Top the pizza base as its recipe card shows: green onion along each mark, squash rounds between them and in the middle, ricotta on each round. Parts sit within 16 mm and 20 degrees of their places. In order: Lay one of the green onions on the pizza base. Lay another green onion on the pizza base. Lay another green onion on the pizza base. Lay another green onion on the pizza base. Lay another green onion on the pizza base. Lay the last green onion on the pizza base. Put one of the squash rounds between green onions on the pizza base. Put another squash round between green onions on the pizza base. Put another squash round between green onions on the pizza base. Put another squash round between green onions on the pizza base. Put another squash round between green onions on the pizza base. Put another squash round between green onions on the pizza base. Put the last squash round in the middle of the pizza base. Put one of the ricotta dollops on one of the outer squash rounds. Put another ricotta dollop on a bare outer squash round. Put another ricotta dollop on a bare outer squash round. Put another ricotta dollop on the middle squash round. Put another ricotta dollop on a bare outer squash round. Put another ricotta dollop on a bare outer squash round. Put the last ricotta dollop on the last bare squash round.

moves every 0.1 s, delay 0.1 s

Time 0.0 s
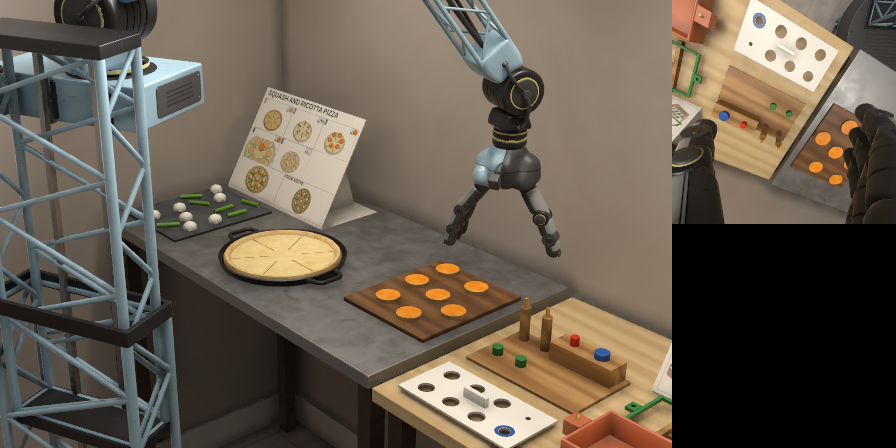C522 R575682674500600500410500544152t500408676i530590678m500590678r470590678e500525655

hold
B500500502
B500500508
B500500518
B500500527
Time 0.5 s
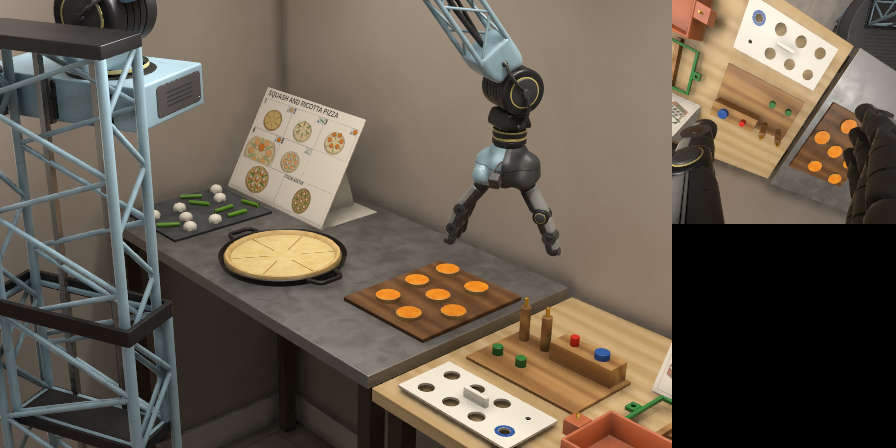C522 R575682677500600500409500543152t500408676i530590678m500590678r470590678e500525655

R500500502 B500500535
B500500543
B500500550
R499499501 B500500557
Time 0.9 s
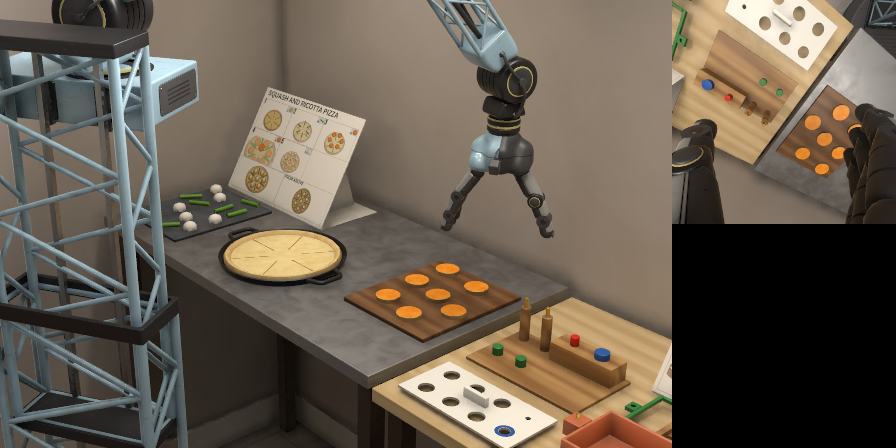C522 R575682697500600500405500532152t500408676i530590678m500590678r470590678e503525666

R499499502 B500500563
B500500569
B500500573
B500500576
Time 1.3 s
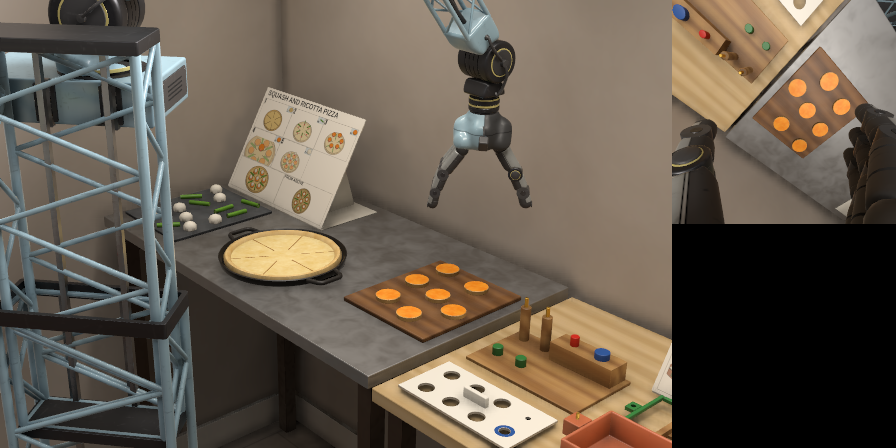C522 R569681732500600500401500514152t500408676i530590678m500590678r470590678e505525687

B500500579
B500500580
B500500580
B500500580
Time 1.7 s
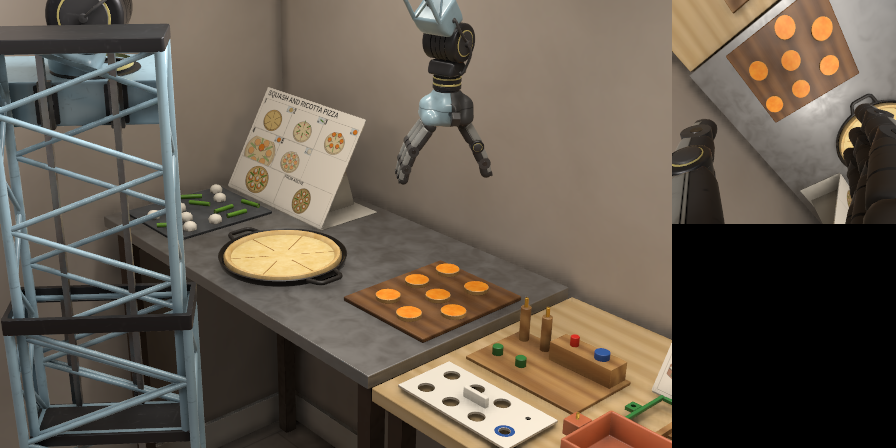C522 R554681771500600500400500491152t500408676i530590678m500590678r470590678e502525712

B500500578
B500500575
B500500572
B500500567
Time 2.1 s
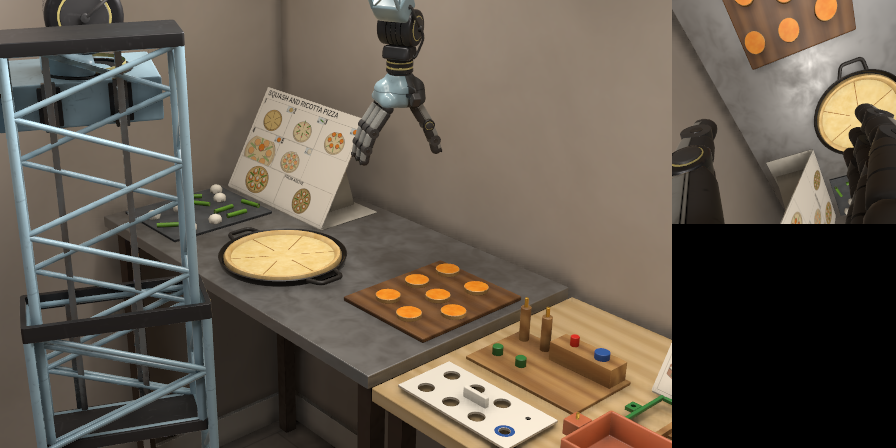C522 R531681805500600500405500469152t500408676i530590678m500590678r470590678e493525737

B500500561
B500500555
B500500549
R501500499 B500500541
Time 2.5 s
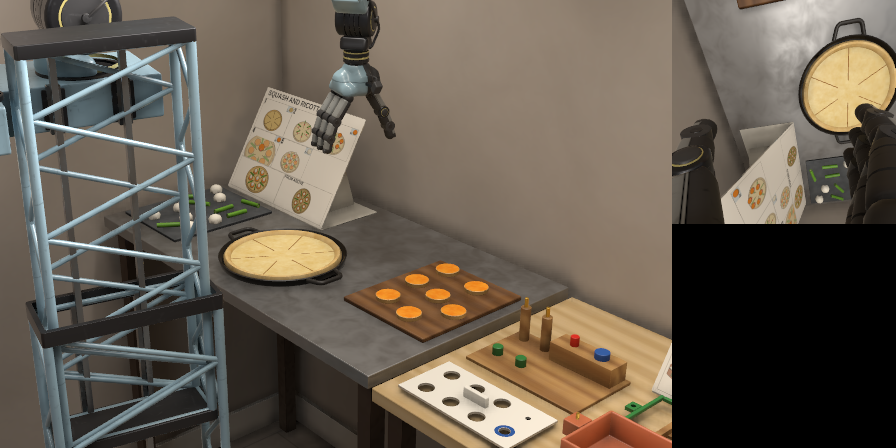C522 R508681828500600500412500453152t500408676i530590678m500590678r470590678e482525754

B500500532
B500500524
B500500515
R501500499 B501500507
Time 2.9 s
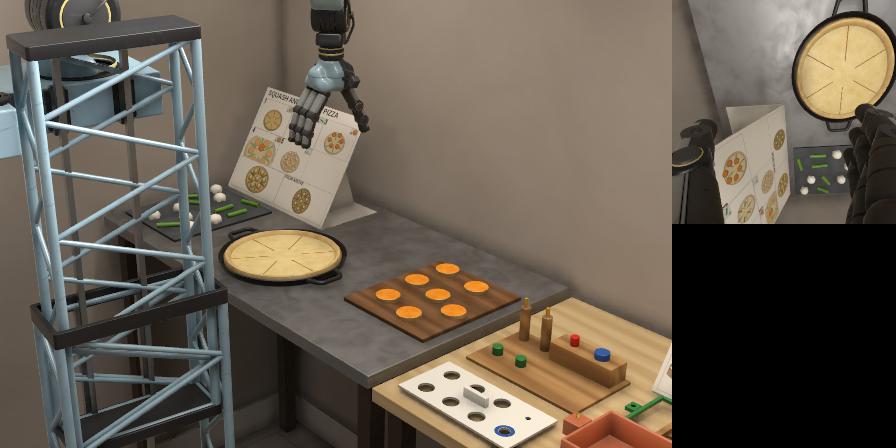C522 R495682837500600500416500445152t500408676i530590678m500590678r470590678e475525763

B509500501
B523500500
B538500499
B549500500
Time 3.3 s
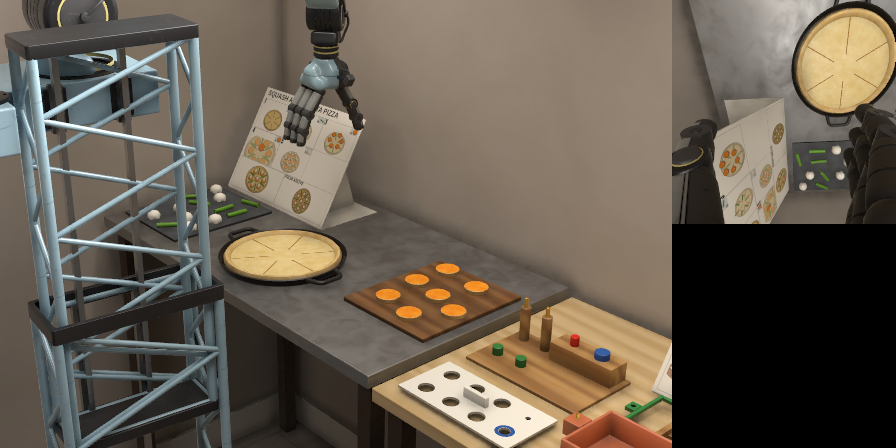C522 R492681842499600500417500445152t500408676i530590678m500590678r470590678e472525767

B555500500
B553500500
B546500500
B533500501
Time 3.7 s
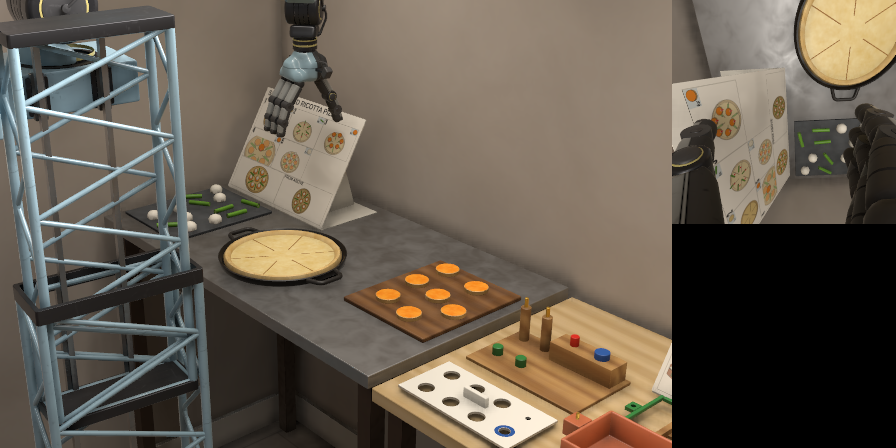C522 R479682862500600500417500445152t500408676i530590678m500590678r470590678e460525785

B517500501
hold
hold
hold
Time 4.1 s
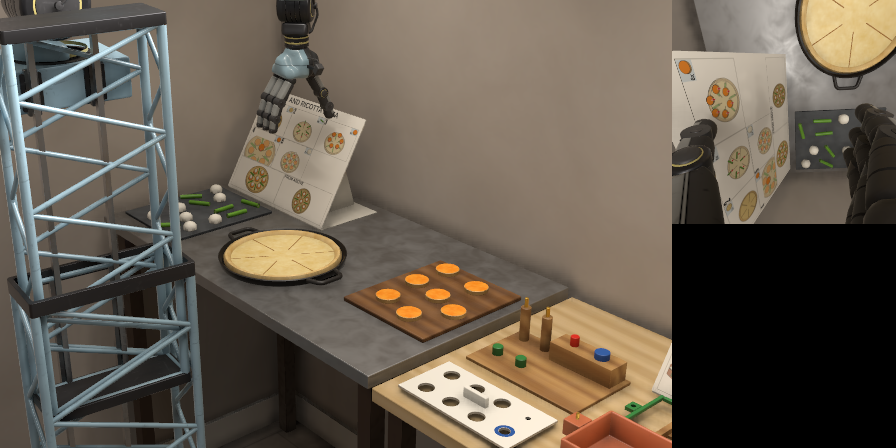C522 R475682867500600500417500444152t500408676i530590678m500590678r470590678e455525793

hold
hold
hold
hold
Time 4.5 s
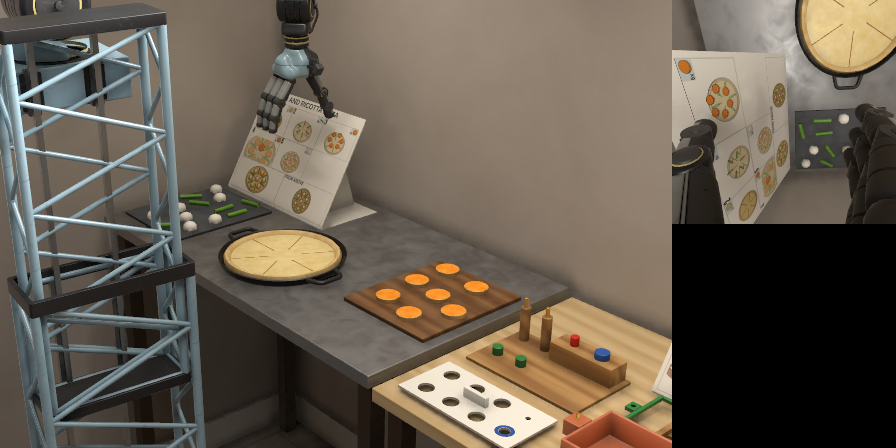C522 R475682867500600500417500444152t500408676i530590678m500590678r470590678e455525793

Ri500504498r500504498
Ri500515493r500515493
Ri500522489r500522489
Ri500523487r500523487
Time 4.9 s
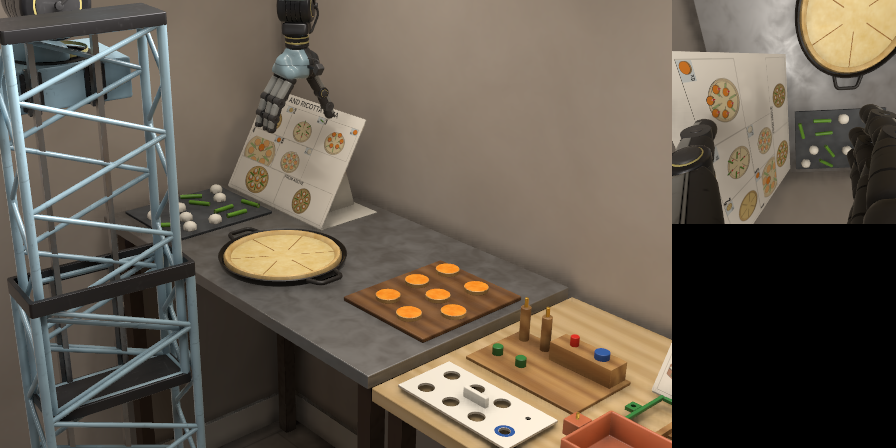C522 R475682867500600500417500444152t500408676i530598675m500590678r470598675e455525793

Ri500517488r500517488
Ri500511492r500511492
Ri500509492r500509492
hold
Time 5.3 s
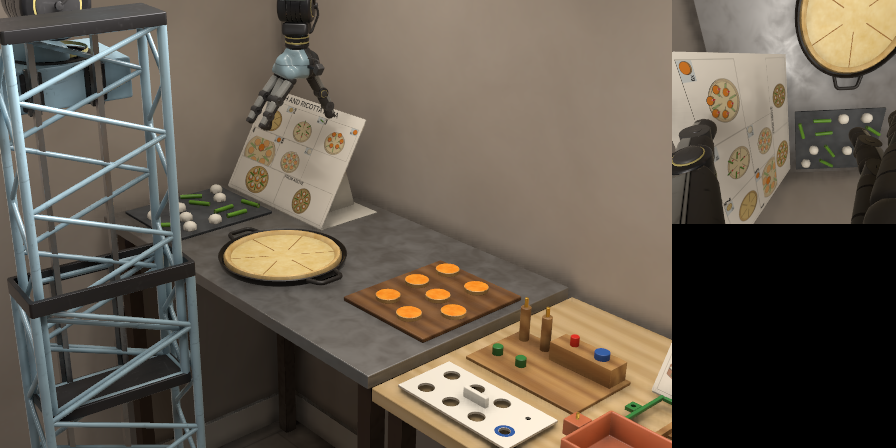C522 R475682867500600500417500444152t500407676i530619661m500590678r470619661e455525792

Rt500501500m500499500
R497500498t500505500i500502498m500496500r500502498
R494499496500501500500t500508500m500492500
R489499492t500510500m500490500
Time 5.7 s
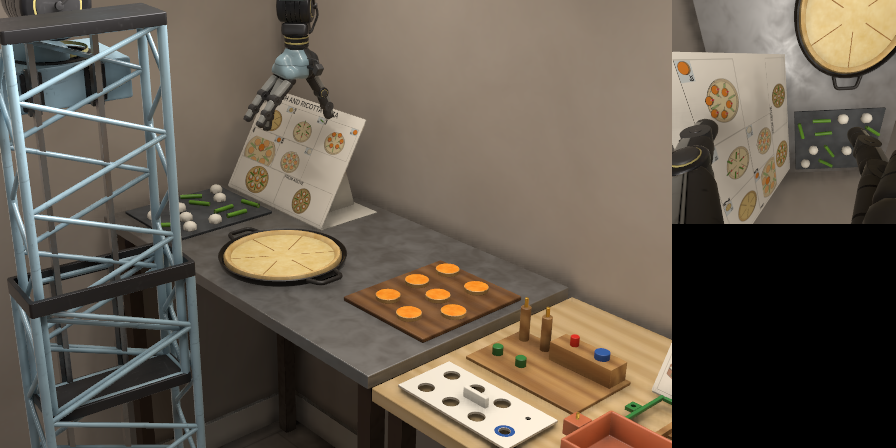C522 R475682866500600500417500444152t500410676i530624657m500587679r470624657e455525792

R484499488500502500500t500510500m500490500
R479499484500503500500t500509499m500490499
R475498480500503500500t500508499m500490499
R470497476500503500500t500507499m500490499
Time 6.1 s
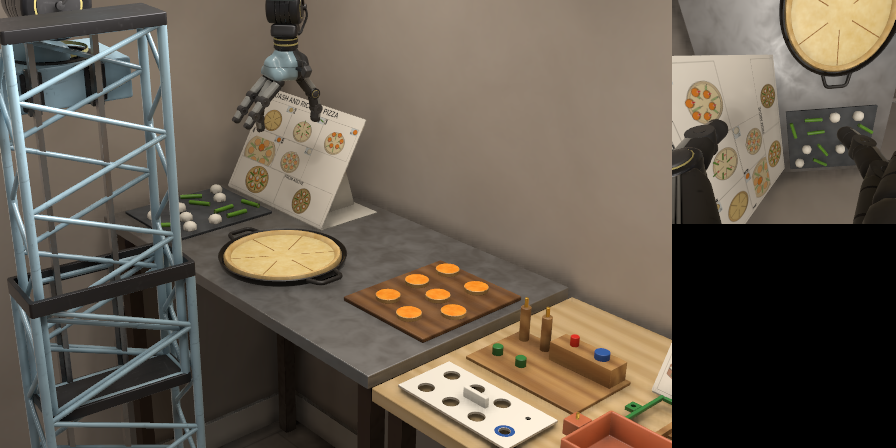C522 R467681861500600500415500447129t500422676i530624657m500574678r470624657e452521792

R464498473500504500500t500506500m500490500
R461498471500505500500t500507500m500489500
R459497469499505500500t500508500m500494500
R458497468499505501500t500509500m500494500
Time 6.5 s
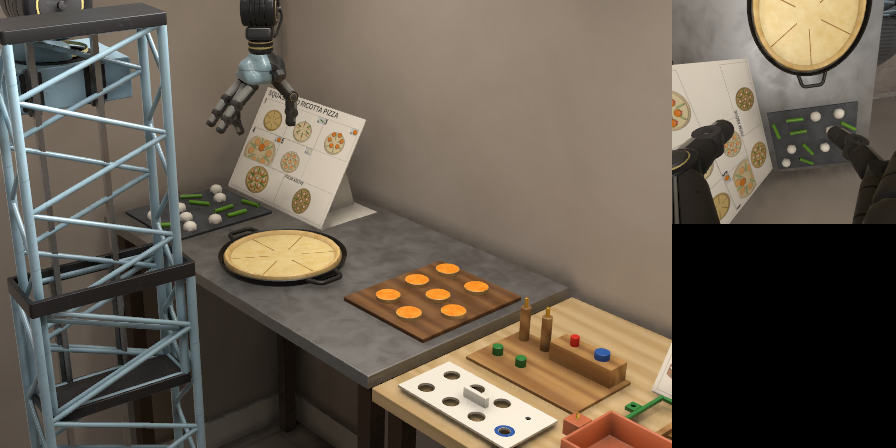C522 R453680849500600501412501453109t500429676i530625657m500562678r470625657e444511793

R458498468499505501500t500509500m500495500
R458498468500505500500t500509500
R458498469500505500500t500498500m500496500
R460498470499504500500t500506501i500496503m500485500r500496503
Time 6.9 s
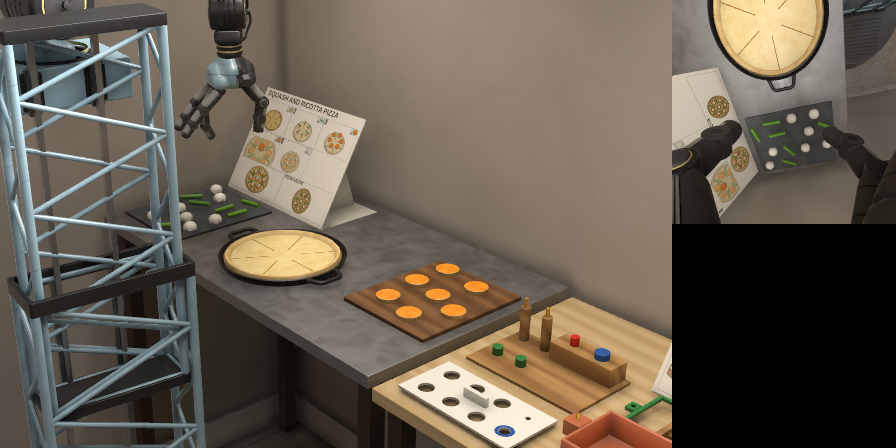C522 R435679835500600501408501460095t500438676i530625657m500556678r470625657e431502796

R464498472499504501500t500499500i500501500m500499500r500501500
R470498477499503501500t500504499m500502500r500501500
R476499481499503500500t500504499i500502499
R482499487t500503500
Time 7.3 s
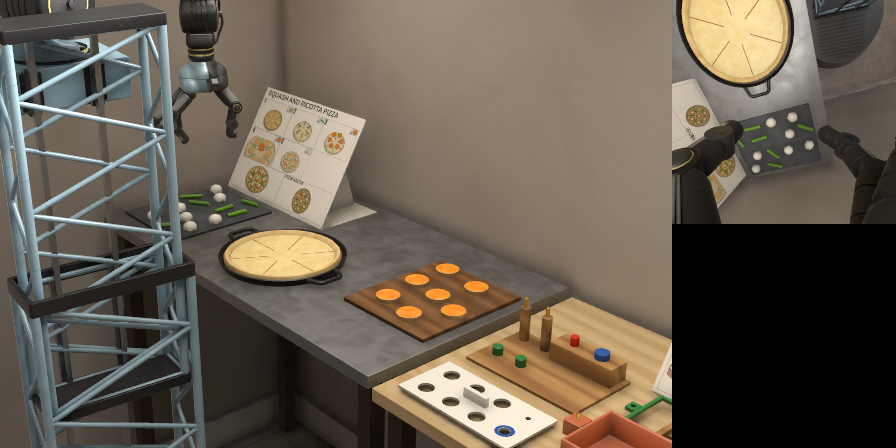C522 R421679824500600500406500465090t500440676i530625656m500553678r470626656e418496800

R487499491500501500500t500502500
R494500495r500501499
R498500498
hold
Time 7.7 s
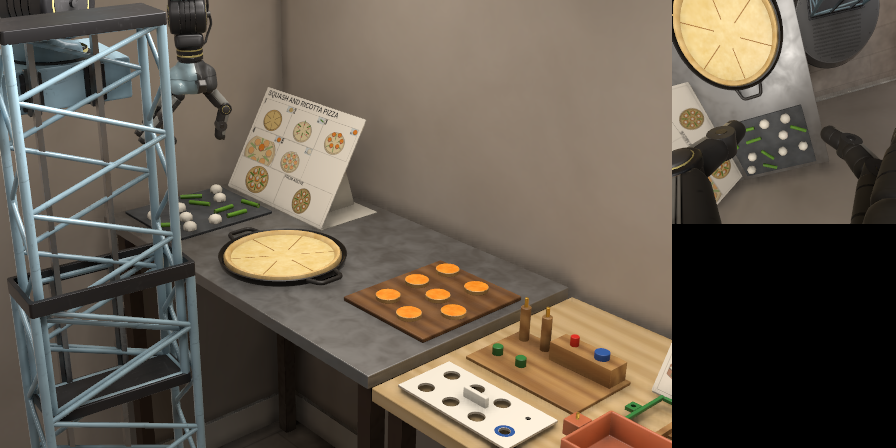C522 R417678821500600501406501466090t500442676i530625657m500555678r470624658e411494803

hold
hold
hold
R500503500e503504499
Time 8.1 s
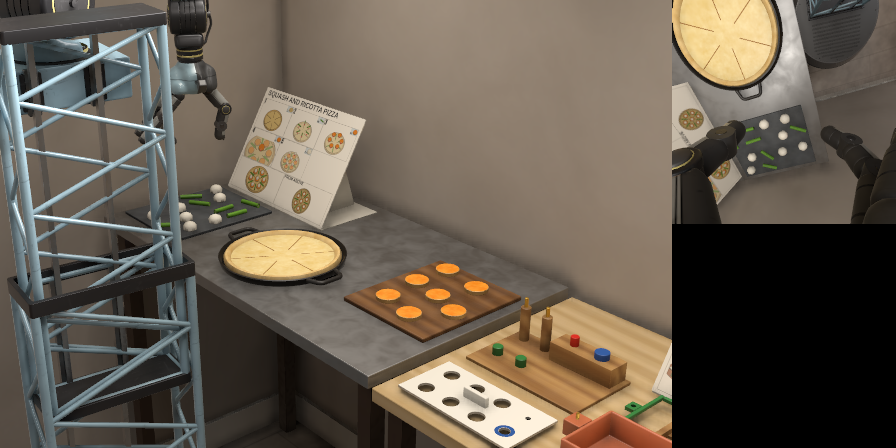C522 R417678821500600500406500466090t500442676i530625657m500555678r470623658e412494803

R500510500e503511499
R500518500e501519501
R500525500e499524504
R500526500e499526505
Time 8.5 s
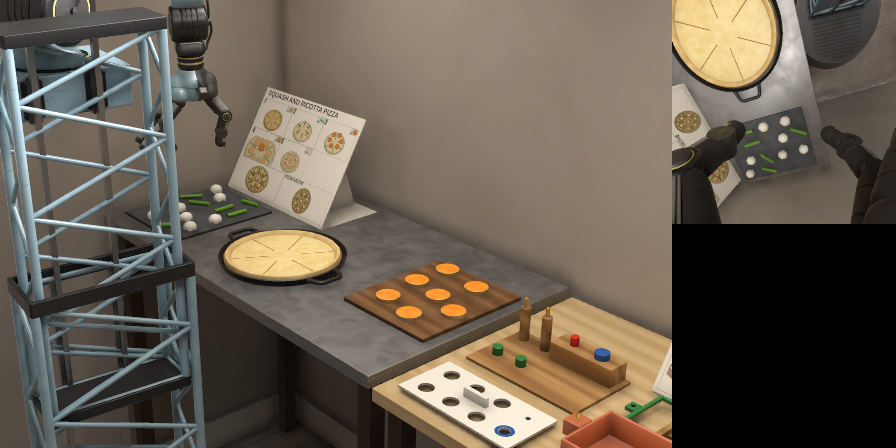C522 R417684821500600500406500466090t500442676i530625657m500555678r470623658e412499803

R500523500e500523502
R500520500e500520500
R500519500e499520499
R500520500e499521499
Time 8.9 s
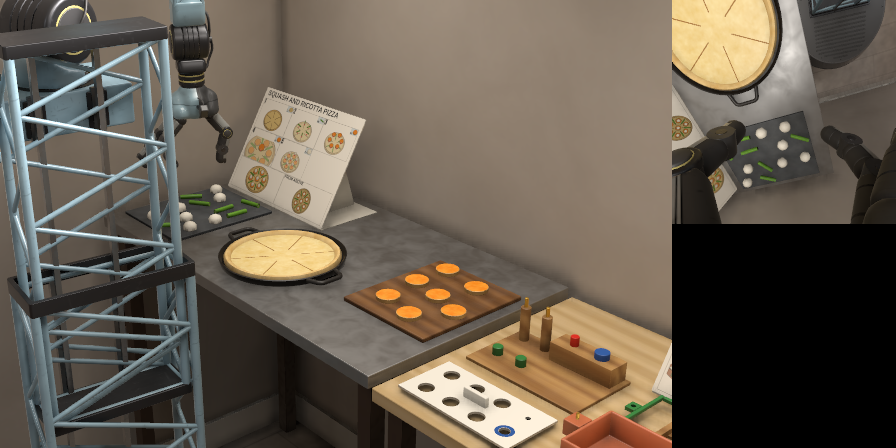C522 R417694821500600500406500466090t500442676i530625657m500555678r470623658e412509804

R500519500e500520497
R500515499e501516493
Re501508494
hold
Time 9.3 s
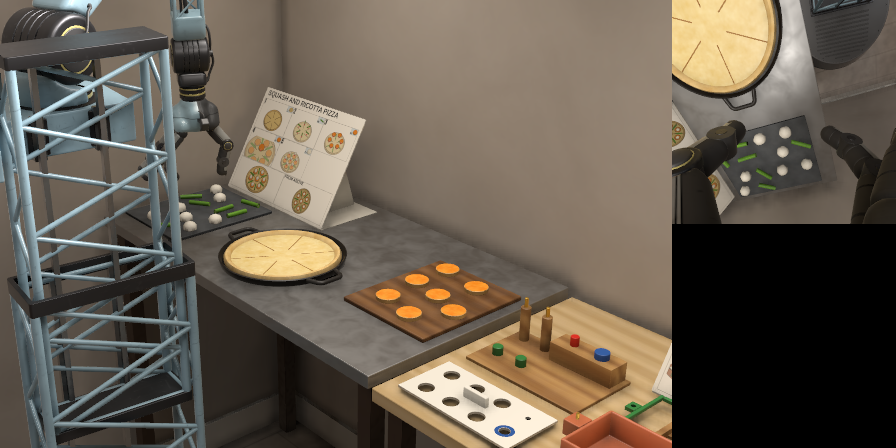C522 R417701821500600500406500466090t500442676i530625657m500555678r470623658e412517803

hold
hold
hold
R499502504t500502500m500498500
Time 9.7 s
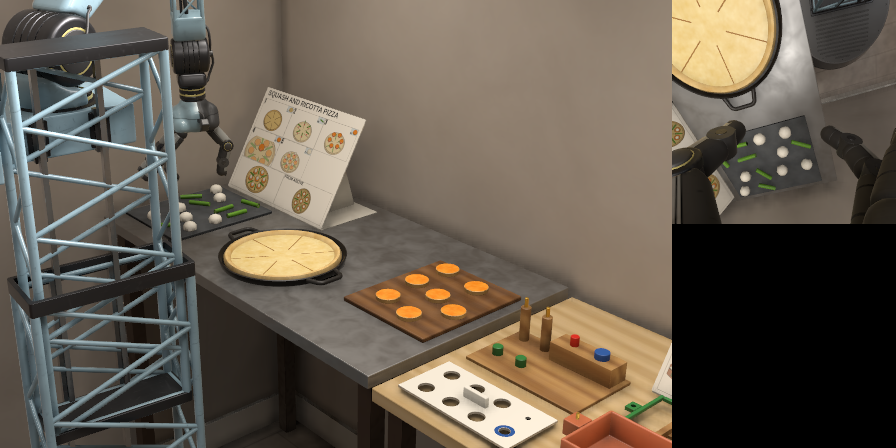C522 R417701821500600500406500466090t500442676i530625657m500555678r470623658e412517802

R498504508500498501500t500505500m500494500e502505504
R497506514499496501500t500509500m500491499e504508506
R496508518499494501500t500511496m500489494
R494511525499493501500t500512491m500489489
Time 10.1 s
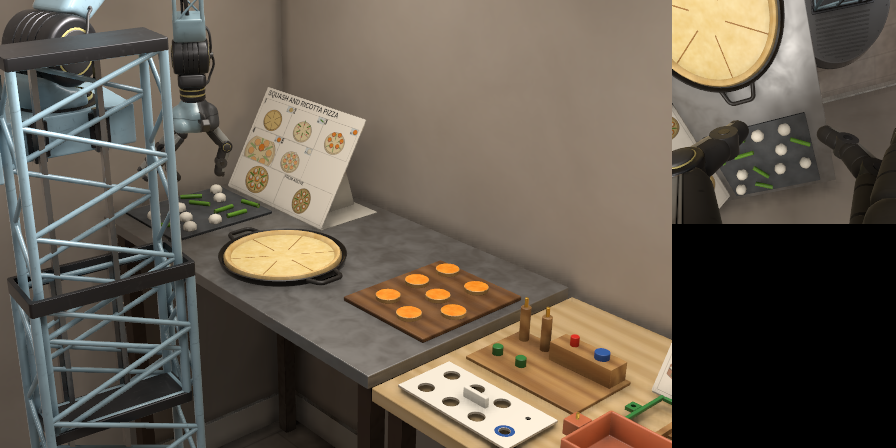C522 R416703825499600499407499463078t500447676i530625657m500548677r470623658e413519803

R493513531500491501500t500512486m500489485
R492514538500489502500t500511485m500490488
R491515543499488502500t500510489m500490493
R490516546499487502500t500507494m500496497
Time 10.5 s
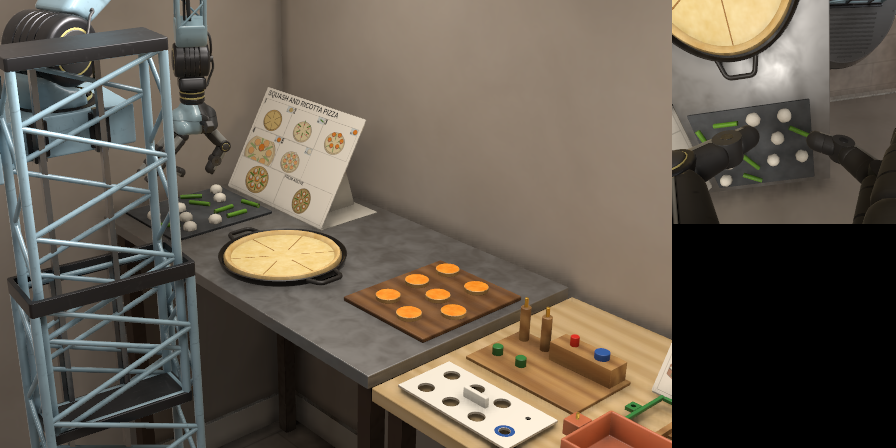C522 R412708839497600498414497450049t500462662i530625657m500534662r470623658e417526808

R489517549499486502500m500497499
R488517550499486502500t500503500m500497500
R489517549499486502500t500501503m500499500r500501499
R489517549499486502500t500496505i500498501m500492497r500499500
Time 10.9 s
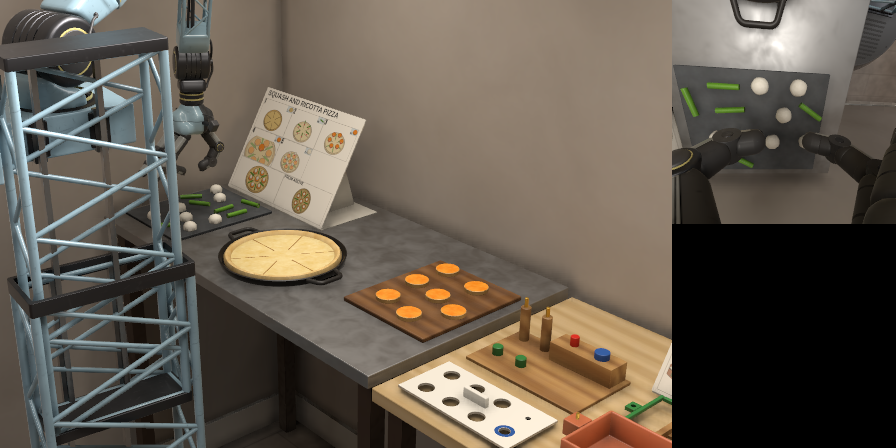C522 R407715859495600495426493433038t500468657i530625657m500529660r470623658e424539815

R489518549499486502500t500502501i500500499m500499500r500502498
R489519548499486502500t500502499i500501499
R489521548499486501500
R489523546500487501500
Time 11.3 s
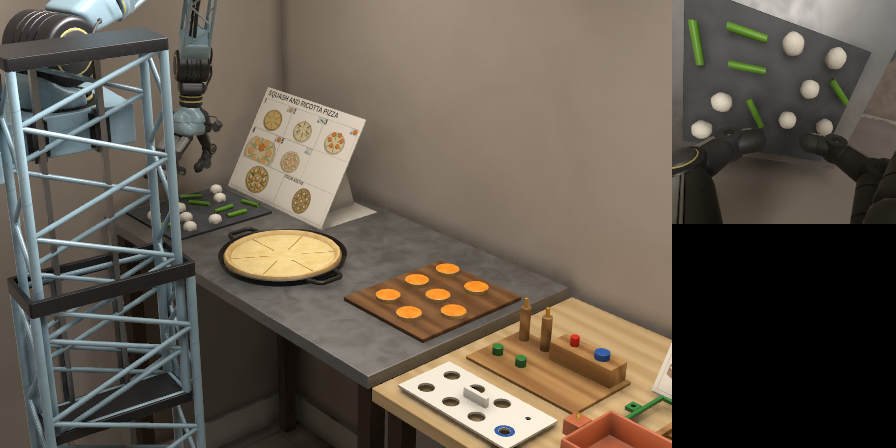C522 R403723880493599491441488420035t500469659i530625656m500527660r470622660e428556824

R489525543500488501500
R492526534500490500500
R494525524500493500500r500503497
R496520514
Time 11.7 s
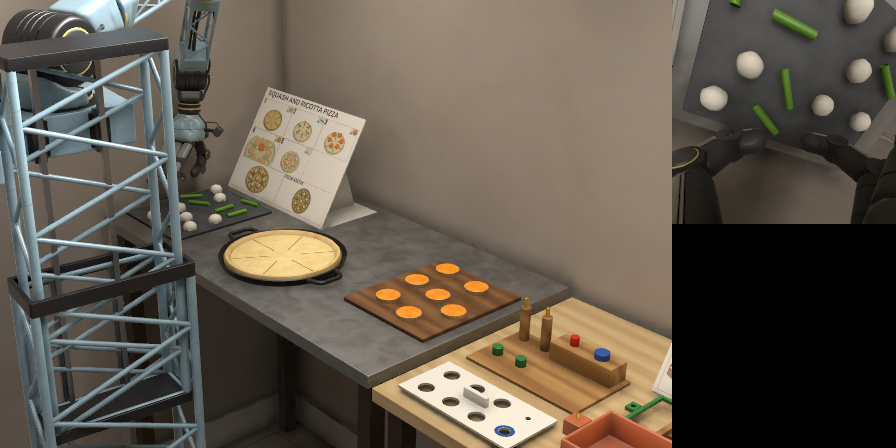C522 R399734896494599487456486411035t500470658i530625656m500527660r470623659e425574832

R499514506501499500500
R500507501
hold
hold
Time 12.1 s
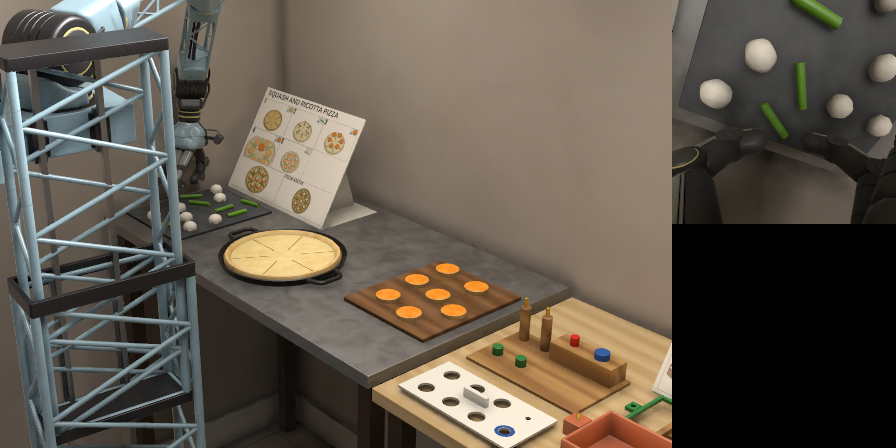C522 R398739899494599488457486411034t500470658i530625657m500528660r470622659e424582835

hold
hold
Rt500502500m500498500r500502498
R500502501t500502499i500499501m500497499
R500504502500499500500t500504499i500496504m500494498r500499500
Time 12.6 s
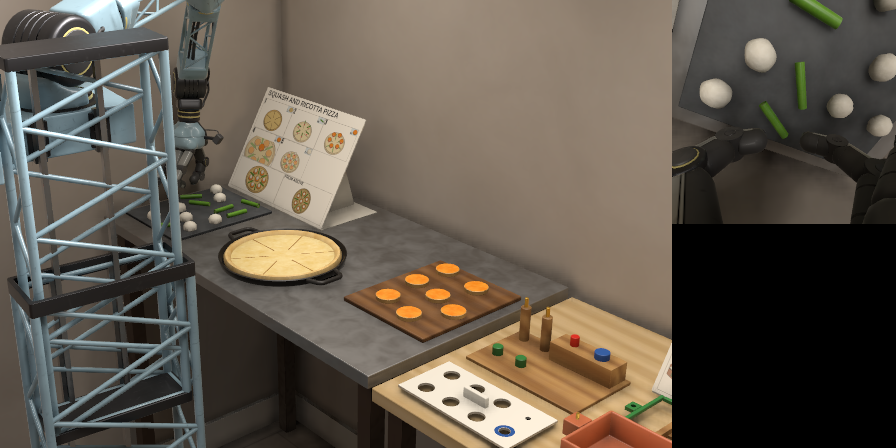C522 R398739899494599488457487411033t500470658i530625657m500527660r470622660e424581835

R500506503t500500499i500499500m500499500r500503497
R499505503t500501500i500500499r500505496
R500505501i500502498m500502501r500503497
R500505500r500505496
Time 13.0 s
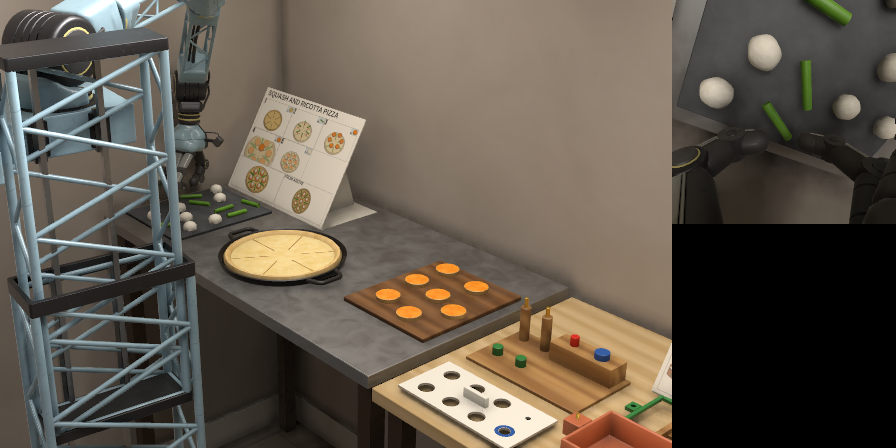C522 R398741900494599488458486410029t500472657i530623658m500525660r470622660e424584836

R500505500
R500505500
R500505500
R500505500
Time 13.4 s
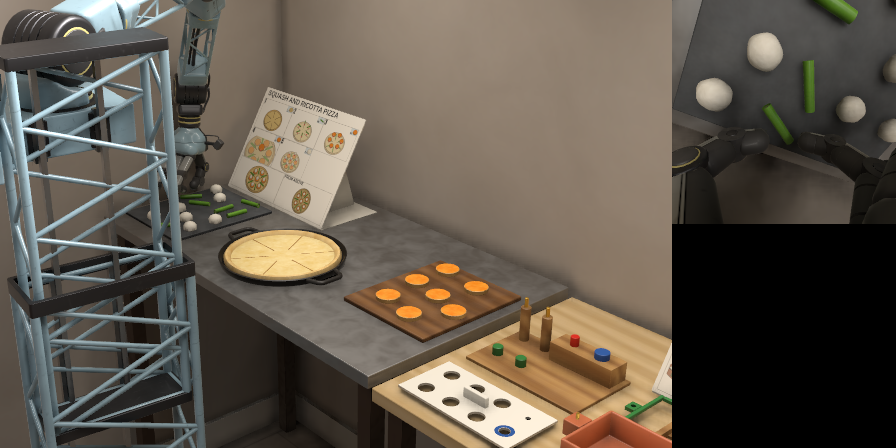C522 R398743900494599488458486410030t500472658i530625657m500525660r470625657e423586836

R500505500
R500505500
R500505500
R500505500
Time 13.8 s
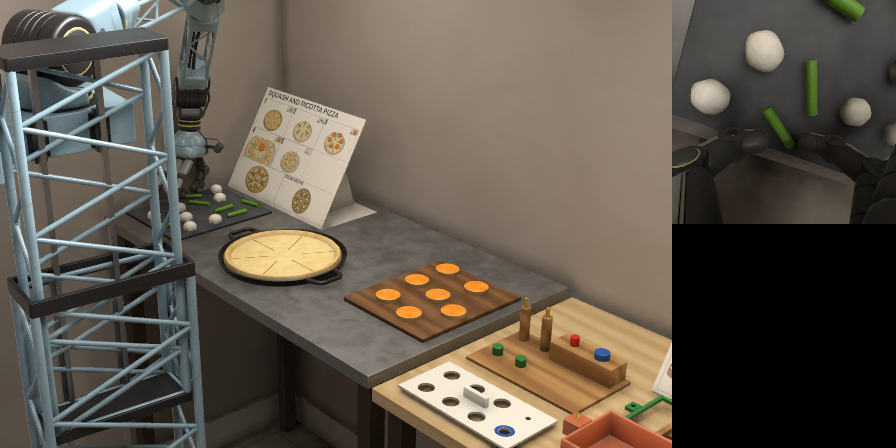C522 R398746900494599488458486410030t500472658i530625657m500525660r470625657e423588837

R500505500
R500505500
R500506499
R500506499
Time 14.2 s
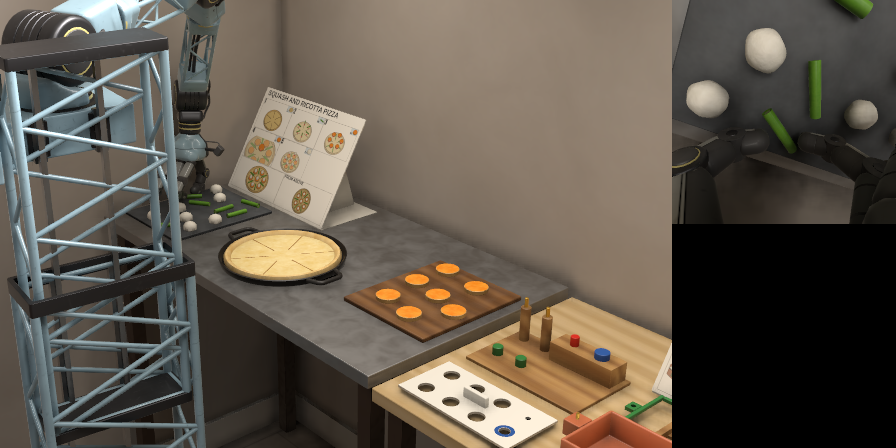C522 R398748900494599488458486410030t500472658i530625657m500525660r470625657e423589837

R500499499
hold
Rt500499501
hold
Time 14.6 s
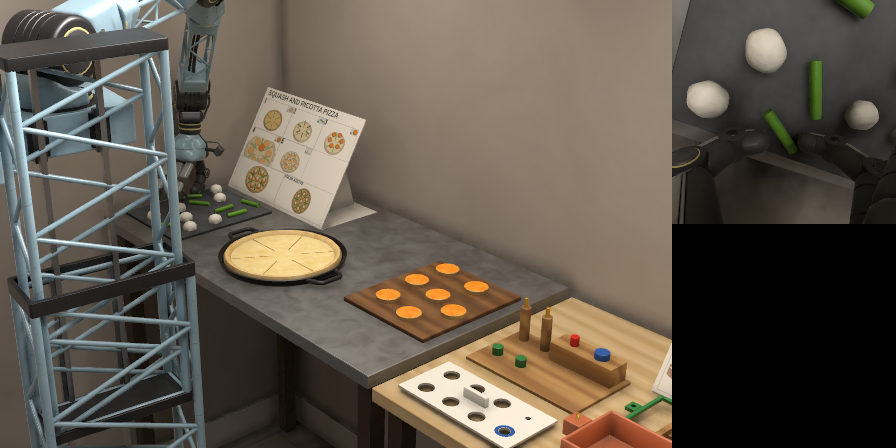C522 R398748900494599488458487410029t500472657i530625657m500525660r470625657e423589837

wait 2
R499500500t500502500m500498500
Rt500505500m500495500
hold
R500499500t500504500m500495500
Rt500503500m500495500
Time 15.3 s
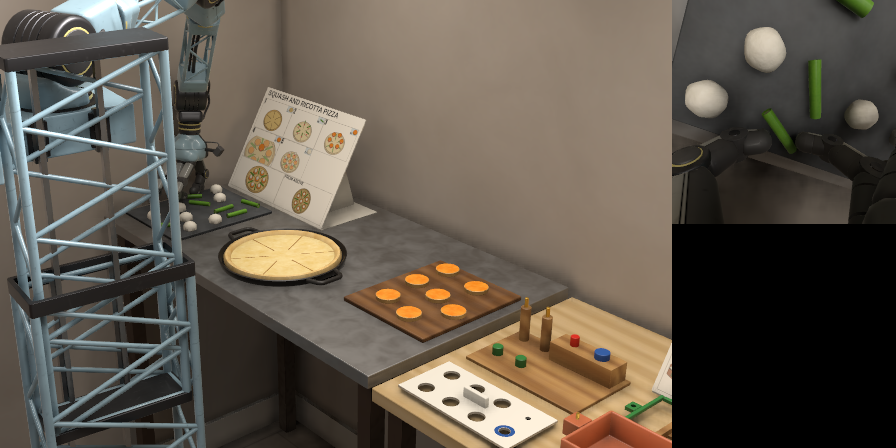C522 R398748900494599488458486410023t500475658i530625657m500522660r470625657e423589837

Rt500503500m500495500
Rt500503500m500495500
Rt500504500m500495500
Rt500504500m500495500
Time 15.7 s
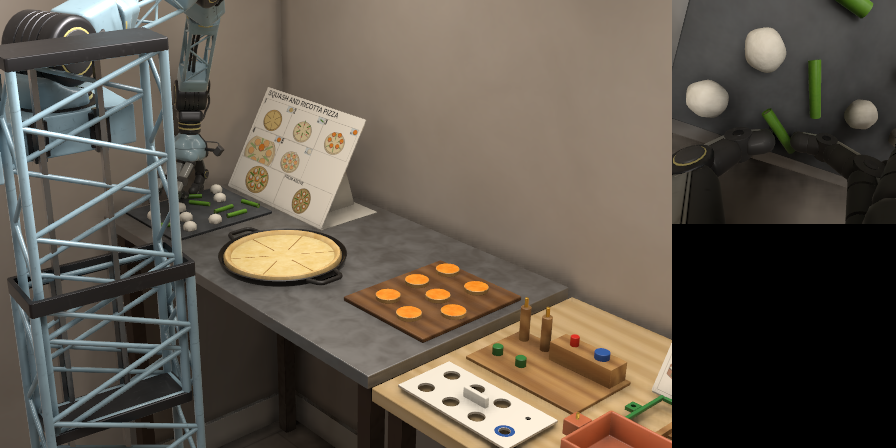C522 R398748900494599488458486410014t500479658i530625657m500516660r470625657e423589837

Rt500504500m500495500
Rt500504500m500495500
Rt500504500m500495500
Rt500500499m500499499
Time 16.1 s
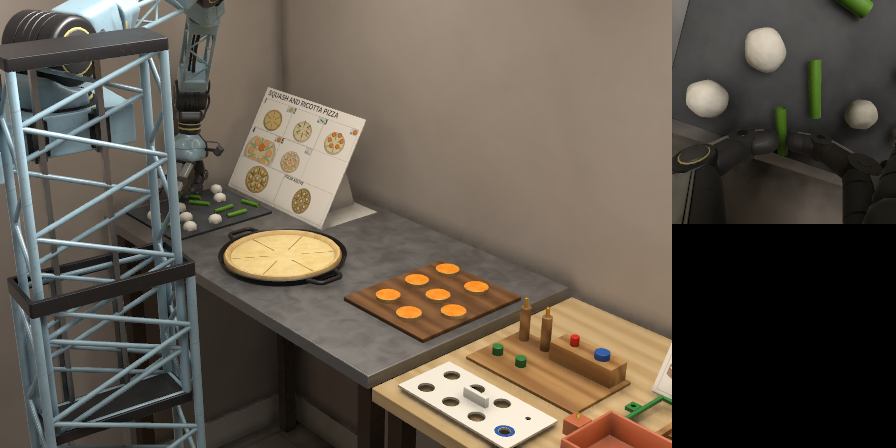C522 R398748900494599488458486410006t500482658i530625657m500511660r470625657e423589837

Rt500501498i500496504m500498498r500497503
Ri500493506r500495504
Rt500502499i500493506m500497499r500495505
Ri500496503r500496503
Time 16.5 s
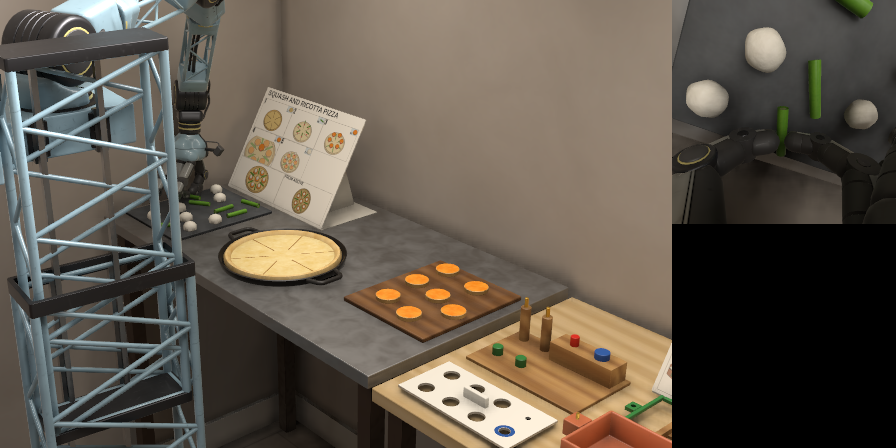C522 R398748900494599488458486410005t500483658i530622659m500511660r470623659e423589837

Ri500496503r500495504
Ri500496503
Ri500496503r500495503
R500499499
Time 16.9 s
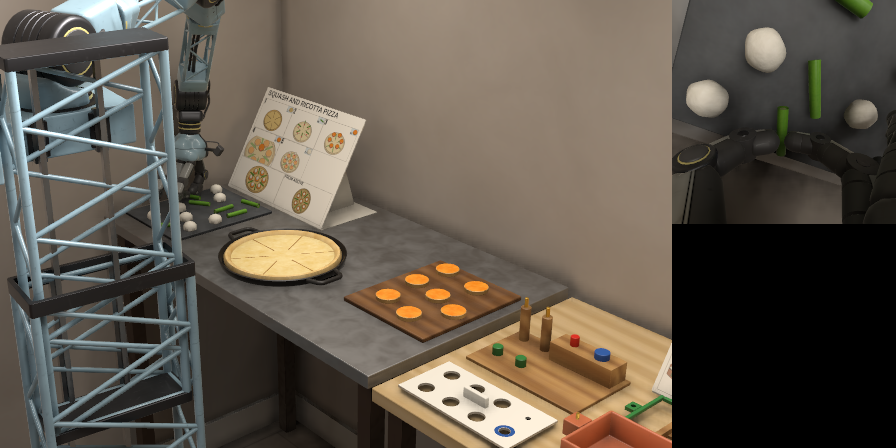C522 R398747900494599488458486410004t500483658i530616664m500510660r470617664e423589837

R500498499
R500494500
R500490499
R503486495500502500500
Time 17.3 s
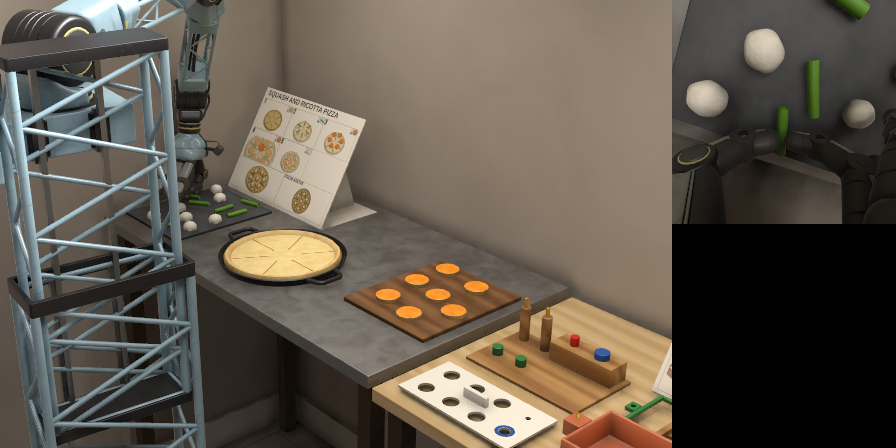C522 R398747900494599488458486410004t500483658i530614666m500510660r470613665e423588837

R507485488500505500500
R512486478500508500500
R515488469500511500500
R519490461500514500500
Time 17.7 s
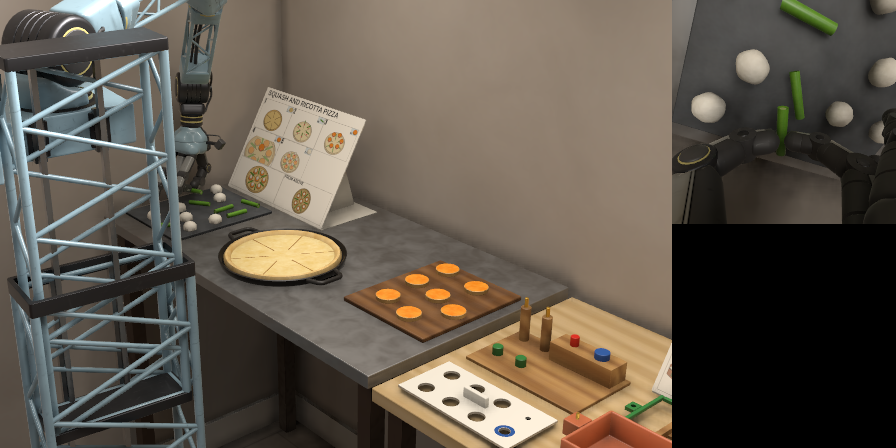C522 R401741895494599489452487413004t500483658i530614666m500510660r470613665e425580834

R523491456500516500500
R525493453499517500500
R525494451499518500500m500496498r500500501
R525495451499519501500
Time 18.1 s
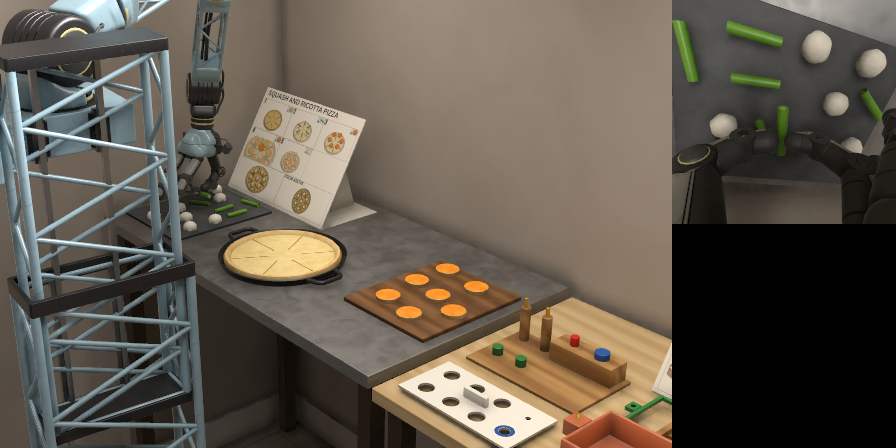C522 R410737877492599491434488426004t500483658i530614666m500510660r470613665e431568827

R525495451500519501500
R526497450500518500500
R525497450499518500500
R525498450499518501500r500501499
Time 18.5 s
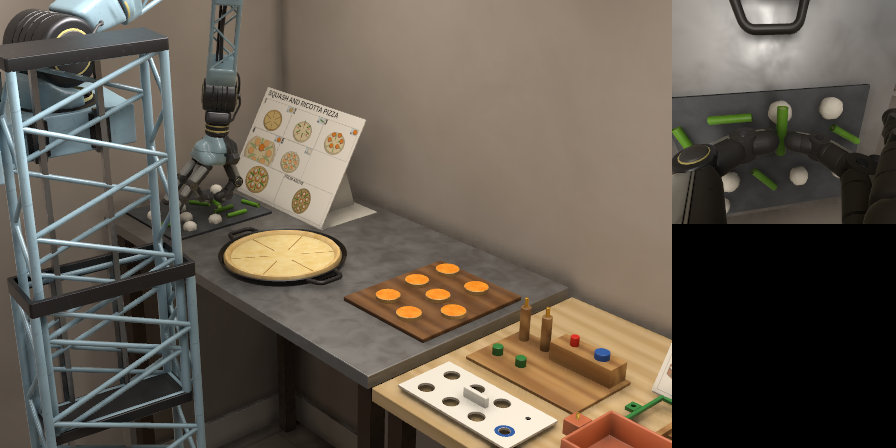C522 R421735857489599494416488447004t500483658i530614666m500510660r470614666e438559818

R527498451499518500500
R526499450499518500500
R525500451499518500500r500499500
R525501450500518500500
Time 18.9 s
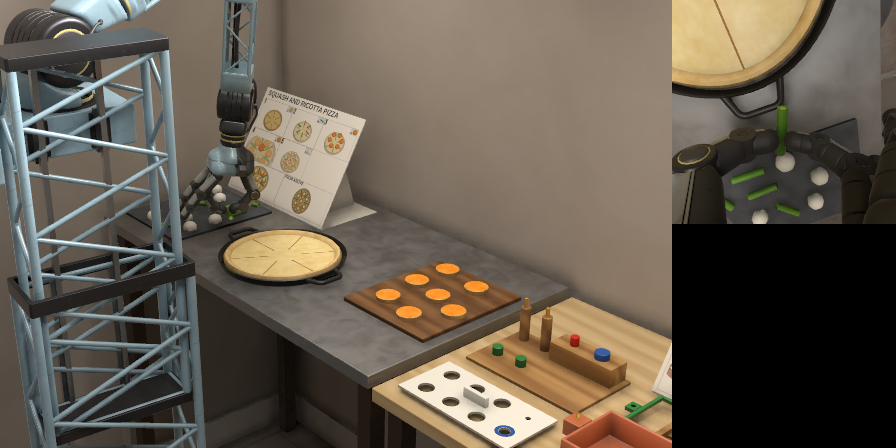C522 R432735836487599496405487471004t500483658i530614666m500510660r470614665e446554808

R526501450500518500500
R526501450499518500500
R525502450499518500500
R525504451500518500500
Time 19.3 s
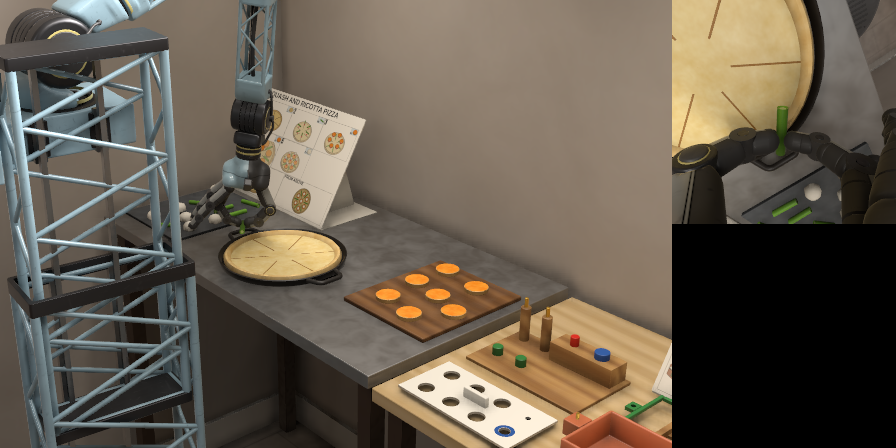C522 R443735815487599499401487498004t500483658i530614666m500510660r470613666e455552796

R525505451500518500500
R524506454500517500500
R520508459500515500500
R516512468500512500500
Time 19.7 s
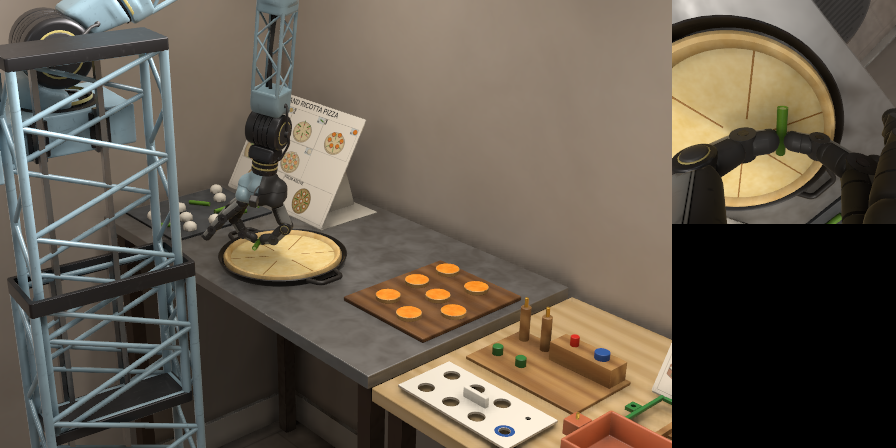C522 R453737795487599503404487523004t500483658i530614666m500510660r470613666e465553780

R512514477500508500500
R506513488500504500500
R501511496
R500506500
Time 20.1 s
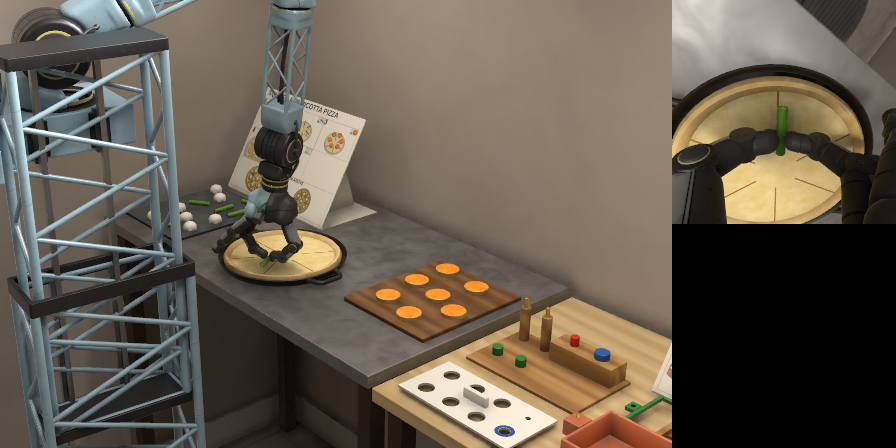C522 R459742785487599505408486536004t500483658i530614666m500510660r470613666e472558771

R500502501
hold
hold
R500500500
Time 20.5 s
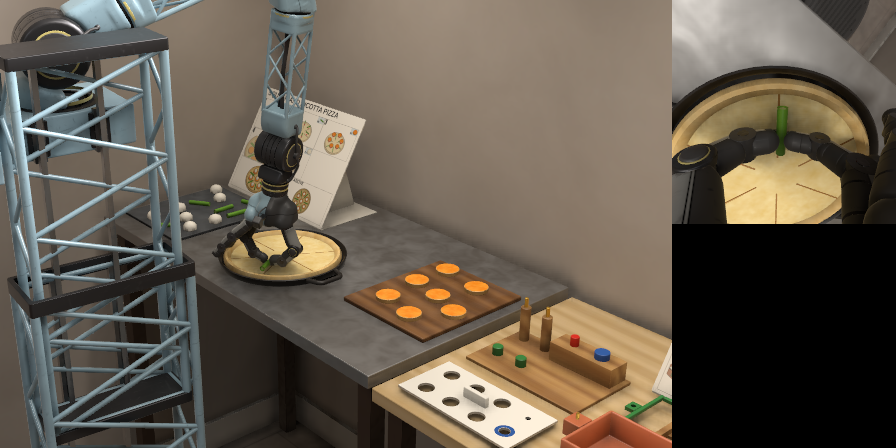C522 R459744785487599505408486536004t500483658i530614666m500510660r470613666e472560772

R501501498500499499500
R502502497500498499500
R501503498
R500503499
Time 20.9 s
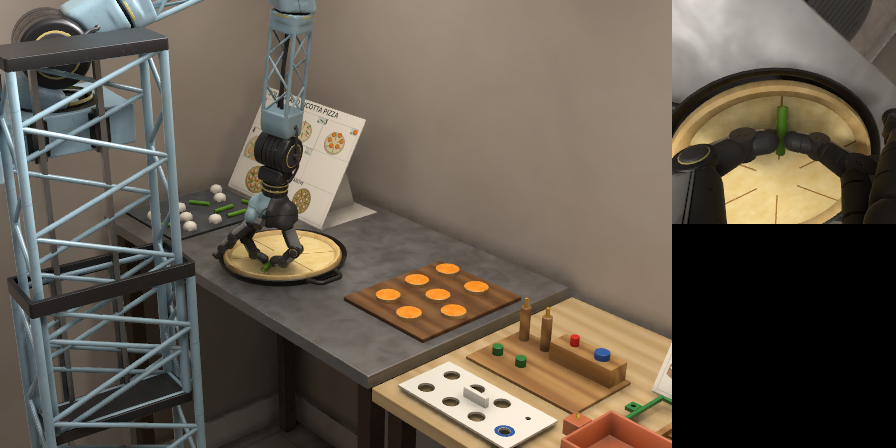C522 R459745785488599505407487534004t500483658i530614666m500510660r470613666e472560773

R500503500
R500503500
R500504500
R500504500
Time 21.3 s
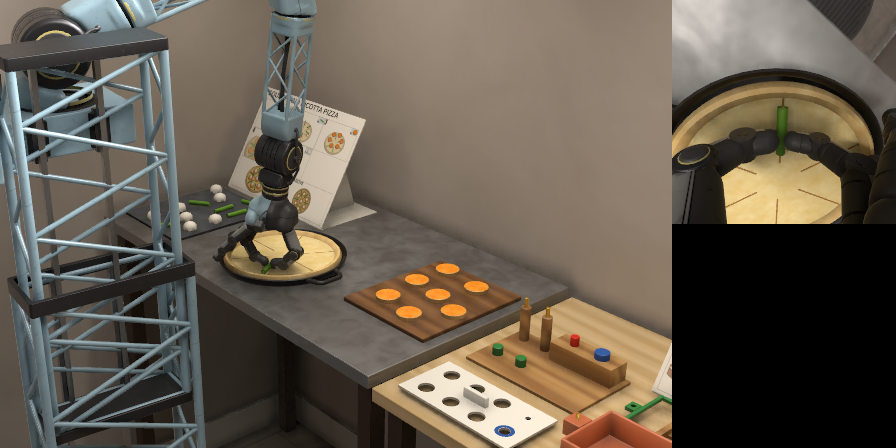C522 R459746785488599504407487534004t500483658i530614666m500510660r470613666e472561773

R500499500
hold
hold
hold
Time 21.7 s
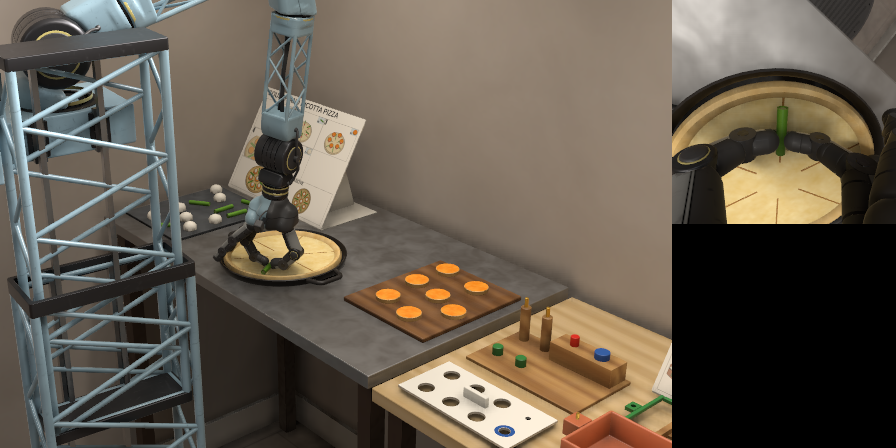C522 R459746785488599504407487534004t500483658i530614666m500510660r470613666e472561774

hold
hold
R500499500t500501500m500498499
Rt500500499m500500501
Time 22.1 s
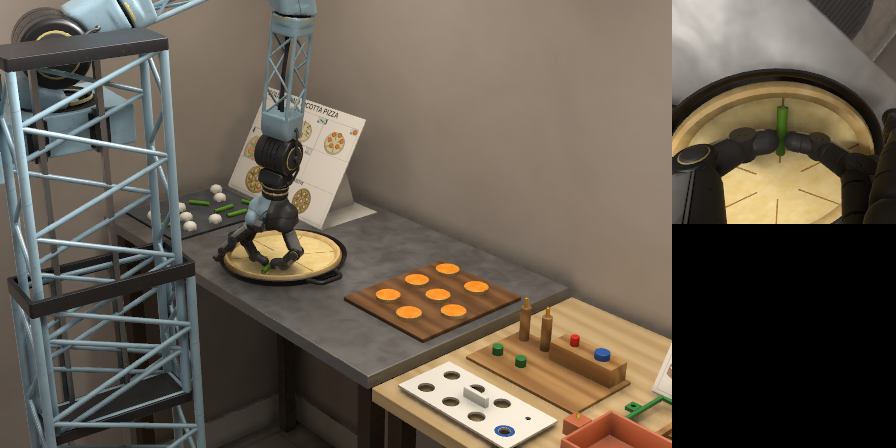C522 R459746785488599504407487534004t500483658i530614666m500510660r470613666e472561774

Rt500499500m500501500
R499499500
R499496500t500498500i500501499m500503499r500501499
R499492500t500495500i500506495m500508500r500506495
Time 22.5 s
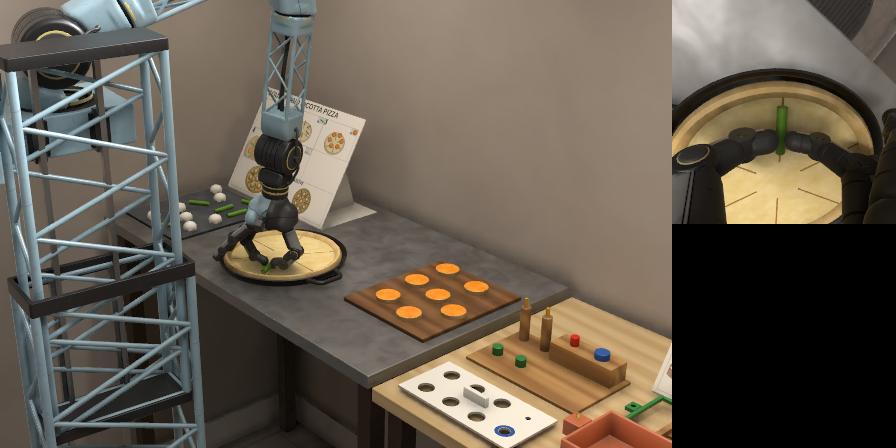C522 R459745785488599504407487534005t500482658i530614666m500511660r470613666e472561774

R497487503500501500500t500492500i500508493m500510500r500509494
R493484507500503501500t500489501i500508493m500512500r500509493
R486485514500506501500t500492501i500506495m500509500r500506496
R479488520500508501500t500496500r500502498
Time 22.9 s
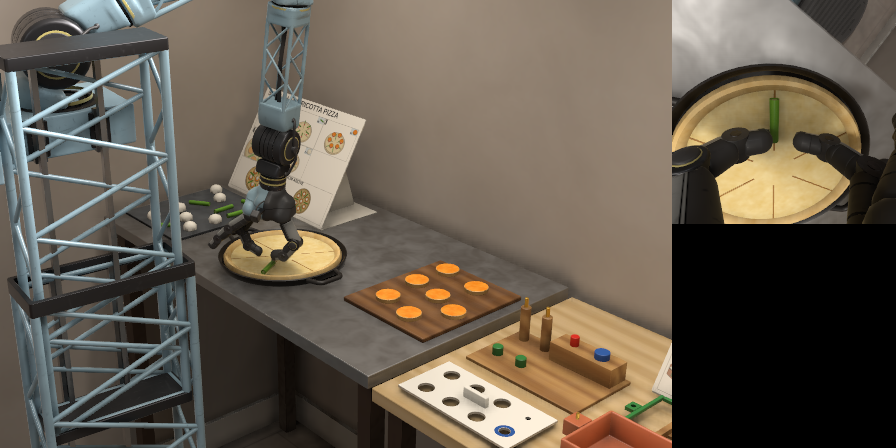C522 R457740787488599505408487537024t500474658i530621659m500521660r470622659e470556773

R472491528500511501500
R467492533501513501500i500501499r500504496
R465494535501514500500r500504496
R463495536501514501500
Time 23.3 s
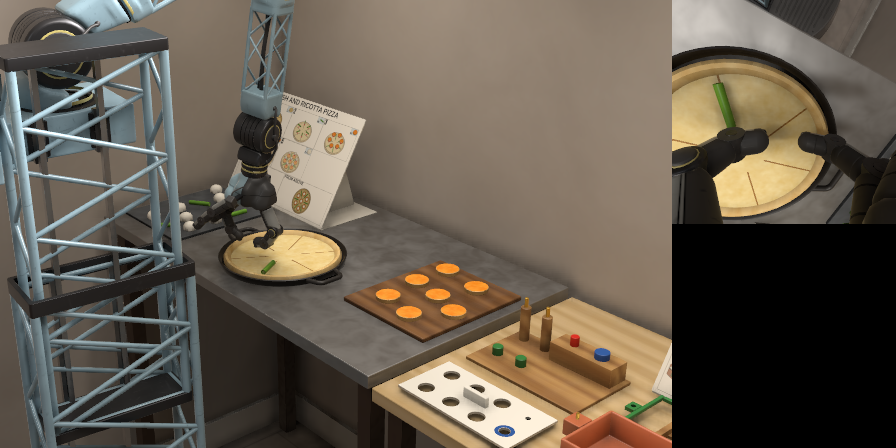C522 R445736799488599508416486552031t500472658i530624657m500525660r470621660e464552783

R462496537501515501500r500503497
R462496537501515501500
R462497538501514501500
R462499538501514501500t500501500
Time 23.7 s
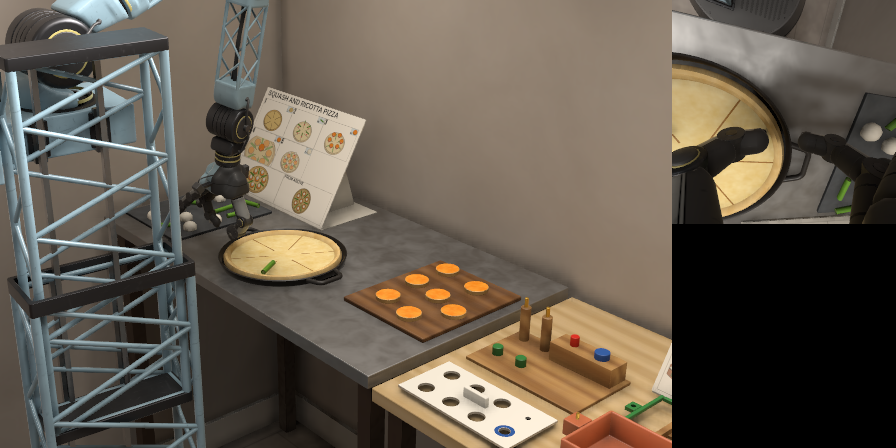C522 R429734814489599511429484569031t500471658i530624657m500525660r470621661e452551798

R463500537501515501500r500503497e473503530
R462501537501515501500e473503529
R462501538502515500500e471504529
R462503537502515500500r500503497
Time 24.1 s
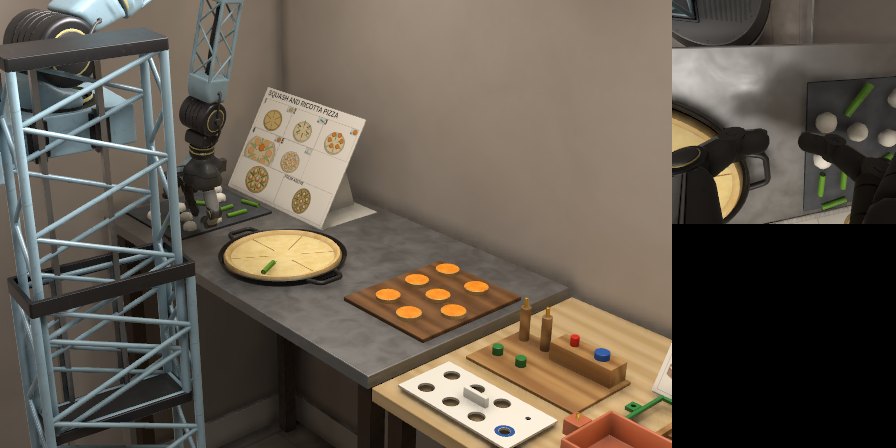C522 R413735830490599514447483583030t500472658i530624657m500525660r470619662e440552812

R463504536501514500500
R464506534501513501500r500503497
R469508530501512501500r500503497
R476509524501510500500r500503497
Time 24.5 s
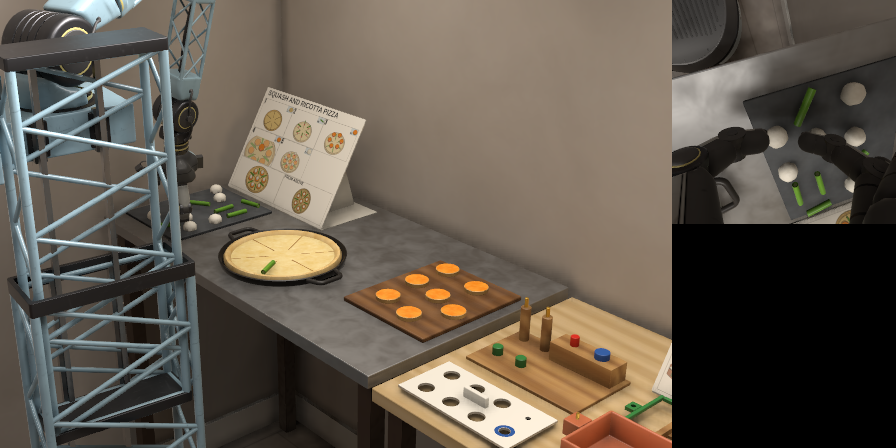C522 R398737844493598517465482592030t500472658i530624657m500525660r470618663e425554824

R485509516501506500500
R491508508501503500500
R497505502
Rr500506495
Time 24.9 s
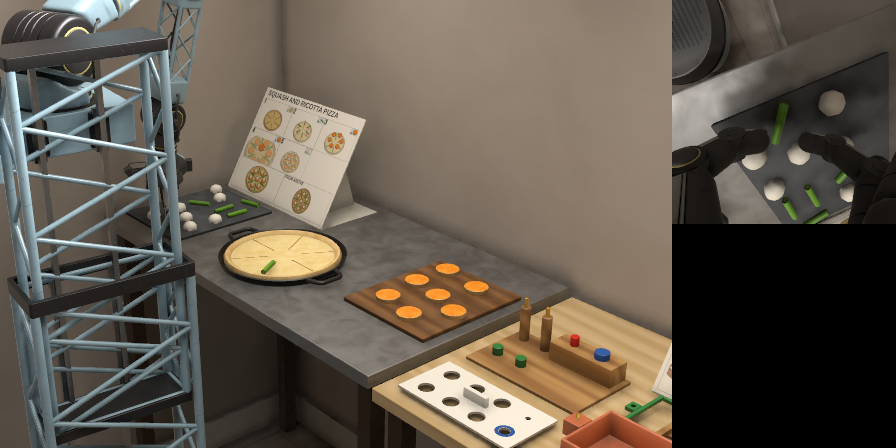C522 R392740850495598518473481594030t500472658i530624657m500525660r470616665e418558830

R500500501
hold
R500500500r500505496
Rr500505496
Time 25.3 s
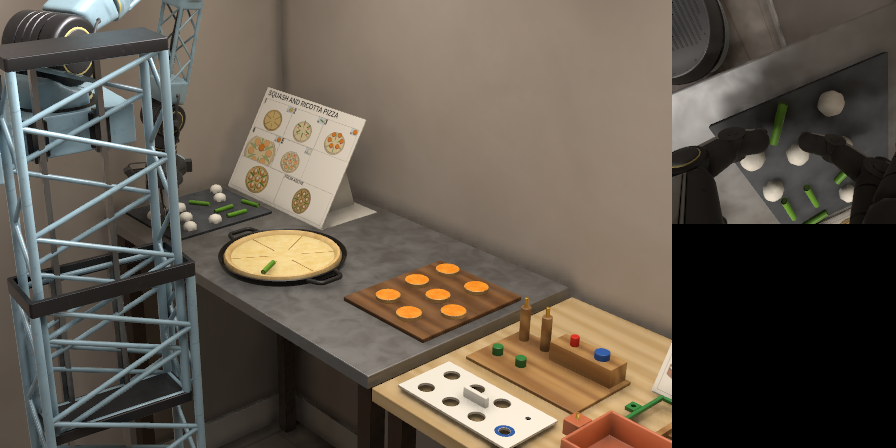C522 R392741851495598518473481594030t500472658i530624657m500525660r470618663e418559831

R499504499t500503500m500496500r500506495
R499510499500499500500t500505500m500495500
R499514499500498500500m500495500
R499514499t500504500m500495500
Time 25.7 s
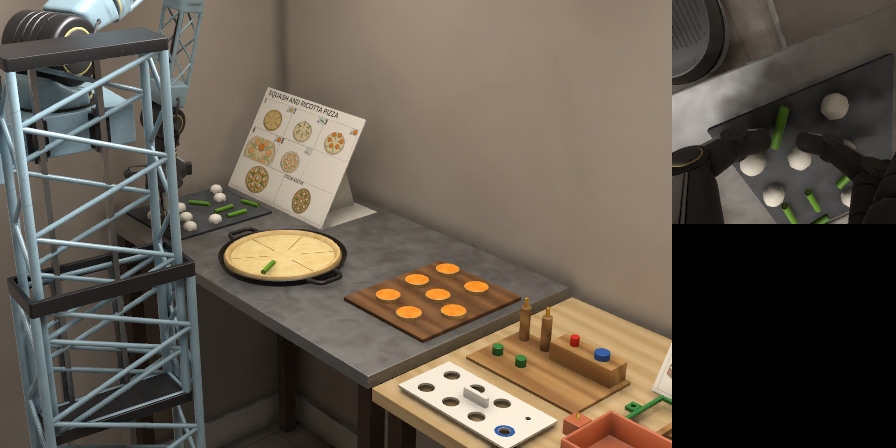C522 R392743850495598518472481594024t500475658i530624657m500522660r470624658e419561831

R499510499t500503500m500495500
R499506500t500503500m500495500
R500503500t500503500m500495500
Rt500504500m500495500
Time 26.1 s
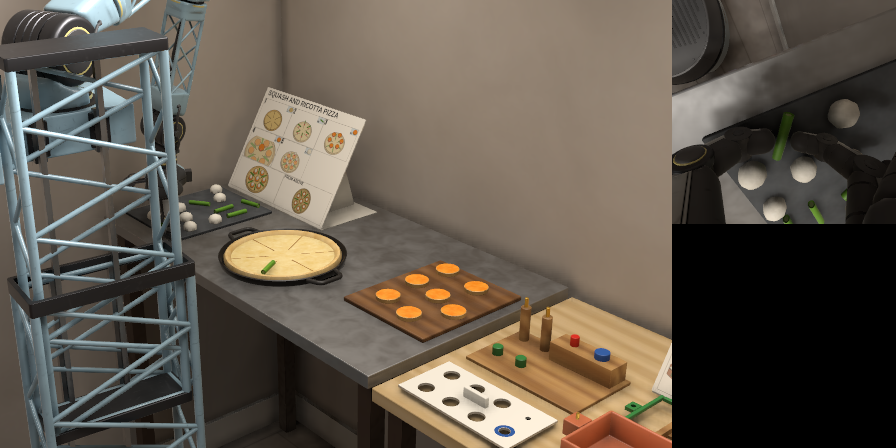C522 R391747850494598518471481594015t500478658i530624657m500516660r470625657e420566833

Rt500504500m500495500
Rt500504500m500495500
Rt500504500m500495500
Rt500501500m500495500
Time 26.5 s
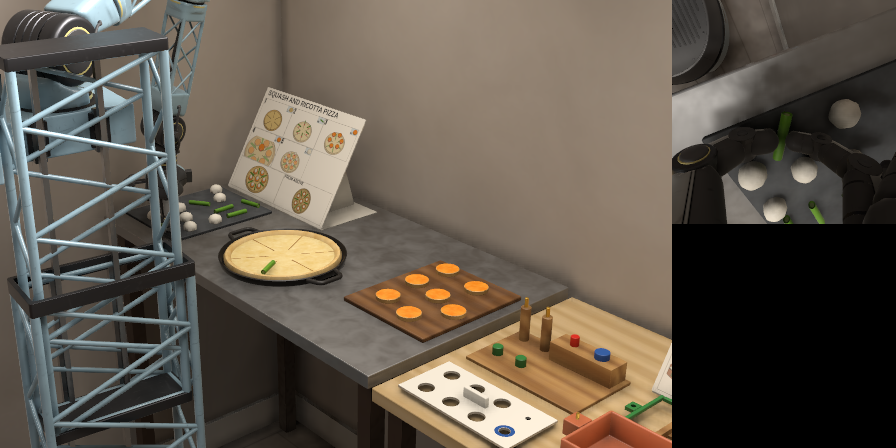C522 R391747850494598518471481594006t500482658i530624657m500511661r470625657e420566833

Rt500501499i500498502m500497498r500499501
R500501500i500497503r500497503
Rt500501498i500496504r500495504
Ri500494505r500495504
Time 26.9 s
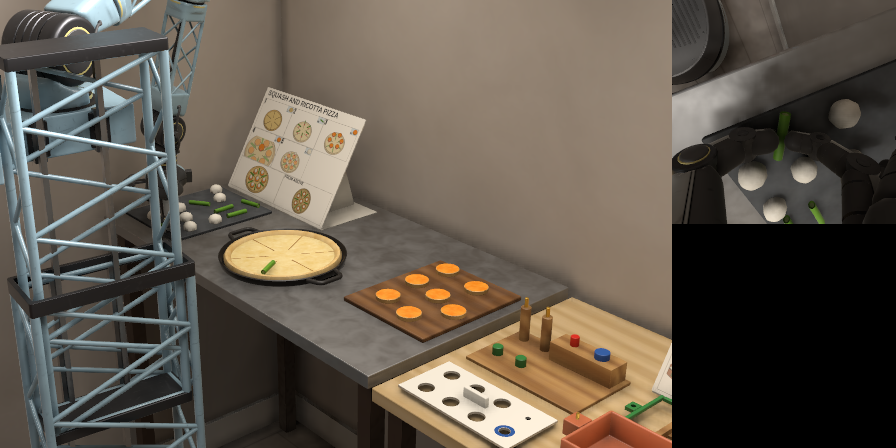C522 R391747850494598518471481594005t500482658i530623658m500511660r470623659e420566833

Ri500493506
R500499500i500493505r500495504
R500497500
R500494500t500502500i500497502r500495504
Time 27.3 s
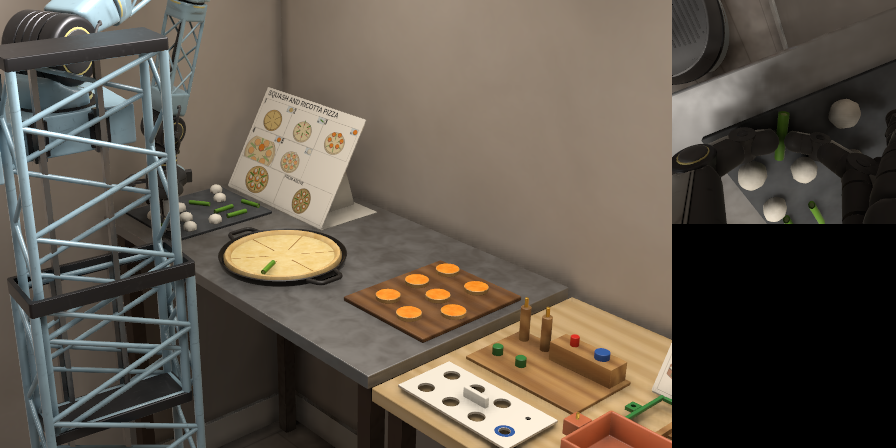C522 R391747850494598518471481594005t500482658i530615665m500510660r470617663e420566833

R500491500r500497502
R503487497500501500500e504487493
R508484493500503500500m500497499
R518483486500507500500
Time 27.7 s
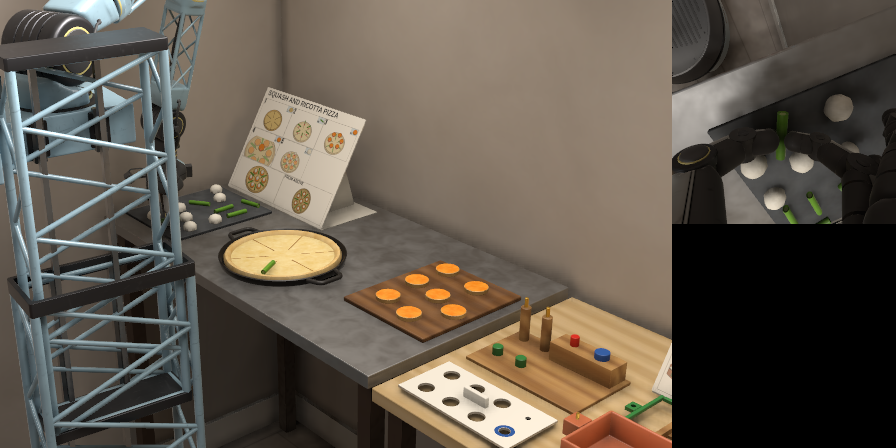C522 R392743849495598518472481594005t500483658i530613666m500510660r470613666e420562831

R526486481499510500500
R534489475499513500500
R540491472499515500500
R543493468499516500500
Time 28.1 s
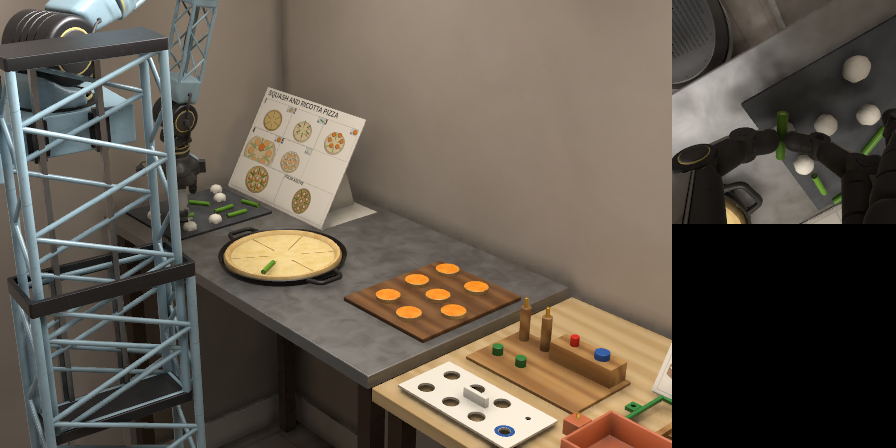C522 R404737841498598518487482597004t500483658i530613666m500510660r470613666e428556824

R544494467499516500500e538494465
R544495467499517500500
R545496468499517500500
R545498467499517500500
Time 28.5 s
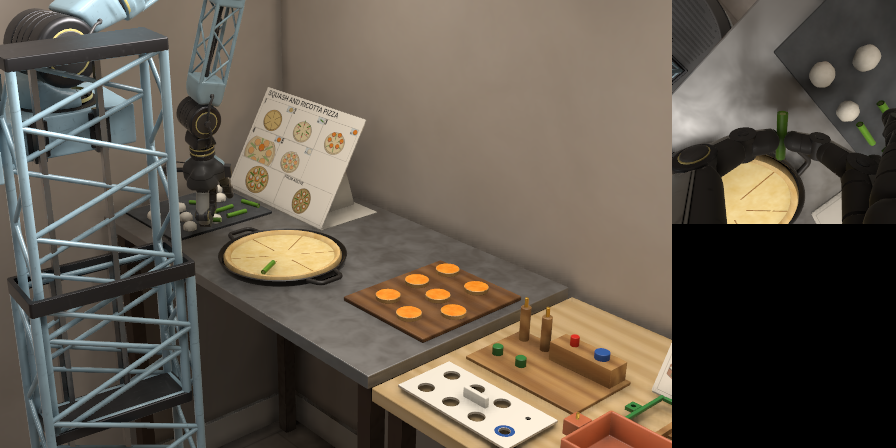C522 R423735828502599517511483598004t500483658i530613666m500510660r470613666e444553809

R544499467499517500500
R545499467499517500500
R545500467499517500500e526498462
R545501467499517500500
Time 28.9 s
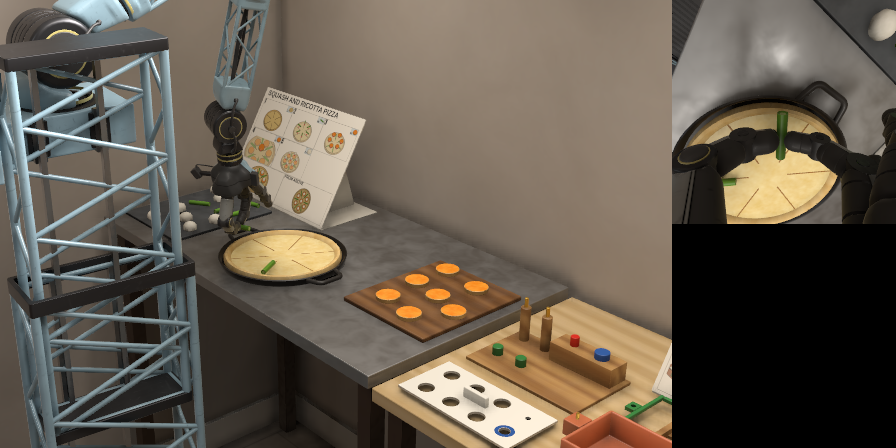C522 R443734814506599515535484592004t500483658i530613666m500510660r470613666e456552795

R545502467499517500500
R545503468499517500500
R543505469499517501500
R541506470499516500500
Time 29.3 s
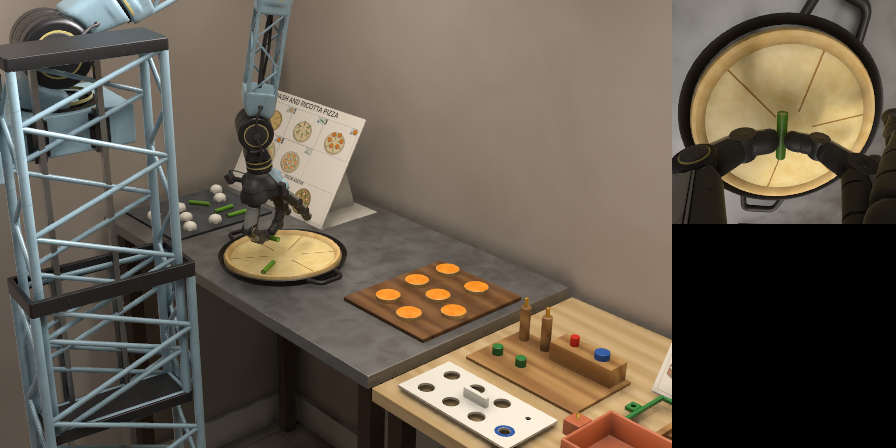C522 R461736801508599512557486581004t500483658i530613666m500510660r470613666e465552780

R536507473499514500500
R531509477500512500500
R526511482500510500500
R518513486500507500500
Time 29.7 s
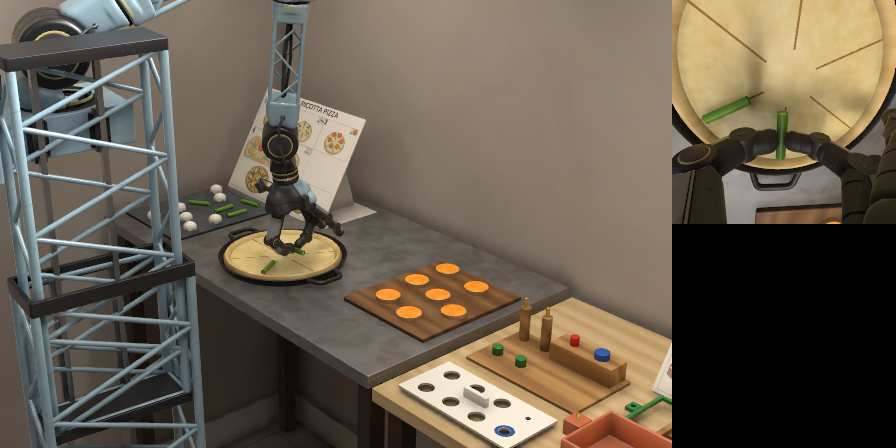C522 R476739790510599509572487568004t500483658i530613666m500510660r470613666e471555770

R511514492500504500500
R504513496
R502510499
R500506500
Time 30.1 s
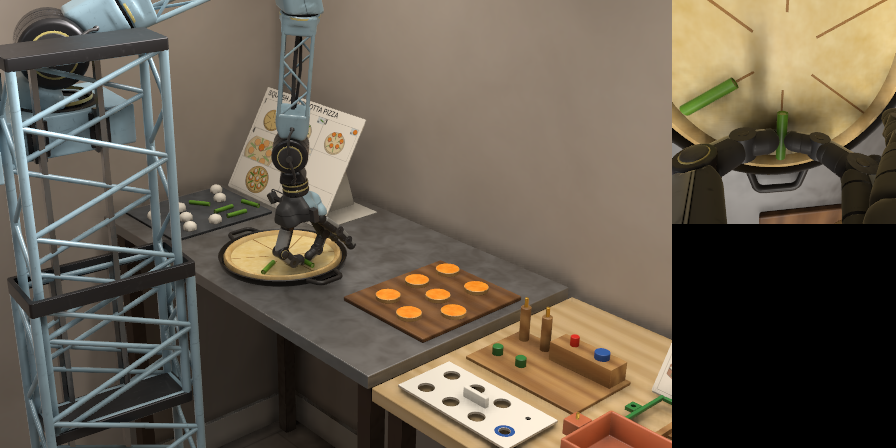C522 R481745787510599509576487564004t500483658i530613666m500510660r470613666e475560767

R499503500
hold
hold
R500500501
hold
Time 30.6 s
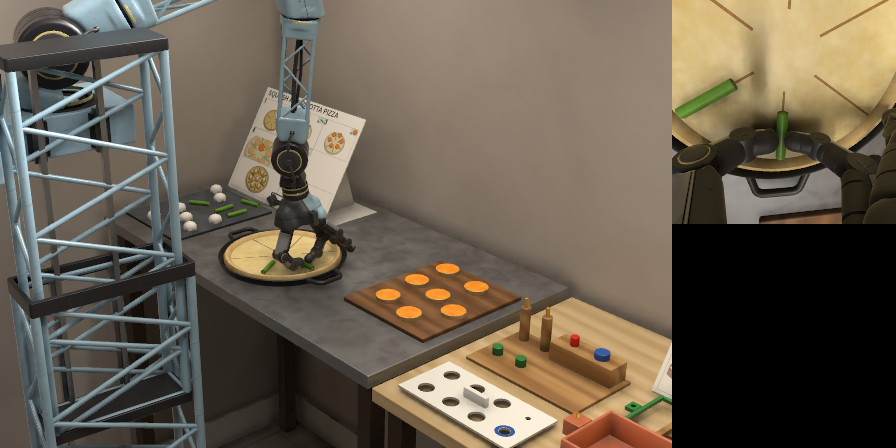C522 R481746787510599509576487564004t500483658i530613666m500510660r470613666e475562767

hold
hold
Rt500501500m500499499
R500499500t500501500m500499500
Rt500499500m500501500
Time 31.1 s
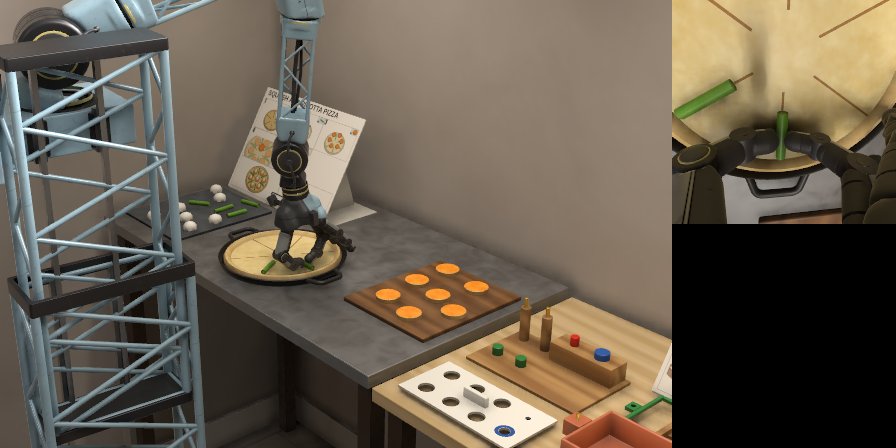C522 R481746787510599509576487564004t500483658i530613666m500510660r470613666e475562767

R500498500
R499495499t500498500i500501500m500502500r500501499
R499492500t500495500i500506496m500507500r500506496
R496488504t500492500i500508494m500510500r500508494e494488503
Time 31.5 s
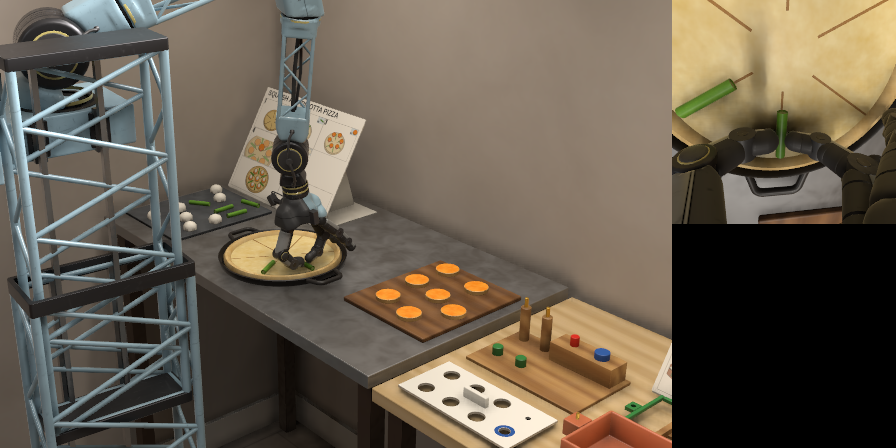C522 R481745787510599509576487564006t500482658i530614666m500511660r470613666e475561767

R493485510500499500500t500490501i500507494m500512500r500508493e491486507
R487486520500497500500t500493500i500505495r500505496e488486516
R481489528500495500500t500497500i500504496r500505496e486490524
R475492535500494499500t500500499i500505496r500503497
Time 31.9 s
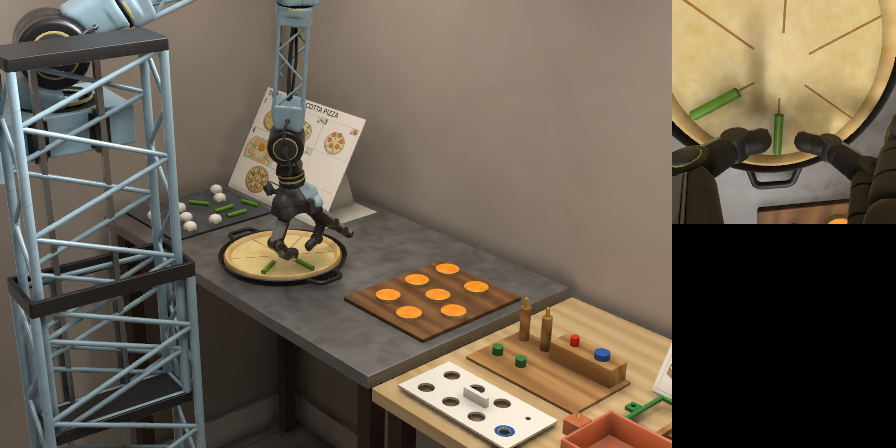C522 R478739791510599509575487565026t500473659i530621661m500523660r470619662e471556770

R473492540500493499500i500505496r500504496
R470493543500493499500i500505496
R468495545501492500500
R468496545501492500500
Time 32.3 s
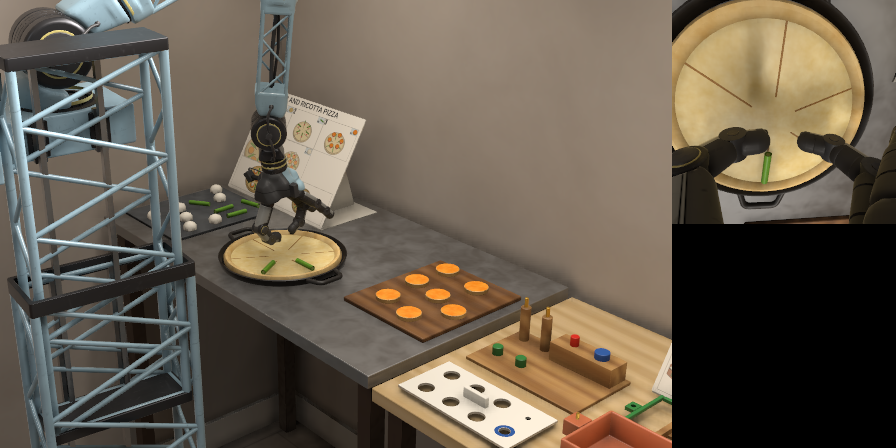C522 R466736807510599510568486572028t500473658i530624658m500524661r470624658e463552785

R469496545501492500500
R468497546500493499500
R468498546500493499500
R468498546501492499500
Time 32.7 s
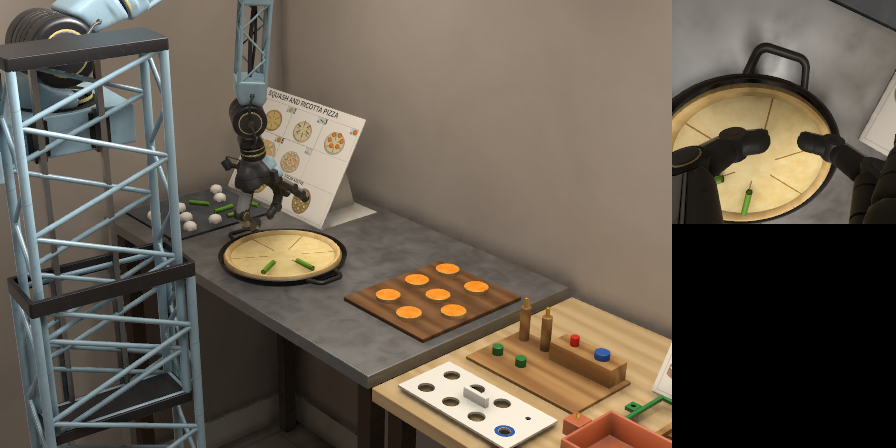C522 R453735826509599512559485579028t500473658i530625657m500524661r470625657e450551801

R468498546501492500500e467501531
R469499545501492500500e465502531
R468500546501492500500e461502532
R467501546501492499500e459503532
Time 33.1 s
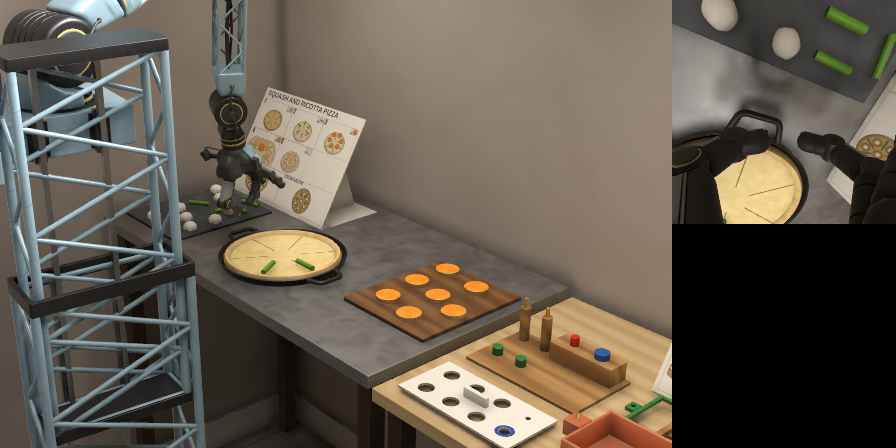C522 R439734845508599514550484585028t500473658i530625657m500524661r470625657e435551816

R468501546501493499500
R469502545501493500500
R469503545501492500500
R469504545501492499500
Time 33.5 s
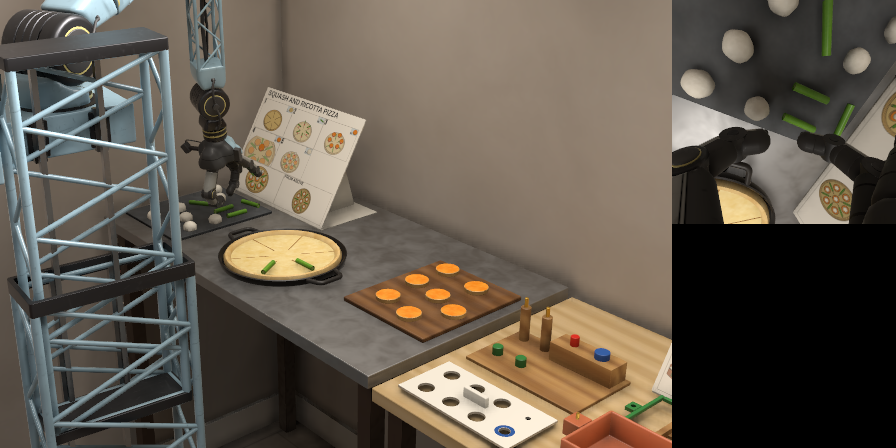C522 R426735865507598516540483590028t500473658i530625657m500524661r470625657e416553829

R469505543501493499500
R473507537501494500500
R479508530501495500500
R487509520501496500500
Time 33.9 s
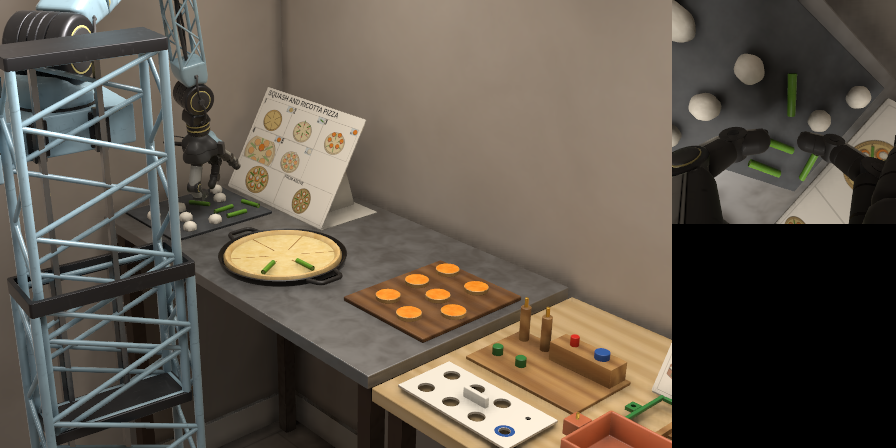C522 R413737882506598517530482594028t500473658i530625657m500524661r470625657e398558839

R492508511
R497505504
hold
hold
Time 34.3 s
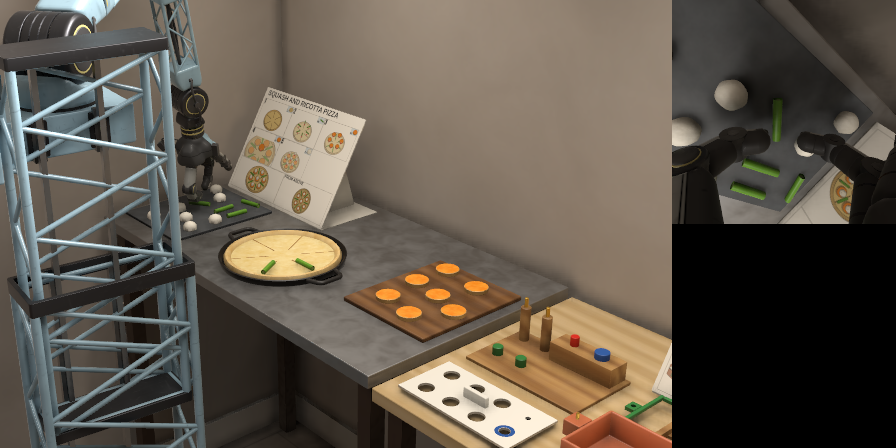C522 R409741888505598518527482594028t500473658i530625657m500524661r470625657e393562842

R500500500
R500501500t500502500m500498499
R500507499t500505500m500494499
R499512498
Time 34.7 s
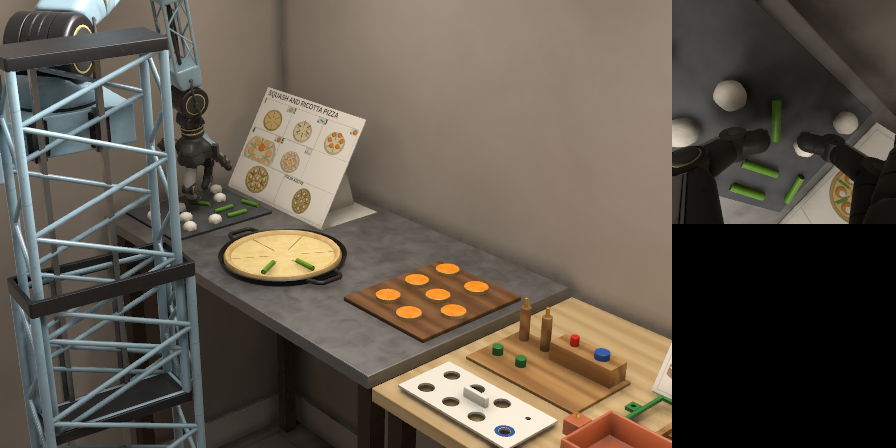C522 R409741888505598518527481594028t500474658i530625657m500524660r470625657e393562842

R499514498t500504500m500495500
R499512498t500503500m500495500
R500509499t500503500m500496500
R500505499t500503500m500495500
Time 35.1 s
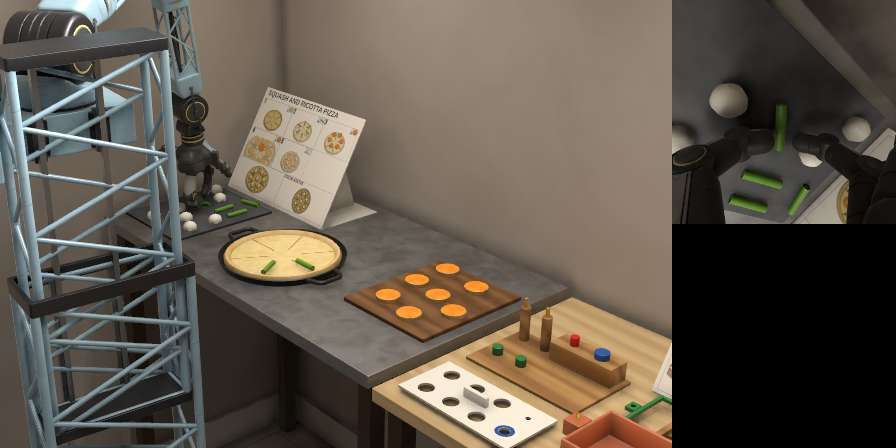C522 R409746887505598518527481594017t500478658i530625657m500518660r470625657e395567843

Rt500504500m500495500
R499501500t500504500m500495500
Rt500504500m500495500
R500500500t500504499m500495500
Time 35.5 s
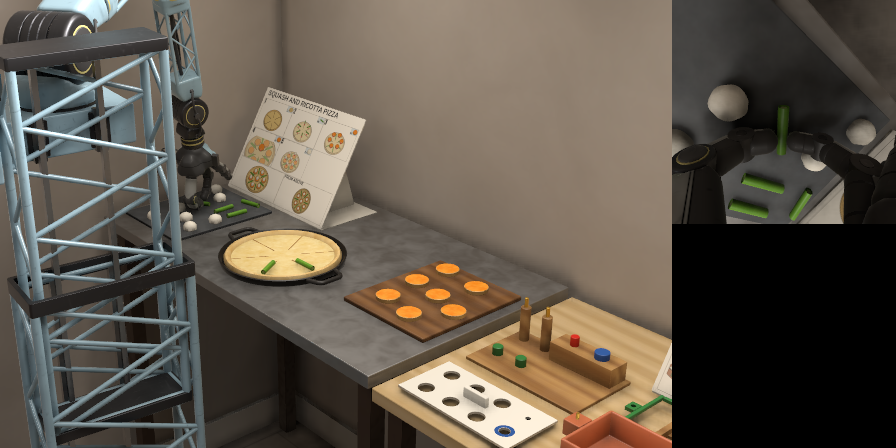C522 R409747887505598518527481594007t500482658i530625657m500512660r470625657e396568843

Rt500501499m500499500
Ri500497502m500498498r500498502
Ri500495505r500494505
Rt500502499i500493506m500496498r500493506
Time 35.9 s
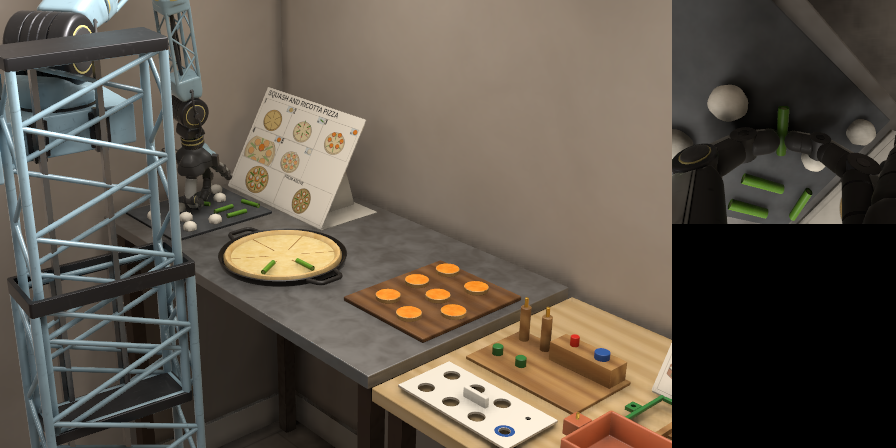C522 R409747887505598518527481594005t500483658i530624657m500511660r470624657e396568843

Ri500493505m500497499r500492506
R500499500i500495504r500494505
R500497500i500496503
R500494500
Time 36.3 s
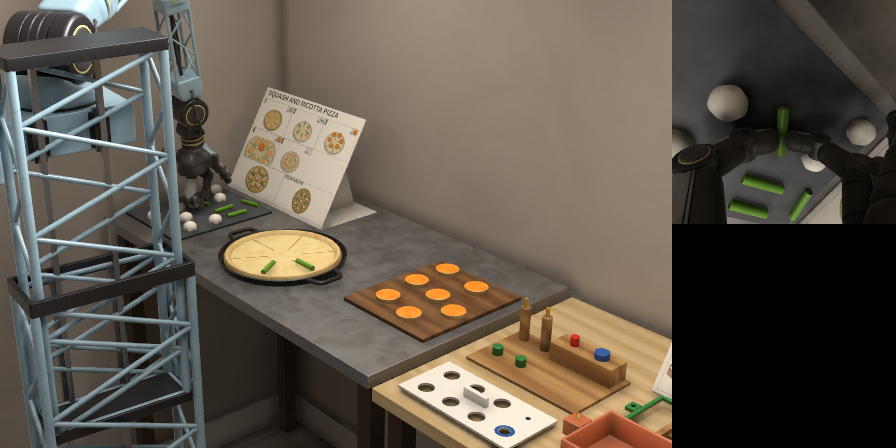C522 R409747887505598518527481594005t500483658i530616664m500511660r470616664e396568843

R500491499
R502486496500501500500i500498501r500499501
R505482492500502500500
R511482483500504500500
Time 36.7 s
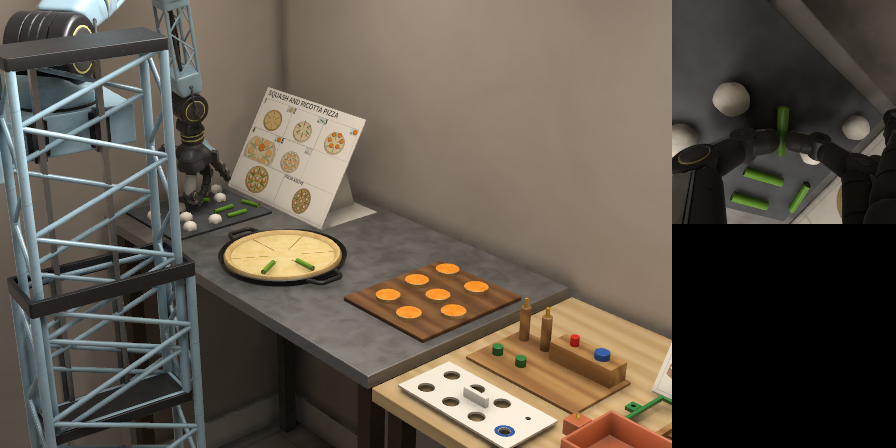C522 R409744887505598518528481594005t500483658i530614665m500511660r470614665e395565842

R516485474499506500500m500496498r500501499
R523488466499509500500
R526490461499510500500
R528493456499510501500r500499500
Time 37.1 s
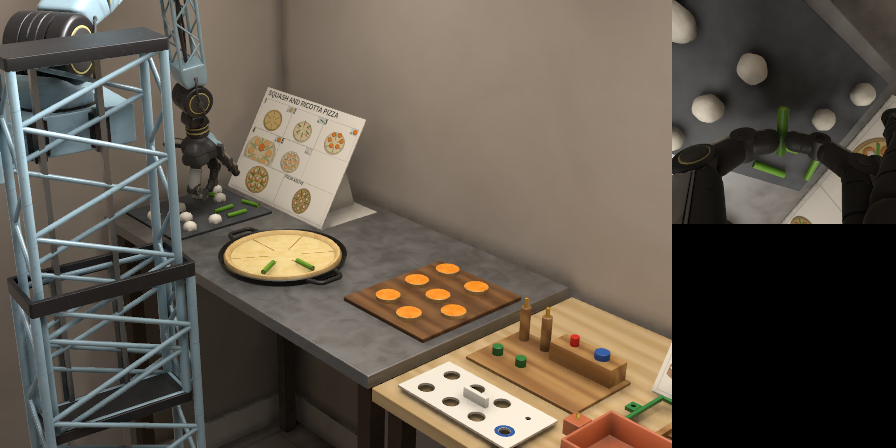C522 R415737877507598517536481592004t500483658i530613666m500511660r470614665e402557837

R529494454498511501500
R530496454498512501500
R530498454499511501500e543495472
R530500454499511501500e546498469
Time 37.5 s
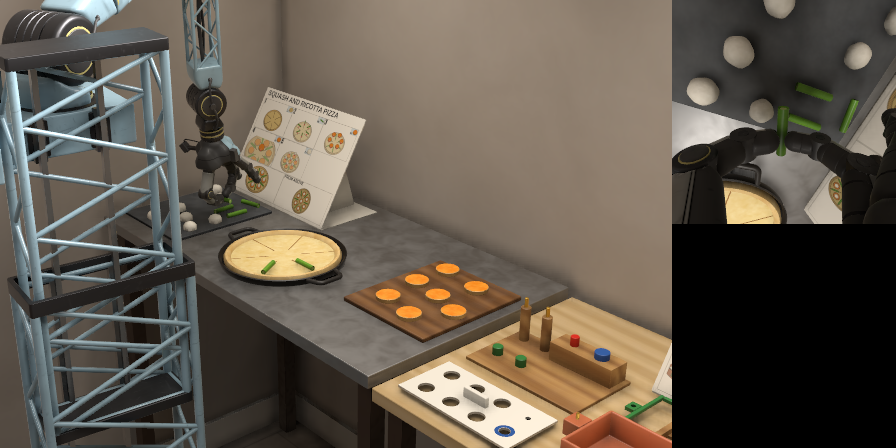C522 R428734858509599514550483585004t500483658i530613666m500511660r470613666e418552827

R531501453499511501500e543499469
R529503454499511501500e540501469
R528505455498511501500e539504469
R527507459498510501500e536507470
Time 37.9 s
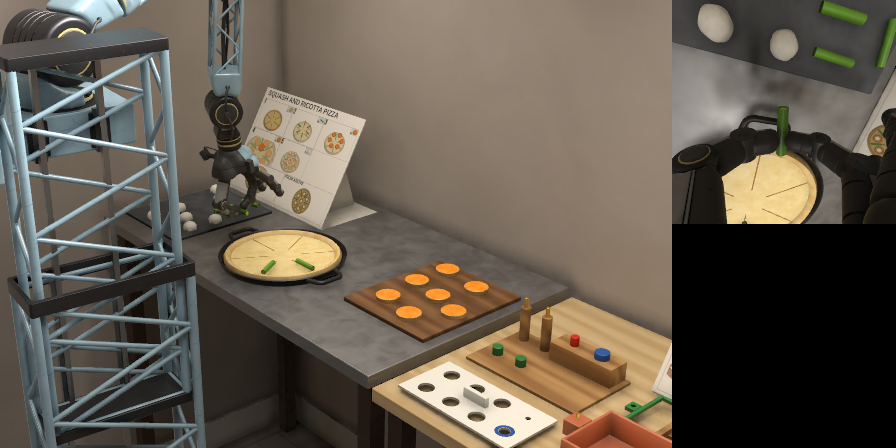C522 R441735839510599512563485576004t500483658i530613666m500511660r470613666e437551814

R524508463499509501500e531508473
R520510468499508501500
R516512474499507500500
R512515483500504500500
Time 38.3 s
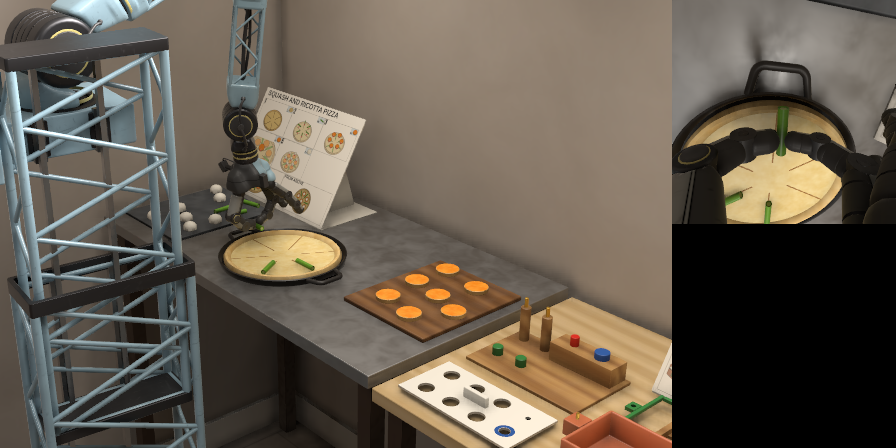C522 R451738823510599509573487567004t500483658i530613666m500511660r470613666e451554802

R507516490500502500500
R503513495
R500509499
R499506500
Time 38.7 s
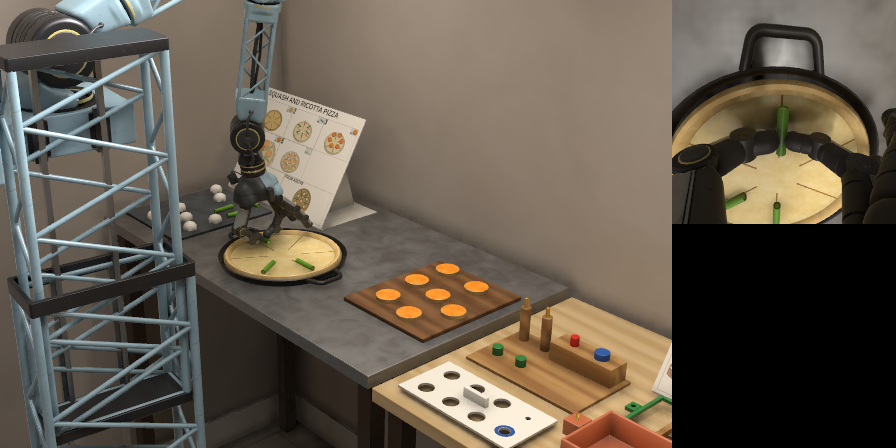C522 R455744818510599508576487564004t500483658i530613666m500511660r470613666e457561799

R500503500
R500501500
hold
hold
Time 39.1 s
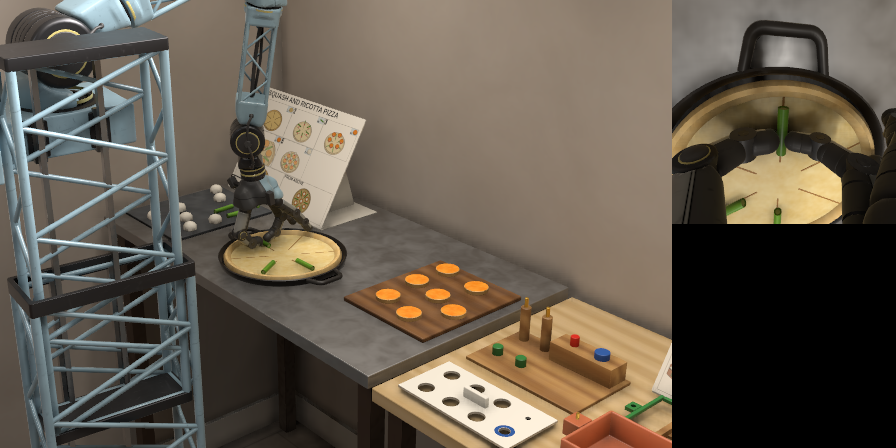C522 R455746818510599508576487564004t500483658i530613666m500511660r470613666e458562799

Rt500501500m500498499
R500499500t500501500m500499500
Rt500499500m500501500
R500499500
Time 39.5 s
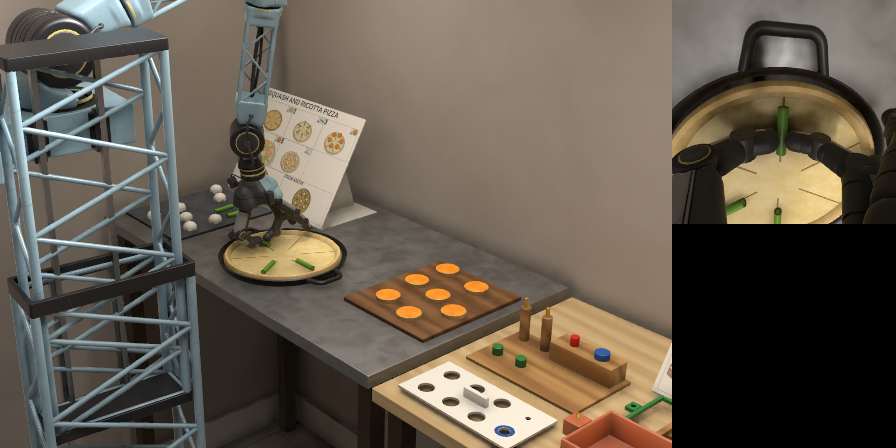C522 R455746818510599508576487564005t500483658i530613666m500511661r470613666e458562799

R500496500t500498500m500502500
R500491500t500496500i500504497m500506500r500504497
R498486503500498500500t500493500i500508494m500509500r500508495
R497484506500496500500t500491500i500509493m500511500r500509494
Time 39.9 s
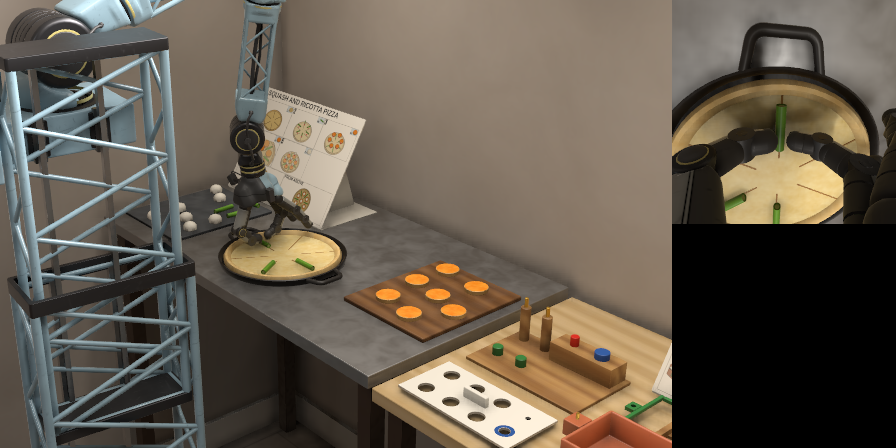C522 R455743818510599508576487564010t500481658i530615665m500514660r470615664e457560799

R495486511500492500500t500491501i500508494m500510500r500507495
R494489515500489499500t500495500r500503497
R492491519500486499500r500502498
R491492523501484500500i500501499
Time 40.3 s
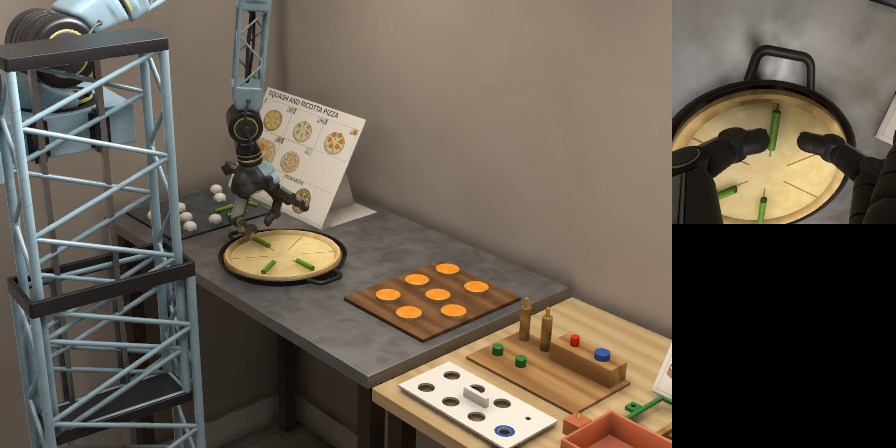C522 R452738823510599510567486573029t500472658i530624657m500525660r470623659e452555802

R490493525501482500500
R490495524501481500500
R489496525501481499500
R489496525501482499500
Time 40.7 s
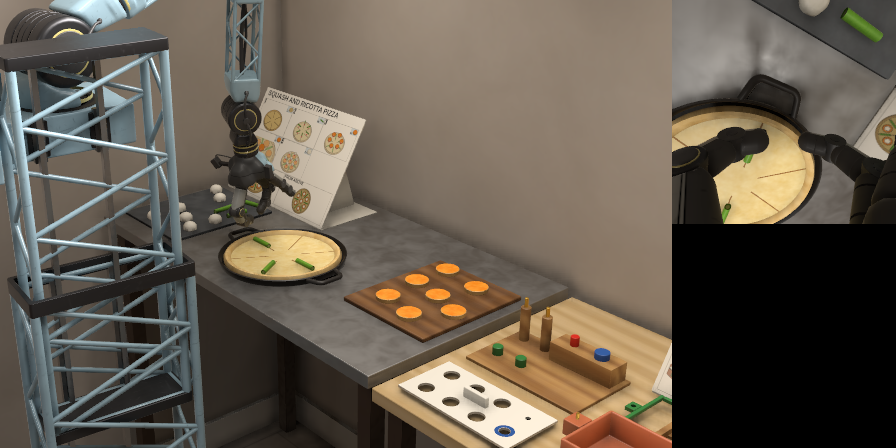C522 R448735834507599513545485588031t500472658i530625657m500526660r470624657e446552807

R490497526501482500500
R490498525501481500500
R490499525501481500500
R490499525501482500500
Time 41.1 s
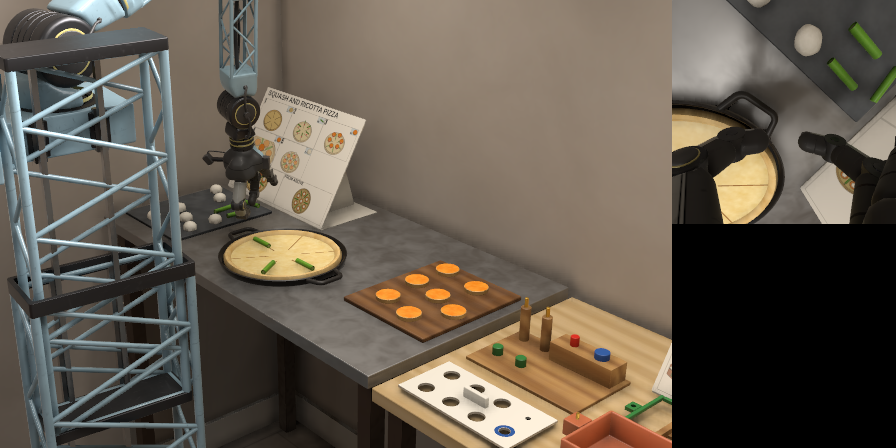C522 R444734844503599516519484597031t500472658i530625657m500526660r470624657e440552812

R490500526501482500500
R490501525501481500500
R490502525501481500500
R489503525501482500500
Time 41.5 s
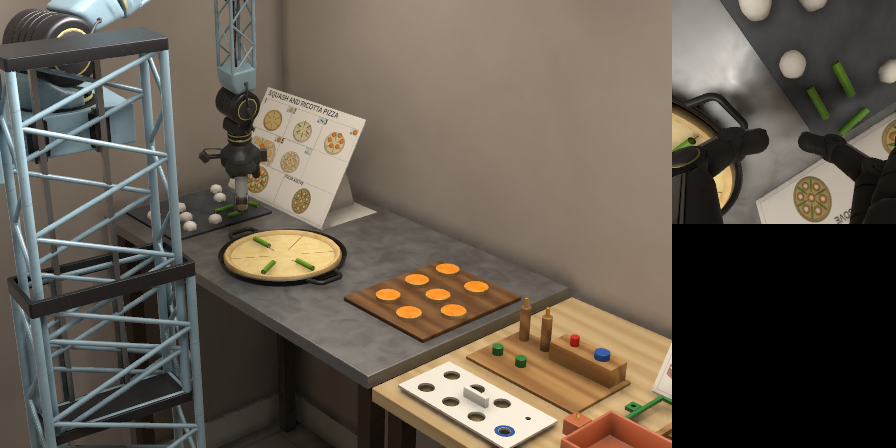C522 R439735855499599517492483598031t500472658i530625657m500526660r470624657e437553816

R490504525501482500500
R490505524501482500500
R491507521501485501500
R493509517501488501500
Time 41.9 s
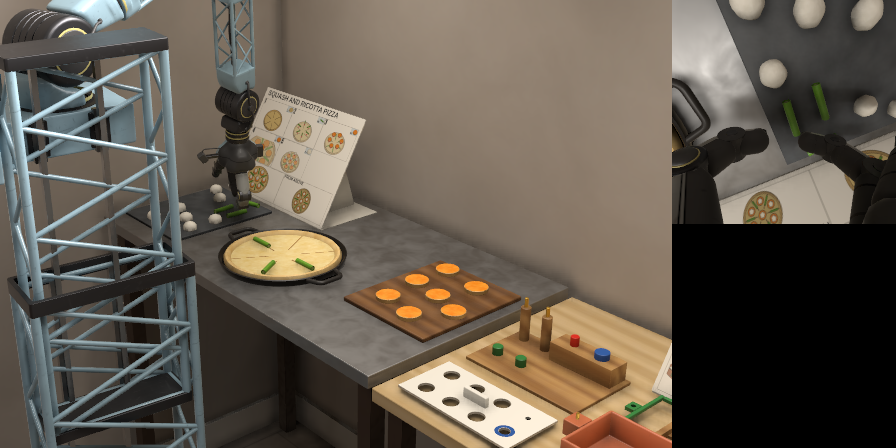C522 R435737866494598517466482592031t500472658i530625657m500526660r470624657e435557819

R496509512501492500500
R497509507500495500500
R498506503
hold
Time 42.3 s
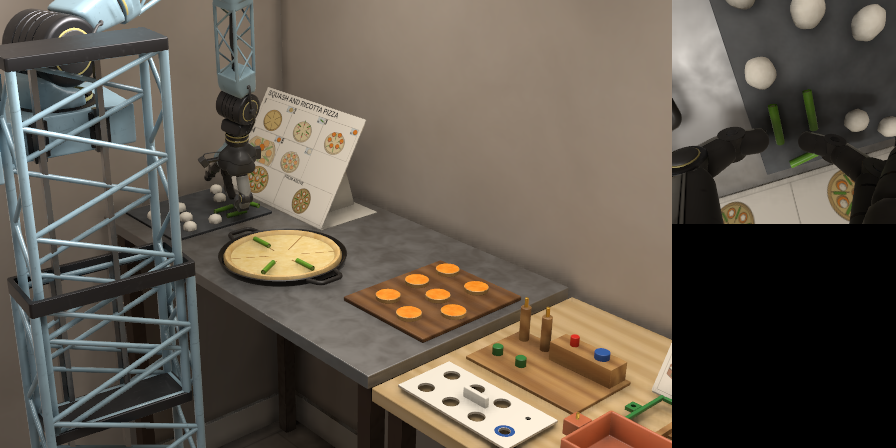C522 R433741870492598516456482588031t500472658i530625657m500526660r470624657e435562822

R501499500501500500500
hold
hold
R500507499500499500500t500503500m500498500
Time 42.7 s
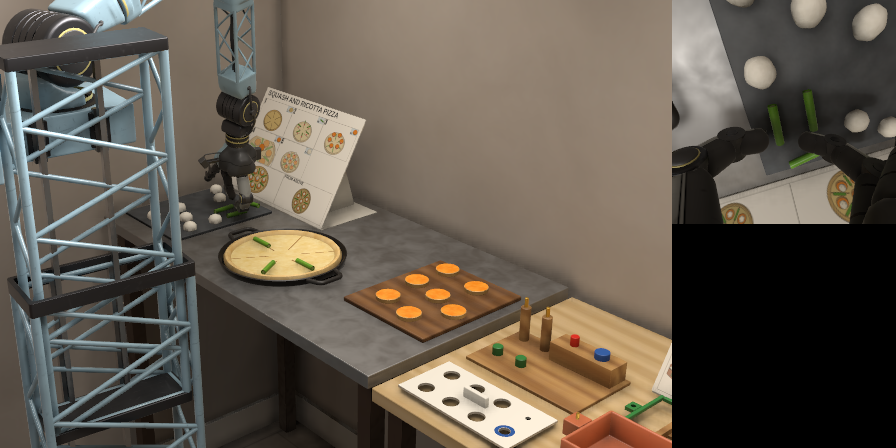C522 R433741870492598517456481588031t500472658i530625657m500526660r470624657e436562821

R500513498500498500500t500506500m500495500
R500515498500498500500
R501512499500498500500m500495500
R500508499t500503500m500495500
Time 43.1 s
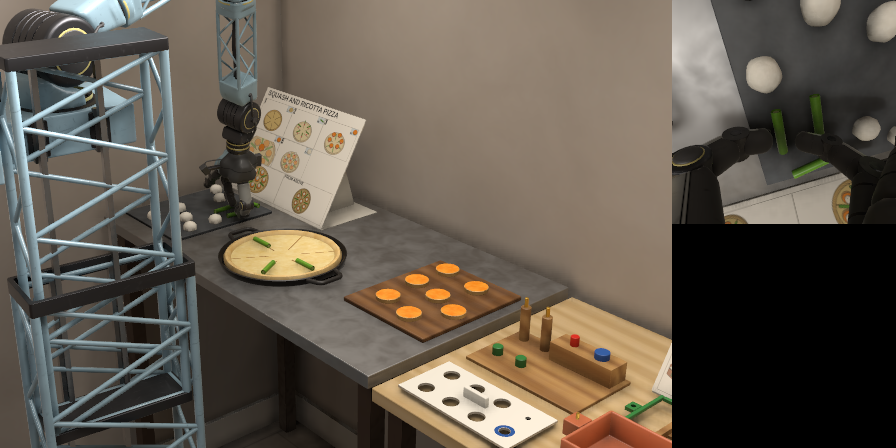C522 R433746870491598517454481587022t500476658i530625657m500521660r470624657e437566822

R500505499t500503500m500495500
R500503500t500503500m500495500
R500501500t500504500m500495500
Rt500504500m500495500
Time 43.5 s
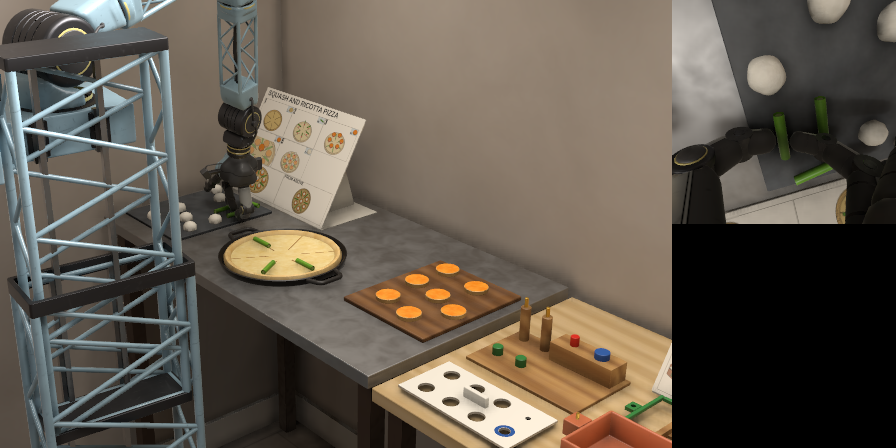C522 R433748869491598517454481587013t500479658i530625657m500516660r470624657e438569822

Rt500504500m500495500
Rt500504499m500495499
Rt500505499m500494499
Rt500501499i500499501m500498499
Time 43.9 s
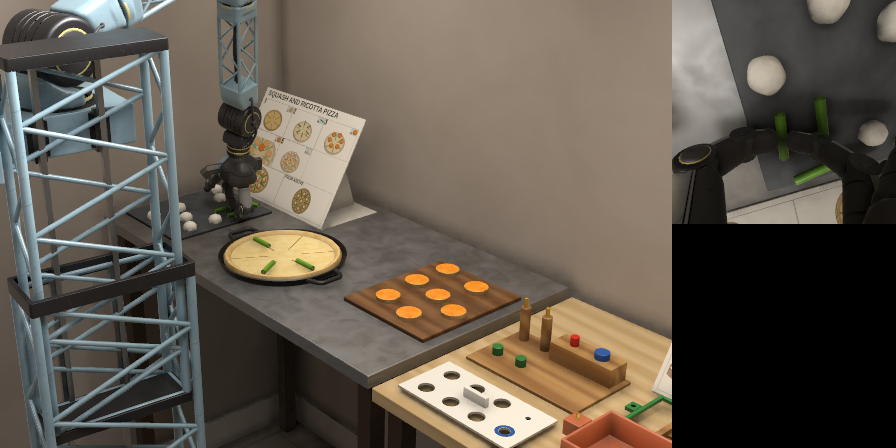C522 R433748869491598517454481587005t500483659i530625657m500511661r470624657e438569822

Ri500495504m500498498r500495504
Ri500493506r500494505
R500496500t500502499i500493506m500496498r500493506
R500491500i500493505r500493505
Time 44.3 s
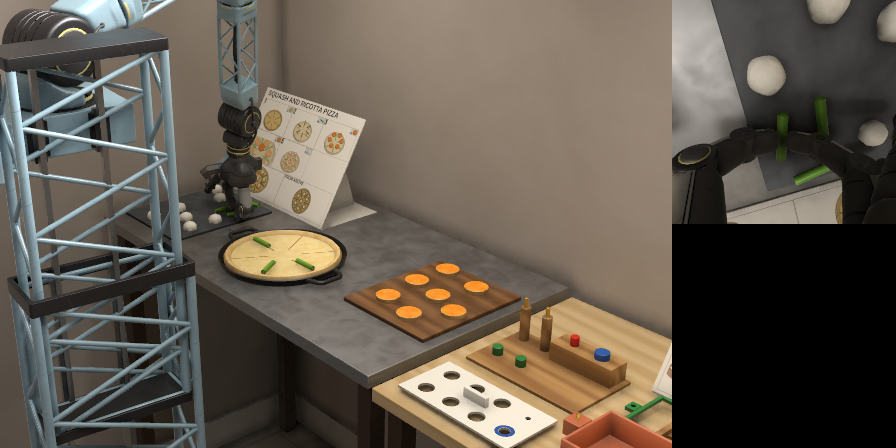C522 R433747869491598517454481587005t500483658i530620661m500511660r470620661e438569822

R500486498500503500500
R501484495500506500500
R503485492500509500500i500499501r500498501
R505489489499512500500
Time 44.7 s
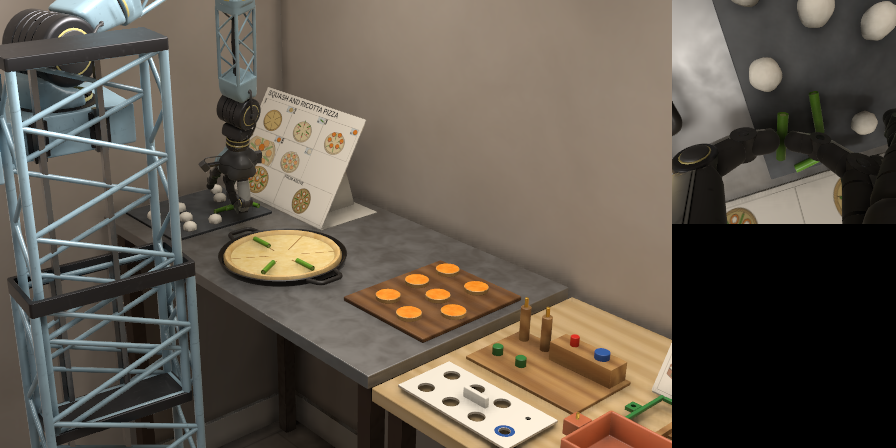C522 R434742868492598518459481589004t500483658i530614665m500511660r470614665e437564821

R506491487499516500500
R506492486500518500500
R507493484500519500500
R508494483499519500500
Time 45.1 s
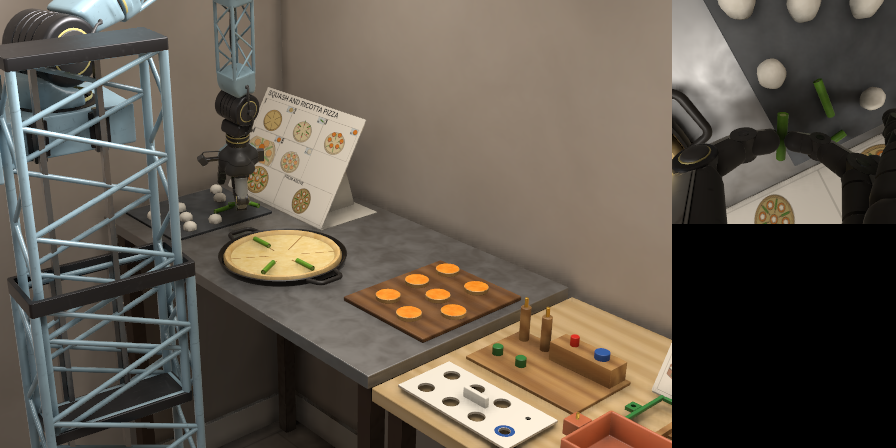C522 R436738863496598518481481596004t500483658i530614666m500511660r470613666e436558819

R509495485499519499500
R508496485499519500500
R508496485499519500500
R509497484499519500500
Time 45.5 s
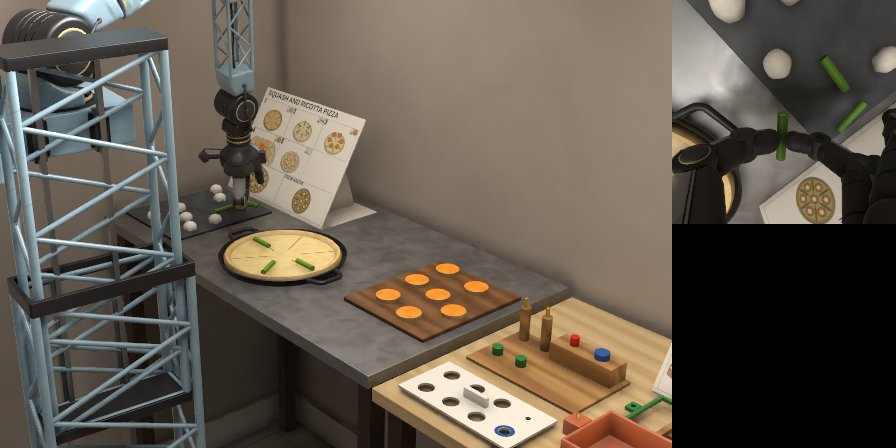C522 R440736856501598518509482598004t500483658i530614666m500511660r470613666e435555818

R509497486500519500500
R509498486500520500500e503496495
R510498485499520500500e501497497
R511498486499519500500e500497498
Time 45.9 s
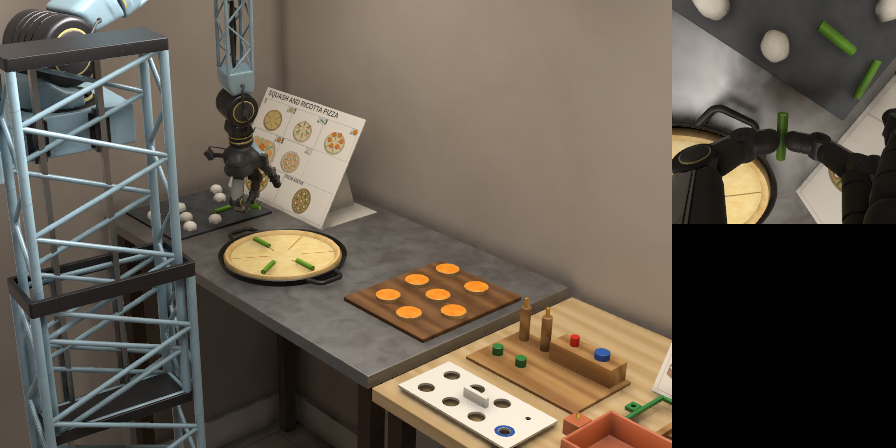C522 R444735850506599516537483591004t500483658i530614666m500511660r470613666e436553816

R510498486499519500500
R510499486499519500500
R511499486499519500500
R511500487500519500500
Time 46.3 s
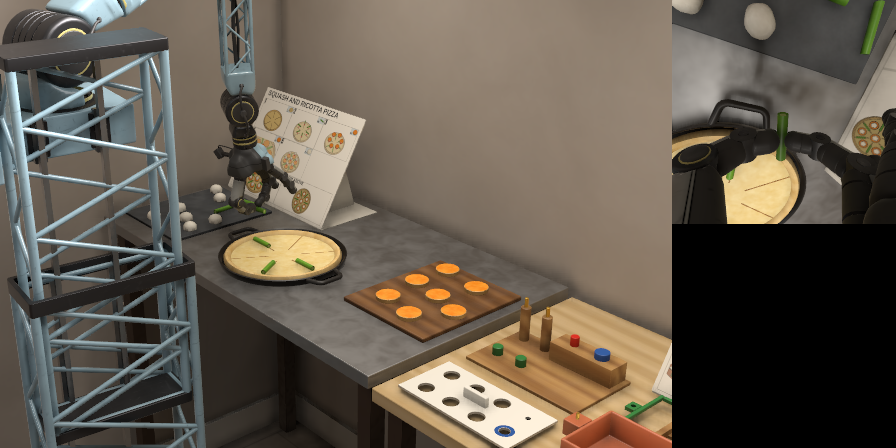C522 R449734844510599512561484578004t500483658i530614666m500511660r470613666e436552815

R512500487500520500500
R512500487500520500500
R512500488499519500500
R512500488499519500500
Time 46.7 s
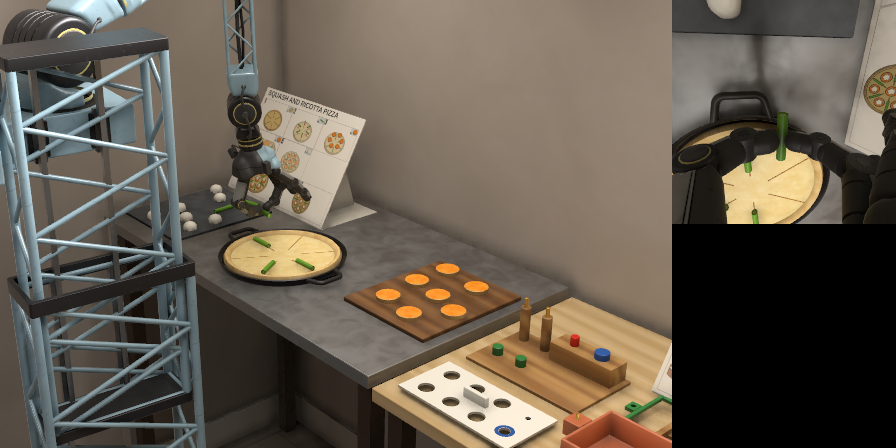C522 R454734838513599509581484557004t500483658i530614666m500511660r470613666e437551814

R512501489500519500500
R513501488500519500500
R513502487500520500500
R513502488500520500500
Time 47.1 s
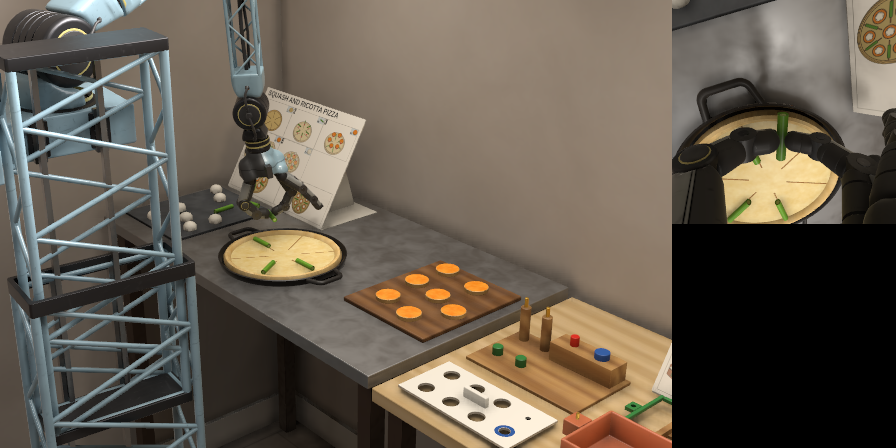C522 R460735833514599505594485531004t500483658i530614666m500511660r470613666e436552815

R513503489500519501500
R514503489500519501500
R514504489500519500500
R514505490499519500500
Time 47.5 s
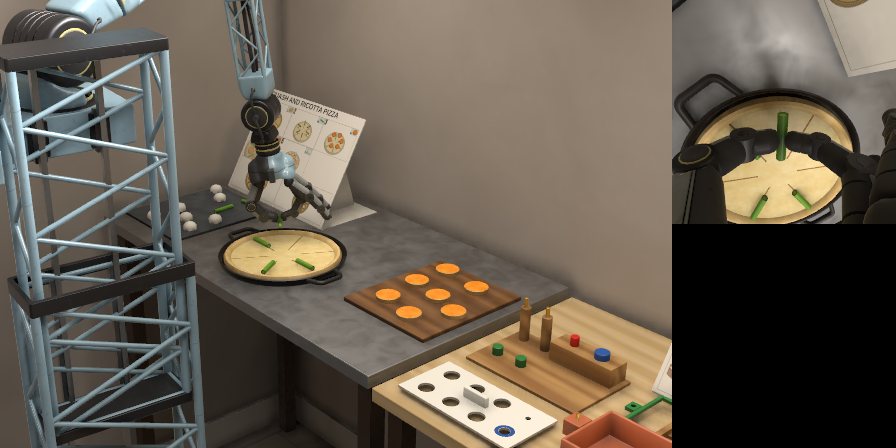C522 R465736829514599501599486503004t500483658i530614666m500511660r470613666e434554818

R513505491500518500500
R512506493500516500500
R512507491500514500500e487515516
R509508493500512500500e488515515
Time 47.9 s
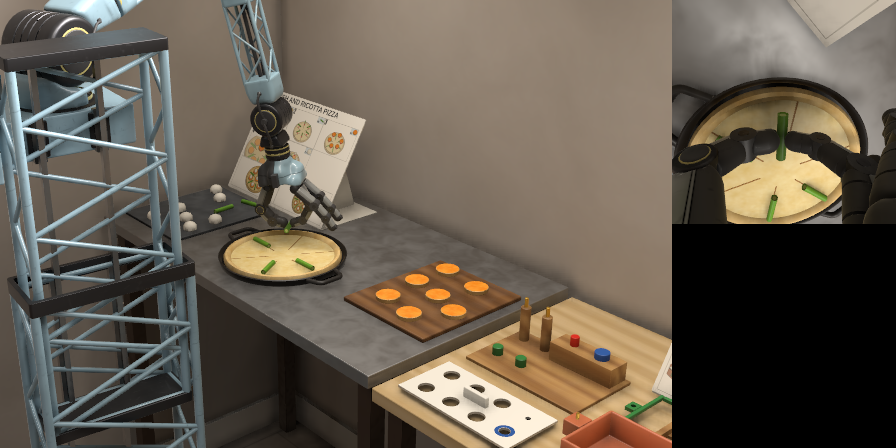C522 R471739825513599497597487478004t500483658i530614666m500511660r470613666e429558824

R506511496500509500500e497515509
R505514497500506500500e502514505
R504512498e506512501
R501510499500501499500e506507499
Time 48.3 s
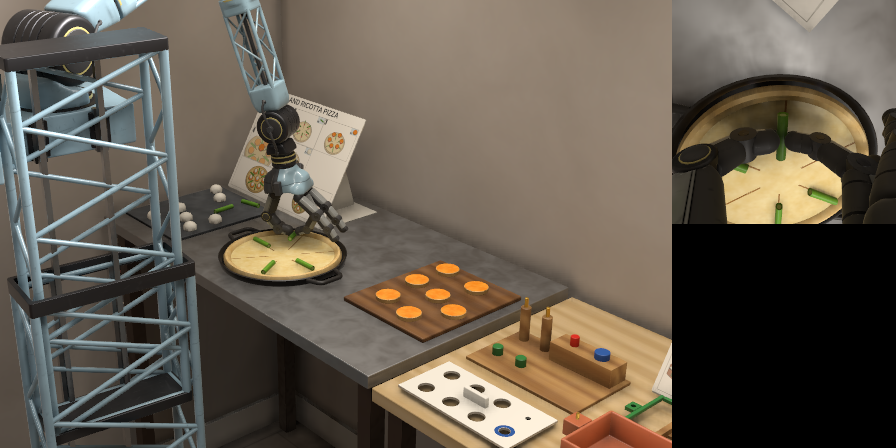C522 R474744823512599496593487466004t500483658i530614666m500511660r470613666e426565829

R500506500e506505498
R499504500500500500500e505504498
R500501500e503500498
Re501500499
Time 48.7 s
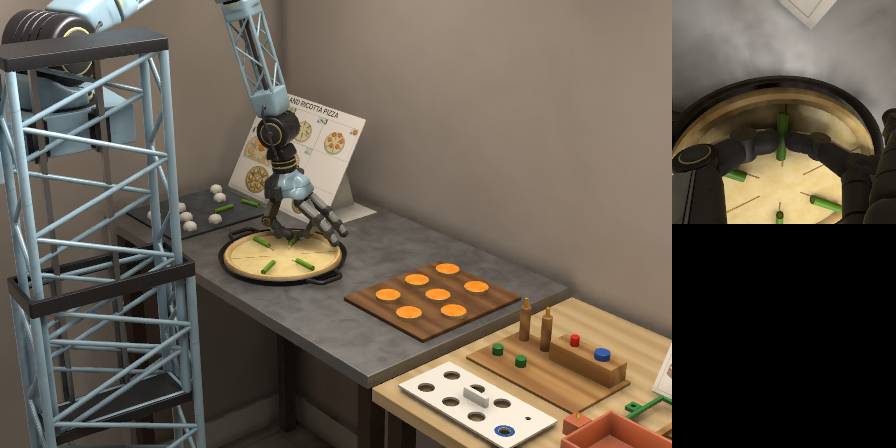C522 R474746823513599496593487466004t500483658i530614666m500511660r470613666e428567828

hold
hold
Re502500499
Re505498496
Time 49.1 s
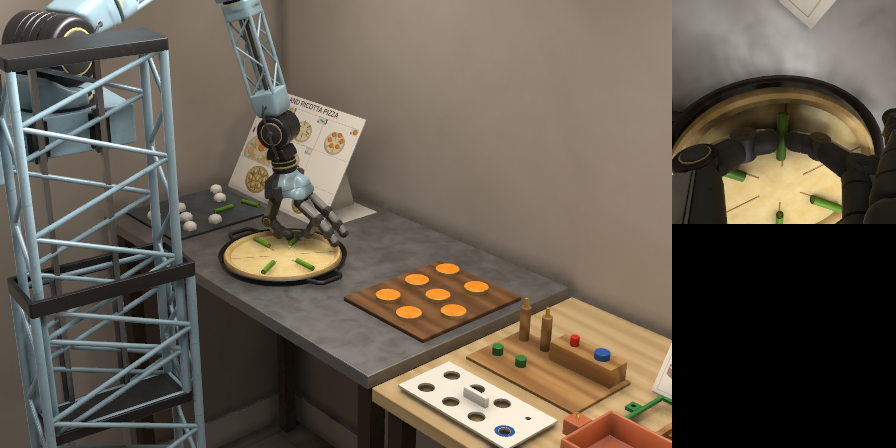C522 R474746823513599496593487466004t500483658i530614666m500511660r470613666e428567828

Re509497493
Re510497492
Re509497493
Re506498495
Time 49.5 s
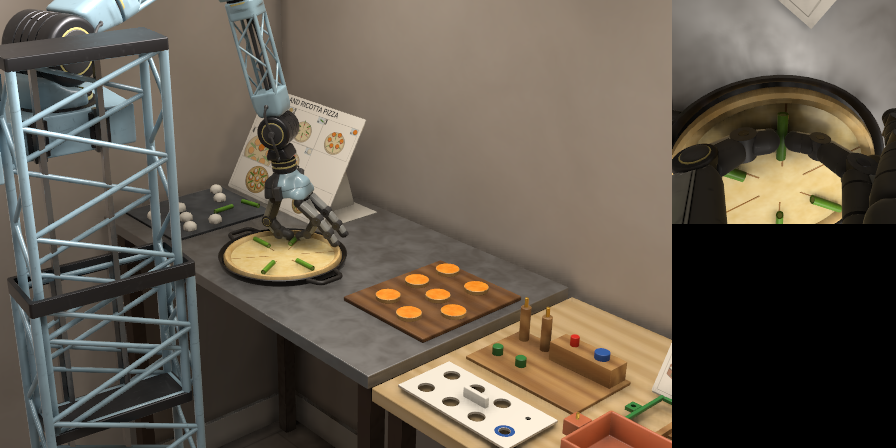C522 R474746823513599496593487466004t500483658i530614666m500511660r470613666e431566826

hold
hold
hold
Rt500501499m500498499
R500499500t500501500m500499500
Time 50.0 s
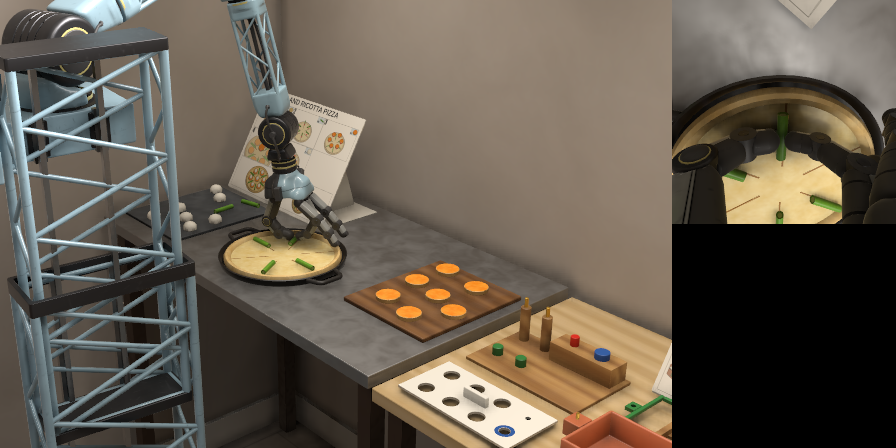C522 R474746823513599496593487466004t500483658i530614666m500511660r470613666e433566825

Rt500499500m500501500
R500498500
R500496500t500498500i500501499m500503500r500501499
R499492500t500495500i500506496m500507500r500507496
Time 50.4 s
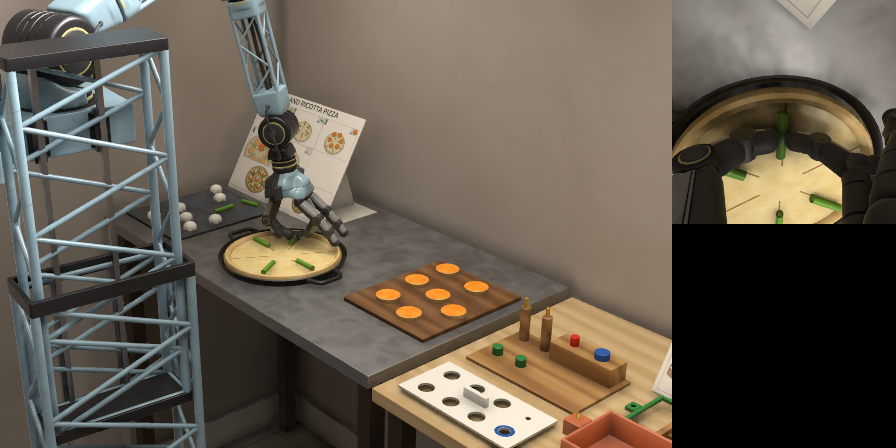C522 R474746823513599496593487466006t500483658i530614666m500511660r470613666e433566825

R496487503500501500500t500492500i500508494m500510500r500508494
R493483507500502500500t500490500i500508494m500511500r500508494
R486484515500504500500t500493500i500505496r500504496
R479486522500505500500t500497500r500503497e458495522
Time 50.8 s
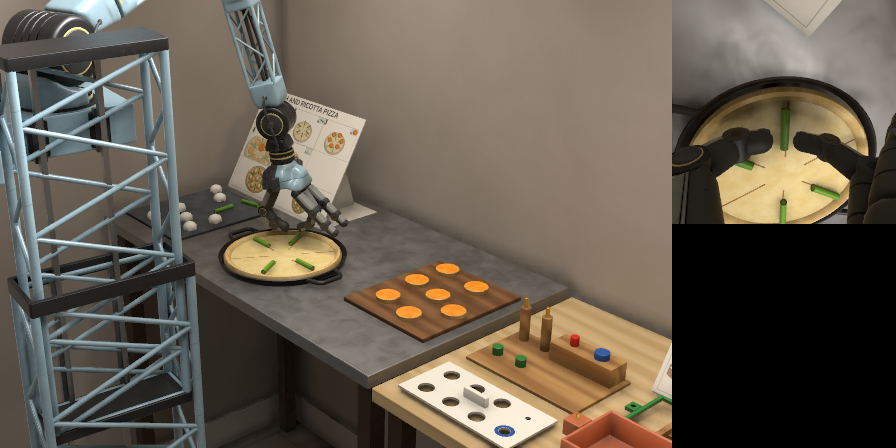C522 R472740825513599496592487464024t500475658i530621660m500522660r470618662e428562826

R472489529499507500500i500502498e452497524
R467491533499508500500i500502498e445501526
R464494537500509500500i500503497r500503497e444504525
R462496539500509500500e442507523
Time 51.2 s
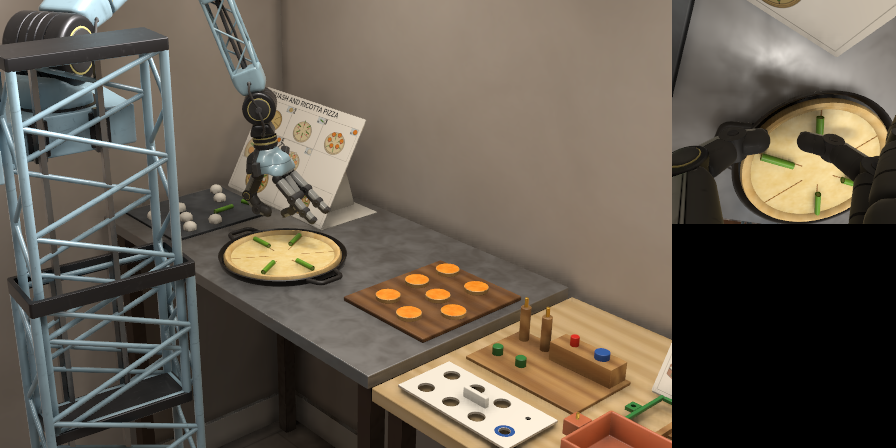C522 R460735837512599494588487454028t500473658i530622659m500524661r470617664e409560835

R463497539500509500500r500505496
R463498540500509500500
R462499540500509500500
R462502539500509500500r500505496
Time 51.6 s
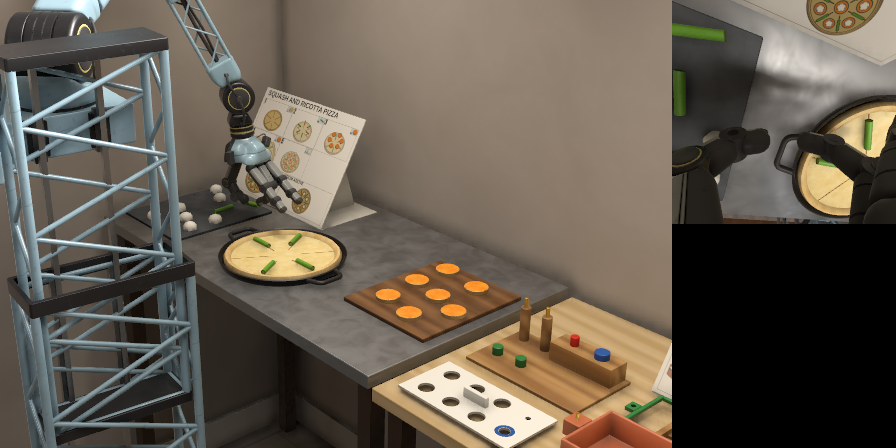C522 R444734853511599493581487442028t500473658i530622659m500524661r470620662e384563844

R463504538500509500500r500504496
R465506537500509500500
R470508533500507500500r500504496
R476510525500506500500r500503497
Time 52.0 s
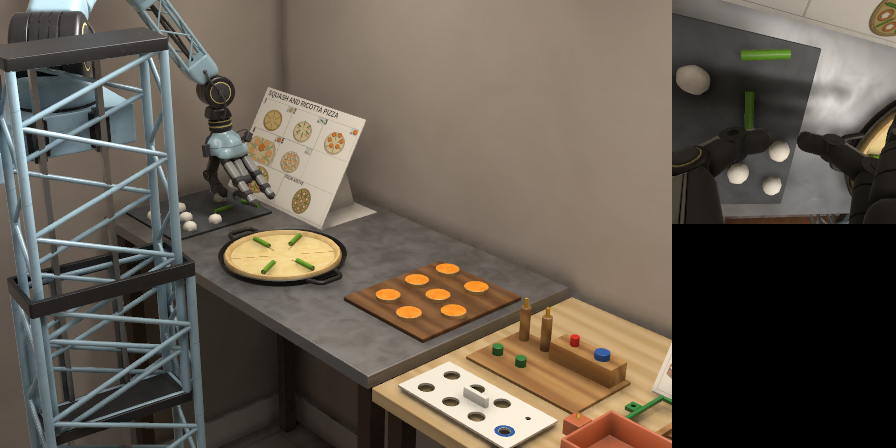C522 R429736869510599491572487432028t500473658i530622659m500524661r470621661e362571848

R484511516
R492510509501502500500
R497507503r500503497
hold
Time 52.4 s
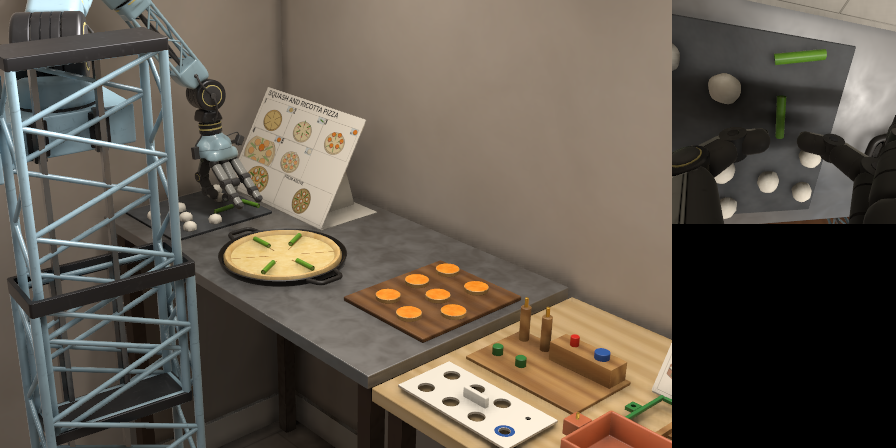C522 R423741875510599490568486428028t500473658i530622659m500524661r470620661e355578849

Rr500503497
Rr500503497
R500501500t500502500i500502498m500498500r500506495
R501506500t500505500m500494500
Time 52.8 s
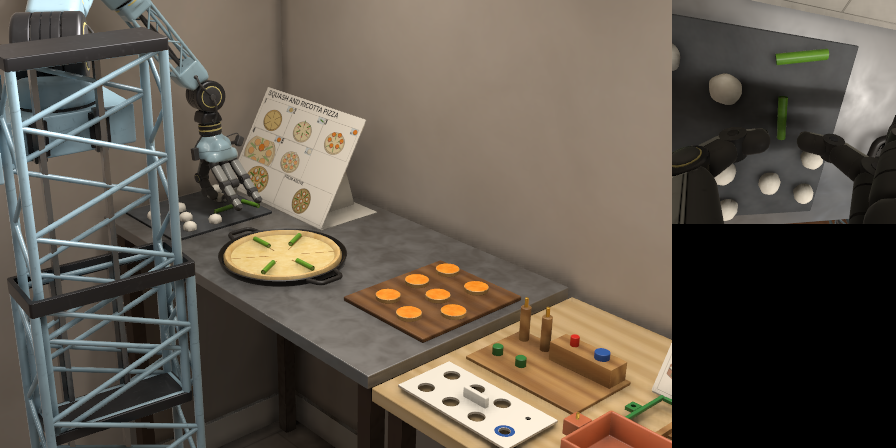C522 R423741875510599491569487428028t500473658i530622659m500524661r470618663e355579849

R501512501
R501514501500499501500t500505500i500503497m500494500
R501512501m500494499
R501508500t500503500m500494500
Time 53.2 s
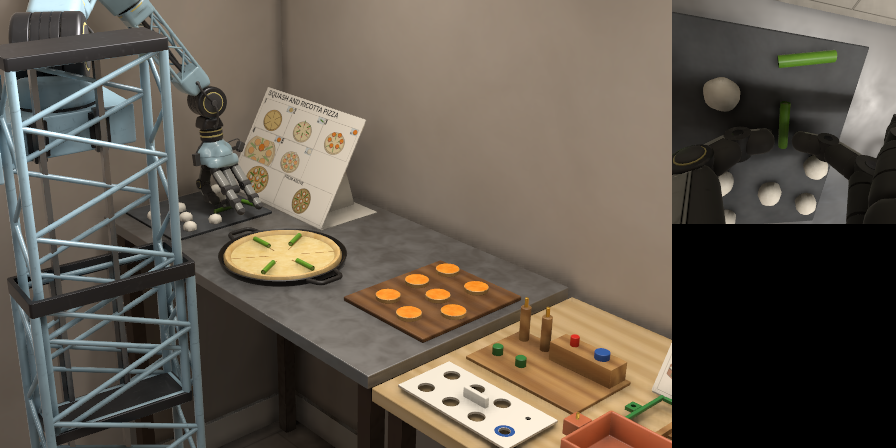C522 R423745876509599491569487429017t500478658i530621660m500518661r470624657e356582850

R500505500t500503500m500495500
Rt500504499m500495500
Rt500505499m500495499
Rt500505499m500495499
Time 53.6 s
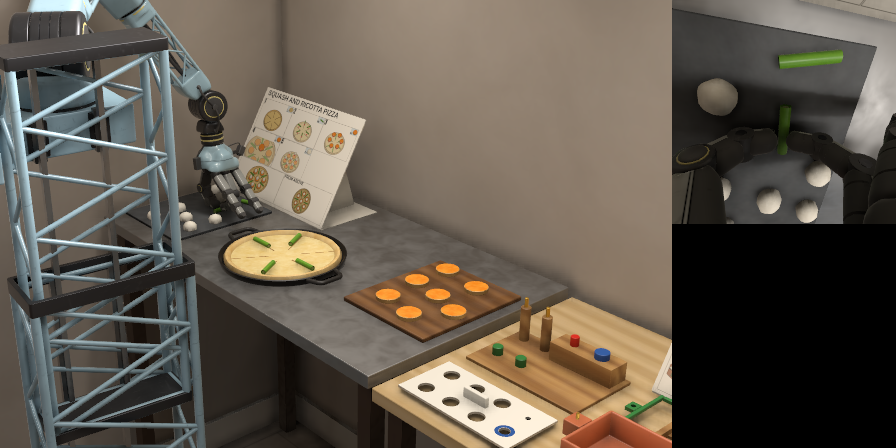C522 R423747876509599491569487429007t500481658i530621660m500512660r470624657e358584851

Rt500505500m500496500
Rt500500499m500498499
Rt500500499i500501499m500497498r500497502
Ri500499500r500496503
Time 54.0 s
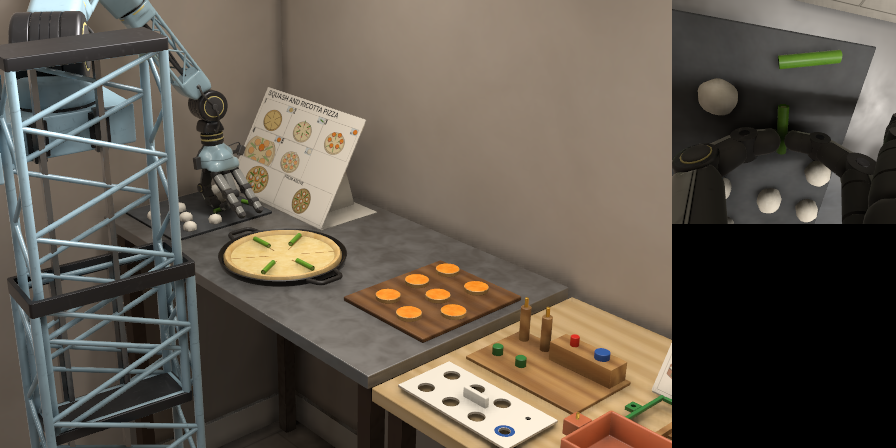C522 R423747876509599491569487429004t500483659i530621661m500511661r470624657e358584851

Rt500502499i500499501m500496498r500496504
R500499500t500503499r500493506
R500496500
R500492500i500501499r500496503
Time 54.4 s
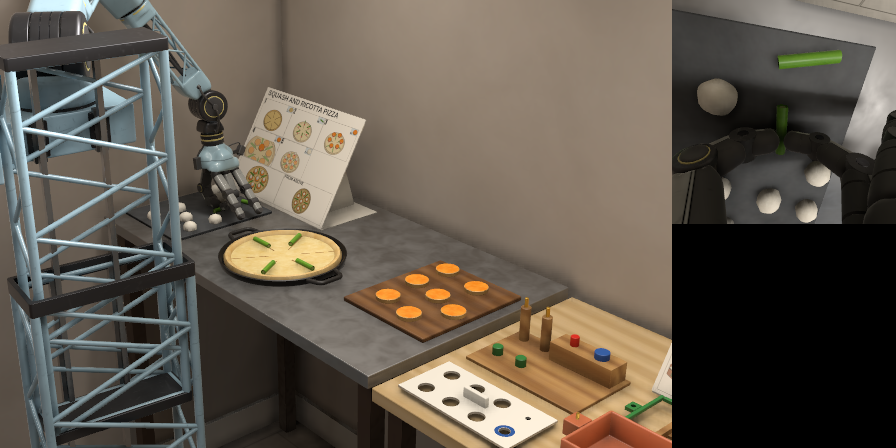C522 R423747876509599491569487429004t500483658i530618663m500510660r470618663e358584851

R501486497500501500500
R502482491500502500500
R504482481500504500500i500498501r500499501
R507484472500506500500e502483496
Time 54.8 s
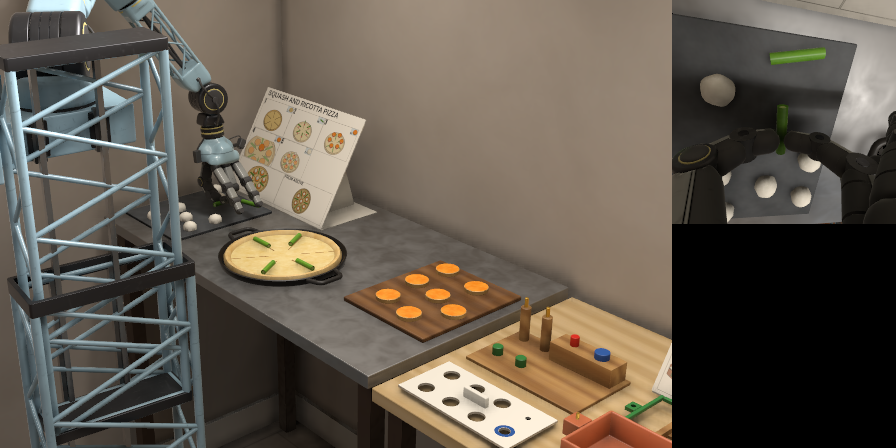C522 R424741873509599491568487428004t500483658i530618662m500510660r470615665e357579850

R510487463499508500500i500497502r500498501e508483496
R511489457499510500500i500496503r500501499
R512492451500511500500
R513494448500511500500r500499500
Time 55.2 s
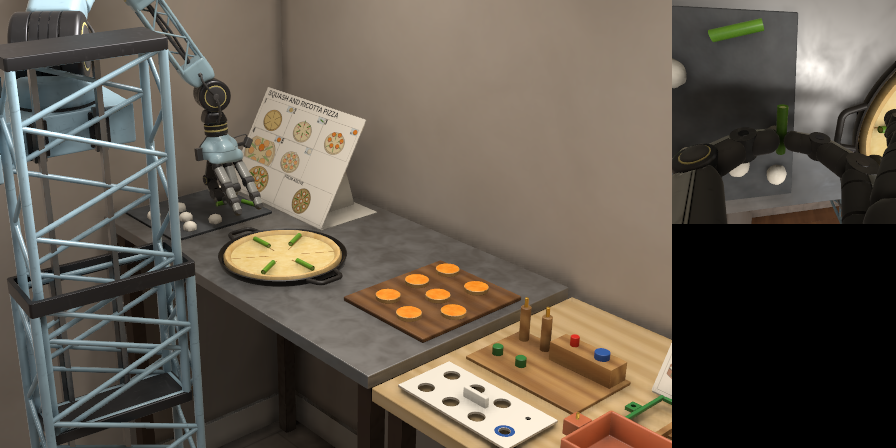C522 R428736857508599490558487420004t500483658i530614665m500510660r470614665e362570848

R514496447499512500500
R514497447499512500500
R513499448499512500500
R514501448499511500500e543490489
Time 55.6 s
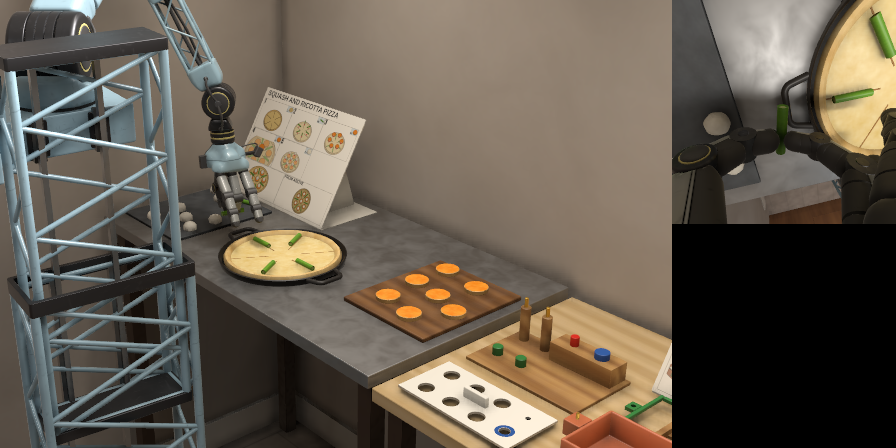C522 R434734835506599489543487411004t500483658i530613667m500510660r470612666e377562844

R514503449500511500500e548492487
R513504450500511501500e552494484
R512506453500511501500
R511508458500509500500
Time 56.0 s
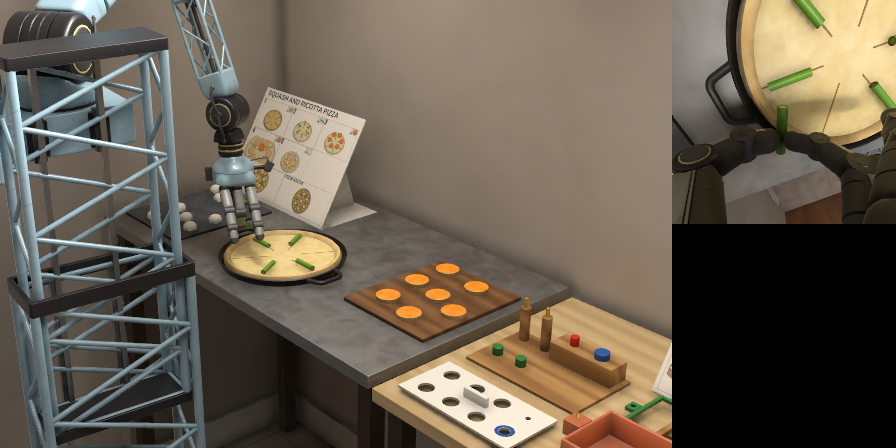C522 R440736814504599488529487405004t500483658i530613667m500510660r470613666e397558839

R509510465499508500500
R506512472499506500500
R504515481500504500500
R502516488500502500500
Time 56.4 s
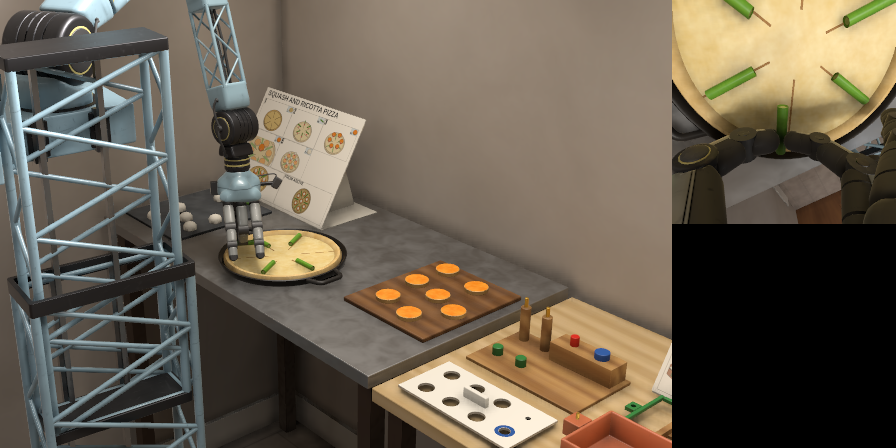C522 R443740800502599487518487403004t500483658i530613667m500510660r470613666e411561835

R502513495
R500509499
R500506500
R500504500
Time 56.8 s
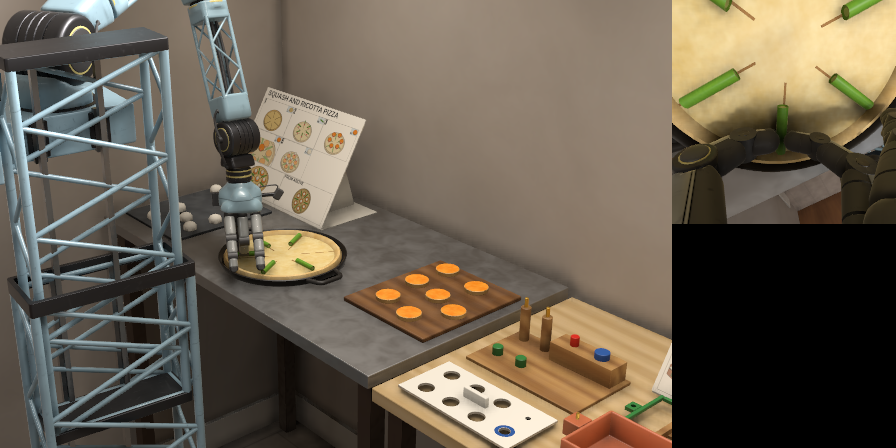C522 R444745798502599487517487402004t500483658i530613667m500510660r470613666e412568837

hold
hold
Rt500502499m500497499
R500499500t500501500m500499500
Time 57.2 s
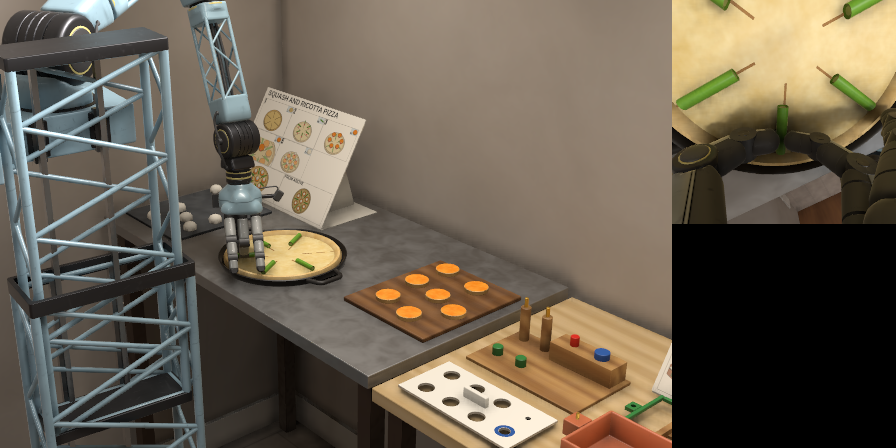C522 R444746798502599487517487402004t500483658i530613667m500510660r470613666e412569838

R500499500500501500500t500499500m500501500
R500499500
R500496500t500498500m500502500
R499491501t500496500i500505496m500506500r500505497
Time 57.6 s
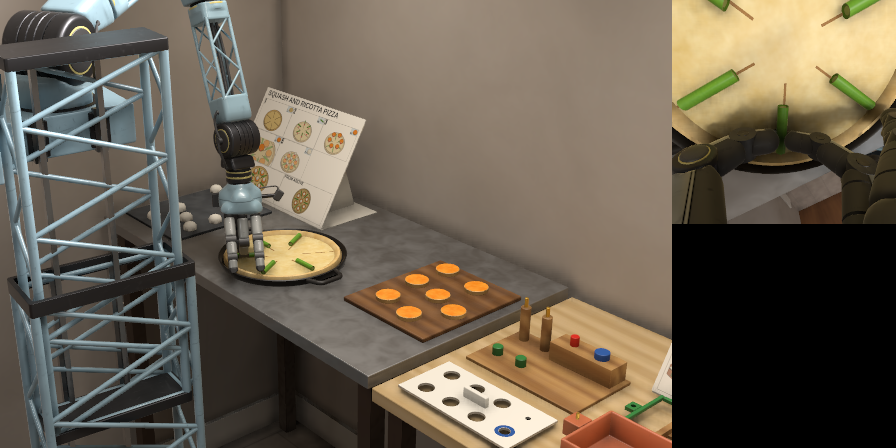C522 R444746798502599487516487402005t500482658i530613667m500511661r470613666e412569838

R499486505t500494500i500508494m500509500r500508494
R499484511t500491500i500509493m500511500r500509493
R500485521500501500500t500489500i500507494m500511500r500507494e501478491
R499488531500502500500t500488501i500505496m500511499r500505496e484486501
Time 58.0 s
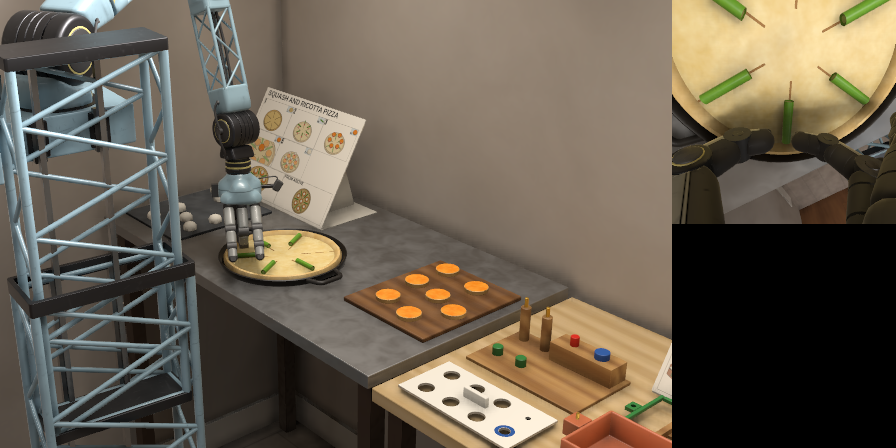C522 R444740802502599487516487402021t500476659i530620661m500520661r470620660e413562835

R498490540500502500500t500493501e464497513
R497492545501502500500t500497500m500505500e452505520
R497493549501503500500t500500499
R498495553501503500500
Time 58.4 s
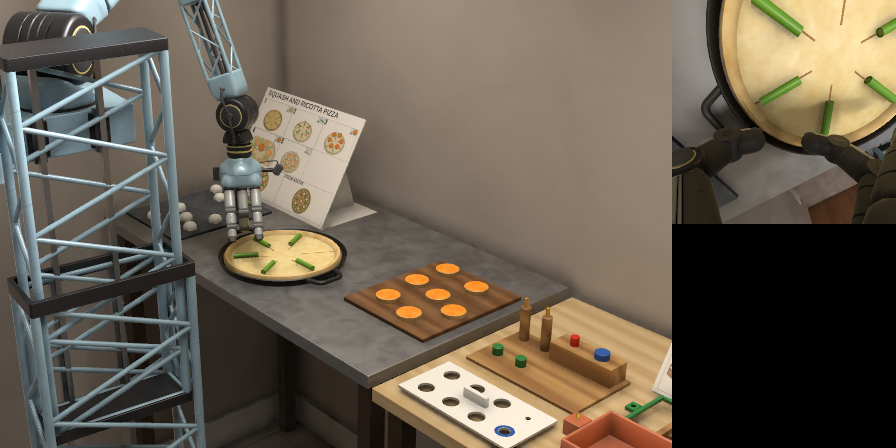C522 R443736819502599488513488402038t500468659i530625657m500529660r470624657e400559838

R498496556501503500500
R497497556501503500500
R497498556501503500500
R498499556501503500500i500500499
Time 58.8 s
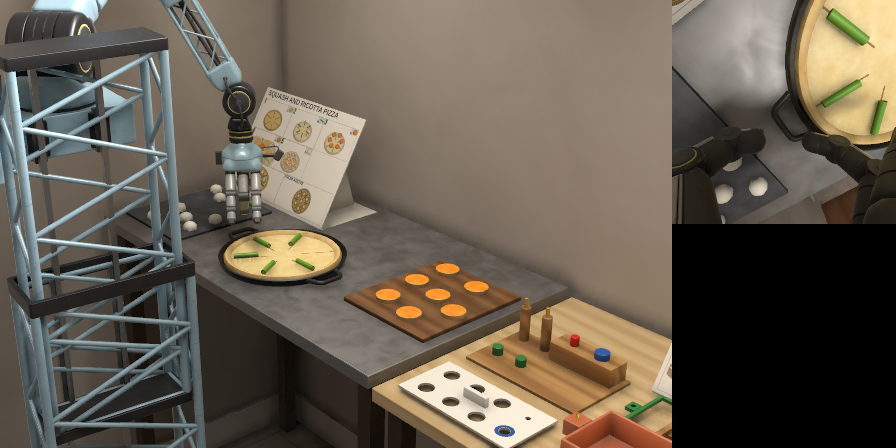C522 R441734842501599488508488401038t500468658i530624657m500530660r470624657e381566845

R498501556501502500500
R498502556501502500500i500501499
R498503556501503500500i500505496
R498505554502503500500i500505496
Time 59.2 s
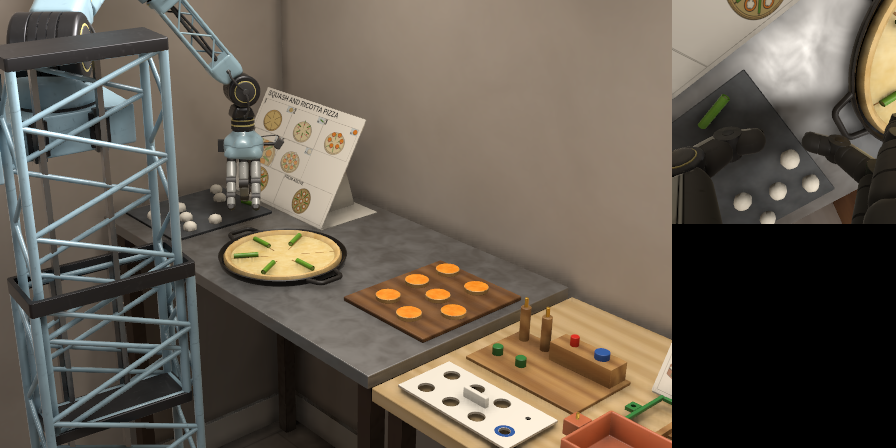C522 R440735866500599489504488401038t500468658i530621660m500530660r470624657e371575849

R498508548502502500500i500503497
R499509541502502500500
R499510528e498520503
R499511516i500503497
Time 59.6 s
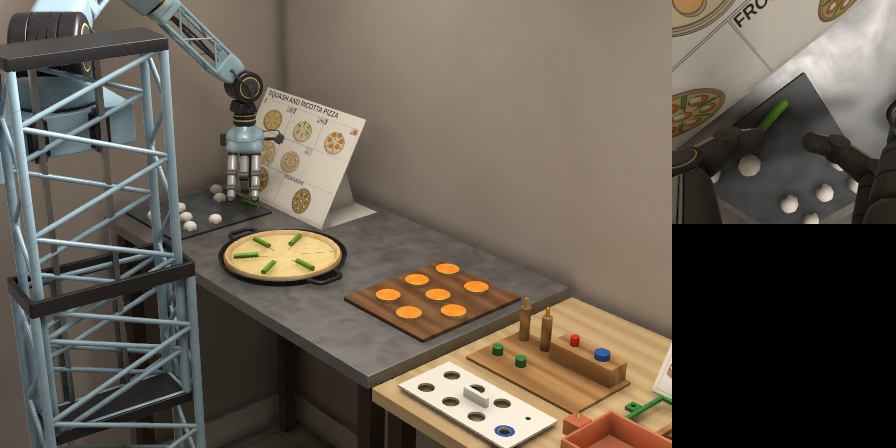C522 R440738885500599489501489401038t500468658i530623659m500530660r470624657e368586851

R500508507
hold
hold
hold
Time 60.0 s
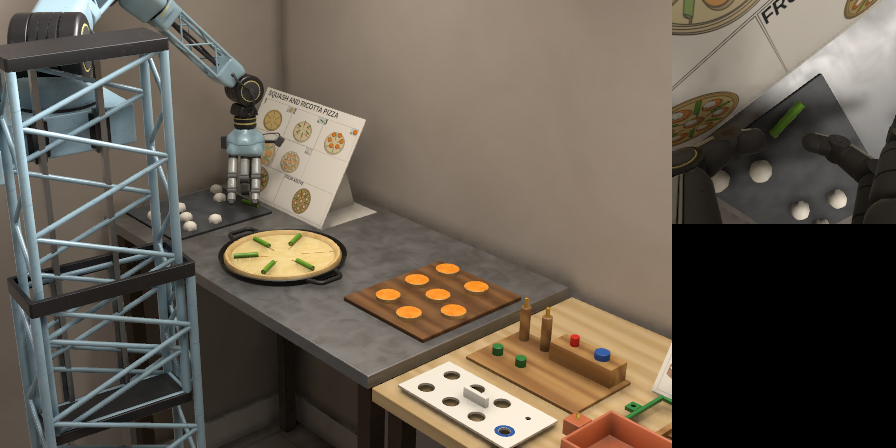C522 R440741888500600490501490400038t500468658i530623659m500530660r470624657e368590852

R500507500t500501500i500502498m500499500
R501513500500501500500t500505500m500496500
R501515500m500495500
R500512501t500505500m500495500
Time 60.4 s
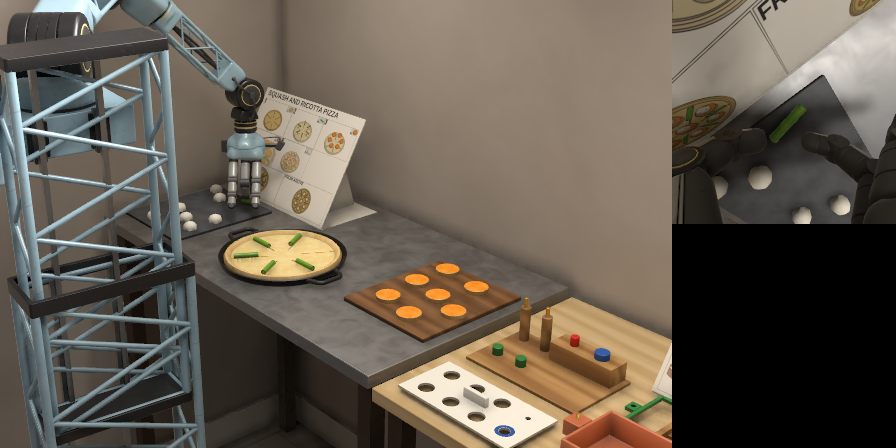C522 R440744888500600490500490400034t500470658i530622660m500528660r470624657e369592852

R500509500m500495500
R500505500t500503500m500495500
R500502500m500495500
Rt500503500m500495500
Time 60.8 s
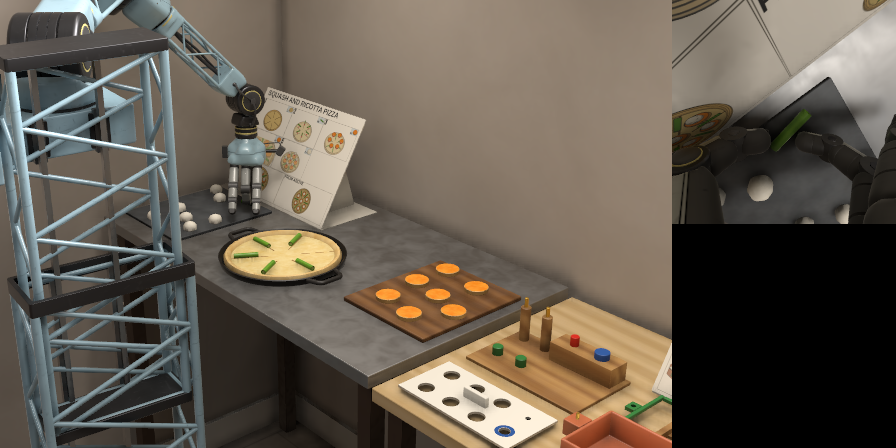C522 R440747888500600490500490400025t500474658i530622660m500522660r470624657e370596852

Rt500504500m500495500
Rt500504500m500495500
Rt500504500m500495500
Rt500504500m500495500
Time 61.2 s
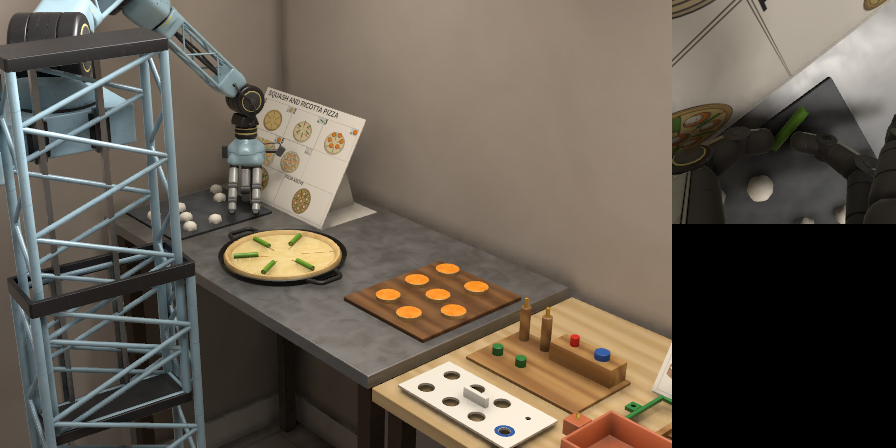C522 R440747888500600490500490400015t500478658i530622660m500516660r470624657e370596852

Rt500504500m500495500
Rt500505499m500495500
Rt500505499m500495500
Rt500505499m500495500
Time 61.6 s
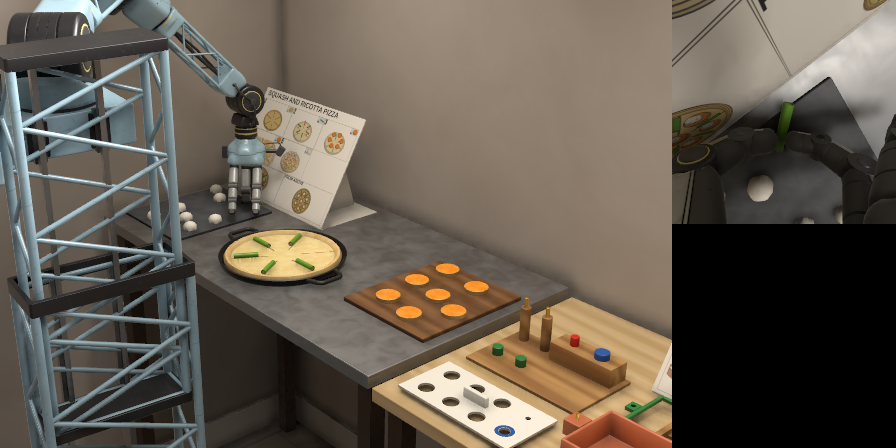C522 R440747888500600490500490400005t500482658i530622660m500511660r470624657e370596852

Rt500500499m500499499
Rt500501498i500501499m500497497r500497502
Ri500499500r500494505
Rt500502499i500498501m500496498r500493506
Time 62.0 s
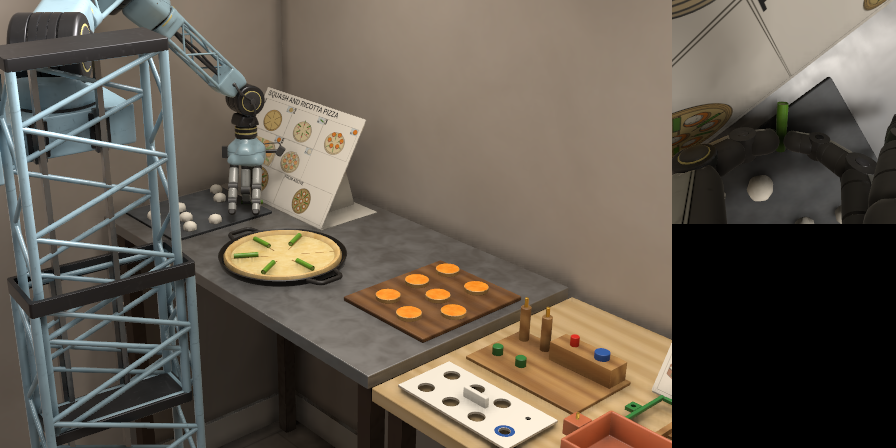C522 R440747888500600490500490400004t500482658i530621660m500510660r470623658e370596852

Rt500503499i500499501
Rr500494504
hold
hold
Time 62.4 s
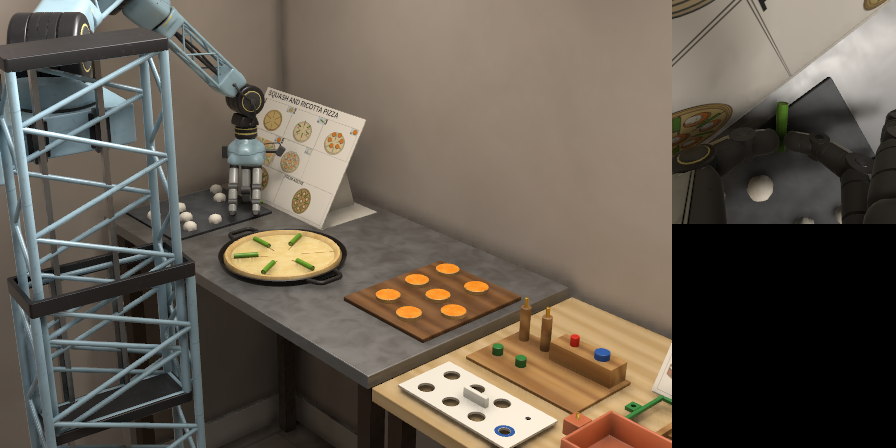C522 R440747888500600490500490400004t500483658i530618663m500510660r470615664e370596852

R500496499
R500492499
R502486496
R504483491500499500500i500499500r500499501
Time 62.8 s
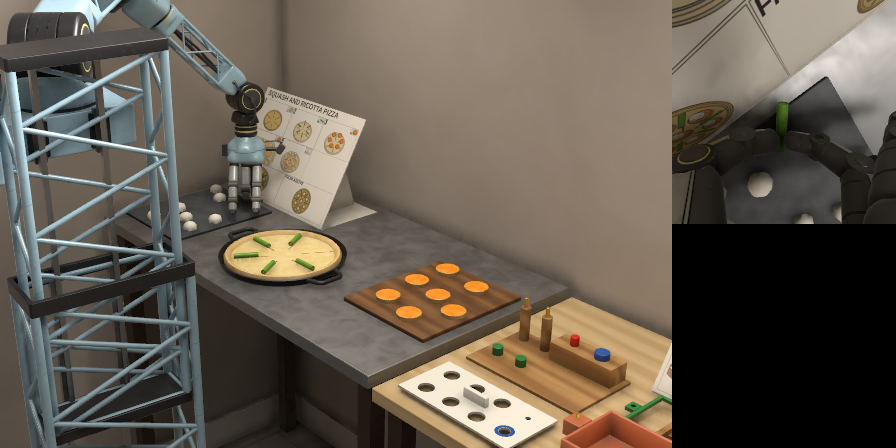C522 R440745888500600490500490400004t500483658i530619662m500510660r470613665e370594852

R509483482
R514485473499499500500
R519487465499498500500i500496503
R522489459499497500500
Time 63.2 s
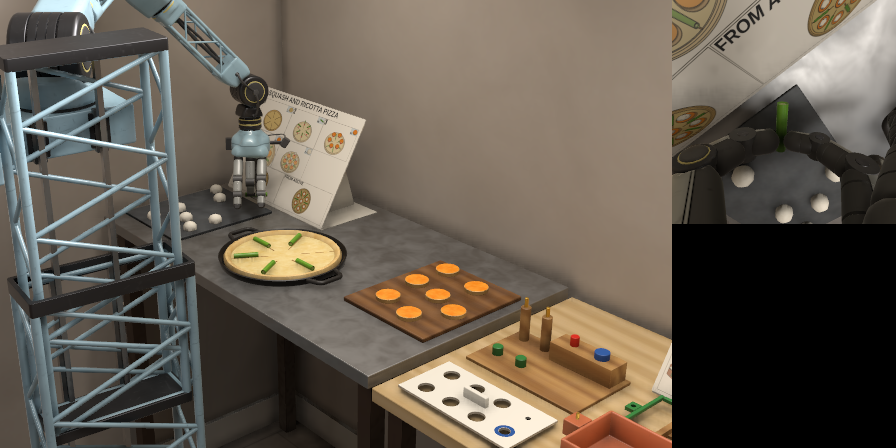C522 R445739879500600490502490400004t500483658i530617663m500510660r470613666e372586851

R524492454499497500500e519483495
R525493452499498500500
R525495452499498500500
R526496452499497500500
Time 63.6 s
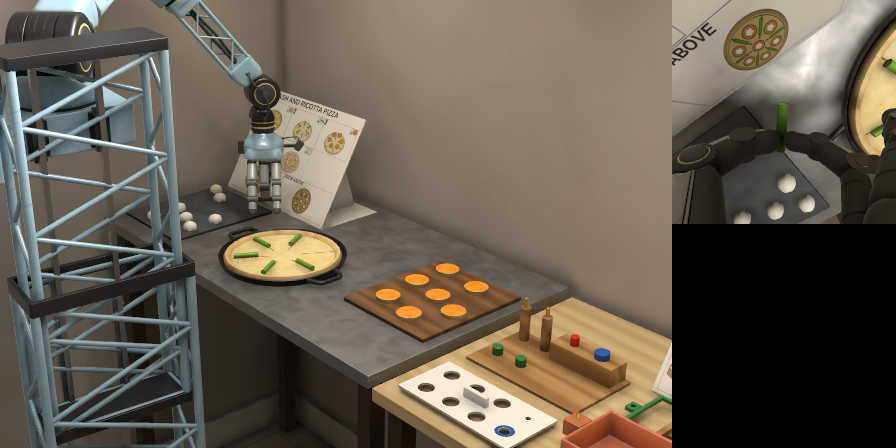C522 R455735860501599490506490401004t500483658i530613666m500510660r470613666e380578849

R526498451499497500500
R525499452499497500500
R525500451498498500500
R525501451498498500500
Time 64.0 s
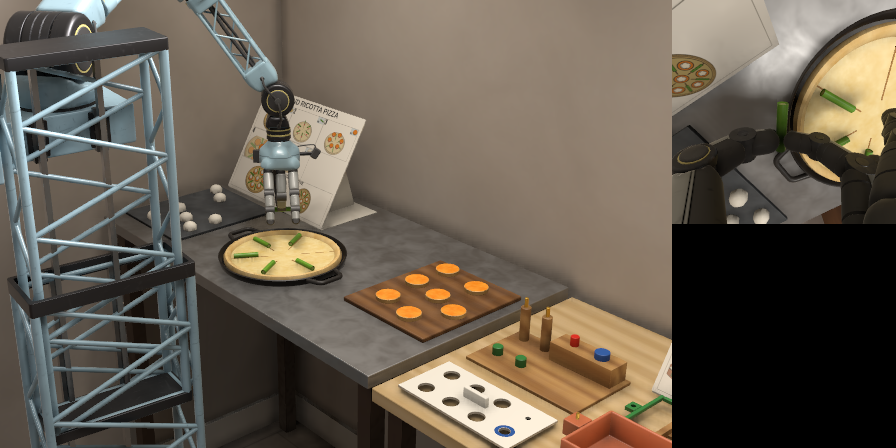C522 R466734840501599489510489401004t500483658i530613666m500510661r470613666e395572845

R525503452499497500500e534496487
R525504454e535498486
R523506456499498499500
R520507461499498499500
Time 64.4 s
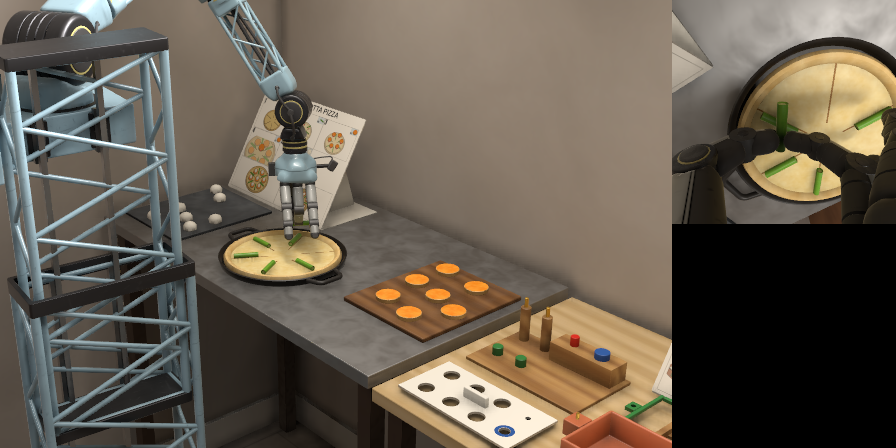C522 R476736820501599488513488402004t500483658i530613666m500510661r470613666e410571839

R516510467499498500500
R514512473
R510514481
R506514489500499499500
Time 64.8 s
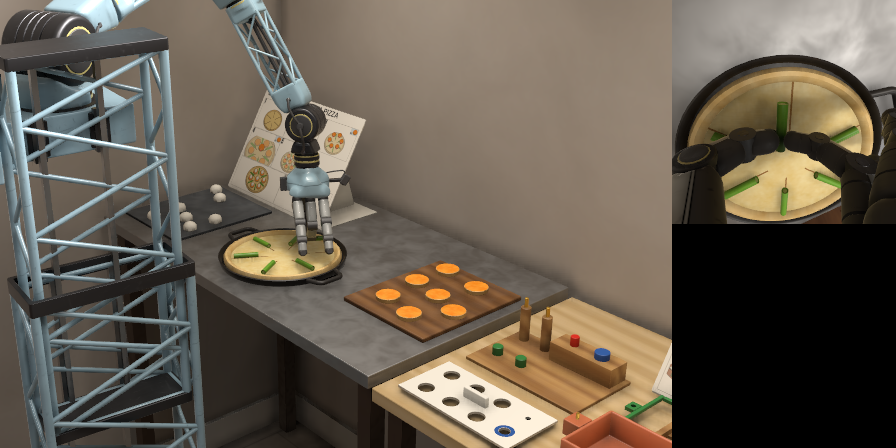C522 R483740807502599487516487402004t500483658i530613666m500510661r470613666e422572833

R502513495
R500510498
R500506500
R500503501
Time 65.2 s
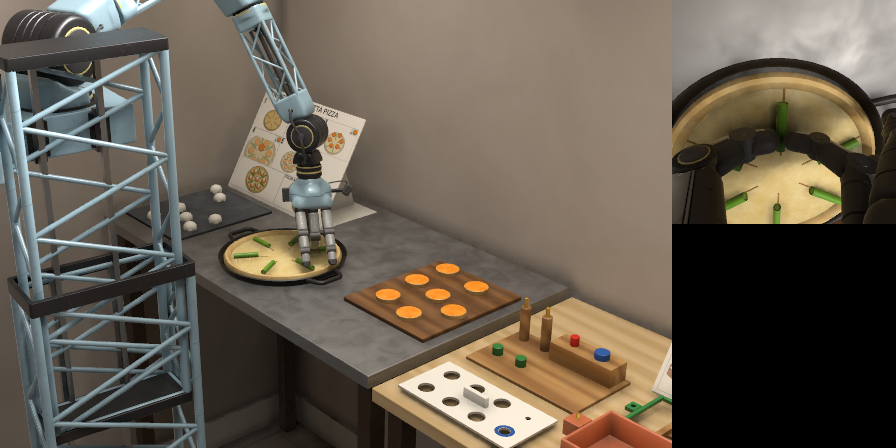C522 R484746805502599487517487402004t500483658i530613666m500510661r470613666e427576832

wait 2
Rt500502499
R500499500t500501500m500499500
Rt500499500m500501500
R500498500
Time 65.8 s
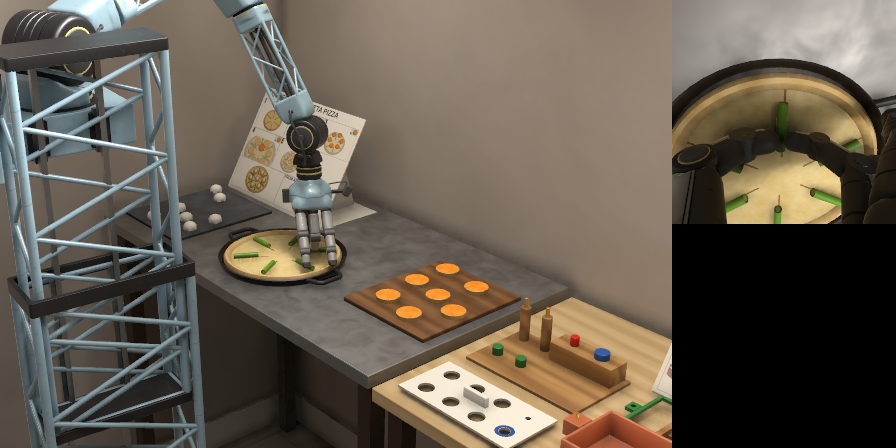C522 R484746805503599487517487402004t500483658i530613666m500510661r470613666e427576832

R500496500t500498500m500502500
R500492500t500497500i500504497m500506500r500504497
R500485499t500494500i500508494m500509500r500508494
R502479499t500491500i500509493m500511499r500509493
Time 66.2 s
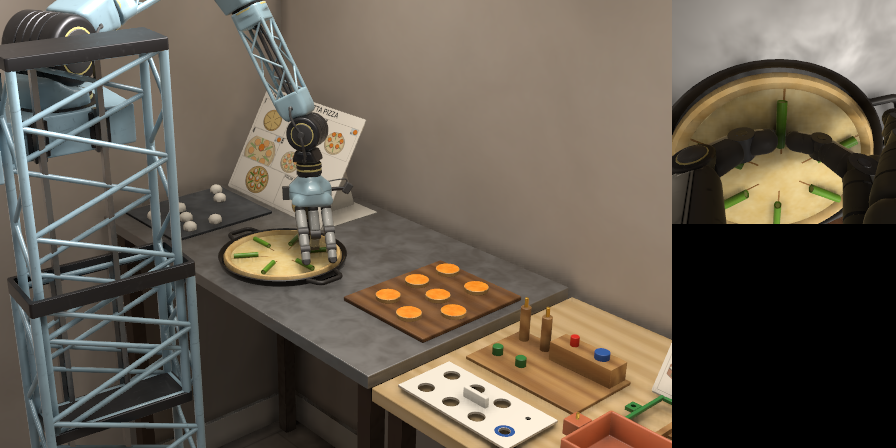C522 R484743805503599487517487402010t500480658i530615665m500513661r470614665e427575832

R508475496t500491500i500507494m500510500r500508494
R515472494500499499500t500495500i500504496r500505496
R525472490501498498500t500499500i500503497
R533473487502498498500m500501500r500501499
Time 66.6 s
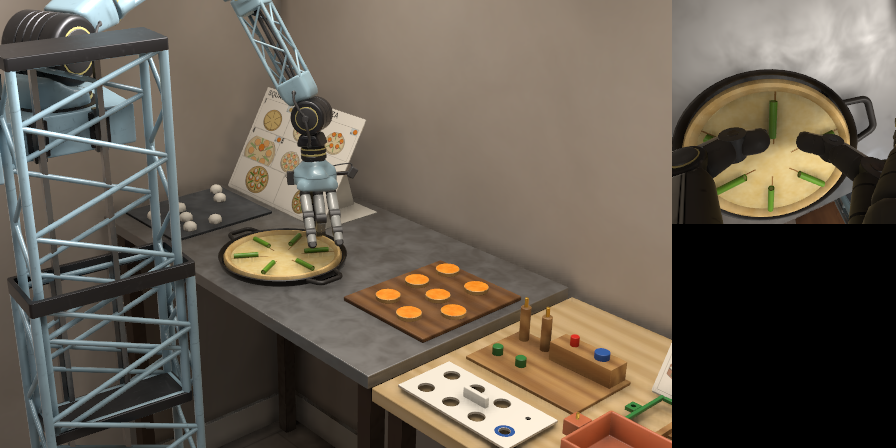C522 R489733804504599488518487402028t500472658i530623658m500524660r470623658e425568830

R540477484502499498500t500501500r500501499
R544479484502498497500
R546482482502498496500
R546484482502498496500e521497482
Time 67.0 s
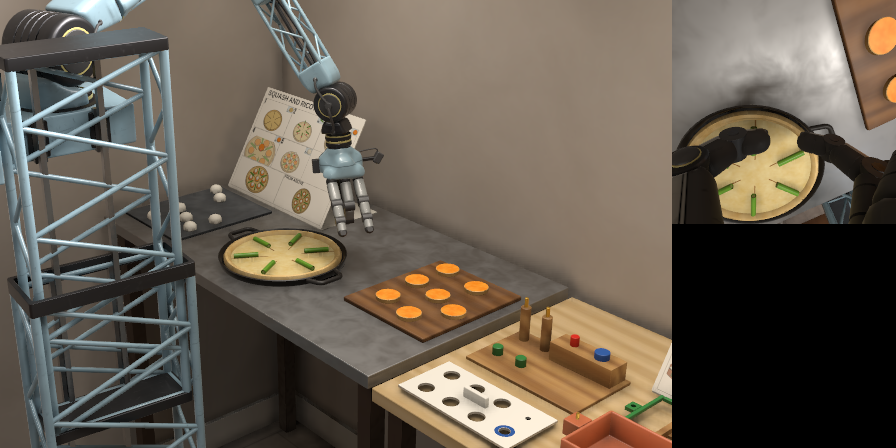C522 R506723798508599491520489403028t500473658i530624657m500524660r470624657e432562823

R547485482502498496500
R547485483502498496500
R547485482502498496500
R545485482502498496500
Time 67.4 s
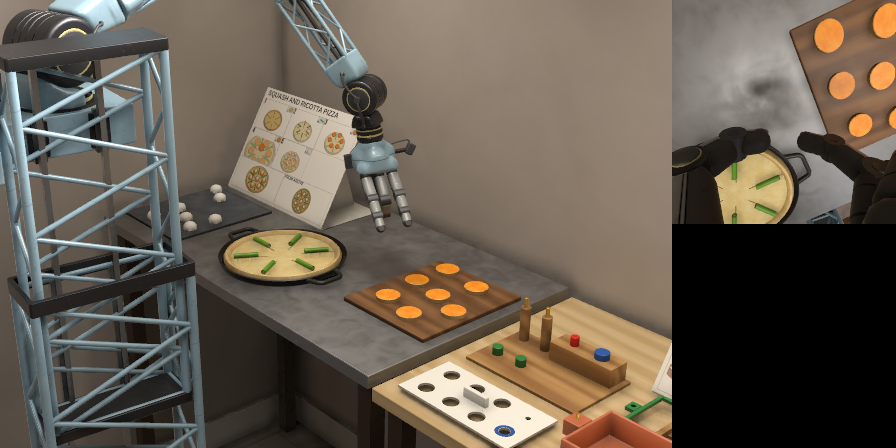C522 R526717790513599494522491403028t500473658i530624657m500524660r470624657e442561815

R541485484502498497500
R536485486502498497500
R526488489502499497500
R517492493
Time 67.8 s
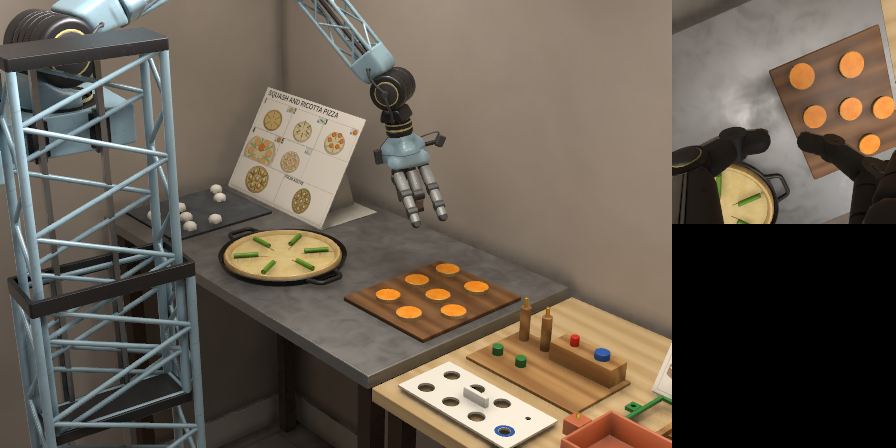C522 R543711784517598497525493403028t500473658i530624657m500524660r470624657e450561807

R508496497
hold
hold
hold
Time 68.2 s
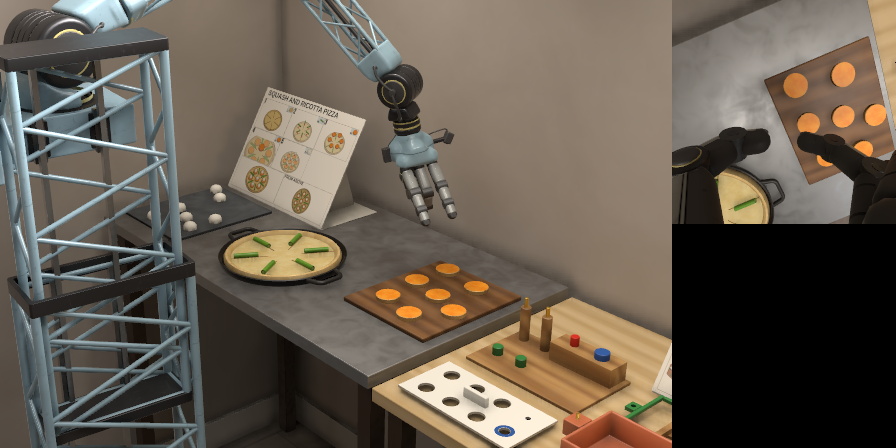C522 R546709783518598498525493403028t500473658i530624657m500524660r470624657e452561805

Rt500497503m500503502
Rt500485513m500516513
Rt500462521m500540520
Rt500446517m500551516
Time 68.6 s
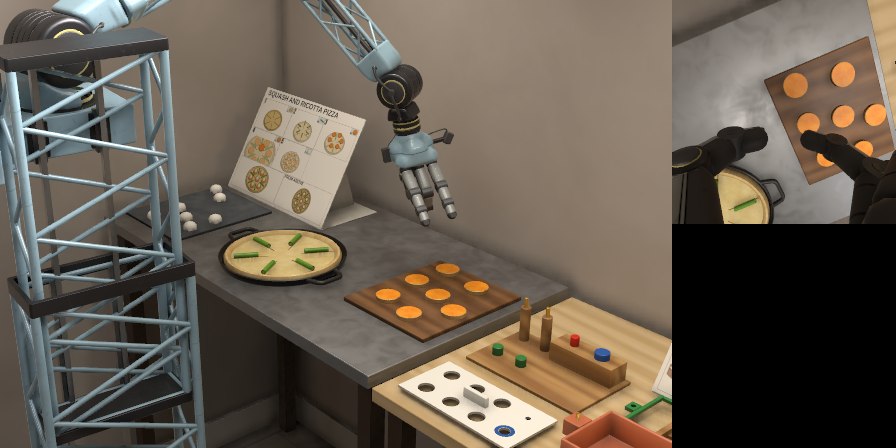C522 R546710783518598498525493403044t500466665i530624657m500533668r470624657e452561805

Rt500451507m500545506
Rt500466498
Rt500482496m500516497
hold
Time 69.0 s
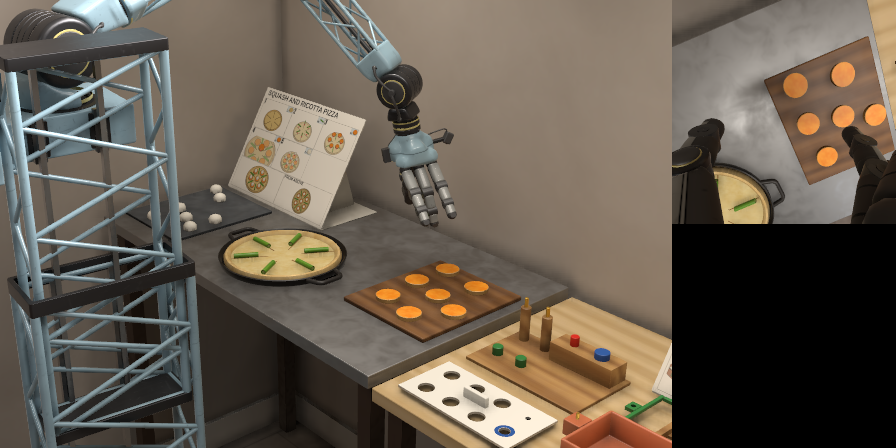C522 R546709783518598498525493403148t500412678i530624657m500584680r470624657e452561805

hold
R500501500500499500500t500502500m500496500
R501502500t500507500m500492500
R502504499501499499500t500510500m500489500
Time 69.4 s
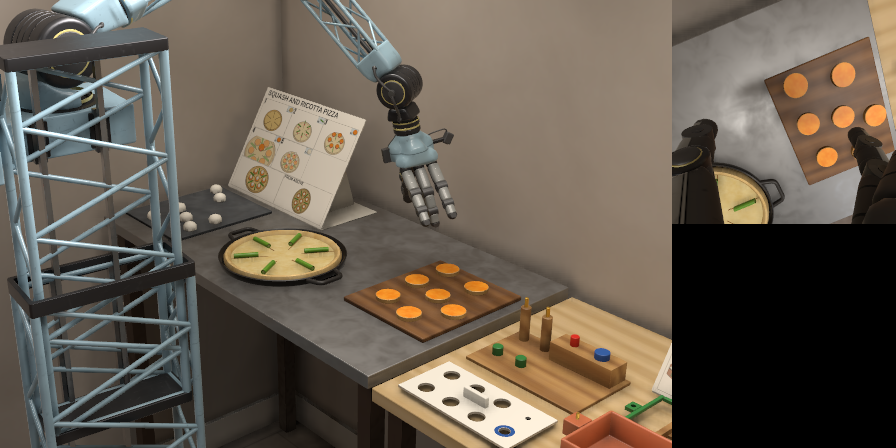C522 R546710783518598498525493404152t500409676i530624657m500587678r470624657e452561805

R503505499t500510499m500489499
R504507498501499498500t500509499m500489499
R505508498501499498500t500508500m500489500
R506510497502499498500t500507500m500490500
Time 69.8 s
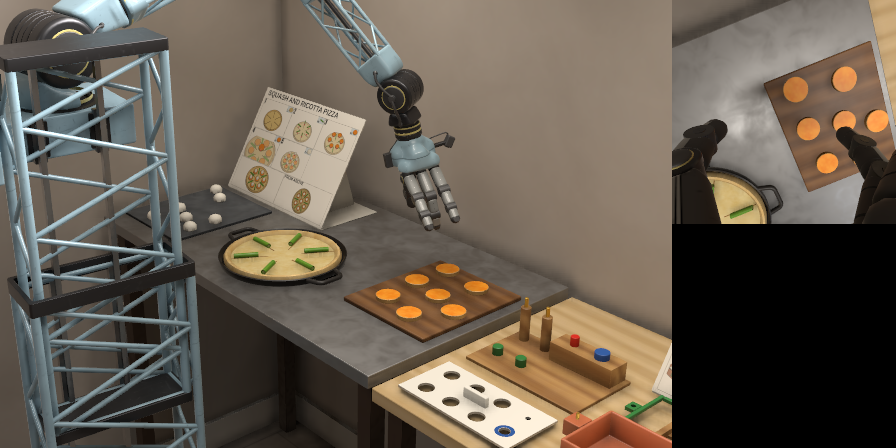C522 R548712783520598499526494404128t500421676i530624657m500573678r470624657e454561803

R507510497502499498500t500507500m500489500
R509512496502498497500t500507499m500489500
R510513496502498497500t500508499m500488500
R511515495503498496500t500508499m500488500
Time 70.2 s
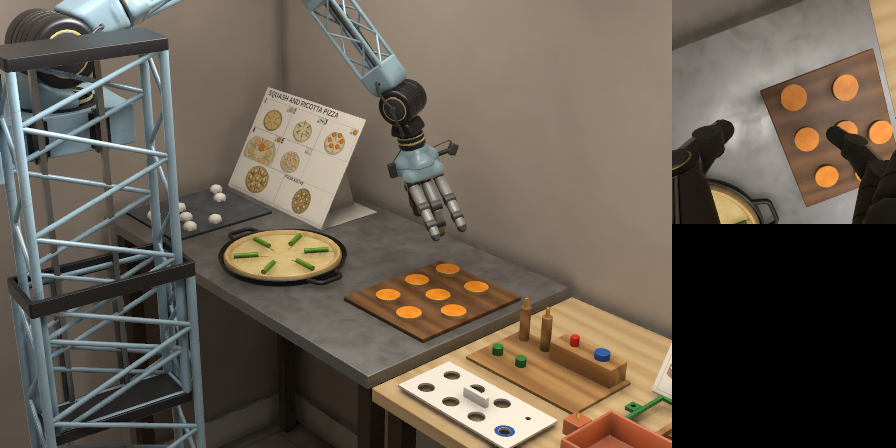C522 R551717782523597502528496404108t500429676i530624657m500560678r470624657e459563798

R512516495503498496500t500509500m500488500
R513518494503498496500t500509500m500488500e518508477
R513519495503498496500t500510500m500488500e519510475
R512520496503498496500t500510500m500490500e519510473
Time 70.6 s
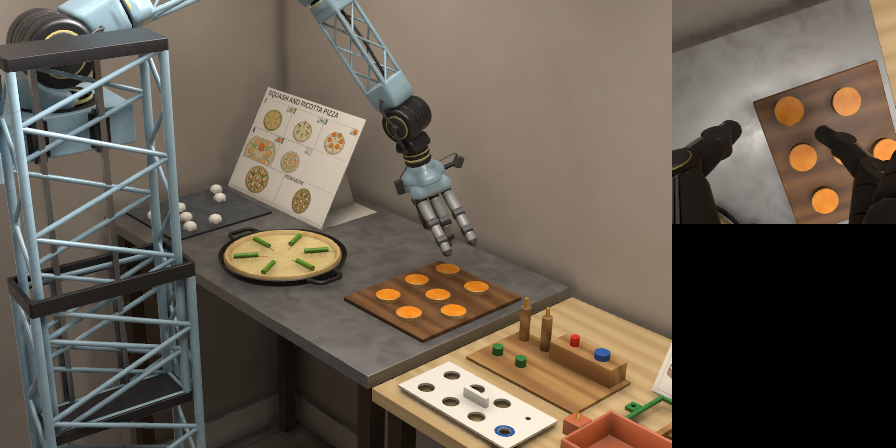C522 R557724780528596507531498405084t500438676i530624657m500546678r470624657e466566790

R509519496503498497500t500510500m500495500e517509474
R506517497502499497500t500509500m500497500
R505515499502500498500t500510500
R502514499t500511500
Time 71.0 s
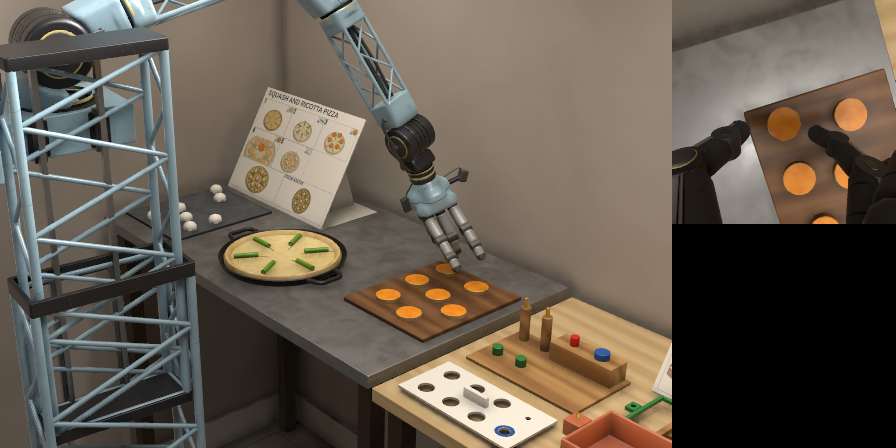C522 R560732779532594510533499406067t500449676i530624657m500539678r470624657e472571781

R502511499501500499500t500501500m500497500
R501507499t500501500i500496504m500495500r500496504
R500504500t500502500i500501500m500499500r500501500
R500502501t500505500m500501500
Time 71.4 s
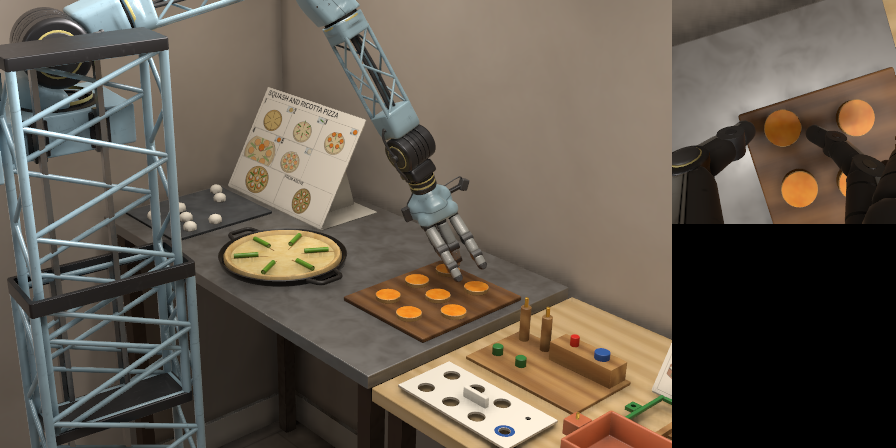C522 R561737778532594511533500406058t500454676i530623658m500536678r470623658e475574777

R500501500
Rt500501500m500501500
Rt500501500i500499501m500497500r500499501
Rt500502500i500501499m500498500r500501499
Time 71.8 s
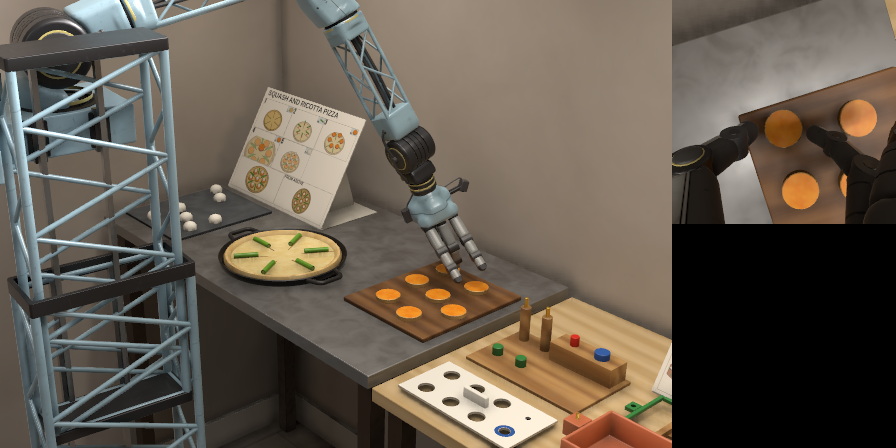C522 R561737778532594511533500406056t500458676i530623658m500537678r470623658e476575777

R500502500t500505500m500495500
R500504499t500505500i500502498
R501505499t500505500
R501505499t500505500r500502498
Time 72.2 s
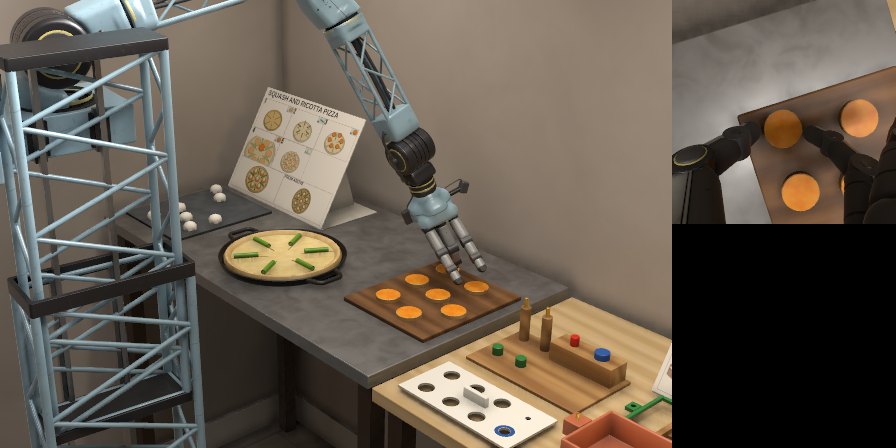C522 R561738778532594511533500406048t500461676i530622659m500532678r470623659e476575777

R500505499t500502499i500502498m500497499
R500505500t500502499i500499500m500496499r500499501
R500505500t500501500i500503498m500500501r500502498
R500505500500499500500t500502500i500502498m500498500r500501499
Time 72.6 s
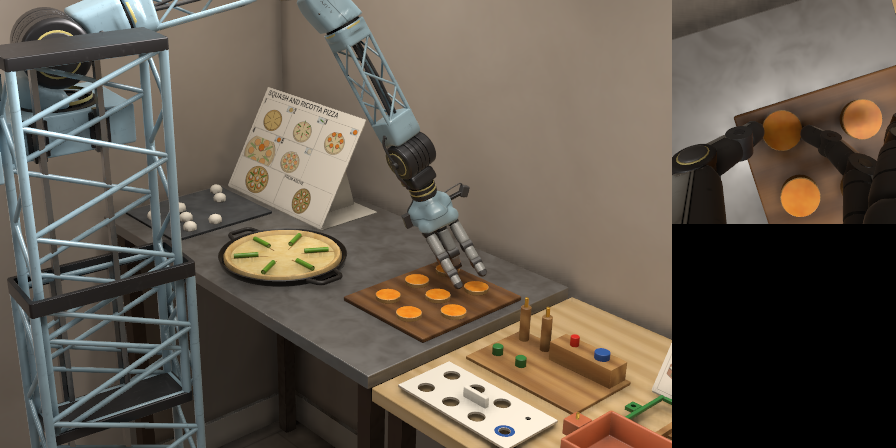C522 R562740778532594511533500406042t500465675i530620661m500530677r470622660e477577776

R500505500t500502500i500502498r500499500
R500505500t500501500i500505496m500501500r500504496
R499505501r500505496
R499499500i500505496m500503501
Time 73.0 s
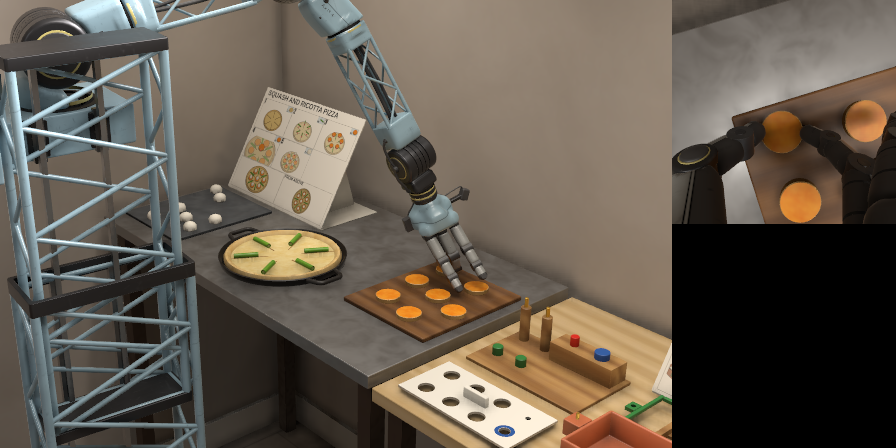C522 R562742778532594512534500406041t500466675i530620661m500530678r470619662e477579775

Ri500504496
Rt500501501i500502498
Rt500500501
hold
hold
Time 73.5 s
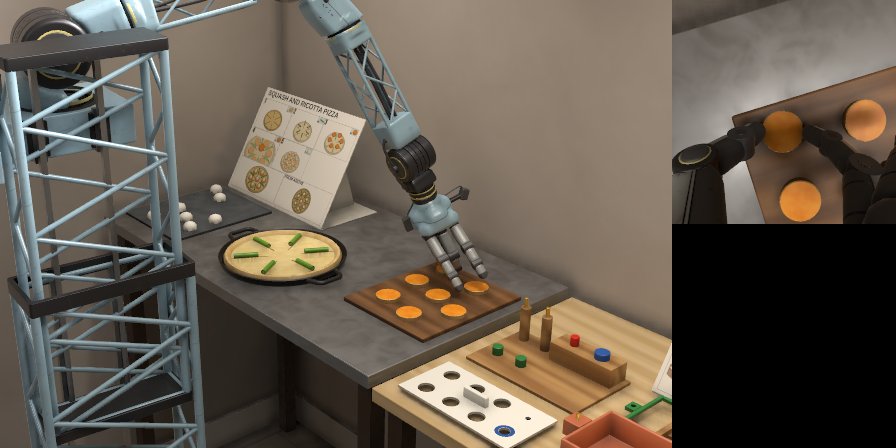C522 R561742778532594512534500406043t500466676i530625657m500532678r470625657e477578775

R500499501t500504500m500496500
R500498501t500506500m500494500
hold
Rt500506500m500500499
Rt500506500
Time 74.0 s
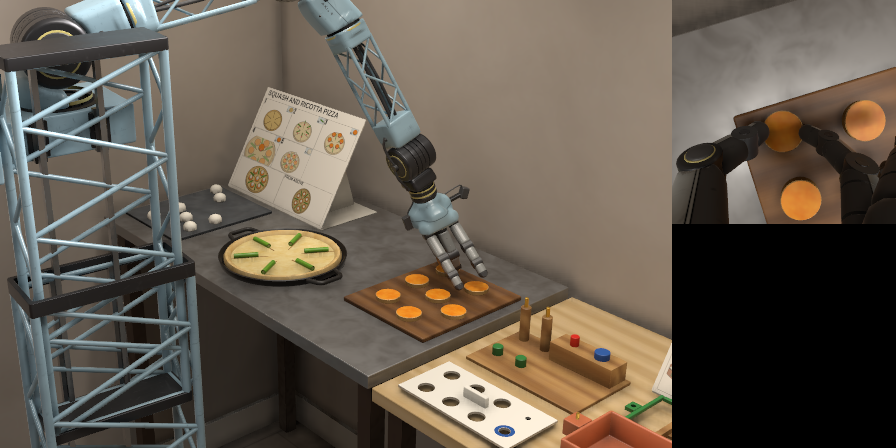C522 R562741778532594512534500406034t500471676i530625657m500528679r470625657e477578776

R500502500t500506500
Rt500506500m500501500
R499502499t500506500
Rt500506500m500500501
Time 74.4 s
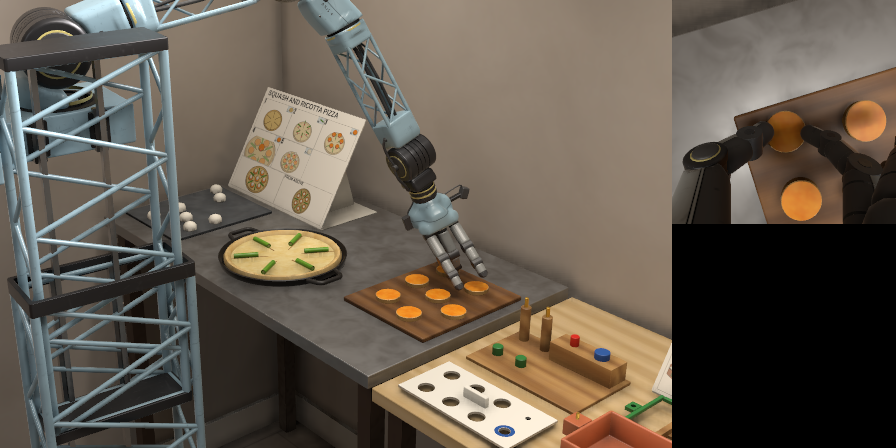C522 R562741778532594512534500406031t500476676i530625657m500530678r470625657e477578776

Rt500506500
Rt500502499m500497499r500499501
Rt500504498i500496503m500492498r500497503
Rt500507497i500493506m500488497r500493506
Rt500508497i500493506m500487497r500492507
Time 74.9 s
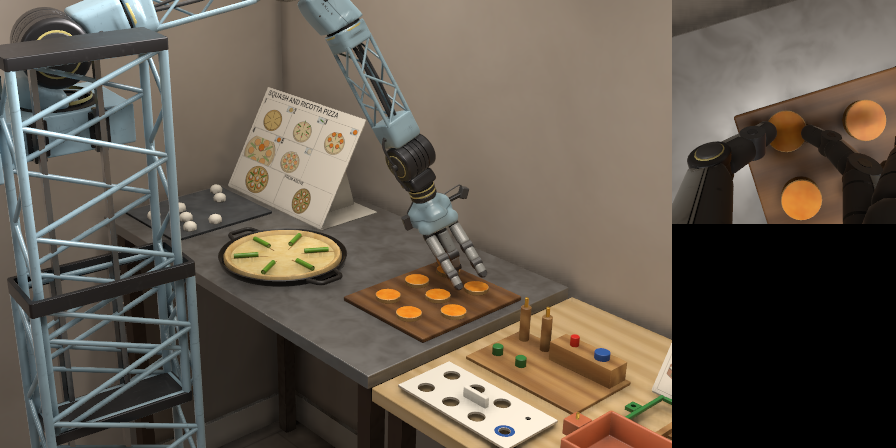C522 R561741778532594512534500406029t500479676i530624657m500531678r470624657e477578775

Rt500508497i500492506m500488497r500492507
R500501500t500507497i500492506m500489497r500492506
R500499500i500492506r500492506
R500495500i500492505r500493505
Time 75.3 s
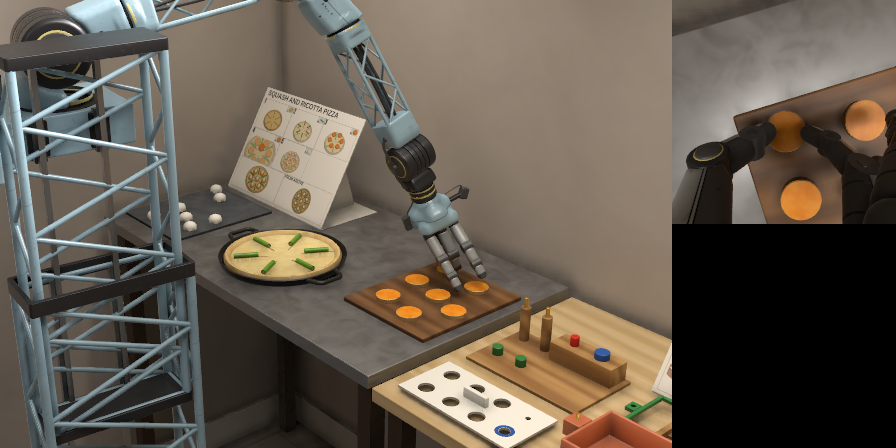C522 R561741778532594512534500406028t500479676i530615665m500530678r470615665e477578775

R499491500t500505498i500492505m500492498r500494504
R494487502t500503499i500493504m500495499r500499500
R488485505t500502499m500496499r500503498
R479486510i500501500r500503498e492478503
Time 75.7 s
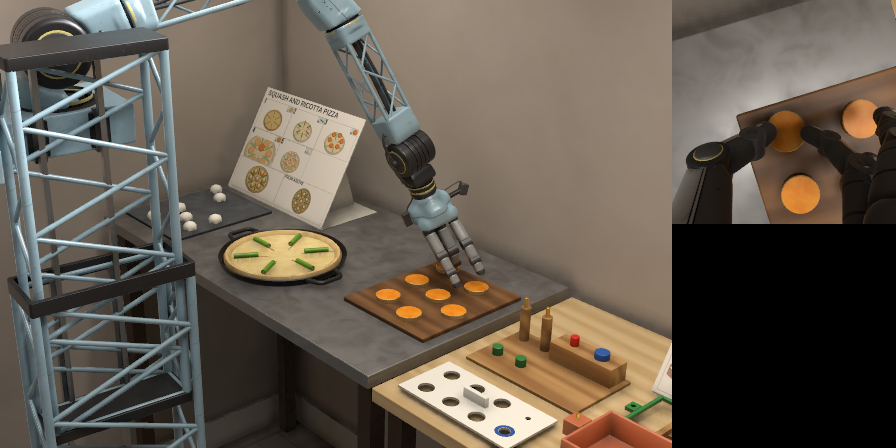C522 R561738778532594512534500406027t500479676i530606671m500530678r470607671e476575776

R471489513i500504498e490479508
R466493515i500504497r500503497e489481510
R466495515e484486523
R464497516r500501499e478491536
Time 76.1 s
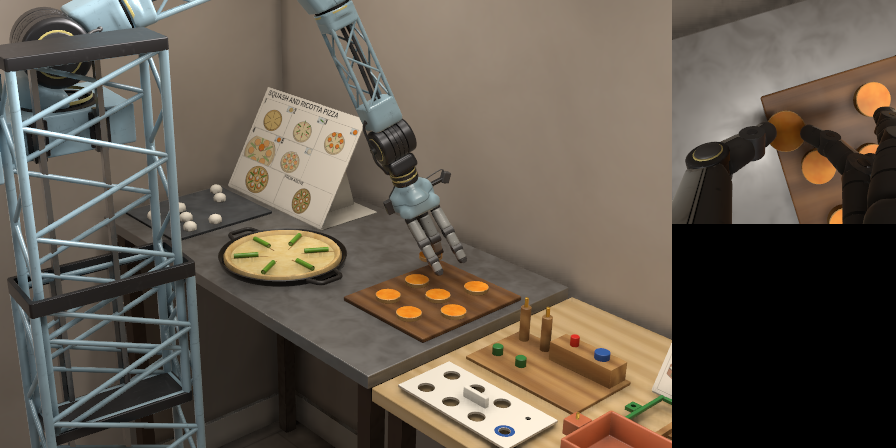C522 R550733784533594512534500406028t500479676i530607670m500530678r470611668e472566777

R457497521t500503499i500502499r500497502
R451497523t500504499i500501500m500494499
R450497523i500498501m500493498r500495503
R450498524t500505499i500495503r500495503
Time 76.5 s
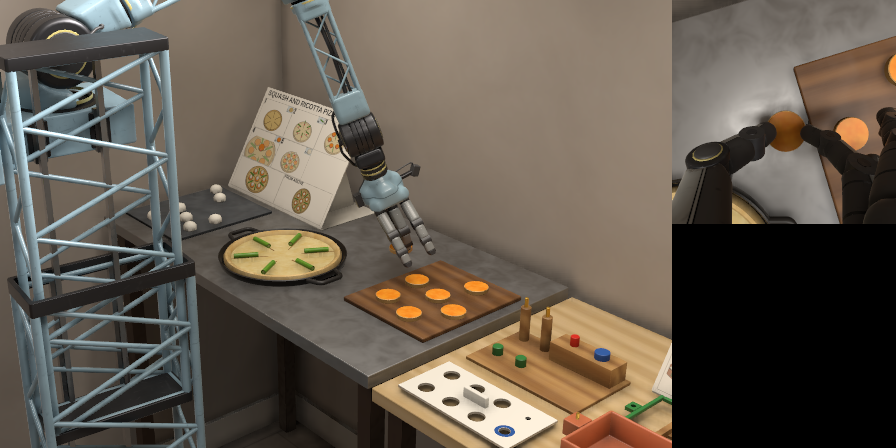C522 R532732791532594512534500406028t500479676i530610668m500530678r470610668e460562796

R450499524i500494504m500492497r500494504
R450499524t500506498i500492504m500491498r500492504
R450500523i500493504r500493504e459500537
R449501524r500494503e459499533
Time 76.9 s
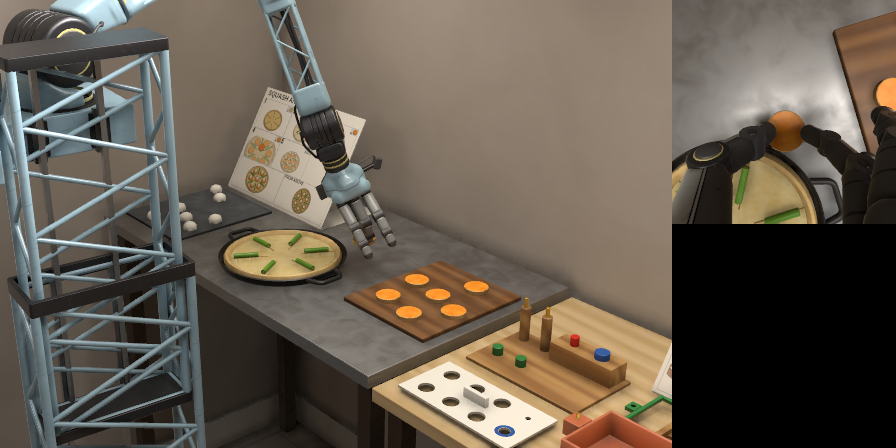C522 R511731801533594512534500406028t500479676i530603672m500530678r470604672e443562815

R450502523t500504498i500496502m500494498r500496502e457500532
R450503524t500503499i500502499m500496499r500501499e456502530
R450503524i500506497r500506497e455503528
R451504523i500509495r500509495e453505527
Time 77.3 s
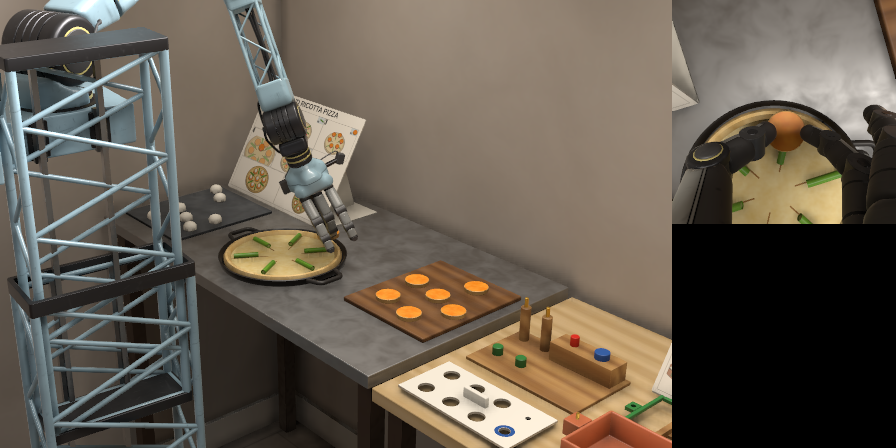C522 R490732811533594512534500406028t500479676i530598675m500530678r470598675e424562829

R455505521i500507496m500495499e448510528
R459506519t500504499m500494499e449513525
R466507517i500499500m500493498r500499500e452515522
R472508513m500494498r500498501e460515517
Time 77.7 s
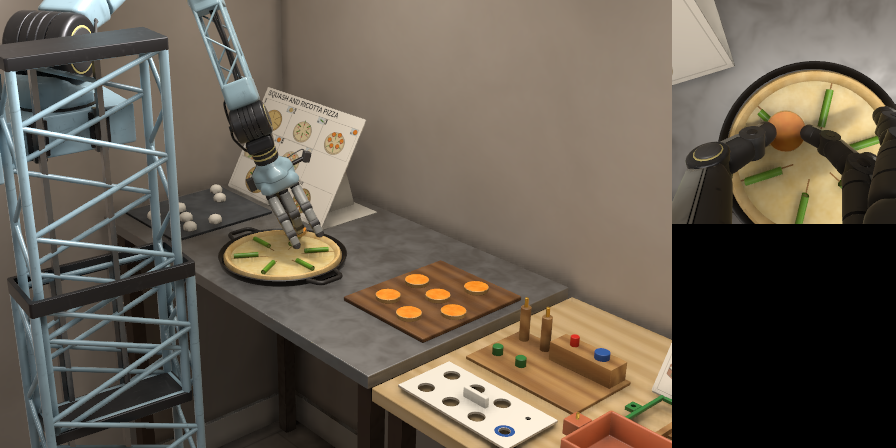C522 R471734819532594511534500406028t500479676i530607670m500530678r470607670e403565840

R480511509i500498501e473516512
R487512506t500503499i500501499m500496499r500501500e479518510
R494512503i500503498r500503499e486518508
R498509501i500504498r500504498e490515506
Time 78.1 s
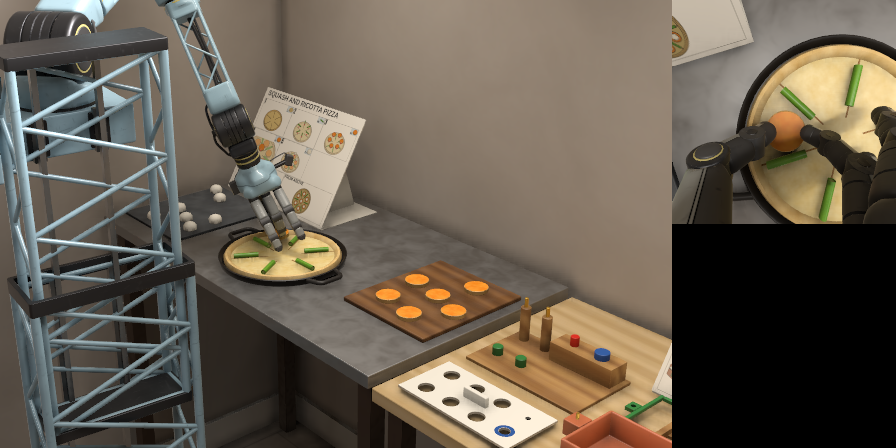C522 R462738823532594511534500406028t500479676i530605671m500530678r470605671e390572845

R500505499i500504498r500503498e496510503
R500503499e498505502
hold
hold
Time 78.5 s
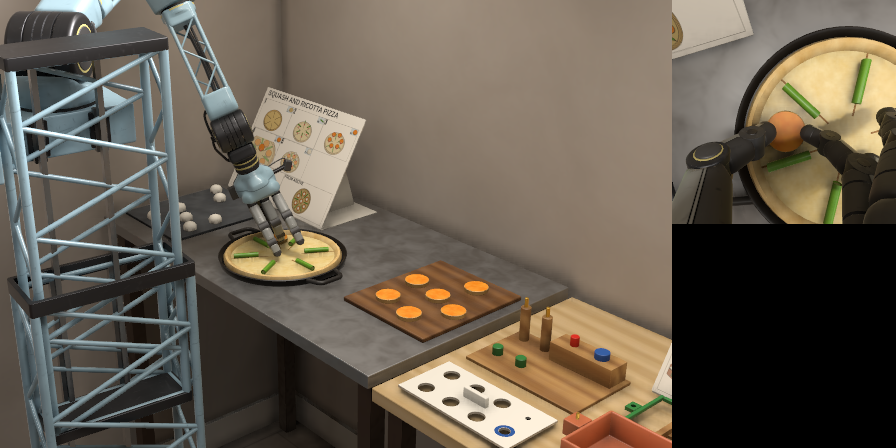C522 R461741824532594511534500406028t500479676i530609669m500530678r470609669e387576847

hold
R500499500i500501499r500501499
R500498500t500500499i500503498m500498499r500503498
R500495500t500491500i500509494m500502500r500509494
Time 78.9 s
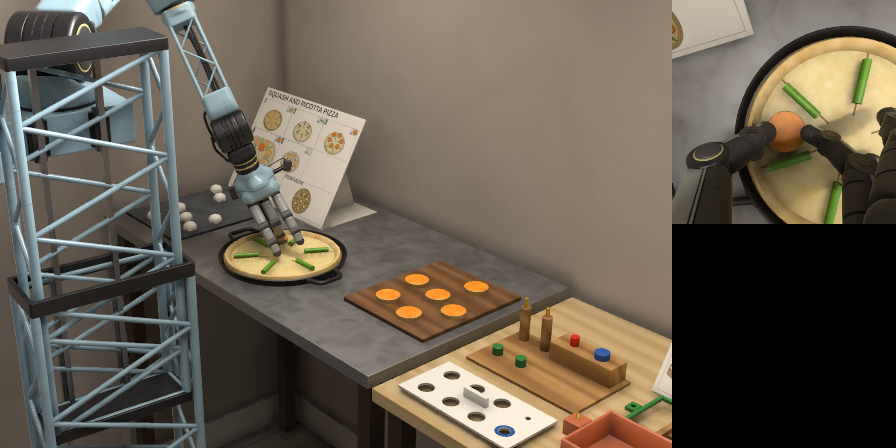C522 R461740824532594511534500406028t500479676i530609668m500530678r470610668e387576847

R501491499t500484500i500514490m500507500r500512491
R504487495t500483500i500512491m500508500r500512490
R508485490i500507494
R515487482m500503500
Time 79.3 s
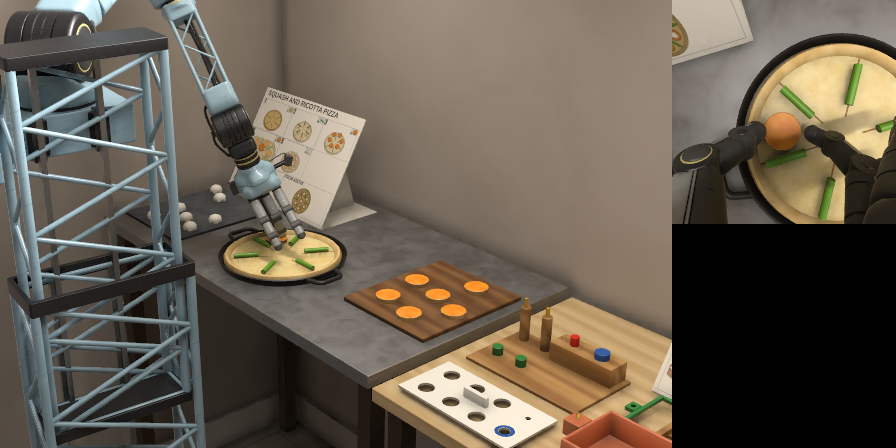C522 R462736822533594511534499406048t500465676i530623659m500536678r470622659e388573846

R521490474i500501499r500502499
R527492466i500503497
R531494461e538502489
R534495458
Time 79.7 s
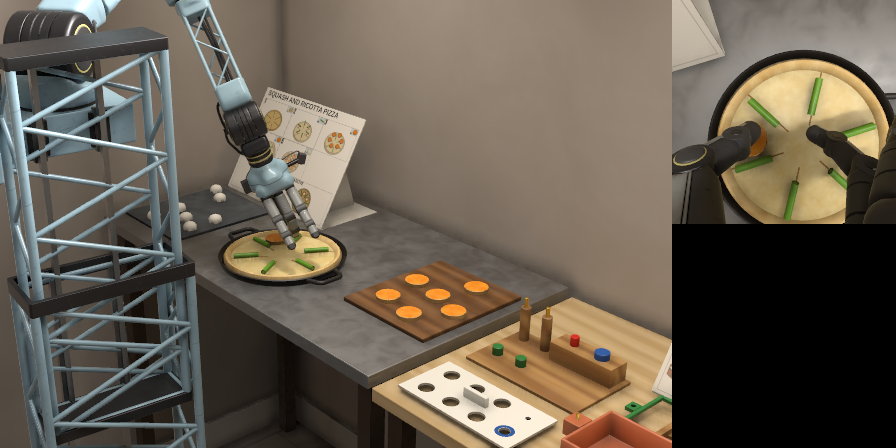C522 R472732811532594511534500406053t500461676i530622659m500537678r470626656e396571844

R536496456
R535498457
R535499457
R535499456
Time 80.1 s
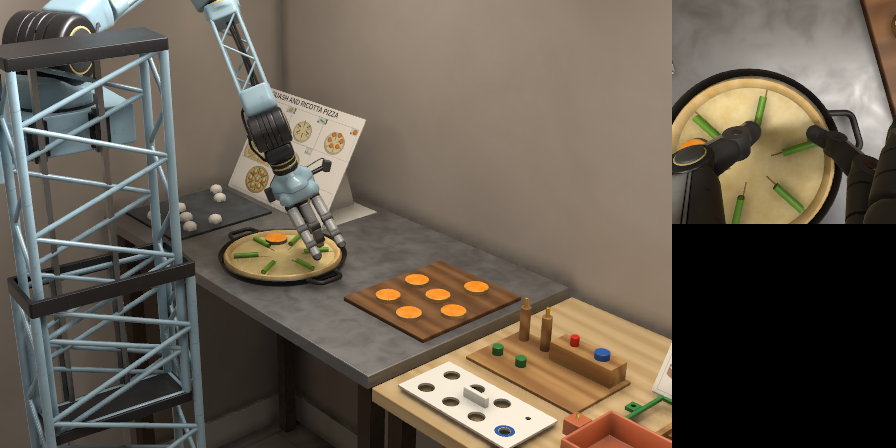C522 R487731793532594511534500406053t500461676i530622659m500537678r470625657e414574838

R536499456e544509477
R535501456e544509475
R535502456
R535502456
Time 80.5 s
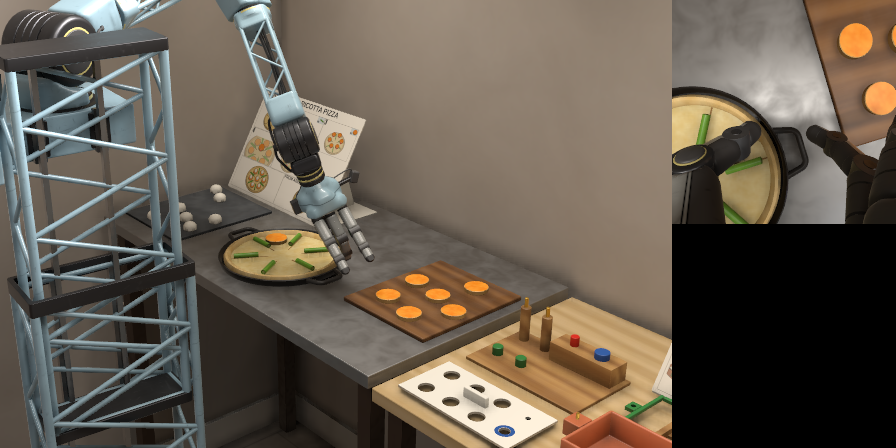C522 R502731775532594511534500406053t500461676i530622659m500537678r470625657e432578829

R535502457
R535504457
R533506459
R529508464
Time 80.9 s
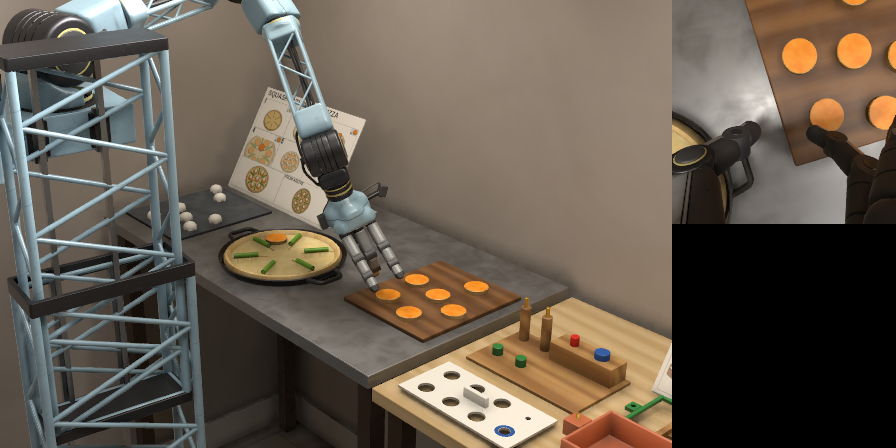C522 R517733757532594512534500406053t500461676i530622659m500537678r470625657e449583818

R523509471
R515509481
R508508489
R503505496
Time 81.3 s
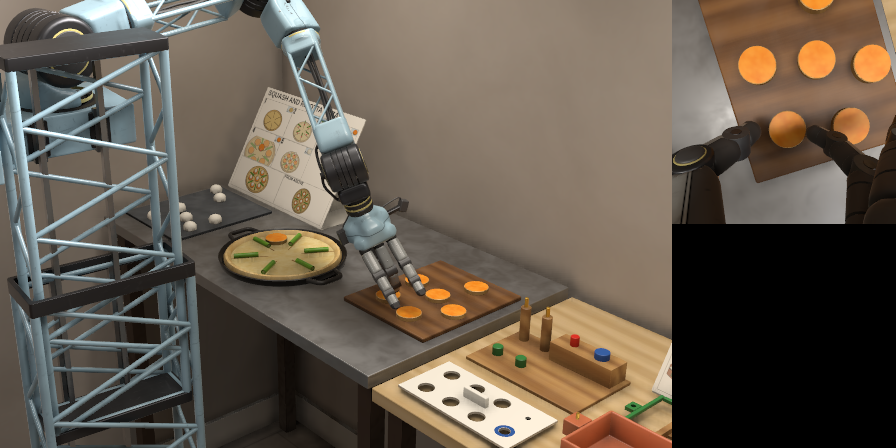C522 R526737746532594512534500406053t500461676i530622659m500537678r470625657e459589808

hold
hold
hold
R499504499t500503500i500502498m500497500
R498507498t500505500m500495500
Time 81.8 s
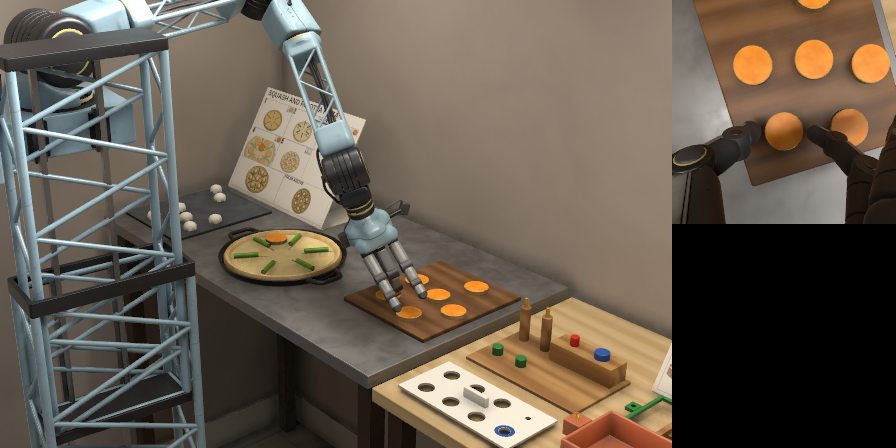C522 R526738746532594512534500406053t500461676i530622659m500537678r470625657e460590807

R498508498
R499506498t500505500i500503497m500495500
R499504499t500505500m500495500
R500502499t500505500m500495500
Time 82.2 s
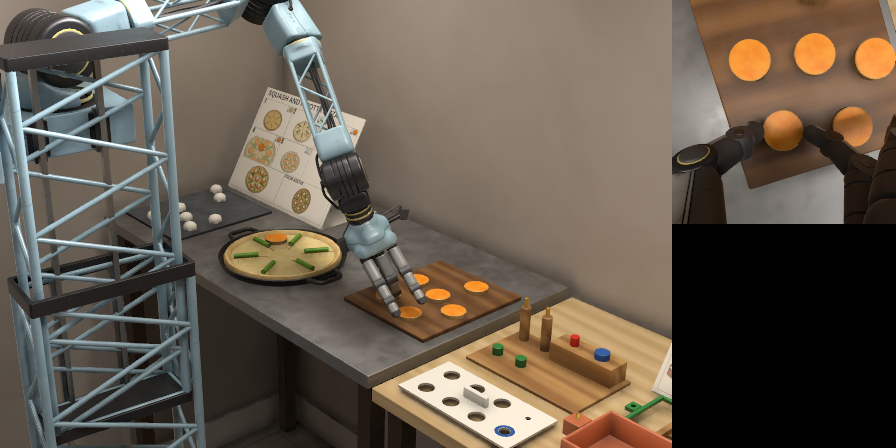C522 R526741745532594512534500406044t500465676i530621660m500532678r470625657e461593807

R500501500t500505500m500495500
Rt500505500m500495500
Rt500505500m500495500
R500501500t500505500m500495500
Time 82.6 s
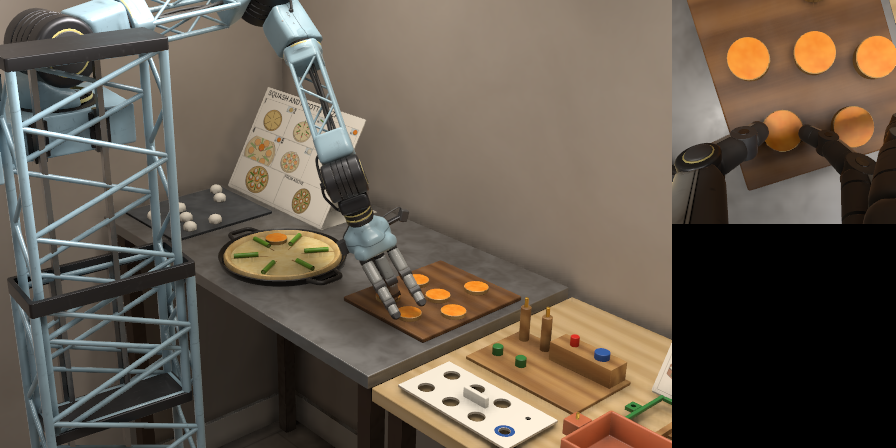C522 R526741745532594511534500406034t500470676i530621660m500527678r470625657e461594807

Rt500505500m500501500
R500502500t500505500m500501500
Rt500502499i500503497m500496499
Rt500504498i500501499m500490497r500497503
Rt500506497i500496503m500486496r500492507
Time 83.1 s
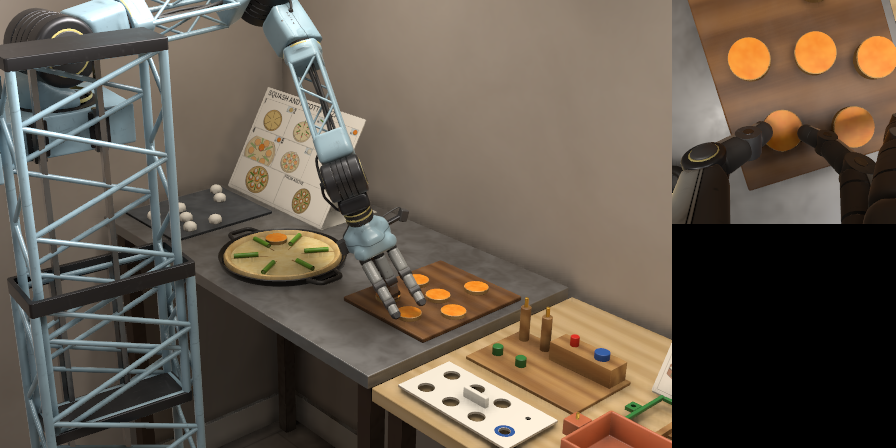C522 R526741745532594512534500406029t500474676i530620661m500526678r470625657e461594807

Ri500493505r500491508
Ri500493506r500491507
Ri500496503r500491507
Rt500507498i500498501r500492505
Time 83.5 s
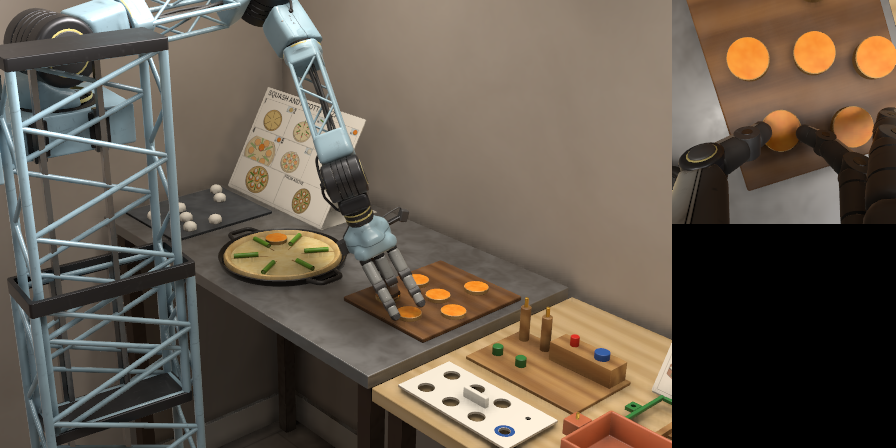C522 R526741745532594511534500406028t500473675i530610669m500524678r470615665e461594807

R499500500m500489497r500493505
R499498500t500506498i500498501m500490497
R500495500t500505499i500496503m500492498r500495503
R500491500t500503500i500497502m500495499r500500499
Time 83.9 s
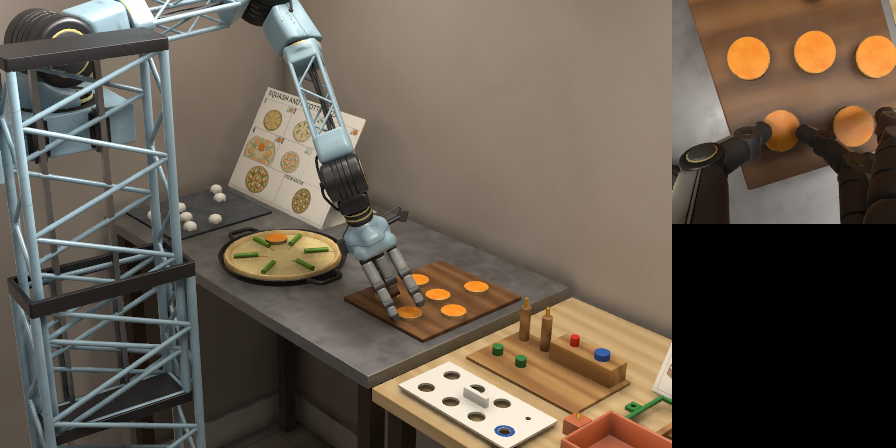C522 R525741745532594511534500406027t500473675i530608670m500524678r470608670e461593807

R496487502t500502500i500501499m500496499r500504497
R492485505i500507495r500504497e491488509
R484486511i500511492r500501499
R476488517r500500499
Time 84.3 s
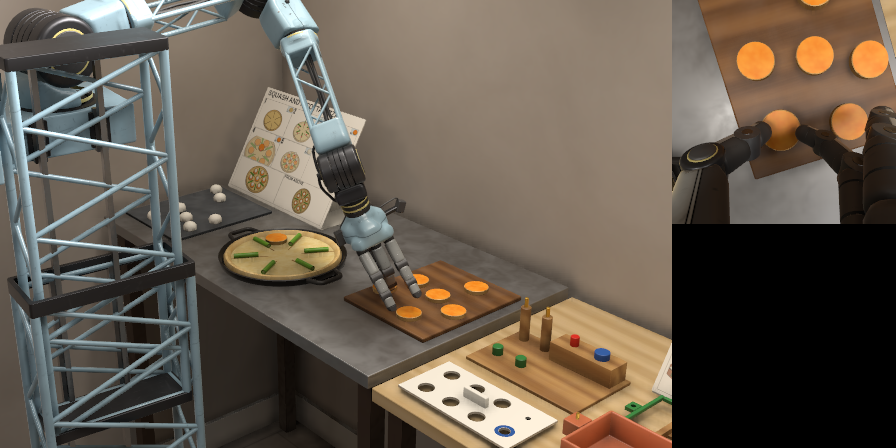C522 R523735746532594511534500406027t500473676i530606671m500524678r470609669e459589808

R468491521
R463493524
R459495527i500507495r500502499
R457497529
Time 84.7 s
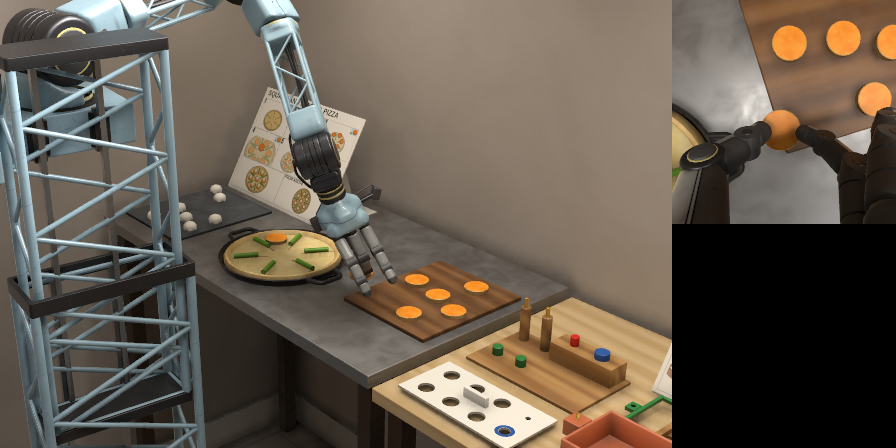C522 R509732755533594511534500406028t500473676i530610669m500524678r470609668e450584817

R456499529
R456500529
R456502528
R458503527
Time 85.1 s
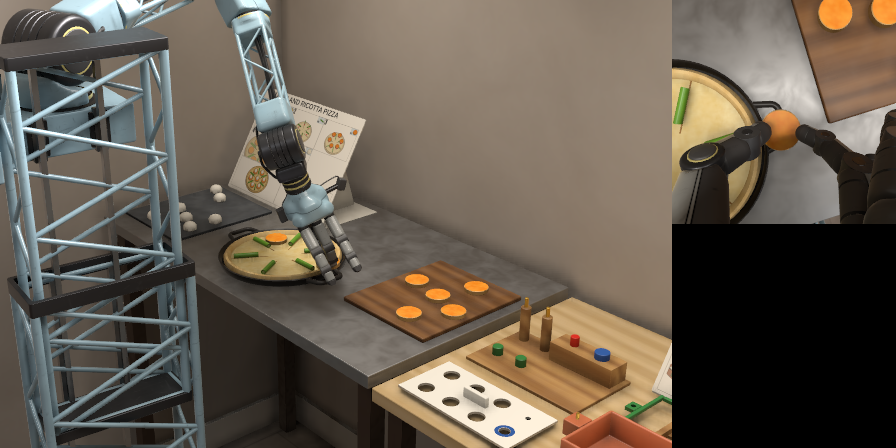C522 R491731767533594511534500406028t500473676i530616664m500524678r470610668e435581828

R462505525
R466506522
R471508519
R476509516
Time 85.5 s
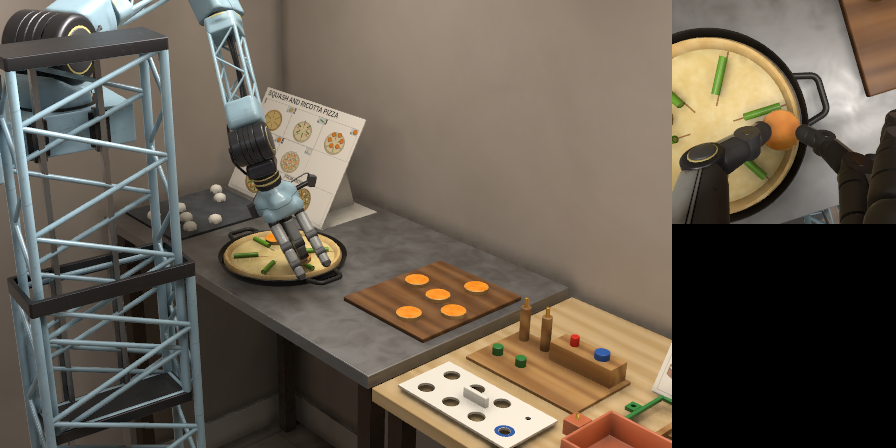C522 R475733777532594511534500406028t500473676i530616664m500524678r470610668e419581838

R483512511
R489513507
R496512503
R499509501
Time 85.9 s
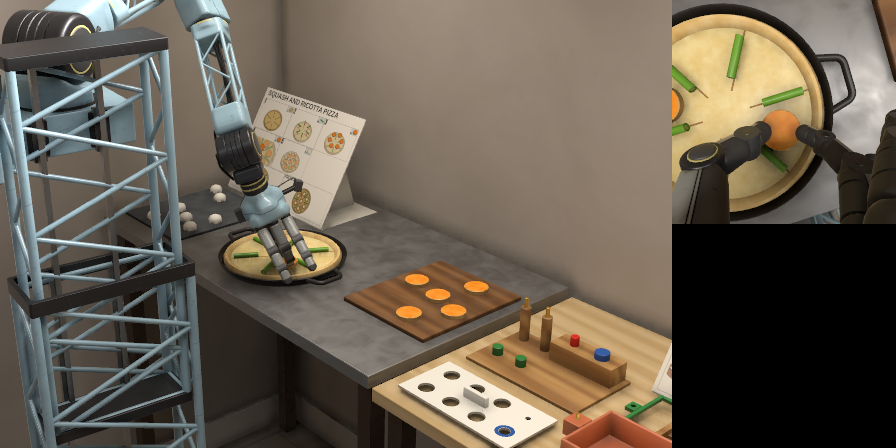C522 R469738781532594511534500406028t500473676i530616664m500524678r470610668e412585842

R500506500
R500503500
hold
hold
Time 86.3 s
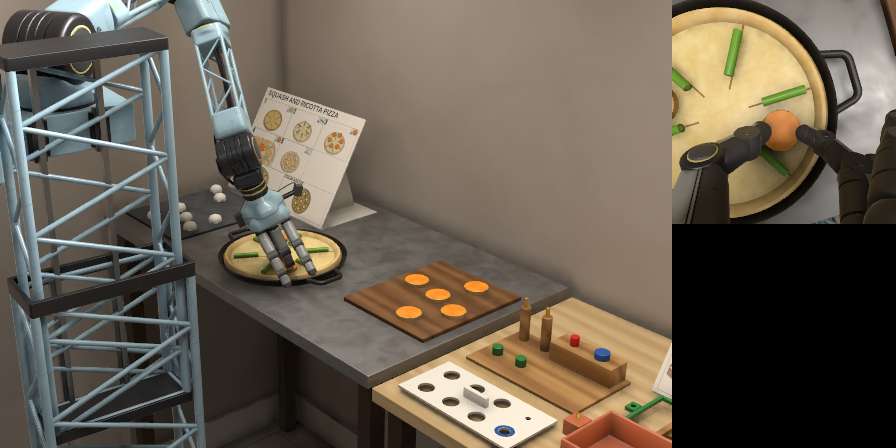C522 R469740781532594511534500406028t500473676i530616664m500524678r470610668e412588842

hold
R500499499t500499499i500502498m500501499r500504498
R500495499t500492500i500505496m500508500r500510493
R500491499t500488500m500513500r500513490
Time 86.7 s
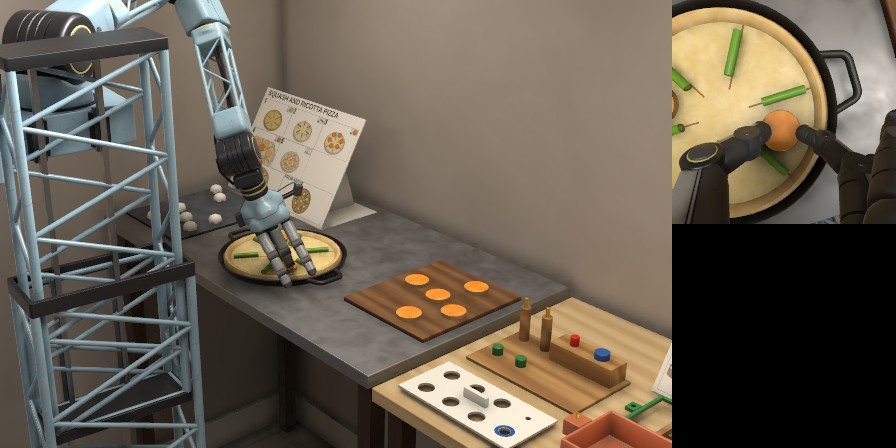C522 R469740781532594511534500406028t500473676i530616664m500524677r470613666e412588842

R503487497500501500500t500488500m500512501
R508485493i500505496
R517486485500502500500t500496500i500504496e520485488
R525489478500503500500
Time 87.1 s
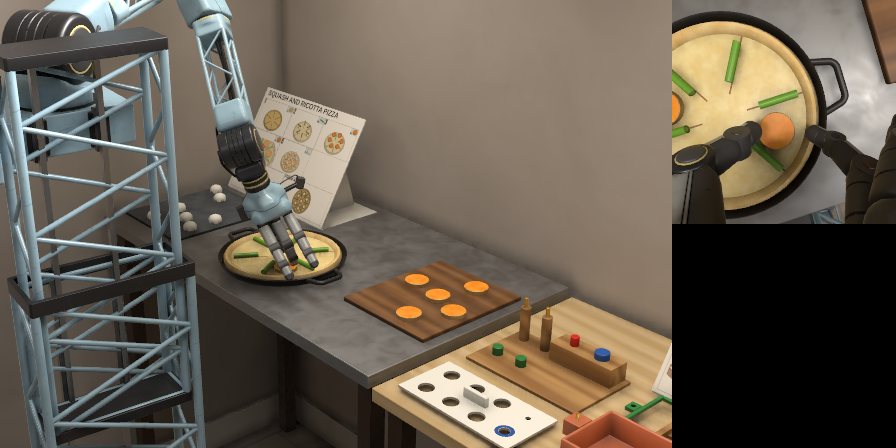C522 R471735779533594511533500406052t500461676i530621660m500536678r470624658e413584841

R532492472500504500500i500504496m500501500r500501499
R536494468500504500500
R539495466500504500500
R541496464500505500500
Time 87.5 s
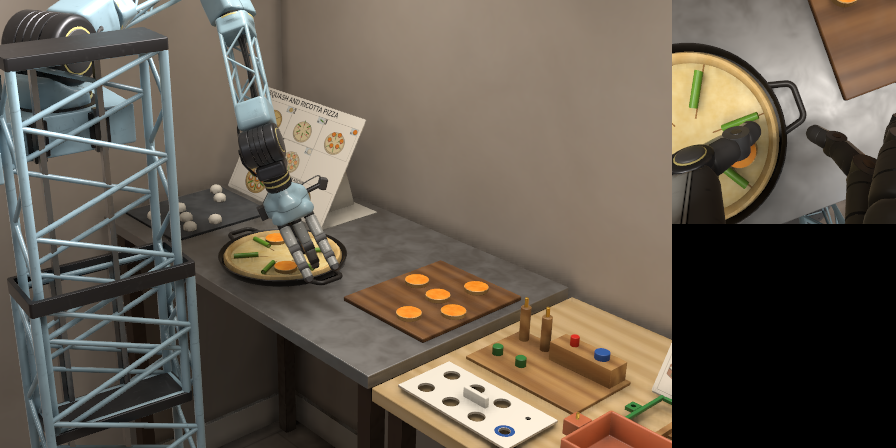C522 R485732767533594509527500404054t500460676i530621660m500537678r470624657e427581833

R541497464500505500500
R541499464500505500500e539500469
R541500464500505500500i500505496e538501467
R541500463500505500500e535502467
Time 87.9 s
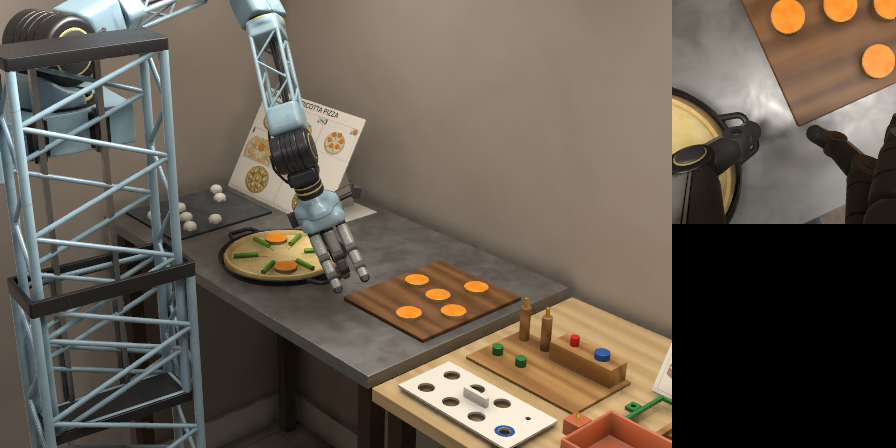C522 R503731753533594507520500402054t500460676i530621660m500537678r470625657e444581821

R541501464500504499500i500503497e532505468
R541502464500504499500
R540504465500505500500
R539506466500505500500
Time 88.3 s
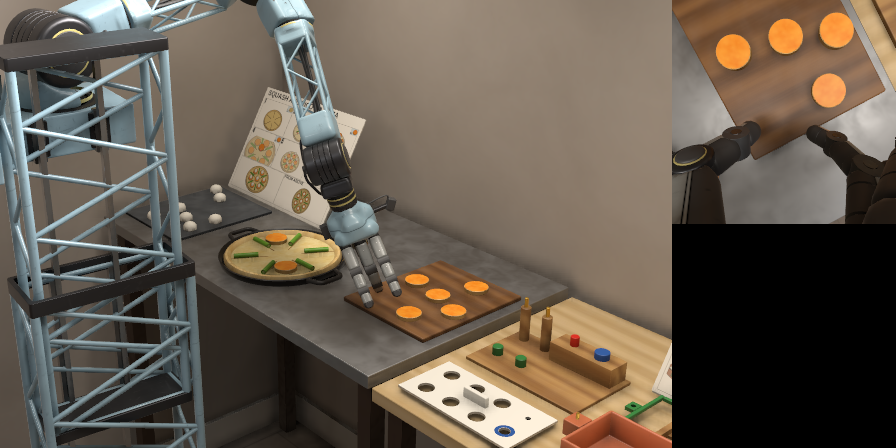C522 R520732737534594505514500401054t500460676i530625657m500537678r470625657e459582807

R533508471499504499500
R527509476499503499500
R517509485
R510508492500501500500
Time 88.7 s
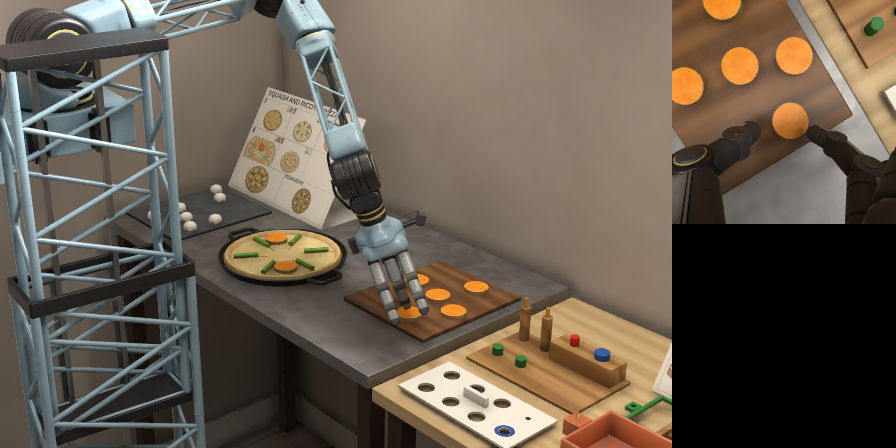C522 R534736726534594503509500400054t500460676i530625657m500537678r470625657e469587795

R503506497
hold
hold
R500499500
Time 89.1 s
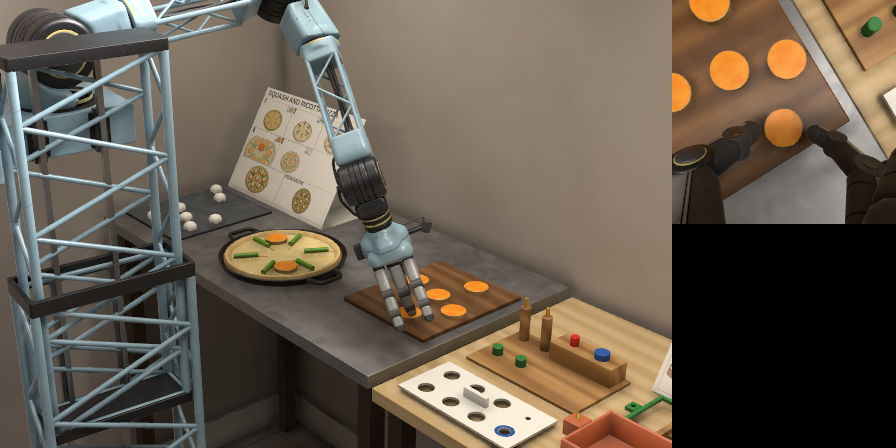C522 R535738725534594503508500400054t500460676i530625657m500537678r470625657e471589792

hold
hold
R500503500t500504500m500496500
R501507500t500505500m500495500
R501508499t500505500m500495500
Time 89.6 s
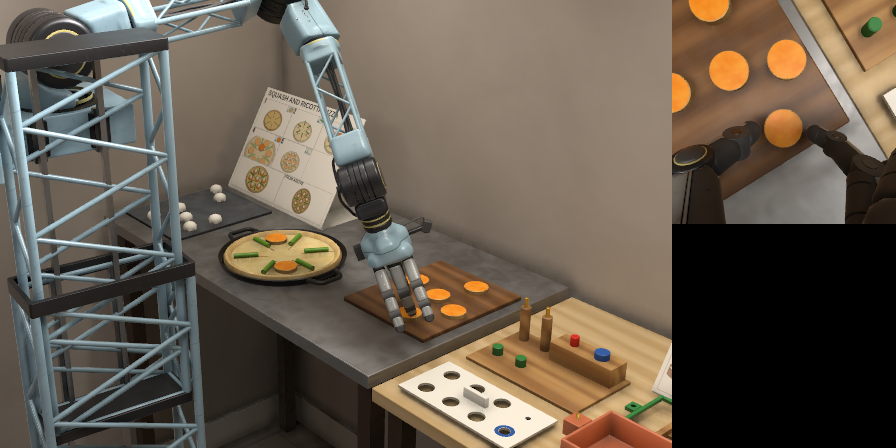C522 R535739725534594503508500400051t500462676i530625657m500536678r470625657e471589792

R501506499t500505500m500495500
R500504500t500505500m500495500
R500503500t500505500m500495500
Rt500505500m500495500
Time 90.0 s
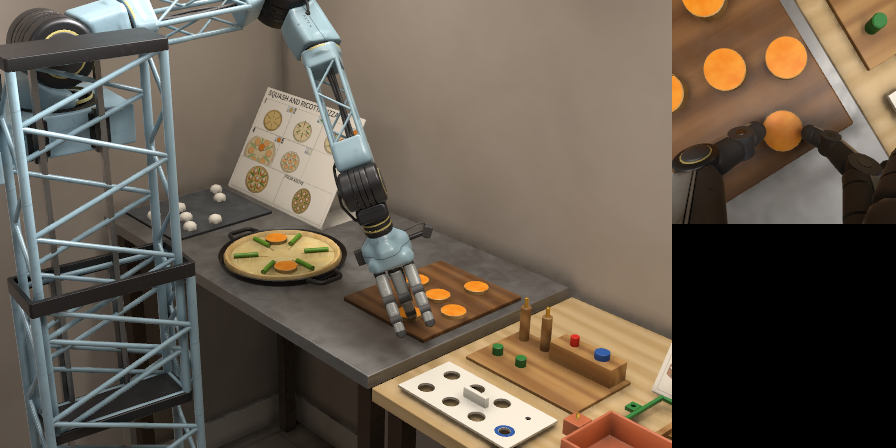C522 R535741725534594503508500400039t500467676i530625657m500530678r470625657e471592792

Rt500505500m500495500
R499500500t500505500m500495500
R499501500t500505500m500494500
Rt500505500m500494500
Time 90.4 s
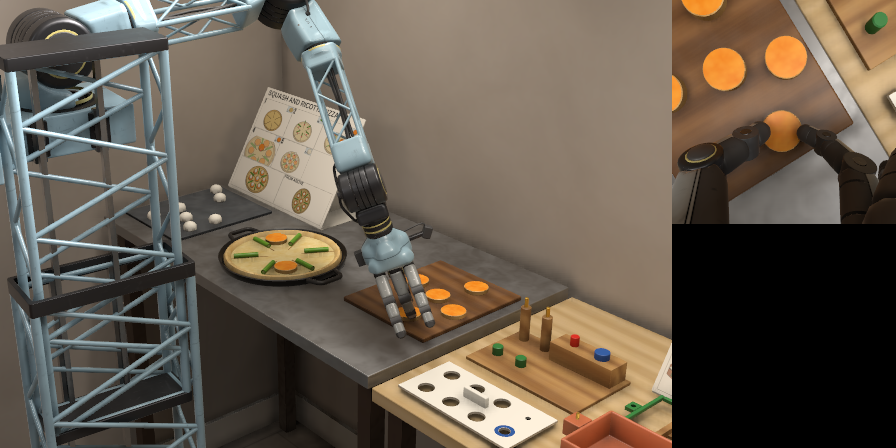C522 R535741724534594503508500400029t500472676i530625657m500525678r470625657e471592792

R500502500t500501499m500498499
Rt500504499i500497502m500494498r500498502
Rt500507497i500493506m500489496r500493506
Rt500508498i500493506m500487496
Ri500492506r500492506
Ri500492506r500492506
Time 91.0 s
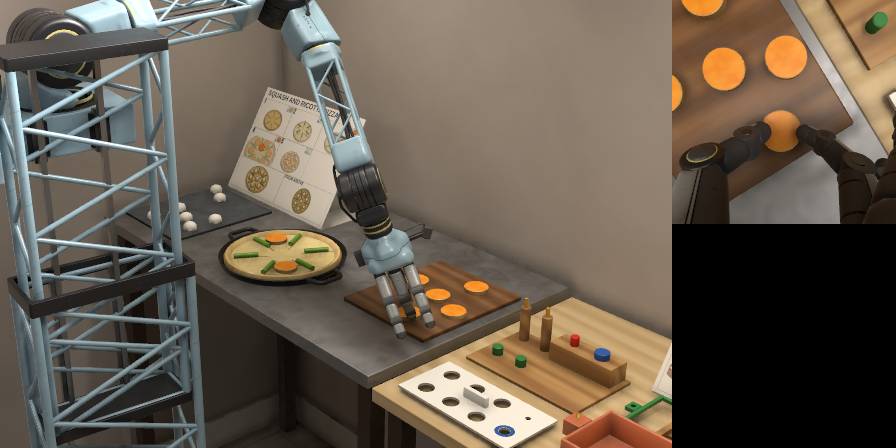C522 R535741724534594503508500400028t500473676i530620661m500524678r470620661e471592792

Ri500492506r500492506
Ri500492505r500492505
R500500501i500492505m500489497r500492505
R500498501t500507498i500492505m500490497r500492505
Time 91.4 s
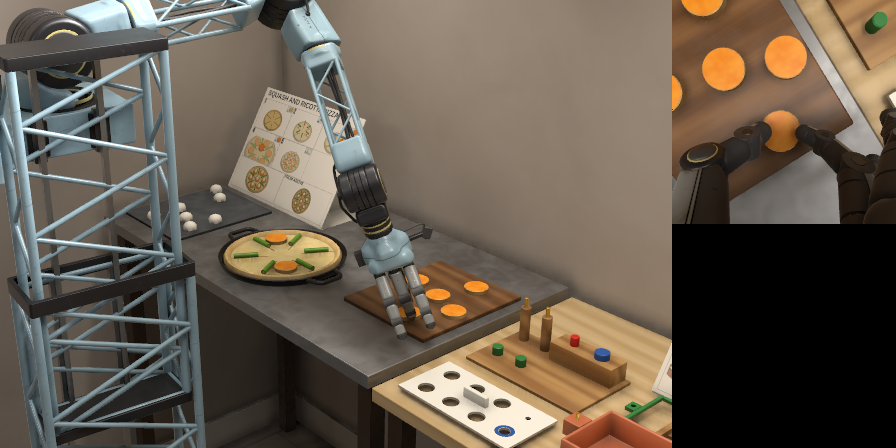C522 R535741724534594503508500400027t500473676i530611668m500524678r470611668e471592792

R500495500t500505498i500492505m500492497r500492505
R499491500t500503499i500493504m500495498r500493504
R495487503500501499500i500499500m500496499r500499500
R490485508500502499500i500505497r500505497
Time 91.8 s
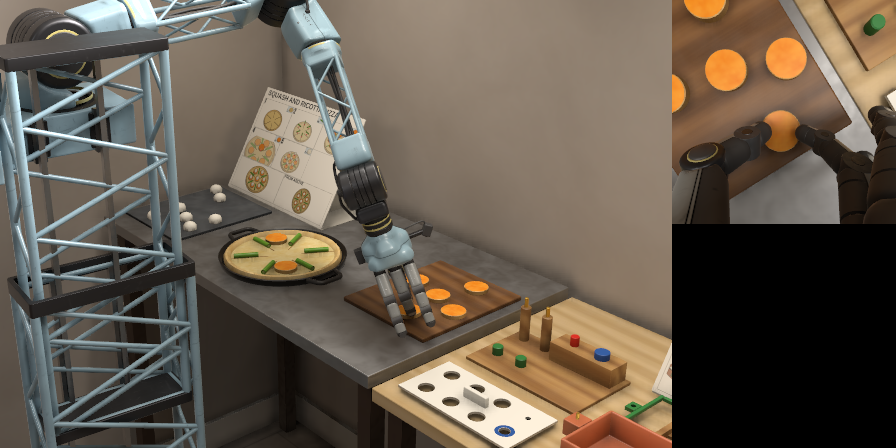C522 R535739725534594503508500400027t500473676i530601673m500524678r470601673e471590792

R482487514500503500500i500508496r500508496e487488517
R474490519500503501500i500507496r500507496
R467492525500504500500
R462493529500505500500
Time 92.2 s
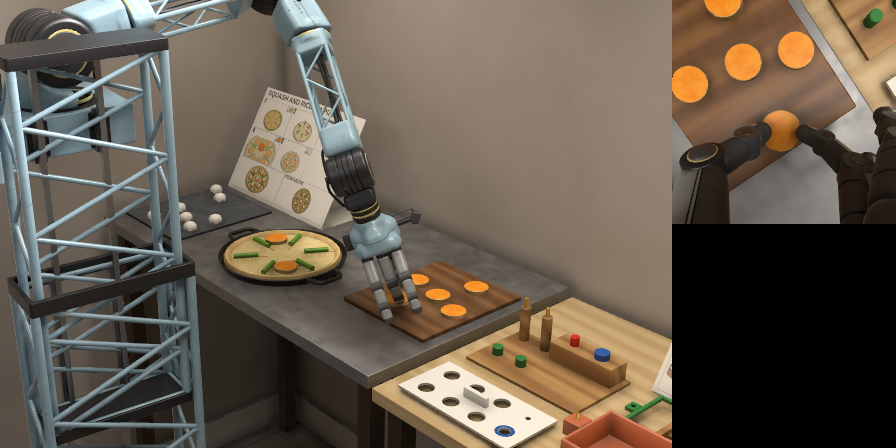C522 R528734730534594502505500400027t500473676i530607670m500524678r470608670e466585799

R458495532500505500500i500502499m500495498r500501499
R457496533500505501500t500504499i500501500m500494498
R457498534500506501500i500498501m500493498r500498501
R457499534500506500500t500505498i500496502m500492497r500495503
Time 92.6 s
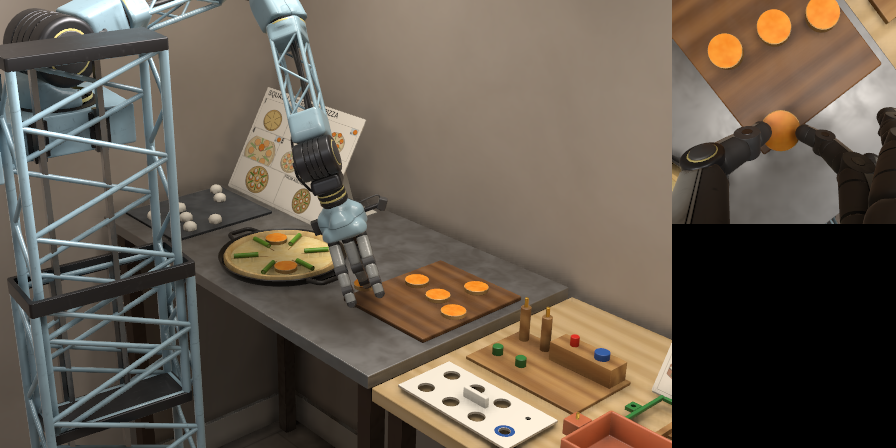C522 R511732742535594499497500400028t500473676i530610668m500524678r470609669e453579812

R456499534500506500500t500506498i500495503m500491497r500493504
R456499534500506501500i500493504r500492505
R457500533500505501500i500492504r500492504
R456501533500505500500r500493503e459492525
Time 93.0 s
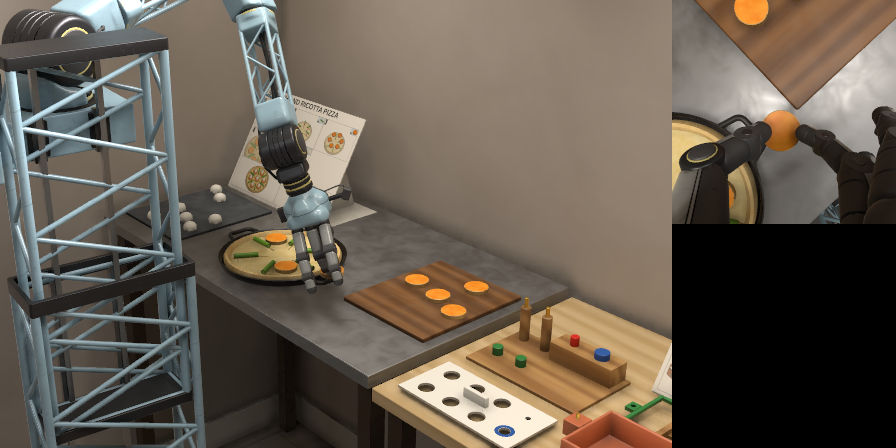C522 R493731757534594496488500401027t500473676i530605671m500524678r470603672e437576825

R456502534500505500500i500494503e457492524
R456502534500506501500e456492522
R457503533500506501500i500497502r500499501e456493520
R458504533500505500500e455494518
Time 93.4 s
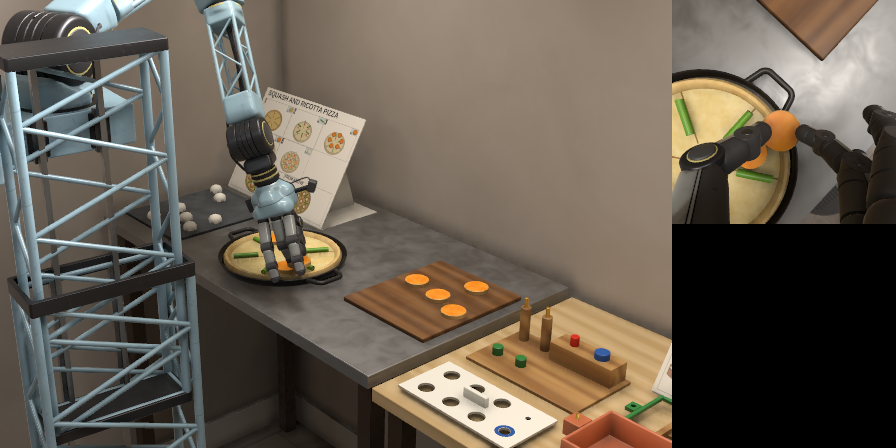C522 R474731770534594493480500402027t500473676i530597675m500524678r470596675e418573836

R460505530500505500500e450502519
R465505527500505500500e446507520
R470507524500504501500e448511518
R475509520500503501500e454515514
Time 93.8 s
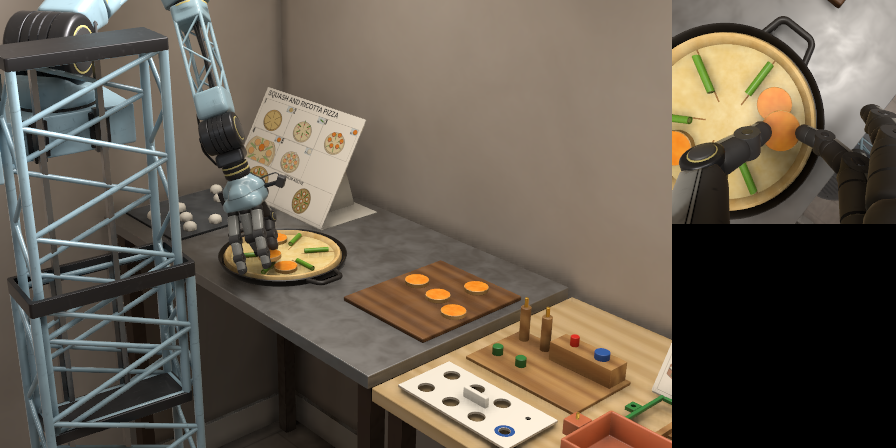C522 R458733783534594491472500404027t500473676i530595676m500524678r470595676e397573844

R482511514e464517511
R488512509500501500500e472519509
R494511504t500505499m500492498e482520506
R498509502t500503499i500504498m500495498r500504498e489516504
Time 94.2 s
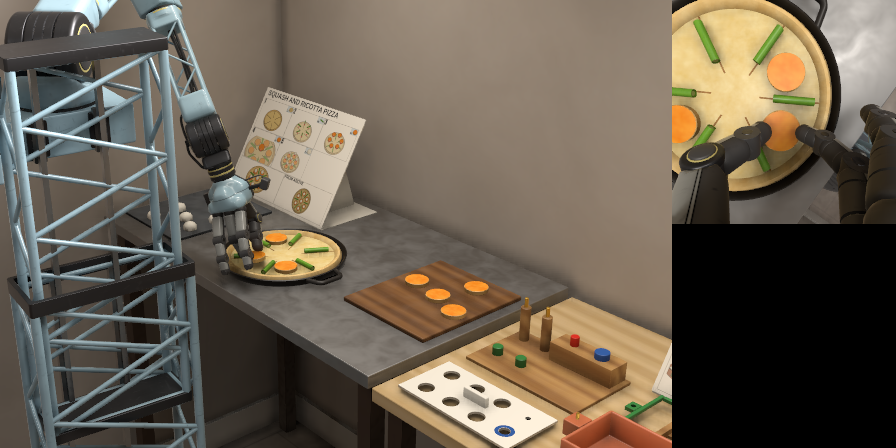C522 R449738789533594489469500405027t500473676i530595676m500524678r470595676e381580849

R500506500i500508495r500509496e492513503
R501503500i500511494m500496499r500511494e493510502
R500501500i500510494r500509495
Ri500507496r500506496
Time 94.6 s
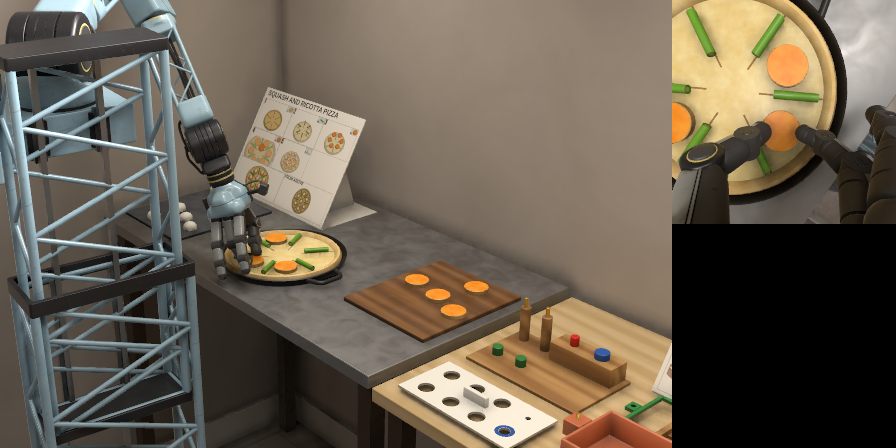C522 R449740789533594489469500405028t500473676i530602673m500524678r470603673e376585851

hold
Ri500503498r500503498
hold
Rt500499499i500505497m500500499r500505496
R500498500t500492500i500511493m500508500r500511492e493503501
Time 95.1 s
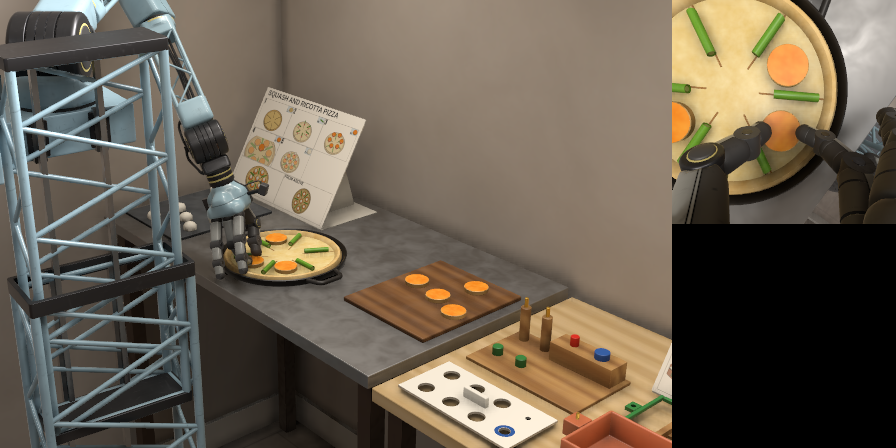C522 R449740789533594489469500405028t500473676i530609668m500524678r470609669e376586851

R500495500t500488500i500513491m500513500r500513490e489503501
R500491499t500488500i500511491m500513500e491499500
R505487496t500492500m500508500r500507494e500491499
R512486493i500503497r500504497e512488497
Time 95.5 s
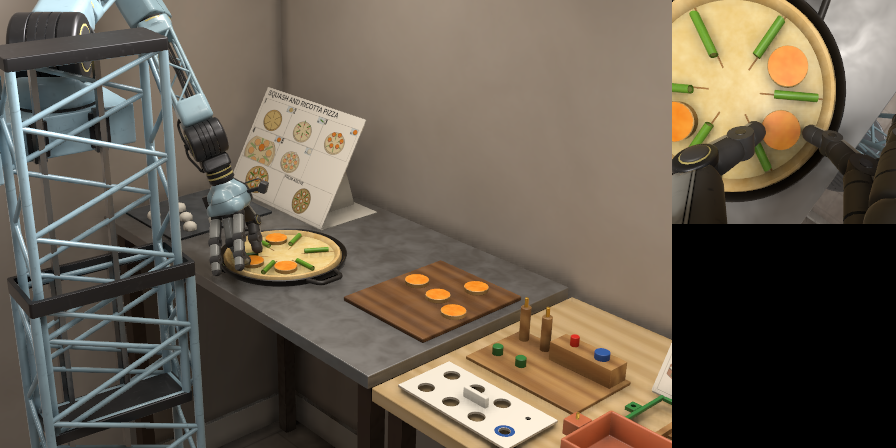C522 R449739789533594489469500405047t500464676i530622660m500534678r470621660e373586851

R521488488500501500500i500504496
R530491483
R538493478500501500500
R543494475500502500500i500503497
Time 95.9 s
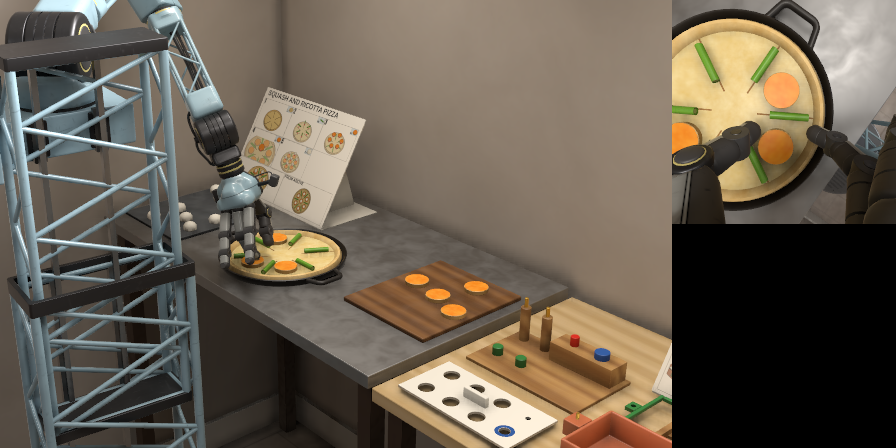C522 R457734785533594489468500405054t500460676i530622660m500537678r470625657e381582849

R546494472
R548495472500502500500
R548497471
R549497472500502499500i500503497
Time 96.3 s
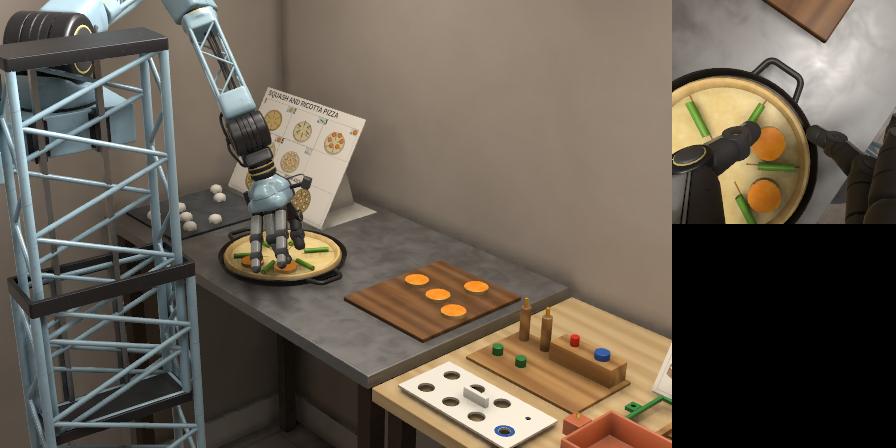C522 R476731774532594488466499406054t500460676i530621660m500537678r470625657e403583845

R548498471
R548498471500502499500
R548499471500502500500i500503497
R548500472500502500500
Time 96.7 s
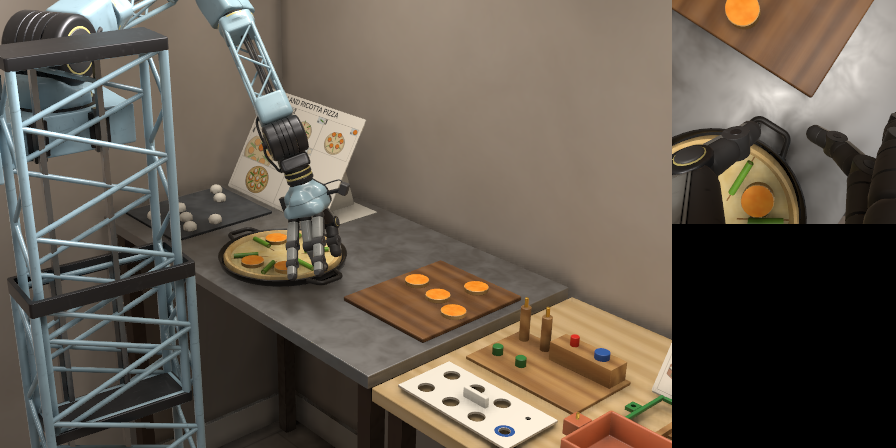C522 R497731762532594487464500407054t500460676i530620661m500537678r470625657e424584836

R548500472i500503497
R548500472500502499500i500503497
R548500471i500506494
R548501471500502499500
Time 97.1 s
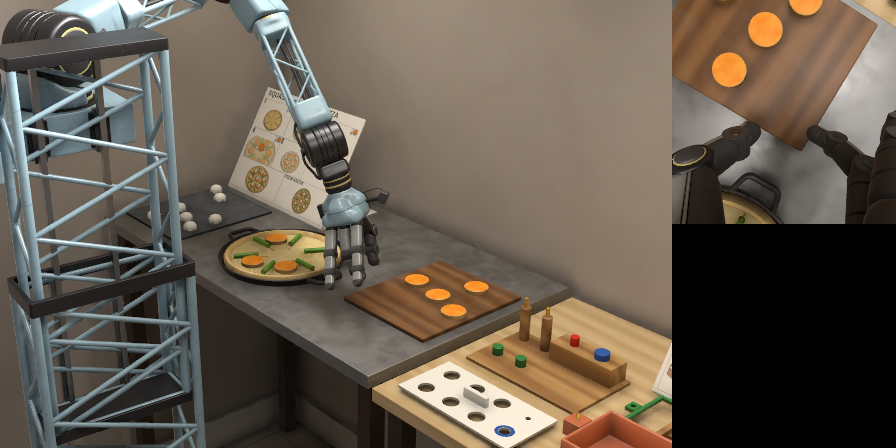C522 R517731751531594487462500408054t500460676i530618663m500537678r470625657e443584823

R548502472e534507468
R548503473501502500500e532511468
R547504472
R545506473500502499500
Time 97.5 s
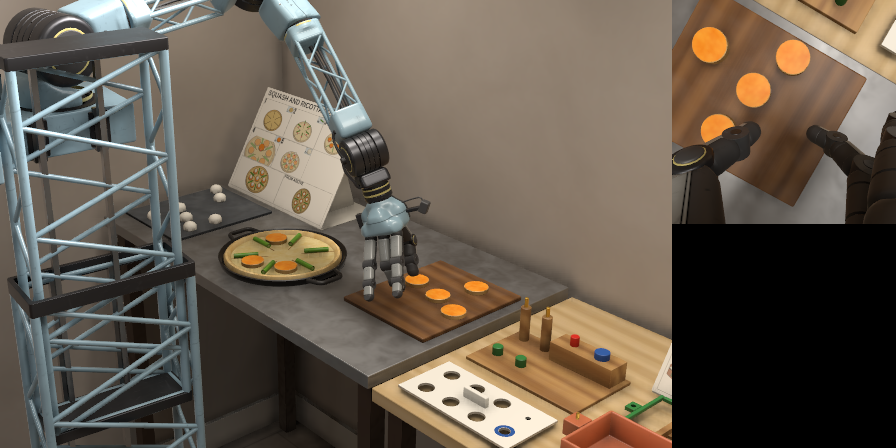C522 R538732739531594486459500409054t500460676i530619662m500537678r470625657e458587809

R539507477e525511468
R532507482500501499500
R522507487
R512508493
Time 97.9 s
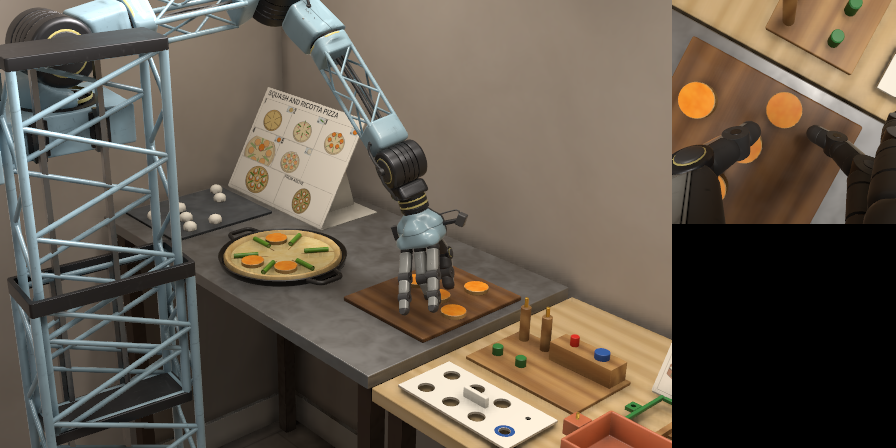C522 R555735729531594485457500410054t500460676i530619662m500537678r470625657e469592796

R505505498
hold
hold
hold
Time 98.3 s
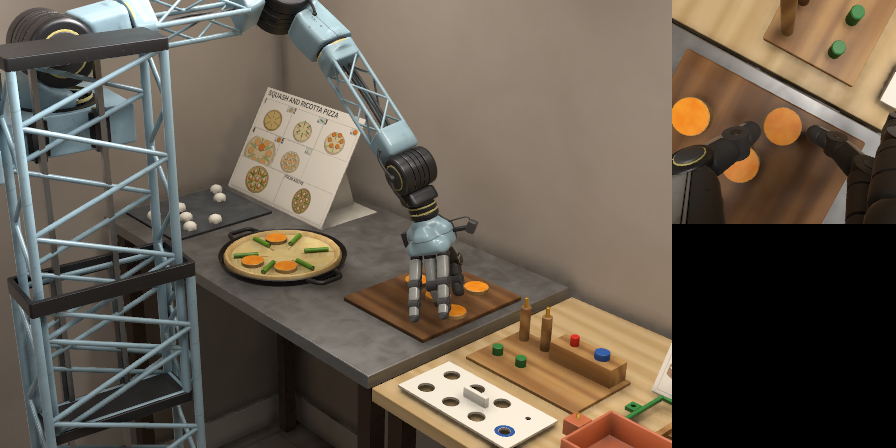C522 R558738727531594485457500410054t500460676i530619662m500537678r470625657e471595794

R501503500t500501500m500498500
R502507499t500505500m500495500
R501508499
R501506500m500495500
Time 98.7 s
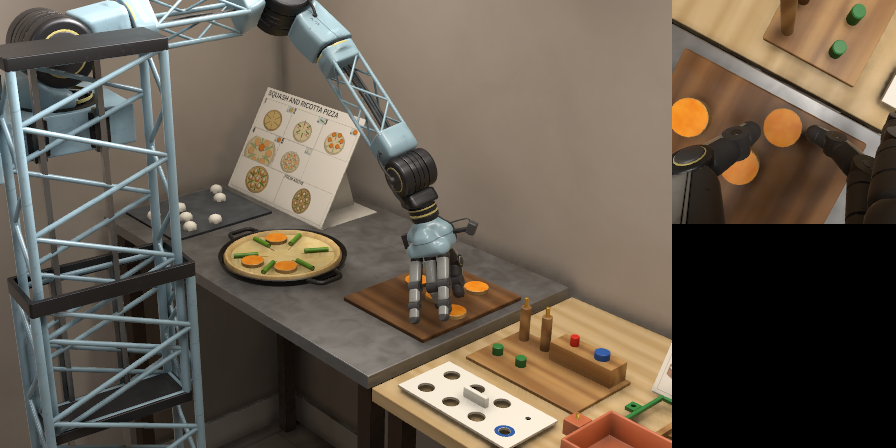C522 R558739727531594485457500410052t500461676i530619662m500536678r470625657e471596793

R501504501t500505500m500495500
R500503500t500505500m500495500
Rm500495500
Rt500504500m500495500
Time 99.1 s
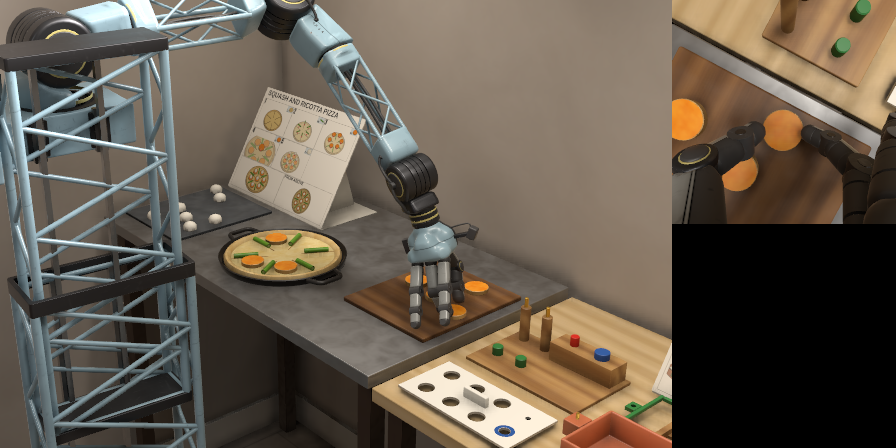C522 R559741727531594485457500410040t500467676i530619662m500530678r470625657e471598793

Rt500504500m500495500
Rt500504500m500495500
R500501500t500504500m500495500
Rt500504500m500495500
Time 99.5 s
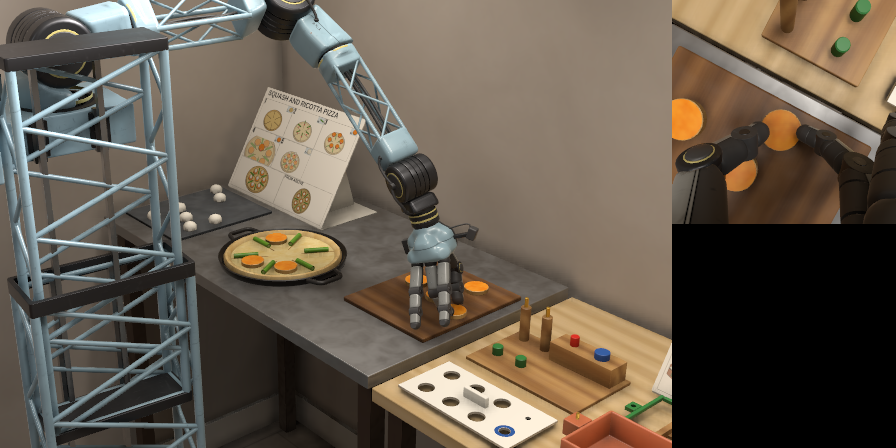C522 R559741727531594485457500410030t500471676i530619662m500524678r470625657e471598793

Rt500502500i500505495m500497499r500499501
Rt500505498i500503497m500492497r500496504
Rt500507497i500498501m500488495r500493506
Ri500495504m500488496r500492506
Ri500495504r500490508
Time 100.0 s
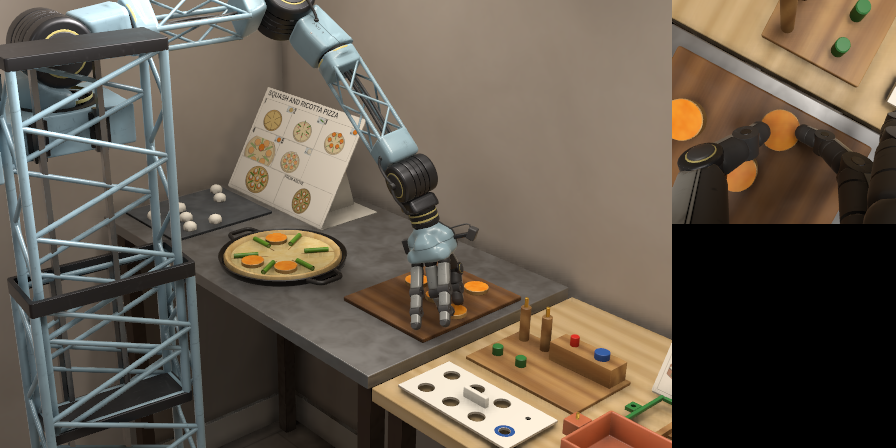C522 R559741727531594485457500410028t500472676i530617664m500523678r470622660e471598793

Ri500496503r500493505
Rt500507498r500496503
R500499500i500498502m500490497
R500497500t500506499m500491497
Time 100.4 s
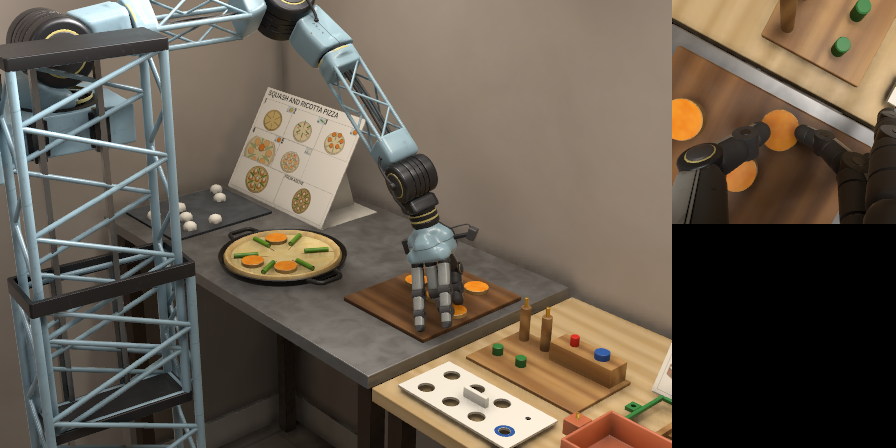C522 R559741727531594485457500410028t500472675i530610669m500523678r470608670e471598793

R500494500r500500499
R499491501i500497502r500499500
R496487504i500496503
R492486509t500505498m500492497r500494503
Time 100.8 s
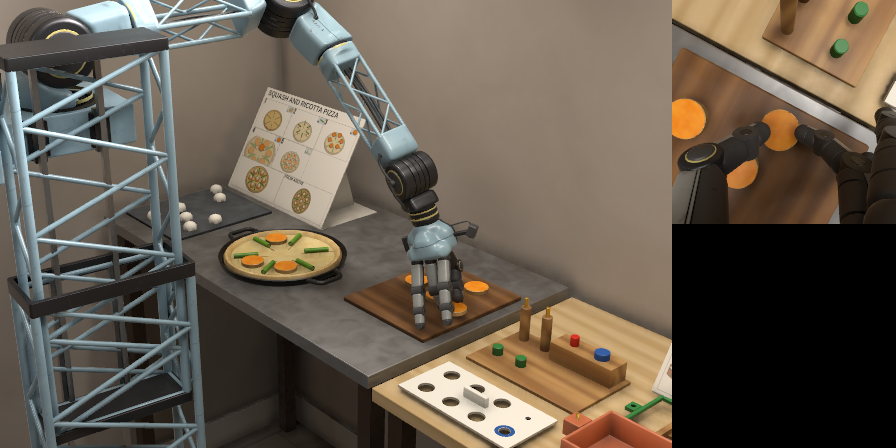C522 R558739727531594485457500410028t500472676i530608670m500523678r470607670e471596793

R485487517i500499500r500493504e487487518
R479490524i500502498r500493504
R473492531r500494503
R469494535
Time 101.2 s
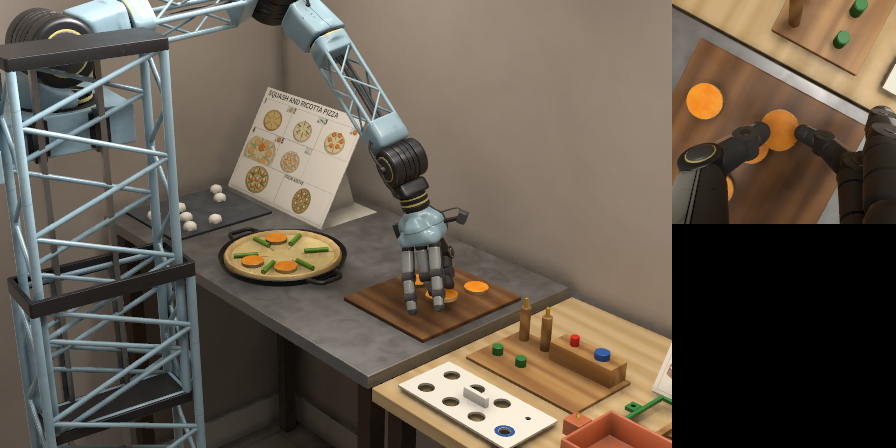C522 R553734734532594486457501410028t500471676i530603674m500523678r470601674e466590799

R466495539e473485530
R465496540r500497501e471488531
R465497541e470486529
R465498541e470488527
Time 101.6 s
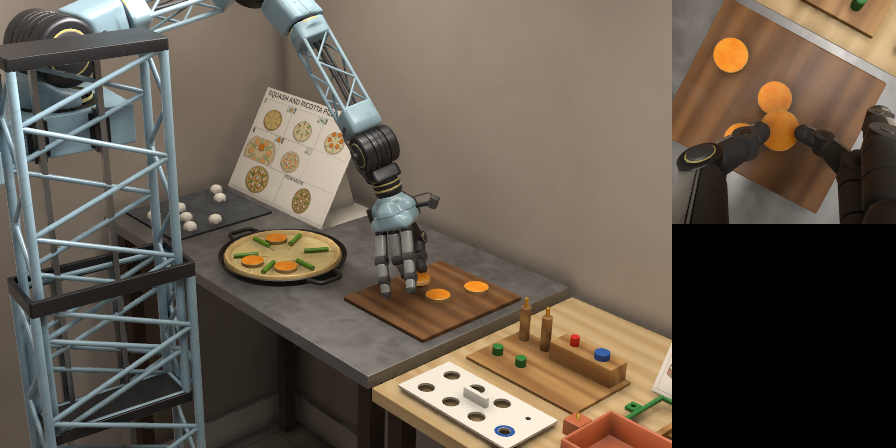C522 R539732749532594486457501410028t500471676i530602674m500523678r470597675e455583811

R464499541e468489527
R464499541e468488525
R464500541e469489522
R464500541e468487520
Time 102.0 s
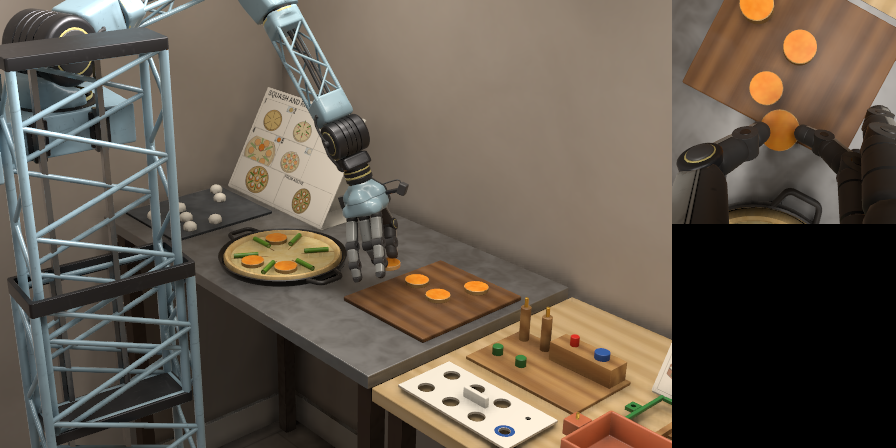C522 R524731766532594485457500410028t500471676i530602674m500523678r470595676e441578823

R464500541e469488518
R464501541e470488516
R465502542e471488514
R465503540e474488511
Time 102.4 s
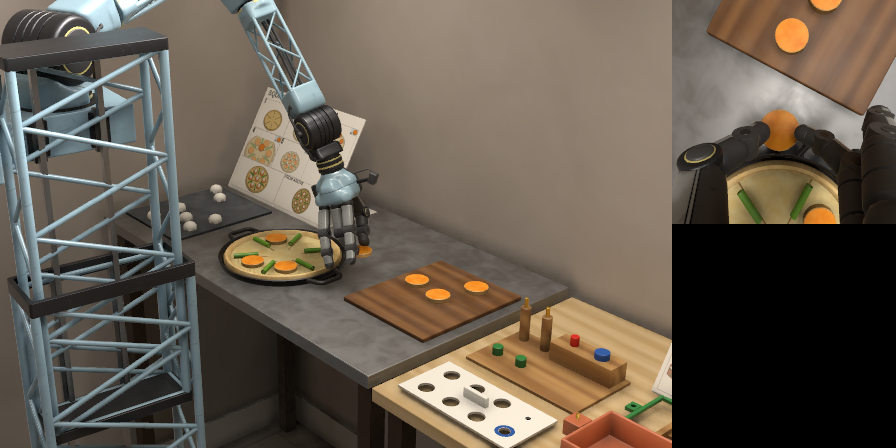C522 R509731784532594485457500410028t500471676i530602674m500522678r470595676e427574831

R465503540e476487509
R466503539e481486505
R468505536e486487502
R472506532e493488499
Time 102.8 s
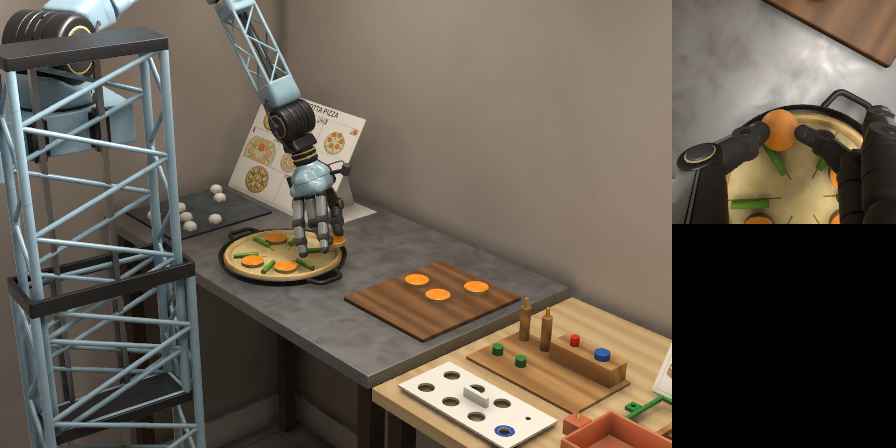C522 R494732801532594485457500410028t500471676i530602674m500522678r470595676e416568835

R476506529e500489496
R480507524e500494498
R485510517e491506506
R489512512501500501500e483516513
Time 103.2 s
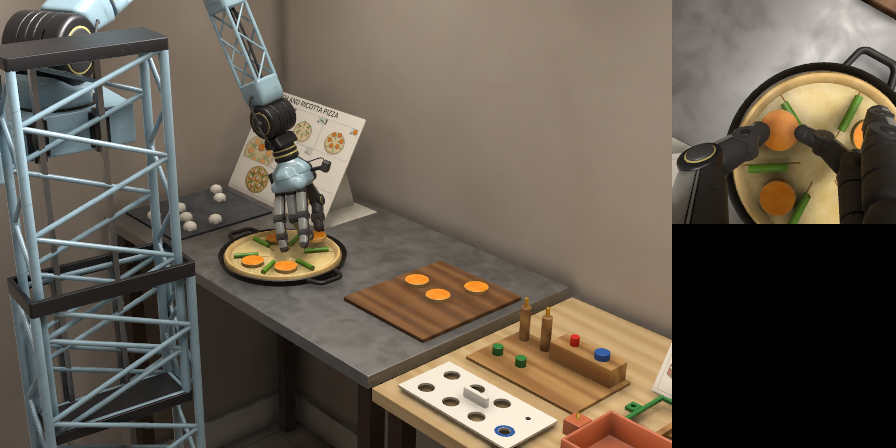C522 R484735813532594485457500410028t500471676i530602674m500522678r470595676e414565835

R494511506e482518514
R499509502e488515510
R501505499e493510506
R500503500e496506503
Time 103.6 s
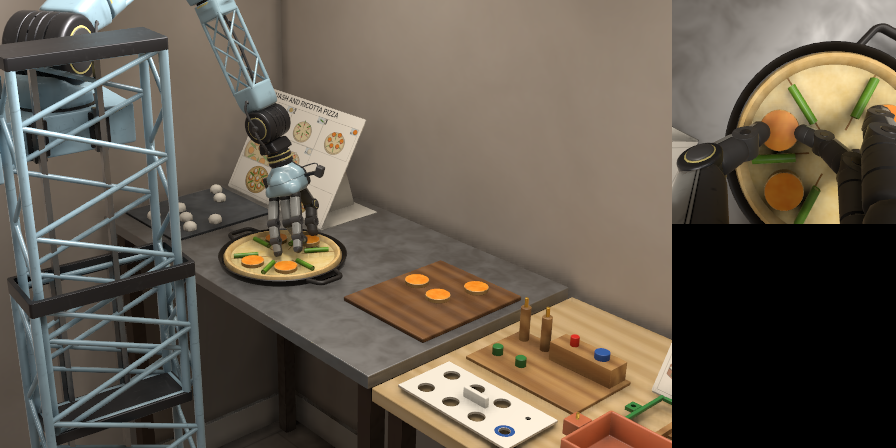C522 R481740816531594486457500410028t500471676i530602674m500522678r470595676e408571840

R500501501e499502501
Re501502500
hold
hold
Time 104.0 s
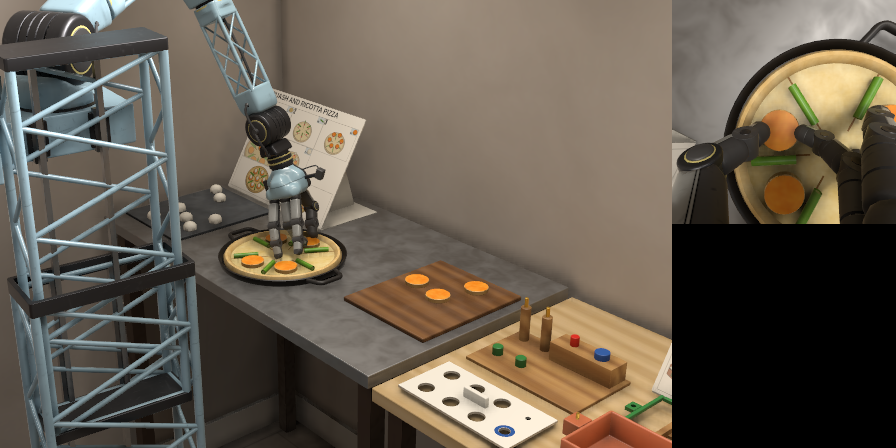C522 R481741816531594486457500410028t500471676i530602674m500522678r470595676e407573841

Ri500506497e496501502
R500498500t500501499m500498499r500507496e490504505
R500494499t500494500i500512492m500508500r500517491e488502505
R500491499t500489500i500515489m500514500r500522487e488499504
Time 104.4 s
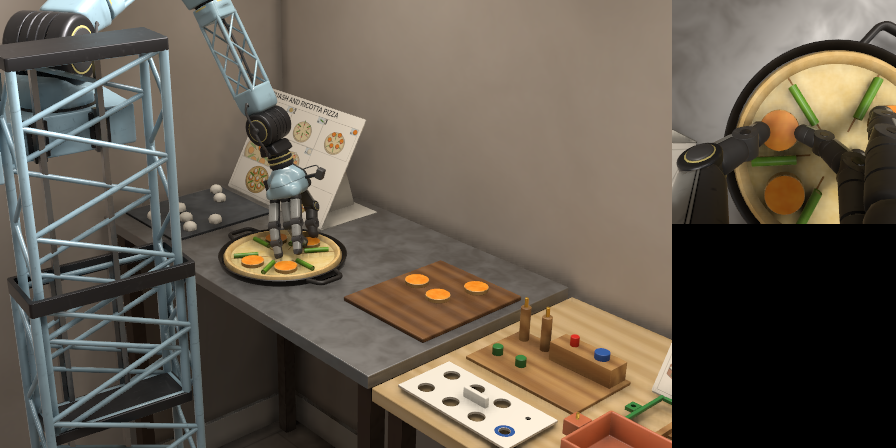C522 R481740816531594486457500410028t500471676i530605672m500522678r470596675e405573841

R504487497m500515501r500520487
R509486493500498500500r500514489
R519487487500496500500i500505496r500509492
R527490481500494500500i500505496
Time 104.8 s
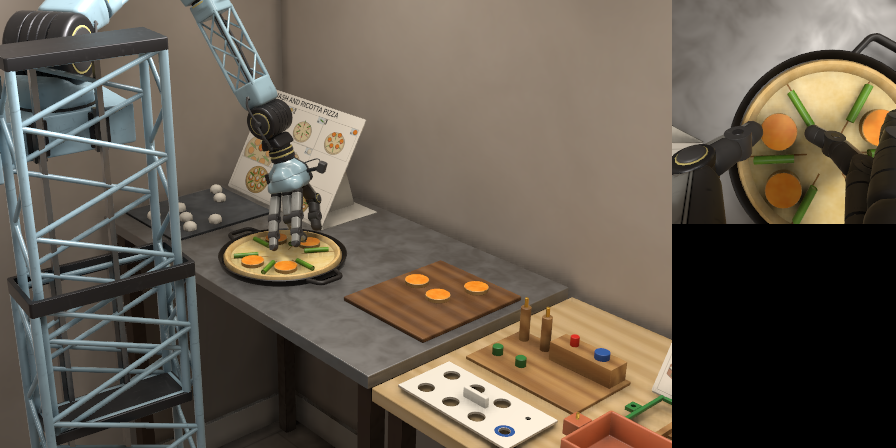C522 R483735815531594486458500409051t500462676i530617664m500536678r470620661e403571842

R535493477500493500500i500505496
R540494474500492500500i500505495e524509493
R544495471500491499500i500504496e527512492
R546495468500491499500i500504496e527516492
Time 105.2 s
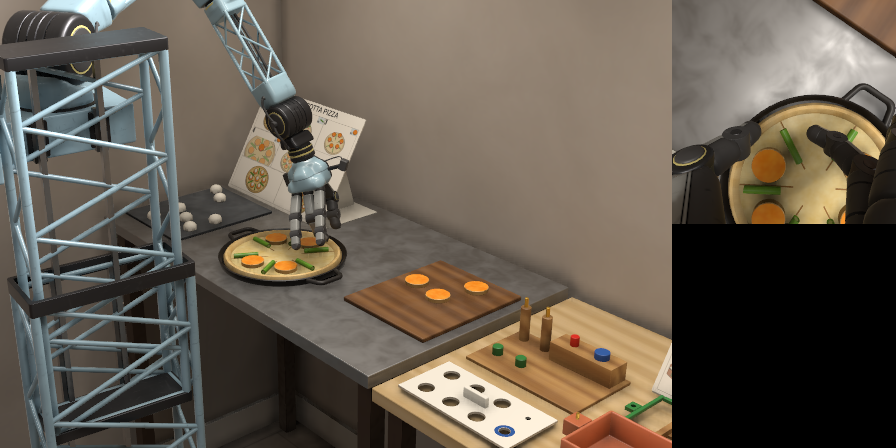C522 R496732806532594489467500406054t500461675i530621660m500538678r470625657e411573839

R546497469500491500500e527519492
R546497470500491500500e530519489
R546499469500491500500e534518485
R546499469500491499500
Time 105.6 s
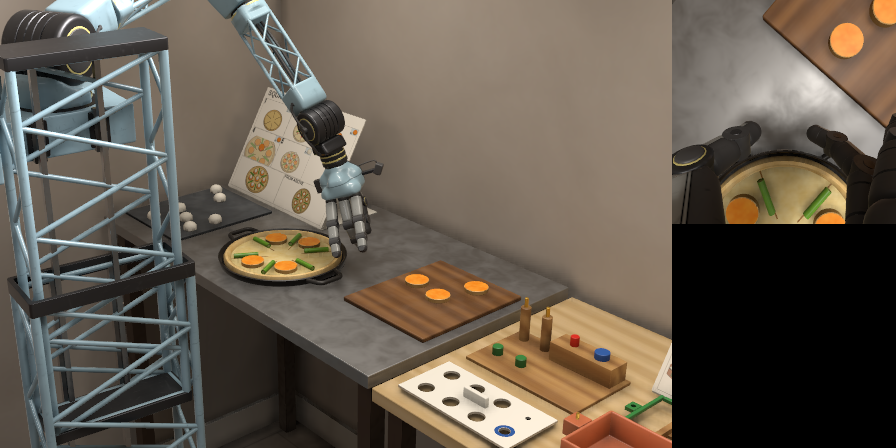C522 R516731793533594493480500402054t500461675i530621660m500538678r470625656e424580835

R546500469500490499500i500505496
R546500469501490499500
R546500468501491499500
R546501468500491499500i500501499e536519473
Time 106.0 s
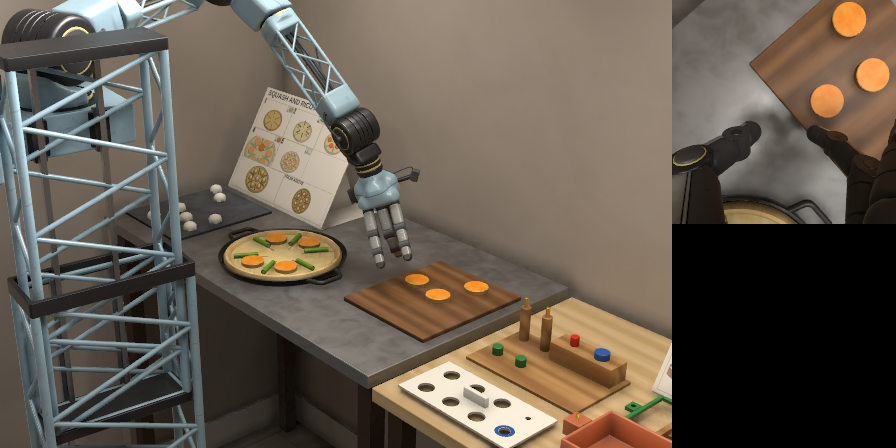C522 R536731781534594498494500400054t500461675i530624658m500538678r470625656e439587826

R546503469500491500500e534521472
R546503470500491500500
R545505470500491499500
R544505470501491499500
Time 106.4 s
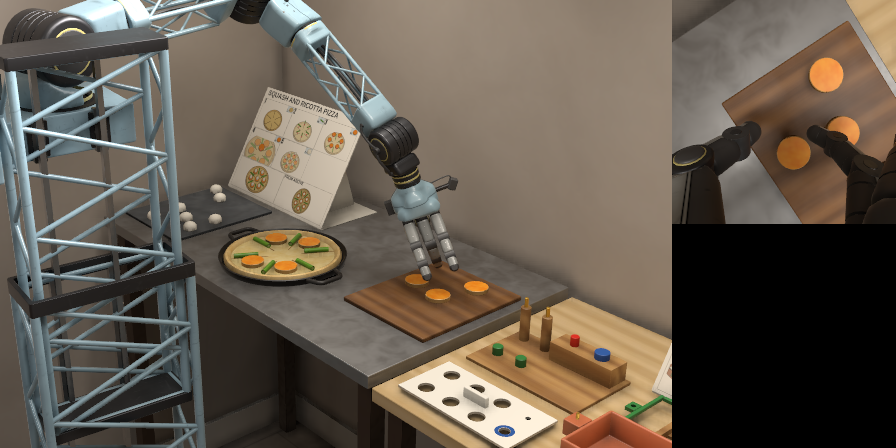C522 R555732768533594502508500400054t500461675i530625657m500538678r470625656e455595814

R537507475501493499500e528520467
R531508480500494499500e519519475
R519509488500496499500e514517482
R511507493
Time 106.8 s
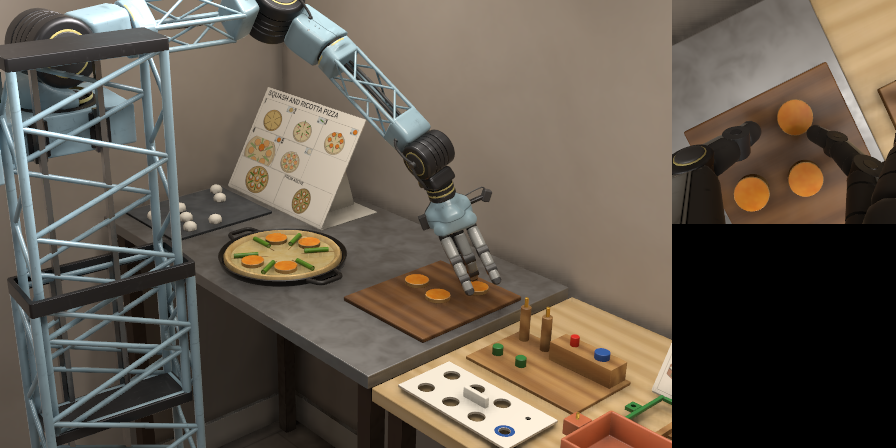C522 R571735757533594506519500402054t500461675i530625657m500538678r470625656e466603801

R504505497
R501502499500500499500
hold
hold
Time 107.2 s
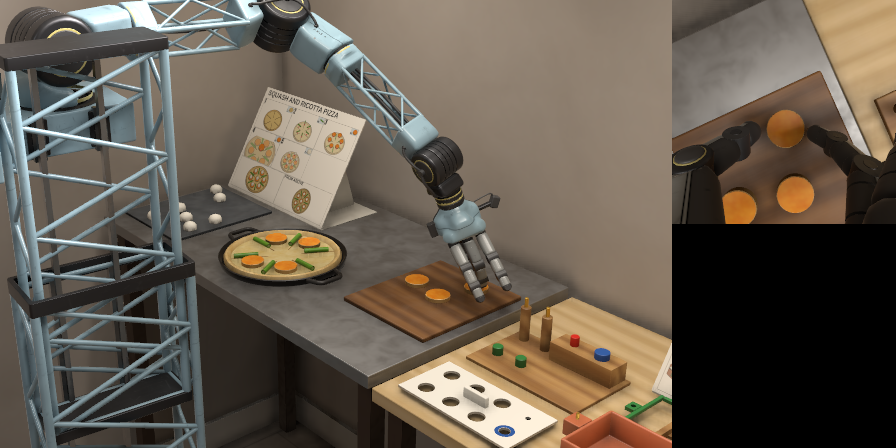C522 R574738755533594507521500402054t500461675i530625657m500538678r470625656e469606797

R500503499t500503500m500496500
R501507497t500504501m500495500
R501508497t500504500m500495500
R501507498t500504500m500495500
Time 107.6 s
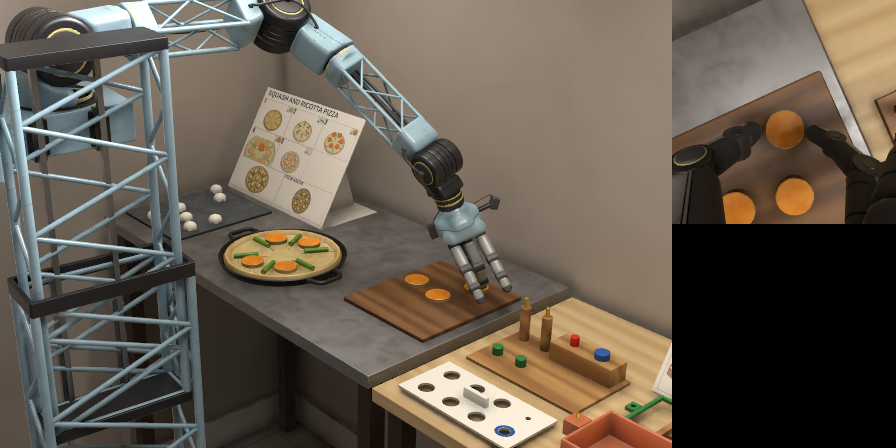C522 R575739755534594507521500402050t500462676i530625657m500535678r470625656e469607797

R500504500t500505500m500495500
R499503500t500505500m500495500
Rt500505500m500495500
Rt500505500m500495500
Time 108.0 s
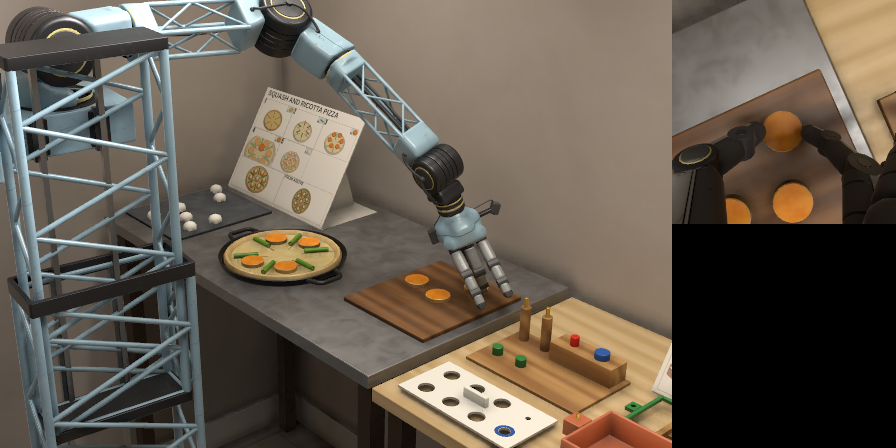C522 R575741754534594507521500402039t500467676i530625657m500529678r470625656e469608796

Rt500505500m500495500
R500500500t500505500m500495500
R500501500t500505500m500495500
Rt500500501m500498500
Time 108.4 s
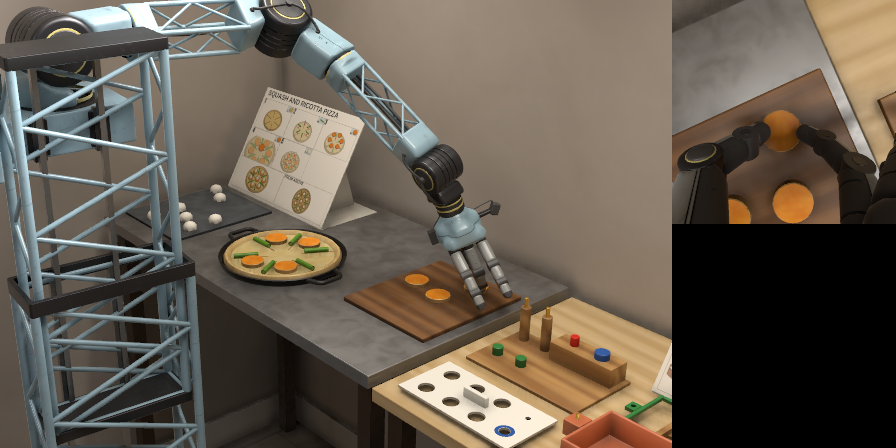C522 R575741754534594507521500402029t500472676i530625657m500524678r470625656e470608796

Rt500503499i500498501m500495498r500499502
Rt500505498i500495504m500491497r500496504
Rt500508497i500493506m500487495r500493506
Ri500492506r500493506
Ri500492506r500492506
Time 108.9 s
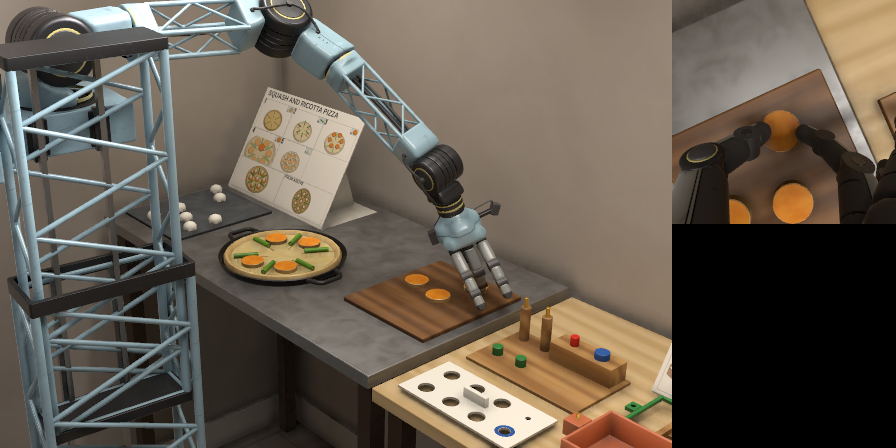C522 R575741754534594507521500402028t500473676i530621660m500524678r470622660e470608796

Ri500492506m500488496r500492506
Ri500492505r500492506
R500499500t500506498i500492505m500489496r500492505
R500497500i500492505m500490497r500492505
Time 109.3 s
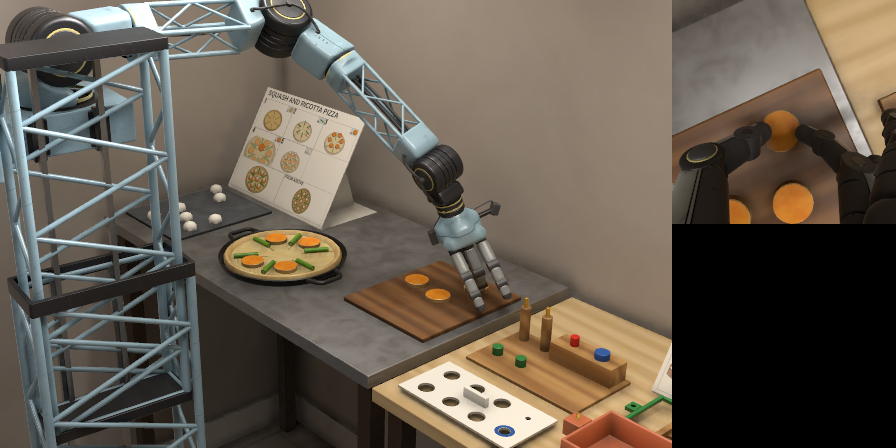C522 R575741754534594507521500402027t500473676i530611667m500523678r470612667e470608796

R500494500i500492505r500492505
R499490500i500492505r500492505
R493487503500498500500i500491504r500492504
R486486506500496500500i500494503m500491497r500495502
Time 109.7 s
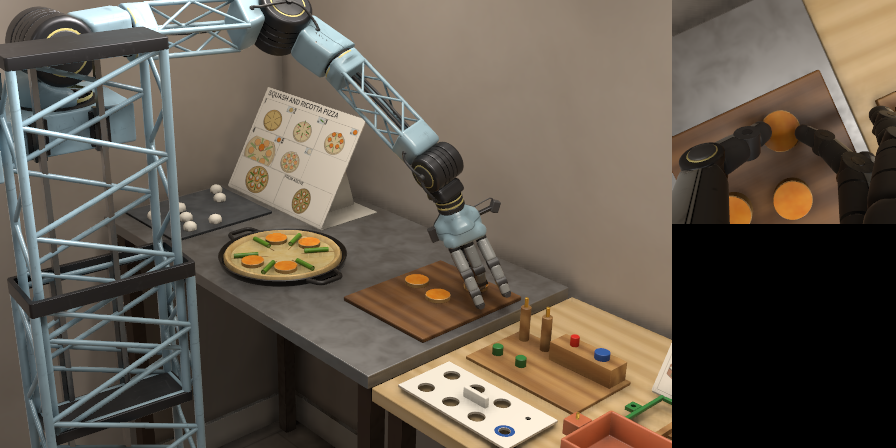C522 R575739754534594507521500402027t500473676i530602673m500523678r470603673e469606796

R476488510500494500500i500495502r500497501e488485517
R467490513500493500500t500505498r500496501
R458493518500491501500
R454493520500489501500
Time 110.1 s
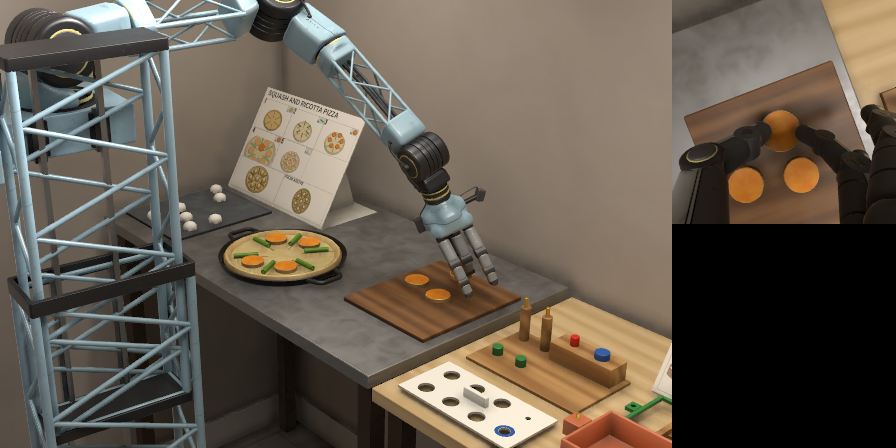C522 R565734758534594510528500404027t500473676i530595676m500523678r470597675e465600803

R450495521500488501500e477485526
R449496522500488500500
R448498523500487500500
R448498522500487501500
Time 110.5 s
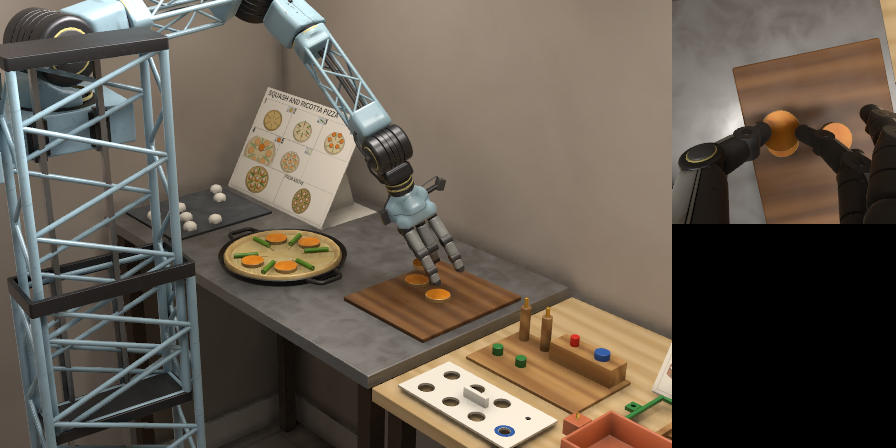C522 R545732767532594515544500410027t500473676i530595676m500523678r470594676e455592814

R448499521500488501500e473493524
R448499522500488501500e471494524
R448500523500488501500e471495523
R449500523500488501500e470495522
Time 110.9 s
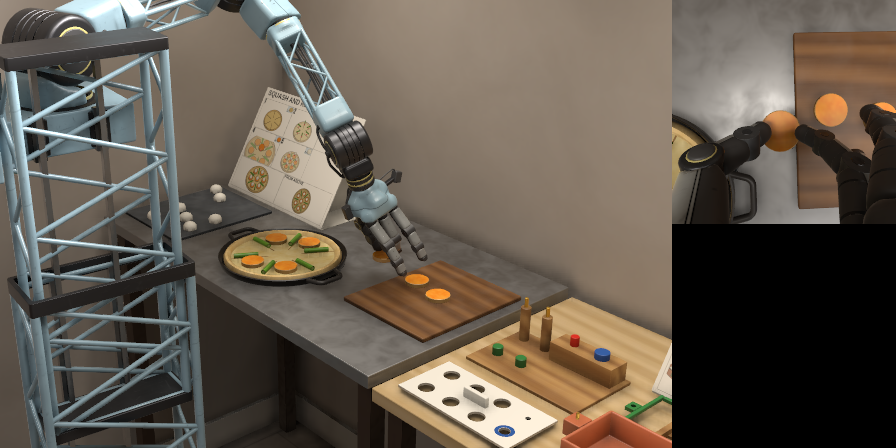C522 R523731776529594520559499419027t500473676i530595676m500523678r470594676e443588824

R449500522500487501500e470497521
R448501522500487501500e469498520
R448501523500488501500e467497520
R448502523500488501500e467500518
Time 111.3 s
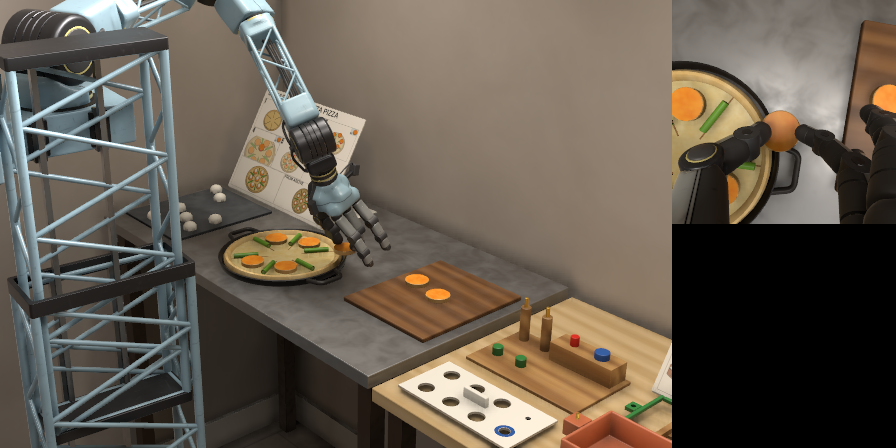C522 R501731786524594525573499432027t500473676i530595676m500523678r470594676e429587833

R448502523501488501500e464501519
R449503522500488500500e462502518
R449504522500487500500e462500517
R449504523500487501500e462500515
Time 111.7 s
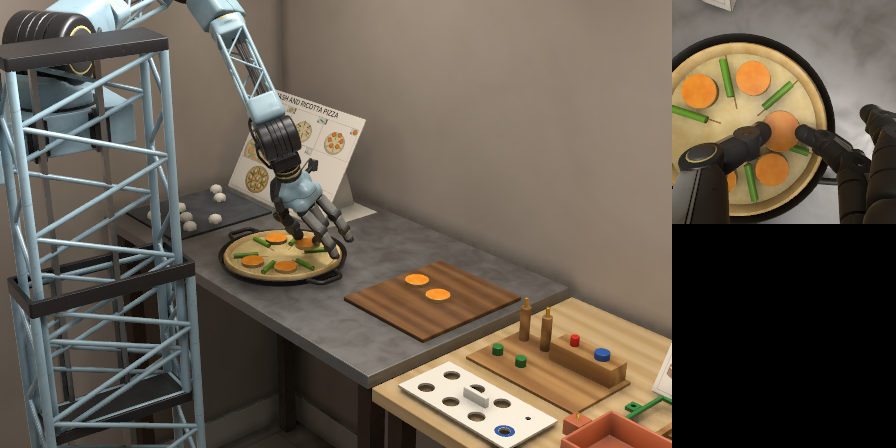C522 R479732795520594528584499445027t500473676i530595676m500523678r470594676e413587842

R453505521500489501500e463503513
R457506519500490501500
R462507517501491501500
R468507514501492501500
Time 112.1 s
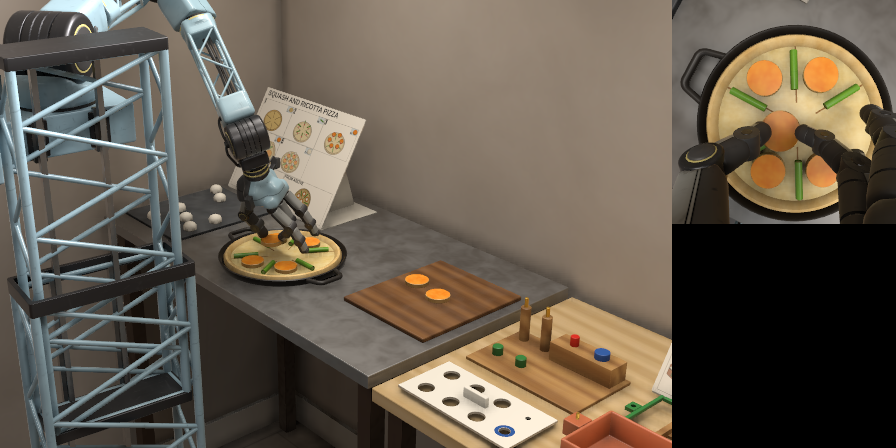C522 R459734804514594531592499460027t500473676i530595676m500523678r470594676e397588847

R476509510500494500500
R484511507500496500500
R492511504
R498510501
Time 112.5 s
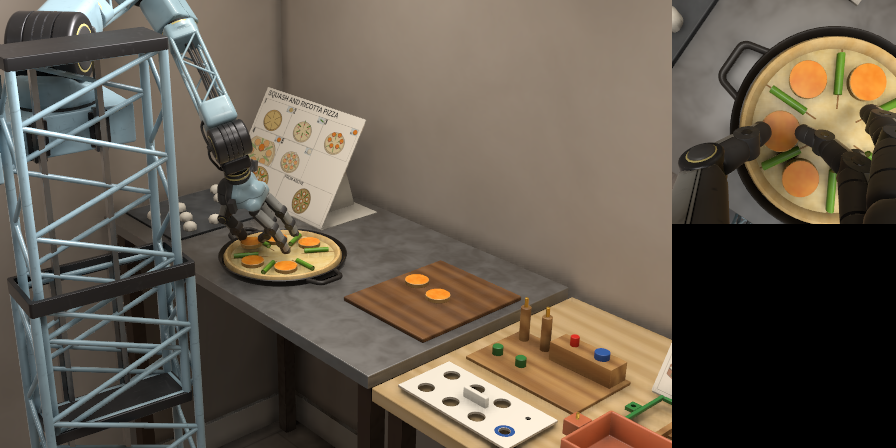C522 R448737808511594532595499469027t500473676i530595676m500523678r470594676e388591850

R500507500
R500504500
hold
hold
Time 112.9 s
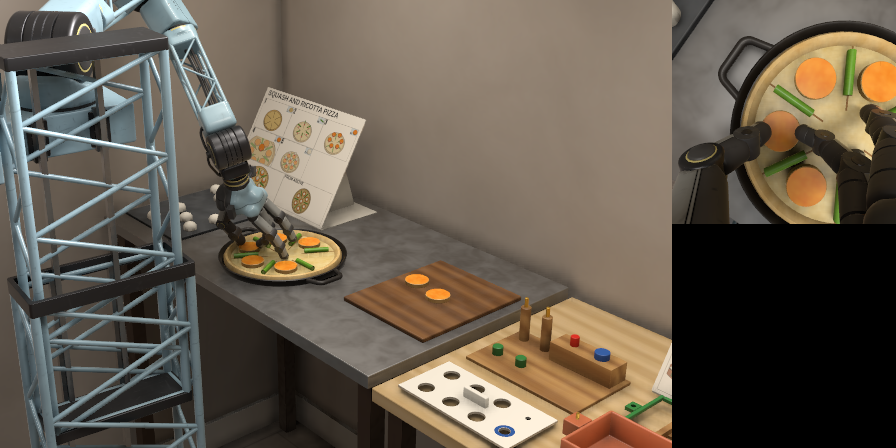C522 R447741809511594533595500469027t500473675i530595676m500523678r470594676e388594850

R500499500r500501500
R500498500t500501499i500508496m500497498r500508497
R500495500t500493500i500520489m500507500r500520489
R501491499t500488500i500522487m500514500r500522487
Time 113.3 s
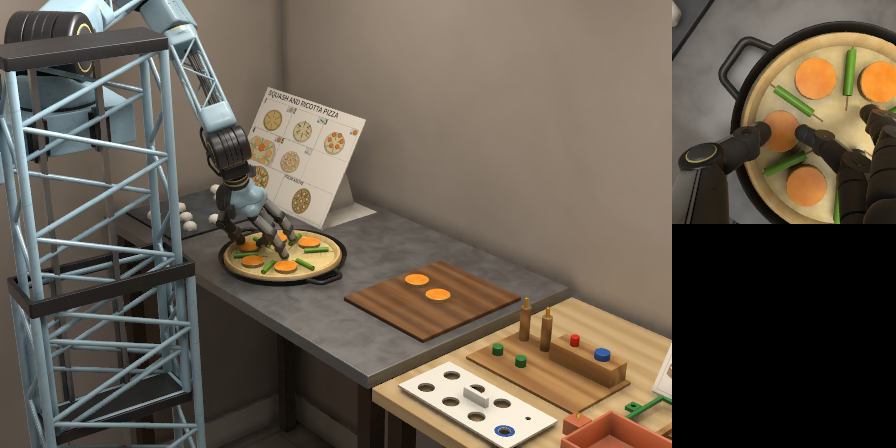C522 R447740809511594533595500469027t500473675i530596676m500523678r470596675e388593850

R505487496t500488501i500520487m500515501r500519487
R511486493i500514489r500514489
R520488488m500504500
R529490483
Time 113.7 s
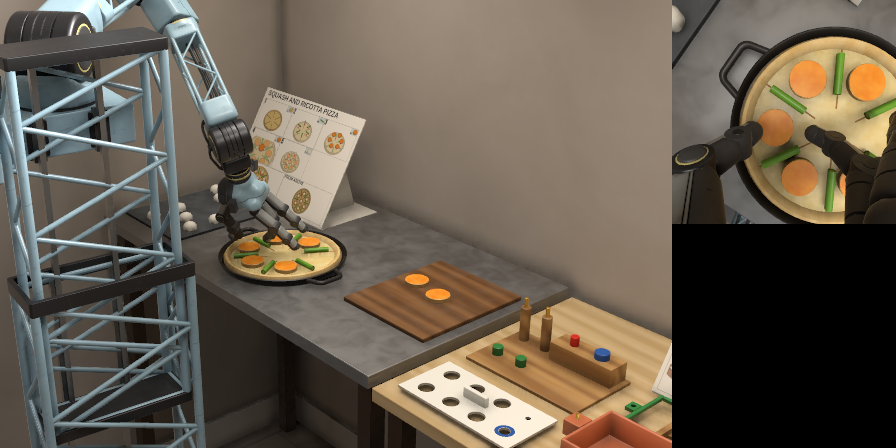C522 R449736807511594533595500469051t500462676i530621660m500536678r470620661e389590849

R536493477i500504497
R542494474
R545495472i500503497
R547496471i500501499e542510485
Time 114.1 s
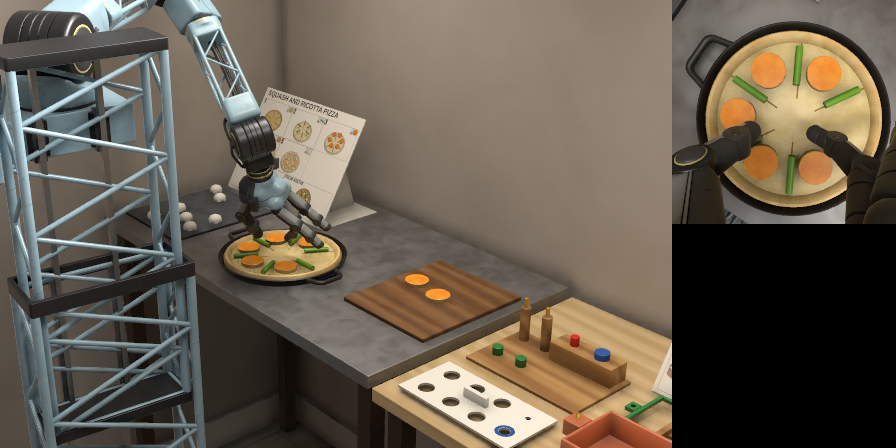C522 R464732799511594533595500469054t500460676i530624658m500537678r470624657e404590845

R547497470
R546498470
R547498471
R548499470e539513478
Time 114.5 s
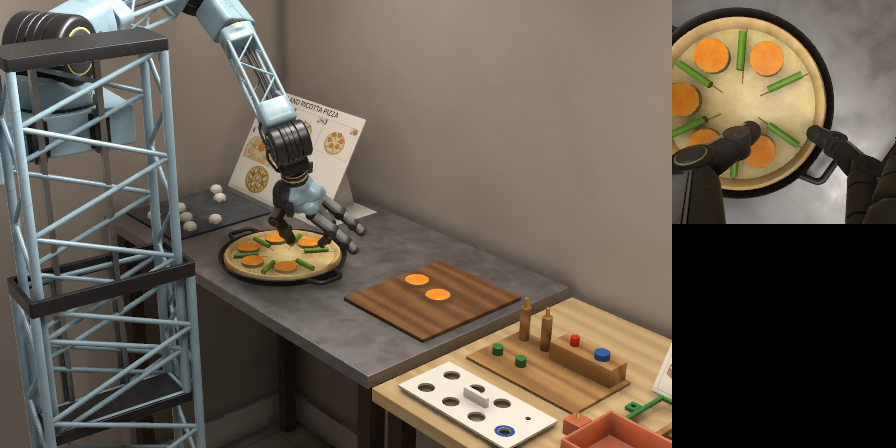C522 R484731787510594533595500469054t500460676i530625657m500537678r470624657e423594838

R547499470
R547499471
R547500471e535510474
R547501470e534513472
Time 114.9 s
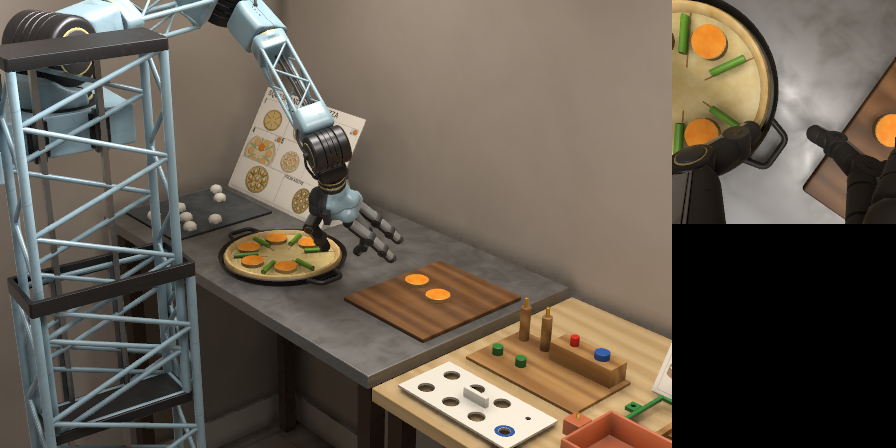C522 R504731775510594533595501469054t500460676i530625657m500537678r470624657e440599828

R547501471e533513471
R547501471e531514471
R547502471
R546505470
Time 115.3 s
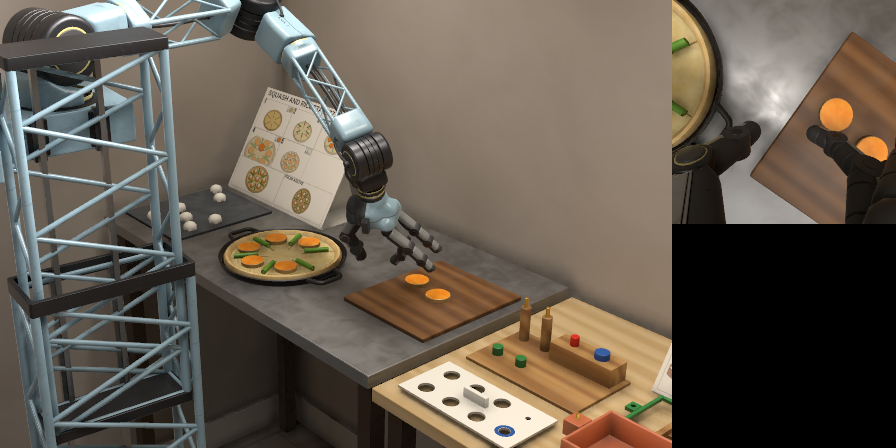C522 R524731763510594533595501469054t500460676i530625657m500537678r470624657e454604815

R546504471e528514465
R545505472e524517467
R539507476
R532507481
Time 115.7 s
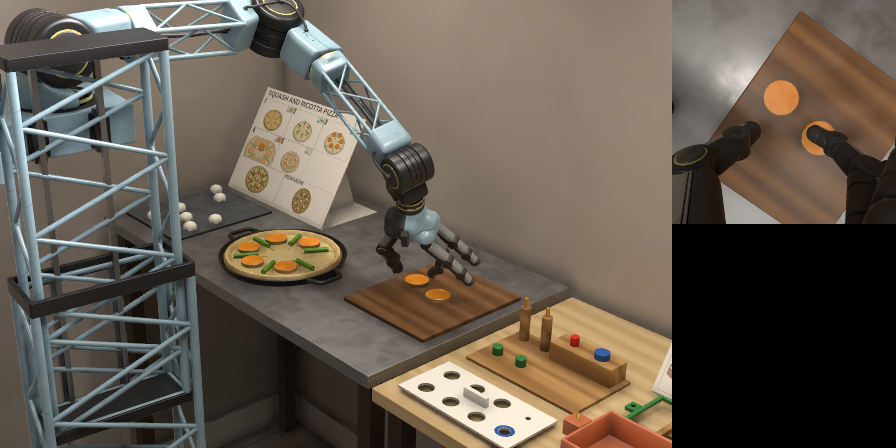C522 R543734751509594533595501469054t500460676i530625657m500537678r470624657e467611800

R520509488
R511508493
R504505498
hold
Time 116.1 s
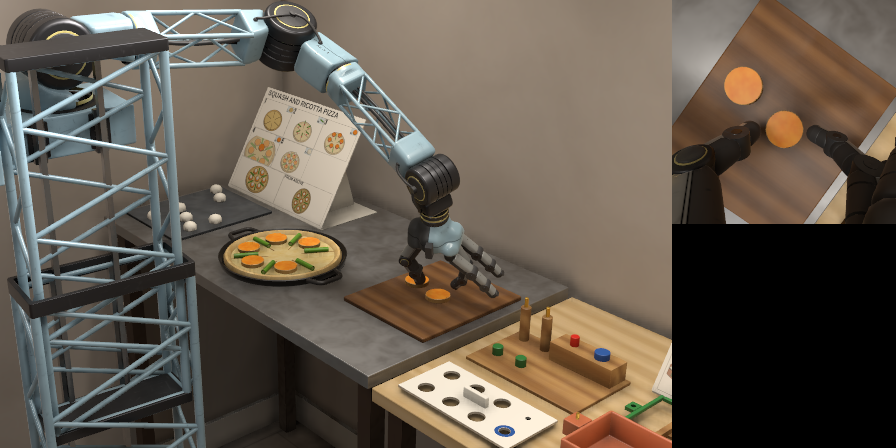C522 R553737745510594533595501469054t500460676i530625657m500537678r470624657e473615791

R500500500
hold
R500501500t500502500m500498500
R499504500t500506500m500495500
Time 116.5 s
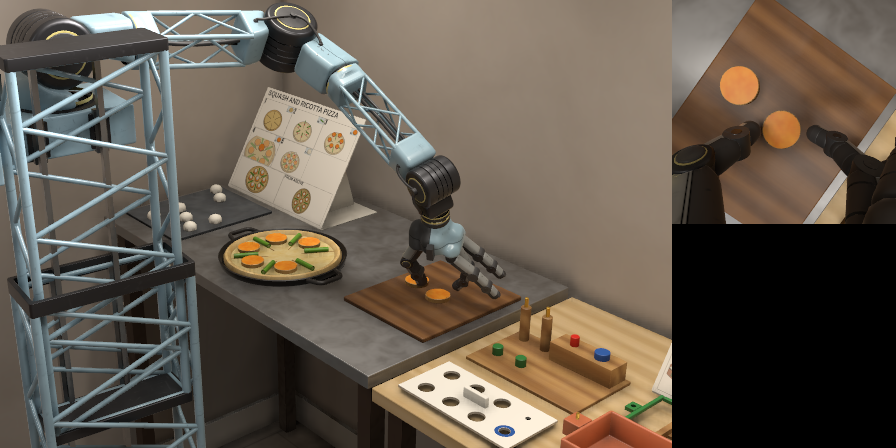C522 R554738745511594533595500469054t500460676i530625657m500537678r470624657e473615790

R499507500
R499507500t500506500m500495500
R500506500t500506500m500495500e499507500
R500504500t500506500m500495500
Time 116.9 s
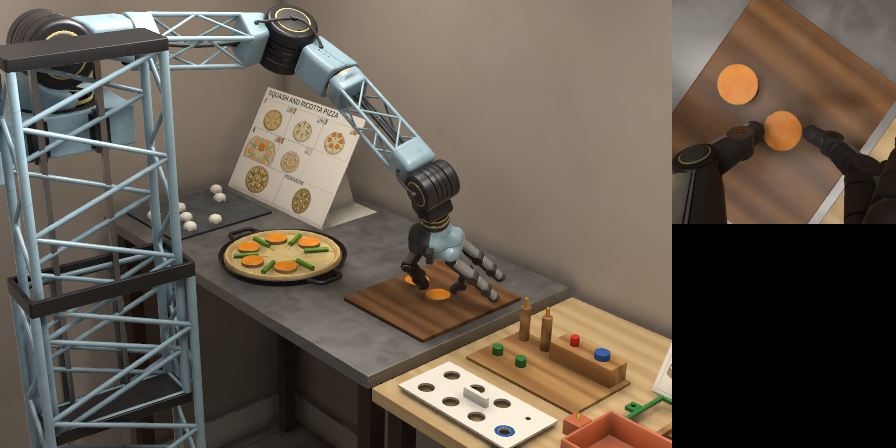C522 R554740745511594533595500469044t500465676i530625657m500533678r470624657e473616790

R500503500t500506500m500495500
Rt500506500m500495500
R500500500t500506500m500495500
Rt500506500m500499500
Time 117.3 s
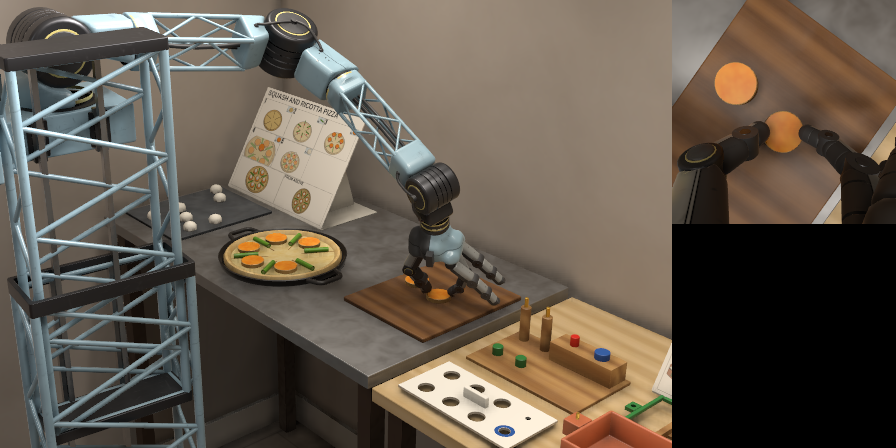C522 R554741745511594533595500469033t500471676i530625657m500528678r470624657e473618790

R499501501t500506500m500501500
R499502500t500502499m500497499
R500502500t500504498i500497503m500491498r500497503
Rt500506497i500493506m500486496r500494505
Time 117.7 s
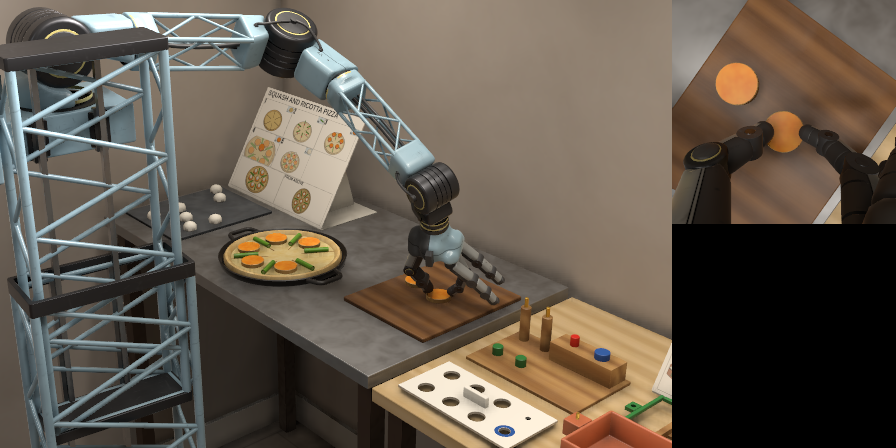C522 R553741745511594533595500469029t500476676i530625657m500528678r470624657e472618790

R500502500t500508497i500493506m500485496r500493506
Ri500492506m500486496r500492506
Ri500492506r500492506
Ri500492506r500492506
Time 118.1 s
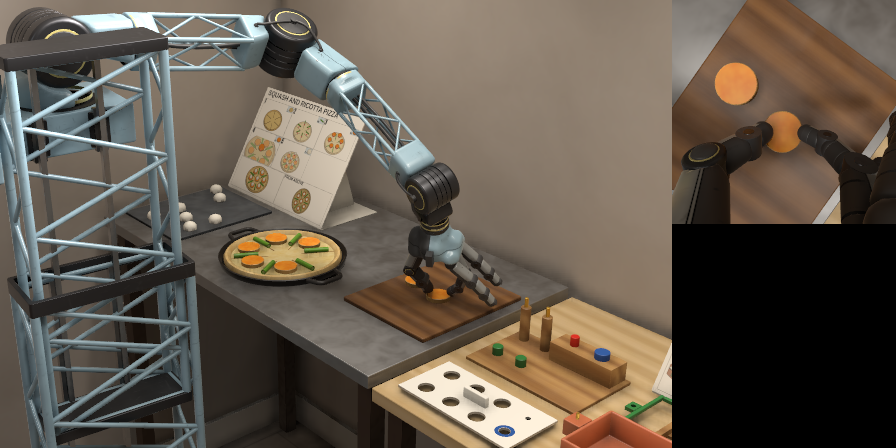C522 R554741745511594533595500469028t500475676i530618663m500526678r470618663e473618790

Ri500492505r500492505
Ri500492505m500488496r500492505
R500500500t500507498i500492505r500492505
R500499500i500492505m500489497r500492505
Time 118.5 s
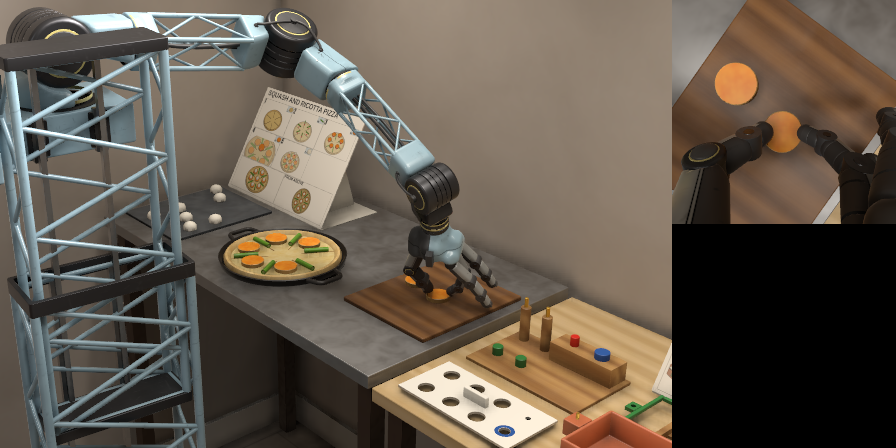C522 R554741745511594533595500469027t500475676i530608670m500526678r470608669e473618790

R500495500i500492504r500492505
R499491500t500506498m500490497r500494503
R495486503
R490485507t500505498i500496501m500492497
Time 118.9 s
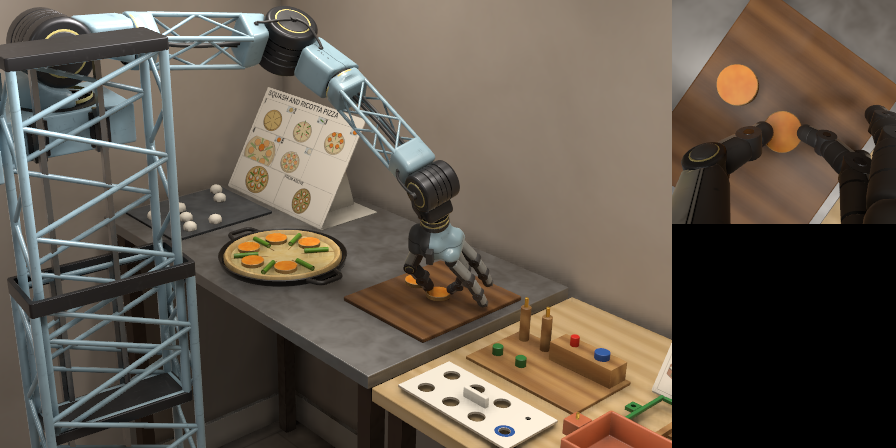C522 R554739745511594533595500469028t500475676i530599675m500526678r470599675e472616790

R482486514t500503499i500501499m500494498r500501499e488487521
R474489519i500506497m500495498r500506497e483488527
R467491525i500510495m500495499r500509495e477488534
R463493529i500509495r500509495
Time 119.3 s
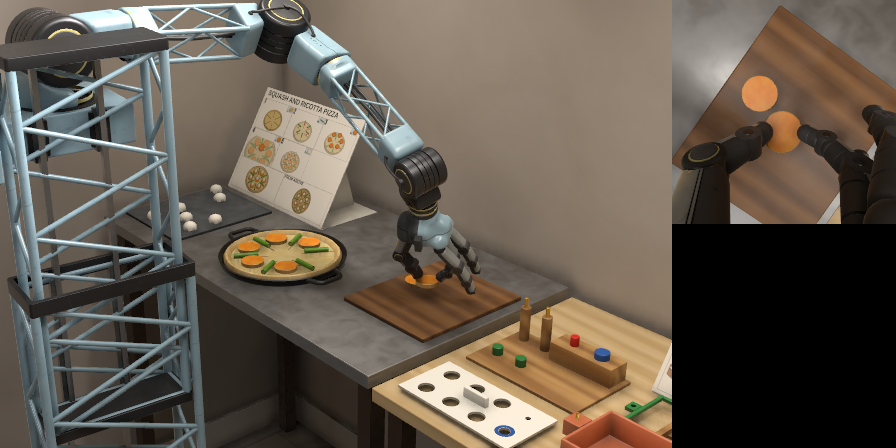C522 R547734750511594533595500469028t500475676i530598674m500526678r470599674e468611798

R458496531t500504499m500494499
R457495532i500502499m500493498r500502499e469485536
R456497533t500505499i500498501m500492498r500498501e468488534
R456499533i500495503m500491497r500495503e467489533
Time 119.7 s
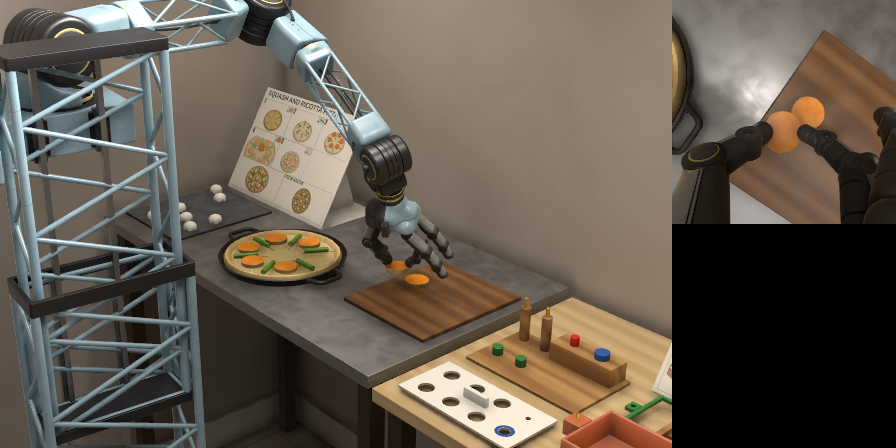C522 R530731762512594533595499469028t500475676i530607670m500526678r470607670e456605813

R456500533t500506498i500493504m500490497r500493504e467489530
R456501532t500505498i500494504m500492497r500493504e466488529
R456504532t500504499i500498501m500495499r500498501e465492527
R458502532t500503499i500504498r500504498e465490525
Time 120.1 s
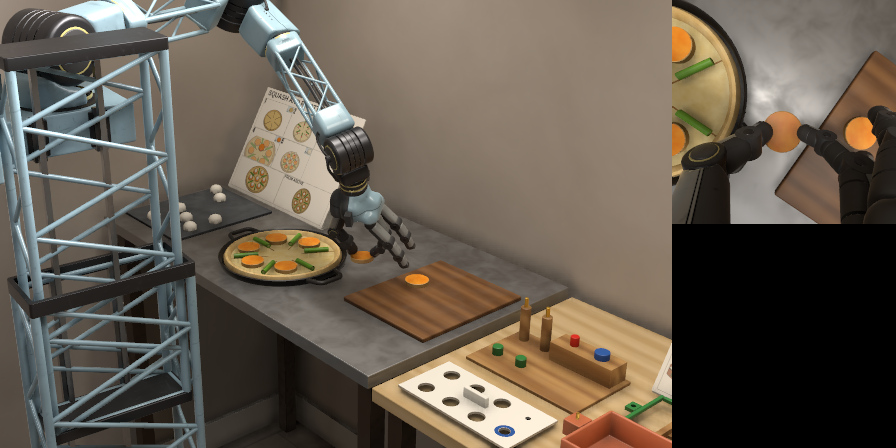C522 R511732776511594533595499469028t500475676i530601673m500526678r470601673e442600826

R460505529i500507496r500507496e467493522
R465504526i500508496r500507496e468494520
R470508522i500506497m500495498r500505496
R475509519
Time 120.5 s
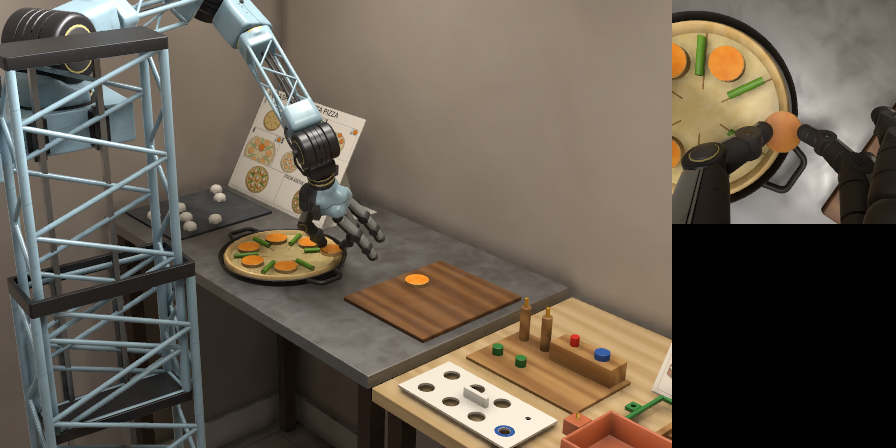C522 R494733788511594533595499469028t500475676i530606671m500526679r470606671e427597836

R482511514
R489513509i500502498r500502499
R495512504
R498509501
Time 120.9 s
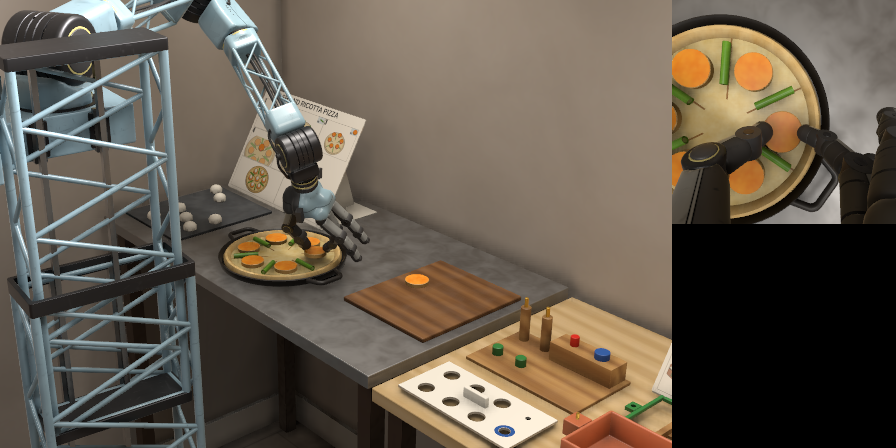C522 R486738794511594533595500469028t500475676i530610669m500526678r470609668e420598839

R500506499i500500499r500501500
R500503499
R500501500
hold
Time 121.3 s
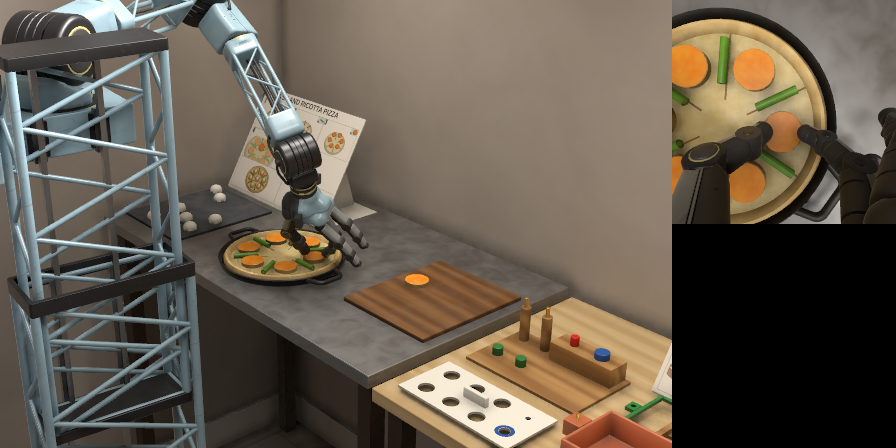C522 R486741795511594533595500469028t500475676i530610667m500526678r470611668e421600839

hold
Rt500502499i500502500m500496499r500501499
R500498500t500495500i500507496m500503500r500506495
R500495500t500488500i500512492m500509500r500512491
R500491499t500486500i500511491m500512500r500512490
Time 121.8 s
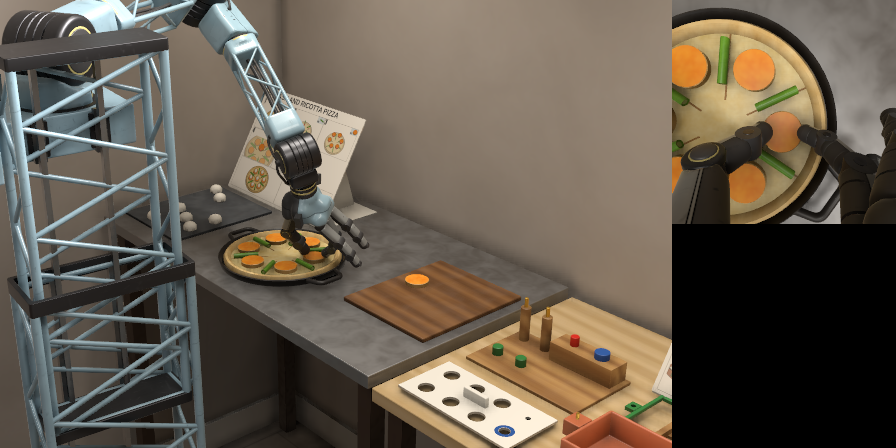C522 R486740795511594533595500469029t500474676i530613666m500526678r470612667e421600839

R504486497i500508493r500509493
R510483494
R520485489e514495492
R529489483i500503497e522500488
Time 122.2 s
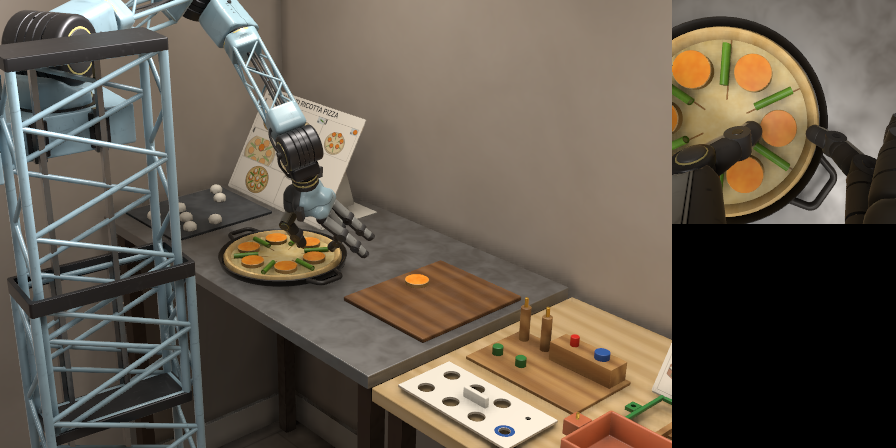C522 R488735794511594533595500469053t500461676i530621661m500537678r470625657e422596839

R539492478e530503483
R544494476e535506478
R547496474i500503497e536508476
R548498473e536511474
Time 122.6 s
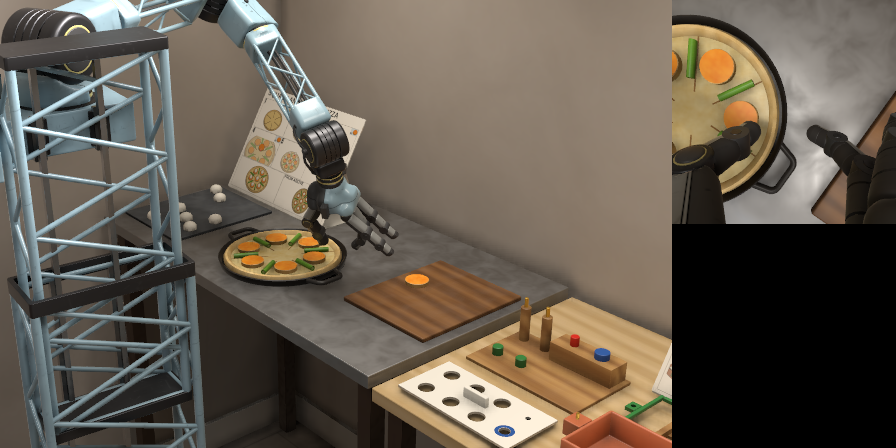C522 R503731785510594533595500469054t500460676i530620662m500538678r470625657e433597832

R549499472i500503497e535513473
R549501472i500503497
R549503473i500503497
R546506474i500503497e531515470
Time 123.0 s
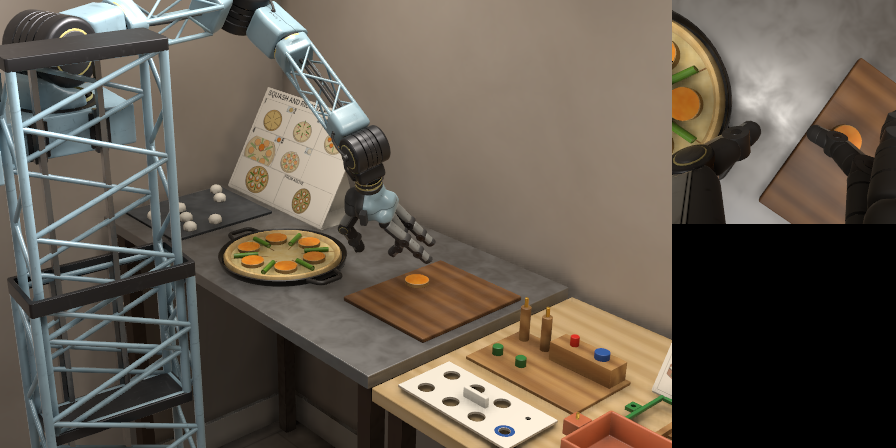C522 R523731774510594533595501469054t500460676i530618663m500538678r470625657e449602820

R540509477
R532510482i500505496
R521511488
R511510494
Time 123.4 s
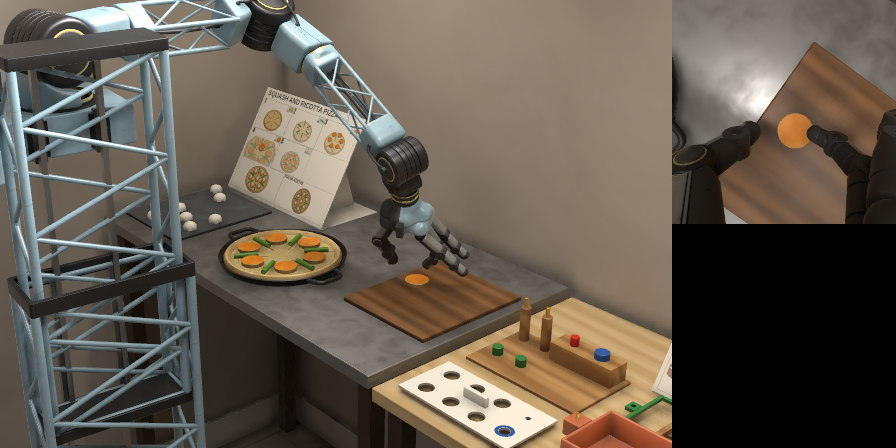C522 R541735765510594533595501469054t500460676i530616665m500538678r470625657e461608808

R504506498i500505496
Ri500505496
hold
hold
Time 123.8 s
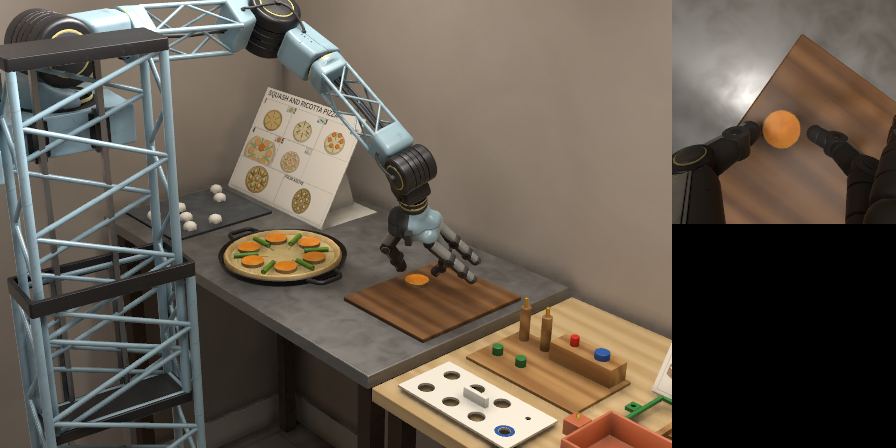C522 R544738763510594533595500469054t500460676i530622659m500538678r470625657e463610805

R499504501t500504500m500496500e498506502
R499507501t500505500m500495500
R499508501t500505500m500495500
R500506501t500505500m500495500
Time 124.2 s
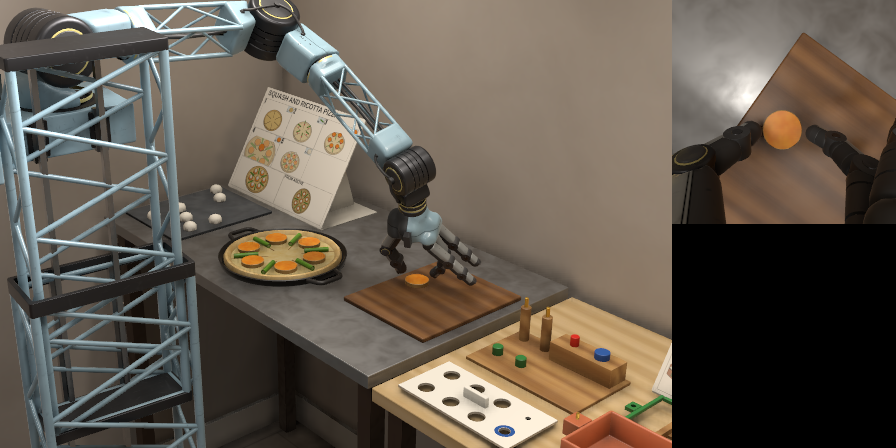C522 R544739763510594533595500469050t500462676i530623659m500535678r470625657e462612805

R500505500t500505500m500495500
R500503500t500505500m500495500
Rt500505500m500495500
Rt500505500m500495500
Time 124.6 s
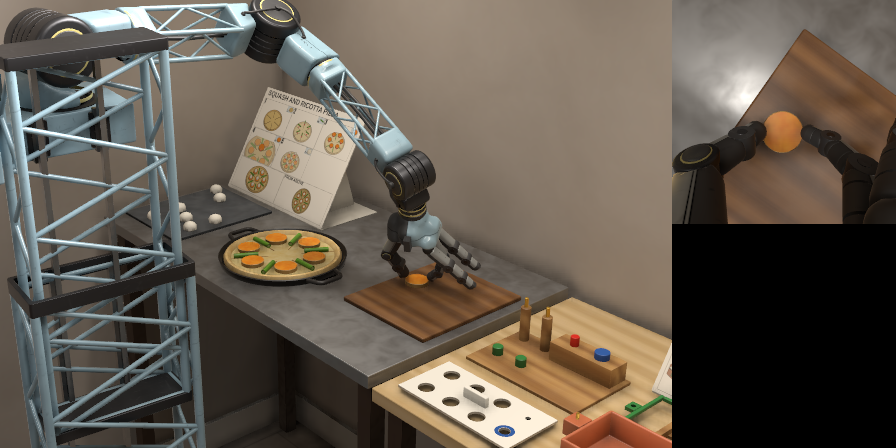C522 R544741764511594533595500469039t500468676i530623659m500530678r470625657e463613805

R499500500t500505500m500495500
R499501500t500505500m500495500
Rt500505500m500499500
R500502500t500505500
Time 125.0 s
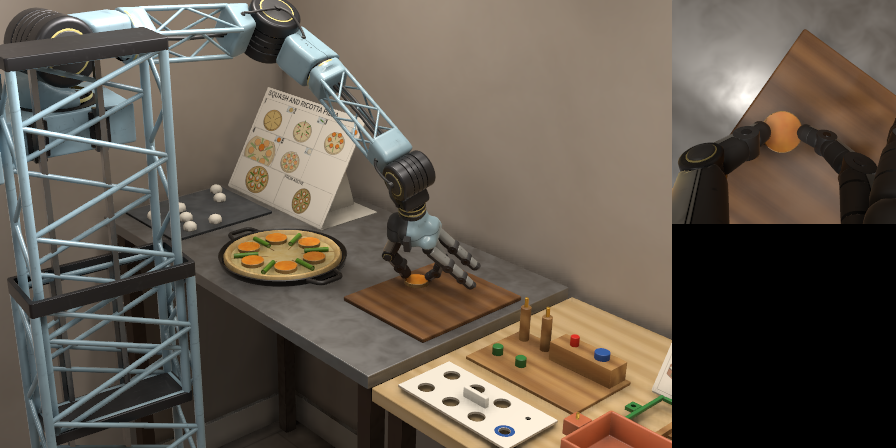C522 R544741764511594533595500469030t500473676i530623659m500526678r470625657e463613805

Rt500502499m500496499
Rt500504498i500499500m500491497r500497502
Rt500507497i500495504m500486496r500493506
Ri500492506m500486496r500493506
Ri500493505r500492506
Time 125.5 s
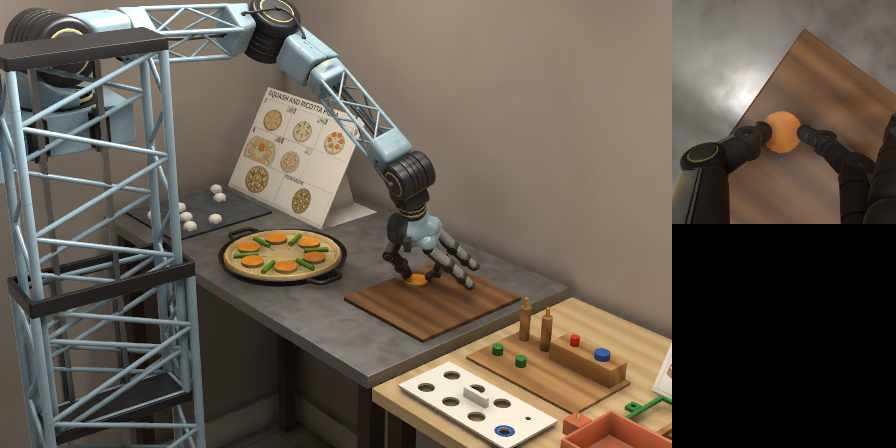C522 R544741764511594533595500469029t500474676i530619662m500525678r470622659e463613805

Ri500495503r500492506
Ri500499501r500492506
R499500500t500507498i500501499m500489497r500492505
R499498500r500492505
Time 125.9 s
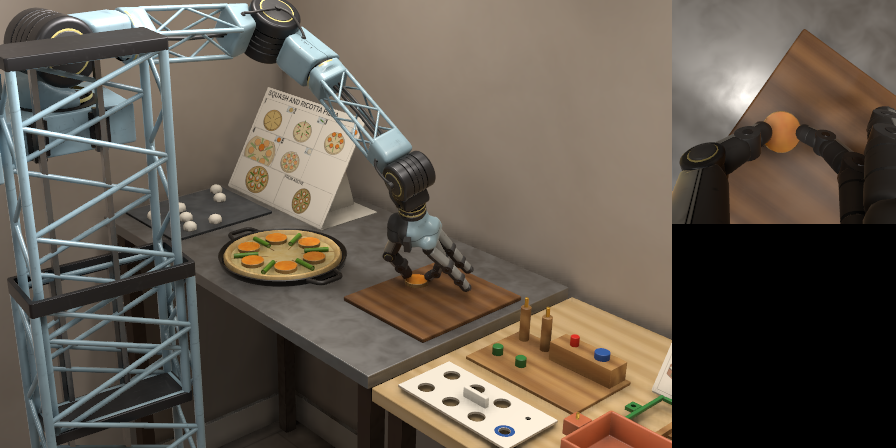C522 R544741763511594533595500469027t500474676i530606672m500524678r470613666e463613805

R499495501t500505498m500491497r500492505
R499491501t500503499i500505497m500494498r500493504
R495487502i500509494m500495498r500498501
R489484505i500511493r500503498e491490512
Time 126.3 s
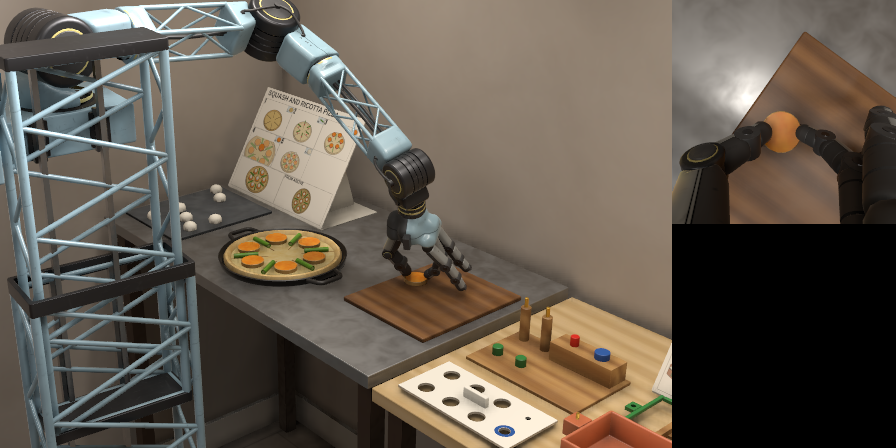C522 R543740764511594533595500469027t500474676i530604673m500524678r470603672e462612806

R479485510500501500500i500509494r500506496
R470489515m500495499r500506496
R462492520500502500500
R457493522e470486530
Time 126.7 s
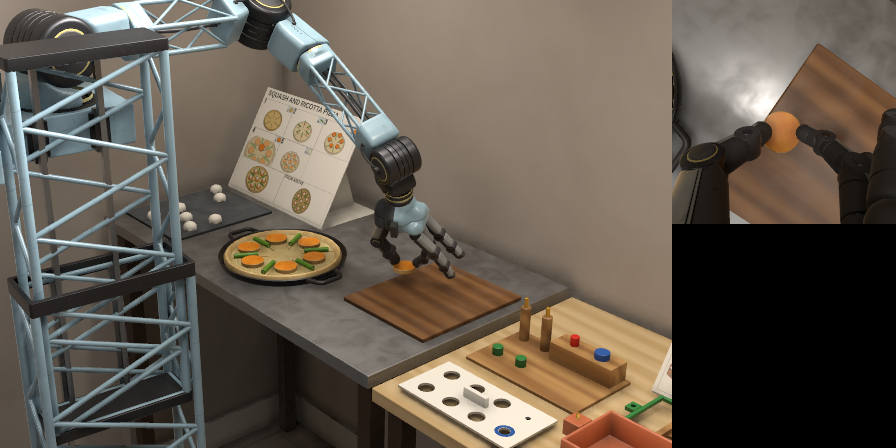C522 R535734768512594533595500468028t500474676i530614666m500524678r470607670e457606812

R452495524500502501500e467486531
R450496525500502501500i500503498r500501500e465487530
R451497525500503501500e465484528
R450500525i500502498e464488526
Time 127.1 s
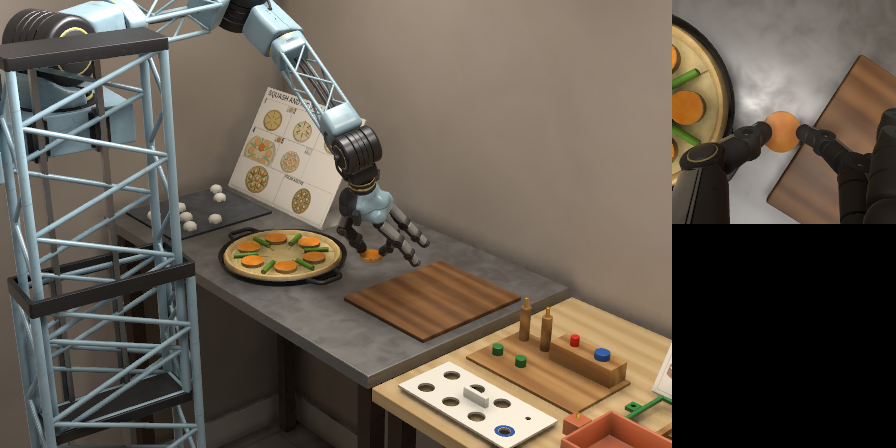C522 R516731777513594532594499465028t500474676i530614666m500525678r470609668e443600825

R451500526500502501500e461488526
R450503525500502501500
R451501525500502501500i500497502
R452503524500502501500i500496503
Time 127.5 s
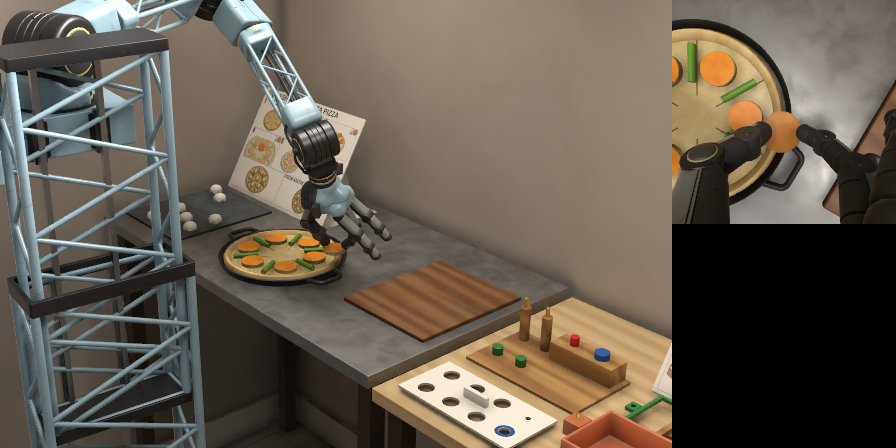C522 R495731788514594532592499461028t500474676i530615665m500525678r470610669e427595836

R455505523500502500500
R459506521500502500500e465497515
R465507517e469500513
R471509514500501501500e475502510
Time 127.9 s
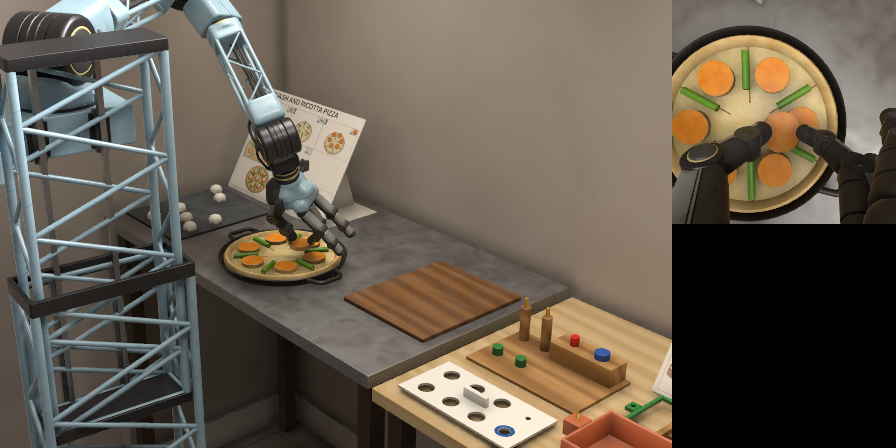C522 R476733797515594531591499458028t500474676i530612667m500525678r470610669e411591843

R479511510
R486513507
R494512503
R499510501
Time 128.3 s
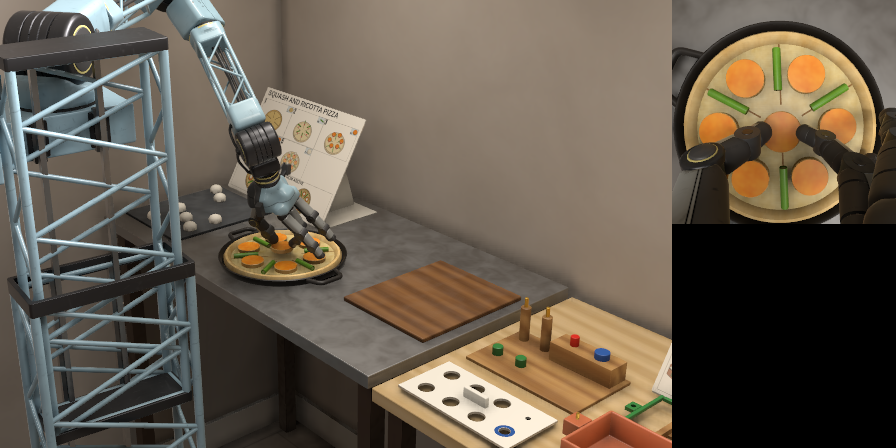C522 R467738801515594531590500457028t500474676i530612667m500525678r470610669e403593846

R500506500
R500503500
R500501500
hold
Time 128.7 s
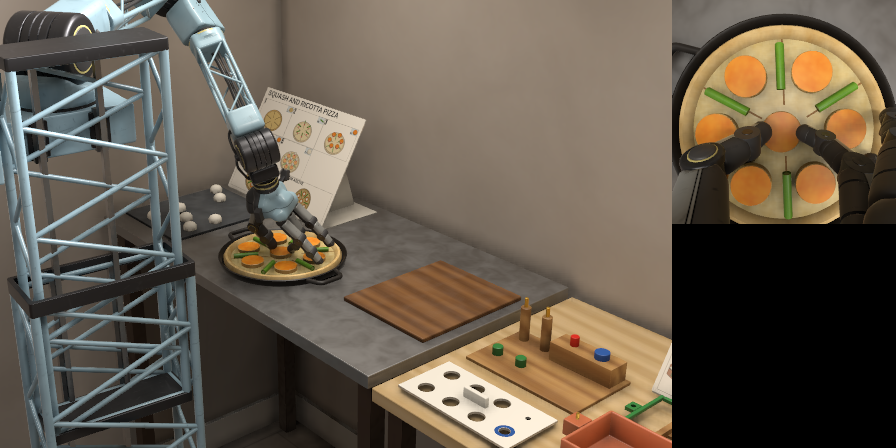C522 R466741802515594531591500458028t500474676i530611667m500525678r470610669e403596846

hold
Rt500503499r500501499
R500498500t500499500i500503497m500499499r500504497
R500495500t500492500i500509493m500507499r500510492
R500491500t500487500i500513490m500512500r500514489
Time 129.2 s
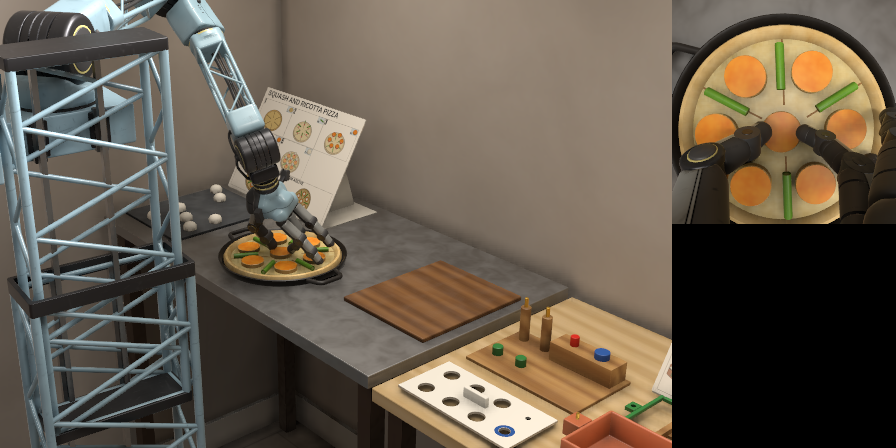C522 R466740802515594531591500458028t500473676i530612667m500524678r470611668e403596846

R500485499m500513500
R499479500
R499473500m500504500
R500471500
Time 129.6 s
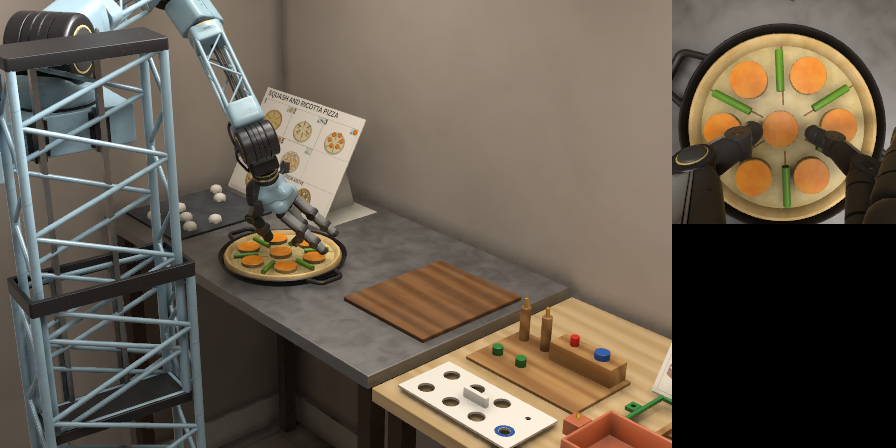C522 R466734802515594531590500457051t500462676i530624657m500536678r470624658e402590846

R500475500
R500482500
R500490500
hold
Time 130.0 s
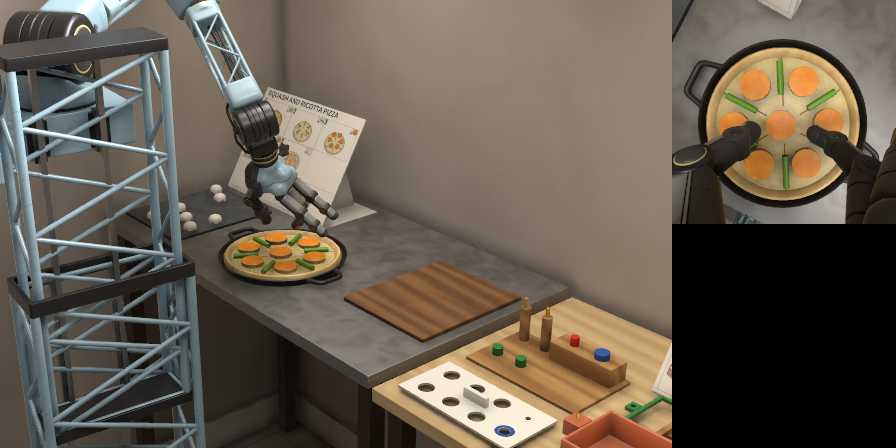C522 R466724802515594531590500457054t500461676i530625657m500537678r470624657e400580845

R499500500500501500500
hold
R500500500
Rt500499500
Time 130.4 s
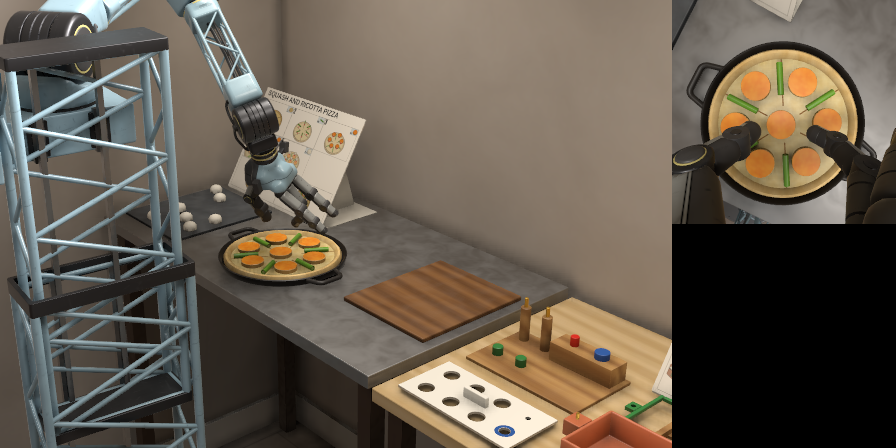C522 R466723802515594531590500457054t500461676i530625657m500537678r470624657e400579845

Rt500492503m500508503
Rt500476505m500525504
Rt500458503m500536503
Rt500455498m500544498
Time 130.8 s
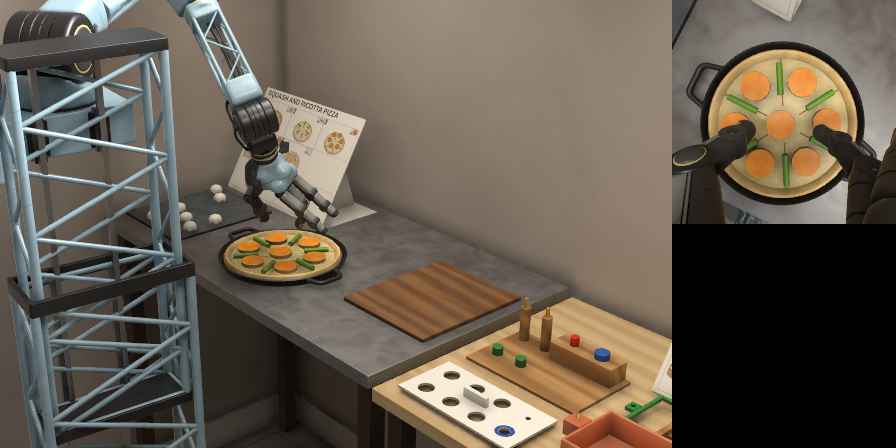C522 R466723802515594531590500457080t500448680i530625657m500552682r470624657e400579845

Rt500469496
Rm500518496
Rt500490497
hold
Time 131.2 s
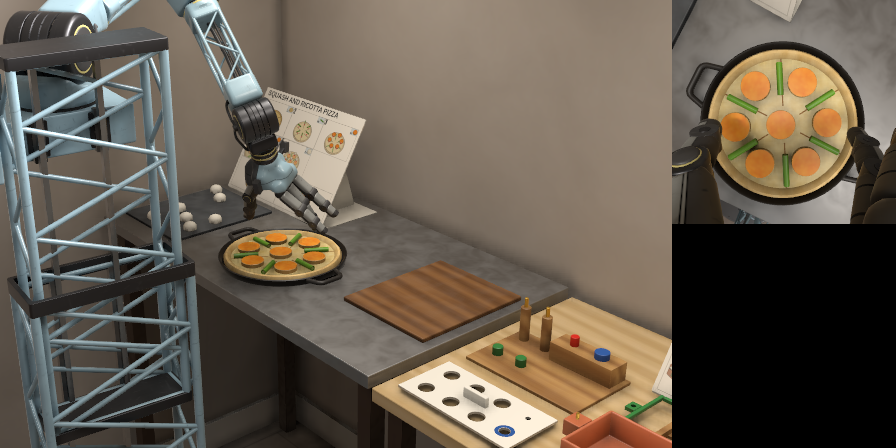C522 R466723802515594531590500457152t500412677i530625657m500589679r470624657e400579845

Rt500496499
Re510489494
Re519479488
Re525473483
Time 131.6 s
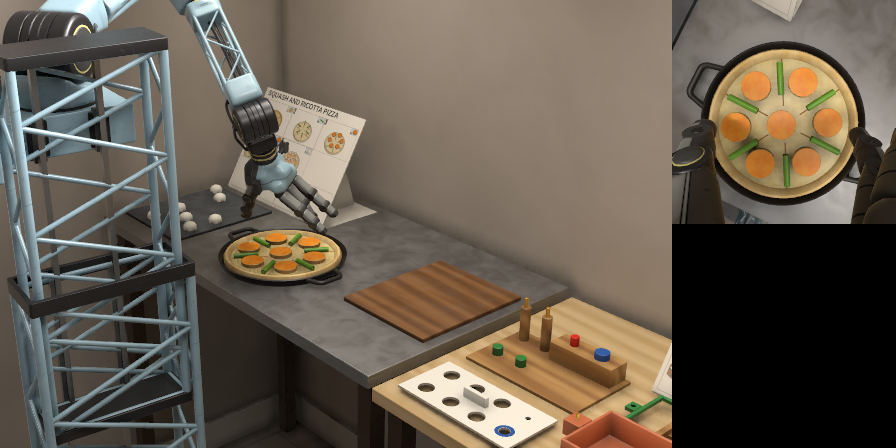C522 R466723802515594531590500457152t500407676i530625657m500590678r470624657e401578844

R500500499e527473481
Re527473480
Re525475480
Re525477479
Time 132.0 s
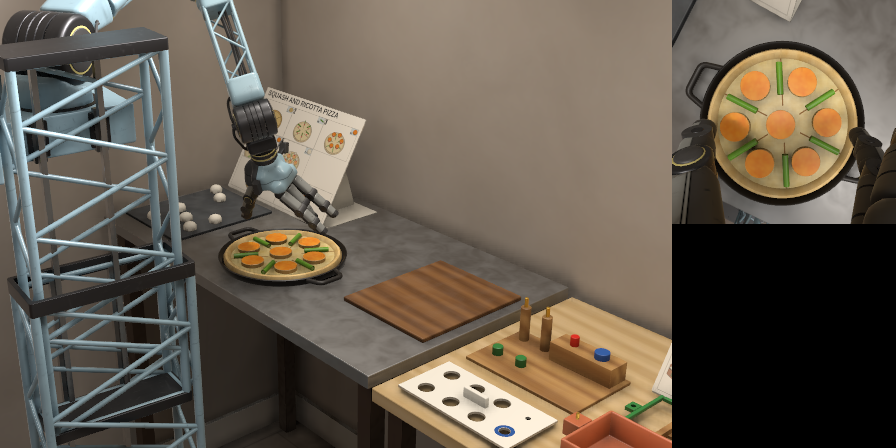C522 R466724802515594531590499457152t500407676i530625657m500590678r470624657e412567837

Re526478477
Re525479477
R500499499e524481476
Re523483476
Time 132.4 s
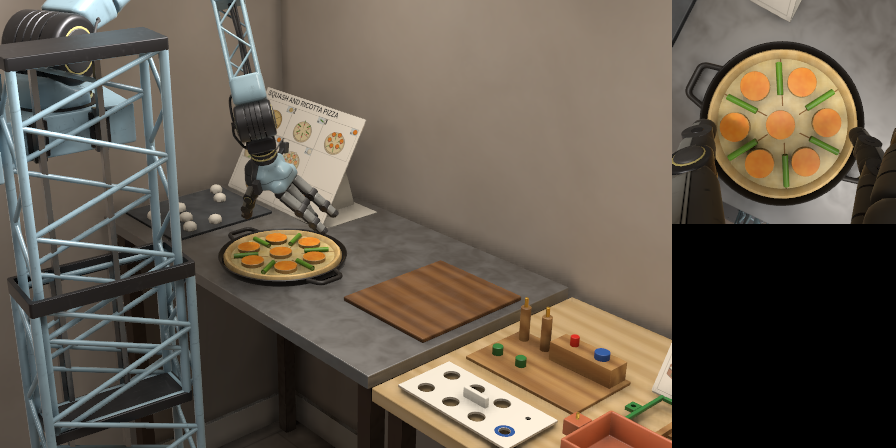C522 R466724802515594531590499457152t500407676i530625657m500590678r470624657e422558828

Re523484475
Re523485475
Re522487475
R500500500e521488475
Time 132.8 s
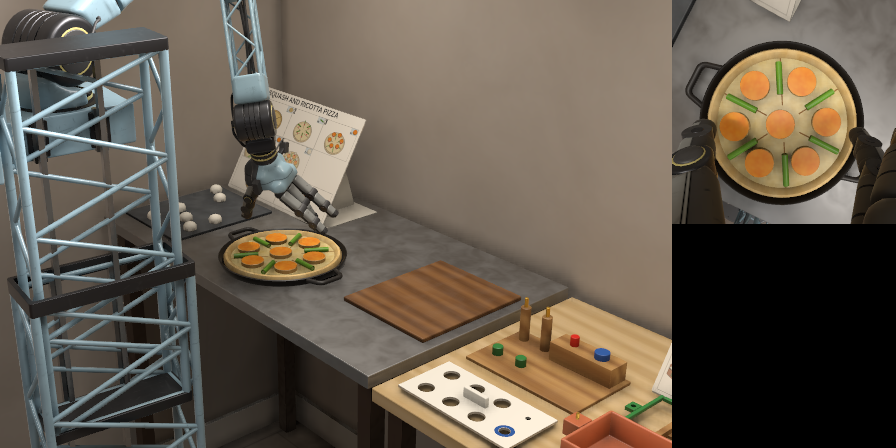C522 R466723802515594531590499457152t500407676i530625657m500590678r470624657e431551818

Re520489475
R500500499e520490475
Re519491476
Re519492475
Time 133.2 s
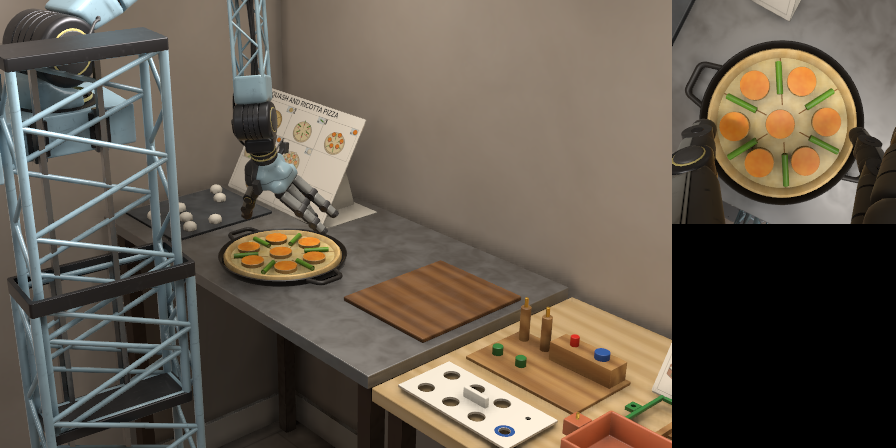C522 R466723802515594531590499457152t500407676i530625657m500590678r470624657e440547809

Re518493475
Re517494476
Re516495476
Re516495476
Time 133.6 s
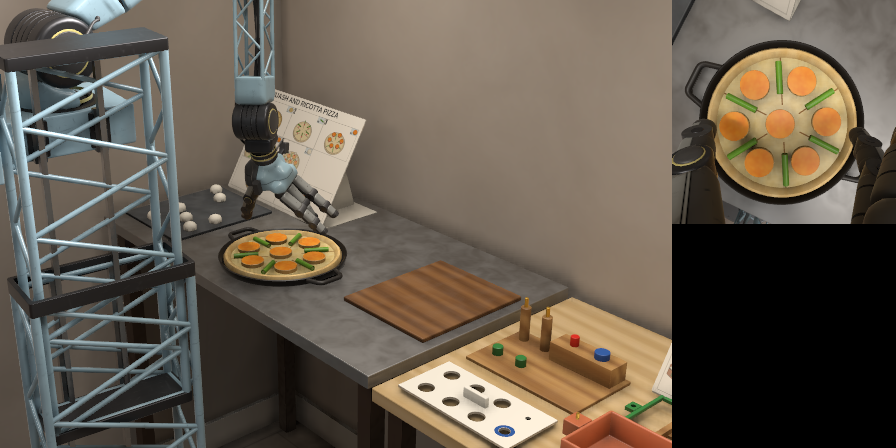C522 R466723802515594531590499457152t500407676i530625657m500590678r470624657e447544799

Re515497478
hold
hold
hold
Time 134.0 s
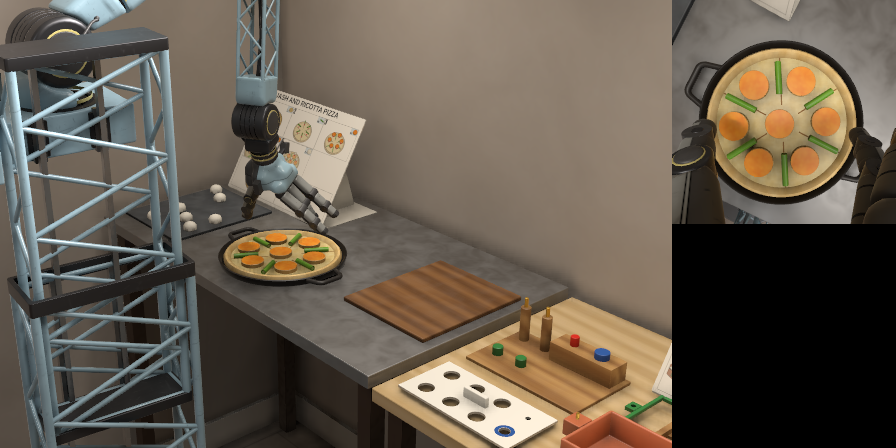C522 R466723802515594531590500457152t500407676i530625657m500590678r470624657e452543792

hold
hold
R497500502499499500500t500502500m500498500
R492501506t500506500m500495500
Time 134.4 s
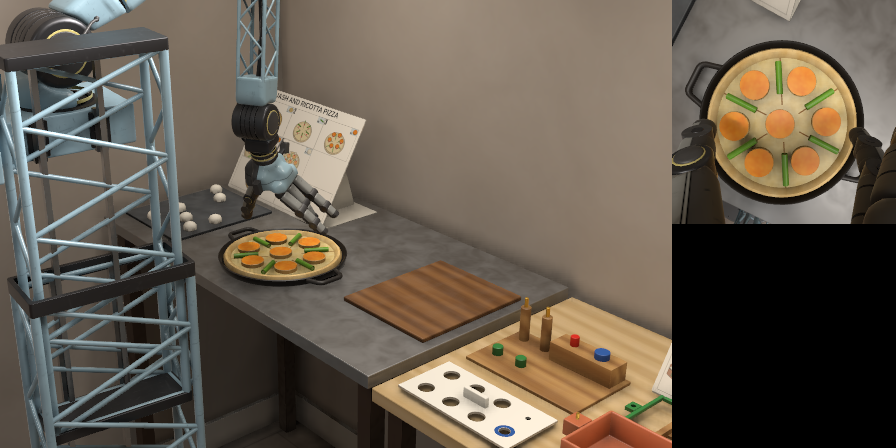C522 R466723802515594531590500457152t500407676i530625657m500590678r470624657e452543791

R486503510498498500500t500509500m500492500
R481504513498498500500t500510499m500490499
R477503517497497500500t500510499m500490499e474503532
R474503520497497501500t500509499m500489499e469503535
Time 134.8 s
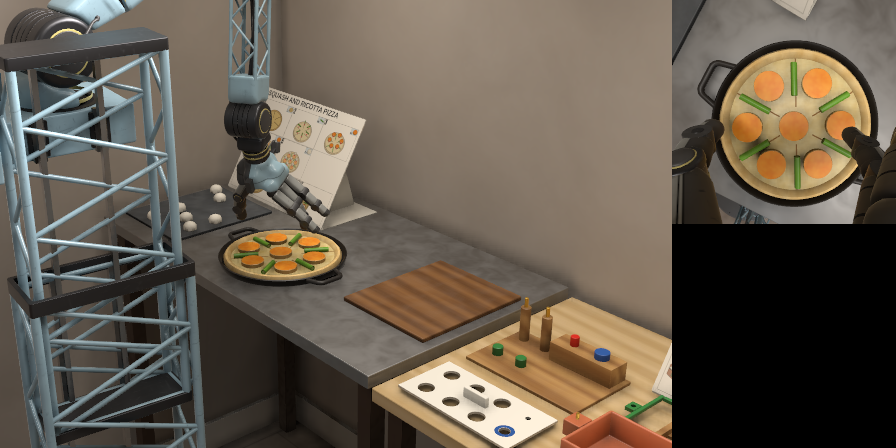C522 R460725806514595529591499460139t500418676i530625657m500580678r470624657e448544798

R468504525496496501500t500507500m500490500e465503536
R462505528495495500500t500506500m500489500e461503537
R457506531494494500500t500506500m500489501e455502538
R455506533494494500500t500507499m500488500e451502536
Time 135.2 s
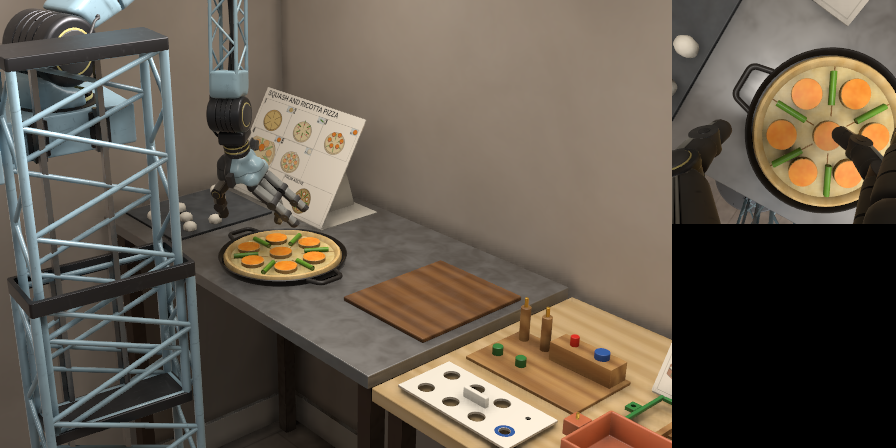C522 R445727816511596524594497466118t500426676i530625657m500567678r470624657e433545813

R454505534495494500500t500508499m500488500e449502533
R454505533495494500500t500508500m500488500e448502530
R455505533494494500500t500508500m500489500e448503527
R455506533494495500500t500509500m500489495
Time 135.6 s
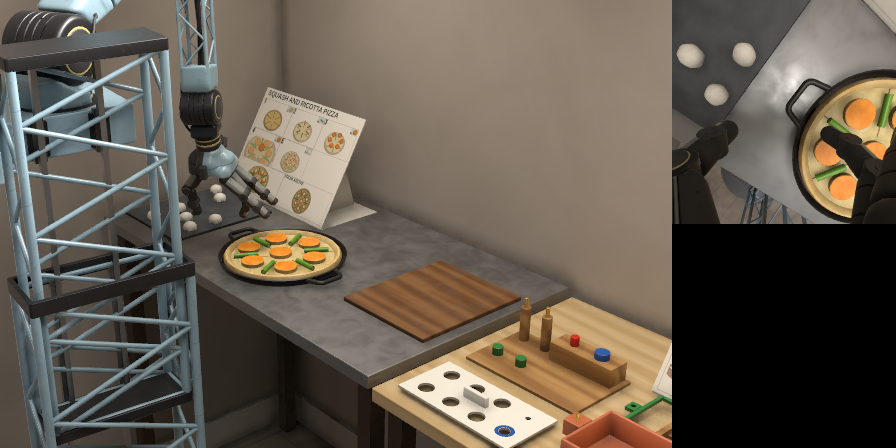C522 R426729830509598517597495474096t500434676i530625657m500553678r470624657e412546826

R455506534495495500500t500509500m500488490
R454506533495494499500t500510500m500488485e439506520
R454506533494494499500t500510500m500495492e438507518
R454507533494494499500t500510499m500496493e446508514
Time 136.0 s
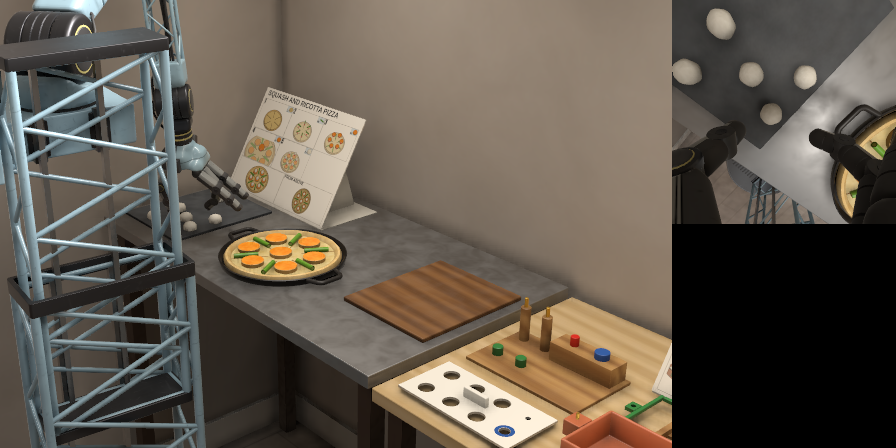C522 R407732844509599510598493483070t500444676i530625657m500537666r470624657e389547836

R456508533495495499500t500510494m500498495e457509510
R457510531495495499500t500511489
R461511528495495500500t500511485m500499498
R467511524496496500500t500509490m500499499e491512506
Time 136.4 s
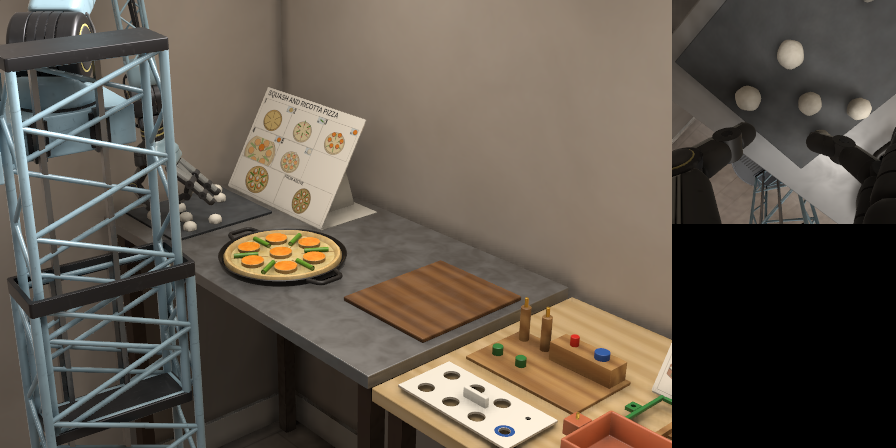C522 R388736857510599503599490491054t500457669i530625657m500534660r470624657e370551840

R478511517498497499500t500503501i500498502m500495499r500497503e497512506
R488511510499498499500t500496503i500500499m500499500r500501500e498511505
R494508505t500499498m500501500e499509504
Rt500501497i500501499m500501500r500501499e499505502
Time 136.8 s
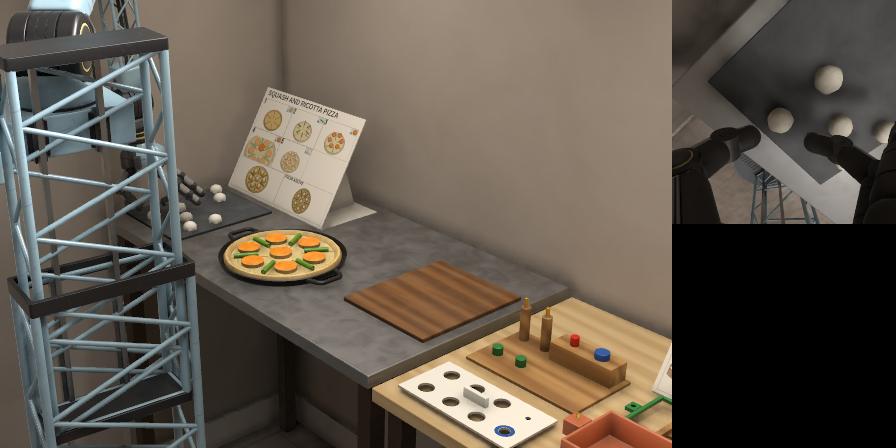C522 R380740863511599499599489495047t500461665i530623659m500532660r470624657e367556843

Rt500502496i500505496m500502500
Rt500501497i500505496r500501499
Ri500503497m500500501
R500504502t500503498m500496500
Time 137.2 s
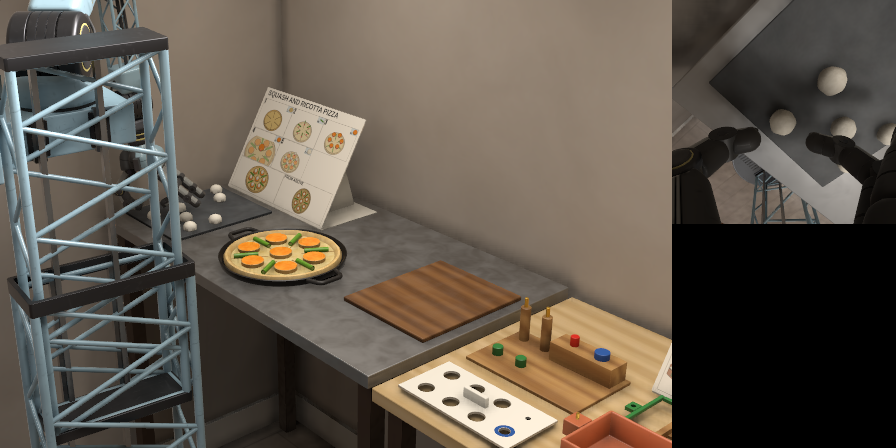C522 R380741863511599500599489495047t500463659i530625657m500534660r470623659e367557843

R501511504t500504499m500495500
R501514505m500495500
R500512504m500495500
R500508502t500504500m500495500
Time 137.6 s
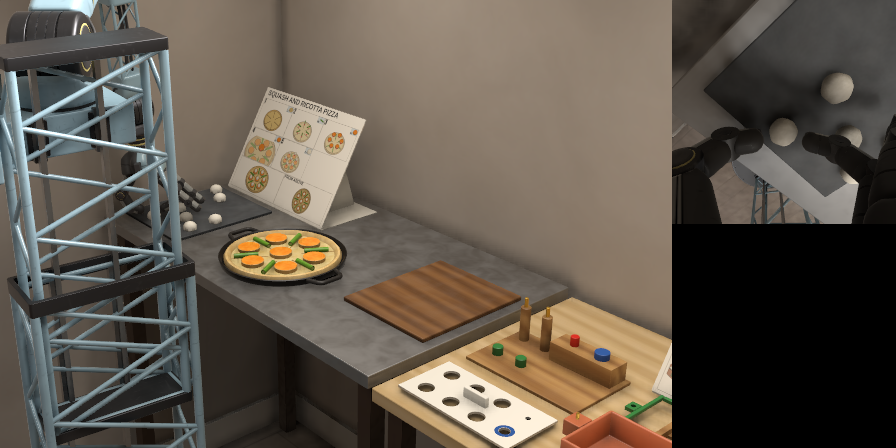C522 R380745865511599499599489495040t500466658i530621660m500529660r470623659e367561845

R500505500t500506500m500495500
Rm500495500
R500501500t500504500m500495500
Rt500504500m500495500
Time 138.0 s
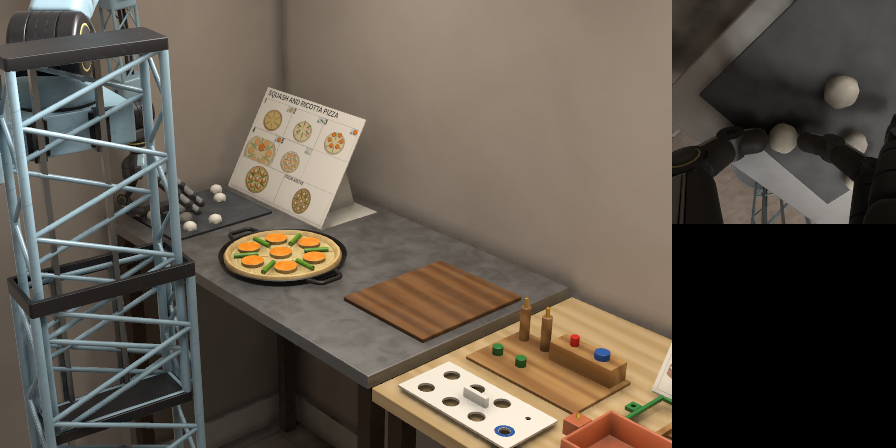C522 R380747865511599500599489495029t500471658i530621660m500523660r470623659e367564846

Rm500495500
Rt500500499i500503497m500498499
Rt500501498i500500499m500496497r500499501
Ri500496504m500495497r500494505
Rt500504498i500494505m500494498r500491507
Ri500494505r500491507
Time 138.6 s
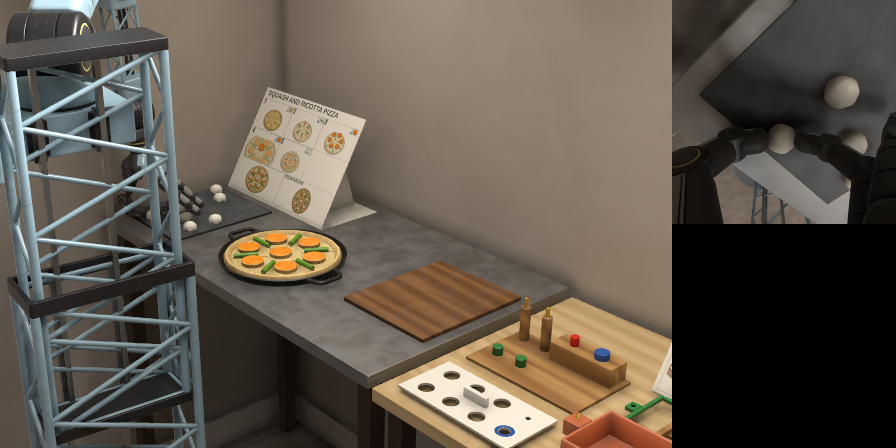C522 R380747865511599500599489495025t500472658i530618663m500521659r470621660e367564846

Ri500494504r500492506
Ri500495503r500492505
R500499499i500496502r500493504
R500498499i500495503
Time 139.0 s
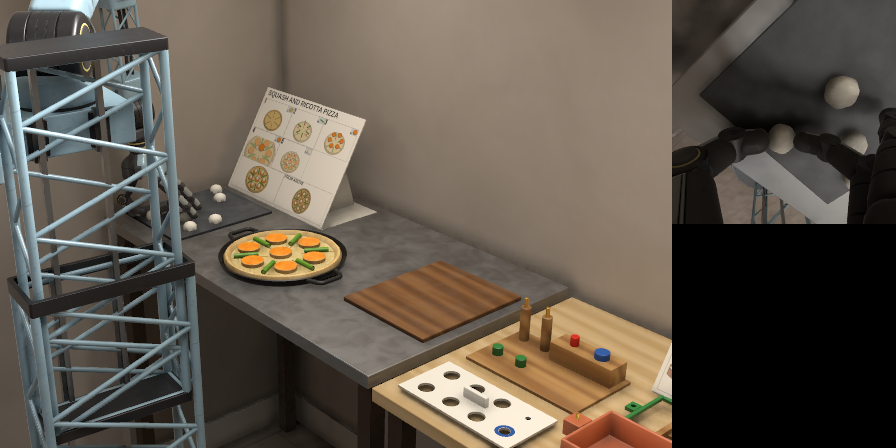C522 R380747865511599500599489495024t500473658i530611668m500520660r470611668e367564846

R500495500t500503499i500493504r500495503
R500492500r500494503
R502487498
R504483495i500497501m500496498r500497501
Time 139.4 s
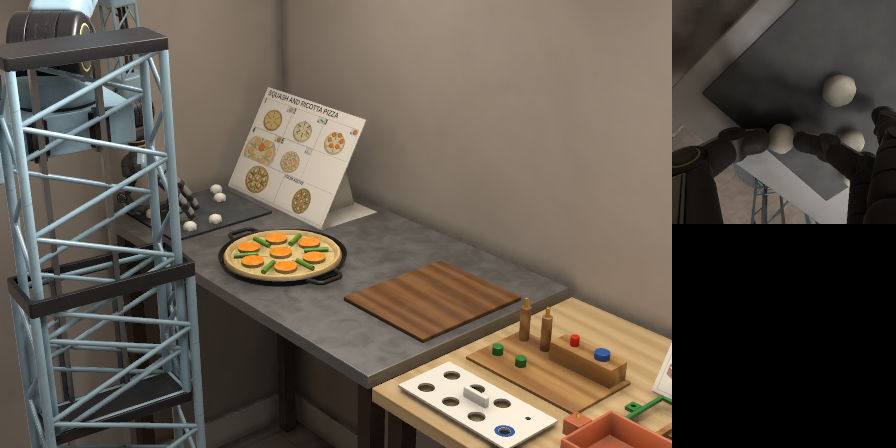C522 R380745865511599500599489495024t500473658i530604672m500520660r470604672e367562845

R511481489
R518482481
R525485474
R529487468i500501500r500502499
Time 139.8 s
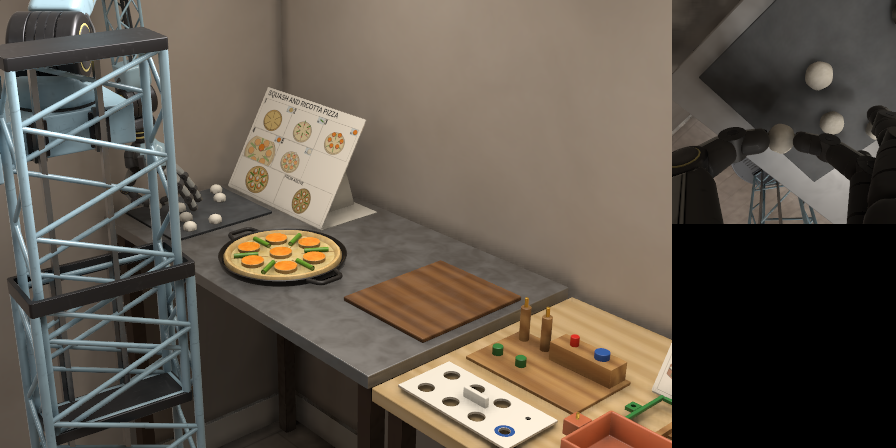C522 R384738860511599500599489495024t500473658i530601673m500520660r470601673e370554842

R533489464
R535490462e515490494
R537492461e517494495
R541494457e517497496
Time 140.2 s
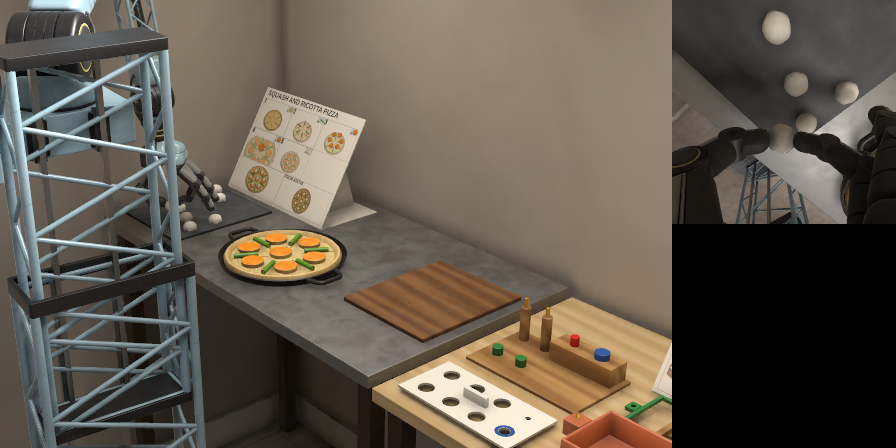C522 R397733847511599500599489495024t500473658i530602673m500520660r470602672e373549839

R540495456e516500498
R536496460e516503499
R536498461e517506500
R537500460e519509501
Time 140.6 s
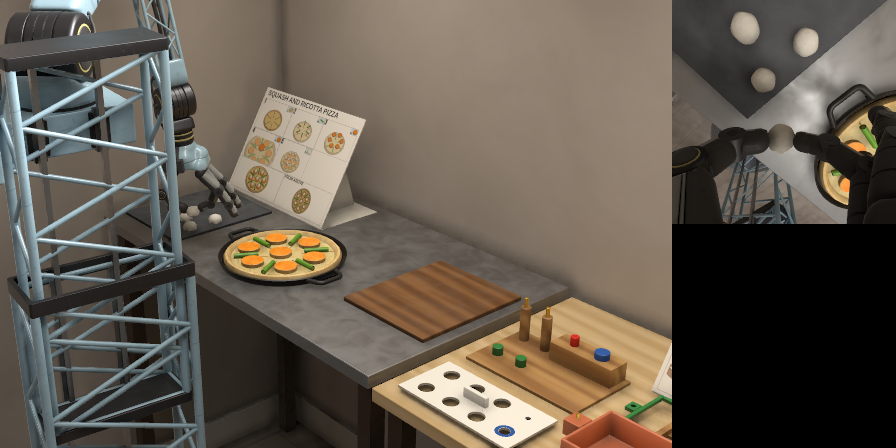C522 R414731829511599500599489495024t500473658i530602673m500520660r470602672e381549838

R537501459e523511501
R537501460e524513501
R537503460
R536504461
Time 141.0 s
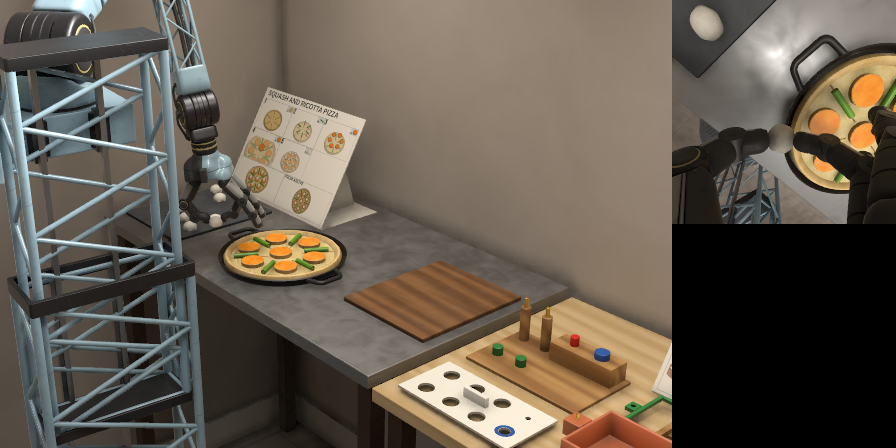C522 R429731813510599500599490495024t500473658i530602673m500520660r470602672e390553838

R533506464
R530508467e530519498
R526510472e528520498
R523512477
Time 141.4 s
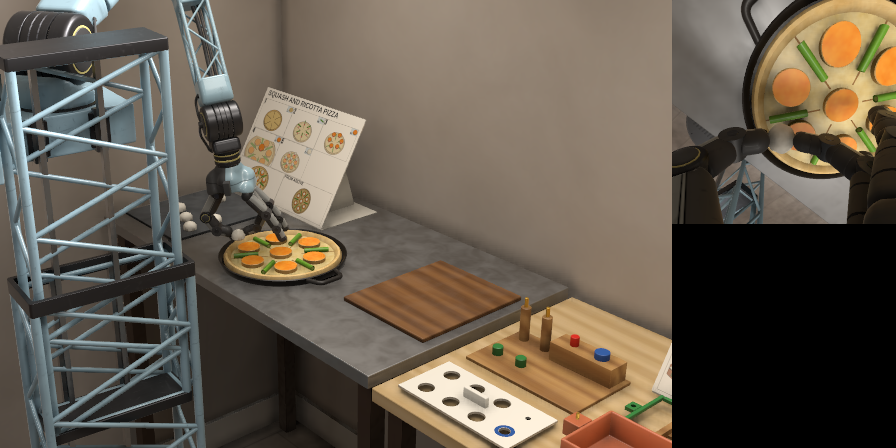C522 R443733797510599500599490495024t500473658i530602673m500520660r470602672e402561838

R516514483
R509516490
R504514495
R501510499
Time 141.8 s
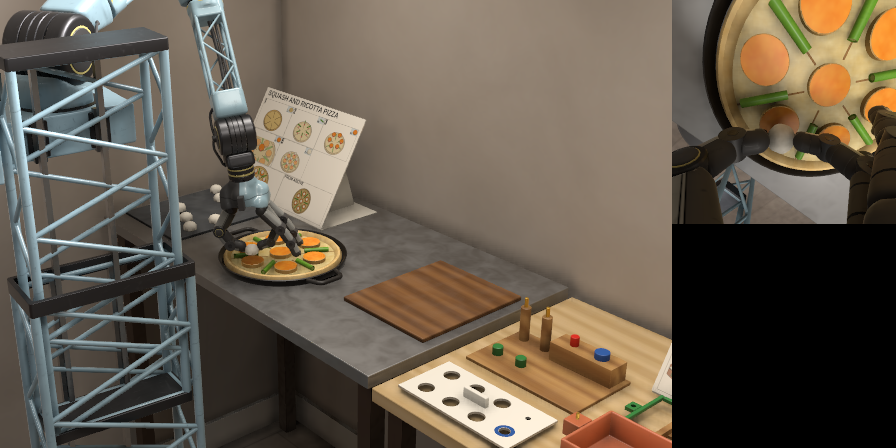C522 R451739790510599500599490495024t500473658i530602673m500520660r470602672e410570839

R500506500
R499504500
hold
R500501500
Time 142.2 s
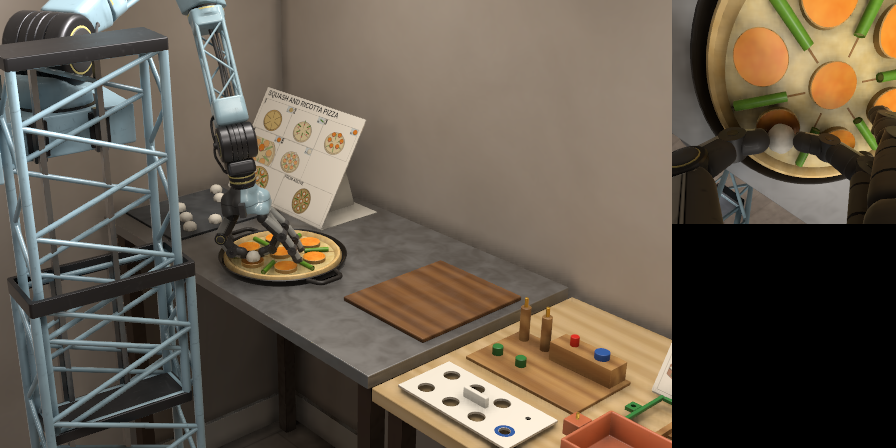C522 R451743790511599500599489495024t500473658i530602673m500520660r470602672e410575840

hold
hold
R500499500
Rt500501500m500498499
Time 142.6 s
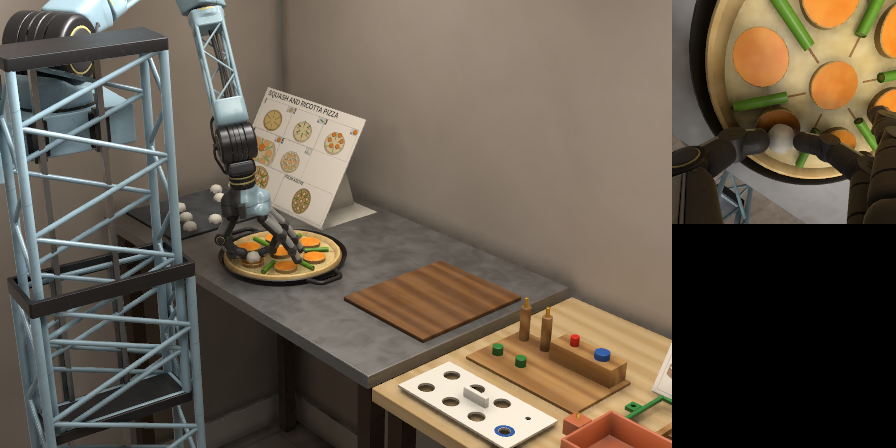C522 R451743790511599500599489495024t500473658i530602673m500520660r470602672e410575840

Rt500499500m500501500
R500499500
R500496500t500499500
R499492500t500498500i500501499m500502500r500501499
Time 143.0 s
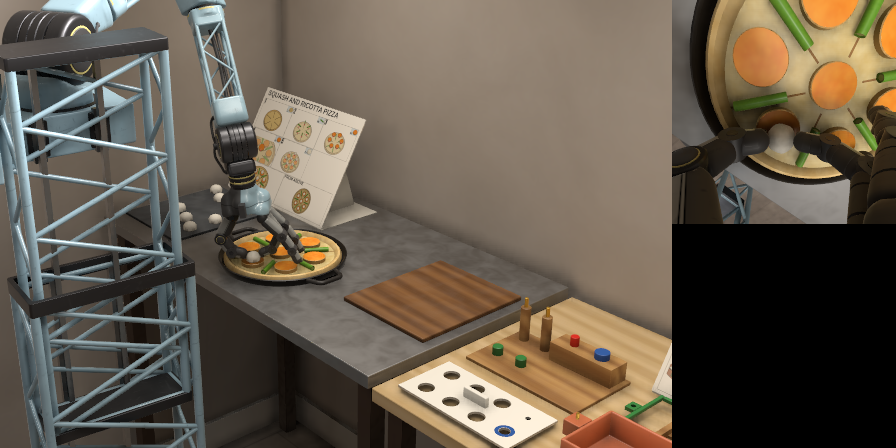C522 R451743790511599500599489495025t500472658i530602673m500520660r470602672e410575840

R497486502t500496500i500512493m500507500r500512493
R495482505500499500500t500493500i500516490m500510500r500514491e496476494
R490482514500497500500t500491502i500516489m500512500r500514491
R483484522500495500500t500494501i500511492m500508500r500512491
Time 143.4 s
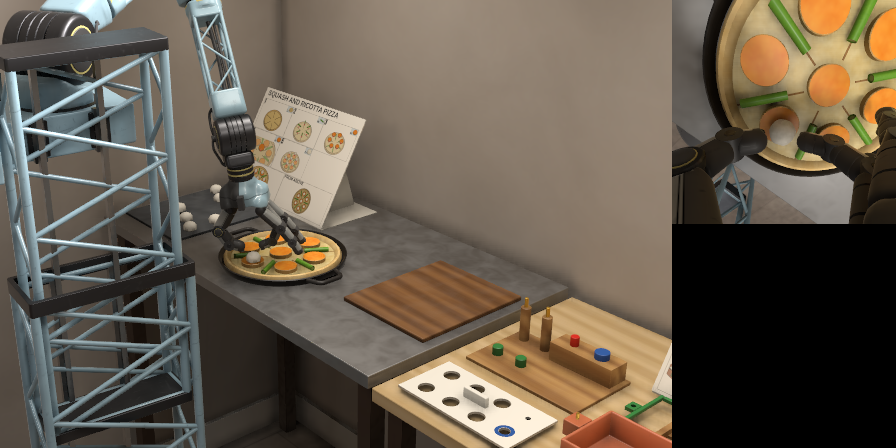C522 R450737791511599500599489495034t500469658i530612667m500526660r470611667e408568839

R476487531500494500500t500497500i500507494r500509493
R471490536500493500500i500505496r500506495e469479502
R468494539499492501500i500502498r500503497e468481502
R468496541499491501500i500503497e468485502
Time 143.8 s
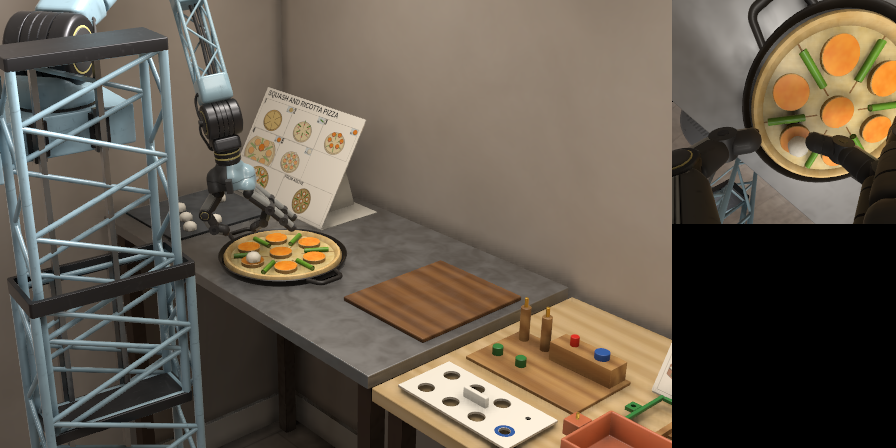C522 R441732803511599501599489504047t500464658i530622659m500534660r470623658e397559839

R467499543500491500500r500501499e469488502
R466500542500491500500i500501499e471490501
R467502542500492500500e474493501
R467504543501492500500e478496501
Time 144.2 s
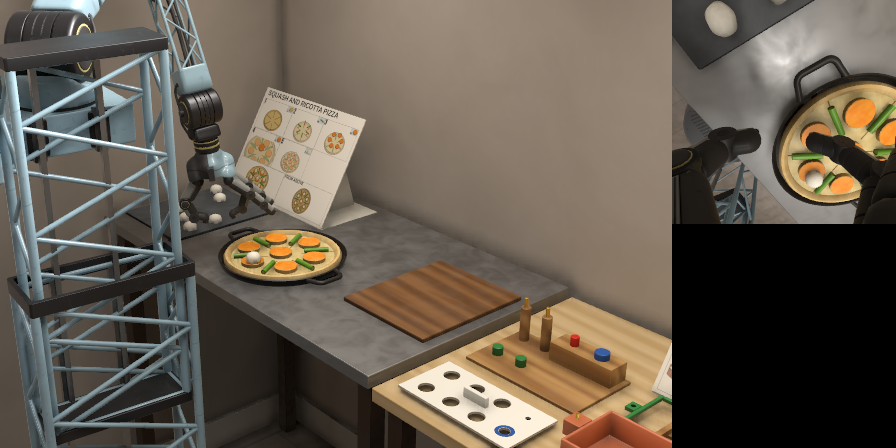C522 R427731820511599501598489517047t500463658i530625657m500534660r470624657e383554840

R468508541500491500500e481500502
R470511538500492500500e484505504
R474513533500493501500e487509505
R480515525501495501500e488512507
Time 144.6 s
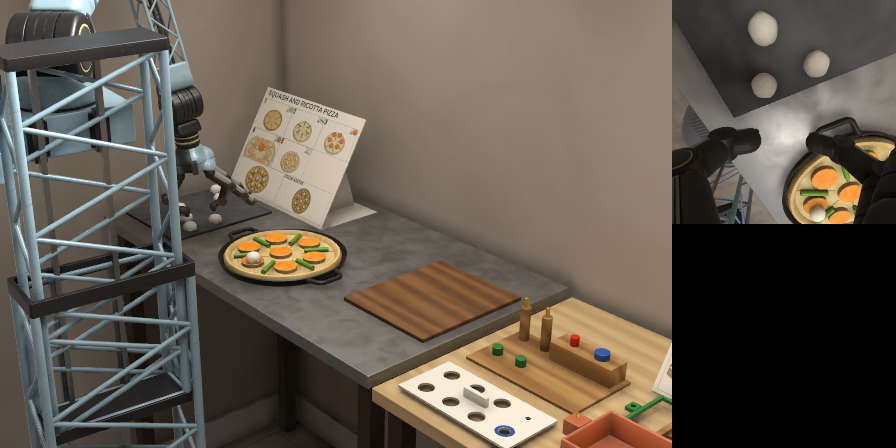C522 R413734837511599503595489528047t500463658i530625657m500534660r470625657e375553841

R488515515501497500500e493514506
R494512507e493512506
R498507502500499500500e495508504
Re498503501
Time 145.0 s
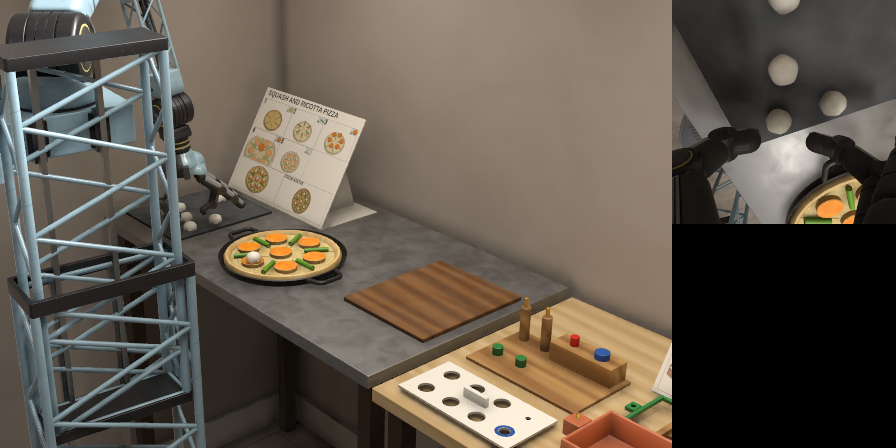C522 R407740844510599503594489533047t500463658i530625657m500534660r470625657e372558843

hold
hold
hold
hold
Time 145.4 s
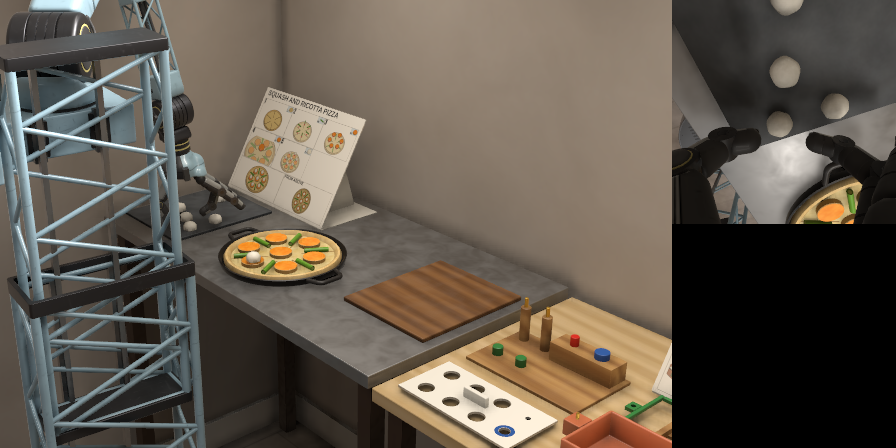C522 R407740844510599503594489534047t500463658i530625657m500534660r470625657e371559844

R499506502t500503500m500496500
R497512503t500504500m500495500
R497515502m500495500
R498512502t500503500m500495500
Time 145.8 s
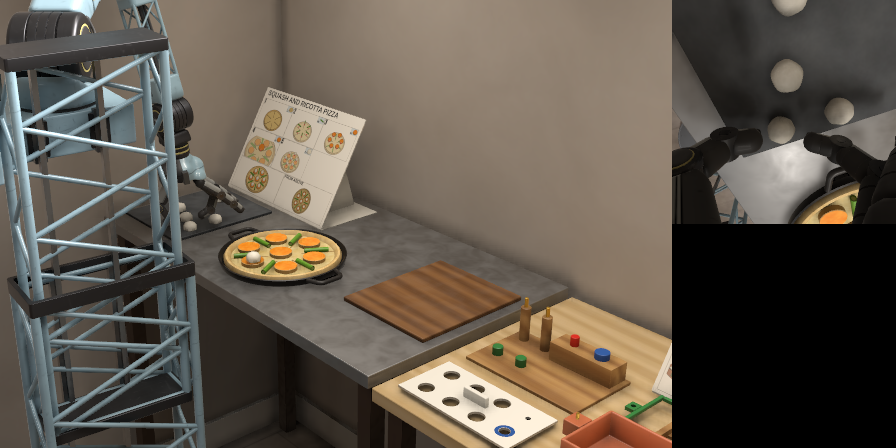C522 R406744845510599503594489534041t500466658i530625657m500530660r470625657e370562845

R499508501t500505500m500495500
R499505500t500505500m500495500
Rt500505500m500495500
Rt500504500m500495500
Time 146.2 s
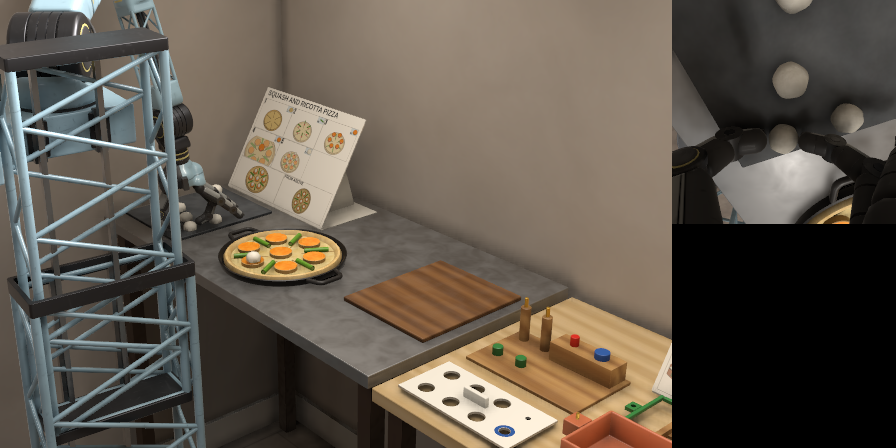C522 R406747845510599503594489534031t500470658i530625657m500525660r470625657e369566846

Rt500503500m500495500
Rt500500499m500499500
Rt500500499i500499501m500498499r500499501
Rt500502498i500493506m500495497r500494505
Rr500493506
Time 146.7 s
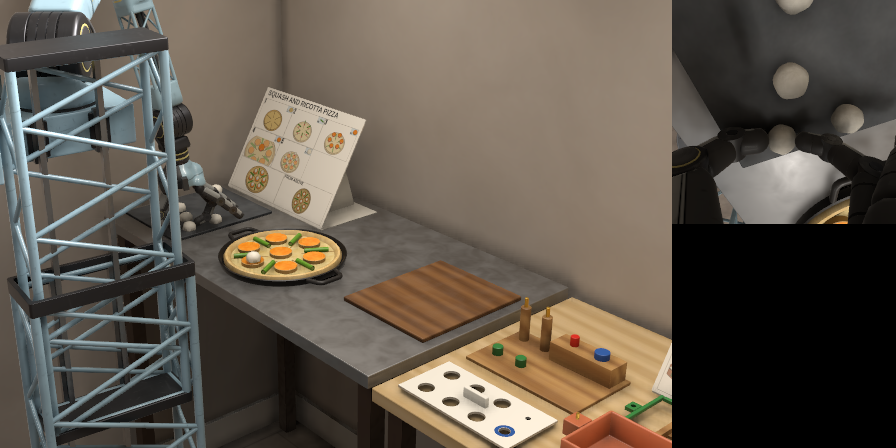C522 R406747846510599503594489534027t500472658i530624657m500522660r470624657e368566846

Rt500504499i500492506m500495498r500492506
Ri500492506r500492506
Ri500492506m500495499r500492506
Ri500492505r500492505
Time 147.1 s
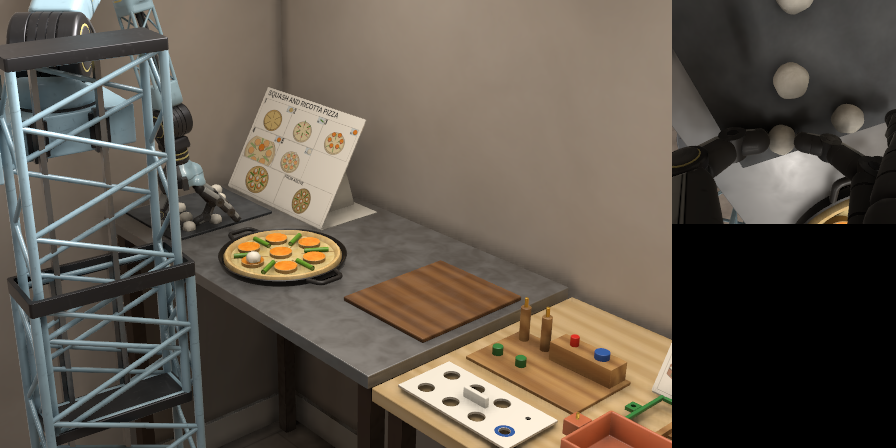C522 R406747845510599503594489534025t500473658i530615665m500521660r470615664e368566846

R500499500i500492505r500492505
R500497500i500492505m500495498r500492505
R500494500t500504499i500492504m500495498r500494504
R501490500m500495498r500494504
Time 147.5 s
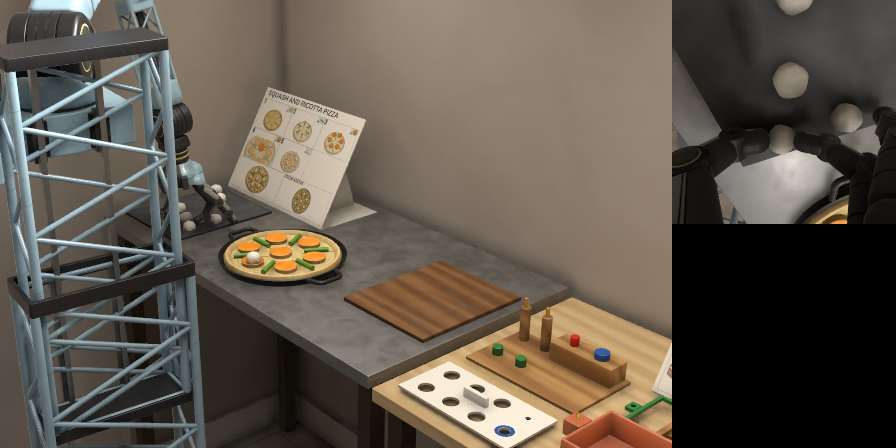C522 R406746845510599503594489534024t500473658i530605671m500520660r470605671e368566846

R502485498i500497501
R504481496
R511479490i500501500r500500499
R519479483
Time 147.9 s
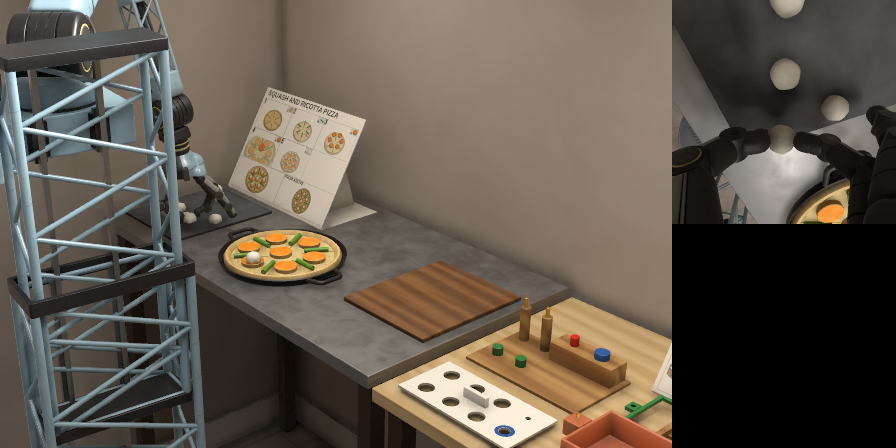C522 R407739845510599504594489534023t500473658i530601673m500520660r470601674e370560844

R527481477e521484491
R533484471e525488492
R537488467
R539493466i500501499r500501500
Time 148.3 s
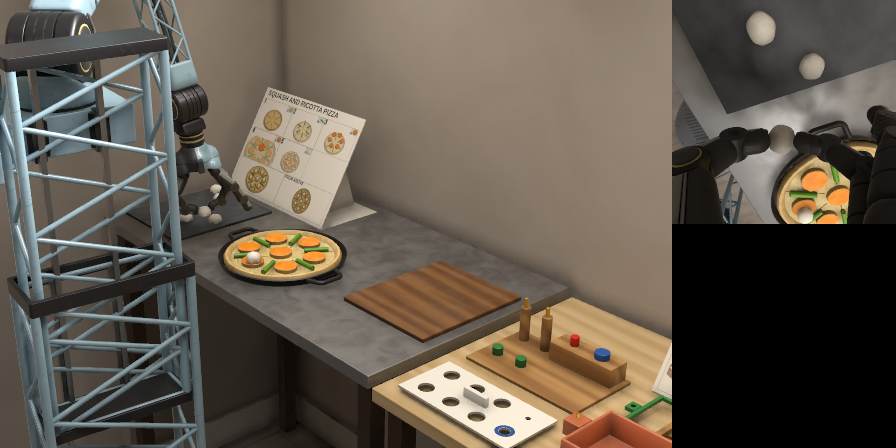C522 R419732834510599504594489534023t500473658i530601673m500520660r470601672e377553840

R540497465e526507499
R540501466e529510499
R536505468e527515501
R531508472
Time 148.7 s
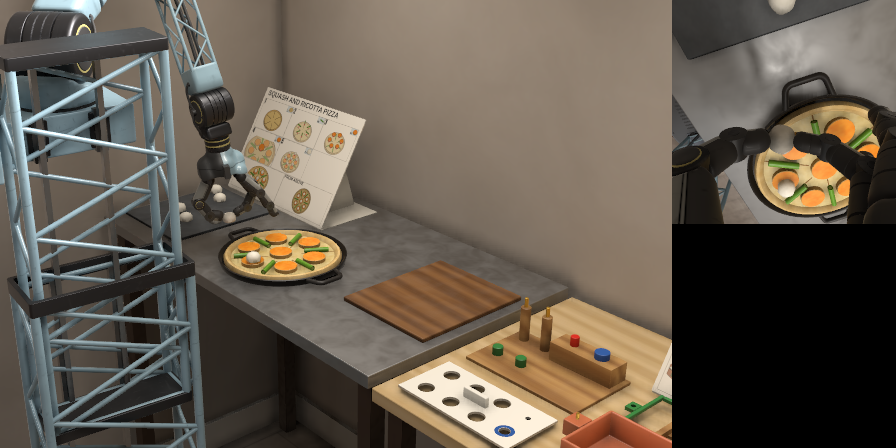C522 R436731820510599504594490534023t500474658i530602672m500520660r470603672e387555840

R525512478
R520516483
R514518489
R507518495
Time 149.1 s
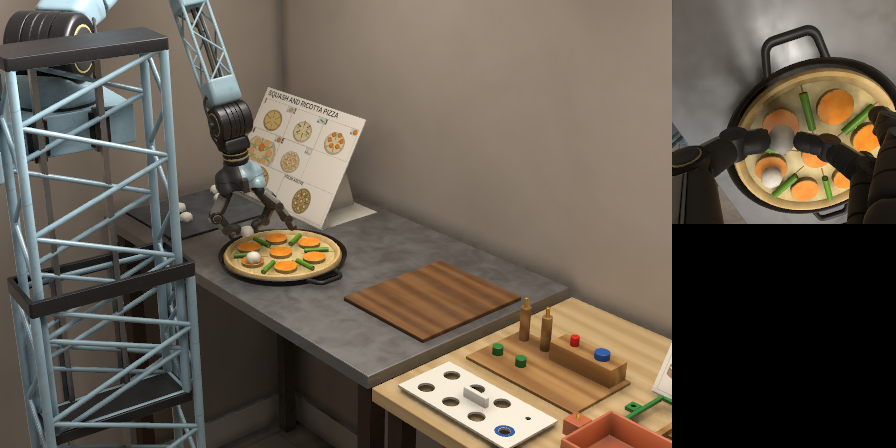C522 R446737811510599503594490534023t500474658i530602672m500520660r470603672e396564841

R502514498
R500510500
R500506500e502506501
R500503500e502502500
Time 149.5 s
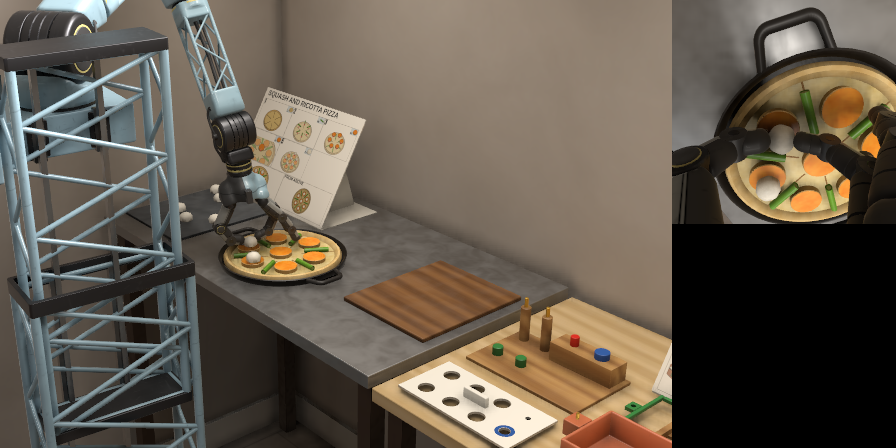C522 R447743811510599503594490534023t500474658i530602672m500520660r470602672e397571844

hold
hold
Rt500501499m500497499
R500499500t500499500m500499500
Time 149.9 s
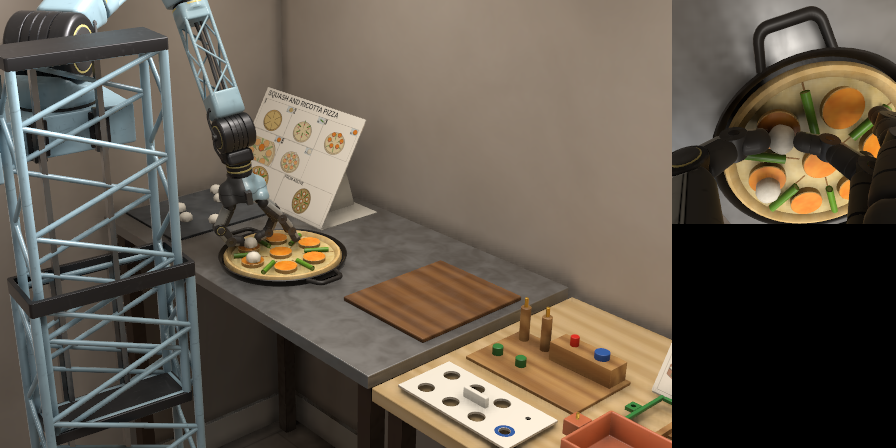C522 R447743811510599503594489533023t500474658i530602672m500520660r470602672e398572844

Rm500501500
Rt500499500
R499496500t500499500m500502500
R499492500t500498500m500502500
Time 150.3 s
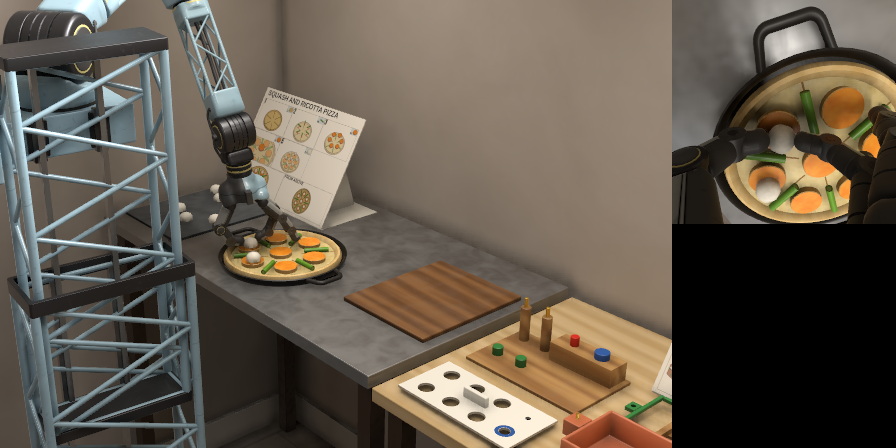C522 R447743810510599503594489533025t500473658i530602672m500521660r470602672e398572844

R498486502t500495500i500507496m500507500r500507496
R495483504t500492500i500513492m500509500r500513492
R489482512t500491501i500514491m500511500r500517489
R482484519t500494500i500513491r500513490
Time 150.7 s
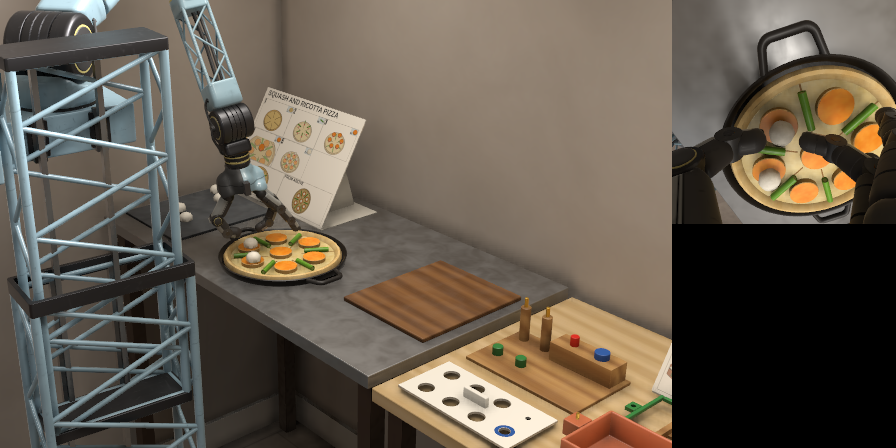C522 R446736812510599504594489533037t500468658i530611667m500528660r470611667e396566842

R476487527t500497500i500510492r500510492e485475494
R471490532i500508494e484477494
R468493536i500505496r500504497e485480494
R466496538e485483495
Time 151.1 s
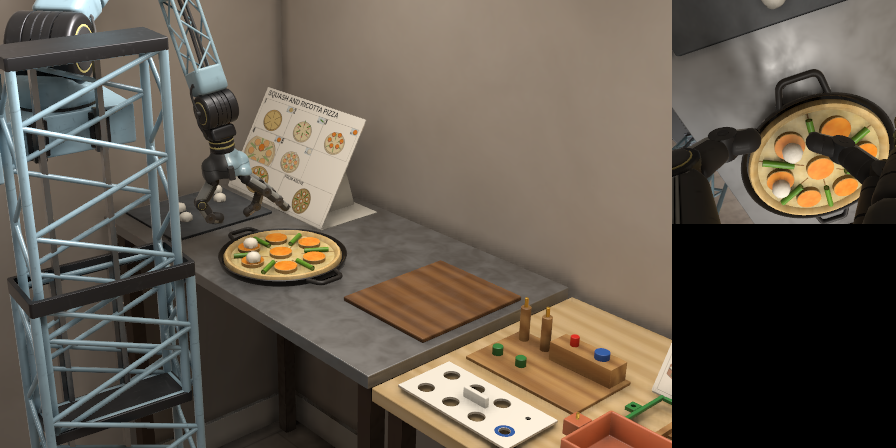C522 R435731824510599504594489533047t500463658i530624658m500534660r470623658e389556840

R464498539r500501499e488487496
R464500539i500501499e492489496
R465502540e497493497
R465505539i500503497e502497498
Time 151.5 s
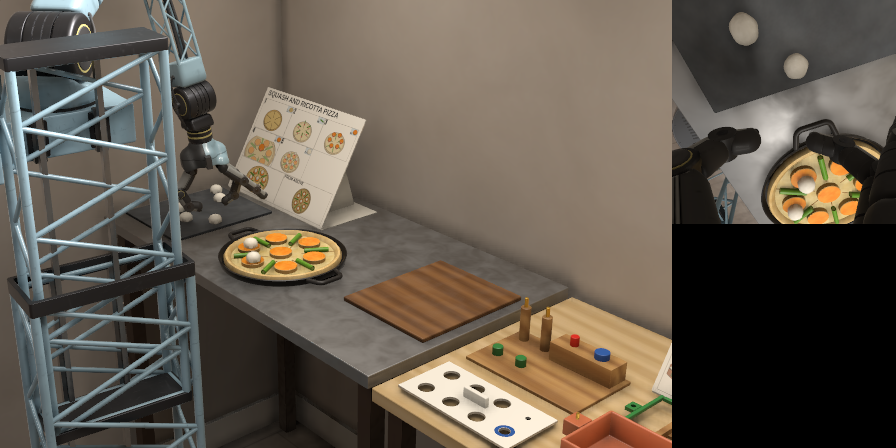C522 R420731840510599503594489533048t500463658i530622659m500534660r470624657e384550838

R466508537
R468511535
R474513530
R480515523
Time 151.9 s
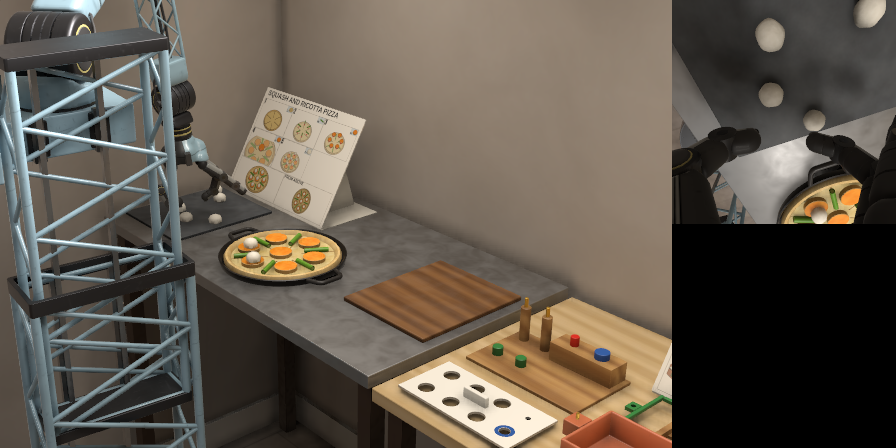C522 R406735855511599503594489533048t500463658i530622659m500534660r470625657e384551838

R488514513
R493512506
R498506503
hold
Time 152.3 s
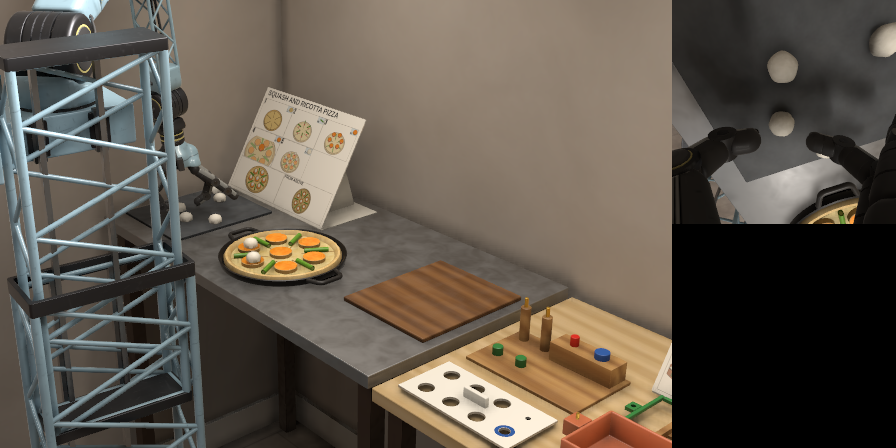C522 R401740860510599503594489534048t500463658i530622659m500534660r470625657e384556841

hold
R500500499
R500501500t500501500i500502498m500499500
R500507501t500504500m500496500
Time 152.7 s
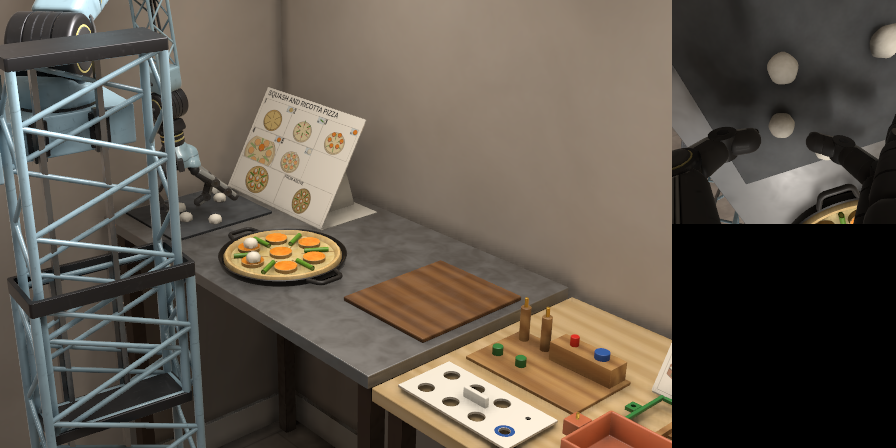C522 R402740860510599503594489534048t500463658i530622659m500534660r470625657e383557841

R499513502
R499514502i500503497m500495500
R499511502t500504500m500495500
R500508500t500506500m500495500
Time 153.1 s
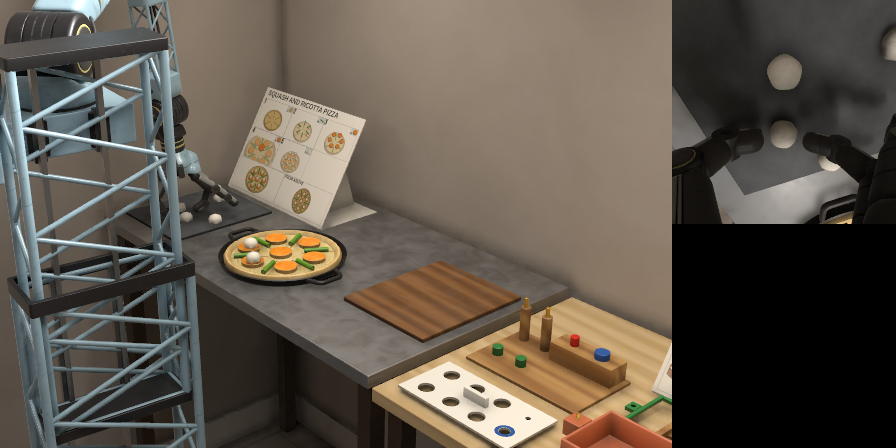C522 R401745861510599503594489534040t500467658i530621660m500530660r470625657e382561843

R500505500m500495500
Rt500504500m500495500
Rt500503500m500495500
Rt500503500m500495500
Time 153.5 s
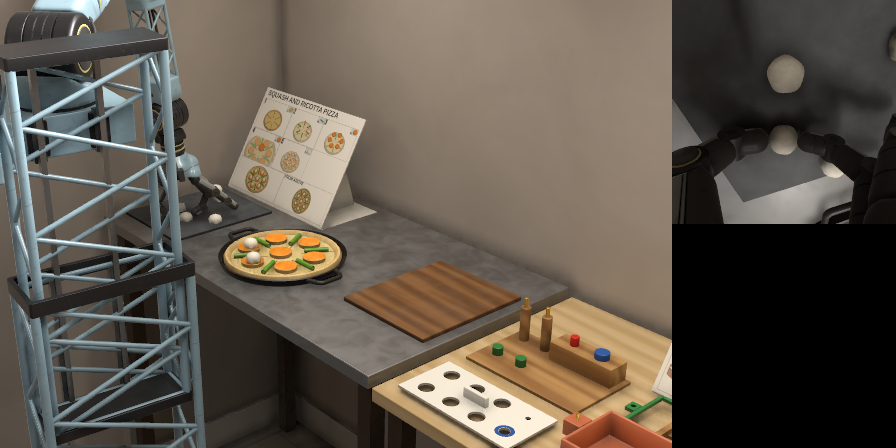C522 R401747861510599503594489534029t500472658i530621661m500524660r470625657e380564845

Rt500500499m500499500
Ri500503497m500497498r500498502
Rt500501498i500499501m500495497r500493506
Ri500496503
Rt500504499i500495504r500492506
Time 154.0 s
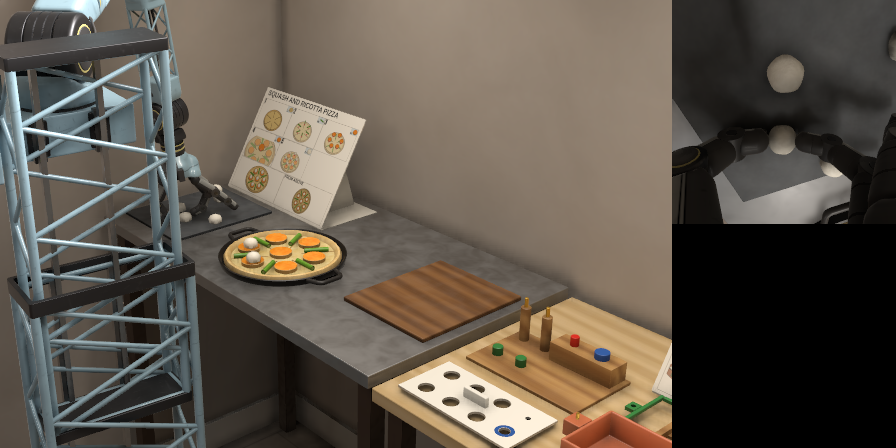C522 R401747861510599503594489534026t500472658i530620661m500521660r470623659e380564845

Ri500494504m500495499r500492506
Ri500493505r500492506
Ri500493505r500492505
R500499500i500492505r500492505
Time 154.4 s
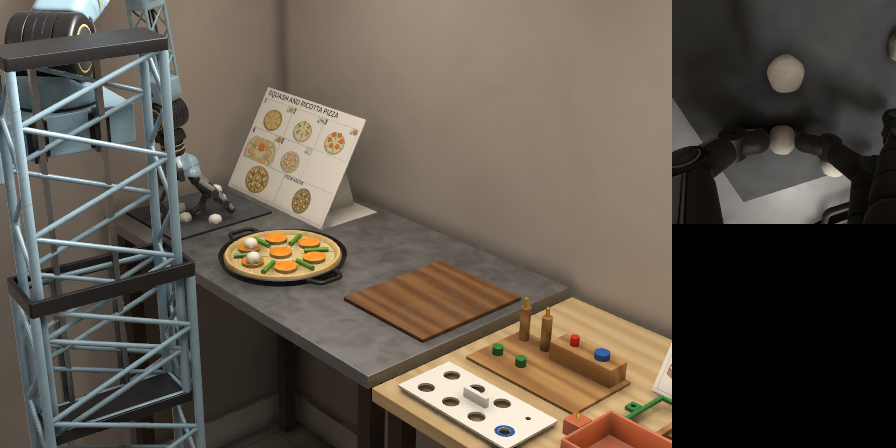C522 R401747861510599503594489534025t500473658i530613666m500521660r470613666e380564845

R500497500i500495503r500492505
R500494500t500503499m500494498r500492504
R501490499t500504499i500497501
R503484498
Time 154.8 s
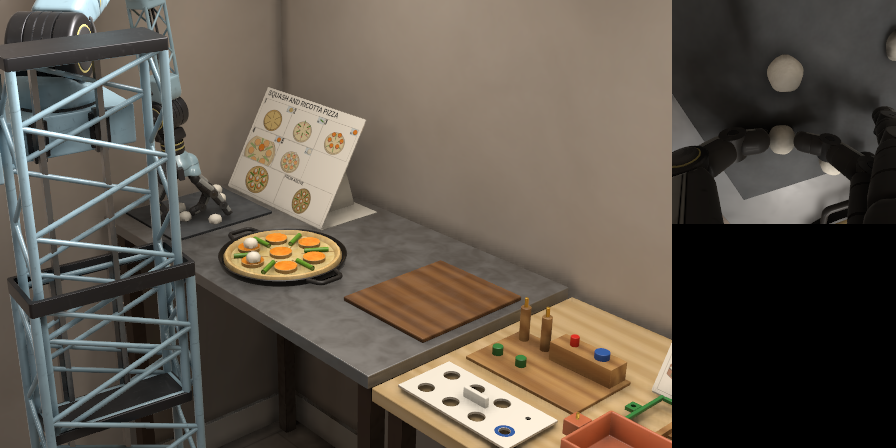C522 R401746861510599503594489534024t500473658i530606671m500520660r470604672e381563844

R507480495500501500500i500497501r500501500
R515479490500502500500i500498501
R524480484500503500500t500502499i500501500m500496498r500503499
R534483479500504501500i500504498r500505497
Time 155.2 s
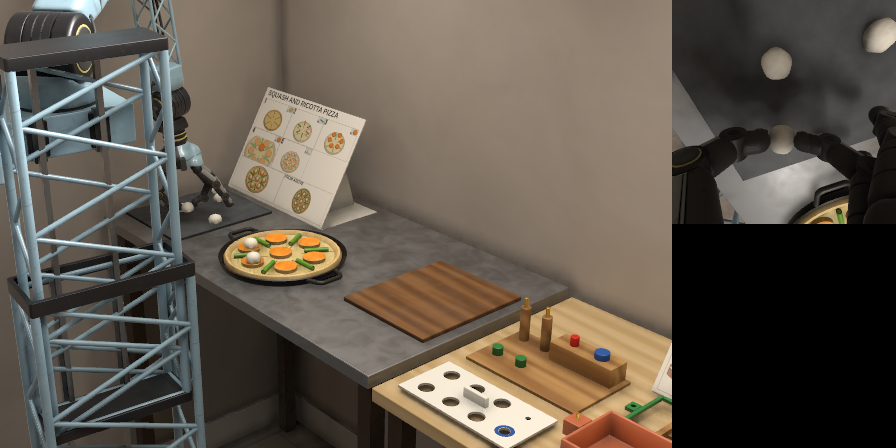C522 R405738859510599504594489532024t500473658i530602672m500520661r470602673e385555840

R541486474500505501500i500505497r500506497
R546489471500506500500i500505497r500506497
R546492470499506500500
R545495471499506500500
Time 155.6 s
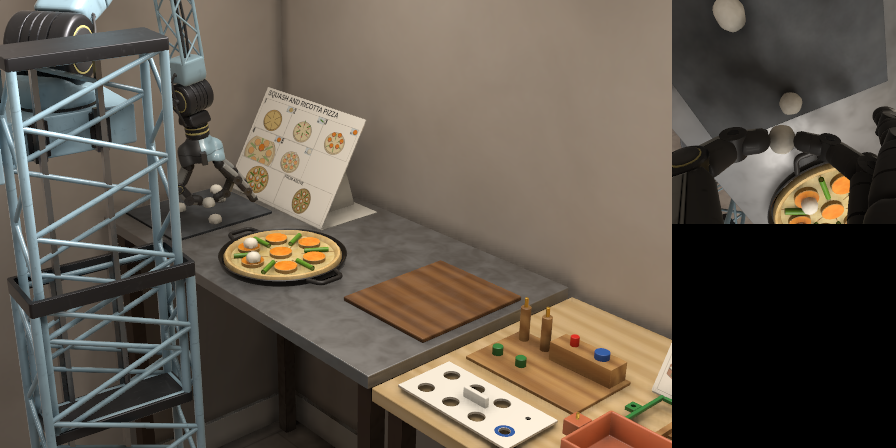C522 R421732849510599503596489526024t500473658i530607670m500520661r470608670e396549835

R549497470500506500500i500502499r500502498e539498483
R547500470500506500500e537501483
R545503470500506500500e540503481
R543506472500506500500e538506482
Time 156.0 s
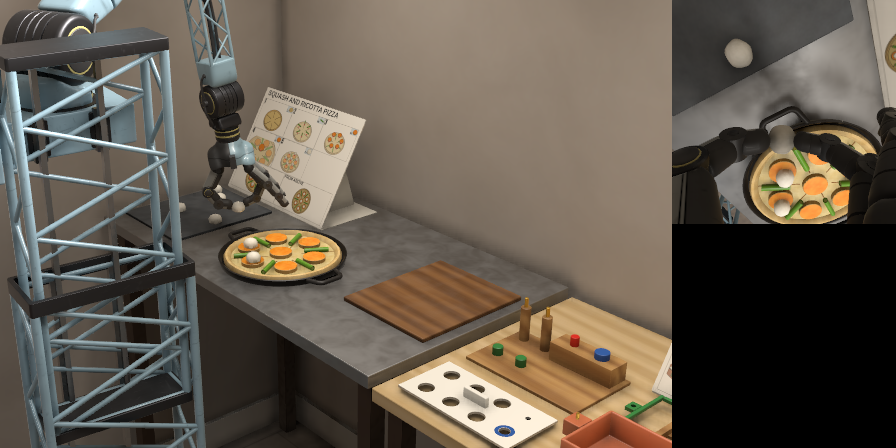C522 R441731837510599502598490517024t500473658i530610668m500520661r470610668e414548827

R540508475500505500500e534509485
R532511480500504499500e526512490
R525514484500503499500e518515496
R517517489e508519505
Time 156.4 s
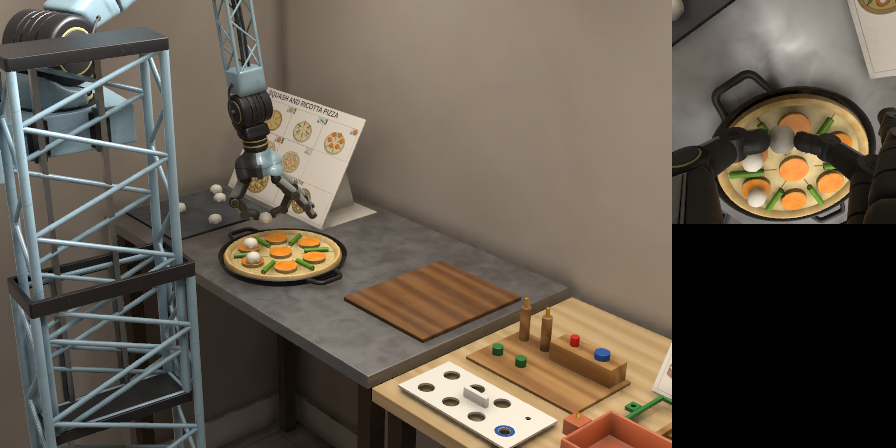C522 R457734827510599501599490510024t500473658i530610668m500520661r470611667e429551820

R510518494500501500500e500520511
R504514499
R500510500
R500505500
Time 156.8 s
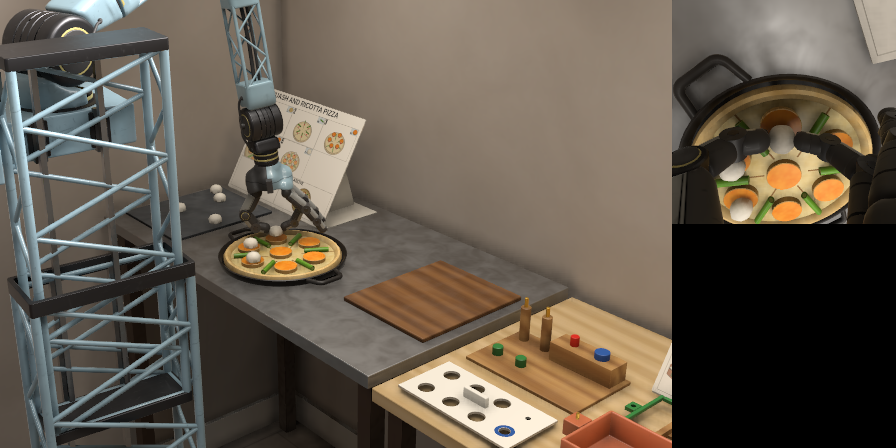C522 R462741824510599501599490508024t500473658i530610668m500520661r470611667e432559822

R500503500
hold
R500501500
hold
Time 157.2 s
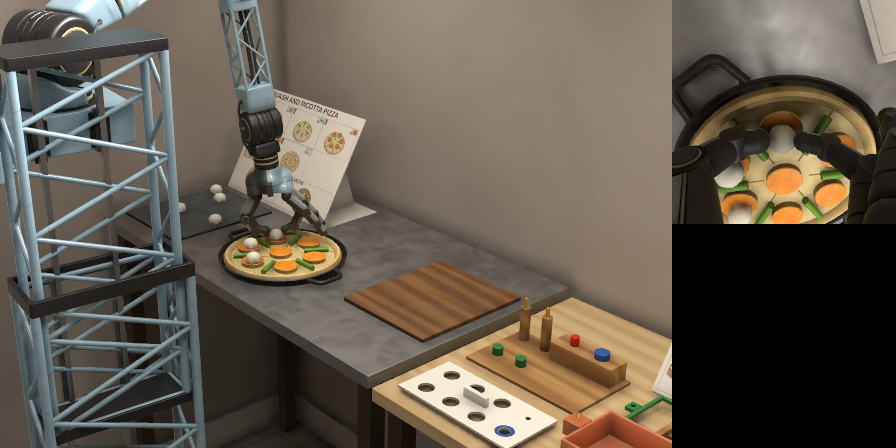C522 R462743824510599501599490508024t500473658i530610668m500520661r470611667e430560824

hold
hold
R500499500m500497498r500499500
Rt500501500m500499500r500499500
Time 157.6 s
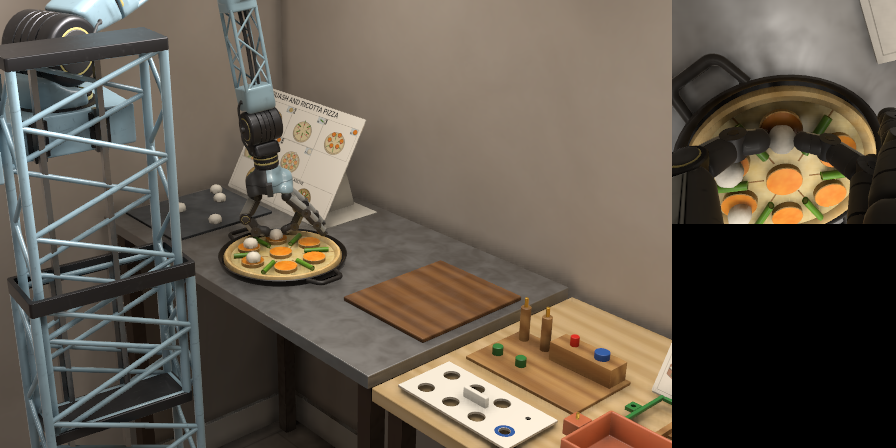C522 R462743824510599501599490508024t500473658i530610668m500520661r470611667e430561824

Rt500499500m500501500r500501500
R499499500r500501500
R499495500t500498500m500501500
R499491500t500498500i500501499m500502500r500500499
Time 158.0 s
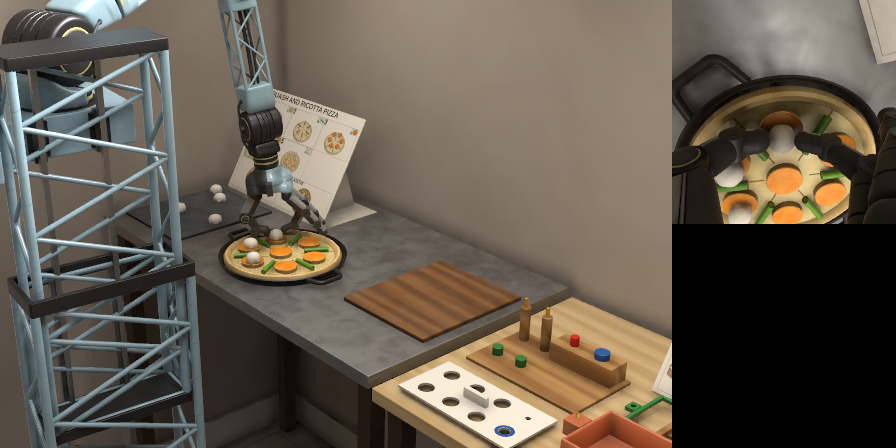C522 R462743824510599501599490508025t500473658i530610668m500521661r470612667e430560824

R497486502t500496500i500506495m500506500r500506496
R493482505500501500500t500493500i500510492m500509499r500510493
R484482512500502500500t500491502i500511492m500511499r500510493
R476485519500503500500t500493501i500508494r500506494
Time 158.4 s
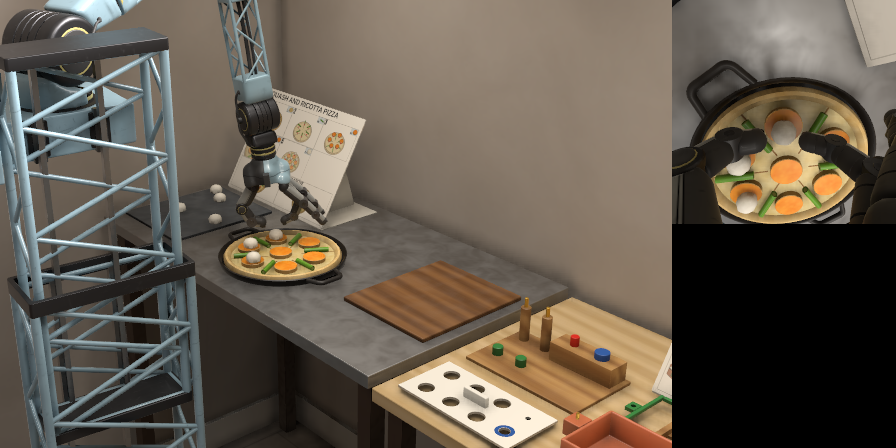C522 R460736825511599501599489507036t500468658i530617663m500528660r470619662e430555821

R467489526500503500500t500497500i500505496r500504496
R462491530500504500500r500503497
R458494533500505501500t500500499i500502498r500503497
R458496534500505501500r500503497e483496508
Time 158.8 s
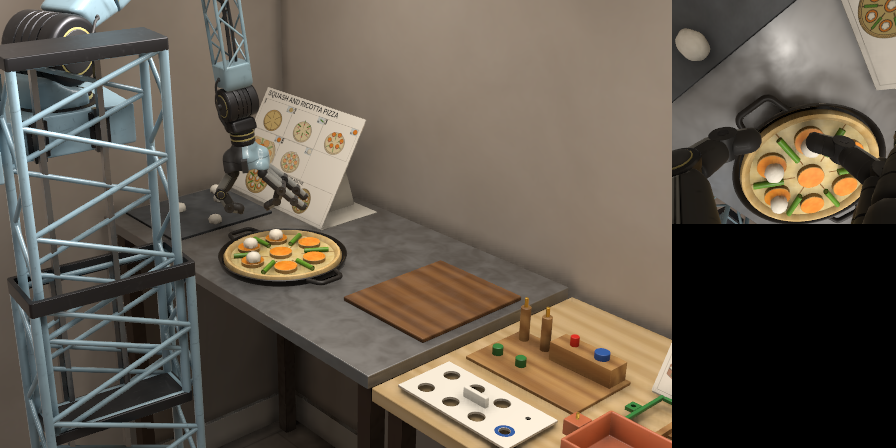C522 R446732837511599501599489502047t500464658i530623658m500534660r470620661e422549823

R458497534500505500500r500503497e478499512
R456499535500504500500r500503497e477501513
R456500535500504500500r500503497e479503512
R457502534500505501500e478506513
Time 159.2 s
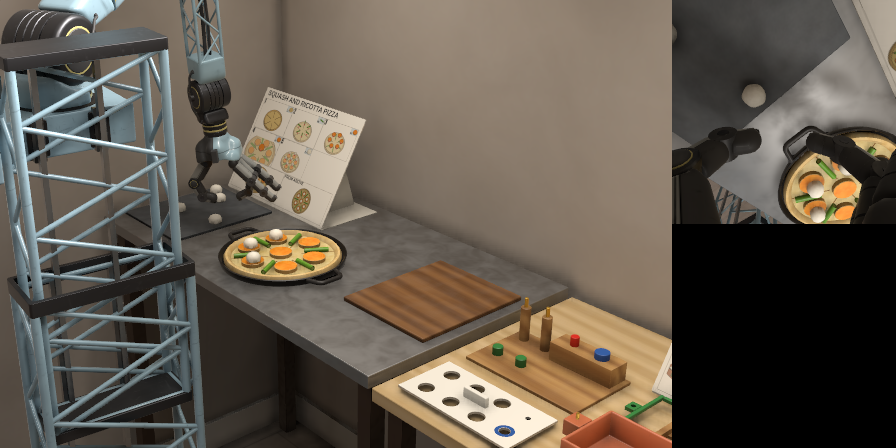C522 R428731851511599500599489494047t500464658i530624657m500534660r470618662e414548828

R457504534500505501500r500507494e477508514
R456505535500504500500e477510515
R458507534500504500500e478513515
R461510533500504500500
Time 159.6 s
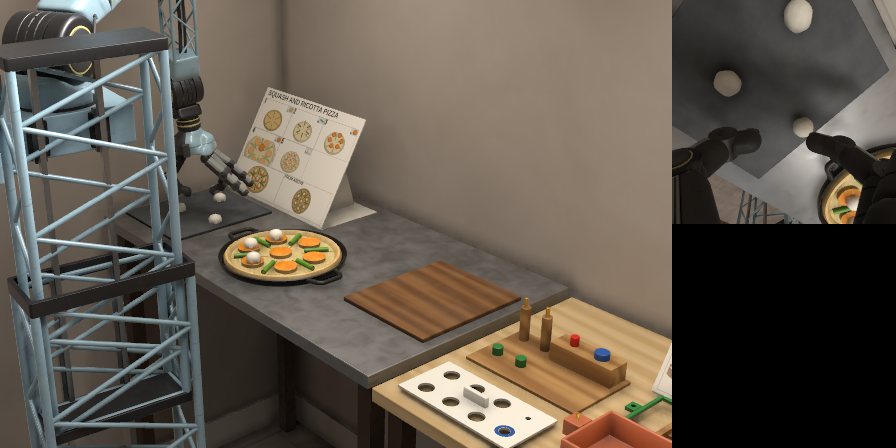C522 R409732865511599498599489488047t500464658i530624657m500534660r470623659e404551833

R465513528501504500500
R473514522501503500500
R483514513
R492512506
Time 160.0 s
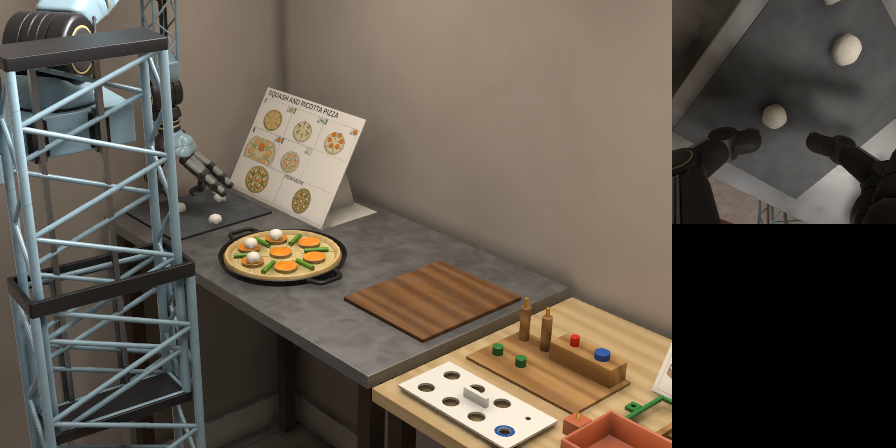C522 R396738876511599498598489482047t500464658i530624657m500534660r470625657e395558839

R497507502
hold
hold
R500499500500501500500
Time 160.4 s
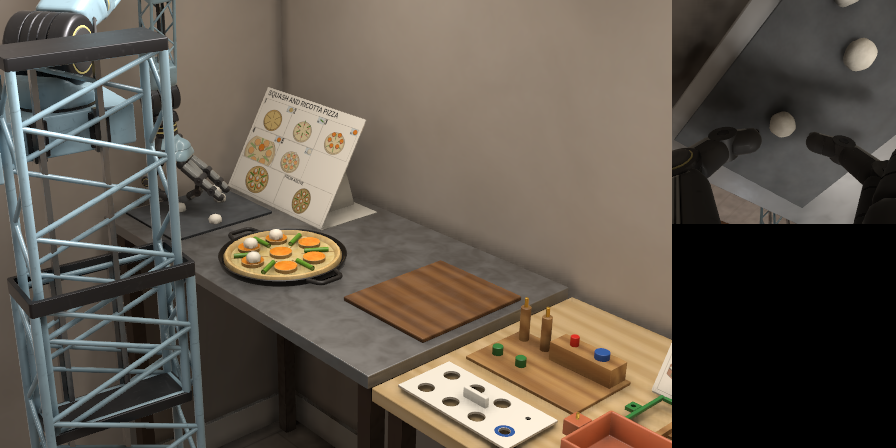C522 R395741877511599498598489482047t500464658i530624657m500534660r470625657e394562841

hold
R500500500500500500500
R500501500t500501500m500498500
R501507501t500504500m500495500
R501512503
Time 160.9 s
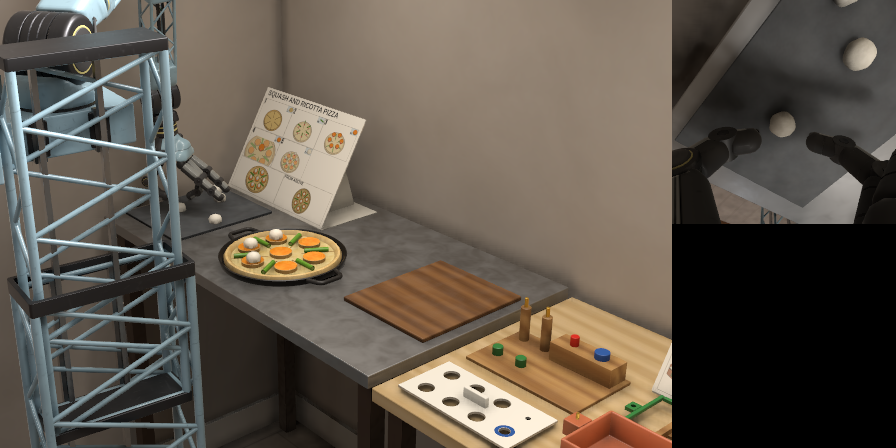C522 R395741877511599498598489482047t500464658i530624657m500534660r470625657e394562841

R501514503m500495500
R500512502t500504500m500495500
R500508501t500505500m500495500
R499504500t500505500m500495500
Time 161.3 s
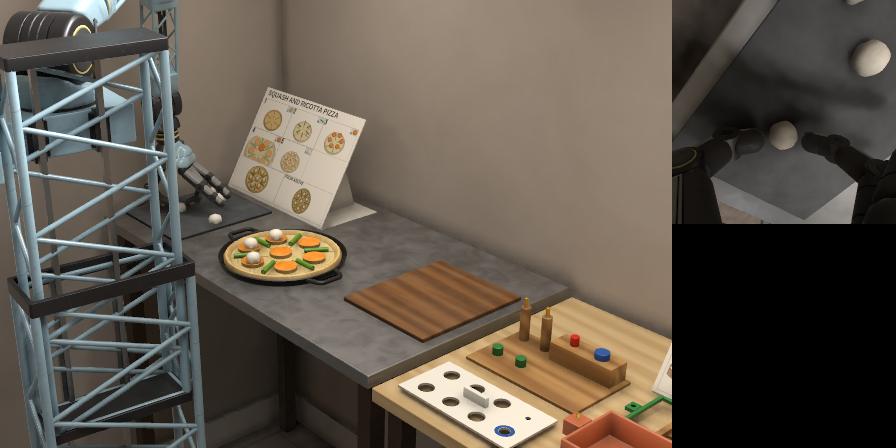C522 R395746878510599498598489482037t500468658i530624657m500528660r470625657e394567843

R500502499t500504500m500495500
Rt500503500m500495500
Rt500503500m500495500
Rt500500499m500501500
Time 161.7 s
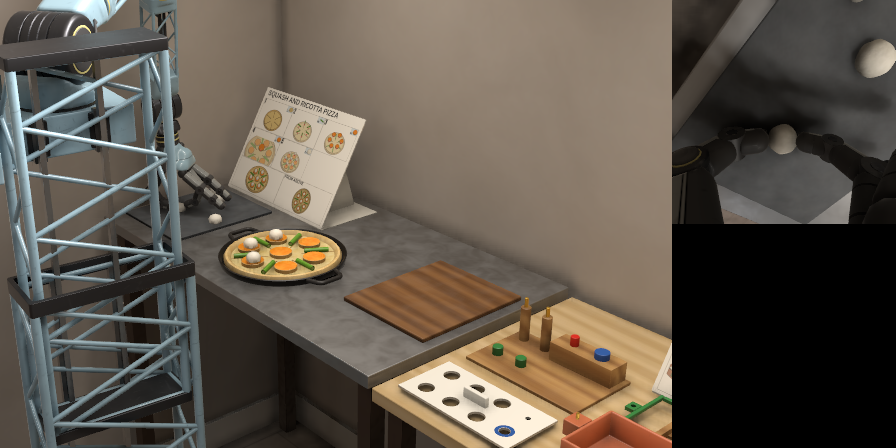C522 R395747878511599498598489482027t500472658i530624657m500522660r470625657e394568843

Rt500500499i500499501m500498499r500499501
Rt500502498i500494505m500496497r500495504
Ri500493506m500495498r500492507
Rt500503499i500492506m500495498r500492507
Ri500492506r500492506
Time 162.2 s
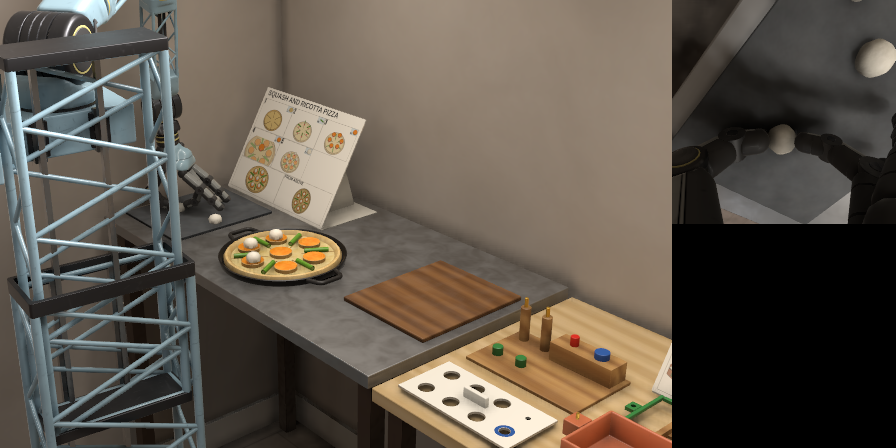C522 R395747878511599498598489482025t500473657i530619661m500521659r470620662e394568843

Rt500503499i500492506m500495498r500493505
Ri500492505r500494504
R500498500i500492505m500495499r500493505
R500497500i500492505r500493504
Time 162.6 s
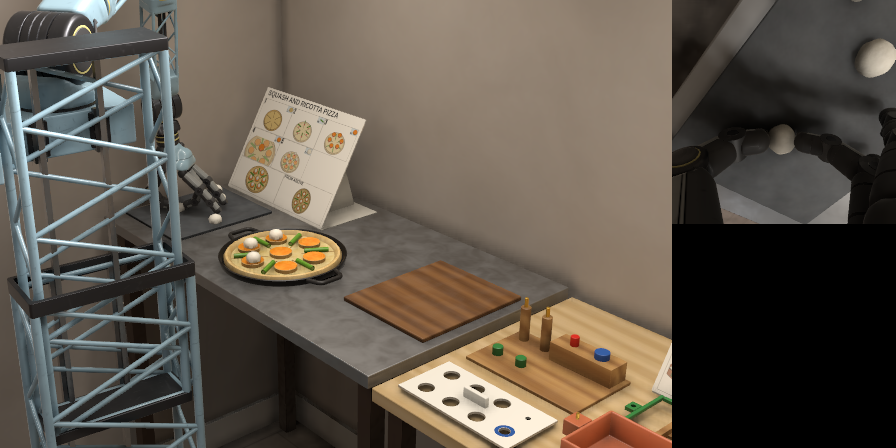C522 R395747878511599498598489482025t500473657i530610668m500521659r470611668e394568843

R500494500i500493504r500495503
R500491499t500504499i500494503r500498501
R502485498500501500500m500495498r500497501e501487495
R505482494e503483493
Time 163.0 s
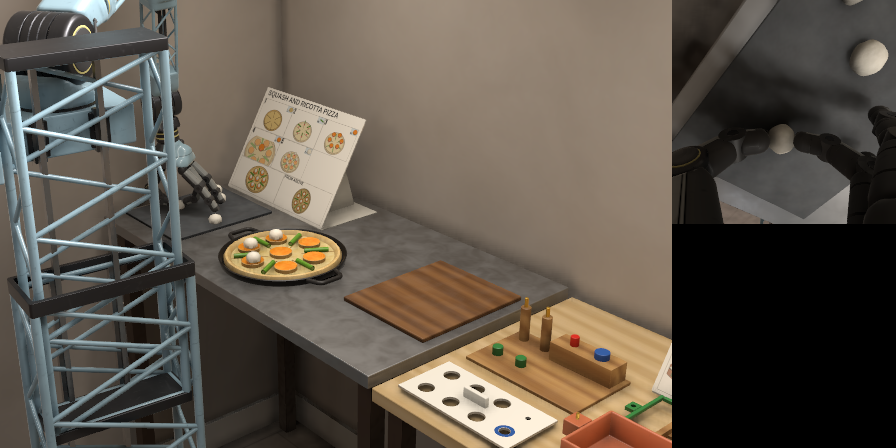C522 R395744878511599498598489482024t500473658i530601673m500520660r470606671e394566842

R512481487500503500500e506481491
R519483479500505500500i500501500e511480489
R527485472500507500500e515481487
R532487467500509500500e517482486
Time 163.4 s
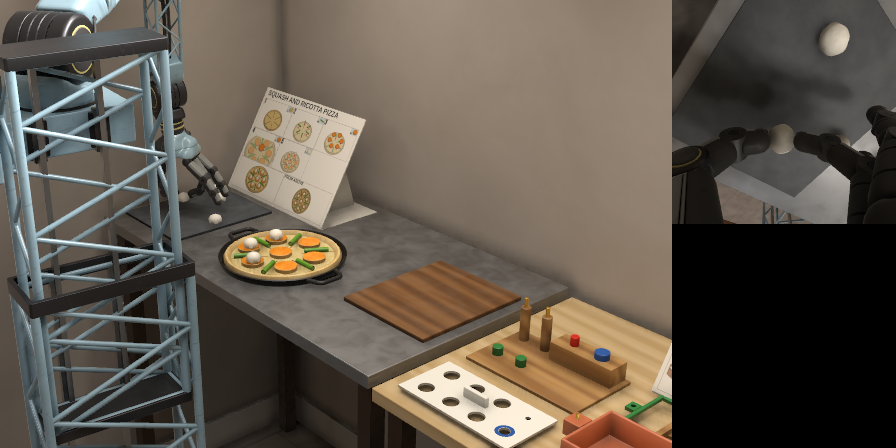C522 R401737871511599498597489477024t500473658i530601673m500520660r470602672e396558839

R534490463499509501500e519485486
R536491462499510500500e520486486
R536493461500510500500e521489486
R537494460500510500500e522490486
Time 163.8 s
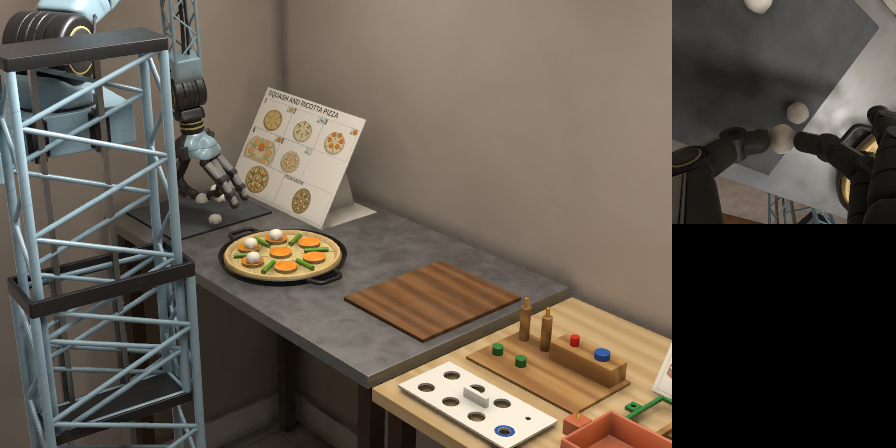C522 R416732856510599496592489463024t500473658i530602673m500520660r470602672e403551833

R537496460499510500500e523493486
R537497460499510500500e524495486
R537498461500509500500
R537499460500510500500i500501499
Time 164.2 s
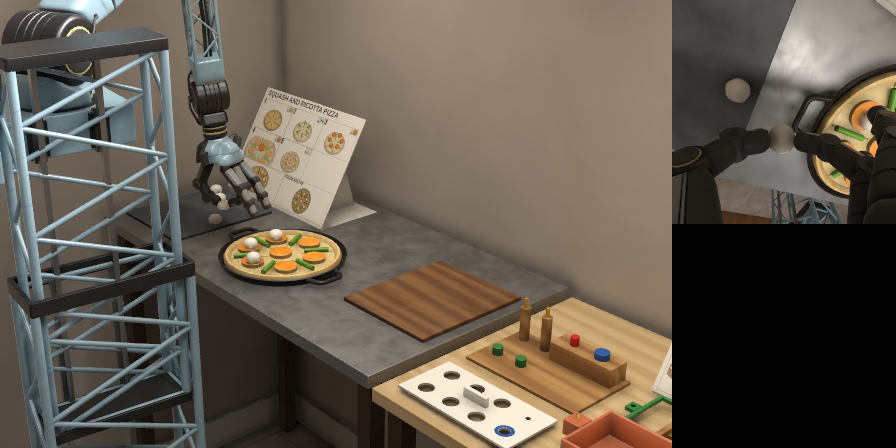C522 R432731839509599495586490450024t500473658i530601673m500520660r470602672e413548827

R538501460499510500500
R537502460499510500500
R536504461500510500500
R535505462500509500500
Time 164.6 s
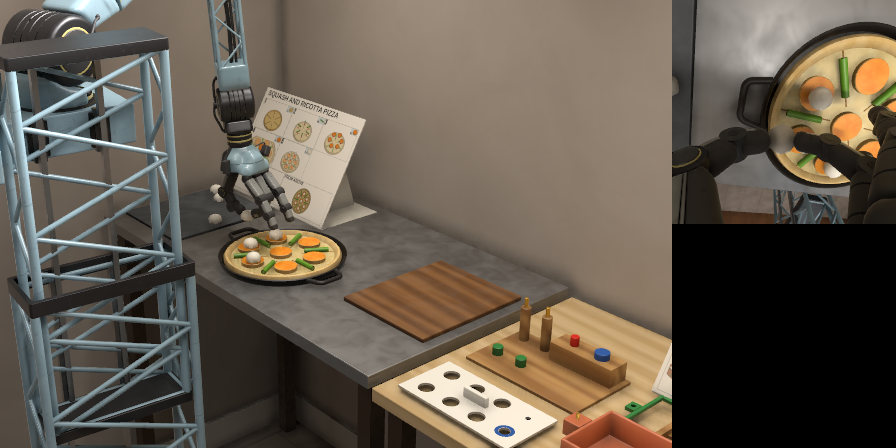C522 R448731823508599493578490438024t500473658i530602672m500520660r470602672e426547820

R533506465500508499500
R530508469500508499500
R524511474500507500500
R520513478500505500500
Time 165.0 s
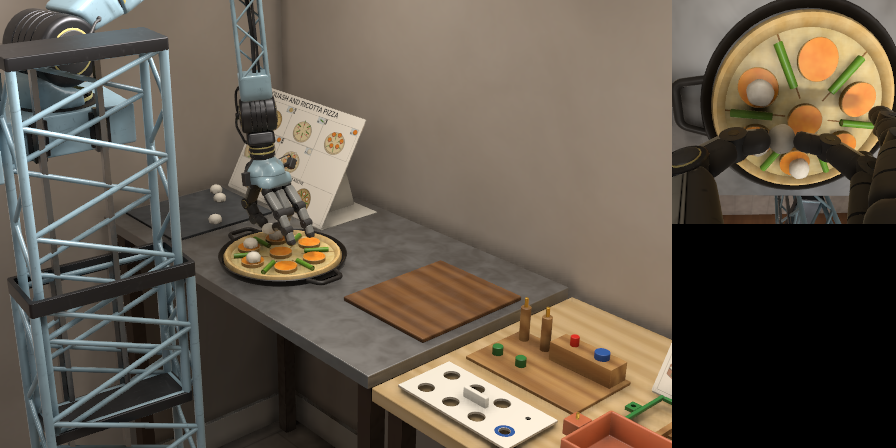C522 R461734809508599493570489429024t500474658i530602672m500520660r470602672e438550812

R514514485500503500500
R507515492500502499500
R502513497
R500510500
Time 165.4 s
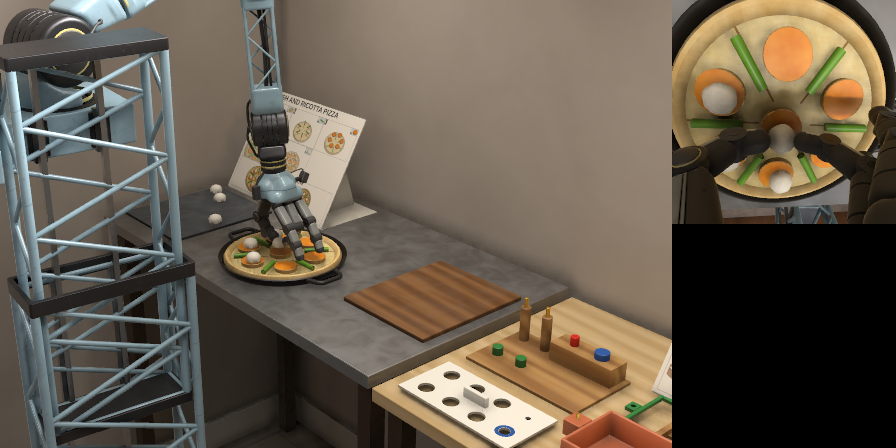C522 R466741804507599493567490426024t500474658i530602672m500520660r470602672e445556810

R501506499
R500503500500500500500
R499501501
hold
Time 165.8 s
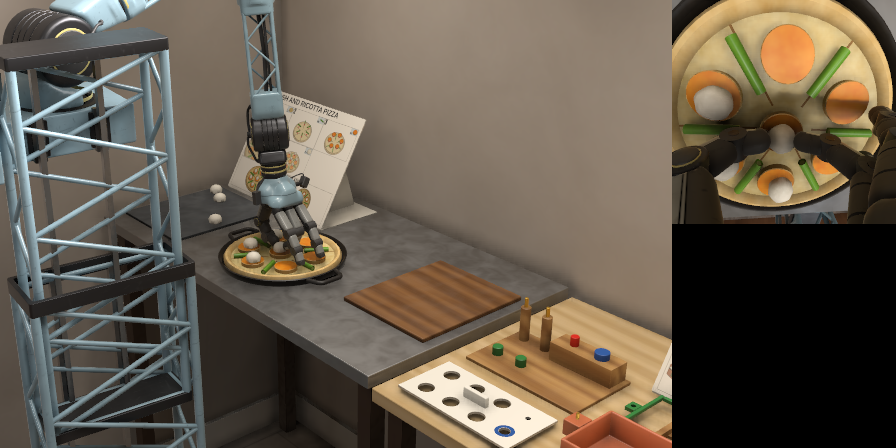C522 R466743803507599492567489426024t500474658i530602672m500520660r470602672e444559812

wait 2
Rt500501500m500497499
R500499500t500499500m500499500
Rm500501500
R500499500t500499500
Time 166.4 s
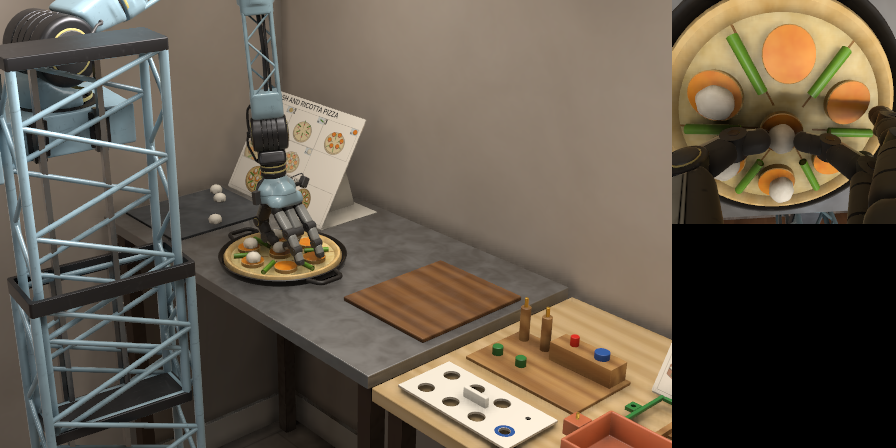C522 R466743804507599492567489426024t500473658i530602672m500520660r470602672e444559812

R500496500t500499500m500502500
R500492500t500498500m500502500
R498486503500501500500t500495500i500508495m500507500r500508495
R496483508500502500500t500492501i500515491m500510500r500514491
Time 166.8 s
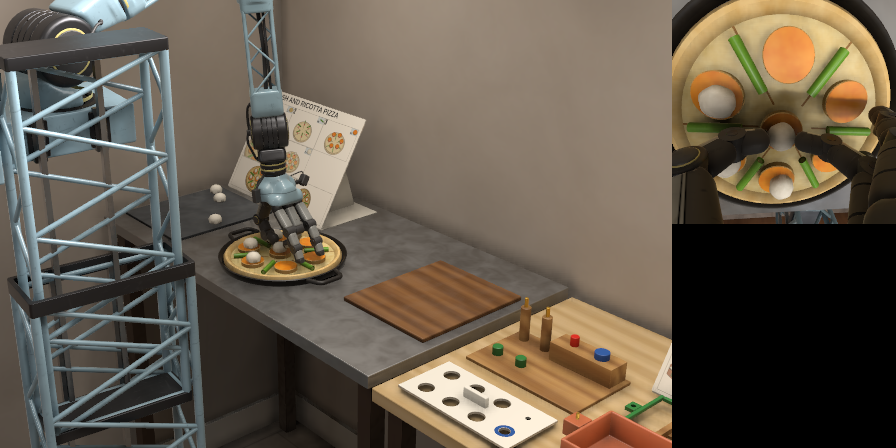C522 R466741804507599492567489426026t500472658i530602672m500522660r470602672e444557812

R491484518500504500500t500491501i500517489m500511500r500515490
R486487527500506501500t500494501i500514490r500512492e494488498
R482490536500508501500t500497500i500508493r500509493e490491504
R480491542500509500500t500499499i500505496r500507495e487494507
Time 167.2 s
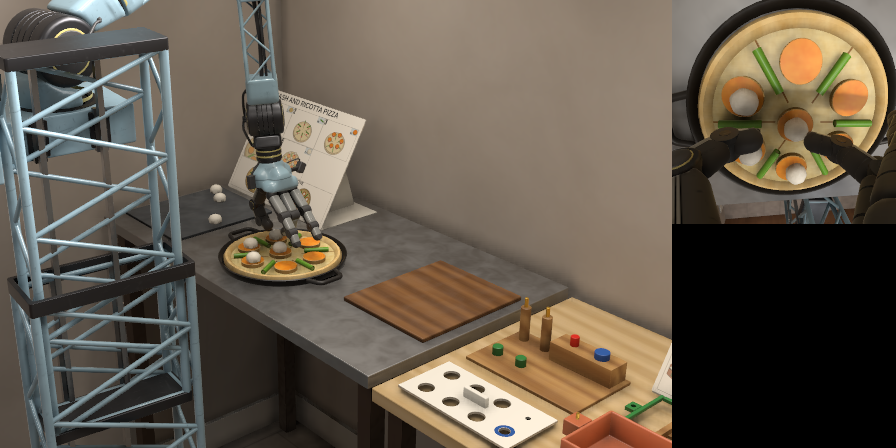C522 R462735810507599492562490423045t500464659i530619662m500533660r470617663e442551810

R478493546500509500500
R477495548500509500500i500502499r500503498
R477496549500510501500
R476497549500510501500e494505509
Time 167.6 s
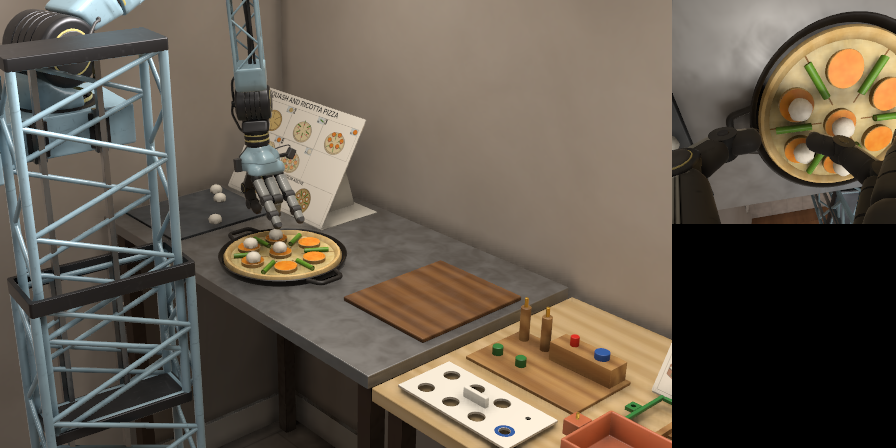C522 R453732829506599491551489415047t500464658i530625657m500534660r470625657e436549814

R476498548500510500500i500501499e494507510
R476499549501510500500e495510510
R476500550501510500500e496512510
R477500549500510500500r500502498e492513513
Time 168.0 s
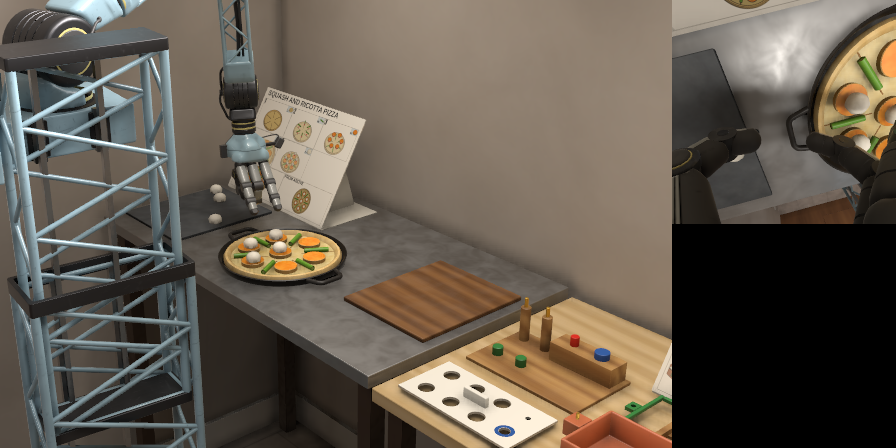C522 R443731850504599490538489408047t500464658i530623658m500534660r470623658e433552818

R477501548500510500500e493516514
R476501549501510500500e495518513
R476503548501510500500
R477504549501510501500e495524514
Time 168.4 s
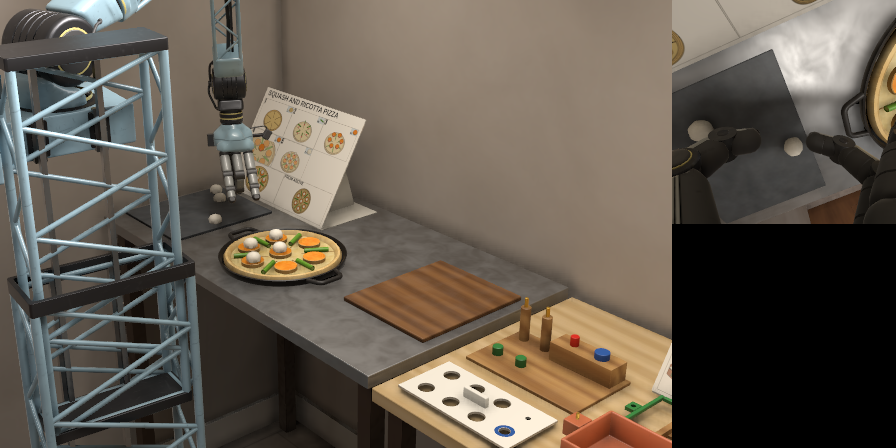C522 R433731870503599489523489403047t500463658i530623658m500534660r470623659e430559824

R476505549501510500500e493525515
R477505548501510500500
R477507547501509500500e491530516
R477509546501509500500e490533516
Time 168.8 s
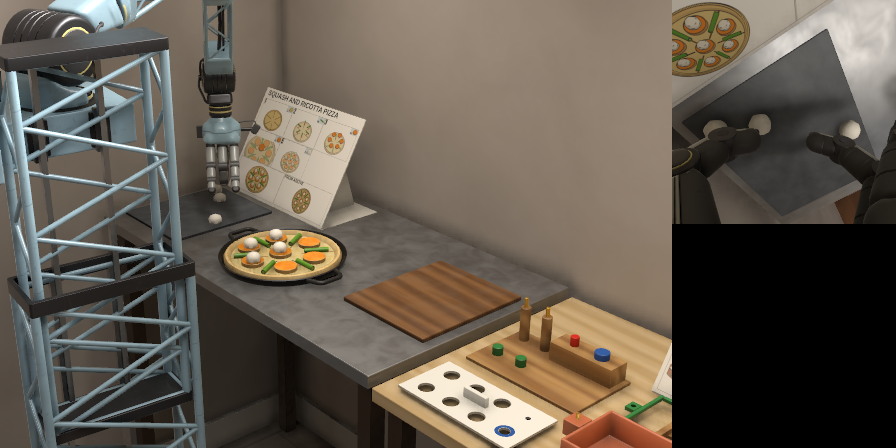C522 R423733891501599489508489401047t500463658i530623658m500534660r470623659e426570830

R482512539501508500500
R485512531501506500500
R490512519501504500500
R494510510e498515504
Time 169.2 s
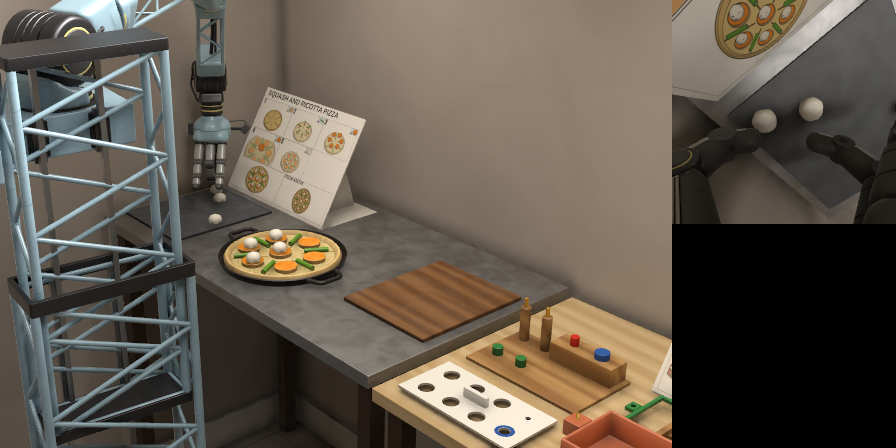C522 R415738907500599489497489401047t500463658i530623658m500534660r470623659e422583837

R499507504e502508500
R500503500e502502499
Re501500500
hold
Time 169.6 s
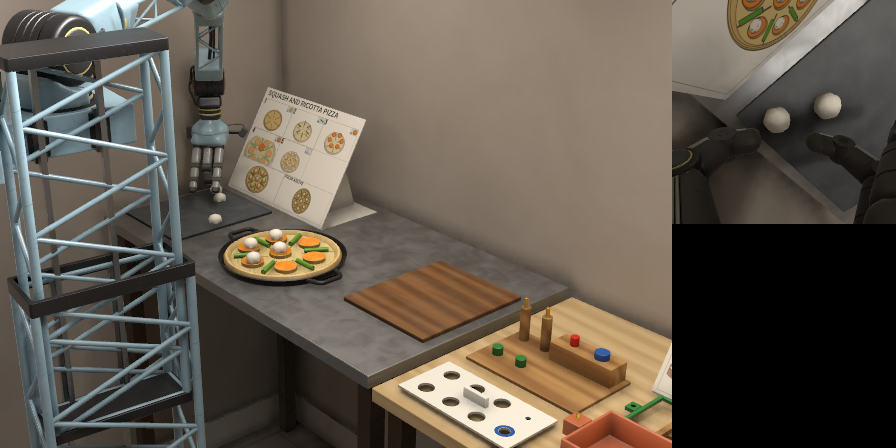C522 R413741910499599489495489401047t500463658i530623658m500534660r470623659e421587838

R501500500500501500500t500501500m500499499r500502498
R503506502500503500500t500504500m500496499
R506512504500505500500m500495500
R506514505500504500500m500495500
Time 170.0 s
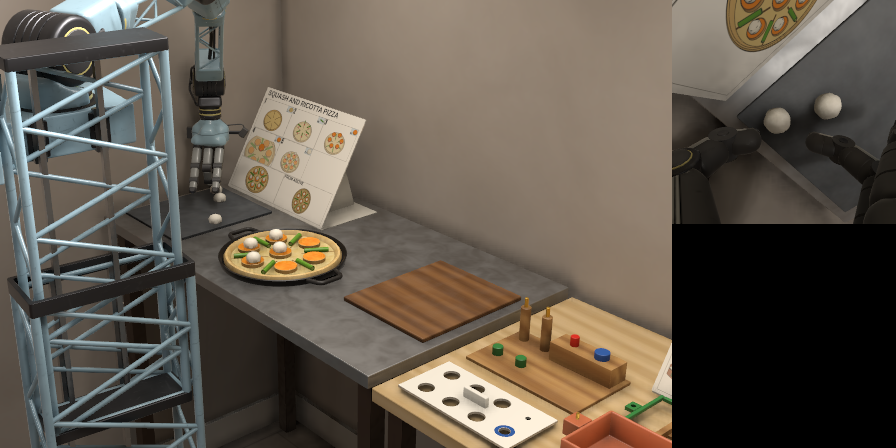C522 R414741910499599489493489401046t500464658i530623658m500533660r470622659e421588838

R504511503500503500500t500504500m500495500
R502507501t500506500m500495500
R500505500m500495500
Rm500495500
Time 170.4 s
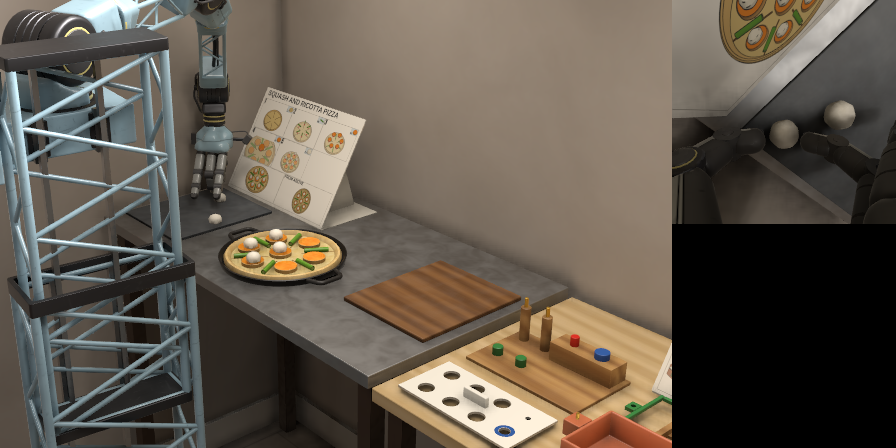C522 R416746912499599489489489401035t500469658i530623658m500527660r470622659e421594839

Rt500503500m500495500
Rt500503500m500495500
Rt500503500m500495500
Rt500500499i500501499m500499499
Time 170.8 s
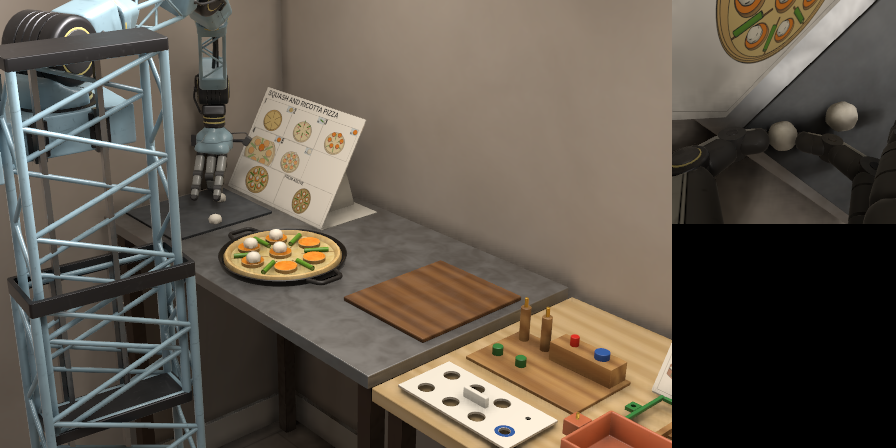C522 R416747912499599489489489401026t500472658i530623658m500522660r470622659e421595839

Rt500501498i500498501m500496497r500499500
Rt500502498i500494505m500495497r500495504
Rt500504499i500492506m500494498r500493506
Ri500494505r500494504
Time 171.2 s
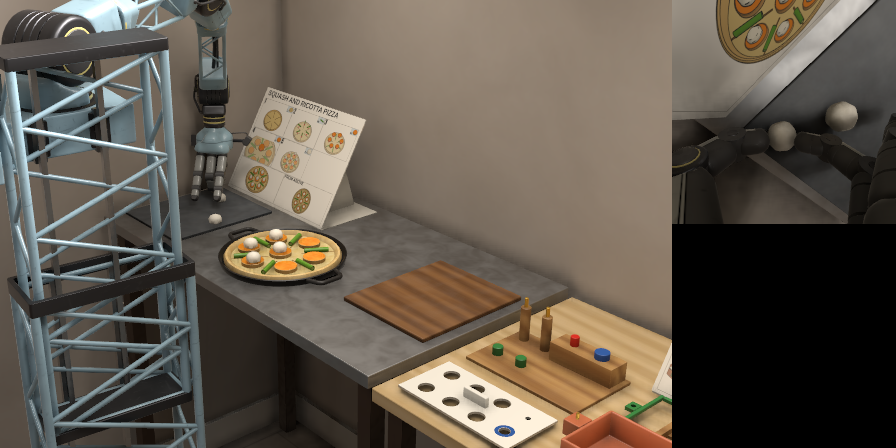C522 R416747912499599489489489401025t500473657i530618663m500521659r470618663e421594839

Ri500496503r500496503
Rr500497502
R500499500r500495503
R500497500r500498501
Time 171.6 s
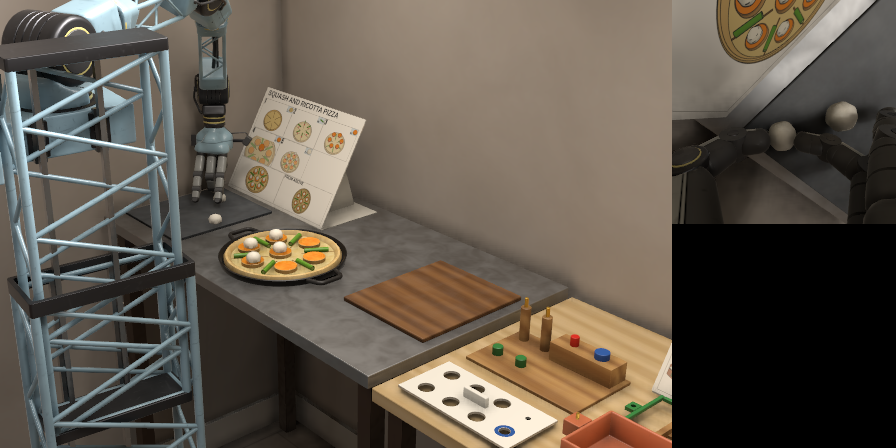C522 R416747912499599489489489401024t500473658i530610669m500521660r470612668e421594839

R500493500m500495498r500498501
R500490499r500497502
R502486496
R505482492
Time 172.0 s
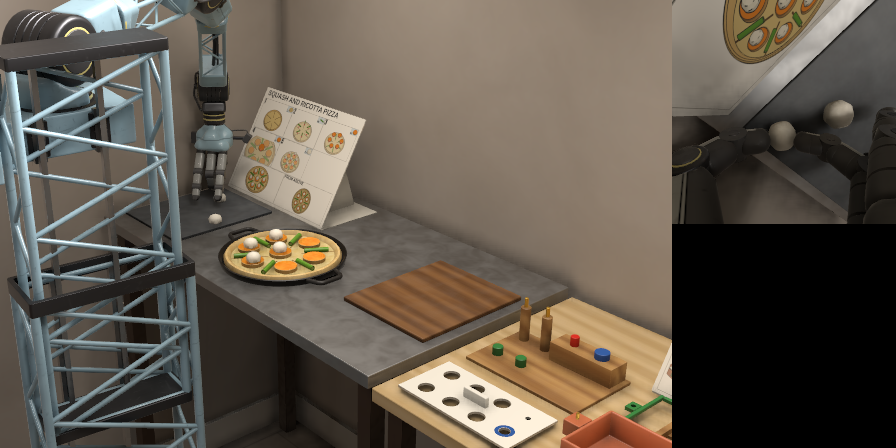C522 R416744912499599489489489401024t500473658i530610669m500520660r470608670e422592838

R511481484
R517484474500501500500
R523486466t500502499i500502498r500501499
R526487462e520473481
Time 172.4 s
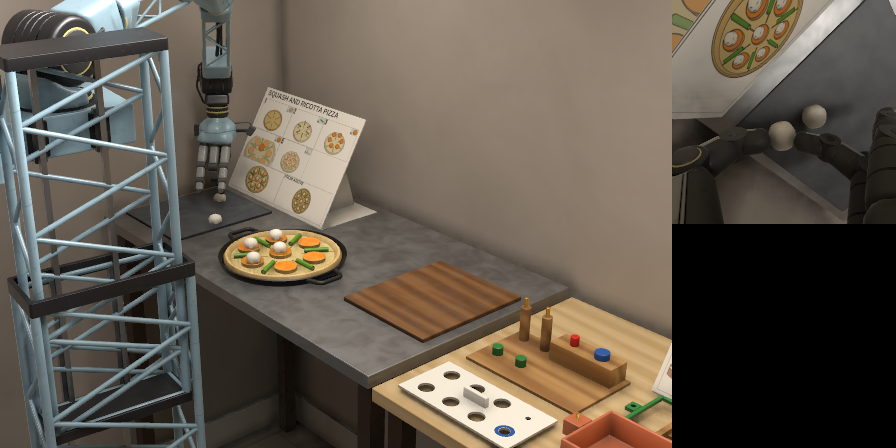C522 R420737905499599490488490401024t500474658i530610669m500520660r470605672e426583834

R529489458e520473479
R530491456500501500500m500496498r500499500
R530493454
R531494454499501500500i500506496r500497501
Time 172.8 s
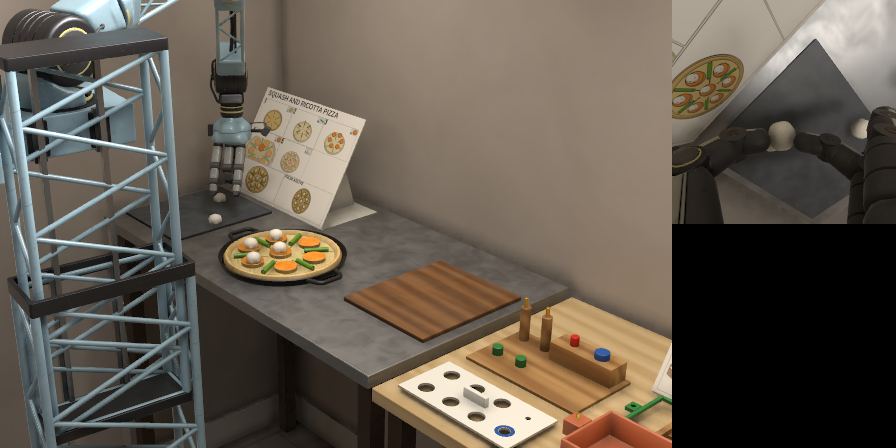C522 R432733888499600491487491401024t500473658i530606671m500520660r470606671e435571825

R531495455499501501500
R530497455499501501500
R531498454499501500500
R530498454499501500500e517487476
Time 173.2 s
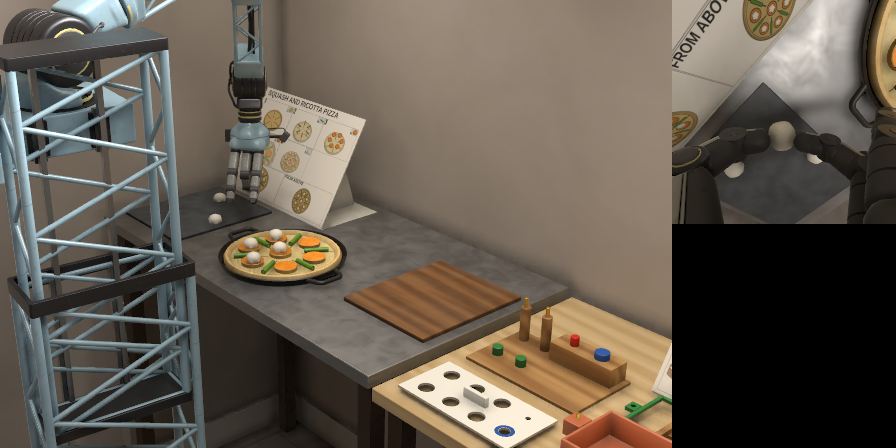C522 R445731869498600490486490401024t500473658i530610669m500520660r470603672e445564814

R530499455499501500500
R531500455499501500500
R531501454
R531502454500501500500
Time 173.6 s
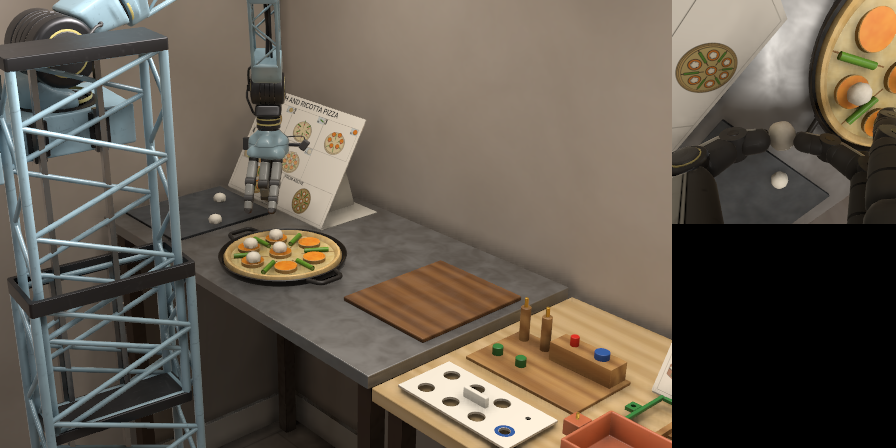C522 R458731851499599490485490402024t500473658i530610669m500520660r470603672e452559804

R530503455500502500500
R530505456
R527507459e516501476
R524508463e514503480
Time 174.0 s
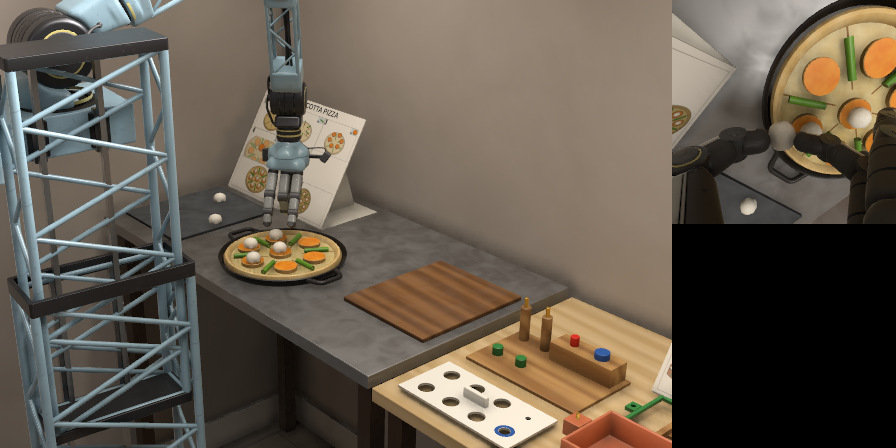C522 R471732832498599490483490402024t500473658i530610669m500520660r470603672e461558791

R520509470500501500500e512505483
R517511475
R512515482
R507516490
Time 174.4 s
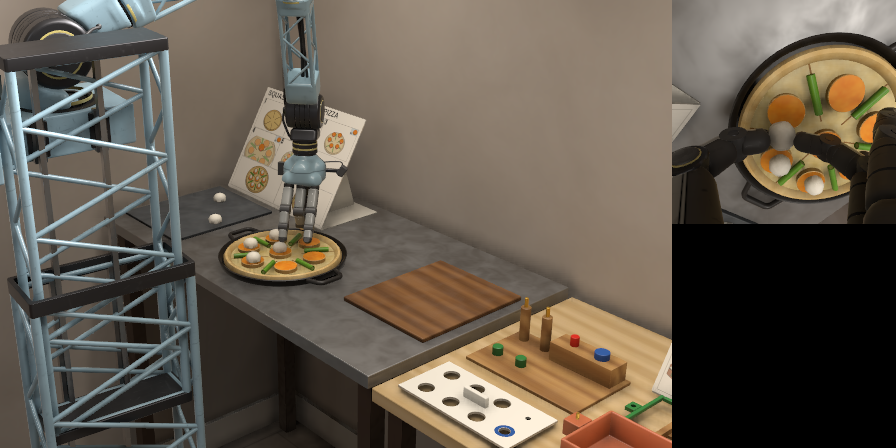C522 R480736818498599490482490402024t500473658i530610669m500520660r470603672e467560783

R503513496
R501509499
R499506500
R499504500
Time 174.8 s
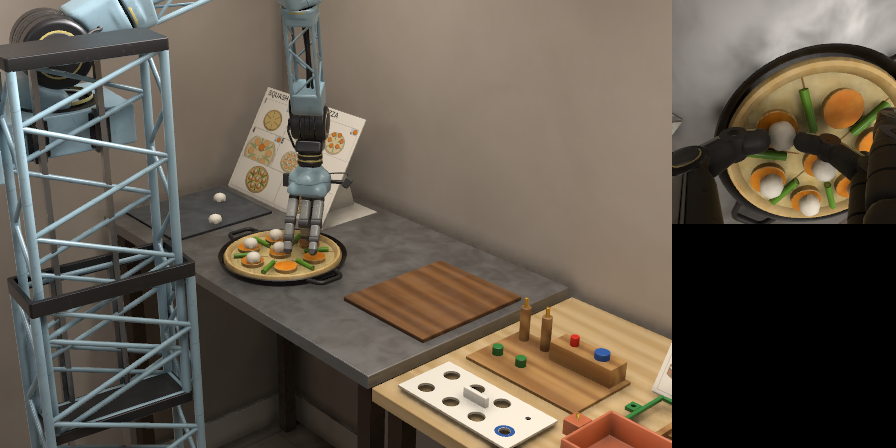C522 R482742816498599490482490402024t500473658i530610669m500520660r470603672e469564783

hold
hold
hold
hold
R500499500m500497499
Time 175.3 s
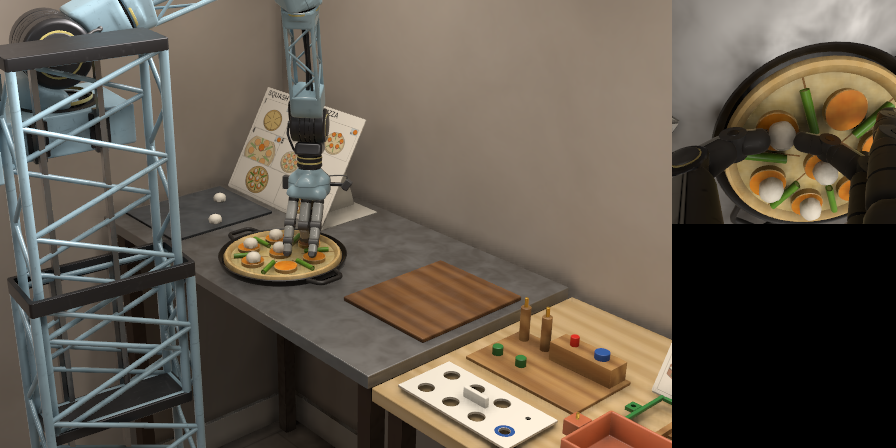C522 R482743816498599490482490402024t500473658i530610669m500520660r470603672e469565784

Rt500501500i500501500m500499500
Rt500499500m500501500
R500499500
R500495500t500498500i500500501m500501500
R499491500t500498500i500502499m500503500r500503499
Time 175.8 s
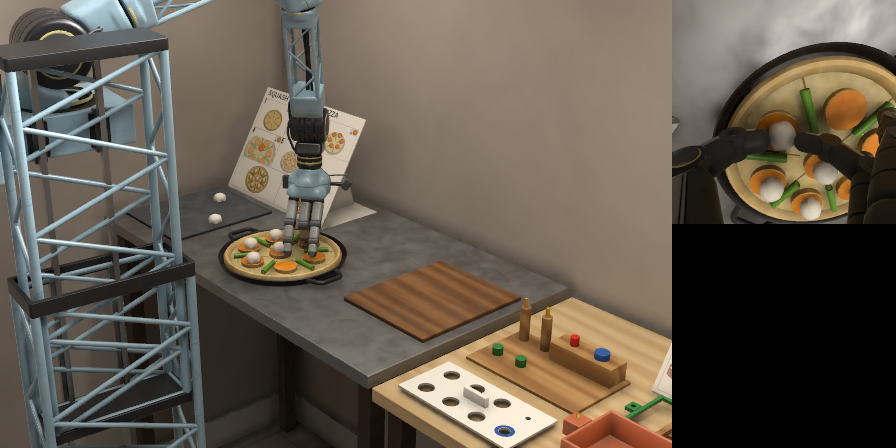C522 R482742816498599490482490402025t500473658i530610669m500521660r470603672e469565784

R496486503t500495500i500507495m500507500r500512493
R493483509t500492500i500508494m500510500r500516489
R487482519500499500500t500491501i500510492m500510500r500515489
R479486527t500494501i500506495m500507500r500511491
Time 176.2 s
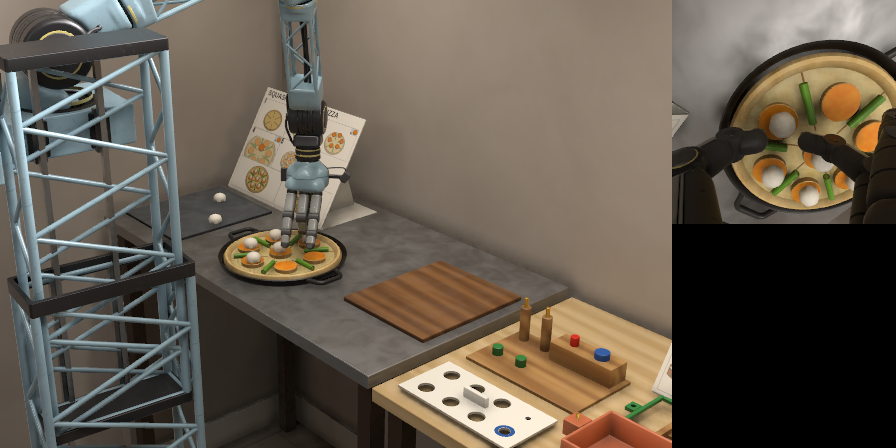C522 R481737817498599490482490402034t500469658i530616665m500527660r470612667e467560783

R472490535500498500500t500497500i500505495m500504500r500507495
R469491541500498500500i500504496r500504497e480495529
R467493544500498500500e478498532
R466495545500498500500
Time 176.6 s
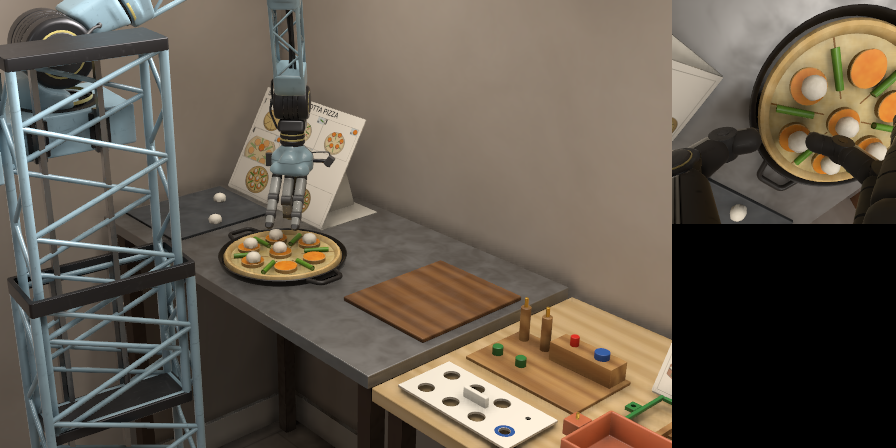C522 R470732831499599490484490402047t500464658i530622659m500534660r470625657e460557792

R465498545500497500500r500502498
R466498545
R465499545500498500500
R465500546500498500500
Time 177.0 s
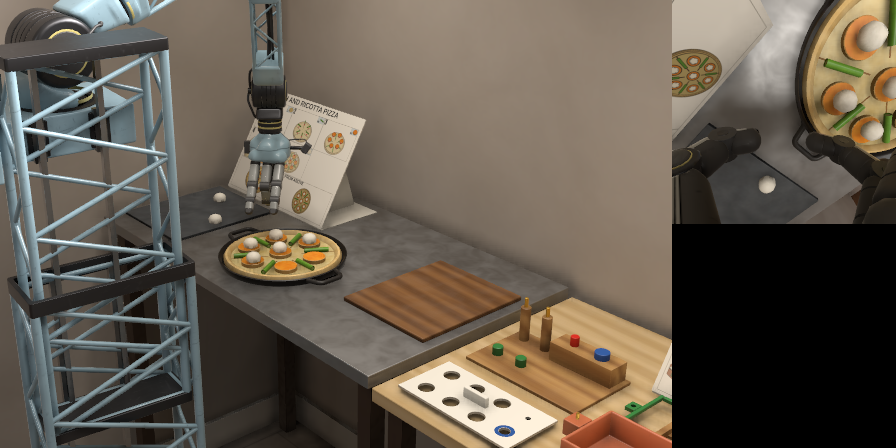C522 R456731850499599490487490401047t500463658i530624657m500534660r470622659e451558804

R465502545500498500500e478511528
R466503545500498500500e477512528
R466504545501497500500e477514527
R465505545e478517526
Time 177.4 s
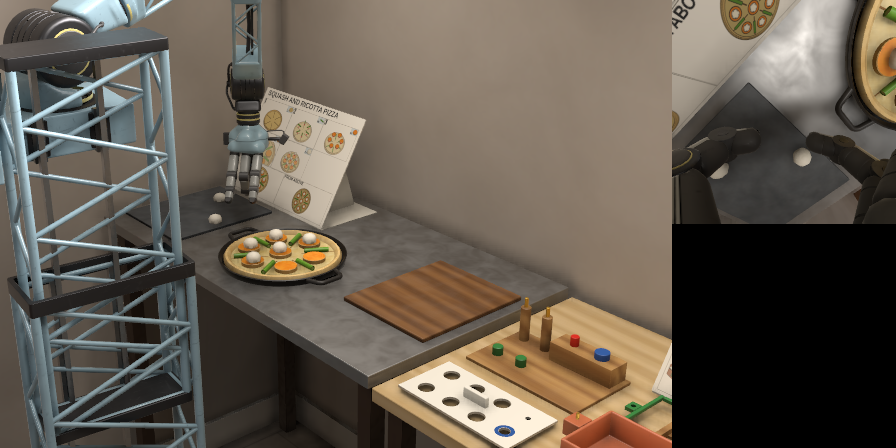C522 R441731869499599489490489401047t500463658i530624657m500534660r470622659e442563816

R466508544501498500500e478519525
R468509543500498500500e478522525
R471512537500498500500e480523522
R477513530e483522518
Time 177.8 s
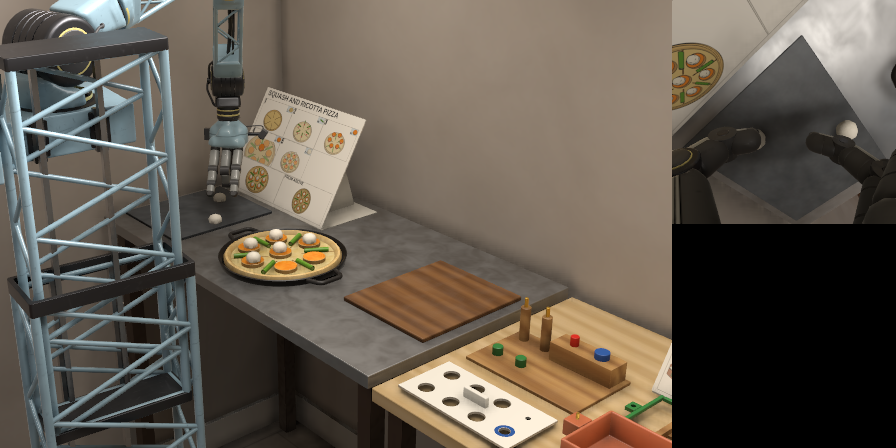C522 R427734887499599489493489401047t500463658i530624657m500534660r470622659e433571827

R486513518501499500500
R493511510
R498507503
R499502501
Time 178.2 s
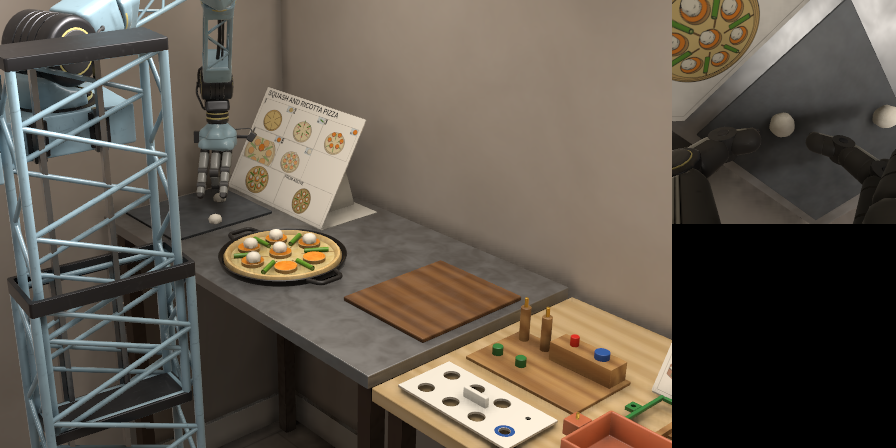C522 R420740896499599489495489401047t500463658i530624657m500534660r470622659e428579832

hold
hold
R500507499t500501500m500498500r500502498
R500513498t500504500m500495500
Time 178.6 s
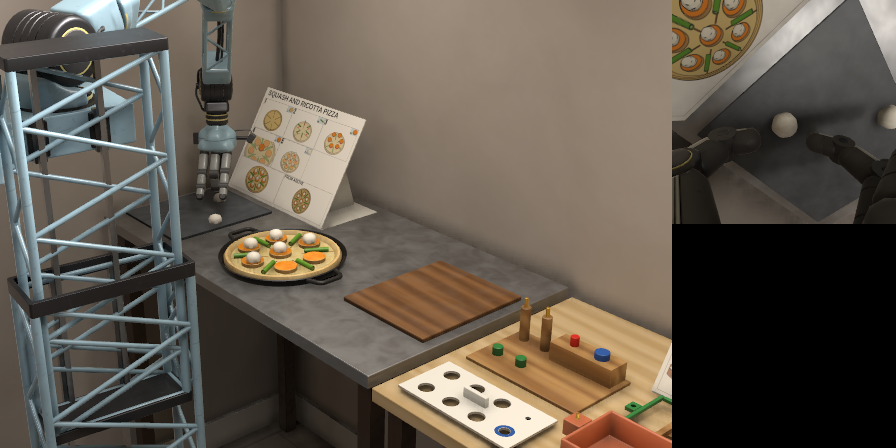C522 R420740896499599489495489401047t500463658i530624657m500534660r470622659e428580833

R500515498
R500512499m500495500
R500508499t500504500m500495500r500503497
R500505499t500506500m500495500
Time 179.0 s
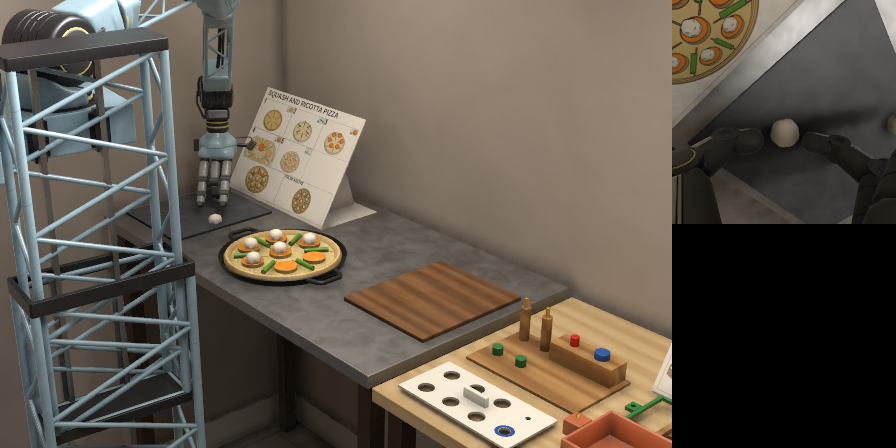C522 R420746896499599489495489401040t500466658i530624657m500529660r470621660e428584833

Rm500495500
Rt500504500m500495500
Rt500503500m500495500
Rt500503500m500495500
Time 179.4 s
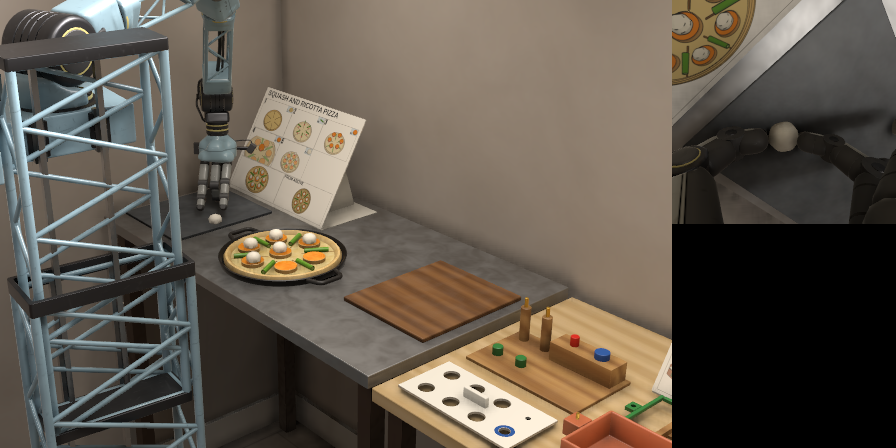C522 R420747895499599490495489401029t500471658i530624657m500524660r470621660e428585834

Rt500499499m500499499
Rt500501498i500497503m500496498r500502498
Rt500502498i500493506m500495497r500497502
Rr500494505
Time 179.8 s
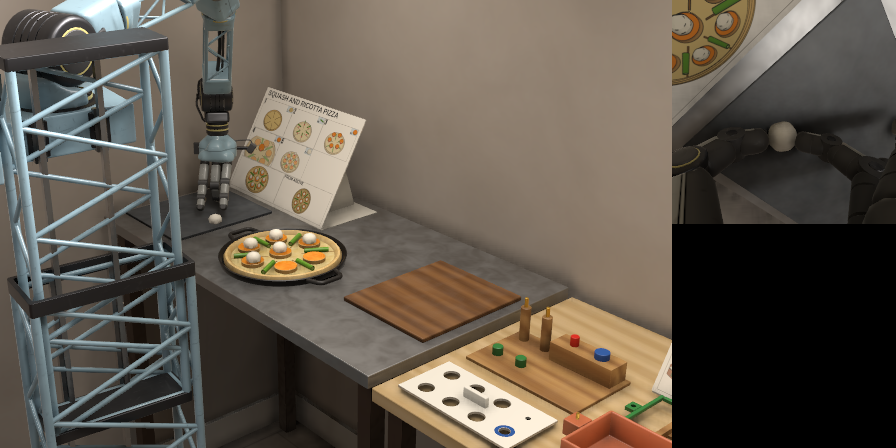C522 R420747895499599490495490401026t500472658i530623658m500521660r470620661e428585834

Rt500504499i500492506m500495498r500494505
Ri500492506r500496503
Ri500492506m500495499r500497502
R500498500i500492505
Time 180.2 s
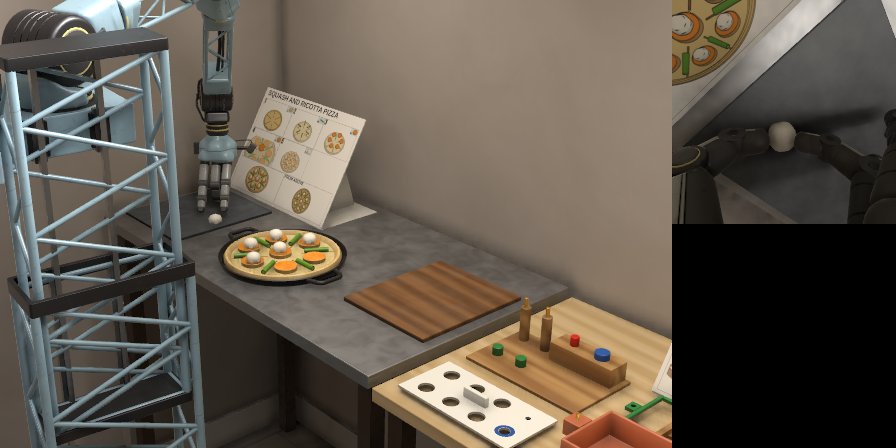C522 R420747895499599490495490401024t500473658i530614666m500520659r470612667e428585834

R500496500i500492505
R500494500i500493504r500498501
R501491499i500493504m500496498
R503485496r500498501
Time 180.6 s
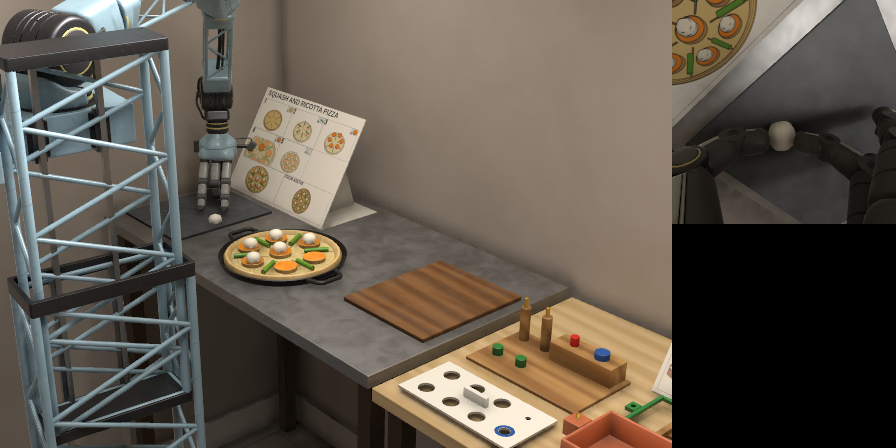C522 R420745896499599490495490401023t500473658i530605671m500520660r470609669e428584833

R505481491i500497501r500497502
R510482482500501500500
R517484474500502500500
R523486465500503500500e515475482
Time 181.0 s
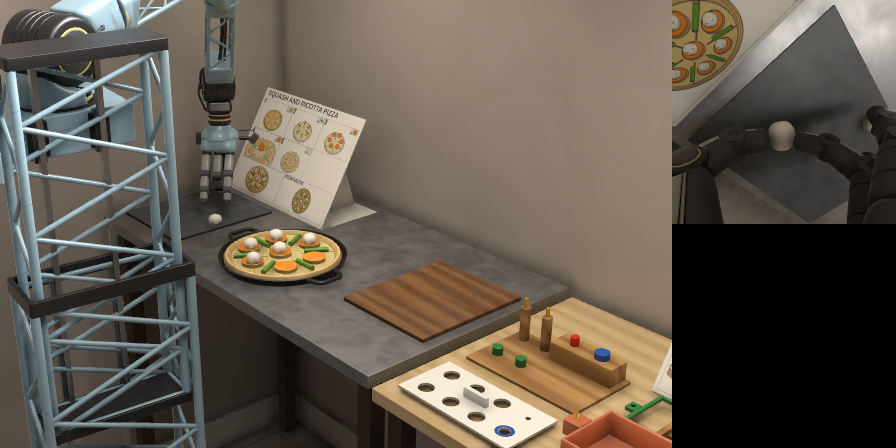C522 R423738890500599490494490401023t500473658i530601673m500520660r470607671e430577830

R526487459499503500500e517475479
R528489456499503501500e519477477
R529492454500503501500i500501500r500501499e520479475
R530494453500504500500e520481474
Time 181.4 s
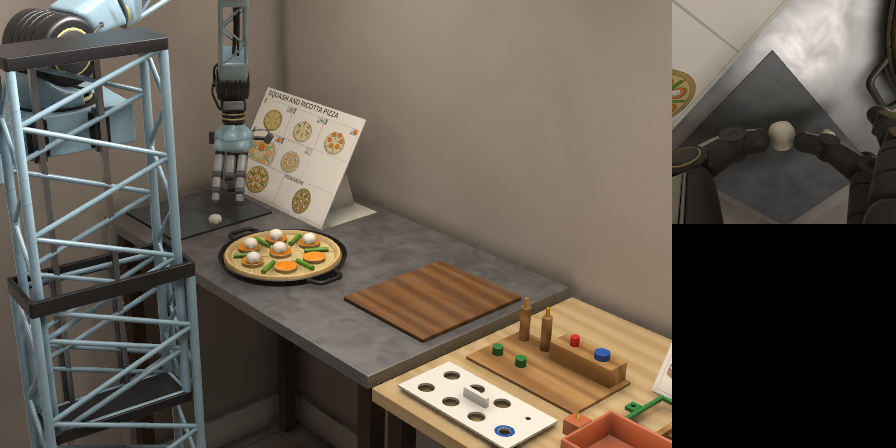C522 R434733873499599490489490401023t500473658i530601673m500520660r470606671e437566822

R530494452499504500500e520484474
R530495452499504500500r500498501
R530497453499503500500
R530498453499503500500
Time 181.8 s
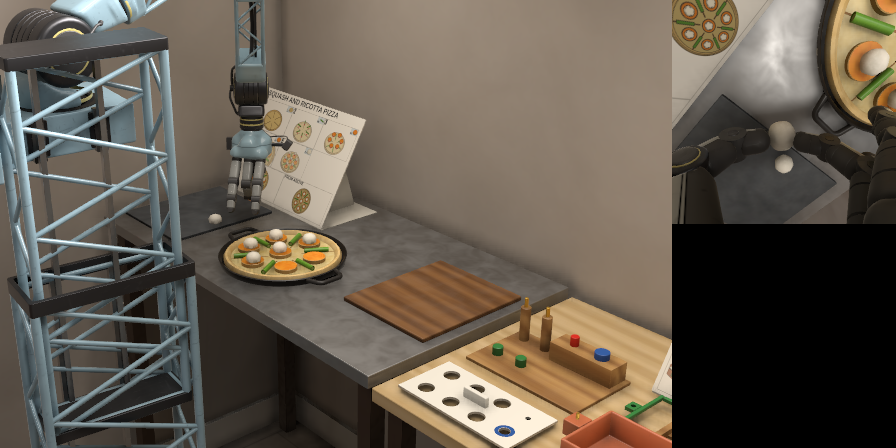C522 R447731853499600490484490402023t500473658i530602673m500520660r470606671e445558811

R530498453499504500500
R530499452499504500500i500501500r500498501
R530500453500503500500
R530501453500503500500
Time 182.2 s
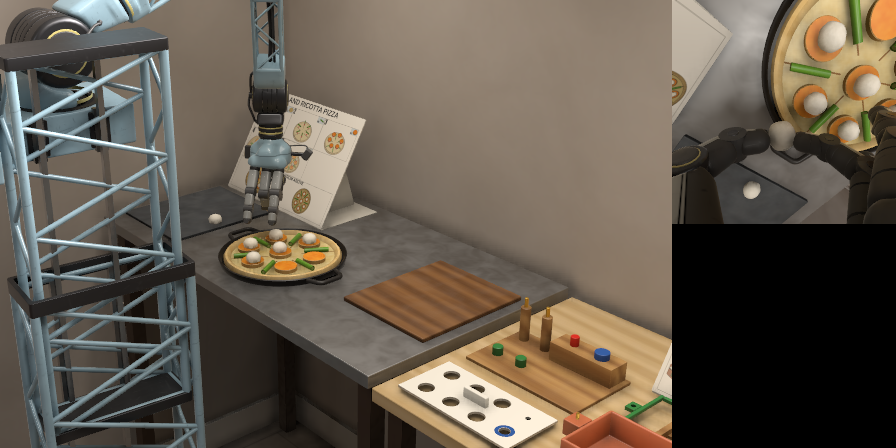C522 R460731834498599490479490403023t500473658i530603673m500520660r470604672e454554799

R530502453500504500500e518497471
R529504453499504500500e518499471
R529505454499503500500e518502470
R527507457500503500500e517504472
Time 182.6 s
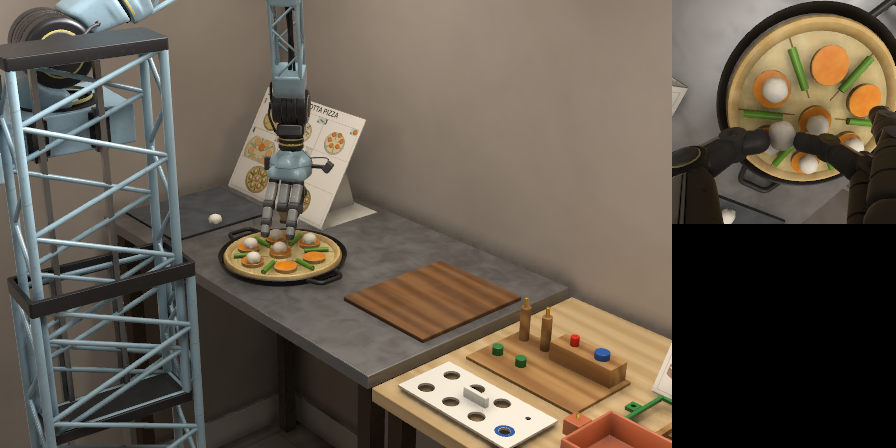C522 R473732814498599490474489404023t500473658i530603673m500520660r470603672e462553787

R524508461500503500500e516505474
R520510467500503500500e514508479
R517512474
R512515482500501500500
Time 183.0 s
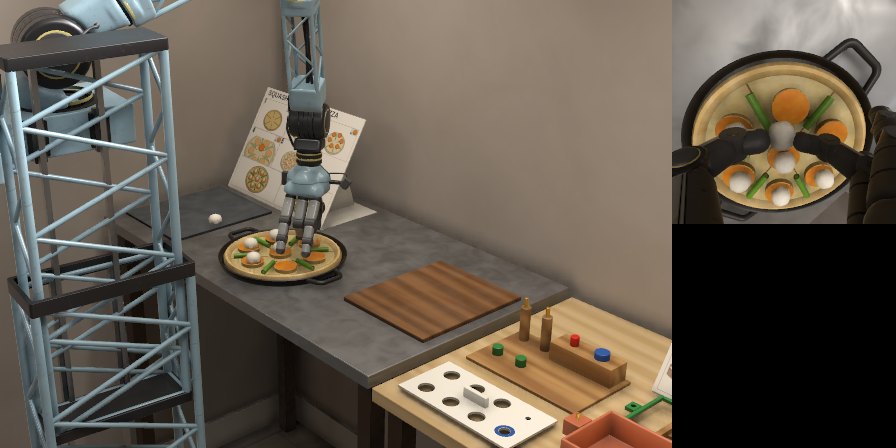C522 R483736799497599490470490405023t500473658i530603673m500520660r470603672e469556775

R507516489
R503513495500501499500
R501509499
R500506500
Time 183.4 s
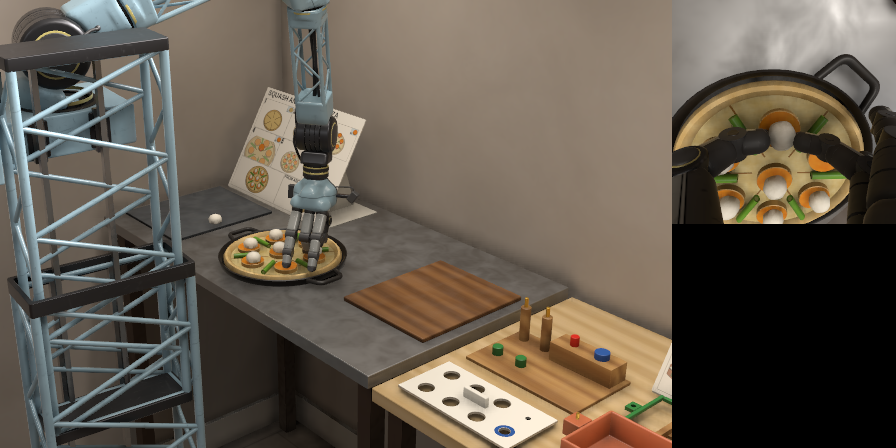C522 R486742795497599490469490405023t500473658i530603673m500520660r470603672e472561773

R500504500
hold
hold
hold
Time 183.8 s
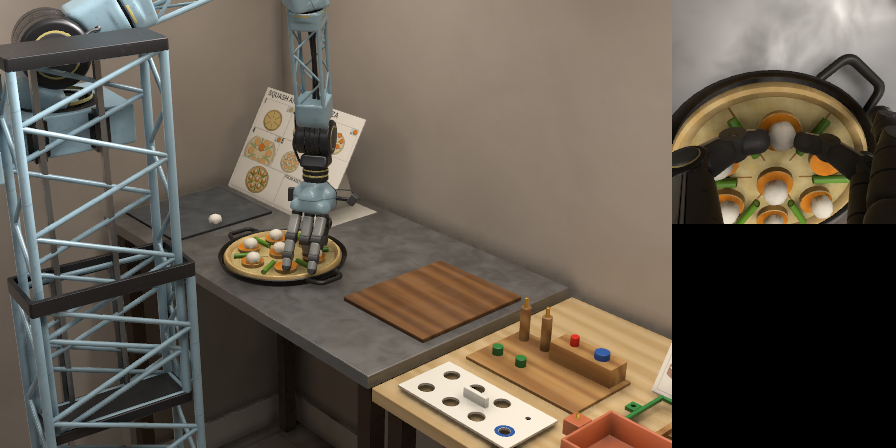C522 R486743795497599490469490405023t500473658i530603673m500520660r470603672e472562774

Rt500501500m500498499
R500499500t500499500m500499500
Rm500501500
R500499500t500499500
R500495500t500499500m500502500
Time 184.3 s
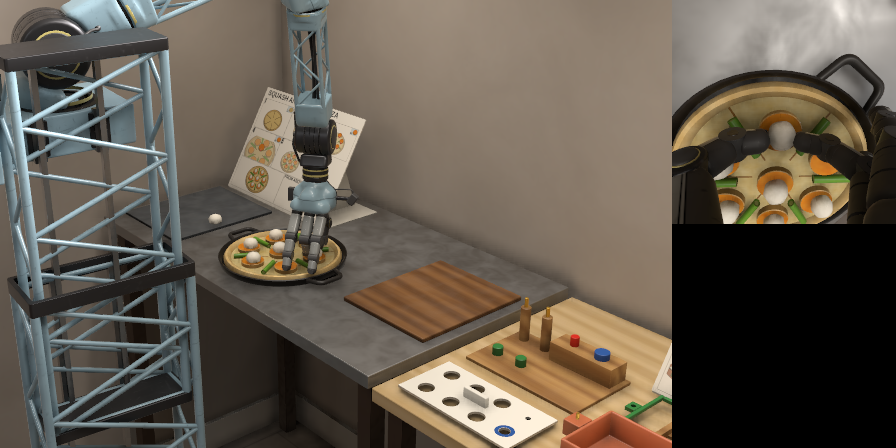C522 R486743795497599490469490405024t500473658i530603673m500520660r470603672e472562774

R499491500t500498500m500502500
R496485503t500495500i500504498m500506500r500504498
R491482507t500492501i500512492m500510500r500512492
R483482516t500491502i500514490m500511500r500516489
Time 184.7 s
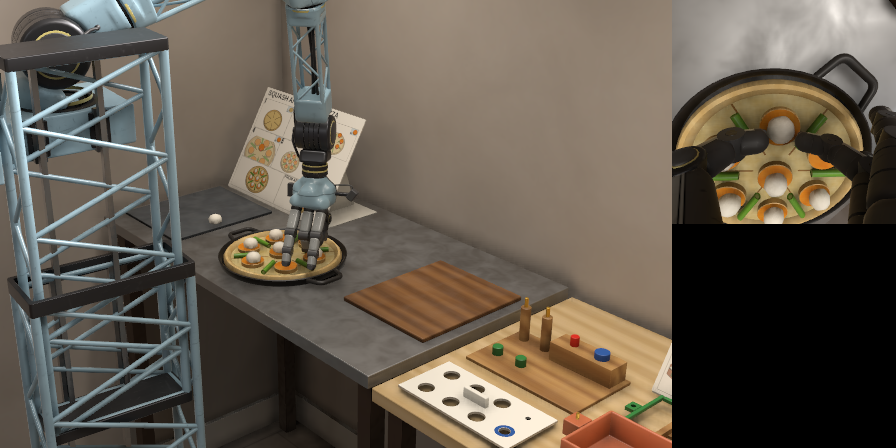C522 R485739796497599490469490405029t500471658i530604672m500523660r470604672e471559773

R475486524t500494501i500513491r500514489
R467489531t500498500i500511491r500511492
R463491536i500508494r500507495e477490533
R459493538t500500499e475493537
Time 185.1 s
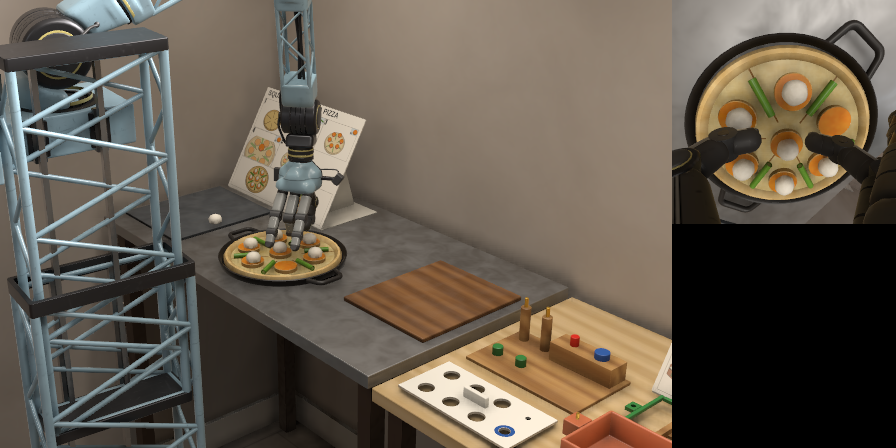C522 R475733805498600490469490405046t500464659i530619662m500533660r470620661e465553781

R458495540r500501499e474495537
R458497540i500501499r500501499e474498536
R458499539e473500534
R458500539r500503497e473502533
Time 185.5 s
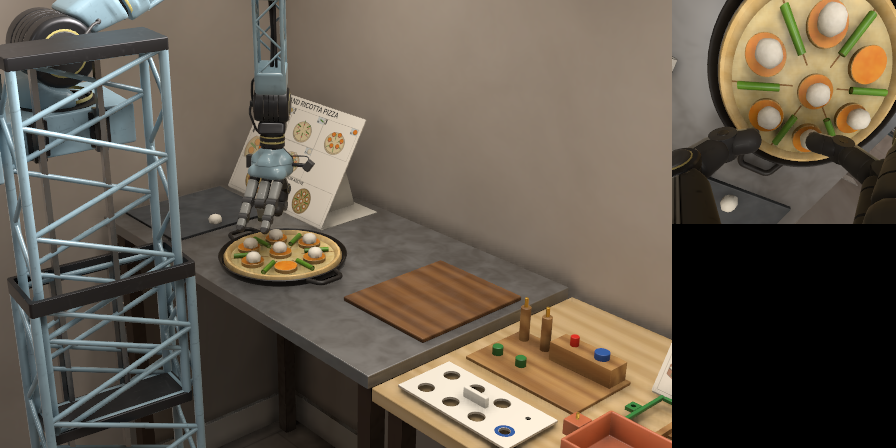C522 R458731821498599490469490405047t500464658i530624658m500534660r470622659e453550796

R458502539e473504532
R458504540e473506532
R458505540r500503497e472508531
R459507539e472510530
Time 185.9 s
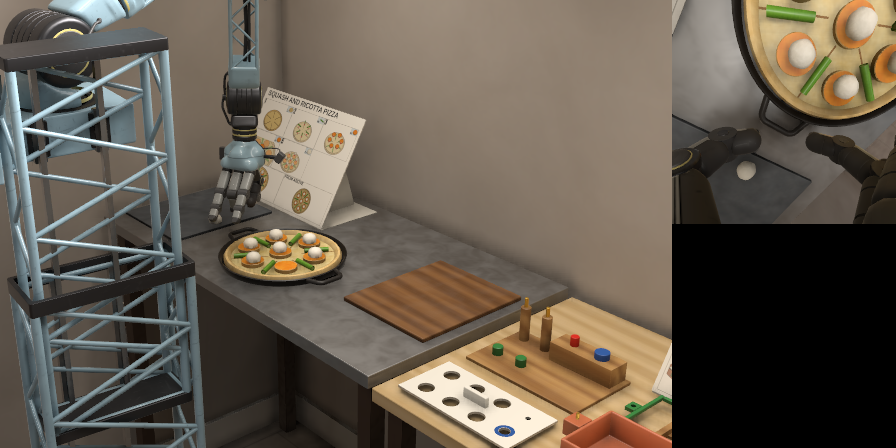C522 R440732837497599490469490406047t500464658i530624657m500534660r470622659e442552810

R460510537r500504496e473512529
R466512532e477515526
R473514526e482515521
R483514516e488515515
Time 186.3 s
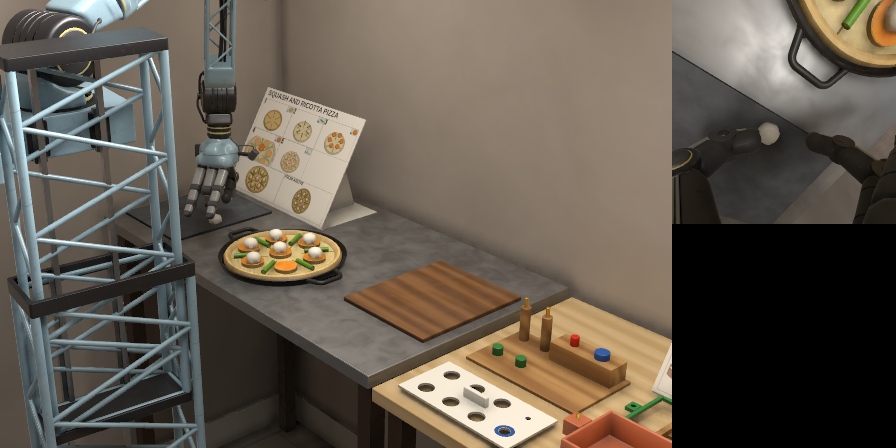C522 R424735852497599490469489406047t500464658i530624657m500534660r470622659e430557822

R491512509e493511510
R497507503e498506504
Re500502501
hold
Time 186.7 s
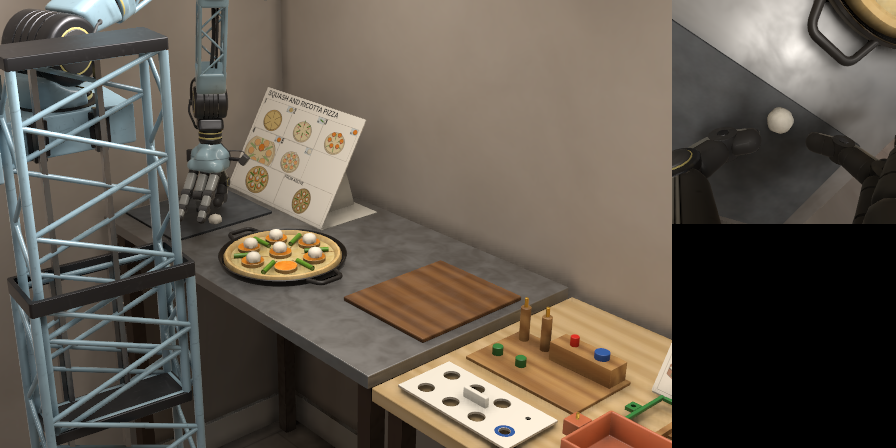C522 R419741857497599490469489406047t500464658i530624657m500534660r470622659e427562827

hold
R502506500t500501500m500498500r500503498
R505513501t500504500m500495500
R506515501
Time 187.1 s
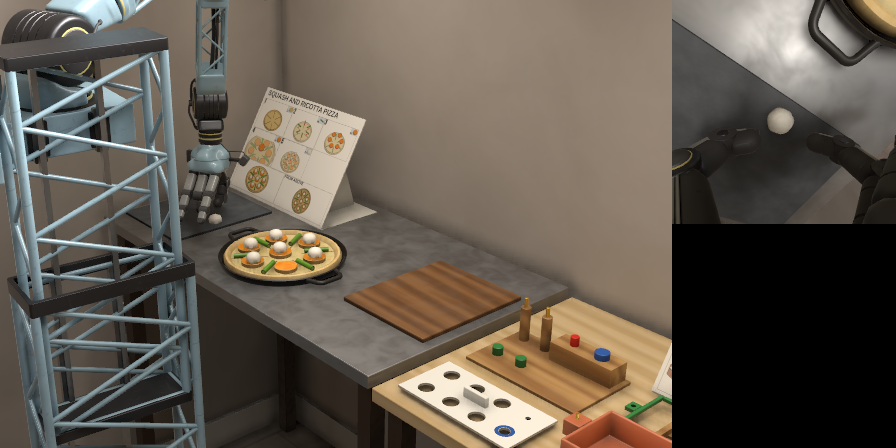C522 R419741857497599490469490405047t500464658i530624657m500534660r470622659e427562827

R504512500m500495500
R501507499t500504500m500495500
R500504500t500505500m500495500
R500502500t500505500m500495500
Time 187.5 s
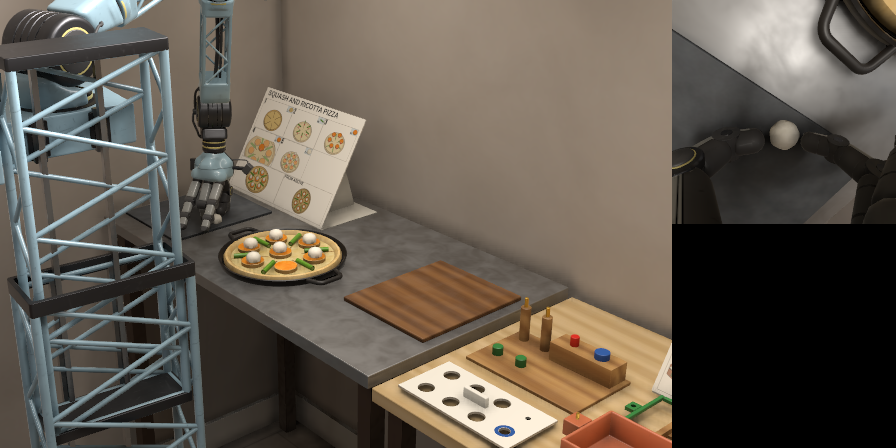C522 R421746857497599490469489405037t500467658i530624657m500528660r470624657e429567828

Rt500504500m500495500
Rt500504500m500495500
R500500500m500495500
Rt500499499m500499499
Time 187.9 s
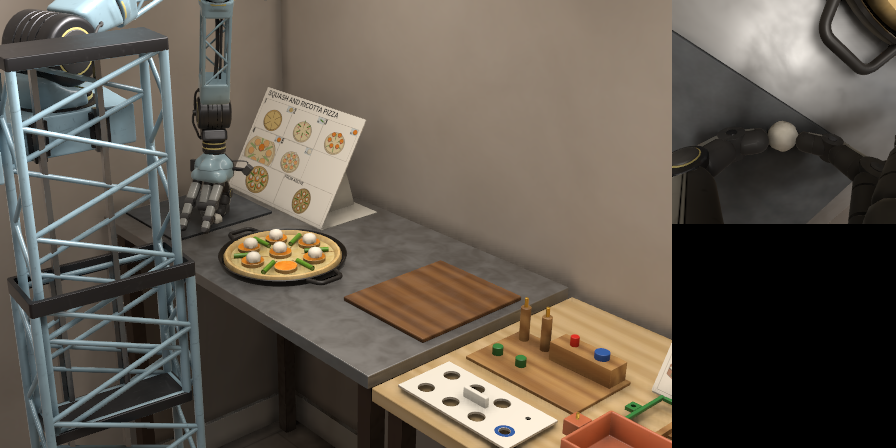C522 R421747857497599490469490405027t500472658i530625657m500522660r470625657e428568828

Rt500501499i500496503m500496498r500496504
Rt500502498i500493506m500495497r500493506
Rt500504499i500493506m500494498r500493506
Ri500492506r500492506
Ri500492506r500492506
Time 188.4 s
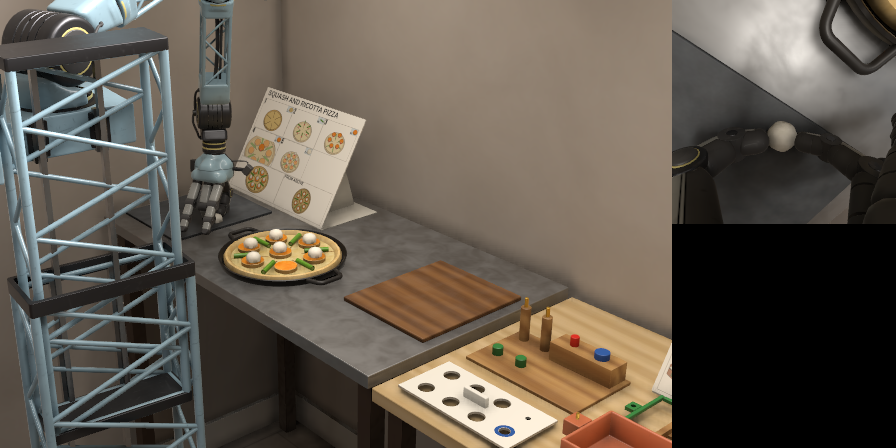C522 R421747857497599490469490405026t500472658i530619662m500521660r470619662e428568828

Ri500492506r500492506
R500498500i500492505r500492505
R500497500i500492505r500493505
R500494500m500495498r500495503
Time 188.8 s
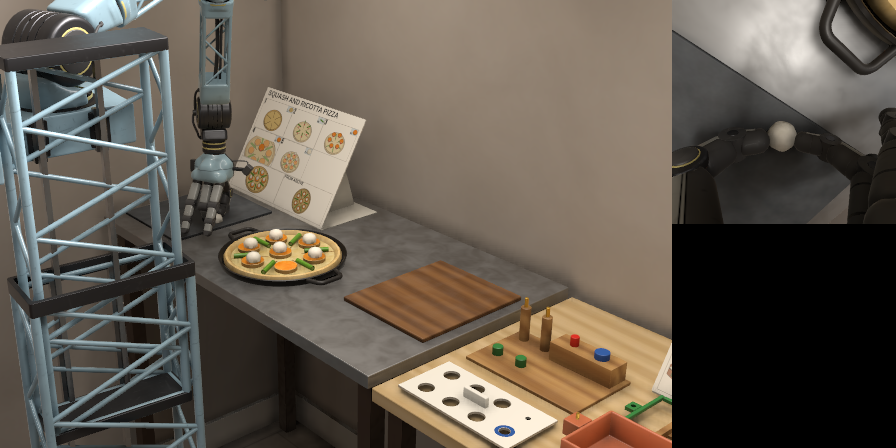C522 R421747857497599490469490405024t500473658i530610668m500520660r470610668e428567828

R500491499t500504498i500494503r500495503e500492497
R501486497r500499501e501487494
R504482493r500499500e503483491
R509481485500500501500e506480487
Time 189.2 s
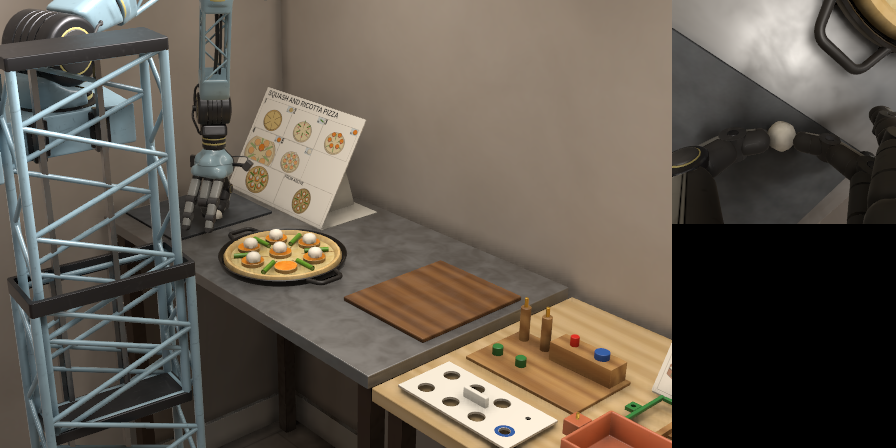C522 R421743857497599490469490405024t500473658i530602673m500520660r470604672e428564827

R515482477t500503499i500501500r500501499e510480483
R520484468r500498500e515481479
R524486462e518482477
R526489458e519484476
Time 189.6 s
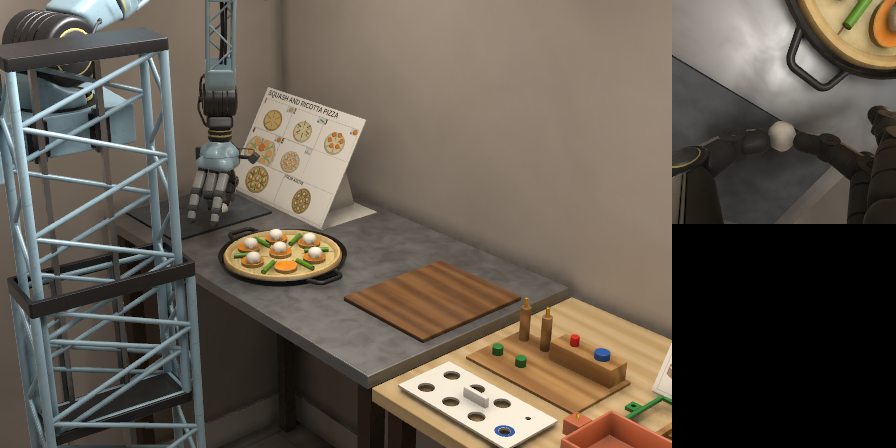C522 R427736848497599490469490405024t500473658i530602673m500520660r470604672e432556821

R528491456e520486475
R528493455e520489475
R529494455e520490474
R528497454e521493474
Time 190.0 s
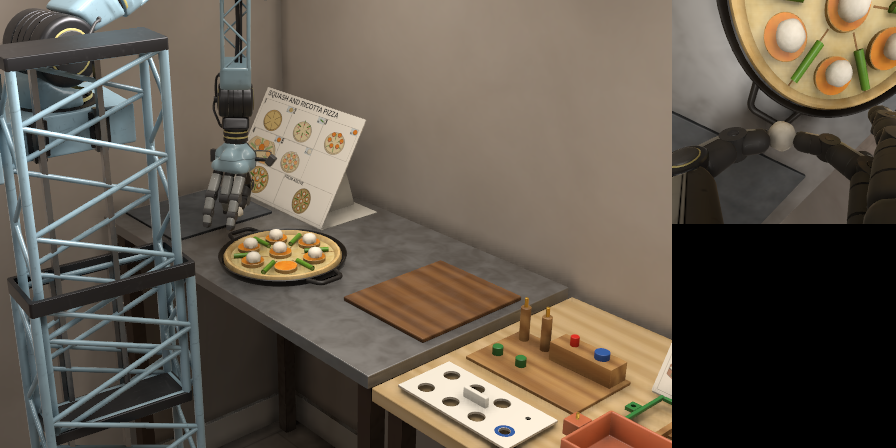C522 R439732830497599490469490405024t500473658i530602673m500520660r470602672e440549810

R528498454e521495474
R529499455e521497474
R529501454e521499473
R528503455e522501473
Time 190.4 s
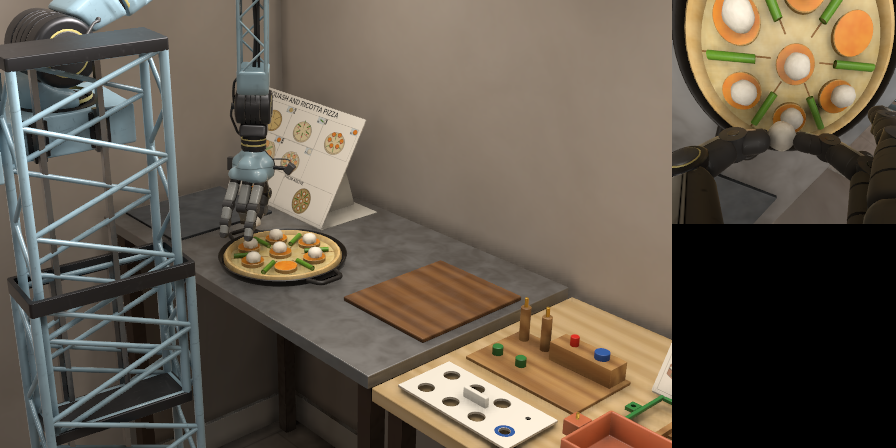C522 R451731811496599490469490405024t500473658i530602673m500520660r470602672e449547799

R527505456e521503474
R525507460e520506476
R522509465e518508479
R519511470e515510485
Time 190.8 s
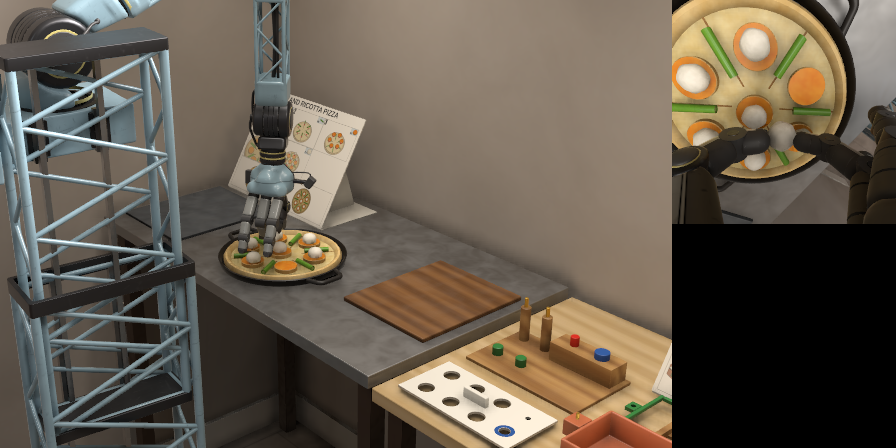C522 R462733793496599490470490405024t500473658i530602673m500520660r470602672e458548788

R515513476e512512491
R510515485e508514499
R506516492499500499500e505515505
R502514496e502513509
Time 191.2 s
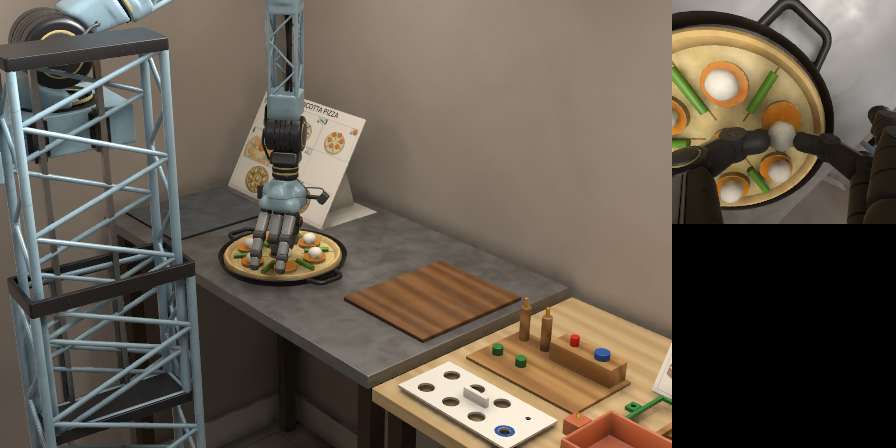C522 R469738783496599491469490405024t500473658i530602673m500520660r470602672e464553783

R500509499e500509509
R499505500e499505507
R500503500e499503504
Re498501503
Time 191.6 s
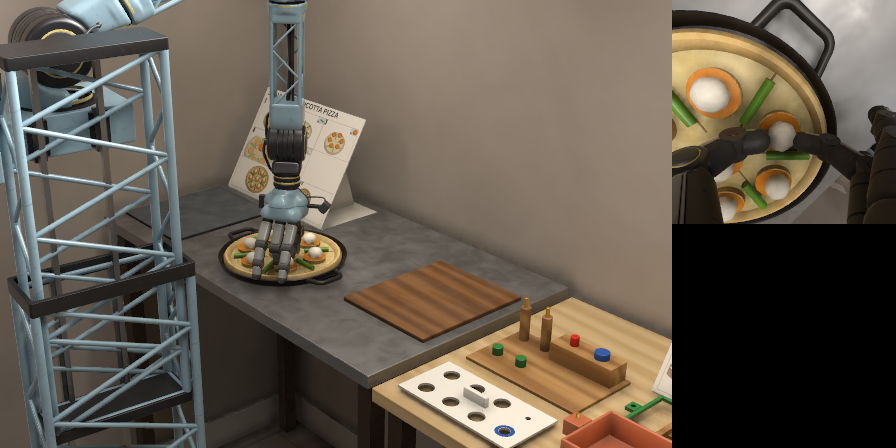C522 R469743782497599490469489405024t500473658i530602673m500520660r470602672e465558785

R500501500
hold
hold
hold
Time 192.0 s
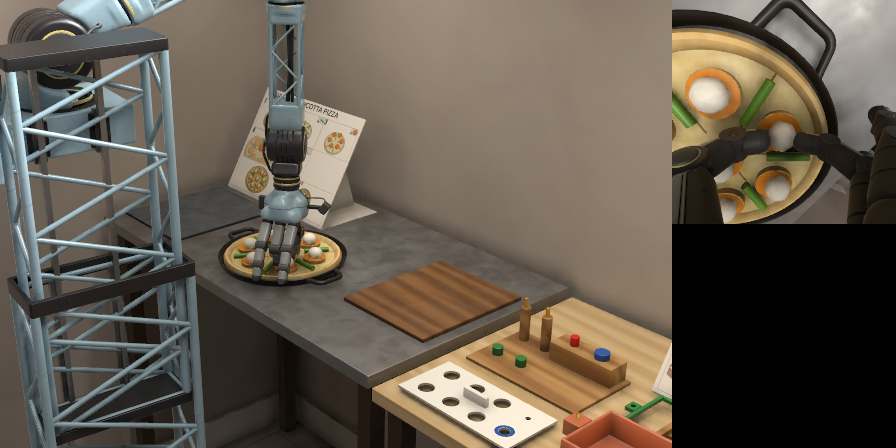C522 R470743782497599490469489405023t500473658i530602673m500520660r470602672e465558786

R500499500m500496499r500501500
Rt500501500m500499500r500501500
R500499500501500500500t500499500m500501500r500499500
Rr500499500
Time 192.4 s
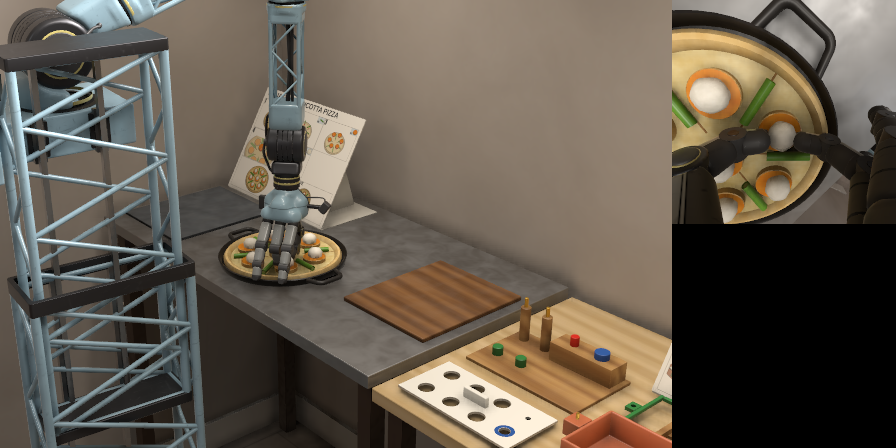C522 R470743782497599490469489405024t500473658i530602673m500520660r470603672e465558786

R500496499500500500500t500498500m500501500
R499492500t500498500m500501500
R499485500t500497500i500506496m500505500r500507497
R499479499t500494500i500514491m500509500r500512493
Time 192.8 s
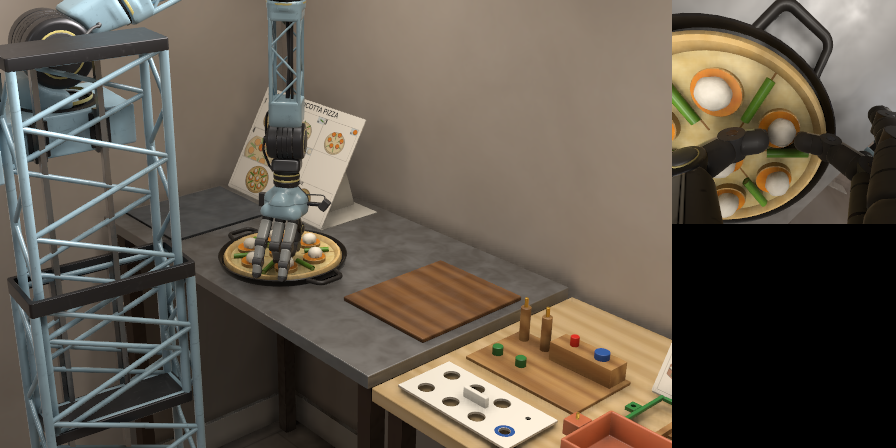C522 R469740782497599490469490405027t500472658i530602673m500521660r470602672e464556785

R500472499t500491501i500516489m500511500r500514492
R499467498i500515489m500509500r500514490
R498460496501500500500t500496501i500510492r500511492
R496455494t500499500r500508493
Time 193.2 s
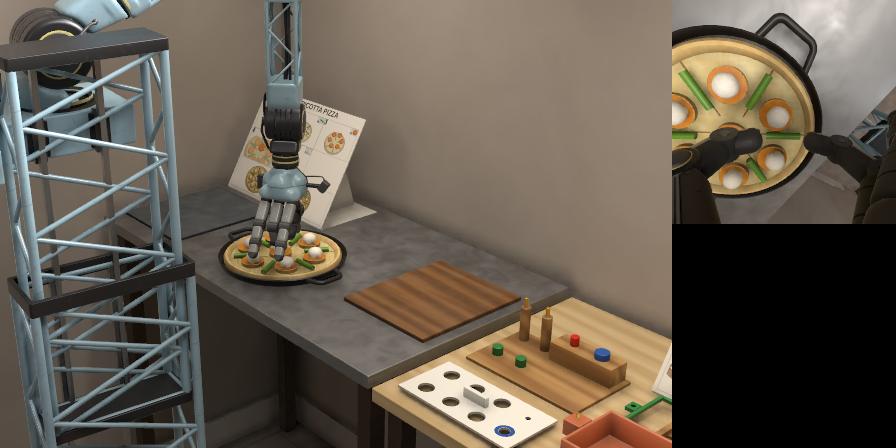C522 R469728782497600490469490405045t500464658i530619661m500532660r470618663e463546778

R493451490502500500500i500504497e485456462
R491450486502500500500e481455459
R489452483503500500500r500502499e478456456
R487454480504500500500e474458456
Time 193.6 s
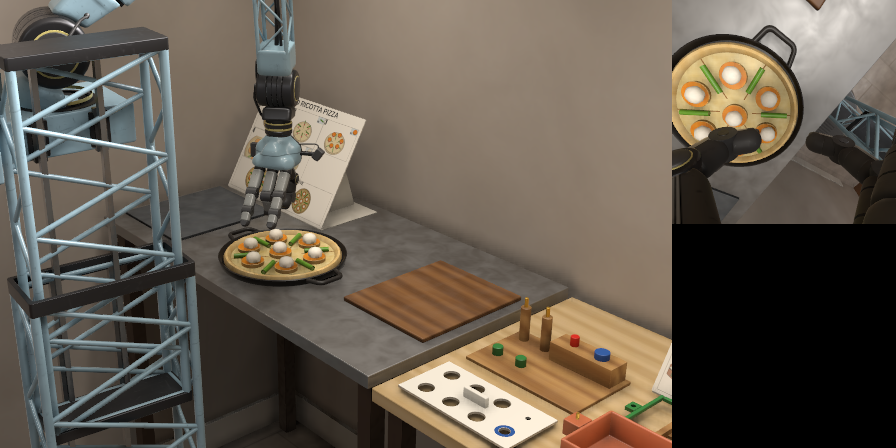C522 R467707777499600493469493405047t500464658i530625657m500534660r470624657e455527763

R487457480504500500500e472461460
R488461482503500499500e471465466
R491468486503500500500e472472476
R494474489502500500500e474478485
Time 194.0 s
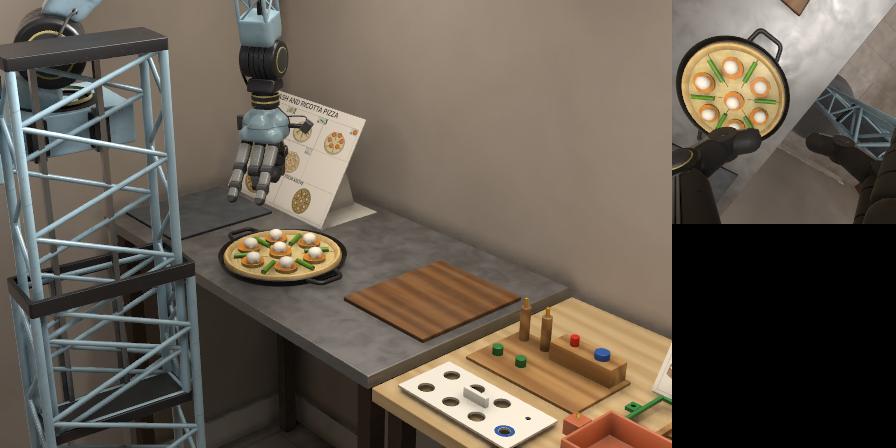C522 R462690769501600498469499405047t500464658i530625657m500534660r470625657e443510748

R496481493e480484491
R497487496e486490495
R499494499e494495497
R500498500e499499498
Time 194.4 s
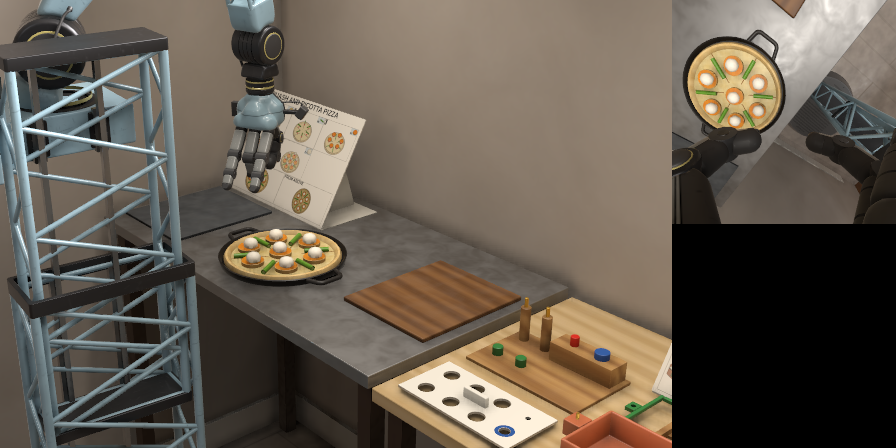C522 R460682767501600500469500405047t500464658i530625657m500534660r470625657e434502744

Re501500500
R500500500501500500500
hold
hold
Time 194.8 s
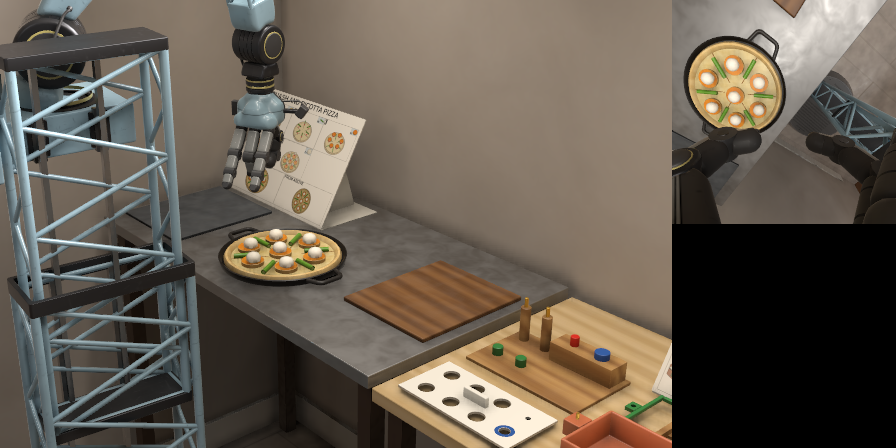C522 R460682767500600500469501405047t500464658i530625657m500534660r470625657e433502743

hold
hold
hold
hold
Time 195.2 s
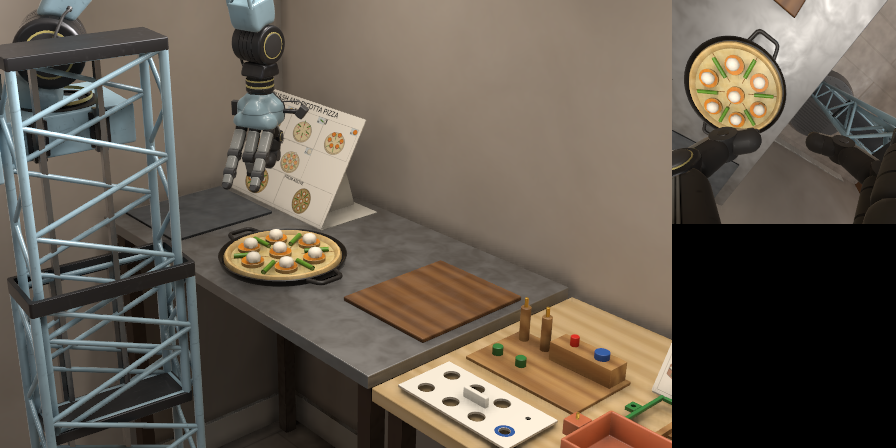C522 R460682767500600501469501405047t500464658i530625657m500534660r470625657e434502743

hold
hold
hold
hold
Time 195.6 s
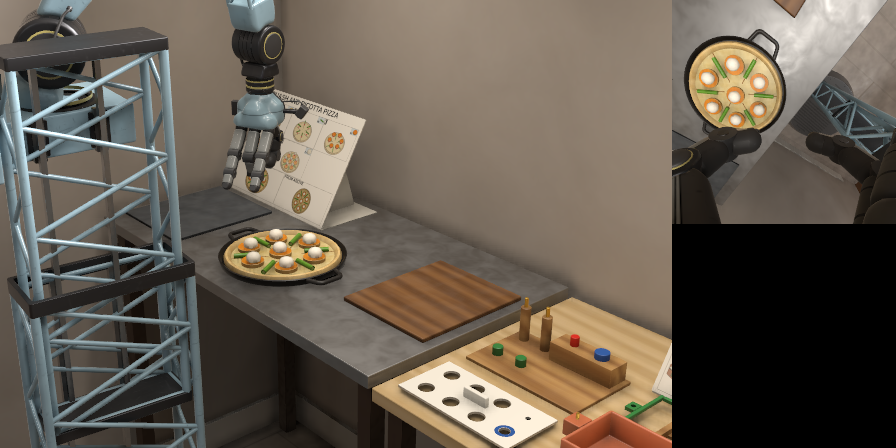C522 R460682767500600501469501405047t500464658i530625657m500534660r470625657e434502743

done
